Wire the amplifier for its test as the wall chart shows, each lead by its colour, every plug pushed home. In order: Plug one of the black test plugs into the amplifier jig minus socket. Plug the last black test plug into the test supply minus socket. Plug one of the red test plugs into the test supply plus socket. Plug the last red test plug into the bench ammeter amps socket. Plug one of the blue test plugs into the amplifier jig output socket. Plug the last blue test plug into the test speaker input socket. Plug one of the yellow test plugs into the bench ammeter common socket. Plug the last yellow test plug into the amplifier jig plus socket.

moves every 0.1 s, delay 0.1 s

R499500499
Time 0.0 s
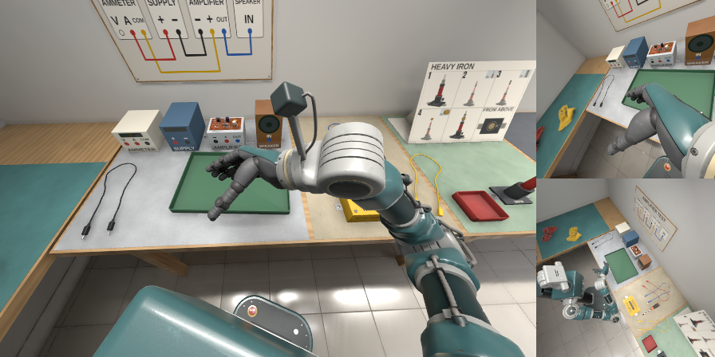C552 R480565297418547468475522594096t515488623i521606624m504606625r487607622l472604602e585595281 E521552

Rm500498500
Ri498500500m500481499r500489501l500498501
Ri496500500m500456485r500458494l502476507
R498500500i495500500m502444462r502436467l506446496
Rm502458456r503448447l507438468
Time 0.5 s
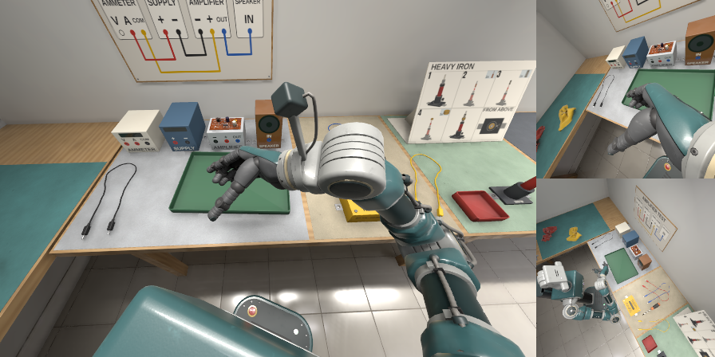C552 R480565297418547468475522594087t515488623i518605624m504574618r487579621l473590608e585595280 E521552

Ri498500500m502481468r502475456l504461454
Rl502488462
Rm500498493
Rm500500495r500501495l501500494
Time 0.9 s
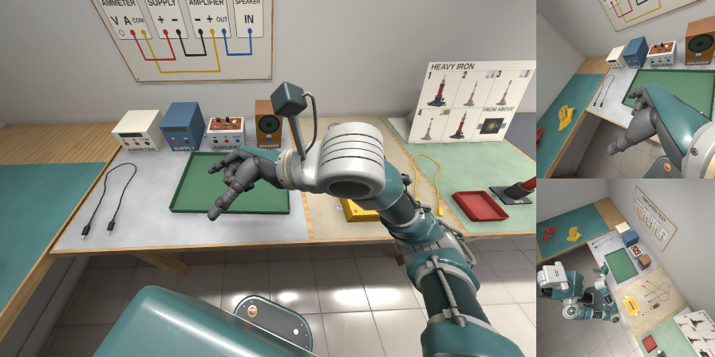C552 R480565297418547468475522594072t515488623i516605624m506544579r490539571l478539563e585595280 E521552

Rr500500498l500500498 B499504501
Rr500500498 B498513505
Rr500500498 B496527509
Rr500500498 B494541514
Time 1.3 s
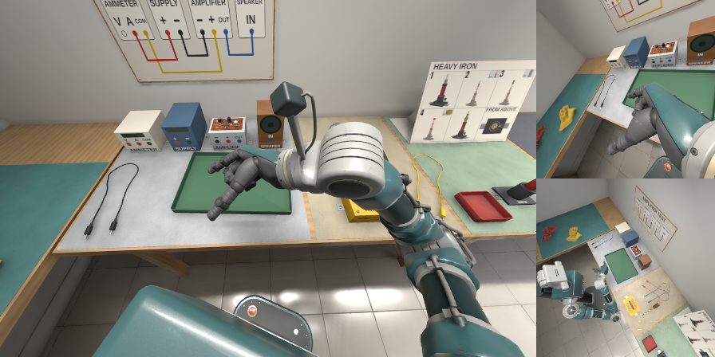C552 R479565297417546468475522594072t515488623i516605624m506544574r490539568l478539560e583595281 E521552

B492552518
Rr500501499 B490560522
B489565523
B489567523
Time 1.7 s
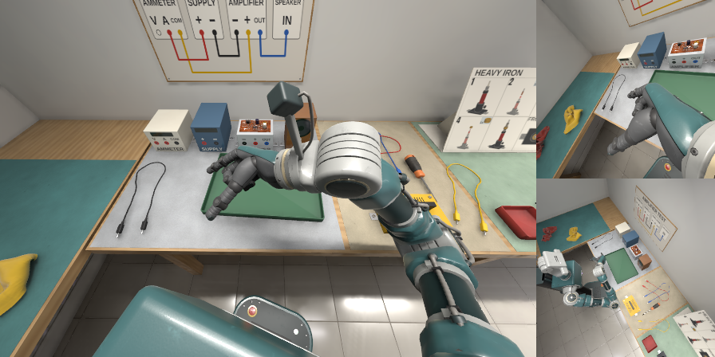C552 R479565297418547468475522594072t515488623i516605624m506544574r490540566l478539560e588595279 E521552

B490565523
B490561522
B491553519
B493544515
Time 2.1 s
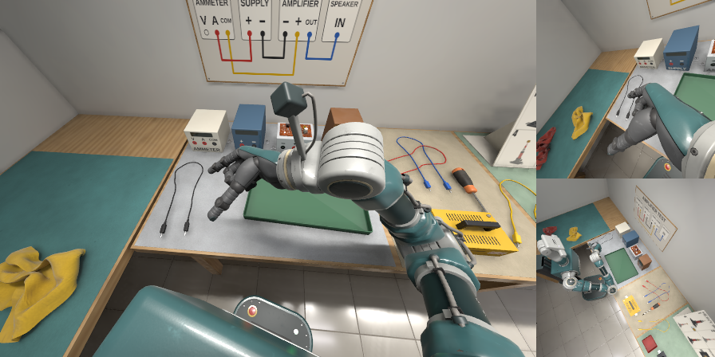C552 R480565297418547468475522594072t515488623i516605624m506544574r490540566l478539560e586595280 E521552

B496531511
B498518507
hold
hold
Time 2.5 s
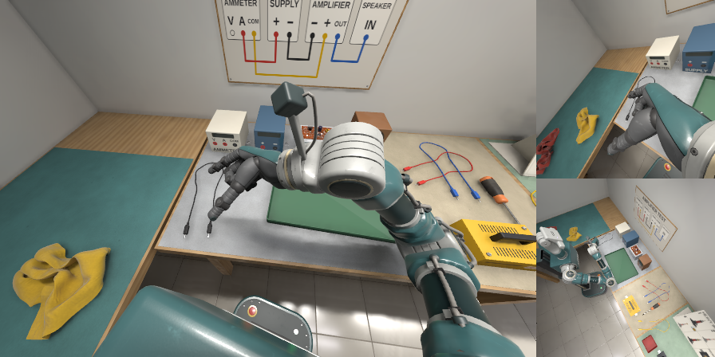C552 R480565297418547468475522594072t515488623i516605624m506544574r490540566l478539560e586595280 E521552

hold
hold
hold
hold
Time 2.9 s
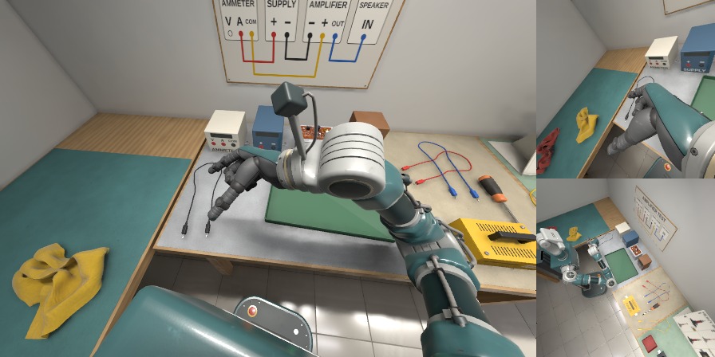C552 R480565297418546468475522594072t515488623i516605624m506544574r490540566l478539560e585595281 E521552

hold
hold
hold
R493509504501497499500t500505501i499496501
R488518509502493499500t500510501i499490501
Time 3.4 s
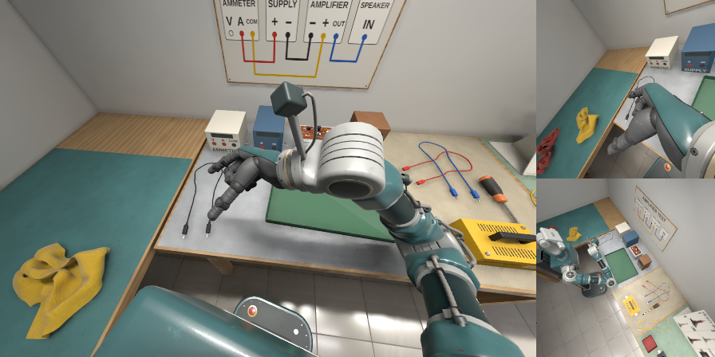C552 R479565297418547467475522594072t515488623i516605624m506544574r490540566l478539560e585595280 E521552

R485522511503488498500t500511501i500489501
R486521511504485498500t500513500i500487500
R487520510504483498500t500512500i500487500
R487520510505482498500t500513500i500487500
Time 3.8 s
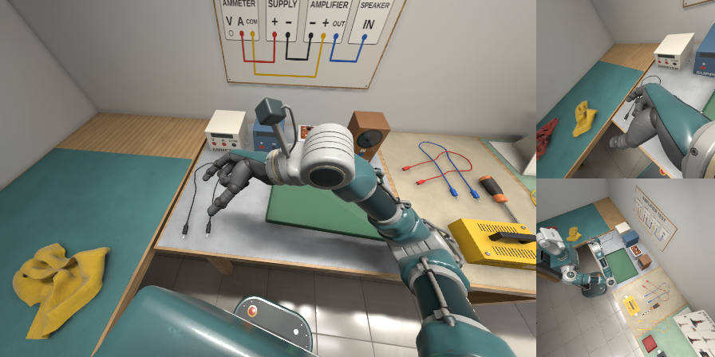C552 R475574301426550456459518590050t515502624i515591625m506544574r490540566l478539560e581599280 E521552

R486520510505482498500t500514500i500487500
R486520510505482498500t500513500i500488500
R487520510505482499500t500510500i500493500
R487521509506481499500t500507500i500495500
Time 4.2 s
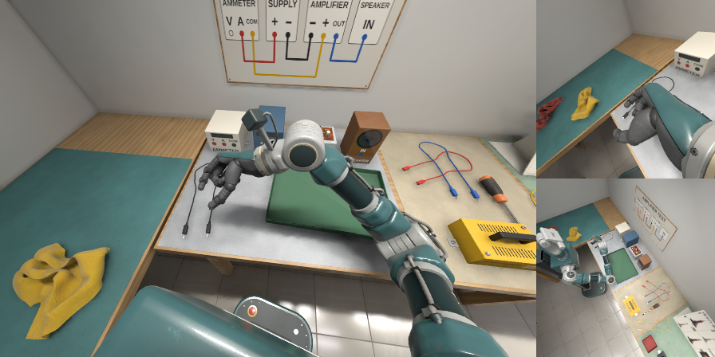C552 R471581304438555444441515579029t515516624i515576625m506544574r490540566l478539560e577599282 E521552

R487521509506481500500t500501500i500496500
R487520509506482500500t500502500i500497500
R488521509506482500500t501509498i501489498m500500499r500500499l501500499
R488521508506482500500t500501500i500499500m501500500r500499500l501500500
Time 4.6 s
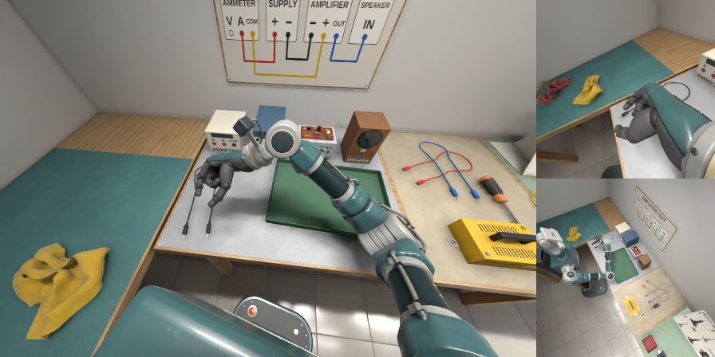C552 R467590308454559434422509562021t515521624i515571625m506544574r490540566l478539560e568600286 E521552

R488521508506482501500t501509498i501491498m500500499r500500499l500500499e479493511
R488521508505482501500t499497501i499505501m500500501r500500501l500500501e482487513
R489522508505482501500e482483514
R489522507505482502500t499495501e480483514
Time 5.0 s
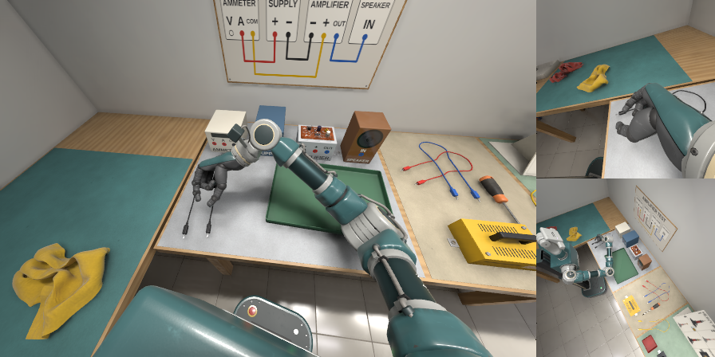C552 R463599311471564429409504541011t516528623i516565624m506543573r490540565l479539559e560597290 E521552

R489522507506482502500e477484512
R490522506505482502500e475484511
R491523505505482503500l500500499e473484510
R492523505504483503500e473485508
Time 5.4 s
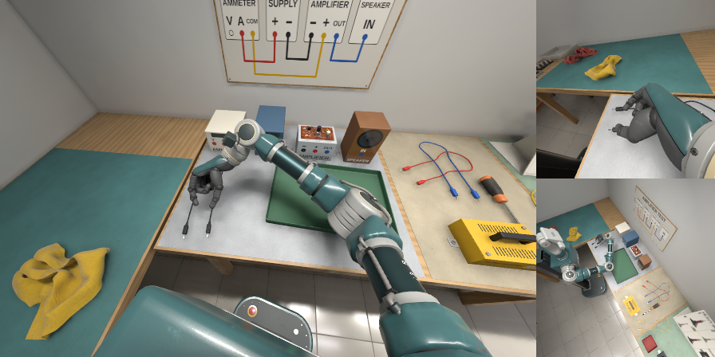C552 R459608314488569428401500517018t515524624i515570625m506544574r490540566l479539560e551591295 E521552

R493524504504487503500e476489506
R495524502502492502500e482493503
R498516501501496501500
R499506500501499500500
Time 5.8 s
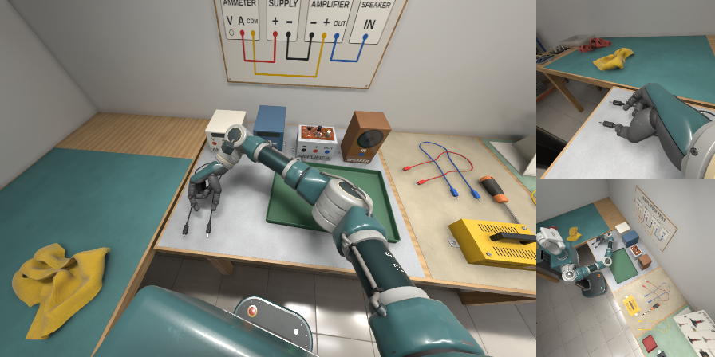C552 R457619316498572430400496498019t515523624i515570625m506544574r490540566l478539559e541586298 E521552

hold
hold
hold
hold
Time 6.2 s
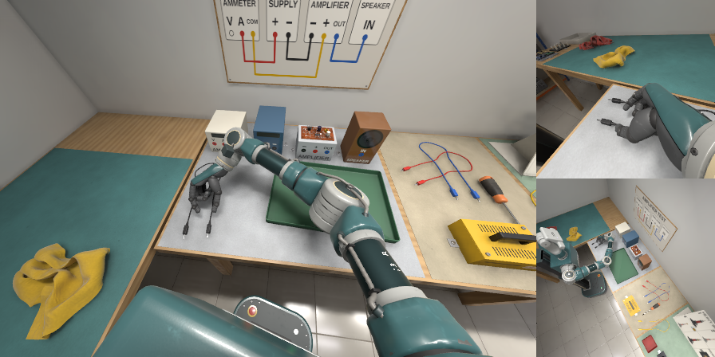C552 R457620317499572431400496497019t515523624i515570625m506544574r490540566l478539559e540586298 E521552

hold
R501499498
hold
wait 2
R501506492500501500500e508501500
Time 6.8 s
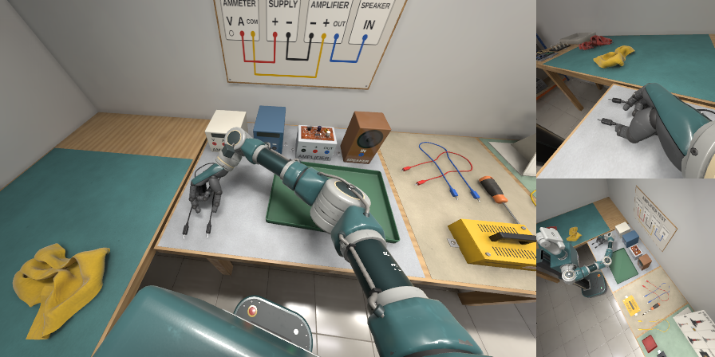C552 R457620316499572431400496498019t515523624i515570625m506544574r490540566l478539559e541586298 E521552

R503513486499503500500e517504499
R504516480499504500500e522508496
R503514479499504500500
R501513482
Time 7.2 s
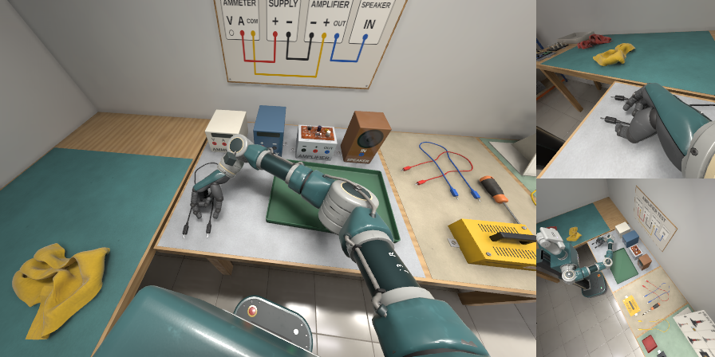C552 R458624311496572430400496501019t515523624i515570625m506544574r490540566l478539559e548589296 E521552

R500512488
R500507494
R500504497
hold
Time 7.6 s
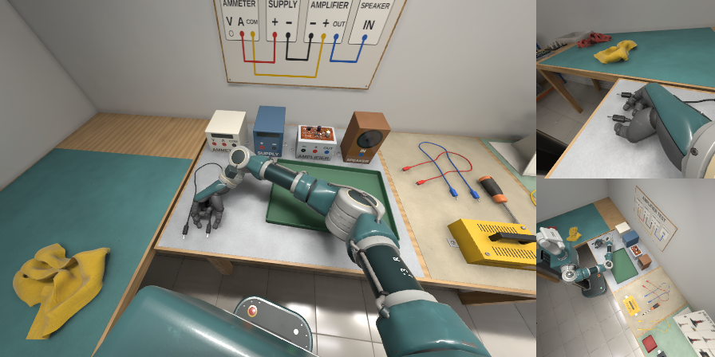C552 R458628307495571430400496503018t518524624i515571625m506544574r490540566l478539559e550591295 E521552

Rt496499500
Ri500499500
R501503498t497503500i500495500
R502501498
R503500499i500495500
R502500499t498503500i500495500
Rt498503500i500495500
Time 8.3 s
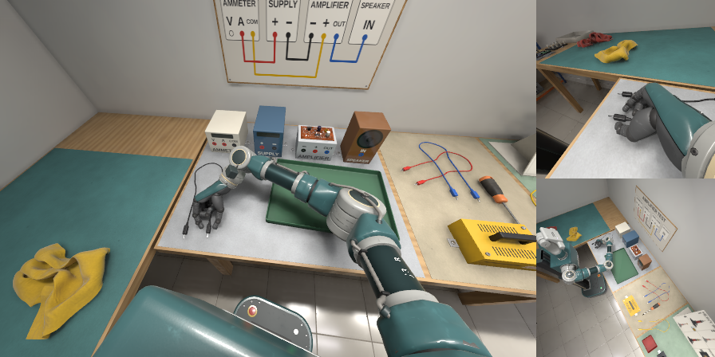C552 R458627307495571430400496503013t517527624i515566625m506543574r490540566l478539559e551591295 E521552

Ri500495500
Rt498503500i500494500
Rt498504500i501494500
Rt498504500i501494500
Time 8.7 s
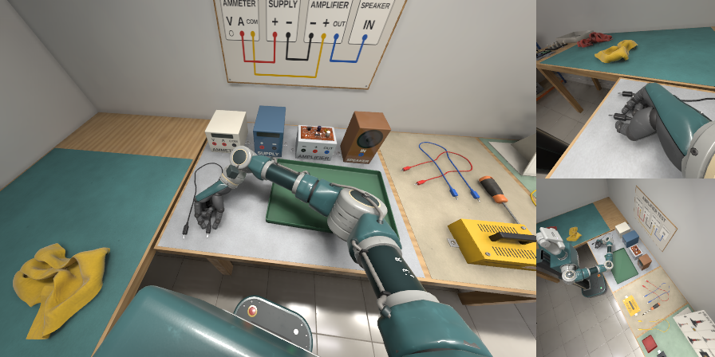C552 R459627307495571430400496503008t517529624i515561626m506543574r490540566l478539559e551591295 E521552

Rt498504500i501494500
R500495499t498505500i501494500
R502485499t498504499i500496498
R509473498t500509497i501491496m500500498r500500498l501500498e515486504
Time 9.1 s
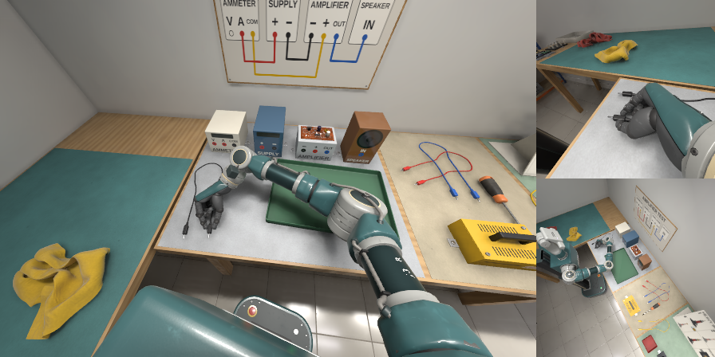C552 R459626307495571430400496503003t516532625i516556627m506543574r490540566l478539559e552590295 E521552

R520465497t501509497i501491496m500500497r500500497e526474507
R533464496500499500500t501507498i501493498m500500497l501500497e535472504
R544467496500496499500t501508498m500500497r500500497e537478499
R549474497500491499500t502509497i502491496m500500497r500500497l501500497e530484497
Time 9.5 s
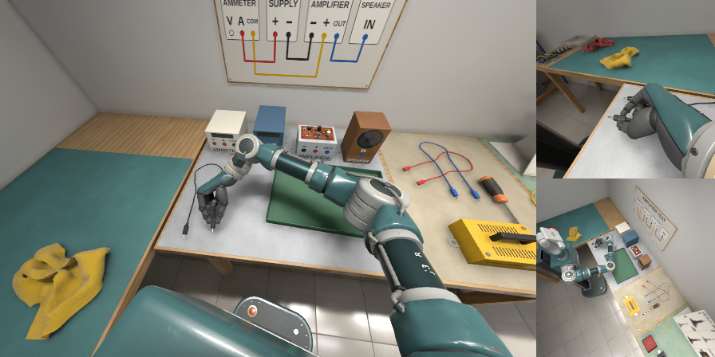C552 R468613306496572430400496502002t516532624i516555626m506544572r490540564l479539557e564580297 E521552

R549480498500486498500t502511497i502489496m500500497r500500497
R545486499500481497500t502512496i502488495m500500497r500500497l500501498
R539490499500479496500t501514496i502486495m500500497r500500497l500500498
R535492500500479497500t502515495i503485494m500500497l500500498
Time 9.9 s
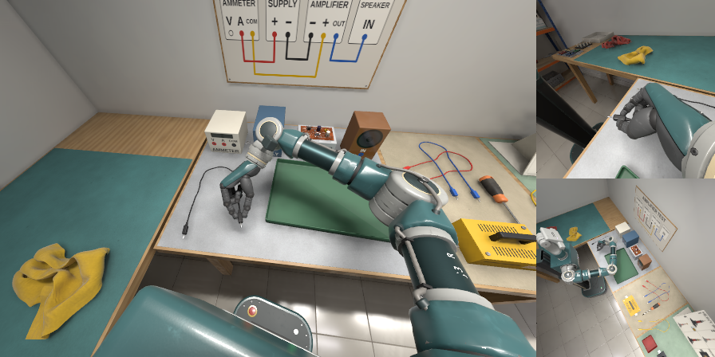C552 R486606305509572431401498486002t516533624i516555625m506544568r490540561l479539554e570576296 E521552

R534493501500479497500m500500497r500501497l500501498
R534495501501479497500m500500497e498485504
R534496501501478497500e497478506
R534496501501478497500t501512496i500487495m500501498r500501499l500501499e500470505
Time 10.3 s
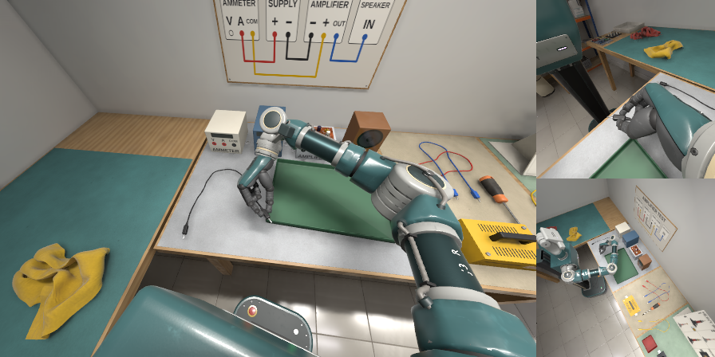C552 R501603306530572438409502458001t517533624i518555626m506544565r490541557l479541552e570572297 E521552

R534495501502479497500t502511497i500489496e500468505
R534496502502480497500t502512496i500487495r500501499e501467503
R534497502502480497500t502508498i501492497r499501499e502467501
R534497502502479498500t501506499i501494498r499502499e501466500
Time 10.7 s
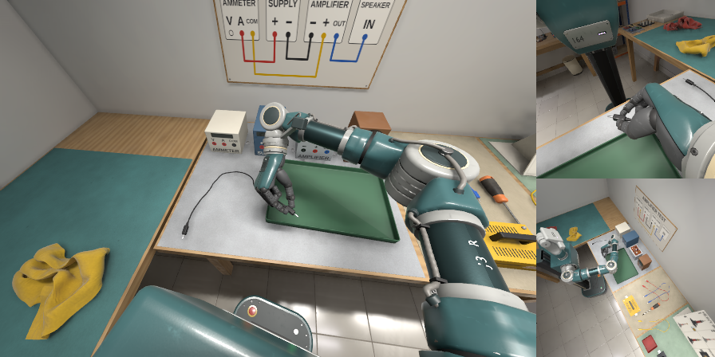C552 R518602307552572453428507431002t517533624i516555626m506545563r490542556l478541551e571556299 E521552

R534497502502479498500t500508498i501492497e502467498
R534497503502480498500t500507498i501493497r500501500e501467497
R534498503502480498500t500509497i501491497e502467495
R535499504503479499500t501511497i502490497e504471494
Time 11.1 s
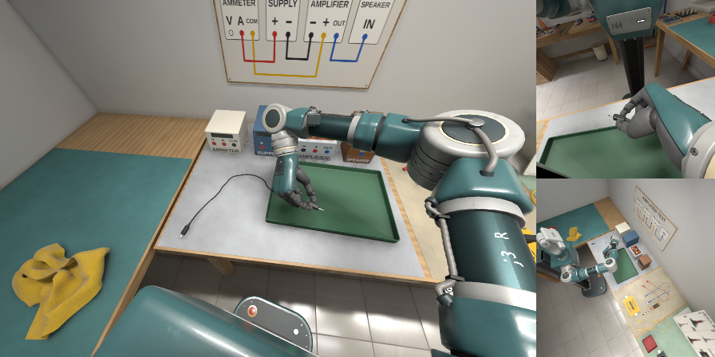C552 R531600309563572470448511416003t517532624i516555625m506545563r490543556l478542551e572545298 E521552

R535499505503479499500t501512496i502488496e505471492
R535499505503480499500t501513496i502486495e506476492
R534499506502480499500t501515495i502485493e512483490
R534500507502480500500t500512496i502487495e516490490
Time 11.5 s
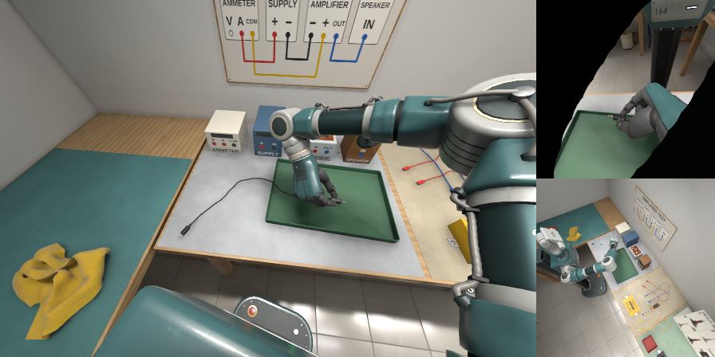C552 R548600312570571495477516404002t518533624i516555626m506545563r490543556l478542551e575532294 E521552

R534501508503479500500t501514495i503486494e518492489
R534501509503479500500t500509498i501491497e518492488
R533502510503480500500t500507498i501492497e518491487
R532502513503480500500t500509498i501490497e513484486
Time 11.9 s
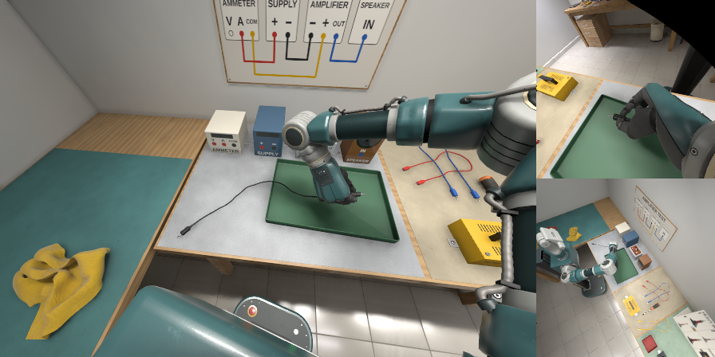C552 R562601317568571518506520402002t517533624i516555625m506545563r490543556l478542551e583529289 E521552

R531503515503480501500t500508498i501492497e512483486
R529503518503480501500t501510497i502490496e514489486
R527505521502480501500t501511497i502489496e516495487
R521507524502479501500t501513496i502487495e513501491
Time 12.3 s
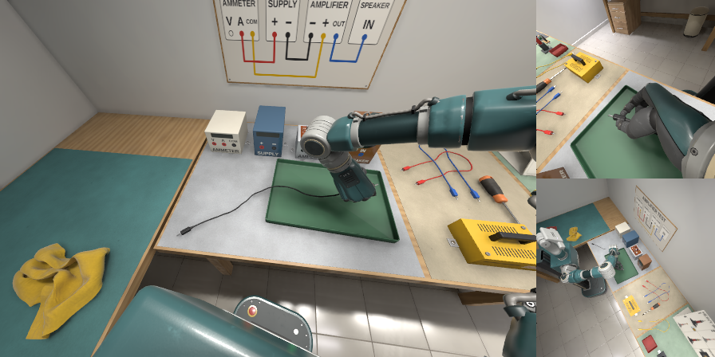C552 R575602325559571540533524409002t517533624i516555625m506545563r490543556l478542551e588524283 E521552

R513508528503479502500t500514495i502486494e513508494
R502509529503480502500t501515495i503485494e509510498
R490510527502480502500
R478509523502479502500
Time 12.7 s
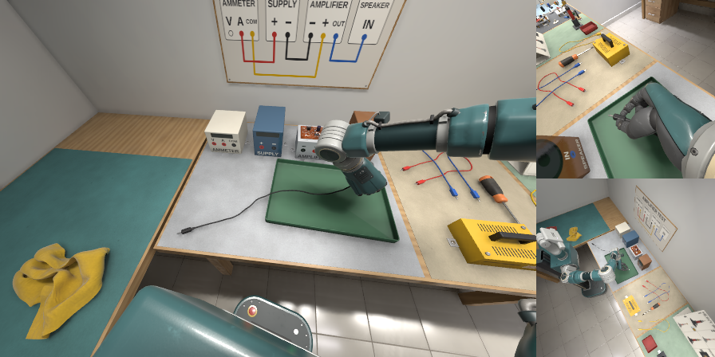C552 R579606335545570555554528420002t518533624i516555625m506545563r490543556l478542551e591526282 E521552

R471508518502479502500
R468507513502480502500t500512496i501487495
R468507511502480503500t500507498i500492497
R467506511502479503500t500506499i500494498
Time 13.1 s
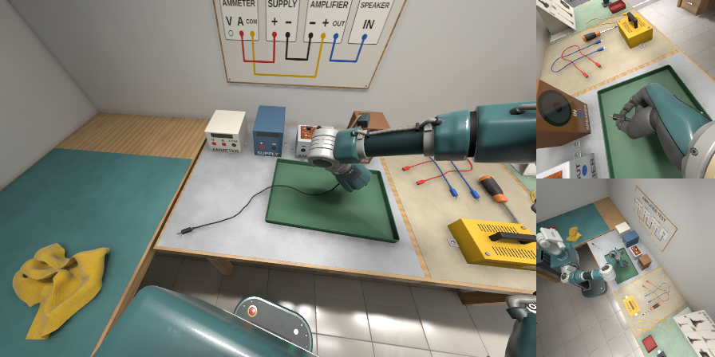C552 R569609344526570567573531440002t518533624i517555625m506545563r490543556l478542551e589528284 E521552

R467506510502479503500t500506498m500500501l500500501
R464506510501479503500r500500501
R461506511501480503500e490502507
R457507515501482503500e486506511
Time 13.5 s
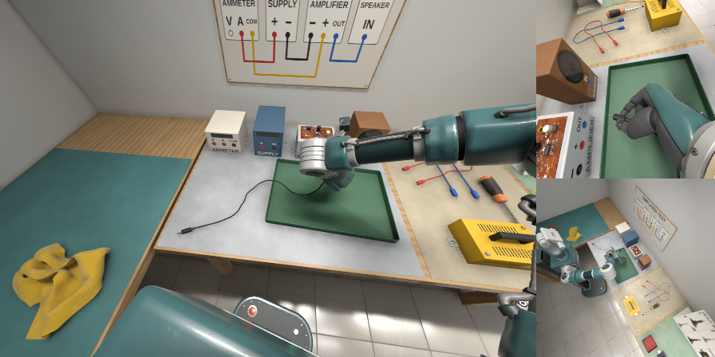C552 R554612348502569573586535464003t517532624i516555626m506545563r490543556l478542551e587529286 E521552

R455508518501485502500e486519515
R461508521500489501500e486523515
R474507522m500500501l501500500
R486504518500498501500
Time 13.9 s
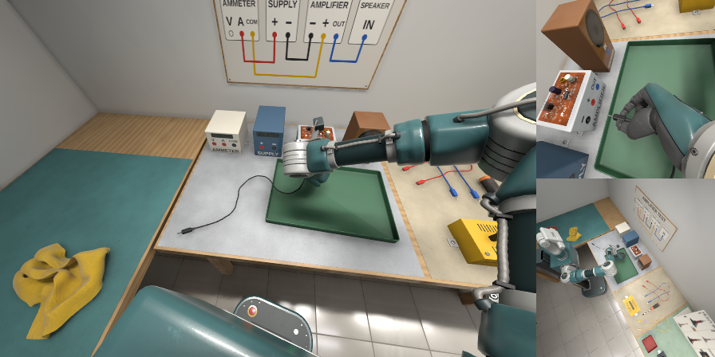C552 R537615356485568572591538483003t517532624i516555626m506545564r490543557l478542552e581534292 E521552

R494502509
hold
hold
R499499499
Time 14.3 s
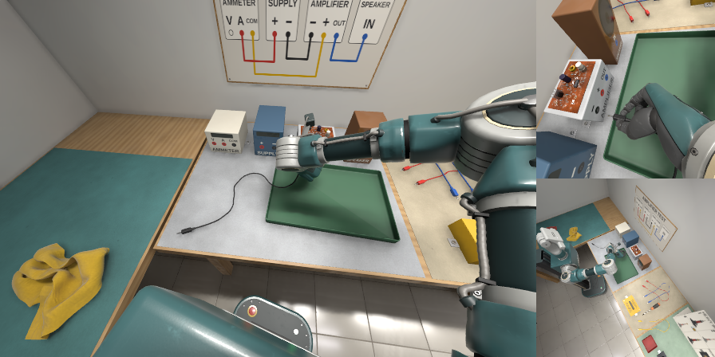C552 R534616360483568571591539485003t517532624i516555626m506545564r490543557l478542552e578536294 E521552

hold
hold
hold
R498499499
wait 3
R502500503499499500500t500508498i501492497
R505499507498497500500t500510497i501490496m500500499
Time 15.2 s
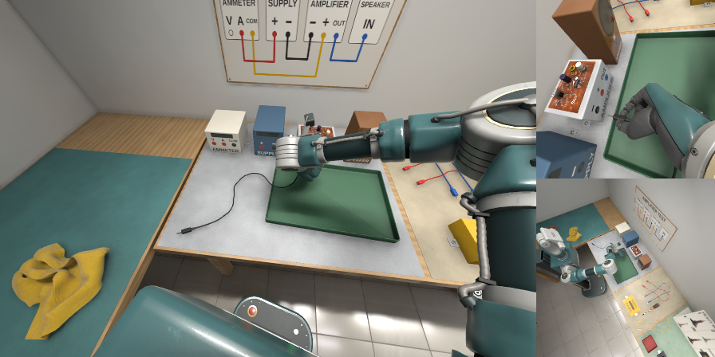C552 R534616361483568571591539485003t517532624i516555625m506545564r490543557l478542552e578536294 E521552

R507499510498497500500r500500499
R506499511499497499500t500511497l500500499
R503500511i502490497m500500499
R501500509
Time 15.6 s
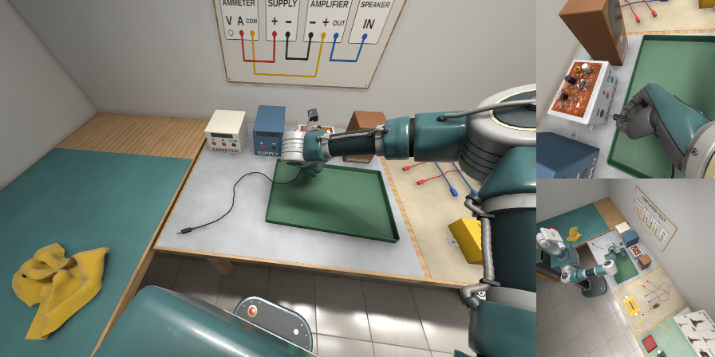C552 R536616365480570569592538487002t517533624i516555625m506545564r490543556l478542551e579536293 E521552

R499499505500500500500
hold
R499499500
hold
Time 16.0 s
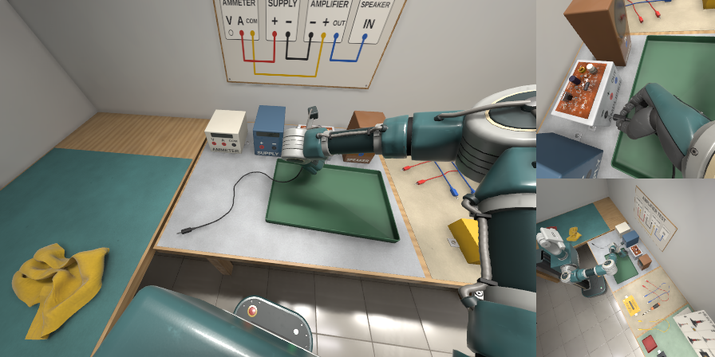C552 R537616367480570569592538488002t517533624i517555626m506545563r490543556l478542551e579537293 E521552

hold
R500501501
R501502502
R500503503
R499502504
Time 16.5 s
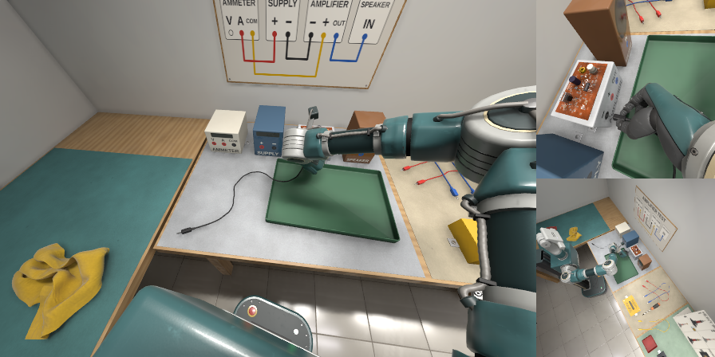C552 R537616368480570569592538488002t517533624i517555626m506545563r490543556l478542551e579537293 E521552

R498500505498502500500
R498497505496504500500
R498497505
R498498505t502511497i502488495
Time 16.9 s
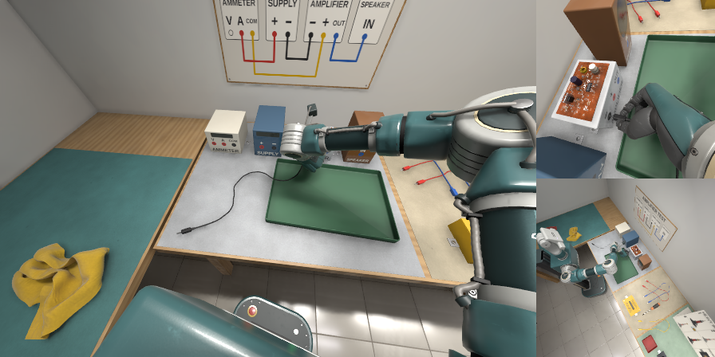C552 R537616369482572567591538483002t517533624i517555626m506545563r490543556l478542551e577538294 E521552

R499500506t502513496i502485494
R499500507t502516495i502483493
R499499507t503518494i503481492
R499499508t504520493i504479491
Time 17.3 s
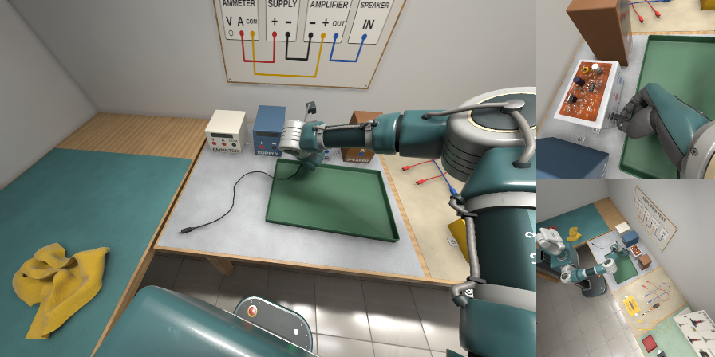C552 R537616372483572567591538483001t515534624i516555626m506545563r490543556l478542551e576539296 E521552

Rt505522492i505476489
hold
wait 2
R498499500t502511496i502487495
R498499498t500499500i500499500
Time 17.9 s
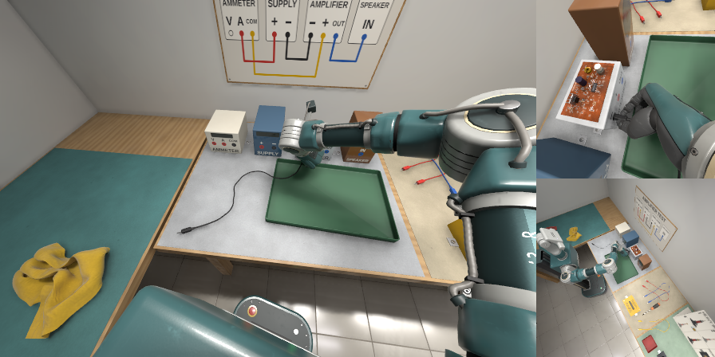C552 R537616372483572567591538483001t515534624i516555626m506545563r490543556l478542551e576539296 E521552

R498499498i500501500
R499497498t500498500i500501500
R502491497t500498500i500501499
R505485495t500497500i500501499
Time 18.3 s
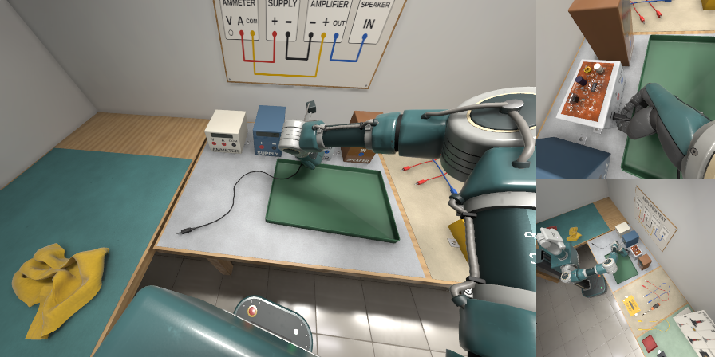C552 R537616371482572567591538483004t515532624i516558626m506545563r490543556l478542551e577538294 E521552

R508479487t500492500i499510499m500498503r500499502l500499503
R509477479t500494500i499510500m500497505r500498506
R507480476t500497500m500499507r500499505l501498506
R504487478r500499503
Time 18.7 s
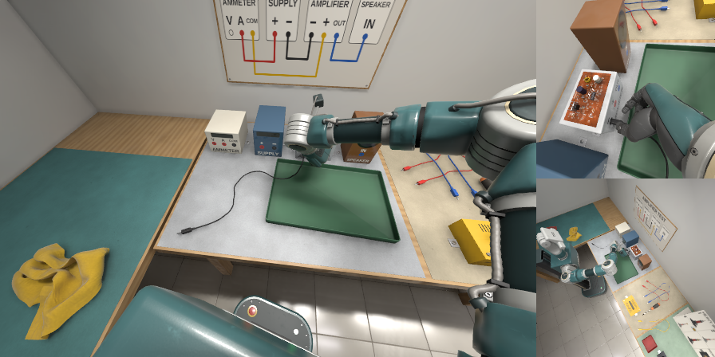C552 R540609367482572567591538483013t515526624i515565625m507543566r490542558l478541553e581533291 E521552

R501494486m500500504r500500502l500500503
Rm500500502r500500502l500500502
Rm500500502r500500502l500500502
Rm500500502r500500502l501499502
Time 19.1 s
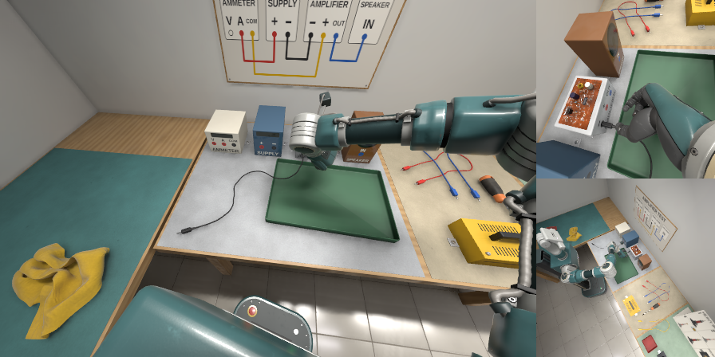C552 R541605361482572567591538483014t515526624i515568625m507542571r490541563l478540558e584530288 E521552

Rr500500502
R497504502i500499500m500501502r500499502
R493512507501500500500t500506499i501493498m500501501r500499501l500500499
R490520511503500500500t500501501i500498500m500501501r500499501l500500501
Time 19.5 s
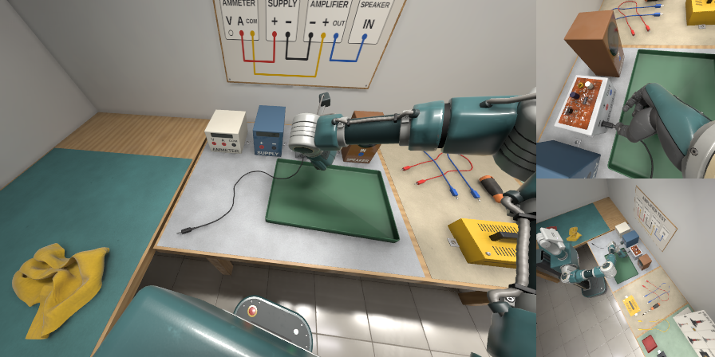C552 R541606362482572567591538483014t515526624i515568625m507543573r490540565l479539559e584530289 E521552

R488523512504500500500t500504499i500495499l500501500e485515513
R489521509504500499500t501511497i502488497m500500498r500501498l500501498
R490517506t500502500i500499500m499500500r500501500l501500500
R493512503t499496501i499504501m499500501r500500501l500499501
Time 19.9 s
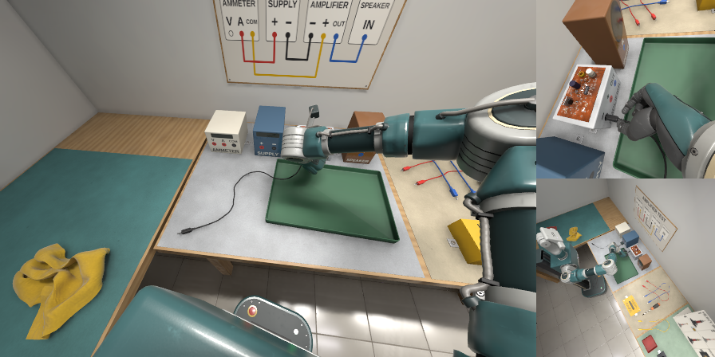C552 R536616367483569571591538485000t516536622i517557623m507543573r490541565l479540558e578537294 E521552

R496505501501501500500
Rm500500501
hold
hold
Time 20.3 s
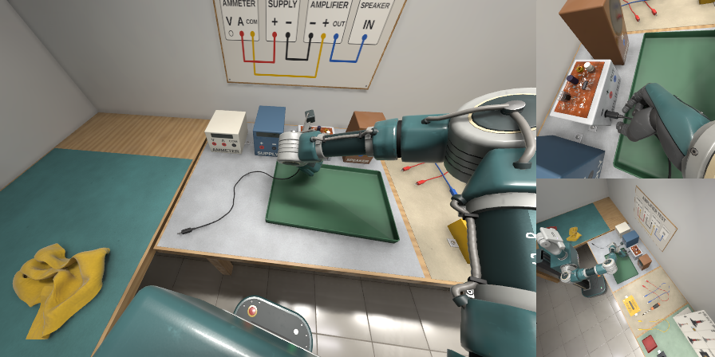C552 R536618367484568571591538484011t515528624i515564625m506543574r490540566l478539560e577539295 E521552

Rt500503500i500499500
Rt500505500i500497500
hold
Rt500504500i500496500
Rt500503500i500496500
Rt500503500
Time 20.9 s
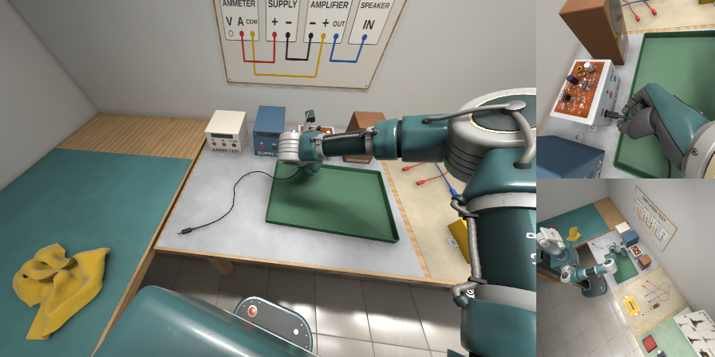C552 R536618367483568571591538484004t515533624i516561625m506543574r490540566l478539560e577538295 E521552

Rt500503500i500496500
Rt500504500i500496500
Ri500496500
Rt500504500i500496500
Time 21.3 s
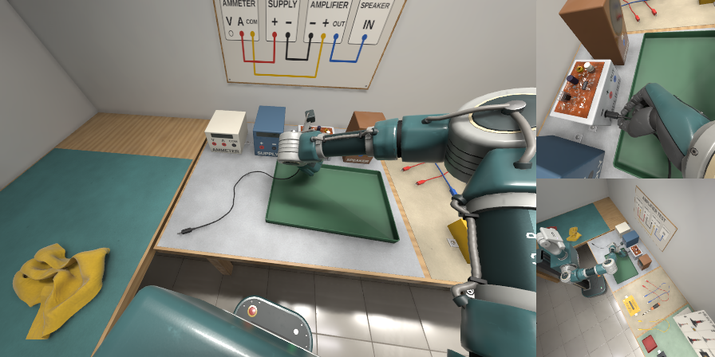C552 R536618367483568571591538484000t515537624i516556625m506543574r490540566l478539560e577538295 E521552

Rt501502499i501497499
Rt501511497i502489496m500500498r500500498l501501498
Rt502517494i503482493m500500497r500500497
Rt502519493i503481492m500500497l501500497
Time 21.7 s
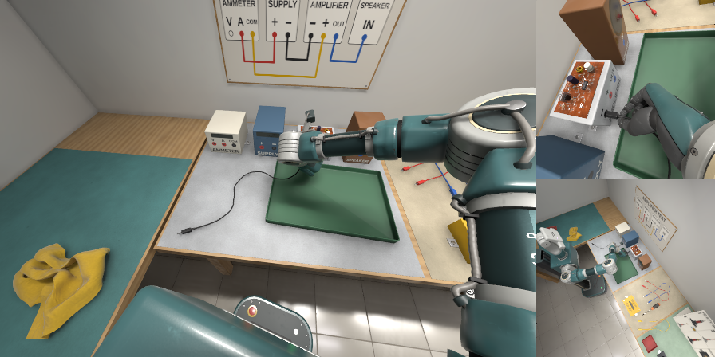C552 R536618367483568571591538484000t515538624i516555625m506543574r490540566l479539560e577538295 E521552

Rm500500497r500500497l501500497
R499499501i503481492m500500497r500500497
R499499504t501519492i498480491m500500497r500500497l500500498
R499499507m500500497r500500497l500500498
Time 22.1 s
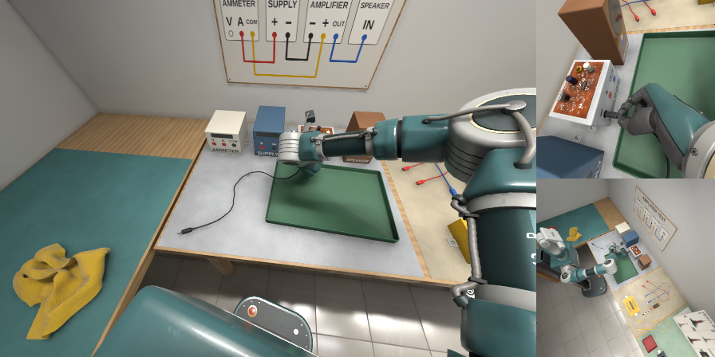C552 R536618367484568571591538484000t514539624i519554626m506543569r490540562l480539556e577539295 E521552

R498499508i502480491m500500497l500500498
R498498509m500500497r500500497l500501498
R498498511
R498498513m500500497r500501498l500501498
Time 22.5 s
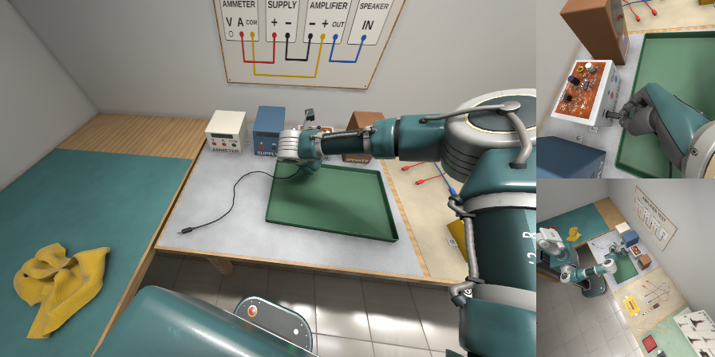C552 R536618369484569571591538484000t512539624i518554626m506544566r491540559l479540554e576539296 E521552

R498498514501499500500
R497498515
R497499517t506519493m500501499r499501499l500501499
R497499517
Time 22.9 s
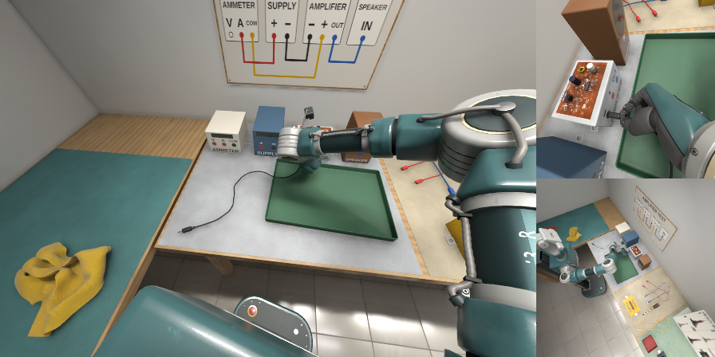C551 R536617371484570570591538483000t511540623i517555626m506544563r491541557l479541552e575540298 E521552

R498499517
Rr500502499
R499500515
R499501510
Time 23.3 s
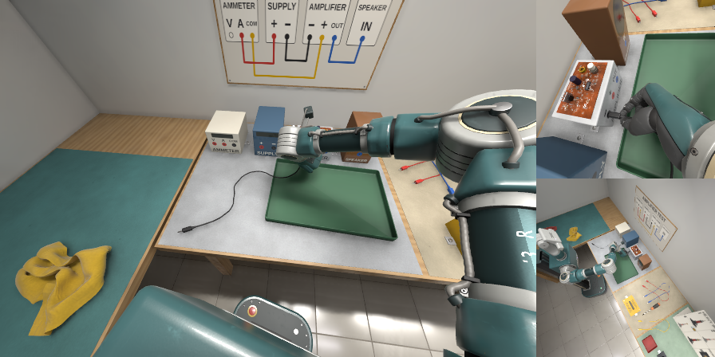C551 R536617371484570570591538483000t510541623i517555626m506545563r490542556l478542551e575540298 E521552

R500501504
R500502499
R500502496
R499501496
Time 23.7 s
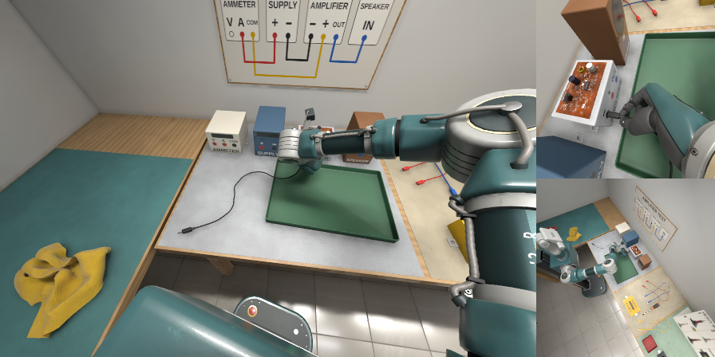C552 R536618368484569571591538484000t512540624i518554626m506545563r490543556l478542551e577539295 E521552

hold
hold
hold
Rt504517493i501482492m500500501r500500501
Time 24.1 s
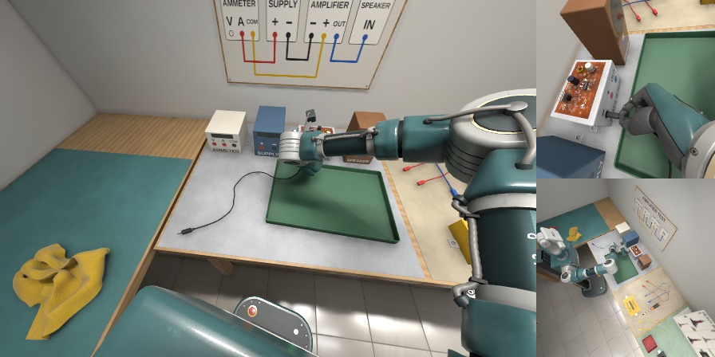C552 R536618367483568571591538485000t513539624i519554626m506545563r490543556l478542551e577539294 E521552

Rt503505497i500494496m500499505r500498503l500499501
Rt502492500i498507500m500501507r500498505l501498506
Rt502488500i497514500m500499510r500498508l500498505
Rt501487501i497515501r500499507
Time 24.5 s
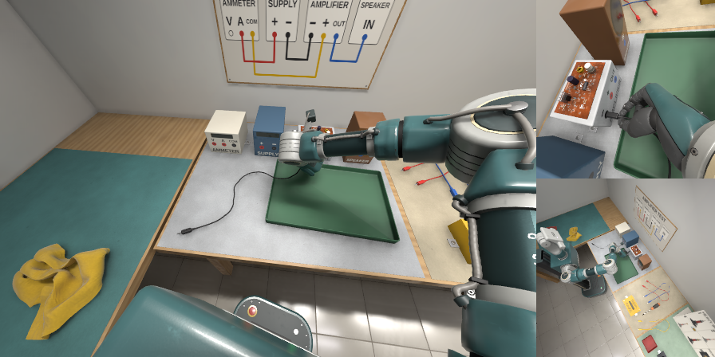C552 R536618367483568571591538485004t515533624i517559625m506544570r490541561l479539555e577539294 E521552

Rt500492500i498509500m500499504l500500502
Rt500498500
Ri499499500r500500501l501500502
hold
Rl500500502
R501495499
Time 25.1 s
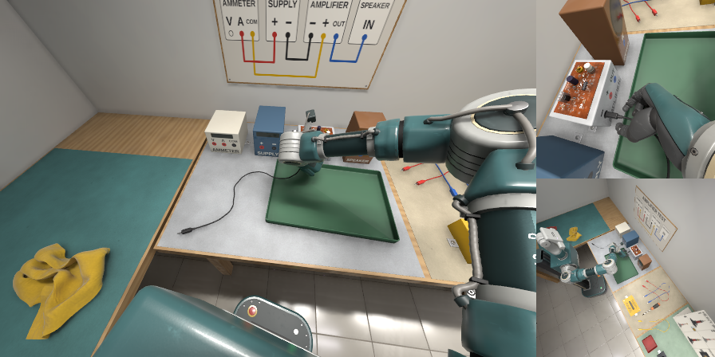C552 R536618367483568571591538485014t515526624i515568626m506543574r490540566l479539558e577539294 E521552

R504489497
R507481492
R508477484
R507477479
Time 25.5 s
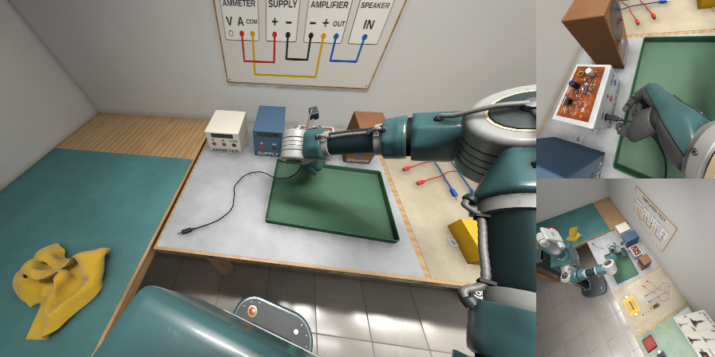C552 R538612365483568571591538485014t515526624i515567626m506543574r490540566l478539559e581534291 E521552

R505482477
R502489482
R500495491
hold
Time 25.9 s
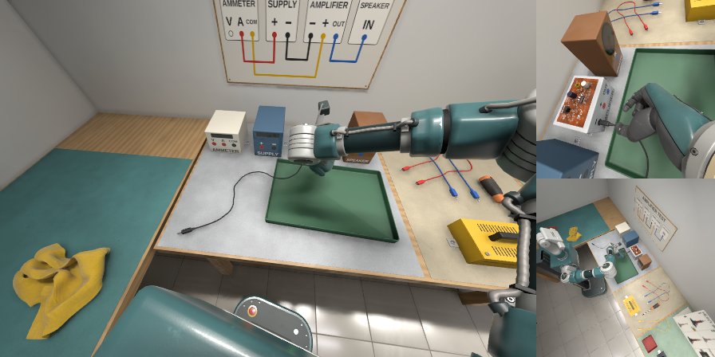C552 R540606357483568571591538485014t515526624i515567626m506543574r490540566l478539559e585530288 E521552

hold
hold
hold
B500499505
B499498518
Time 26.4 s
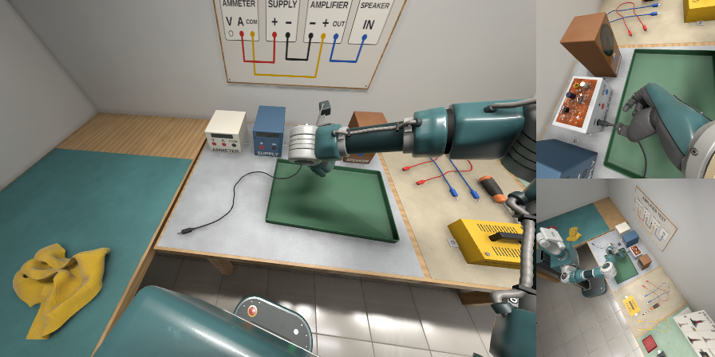C552 R540606357483568571591538485014t515526624i515567626m506543574r490540566l478539559e585530288 E521552

B498497537
B497497554
B497496564
B497496565
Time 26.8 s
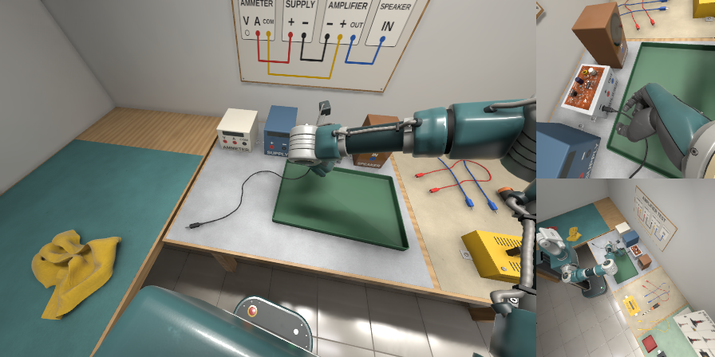C552 R540606357483568571591538485014t515526624i515567626m506543574r490540566l478539559e585530288 E521552

B497496557
B498497541
B499498521
hold
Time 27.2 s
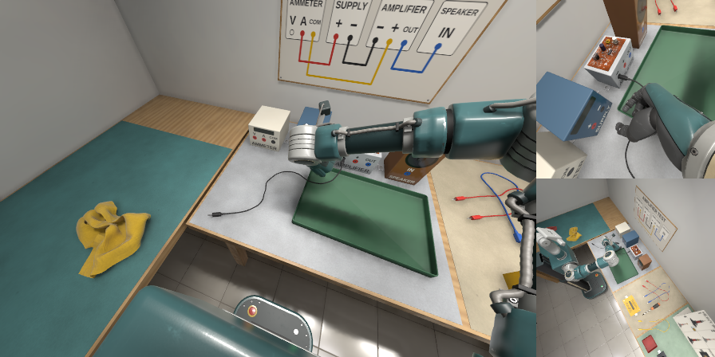C552 R540606357483568571591538485014t515526624i515567626m506543574r490540566l478539559e585530288 E521552

hold
hold
hold
hold
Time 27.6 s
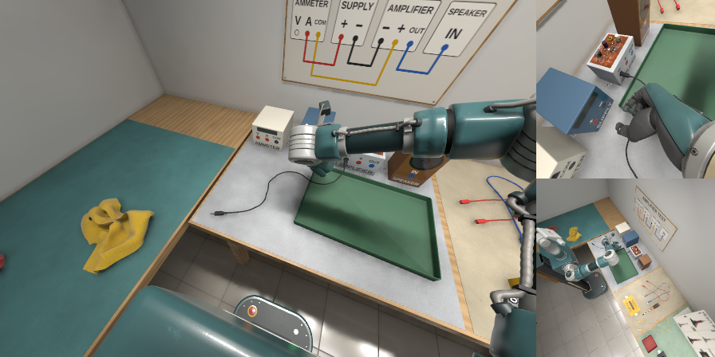C552 R540606357483568571591538485014t515526624i515567626m506543574r490540566l478539559e585530288 E521552

R492496495498503503500t500497500i500503500
R484491491495505506500
R475487486493508510500
R470487484491509511500
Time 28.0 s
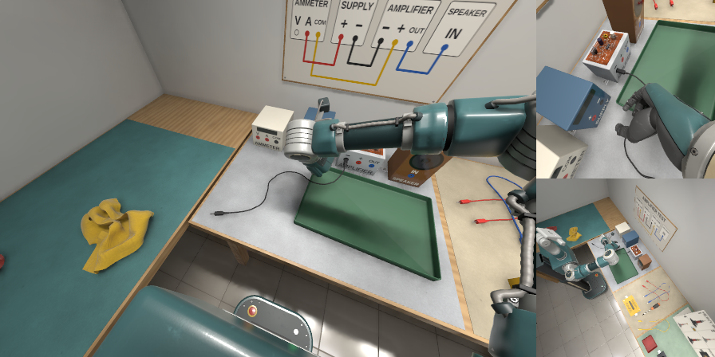C552 R536604355482570569588543479018t515524624i515570626m506543574r490540566l478539559e584529288 E521552

R466488481490510512500
R464489480489510512500
R463490479488510513500
R462492479488510512500
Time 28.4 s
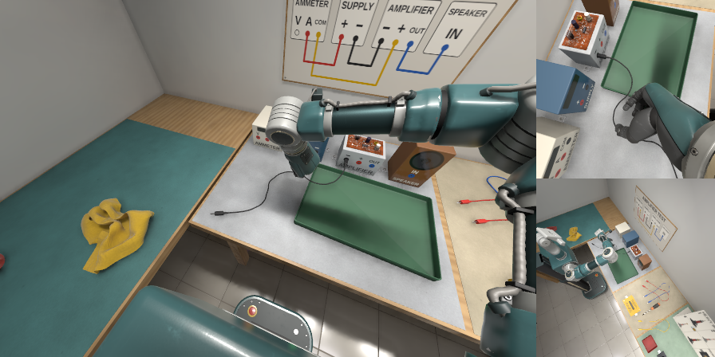C552 R521599346478577560574553458018t515523624i515570626m506543574r490540566l478539559e579529291 E521552

R462494479487510512500
R462495480487509512500e484505509
R464496480487509512500
R464498480487509511500
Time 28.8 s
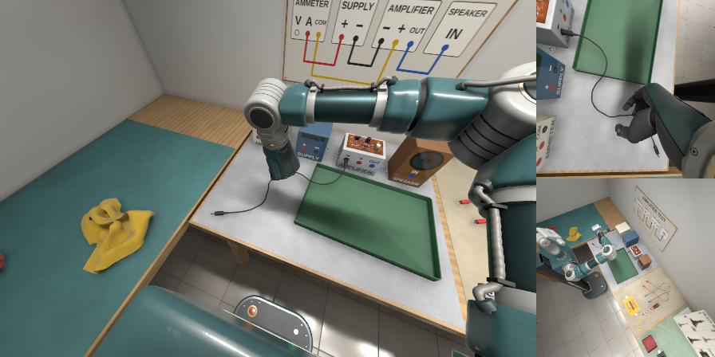C552 R506597338472583549557555439018t515523624i515570626m506543574r490540566l478539559e574531294 E521552

R465501480486508511500
R466502482486508511500
R468504482485507511500
R469506483485507511500e490518507
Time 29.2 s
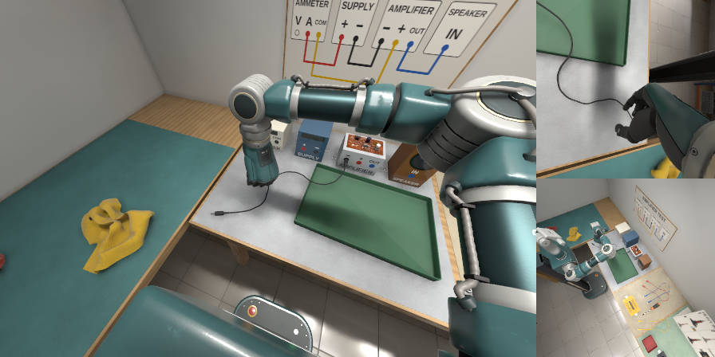C552 R494598331465586537543550425018t515523624i515570626m506543574r490540566l478539559e570536297 E521552

R471508484485507511500
R473509485485507511500
R476510486484506511500
R478511487484506510500
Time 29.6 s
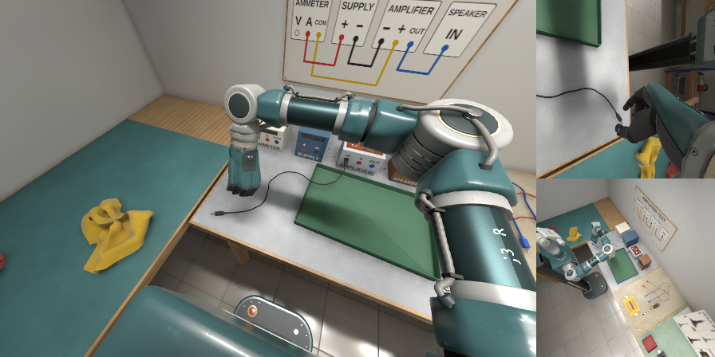C552 R482601324455586522529538412018t515523624i515570626m506543574r490540566l478539559e566544300 E521552

R480514489484506510500
R481515490484505510500e496530501
R485517492484505511500e497531500
R488519493484505510500e498533498
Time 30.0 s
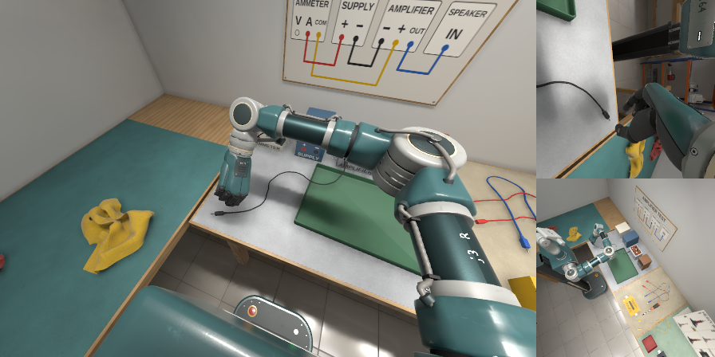C552 R474606319444583506517519403018t515523624i515570626m506543574r490540566l478539559e564556301 E521552

R491521495484504510500e497535497
R494520496485503510500
R496518498488503508500
R498514498490502506500
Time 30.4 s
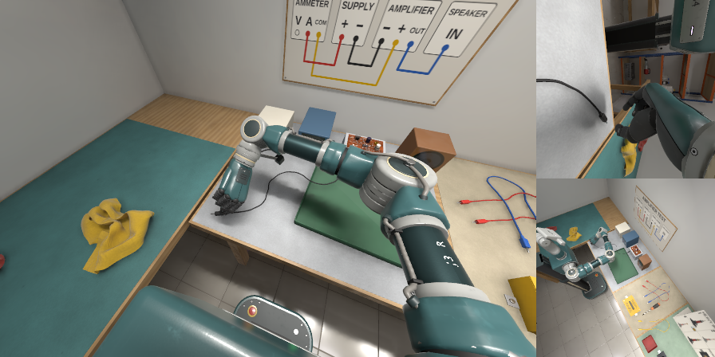C552 R470615317432573492510498401018t515523624i515570626m506543574r490540566l478539559e562572299 E521552

R499508499494501504500
R500503499
hold
hold
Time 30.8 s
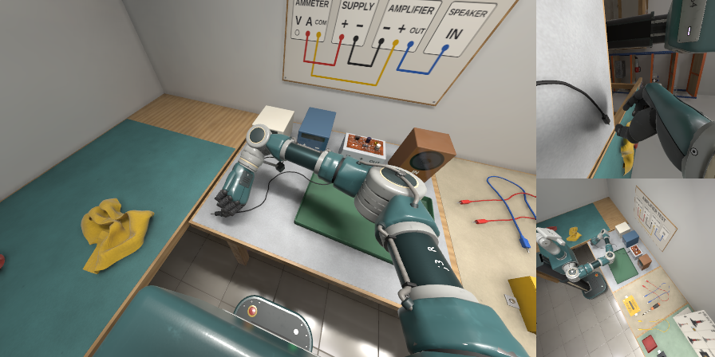C552 R470617317429570488509493401018t515523624i515570626m506543574r490540566l478539559e562576299 E521552

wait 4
R500501499
hold
hold
hold
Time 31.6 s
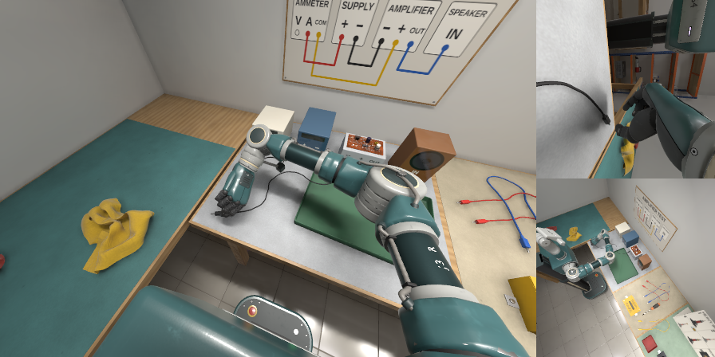C552 R471617317429570489509493401018t515523624i515570626m506543574r490540566l478539559e562576298 E521552

R496507501500499501500
R493515502500498503500
R491520501500497504500
R491519500500497504500
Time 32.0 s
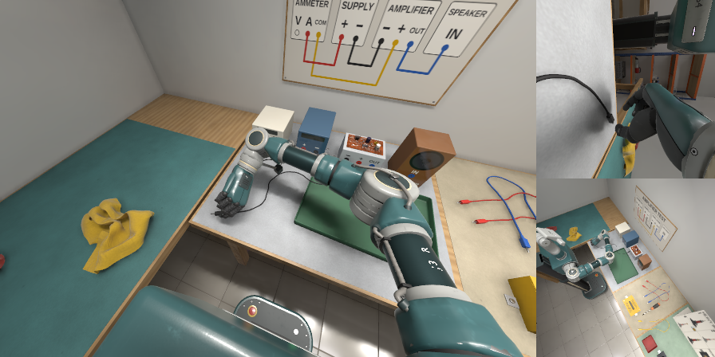C552 R468622318427567487512493401018t515523624i515570626m506543574r490540566l478539559e559580298 E521552

R493515499500498503500
R496512499e493514496
R499507499
hold
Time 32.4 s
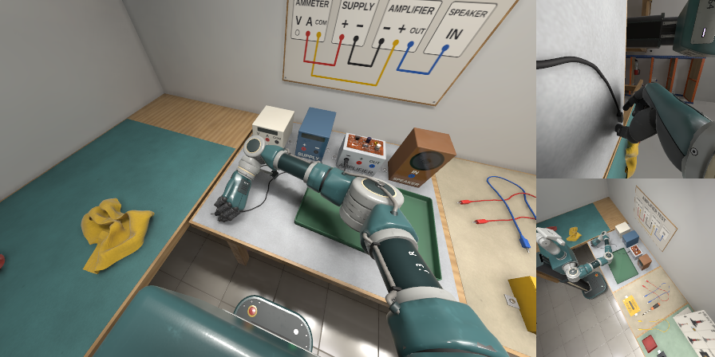C552 R467627318426565485514493401018t515524624i515570626m506543574r490540566l478539559e556585297 E521552

hold
R500499499t501503501i500496500
R501499499t501505501i500494500
Rt501505500
Rt500506500i500494500
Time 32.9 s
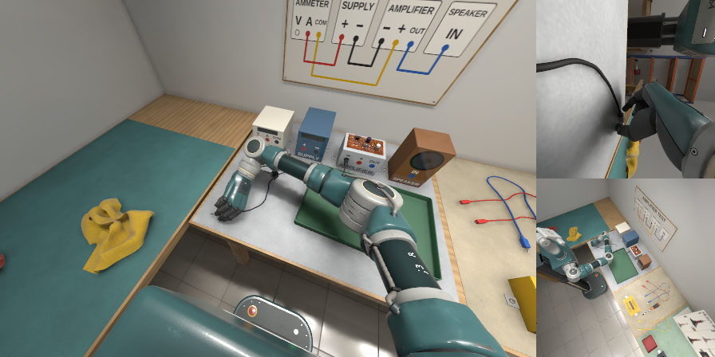C552 R467627317426566486514494401012t515527625i515565626m506543574r490540566l478539559e556585297 E521552

Rt500506500i500494500
Rt500505500i501494500
Rt500506500i501494500
Rt500506500i501494500
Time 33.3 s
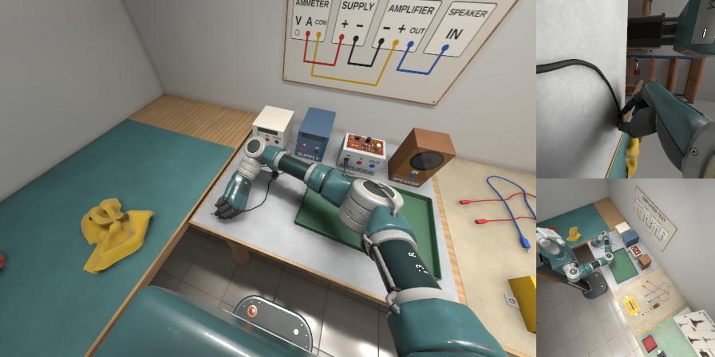C552 R467627317426566486514494401003t515533625i516559626m506543574r490540566l478539559e556585297 E521552

Rt500506500
R500498500t501508497i501491497r500500499
R502491500t502515494i503484493m500500497r500500497l501500498
R506481501500501500500t503522490i504477489
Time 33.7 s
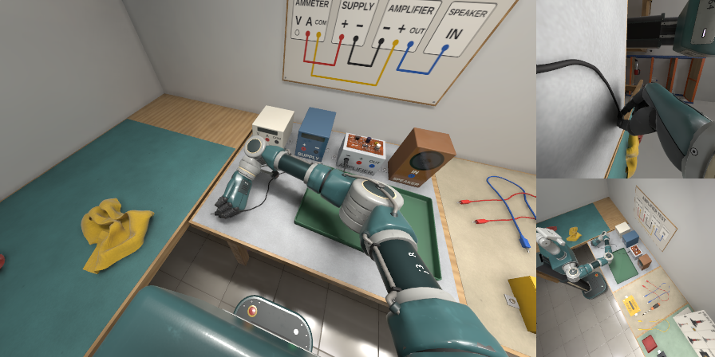C552 R467626318426566485514494401000t515535625i516557626m506543573r490540565l479539559e557584297 E521552

R515473505500503500500i503479490m500500497r500500497l501500497
R524469509500506500500t503523491i503479491m500500497r500500497e526485499
R529474510500511500500m500500497r500500497l501500498e536487494
R528480509500516500500m500500497r500500497l500500498e541492489
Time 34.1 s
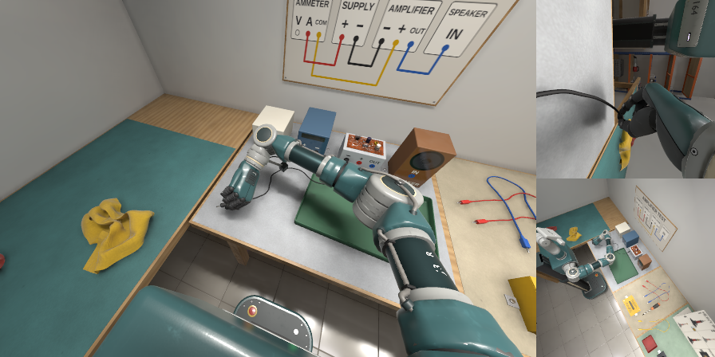C552 R476615321425566492505494400000t513536624i516556626m506543569r490540561l479539556e567579296 E521552

R525487507500519500500e541498485
R523489507500520500500t505522492m500500497r500500497l500500498e539498483
R521491507500521500500
R521492507500520500500t506522492m500500497r500501498l500501498
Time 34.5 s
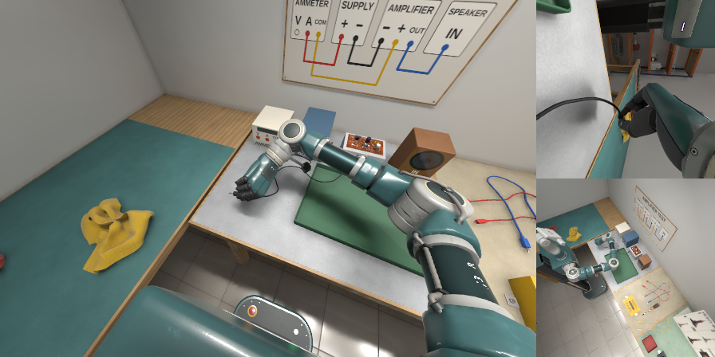C552 R485610325425566510481494402000t514536624i516556626m506544567r491540559l479540554e579578292 E521552

R521493507500520500500
R521494508500520500500m500501498l500501498
R521495508500520500500m500501498r499501499e529495479
R520495508500520500500e527492480
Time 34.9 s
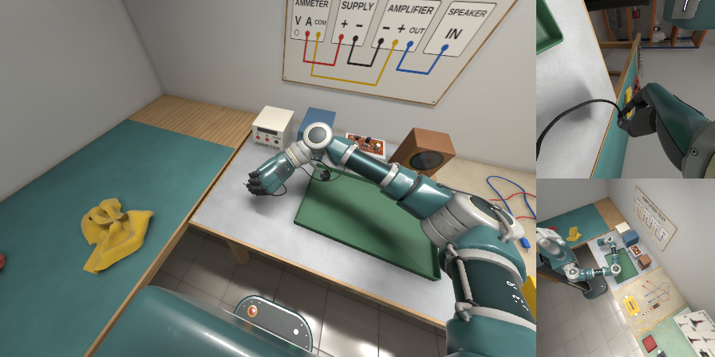C552 R495607330432566533451493413000t516536624i516556626m506545564r490541557l479541552e595577281 E521552

R520495509500520500500
R520496509500520500500t503522492r500502499l500501499
R521496509500520499500
R520496509501520499500
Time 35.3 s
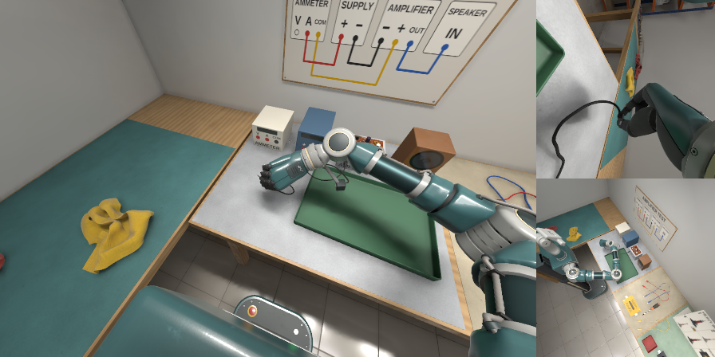C552 R504605334444566550429493430000t516536625i516556626m506545563r490543556l478542551e604574273 E521552

R520497510501520500500
R519497510500520500500e516488483
R520498511500520500500e514485485
R519498511500520499500e513481487
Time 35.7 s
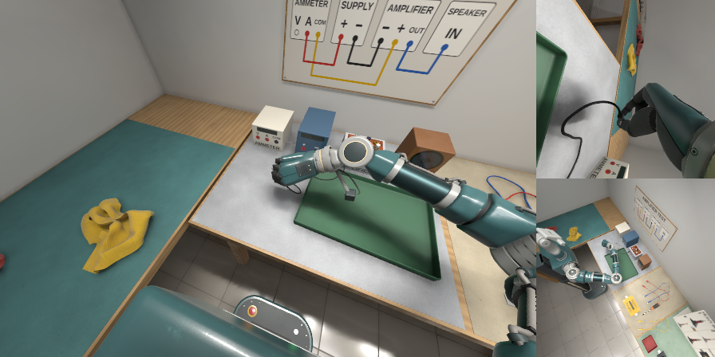C552 R513604339461566564412494453000t516536625i516557626m506545563r490543556l478542550e611570267 E521552

R519499512500520499500
R519499512500520499500
R519499513500521500500
R520500513500521500500
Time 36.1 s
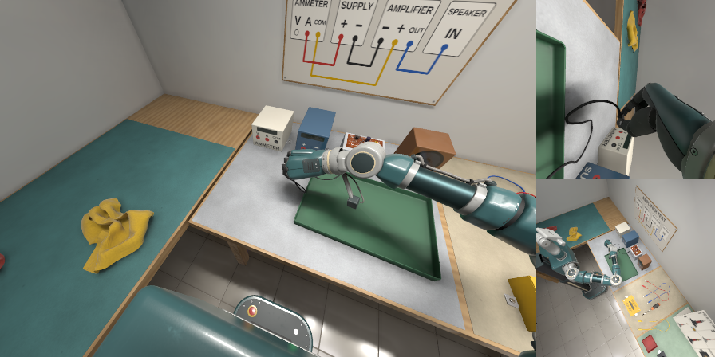C552 R523604345480566572402494479000t516536625i516557626m506545563r490543556l478542550e614561263 E521552

R518500513500521500500
R518500514500520500500
R517501515500520500500t502522491
R518501517500521500500
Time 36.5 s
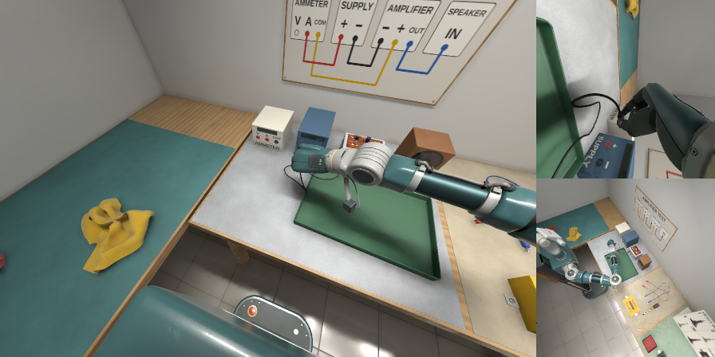C552 R530604350498566575400493503000t516536625i516557626m506545563r490543556l478542550e615557262 E521552

R519502519501520500500
R520503522501518500500
R517506523501513499500
R513506520500507499500
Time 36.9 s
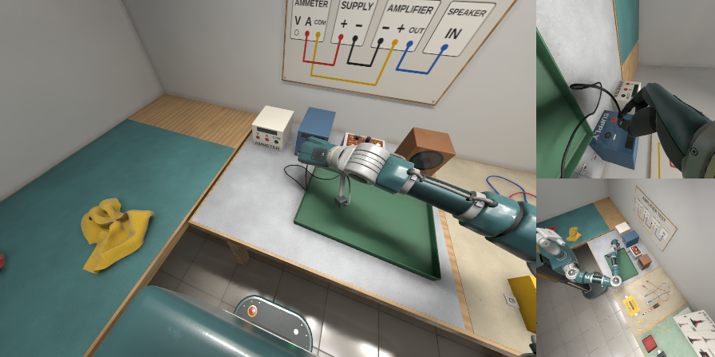C552 R539606358517566573404493528000t515536624i516557626m506545563r490543556l478542550e614566262 E521552

R506504512
R502501504
hold
hold
hold
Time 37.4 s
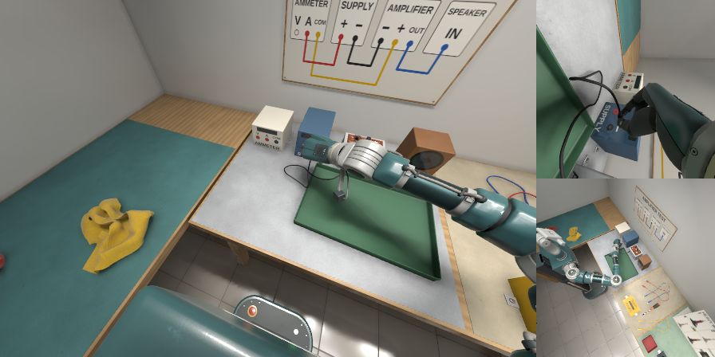C552 R542607362520566572405494532000t515536624i516557626m506545563r490543556l478542550e613568264 E521552

hold
R498499499
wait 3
R500506501
R503512501
R504516502
R505514503500499500500
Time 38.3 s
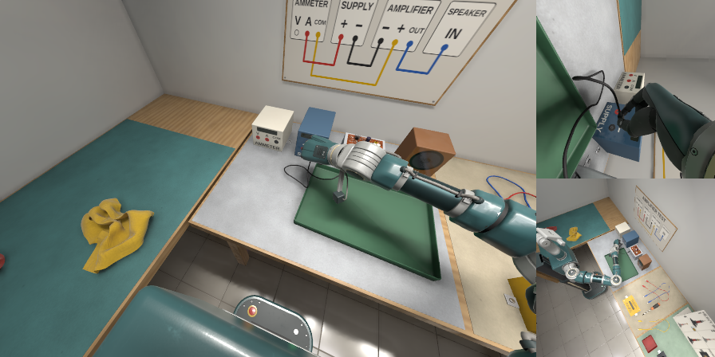C552 R542609362520566572405494532000t515536624i516557626m506545563r490543556l478542550e613569264 E521552

R504512504
R504509505
R502506505499500500500
R501503505
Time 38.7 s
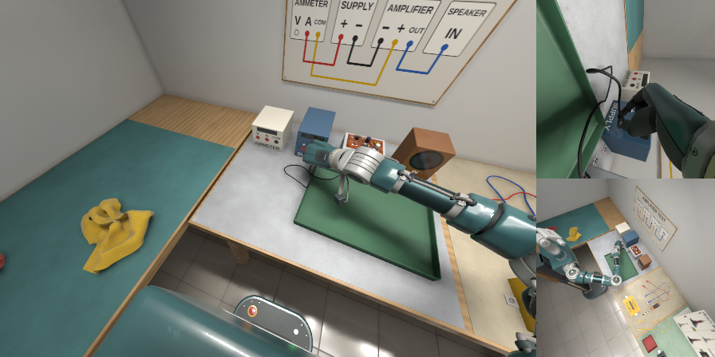C552 R545615364519567572405494531000t515536624i516557626m506545563r490543556l478542550e612570264 E521552

hold
hold
hold
R500500501
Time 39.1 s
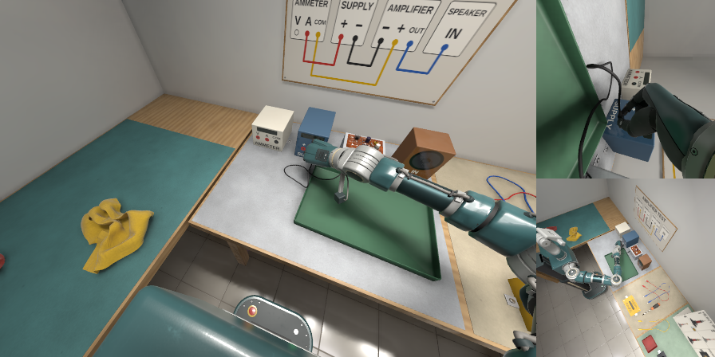C552 R545615366519567572405494531000t515536624i516557626m506545563r490543556l478542550e612570264 E521552

R500501503
R499501504
R498501504
R500500504501500500500
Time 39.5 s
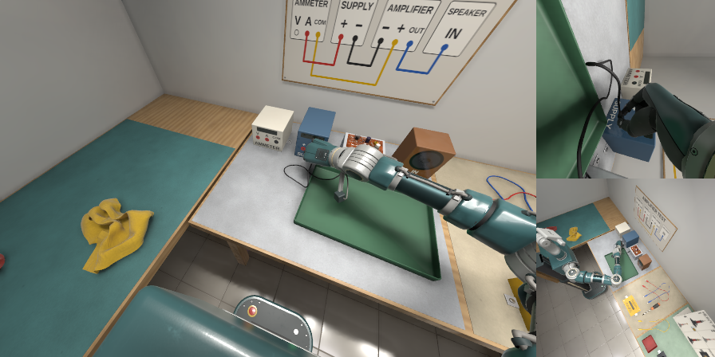C552 R545616367519567572405494531000t515536624i516557626m506545563r490543556l478542550e611570265 E521552

R501500504502500499500
R502500503
R502500504
hold
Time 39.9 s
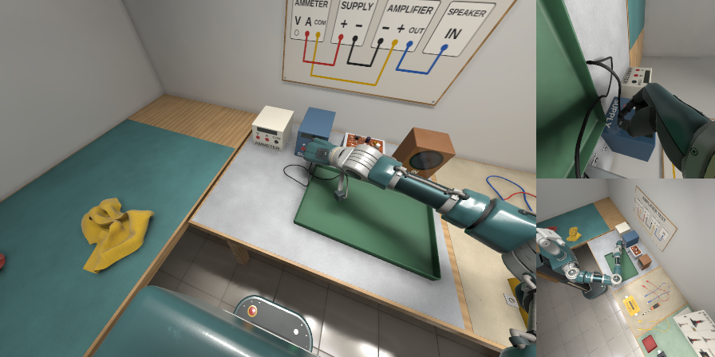C552 R546616369519566573405494531000t516536624i516557626m506545563r490543556l478542550e611570266 E521552

Rt501521492i504478490
R501500503
hold
hold
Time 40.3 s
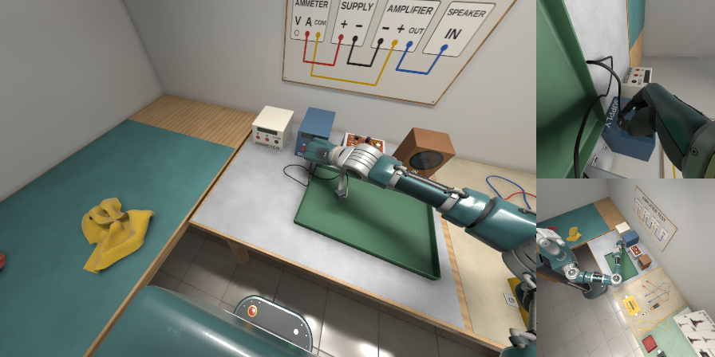C552 R546616369519566573405494530000t516536624i516557625m506545563r490543556l478542550e611570266 E521552

R502500505t502531486i506469484l500500501
R504499508t503535482i507465480
R504499510t504536481i508464479
R506499511
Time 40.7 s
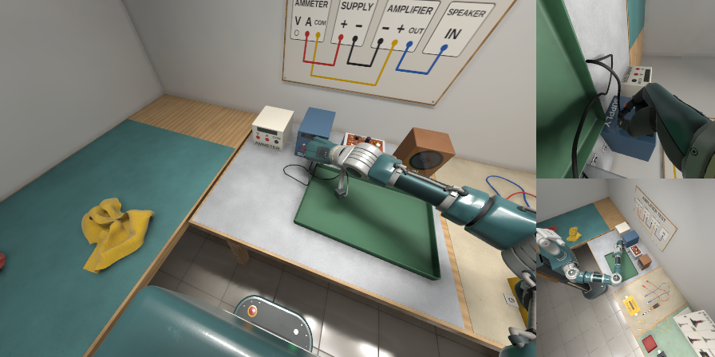C552 R547616370519566572405494530000t516536624i517556626m506545563r490543556l478542551e611569267 E521552

R507499512
R509499514
R509500514
R509501514e497492506
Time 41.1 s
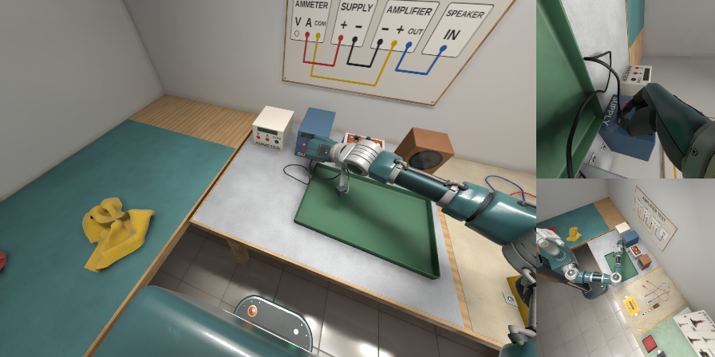C552 R548615373519566573405494530000t521538624i516557626m506545563r490543556l478542551e611568269 E521552

R506502509
R505502508
R502503504
R499503500
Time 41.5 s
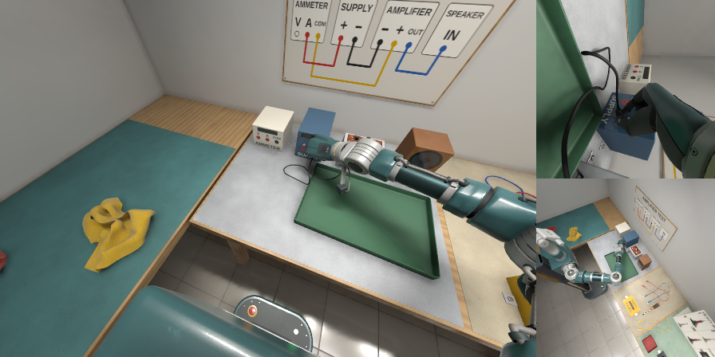C552 R548615374518566573405494530000t522538623i516557626m506545563r490543556l478542551e610566270 E521552

R498503497
R497502496
hold
R498501497t501535482
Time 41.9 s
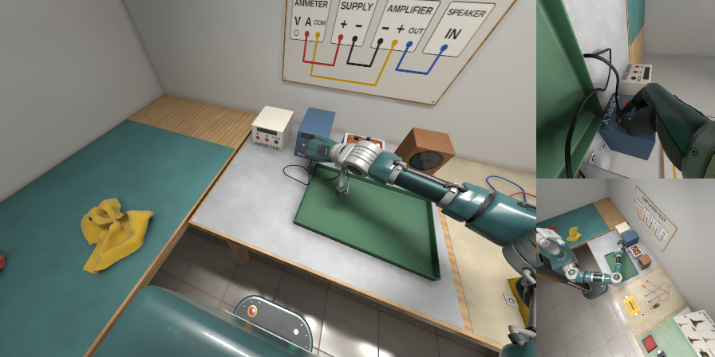C552 R547616371519566573405494531000t520538624i516557626m506545563r490543556l478542551e610568267 E521552

hold
hold
Rt501527488i506471486
Rt500510497i502490497
Rt500499500i500501500
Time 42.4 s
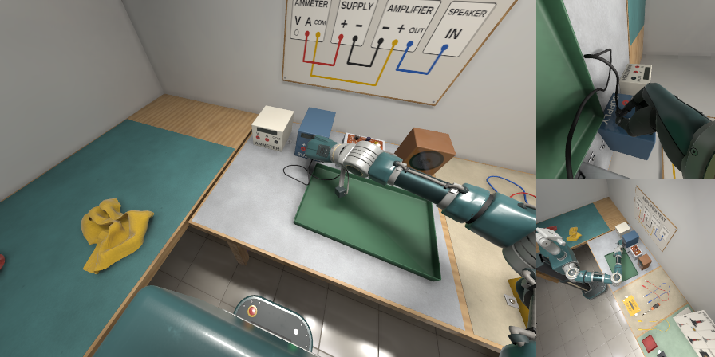C552 R547615371519565573405494531000t520537624i516557626m506545563r490543556l478542551e610568267 E521552

Ri500501500
Rt500499499i500502499
Rt501499499i500502499
Rt499495499i499505499m500500502r500499501l500499501
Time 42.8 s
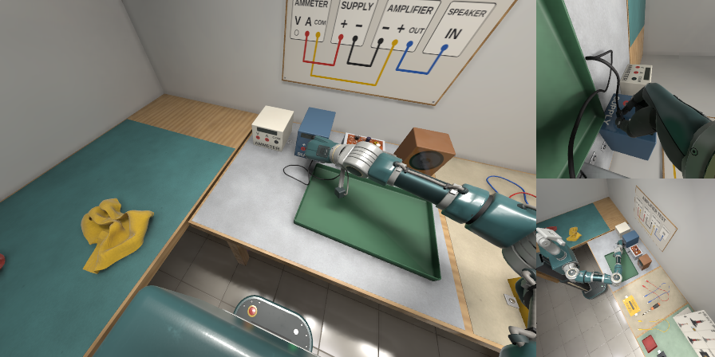C552 R547616371519566573405494531003t520534624i516560625m506545563r490543556l478542551e611568267 E521552

Rt497490500i499508500m500499505r500500503l500500503
Rt496492501m500499504r500499504l501498505
Ri500503500m500499507r500497504l501499503
Rt498499501r500498505l501498504
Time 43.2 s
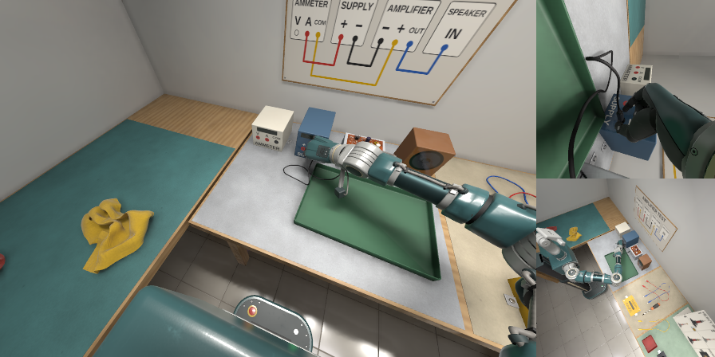C552 R547616371519566573405494531015t517526624i515568625m506543568r490541560l478540555e611568267 E521552

Rm500500505r500499505
R499498500t499501500r500500504l501499503
R498491498m500500502
R497483495m500500502l500500502
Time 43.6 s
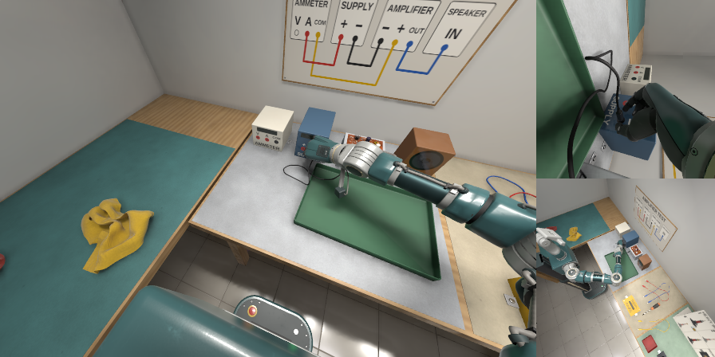C552 R547615371519566573405494531014t516526625i515567625m507543573r490540565l479539558e611568267 E521552

R493476487500501500500r500500501
R490474480
R489478477500501500500
R491484479500501500500
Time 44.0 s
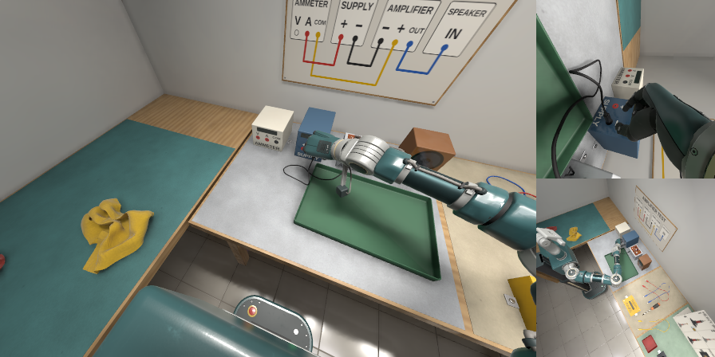C552 R545606365520566573405494532014t515526625i515567625m507543574r490540566l478539560e612565265 E521552

R493492487
hold
R498500499
hold
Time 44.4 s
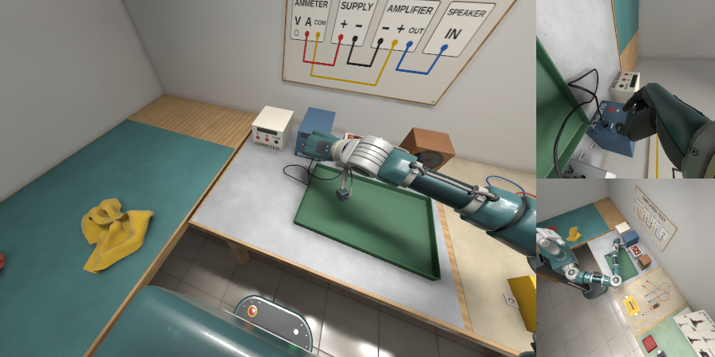C552 R543603361520566572406494532014t515526625i515567625m507543574r490540566l478539560e614565263 E521552

hold
R500509503t500503500i500498500
R501518508500499500500t500512497i501490497m500500498r500500498l501500498
R502526510t500503499i500498499m500501500r499500500l501500500
R503525509500499500500t500498500i500501500r500500501
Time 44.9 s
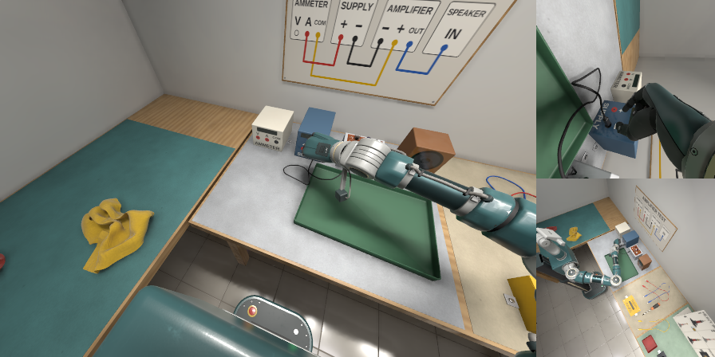C552 R543608363520566572405494532005t515533623i516562624m507543573r490540565l479539559e613568264 E521552

R501522506499499500500i499504502r500500501l500500501
R500515503
R499509501
hold
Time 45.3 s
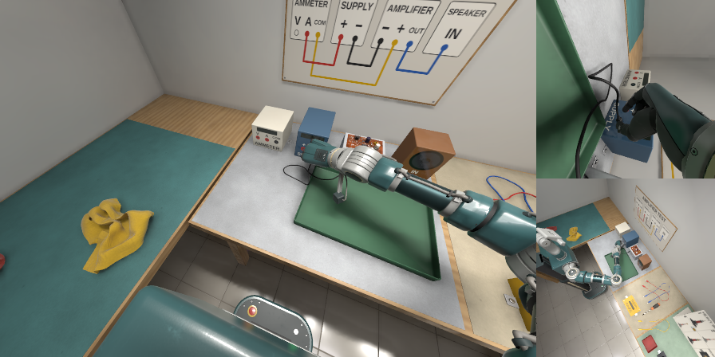C552 R544616366519567572405494531012t515528624i515566625m507544574r490540566l479539560e612570265 E521552

hold
hold
Rt500505500i501494500
hold
Ri501494500
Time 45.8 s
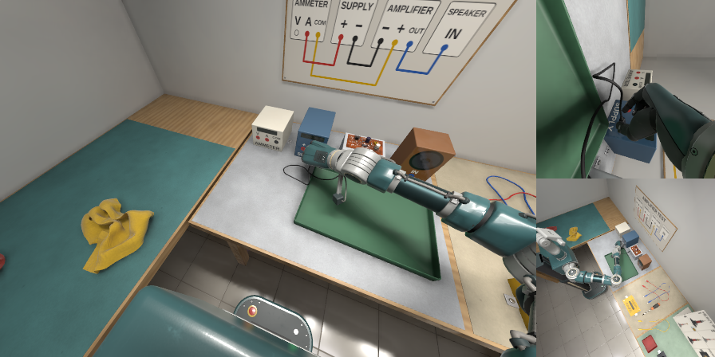C552 R544617366519567572405494531007t515531624i516561626m507544574r490540566l479539560e612571265 E521552

Rt499504500i500494500
Ri500495500
Rt500504500i501494500
Rt500504500i501494499
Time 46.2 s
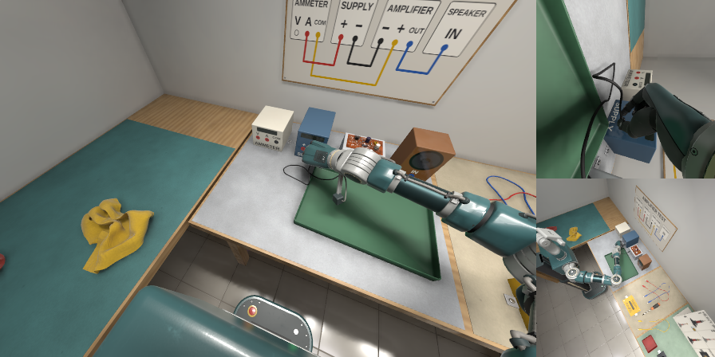C552 R544617366519567572405494531000t515535624i516556626m507544574r490540566l479539560e612571265 E521552

Rt500504500
Rt500503499
Rt501511497i502488496m500499498r500500498l500501498
Rt502518493i503480492m500500497r500500497l501500497
Rt502521492i504478491r500500497l501500497
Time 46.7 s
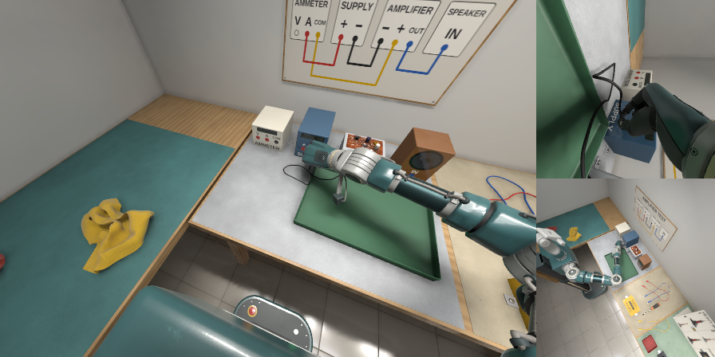C552 R544617366519567572405494531000t515537624i517552626m507544573r490540564l479539558e612571265 E521552

R499499500m500500497r500500497l501500497
R501499502t501517494i501482492m500500497r500500497
R502499505t502515495i503484494m500500497r500500497l500500498
R504499507t502512496i502488495m500500497r500500497l500500498
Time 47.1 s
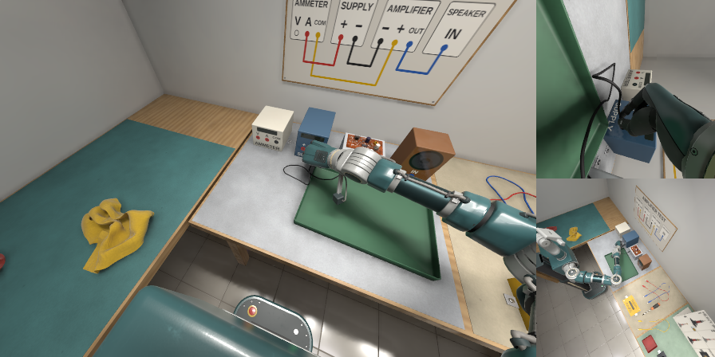C552 R545616366519567572405494531000t515537624i518552626m507544569r490540561l479539555e612571265 E521552

R505499509t500513496i499486495m500500497l500501498
R506500511t499515495i499484494m500500497r500501498
R507501513t497512497i501488496l500501499
R509501514501500499500t496510497i501492497m500500501r499502500l500501500
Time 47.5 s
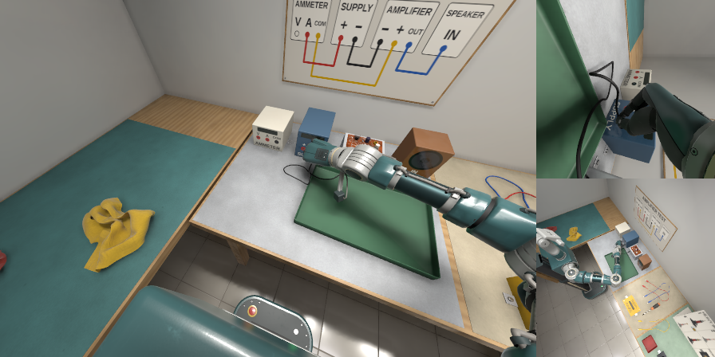C551 R545616368518567572405493530000t520537625i517548625m507544565r490541559l479540553e612569267 E521552

R510501516m500500502r499501502l500500501
R508503514
R509503515
R510503516m500500502r500500501l501499501
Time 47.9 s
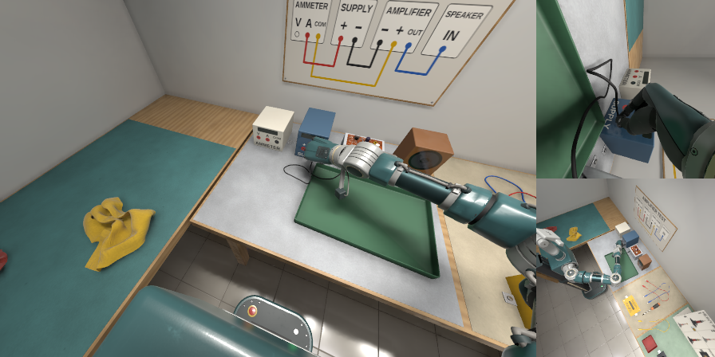C551 R546615370517567572405493530000t521538624i517548625m507544567r490541560l478540554e612567269 E521552

hold
R510504515
R507504512
R504504506
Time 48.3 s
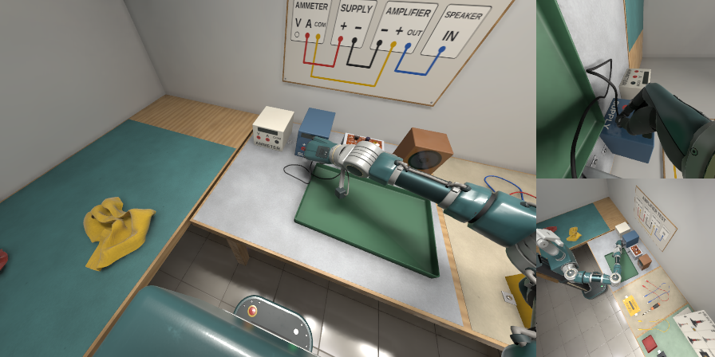C551 R546615370517567572405493530000t521538624i517548625m507544569r490541561l479540555e612567269 E521552

R501505501
R499505496
R498504495
Rt497508498l500500501
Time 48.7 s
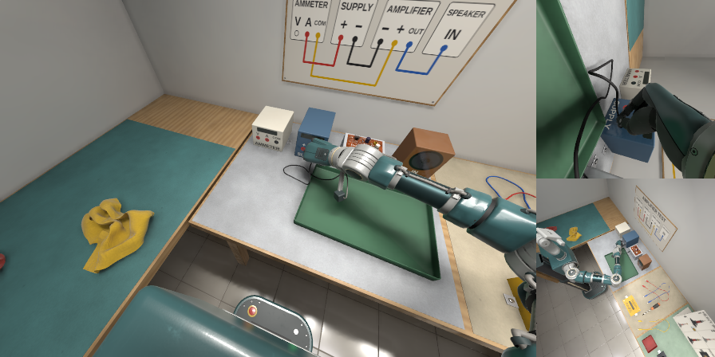C552 R545616367519566572405494530000t518540624i517549625m507544569r490541561l479540555e612569266 E521552

R498503497
hold
hold
hold
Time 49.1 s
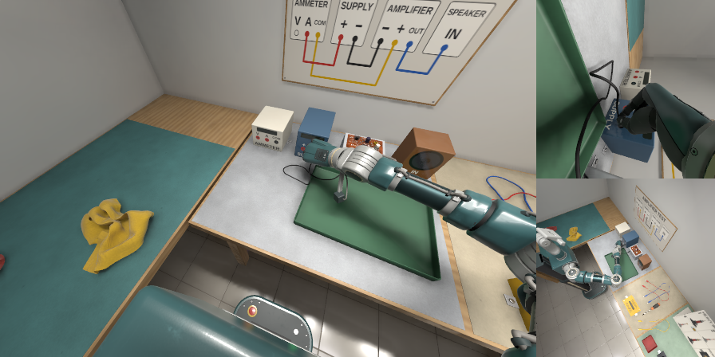C552 R545616367519566573405494530000t516539625i517550625m507544569r490541561l478540556e612570265 E521552

Rt500503499i501497499m500500501r500499501l501500501
Rt499494500i499508501m500500504r500499503l500500502
Rt499488500i498516500m500500505r500498503
Rt499486500i498518500r500499503l500500502
Rt500491500r500500502
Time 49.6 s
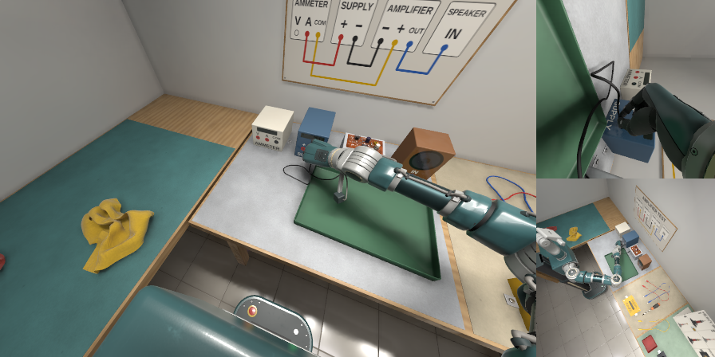C552 R545616366519567572405494530000t515535624i516556626m507544572r490540564l478540557e612570265 E521552

Ri500505500l501500501
Rr500501501l501500501
Ri500499500
hold
R499498499
R498491498
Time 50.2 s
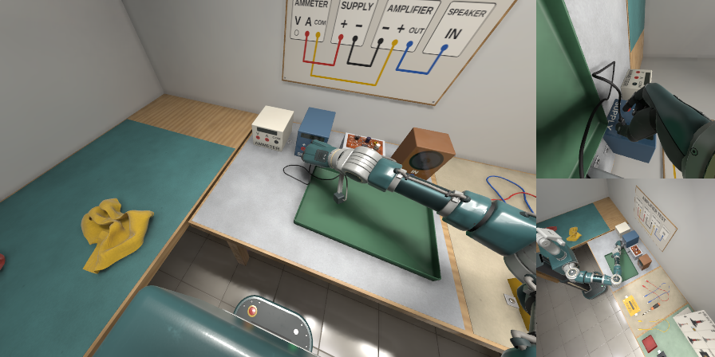C552 R545616366519567572405494530015t515526624i515568625m507544574r490540566l479539559e612570265 E521552

R497484496
R494477490500501500500
R492475483
R491477479500501500500
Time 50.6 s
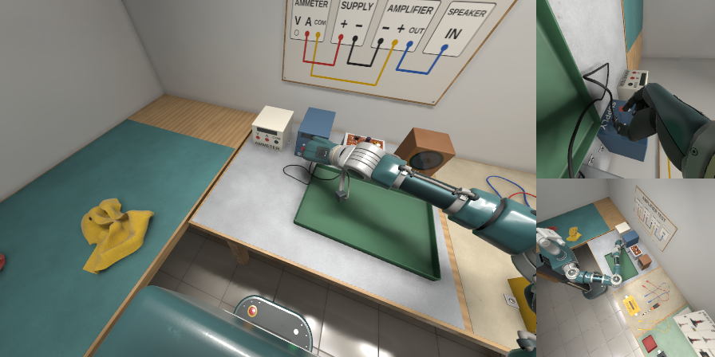C552 R544610364519567572405494531015t515526624i515567625m507544574r490540566l479540559e613567263 E521552

R492483481
R494491488e503496496
Re501497499
hold
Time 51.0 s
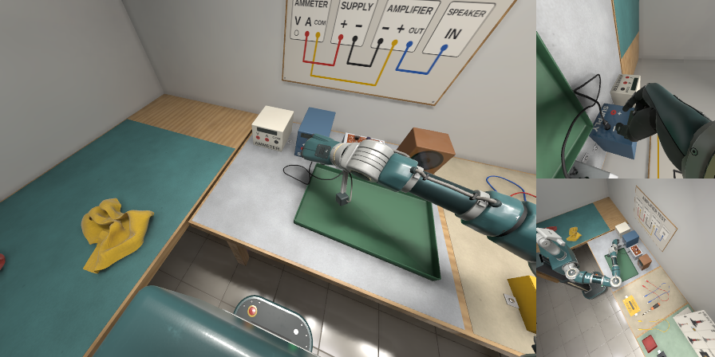C552 R541604358519567572405494532015t515526624i515567625m507544574r490540566l479540559e615566262 E521552

hold
hold
B500497504
B499489518
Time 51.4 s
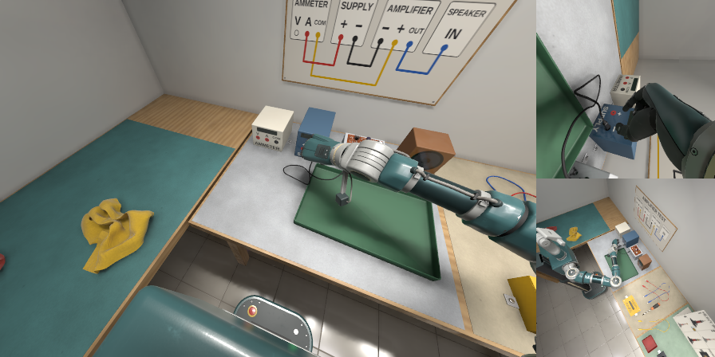C552 R541604358519567572405494532015t515526624i515567625m507544574r490540566l479540559e615566262 E521552

R499500499 B498477537
B498467555
B498461564
B499461564
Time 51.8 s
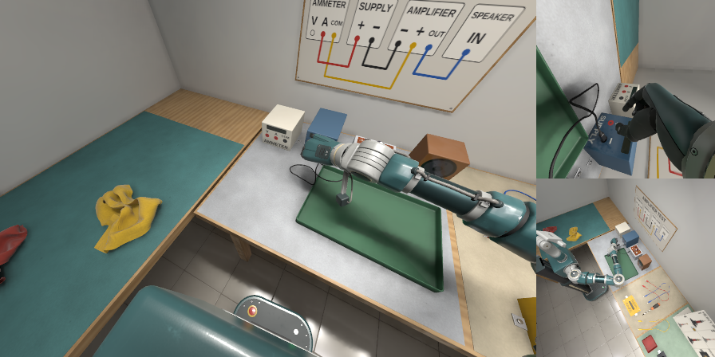C552 R542604358519567572405494532015t515526624i515567625m507544574r490540566l479540559e615566261 E521552

B499465556
B499475542
B499487522
hold
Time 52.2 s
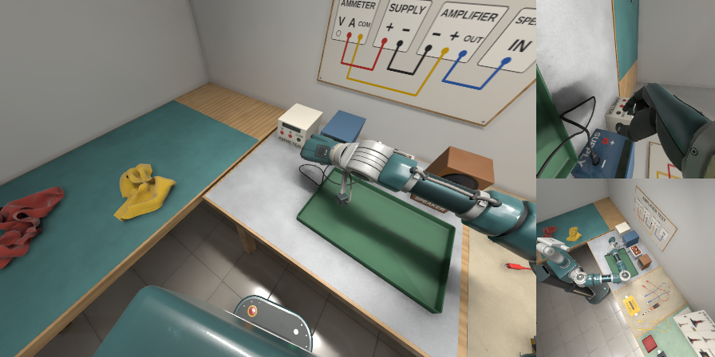C552 R541604358519567572405494532015t515526624i515567625m507544574r490540566l479540559e613566262 E521552

hold
hold
hold
hold
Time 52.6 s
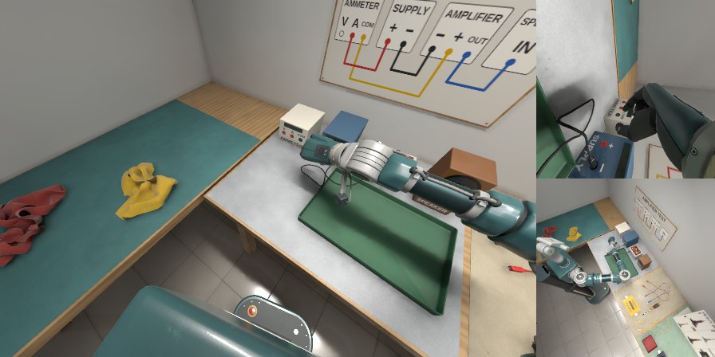C552 R541604358520567572405494532015t515526624i515567625m507544574r490540566l479540559e615566261 E521552

hold
hold
hold
E489498
E464494
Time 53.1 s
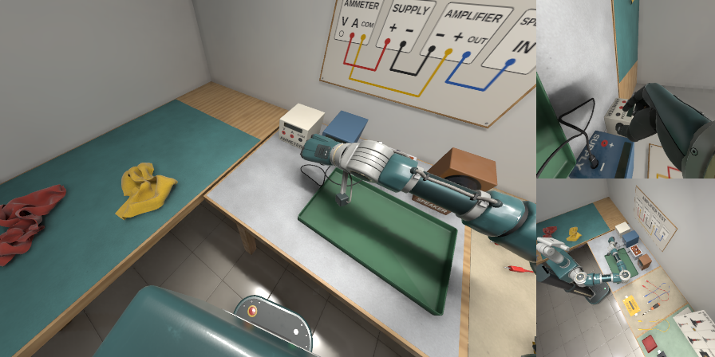C552 R541604358519567572405494531015t515526624i515567625m507544574r490540566l479540559e614566262 E520552

E429489
E396483
E372479
E363478
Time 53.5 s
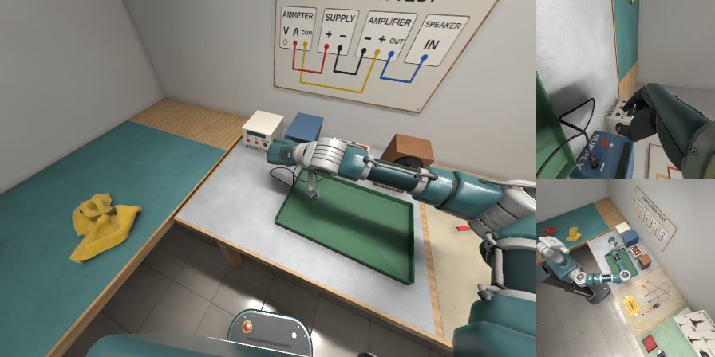C549 R505605363499567574400494504015t515526624i515567625m507544574r490540566l479540559e602567291 E504549

E371479
E395483
E431489
hold
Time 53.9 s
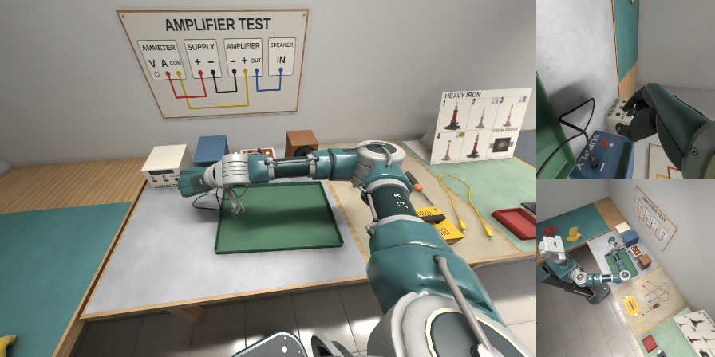C544 R436607343460567563413494452015t515526624i515567625m507544574r490540566l479540559e557568332 E473544

hold
hold
hold
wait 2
R514499499499501500500t500499500i500501500
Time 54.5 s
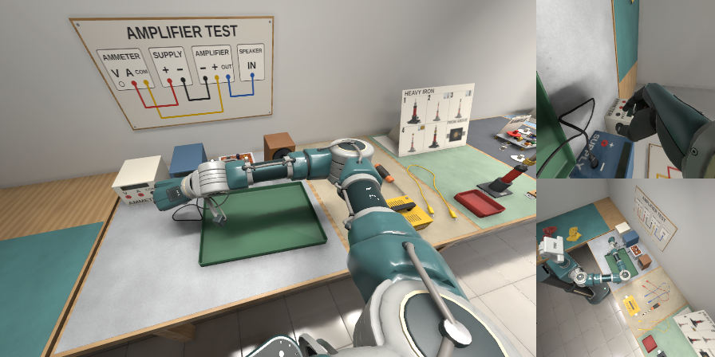C544 R431607340457567561415494447015t515526624i515567625m507544574r490540566l479540559e551568335 E470544

R529498499498502499500t500497500i500503500
R545496501495505497500
R551495503492509495500
R552495505489512494500
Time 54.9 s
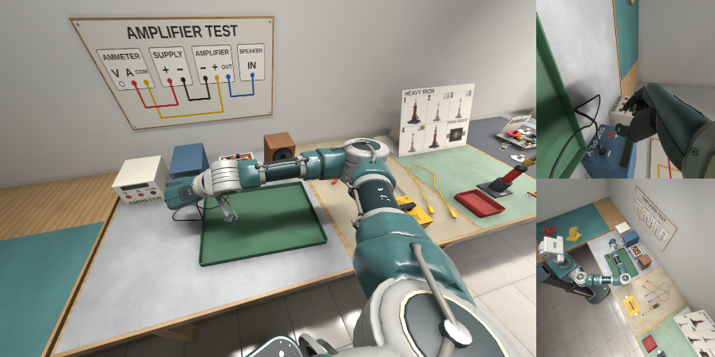C544 R441606340460569560414493450018t515524625i515570625m507544574r490540566l479540559e561567333 E470544

R549496506488513494500
R548497508487514494500
R548498509486515494500
R549497509485515495500
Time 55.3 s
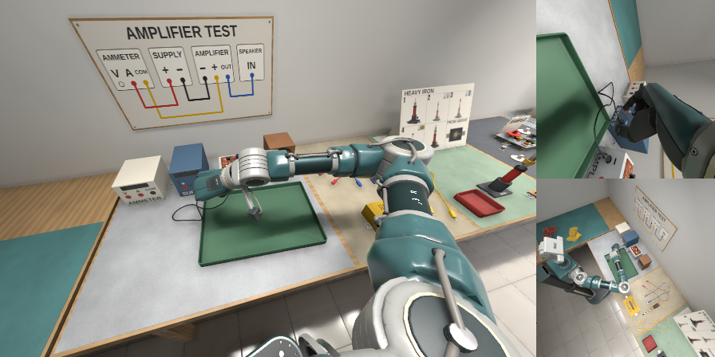C544 R462605343476581553406493467019t515523625i515570625m507544574r490540566l479540559e577562327 E470544

R548497510485514496500
R548497512485514497500
R548499514486514498500
R548499515486514499500
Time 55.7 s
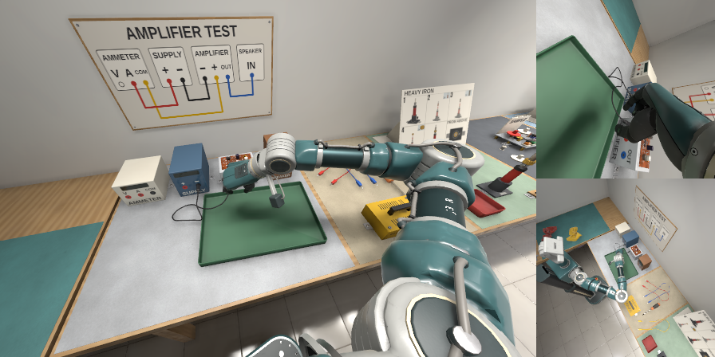C544 R482604347490592538401494488019t515523625i515570625m507544574r490540566l479540559e591560318 E470544

R548499515485514499500
R547499516485514500500
R547500516485514501500
R548500518485515502500
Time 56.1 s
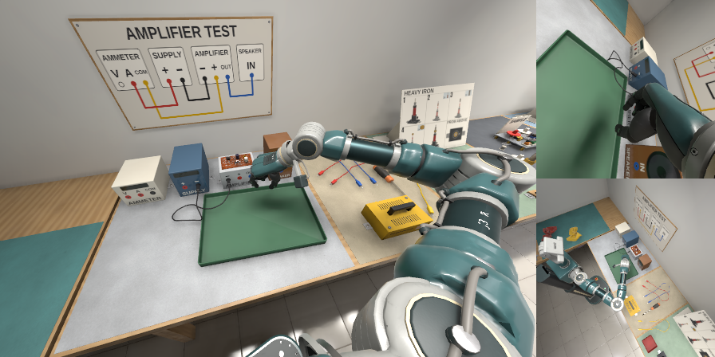C544 R502604353496598520401494509019t515523625i515570625m507544574r490540566l479540559e601558307 E470544

R548500519485515502500
R548501519486514503500
R547502520486514504500
R547502521487514505500
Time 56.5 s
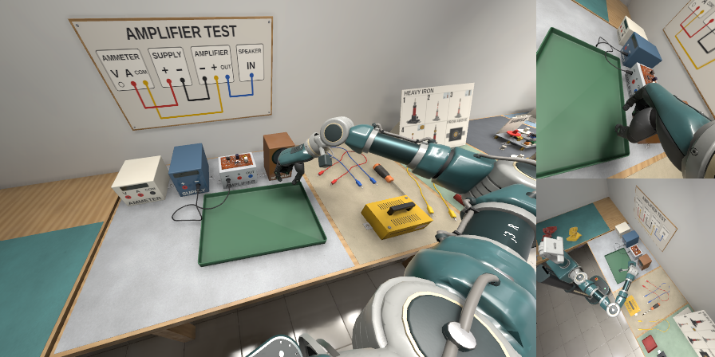C544 R522605360494600500405494530019t515523625i515570625m507544574r490540566l479540559e607558299 E470544

R547503521487514505500
R547504522487514506500
R546505523487514507500
R546506524487514507500
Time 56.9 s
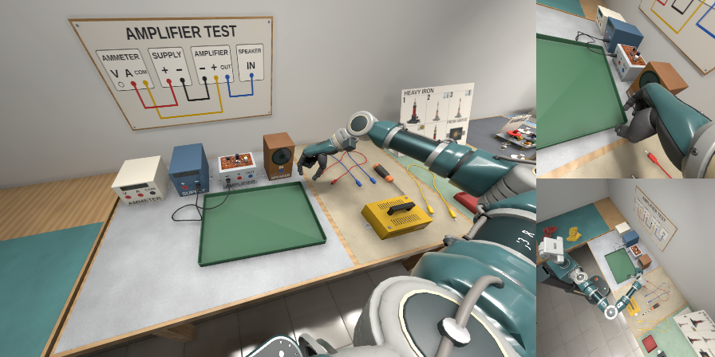C544 R541606368484597484413494550019t515523625i515570625m507544574r490540566l479540559e610557295 E470544

R546506524488514508500
R545508524489514509500
R545510525490514509500
R544513526491512508500
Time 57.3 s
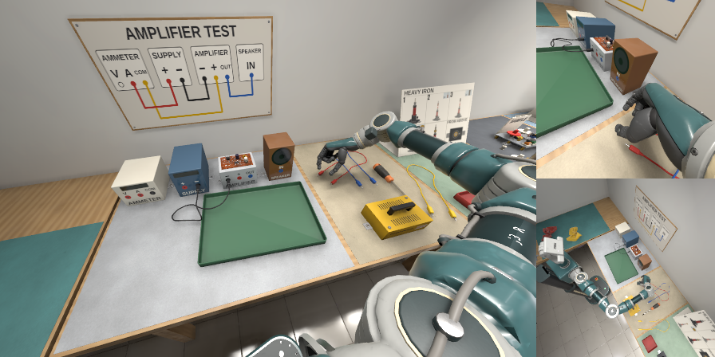C544 R561609379466589471427494568019t515523625i515570625m507544574r490540566l479540559e607559299 E470544

R542516526493510507500
R533520522496506504500e472511533
R523521515e471512531
R511513508500501500500e479511519
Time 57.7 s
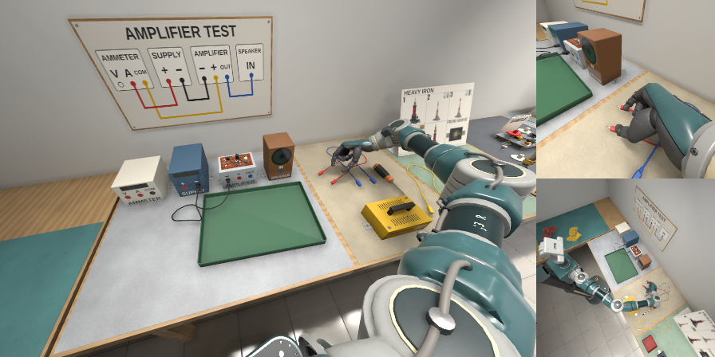C544 R576617389455583468436495577019t515523625i515570625m507544574r490540566l479540559e597563310 E470544

R504507500
hold
hold
hold
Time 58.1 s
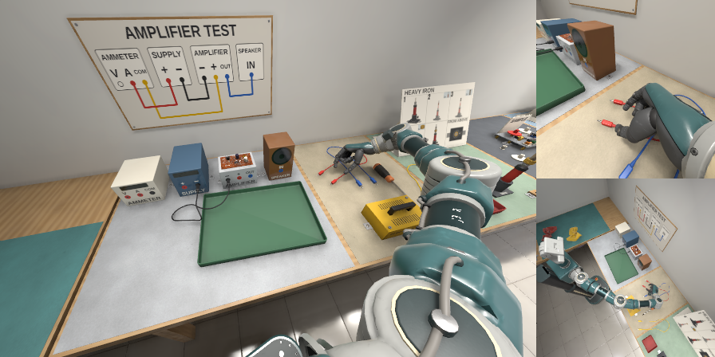C544 R579619390454583468437495577019t515523625i515570625m507544574r490540566l479540559e596564312 E470544

hold
hold
R498498498
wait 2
R499499497
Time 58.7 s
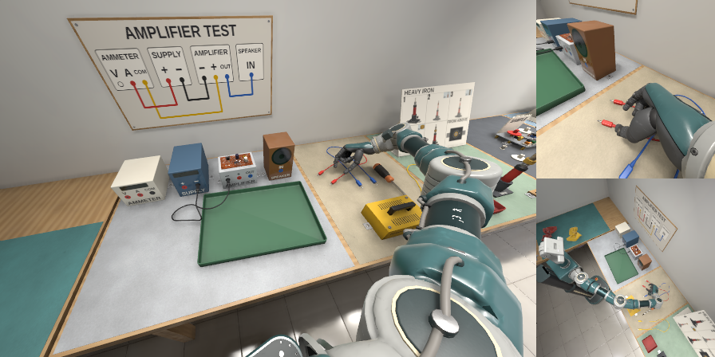C544 R578619390455583468437495577019t515523625i515570625m507544574r490540566l479540559e596564312 E470544

hold
hold
R502505498501501499500
R503513497
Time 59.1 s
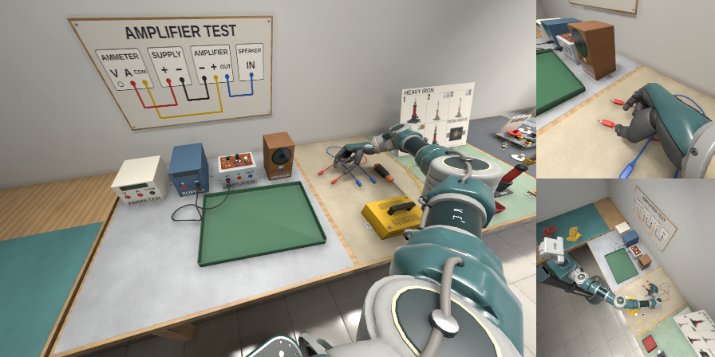C544 R579620390455583469437495578019t515523625i515570625m507544574r490540566l479540559e596564312 E470544

R499517492502502499500
R491516487502503498500e516502482
R487512484
R487510486501502499500
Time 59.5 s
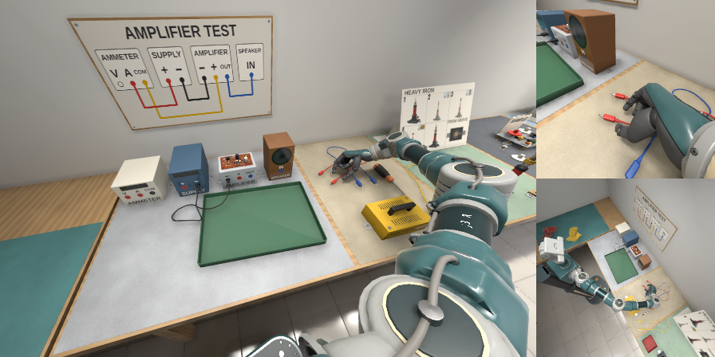C544 R577626388456585471439495579019t515523625i515570625m507544574r490540566l479540559e600565308 E470544

R490509491
R494509494
hold
hold
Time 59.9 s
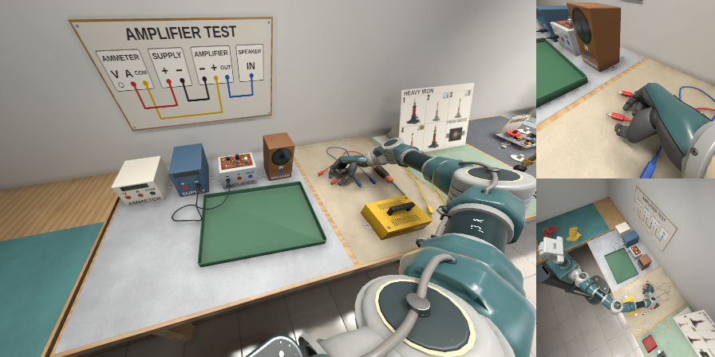C544 R574630385455585473440495580018t516524624i515570625m507544574r490540566l479540559e603564304 E470544

R498503498
Rt498499500
hold
R497502497t498504500i500495500
R497500497
R497499497i500495500
Rt499504500i500495500
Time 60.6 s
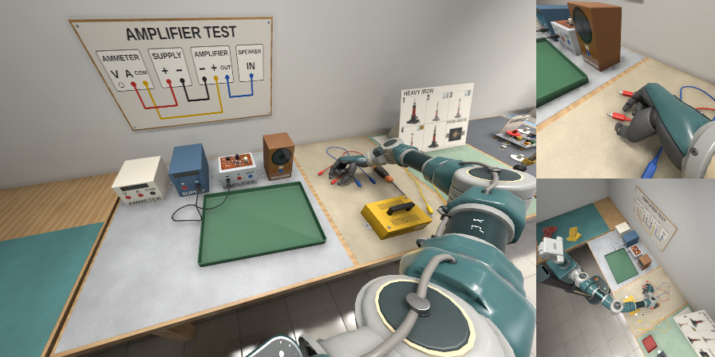C544 R574630385456585472440495580015t516526624i515567626m507544574r490540566l479540559e603564304 E470544

Rt499504500i500495500
Rt499504500i500494500
Rt499504500i500494500
Rt499504500i501494500
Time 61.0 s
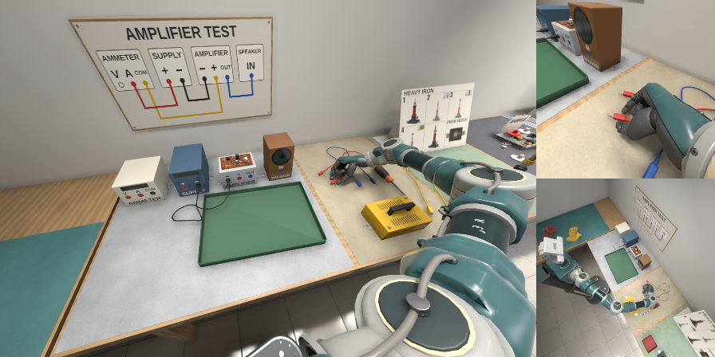C544 R574629385456585472440495580007t516530624i515560626m507544574r490540566l479540559e604564304 E470544

Rt499505500i501494500
Rt499505500i501494500
R497495497t499503499i500496499
R493487495t500509497i502490496m500500498r500500498l500500499
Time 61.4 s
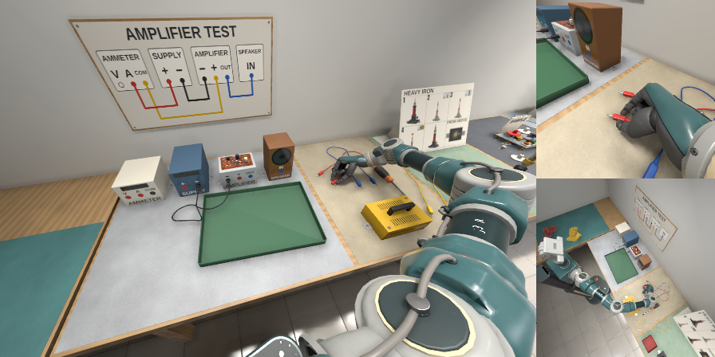C544 R574629385456585472440495580003t516532625i516556627m507544574r490540566l479540559e604564303 E470544

R484479489t501514495i502485493m500500497r500500497l500500497
R473474482t501512497i501494497m500500497
R462475476500497499500t502510497i501497498m500500497r500500497
R455478472499491498500i501494497m500500497r500500497l501501498
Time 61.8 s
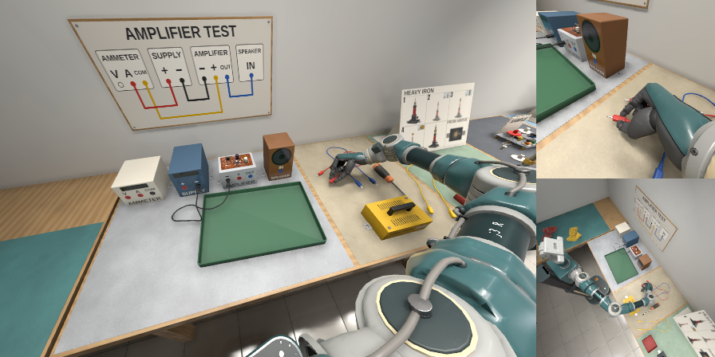C544 R568623381456585472440495580002t515532625i516554626m507544572r490540563l479540557e608560298 E470544

R453483473498486498500t502509497i502490496m500500497l501501498
R457487476497483497500t501510497i502488495m500500497r500500497l501501498
R462490479497481497500t501512496i502487495m500500497l500500498
R467491481497480496500t501514496i502486495m500500497r500501497l500500498
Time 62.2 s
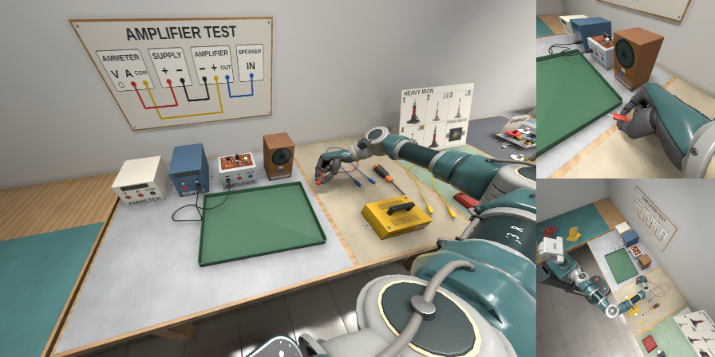C544 R550616371464586464428499569002t516533624i516555625m507544568r490540561l479541555e609558297 E470544

R469492483497480496500t502515495i503485494m500500497l500500498
R470493484497480496500t501510497i502489496m500500497r500501498l500501498
R471495484498480495500t500506498i501494498
R471494484498480495500r500501499
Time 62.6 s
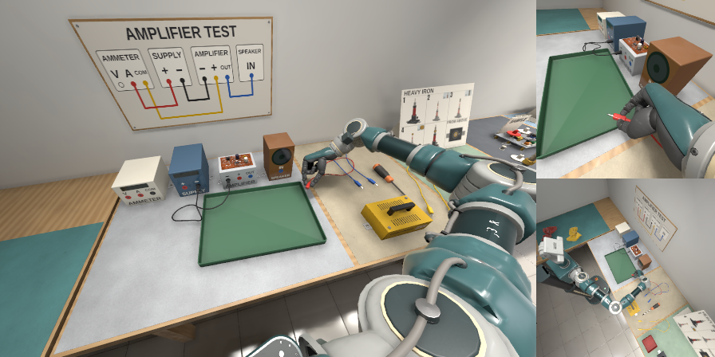C544 R537613363483586451410507543002t516533624i517555625m507544564r490541557l479541552e602563306 E470544

R471494483499480495500t501507498e479506523
R470494483499480495500m500500501e478503522
R470495483499480495500
R470495483499480495500
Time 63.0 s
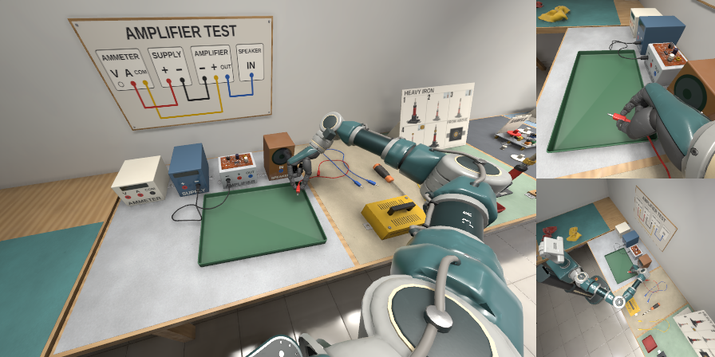C544 R527611357501585448403513520002t516532624i516555625m507544564r490542557l478542551e596564312 E470544

R470496483500480495500
R470495483501480496500
R470496482501480496500
R471496482501480495500
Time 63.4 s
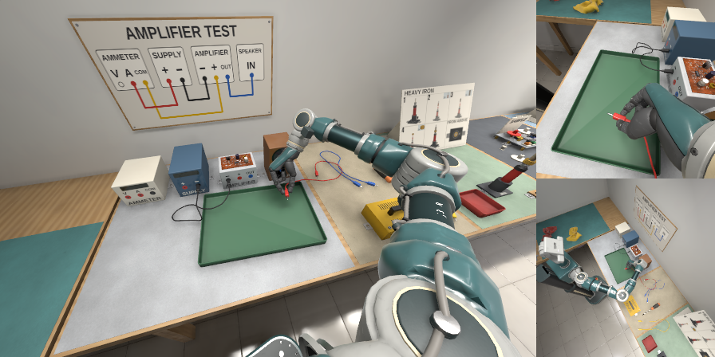C544 R516609351521584450402520492002t516532624i516555625m507544564r490542557l478542551e585566321 E470544

R470497482501480495500
R470497482502480495500e467497517
R470496482502480496500e465498516
R471496482502480496500e465498514
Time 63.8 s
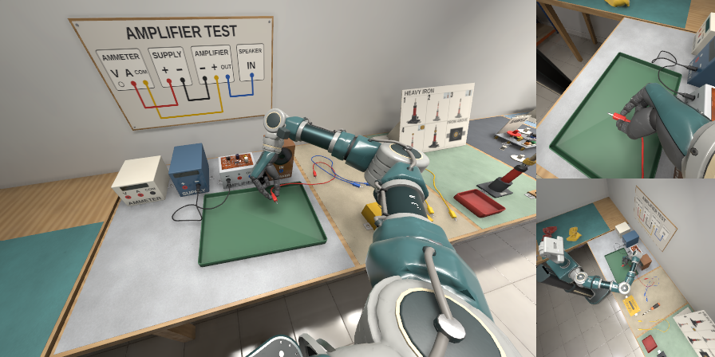C544 R505608344539583460410526466002t516532624i516555625m507544564r490542557l478542551e573566328 E470544

R471497482502480496500
R471497482503480496500
R471497482504480496500
R471498481504481496500e461495508
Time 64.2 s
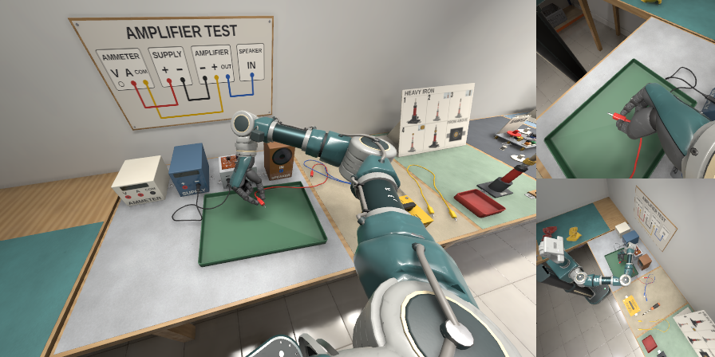C544 R494607338553581476425533443002t516532624i516555625m507544564r490542557l478542551e558566333 E470544

R471498481504481497500e460487507
R471497481504480497500e460479505
R471497482504480498500e460478503
R471498482504480498500
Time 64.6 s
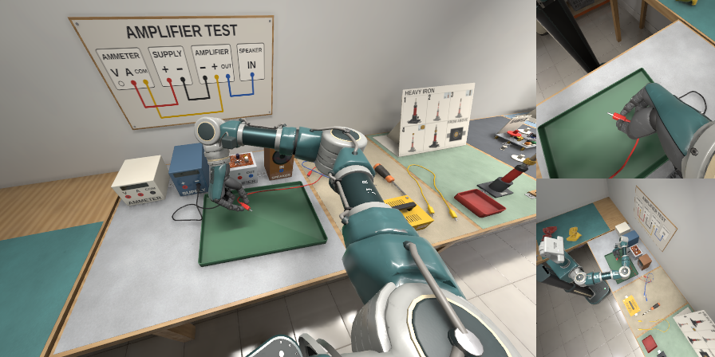C544 R481606331562579500448541425002t516532624i516555625m507544564r490542557l478542551e538558336 E470544

R472499482504481498500t500509498i501492497r499501500
R472498482504481498500t500507498i501493498
R473498482505480499500e460471493
R472498482505480499500l500500501e461470491
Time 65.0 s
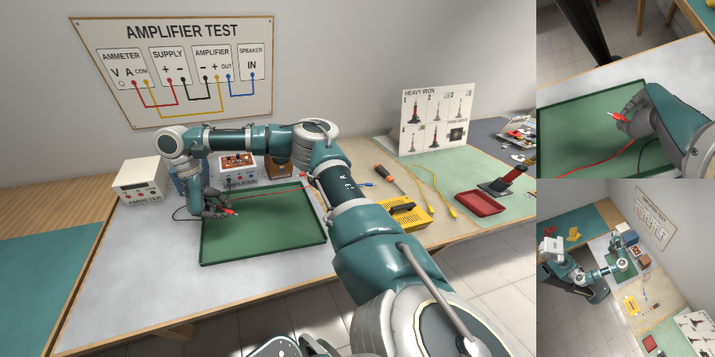C544 R469605325561577521471546416002t517533624i516555626m507544564r490542557l478542551e522553335 E470544

R473498483505480499500t499508498i501492497e460473488
R473500482504480500500t499507498i501493497e462484487
R473499484505480500500t499508498i501492497e466486486
R472499483505480501500t500507498i501493498m500500499l501500499e466491485
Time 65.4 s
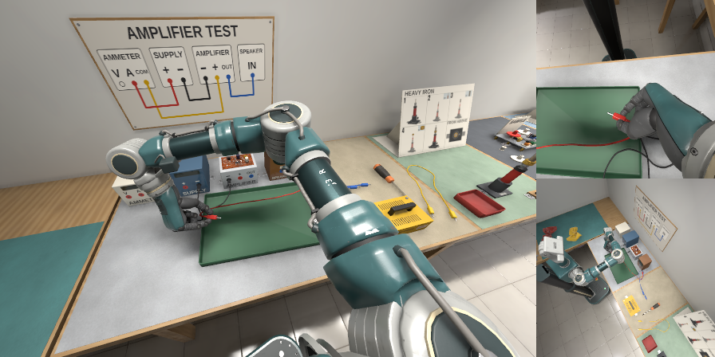C544 R460605320554574540493551415002t516533624i516555625m507544564r490543557l478542552e511546331 E470544

R472500483505480501500l501500500e468496485
R473499484505480501500
R473499484505480501500
R473499485505480502500
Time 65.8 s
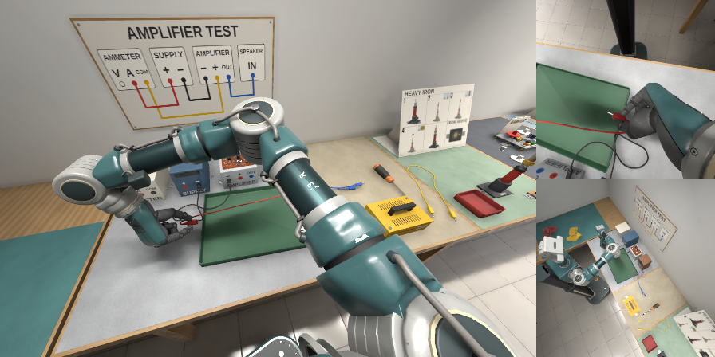C544 R447605314537571560518558421002t516533624i516555626m507544564r490543557l478542552e495543324 E470544

R473500485504480502500
R473500486504480502500e478512487
R473500486504480503500e479516488
R473501487504480503500
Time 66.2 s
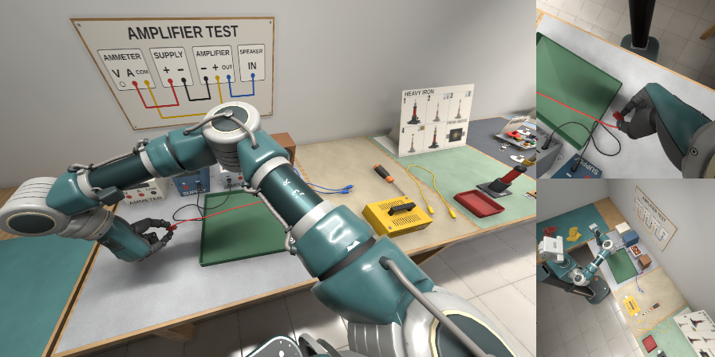C544 R435605309517567572538563432001t516533624i516555626m507544564r490543557l478542552e487546319 E470544

R473501488504480503500t500505499i501496498m500500501
R473501488504480503500t500505499i501495498m500501500
R473501489504480504500t499500501i500501501m499499511r501498509l500497508e488507490
R473502491503480504500t499500502e490510492
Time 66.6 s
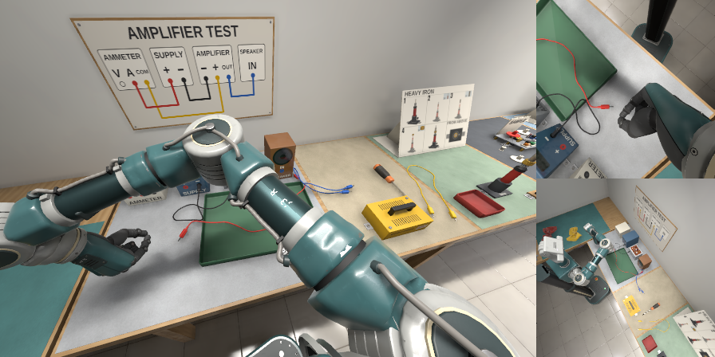C544 R423605305493563577552569449000t516538623i517550624m507545564r490543557l479542552e480547313 E470544

R473503493502480504500t499501501e490508492
R472503496502480504500t500504500e494510495
R473504499502480505500t500506500i500499500e496514498
R481504501502486503500t500506498i500496498m500500499l501501499
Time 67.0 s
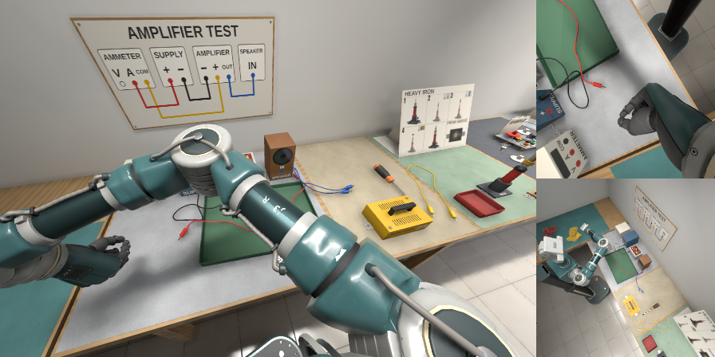C544 R412606303471560575559573464000t515538624i517552625m506543574r491541566l478539560e478550311 E470544

R492502501501493502500t501512496i502488496m500500497r499500497l501501497
Rt501504498i501494498
Ri501495499m500500497l500500497
R501499499i500496499m500500497r500500498l500500498
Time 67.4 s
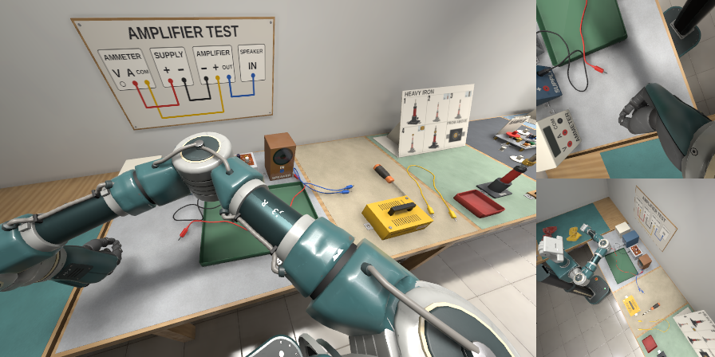C544 R406607303460558571560575473000t515540624i517551625m506543572r490541563l479540557e478552311 E470544

R500494499t500499499i500502500m500500499r500500499l500500499
R500489499t500490500i499512501m500500502r500500502l500500502
R501487499t500484500i498521501m500500504r500500502l500499504
R501489500i498523501m500500504r500500502l501499503
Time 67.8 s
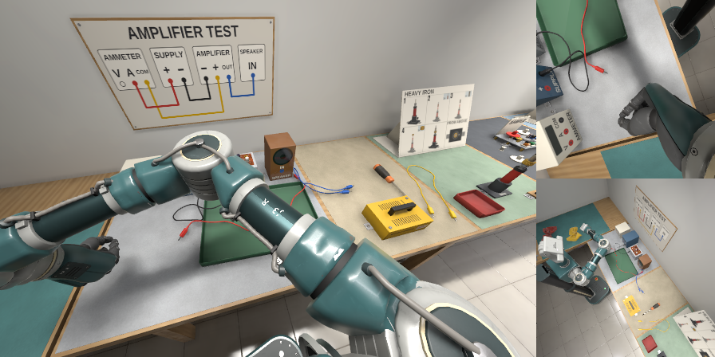C544 R406605303460558571560575473000t515537624i517552626m506543570r490540563l478540556e478551311 E470544

R501493500i499512498r500500502
Ri500503498
hold
hold
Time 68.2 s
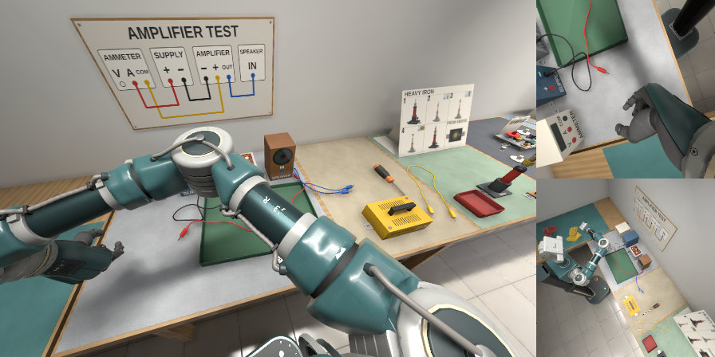C544 R407602303460558571560575473018t515523624i515570625m506543574r490540566l479539559e478550311 E470544

hold
R500499499
B500501501
B503508509
B508522524
B514537542
B518549555
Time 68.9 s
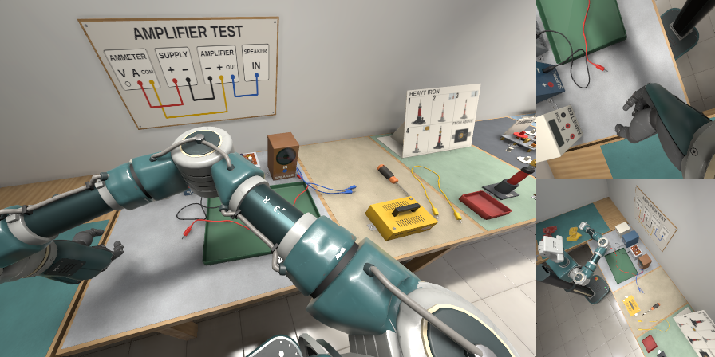C544 R405602303459558571560575473018t515523624i515570625m506543574r490540566l479539559e471550310 E470544

B520555562
B519554560
B516546551
B511533537
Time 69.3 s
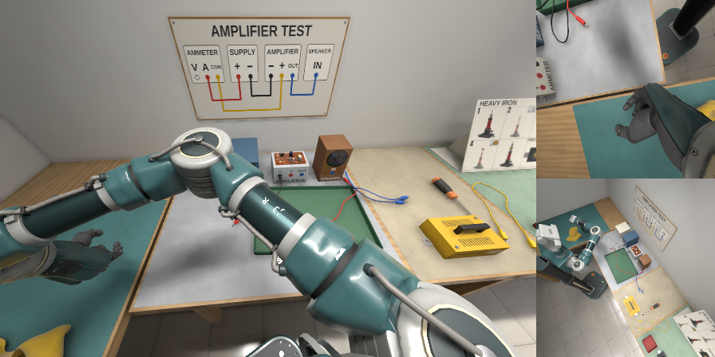C544 R407602303460558571561575473018t515523624i515570625m506543574r490540566l479539559e475550310 E470544

B506516519
hold
hold
hold
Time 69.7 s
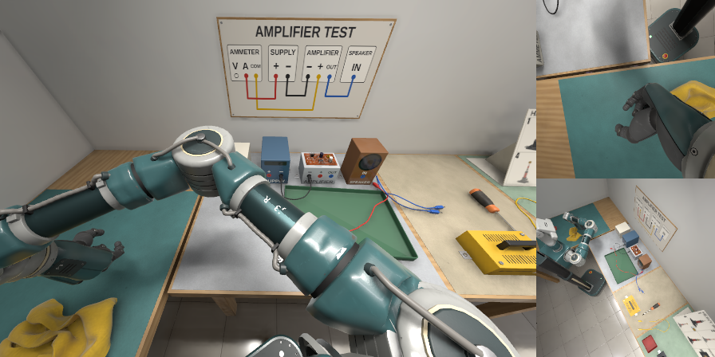C544 R408602303460558571561575473018t515523624i515570625m506543574r490540566l479539559e480549312 E470544

hold
hold
hold
R501500499
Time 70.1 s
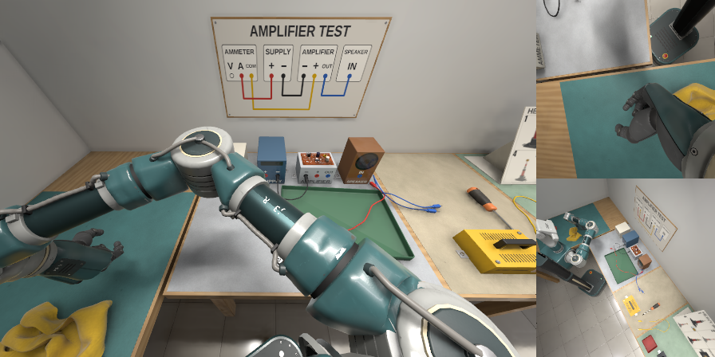C544 R406602303460558571560575473018t515523624i515570625m506543574r490540566l479539559e478550311 E470544

hold
hold
R505499501497503502500
R509497504493506503500
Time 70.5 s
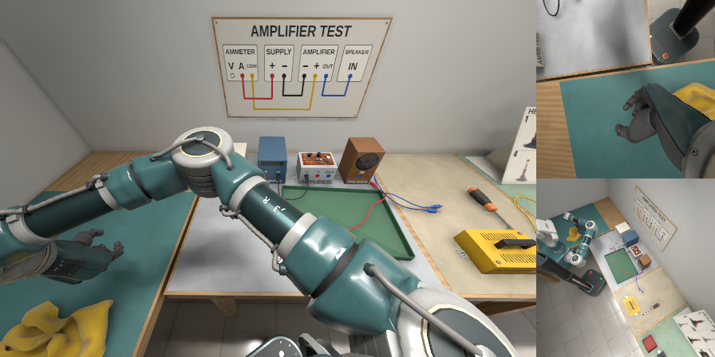C544 R407602303460558571559575472018t515523624i515570625m506543574r490540566l479539559e479550312 E470544

R514496507489509505500
R516496508487511506500
R518496509486513506500e525498520
R519496510486513505500e526495519
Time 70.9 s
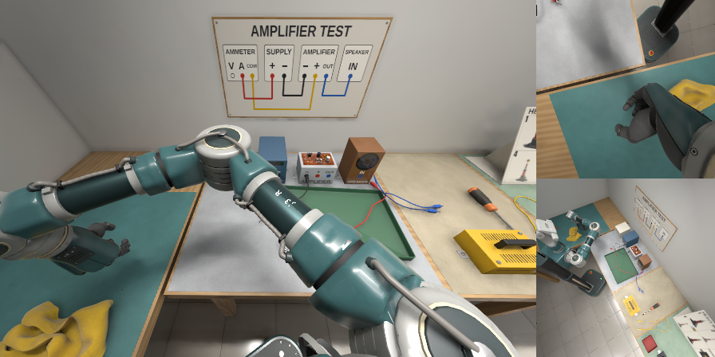C544 R412601306464566566550573454018t515523624i515570625m506543574r490540566l479539559e484552317 E470544

R520495510486514505500e528498519
R521496510486514505500
R521496510486514505500
R521497511486514505500
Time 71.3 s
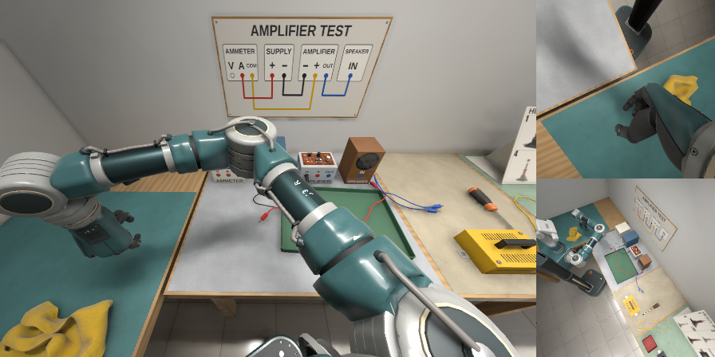C544 R420600310471576558534565432018t515523624i515570625m506543574r490540566l479539559e495551325 E470544

R521497511486515504500
R522497511487515503500
R522497511487515503500
R523497511488515503500
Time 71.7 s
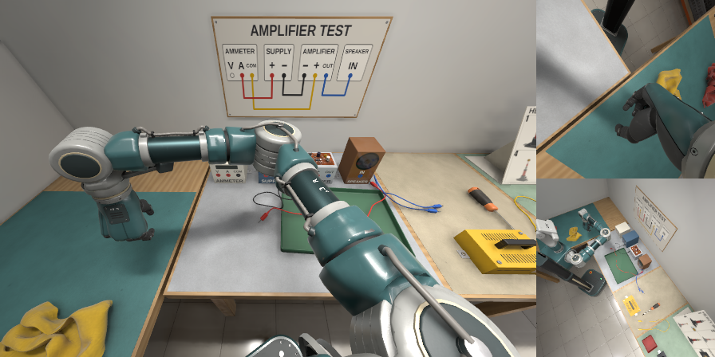C544 R429599314478585548515552416018t515523624i515570625m506543574r490540566l479539559e507555331 E470544

R523498512488516503500
R523498512488516502500
R523499512487516502500
R523499512487516501500
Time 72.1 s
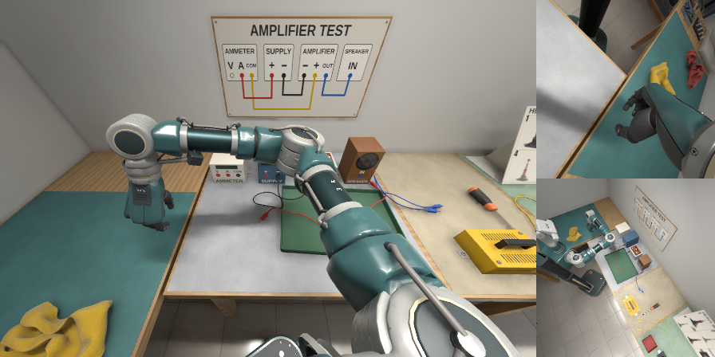C544 R440598320484592535490534406018t515523624i515570625m506543574r490540566l479539559e524561335 E470544

R524499512488516501500
R524499512488516501500
R525500512488516501500
R525500513488516500500
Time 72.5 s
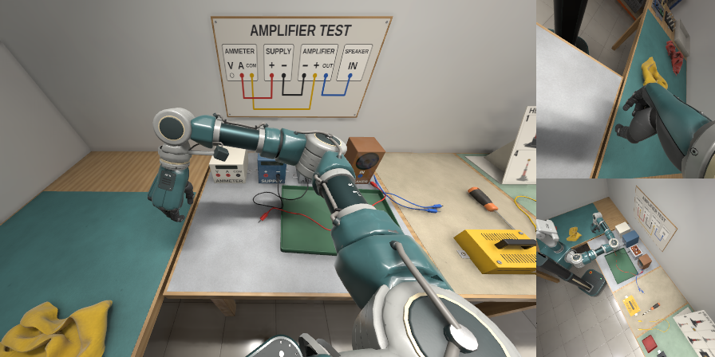C544 R449598324489597523471519406018t515523624i515570625m506543574r490540566l479539559e534565336 E470544

R525500513489517500500
R524500512489517500500
R524501512489517500500
R524502512489516499500
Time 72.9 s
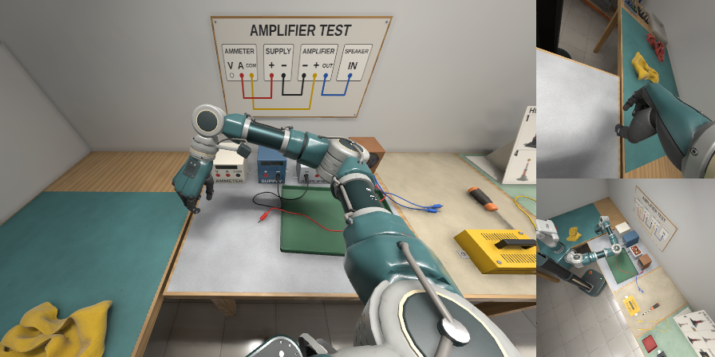C544 R459598329492599509450504414018t515523624i515570625m506543574r490540566l479539559e547568335 E470544

R524502513489517499500
R524502512489517499500
R525502512489517499500
R524503512489517499500e528500491
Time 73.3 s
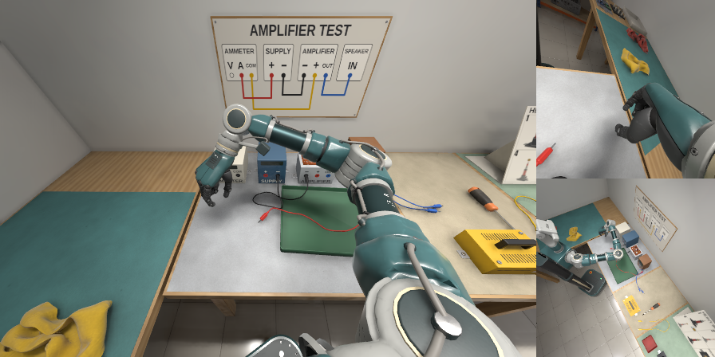C544 R471599335493600493429491431018t515523624i515570625m506543574r490540566l479539559e562571331 E470544

R524504512490517498500
R524505512490517498500
R523505511490517498500
R523505511490518498500
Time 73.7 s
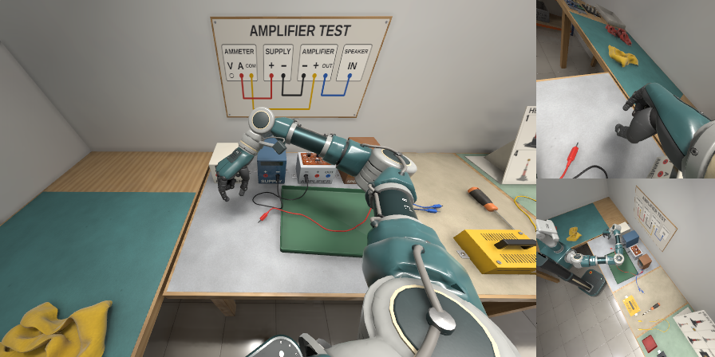C544 R480601340492598480414483452018t515523624i515570625m506543574r490540566l479539559e573571327 E470544

R522506511490518498500
R522507510490518498500
R521507510491517497500
R520508509491517497500
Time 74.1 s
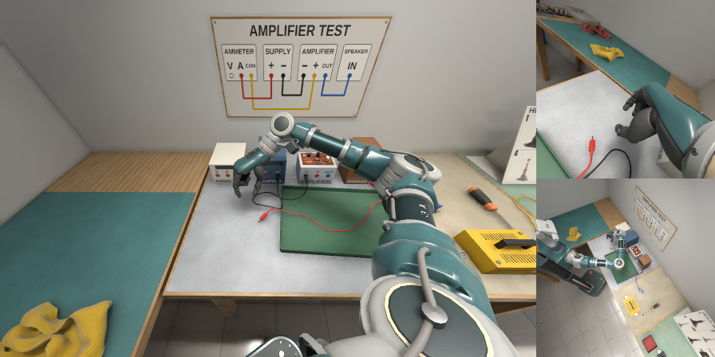C544 R489604344489594469405481477018t515523624i515570625m506543574r490540566l479539559e583571322 E470544

R518509509491518497500
R518511508491518497500
R517511507491518497500
R516512507492518497500
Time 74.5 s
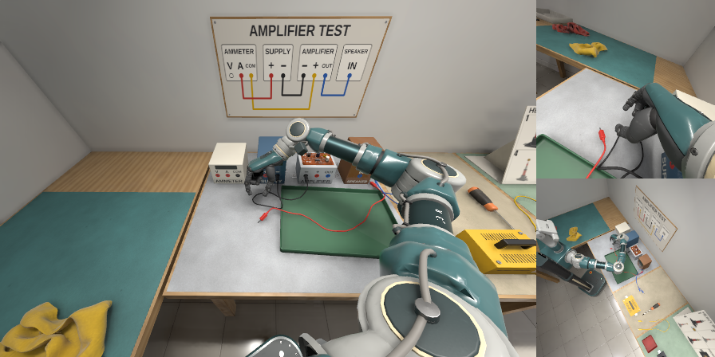C544 R496608348484591461401483500018t515523624i515570625m506543574r490540566l479539559e588571318 E470544

R514514506492518497500
R512515505492518497500
R510516503492518497500
R508516502493517497500
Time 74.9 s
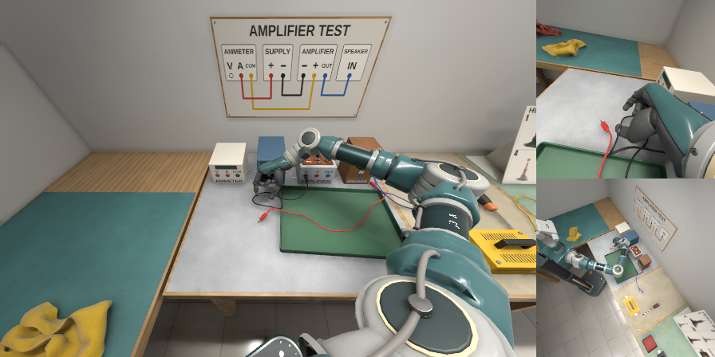C544 R501614350476586455405490530018t515523624i515570625m506543574r490540566l479539559e596569312 E470544

R505515501495515497500
R502513500496512498500
R500507499498507499500
hold
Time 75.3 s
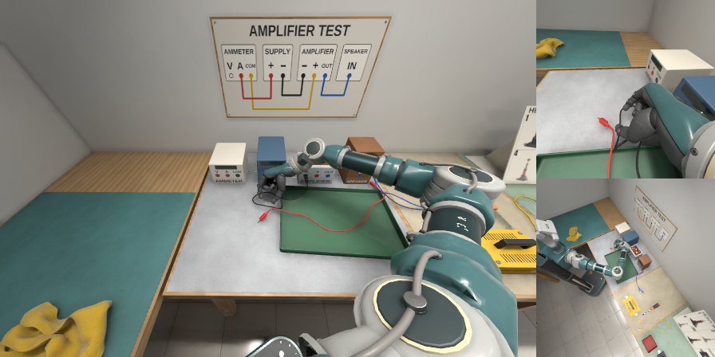C544 R503619351471584454412495546018t515523624i515570625m506543574r490540566l479539559e598569309 E470544

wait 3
R500499499
hold
R500500500
R500500499
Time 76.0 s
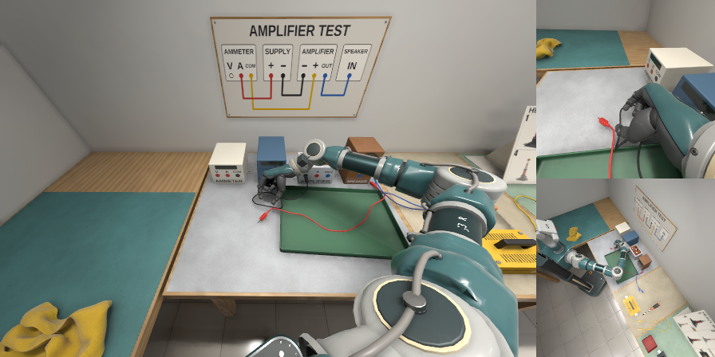C544 R503619351471584454412495546018t515523624i515570625m506543574r490540566l479539559e598569309 E470544

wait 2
R500499499
R501499498501501499500
R504498495503504498500
R506498492505506497500
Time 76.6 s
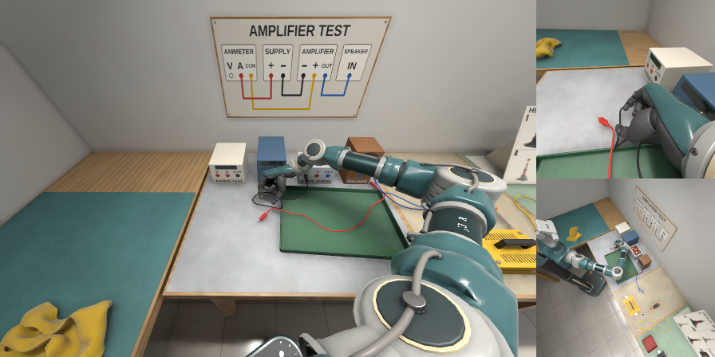C544 R503619351471584455412495547018t515523624i515570625m506543574r490540566l479539559e600568308 E470544

R507499491507508496500
R505501491508509495500
R503502491509511494500
R501504491510513493500
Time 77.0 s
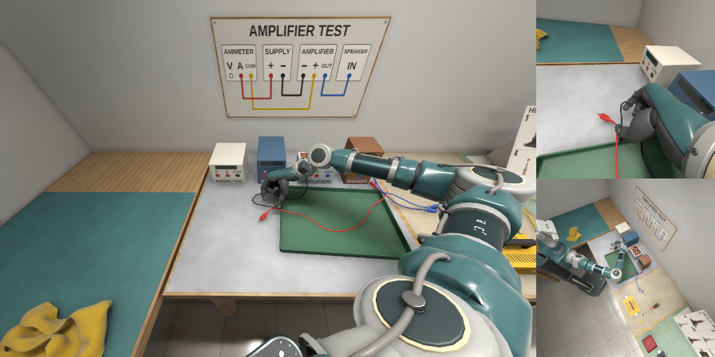C544 R506620349472590467418495556018t515523624i515570625m506543574r490540566l479539559e604563303 E470544

R498505490511513493500
R496505490511513492500
R494505491510513492500
R494504493509513492500
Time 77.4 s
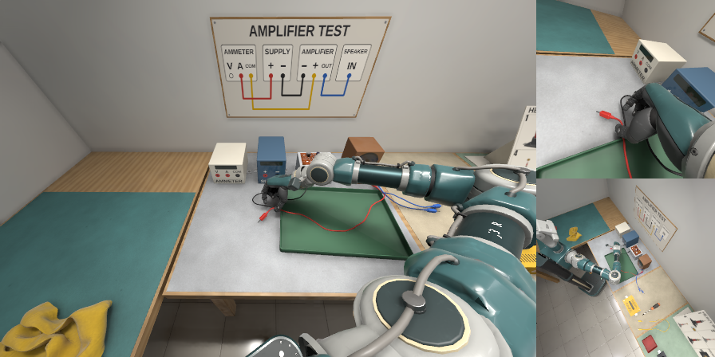C544 R505622346477596485428494569018t515523624i515570625m506543574r490540566l479539559e606561301 E470544

R494504493508511493500
R493504493507509494500
R491506492505507495500
R491508492503505496500
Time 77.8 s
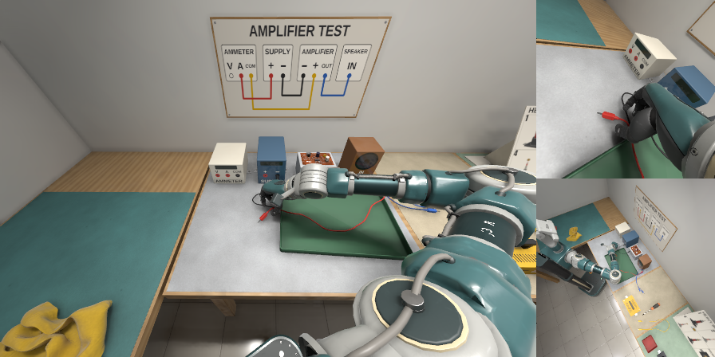C544 R503624343485599497438493578018t515523624i515570625m506543574r490540566l479539559e604564304 E470544

R492509493
R494507495
R497504497
R499501498
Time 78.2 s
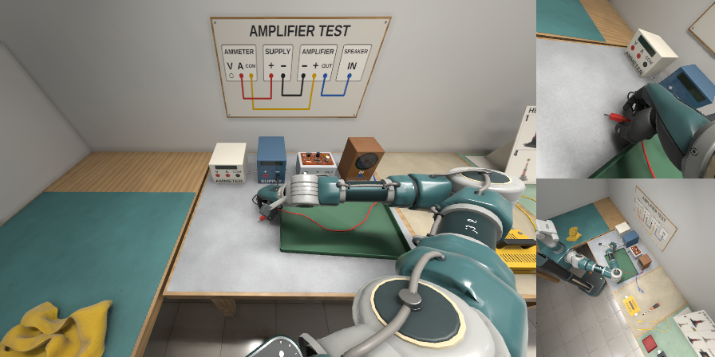C544 R500627341487599499441493580018t515523624i515570625m506543574r490540566l479539559e602567306 E470544

hold
hold
R500500498t500505500i500496500
R500500496
Rt500505500i500496500
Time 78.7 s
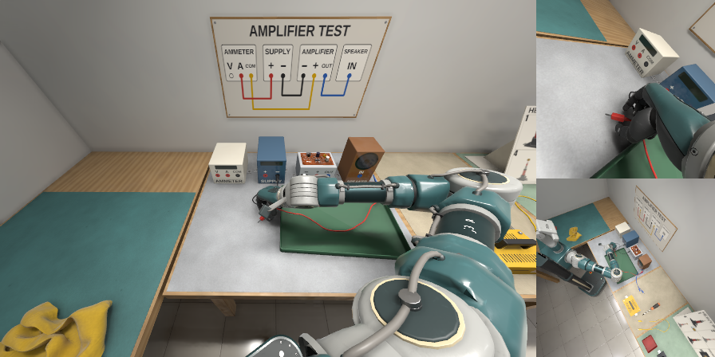C544 R501628341487599499440493580014t515526624i516568625m506543574r490540566l479539559e602567306 E470544

Rt500504500i500495500
R499500499t500504500
Ri500495500
Rt500504500i500495500
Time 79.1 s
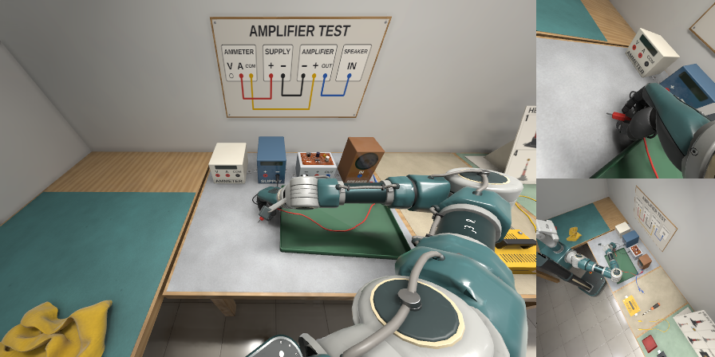C544 R500628341487599499440493580008t515530624i516563625m506543574r490540566l479539559e602567306 E470544

Rt500504500i500495500
Rt500504500i500495500
R499498499t500499500
R498490499t500505498i501494498m500500499
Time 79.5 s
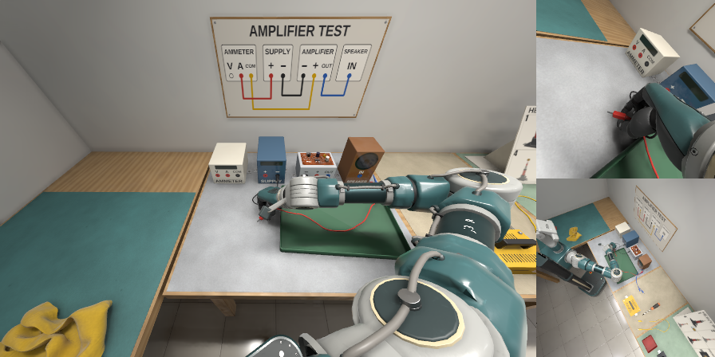C544 R500628341487599499440493580003t515533625i516559626m506543574r490540566l479539559e602567306 E470544

R497482499t501512496i502489496m500500497r500500497l500500498e500492501
R492475500500496500500t502517494i503487494l501500497
R487473502499491500500i502488495m500500497r500500497
R486479503498486500500t502516495i502487495m500500497r500500497l501501497
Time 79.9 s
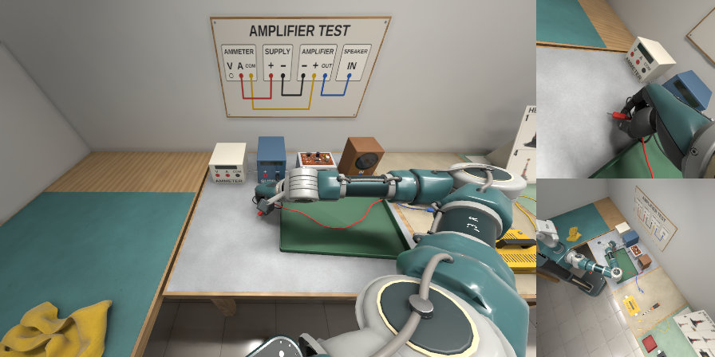C544 R498620341487599498438493578000t515534624i517556625m506543572r490540563l479539557e601565307 E470544

R489487503497482500500m500500497r500500497
R492492502496480500500m500500497l500500498
R493494501496480500500m500500497r500501497l500500498
R492494501497480500500
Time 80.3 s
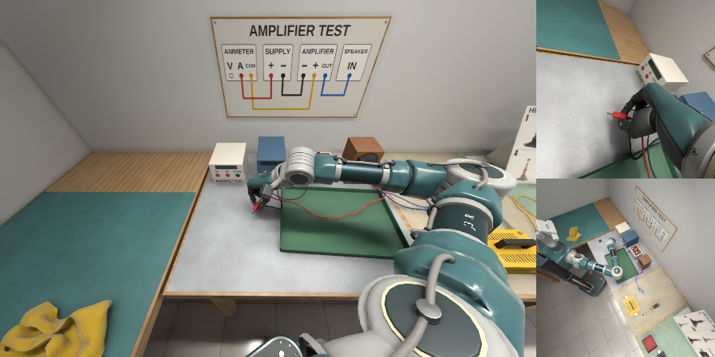C544 R494615342489599490419497558000t515535624i516557625m506544568r490540560l479539554e598565310 E470544

R492496501497479500500m500500497r500501497l500501498
R492496501497479499500
R493496501497480499500t503515495m500500497r500501498l500501498
R493496501497480499500
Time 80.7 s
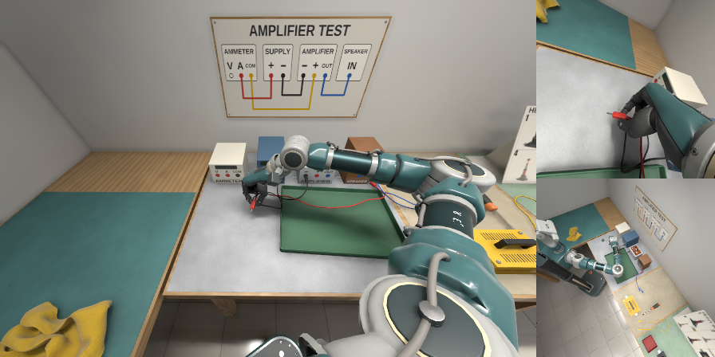C544 R491614343493598484407499536000t515535624i516557625m506544565r490541557l479540552e595566313 E470544

R493496501497479498500
R492497501497479498500m500501499r499501499l500501499
R492497501498480498500
R492497501498480498500
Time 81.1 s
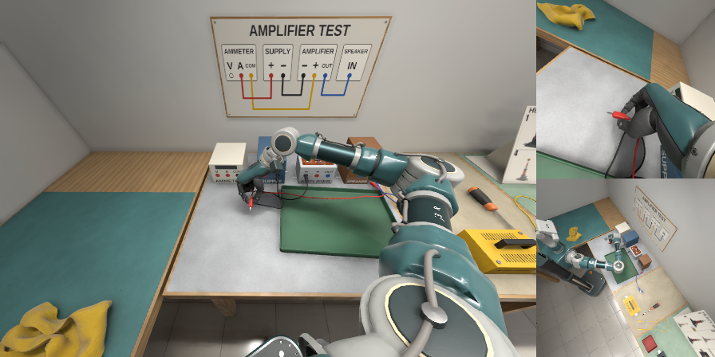C544 R489613344500598478400502509001t515535624i516557625m506544563r490542556l478541551e587569319 E470544

R492496501498480497500
R492497501498480497500e472501516
R492497502498480497500
R492498502499479497500
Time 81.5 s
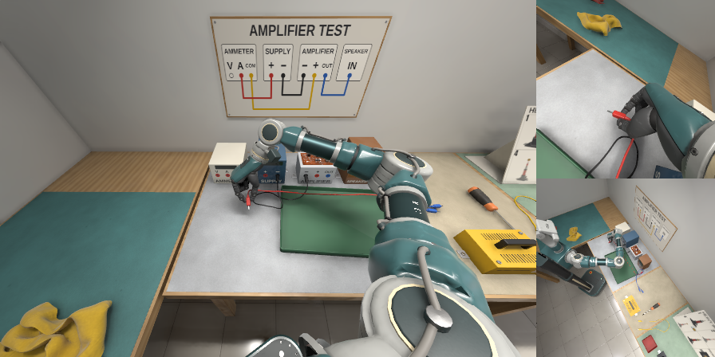C544 R486611345511597477403506477001t517535624i516557625m506545563r490542556l478541551e575571327 E470544

R491498501499479497500
R491498501499480497500
R492498501499480497500
R492498501499480496500
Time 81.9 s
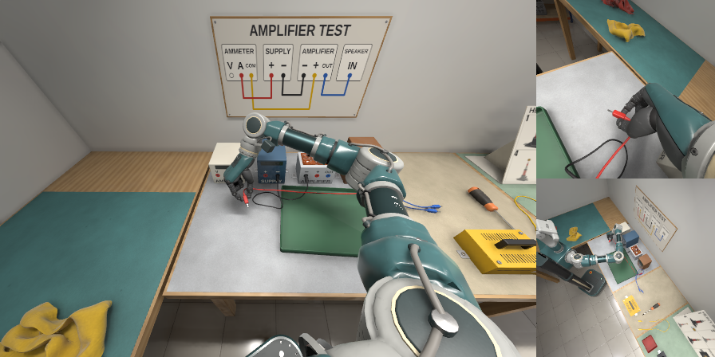C544 R484611346520596480412509454001t517535624i516557625m506545563r490542556l478541551e565572330 E470544

R492498501500480496500
R491498501500480496500
R492499501500480496500t498515495r500501500
R492499501501480497500
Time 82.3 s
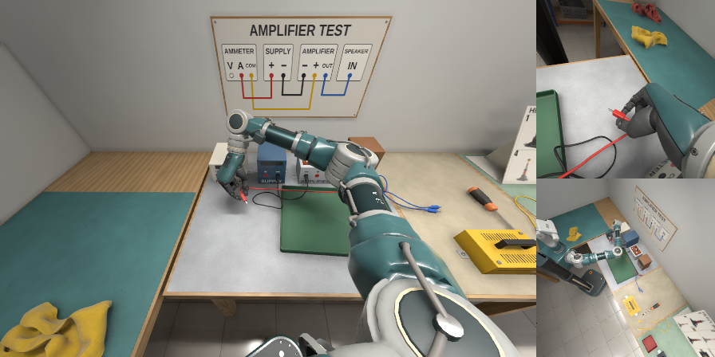C544 R481611347530594486429512431001t518534624i516556625m506545563r490542556l478541551e553571334 E470544

R492499501501480497500e472492504
R492499501501480496500e472485504
R492499501501480496500e471481504
R492499501501480497500e475478502
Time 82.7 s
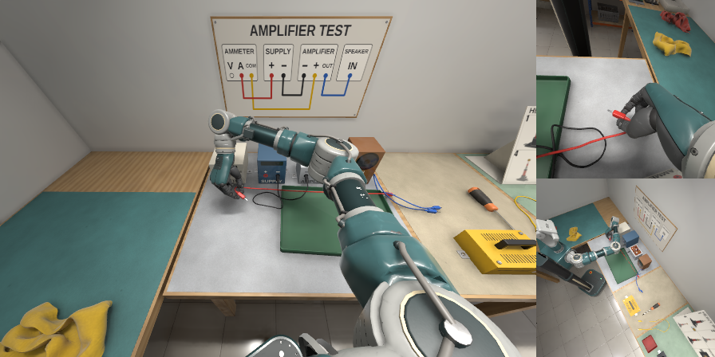C544 R478611348537593496451516414001t517534624i516556625m506545563r490543556l478541551e542568336 E470544

R493499501501479497500e475476501
R493500501502479497500e475477500
R492500501502480497500
R492500501502480498500
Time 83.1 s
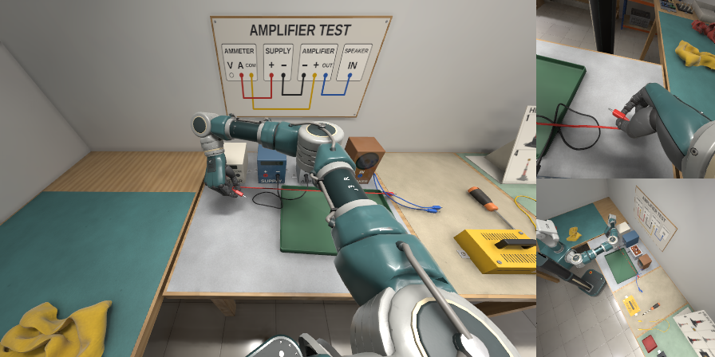C544 R476611350540591511482519404001t518534624i516556625m506545563r490543556l478541551e530558336 E470544

R493501501502480498500
R493500501503480498500
R493500501503480498500
R493500501503479498500
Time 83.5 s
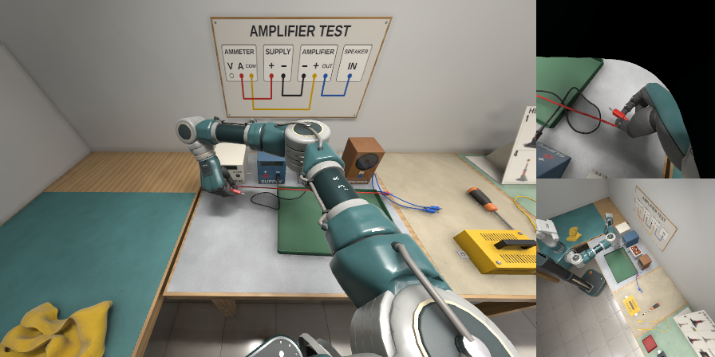C544 R473611352538589524510522403001t519534624i516556625m506545563r490543556l478541551e523557335 E470544

R493501501503479498500
R493501501503479498500
R493502501503480499500
R494502502503480499500
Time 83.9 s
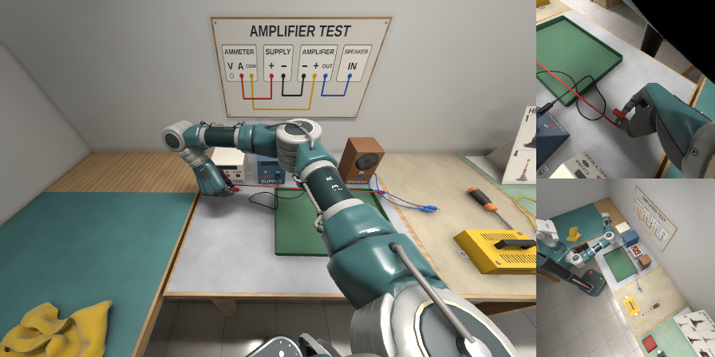C544 R471612353531587538537525411001t520535624i516557625m506545563r490543556l478541551e519557334 E470544

R494502502503479500500
R495501502504479500500
R495502502504479500500t497515495i502485494e487444491
R495502503504479500500
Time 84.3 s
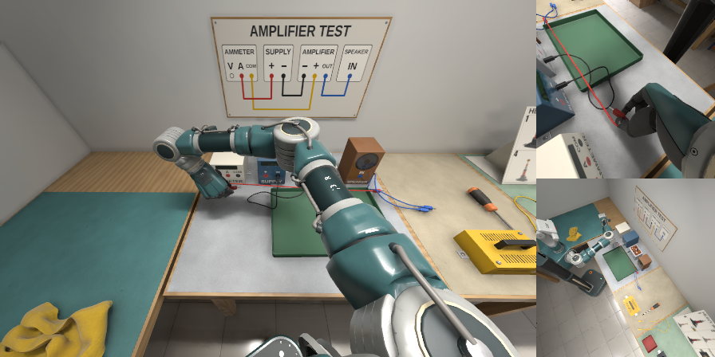C544 R469613355520585548560528426000t520536624i516557625m506545563r490543556l478541551e518551334 E470544

R496500505504479500500
R497503504503479501500
R497504503502480501500
R498503504503479501500
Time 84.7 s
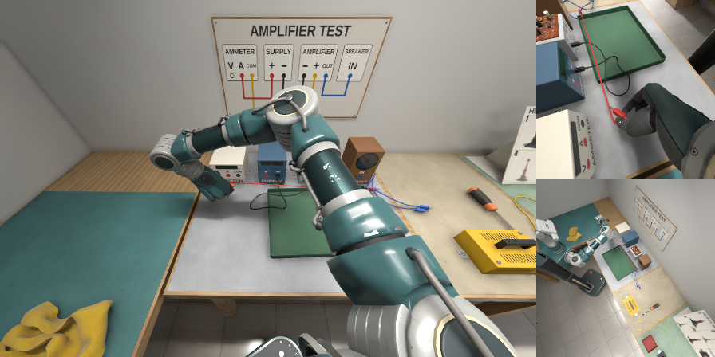C544 R468614358507583556577531444000t520536624i516558625m506545563r490543556l478541551e517541332 E470544

R497503503503479502500
R497503504503479502500
R497504505503479502500
R497505507503480502500
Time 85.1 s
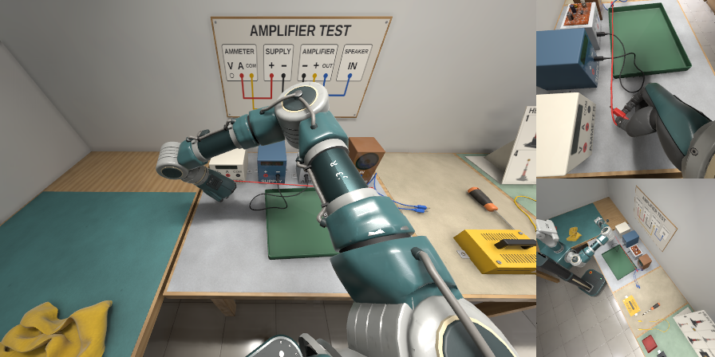C544 R467615360487580558590534473000t520537624i516558625m506545563r490543556l478541551e522539333 E470544

R497506508502482502500
R497507510502486502500
R498507510501490502500
R498505506
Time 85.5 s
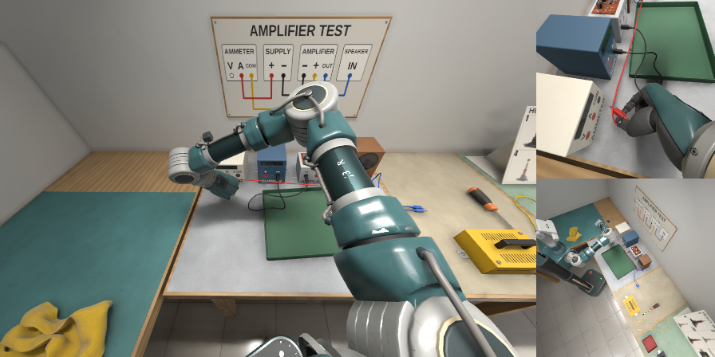C544 R466618365474578557593537492000t520537624i516558625m506545563r490543556l478541551e526539334 E470544

hold
hold
hold
hold
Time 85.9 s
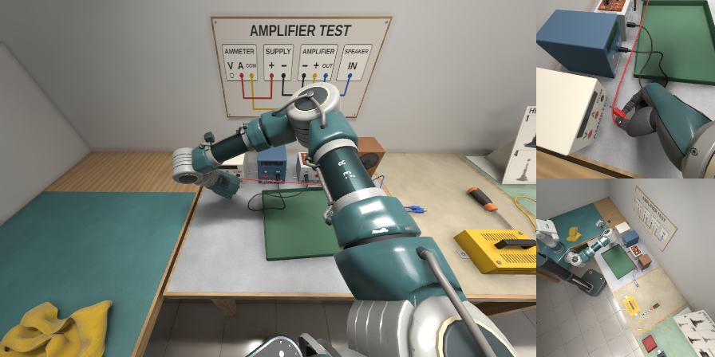C544 R466618366473578556593537493000t520537624i516558625m506545563r490543556l478541551e526540334 E470544

hold
R500499488500499500500
R503499476500499498500
R508497463500500494500
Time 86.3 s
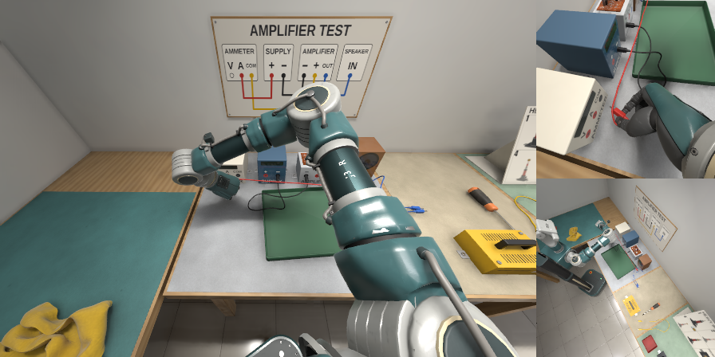C544 R466618363473578556593536494000t520537624i516558625m506545563r490543556l478541551e527540334 E470544

R513497455500500490500
R517496449500500487500
R520497446499500486500e484496496
R521499446499500485500e482496496
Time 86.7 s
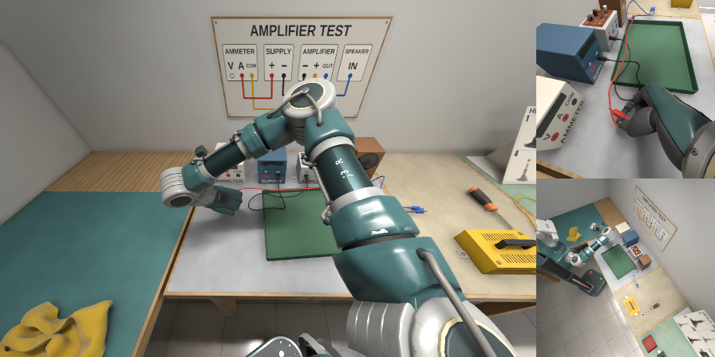C544 R472617345485582556597522494000t518536624i516558625m506545563r490543556l478541551e524538333 E470544

R522502446499500485500e473495492
R523505446499500485500e469494490
R523509448499501486500e468501490
R522515453500501490500
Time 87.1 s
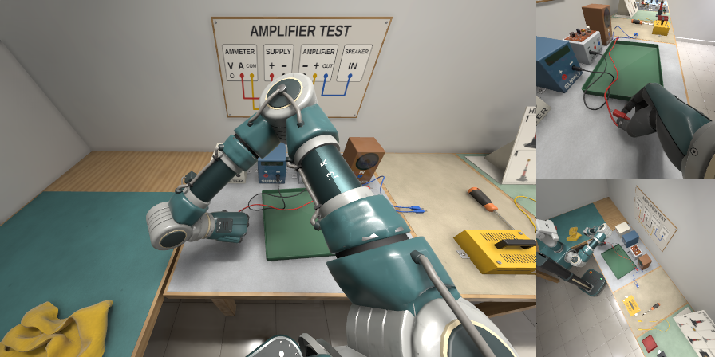C544 R483619322503584555600500494000t517536624i516558625m506545563r490543556l478541551e511535329 E470544

R519521461500501495500
R514524473
R507522485
R503514493499500500500
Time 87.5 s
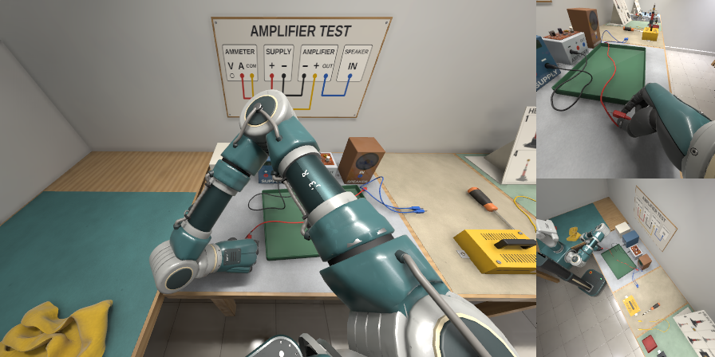C544 R489627311507583555600495494000t516536624i516558625m506545563r490543556l478541551e504543329 E470544

hold
R500501498
hold
hold
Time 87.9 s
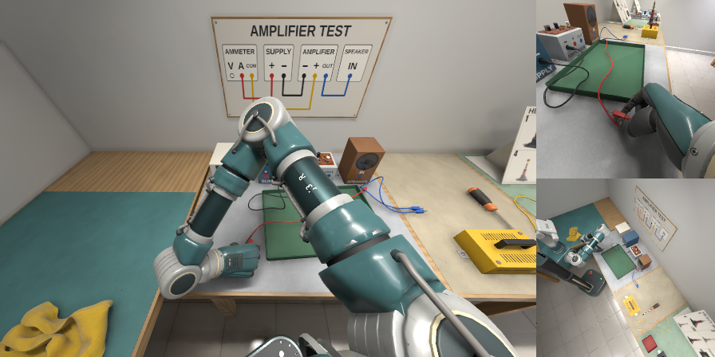C544 R489629310507584554600495494000t516536624i516558625m506545563r490543556l478541551e504544329 E470544

hold
hold
Rt500509497i502489497
Rt500502499i500497499
R499499499t500499500i500501500
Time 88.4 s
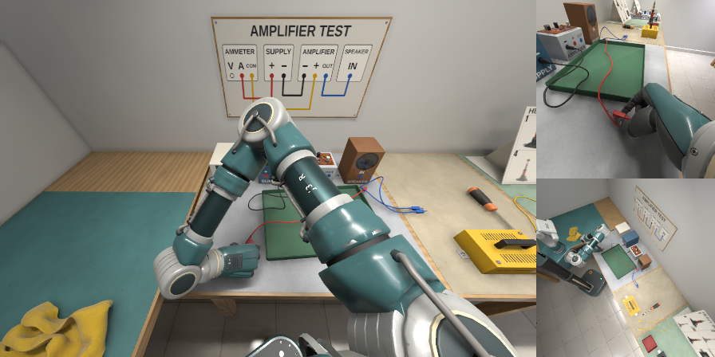C544 R489629310507584554600495494001t516536624i516558626m506545563r490543556l478541551e504544329 E470544

Ri500502500
Rt501499500i500502500
Rt500498500i499502500
Rt500493500i499507500m500500502r500499502l500499501
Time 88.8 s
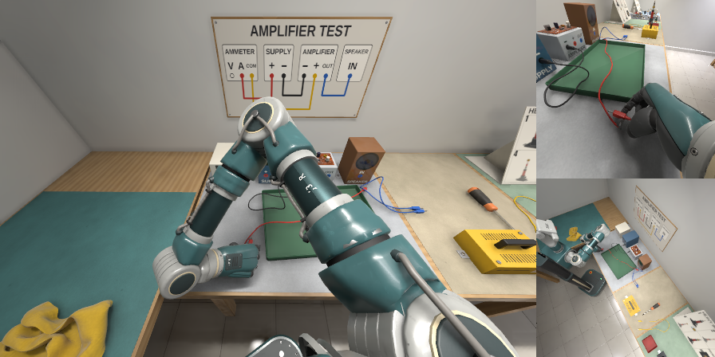C544 R489629310507584554600495494004t516534624i516560626m506545563r490543556l478541551e504544329 E470544

Rt499490500i499510500m500500504r500500504l501498505
Rm500499504r500499504l500499504
Rm500499507r500497504l501498504
Rm500500504r500497504l501499504
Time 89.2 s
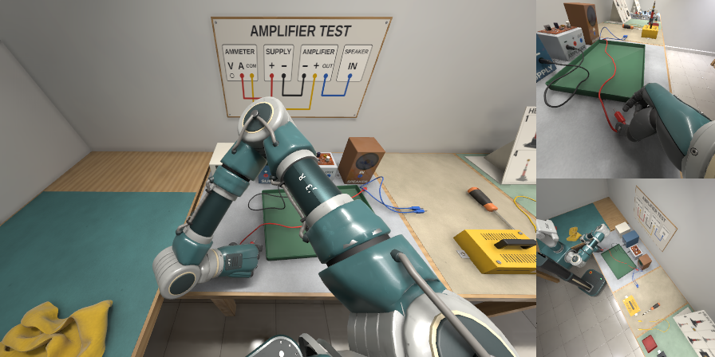C544 R489629310507584554600495494017t515525624i515570626m506544567r490542560l478540555e504544329 E470544

Rm500501504r500500503l501499504
R500499499m500500502r500501503l500501503
Rm500500502r500500502l500500502
R500497499m500500502r500500502l500500501
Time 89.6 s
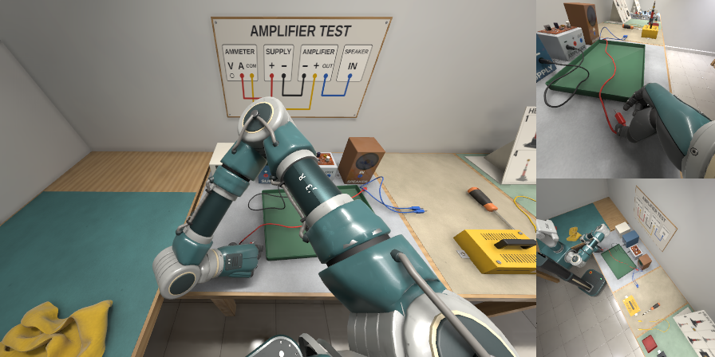C544 R489629310507584554600495494019t515524624i515571626m506544572r490541564l479539559e504544329 E470544

R500491498m500500502
R500483498r500500501
R500475499
R500471499
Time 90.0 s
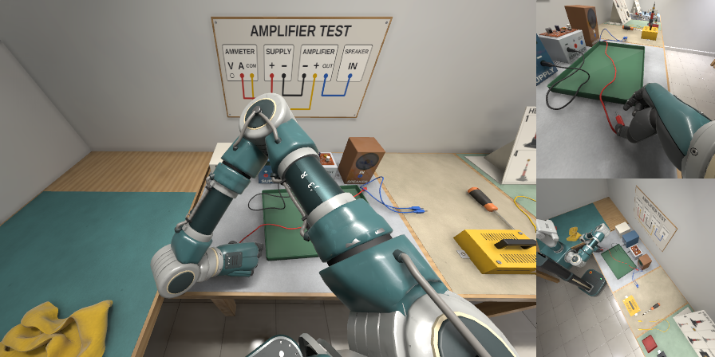C544 R489625310507584554600495494019t515524624i515571626m506544574r490541565l478539559e505542329 E470544

R500472499e507480497
R499478499e505483497
R499488499
hold
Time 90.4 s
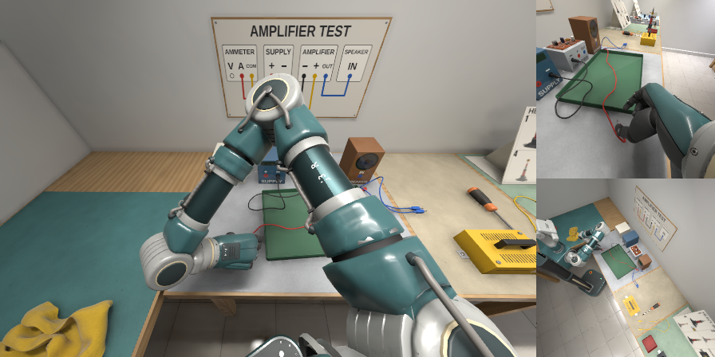C544 R489615310507584554600495494019t515523624i515571626m506544574r490541566l478539559e508534328 E470544

hold
hold
hold
B498500498
B490500487
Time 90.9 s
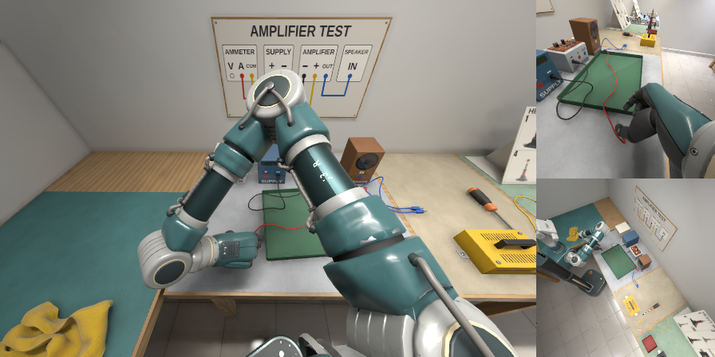C544 R489614310507584554600495494019t515523624i515571626m506544574r490541566l478539559e509533328 E470544

B477501469
B463502449
B454503437
B452504434
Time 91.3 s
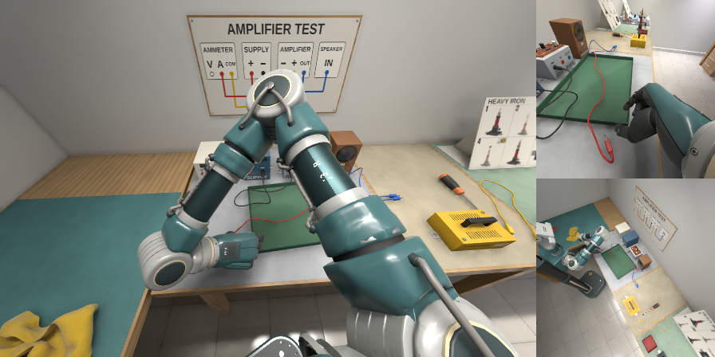C544 R490614309508584554600495494019t515523624i515571626m506544574r490541566l478539559e505533329 E470544

B456504441
B466503454
B480501472
hold
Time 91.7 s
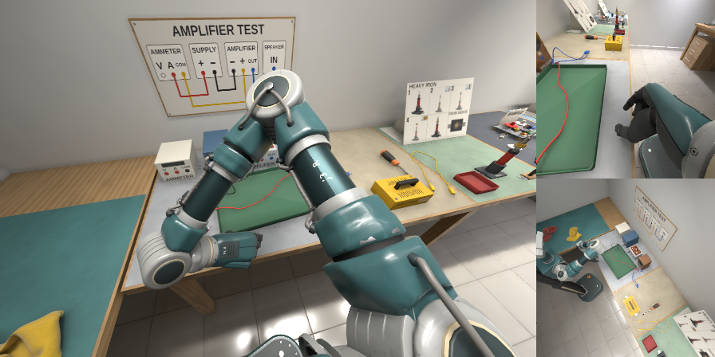C543 R488614311507584554600495494019t515523624i515571626m506544574r490541566l478539559e508534329 E470544

hold
hold
hold
hold
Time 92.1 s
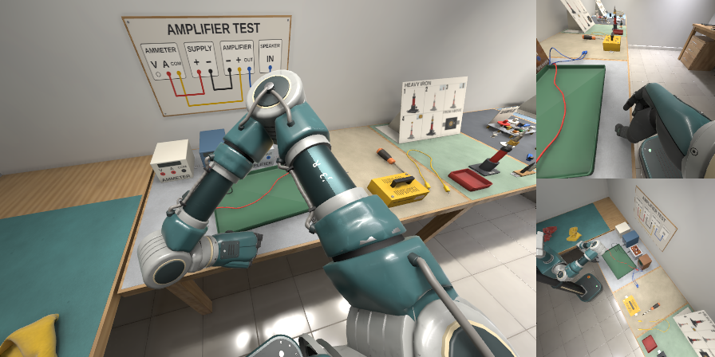C544 R489614310507584554600495494019t515523624i515571626m506544574r490541566l478539559e509534327 E470544

hold
hold
hold
R498496499500501505500
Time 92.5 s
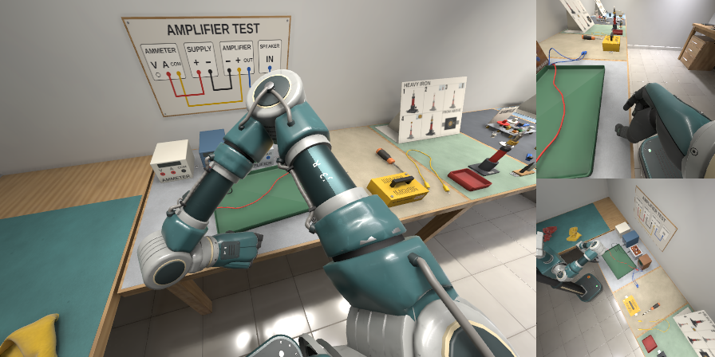C544 R489614310507584554600495494019t515523624i515571626m506544574r490541566l478539559e509533328 E470544

R496492500501502510500e511484499
R495488501501504514500e516473496
R493486501501506517500e521475497
R492486501500507519500e528483501
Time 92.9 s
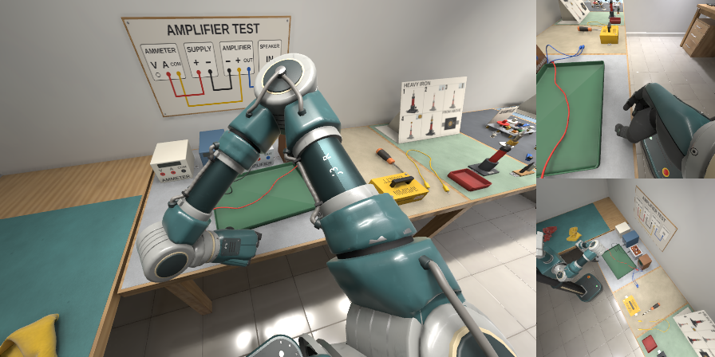C544 R487611311497584555599510490019t515523624i515571626m506544574r490541566l478539559e512528327 E470544

R492486502500508519500
R491486502499508518500
R490487502499509518500
R490488501499510518500
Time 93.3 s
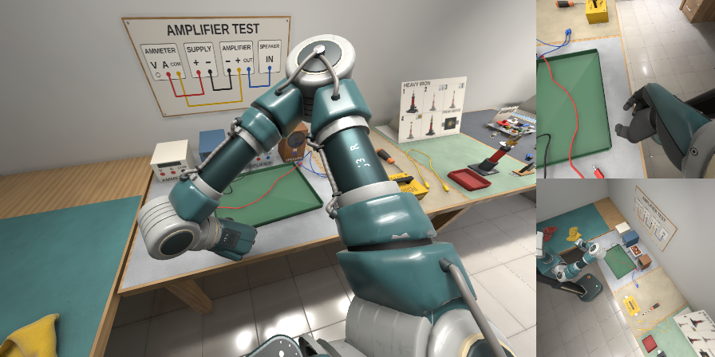C544 R482604312480581556590538477019t515523624i515571626m506544574r490541566l478539559e526522328 E470544

R490489501499510518500e528504504
R489489501498510517500e527507505
R489490502497511516500e525506504
R489490502497512516500
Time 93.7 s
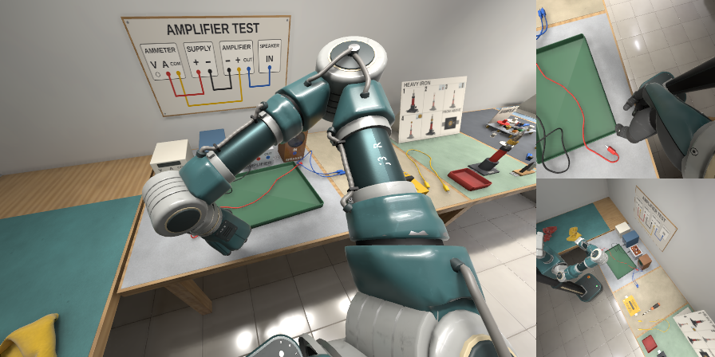C544 R478600313471577557576555466019t515523624i515571626m506544574r490541566l478539559e534523329 E470544

R489491502498512516500
R489491501497512516500
R489492501497513516500
R489493501496513515500
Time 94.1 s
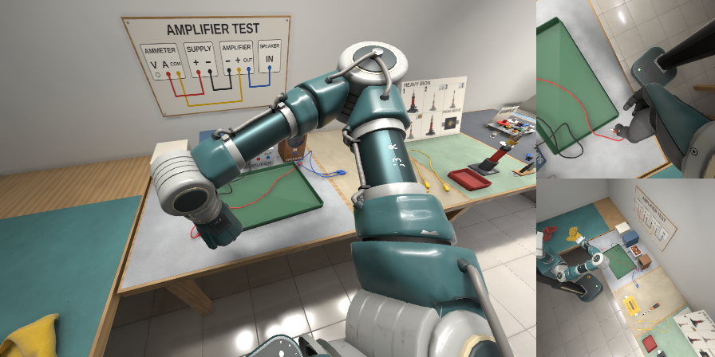C544 R473596315464571560552569450019t515523624i515571626m506544574r490541566l478539559e544525330 E470544

R488493501496513515500
R488494502495514515500
R489494501495514514500
R489495501495514514500e513504500
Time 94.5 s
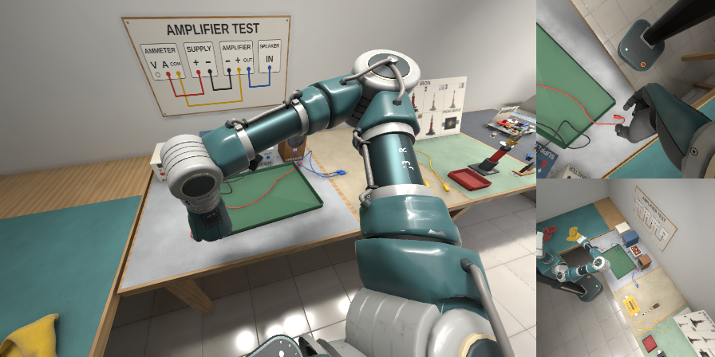C544 R469593316462568563526573437019t515523624i515571626m506544574r490541566l478539559e549527330 E470544

R489495501496514514500
R489496501495514514500
R489497501495514513500
R489497501495514513500
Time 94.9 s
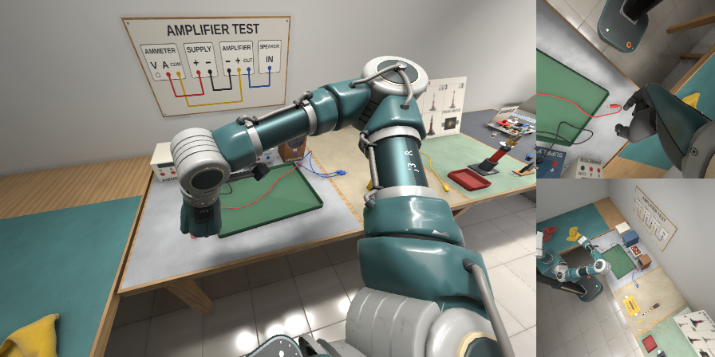C544 R465592317462565565502571430019t515523624i515571626m506544574r490541566l478539559e552529331 E470544

R489498501494514513500
R490499501494514513500
R490500501494515513500
R490501500494515513500
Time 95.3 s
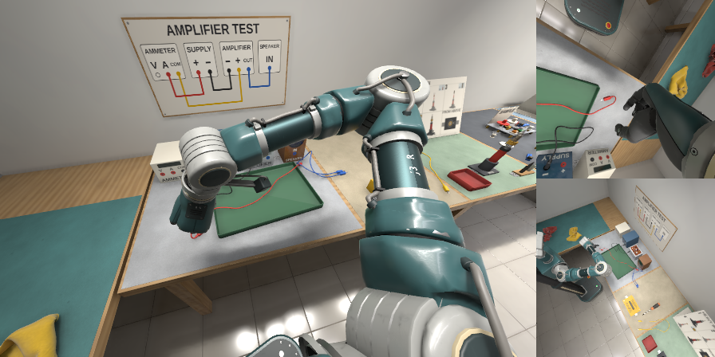C544 R460591318465564568472562427019t515523624i515571626m506544574r490541566l478539559e556533331 E470544

R490501501494515513500e507507500
R491501501494514513500
R492502500494514513500
R492504500494515513500
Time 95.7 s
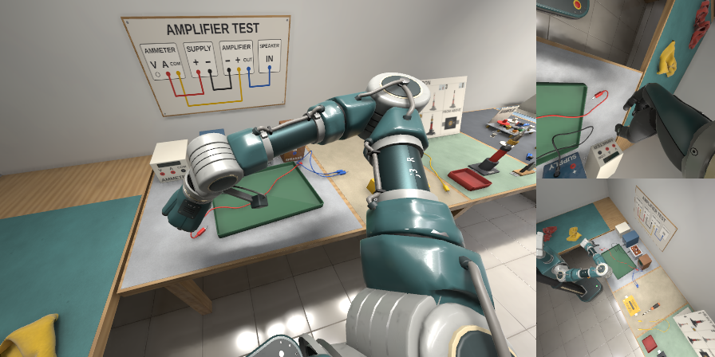C544 R457591319467564569450550429019t515523624i515571626m506544574r490541566l478539559e557535331 E470544

R492505501494515513500
R492506500494515513500
R493506500494514513500
R493507500494514513500
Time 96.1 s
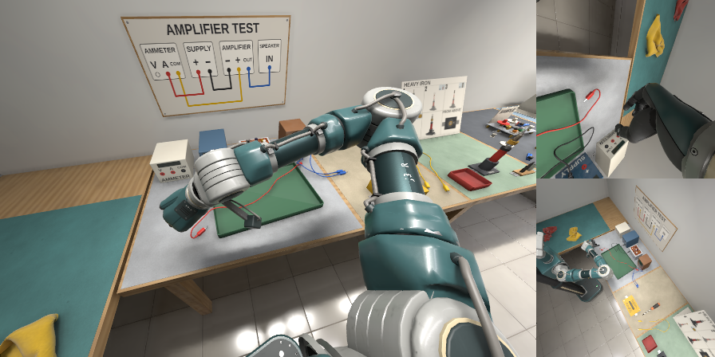C544 R454594320470565570426531440019t515523624i515571626m506544574r490541566l478539559e558542333 E470544

R494509500494515513500
R495510499494515513500
R496511499494514513500
R496513500494514513500
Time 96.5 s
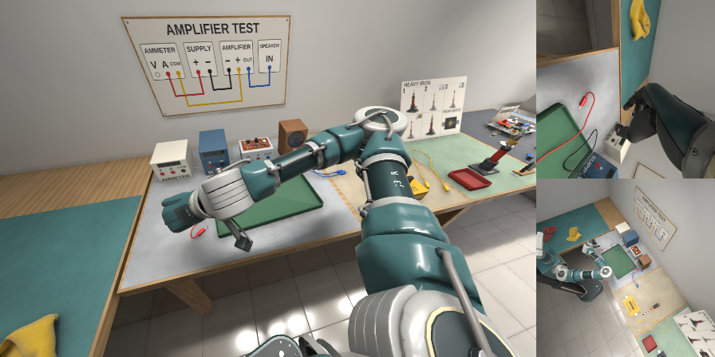C544 R452598321473566570412512455019t515523624i515571626m506544574r490541566l478539559e559552334 E470544

R497514499495513513500
R498512499496511511500
R499509498497509509500
R499506498
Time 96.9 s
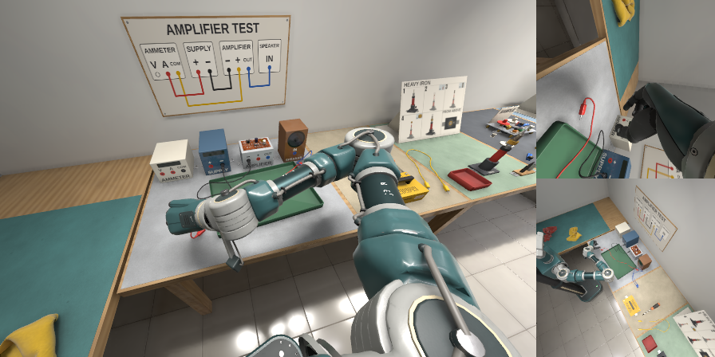C544 R452603321474567570405495469019t515523624i515571626m506544574r490541566l478539559e559563334 E470544

R499503498500502502500
hold
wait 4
R499500499
hold
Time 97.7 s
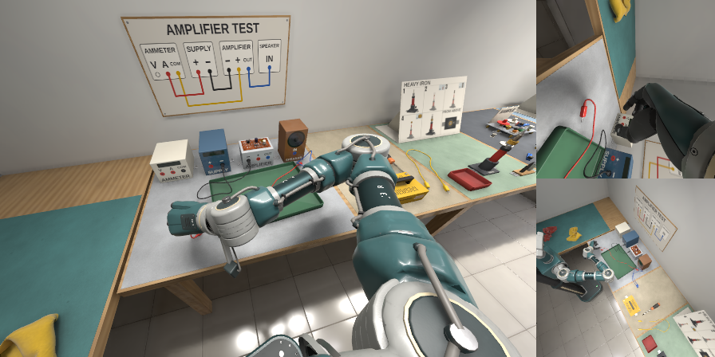C544 R451604321474566570404493471019t515523624i515571626m506544574r490541566l478539559e558565334 E470544

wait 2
R498505499500503500500
R496510499500507500500
R494512499500511500500e477511503
R495510499500514500500e473511503
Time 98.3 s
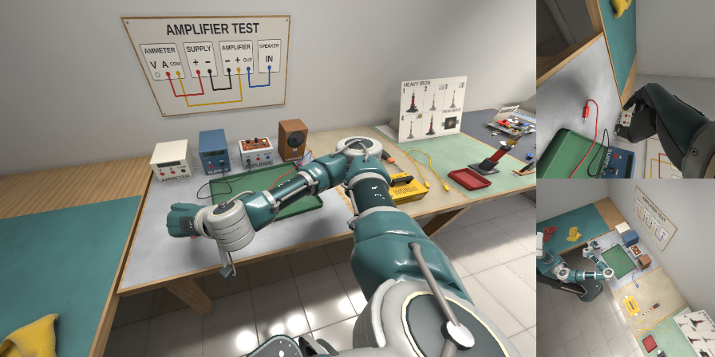C544 R450607321480567572402493479019t515523624i515571626m506544574r490541566l478539559e553568335 E470544

R495511499500516500500e469513502
R495512499500518500500
R494512499500519500500
R494512499500520500500
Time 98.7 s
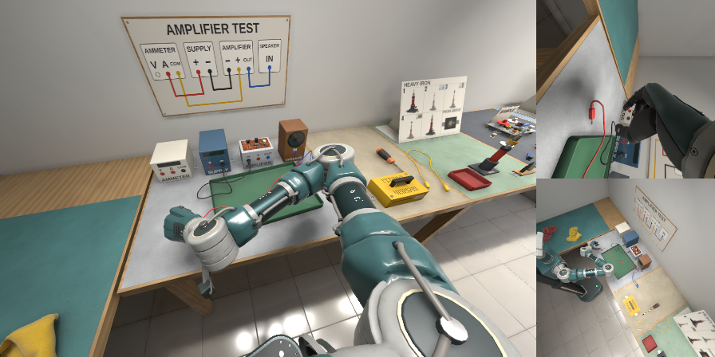C544 R449612322498567574400493503019t515523624i515571626m506544574r490541566l478539559e540574335 E470544

R494513499500521500500
R494513500500521500500
R495512500501520500500
R496512500501519500500e471513491
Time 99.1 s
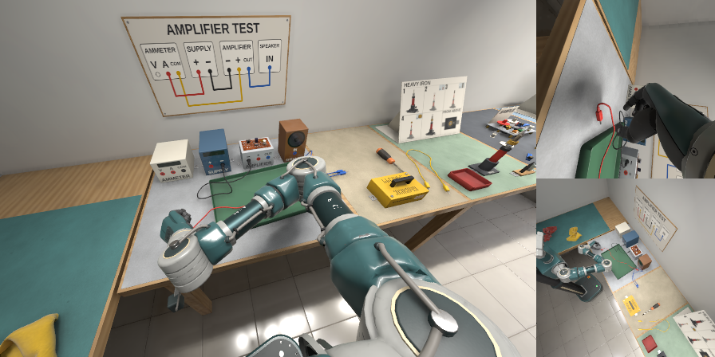C544 R448618322519568571405493532019t515523624i515571626m506544574r490540566l478539559e525582332 E470544

R496512500500518500500e474511491
R496513501500515500500
R498518502500510500500
R500522504500506500500
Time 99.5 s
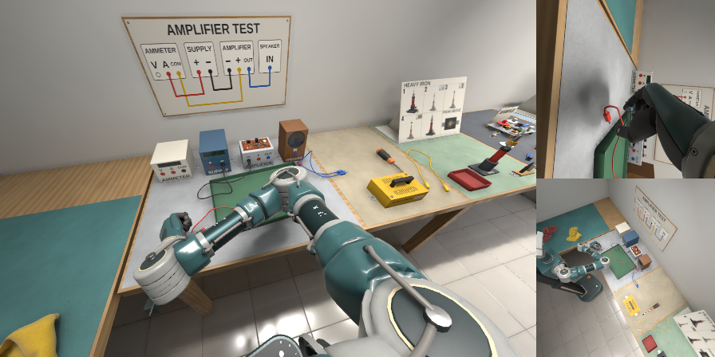C544 R447624323533568565414493551019t515523624i515571626m506544574r490541566l478539559e518587329 E470544

R502521504
R502516502
R501508500
hold
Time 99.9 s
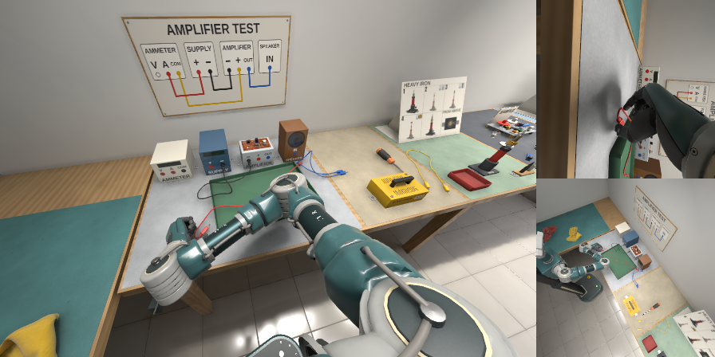C544 R448630324535568565415493553019t515523624i515571626m506544574r490541566l478539559e518590328 E470544

hold
hold
R499488498
R498477497
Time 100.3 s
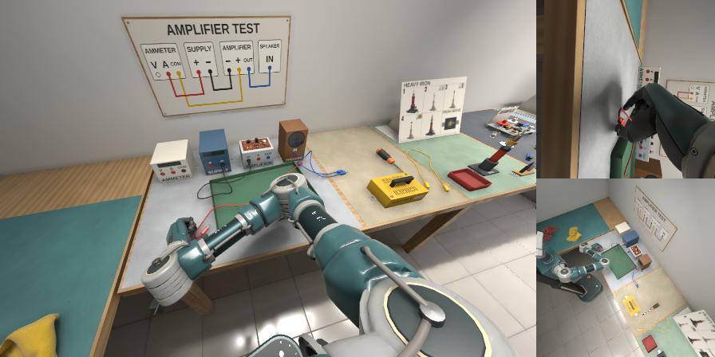C544 R448629324535568565415494553019t515523624i515571626m506544574r490540566l478539559e519590328 E470544

R496472494
R496477493e491489502
R497486494
hold
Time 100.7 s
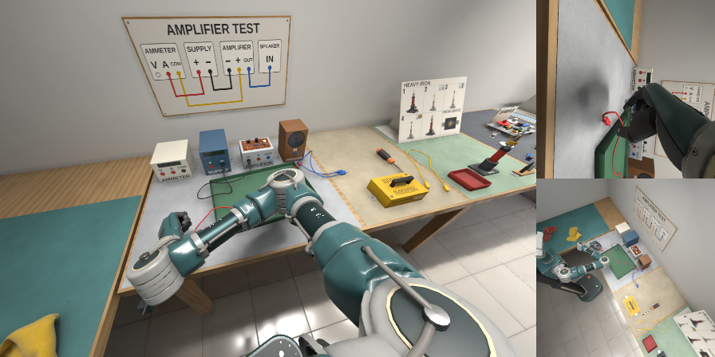C544 R447620322535568565415493553019t515523624i515571626m506544574r490540566l478539559e516586329 E470544

hold
hold
R504507499501498500500
R508514499501495500500
R510519501501492499500
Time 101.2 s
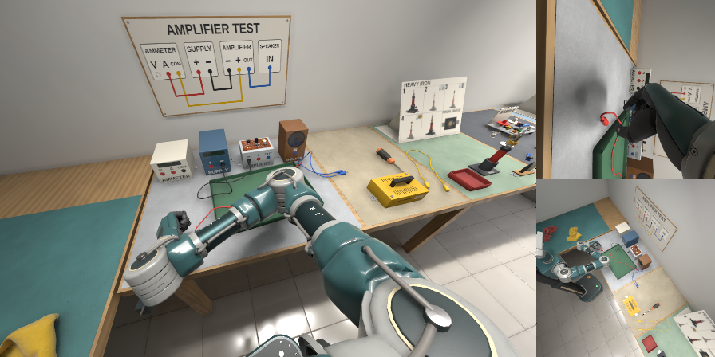C544 R447621322534568565415493552019t515523624i515571626m506544574r490540566l478539559e516586329 E470544

R508519504501492499500
R505518503
R502515502500498500500
R500508500
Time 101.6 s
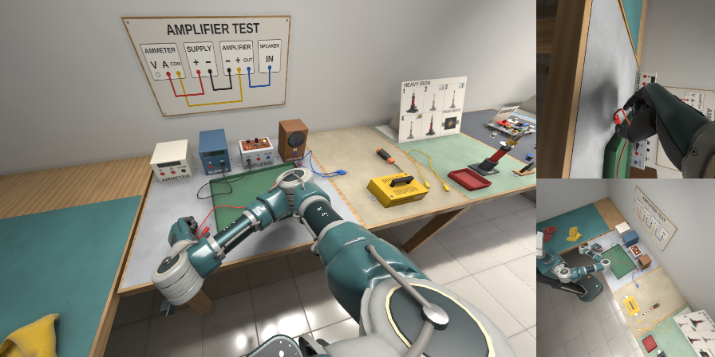C544 R450629323529567569410494543019t515523624i515571626m506544574r490540566l478539559e523589329 E470544

hold
R500500499
hold
hold
R499488498
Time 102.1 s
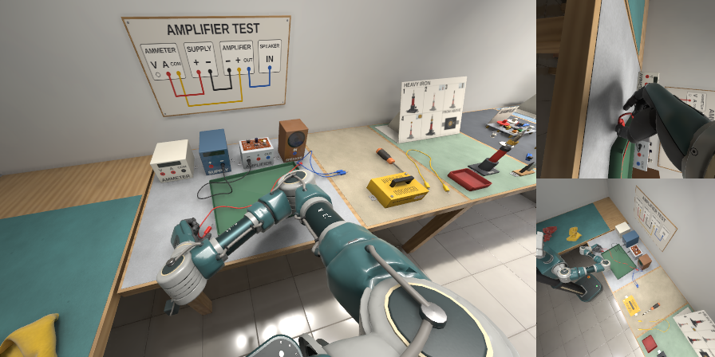C544 R450630324528567569410494543019t514524624i515571626m506544574r490540566l478539559e524589329 E470544

R498476497e496487504
R497472494e493486504
R496477492e491490502
R497487493
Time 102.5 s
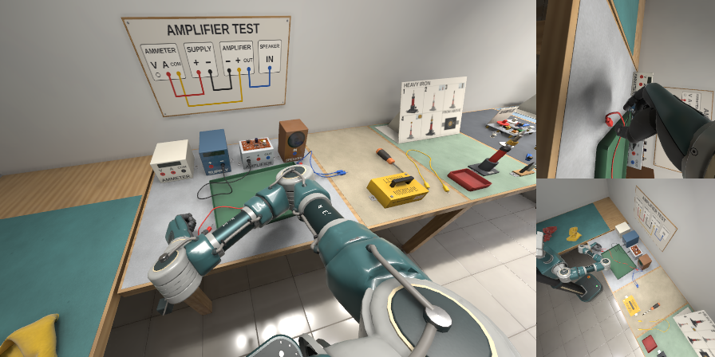C544 R449621322528567569410493543019t515523624i515571626m506544574r490540566l478539559e521585331 E470544

hold
hold
hold
R506506500500497500500
R511512502500494500500
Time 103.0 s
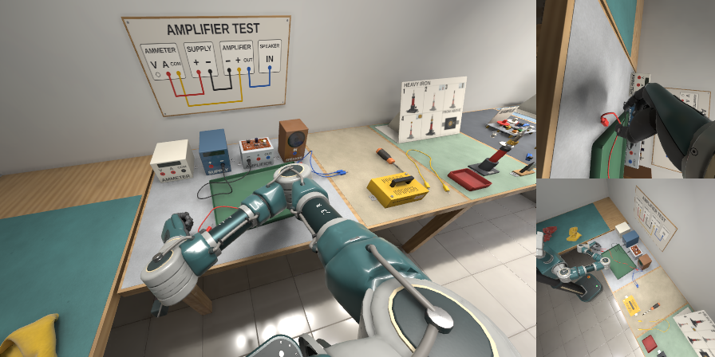C544 R449620322528567569410493543019t515523624i515571626m506544574r490540566l478539559e522584331 E470544

R512518504500492500500
R508520505500492500500
R503520503500494500500
R501516502
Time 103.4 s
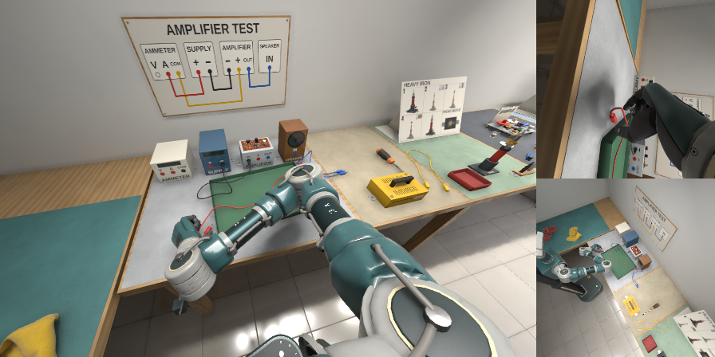C544 R453626323521567571406493534019t515523624i515571626m506544574r490540566l478539559e529585332 E470544

R500509501
hold
hold
hold
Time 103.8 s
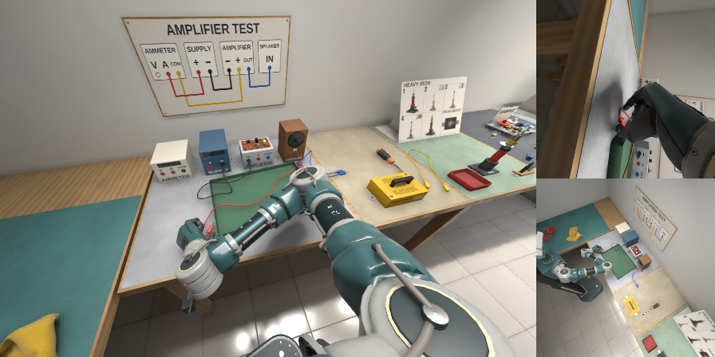C544 R453631324520567572405493532019t514524624i515571626m506544574r490540566l478539559e532587331 E470544

hold
R500488498t502499501e499492503
R499477497e496487504
R497472494t501500500
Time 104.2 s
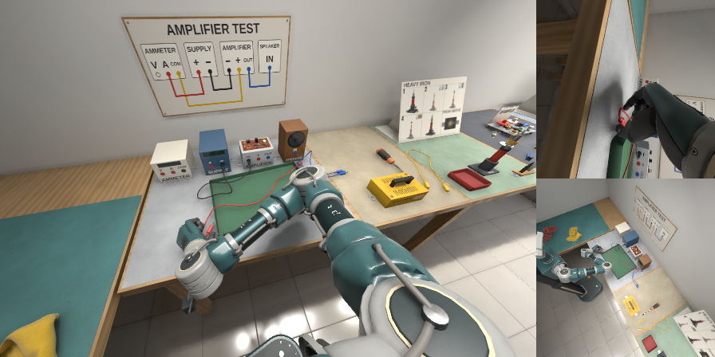C544 R453630324520567572405494532019t515523624i515571626m506544574r490540566l478539559e531586332 E470544

R497477491
R498486493
R499494497
hold
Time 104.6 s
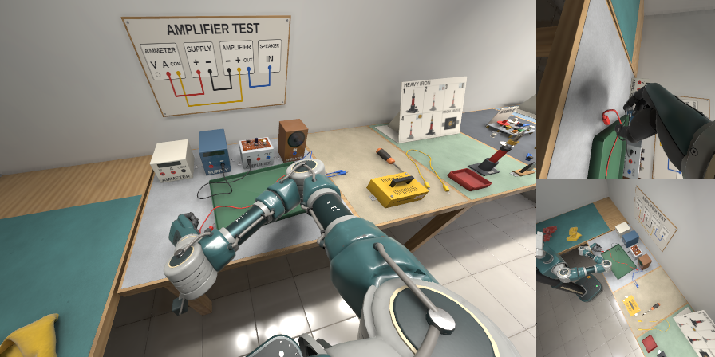C544 R452620322519567572405493532019t515523624i515571626m506544574r490540566l478539559e529582333 E470544

hold
hold
R503496502500496500500
R506492506500491500500
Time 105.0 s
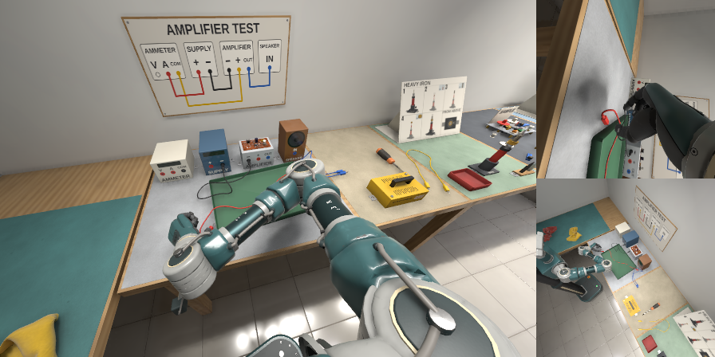C544 R452620322519567572405493532019t515523624i515571626m506544574r490540566l478539559e529582333 E470544

R510492510500487500500
R511494512500484499500
R511496513500482499500
R511497513500482500500e553480498
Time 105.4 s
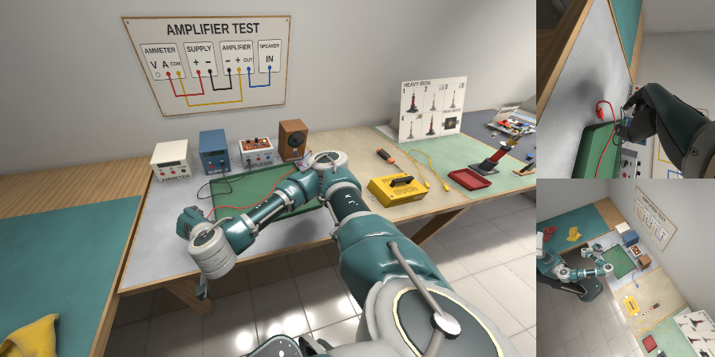C544 R456617327503567574401494510019t515523624i515571626m506544574r490540566l478539559e547575334 E470544

R512499513500482500500e553480494
R512499513500482500500
R511500512499482500500
R510501512499484500500
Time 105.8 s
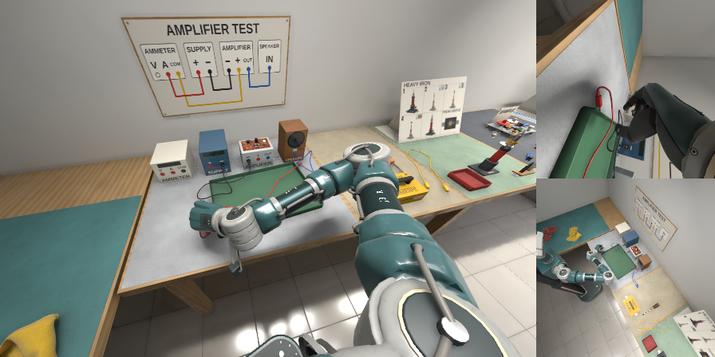C544 R460617332487567574401494488019t515523624i515571626m506544574r490540566l478539559e562570332 E470544

R508503511500487500500
R506505509500491500500
R504504504500495500500
hold
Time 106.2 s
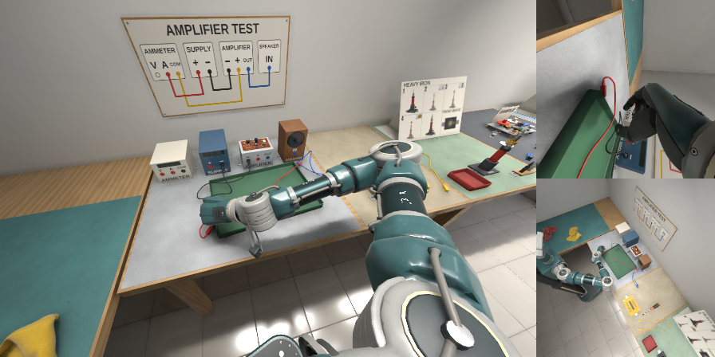C544 R462618337475567570404494472019t515523624i515571626m506544574r490540566l478539559e574566328 E470544

hold
hold
R499507499
R498514500
R498519501
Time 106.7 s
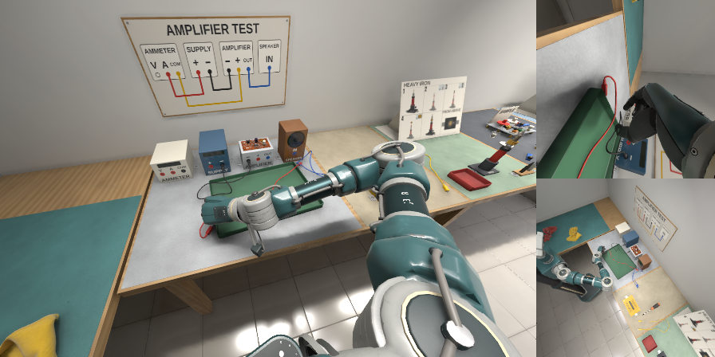C544 R463620337475567570404494471019t515523624i515571626m506544574r490540566l478539559e574567328 E470544

R498518501
R499516500500500501500
R500512500
R505506502
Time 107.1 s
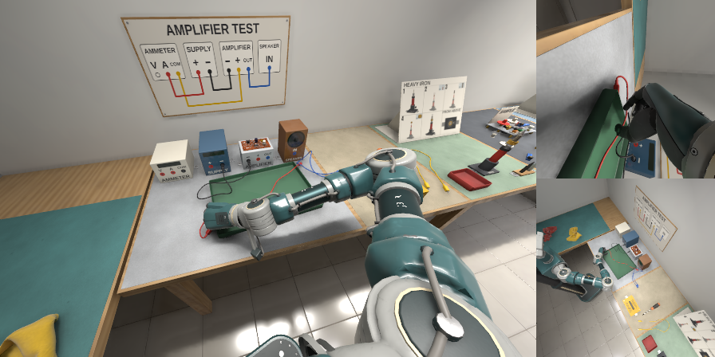C544 R462627338474567570404493471019t515523624i515571626m506544574r490540566l478539559e574572327 E470544

R510502504
R514500505
R517500507i501495499
R518500507i501492499
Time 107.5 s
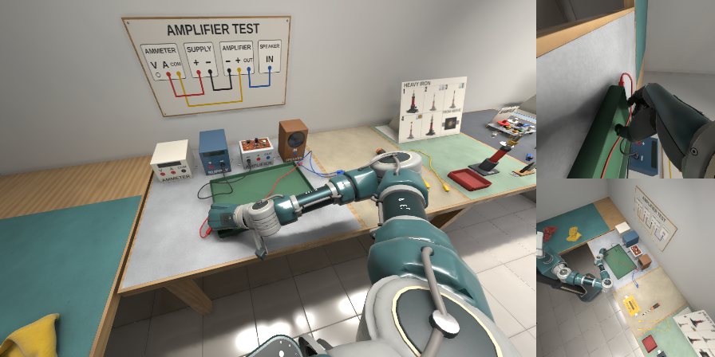C544 R465628339474567570405493471022t515523624i514576626m506544574r490540566l478539559e578571326 E470544

R518500507i501490499
R517500507i501490498
R517500508i501490498
R516500508i501490498
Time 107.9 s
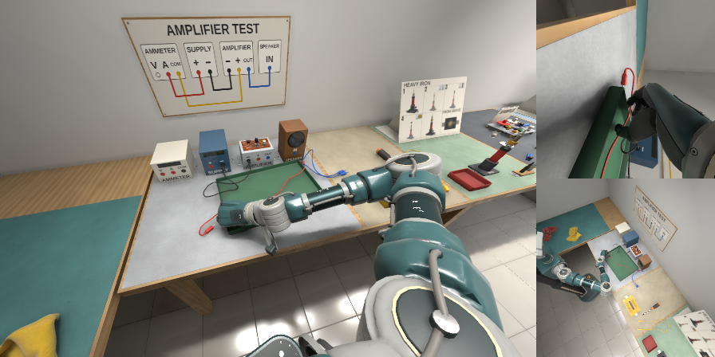C544 R472628342474567570405493471021t515523624i515574626m506544574r490540566l478539559e584569322 E470544

R514499507i501491499
R507495503e506491497
R500489500500500499500i500492499
R495481498
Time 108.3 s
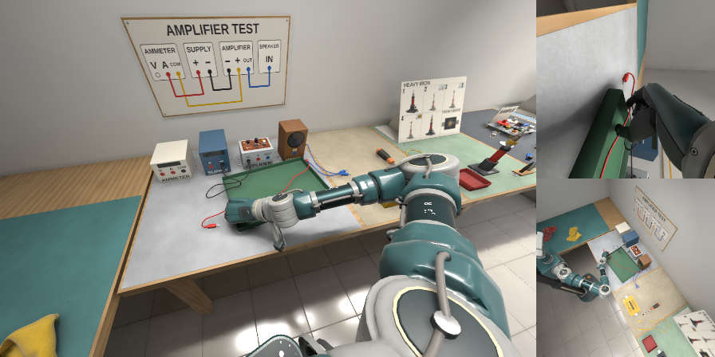C544 R476627344474567570404493471018t515523624i516568625m506544574r490540566l478539559e588566320 E470544

R494476498
R495475498i500503500
R497478498i500506501
R499486498
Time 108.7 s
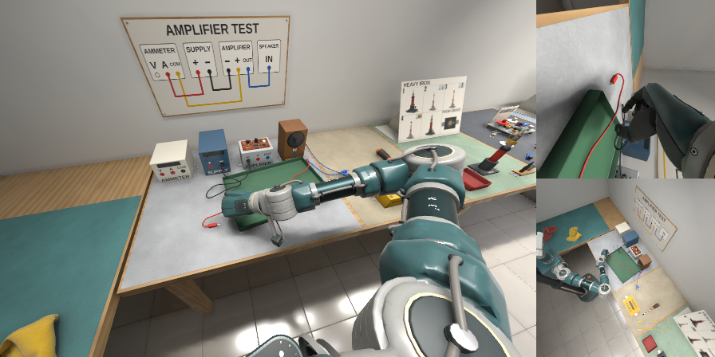C544 R474618344474567570405494471016t516523624i516565624m506544574r490540566l478539559e588561320 E470544

R499494498i499504501
hold
hold
hold
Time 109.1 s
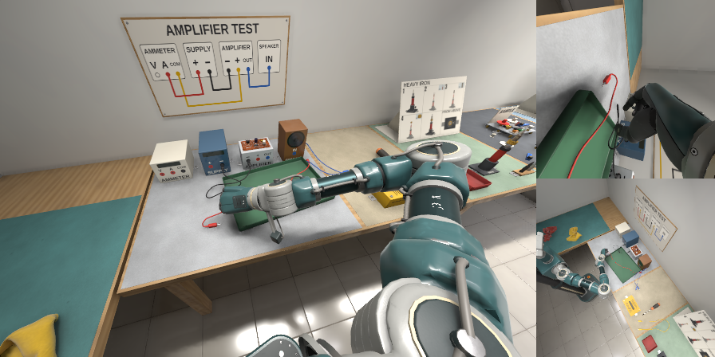C544 R474616344474567570404494471019t516524624i515570625m506544574r490540566l478539559e588561320 E470544

hold
hold
R497496497500505500500
R494492495500509500500
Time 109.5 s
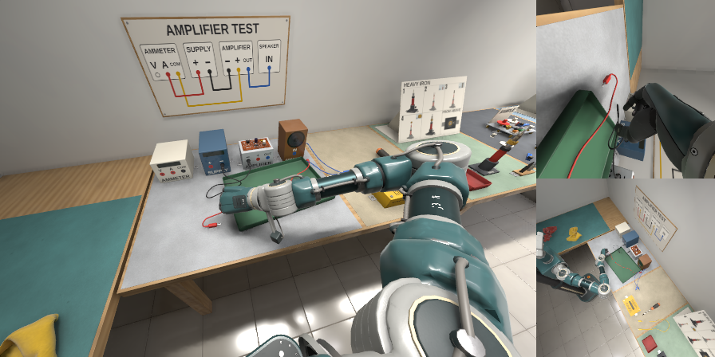C544 R474616344475567570404494471019t516524624i515570625m506544574r490540566l478539559e588561320 E470544

R490492494500514500500
R490494494500517500500
R489496494499519500500
R490496494499519500500e464506517
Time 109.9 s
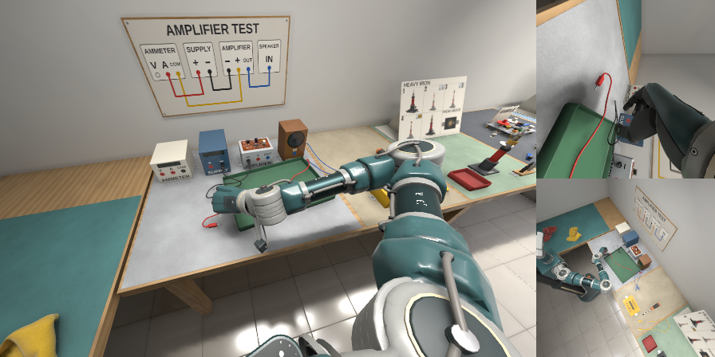C544 R471613342492568573400493495019t516524624i515570625m506544574r490540566l478539559e577564326 E470544

R489497494499520500500e460505518
R490497494500520500500e458506516
R490498494500520500500e457507514
R490498494500520500500
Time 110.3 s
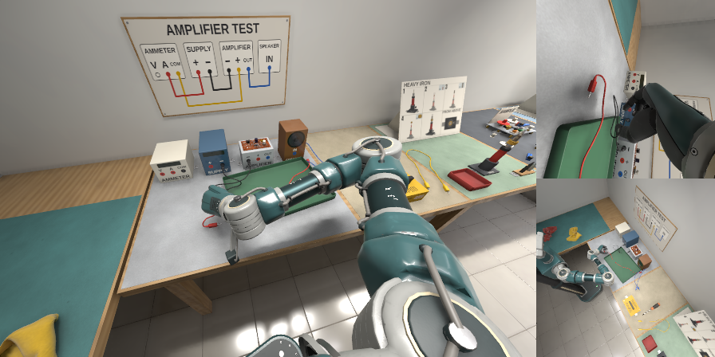C544 R468612340509569572402493519019t516524624i515570625m506544574r490540566l478539559e565565332 E470544

R489498494500520500500
R489499495500519500500
R490499495500519500500
R490499495500520500500
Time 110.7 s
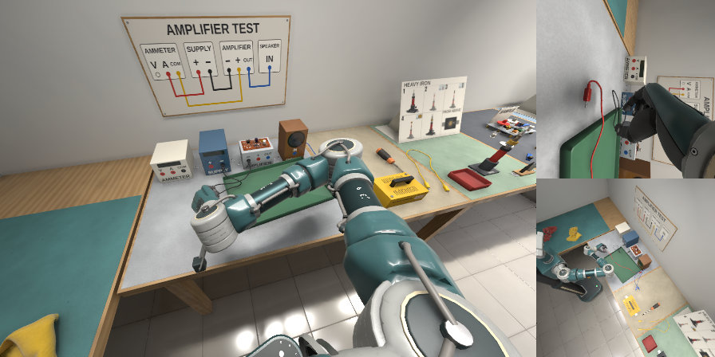C544 R464612338530570565412493547019t516524624i515570625m506544574r490540566l478539559e543570336 E470544

R490499494500520500500e460508499
R489500494499519500500e463504498
R489500495499519500500e461487498
R490500495500519500500e458464498
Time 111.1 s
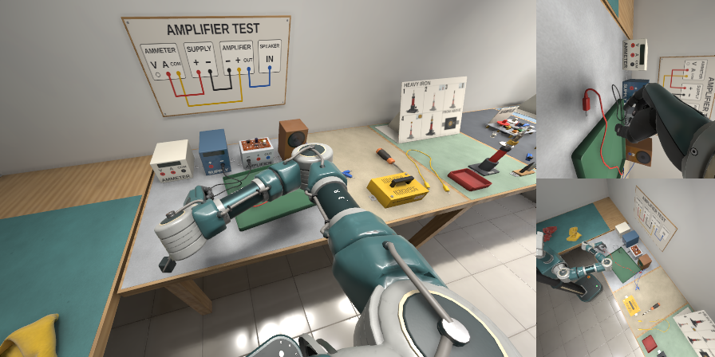C544 R462612336544571555426494567019t516524624i515570625m506544574r490540566l478539559e531572335 E470544

R490500496501520501500e457450496
R491500496500520501500
R491500497500520501500e465468489
R492501496500519501500e467472487
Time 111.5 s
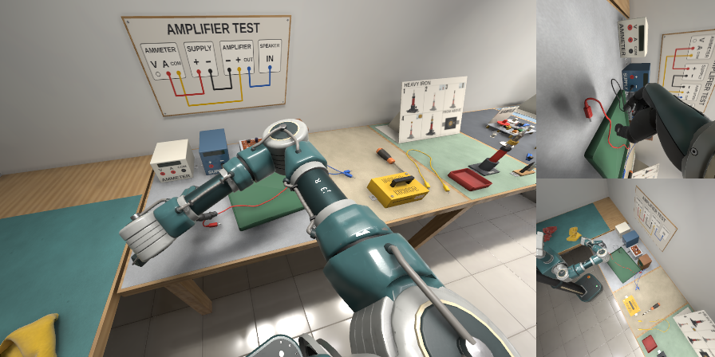C544 R458613334558571539450493587019t516524624i515570625m506544574r490540566l478539559e511554332 E470544

R491502496500519501500e470479487
R491503496499518501500e473488487
R492505496500515501500e478495489
R494507496500511500500e483498491
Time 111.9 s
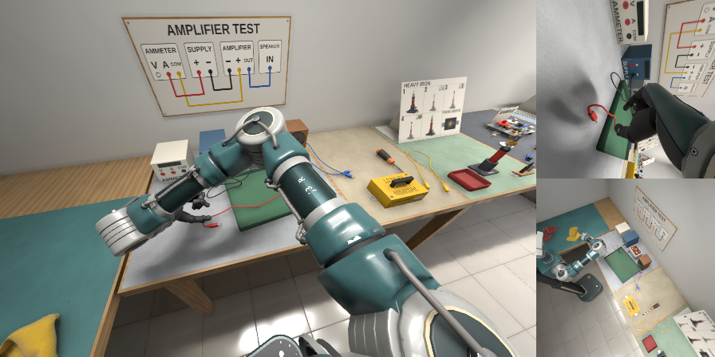C544 R455614333565572523474493596019t516524624i515570625m506544574r490540566l478539559e500548327 E470544

R496505497500506500500
hold
hold
hold
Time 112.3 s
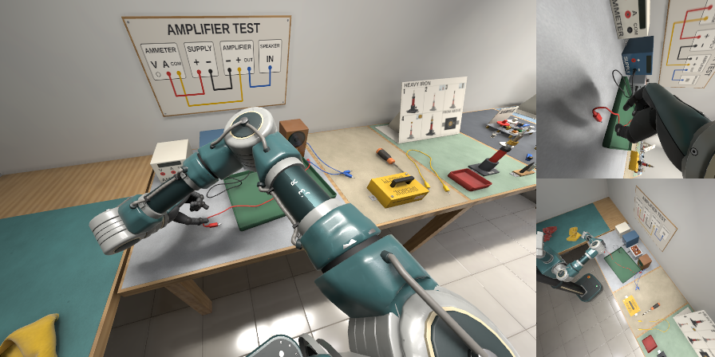C544 R454616332567572519479493598019t516524624i515570625m506544574r490540566l478539559e497548326 E470544

hold
R498507497500499501500e497498498
R497515495500498501500e493499496
R498521494499497502500e494502497
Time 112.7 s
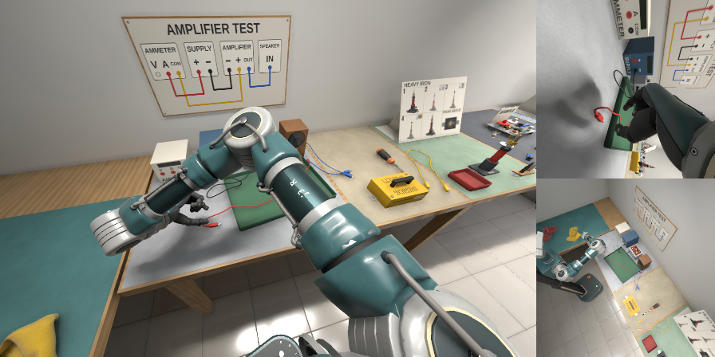C544 R454618331566573520478493597019t516524624i515570625m506544574r490540566l478539559e497548325 E470544

R500523495499496502500
R503522498500497502500
R504519499500498502500
R504514500
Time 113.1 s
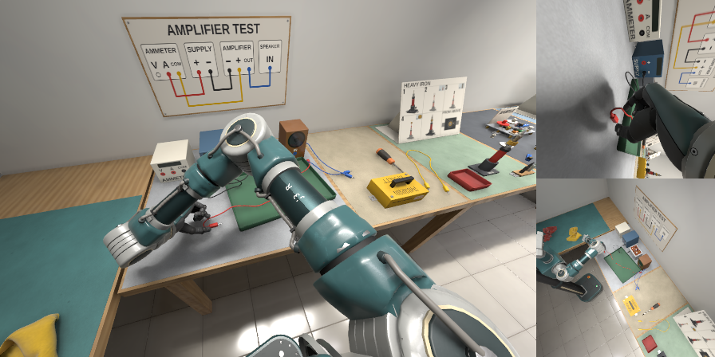C544 R454627330563574522474493596019t516524624i515570625m506544574r490540566l478539559e495550325 E470544

R503511499
R501506499
hold
hold
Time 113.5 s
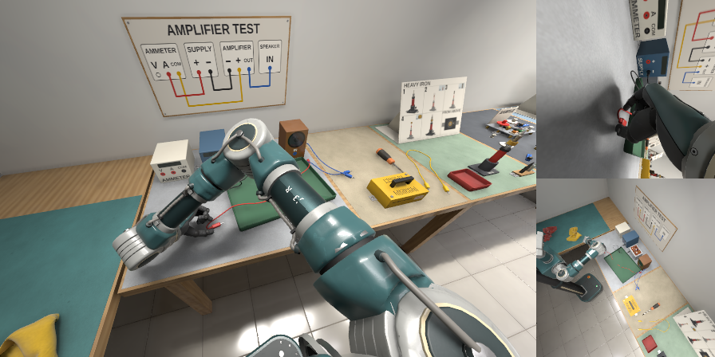C544 R455631331562575522474493596018t514524624i515570625m506544574r490540566l478539559e496553326 E470544

hold
R500498499
R499488499
R498477498
R495473497
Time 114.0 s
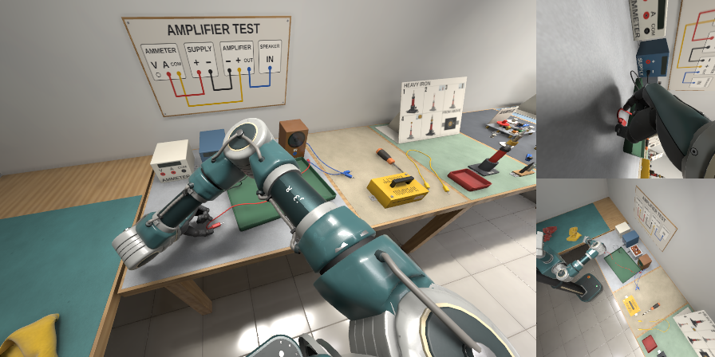C544 R455628331562575522474493596019t515523624i515570625m506544574r490540566l478539559e497551326 E470544

R493477497e498485497
R494486498
hold
hold
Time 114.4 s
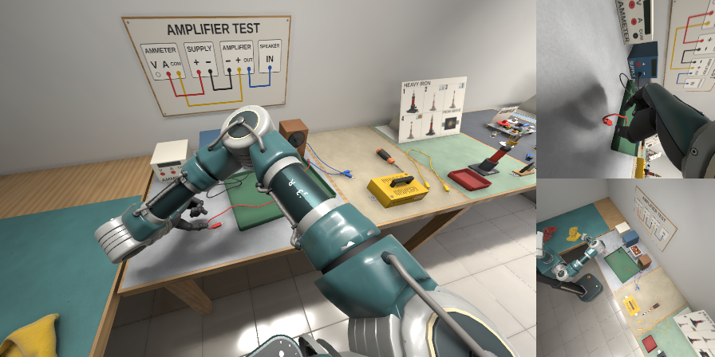C544 R452620330562575522474493596019t515523624i515570625m506544574r490540566l478539559e496546325 E470544

R500500499
hold
R502501498500498500500
R506503496500495500500
R509505495500492500500
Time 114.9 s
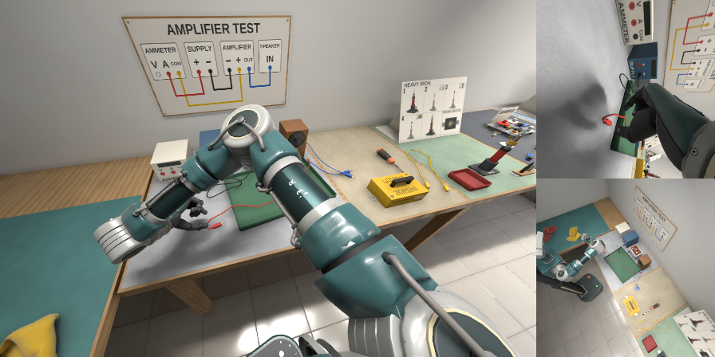C544 R453620330562575523472493596019t515523624i515570625m506544574r490540566l478539559e497546325 E470544

R509508496500490500500
R507510497500489499500
R506511498500489499500
R505512499500489500500
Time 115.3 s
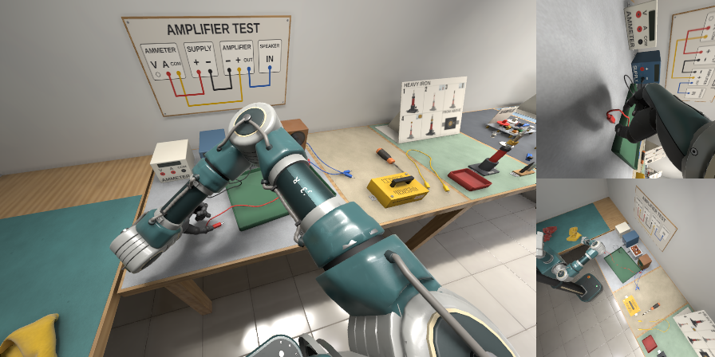C544 R456624329558575533457494590019t515523624i515570625m506544574r490540566l478539559e500546327 E470544

R505513500500491501500
R504513500500494500500
R502513500
R501509500
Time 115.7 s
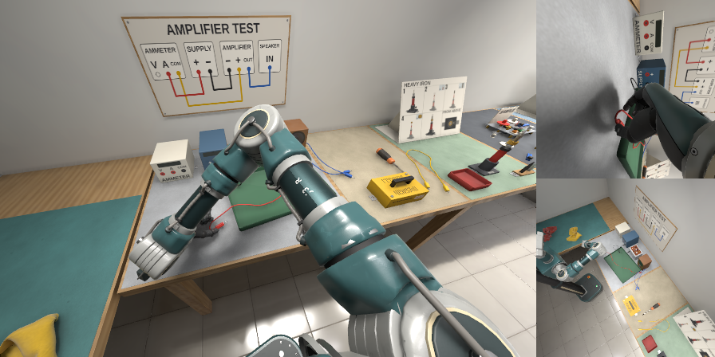C544 R458630330554575538449493586019t515523624i515570625m506544574r490540566l478539559e502548328 E470544

R500505499
Rt501500500
hold
Rt503499501
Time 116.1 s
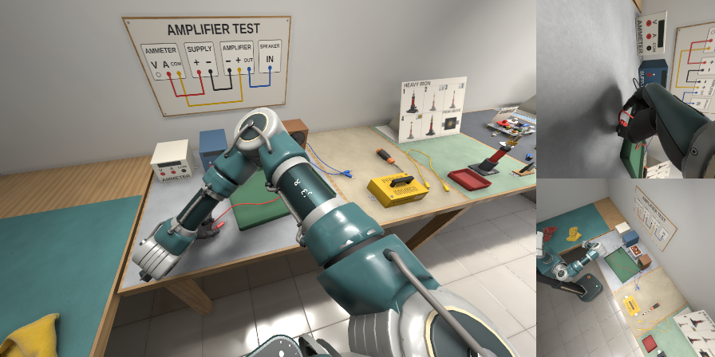C544 R458631330555575538449493586018t513524624i515570625m506544574r490540566l478539559e502549328 E470544

R501499499
R500489499t504499501e502490500
R498477498e501482498
R495471496t501500500
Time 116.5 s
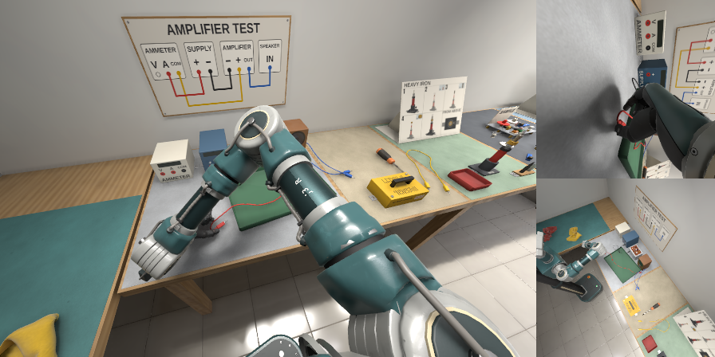C544 R458628330555575538449494586019t516523625i515570625m506544574r490540566l478539559e502548328 E470544

R493475494t499500500
R495486496
hold
R500499499
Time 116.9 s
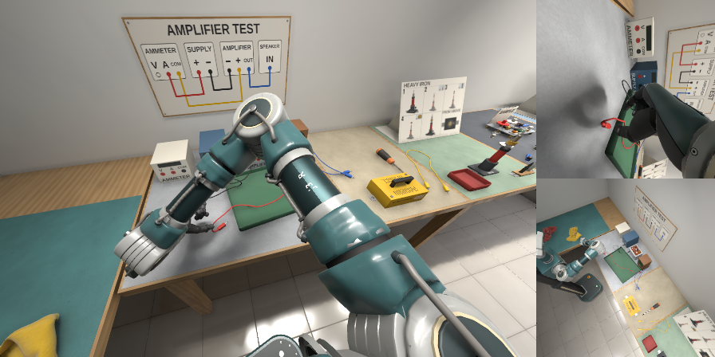C544 R456620329554575538449494586019t516523625i515570625m506544574r490540566l478539559e502542327 E470544

hold
hold
R504501497500496500500
R509502495500493500500
R512505494500490500500
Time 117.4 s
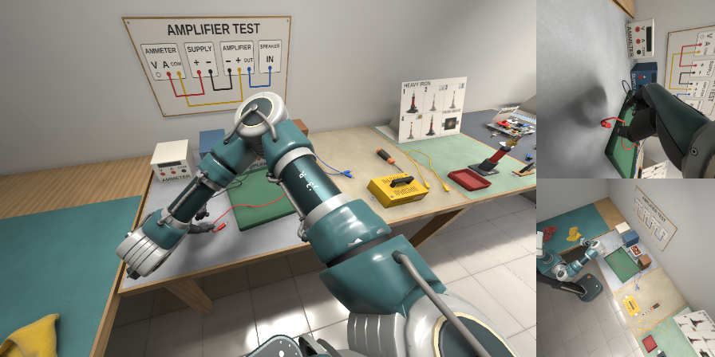C544 R458621328552575541445494583019t515523625i515570625m506544574r490540566l478539559e504541328 E470544

R511508495500488500500
R508511496500486500500
R507512498500486500500e515506507
R506513499500488500500e516513508
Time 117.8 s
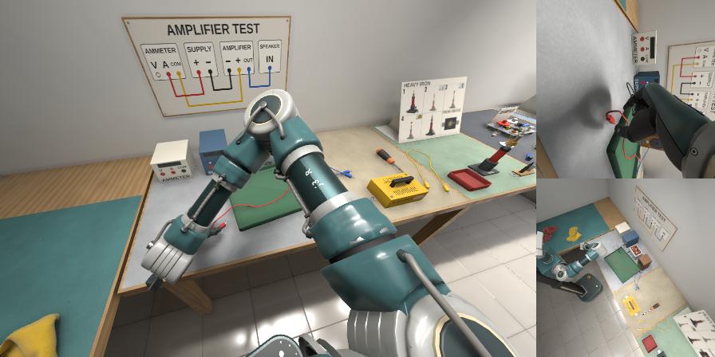C544 R461624327544575550431493572019t515523625i515570625m506544574r490540566l478539559e508542330 E470544

R505514501500491500500e515514508
R503514502500495500500e507511504
R502513501
R500508499
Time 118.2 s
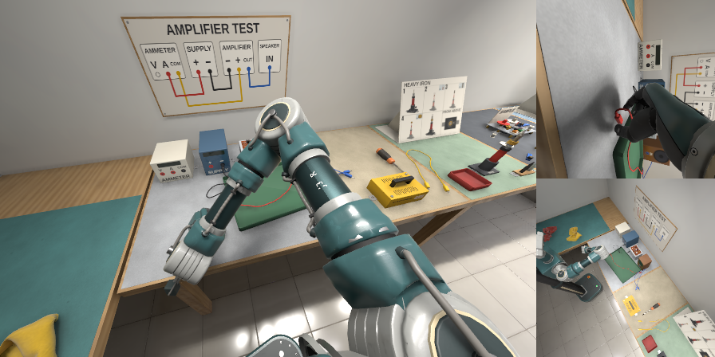C544 R462629328540575553425493566019t515523625i515570625m506544574r490540566l478539559e512546332 E470544

hold
Rt502500500
hold
Rt503500500
R501501500t502506500i500495500
R502500502
Ri500494500
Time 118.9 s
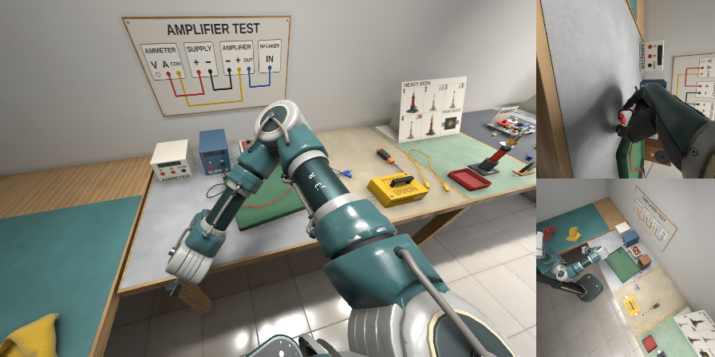C544 R462630328540575553425494566018t513524624i515570626m506544574r490540566l478539559e512547332 E470544

R501499501t502506500i500494500
Rt502505500i501494500
Rt502505500i501494500
R500500499t501505500i501494500
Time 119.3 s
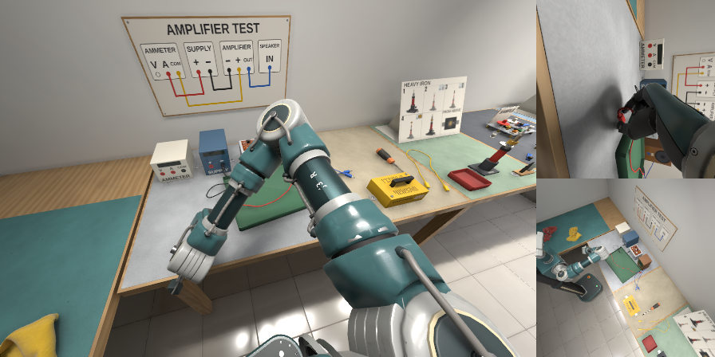C544 R463630329540575553425494566006t514531625i516561626m506544574r490540566l478539559e513547332 E470544

Rt501505500i500494500
Rt501506500i501494500
Rt501507498i501493498
R500494499t502516495i503484494m500500498r500500498l501501498
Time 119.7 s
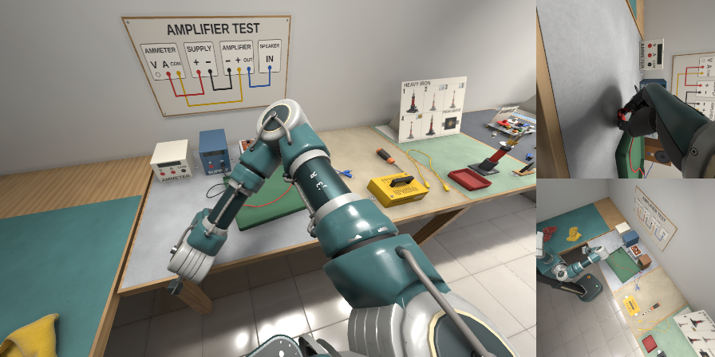C544 R463630329540575553425493566002t514534625i516558627m506544574r490540566l478539559e513547332 E470544

R500485500t503524491i504476490m500500497r500500497
R500470500500499500500t503519494i503481493m500500497l501501497
R499458501t502513496i502487496m500500497r500500497e515469498
R499449503498496498500m500500497r500500497l500500498e522461496
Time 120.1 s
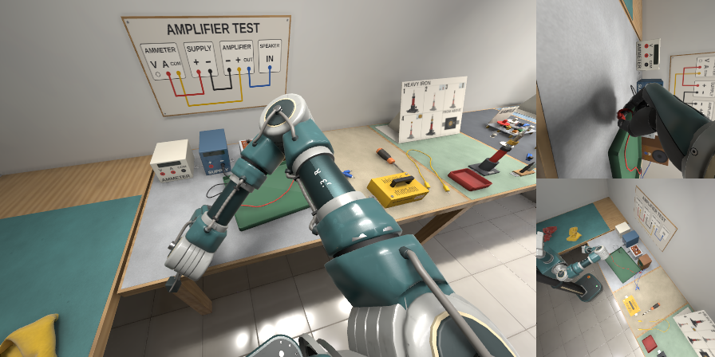C544 R463622329539575553424494565000t514535625i516556626m506544571r490541563l479540557e517539332 E470544

R498444505495493495500m500500497l500500498e532458495
R498442506493491493500m500500497r500500497l500500498e539460494
R498441507492490493500e540464491
R498441507492490492500m500500497r500501497l500501498e537468489
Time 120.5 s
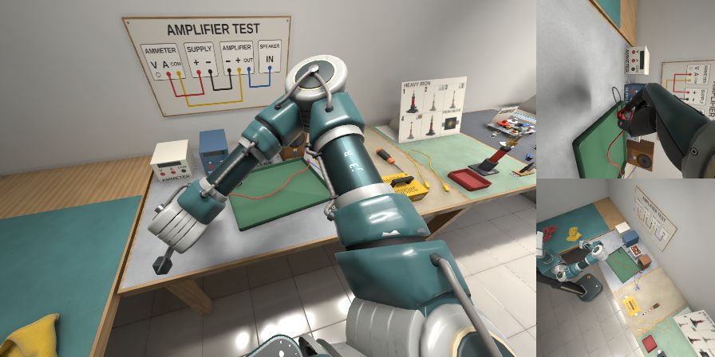C544 R462600332539576552418503557000t514535625i517557627m506544567r490540560l479540554e530523329 E470544

R497441508492489492500e532473488
R497442508492489491500t502514496i501485495m500500497r500501498l500501498
R497441508493489491500m500501498r500501498l500501498
R497442507493489491500t502516495i502483494m500501498
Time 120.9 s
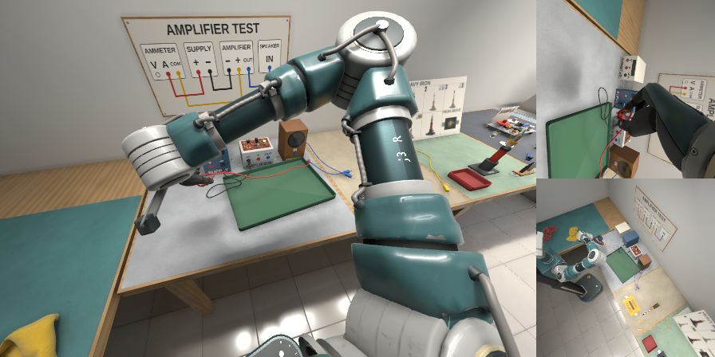C544 R461576335540578549412518543000t514535625i516556627m506544564r490541557l478541552e541514325 E470544

R497441507494489491500t502515496i502485495r500501499
R497441507494490490500t503517495i503483494r499501499e501484489
R497441506495489490500t503520494i503481493e496483489
R497443504495490490500t503522492i504479491e492484489
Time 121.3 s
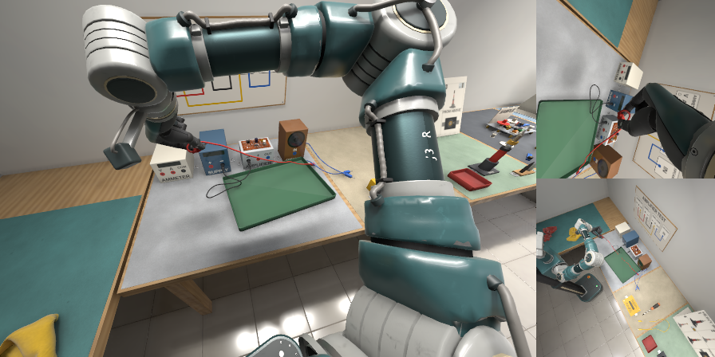C544 R460552339542577548409532528001t514535625i516556627m506545563r490543556l478542551e542507320 E470544

R498445503496491491500t503524491i504477490e489486490
R498452502497493493500t504526490i505474489e488488490
R499462500499496496500e491490491
R499475499500498498500
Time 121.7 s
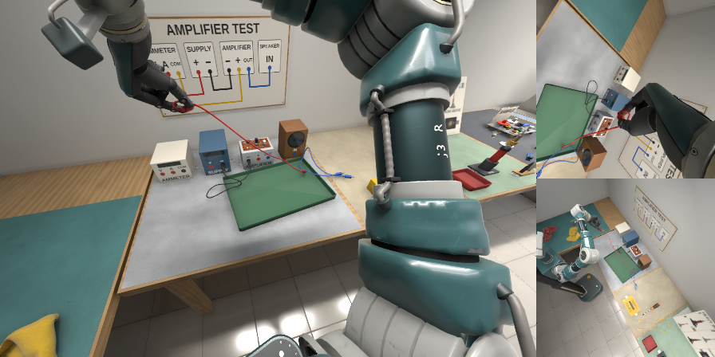C544 R460534341544575549411542515000t513535625i517556627m506545563r489543556l478542551e539503317 E470544

R500488499
Rt504523492i504477491
Rt504516495i503484494
Rt503514496i502486495
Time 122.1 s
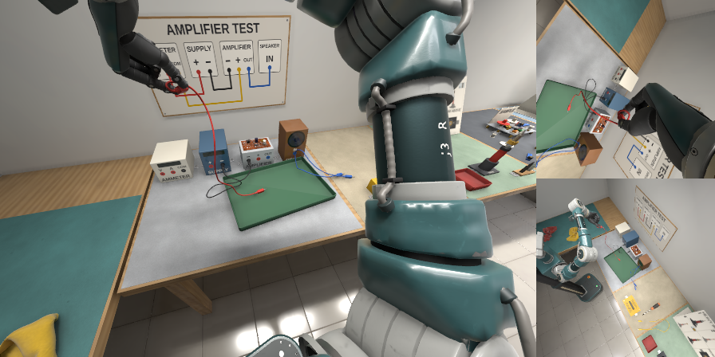C544 R460527341544575550411544514000t513535625i516556627m506545563r489543556l478542551e537501315 E470544

hold
Rt503515496
hold
hold
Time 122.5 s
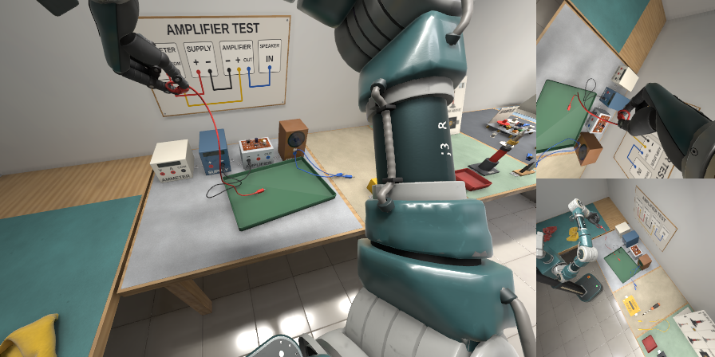C544 R460527341544574550411544514001t513535625i516556627m506545563r489543556l478542551e537501315 E470544

hold
R492505493501498502500
R484511489501495504500
R479517486502491506500
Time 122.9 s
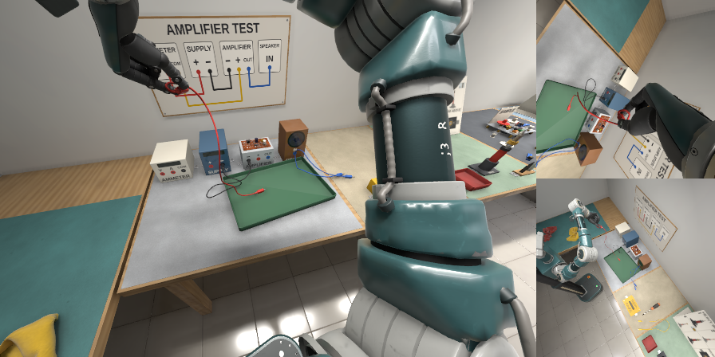C544 R458528340542575551410542513001t513535626i516556627m506545563r489543556l478542551e537502316 E470544

R481520487503488509500
R483522487503486511500
R485524488502484512500t503516495i503484495e517517513
R485525488501484513500t503515495i503485495e517519513
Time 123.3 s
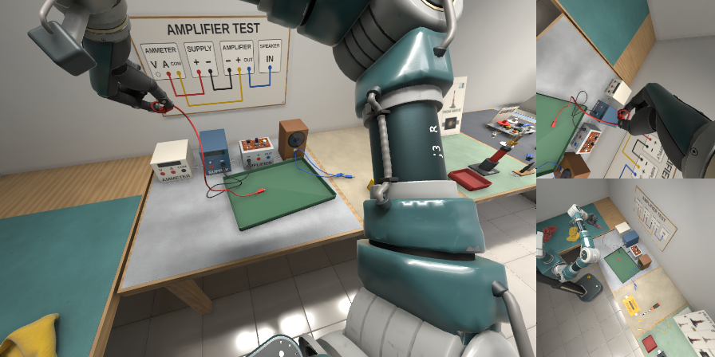C544 R451535336527577558405532501001t513535626i516556627m506545563r489543556l478542551e539505319 E470544

R485527489501484513500t503516495i503484495e518523514
R486527490500484513500t503519494i502481493e517527515
R487528492499484512500t503516496i501485495e516529515
R488528493498484512500t503517495i503484494
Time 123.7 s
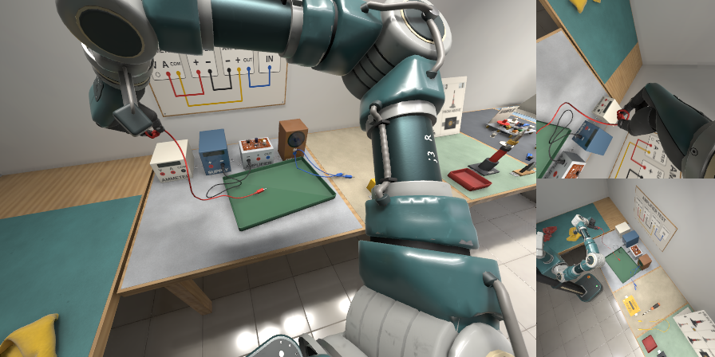C544 R444546332499578563403515480001t513535625i516556627m506545563r489543556l478542551e546514324 E470544

R488529494498484512500t503516495i503485495
R488529495498484512500
R488529495497484512500t503516495
R488530496496485512500
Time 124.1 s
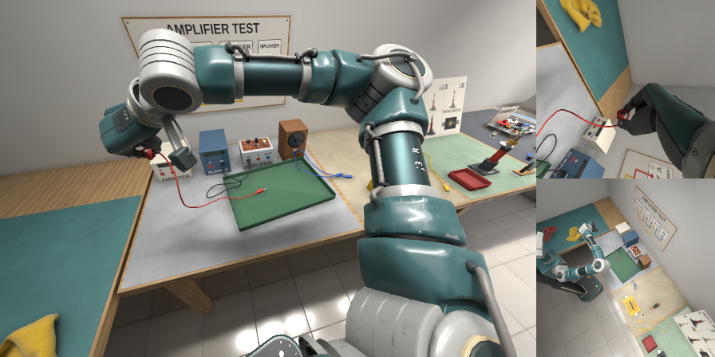C544 R438558330473577558409499459001t513535625i518556627m506545563r489543556l478542551e551527330 E470544

R489531498495485512500t503517495i501483494e511534507
R488534500495485511500t503516496i501484495
R485538502495487510500t503517495i502483494
R481544505498495506500t503516495i503485495
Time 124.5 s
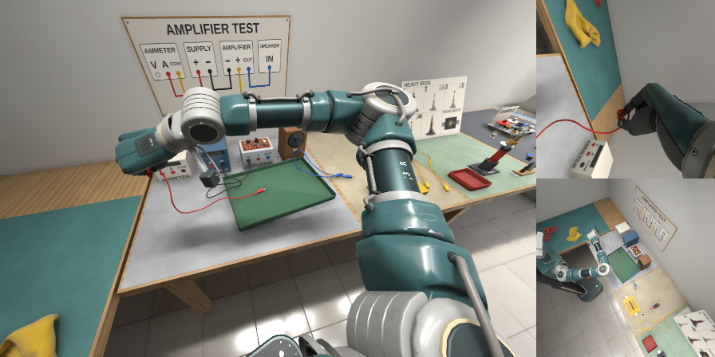C544 R432572329447573543423480440001t513534626i516555627m506545563r489543556l478542551e555545334 E470544

R478549508501505501500t503518495i503485495
R477549513503513497500t503520494
R478546519504517496500t503522493i501484494
R480541529504519496500t504525492i502482493
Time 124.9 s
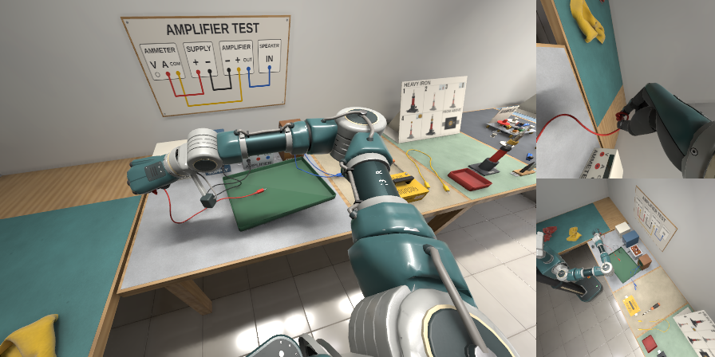C544 R423592335451572548418480446002t513532626i518553626m506545563r489543556l478542551e545556336 E470544

R481535536504520496500t504527491i503480492
R482527544504520496500t505529490i504478491
R483520548504520496500t506531488i505476489
R485513549503518496500
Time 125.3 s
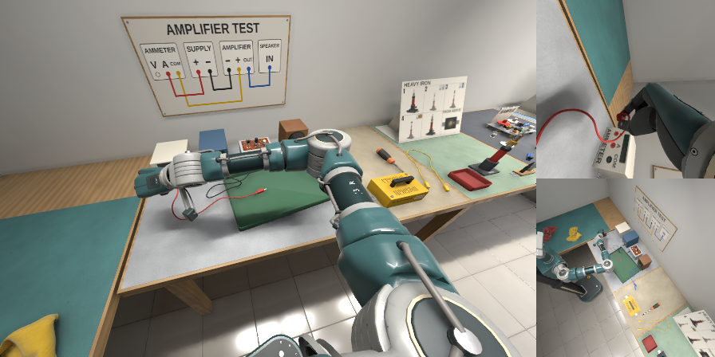C544 R417606351469572562406488468001t511533626i517553626m506545563r489543556l478542551e533566336 E470544

R486508546503515496500t507530489
R489503539502509497500e476495498
R492501529
R496498517501502500500
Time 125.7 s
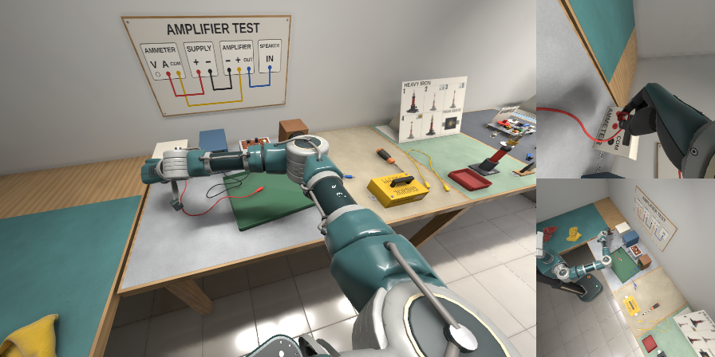C544 R412609368484572567401493484000t510534625i516554626m506545563r489543556l478542551e525565335 E470544

Rt506523493i503481493
R500499499t506517495i503486495
hold
hold
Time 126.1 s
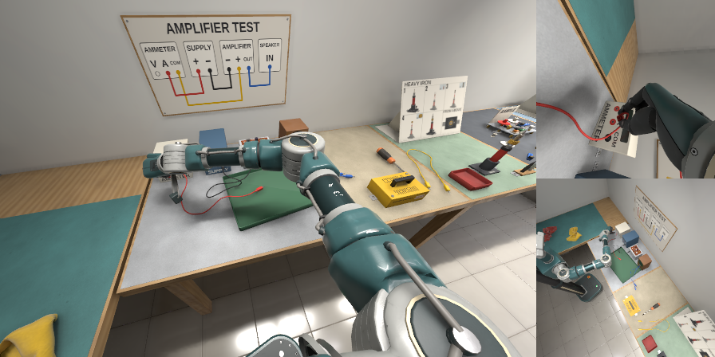C544 R412609371485572568401493485000t509536625i521553626m506545563r489543556l478542551e524565335 E470544

hold
hold
R500500491500497500500
R501501483500493500500
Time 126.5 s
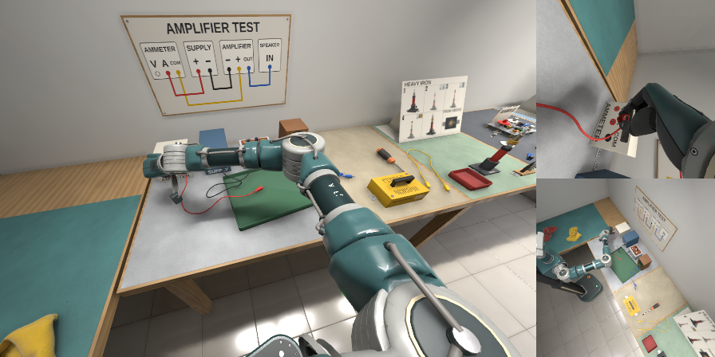C544 R412609371485572568401493485000t508533625i519552626m506545563r489543556l478542551e524565335 E470544

R503502478499488500500t507518496
R504503478499485500500i499489496
R504504478499482499500i500489496
R503506477499480499500m500500501r500500501
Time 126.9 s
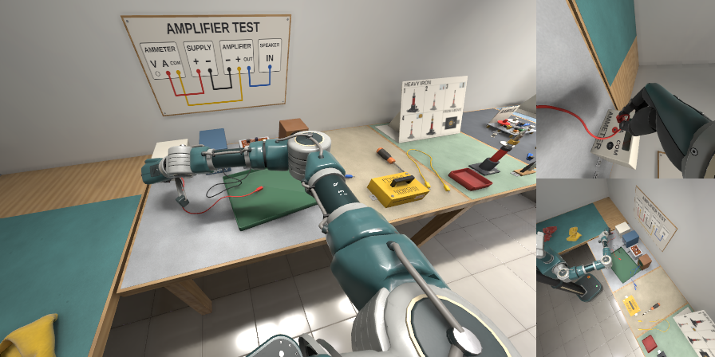C544 R412610364475572565404493471001t508532626i518551626m506545563r489543556l478542551e528564336 E470544

R502507477499479499500t507520495
R503509478499479499500t507519496
R503510480499480499500t507520495i501488495
R502511480499480499500t507522495i501486495m500500499r500501499
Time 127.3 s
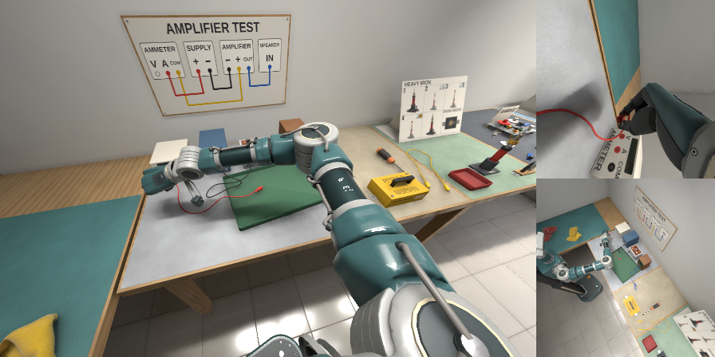C544 R413613355459573555416493446001t509533626i518551626m506545564r490543557l478542551e531559336 E470544

R500513479499479499500t507520495i501488496
R499515480499479500500t507518496i502490497
R498519481499481500500t507520495i502488496
R497523483499485500500t507518495i502489496
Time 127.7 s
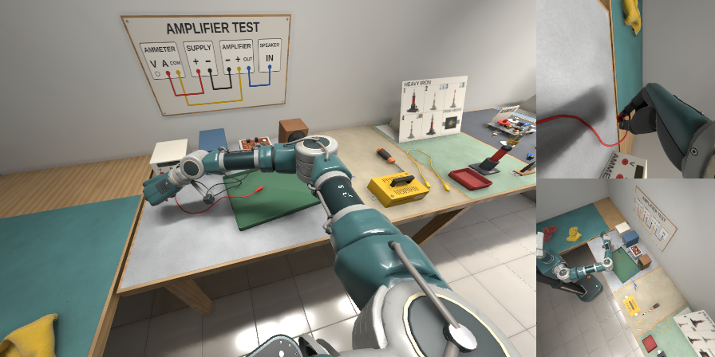C544 R413619347445574539436493423001t508533626i517552626m506545563r490543556l478542551e532573335 E470544

R495524486500491500500m500500501r500500501e491520494
R495521491t507518496r500499501l501500501
R496512495
hold
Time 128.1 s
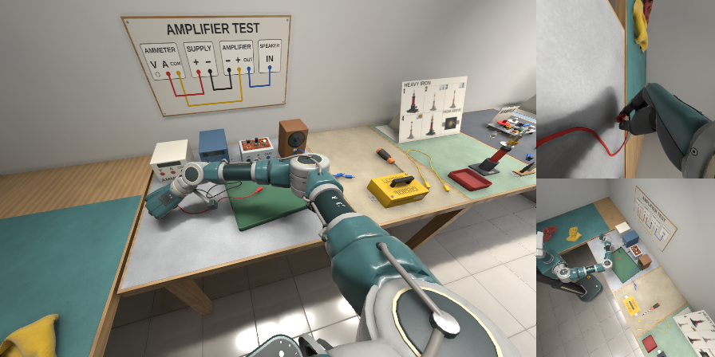C544 R411629342441574533445493417001t508532626i518551625m506545563r490543557l478542551e529580333 E470544

R500500499
hold
hold
Rt507517496i500492497m500499502r500500501l500500501
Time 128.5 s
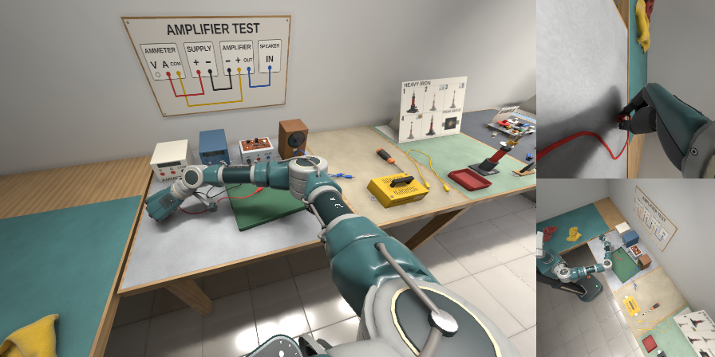C544 R411629342441574533445493417001t508532626i518551626m506545564r490542557l479542552e529580333 E470544

R500499499t507506498i499503500m500499505r500499504
Rt507495498i498517501m500500506l500498505
R500499499t506492498i498521501m500500506r500498507l501498507
Rt503491498i498521499m500500506r500499505
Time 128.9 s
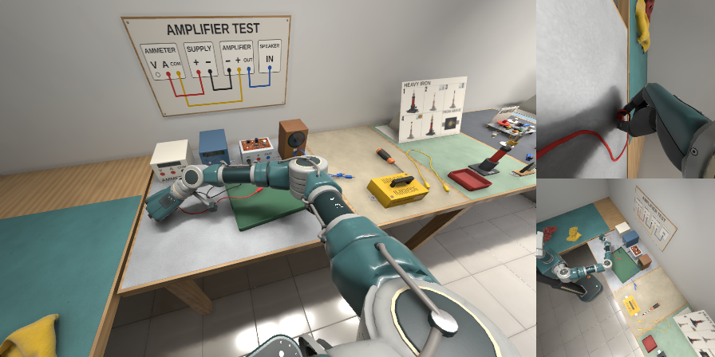C544 R411629342441574533445493417006t514531625i516559627m506544569r490541561l478540555e529580333 E470544

Ri499508498m500499504r500499504l501499503
Rt500498500i500500499m500500502r500500502l500500501
Rm500500501
hold
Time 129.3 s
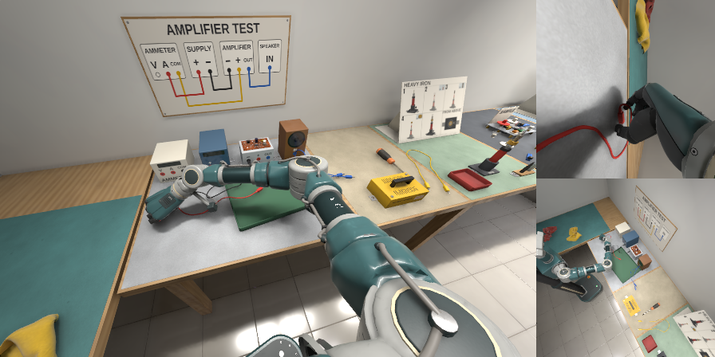C544 R411629342441574533445493417020t515523624i515571625m507544574r490540566l479539559e529579333 E470544

hold
R500495499
R500489499
R500480499
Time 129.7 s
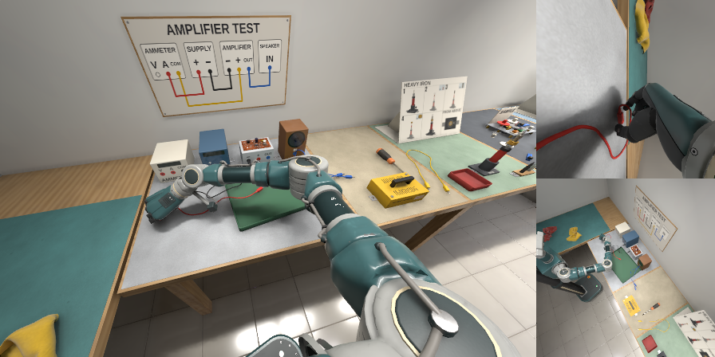C544 R411628342441574533445493417019t515523624i515571626m507544574r490540566l479539559e529579333 E470544

R500473498
R500470498
R499473498e501485503
R499481499e500488502
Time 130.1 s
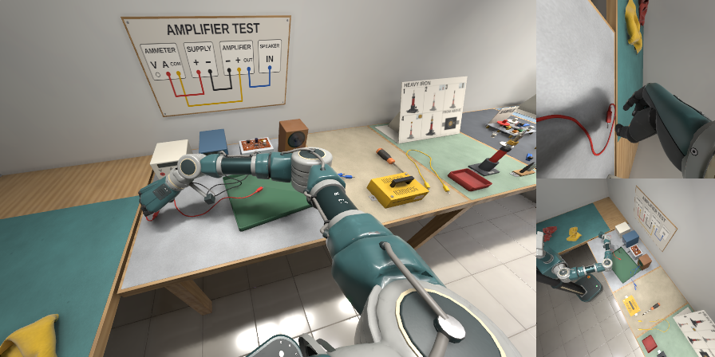C544 R411617342441574533445493417019t515523624i515571626m507544574r490540566l479539559e530573335 E470544

hold
R500498499
hold
hold
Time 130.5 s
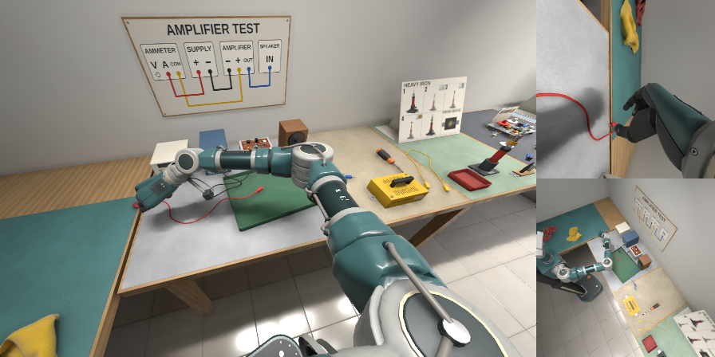C544 R411614342441574533445493417019t515523624i515571626m507544574r490540566l479539559e530571335 E470544

hold
R510494501500502500500
R521488505500506499500
R529487508500511499500
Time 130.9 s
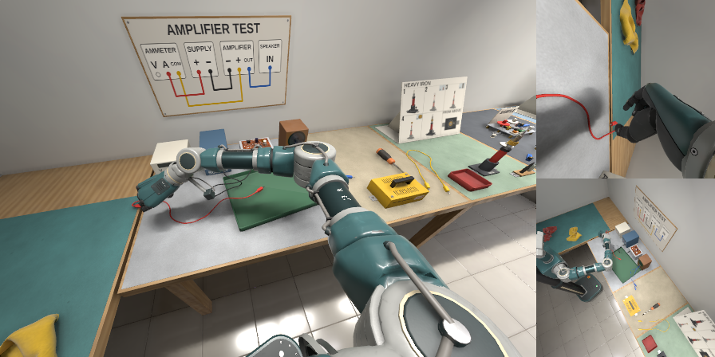C544 R415612343443574535442493419019t515523624i515571626m507544574r490540566l479539559e535569335 E470544

R530491508500516499500e529474503
R529495508499519499500e529470501
R528496508499520499500
R528496508499519499500
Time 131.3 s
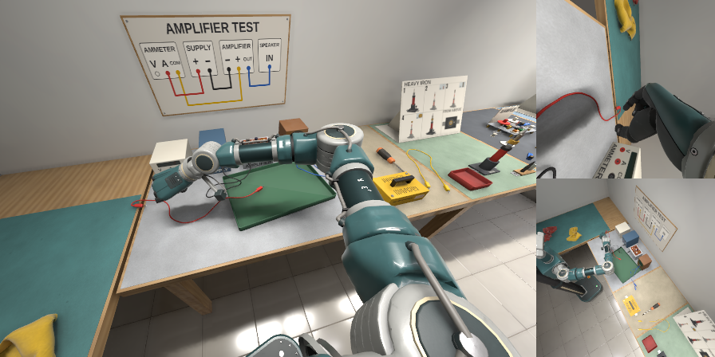C544 R426610347452575545427493433019t515523624i515571626m507544574r490540566l479539559e543561336 E470544

R528498507499519499500
R527497507499520499500
R527498508499520499500
R527498509499520500500
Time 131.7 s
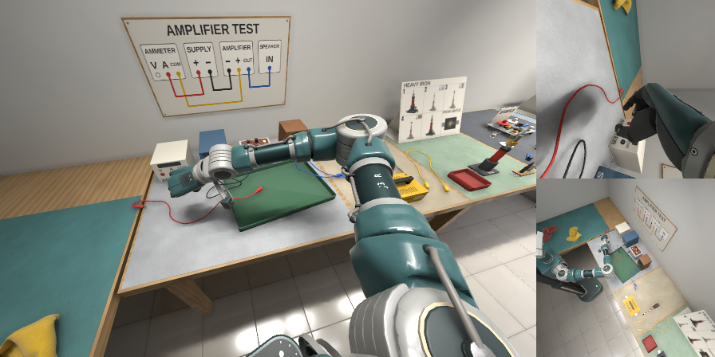C544 R439609351468577555410493457019t515523624i515571626m507544574r490540566l479539559e555555335 E470544

R527498509499520500500
R527498508499520500500
R527499508499520499500
R527499509499519500500
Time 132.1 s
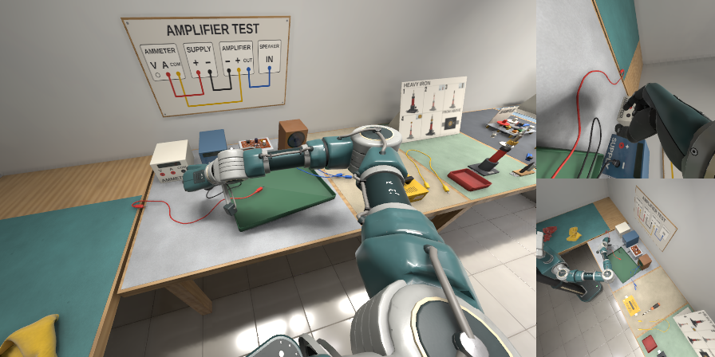C544 R451609355484578561402493483019t515523624i515571626m507544574r490540566l479539559e563560333 E470544

R527500509499519500500e514503495
R528501509499519500500e512501496
R527501508499520500500
R527502509499520500500
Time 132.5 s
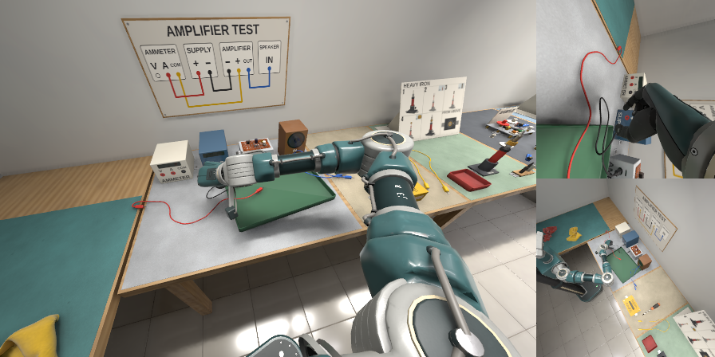C544 R463608360500579561401492510019t515523624i515571626m507544574r490540566l479539559e568560331 E470544

R527500509499519500500
R527502509499519500500
R527503509499519500500
R527504509499519500500
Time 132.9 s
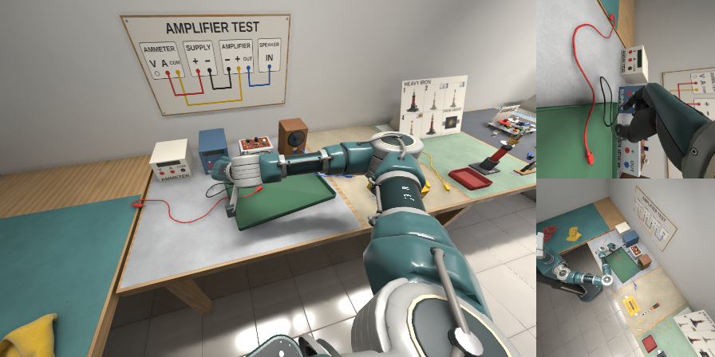C544 R473609363514580558406492533019t515523624i515571626m507544574r490540566l479539559e571561330 E470544

R528506509499519500500
R528509509499519500500
R528512510499518500500e508503496
R524516509500513500500e507502496
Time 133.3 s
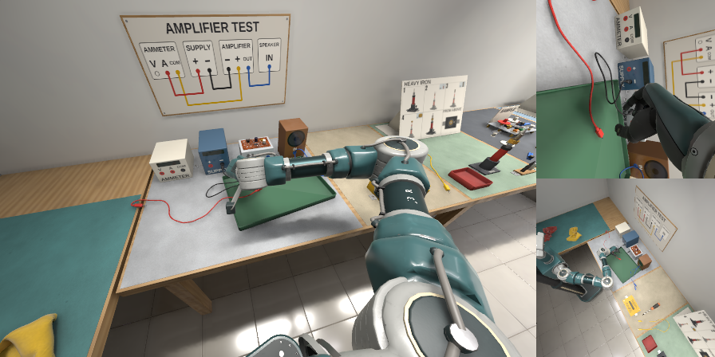C544 R487613368530582550420493559019t515523624i515571626m507544574r490540566l479539559e574564328 E470544

R519518506500507500500
R510514502
hold
R499500498
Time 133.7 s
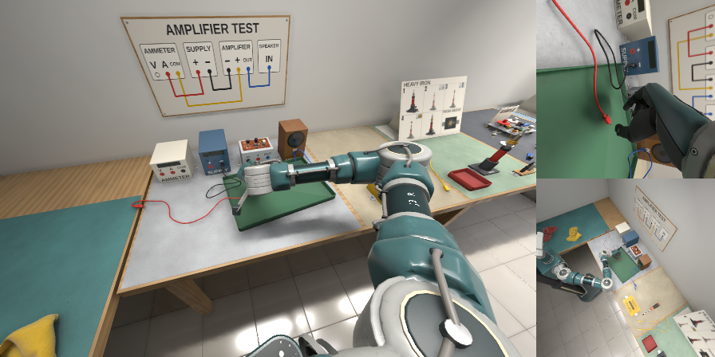C544 R492619370533582548424493564019t515523624i515571626m507544574r490540566l479539559e576565327 E470544

R499499498
hold
R500503498
R501509496
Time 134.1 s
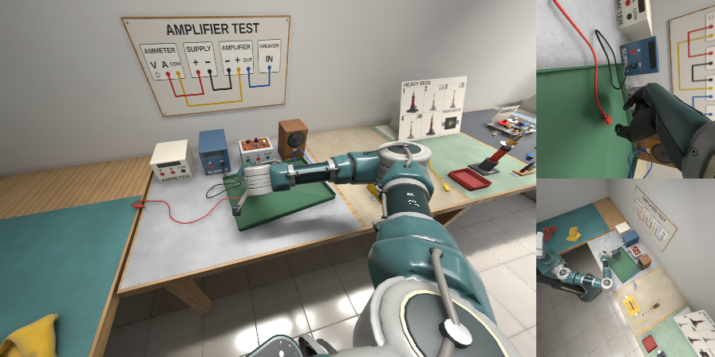C544 R492619369533582548424493564019t515523624i515571626m507544574r490540566l479539559e576566327 E470544

R502515496500499500500
R503517499500498500500
R504516502500498500500
R503512502
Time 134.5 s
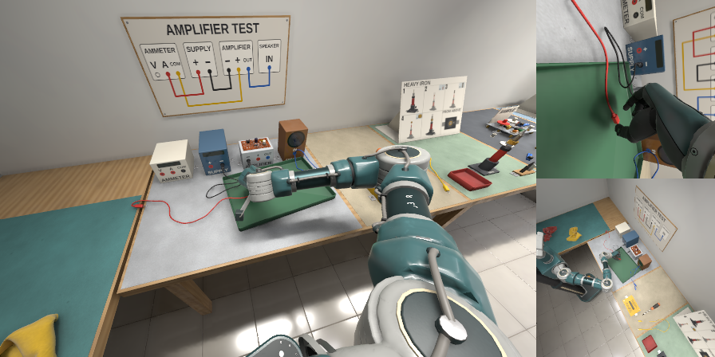C544 R493625369532582548423493563019t515523624i515571626m507544574r490540566l479539559e577567326 E470544

R501508500
hold
hold
hold
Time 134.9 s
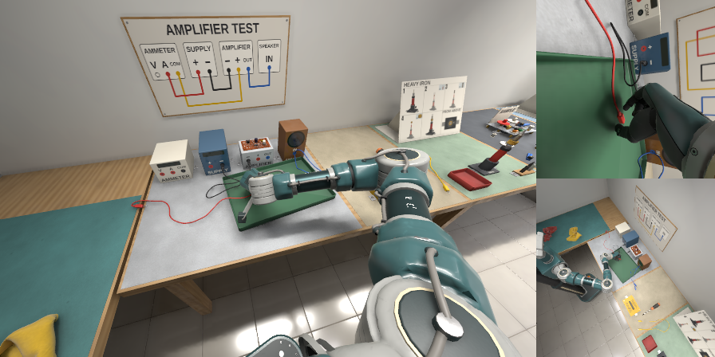C544 R493628370531582548422493562019t515523624i515571626m507544574r490540566l479539559e577569326 E470544

hold
hold
R500499500
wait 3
Rt500505500i500494500
R499501498
Rt500505500i500494500
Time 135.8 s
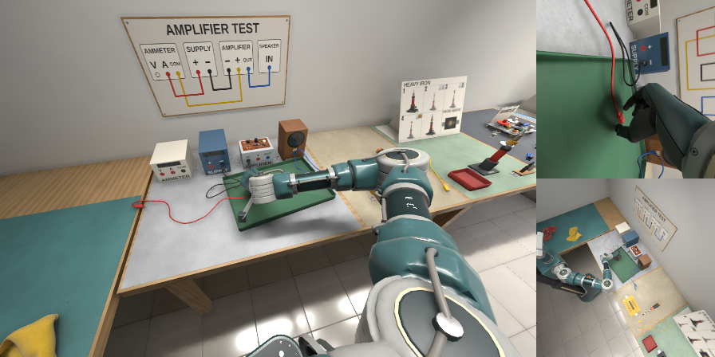C544 R493628370531582548422493563015t515525624i515568626m507544574r490540566l479539559e577569326 E470544

Rt500504500i501494500
Rt500504500i501494500
Rt500504500i501494500
Rt499504500i500494500
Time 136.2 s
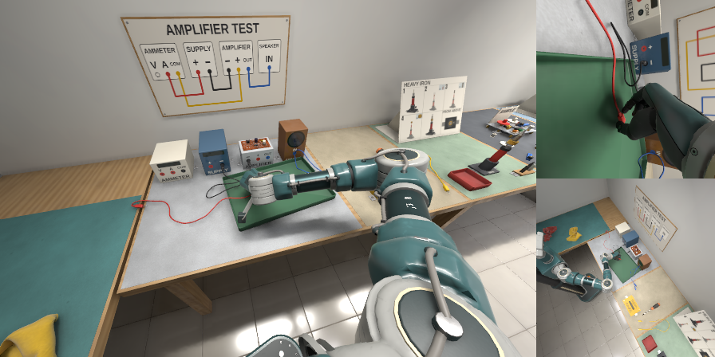C544 R493628370531582548422493562007t515531624i516561626m507544574r490540566l479539559e577569326 E470544

Rt499504500i500494500
Rt500505500i501494500
R500498499t501505499i501494498
R501490498t502513495i503487494m500500497r500500497l500500498
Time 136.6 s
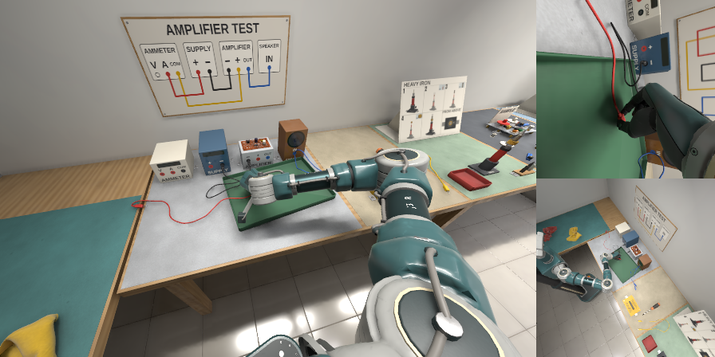C544 R493628370531582548422493562002t515533625i516557627m507544574r490540566l479539559e577569326 E470544

R502480497t502521492i503480490
R503469496t502522491i503480490m500500497r500500497l501500497
R505462494i500479491m500500497r500500497
R511459494501502499500t507519493i494481491m500500497r500500497l501501498e511482495
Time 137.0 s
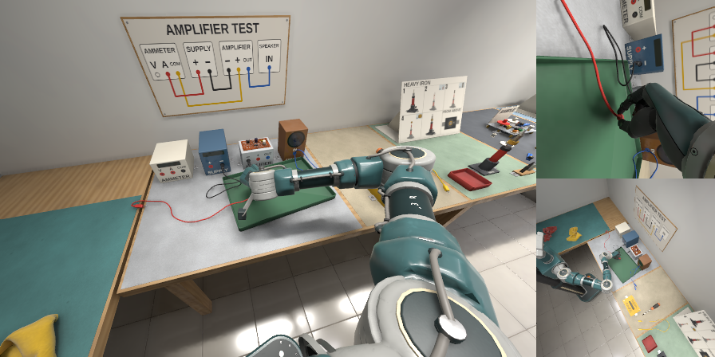C544 R494622369531582548422493562000t512537623i526553625m507544571r490540563l479539557e579567325 E470544

R517460493503503498500t511518494m500500497r500500497l500500498
R525464494504503497500t512519493i502479491m500500497r500500497l500500498
R531470494504503496500
R537478495503504496500t506521492m500500497r500501497l500501498
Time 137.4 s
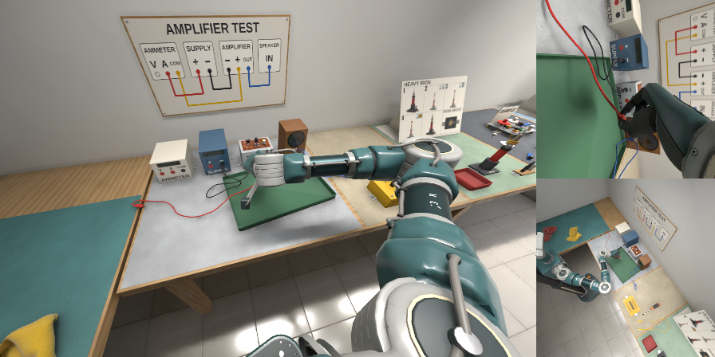C544 R501606367534579550424492564000t515535624i517556626m507544568r490540560l479540555e585560322 E470544

R540486496503504496500
R542492499504504496500i501478490m500500497l500501498
R543495501504504496500
R544498503504504496500m500501498r500501499l500501498
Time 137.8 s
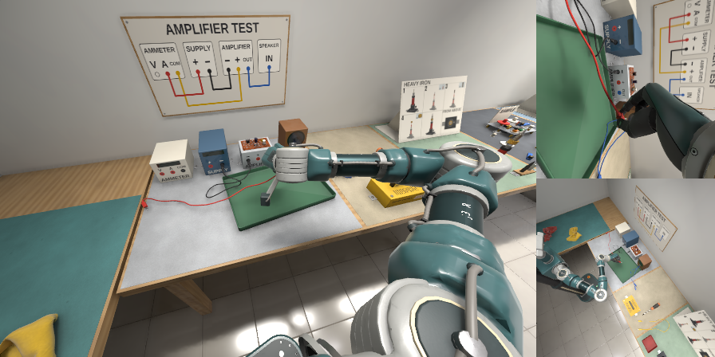C544 R519599366542574552427493568000t517535624i518556626m507544564r490541557l478541552e599558310 E470544

R543500504503503496500
R543502506502502497500
R543503508i503479491r499501499
R543503511
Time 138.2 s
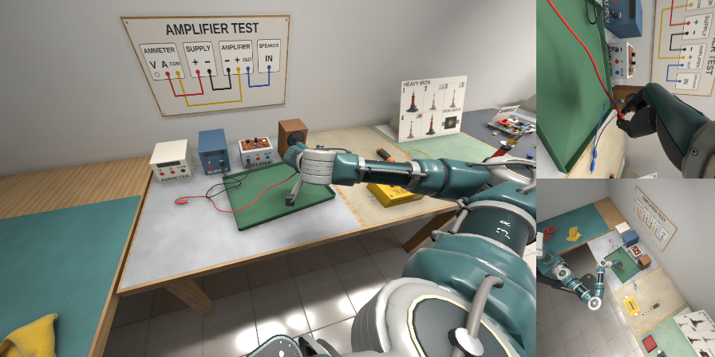C544 R537599369547570553430494571001t517535624i517556626m507545563r490542556l478542551e610558296 E470544

R541502514
R537502520
R531501524
R519501525
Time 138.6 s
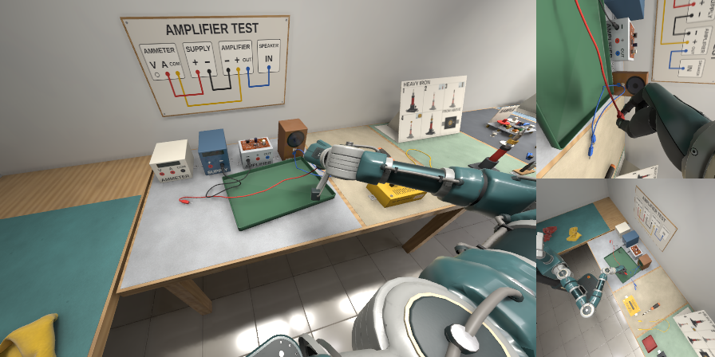C544 R551600375547570553430494571001t517535624i517556626m507545563r490542556l478542551e614557288 E470544

R507500523
R499500514
hold
hold
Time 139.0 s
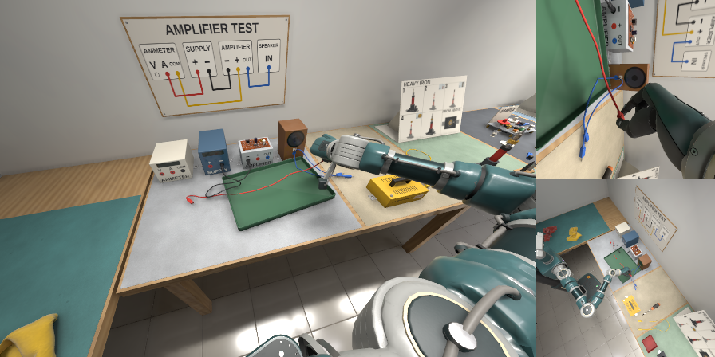C544 R557600384547570553430494571001t517535624i517556626m507545563r490542556l478542551e613556289 E470544

hold
hold
hold
Rt502520492i503479490r500501500
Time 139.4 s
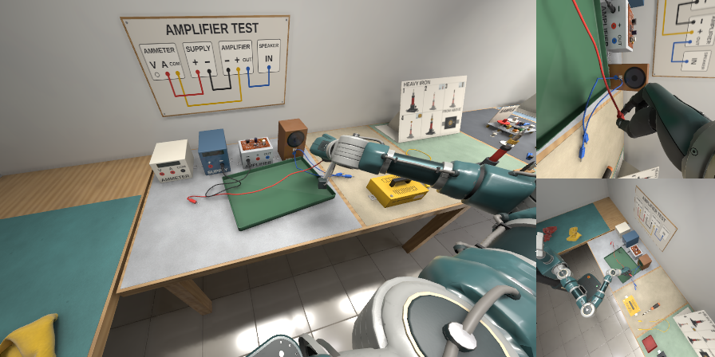C544 R557600384547570553430494571001t517535624i517556626m507545563r490542556l478542551e613557289 E470544

hold
hold
hold
hold
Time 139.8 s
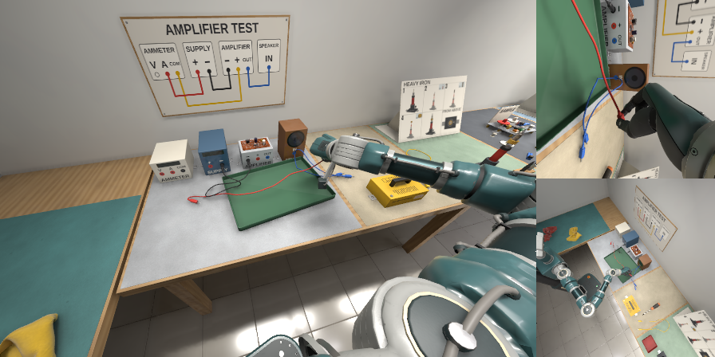C544 R557600384547570553430494571001t517534624i516555625m507545563r490543556l478542551e613557289 E470544

R487499496500499500500
R472499494500497500500
R457500491500493500500
R451501490500489501500
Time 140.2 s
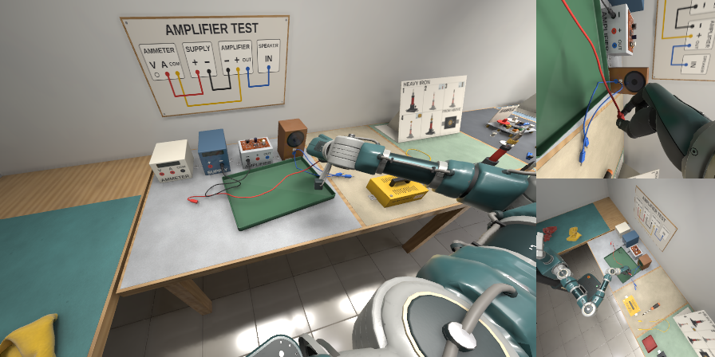C544 R551600383546570554428494570001t517534624i516555625m507545563r490543556l478542551e612557292 E470544

R447501489500485501500
R447501489500483500500t501521492
R446501489499482500500e485501522
R445501490499482501500e483500523
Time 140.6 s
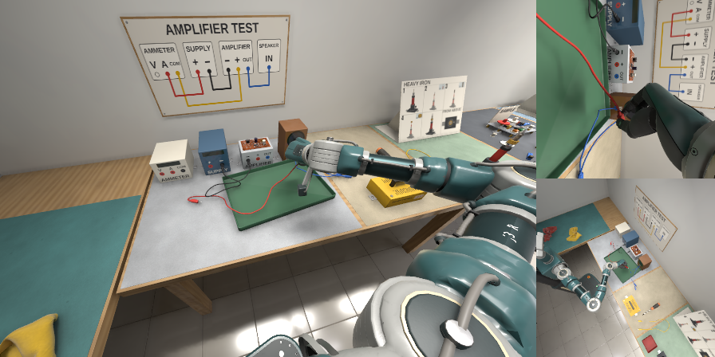C544 R528601379533571562415494552001t517534624i516555625m507545563r490543556l478542551e605558302 E470544

R445501491499482501500e481500524
R445503491499482500500e479501525
R446502492500482500500e477501524
R446502493500482501500
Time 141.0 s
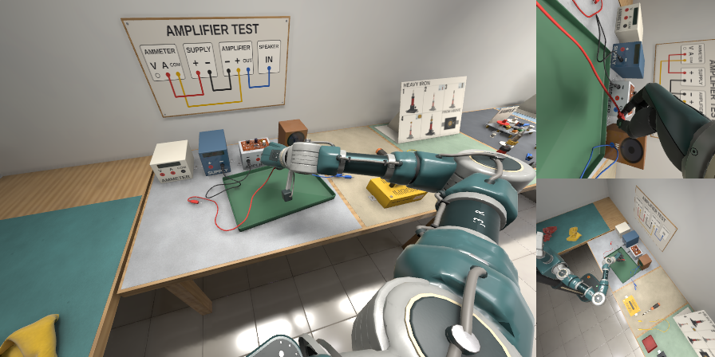C544 R508603376519572567406494533001t516535624i516555625m507545563r490543556l478542551e599559310 E470544

R446503494499482501500
R445503495499482500500
R445504496499482500500
R445504498499482500500e465497523
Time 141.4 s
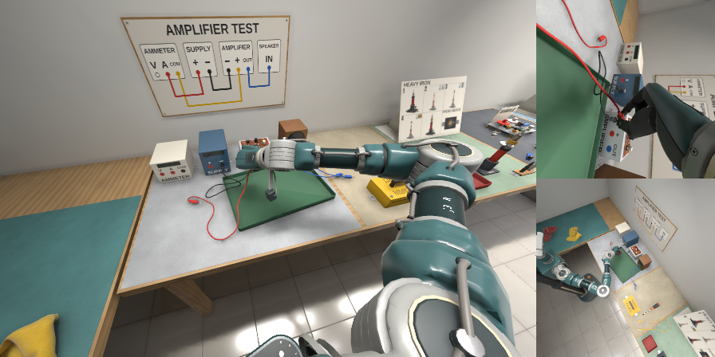C544 R485604375501573569401494509001t516535624i516555625m507545563r490543556l478542551e587560320 E470544

R445505500499482500500e464496521
R446505503500482501500e460494520
R449507507499484501500
R455508511500488500500
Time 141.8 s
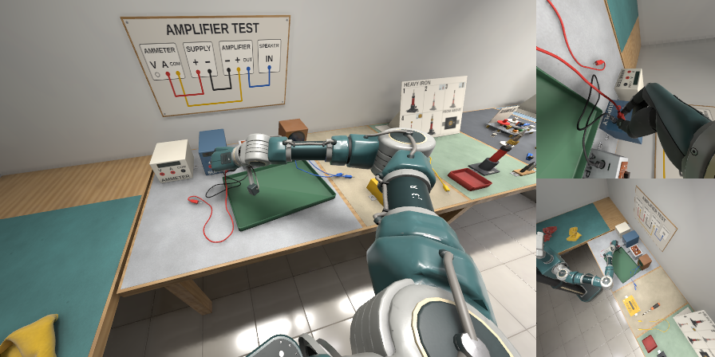C544 R460607375482573566402493481001t516535624i516555625m507545563r490543556l478542551e567558331 E470544

R467508514500493500500
R479508514
R490504510t501521492
hold
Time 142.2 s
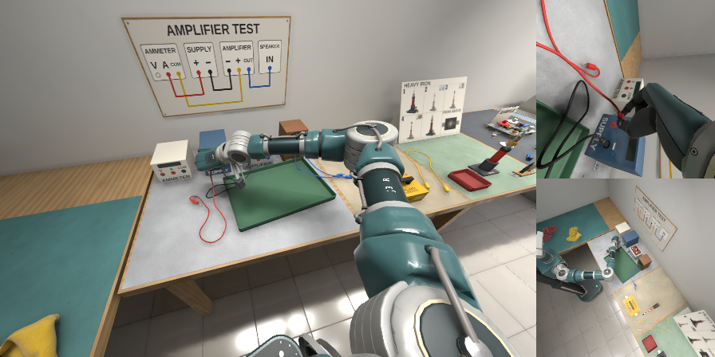C544 R448610381477574563404493472001t516535624i516555625m507545563r490543556l478542551e558557334 E470544

hold
hold
R500500498
R500504499500499500500
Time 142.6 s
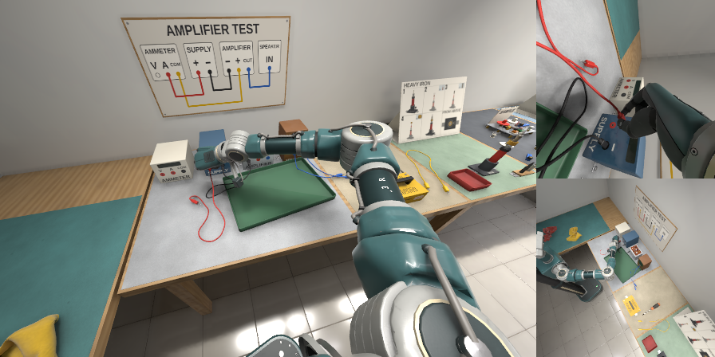C544 R447610382477574564404493472001t515535624i516555625m507545563r490543556l478542551e557558334 E470544

R499509500499499500500
R499514502498499499500
R498516503497499499500
R498514504
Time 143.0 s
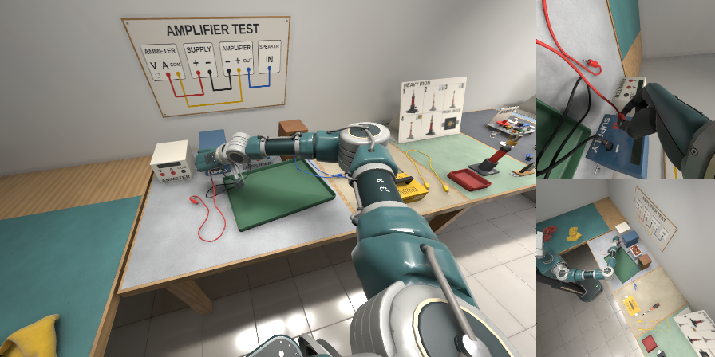C544 R447614383476575562404493472001t515535624i516556625m507545563r490543556l478542551e556559334 E470544

R497511503498499500500
R498507504
R498504504
R498501503
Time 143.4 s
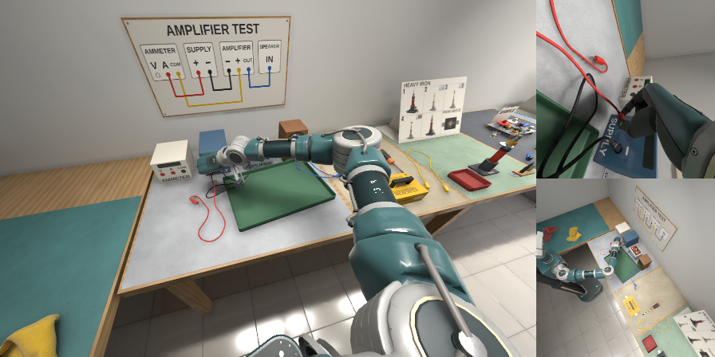C544 R446619385476576560405493471001t515535624i516555625m507545563r490543556l478542551e553561335 E470544

hold
hold
hold
hold
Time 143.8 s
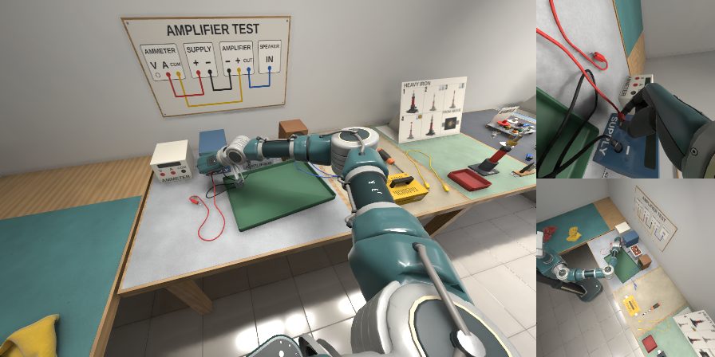C544 R446619386476576560405493471001t515535624i516555625m507545563r490543556l478542551e552562335 E470544

hold
R500499497
hold
hold
hold
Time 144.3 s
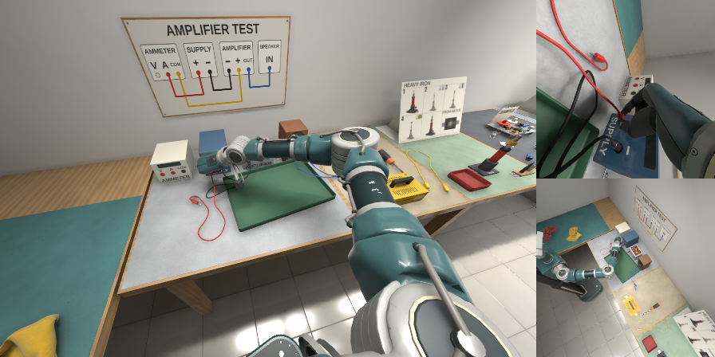C544 R446619386476576560405493471001t515535624i516556625m507545563r490543556l478542551e553562335 E470544

R499500500
R498501502
R497501503
R497501503
R498500503500501499500
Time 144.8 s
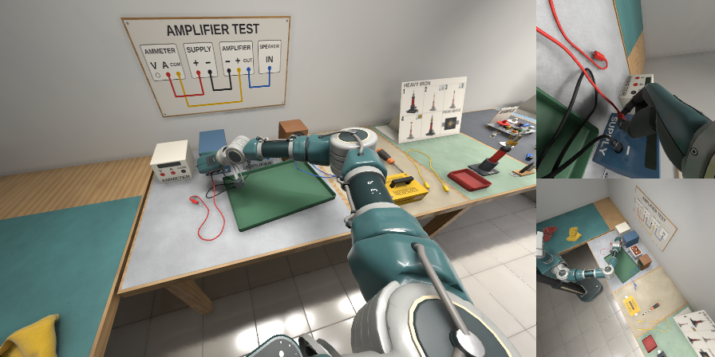C544 R445620387476576560405493471001t515535624i516555625m507545563r490543556l478542551e551562335 E470544

R498499503501502499500e495497501
R498499504501502500500e495497501
R498499504
R499499503
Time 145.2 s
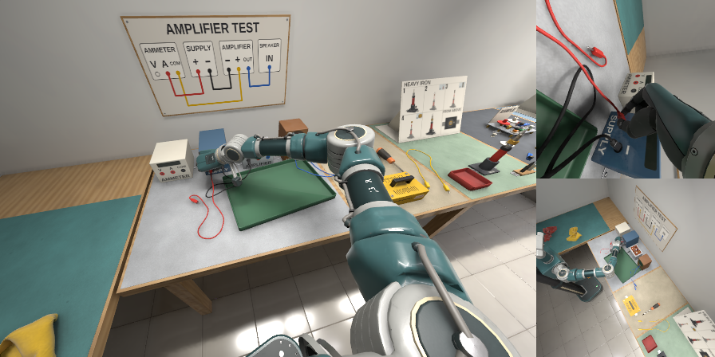C544 R445619389477576561404493472001t515535624i516555625m507545563r490543556l478542551e550560336 E470544

hold
hold
R499499504t502525490i505476489
R499499507t504534483i507467481
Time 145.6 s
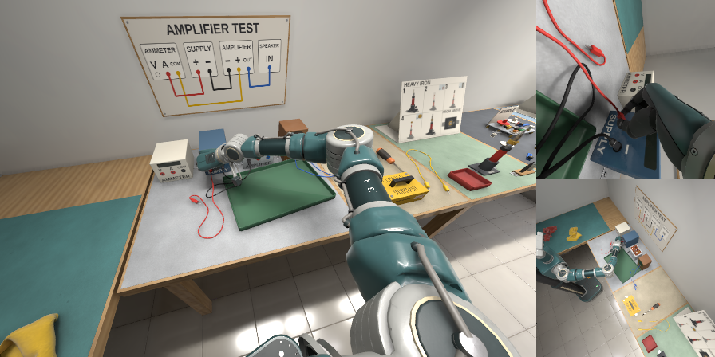C544 R445619390477576560404493473001t516535624i516555625m507545563r490543556l478542551e549561336 E470544

R499499509t504535482i508466480
R499499512t503536482i507465480
R498500512
R499499513
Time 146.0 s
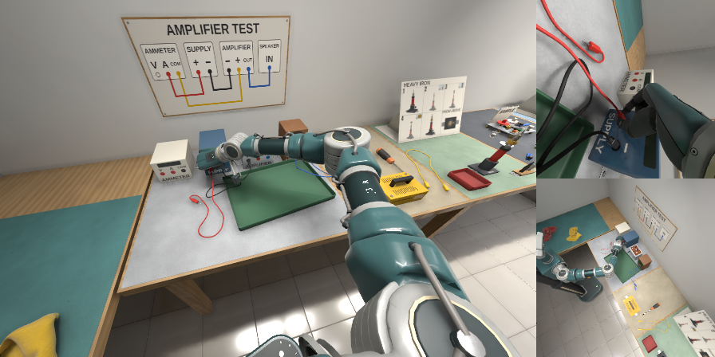C544 R444619392477577560404493472000t517535624i516555625m507545563r490543556l478542551e548562336 E470544

R499500514
R499500515t501535482i507464478
hold
R499500510
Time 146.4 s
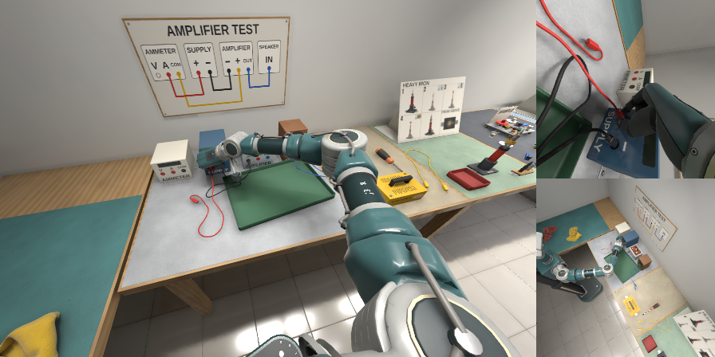C544 R444619394477577560404493472000t521536624i517555626m507545563r490543556l478542550e546564337 E470544

R499501505
R499501500
R499501497
R500501496
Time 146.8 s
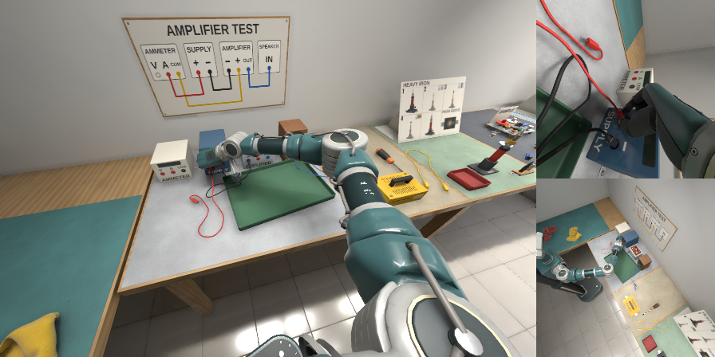C544 R444619393477577560404493472000t520536624i516555626m507545563r490543556l478542551e547563337 E470544

R500501496
hold
hold
R500500497t501527488i506472486
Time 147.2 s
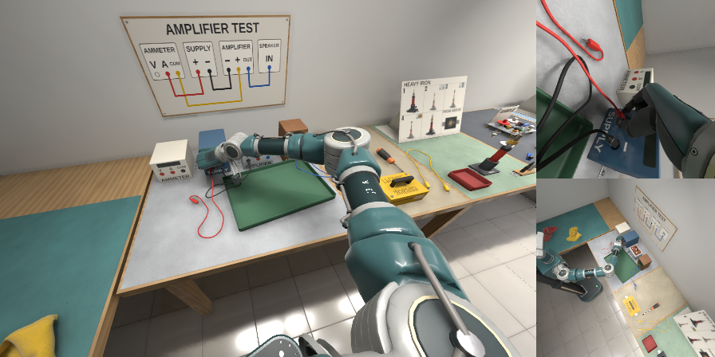C544 R444619392477576561404493473000t519536624i516556626m507545563r490543556l478542551e548562336 E470544

Rt500510497i502490496
Rt500499500i500501500
R499498497t500499500i500501500
R499491496t500499500i500501500e500492500
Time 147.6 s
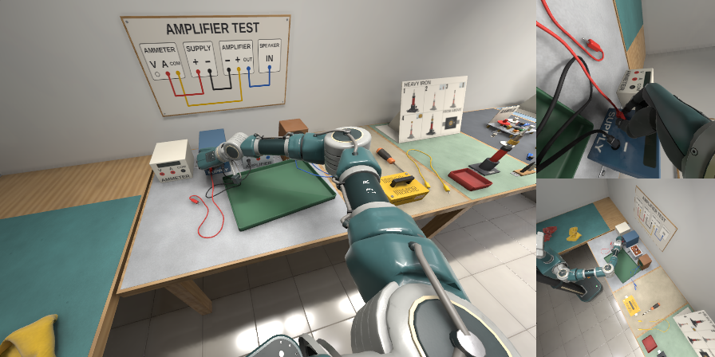C544 R444619391477576561404493473003t519533624i516558626m507545563r490543556l478542551e549562335 E470544

R500482493t501499500i500502500e503486500
R502474486500501500500t500496499i499507499m500500502r500499501l500499501e508483500
R505475479500502499500t498492500i499510500r500500503l501497503
R505477476t497494500i499508500m500499507r500498506l500499504
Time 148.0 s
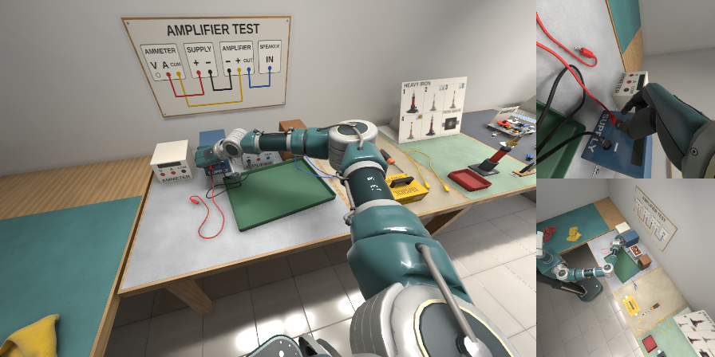C544 R445613388478576560404493473007t519531624i516561625m507545563r490543557l478541551e550558335 E470544

R505484477500501500500m500499504r500499503l500499503
R502492485500501500500t498500500m500499507r500497504l501500505
R501497493m499500505r500498504l501499504
Rm499500505l501500504
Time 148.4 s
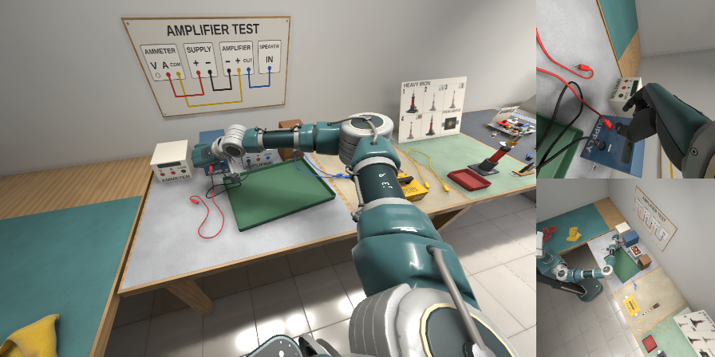C544 R446607381479576561403493475015t516526624i515568626m507543570r490540562l478539556e555553335 E470544

Rl500500502
Rm500500502r500501502
R498494498499502499500t499504501i500495500l500500501
R497485496497506498500
R494475494495510496500t499500500i500498499e488484501
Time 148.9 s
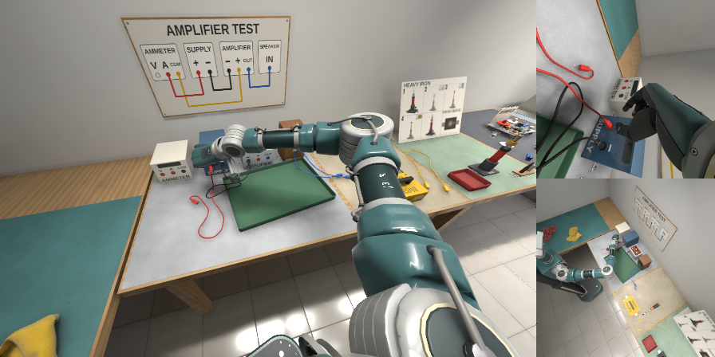C544 R446606381481577560403494477012t515528625i515566626m506543574r490540566l478539559e554552334 E470544

R493470492493513495500t501509497i502490497m500500499r500500499l501500499e485477500
R492467491493516496500t500501500i500499500m500501500r500500501l501500500
R493470490493518496500t500501500m500501500r500500501
R492473490493519497500m500500501r500500501
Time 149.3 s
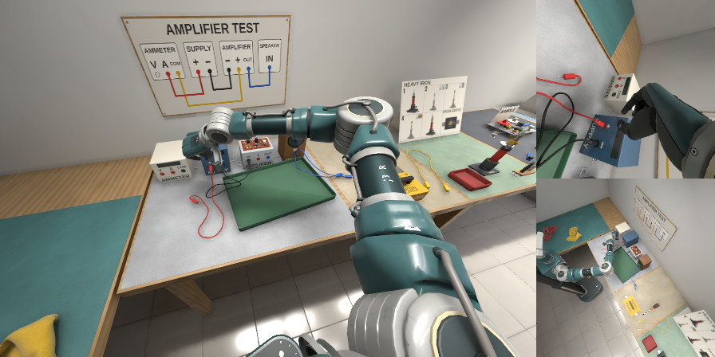C544 R444595379494583556400497493003t515533623i516559624m506543574r490540566l479539559e550544335 E470544

R492477491494519497500
R492480491494519498500
R492483490495520499500
R493486490496520500500
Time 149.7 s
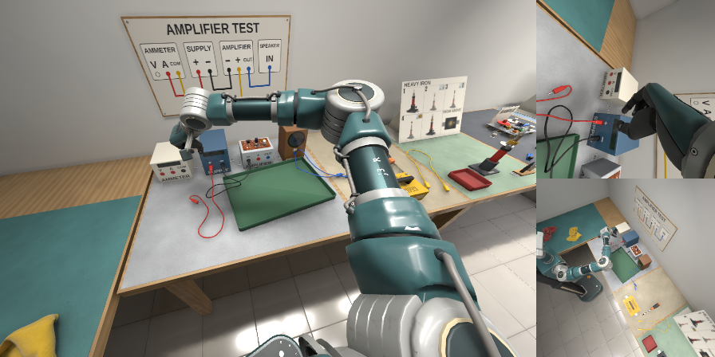C544 R442586375511588547402502519007t515531624i515562626m506544575r490540567l479539560e541537334 E470544

R493488491497520501500e479487496
R493491492497519501500e479488496
R493493491497519501500
R494496491497520501500
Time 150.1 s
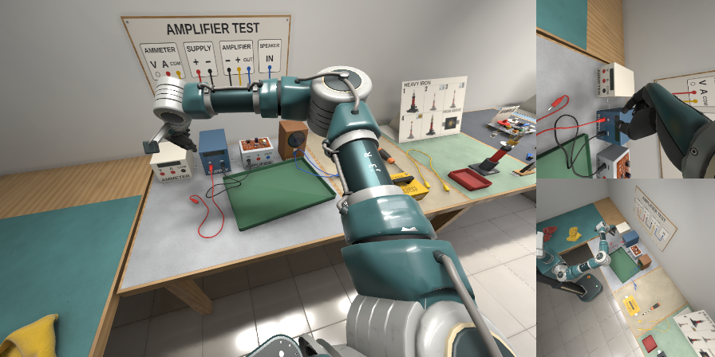C544 R439582371522591536412503548007t515531624i515562626m506544575r490540567l479539560e531531332 E470544

R494498491497520502500
R494500492498520502500
R494502492499520502500
R495504493499520502500
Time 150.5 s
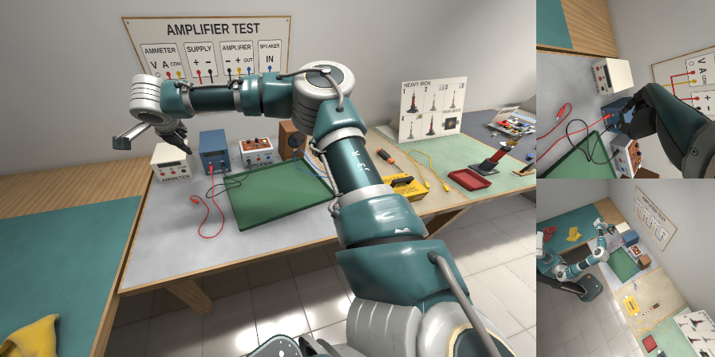C544 R437581368528593524429503570007t515531624i515562626m506544575r490540567l479539560e523530331 E470544

R495506493499519503500e480499495
R496508493499519503500
R496509493500520502500
R496511493500520502500
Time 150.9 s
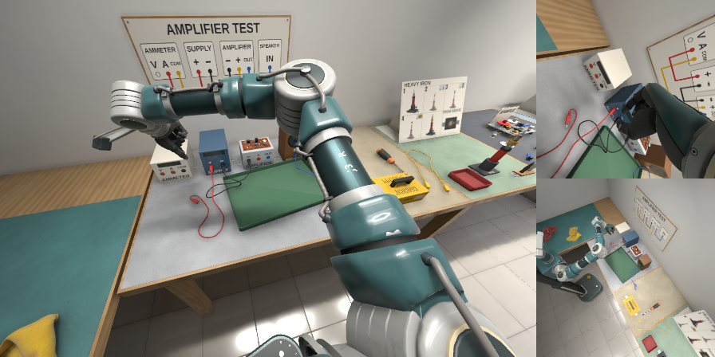C544 R436584365530594514451503587007t515531624i515562626m506544575r490540567l479539560e515530329 E470544

R495514494500520502500
R496515494501519502500
R497516494501519502500
R497519494501520502500
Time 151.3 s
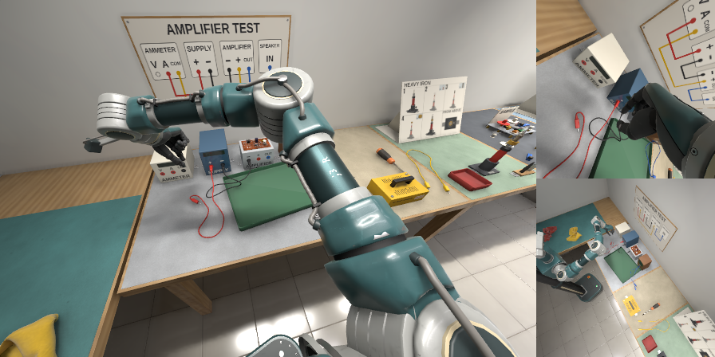C544 R435589363530595507473502596007t515531624i515562626m506544575r490540567l479539560e509533328 E470544

R497521495502520502500e479512494
R497523496502520502500
R498523496503519502500
R498526496503520501500
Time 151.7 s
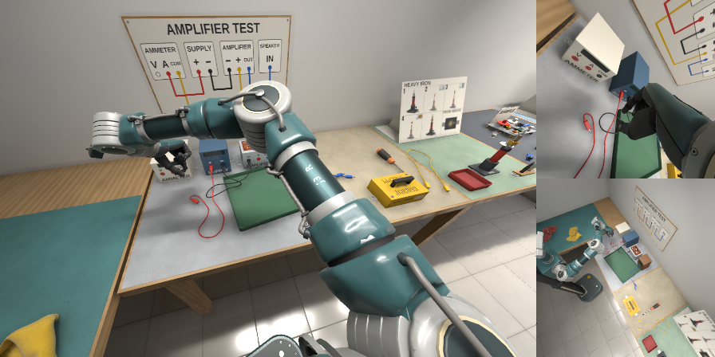C544 R433597361529596500501500600007t515531624i515562626m506544575r490540567l479539560e502538326 E470544

R498527496503520500500
R498529497503519500500
R499530497504518500500
R500529498504517500500
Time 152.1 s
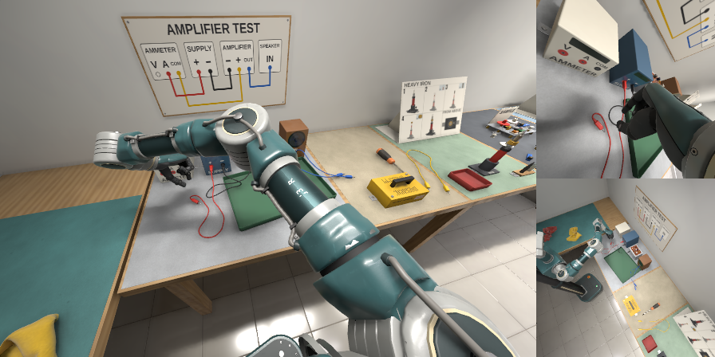C544 R433609360527596496528496596007t515531624i515562626m506544575r490540567l479539560e493546323 E470544

R499525498503514500500e484530491
R500517498502509500500e488526493
Re494513497
R500501499501501500500
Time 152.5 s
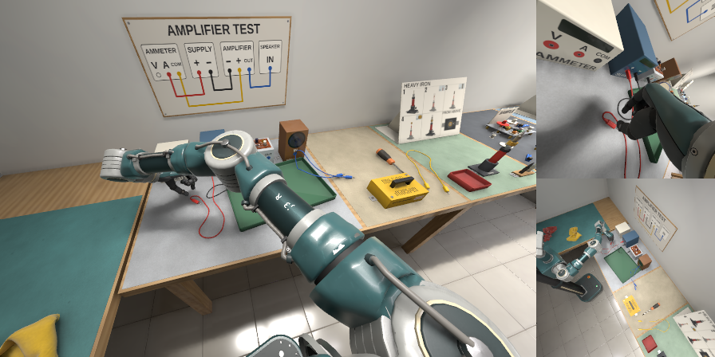C544 R433620360526596494547493588007t515531624i515562626m506544575r490540567l479539560e488557320 E470544

hold
hold
hold
hold
hold
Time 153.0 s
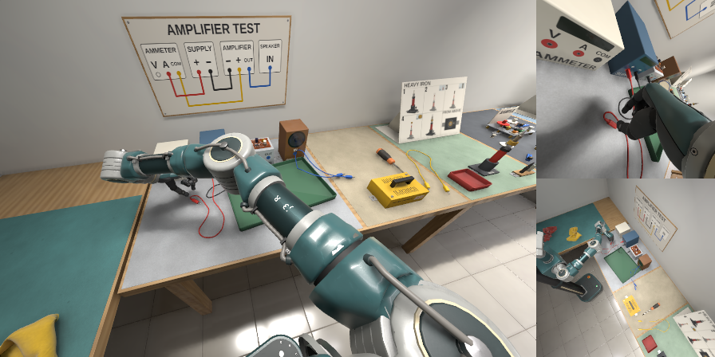C544 R433620360526596494548492588007t515531624i515562626m506544575r490540567l479539560e487558319 E470544

R501500499
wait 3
R502506495499499499500t500498500i500502500e501507500
R503512492499498499500e503514502
R503518492499498499500e503520501
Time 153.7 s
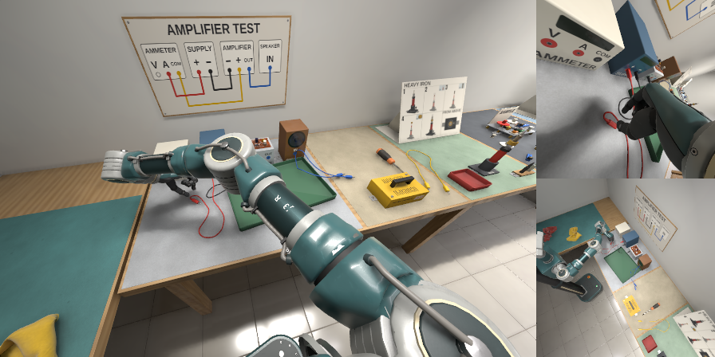C544 R433621359527596494547493588008t515530624i516563626m506544575r490540567l479539560e488560320 E470544

R502518495500498499500e500522499
R501517497
R501513498
R500507498
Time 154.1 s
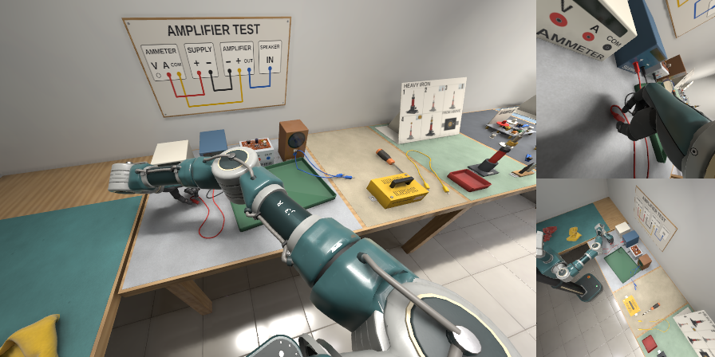C544 R434629358528596494545492589010t515529624i516564626m506544575r490540567l479539560e489567320 E470544

hold
hold
hold
Rt500505500i500495500
hold
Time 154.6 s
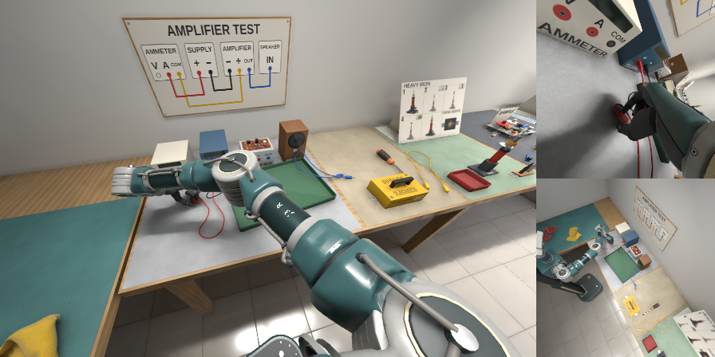C544 R434630357528596494545492589010t515529624i516564626m506544575r490540567l479539560e489568320 E470544

Rt500505500i500494500
Rt500504500i500494500
Rt501500500i500498500
Rt501508498i502491497m500500498r500500498l500500499
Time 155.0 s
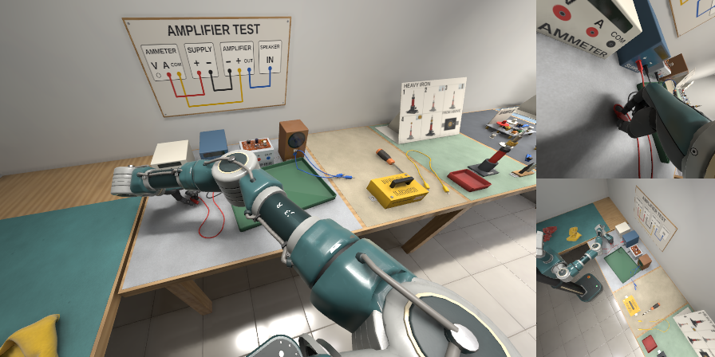C544 R434630358528596494545492589003t515534625i516559626m506544575r490540567l479539560e489567320 E470544

Rt502516494i503484493m500500497r500500497l500500497
Rt502521492i504480491
R501496499m500500497r500500497
R502488499t502520492i502480491m500500497r500500497l501501498
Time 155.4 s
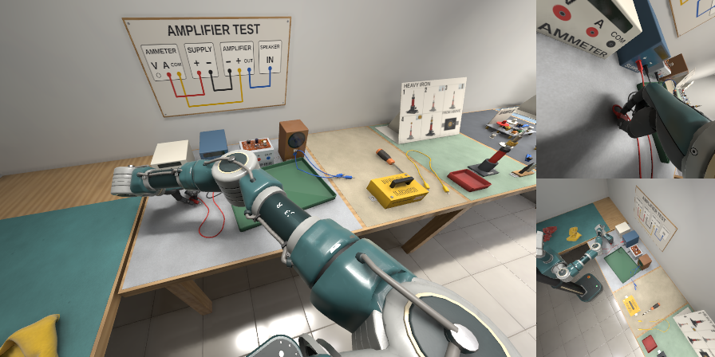C544 R434630357528596494545492589000t514536623i520557625m506544572r490540563l479539557e489567320 E470544

R504479500t504519493i500479491m500500497l501501498
R508473501t507518494m500500497r500500497l501501498
R515470502m500500497r500500497l500500498
R523467504e524478516
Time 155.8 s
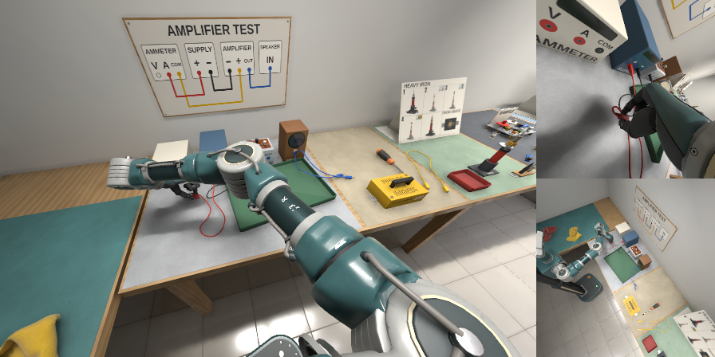C544 R436622358528596494545492589000t513536624i516557625m506544568r490540561l479540555e491564322 E470544

R531468506t505520492i504480491m500500497r500501497l500500498
R537470508500499499500e533462515
R541475508499497499500e536458513
R543478508499497498500m500501498r499501499l500501499e538457509
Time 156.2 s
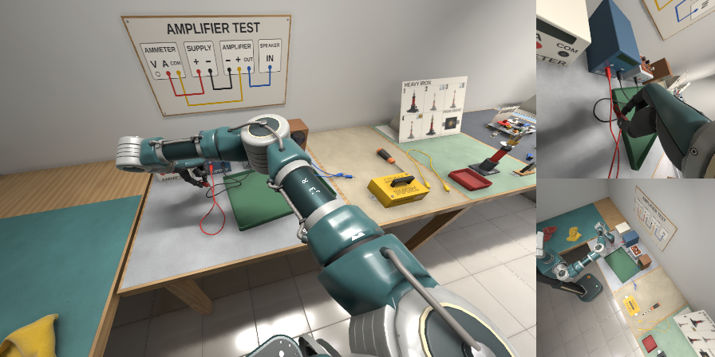C544 R449609361529596495543492590000t516536624i516557625m506544565r490541558l479540553e503552329 E470544

R544482508499496498500e539466507
R545485509499496498500e542473505
R546487508499495498500t503519493m500500499r500501499l500501499
R546488508499495498500
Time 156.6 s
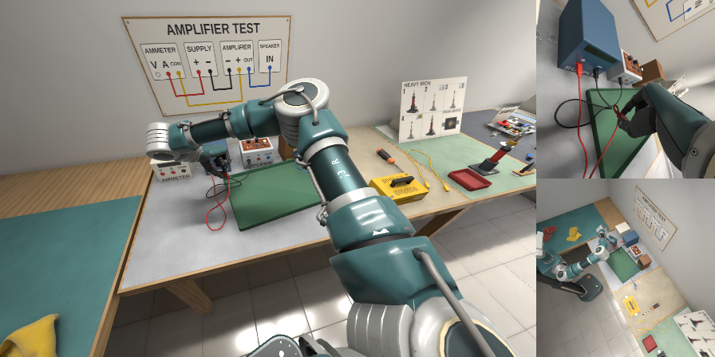C544 R469601365531595496537492593000t516536624i516557625m506545564r490542557l478542552e525536333 E470544

R546489508499495498500
R546491507499495498500
R547492507499495498500
R547493507499496498500e547496495
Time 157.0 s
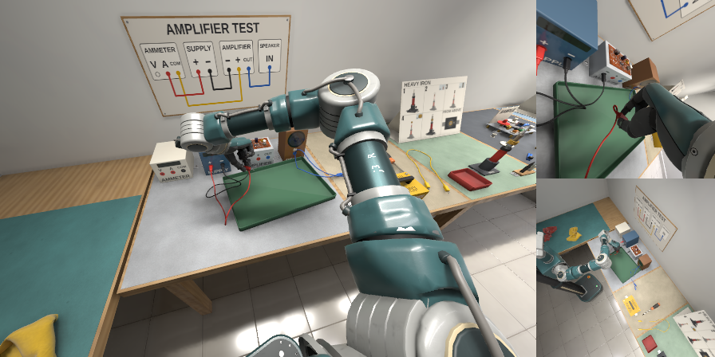C544 R488598369533594497530492595000t516536624i516557625m506545563r490542556l478542551e544534333 E470544

R547493507500496498500e547496492
R547494506500495498500e546500490
R547495506499495498500e548505488
R547496506499495499500e549510486
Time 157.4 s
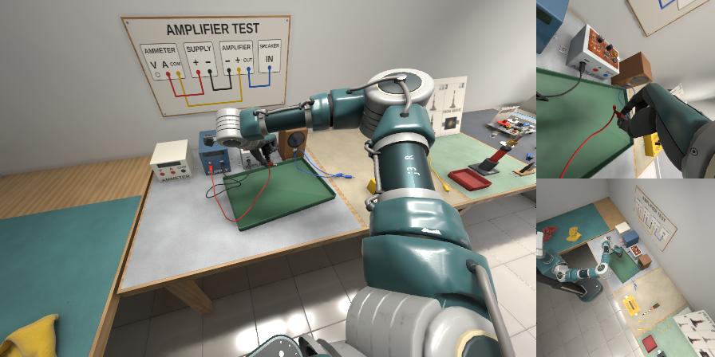C544 R507596372536593499523493597000t516536624i516557625m506545563r490542556l478542551e563534329 E470544

R548496505500496498500
R548497505500496498500
R547497504500496498500
R547497504500496499500
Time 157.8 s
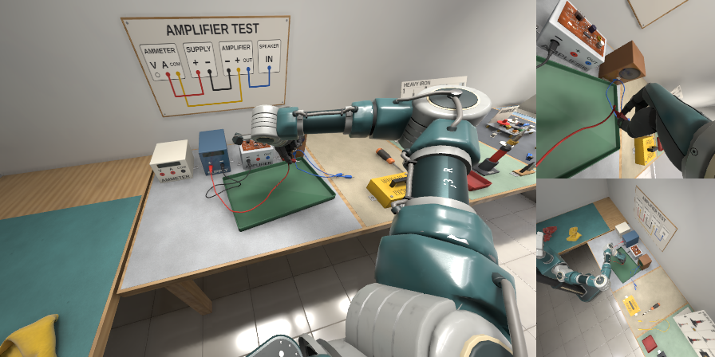C544 R527595375538593500517493598000t516536624i516557625m506545563r490542556l478542551e582539321 E470544

R548497503500497499500
R548498503
R548498502
R547497502
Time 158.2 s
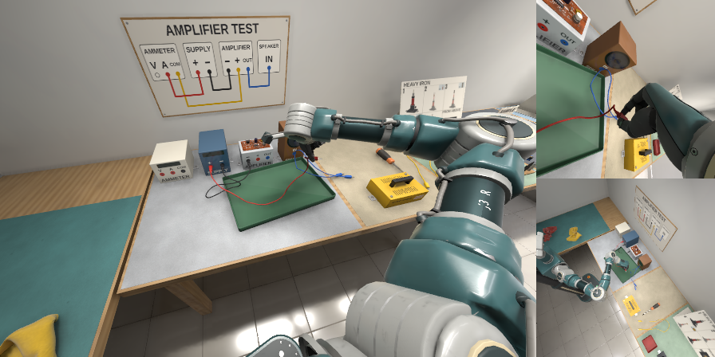C544 R546594377538592501514493599000t516536624i516557625m506545563r490542556l478542551e597547311 E470544

R547497501
R546498500
R542498499
R536498499
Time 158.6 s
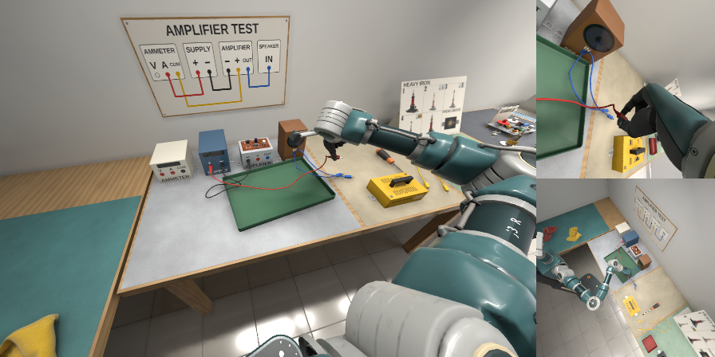C544 R565594377538592501515492599000t516536624i516557625m506545563r490542556l478542551e607556299 E470544

R528498498
R522498498
R514498498
R506499498500499500500
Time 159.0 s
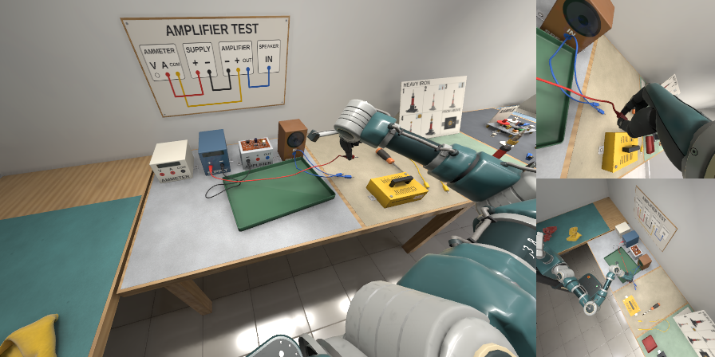C544 R574593377538592502515492599000t516536624i516557625m506545563r490542556l478542551e610559294 E470544

R501499499
hold
hold
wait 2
R502499498t502518493i503481492r500501500e501504497
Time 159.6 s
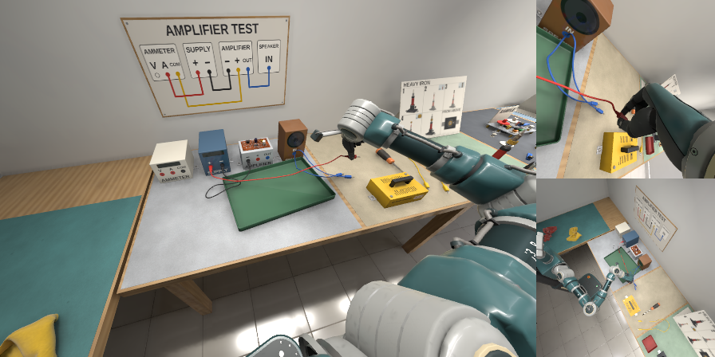C544 R575593377538592502514492599000t516536624i516557625m506545563r490542556l478542551e611560293 E470544

R504498498t502517494i503482493e501508496
R505498498t502516494i503483493e502505497
R504498498e501503497
R504499498t502515495i503484493
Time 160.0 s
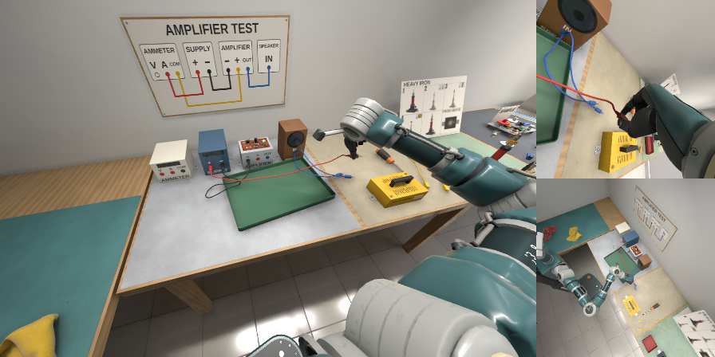C544 R577592377538592502514492599000t515536624i516557625m506545563r490543556l478542551e612562292 E470544

hold
Ri503484494
R499499498
R492500492500499500500
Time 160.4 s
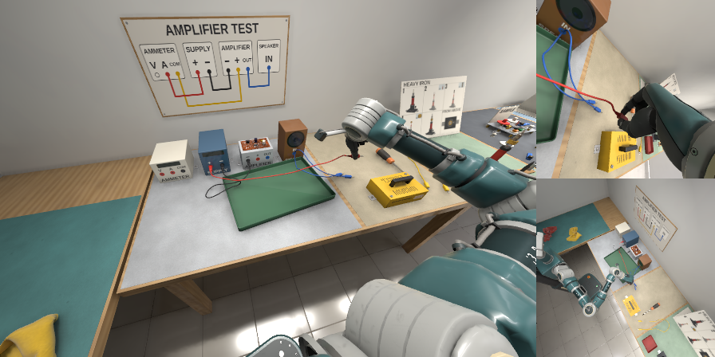C544 R578592377538592502514492599000t515536624i517557625m506545563r490543556l478542551e612562292 E470544

R483501485500496500500
R476503480500490501500
R473504478500485501500
R472504479500482502500
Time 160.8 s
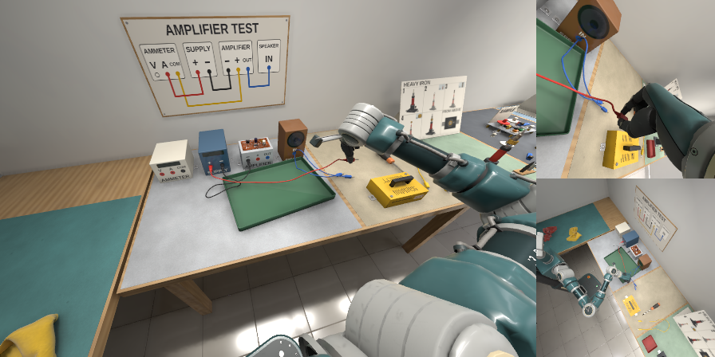C544 R571593372537593505505492600000t515536624i517557626m506545563r490543556l478542551e612563290 E470544

R472505481500481502500e505513487
R473505483500480502500t504514495i502485494e504514487
R473506484499480502500
R472506484499480502500
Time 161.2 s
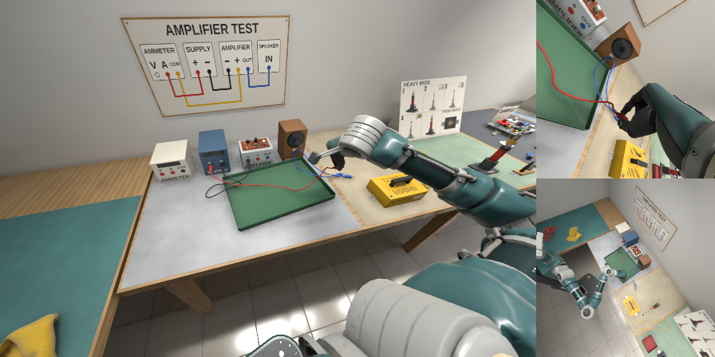C544 R558596364532593516475492596000t516536624i517557626m506545563r490543556l478542551e614568285 E470544

R471508485499479501500
R472508487499479501500
R472508488499480502500
R472509489499480502500e500506497
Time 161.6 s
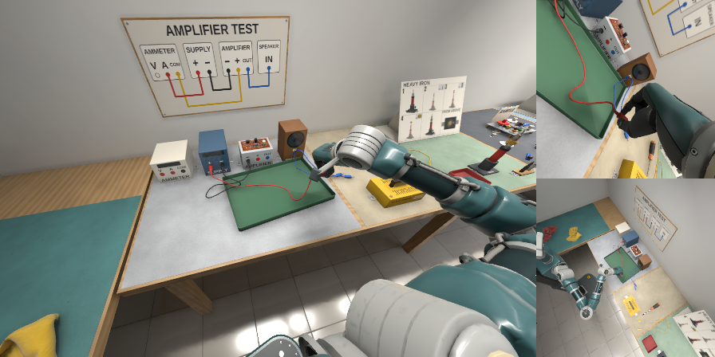C544 R547599360525594523449493585000t516535624i517557626m506545563r490543556l478542551e615569283 E470544

R471510490499480502500
R471510493499480502500
R471512494499480501500
R472512497499480501500
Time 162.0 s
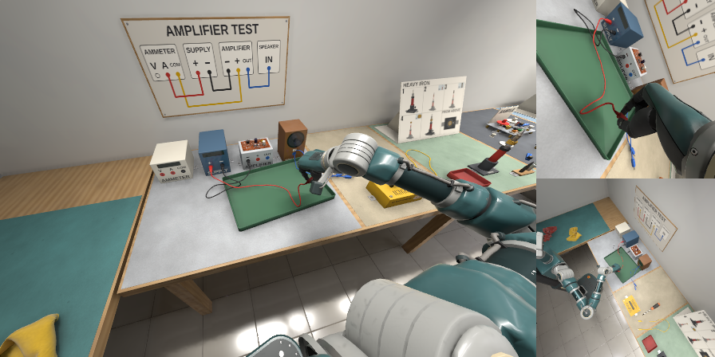C544 R535604357516595528427493568000t516535624i517557625m506545563r490543556l478542551e614568285 E470544

R472513499498480501500
R472515502498480502500
R472518506499480502500
R471524515499483501500
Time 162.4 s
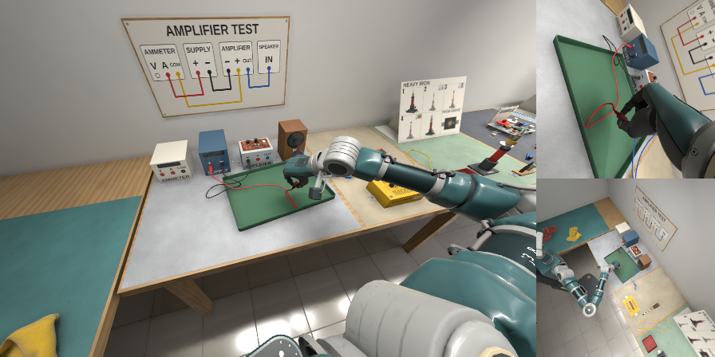C544 R525609358508596529413493548000t516535624i517557626m506545563r490543556l478542551e613564290 E470544

R472530524499488500500e477478539
R478533530500494500500
R487533531500498501500
R496526525
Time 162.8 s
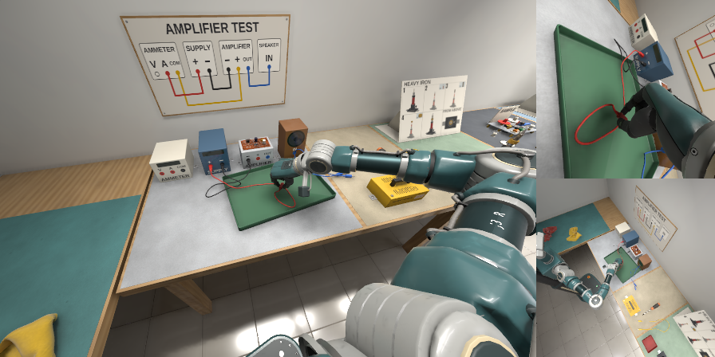C544 R515620368503596529407493535000t516536624i517557626m506545563r490543556l478542551e604554304 E470544

R501521517e491504512
R502511508e496507505
Re500506501
Rt500515495i502484494
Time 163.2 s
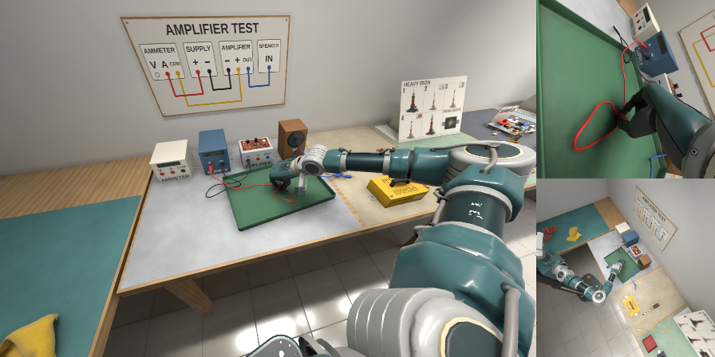C544 R514628375502596528407492535000t516536624i517557625m506545563r490543556l478542551e599555310 E470544

hold
hold
hold
Rt503510497i502488495m500500501r500500501l501499501
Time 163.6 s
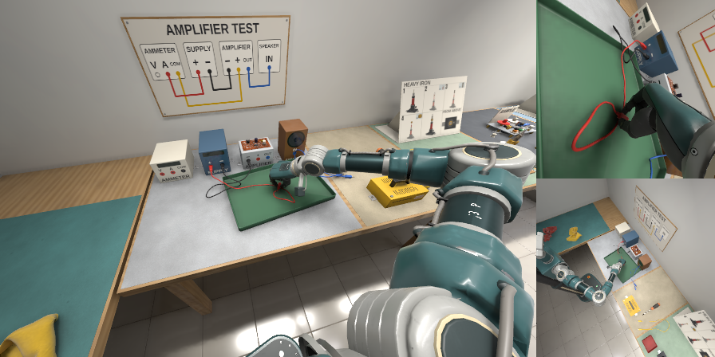C544 R514628375502596529407492535000t513537623i516558626m506545563r490543556l478542551e599555310 E470544

Rt502499499i500499498m500498504r500498504l501498503
Rt502489501i499510500m500497507r500498508l501499505
Rt502487501i499512500m500499506r500499505l501498507
Rt501486501i499513500m500500504r500500502
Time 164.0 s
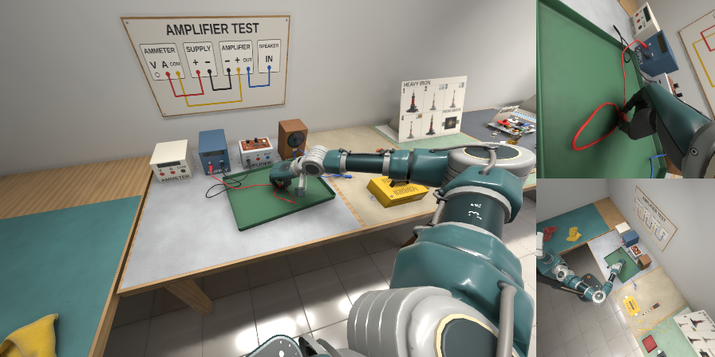C544 R515628375503596529407492535005t515533623i516563625m506542568r490541562l479540555e599555310 E470544

Rt501488501i500506500m500500502r500500502
Rt501489501i500501500m500500502
Rt501491501m500501504l500500501
Rr500500502
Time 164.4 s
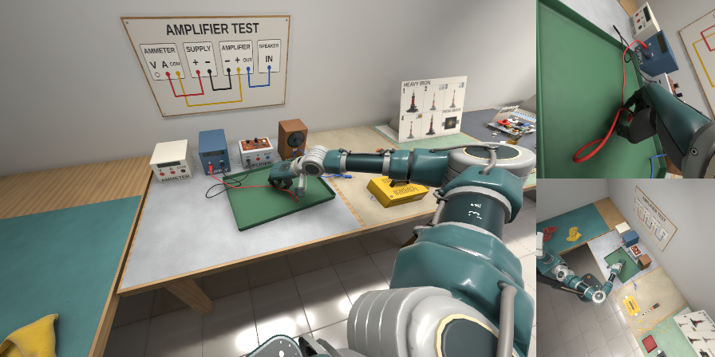C544 R515628375503596529407492535018t515524624i515571625m507543571r490541564l479539559e599555310 E470544

R500499498m500501502
R500494498r500499501
R500487498
R499478499t500498501
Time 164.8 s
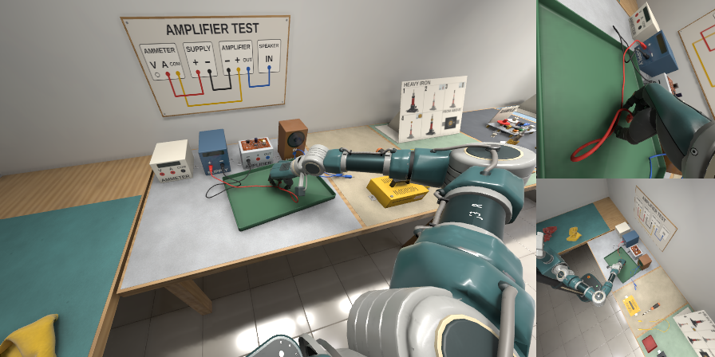C544 R515627374503596528407492535024t516519624i515571625m507544574r490540566l479539560e599555309 E470544

R499472499t500504500
R499470499t500506500
R499473499
R499482499
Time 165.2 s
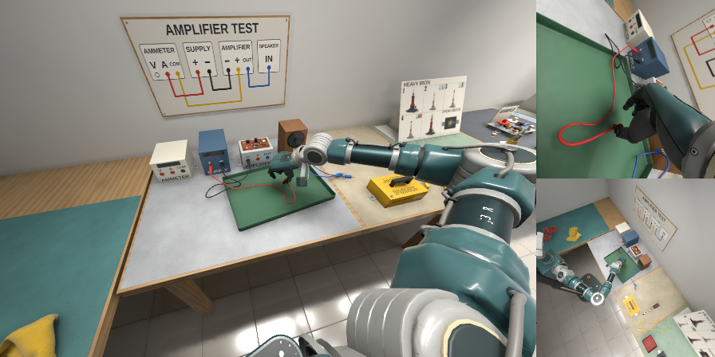C544 R515615375503596529407492535020t516522625i515571625m507544574r490540566l479539560e601554307 E470544

Rt499501500
hold
hold
hold
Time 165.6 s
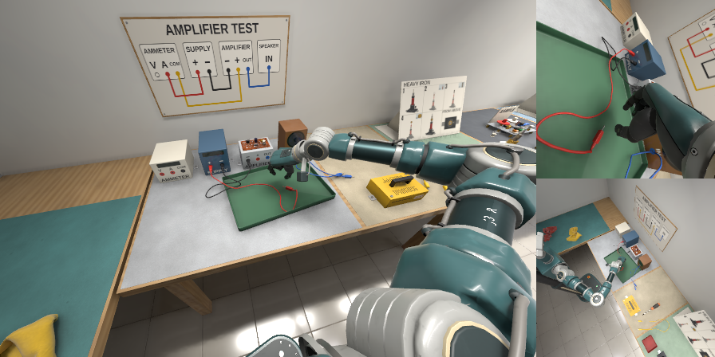C544 R515613375503596529407492535019t515523625i515571625m507544574r490540566l479539560e602554307 E470544

R499499498
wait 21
R501497498502496500500
R504495497503491499500
R506495496505486499500
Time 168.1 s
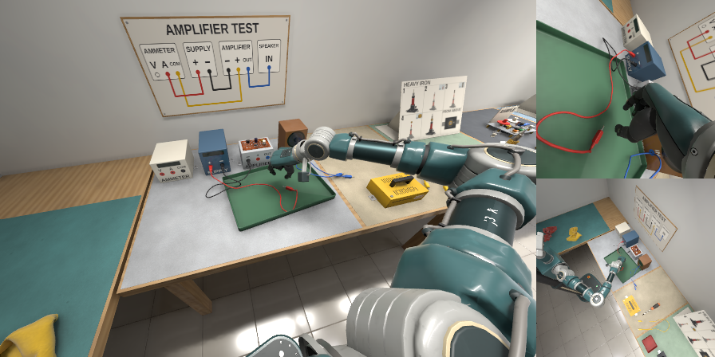C544 R515613374502595530406492532019t515523625i515571625m507544574r490540566l479539560e602554307 E470544

R506496495506483499500
R506498495507482499500
R506499496507482499500
R507500496507481499500
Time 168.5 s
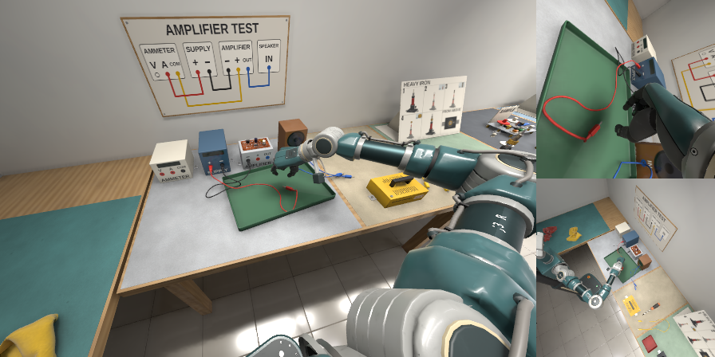C544 R518611373495592539400492506019t515523625i515571625m507544574r490540566l479539560e605556303 E470544

R507500496507481500500
R507500496507481501500
R507500496507481501500
R508501496507481502500
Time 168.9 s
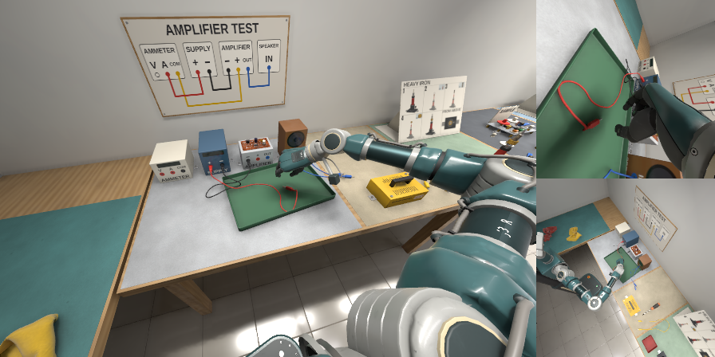C544 R520612373483588545403492479019t515523625i515571625m507544574r490540566l479539560e606557301 E470544

R508501496507481502500
R507502496507481503500
R506502497507481503500
R507503497507481503500
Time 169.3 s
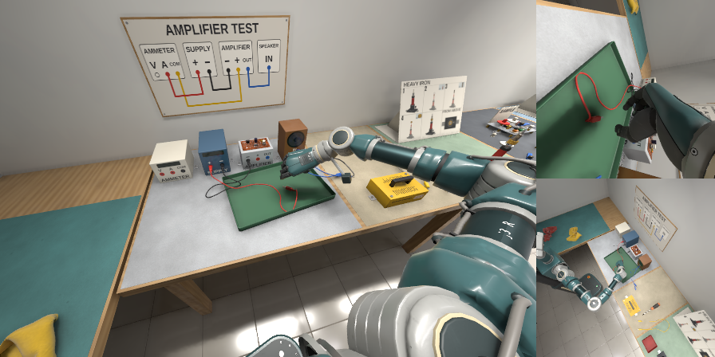C544 R523612372470583547410492457019t515523625i515571625m507544574r490540566l479539560e607558300 E470544

R507503498506481504500
R507503498506481504500
R507504498506481505500
R506505498506481505500
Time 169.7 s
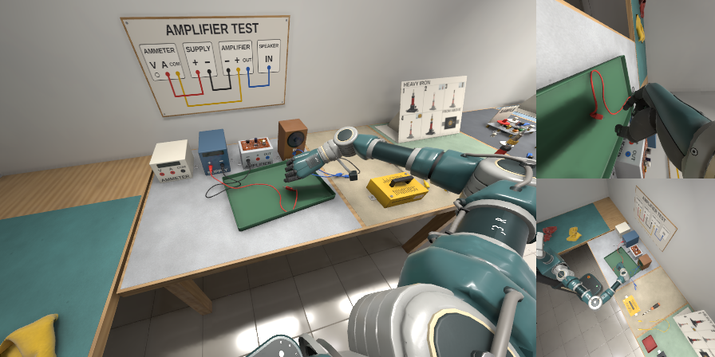C544 R525614371452576543427493432019t515523625i515571625m507544574r490540566l479539560e605558302 E470544

R505505498505482505500
R504505499504482505500
R504505499504483506500
R503507499503485505500
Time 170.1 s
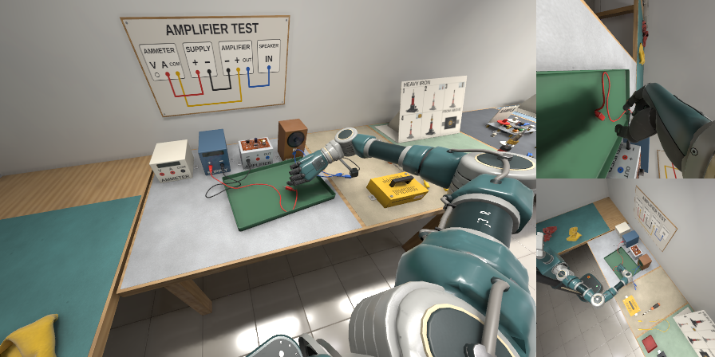C544 R527616371436569534447493415019t515523625i515571625m507544574r490540566l479539560e601558308 E470544

R502508499502489504500
R501505499501494502500
R500502499501498500500
hold
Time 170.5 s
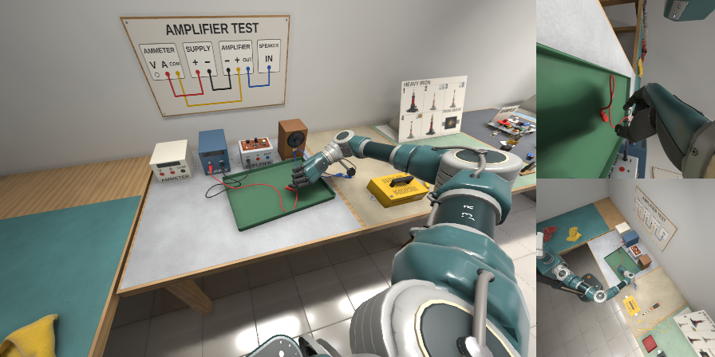C544 R527618370431566528456493410019t515523625i515571625m507544574r490540566l479539560e598559310 E470544

hold
hold
hold
Re499505499
Re500508499
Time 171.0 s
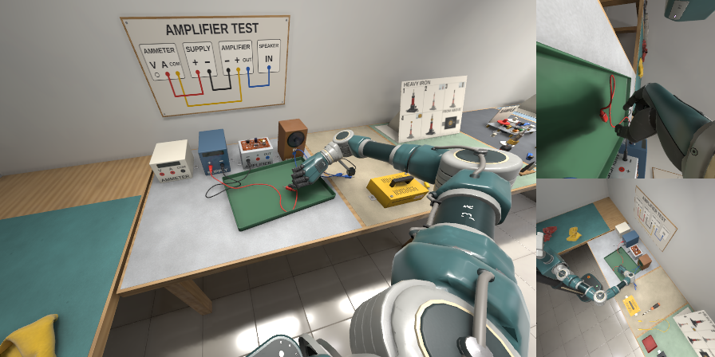C544 R527618371431567529456493410019t515523625i515571625m507544574r490540566l479539560e598559311 E470544

Re500510498
hold
Re500509498
hold
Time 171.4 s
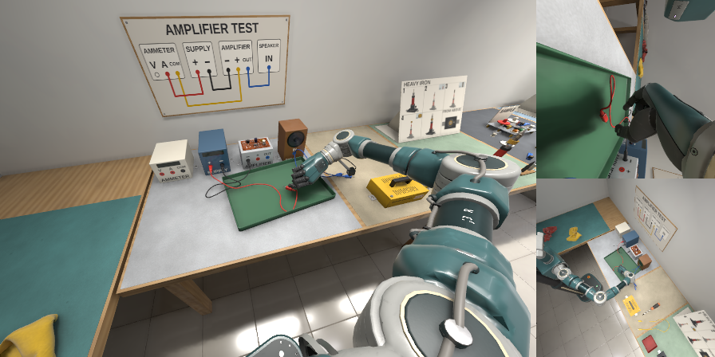C544 R527618371431567529456493410019t515523625i515571625m507544574r490540566l479539560e599562310 E470544

Re500511498
Re500511498
R500501498
Re499509500
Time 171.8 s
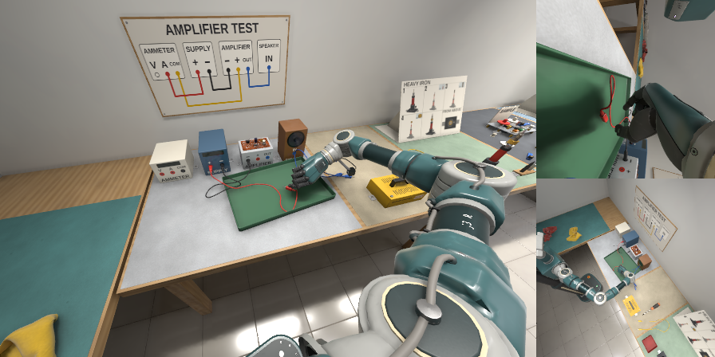C544 R527618371431567528456493410019t515523625i515571625m507544574r490540566l479539560e599565309 E470544

Re499513499
hold
hold
hold
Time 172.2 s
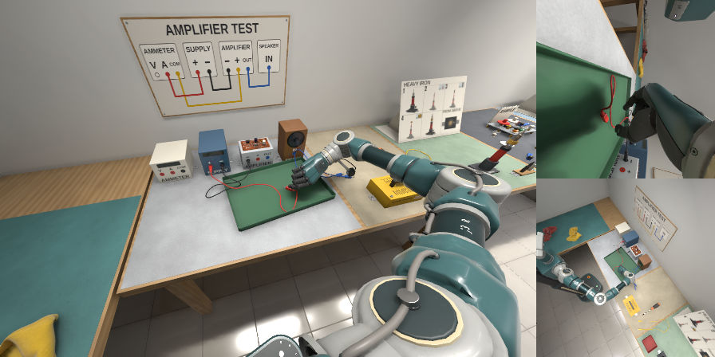C544 R527619370431567528456493410019t515523625i515571625m507544574r490540566l479539560e599569308 E470544

hold
R501506499499500498500
R502514500498499495500
R499519502497499494500
R495518503497499494500
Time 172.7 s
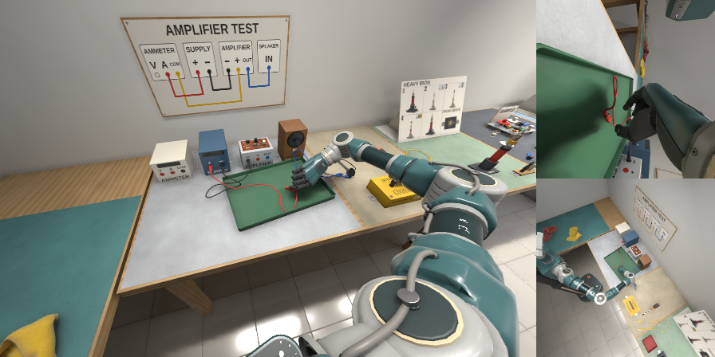C544 R528622371434570527457493410019t515523625i515571625m507544574r490540566l479539560e597571310 E470544

R495516501
R497513500
R499508499
hold
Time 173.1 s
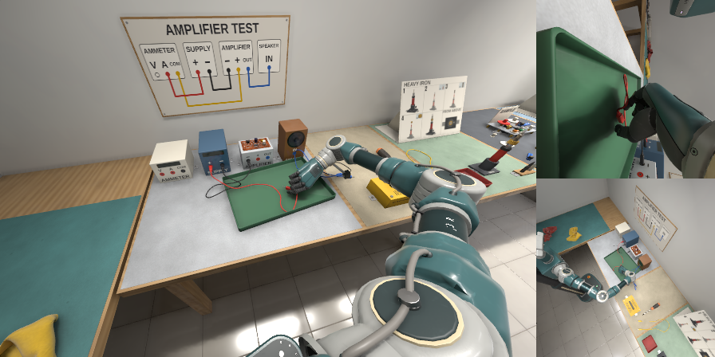C544 R527629372436573525457493410019t514523625i515571625m507544574r490540566l479539560e595573312 E470544

hold
Rt502500500
hold
Rt502506500i500496500
Rt502505500
R499500498t502505500i500495500
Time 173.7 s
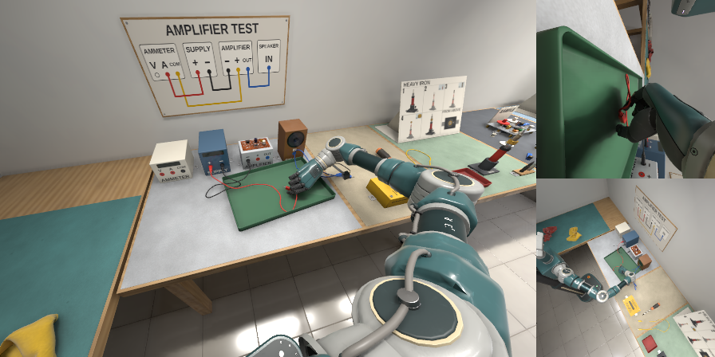C544 R527629372437573525457493410016t513525625i515568625m507544574r490540566l479539560e595573312 E470544

Rt502506500i500495500
Rt502506500i500495500
Rt502506500i500495500
Rt502507499i500495500
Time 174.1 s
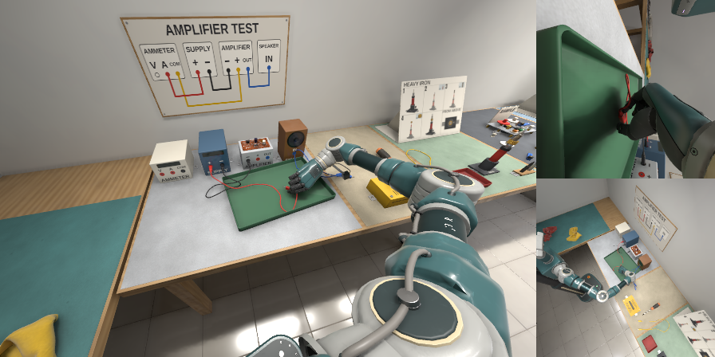C544 R527629372437573525457493410009t513529625i515563625m507544574r490540566l479539560e595573312 E470544

Rt502507499i501495500
Rt502507499i501495500
Ri500495500
Rt502501500i500498500
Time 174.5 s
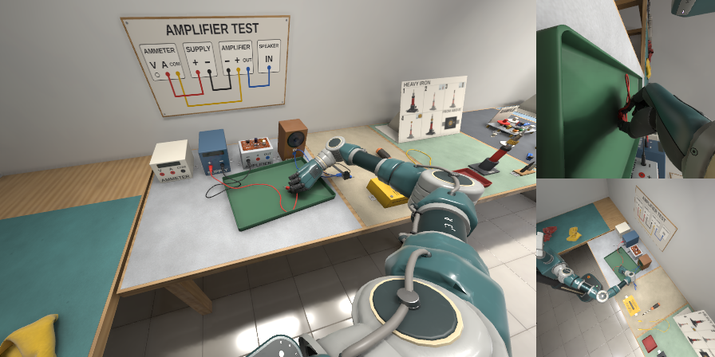C544 R527629372437573525457493410003t514533625i516558626m507544574r490540566l479539560e595573312 E470544

Rt502510497i501490496m500500499r500500499l500500499
Rt503519494i503482493m500500497r500500497l500500497
Rt503517495i503484494l501500497
R497494498t503511497i502490497m500500497r500500497
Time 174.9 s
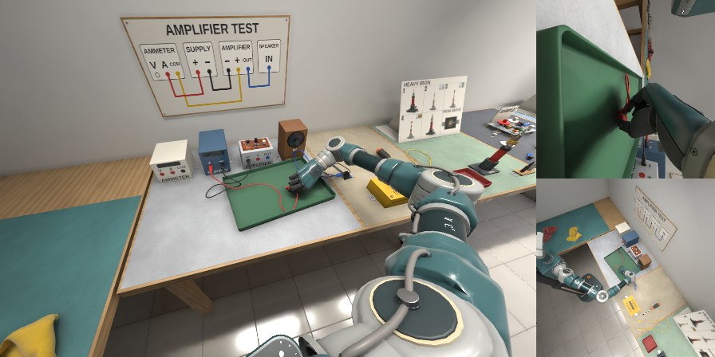C544 R527629372437573525457493410000t513535624i516556625m507544572r490540563l479539557e595573312 E470544

R493485498m500500497r500500497l501501497
R484477497t502511497m500500497
R472473495m500500497r500500497
R459473493500503500500m500500497r500500497l500500498
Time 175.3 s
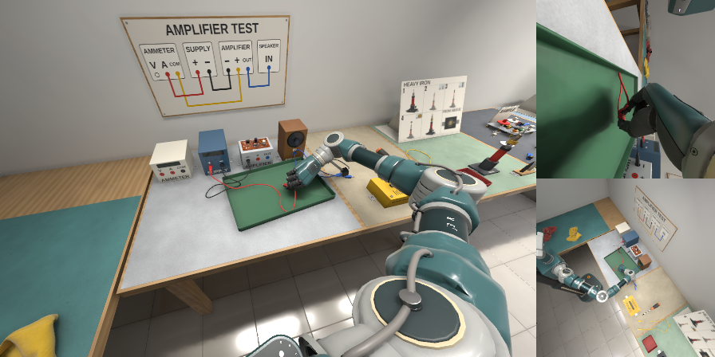C544 R522623371437573525457493410001t514535624i517557626m507544569r490540561l479540555e595572312 E470544

R450476492500508499500
R445480491500511499500t502512497i501488496m500500497r500501498l500500498
R443483490501513500500t503514496i502486495m500500497l500501498
R442486491501514501500t503516495i502484494
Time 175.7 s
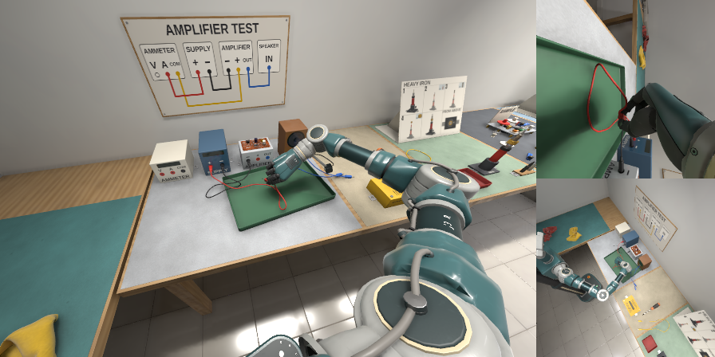C544 R503614369440574531447493415001t513535625i516556626m507544565r491540558l479540553e593572314 E470544

R442488491500514500500t503518493i503482492m500501498r499501499e485502512
R441490492500514500500t503520492i503480491l500501499e479501516
R441491493501514500500t504522491i504479490r499501499
R441493493501515500500r500501499
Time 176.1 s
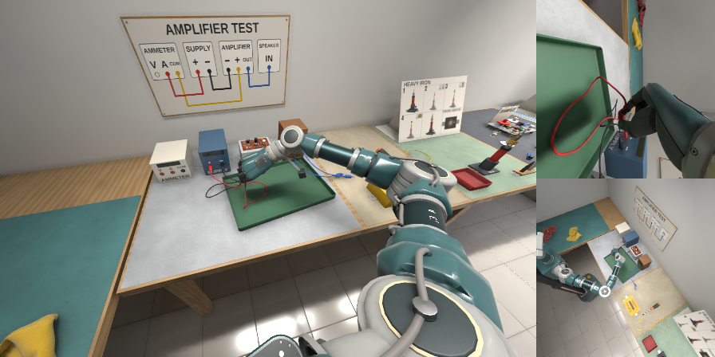C544 R476609366449574543430493429000t511537623i522555625m507545563r490541557l478542551e584573321 E470544

R441494494500515500500t508520493r500502499
R440495494500514500500t510520493
R440496496501514500500e456494521
R440497497501515500500
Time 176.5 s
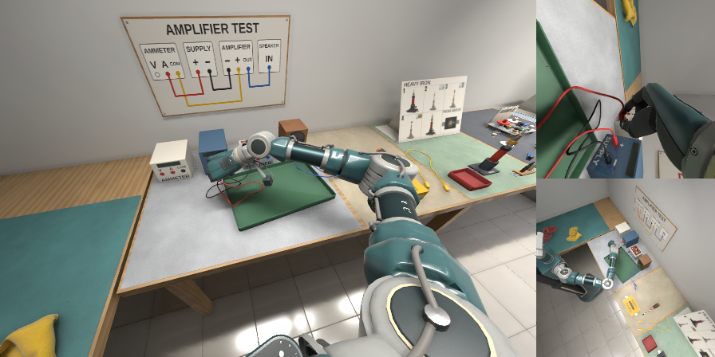C544 R453607365458574552418493444000t510536624i518555625m507545563r490543556l478542551e568573329 E470544

R441498499501515500500
R440500500501515500500t510522492
R440501503501515500500
R442503506501513500500
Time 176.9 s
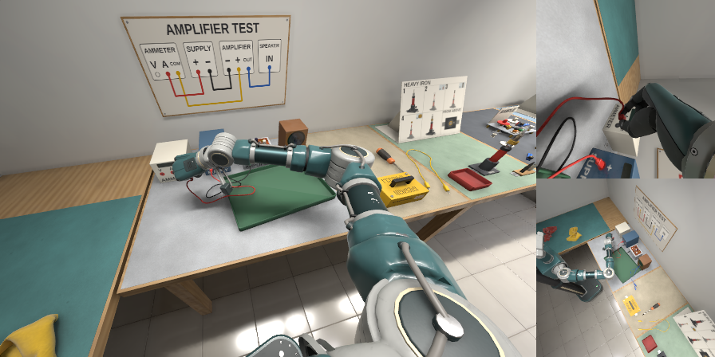C544 R432607365468574559409493459000t512535624i517555625m507545563r490543556l478542551e552572334 E470544

R447504511501511500500
R457506515501508500500
R470507517
R484507515
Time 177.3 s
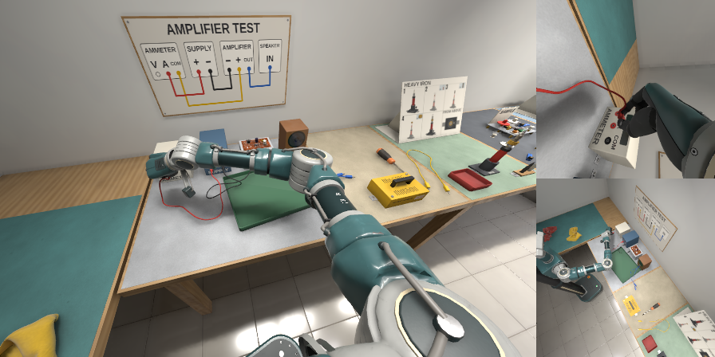C544 R412609371476574562405493471000t515535624i517556625m507545563r490543556l478542551e527575334 E470544

R494504508
R499501502500501500500t501516494i501485494
Rt501511497i501490497
R500500499t501511497i501490497
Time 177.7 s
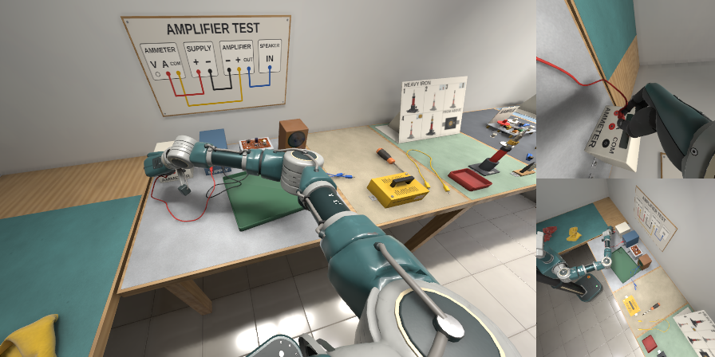C544 R410610373476574563404493472001t514535624i516556625m507545563r490543556l478542551e524575333 E470544

hold
hold
R500506499501500500500
R501513500502501500500
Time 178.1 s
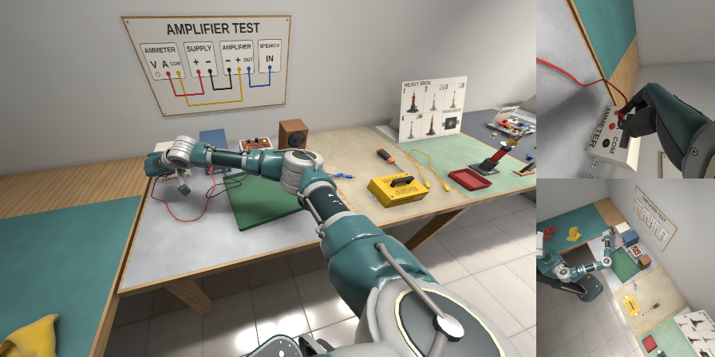C544 R410611373476574563404493472001t514534625i516557626m507545563r490543556l478542551e524575333 E470544

R501517502502501500500
R500516503502502501500
R500513503
R499510503502501500500
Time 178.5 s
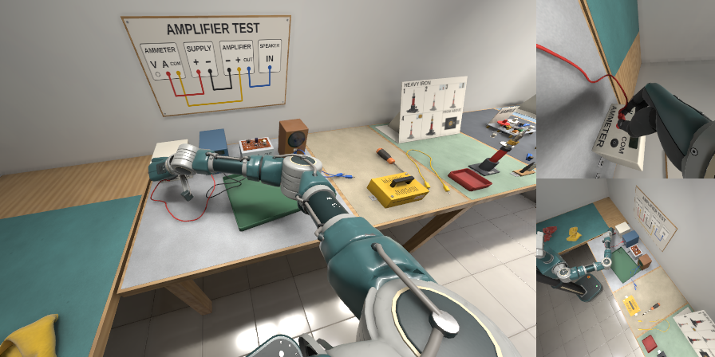C544 R410617375477572565404493474001t514534625i516557626m507545563r490543556l478542551e524578333 E470544

R499505503
R499503502
R499501501
hold
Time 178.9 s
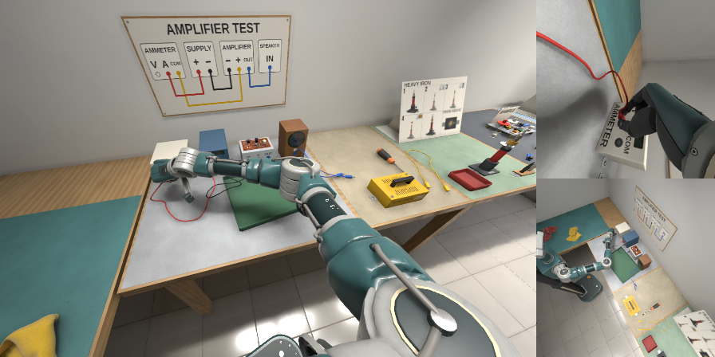C544 R410619376477572566404493474001t514534625i516556626m507545563r490543556l478542551e523580332 E470544

hold
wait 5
R499500499
R498500501
R497501502
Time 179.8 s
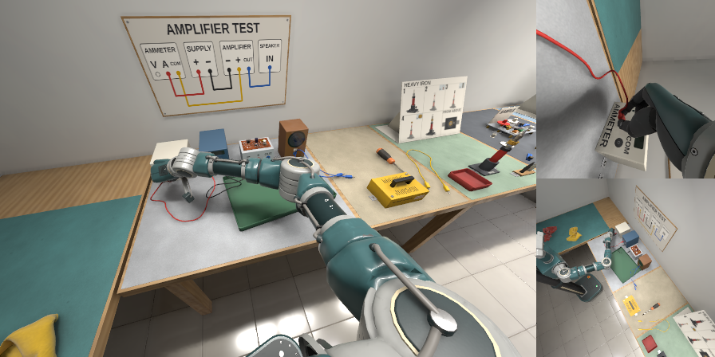C544 R410619377477572566404493474001t514534625i516557626m507545563r490543556l478542551e523580332 E470544

R497501503
R498500503
R500499504
R500499504
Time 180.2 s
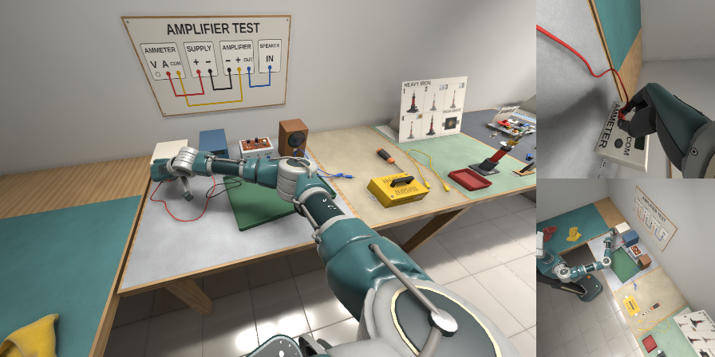C544 R409619379477572566404493474001t515534625i516556626m507545563r490543556l478542551e521580332 E470544

R500500505t501513496i502488496
Rt502515495i503486495
R500500502t502517494i503484493
Rt502519493i503482492
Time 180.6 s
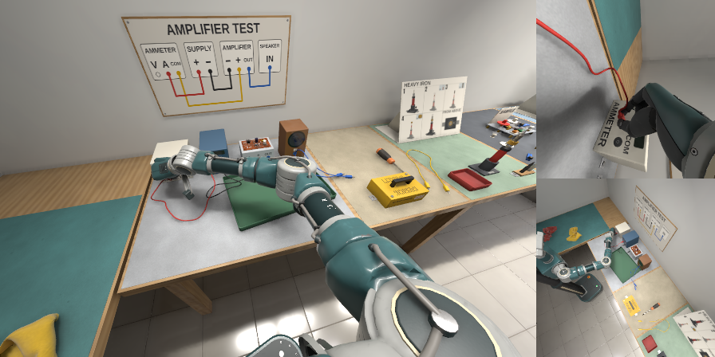C544 R409619380477572566404493474001t515535624i517556626m507545563r490543556l478542551e521579332 E470544

Rt502521492i502480491
Rt502523491i503478490
R499500501t504532485i502469483
R498500503500499500500t505535482i497467480
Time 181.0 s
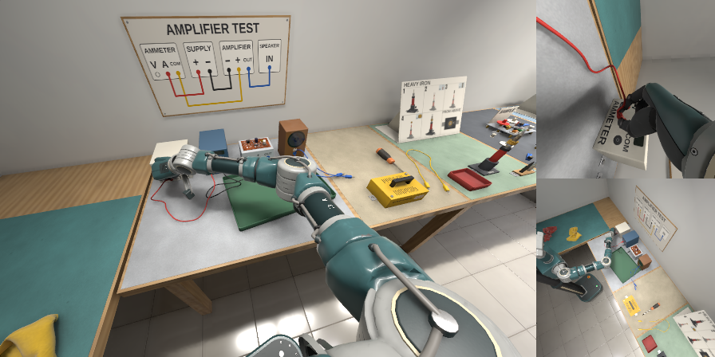C544 R409619380477572566404493474000t513537624i521556626m507545563r490543556l478542551e520579332 E470544

R498500508t507536482i503464479
R499499511t507536482e496494500
R500499513
R500498513
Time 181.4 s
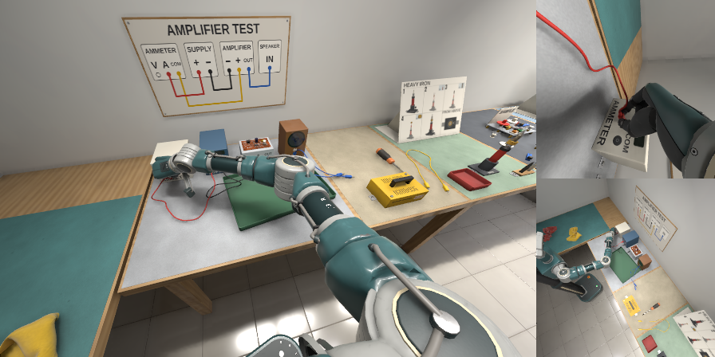C544 R408620382477572565404493473000t514536624i517556626m507545563r490543556l478542551e519578333 E470544

R500498515
R500499516
hold
R501500513
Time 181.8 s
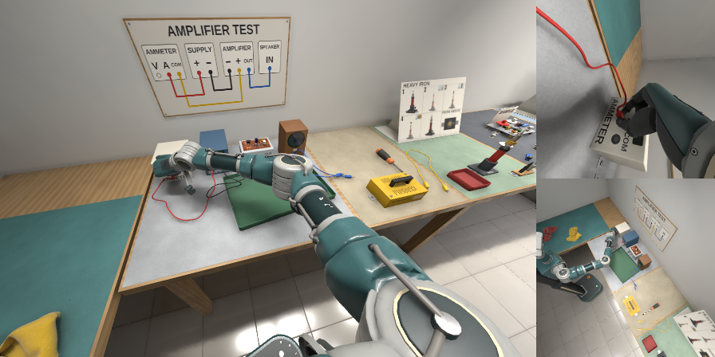C544 R408619385477572565404493473000t519536624i517556626m507545563r490543556l478542551e518578333 E470544

R501500508
R500501502
R500501497
R500501495
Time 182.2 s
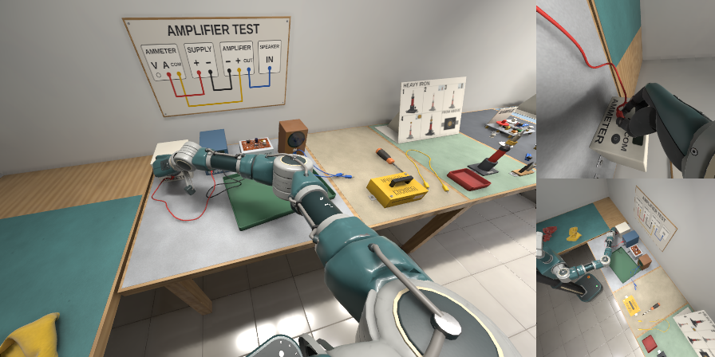C544 R408619384477572565404493473000t518536624i517556626m507545563r490543556l478542551e518578332 E470544

R500500495
hold
Rt503533483i507465480
Rt502526489i505472487m500500499r500501499
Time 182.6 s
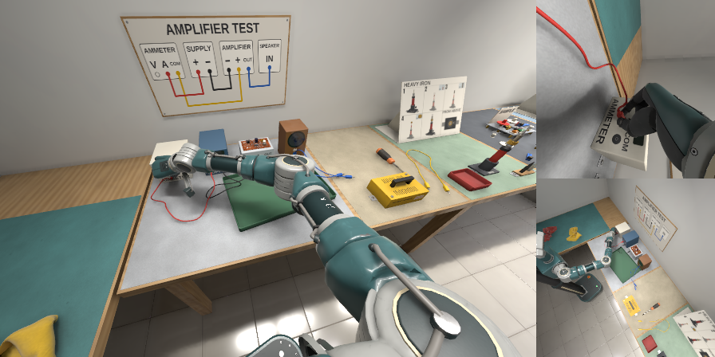C544 R409619382477572566404493474000t517536624i516557626m507545562r490544556l478542551e519578332 E470544

Rt502519493i504479491
Rt502516494i503482493r500500499
Rt500506498i501494498r500499500
Rt500500499i501500500m500500501
Rt500499500i500501500
Rt500499500i500501500
Rt501499500i500502500
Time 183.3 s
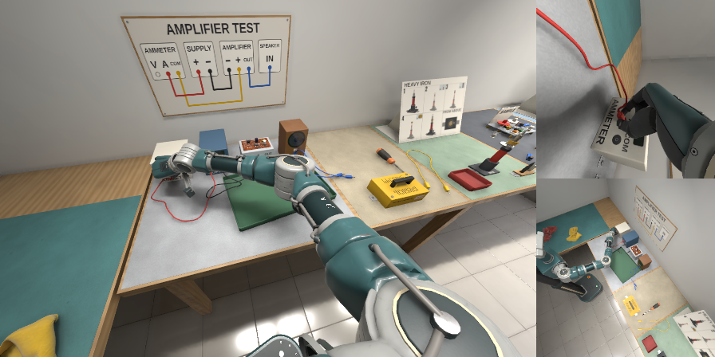C544 R409619382477572566404493474003t516534624i516558626m507545563r490543555l478542551e520578332 E470544

Rt500496499i499506499m500499502r500500502l500499501
R500500498t500491499i499509499m500501504r500499504l500499503
Rt499492500m500499506r500498507l500499503
Rt499496501m500499504r500498506l501498506
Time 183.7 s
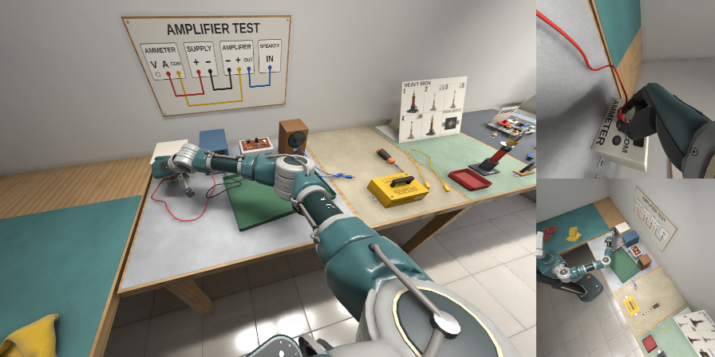C544 R409619382477572566404493474009t516530624i515563625m507545565r490542557l478541552e520578332 E470544

Rt499500501i500501500m500497505r500500504l500499504
Rm499499504r500500502l500500503
R500497499t500501500r500500502l500500502
R500490497m500500502l501499502
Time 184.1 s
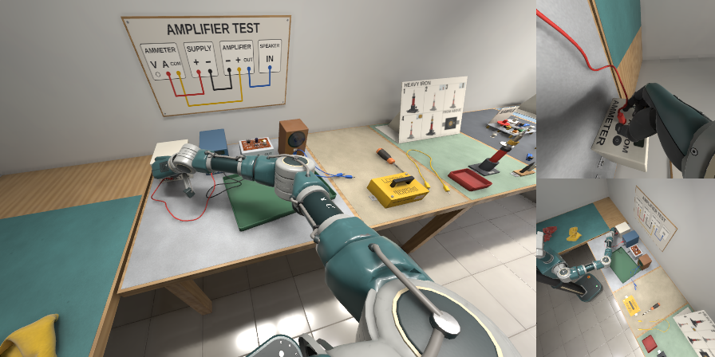C544 R409620382477572566404493474014t515526625i515568625m506542572r490541564l478540557e520578332 E470544

R501482494500501500500m500501502r500500502l501499502
R502476486
R504474479500501500500r500500501
R505478475501501500500
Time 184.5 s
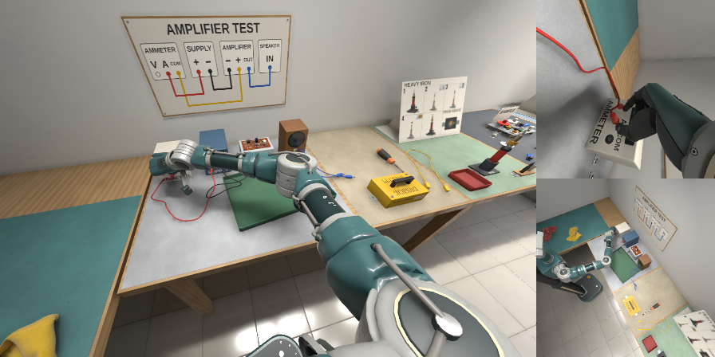C544 R409612378477572566404493474015t515526625i515568625m506543574r490541566l479539559e522575333 E470544

R505484477
R503491485500501500500
hold
hold
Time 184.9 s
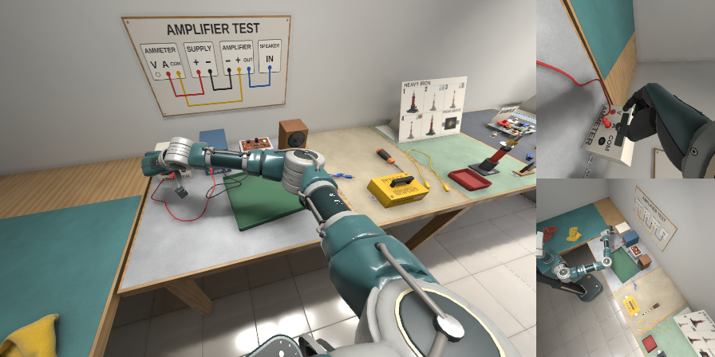C544 R411607371478571567403493476015t515526625i515568625m506543574r490541566l479539559e525575334 E470544

hold
hold
R512497493500501500500t500497500i500503500
R526495489500502500500t500495500i500505500e525497504
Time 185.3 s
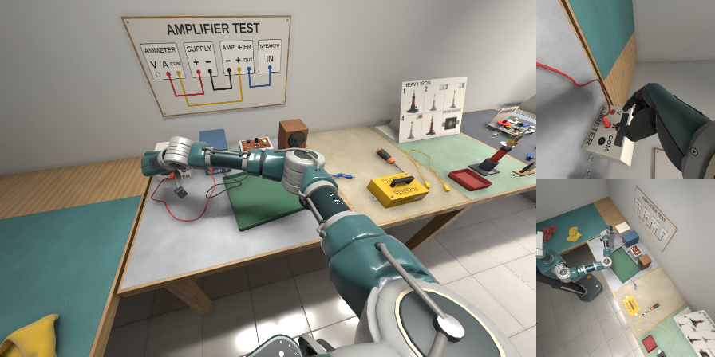C544 R411607371478572566403493476015t515526625i515568625m506543574r490541566l479539559e526575334 E470544

R542494491500506500500e539500503
R550496496500510500500e542502501
R555498499500514500500
R556499501500517499500
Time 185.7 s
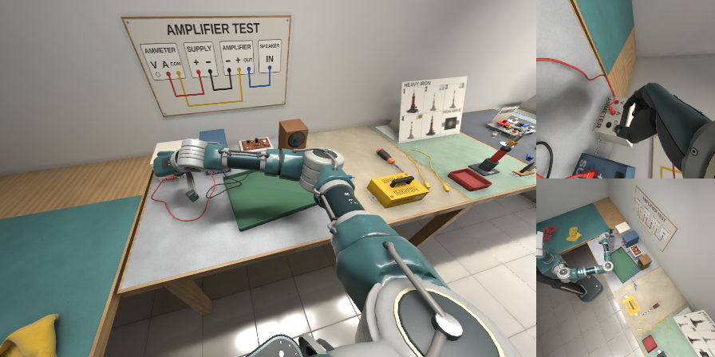C544 R426605369483571568402493483022t515521625i515572625m506544574r490541566l479539559e538575335 E470544

R556498503500519499500
R555499505500520500500
R556500506500520500500
R556501506499520500500
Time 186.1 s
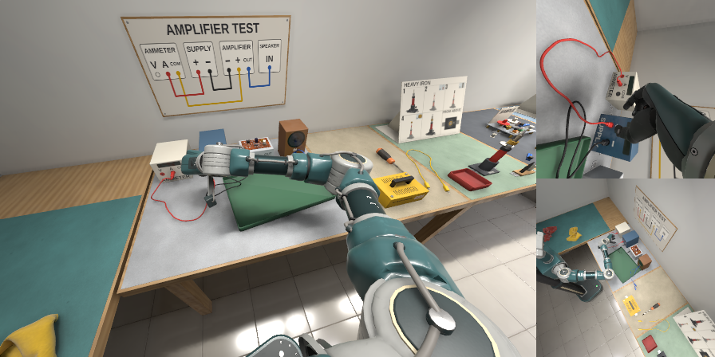C544 R452604371502572570401492511022t515521625i515573625m506544574r490541566l479539559e558577332 E470544

R556501506499520499500e533496491
R555501507500519499500e532494490
R555501508500519499500e531494489
R555501508500520500500e530495488
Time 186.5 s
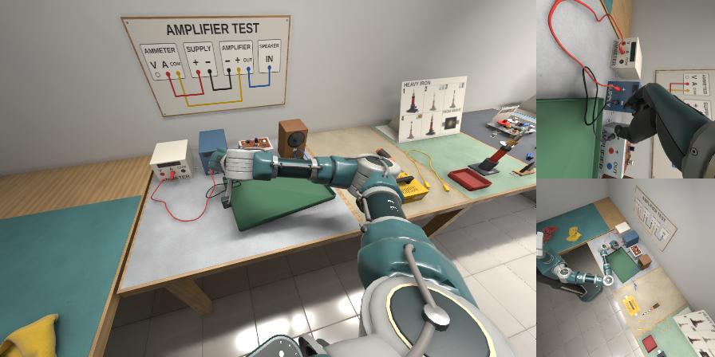C544 R475605373521572566407493537022t515521625i515573625m506544574r490541566l479539559e571575328 E470544

R556501508500520500500
R556501508500520500500
R556502509500519499500
R555503509500519499500
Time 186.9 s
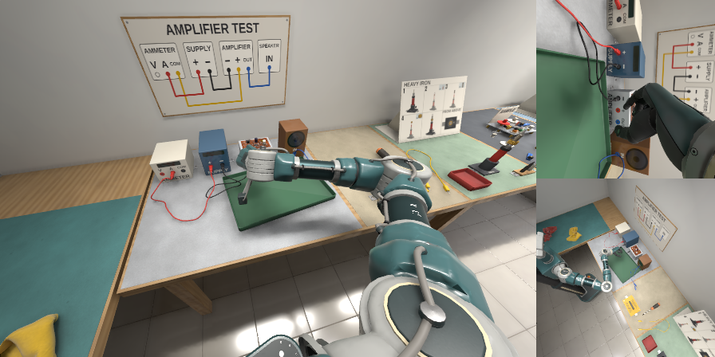C544 R499606377538573558421493561022t515521625i515573625m506544574r490541566l479539559e582573322 E470544

R555503509500520500500
R555503509500520500500
R556503510500519500500
R556503510500519500500
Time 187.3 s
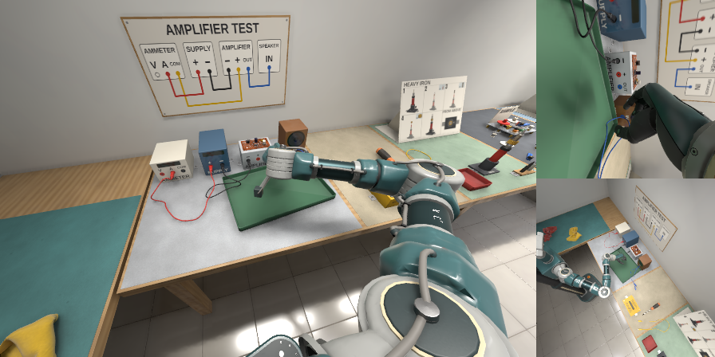C544 R519607380550573547438493578022t515521625i515573625m506544574r490541566l479539559e590571317 E470544

R556504510500520500500
R556505510500520500500
R556506511500519500500
R556506511500519500500
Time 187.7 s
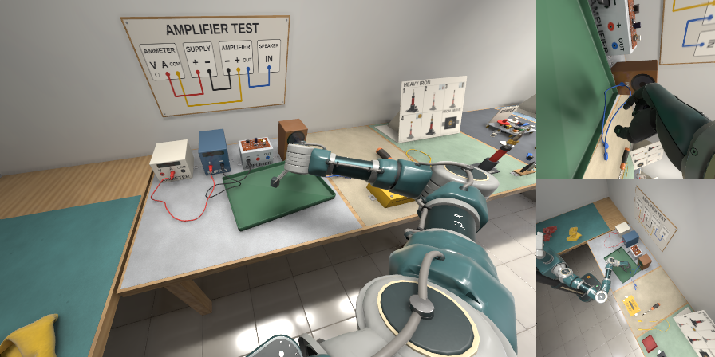C544 R545609385562573529464493593022t515521625i515573625m506544574r490541566l479539559e599567310 E470544

R555507511500519500500
R555508511500518500500
R554511510500514499500
R551513509500511499500
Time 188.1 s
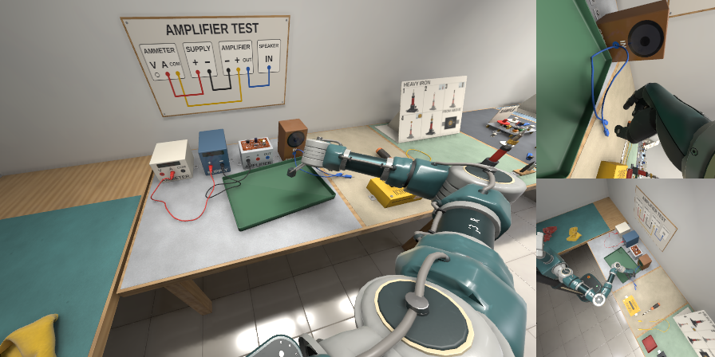C544 R565612388566573514486493599022t515521625i515573625m506544574r490541566l479539559e601565307 E470544

R541516507500506500500
R529517505
R515511501501501500500
R505504499
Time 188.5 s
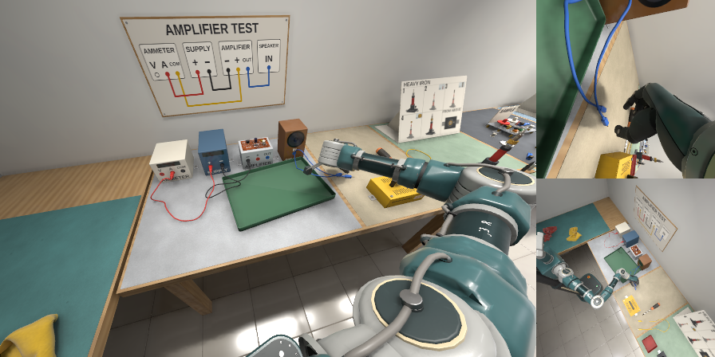C544 R583619392567574507497494600022t515521625i515573625m506544574r490541566l479539559e604563303 E470544

R499500499500500500500
hold
hold
R501506496500499500500
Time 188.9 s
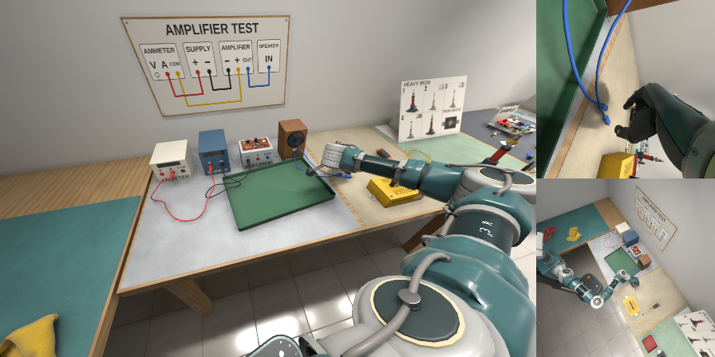C544 R584620392568573507497493600022t515521625i515573625m506544574r490541566l479539559e605563303 E470544

R503513494500498500500
R506517494500498500500
R507515497501498500500
R506513498
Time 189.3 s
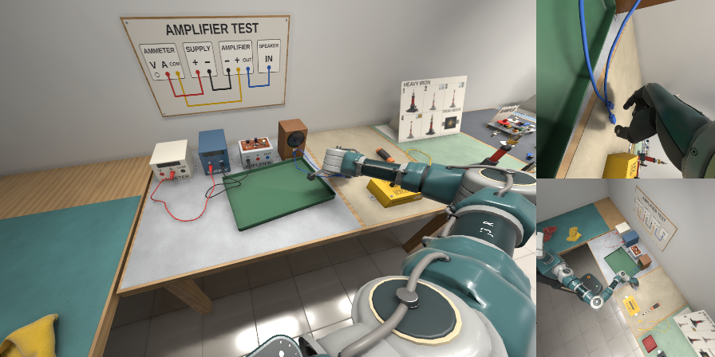C544 R585624391567573508495493600022t515521625i515573625m506544574r490541566l479539559e605563302 E470544

R503510499
R501506499
hold
hold
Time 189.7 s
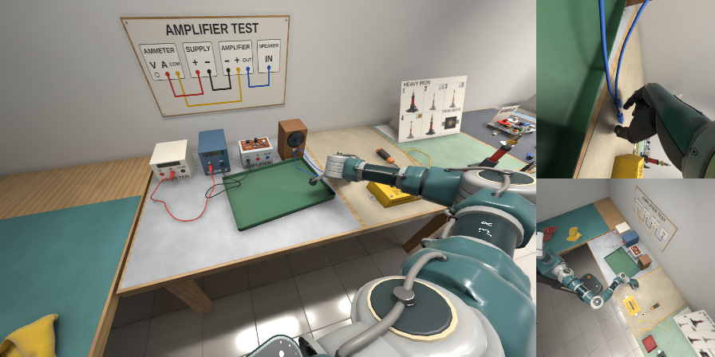C544 R587629390567573509494493600022t515521625i515573625m506544574r490541566l479539559e605564302 E470544

hold
Rt500507500i500495500
hold
Rt500507500
Rt500506500i500495500
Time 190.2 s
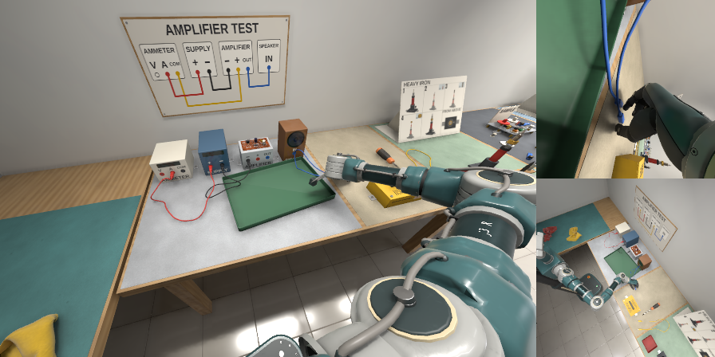C544 R587629390567573509494493600016t515526625i515569625m506544574r490541566l479539559e605564302 E470544

Rt500505500i500495500
Rt500504500i500495500
Rt500505500i500495500
Rt500505500i500495500
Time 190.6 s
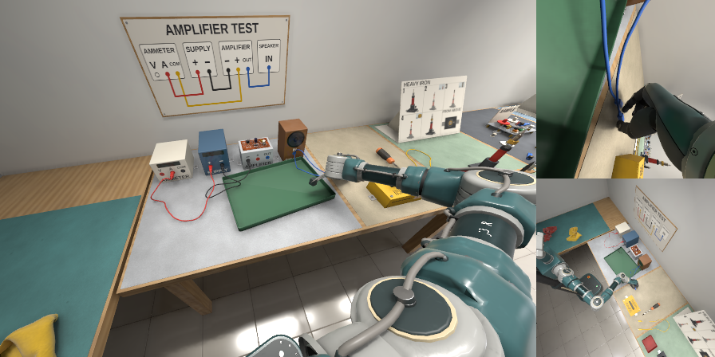C544 R587629391567573509494493600006t515532625i516564625m506544574r490541566l479539559e605564302 E470544

Rt500505500i500495500
Rt500506500i501495500
Rt500505498i500495498
Rt501512495i502488495m500500498r500500498l500501498
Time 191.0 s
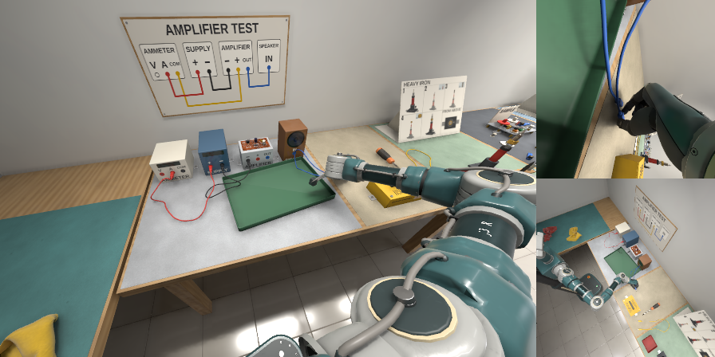C544 R587629391567573509494493600001t515536625i516560626m506544574r490541566l479539559e605564302 E470544

Rt502520492i503481492m500500497r500500497l501500497
Rt503522491i504480492m500500497
R499493499m500500497r500500497l501500497
R499483499m500500497r500500497
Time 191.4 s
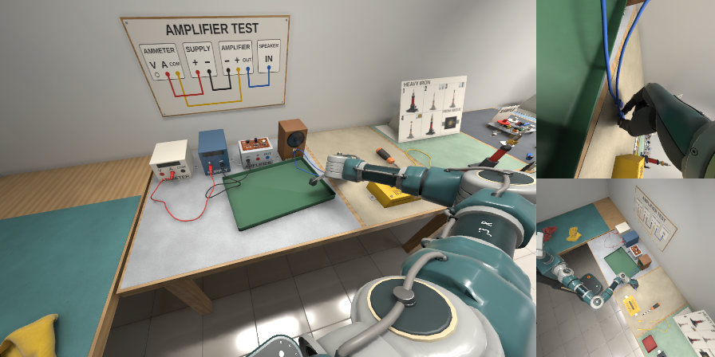C544 R587629391567573509494493600000t515537624i516558625m506544571r490541563l479539557e605564302 E470544

R497470498t503520492m500500497l500500498
R494459496i500480491m500500497r500500497l500500498
R490450494500499500500
R486445491500498500500t505519492m500500497r500500497l500501498
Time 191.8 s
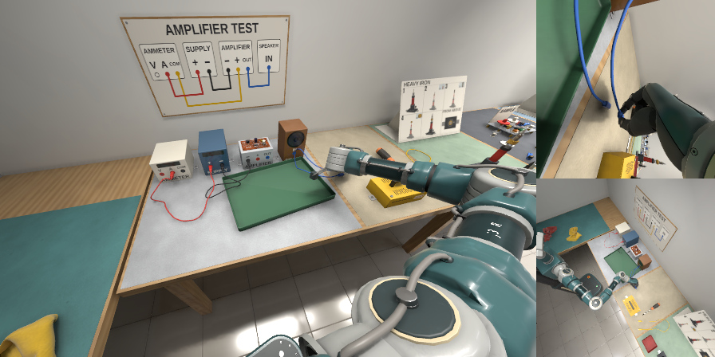C544 R586619390567573509494493600000t514538624i520559625m506544568r491540560l479539554e607561300 E470544

R480445489500495499500
R476447486500491499500m500500497r499501498
R471451483499487499500
R468453481500484499500t505520492m500501498l500501499
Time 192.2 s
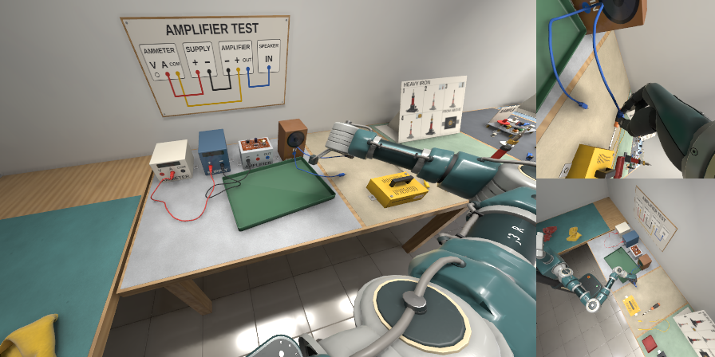C544 R577595386567573516485493599000t515538624i519558625m506544564r490541557l479540552e609556296 E470544

R464457480500482499500
R461460479500481499500t506520492r500501499
R458465477500480499500
R455468477500480499500
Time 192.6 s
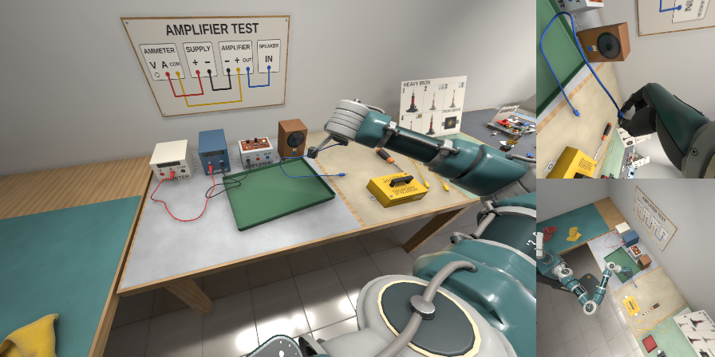C544 R564580380563572530463493593000t515538624i519558625m506545563r490541557l478541551e610555295 E470544

R453471477500480499500
R451475477500481500500
R451478477500481500500e489504516
R449481477501480499500
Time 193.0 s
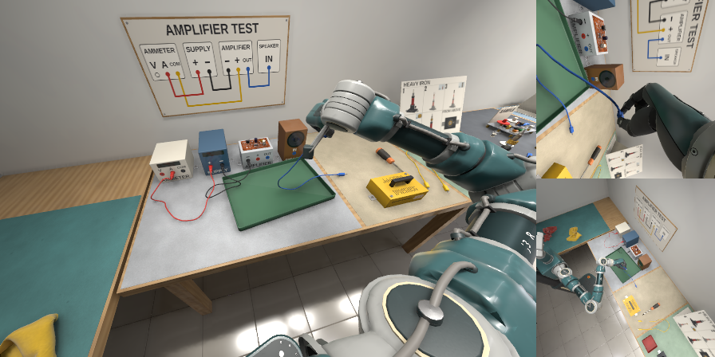C544 R545568372553571547439494579000t517538624i519558625m506545563r490542556l478541551e607556300 E470544

R448485478501480499500
R446490478501481500500
R446493481500481500500
R445498483500480499500e479496522
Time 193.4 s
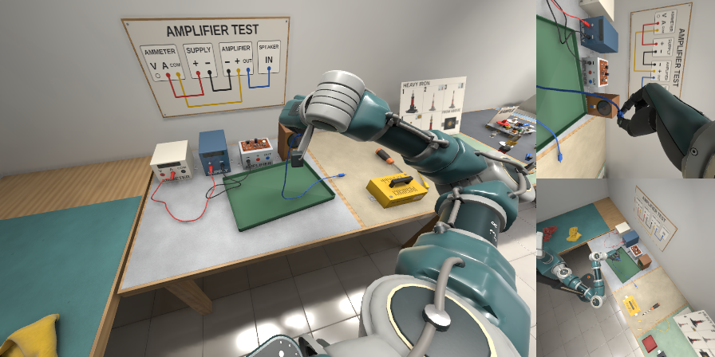C544 R524562364539570560420493559000t517538624i519558625m506545563r490542556l478541551e599561310 E470544

R445504487501480499500t505520492r500501499l500501500
R446511491501481500500
R452523500500480501500
R463535512500480500500
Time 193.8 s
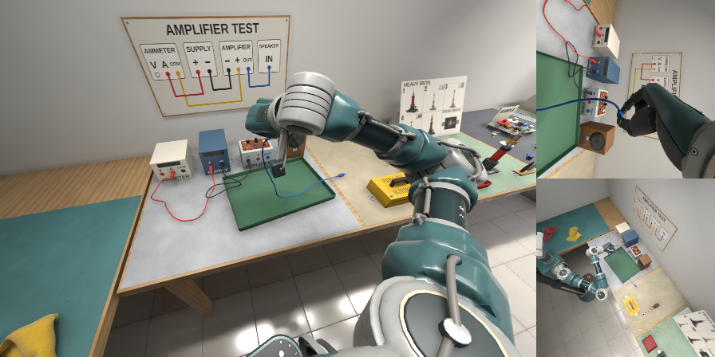C544 R501563359522569569407494535000t518537624i519558625m506545563r490543556l478542551e589560319 E470544

R481543522501480500500
R497548527501480500500
R511548530501480501500
R518546533501480501500
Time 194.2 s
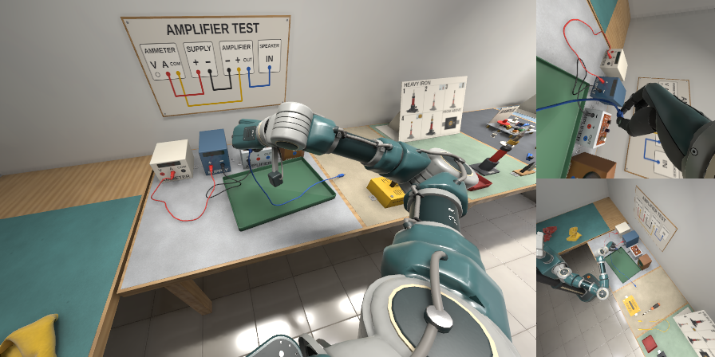C544 R491579366502569573401495508000t518537624i519558625m506545563r490543556l478542551e591566317 E470544

R522543534501481501500
R522539534501483501500
R521535533501486501500
R519532535501489500500
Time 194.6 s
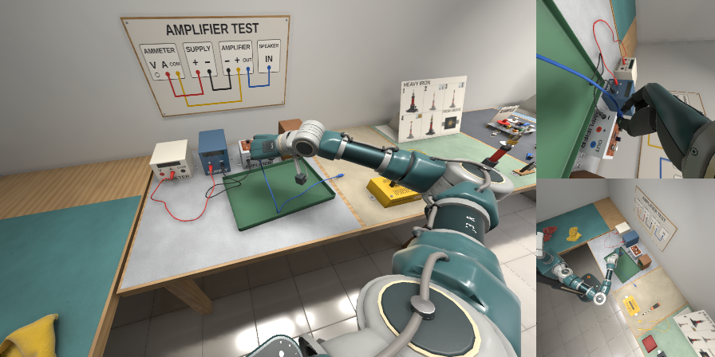C544 R499598382481568571402493480000t518537624i519558625m506545563r490543556l478542551e599566310 E470544

R515528534501492500500
R508521530501495500500
R502512523
R499505511
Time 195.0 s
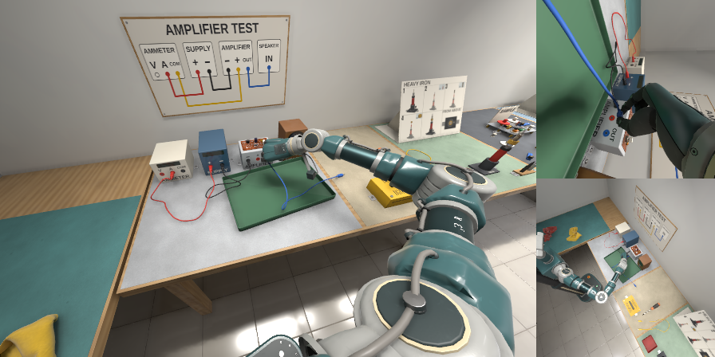C544 R504608394475567570404493472000t518537624i519558625m506545563r490543556l478542551e595571312 E470544

R499500502
hold
hold
R502505501501500500500
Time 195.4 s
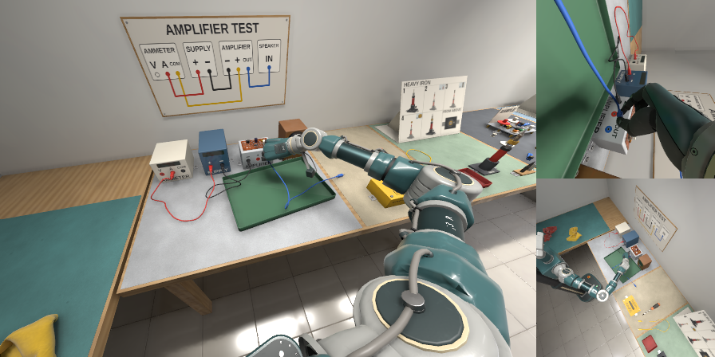C544 R504610397474567570404494471000t518537624i519558625m506545563r490543556l478542551e594572313 E470544

R504511503502500501500
R506515504503500501500
R505513504503500501500e499504500
R503511505
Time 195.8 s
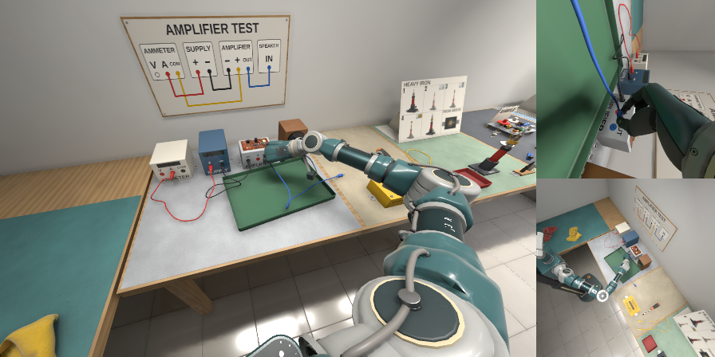C544 R506614399474565571405494471000t518537624i519558625m506545563r490543556l478542551e594574313 E470544

R502508505502499500500
R500505504
R500502504501500500500
R499500502
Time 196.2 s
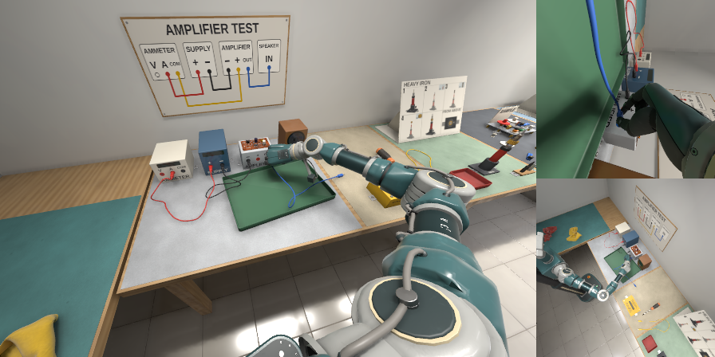C544 R507618402473563573405494470000t519537624i519558625m506545563r490543556l478542551e593575313 E470544

R499499500
hold
hold
R499500500
R498500501
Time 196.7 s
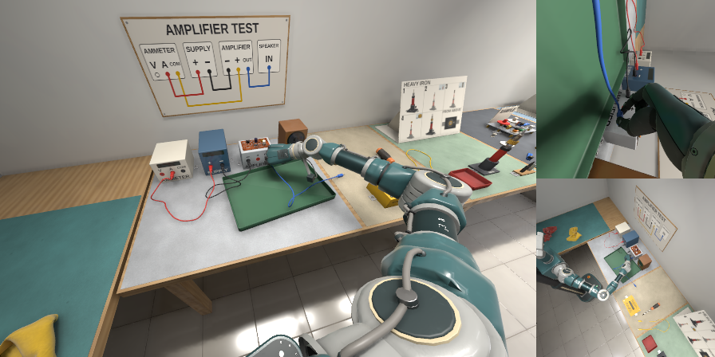C544 R507618402473563573405494470000t519537624i519558625m506545563r490543556l478542551e592576313 E470544

R497501502
R496500503
R497500503
R499498504
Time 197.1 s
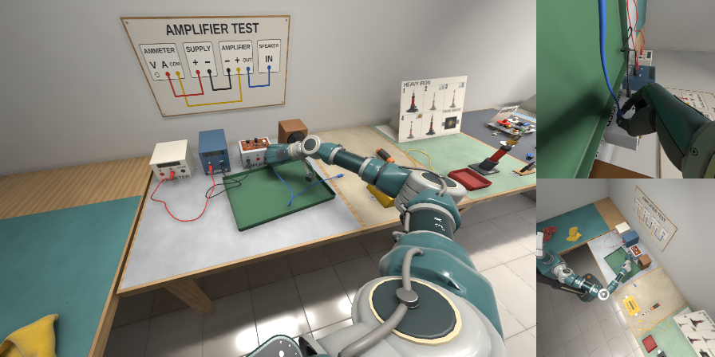C544 R506619404473563573405494470000t519537624i519558625m506545563r490543556l478542551e590577315 E470544

R499498504
R498498505
hold
R499499502
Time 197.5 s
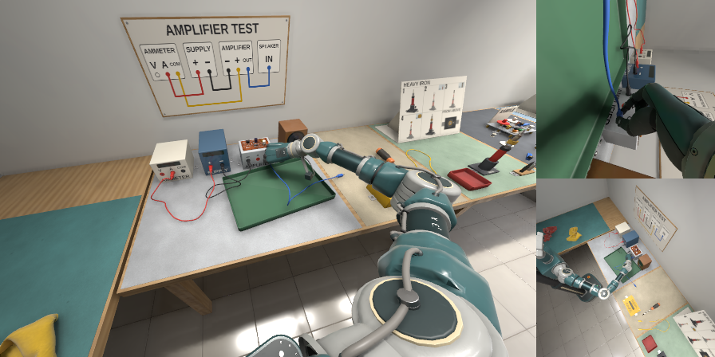C544 R505618406473563573405494470000t520537624i519558625m506545563r490543556l478542551e589578316 E470544

hold
hold
R499499504t502529486i503472486
R498499508t502534482i504467481
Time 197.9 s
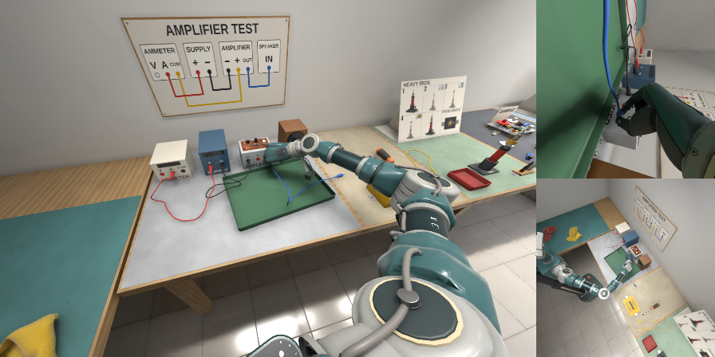C544 R505618406473563573405494470000t520537624i519558625m506545563r490543556l478542551e589578316 E470544

R498498511t502534482
R497498513i507468482
R497499514t498533483
R497499514
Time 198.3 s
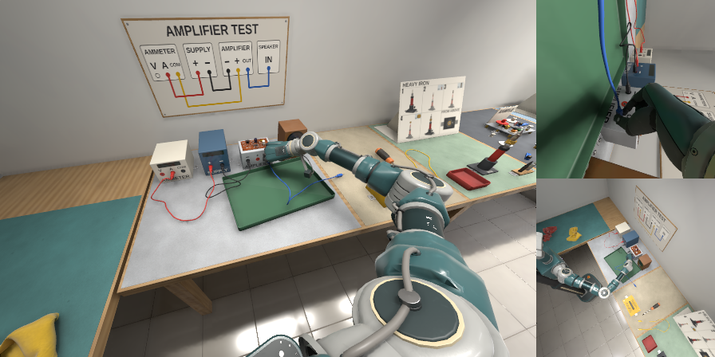C544 R505618409473564572405494470000t527539623i516557624m506545563r490543556l478542551e587579318 E470544

R497500515
R496500514
hold
hold
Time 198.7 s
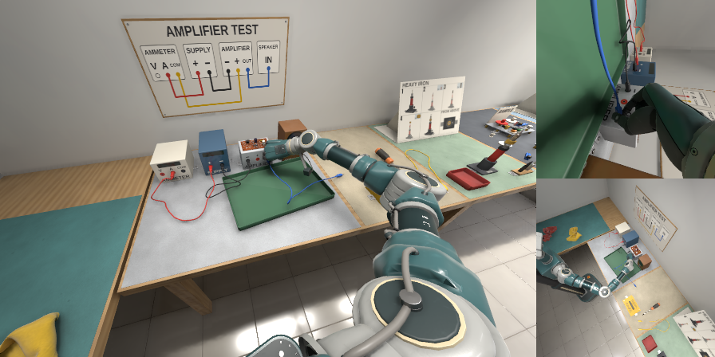C544 R504618411473564572405494469000t531540623i516555623m506545563r490543556l478542551e585580319 E470544

R498501505
R499501500
R499501497
R499501495
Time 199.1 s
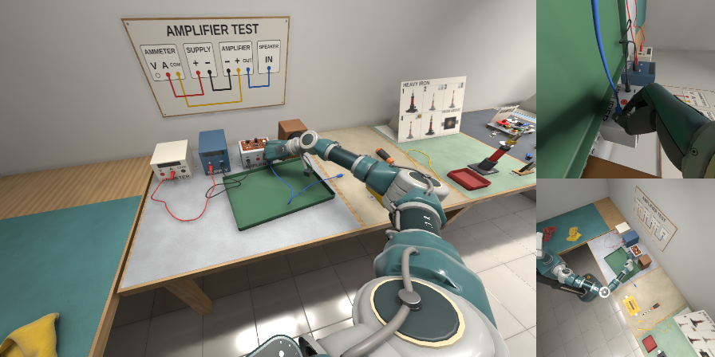C544 R505618409473563573405494470000t530539623i516555623m506545563r490543556l478542551e586579317 E470544

R499501496
hold
hold
R498501497500500500500
Rt497530485i506473486
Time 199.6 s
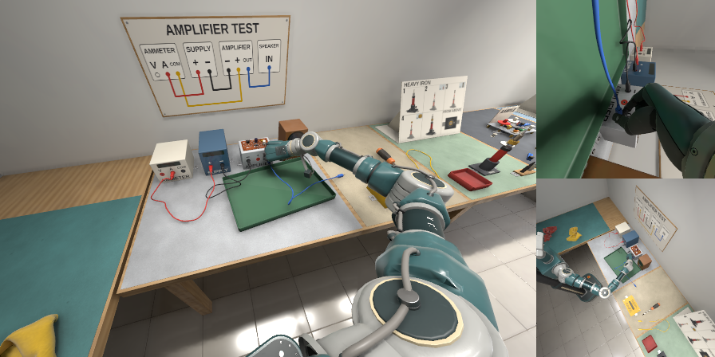C544 R505618408473563573405494470000t529539623i516555623m506545563r490543556l478542551e587579317 E470544

Rt496514495i502487495
Rt500499500i500501500
hold
Rt500499500i500502500
Rt500500499i500502500
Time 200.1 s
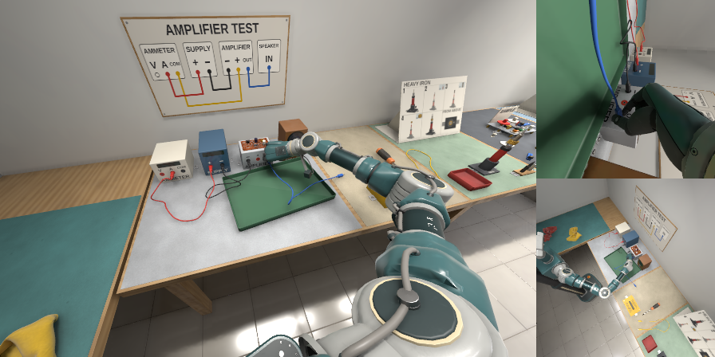C544 R505618408473563573405494470000t529536624i516557624m506545563r490543556l478542551e587579316 E470544

R500499498t500498499i500504500
Rt493491500i499510501m500498503r500498504l501498502
Rt490489501m500499507r500499504l500499503
Rt488493501i499506501m500499505r500498507l501498505
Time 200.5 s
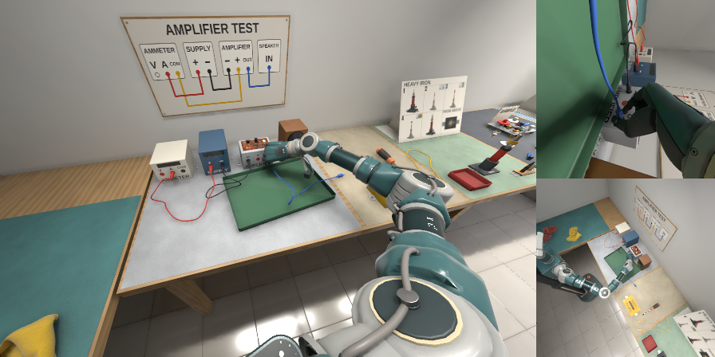C544 R505618408473563573405494470008t526531624i516564624m506544564r490542558l478541552e588579316 E470544

Ri499501501m500500503l500499503
Rm500500502r500500504l501498503
R499498499t498501500i500499500r500500502l501499503
R500492498m500500502r500500502
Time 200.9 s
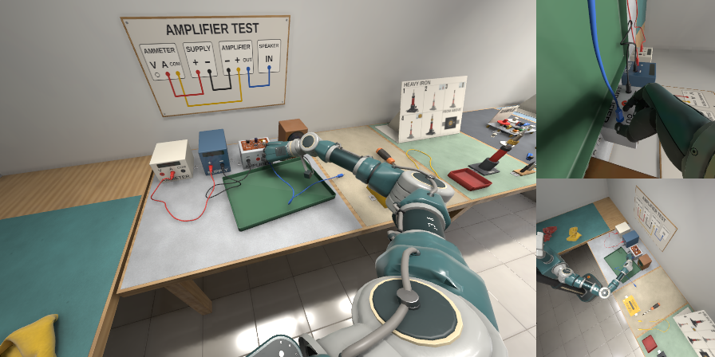C544 R505618408473563573405494470015t517526624i515568626m506543569r490540563l478539556e588579316 E470544

R500485496t499500500m500500502r500500502l500500502
R502477488500501500500m500500502
R504474480m500500502r500500501e517481491
R506476475m500500502
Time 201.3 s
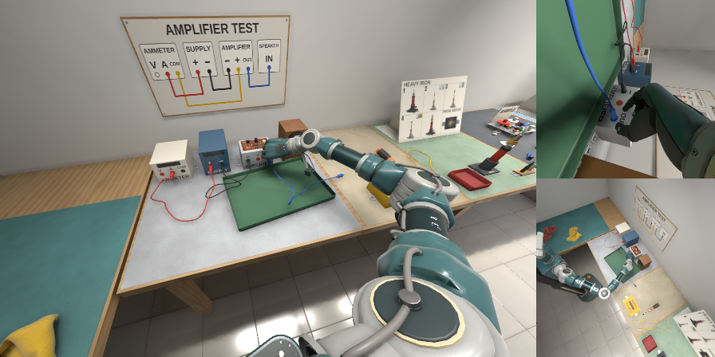C544 R505612405474563573405494471014t515526624i515567625m506543571r490541566l479539559e592574314 E470544

R505481476m500500502
R502489482500500500500
Rm500501502
hold
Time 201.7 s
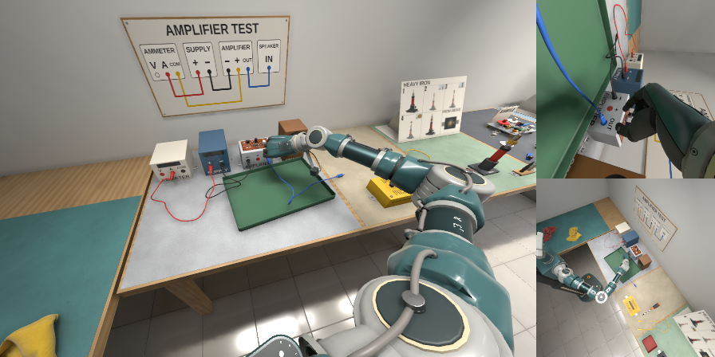C544 R507606397474563573404494471014t515526624i515567625m507543573r490541566l479539559e597570311 E470544

R499500499
hold
R499502499
R498510502499500500500t500510498i501490498m500500499r500500499
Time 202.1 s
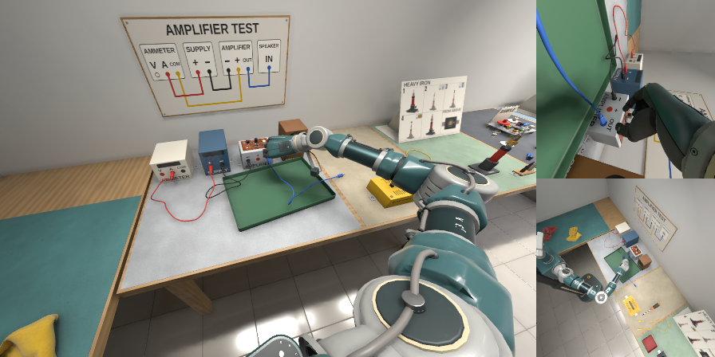C544 R507606397474563573404494471014t515526624i515567625m507544574r490541566l479539559e597570311 E470544

R497519505498500499500t500502500i500498500m499500500r500499500
R497525507497499499500t501512497i502489497m500500498r500500499l500501499
R497525505497499499500t499497501i499504501m500500499l500501500
R498521503498499499500m500500501r500500501l500500501
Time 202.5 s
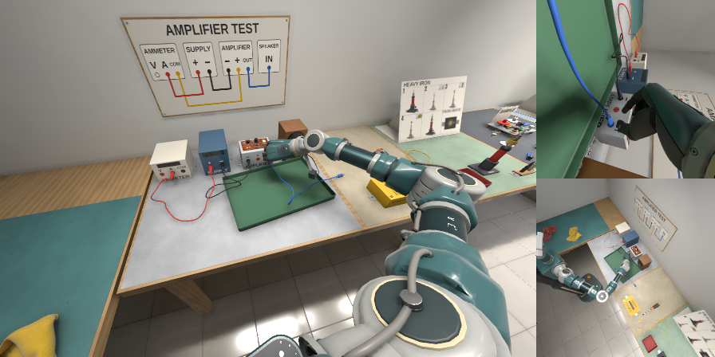C544 R506613400474565572405494471006t515532623i516562624m506544574r490540566l479539559e594573313 E470544

R498515500t499494502m500500501r500500501
hold
R499501499500500500500
hold
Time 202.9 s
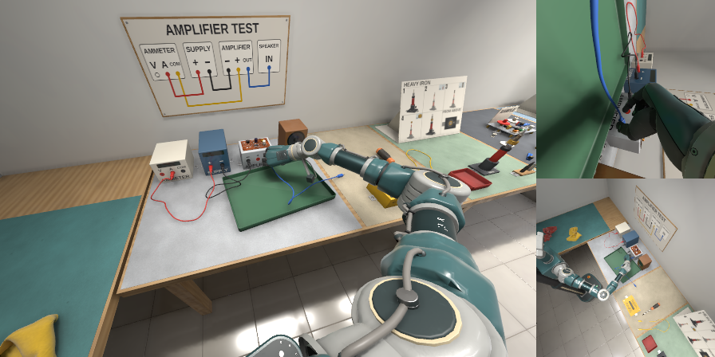C544 R506620401474566570405494470011t515528625i515565625m506544574r490540566l478539560e592576314 E470544

hold
Rt500503500i500499500
Rt500507500i500495500
hold
Rt500506500i500495500
Rt500501499i500495500
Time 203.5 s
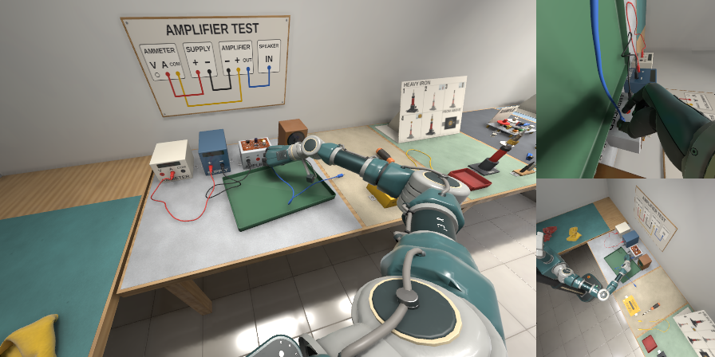C544 R506620401474566570405494470005t515533625i515562625m506544574r490540566l478539560e592576314 E470544

Ri500495500
Ri501495500
Ri501495500
Rt500499500i501495500
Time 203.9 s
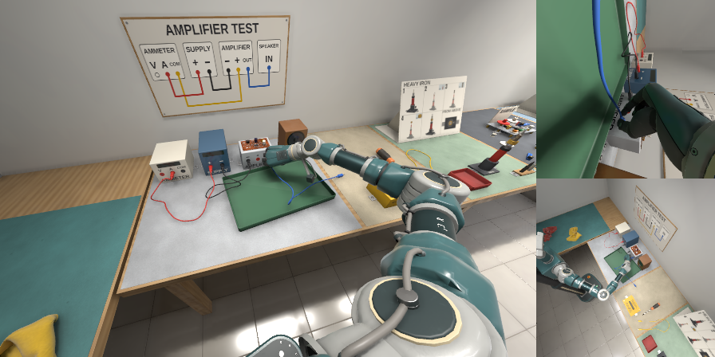C544 R506620401474566570405494470001t515534624i516556626m506544574r490540566l478539560e592576314 E470544

Rt501504499i501495498
Rt501509497i501492496m500500497r500500497l501500498
R500499500t501509498
R500499503t500510498i501493497m500500497r500500497l501501497
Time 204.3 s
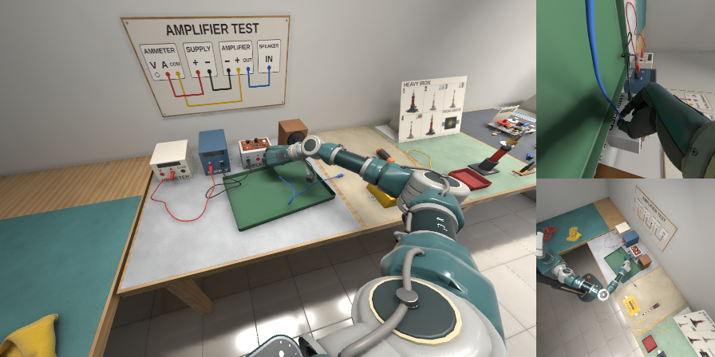C544 R506619401474566570405494470000t516535624i517552625m506544573r490540565l479539559e592576314 E470544

R499498505i501492498m500500497r500500497l501500497
R497498508500500500500t500510497i502490497m500500497r500500497l501500497
R497498511t499510497i502489496m500500497r500500497l500500498
R497499512t497505499i501494498m500500497r500500497l500500498
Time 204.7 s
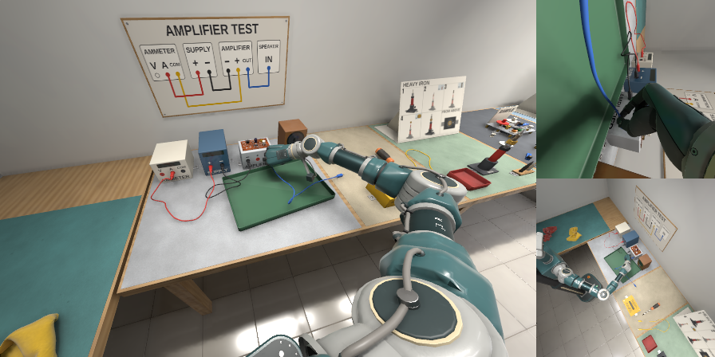C544 R506619402474567569405494470000t519537624i517552625m506544569r490540562l479539556e590577315 E470544

R496499514r500501498l500501499
R496500516m500500499r499501500
R497500515m500500501l500501501
R496501517t495505498m500500502r500501502
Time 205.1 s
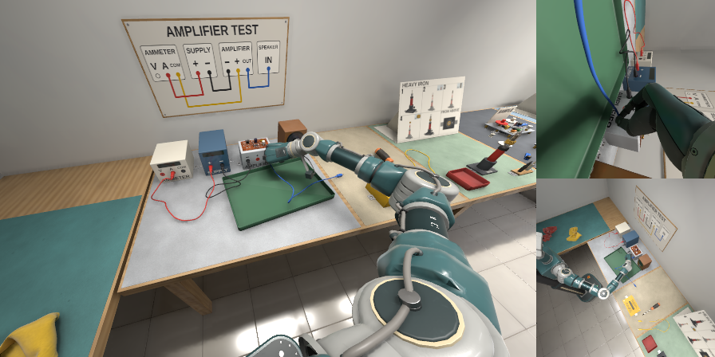C543 R505619405473568569405494470000t521538624i517551625m506544566r490541560l479540554e588578318 E470544

R496502518r500500501
hold
hold
Rt489504500i502490497
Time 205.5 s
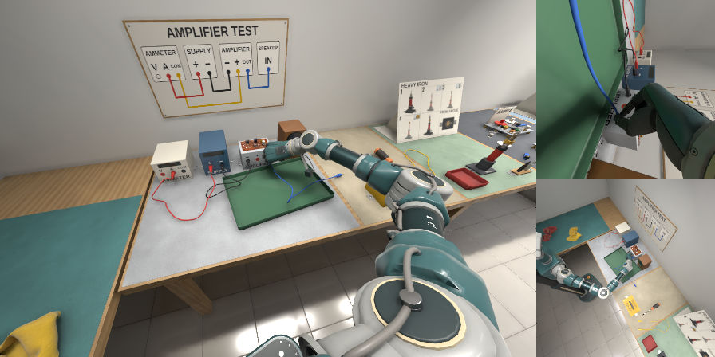C543 R505618407474568569405493470000t527540622i516554626m506544568r490541561l479540555e586578320 E470544

R496505506t489505500i502489496
R498506499t489506499i502487495m500500499e506496497
R499506494t489507498i502487495r500501499l500500499e509496494
R499505490t490509497i502486494m500500498r500501498
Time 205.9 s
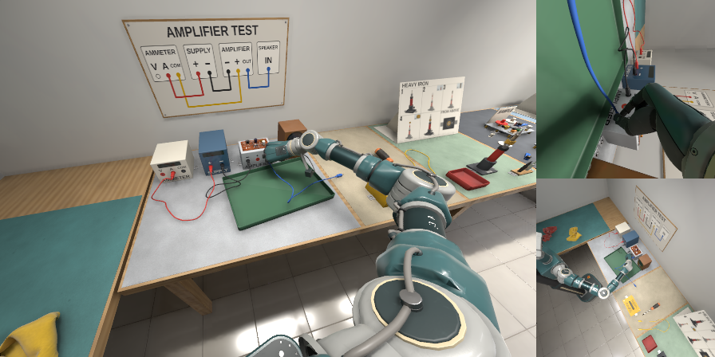C544 R506618405474567569405494470000t526539623i516554626m506544568r490541561l479540555e589576317 E470544

R499505490
Rt495505499i501493498
R499502496m500500501r500500501
hold
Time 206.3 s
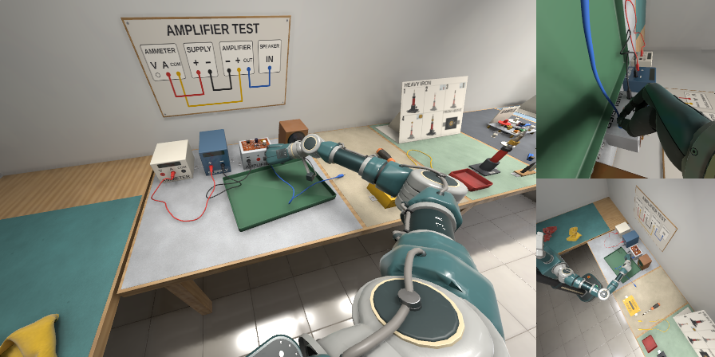C544 R506619402474566570405494470000t517538624i517550625m507544566r490542559l478540554e591576315 E470544

Rm500500502l501500501
Ri501495498r500499501
Rt500500499i500501500m500500503r500500502l500500502
Rt500492500i499511500m500500505r500498503l500499504
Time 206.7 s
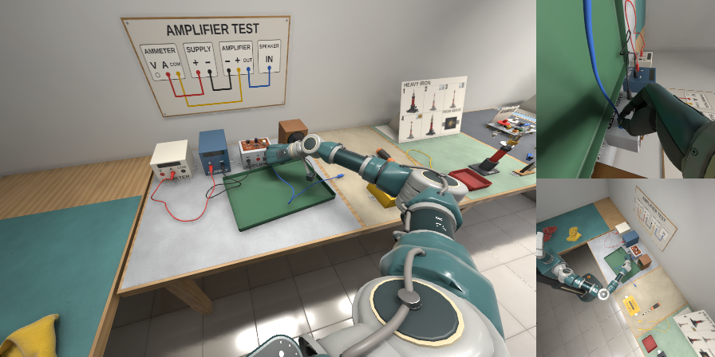C544 R506619402474566570405494470000t515539624i517550625m506544568r490541561l479540555e591576315 E470544

Rt499487501i498516500m500500505r500498504l500499504
Rt500487501i499516500m500500504l501499503
Rt500493501i499509500r500500502
Rl500500501
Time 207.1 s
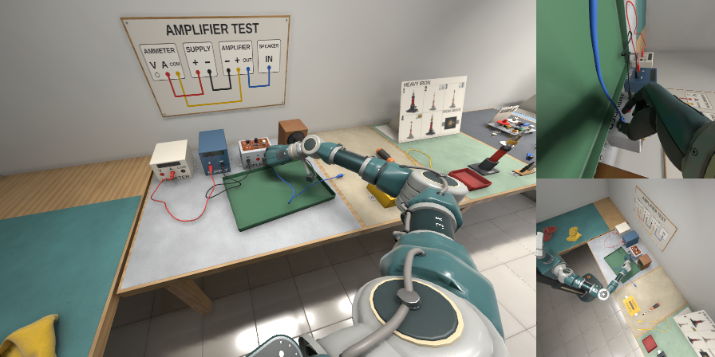C544 R506620402474567570405494470013t515527624i515566625m507544574r490539565l479539559e591576314 E470544

Rr500501501
hold
R500498499
R500496499
R500489497
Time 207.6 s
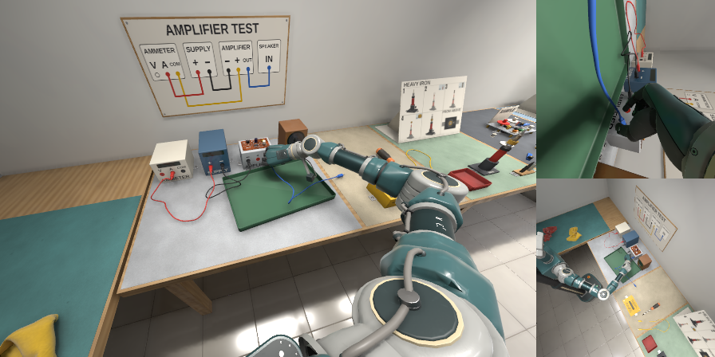C544 R506619402474567570405494470015t515526625i515568625m507544574r490540566l478539560e591576314 E470544

R500482494
R502475487500501500500
R504475481
R505478477
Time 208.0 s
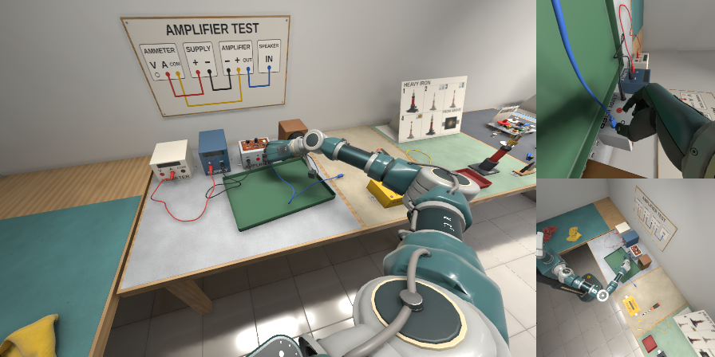C544 R507612399474567570405494471015t515526625i515568625m507544574r490540566l478539560e593573313 E470544

R504485480
R502492488
hold
hold
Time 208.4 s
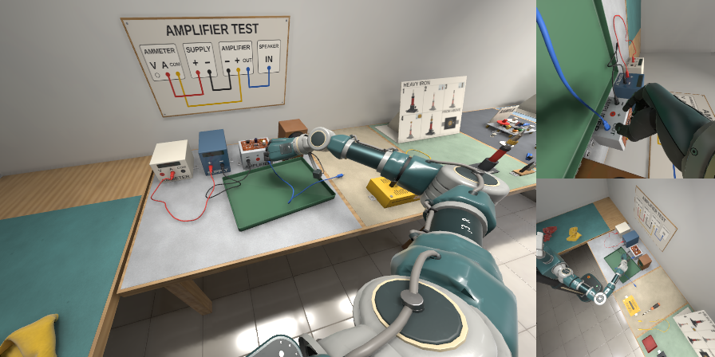C544 R508607393474567570405494471015t515526625i515568625m507544574r490540566l478539560e598568309 E470544

hold
R509495498499505500500t500499500i500501501
R520490497498510499500t500497500i500503501
R533486497497515499500i500502500
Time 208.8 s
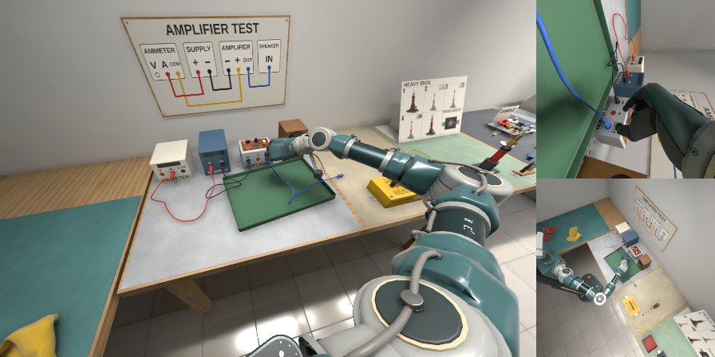C544 R512605392479568570403493477016t515525625i515569626m507544574r490540566l478539560e601566307 E470544

R539485497497517499500t500498500
R544487498497519499500
R546490498497519499500
R546493498497519499500
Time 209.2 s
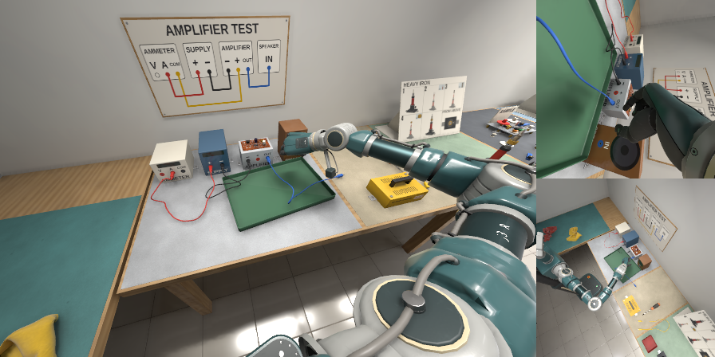C544 R530600392497571570400494502019t515523625i515570625m507544574r490540566l478539560e608558298 E470544

R546495498498520499500
R543498497498520499500
R542501498498520500500e510490481
R539503498498520500500e507494485
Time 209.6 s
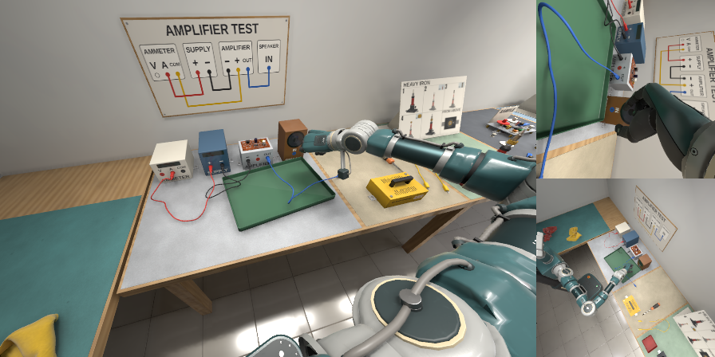C544 R549600391516573566404495529019t515523625i515570625m507544574r490540566l478539560e613551290 E470544

R537505499499520500500e505494488
R534508499499520500500
R531510499499520501500
R528512499499520501500
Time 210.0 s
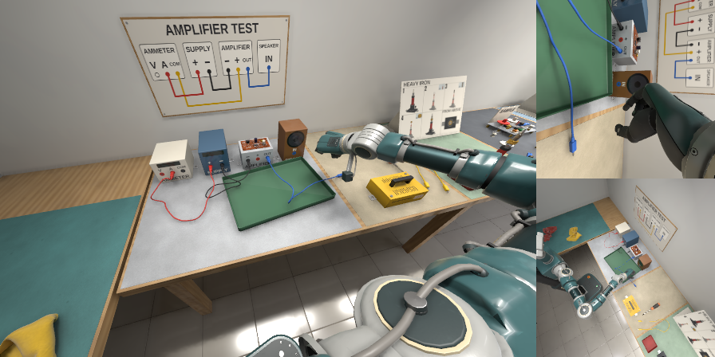C544 R562602391531574559414495551019t515523625i515570625m507544574r490540566l478539560e614549286 E470544

R525515498500520500500
R521517499500520500500
R516519500501520501500
R512521500501520501500
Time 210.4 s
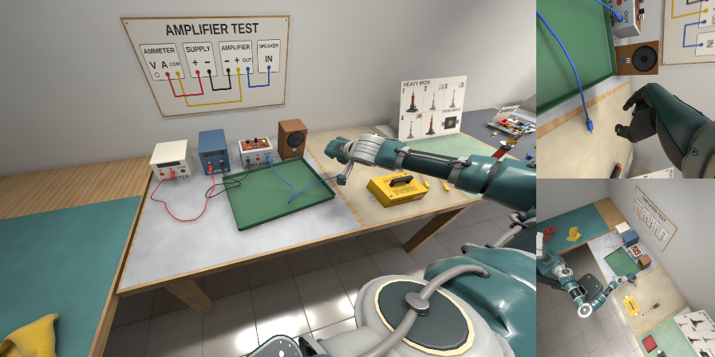C544 R572609391545575548431495572019t515523625i515570625m507544574r490540566l478539560e614550286 E470544

R509522500501518500500
R505519500501515500500
R502516499501512500500
R499509499501507500500
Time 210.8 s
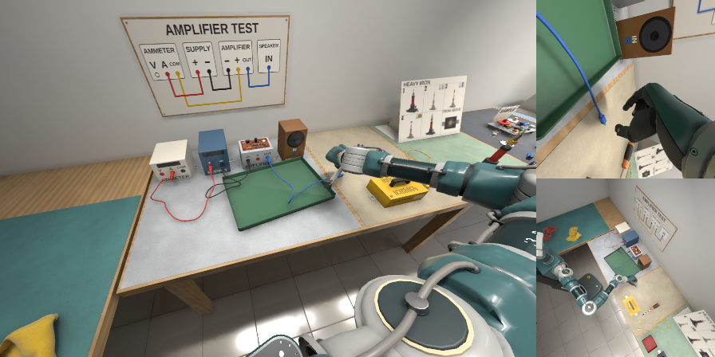C544 R576617391554575537450493586019t515523625i515570625m507544574r490540566l478539560e612554291 E470544

hold
hold
hold
R503506498
R505513499500499500500
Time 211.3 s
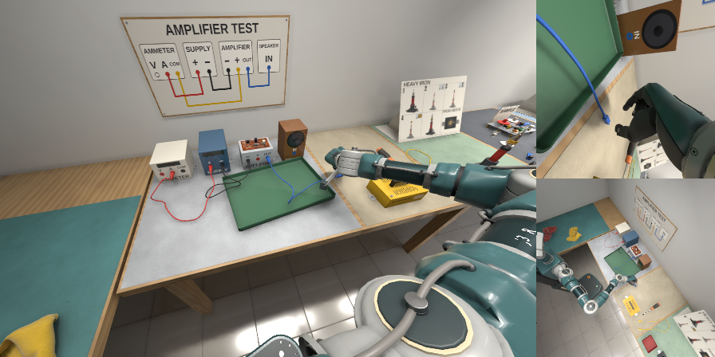C544 R576619391556575535454493588019t515523625i515570625m507544574r490540566l478539560e611555293 E470544

R506518499500498500500
R504517499500497500500
R503514498
R501510499
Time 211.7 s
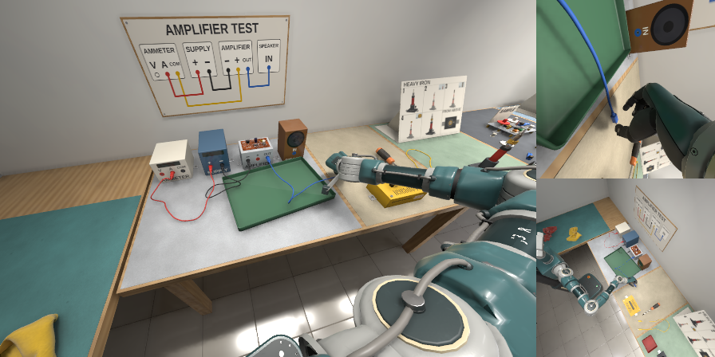C544 R578626391555575536452493587019t515523625i515570625m507544574r490540566l478539560e611556293 E470544

R500505499
hold
hold
R500500498t500504500i500498500
Rt500506500i500496500
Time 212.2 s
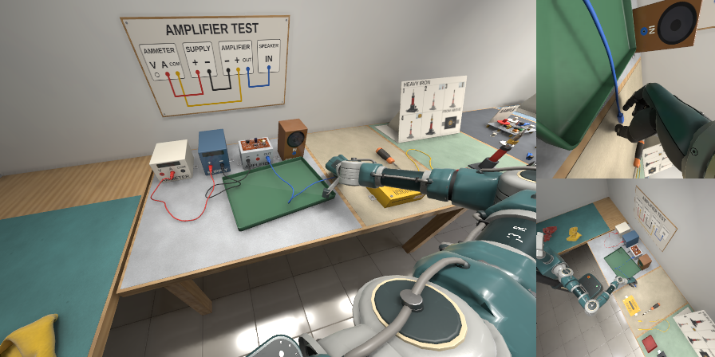C544 R579628391555575537451493587019t515523625i515570625m507544574r490540566l478539560e611556294 E470544

R500500499t500506500i500496500
Rt500506500i500495500
Rt500505500i500495500
Rt500505500i500495500
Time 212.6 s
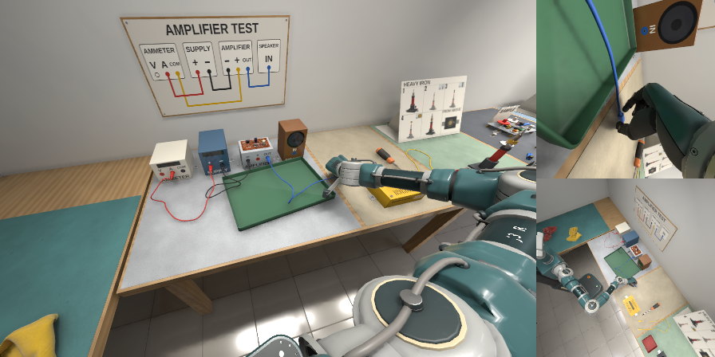C544 R579629391555575537451493587010t515529625i515566625m507544574r490540566l478539560e611556294 E470544

Rt500505500i500495500
Rt500505500i501495500
Rt500505500i501495500
R499498499t500504499i501496499
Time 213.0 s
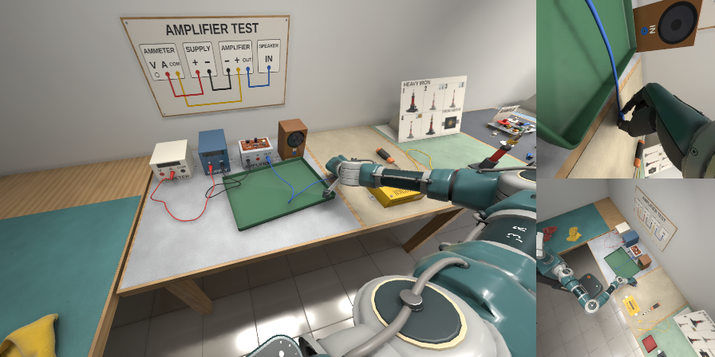C544 R579629391555575537451493587002t515535625i516560626m507544574r490540566l478539560e611556294 E470544

R498490499t501512496i502489496m500500498r500500498l501500498
R496480498t502519492i503482492m500500497r500500497l501500497
R490470497500497500500t502522491i503480491
R484466497500493500500t502522491i503479491m500500497r500500497l501500497
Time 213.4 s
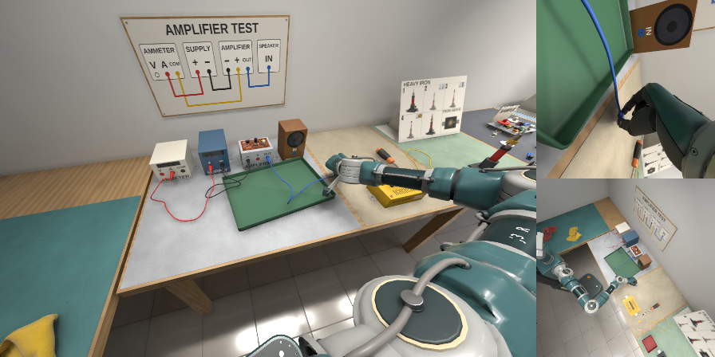C544 R578624391555575537451493587000t515537624i517558625m507544572r490540564l479539558e611555292 E470544

R480471498501487499500m500500497r500500497
R481479498501483499500m500500497l500500498
R483485497501480499500m500500497r500500497l500500498
R482487497501480499500
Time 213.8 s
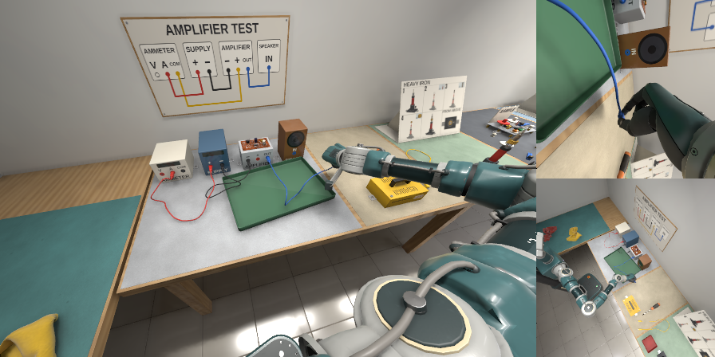C544 R570613391548574547435493576000t515537624i516558625m507544569r490540561l479539555e613552289 E470544

R481489498501480499500m500500497r500501497l500501498
R480491499501480499500
R480492500502480499500m500500497l500501498
R480493500501480499500e500498500
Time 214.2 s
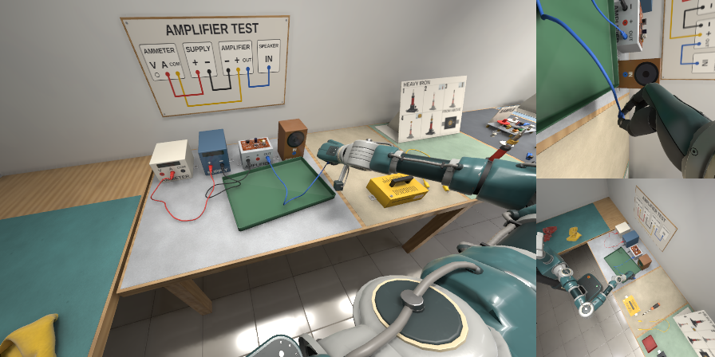C544 R562609391534573560416494555000t515537624i516558625m507544566r491541558l479540553e614550287 E470544

R480494501501480499500t503521492m500501497r499501499l500501499e498500504
R480494502501480500500e497501506
R480497502502480500500
R481497502502481500500r500501499l500501499
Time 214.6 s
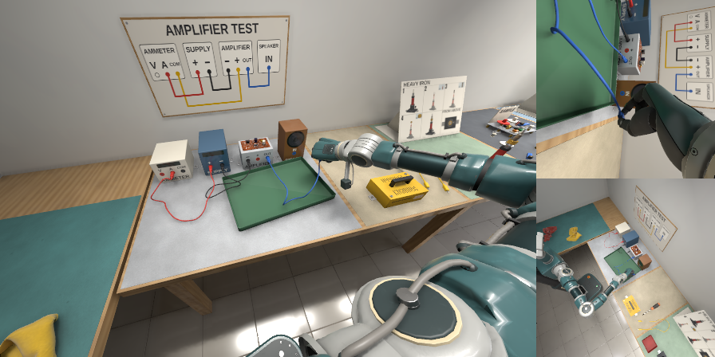C544 R554607393517571568405494530000t515537624i516558625m507545563r490541557l478541552e613550289 E470544

R480498504502481500500
R479498505502480500500
R479500507502479500500
R480500510502480500500
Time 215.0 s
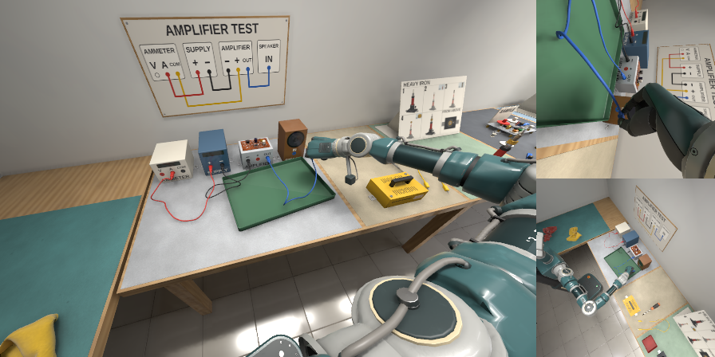C544 R547607395501570572400494508000t515537624i516558625m507545563r490542556l478542551e611554293 E470544

R482501512502480501500
R484503514502481501500t504522491i503480492r500501500
R486504516502485501500
R488505517501490500500
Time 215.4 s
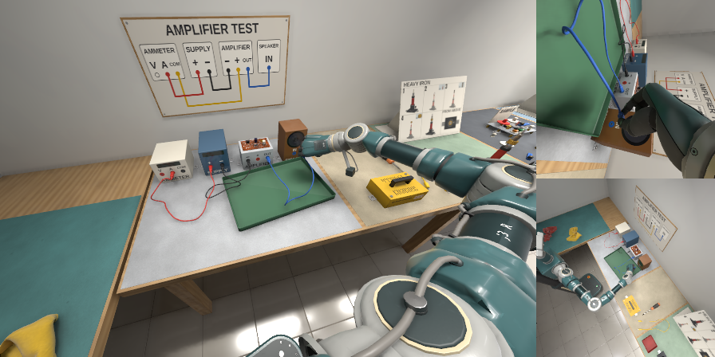C544 R539608400481568571402493480000t515537624i516558625m507545563r490542556l478542551e606560301 E470544

R493504512
R497502505
R500499500501500500500
hold
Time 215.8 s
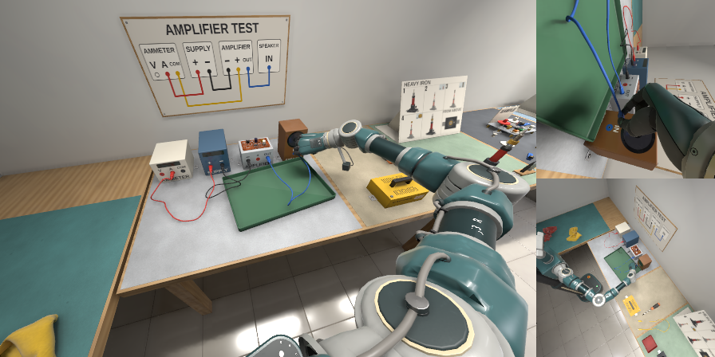C544 R536610405475567569404493472000t516537624i516558625m507545563r490543556l478542551e601565306 E470544

hold
R501506500
R502512502
R503516503
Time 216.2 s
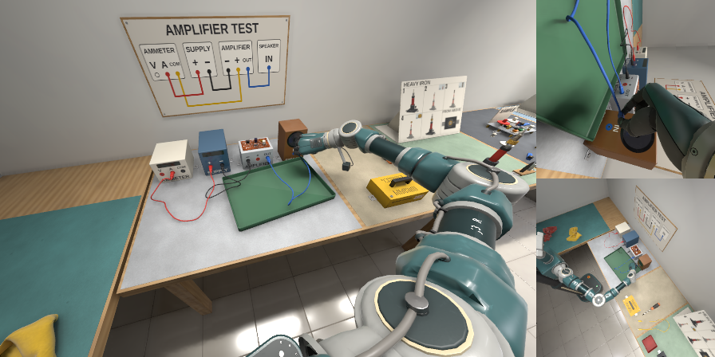C544 R536611406474567570404493471000t516537624i516558625m507545563r490543556l478542551e601566307 E470544

R503515504
R502512504
R501509504
R500505504
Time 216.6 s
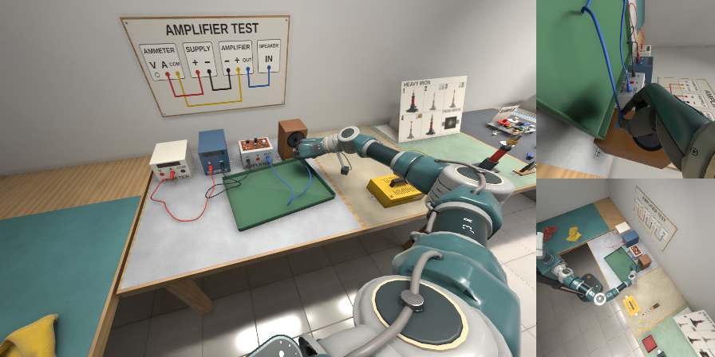C544 R537617408474567570404493471000t516537624i516558625m507545563r490543556l478542551e599568308 E470544

R499502503
R499500502
hold
hold
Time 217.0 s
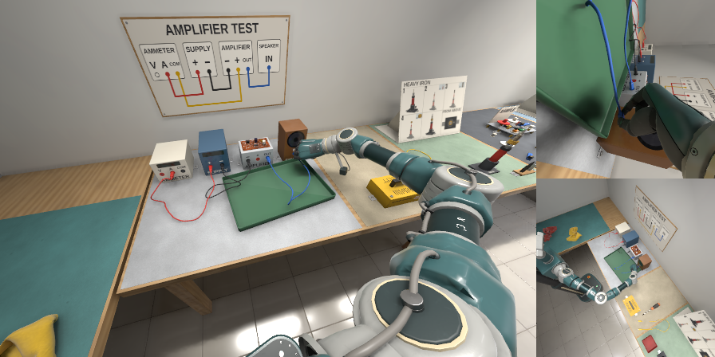C544 R538619410475567570404493472000t516537624i516558625m507545563r490543556l478542551e598570310 E470544

hold
R498499499
R497499501
R496500502
R496500503
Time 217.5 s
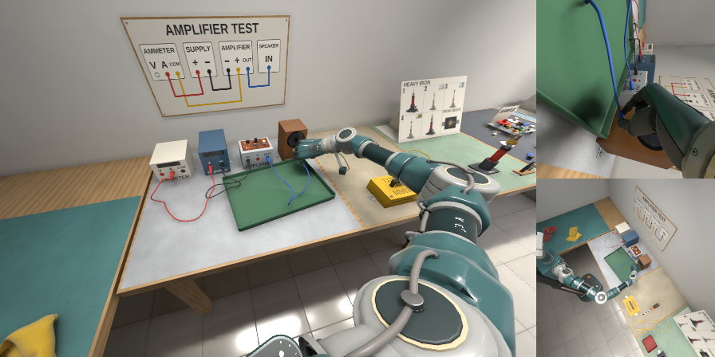C544 R537619410475567570404493472000t516537624i516558625m507545563r490543556l478542551e597570310 E470544

R497500503501500500500
R498499504
R499499505
R498498505t502520492i504479491
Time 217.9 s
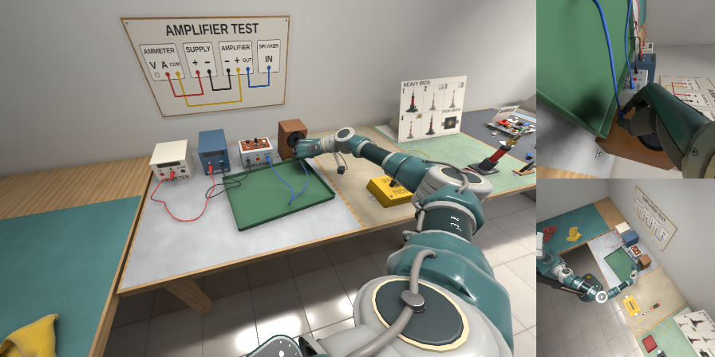C544 R536619412474567570404493471000t517538624i516559625m507545563r490543556l478542551e595571312 E470544

R499499505
hold
Ri495478490
Ri493478489
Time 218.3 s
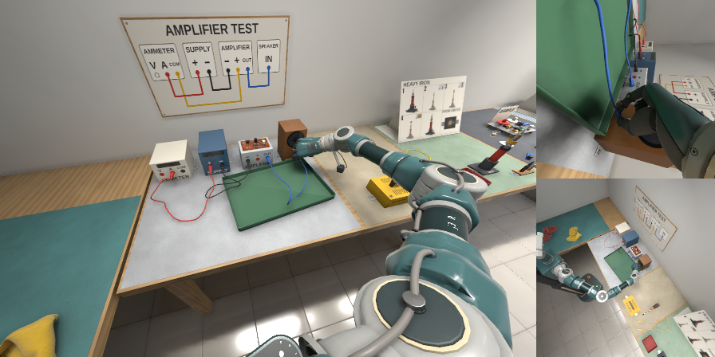C544 R536619413475566570404493472000t517538624i525558626m507545563r490543556l478542551e594571313 E470544

hold
Rt504521492i504480492
R499498501
R499498503t504532484i506471485
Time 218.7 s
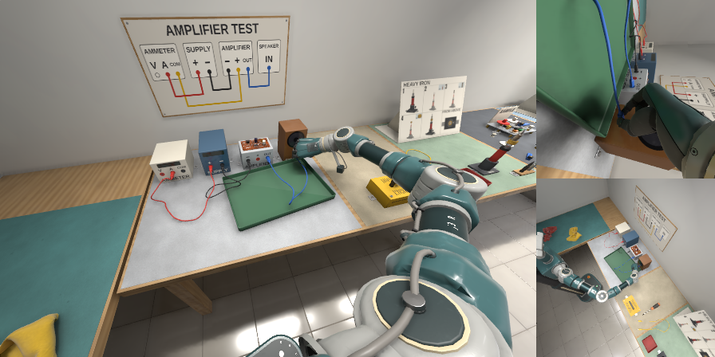C544 R536619413474567570404493471000t518537624i517558625m507545563r490543556l478542551e594571313 E470544

R498498506t504535481i506466481
R497498509t504536481
R496498512
R496499513t501534482
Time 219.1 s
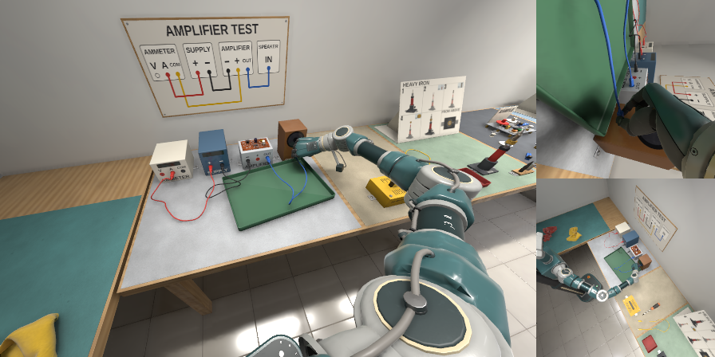C544 R535619415474567570405493471000t521538624i516558625m507545563r490543556l478542551e593572314 E470544

R495499514
R495500515
R495500515
R496500510
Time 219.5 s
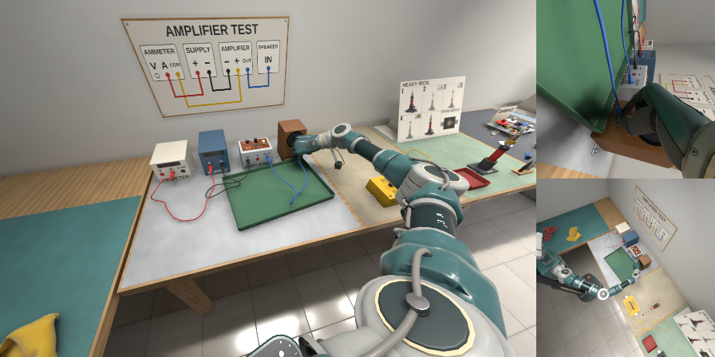C544 R535618418474567569405493470000t526539623i516557625m507545563r490543556l478542551e590573317 E470544

hold
R497501506
R498501500
R499502496
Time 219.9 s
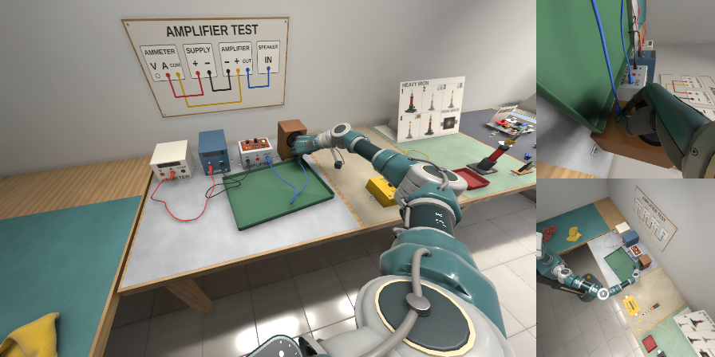C544 R535618418474567570405494471000t526539623i516557625m507545563r490543556l478542551e589573317 E470544

R499502494
R499501494
R498501495
hold
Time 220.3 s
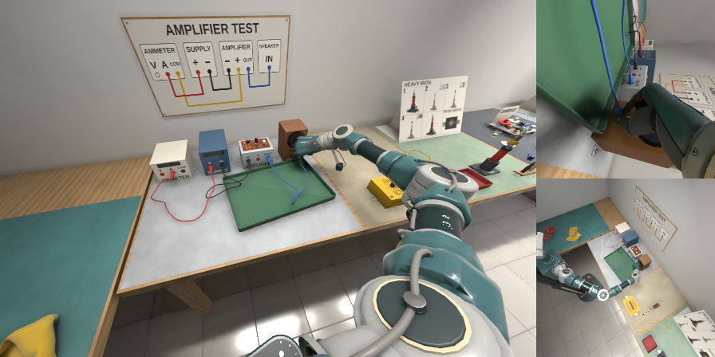C544 R536618415475566571404494472000t524538624i516557625m507545563r490543556l478542551e593573314 E470544

hold
Rt498535481i507467481
hold
Rt498519493i503482493
Rt500499500i500499500
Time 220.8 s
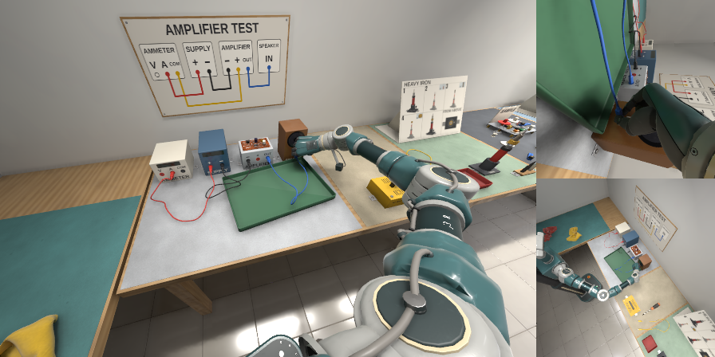C544 R536618415475566571404494472000t524538624i516557625m507545563r490543556l478542551e593572313 E470544

Ri500501500
Rt500499500i500501500
Rt501500499i500502499
Rt501499499i500503499
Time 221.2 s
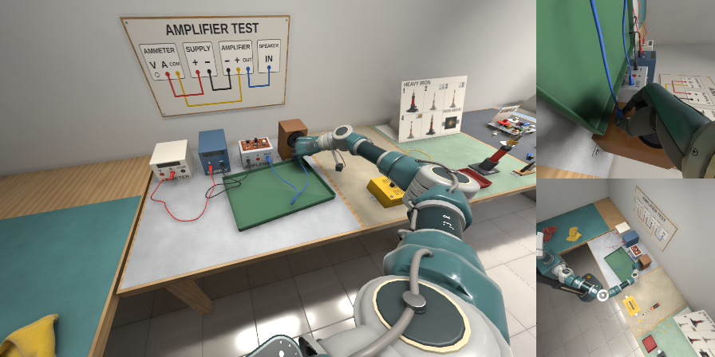C544 R535619415474566570404494471002t523535625i516559625m507545563r490543556l478542551e593573314 E470544

Rt497491499i499509500m500499504r500498503l500498503
Rt493490500i499508501r500497504l500499503
Rt493493500i499505501m500499508r500498506l501498506
Rm499500505l500500504
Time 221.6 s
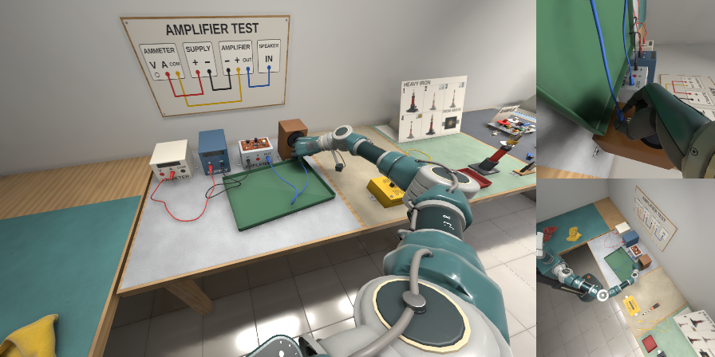C544 R535619415474566570404493471012t521528624i515566625m507544566r490541558l478541553e593573314 E470544

Rt498500500l500500503
R500498499m500500502r500500502l500500502
R500494498m500500502r500500502
R500486497m500500502r500500502e502493500
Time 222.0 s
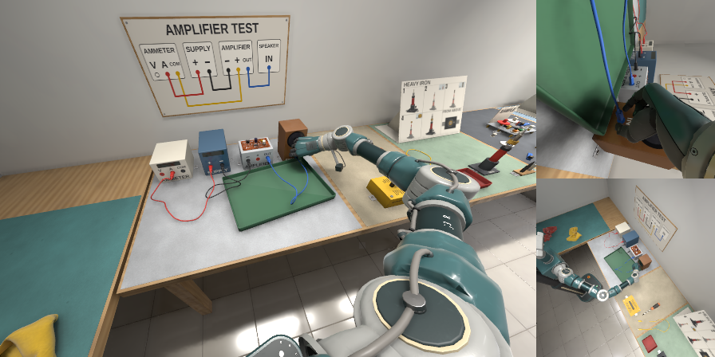C544 R535619415474566570404493471015t516526624i515568625m506544570r490540563l478540557e593573314 E470544

R502478491t499501500m500500502r500500502l501500501e509487494
R504473482500501499500m500500502r500500502
R506475475m500500502l500499501
R506480474500501500500l500499501
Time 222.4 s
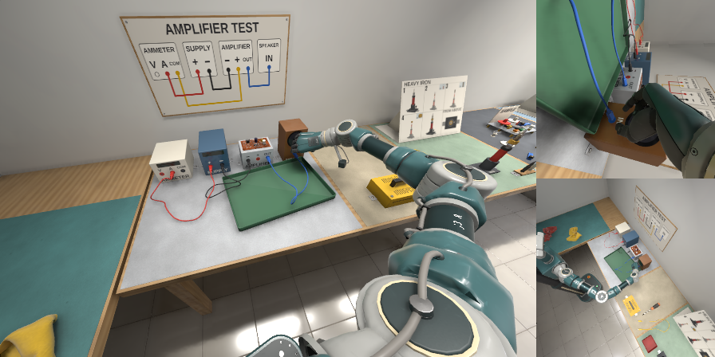C544 R536611412475567570404494472014t515526624i515568625m506543573r490540565l479540559e597567311 E470544

R504488480
R501495490
hold
R499500499
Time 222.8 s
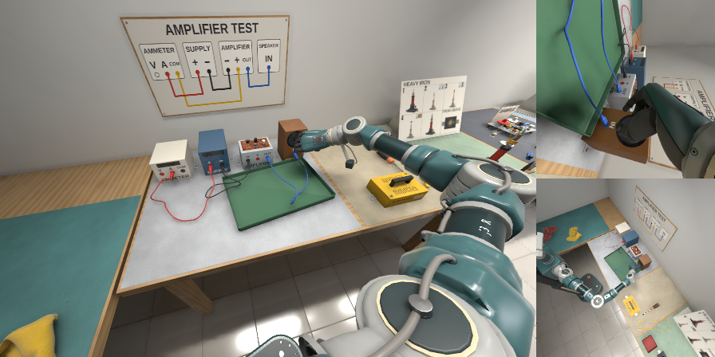C544 R538606405476566571404494473014t515526624i515568625m506543574r490540566l479539560e603563305 E470544

hold
R499500498t500501500i500498500
R498508502t500503500i501495499
R497518506500499500500t501514497i502485496m500500498r500500498l500500498
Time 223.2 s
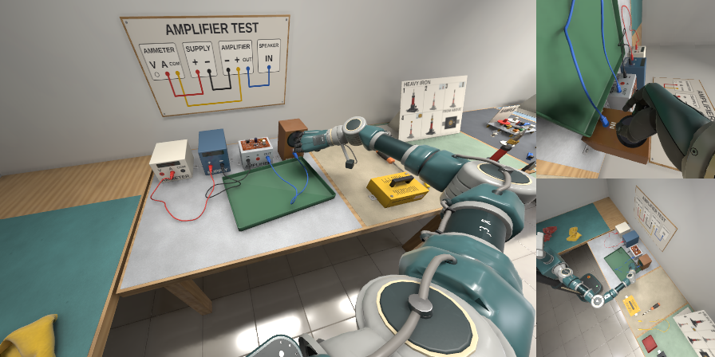C544 R538606405476567571404494473013t515527624i515567626m506543574r490540566l479539560e602564305 E470544

R496524508500498500500t500502500i500497499m500501500r499500500l501500500
R497524507500498500500t501510497i501490497m500500498r500500498l500500499
R498521504t500493502i499508503m500500502r500500501l500500501
R498515501t499494502i499507502m500500501
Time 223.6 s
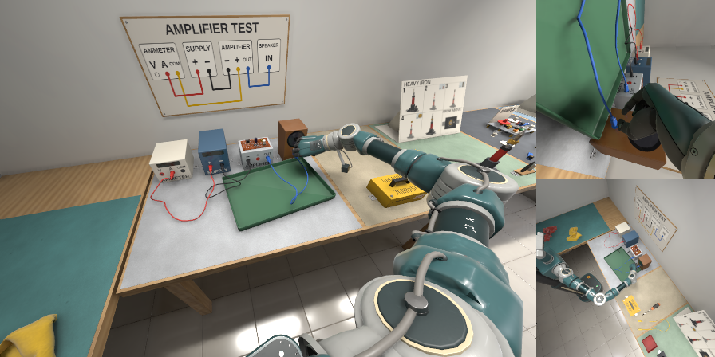C544 R537616408474567570405494471000t516535622i516557623m506544573r490540565l479539559e598568309 E470544

R499508500t499493502
hold
hold
hold
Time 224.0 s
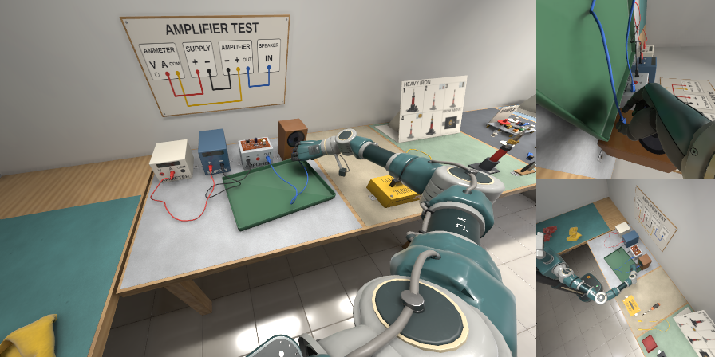C544 R537619408474567570405494471011t515529624i515565625m506544574r490540566l478539559e598569309 E470544

hold
Rt500506500i500495500
hold
Ri500495500
Rt500505500i501494500
Rt500504500i501495500
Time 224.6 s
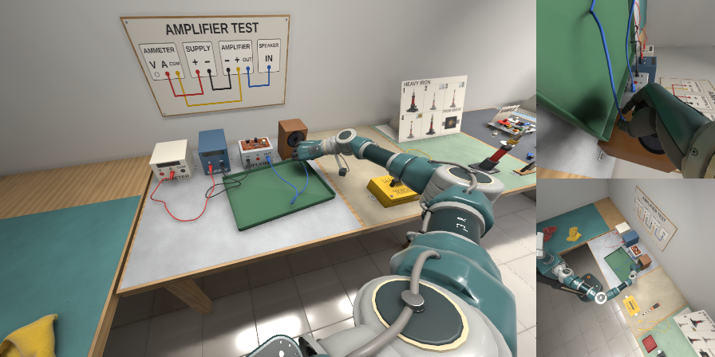C544 R537619408474567570405494471003t515534624i515560626m506544574r490540566l478539559e598569309 E470544

Rt500504500i501494500
R500499498500499500500t500505500i501494500
Rt500501500
Rt500509497i501491497m500500499r500500499
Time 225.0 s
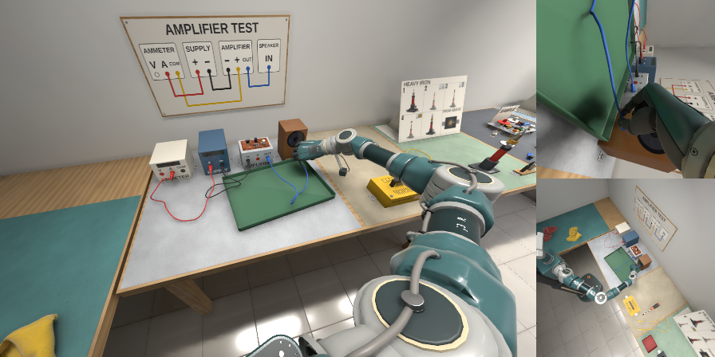C544 R537619408474567570405494470000t515537625i516555627m506544574r490540566l478539559e598569310 E470544

R499499499t501519494i503482493m500500497r500500497l501500497
Rt501522492i503480491
Rt501515495i502487495m500500497r500500497
R499499500t501512496i500488496m500500497r500500497l501501497
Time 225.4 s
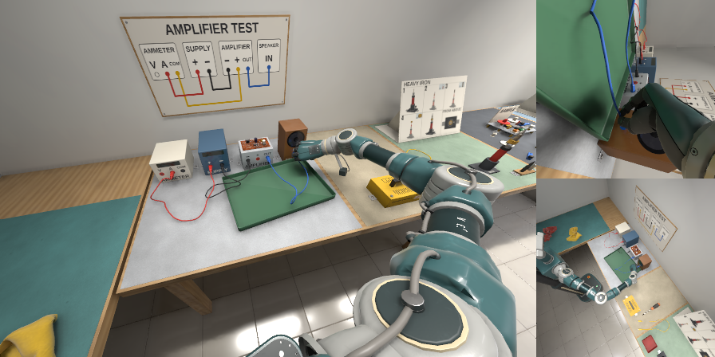C544 R537619408474567570405494470000t516539625i519554626m506544571r490540563l479539557e598569310 E470544

R498499502m500500497
R498498506t501512496i501487495m500500497r500500497
R497498509t501514495i502485494m500500497r500500497l500500498
R496498512t500517494i502483493m500500497l500500498
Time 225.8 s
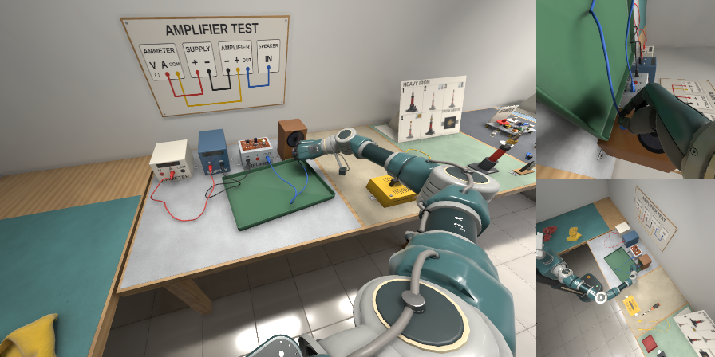C544 R536619410473567569405494470000t519540625i517553626m507544567r490540560l479540554e596570312 E470544

R496499513t497511496i501489496m500500497r500501498
R495500515t496509497i501491497m500500499r500502500l500501500
R495500517m500500502r499501501l500500501
R494501516i501491497m500500503r499500502l500500502
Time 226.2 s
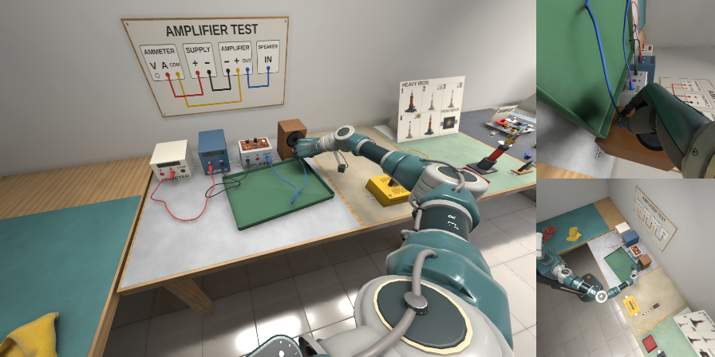C543 R536618413473568569405493469000t521541624i518553626m507544565r490541559l479541553e594571315 E470544

R494502518m500500503r500500502
R494502519l500500502
R494503520
hold
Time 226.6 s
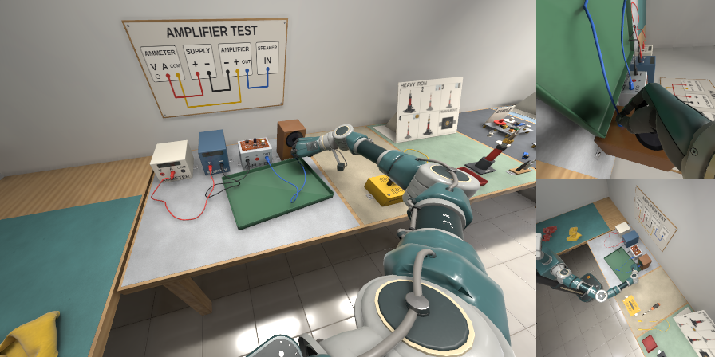C543 R535618415473568568405494469000t521541624i517552626m507544568r490541561l478540555e592572317 E470544

hold
R495503515
R497504507
R498504500
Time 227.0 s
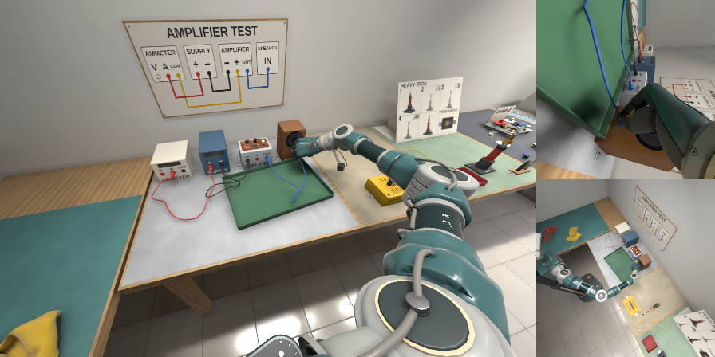C543 R536618414473568568405494469000t521541624i517552626m507544568r490541561l478540556e592572317 E470544

R499504496
R498503495
R498502496
R497502497m500500501r500500501
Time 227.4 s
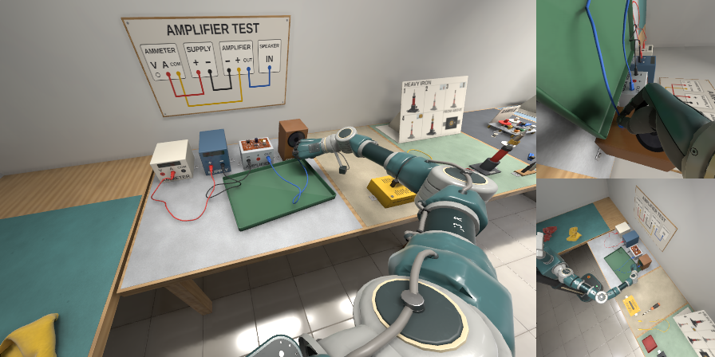C544 R537618410474567570405494470000t518540625i517552626m507544568r490541561l478540556e597570310 E470544

hold
hold
Rt498507498i501494498
Rt499499499i500503500m500500502r500500502l501500501
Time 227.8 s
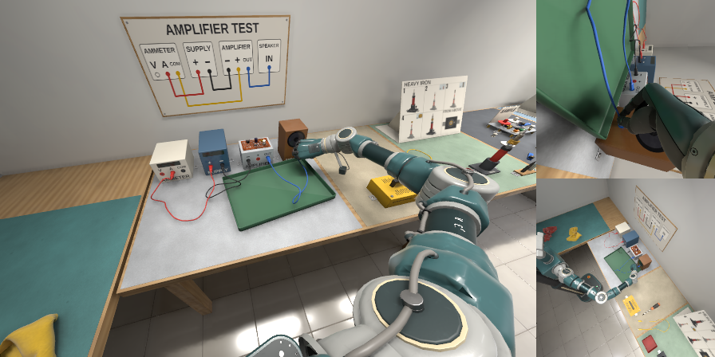C544 R537618410474567570405494470000t517540625i517552626m506544569r490541562l478540556e597570311 E470544

R499502497t499489500i499512500m500500504l500500502
Rt499486500i499515500m500500505
Rt499486500i498514500r500500502l500500502
Rt499493500i499507500
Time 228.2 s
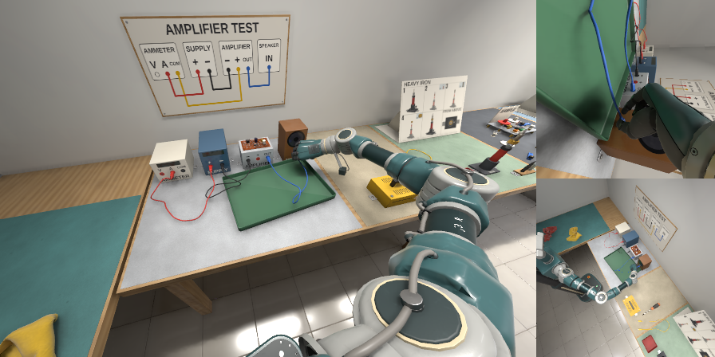C544 R536619409474567569405494470012t515528624i516565626m507544574r490541564l478540558e597570310 E470544

Rt500498500
Rt500501500r500499501l500499501
hold
Rr500499501
R500494498
R500486497l501500500e502493499
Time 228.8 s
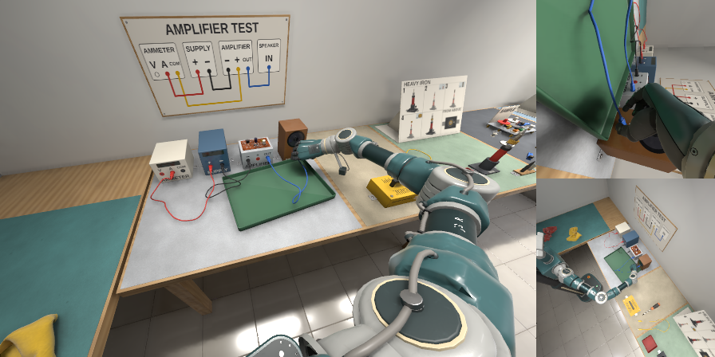C544 R537619409474567569405494470014t515526624i515567625m507544575r490540566l478539559e597570310 E470544

R501478492e507488494
R503474485500501500500
R504476479
R505480478
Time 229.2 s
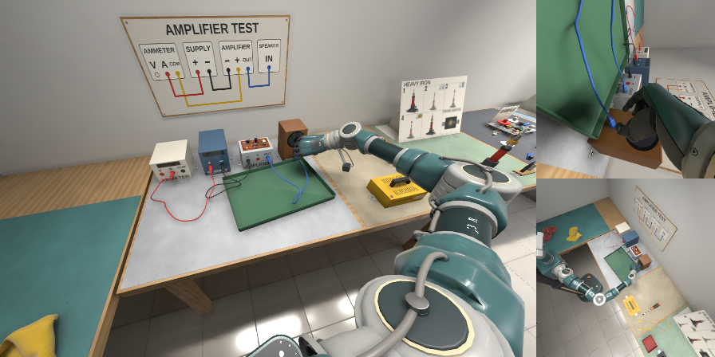C544 R537611406474567570405494471014t515526624i515567625m507544575r490540566l479539559e600566307 E470544

R504488482
R501494490500500500500
hold
hold
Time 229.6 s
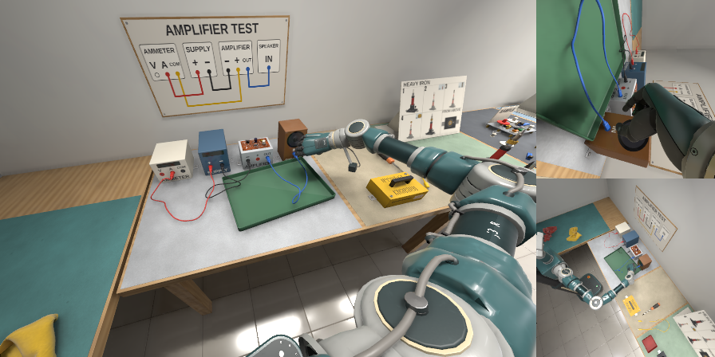C544 R539607400474567570405494471014t515526624i515567625m507544575r490540566l479539559e605562302 E470544

hold
R500499499
B500497500
B500493500
B499487500
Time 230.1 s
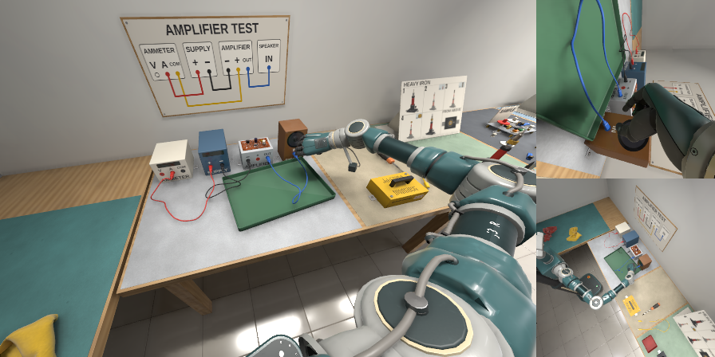C544 R539607400474567570405494471014t515526624i515567625m507544575r490540566l479539559e606562303 E470544

B498481500
B496476500
B496471500
B495467499
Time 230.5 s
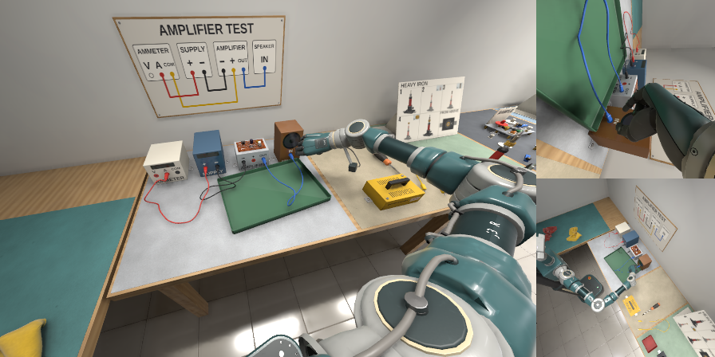C544 R539607401474567570405494471014t515526624i515567625m507544575r490540566l479539559e605562302 E470544

B495462499
B495459500
B495455500
B494453500
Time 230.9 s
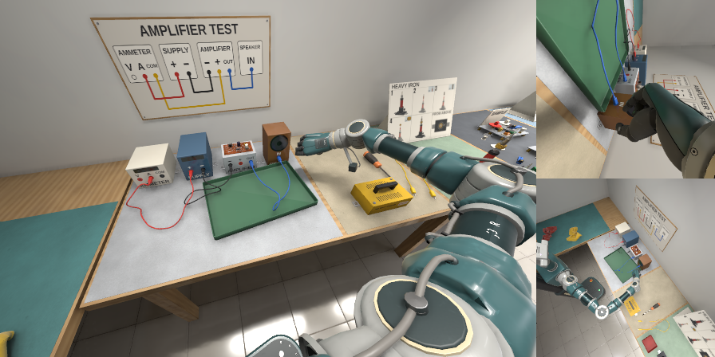C544 R539607401474567570405494471014t515526624i515567625m507544575r490540566l479539559e605562303 E470544

B493450499
B493449499
B493447499
B493447500
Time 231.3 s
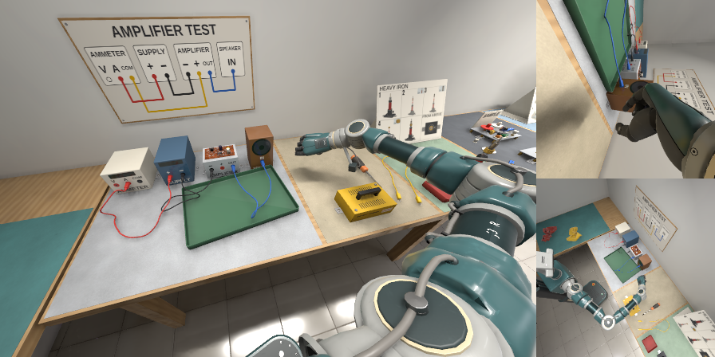C544 R539607400474567570405494471014t515526624i515567625m507544575r490540566l479539559e607562303 E470544

B493447500
B494448500
B494449499
B494451500
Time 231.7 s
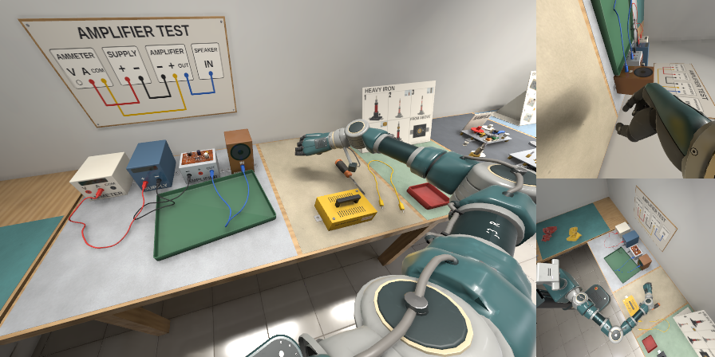C544 R539607400474567570405494471014t515526624i515567625m507544575r490540566l479539559e605562302 E470544

B494453500
B494456500
B494459499
B495463499
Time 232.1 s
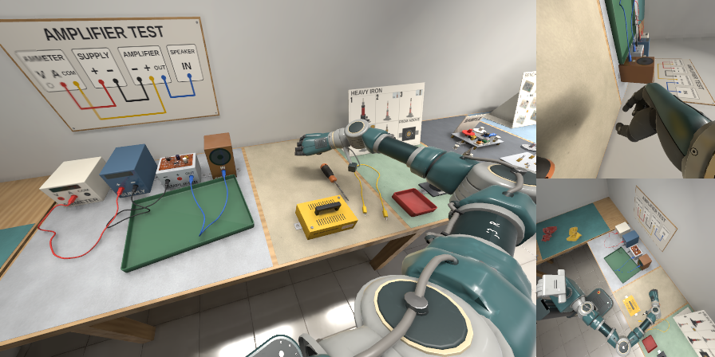C544 R538607400474567570405494471014t515526624i515567625m507544575r490540566l479539559e605562302 E470544

B496467500
B497472500
B497477500
B497482500
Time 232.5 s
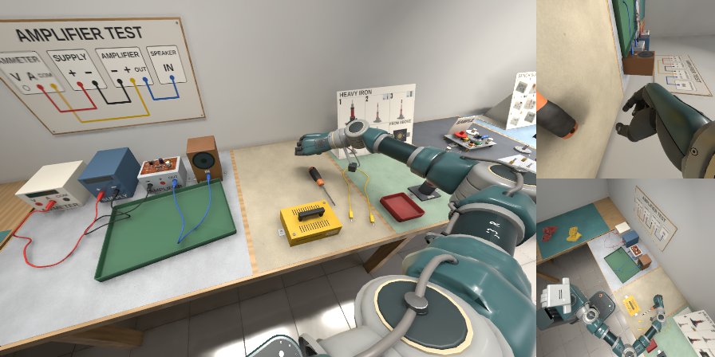C544 R538607400474567570405494471014t515526624i515567625m507544575r490540566l479539559e605562303 E470544

B498487500
B499492500
hold
hold
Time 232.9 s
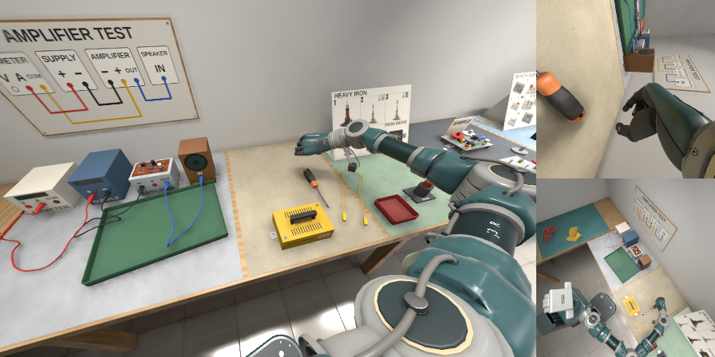C544 R538607400474567570405494471014t515526624i515567625m507544575r490540566l479539559e604562302 E470544

hold
hold
hold
R506497490497501499500t500498500i500502500
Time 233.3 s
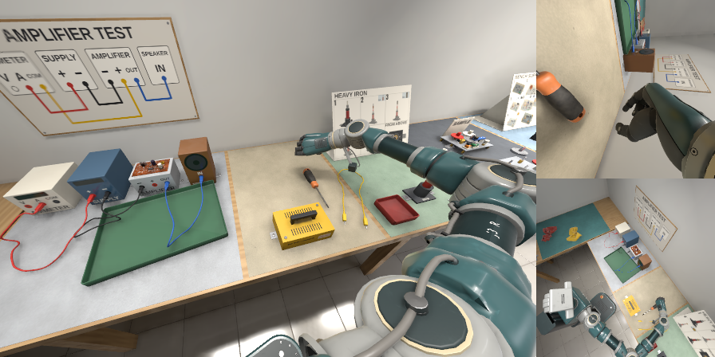C544 R539607400474567570405494471014t515526624i515567625m507544575r490540566l479539559e605562302 E470544

R511495481493503498500t500497500i500503500
R513493477488504496500
R512494479484506495500
R511494482481507495500
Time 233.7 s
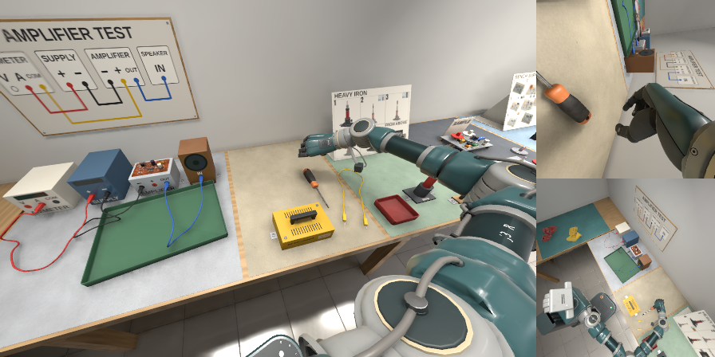C544 R542606395478573564404494474018t515524624i515570625m507544575r490540566l479539559e607559299 E470544

R511495482480507495500
R511495482481506496500
R511495482481506497500
R512496482480507497500
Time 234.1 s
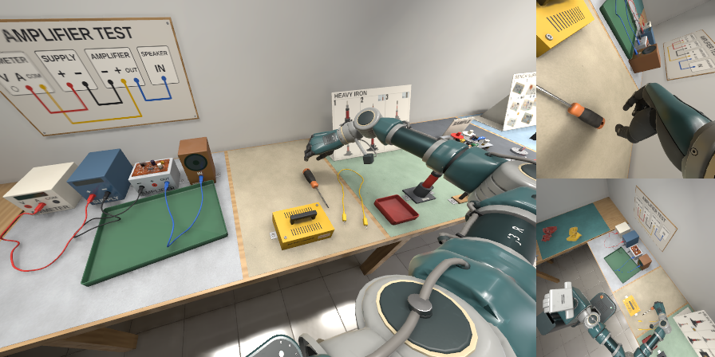C544 R548604386489590542401494486019t515523624i515570626m507544575r490540566l479539559e608558298 E470544

R512497482480507497500
R511497482481507498500
R511497482481506498500
R512497483480507499500
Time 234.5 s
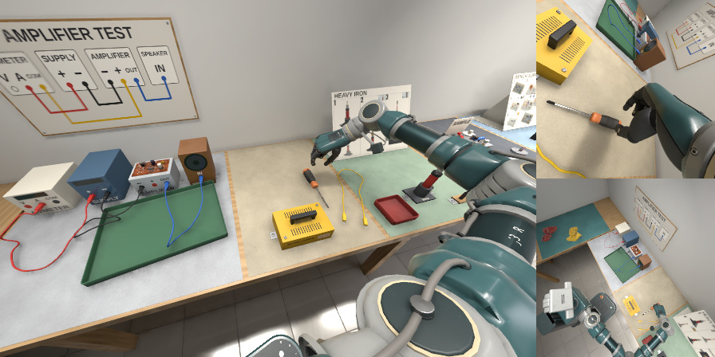C544 R552604379494598519400494496019t515523624i515570626m507544575r490540566l479539559e608558298 E470544

R513498483480507500500
R513499483481507500500
R512499482481506500500
R512500482480506501500
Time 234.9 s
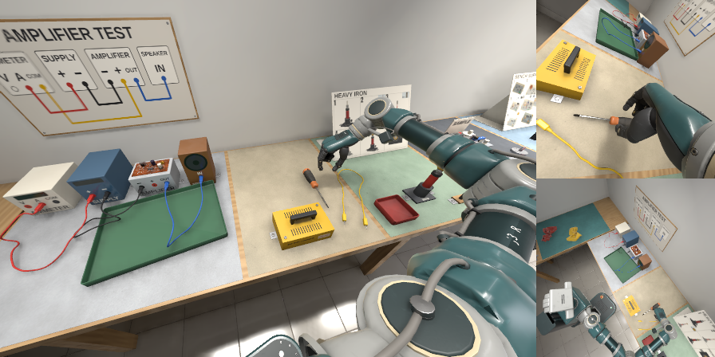C544 R558603371494599489400495508019t515523624i515570626m507544575r490540566l479539559e607558299 E470544

R513501482480506502500
R513502482481507503500
R513502482481507503500
R513504482481506503500
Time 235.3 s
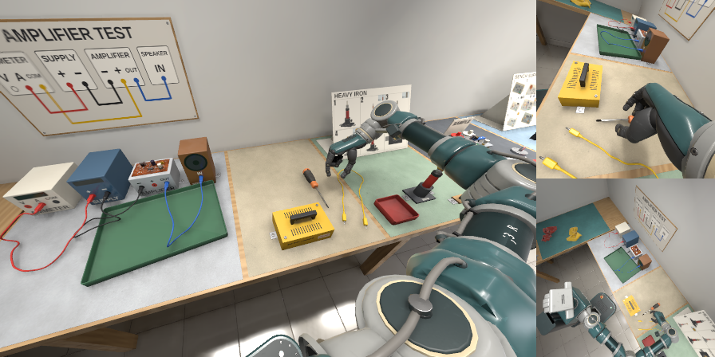C544 R563604363488592464402495519019t515523624i515570626m507544575r490540566l479539559e607559299 E470544

R513505482481506504500
R513507482481506504500
R513510482482506504500
R511516484486505504500
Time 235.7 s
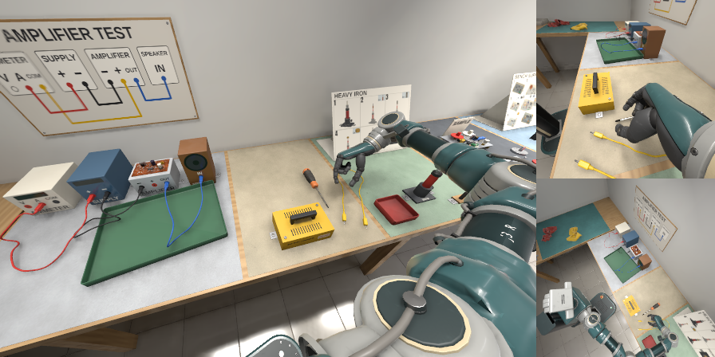C544 R568606355479579442404496528019t515523624i515570626m507544575r490540566l479539559e607559299 E470544

R508519486491504503500
R505513491495502501500
R501505496
hold
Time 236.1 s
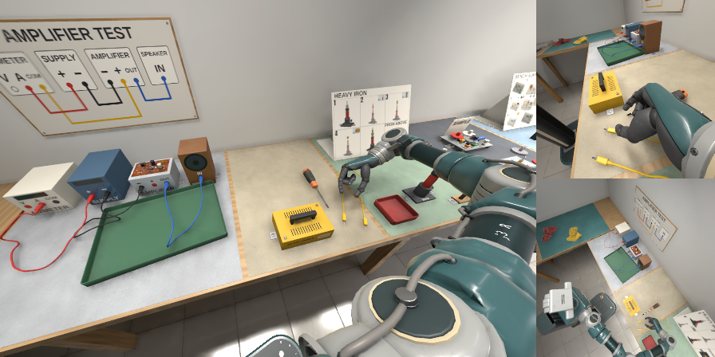C544 R571612351474570434406496533019t515523624i515570626m507544575r490540566l479539559e607560299 E470544

hold
hold
R500510499501500500500
R501521499502500500500
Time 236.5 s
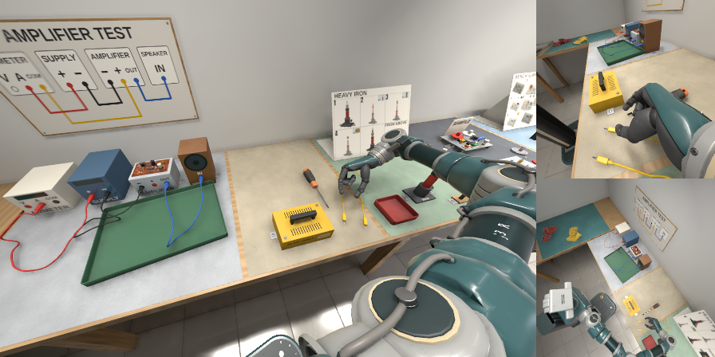C544 R571612351474571434406496533019t515523624i515570626m507544575r490540566l479539559e607560299 E470544

R500530496502499500500
R498532491502499500500
R496528484502500499500
R495521479
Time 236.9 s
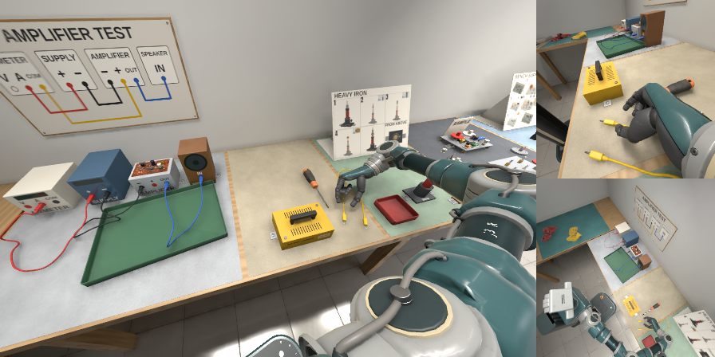C544 R571626348475572436405496532019t515523624i515570626m507544575r490540566l479539559e607562299 E470544

R495515481
R496512486501500500500
R498507493
hold
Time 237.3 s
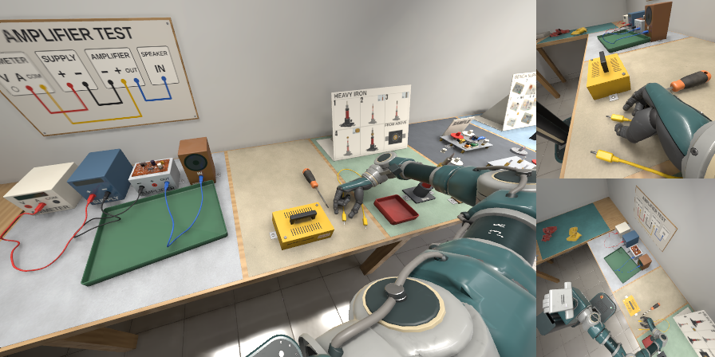C544 R569630343475573437405496532018t517524624i515570626m507544575r490540566l479539559e609560297 E470544

hold
R499502498t497499500
hold
R499501497t497504500i500495500
R500500496
R500499496i500494500
Rt498503500i500494500
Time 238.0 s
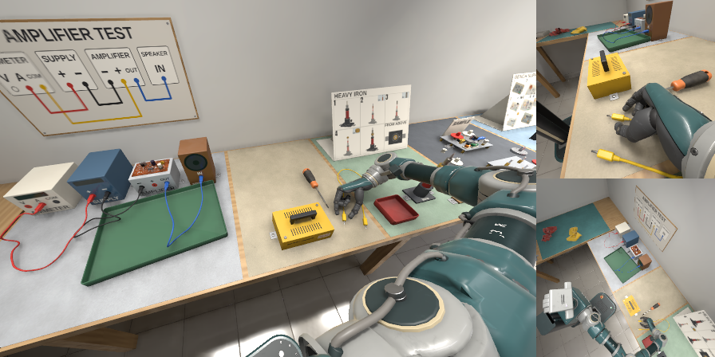C544 R570630343476573437405496532013t517527624i515566626m507544575r490540566l479539559e609559297 E470544

Rt498503500i500494500
Rt498504500i500494500
Ri501494500
Rt498504500i501494500
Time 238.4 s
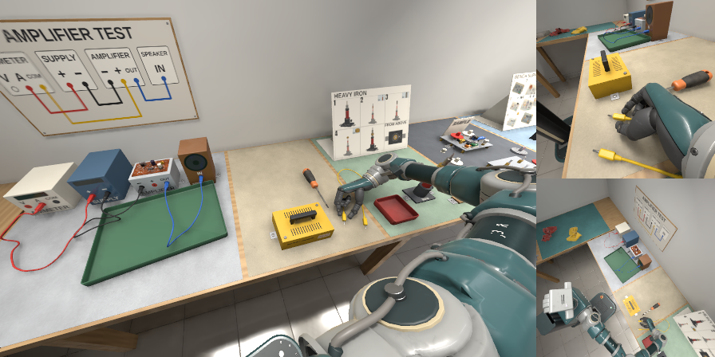C544 R570630343475573437405496532008t517529624i515560626m507544575r490540566l479539559e609559297 E470544

Rt498505500i501494500
Rt498505500i501494500
R499495499t498503499i500496499
R499486499t499509497i502490496m500500498r500500498l500500499
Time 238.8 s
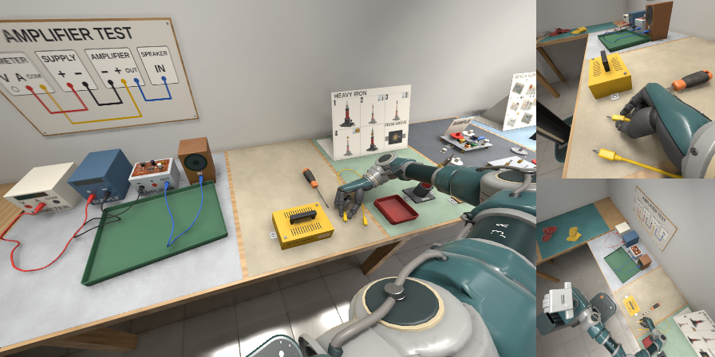C544 R570630343475573437405496532003t517531625i516555627m507544575r490540566l479539559e609559297 E470544

R497474501501498499500t501515495i502486494m500500497r500500497l500500497
R495464503502496498500t501512496i501494497m500500497
R492463504504492496500t501511497i500497498m500500497r500500497
R492467505506487493500t502511497i501498498m500500497r500500497l501501498
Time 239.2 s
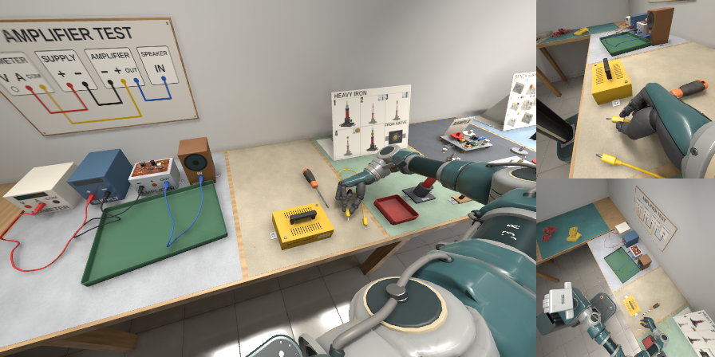C544 R568619344479575437404497529003t515529625i517551625m507544572r491540563l479539557e610556295 E470544

R490472506508484492500t502512497i501497498m500500497l501501498
R489474506509484492500i501497498m500500497r500500497l500501498
R489475506510485492500i500497498m500500497l500500498
R488476506510484493500i500497498m500500497r499501498l500500498
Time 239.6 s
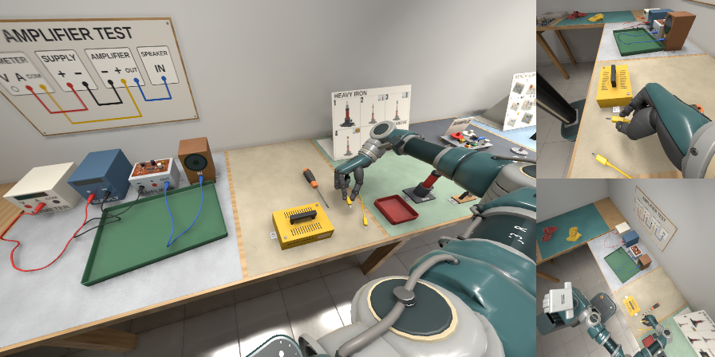C544 R566610346498582442401505511003t516529625i517551626m507544568r491540560l479540555e609557296 E470544

R488476507510484494500i500498498m500500497l500501498
R487477507510484494500i501497498m500501498
R487477507511485494500i500498498m500501498r500501499
R486477506511484495500t502512497i500497498r500501499
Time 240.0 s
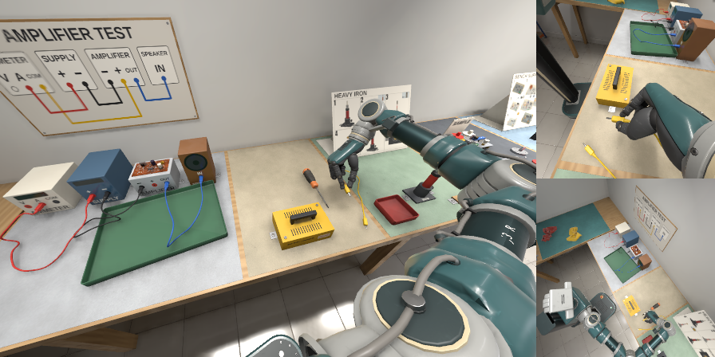C544 R562601350517588456401514490004t516530625i517552626m507544565r490541558l478541552e606560301 E470544

R485475505510484495500t502511497i500497498e488503516
R483472505510484494500i500497498r500501499e484501519
R482472505509486494500m500500501e484497519
R483476504507488494500
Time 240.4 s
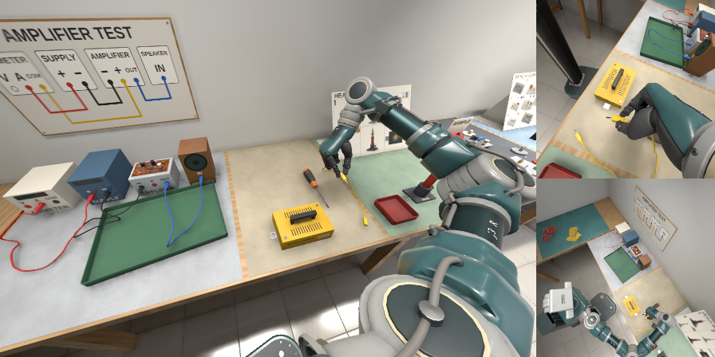C544 R557591353532591475407524472004t517530625i517552626m507545564r490542557l478541552e601561307 E470544

R486478503505490494500
R486478502505490494500
R483474502506489494500
R479470503508487493500e485462509
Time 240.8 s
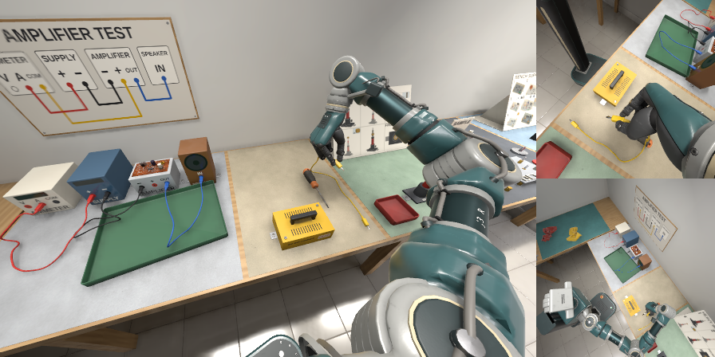C544 R551582356542590488415535460004t517530625i516552626m507545565r490542557l478541552e595555313 E470544

R476467504509486493500e482460509
R476466504510485492500e480462508
R475467504510485493500i501497498e478466508
R475467504510485493500e478469506
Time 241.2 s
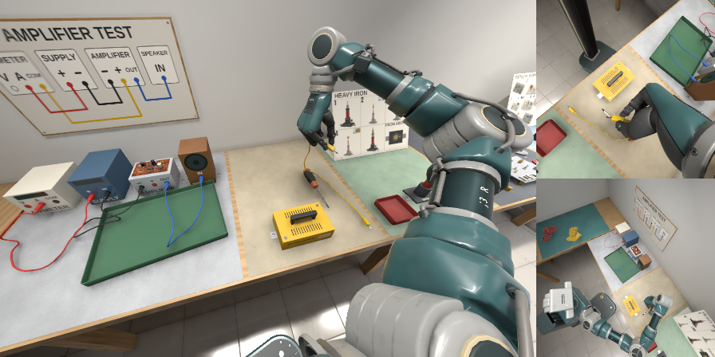C544 R543569359551586508428548450004t517530625i516552626m507545565r490542557l478541552e588540317 E470544

R475467503511485494500t502511497e478471505
R474468503511484494500i500497498e478472503
R474469503511484494500e479471500
R474469503511484495500e479468496
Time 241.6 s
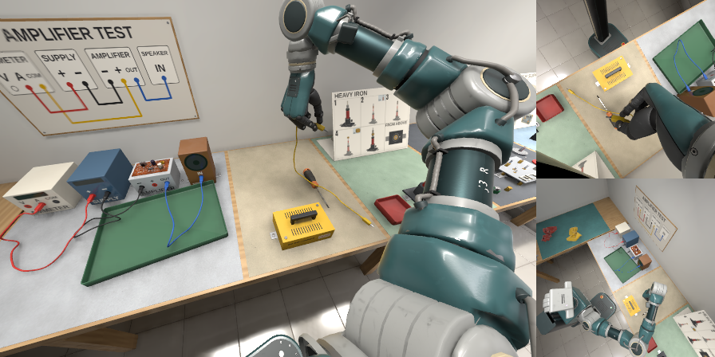C544 R531554362554577534447563444004t517530625i517552626m507545565r490542557l478541552e577524319 E470544

R474468503512485496500e481466492
R475469502512485496500e482466489
R475469503512484496500e482472491
R474470503512484497500e484480493
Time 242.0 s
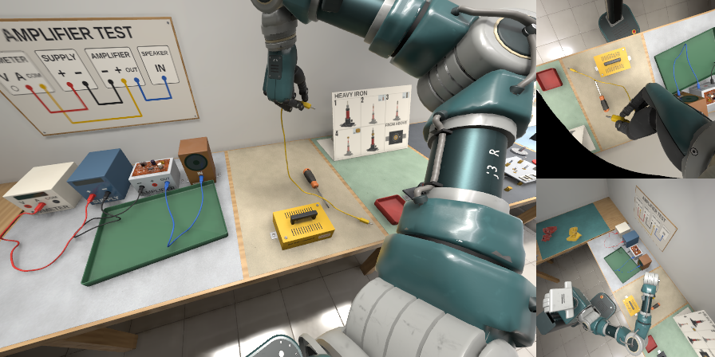C544 R522543364550567554461574445004t517530625i516552626m507545565r490542557l478541552e571514316 E470544

R474470504512484498500e485485496
R474470503512485498500e486487496
R474470503512485498500i500497498e488488496
R474470503512484499500t500511497e489489495
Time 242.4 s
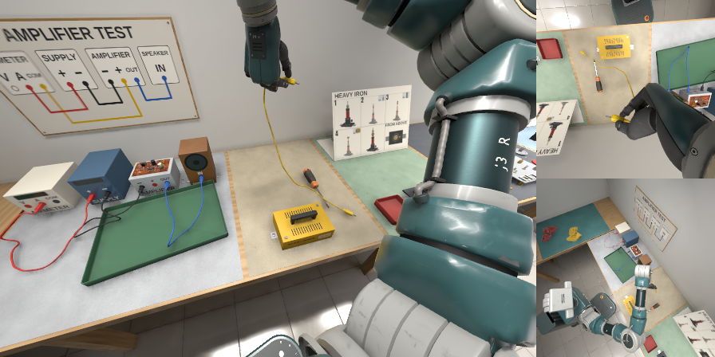C544 R510529368537553576477585452004t518530625i516552626m507545565r490542557l478541552e563505313 E470544

R474470504512485499500e489489495
R473470504511487500500
R476473503507491500500
R480478502504495500500
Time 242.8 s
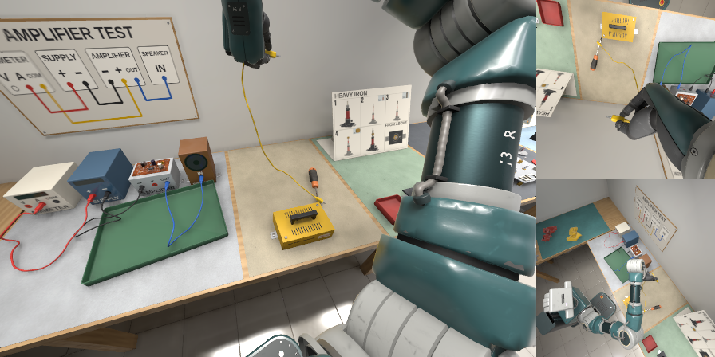C544 R499517370521540589486592462003t517530625i516552626m507545565r490542557l478541552e558501312 E470544

R488486501
hold
hold
hold
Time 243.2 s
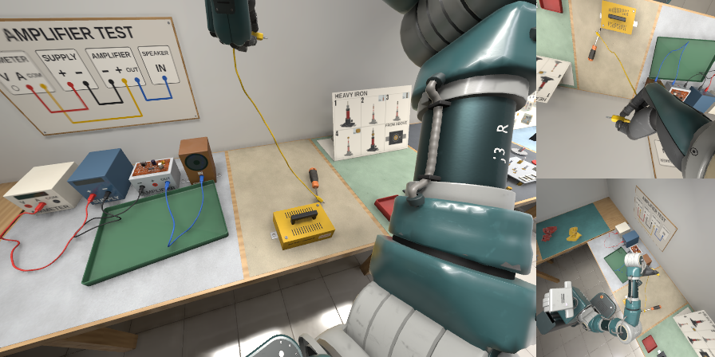C544 R495512371519538591488592464003t517530625i516552626m507545565r490542557l478541552e555499311 E470544

hold
hold
hold
R499500498
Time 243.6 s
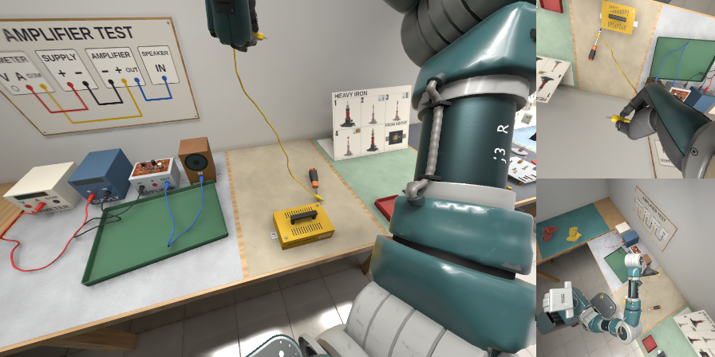C544 R495512371519538591488592464003t517530624i516552626m507545565r490542557l478541552e555499311 E470544

hold
hold
hold
hold
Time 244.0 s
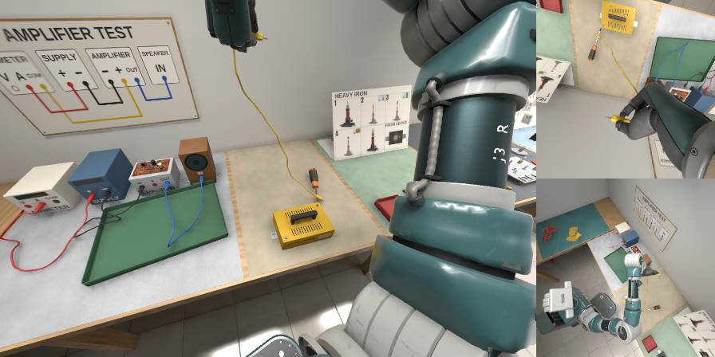C544 R495512371519538591488592464003t517530624i516552626m507545565r490542557l478541552e555499311 E470544

R512498496500500501500
R525497493501500502500
R538494491502500504500
R543493489502500506500e542511491
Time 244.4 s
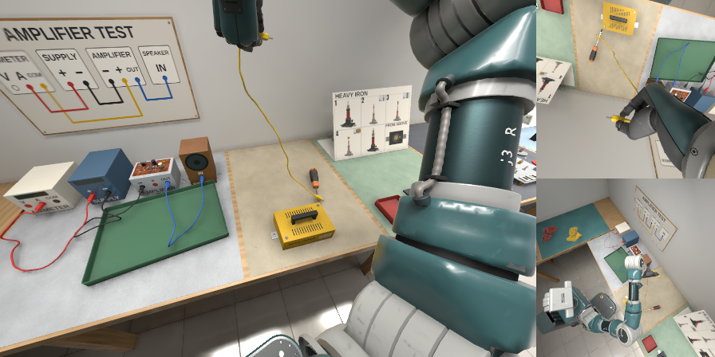C544 R502512370518537591486593465003t517530624i516552626m507545565r490542557l478541552e564502310 E470544

R545492488502501507500e544514489
R544492488503501509500e544518489
R543491488503501510500
R543489489504501512500
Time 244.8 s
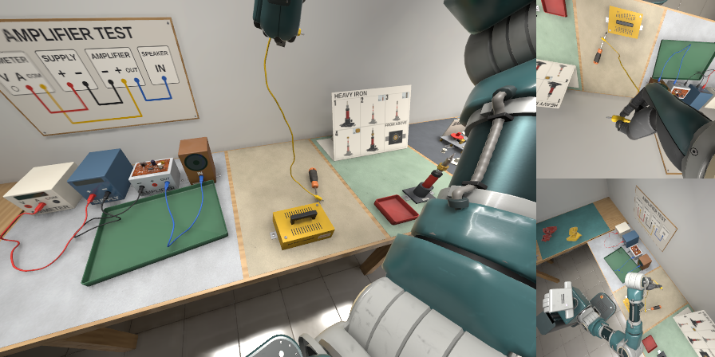C544 R519509366514536592475592468003t517530624i516552626m507545565r490542557l478541552e581508306 E470544

R543487489504501513500
R541485488505501514500
R538482489506502514500e526529494
R535478490507502514500e519526497
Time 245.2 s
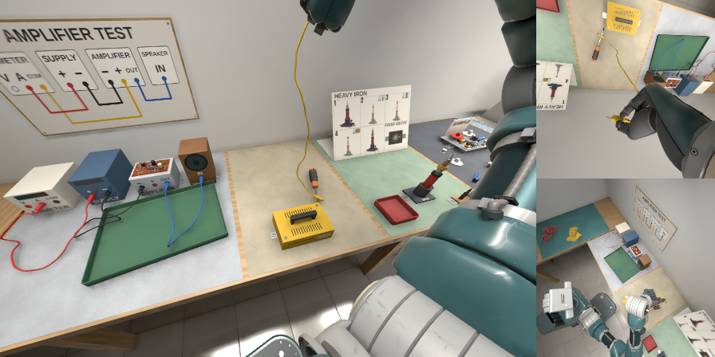C544 R536503362509532594458587474003t517530624i516552626m507545565r490542557l478541552e594519302 E470544

R529472492507502514500t502511497i500496498e512517499
R523465494507503512500
R510460498506504509500i501496498
R498457502505504505500t502510497i501497498
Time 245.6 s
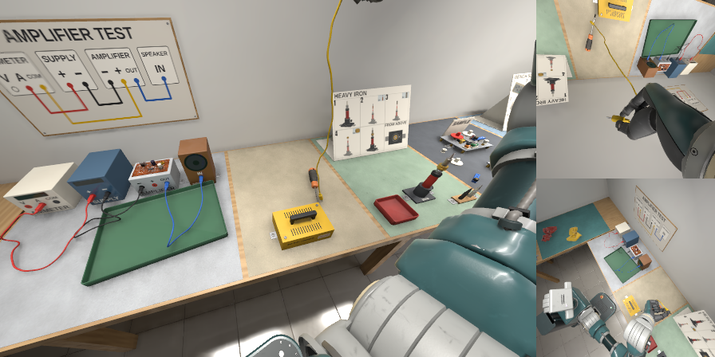C544 R548491360507525597442580484003t517530624i516552626m507545565r490542557l478541552e596521302 E470544

R485458506504503502500t502511497i501496498
R478461509503503500500t502513496i501494497m500500499
R477469509502503500500t501514496i501493496r500501499l500500499e475472499
R480477507t501516496i501491496
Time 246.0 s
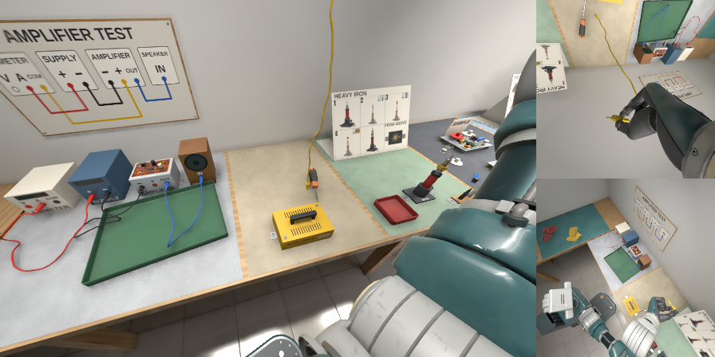C544 R542475364511521597439579490003t518531624i517552626m507545564r490542557l478541552e585509302 E470544

R489487502501502500500t501516495i502488494m500500499
Rt501515495i503484493
hold
Rt500509498i502488496m500500499l500501500
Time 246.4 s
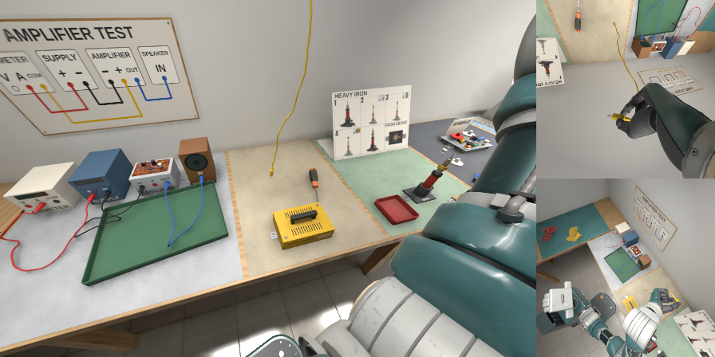C544 R539470365513520597439579491001t518534624i516555626m507545563r490543556l478541551e582505302 E470544

Rt500505499i501493498
Ri501492498m500500501
R499499498l501499501
Ri501492497r500499501
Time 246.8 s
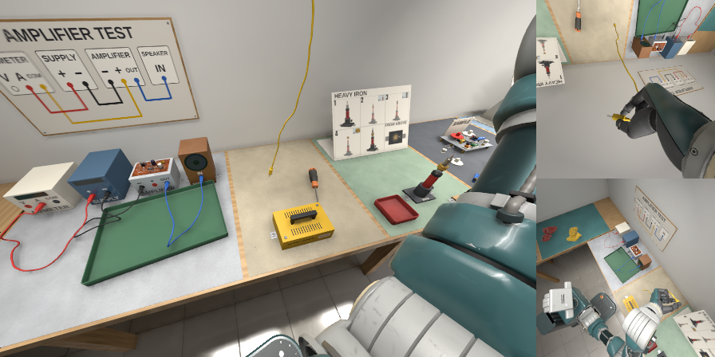C544 R538470365513520597439579492003t517533624i516556626m507545563r490543556l478542551e582505302 E470544

hold
hold
hold
hold
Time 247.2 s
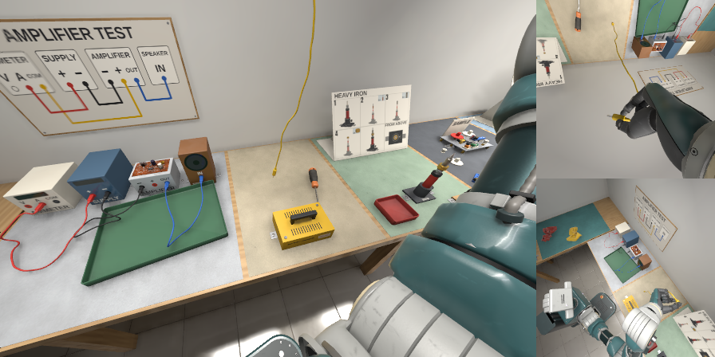C544 R538470365513520597439579492003t517533624i516555626m507545564r490542557l479541552e582505302 E470544

hold
hold
hold
hold
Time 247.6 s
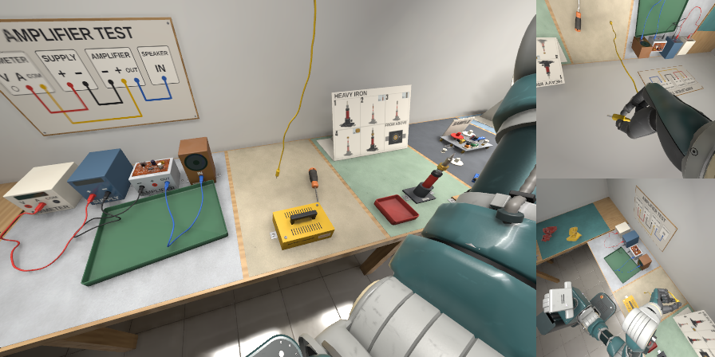C544 R538470365513520597439579492003t517533624i516555626m507545564r490542557l479541552e582505302 E470544

hold
hold
hold
hold
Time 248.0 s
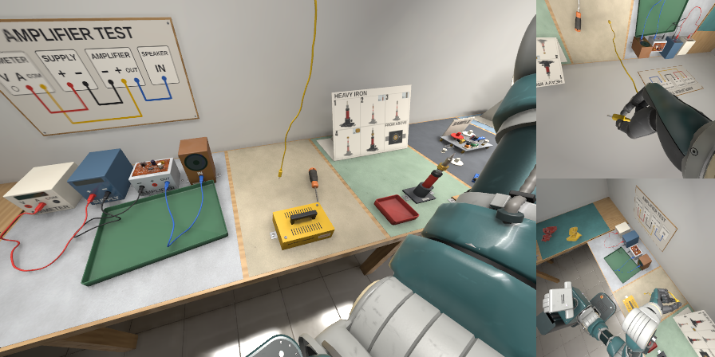C544 R538470365513520597439579492003t517533624i516555626m507545564r490542557l479541552e582505302 E470544

hold
hold
hold
hold
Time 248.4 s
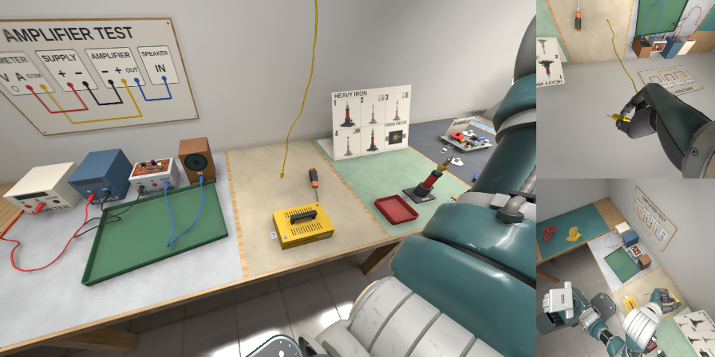C544 R538470365513520597439579492003t517533624i516555626m507545564r490542557l479541552e582505302 E470544

hold
hold
hold
hold
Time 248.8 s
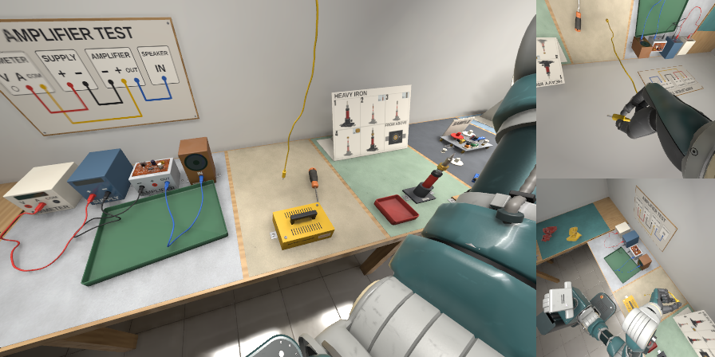C544 R538470365513520597439579492003t517533624i516555626m507545564r490542557l479541552e582505302 E470544

hold
hold
hold
hold
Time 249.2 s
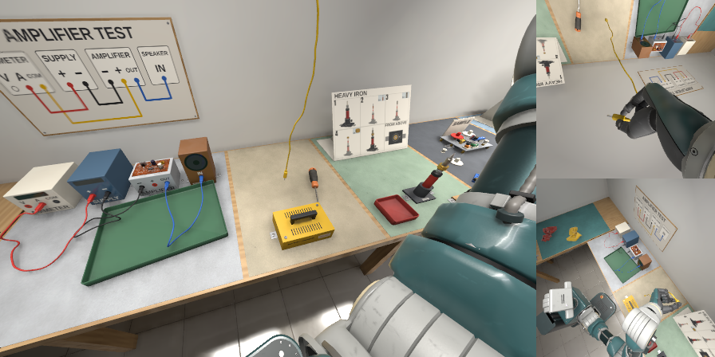C544 R538470365513520597439579492003t517533624i516555626m507545564r490542557l479541552e582505302 E470544

hold
Rt499507498
hold
hold
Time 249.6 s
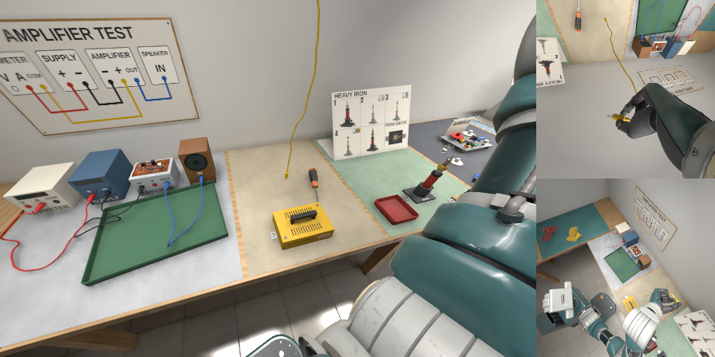C544 R538470365513520597439579492003t517533624i516555626m507545564r490542557l479541552e582505302 E470544

hold
hold
hold
hold
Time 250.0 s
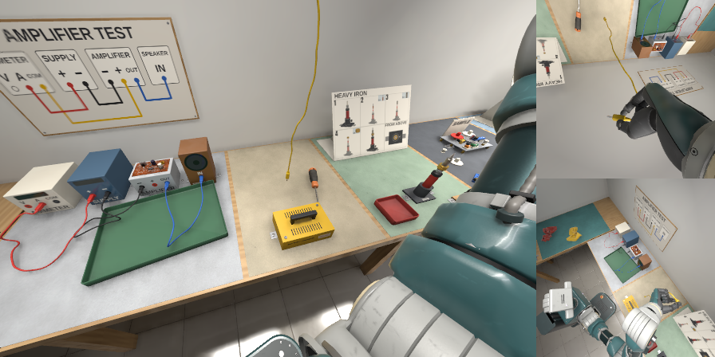C544 R538470365513520597439579492003t516533624i516555626m507545564r490542557l479541552e582505302 E470544

hold
hold
B500501500
B501505502
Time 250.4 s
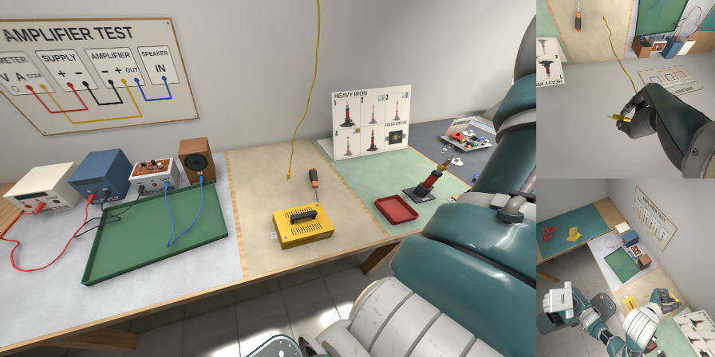C544 R538470365513520597439579492003t516533624i516555626m507545564r490542557l479541552e582505302 E470544

B504514505
B507526510
B510537514
Rt502507498 B512547517
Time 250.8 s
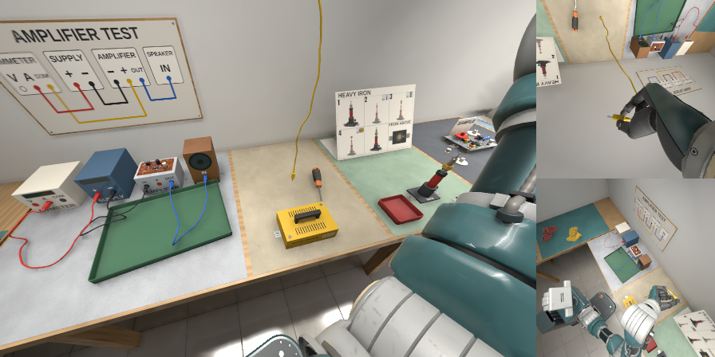C544 R538470365513520597438578491003t516533624i516555626m507545564r490542557l479541552e578505301 E470544

B514555520
B516561522
B517566524
B517569525
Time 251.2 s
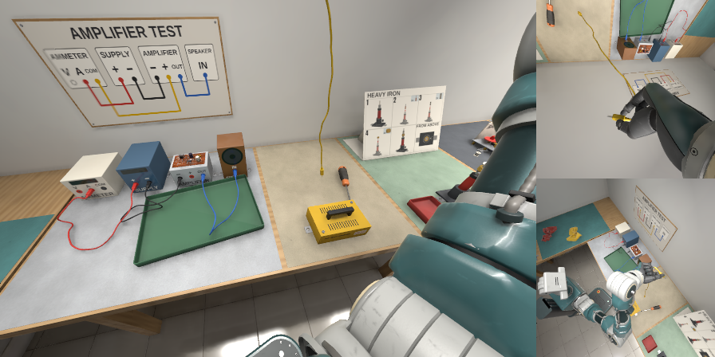C544 R538470365513520597439579492003t517533624i516555626m507545564r490542557l479541552e577505301 E470544

B517570526
B517570526
B517568525
B516564524
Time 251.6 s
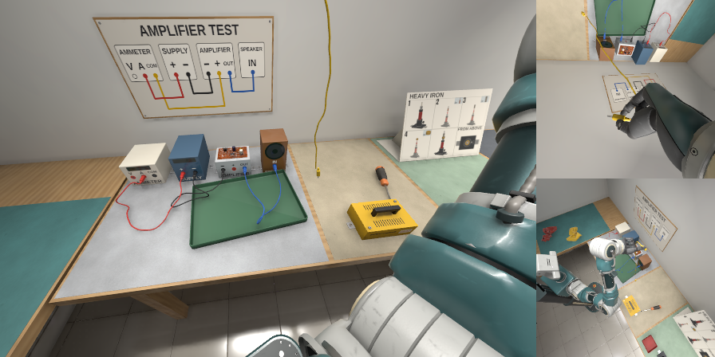C544 R538470365513520597439579492003t517533624i516555626m507545564r490542557l479541552e582505302 E470544

B515557522
B513550519
B511542515
B508533512
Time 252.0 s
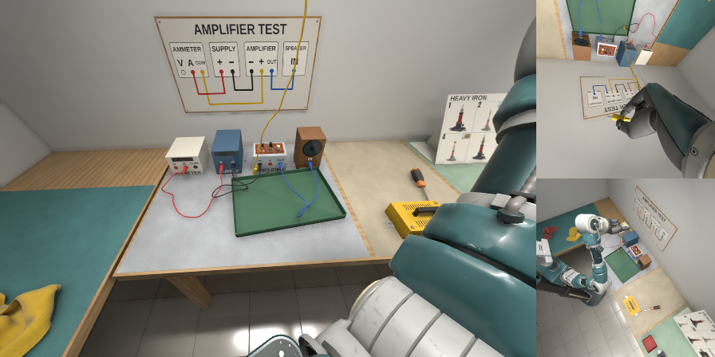C544 R539470365513520597439579492003t517533624i516555626m507545564r490542557l479541552e583505302 E470544

B506522508
B503511504
hold
hold
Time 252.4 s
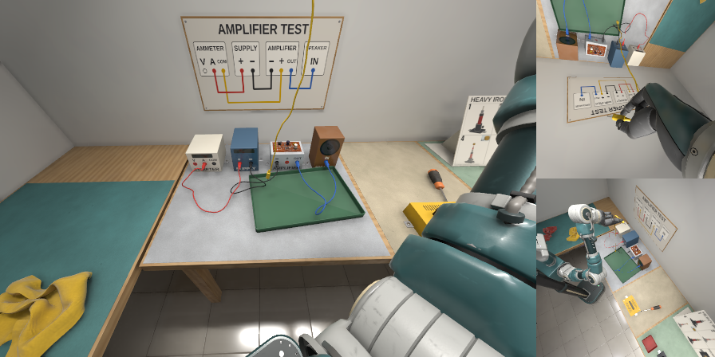C544 R539470365513520597439579492003t517533624i516555626m507545564r490542557l479541552e584506302 E470544

hold
hold
hold
hold
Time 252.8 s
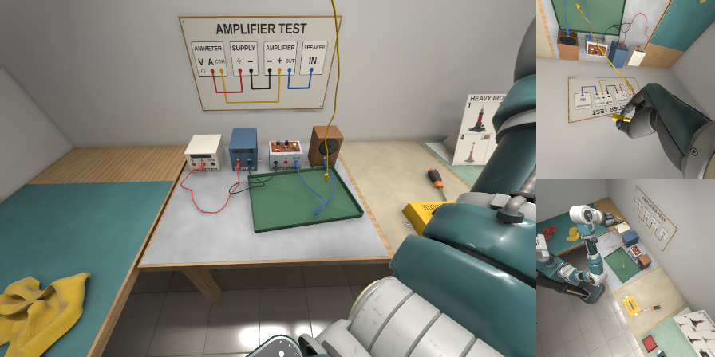C544 R539470365513520597439578492003t517533624i516555626m507545564r490542557l479541552e582505302 E470544

hold
hold
hold
R499499498
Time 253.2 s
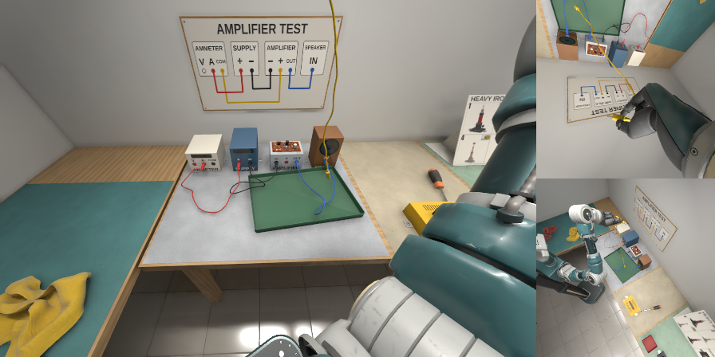C544 R538470365513520597439579492003t517533624i516555626m507545564r490542557l479541552e582505302 E470544

hold
hold
hold
hold
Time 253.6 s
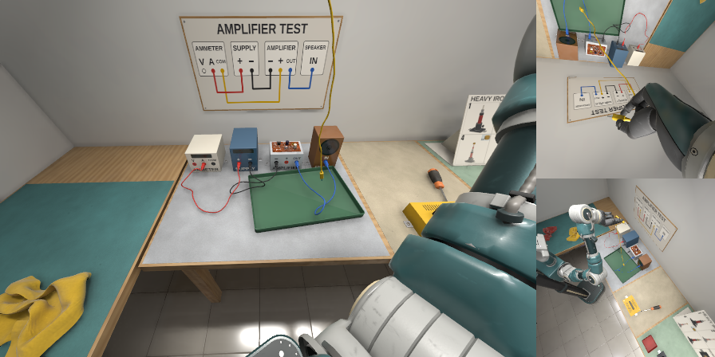C544 R538470365513520597439579492003t517533624i516555626m507545564r490542557l479541552e582505302 E470544

hold
hold
hold
hold
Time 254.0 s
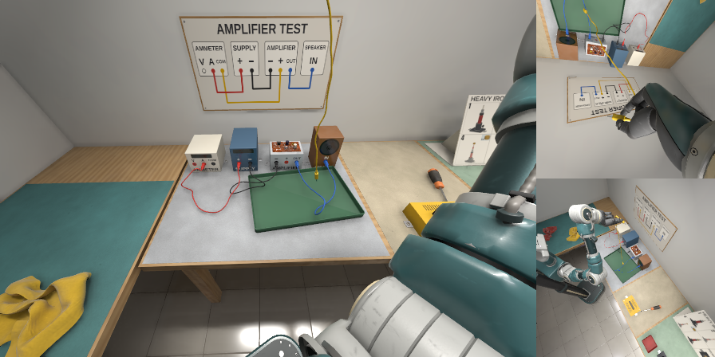C544 R538470365513520597439579492003t517533624i516555626m507545564r490542557l479541552e582505302 E470544

hold
hold
hold
hold
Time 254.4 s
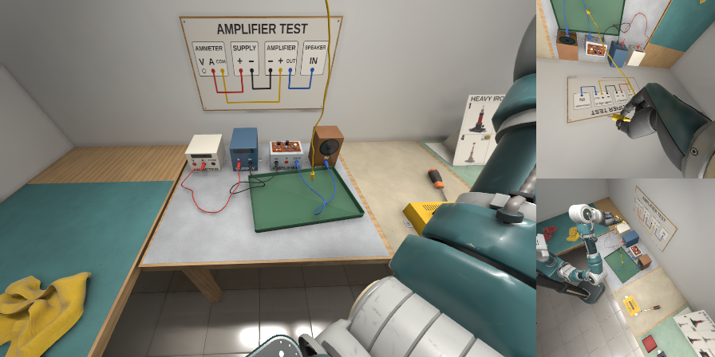C544 R538470365513520597439579492003t517533624i516555626m507545564r490542557l479541552e582505302 E470544

hold
hold
hold
hold
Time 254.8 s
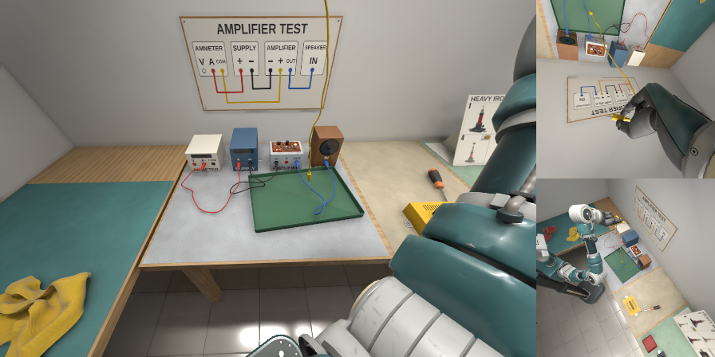C544 R538470365513520597439579492003t517533624i516555626m507545564r490542557l479541552e582505302 E470544

hold
hold
hold
hold
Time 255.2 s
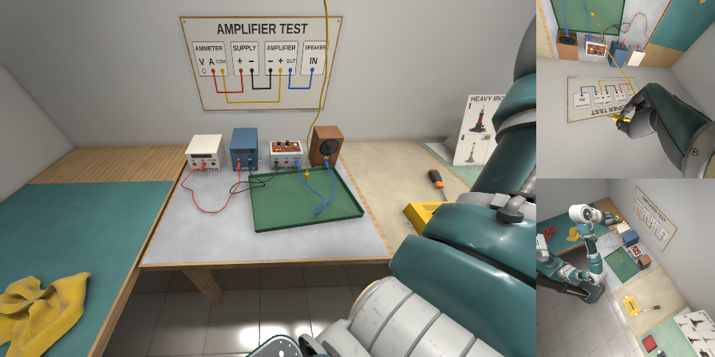C544 R538470365513520597439579492003t517533624i516555626m507545564r490542557l479541552e582505302 E470544

hold
hold
hold
hold
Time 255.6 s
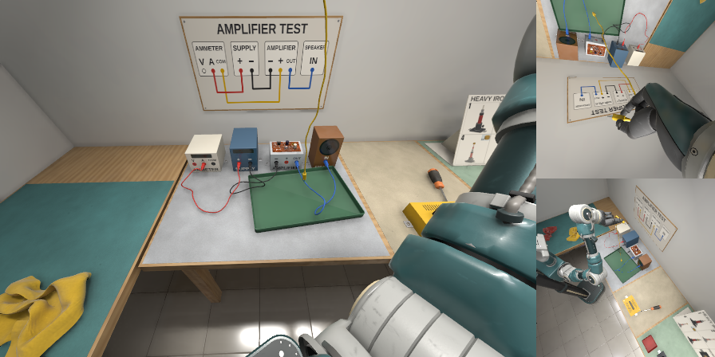C544 R538470365513520597439579492003t517533624i516555626m507545564r490542557l479541552e582505302 E470544

hold
hold
hold
hold
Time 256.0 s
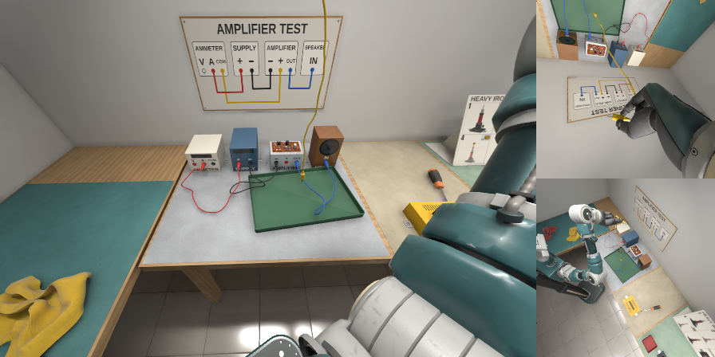C544 R538470365513520597439579492003t517533624i516555626m507545564r490542557l479541552e582505302 E470544

hold
hold
hold
hold
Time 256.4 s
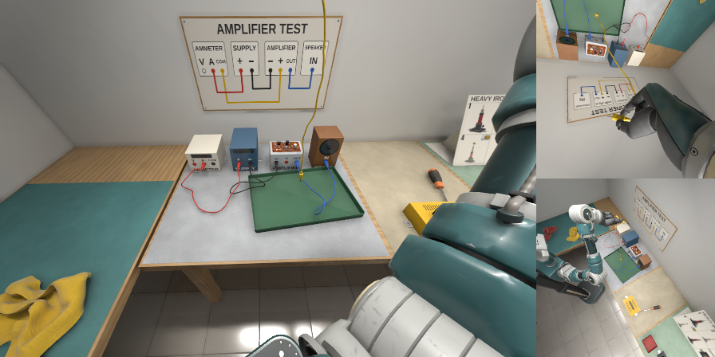C544 R538470365513520597439579492003t517533624i516555626m507545564r490542557l479541552e582505302 E470544

hold
hold
hold
hold
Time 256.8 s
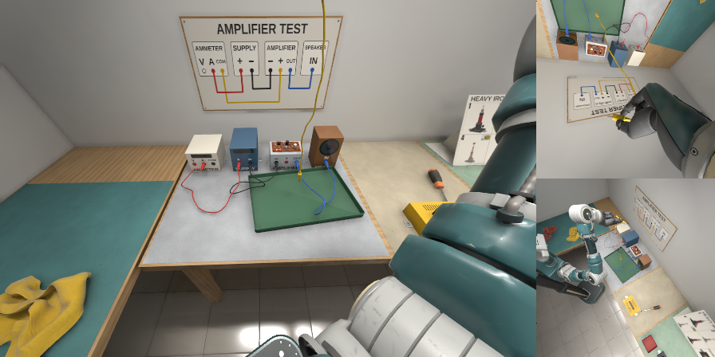C544 R538470365513520597439579492003t517533624i516555626m507545564r490542557l479541552e582505302 E470544

hold
Rt500507498
hold
hold
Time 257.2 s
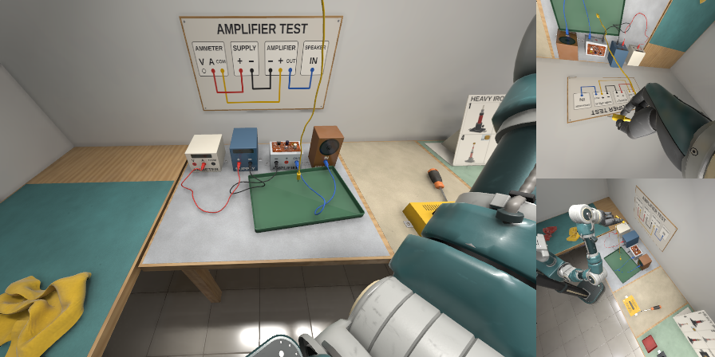C544 R538470365513520597439579492003t517533624i516555626m507545564r490542557l479541552e582505302 E470544

hold
hold
hold
hold
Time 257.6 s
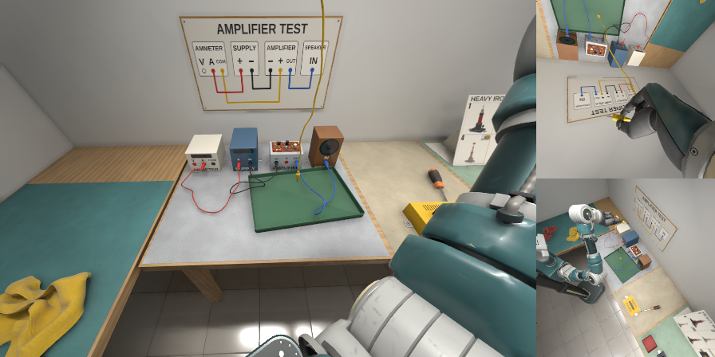C544 R538470365513520597439579492003t516533624i516555626m507545564r490542557l479541552e582505302 E470544

hold
hold
hold
hold
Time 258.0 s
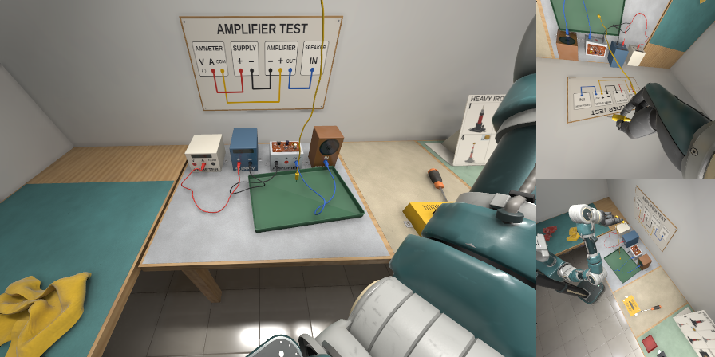C544 R538470365513520597439579492003t516533624i516555626m507545564r490542557l479541552e582505302 E470544

hold
hold
hold
hold
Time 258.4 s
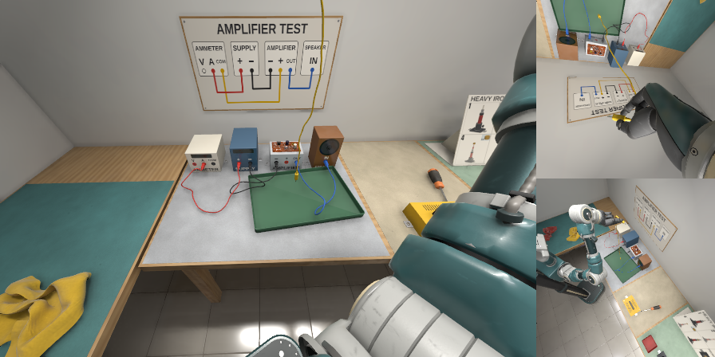C544 R538470365513520597439579492003t516533624i516555626m507545564r490542557l479541552e582505302 E470544

hold
R499501498500500499500
R496511497500498496500
R491523496500497492500
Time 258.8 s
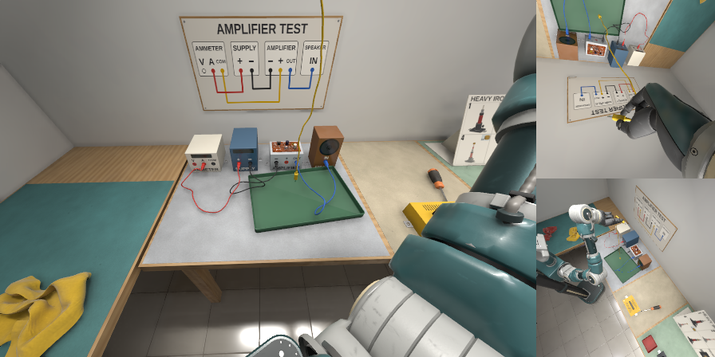C544 R538470365513520597439579492003t516533624i516555626m507545564r490542557l479541552e582505302 E470544

R486535495501494488500
R482540492502492485500
R479541490503490484500t501508498i501491497e513518504
R477538488504490484500t501510497i502489496m500500499r499501499l500501499
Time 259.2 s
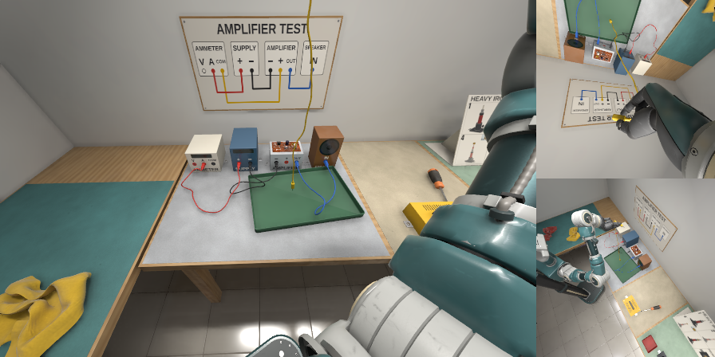C544 R533483364508517598453587489003t516533624i516555626m507545564r490542557l479541552e586511304 E470544

R476536487505489484500t501511497i502488496
R476534487506488485500t502513496i503486495
R476532487506487486500t502514495i503485494
R476531486506487486500t502515495i503484494
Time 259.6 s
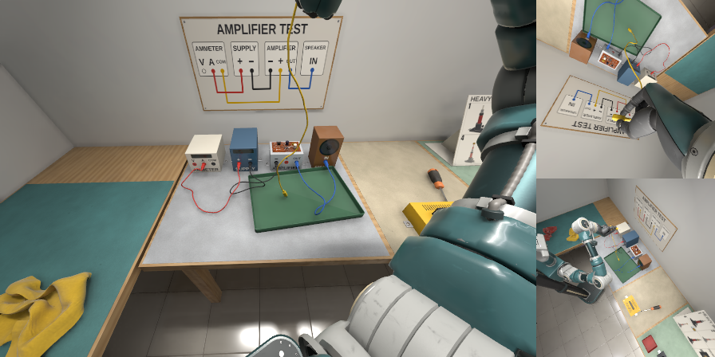C544 R523498360497509600475596491002t517533624i516555626m507545563r489543556l478542551e589517306 E470544

R475530486506486486500e504508501
R473530486506486486500i501484493
R473530486506486486500
R471532487506486486500
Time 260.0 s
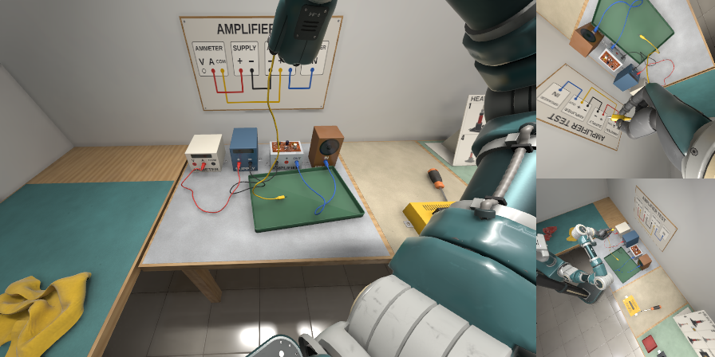C544 R513510355479502598495600497002t517533624i519555626m507545563r489543556l478542551e590520307 E470544

R470533488505485487500
R469534488504485487500
R469535488503484487500e493501507
R468537489502484487500e490500508
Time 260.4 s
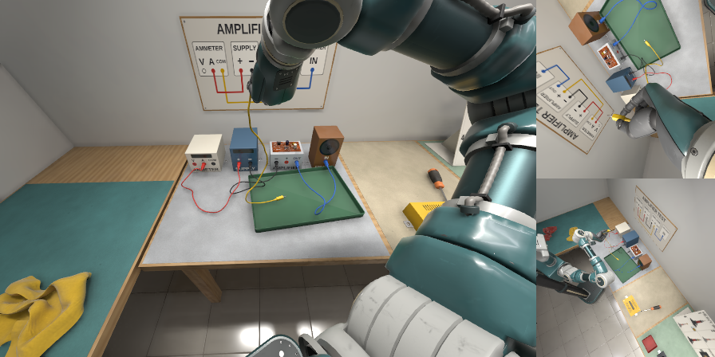C544 R500523350460501592514599506002t517533624i516554626m507545563r489543556l478542551e587521310 E470544

R466540490501484488500e487500510
R465543492500484488500
R465544495498484489500t501513496i502486495r500500499
R466545497497485490500t501515495i503485494
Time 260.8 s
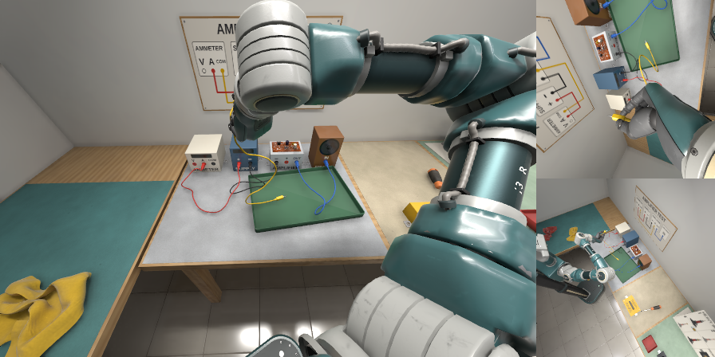C544 R484542346440509579531594513002t517533624i516554626m507545563r489543556l478542551e579520316 E470544

R467545499496487491500t501513496i502486495
R468547502495489492500t501515495i503484493e476505516
R469548505494490493500
R471548508494492494500
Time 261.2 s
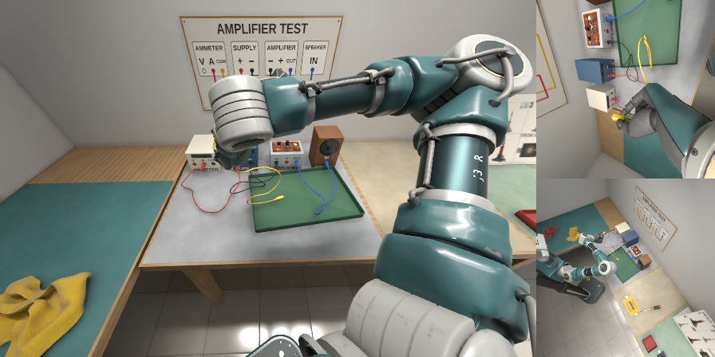C544 R470562346429521567540591514002t517533624i516554626m507545563r490543556l478542551e569522323 E470544

R473548511494494495500i503485494
R475549515494495496500
R477549518494496496500e476518514
R479548522495498497500e476519513
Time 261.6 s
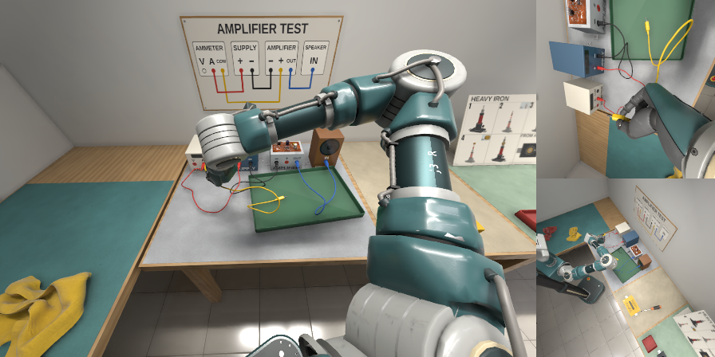C544 R460579350425530559544589510002t517533624i517555626m507545563r490543556l478542551e561527328 E470544

R481547525496500497500e475519512
R484547528497502497500e475521511
R486544532498504497500
R488541536498507497500
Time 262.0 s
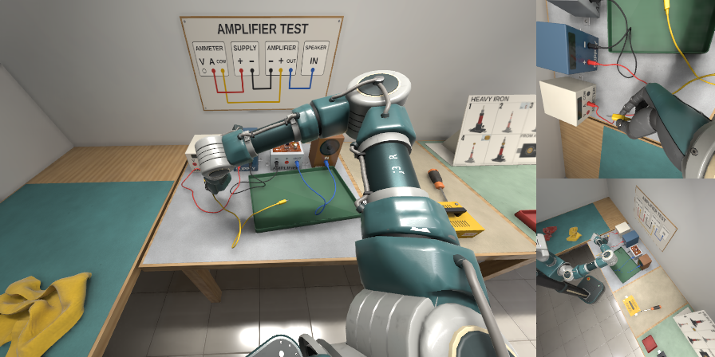C544 R452602362427538557549587505002t517533624i518555626m507545563r490543556l478542551e547537334 E470544

R490536538498509496500
R493531537498511496500
R496522532498510497500
R498515524499509498500
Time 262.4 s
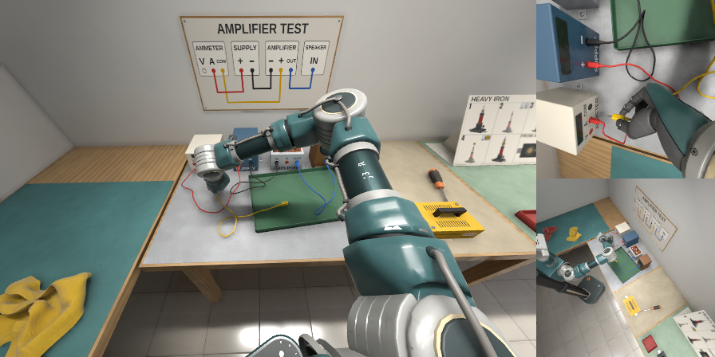C544 R449615376435543563553585497002t517533624i518555626m507545563r490543556l478542551e538543335 E470544

R499506513
Rt501510497i500488496m500500499
Rt501506499i499492498
R500499499m500500501r500500501
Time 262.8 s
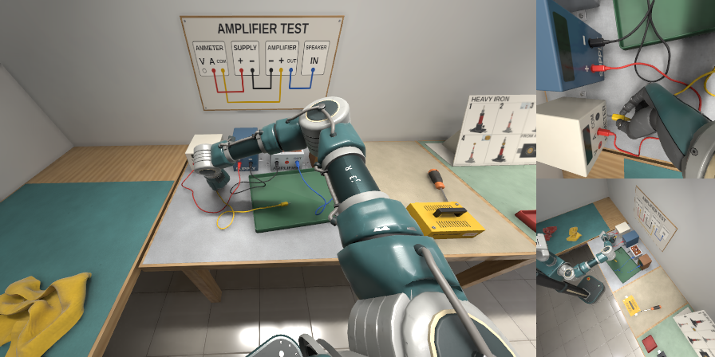C544 R449620383441544568554584492002t517533624i516555626m507545563r490543556l478542551e534547336 E470544

Ri501492497l500500501
hold
hold
hold
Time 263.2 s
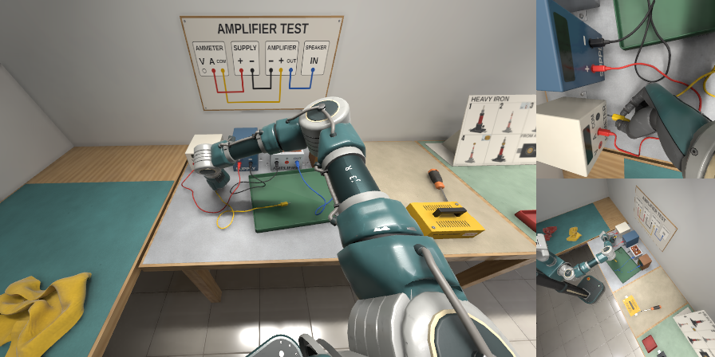C544 R449620384441544568554584492003t518532625i516554626m507545564r490543557l478542552e534547336 E470544

R499500501503498500500t500509497i501492497l501499500
R498501504507496500500t501511496i502490496l501500500
R498502507508495500500t500511496m500500499
R498501507506495500500i502489496r500500499l500500499
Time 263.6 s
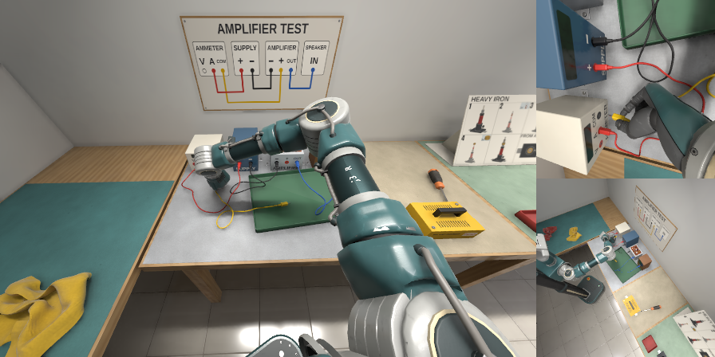C544 R448620385440542568554584496003t518532624i516555626m507545564r490543557l478541552e534547336 E470544

R499500507504497501500t500510497
R500500506
R500500503
hold
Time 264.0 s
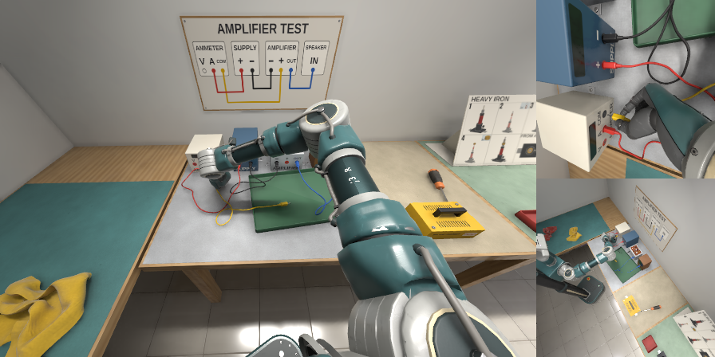C544 R448620388436537568553585504002t518533624i516555626m507545563r490543556l478541551e534548336 E470544

R499499499
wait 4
R501499499
hold
hold
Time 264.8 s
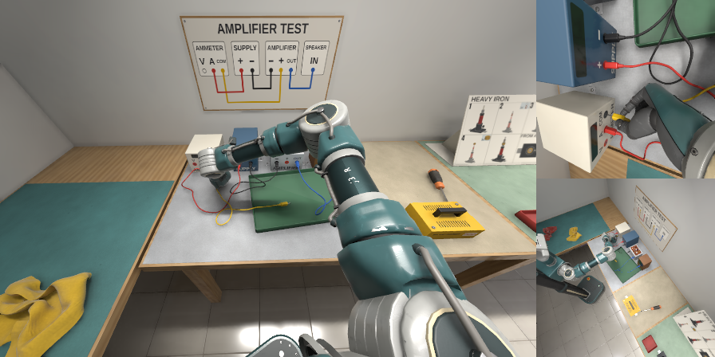C544 R448620388436537568553585504002t518533624i516555626m507545563r490543556l478541551e534548336 E470544

hold
R499500500
R498500502
R497501503t499510497
R497501503
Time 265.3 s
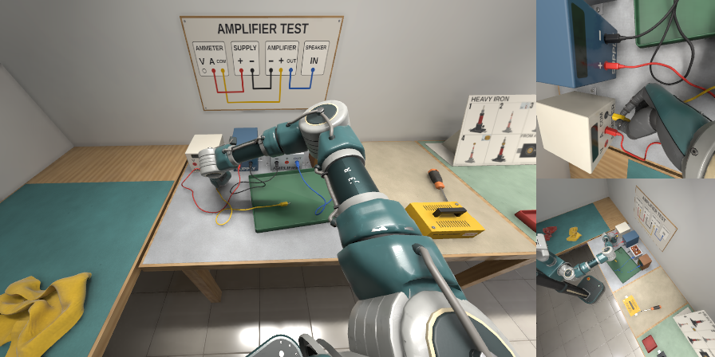C544 R448621389436537568553585504002t518533624i516555626m507545563r490543556l478541551e534549336 E470544

R499500503
R500498504499500499500
R500497505t500511497i502487495e497496499
R500497506499500500500t502513496i503485494
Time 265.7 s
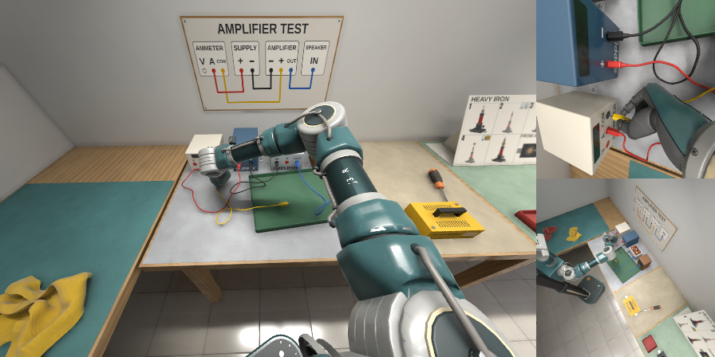C544 R447621391436538567554584503002t516533624i516555626m507545563r490543556l478541551e533548336 E470544

R499498506t500516495i503482493
R500498507t501519494i504480492
R499498508t501521493i504478490
R499499507t503523491i505476488
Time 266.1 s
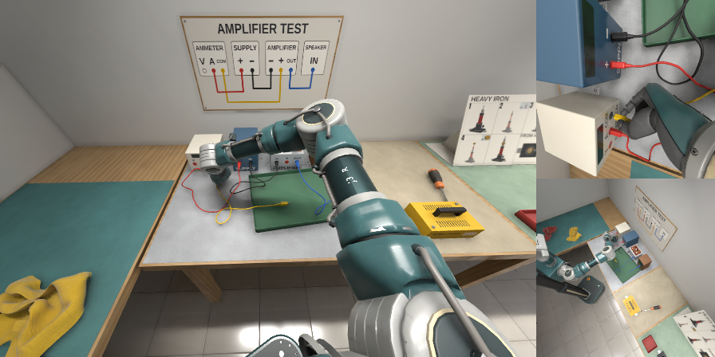C544 R447620393436538567554584503002t514534624i516555626m507545563r490543556l478541551e532548336 E470544

hold
hold
Rt505522492
hold
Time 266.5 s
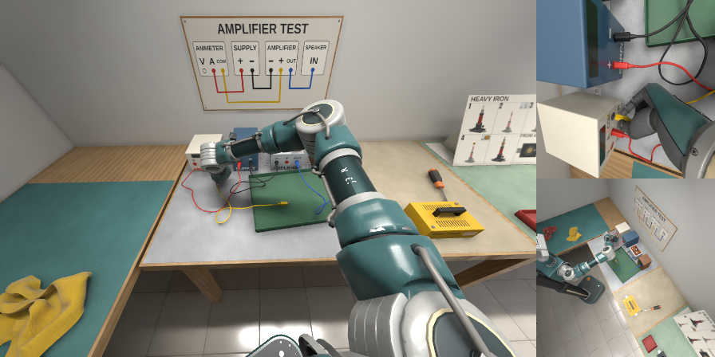C544 R447620394436539567554584502001t513534623i516555626m507545563r490543556l478541551e532548336 E470544

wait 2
Rt505521492i505477489
R499498501t502510497i502488496
R499498499t500499500i500501500
R499498499
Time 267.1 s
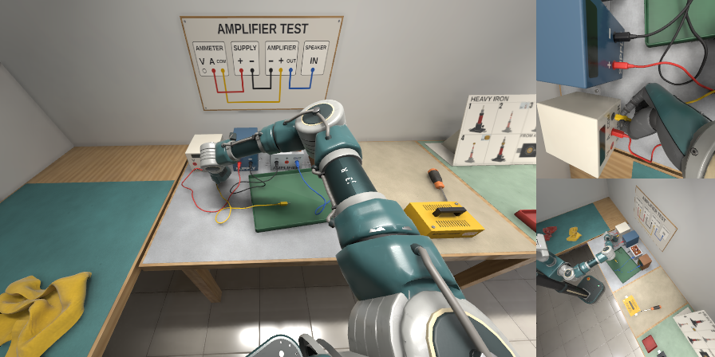C544 R447620394436539567554584502002t513534624i516556626m507545563r490543556l478541551e532548336 E470544

R500497499t500498500i500501500
R505492496t500498500i500501500
R509485493t501497500i500502500
R505482489499504499500t501493500i499510499m500500503r500498503l500499501
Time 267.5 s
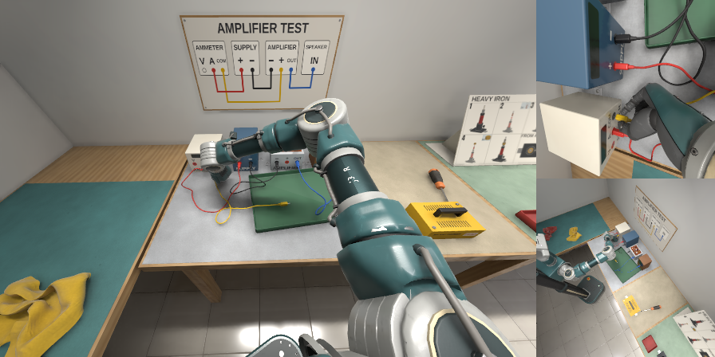C544 R449617392436538567553584503006t512531624i516558626m507545563r490543556l478541551e535546335 E470544

R498484488497510498500t502495500m500499506r500498507l501498505
R492489489495514498500t502497501i499507500m500499504l501499504
R492493493494517498500i500502500m500499506r500500503l501499503
R494495495494517499500m499499505r500500502l500500502
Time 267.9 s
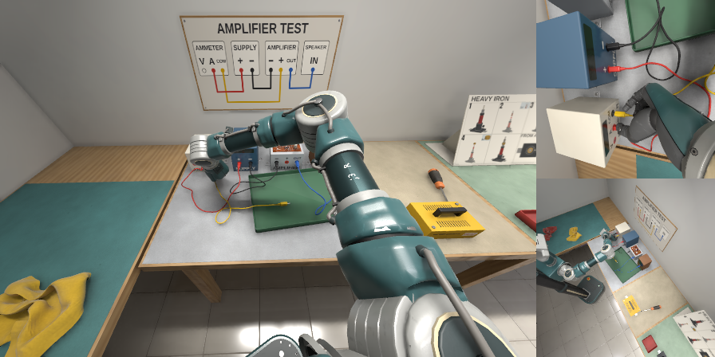C544 R448613389447543573555583491015t514526624i515567626m507544568r490541562l478540555e531544335 E470544

R494495495494518499500m499500505r500500502
R495495495493518500500l500500502
R494496494493518500500m500500502r500500502
R494496495493517501500r500500502l501500502
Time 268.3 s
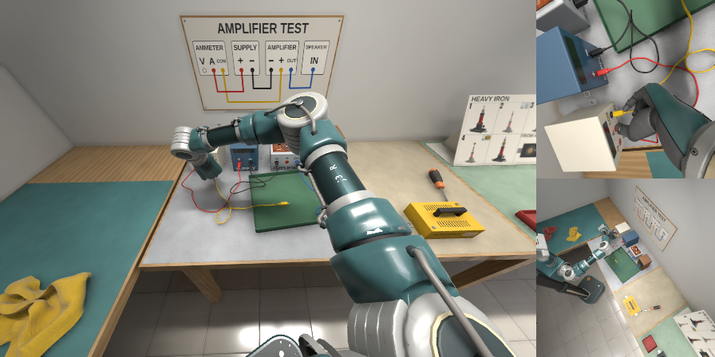C544 R447612388466551579550581470015t515526625i515567625m506544573r490541564l478539557e522544334 E470544

R494496495494517502500e477502495
R494495495494518503500l501500502
R494495495494518503500
R494496495494517503500
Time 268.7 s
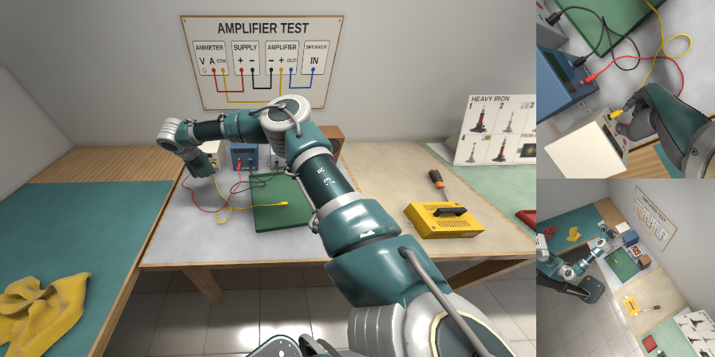C544 R445610387485558580538578451014t515526625i515567625m506543574r490541566l479539559e514544332 E470544

R494496496495517504500
R494496496495518504500
R494496496496518505500
R494496496496517505500
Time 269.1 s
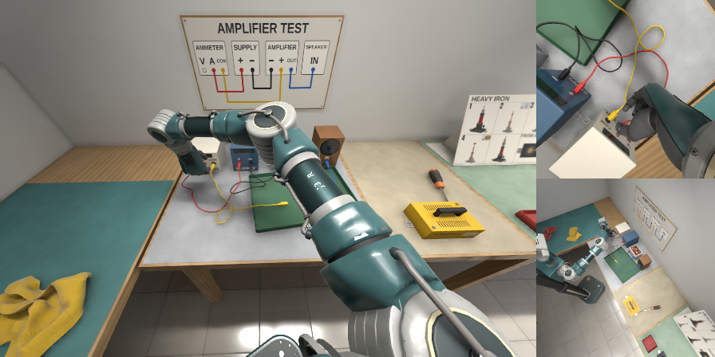C544 R444609385503564577517575436014t515526625i515567625m506543574r490541566l479539559e506547329 E470544

R494496496497517506500
R494496495497516506500
R493496494498515506500
R495497495500515510500e502497501
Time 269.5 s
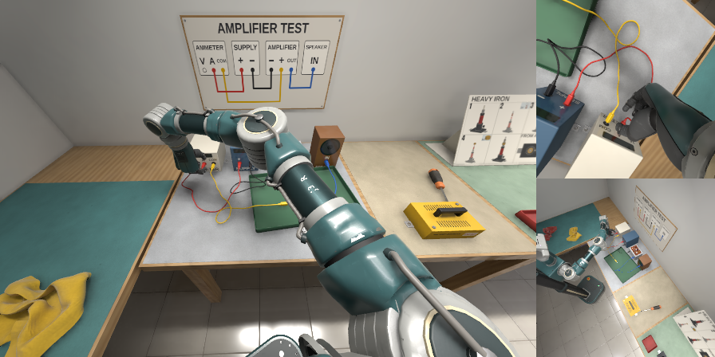C544 R441608384514569571496572431014t515526625i515567625m506543574r490541566l479539559e502549328 E470544

R498498497503516514500
R501499499505519519500
R501500499506521523500
R500500499506523525500
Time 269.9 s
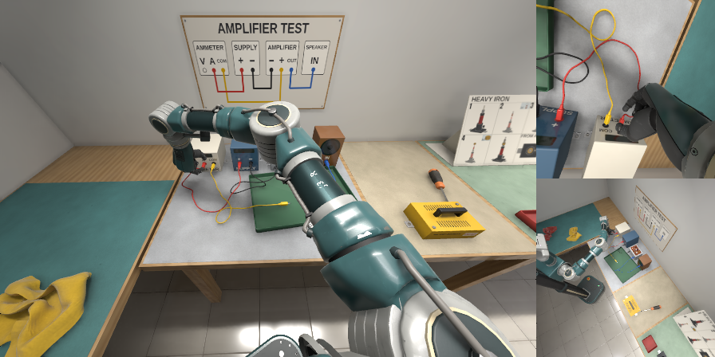C544 R441608384516568571462571441014t515526625i515567625m506543574r490541566l479539559e512546332 E470544

R500499498506523525500
R499499498505523525500
R500499498505523525500
R500500499505524525500
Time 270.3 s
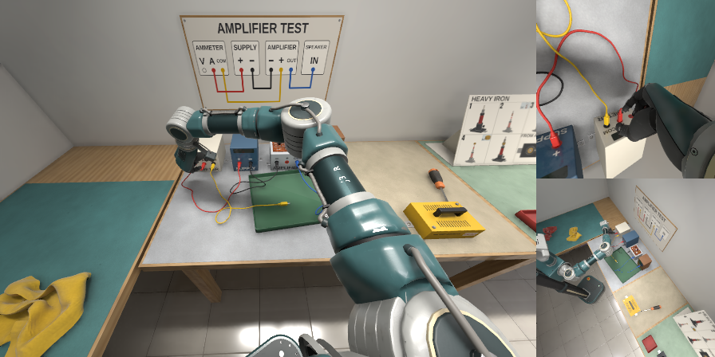C544 R441608383515569571424554464014t515526625i515567625m506543574r490541566l479539559e526546335 E470544

R500500498506523524500e521501503
R499500498505519520500
R499500498503515516500
R499501499502509509500
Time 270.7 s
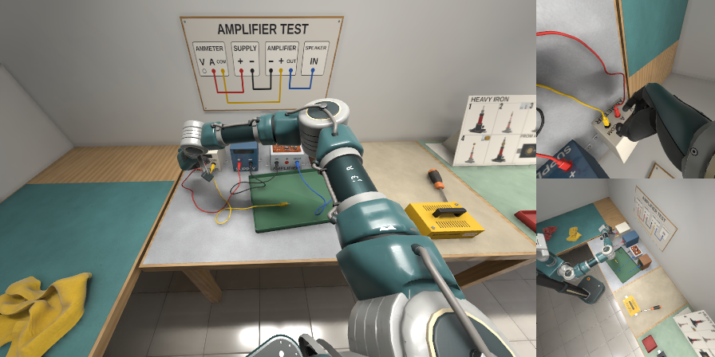C544 R441608383515569571405531491014t515526625i515567625m506543574r490541566l479539559e533548336 E470544

R500499499
hold
hold
hold
R502507507t501503499i500498499
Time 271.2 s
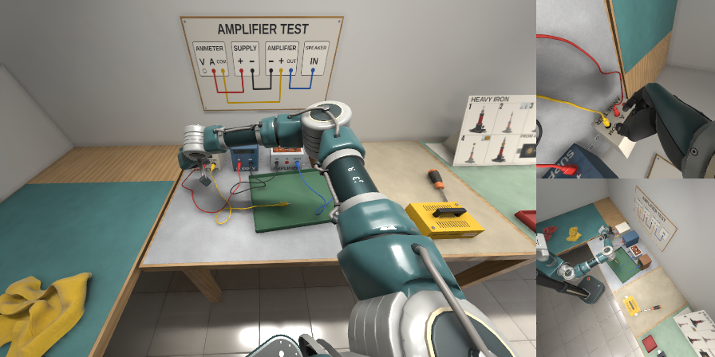C544 R441608383515568571404528494014t515526625i515567625m506543574r490541566l479539559e534548336 E470544

R504514515t501511498i501491498m500500499r500500499l500500499
R506521520499499500500t500503500i500498500m500501500r500499500l500499500
R506521518t501509498i501492498m500500498r500500498l500500499
R506520512t499496501i499503501m500500501r500500501l500500501e500509500
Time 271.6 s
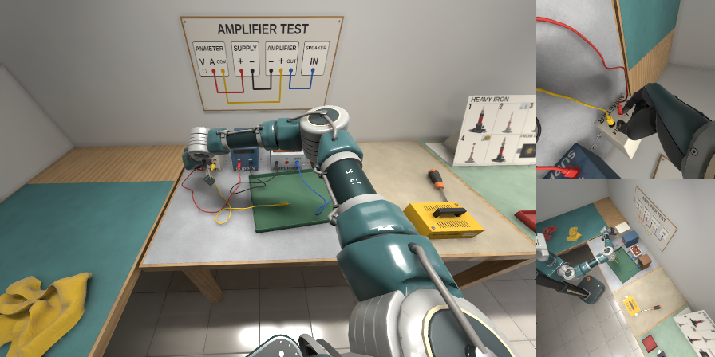C544 R442613389515569571404528493005t516533624i516562624m506543573r490540566l479539559e534551336 E470544

R505516506
R503508501r500500501
hold
Rt500499500
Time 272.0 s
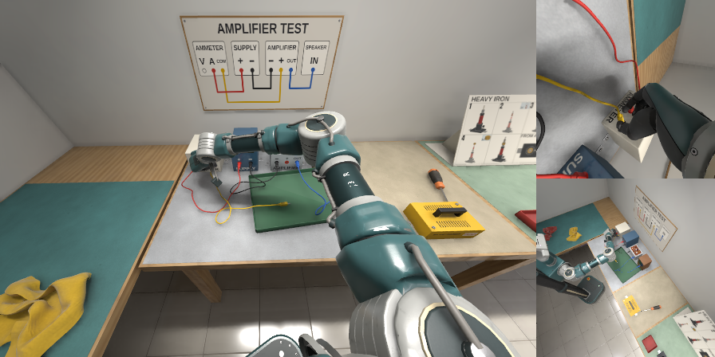C544 R444619393515569571404528493009t515530624i515564625m506543574r490540566l478539560e534554336 E470544

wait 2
R500500499t500505500i500496500
hold
R500500499t500505500i500495500
Rt500505500i500495500
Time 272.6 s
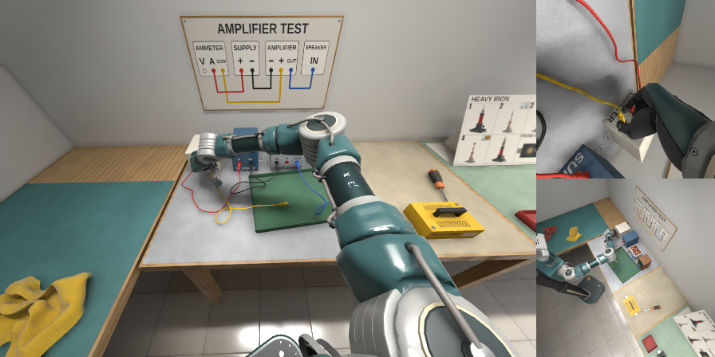C544 R444620393515569571404528493005t515533624i515562625m506543574r490540566l478539560e534554336 E470544

Rt500502500i500495500
Rt501506498i501494498
R500500499t502520492i503481492m500500497r500500498l501500498
Rt504533484i506470484r500500497l501500497
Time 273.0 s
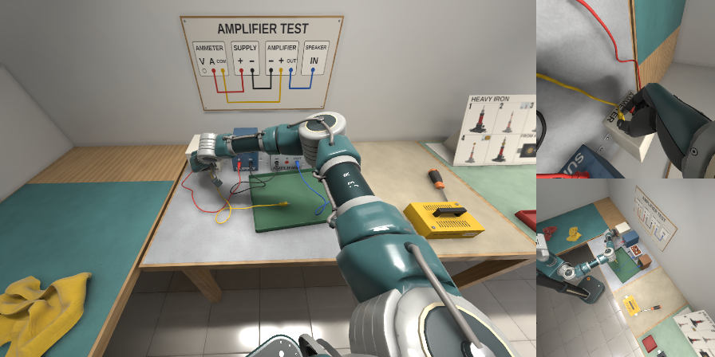C544 R444620393515569571404528493002t515534625i516559625m506543574r490540566l478539560e534554336 E470544

R500500500t505536481i507467481m500500497
R500499502t504535482m500500497r500500497l501500497
R501499504t503528488i505473487m500500497r500500497
R501498506t501520492i504480491m500500497l501500498
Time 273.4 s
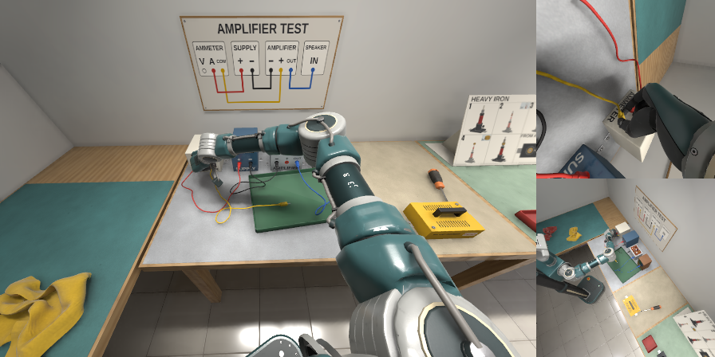C544 R444620393515569571404528493000t516537624i516557625m506544571r490540563l479539557e534554336 E470544

R502499509t501524490i504477489m500500497r500500497l500500498
R503499512t501528487i505473487m500500497l500500498
R505499514501500500500t500531485i506471485m500500497r500501497l500500498
R505498516t499534482i506468482m500500497r500501497l500501498
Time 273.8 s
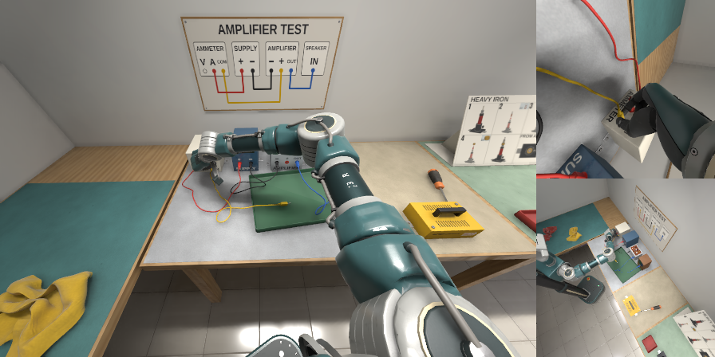C544 R444620395514570570404528492000t519536624i517557625m506544567r490540560l479539554e533555337 E470544

R505498516t500534483m500500497
R505499517m500501498r500501498l500501499
Rm500501498l500501499
R504501509
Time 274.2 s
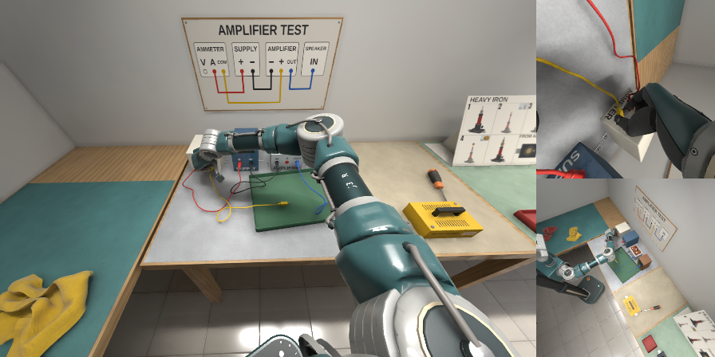C544 R445619399513569571404527491000t525538623i516557624m506544564r490541557l479540552e533555337 E470544

R503501502t496532483r499501499l500501499
R501502496
R500503493
R500503492
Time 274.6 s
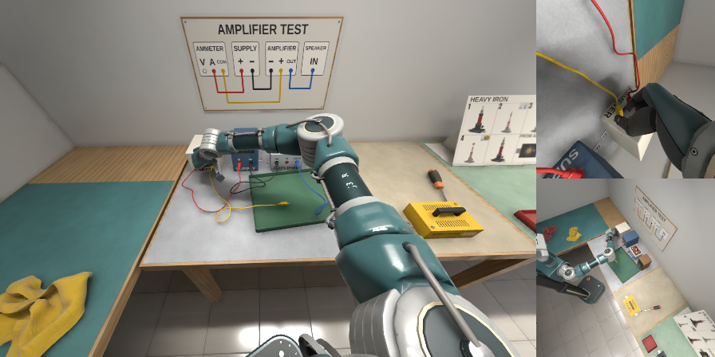C544 R445619397514569571404527492000t524538623i516557625m507545563r490542556l478542551e533555337 E470544

R500502493
hold
hold
hold
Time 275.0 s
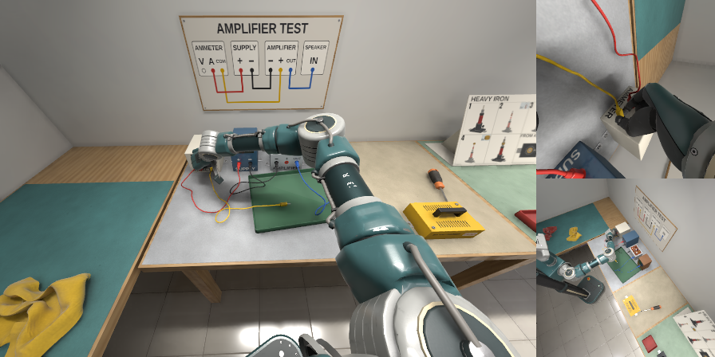C544 R445619396514569571404528493000t522538623i516558625m507545563r490542556l478542551e533555336 E470544

hold
R500501496t500521491i504479490
R499501497t500504499i501496499
Rt500499500i500501500
R498500497t500499500i500501500
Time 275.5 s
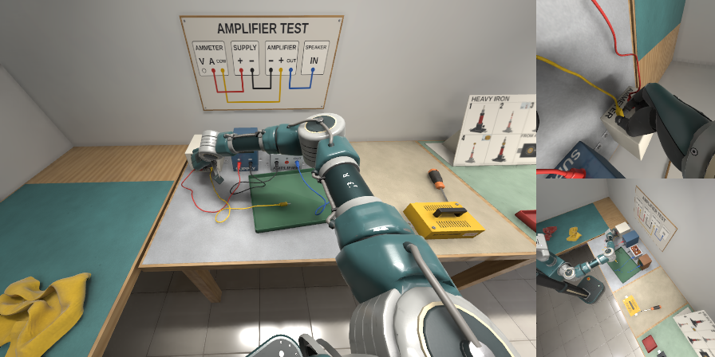C544 R445619396514569571404528493000t522537624i516558625m507545563r490542556l478542551e533555336 E470544

R496492496t500499499i499502499
R494484493t500499499i499503500
R491476484t498493499i499508500m500499503r500499502l500499502
R491476476500501500500t496492501i500506501m500499504r500499503l500499503e497484499
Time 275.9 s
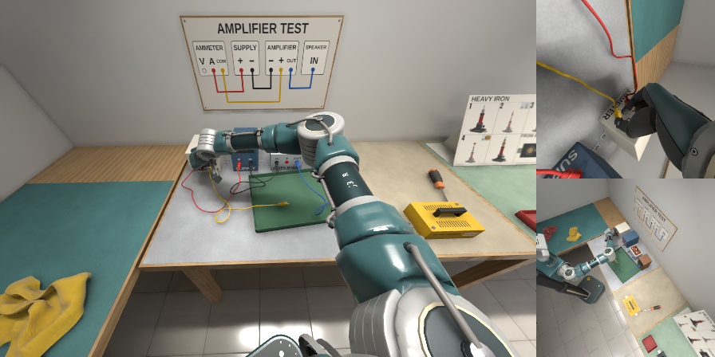C544 R443617395514569571404528492004t522534624i516560625m507545563r490542556l478542551e533553336 E470544

R492479473t495493501i500504500m500497506r500499507l501497504
R495485475t496497501m500500507r500499506l501499505
R497493484t497499500m500501505
R499497493m500500503r500500502l500500503
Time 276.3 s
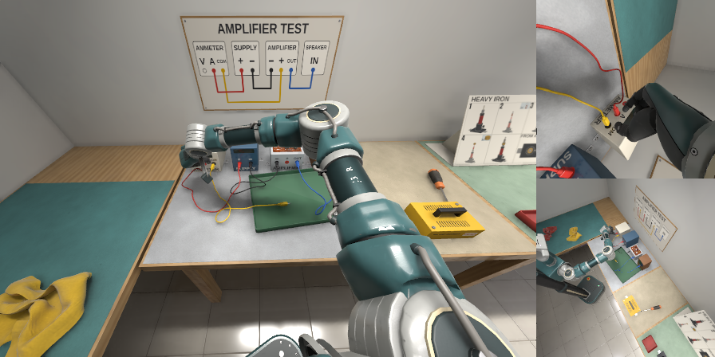C544 R440609385515569571404528493013t517527624i515567625m507542569r490541562l478539555e533548336 E470544

Ri500501500m500500502r500500502
Rm500500502r500500502l500500502
R500499499m500500502r500500502
R502504501t500501500m500500502l501500501
R504512505t501510498i501491498m499500500r500500499l501500500
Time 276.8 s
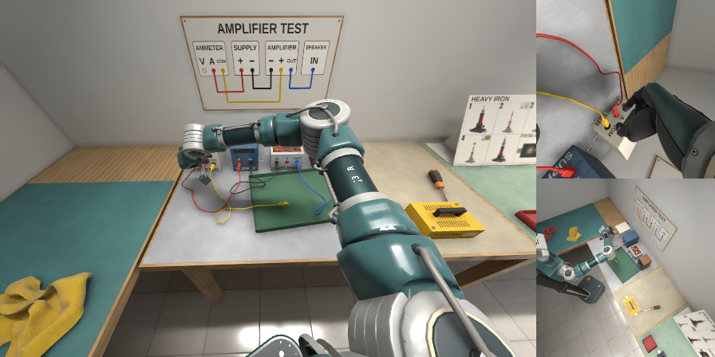C544 R440608384515569571404528493014t515526624i515568625m507543573r490540566l478539559e533548336 E470544

R507519508t500501500i500499500m500501501r500500501l501500500
R508522509t500507499i500494499m500501500r501500500
R508521507t501517495i502484495m500500498r500500498l500500498
R506517504501499500500t499500500i499500500m499500500r500499500l500500501
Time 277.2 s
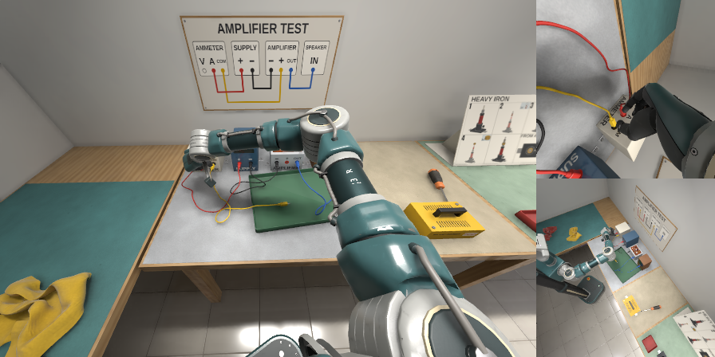C544 R443616388515569571404528493006t516532623i516563624m507544574r490540566l479539559e534552336 E470544

R504511501t499493502i499506502m500500501r500500501l500500501
hold
hold
hold
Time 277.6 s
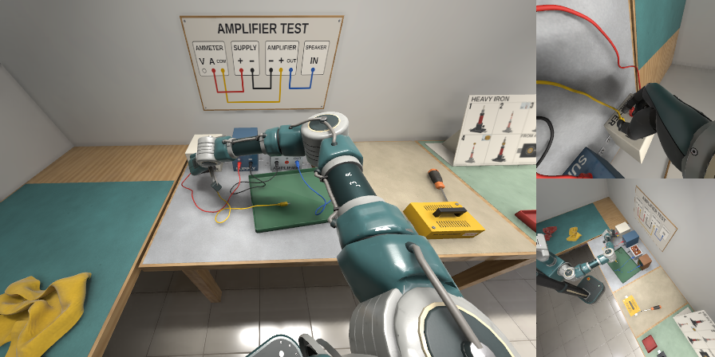C544 R444620389514569571404528493010t515529625i515565625m507544574r490540566l479539560e535554336 E470544

Rt500499500
Rt500505500i500497500
Rt500506500i500495500
Rt500506500
Rt500505500i500495500
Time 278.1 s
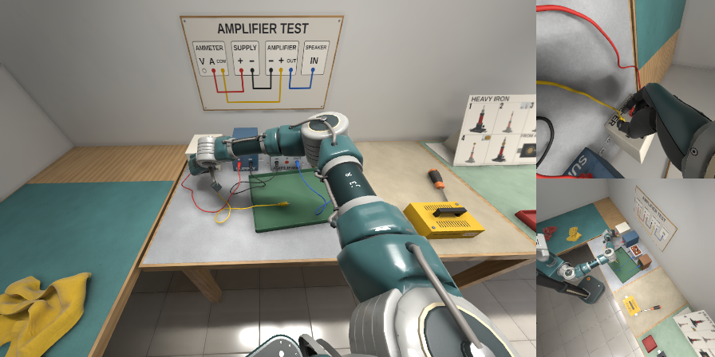C544 R444620389514569571404528493005t515533625i515562626m507544574r490540566l479539560e535554336 E470544

Rt500505500i501495500
Rt500505500i501495500
Rt500502500i501494500
Rt500500499i500495500
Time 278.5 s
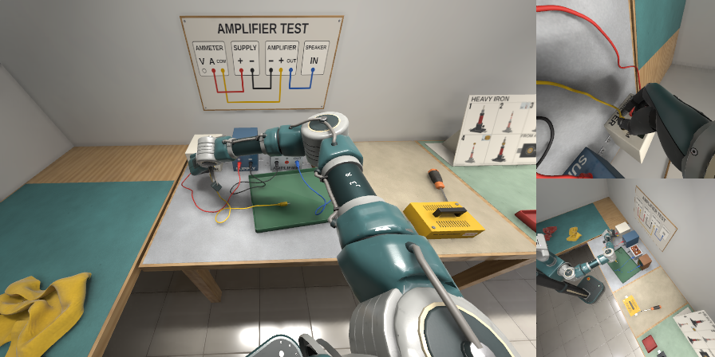C544 R444620389514569571404528493000t515538625i516556626m507544574r490540566l479539560e535554336 E470544

Rt500504499
Rt501513496i502491496m500500498r500500498l500500499
R500500499t502520494i503485493m500500497r500500497l500500497
Rt501513496i502491496m500500497l501500497
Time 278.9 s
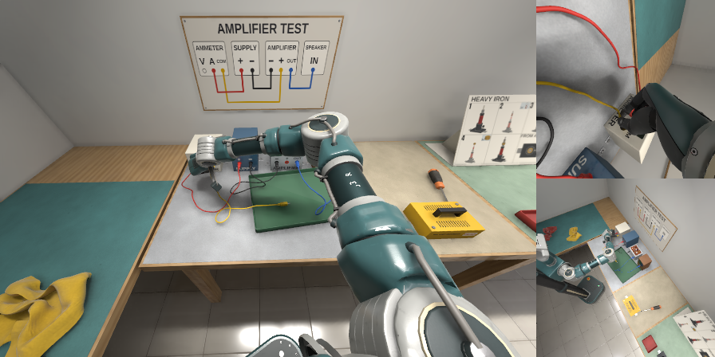C544 R444620389514569571404528493000t516542624i517551625m507544573r490540565l479539559e535554336 E470544

Rt500507498i500495498m500500497r500500497
R501500501t500507498m500500497r500500497l501501498
R501500504m500500497l500500498
R502500508t500506498i501494498m500500497r499501498l500500498
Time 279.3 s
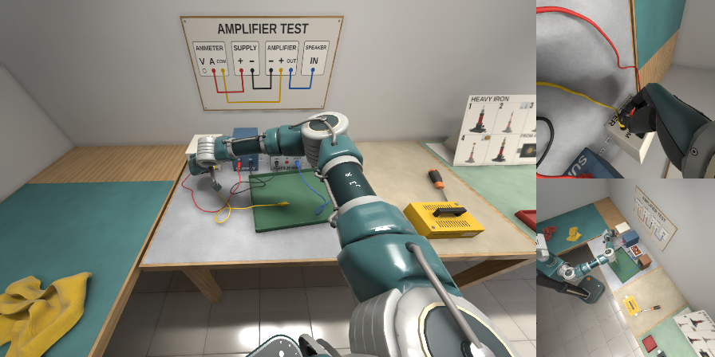C544 R444620389514569571404528492000t516543624i517552625m507544570r491540562l479540556e535554337 E470544

R502500511t500506498i501494498l500501499
R503500515t499507497i502492497l500501499
R504501517t498508497i502490496r500501499
R505502519t496509497i502489496
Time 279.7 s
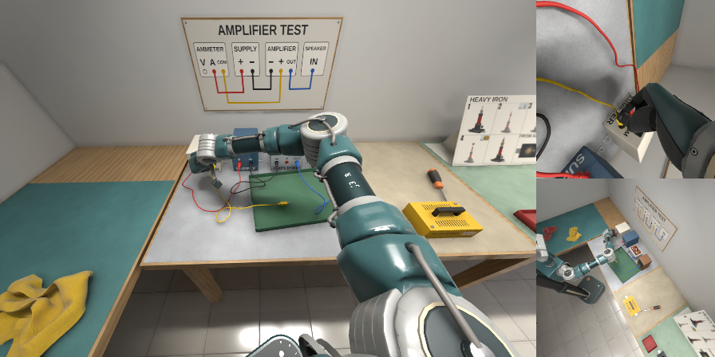C543 R444619392514569571404528492000t522545623i517554626m507544567r490541560l479541554e534554338 E470544

R505504520t494509497i502487495
R505505521t492509497i502487495m500500499r500500499l500500499e496498500
R504507521i501487494e497501500
R504508519t487507498i501489495m500501498r500501498
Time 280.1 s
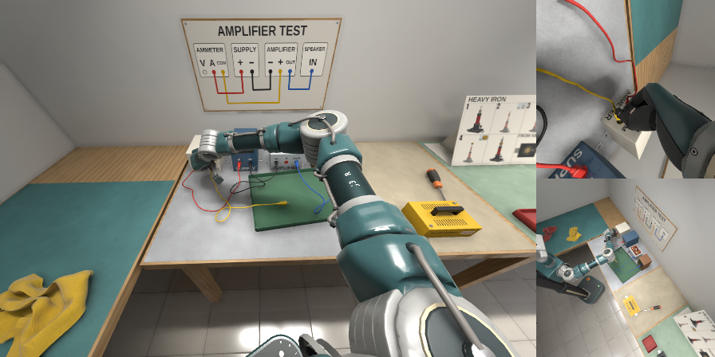C543 R445617395514569571404527492000t531553620i518545622m507544566r490541559l478541553e533553339 E470544

R503509518t486505498l500501499
R501509517t486505499i501493497m500501498r500501498l500501499
R500510515502501499500t486505498i501493496l500501499
R498511507t486506499i502492496m500500498l500500499
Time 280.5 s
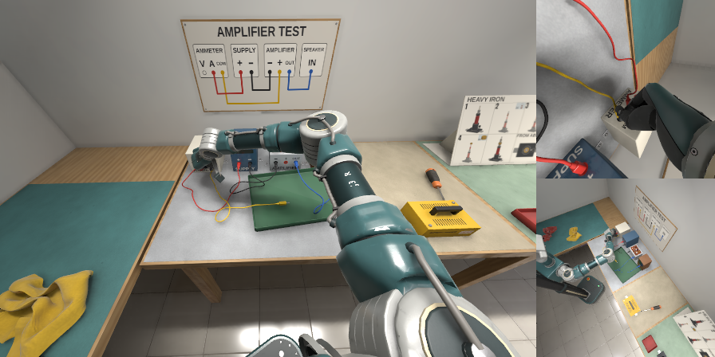C543 R445617396514570570404528491000t532554618i519542621m507545564r490543557l478542552e533554339 E470544

R496512499i501493496r500500499
R496512493t486507498
R497511492i500495497r500501499l501500499
R496509493t490506497i499498499m500501499r499501498l500501498
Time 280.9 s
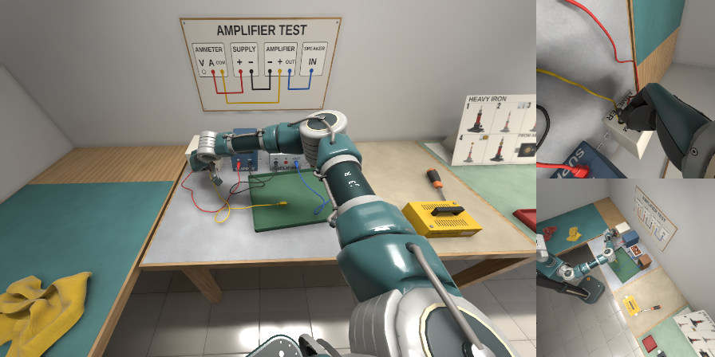C544 R445618392515569571404529493000t529551621i519541620m507545563r490542557l478541552e533553337 E470544

Rt488502499i498502501m500500499r499501499l500500499
Rt485498501i496508503m500499502r500499502l501499502
Rt488499501m500499504r500498504l501499503
Ri498506503m500499505r500498504l501499504
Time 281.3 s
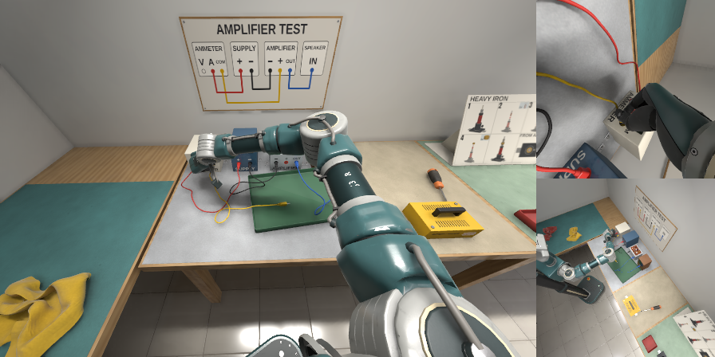C544 R444619391515568571404529493000t529549621i519541620m507544564r490542558l478541552e534554337 E470544

R497504496t492499501i499506503l500500502
Rt492496502i499508504m500500503r500500502
R497504497t490487503i497516504m500500504r500500503l500500502
Rt489480503i497523504m500500506r500500504
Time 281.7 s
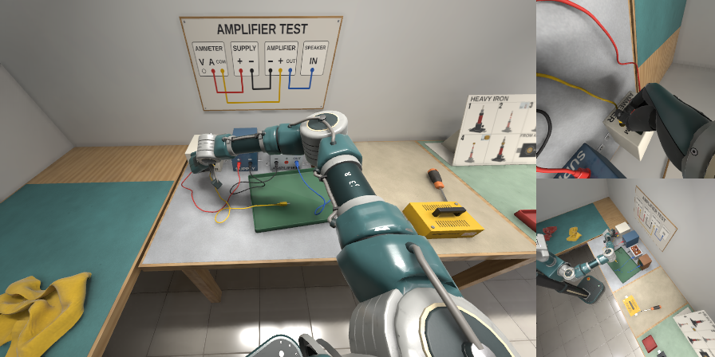C544 R444619391515568571404529493000t528548622i518543622m507544569r490541561l478541555e534554337 E470544

Rt489478503i497524504m500500505l501498504
Rt487476503i497523505r500500502
Rt488484502i497522506r500500502l501499503
Rt495496500
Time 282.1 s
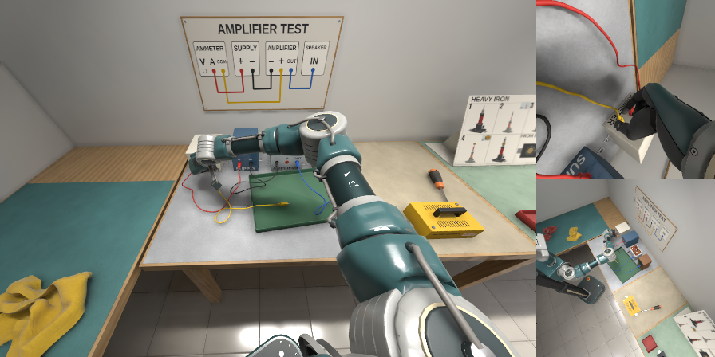C544 R444620390515569571404529493013t517526625i516564625m507544574r490541564l479539558e534554336 E470544

Rt499502500i500502500r500499501
Rr500499501
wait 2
R499499499
R498494498
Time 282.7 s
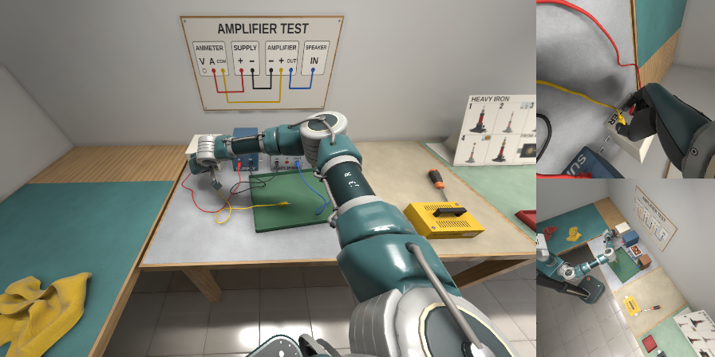C544 R444620390515569571404528493014t515526625i515567625m507544574r490540566l479539559e534554336 E470544

R495487496
R492479490
R491475482500501500500
R492477477e498484498
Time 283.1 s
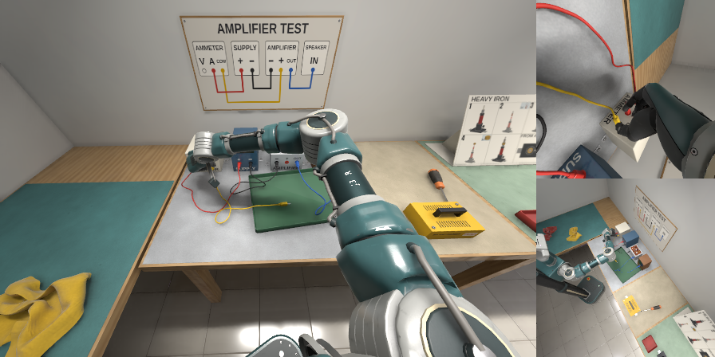C544 R442614388515569571404528493014t515526625i516567625m507544574r490540566l479539559e534550336 E470544

R494483476
R497490483
hold
R500499498
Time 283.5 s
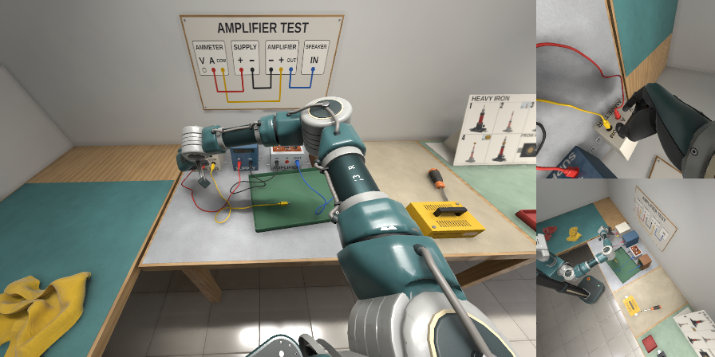C544 R440608380515569571404528493014t515526625i516567625m507544574r490540566l479539559e534546336 E470544

hold
hold
R501506508t500501500i499499500
R504513518t500506499i500495499r500500499
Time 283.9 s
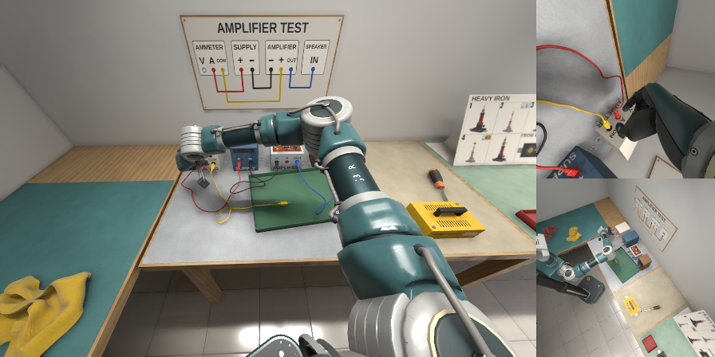C544 R440608380515569571404528493014t515526625i515567625m507544574r490540566l479539559e533546336 E470544

R507521525t500502500i500498500r500501500
R508522524t501506499i501495499r500500499
R507521517500499500500t501511497i501489497m500500497r500500497l500500498
R506517510t500499500i499500500m500500501r500500501l500500501
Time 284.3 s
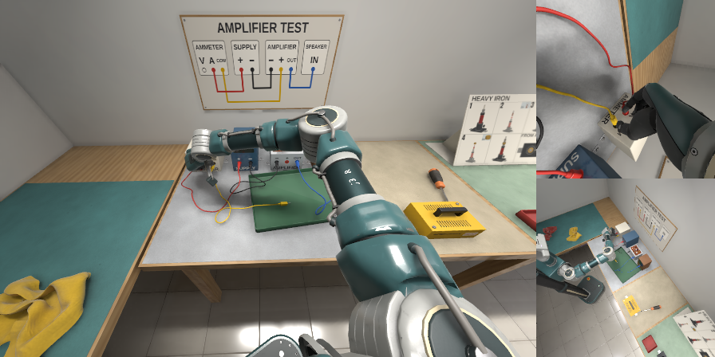C544 R443616390516569571404529493007t515531624i516563625m507544574r490540566l479539559e533551336 E470544

R503510503i499504501r500500501l500500501
R501504500t499492502m499500502l500500501
Rt500496501
Rt500499500
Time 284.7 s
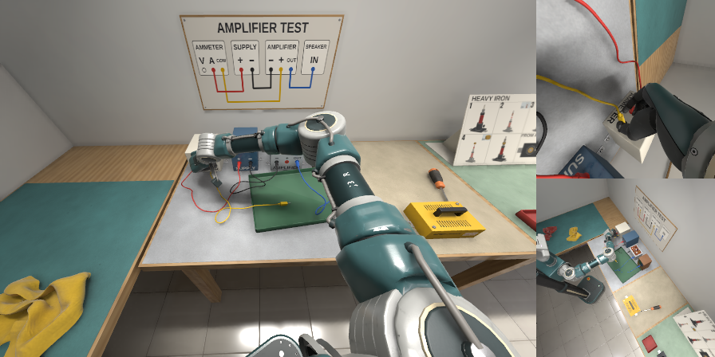C544 R444620392515569571404528493010t515529624i515563625m506544575r490540566l479539560e533554336 E470544

hold
R500499499t500506500i500497501
R501499499t500505500
Rt500505500i500495500
Rt500505500i501493500
Rt500502500i501493500
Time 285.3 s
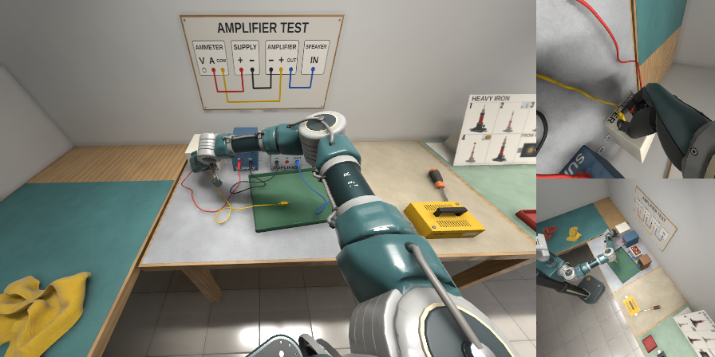C544 R444620392515569571404528493004t515533624i515560626m506544574r490540566l478539560e534554336 E470544

Rt501512496i502486495m500500499r500500499l501500499
R500499499t503526489i505474487m501500497r500500497l501500497
Rt505537481i507466479
R500498500i507468481m500500497r500500497
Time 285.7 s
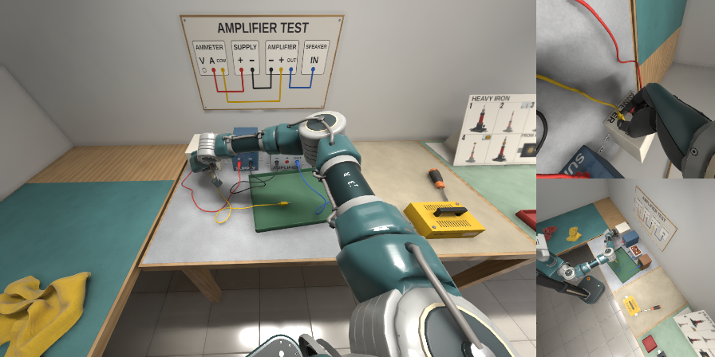C544 R445619392515569571404528493001t515534624i516556625m506544573r490540565l479539559e534554336 E470544

R499498501t505537481i507467481m500500497r500500497l501500497
R500498503t504534483i506469483m500500497
R501499506t503528487i505474487m500500497r500500497
R502499509t503531485i506471485m500500497r500501497l500500498
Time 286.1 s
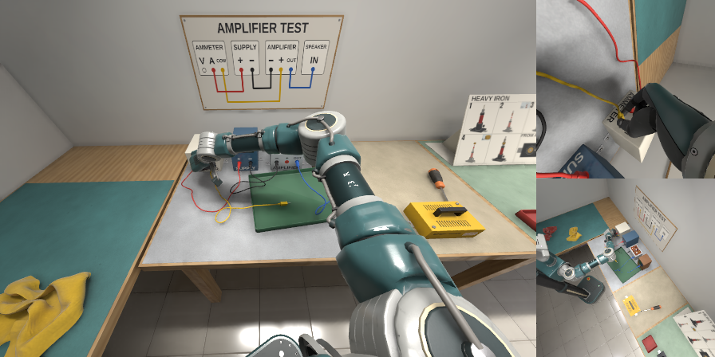C544 R444619393515569571404528492000t517536624i516556625m506544569r490540561l479539555e533554336 E470544

R503499511t502535483i506468482m500500497l500500498
R504499513t501536481i507467480m500500497r500501497
R505499516i507467481m500500497l500501498
R506499517t500535482i507466480m500500497r500501498
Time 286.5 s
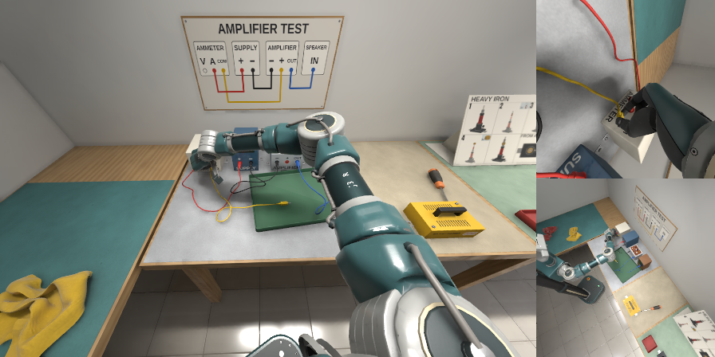C544 R444619396514570570404528492000t521536624i517556625m506544566r490541558l479539553e533554337 E470544

R505500515m500501498
R505500510
R505500508501501500500r499502499l500501500
R504500505e499497500
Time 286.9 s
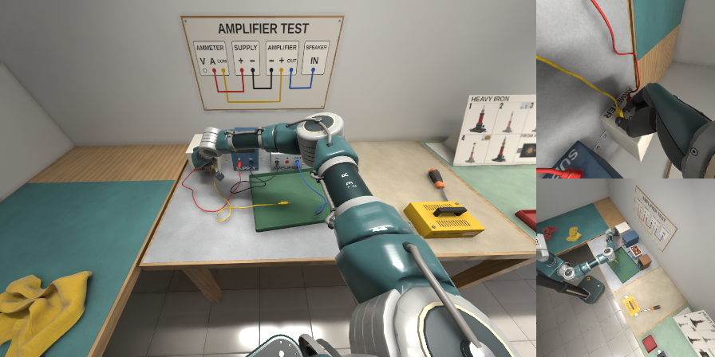C544 R445618398514570571404528491000t520536624i516556625m507545563r490542556l479540551e533555337 E470544

R502501499
R501502494
R500502491
R500501491
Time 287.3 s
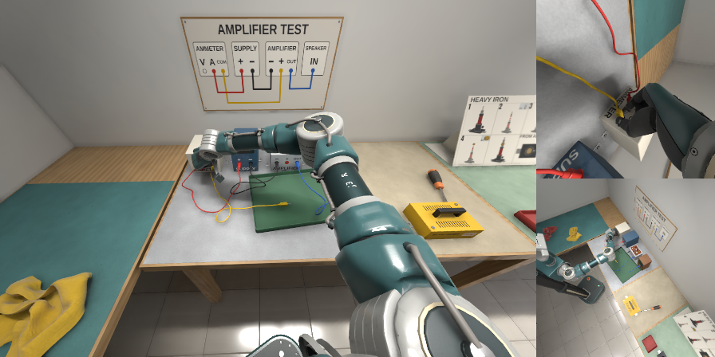C544 R445619397514569571404528492000t519537624i516557625m507545563r490543556l478541551e533554336 E470544

hold
hold
Rt505534482l500501500
hold
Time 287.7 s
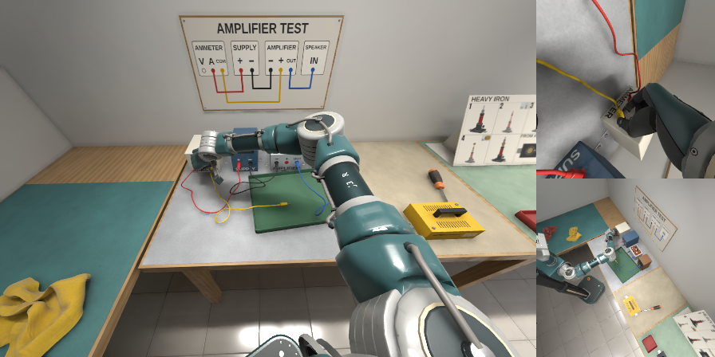C544 R445620396515569571404528493000t517537624i516557625m507545563r490543556l478541551e533554336 E470544

Rt503526488i505472486
R499500495t501509497i502490497l500499500
R499500496t500499500i500501500
Rt500499500
R499499497t500499500i500502500
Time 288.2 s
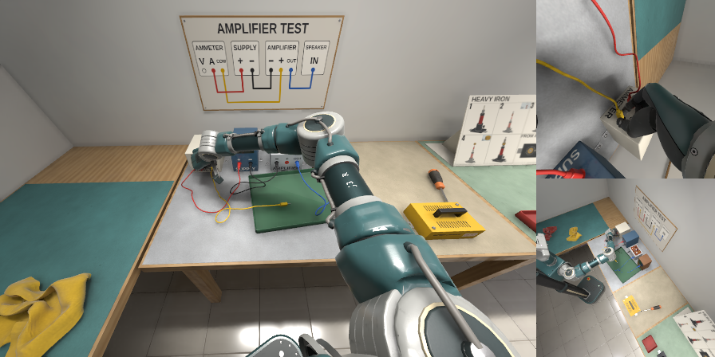C544 R445620396515569571404528493002t517535624i516558626m507545563r490543556l478541551e533554336 E470544

R496492496t500499499i499502499
R493484494t500496499i499506499m500500502r500499501l501500501
R491477484t499491500i499508500m500501504r500499502
R491476475501501500500t499493501m500499505r500498506l501498505
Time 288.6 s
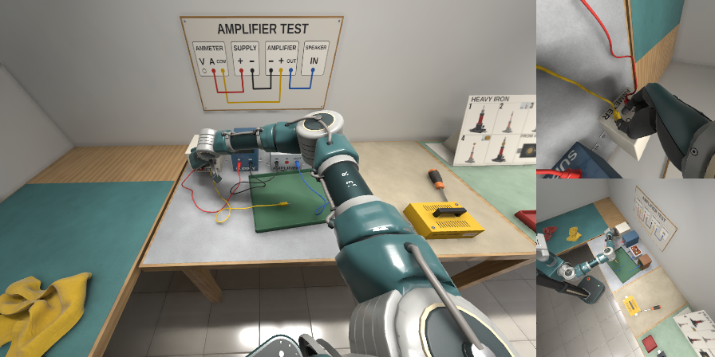C544 R443617395515569571404528493005t517533623i516561625m507545564r490543556l478541551e532553336 E470544

R493479472t499496501m500498507r500499504l501499503
R495485475500501500500r500498507l501499506
R498492485t499500500r500499505
R499497493m500500502l500499504
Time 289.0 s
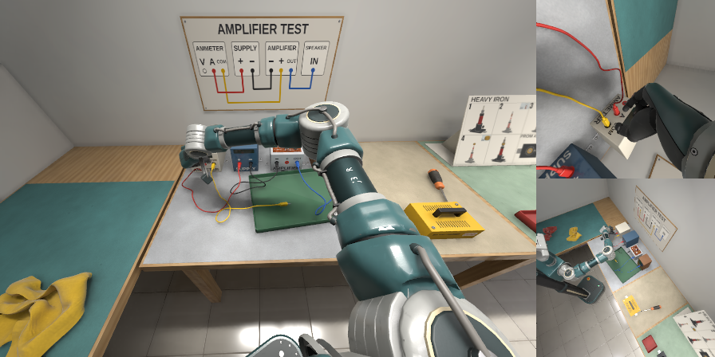C544 R440609386515568571404528494015t516526624i515568626m507543571r490541561l479540556e533548336 E470544

Rm500500502r500500502l500500502
hold
Rm499500502
R501504502t500502499i500496499
R504512507t501510498i502489497m500500499r500500498l500500499e500504500
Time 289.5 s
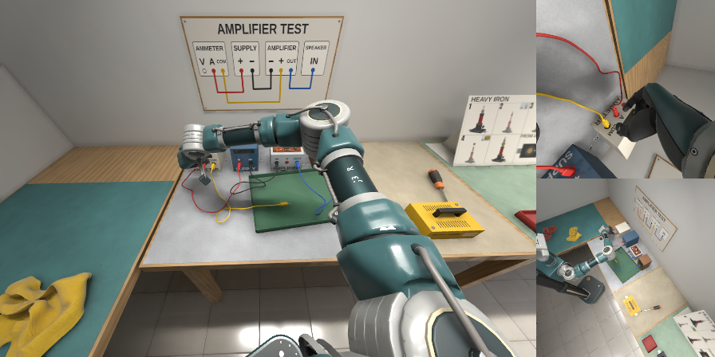C544 R440608384515569571404528494014t515526624i515568626m507543574r490540566l478539560e533548336 E470544

R507520511t500503500i500496499m500501500r501500500l501500500
R508523512t501511497i502490497m500500498r500500498l501500498
R508521509t499496501i499505501m500500501r500500501l500500501
R507518505
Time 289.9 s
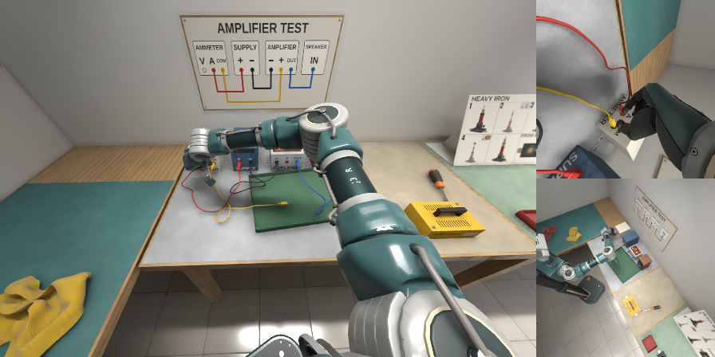C544 R442614388515569571404528494005t516532623i516560624m506544573r491540565l479539559e533550336 E470544

R504511502i498507502l500500501
hold
R500500499
hold
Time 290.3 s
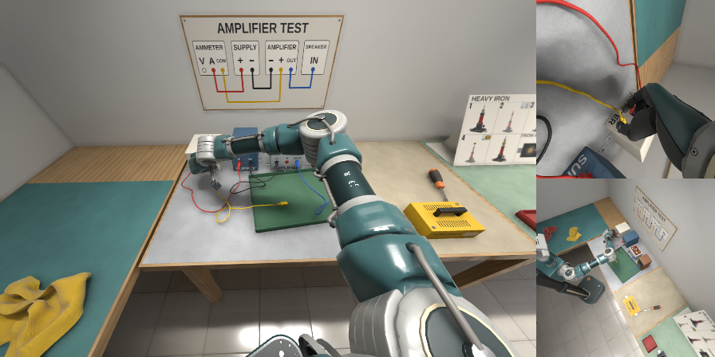C544 R444620390515569571404528494011t515528624i515565625m506543574r490540566l479539560e534553336 E470544

hold
Rt500505500i500496500
hold
Ri500496500
Rt500504500i500495500
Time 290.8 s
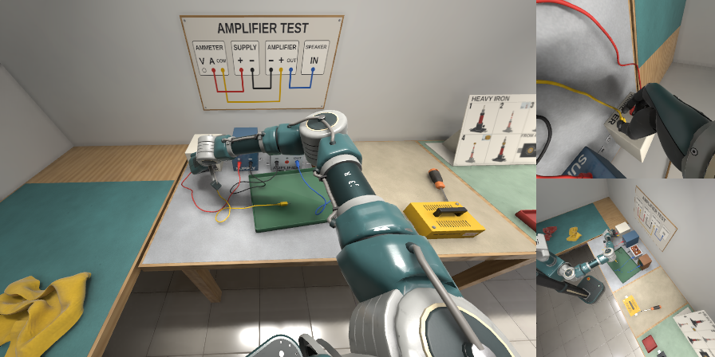C544 R444620390515569571404528494005t515532624i515562625m506543574r490540566l479539560e534553336 E470544

Rt500503500
Rt500503500i500495500
Rt500504500i501495500
Rt500504500i501495500
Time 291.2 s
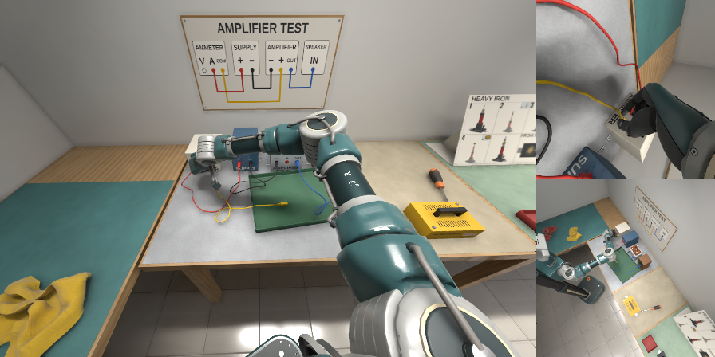C544 R444620390515569571404528494000t515535624i516557626m506543574r490540566l479539560e534553336 E470544

Rt500499500i501495500
Rt500503499i500496499
Rt501513496i502487495m500500498r500500498l500500498
Rt502521493i503481492m500500497r500500497
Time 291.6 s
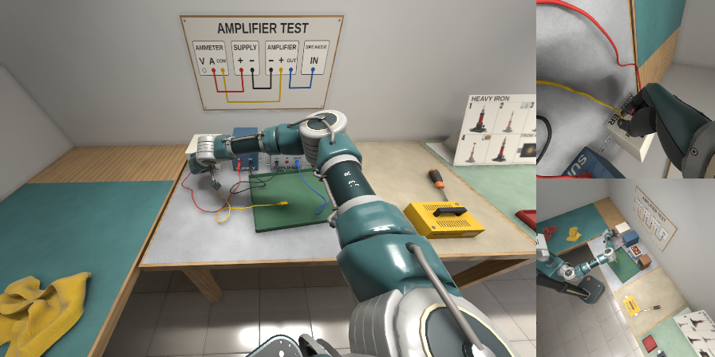C544 R444620390515569571404528494000t515536624i516553626m506543574r490540566l479539560e534553336 E470544

Rt503522492i504480491m500500497l501500497
R501499501t502521492m500500497r500500497
R501499503m500500497r500500497l501501497
R502498505t502514495i503486494m500500497
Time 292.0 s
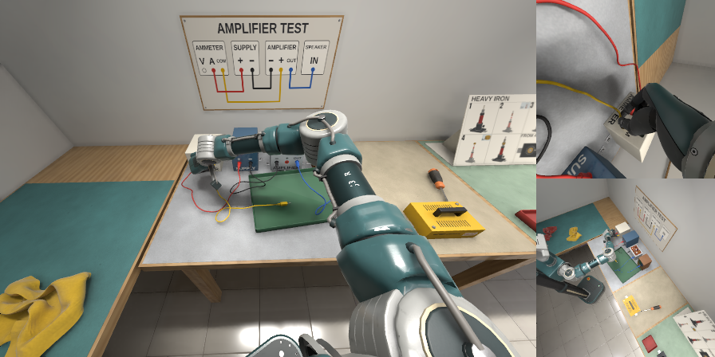C544 R444619391515569571404528493000t515539624i516552625m506543570r490540562l479539556e534553336 E470544

R502499507t501508497i501492497m500500497r500500497l500500498
R502499509t501507498i501493498m500501498r500501499l500501499
R502499510
R503499511m500500501r500501501l500500501
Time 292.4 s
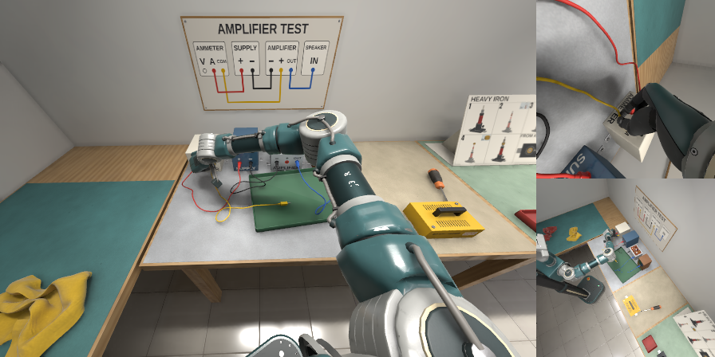C544 R444619392515569571404528493000t517538624i517553626m506544567r490540560l479540554e534553337 E470544

R504500512
R505500513
R505500514
R505500515
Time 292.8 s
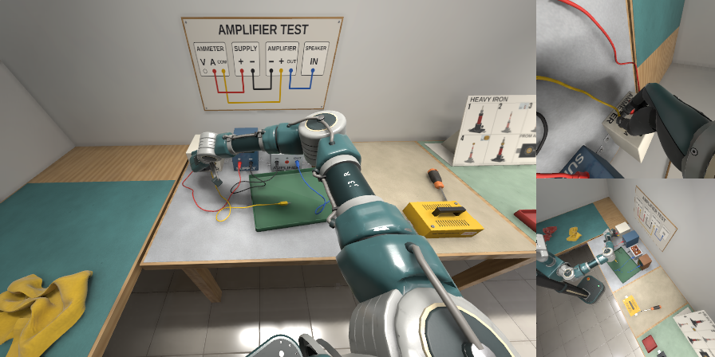C543 R444619393514570570404528492000t519538624i517552626m506544568r490541561l479540555e534554338 E470544

hold
R504501514
R503502511
R503502506
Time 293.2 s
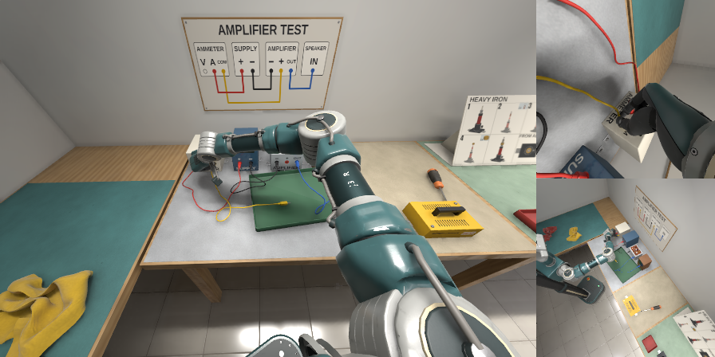C543 R444619393514570570404528492000t519538624i517551626m506544568r490541561l479540555e533554338 E470544

R502502501
R501503496
R500503495
R500502496
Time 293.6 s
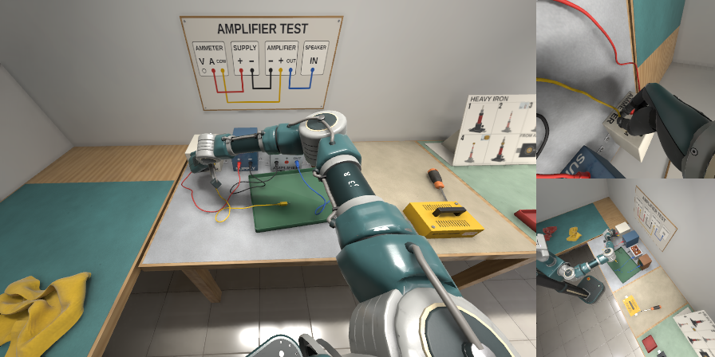C544 R444619391515569571404528493000t517538624i517552626m506544568r490541561l479540555e534553337 E470544

hold
hold
Rt500507498i501495498m500500502r500500501l500500501
Rt499500499i500503499m500500503r500500502l500500502
Rt499492500i499512500m500500505r499501503
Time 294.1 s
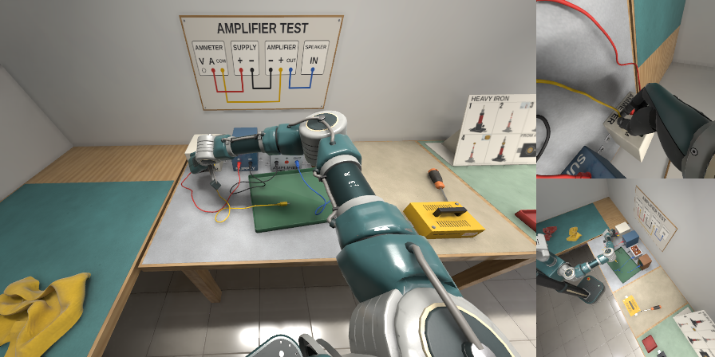C544 R444619390515569571404528494000t516537625i517553626m506544570r490541562l478540556e534553336 E470544

Rt499489500i498514500m500500505r499500503l500500502
Rt500489500i499513500m500500502l500500502
Rt500494500i499506500m500500501r500500502
Rt500498500r500500501
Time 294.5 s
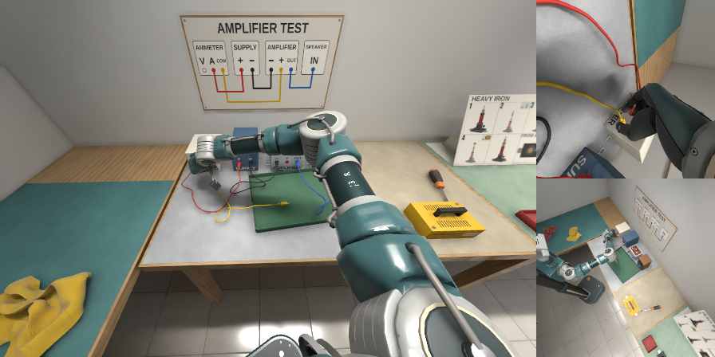C544 R444620390515569571404528494014t515526624i515567625m506544574r490541565l478540558e534554336 E470544

Rr500499501l501499501
Rt500501500
Rr500499501
R498495498
R496487497e497491499
R493480491
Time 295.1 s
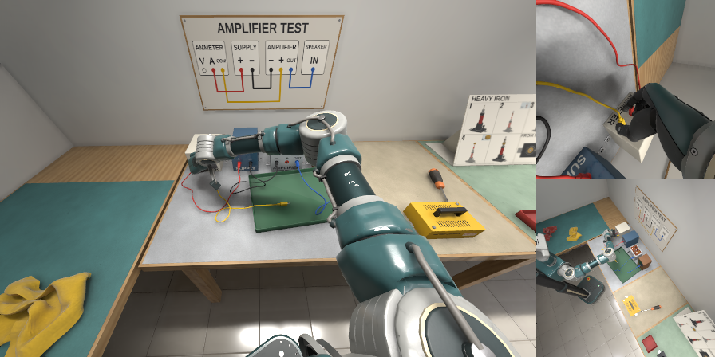C544 R444619390515569571404528494014t515526624i515567625m506544574r490540566l479539560e534553336 E470544

R492476483
R492477478
R494481477
R496488482
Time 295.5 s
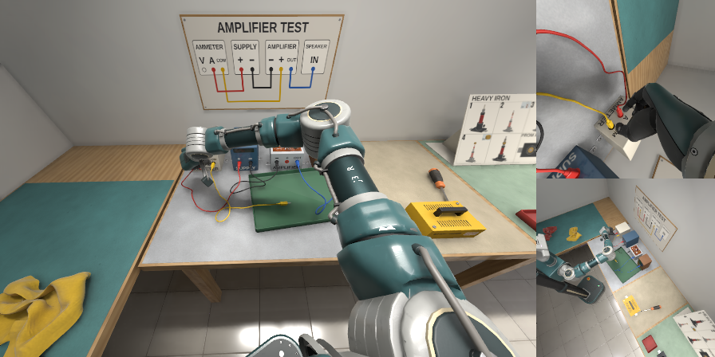C544 R440608383515569571404528494014t515526624i515567625m506544574r490540566l479539560e533547336 E470544

R499495490
hold
hold
hold
B500501499
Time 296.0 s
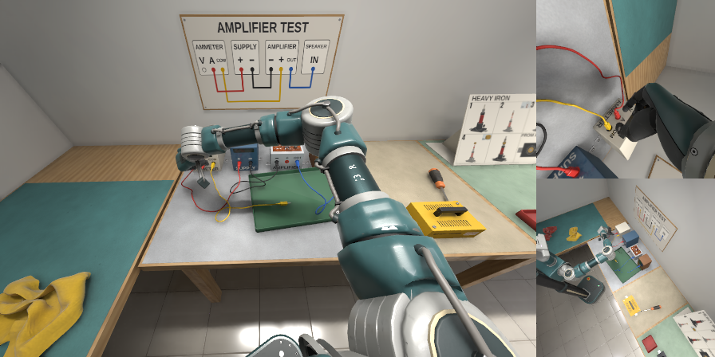C544 R440607380515569571404528494014t515526624i515567625m506544574r490540566l479539560e534546335 E470544

B502508489
B505522472
B509538453
B512548441
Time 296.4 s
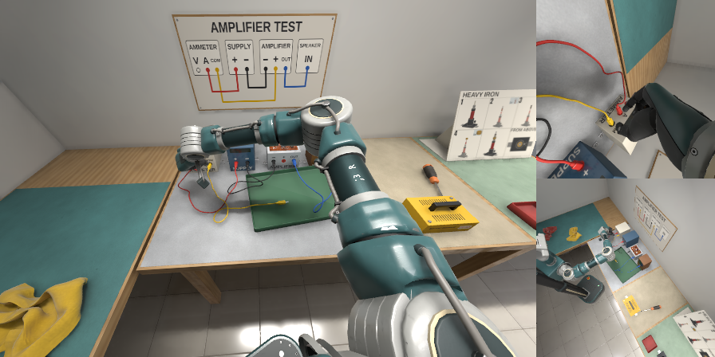C544 R439607380515569571404528494014t515526624i515567625m506544574r490540566l479539560e532546335 E470544

R497499497 B512550439
B511543446
B507531461
B504514481
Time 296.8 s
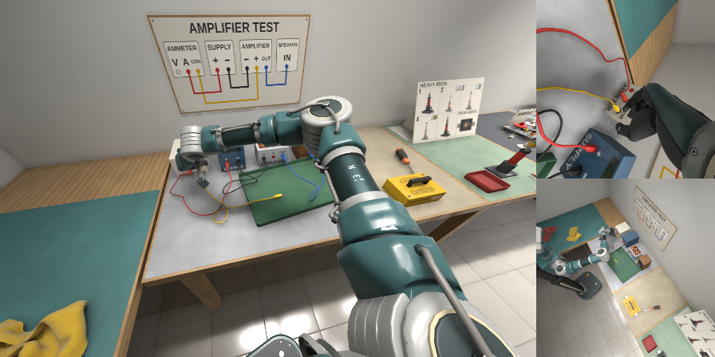C544 R440607381515569571404528494014t515526624i515567625m506544574r490540566l479539560e534546337 E470544

hold
hold
hold
hold
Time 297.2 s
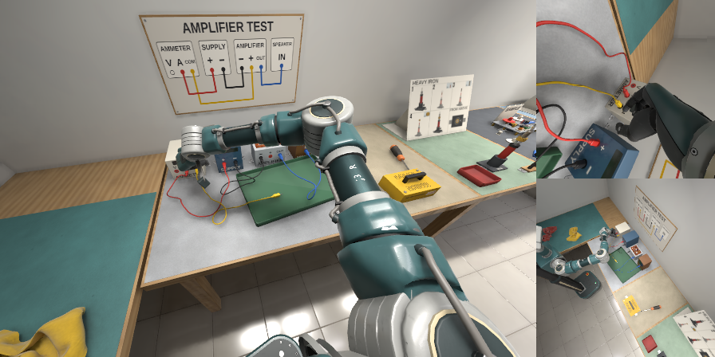C544 R440607380515569571404528494014t515526624i515567625m506544574r490540566l479539560e533546335 E470544

hold
hold
hold
hold
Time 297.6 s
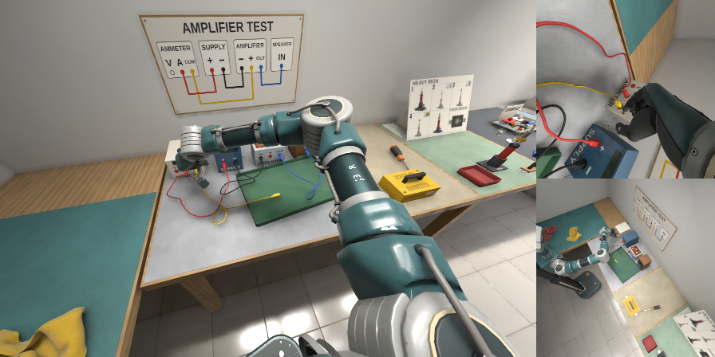C544 R440607380515569571404528494014t515526624i515567625m506544574r490540566l479539560e534546336 E470544

R508496489500503501500t500497500i500503500
R516493479500507502500
R524492477500512503500
R527494482500517504500
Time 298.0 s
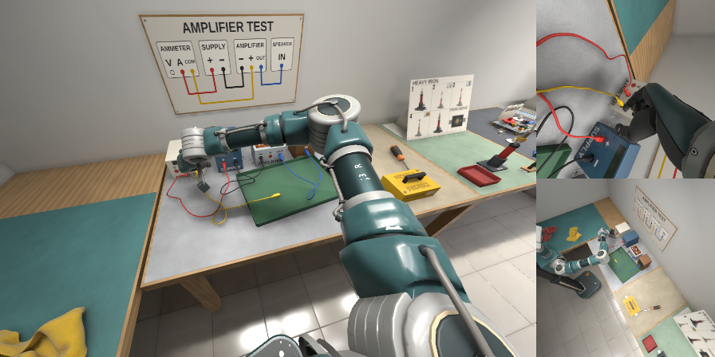C544 R446605374520569569403525502018t515524624i515570625m506544574r490540566l479539560e539545336 E470544

R529497486499519505500
R530498488500520505500
R531499490500520505500e515500499
R531499490501520505500e513498498
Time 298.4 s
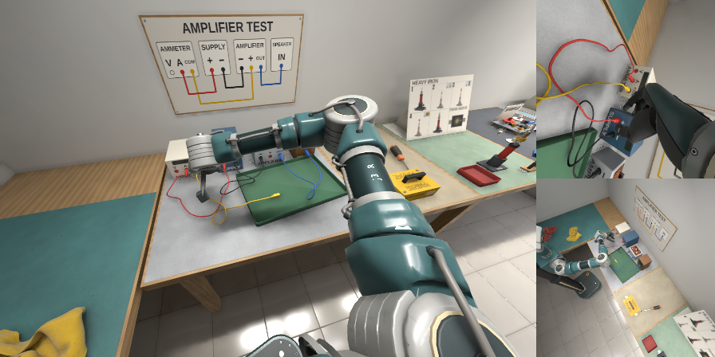C544 R457605370531571563405519525018t515523624i515570625m506544574r490540566l479539560e544545335 E470544

R531499491501520505500e513500498
R532501492501520505500
R531500494502520505500
R532502494502520504500
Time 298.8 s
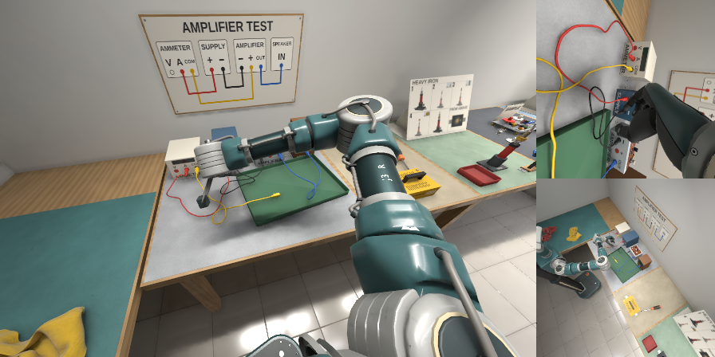C544 R470605367541574553414512550018t515523624i515570625m506544574r490540566l479539560e550545335 E470544

R531503494503520504500
R532504495503520504500
R532505496503520504500
R532505496503520504500
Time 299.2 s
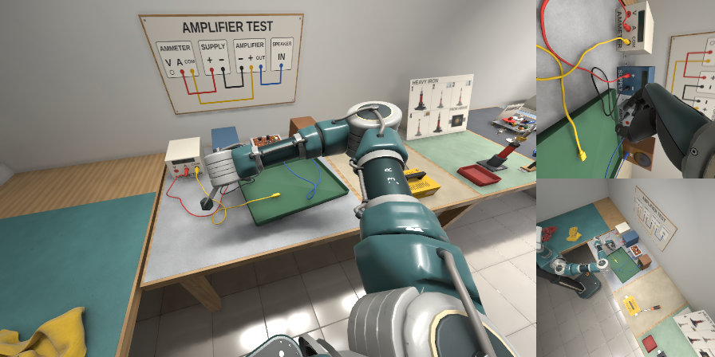C544 R484606365550575543431505572018t515523624i515570625m506544574r490540566l479539560e556547334 E470544

R531506496504520504500e510504498
R531508496504520503500
R531511496504519503500
R530515497504518503500
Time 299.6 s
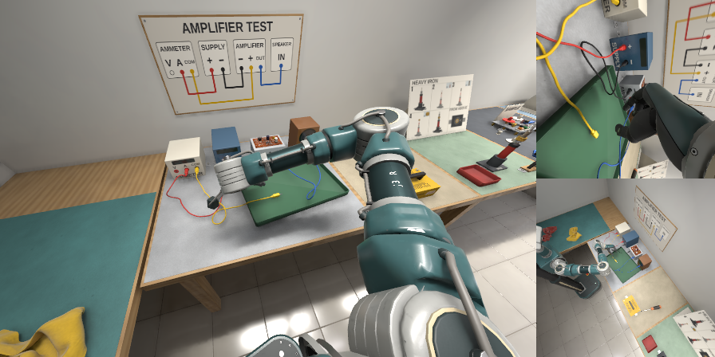C544 R497610363556576532454498589018t515523624i515570625m506544574r490540566l479539560e560550333 E470544

R525519498503514502500
R519522498502509500500
R510516498501504500500
hold
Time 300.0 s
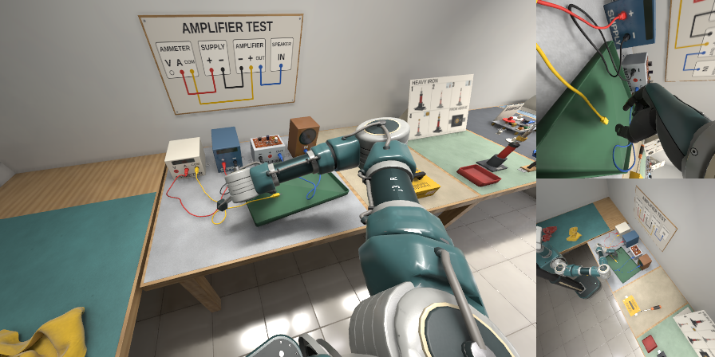C544 R507618362559577524470493595018t515523624i515570625m506544574r490540566l479539560e564556332 E470544

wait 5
R499499499
hold
hold
hold
R500503497500498501500
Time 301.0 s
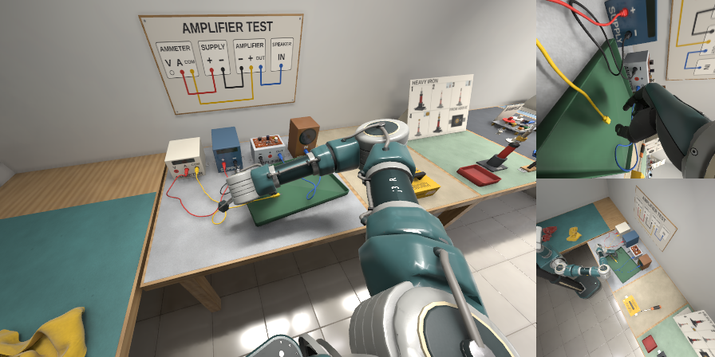C544 R507618362559577524470493595018t515523624i515570625m506544574r490540566l479539560e564556332 E470544

R500506494499495502500
R501507493499493504500
R502507494498491505500
R503508497498491505500e521500492
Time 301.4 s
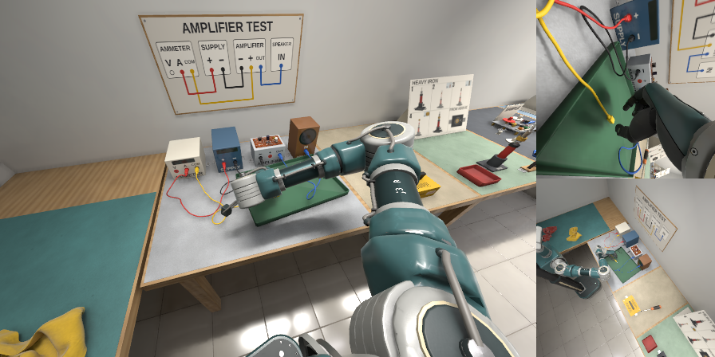C544 R507620361554579528464493593018t515523624i515570625m506544574r490540566l479539560e567557331 E470544

R503509498498491504500e520500491
R503508499498492504500e519501492
R504508500499494503500e517502492
R504509500499496502500
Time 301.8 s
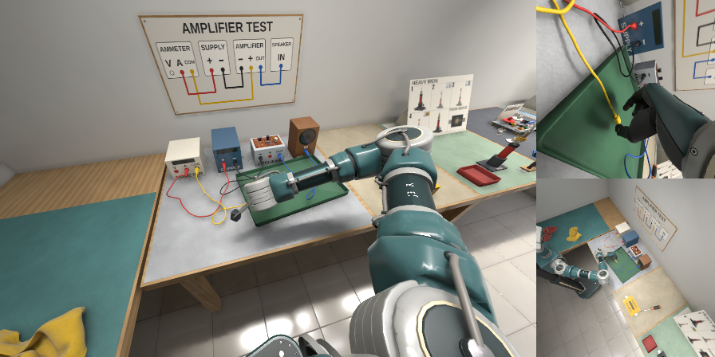C544 R508624361546583531453493588018t515523624i515570625m506544574r490540566l479539560e574557328 E470544

R502510500
hold
R500502499
hold
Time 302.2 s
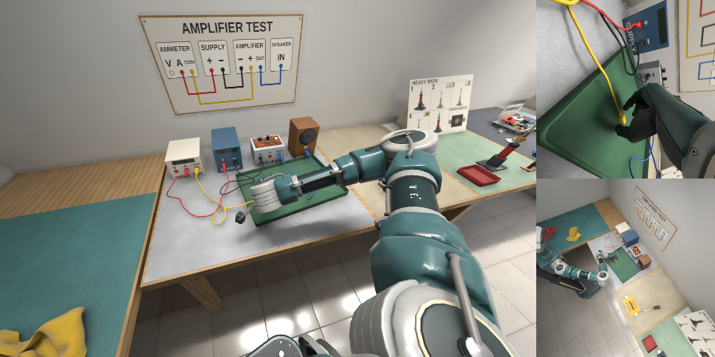C544 R508628361545584532451493587018t515523624i515570625m506544574r490540566l479539560e577558327 E470544

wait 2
R500499500t500504500i500497500
R501499500t500506500i500495500
Ri500495500
Rt500505500i500495500
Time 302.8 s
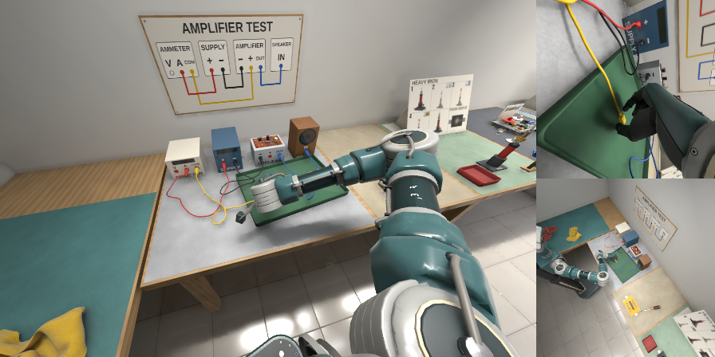C544 R509628362545584532451493587013t515527624i515567626m506544574r490540566l479539560e577558327 E470544

Rt500504500i500495500
Rt500504500i500495500
Rt500504500i500494500
Rt500505500i501494500
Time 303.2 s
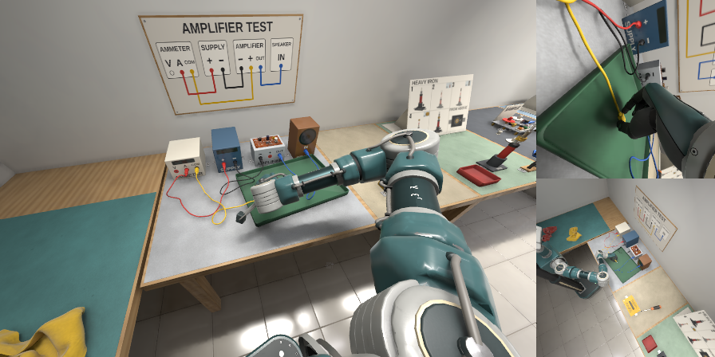C544 R509628362545584532451493587004t515533624i515560626m506544574r490540566l479539560e577558327 E470544

Rt500505500i501494500
R500498499t500503499i501496499
R500491500t501511496i502488495m500500498r500500498l500500498
R500481501t502519492i503481491m500500497r500500497
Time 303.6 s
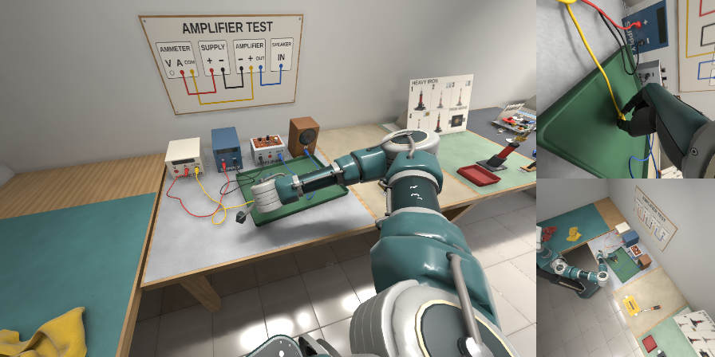C544 R509627362545584532451493587001t515534625i516557626m506544574r490540566l479539559e577558326 E470544

R500472504501496500500t502522491i503480491m500500497l501500497
R501468506501492499500m500500497r500500497
R502472508501487498500m500500497r500500497l501501497
R502479508501483498500t503521492i504480492m500500497
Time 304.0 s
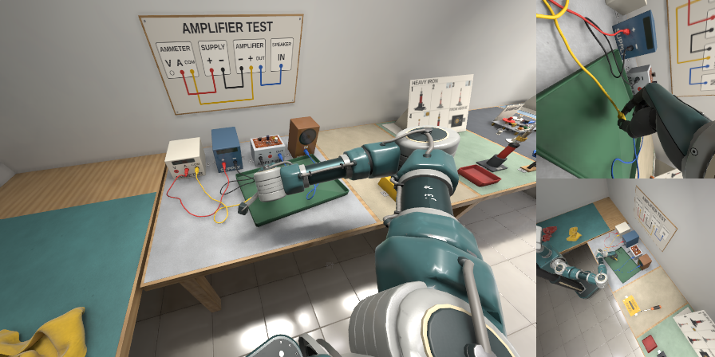C544 R509616364543583536445493583000t515535624i516556625m506544570r490540562l479539556e581555324 E470544

R502485509501481498500m500500497r500500497l500500498
R502487510501480499500m500500497r500501497l500500498
R501489512501480499500
R502491513502480499500i504480491m500500497r500501498l500501498
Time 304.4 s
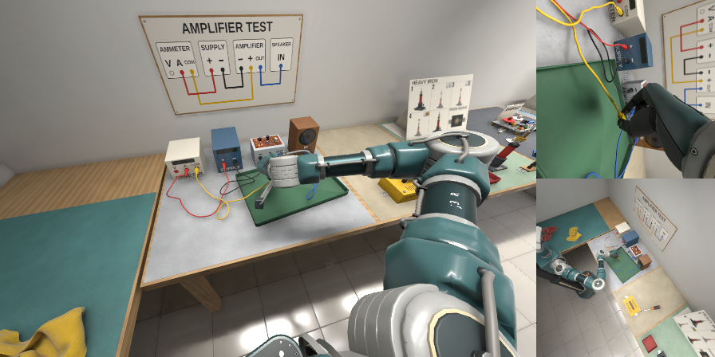C544 R510610369534582547425493566000t515535624i516556625m507544567r490540559l479540553e590554318 E470544

R501491514502480499500
R502492514502480499500
R501494515502480499500m500501498r500501499l500501499
R501497515502480499500
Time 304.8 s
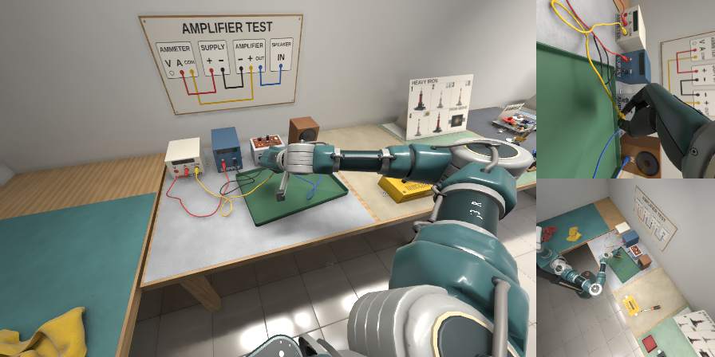C544 R510607376519579558408493539000t515535624i516556625m507544564r490541557l478541552e599555310 E470544

R501498515502480499500
R501499515502480499500r500501499e503497495
R501500516502480500500e500495498
R500500516502480500500
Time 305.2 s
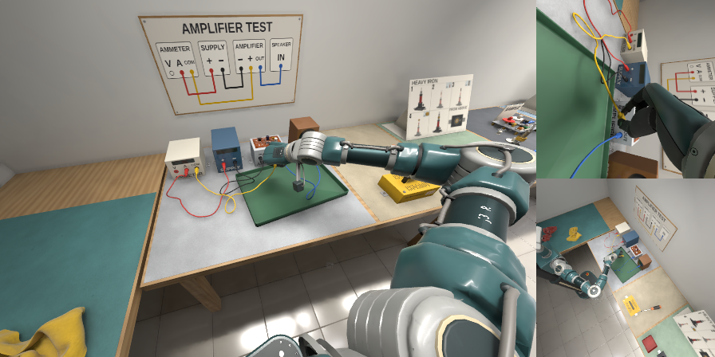C544 R510607382505578563401494516000t515535624i516556625m507545563r490542557l478541551e600555308 E470544

R499501515502481500500
R498501514502481500500
R498503514502481500500
R497503515503482501500
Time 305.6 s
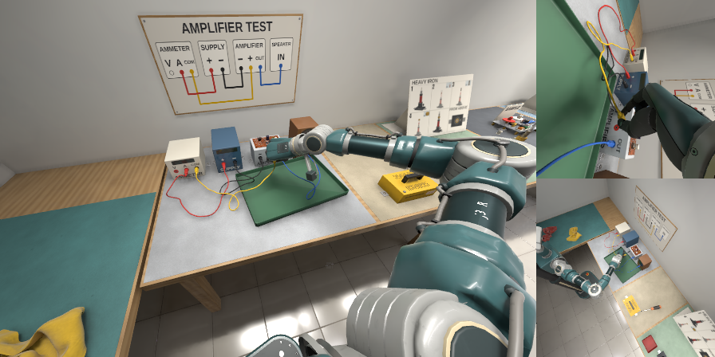C544 R509607391487576564401494487000t515535624i516556625m507545563r490542556l478541551e598553311 E470544

R496504515502485501500
R495504515502489501500
R496503511501494501500
hold
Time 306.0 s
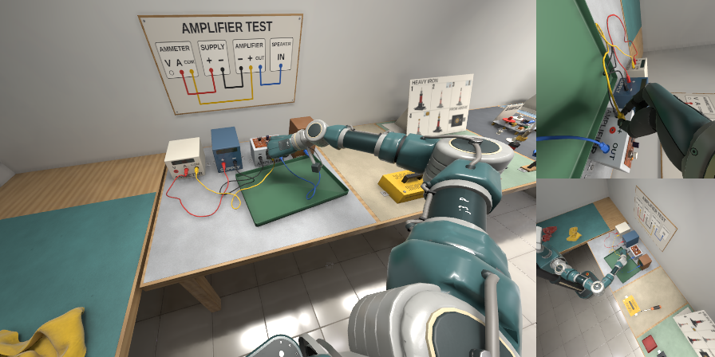C544 R508609397476574563404493472000t515535624i516556625m507545563r490542556l478541551e594555314 E470544

R499499499
hold
hold
R501505500
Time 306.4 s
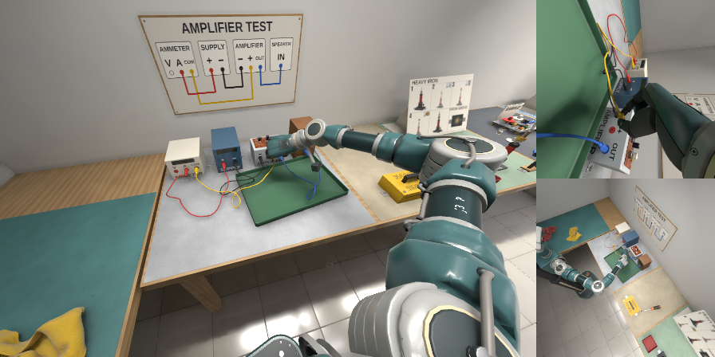C544 R508609397476574563404493471000t515535624i516556625m507545563r490542556l478541551e593556316 E470544

R502511502500501499500
R503516505
R502515506500501500500t504521492r499501499
R502512506500501500500
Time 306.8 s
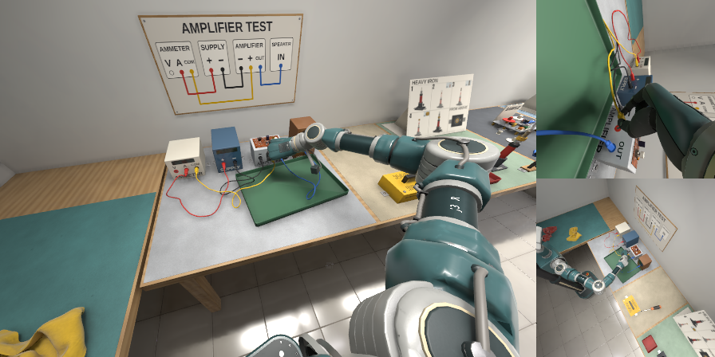C544 R509614399477574563404493472000t515535624i516556625m507545563r490542556l478541551e592557316 E470544

R501508506
R499504506500501500500
R498502506
hold
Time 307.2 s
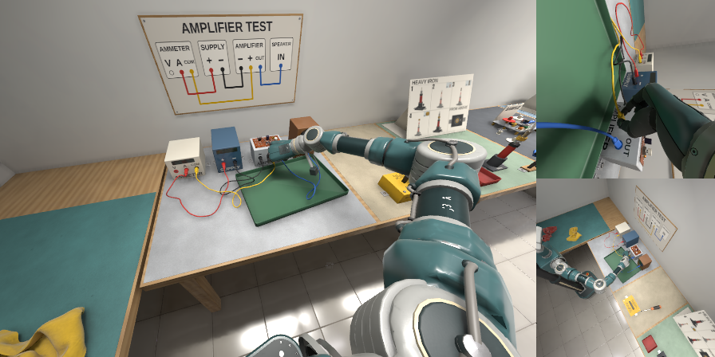C544 R509617402477574563404493474000t516535624i516556625m507545563r489543556l478541551e589559318 E470544

hold
hold
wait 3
R498499500
R496500502
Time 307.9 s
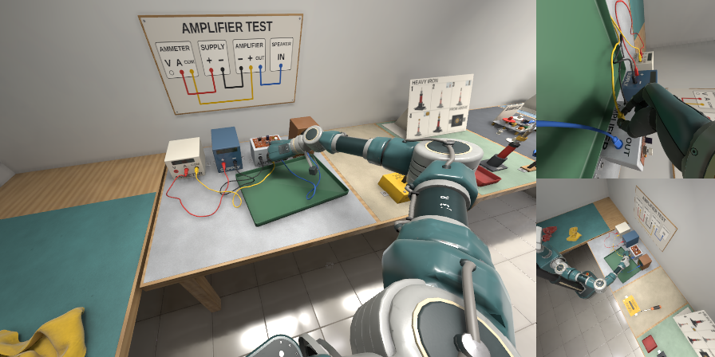C544 R509618403478574563404493474000t516535624i516556625m507545563r489543556l478541551e589559319 E470544

R496501503
R496501502
R498500503500498500500
R500499503501497500500
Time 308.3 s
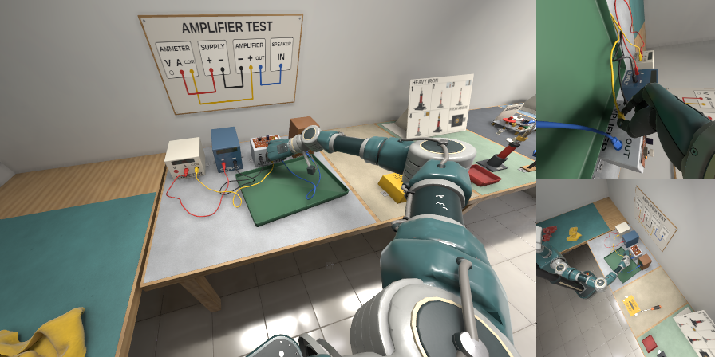C544 R507618404477574563404493474000t516535624i516556625m507545563r489543556l478541551e588559320 E470544

R500498504
R499498505
hold
hold
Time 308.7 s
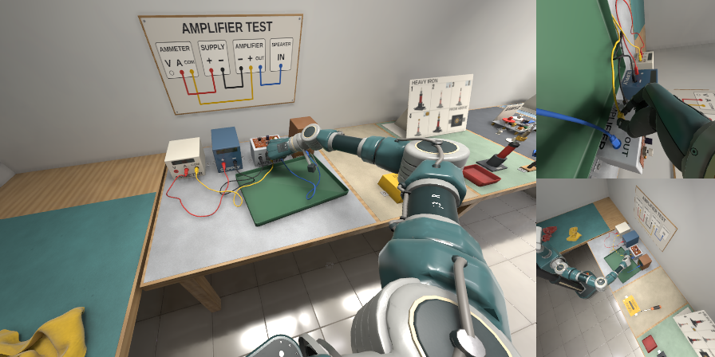C544 R507618406476574563405493471000t517535624i516556625m507545563r489543556l478541551e586560321 E470544

hold
R499499504t503530486i506472485
R498499507t504535482i507467481
R498499509t503536482
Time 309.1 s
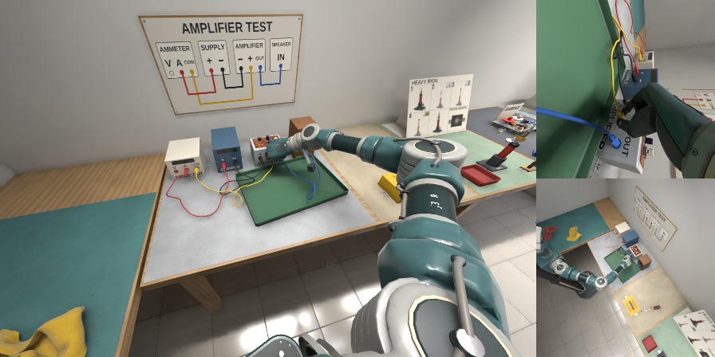C544 R507618407476574562405493471000t518536624i516556625m507545563r489543556l478541551e585561322 E470544

R498498511i507467481
R497498512
R497498513
R497498514i507466480
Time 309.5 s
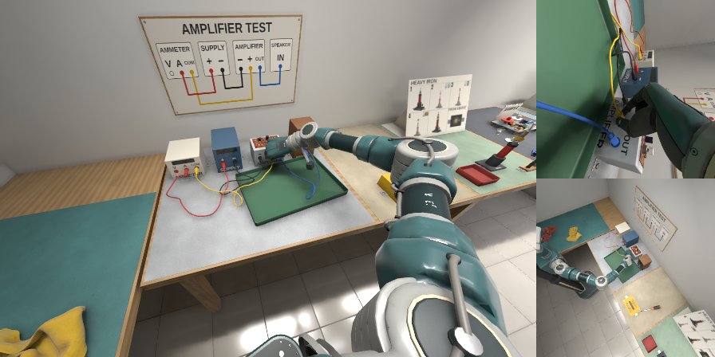C544 R506618410475575562405493470000t521536624i517556625m507545563r489543556l478541551e582561324 E470544

R497499514
R497499513
R498499510
R499500504
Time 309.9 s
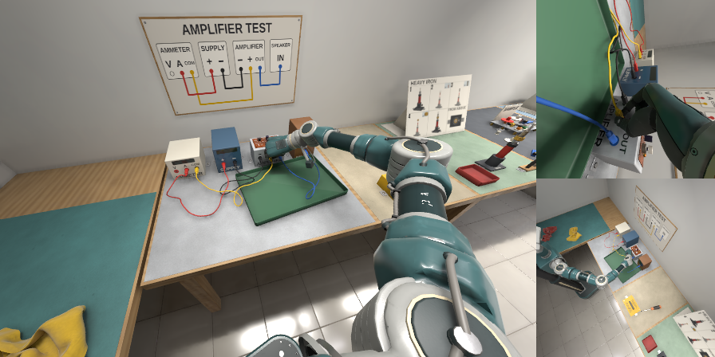C544 R506618411475575562405493470000t523536624i517556625m507545563r489543556l478541551e581562325 E470544

R500500499
R500500496
R500500495
R499500495
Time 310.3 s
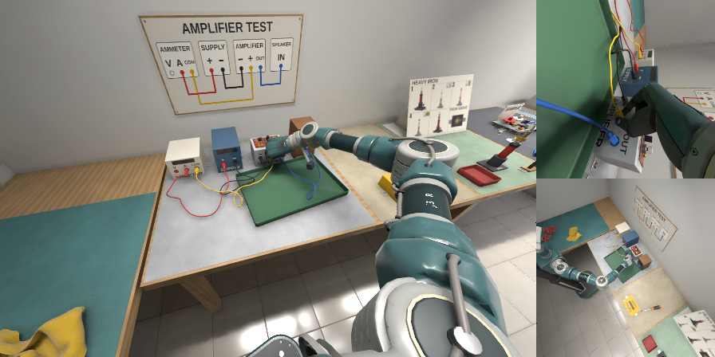C544 R507618409476574563405493471000t521536624i516556625m507545563r489543556l478541551e583561323 E470544

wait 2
Rt500528488i505473487
R499499497t500510497i502490497
Rt500499500i500501500
Rt500499500
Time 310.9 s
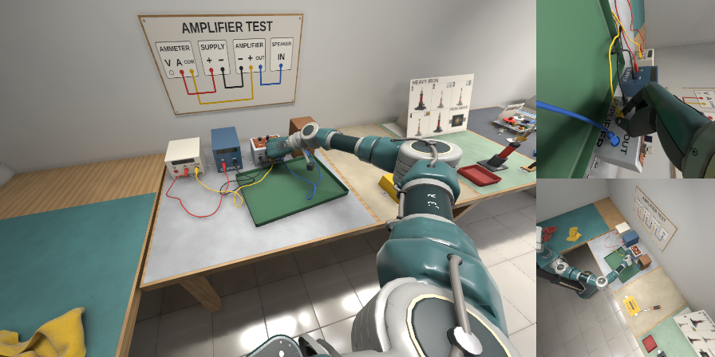C544 R507618409476574563404493471000t520536624i516557626m507545563r489543556l478541551e584561322 E470544

Rt500498499i500501499
Rt500498499i499502499
Rt499495500i499506500m500500502r500499501l500499501
Rt497492500i499509500m500501504r500499502l500499504
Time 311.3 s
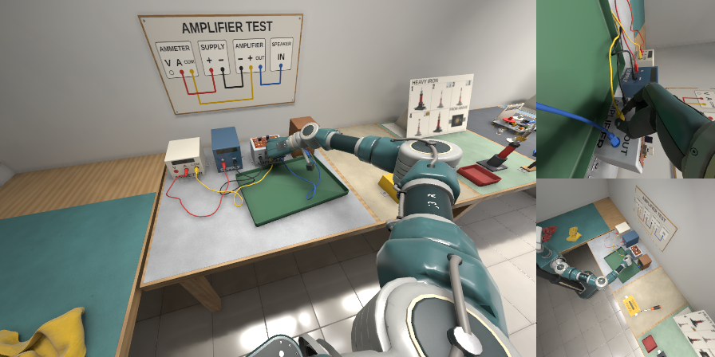C544 R507618408476574563404493471005t520532624i516559625m507545563r489543556l478541551e584561322 E470544

Rt496494500m500500505r500498506l500499503
R500499499m500498507r500499504l501499506
Rt498500500m500498506r501497504l501499504
Rm500500503r500499505l501499504
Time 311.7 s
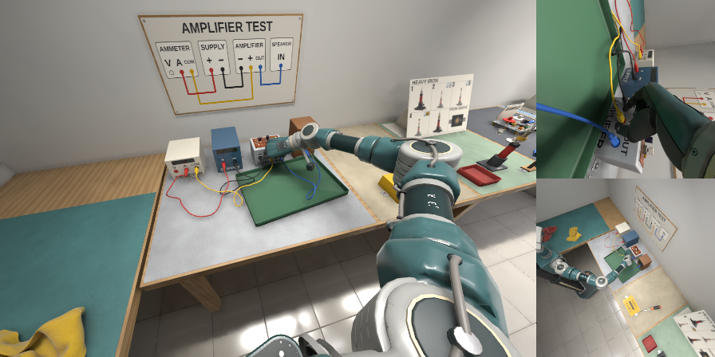C544 R507618408476574563404493471015t517526624i515567625m507545568r490541560l478540555e584561322 E470544

R499497499m499500502
R500490497t499500500m499500502r500501503
R501482494
R503475486m500500502
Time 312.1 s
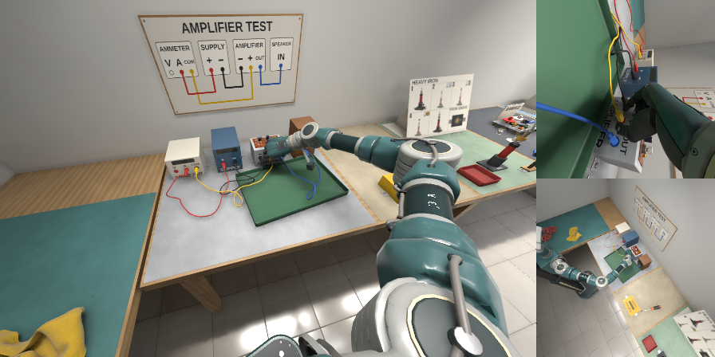C544 R507616408476574563405493471014t516526624i515568625m506543573r490540565l478539559e586560321 E470544

R505474478500501500500
R505477474
R505484476l500500501
R503491485
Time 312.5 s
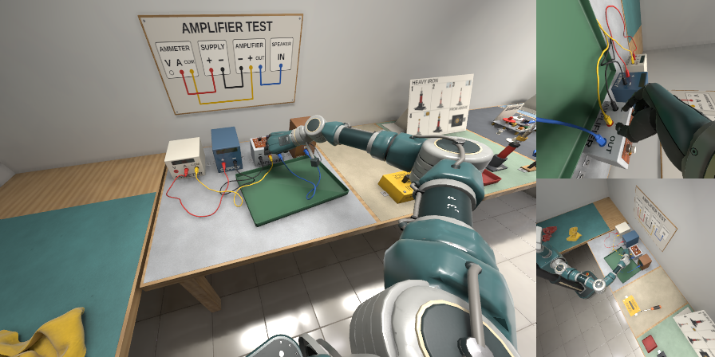C544 R509607400476574563404493472015t515526624i515568625m506543574r490540566l479539559e593557315 E470544

hold
hold
hold
R499499498
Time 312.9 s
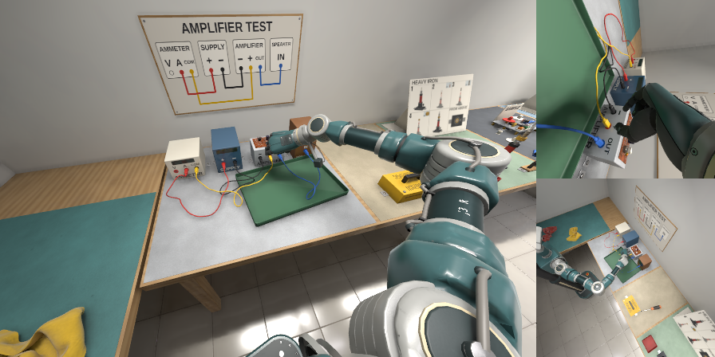C544 R509605398476574563404493472015t515526624i515568625m506543574r490540566l478539560e594557315 E470544

R499504500
R497513505t500509498i501491498m500500499r500500499l501500499
R496521509t500501500i500499500m500501500r500500501l501500500
R496524511t501506499i501494499m500500499r499500500l500500499
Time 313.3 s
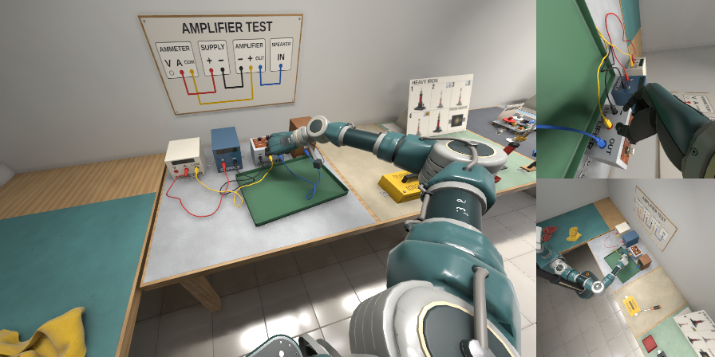C544 R509609400476574563404493472009t515530623i516564624m506543574r490540565l479539560e592558317 E470544

R497522508t502517495i503483495m500500498r500500498l500500498
R498518504t500500501i500499500m500500501r499500500l500501500
R499511501t501510497i501490497m500500499r500500499l500500499
R499505499500499499500t499489503i498512503m500500502r500500502l500500501
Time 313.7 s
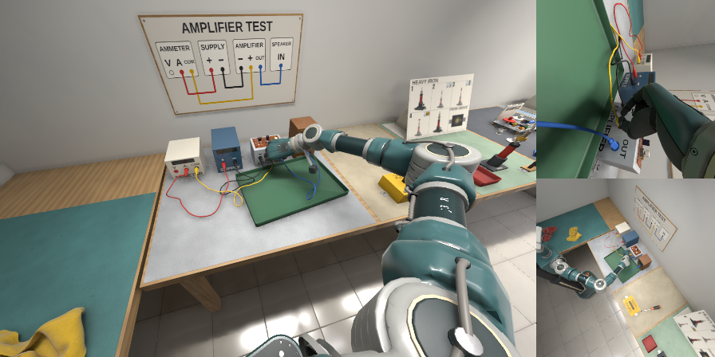C544 R508618403476574563404493472000t516538622i517556623m506544573r490540565l479539559e589561319 E470544

hold
R499499498500500500500t499489503i498511503
Rt499495501i499504501
hold
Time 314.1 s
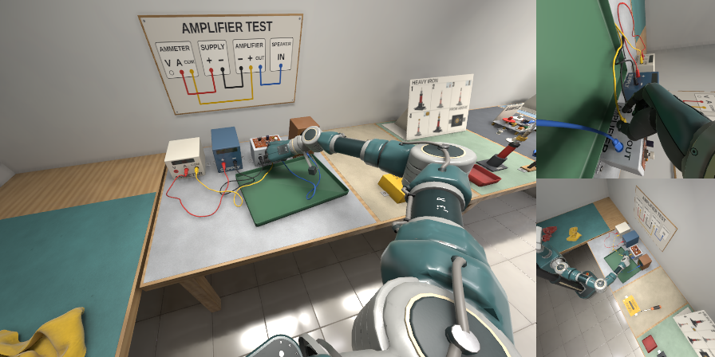C544 R508619403476574563404494471010t515530624i516565625m506544574r490540566l478539559e589561319 E470544

Rt500505500i500497500
Rt500506500i500495500
hold
Rt500505500i500495500
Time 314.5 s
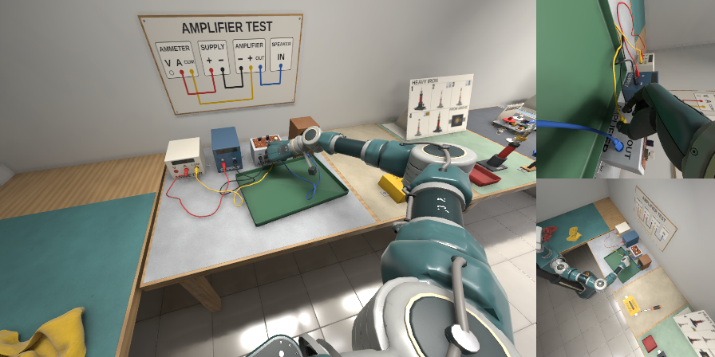C544 R508619403476574563404493472007t515531624i515563626m506544575r490540566l478539559e589561319 E470544

Rt500504500i501495500
Rt500504500i501495500
Rt500505500i501495500
Rt500500499i500495500
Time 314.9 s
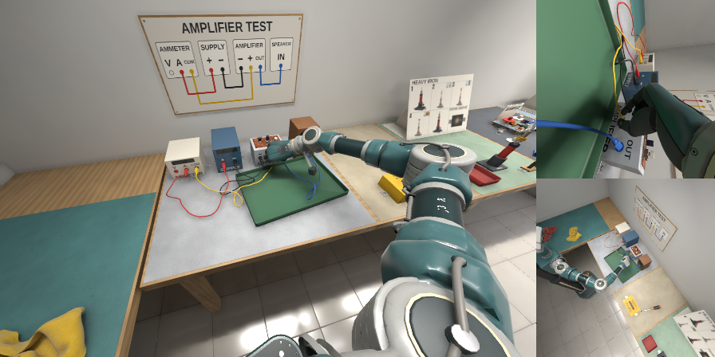C544 R508619403476574563404493472000t515536625i516557626m506544575r490540566l478539559e589561319 E470544

Rt500499500i500495500
Rt500505498i500496498
Rt501514496i502489495m500500497r500500498l501500499
Rt502522493i503483492r500500497l501500497
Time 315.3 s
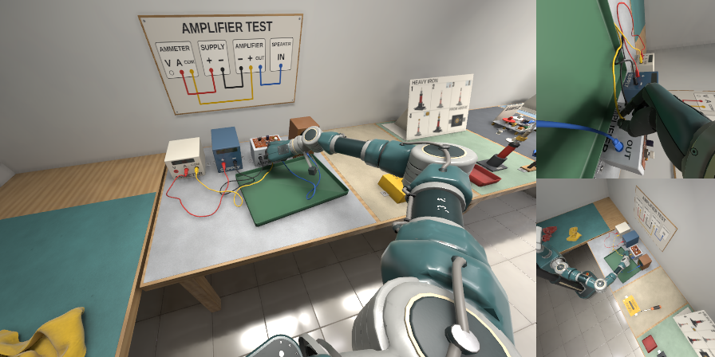C544 R508618403476574563404493472000t515536625i516553626m506544575r490540566l478539559e589561319 E470544

R499499499t502522492i503481491m500500497
R499498500t501515495i502486495m500500497r500500497
R499498502t501509497i501491497m500500497r500500497l501501498
R498499503t501511496i500489496m500500497l501501498
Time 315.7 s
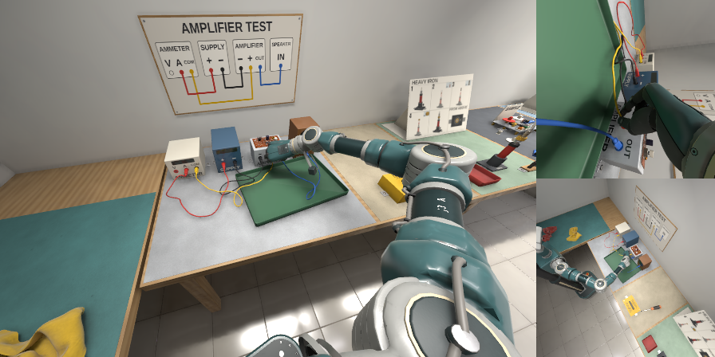C544 R508618403476574563404493472000t515539624i517554626m506544570r490540563l479539556e588561319 E470544

R498498506t501514495i502487495m500500497r500500497l500500498
R498499507t500516495i502485494m500500497l500500498
R498499508m500500497r500501497l500500498
R498500510501500500500t498510497i501491497m500500497l500501498
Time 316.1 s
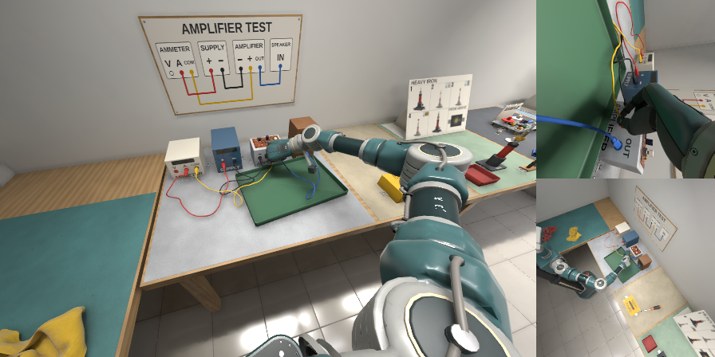C544 R508618405476575562404493471000t518539624i516553625m506544567r490540560l479540554e587562321 E470544

R497500511t497507498i501493498m500501500r500502499l500501500
R497500512m500500502r500501501l500500501
R496500513t497508497m500500503r500500502l500499502
R497501514
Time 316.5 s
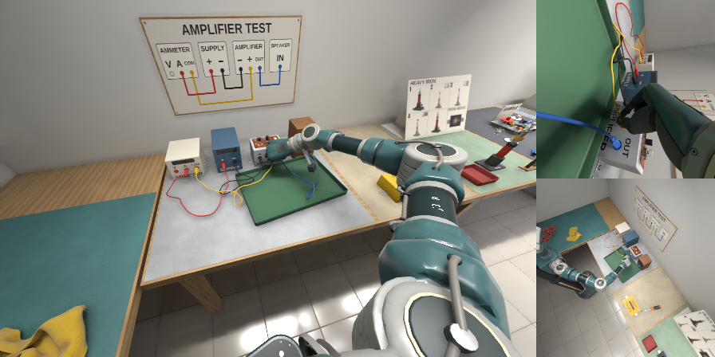C543 R507618406476575561405493470000t519539625i517553626m506544566r490542559l478541553e586562322 E470544

R497501514
hold
R497501512
R498502508m500500501r500500501l501500501e499498501
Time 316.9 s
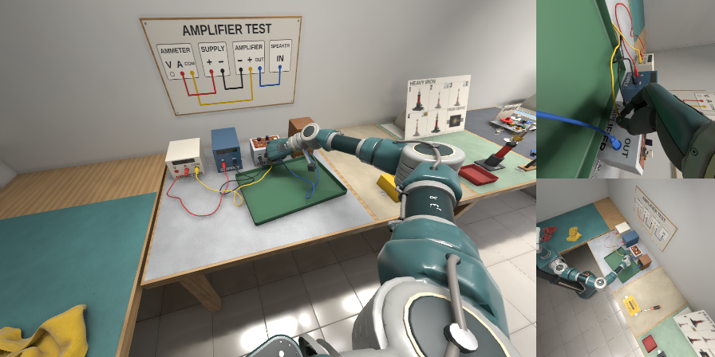C543 R507618407475575561405493470000t520538625i517552625m506544568r490541560l478540554e585562323 E470544

R499502504
R499502499
R499502495
R499501495
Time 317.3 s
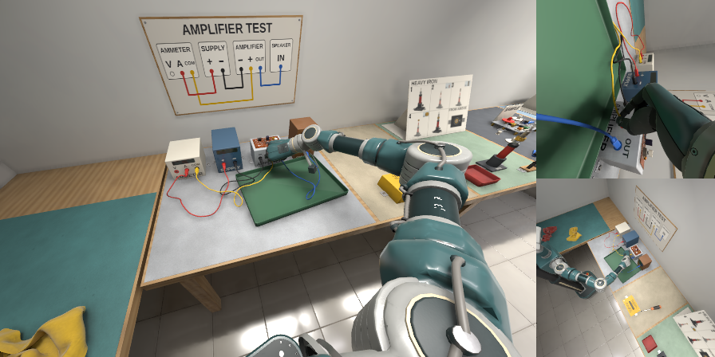C544 R508618404476574563404493471000t518538625i516552626m506544569r490541561l479540555e588561320 E470544

hold
hold
Rm500500501
Rt498504499i500498499m500500502r500500502l500500501
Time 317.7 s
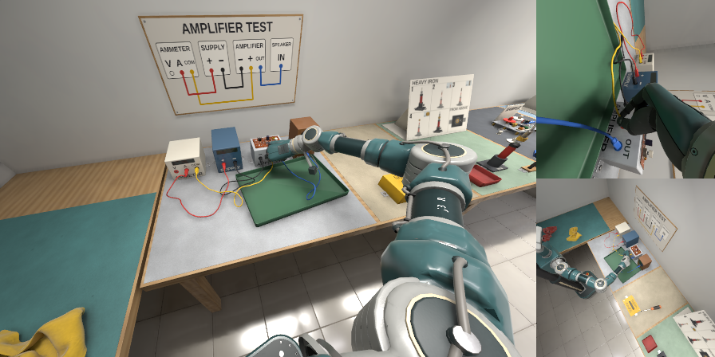C544 R508618403476574563404493471000t517538625i516553626m506544569r490541561l479540555e588561319 E470544

Rt498495500i499507500m500500504r500499503l500500502
Rt498489500i499514500m500500505r500499505l500499504
Rt499489500i499515500r500499503l500499503
Ri499510500l500500502
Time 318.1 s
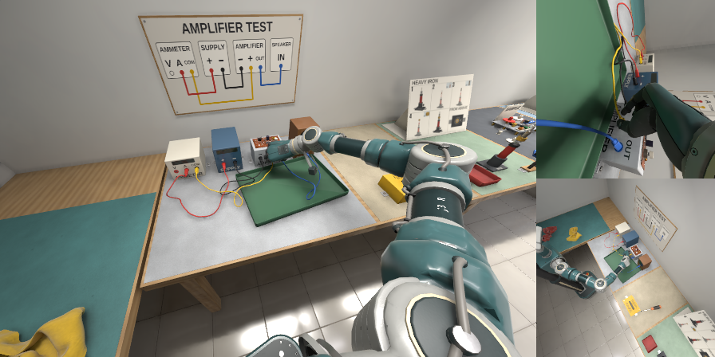C544 R508619403476574563404493471010t515529625i516564626m506544574r490540565l479539559e589561319 E470544

Ri499503500
hold
hold
hold
R500498499
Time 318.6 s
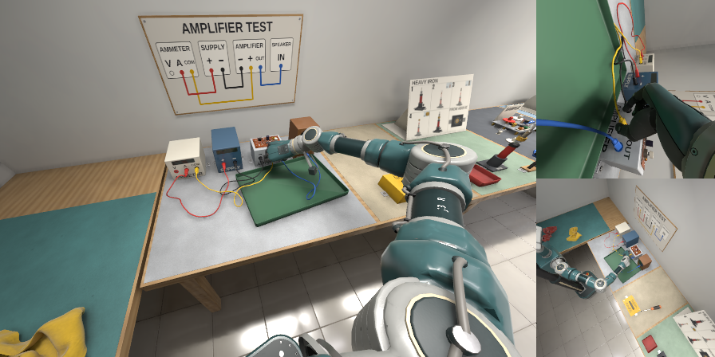C544 R508618403476574563404493471015t515526625i515567626m506544574r490540566l479539559e589561319 E470544

R500491498
R501483495
R502475488
R504473481
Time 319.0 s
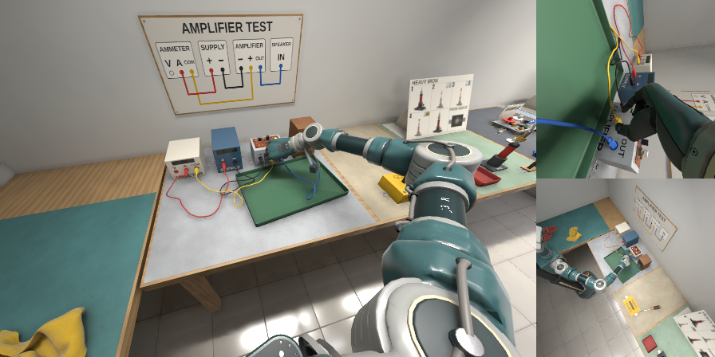C544 R509613401476574563404493471015t515526625i515567626m506544574r490540566l479539559e591559317 E470544

R505477478
R505484479
R503491486
hold
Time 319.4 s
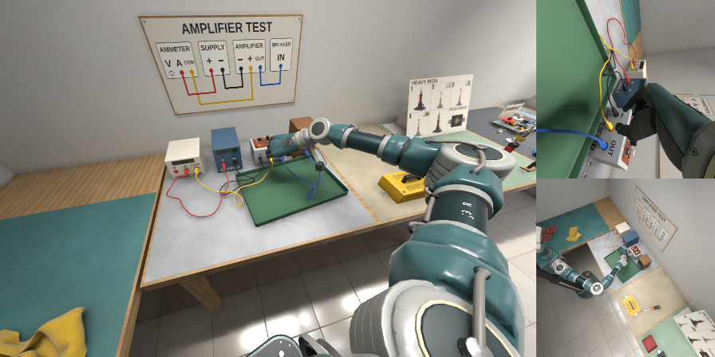C544 R510606394476574563404493471015t515526625i515567626m506544574r490540566l479539559e596557312 E470544

hold
hold
hold
R505491487t500499500i500501500
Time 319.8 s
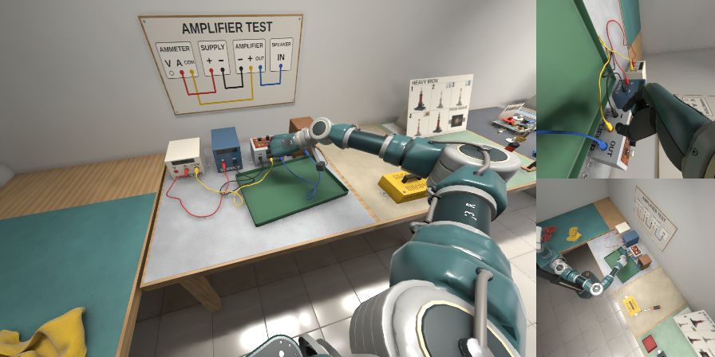C544 R510606394476574563404493471015t515526625i515567626m506544574r490540566l479539559e597557312 E470544

R512483476t500493500i500507500
R523475468t500488500i500513500
R530473467t500485500i500516500
R537473468
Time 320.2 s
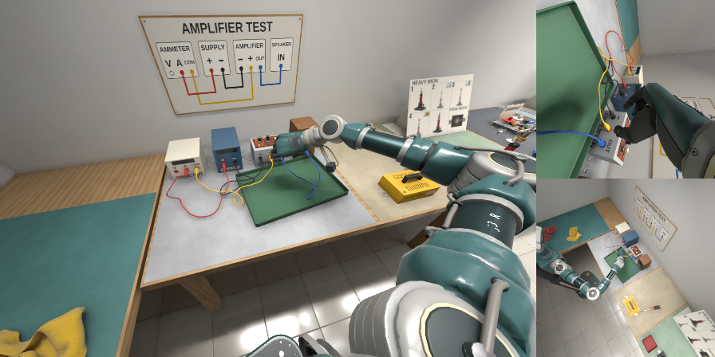C544 R517599385476574563404493471027t515518625i515576626m506544574r490540566l479539559e603557305 E470544

R539473470
R541474473
R541475476
R536479481
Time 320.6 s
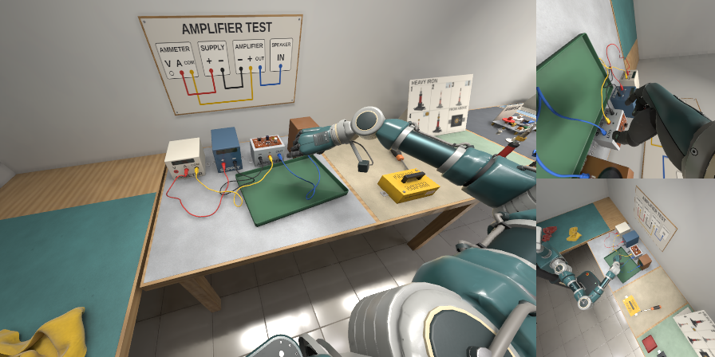C544 R535587373476574563404493471039t515510625i515584626m506544574r490540566l479539559e615559286 E470544

R528484486e507514479
R515491492
R505496497
hold
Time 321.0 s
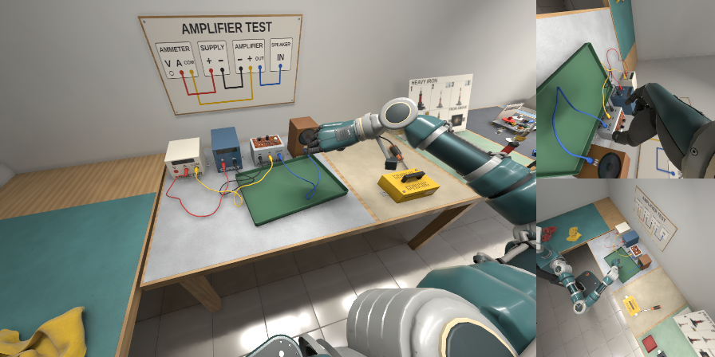C544 R542583369475574563405493471040t515510625i515584626m506544574r490540566l479539559e617562280 E470544

hold
hold
hold
hold
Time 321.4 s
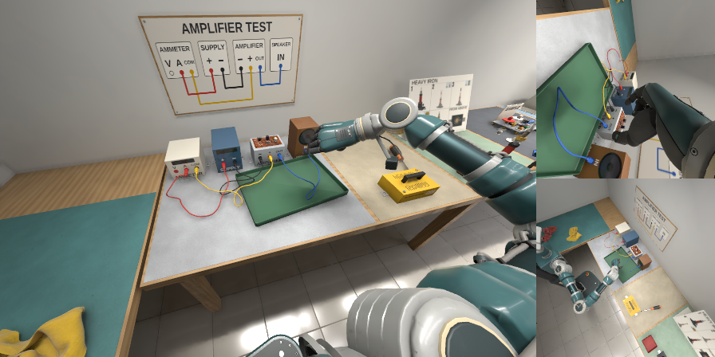C544 R542583369476574563405493471040t515510625i515584626m506544574r490540566l479539559e617562280 E470544

hold
hold
hold
hold
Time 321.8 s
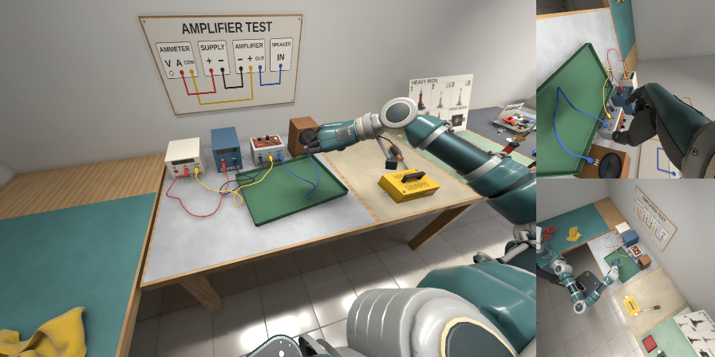C544 R542583369476574563405493471040t515510625i515584626m506544574r490540566l479539559e617562280 E470544

done
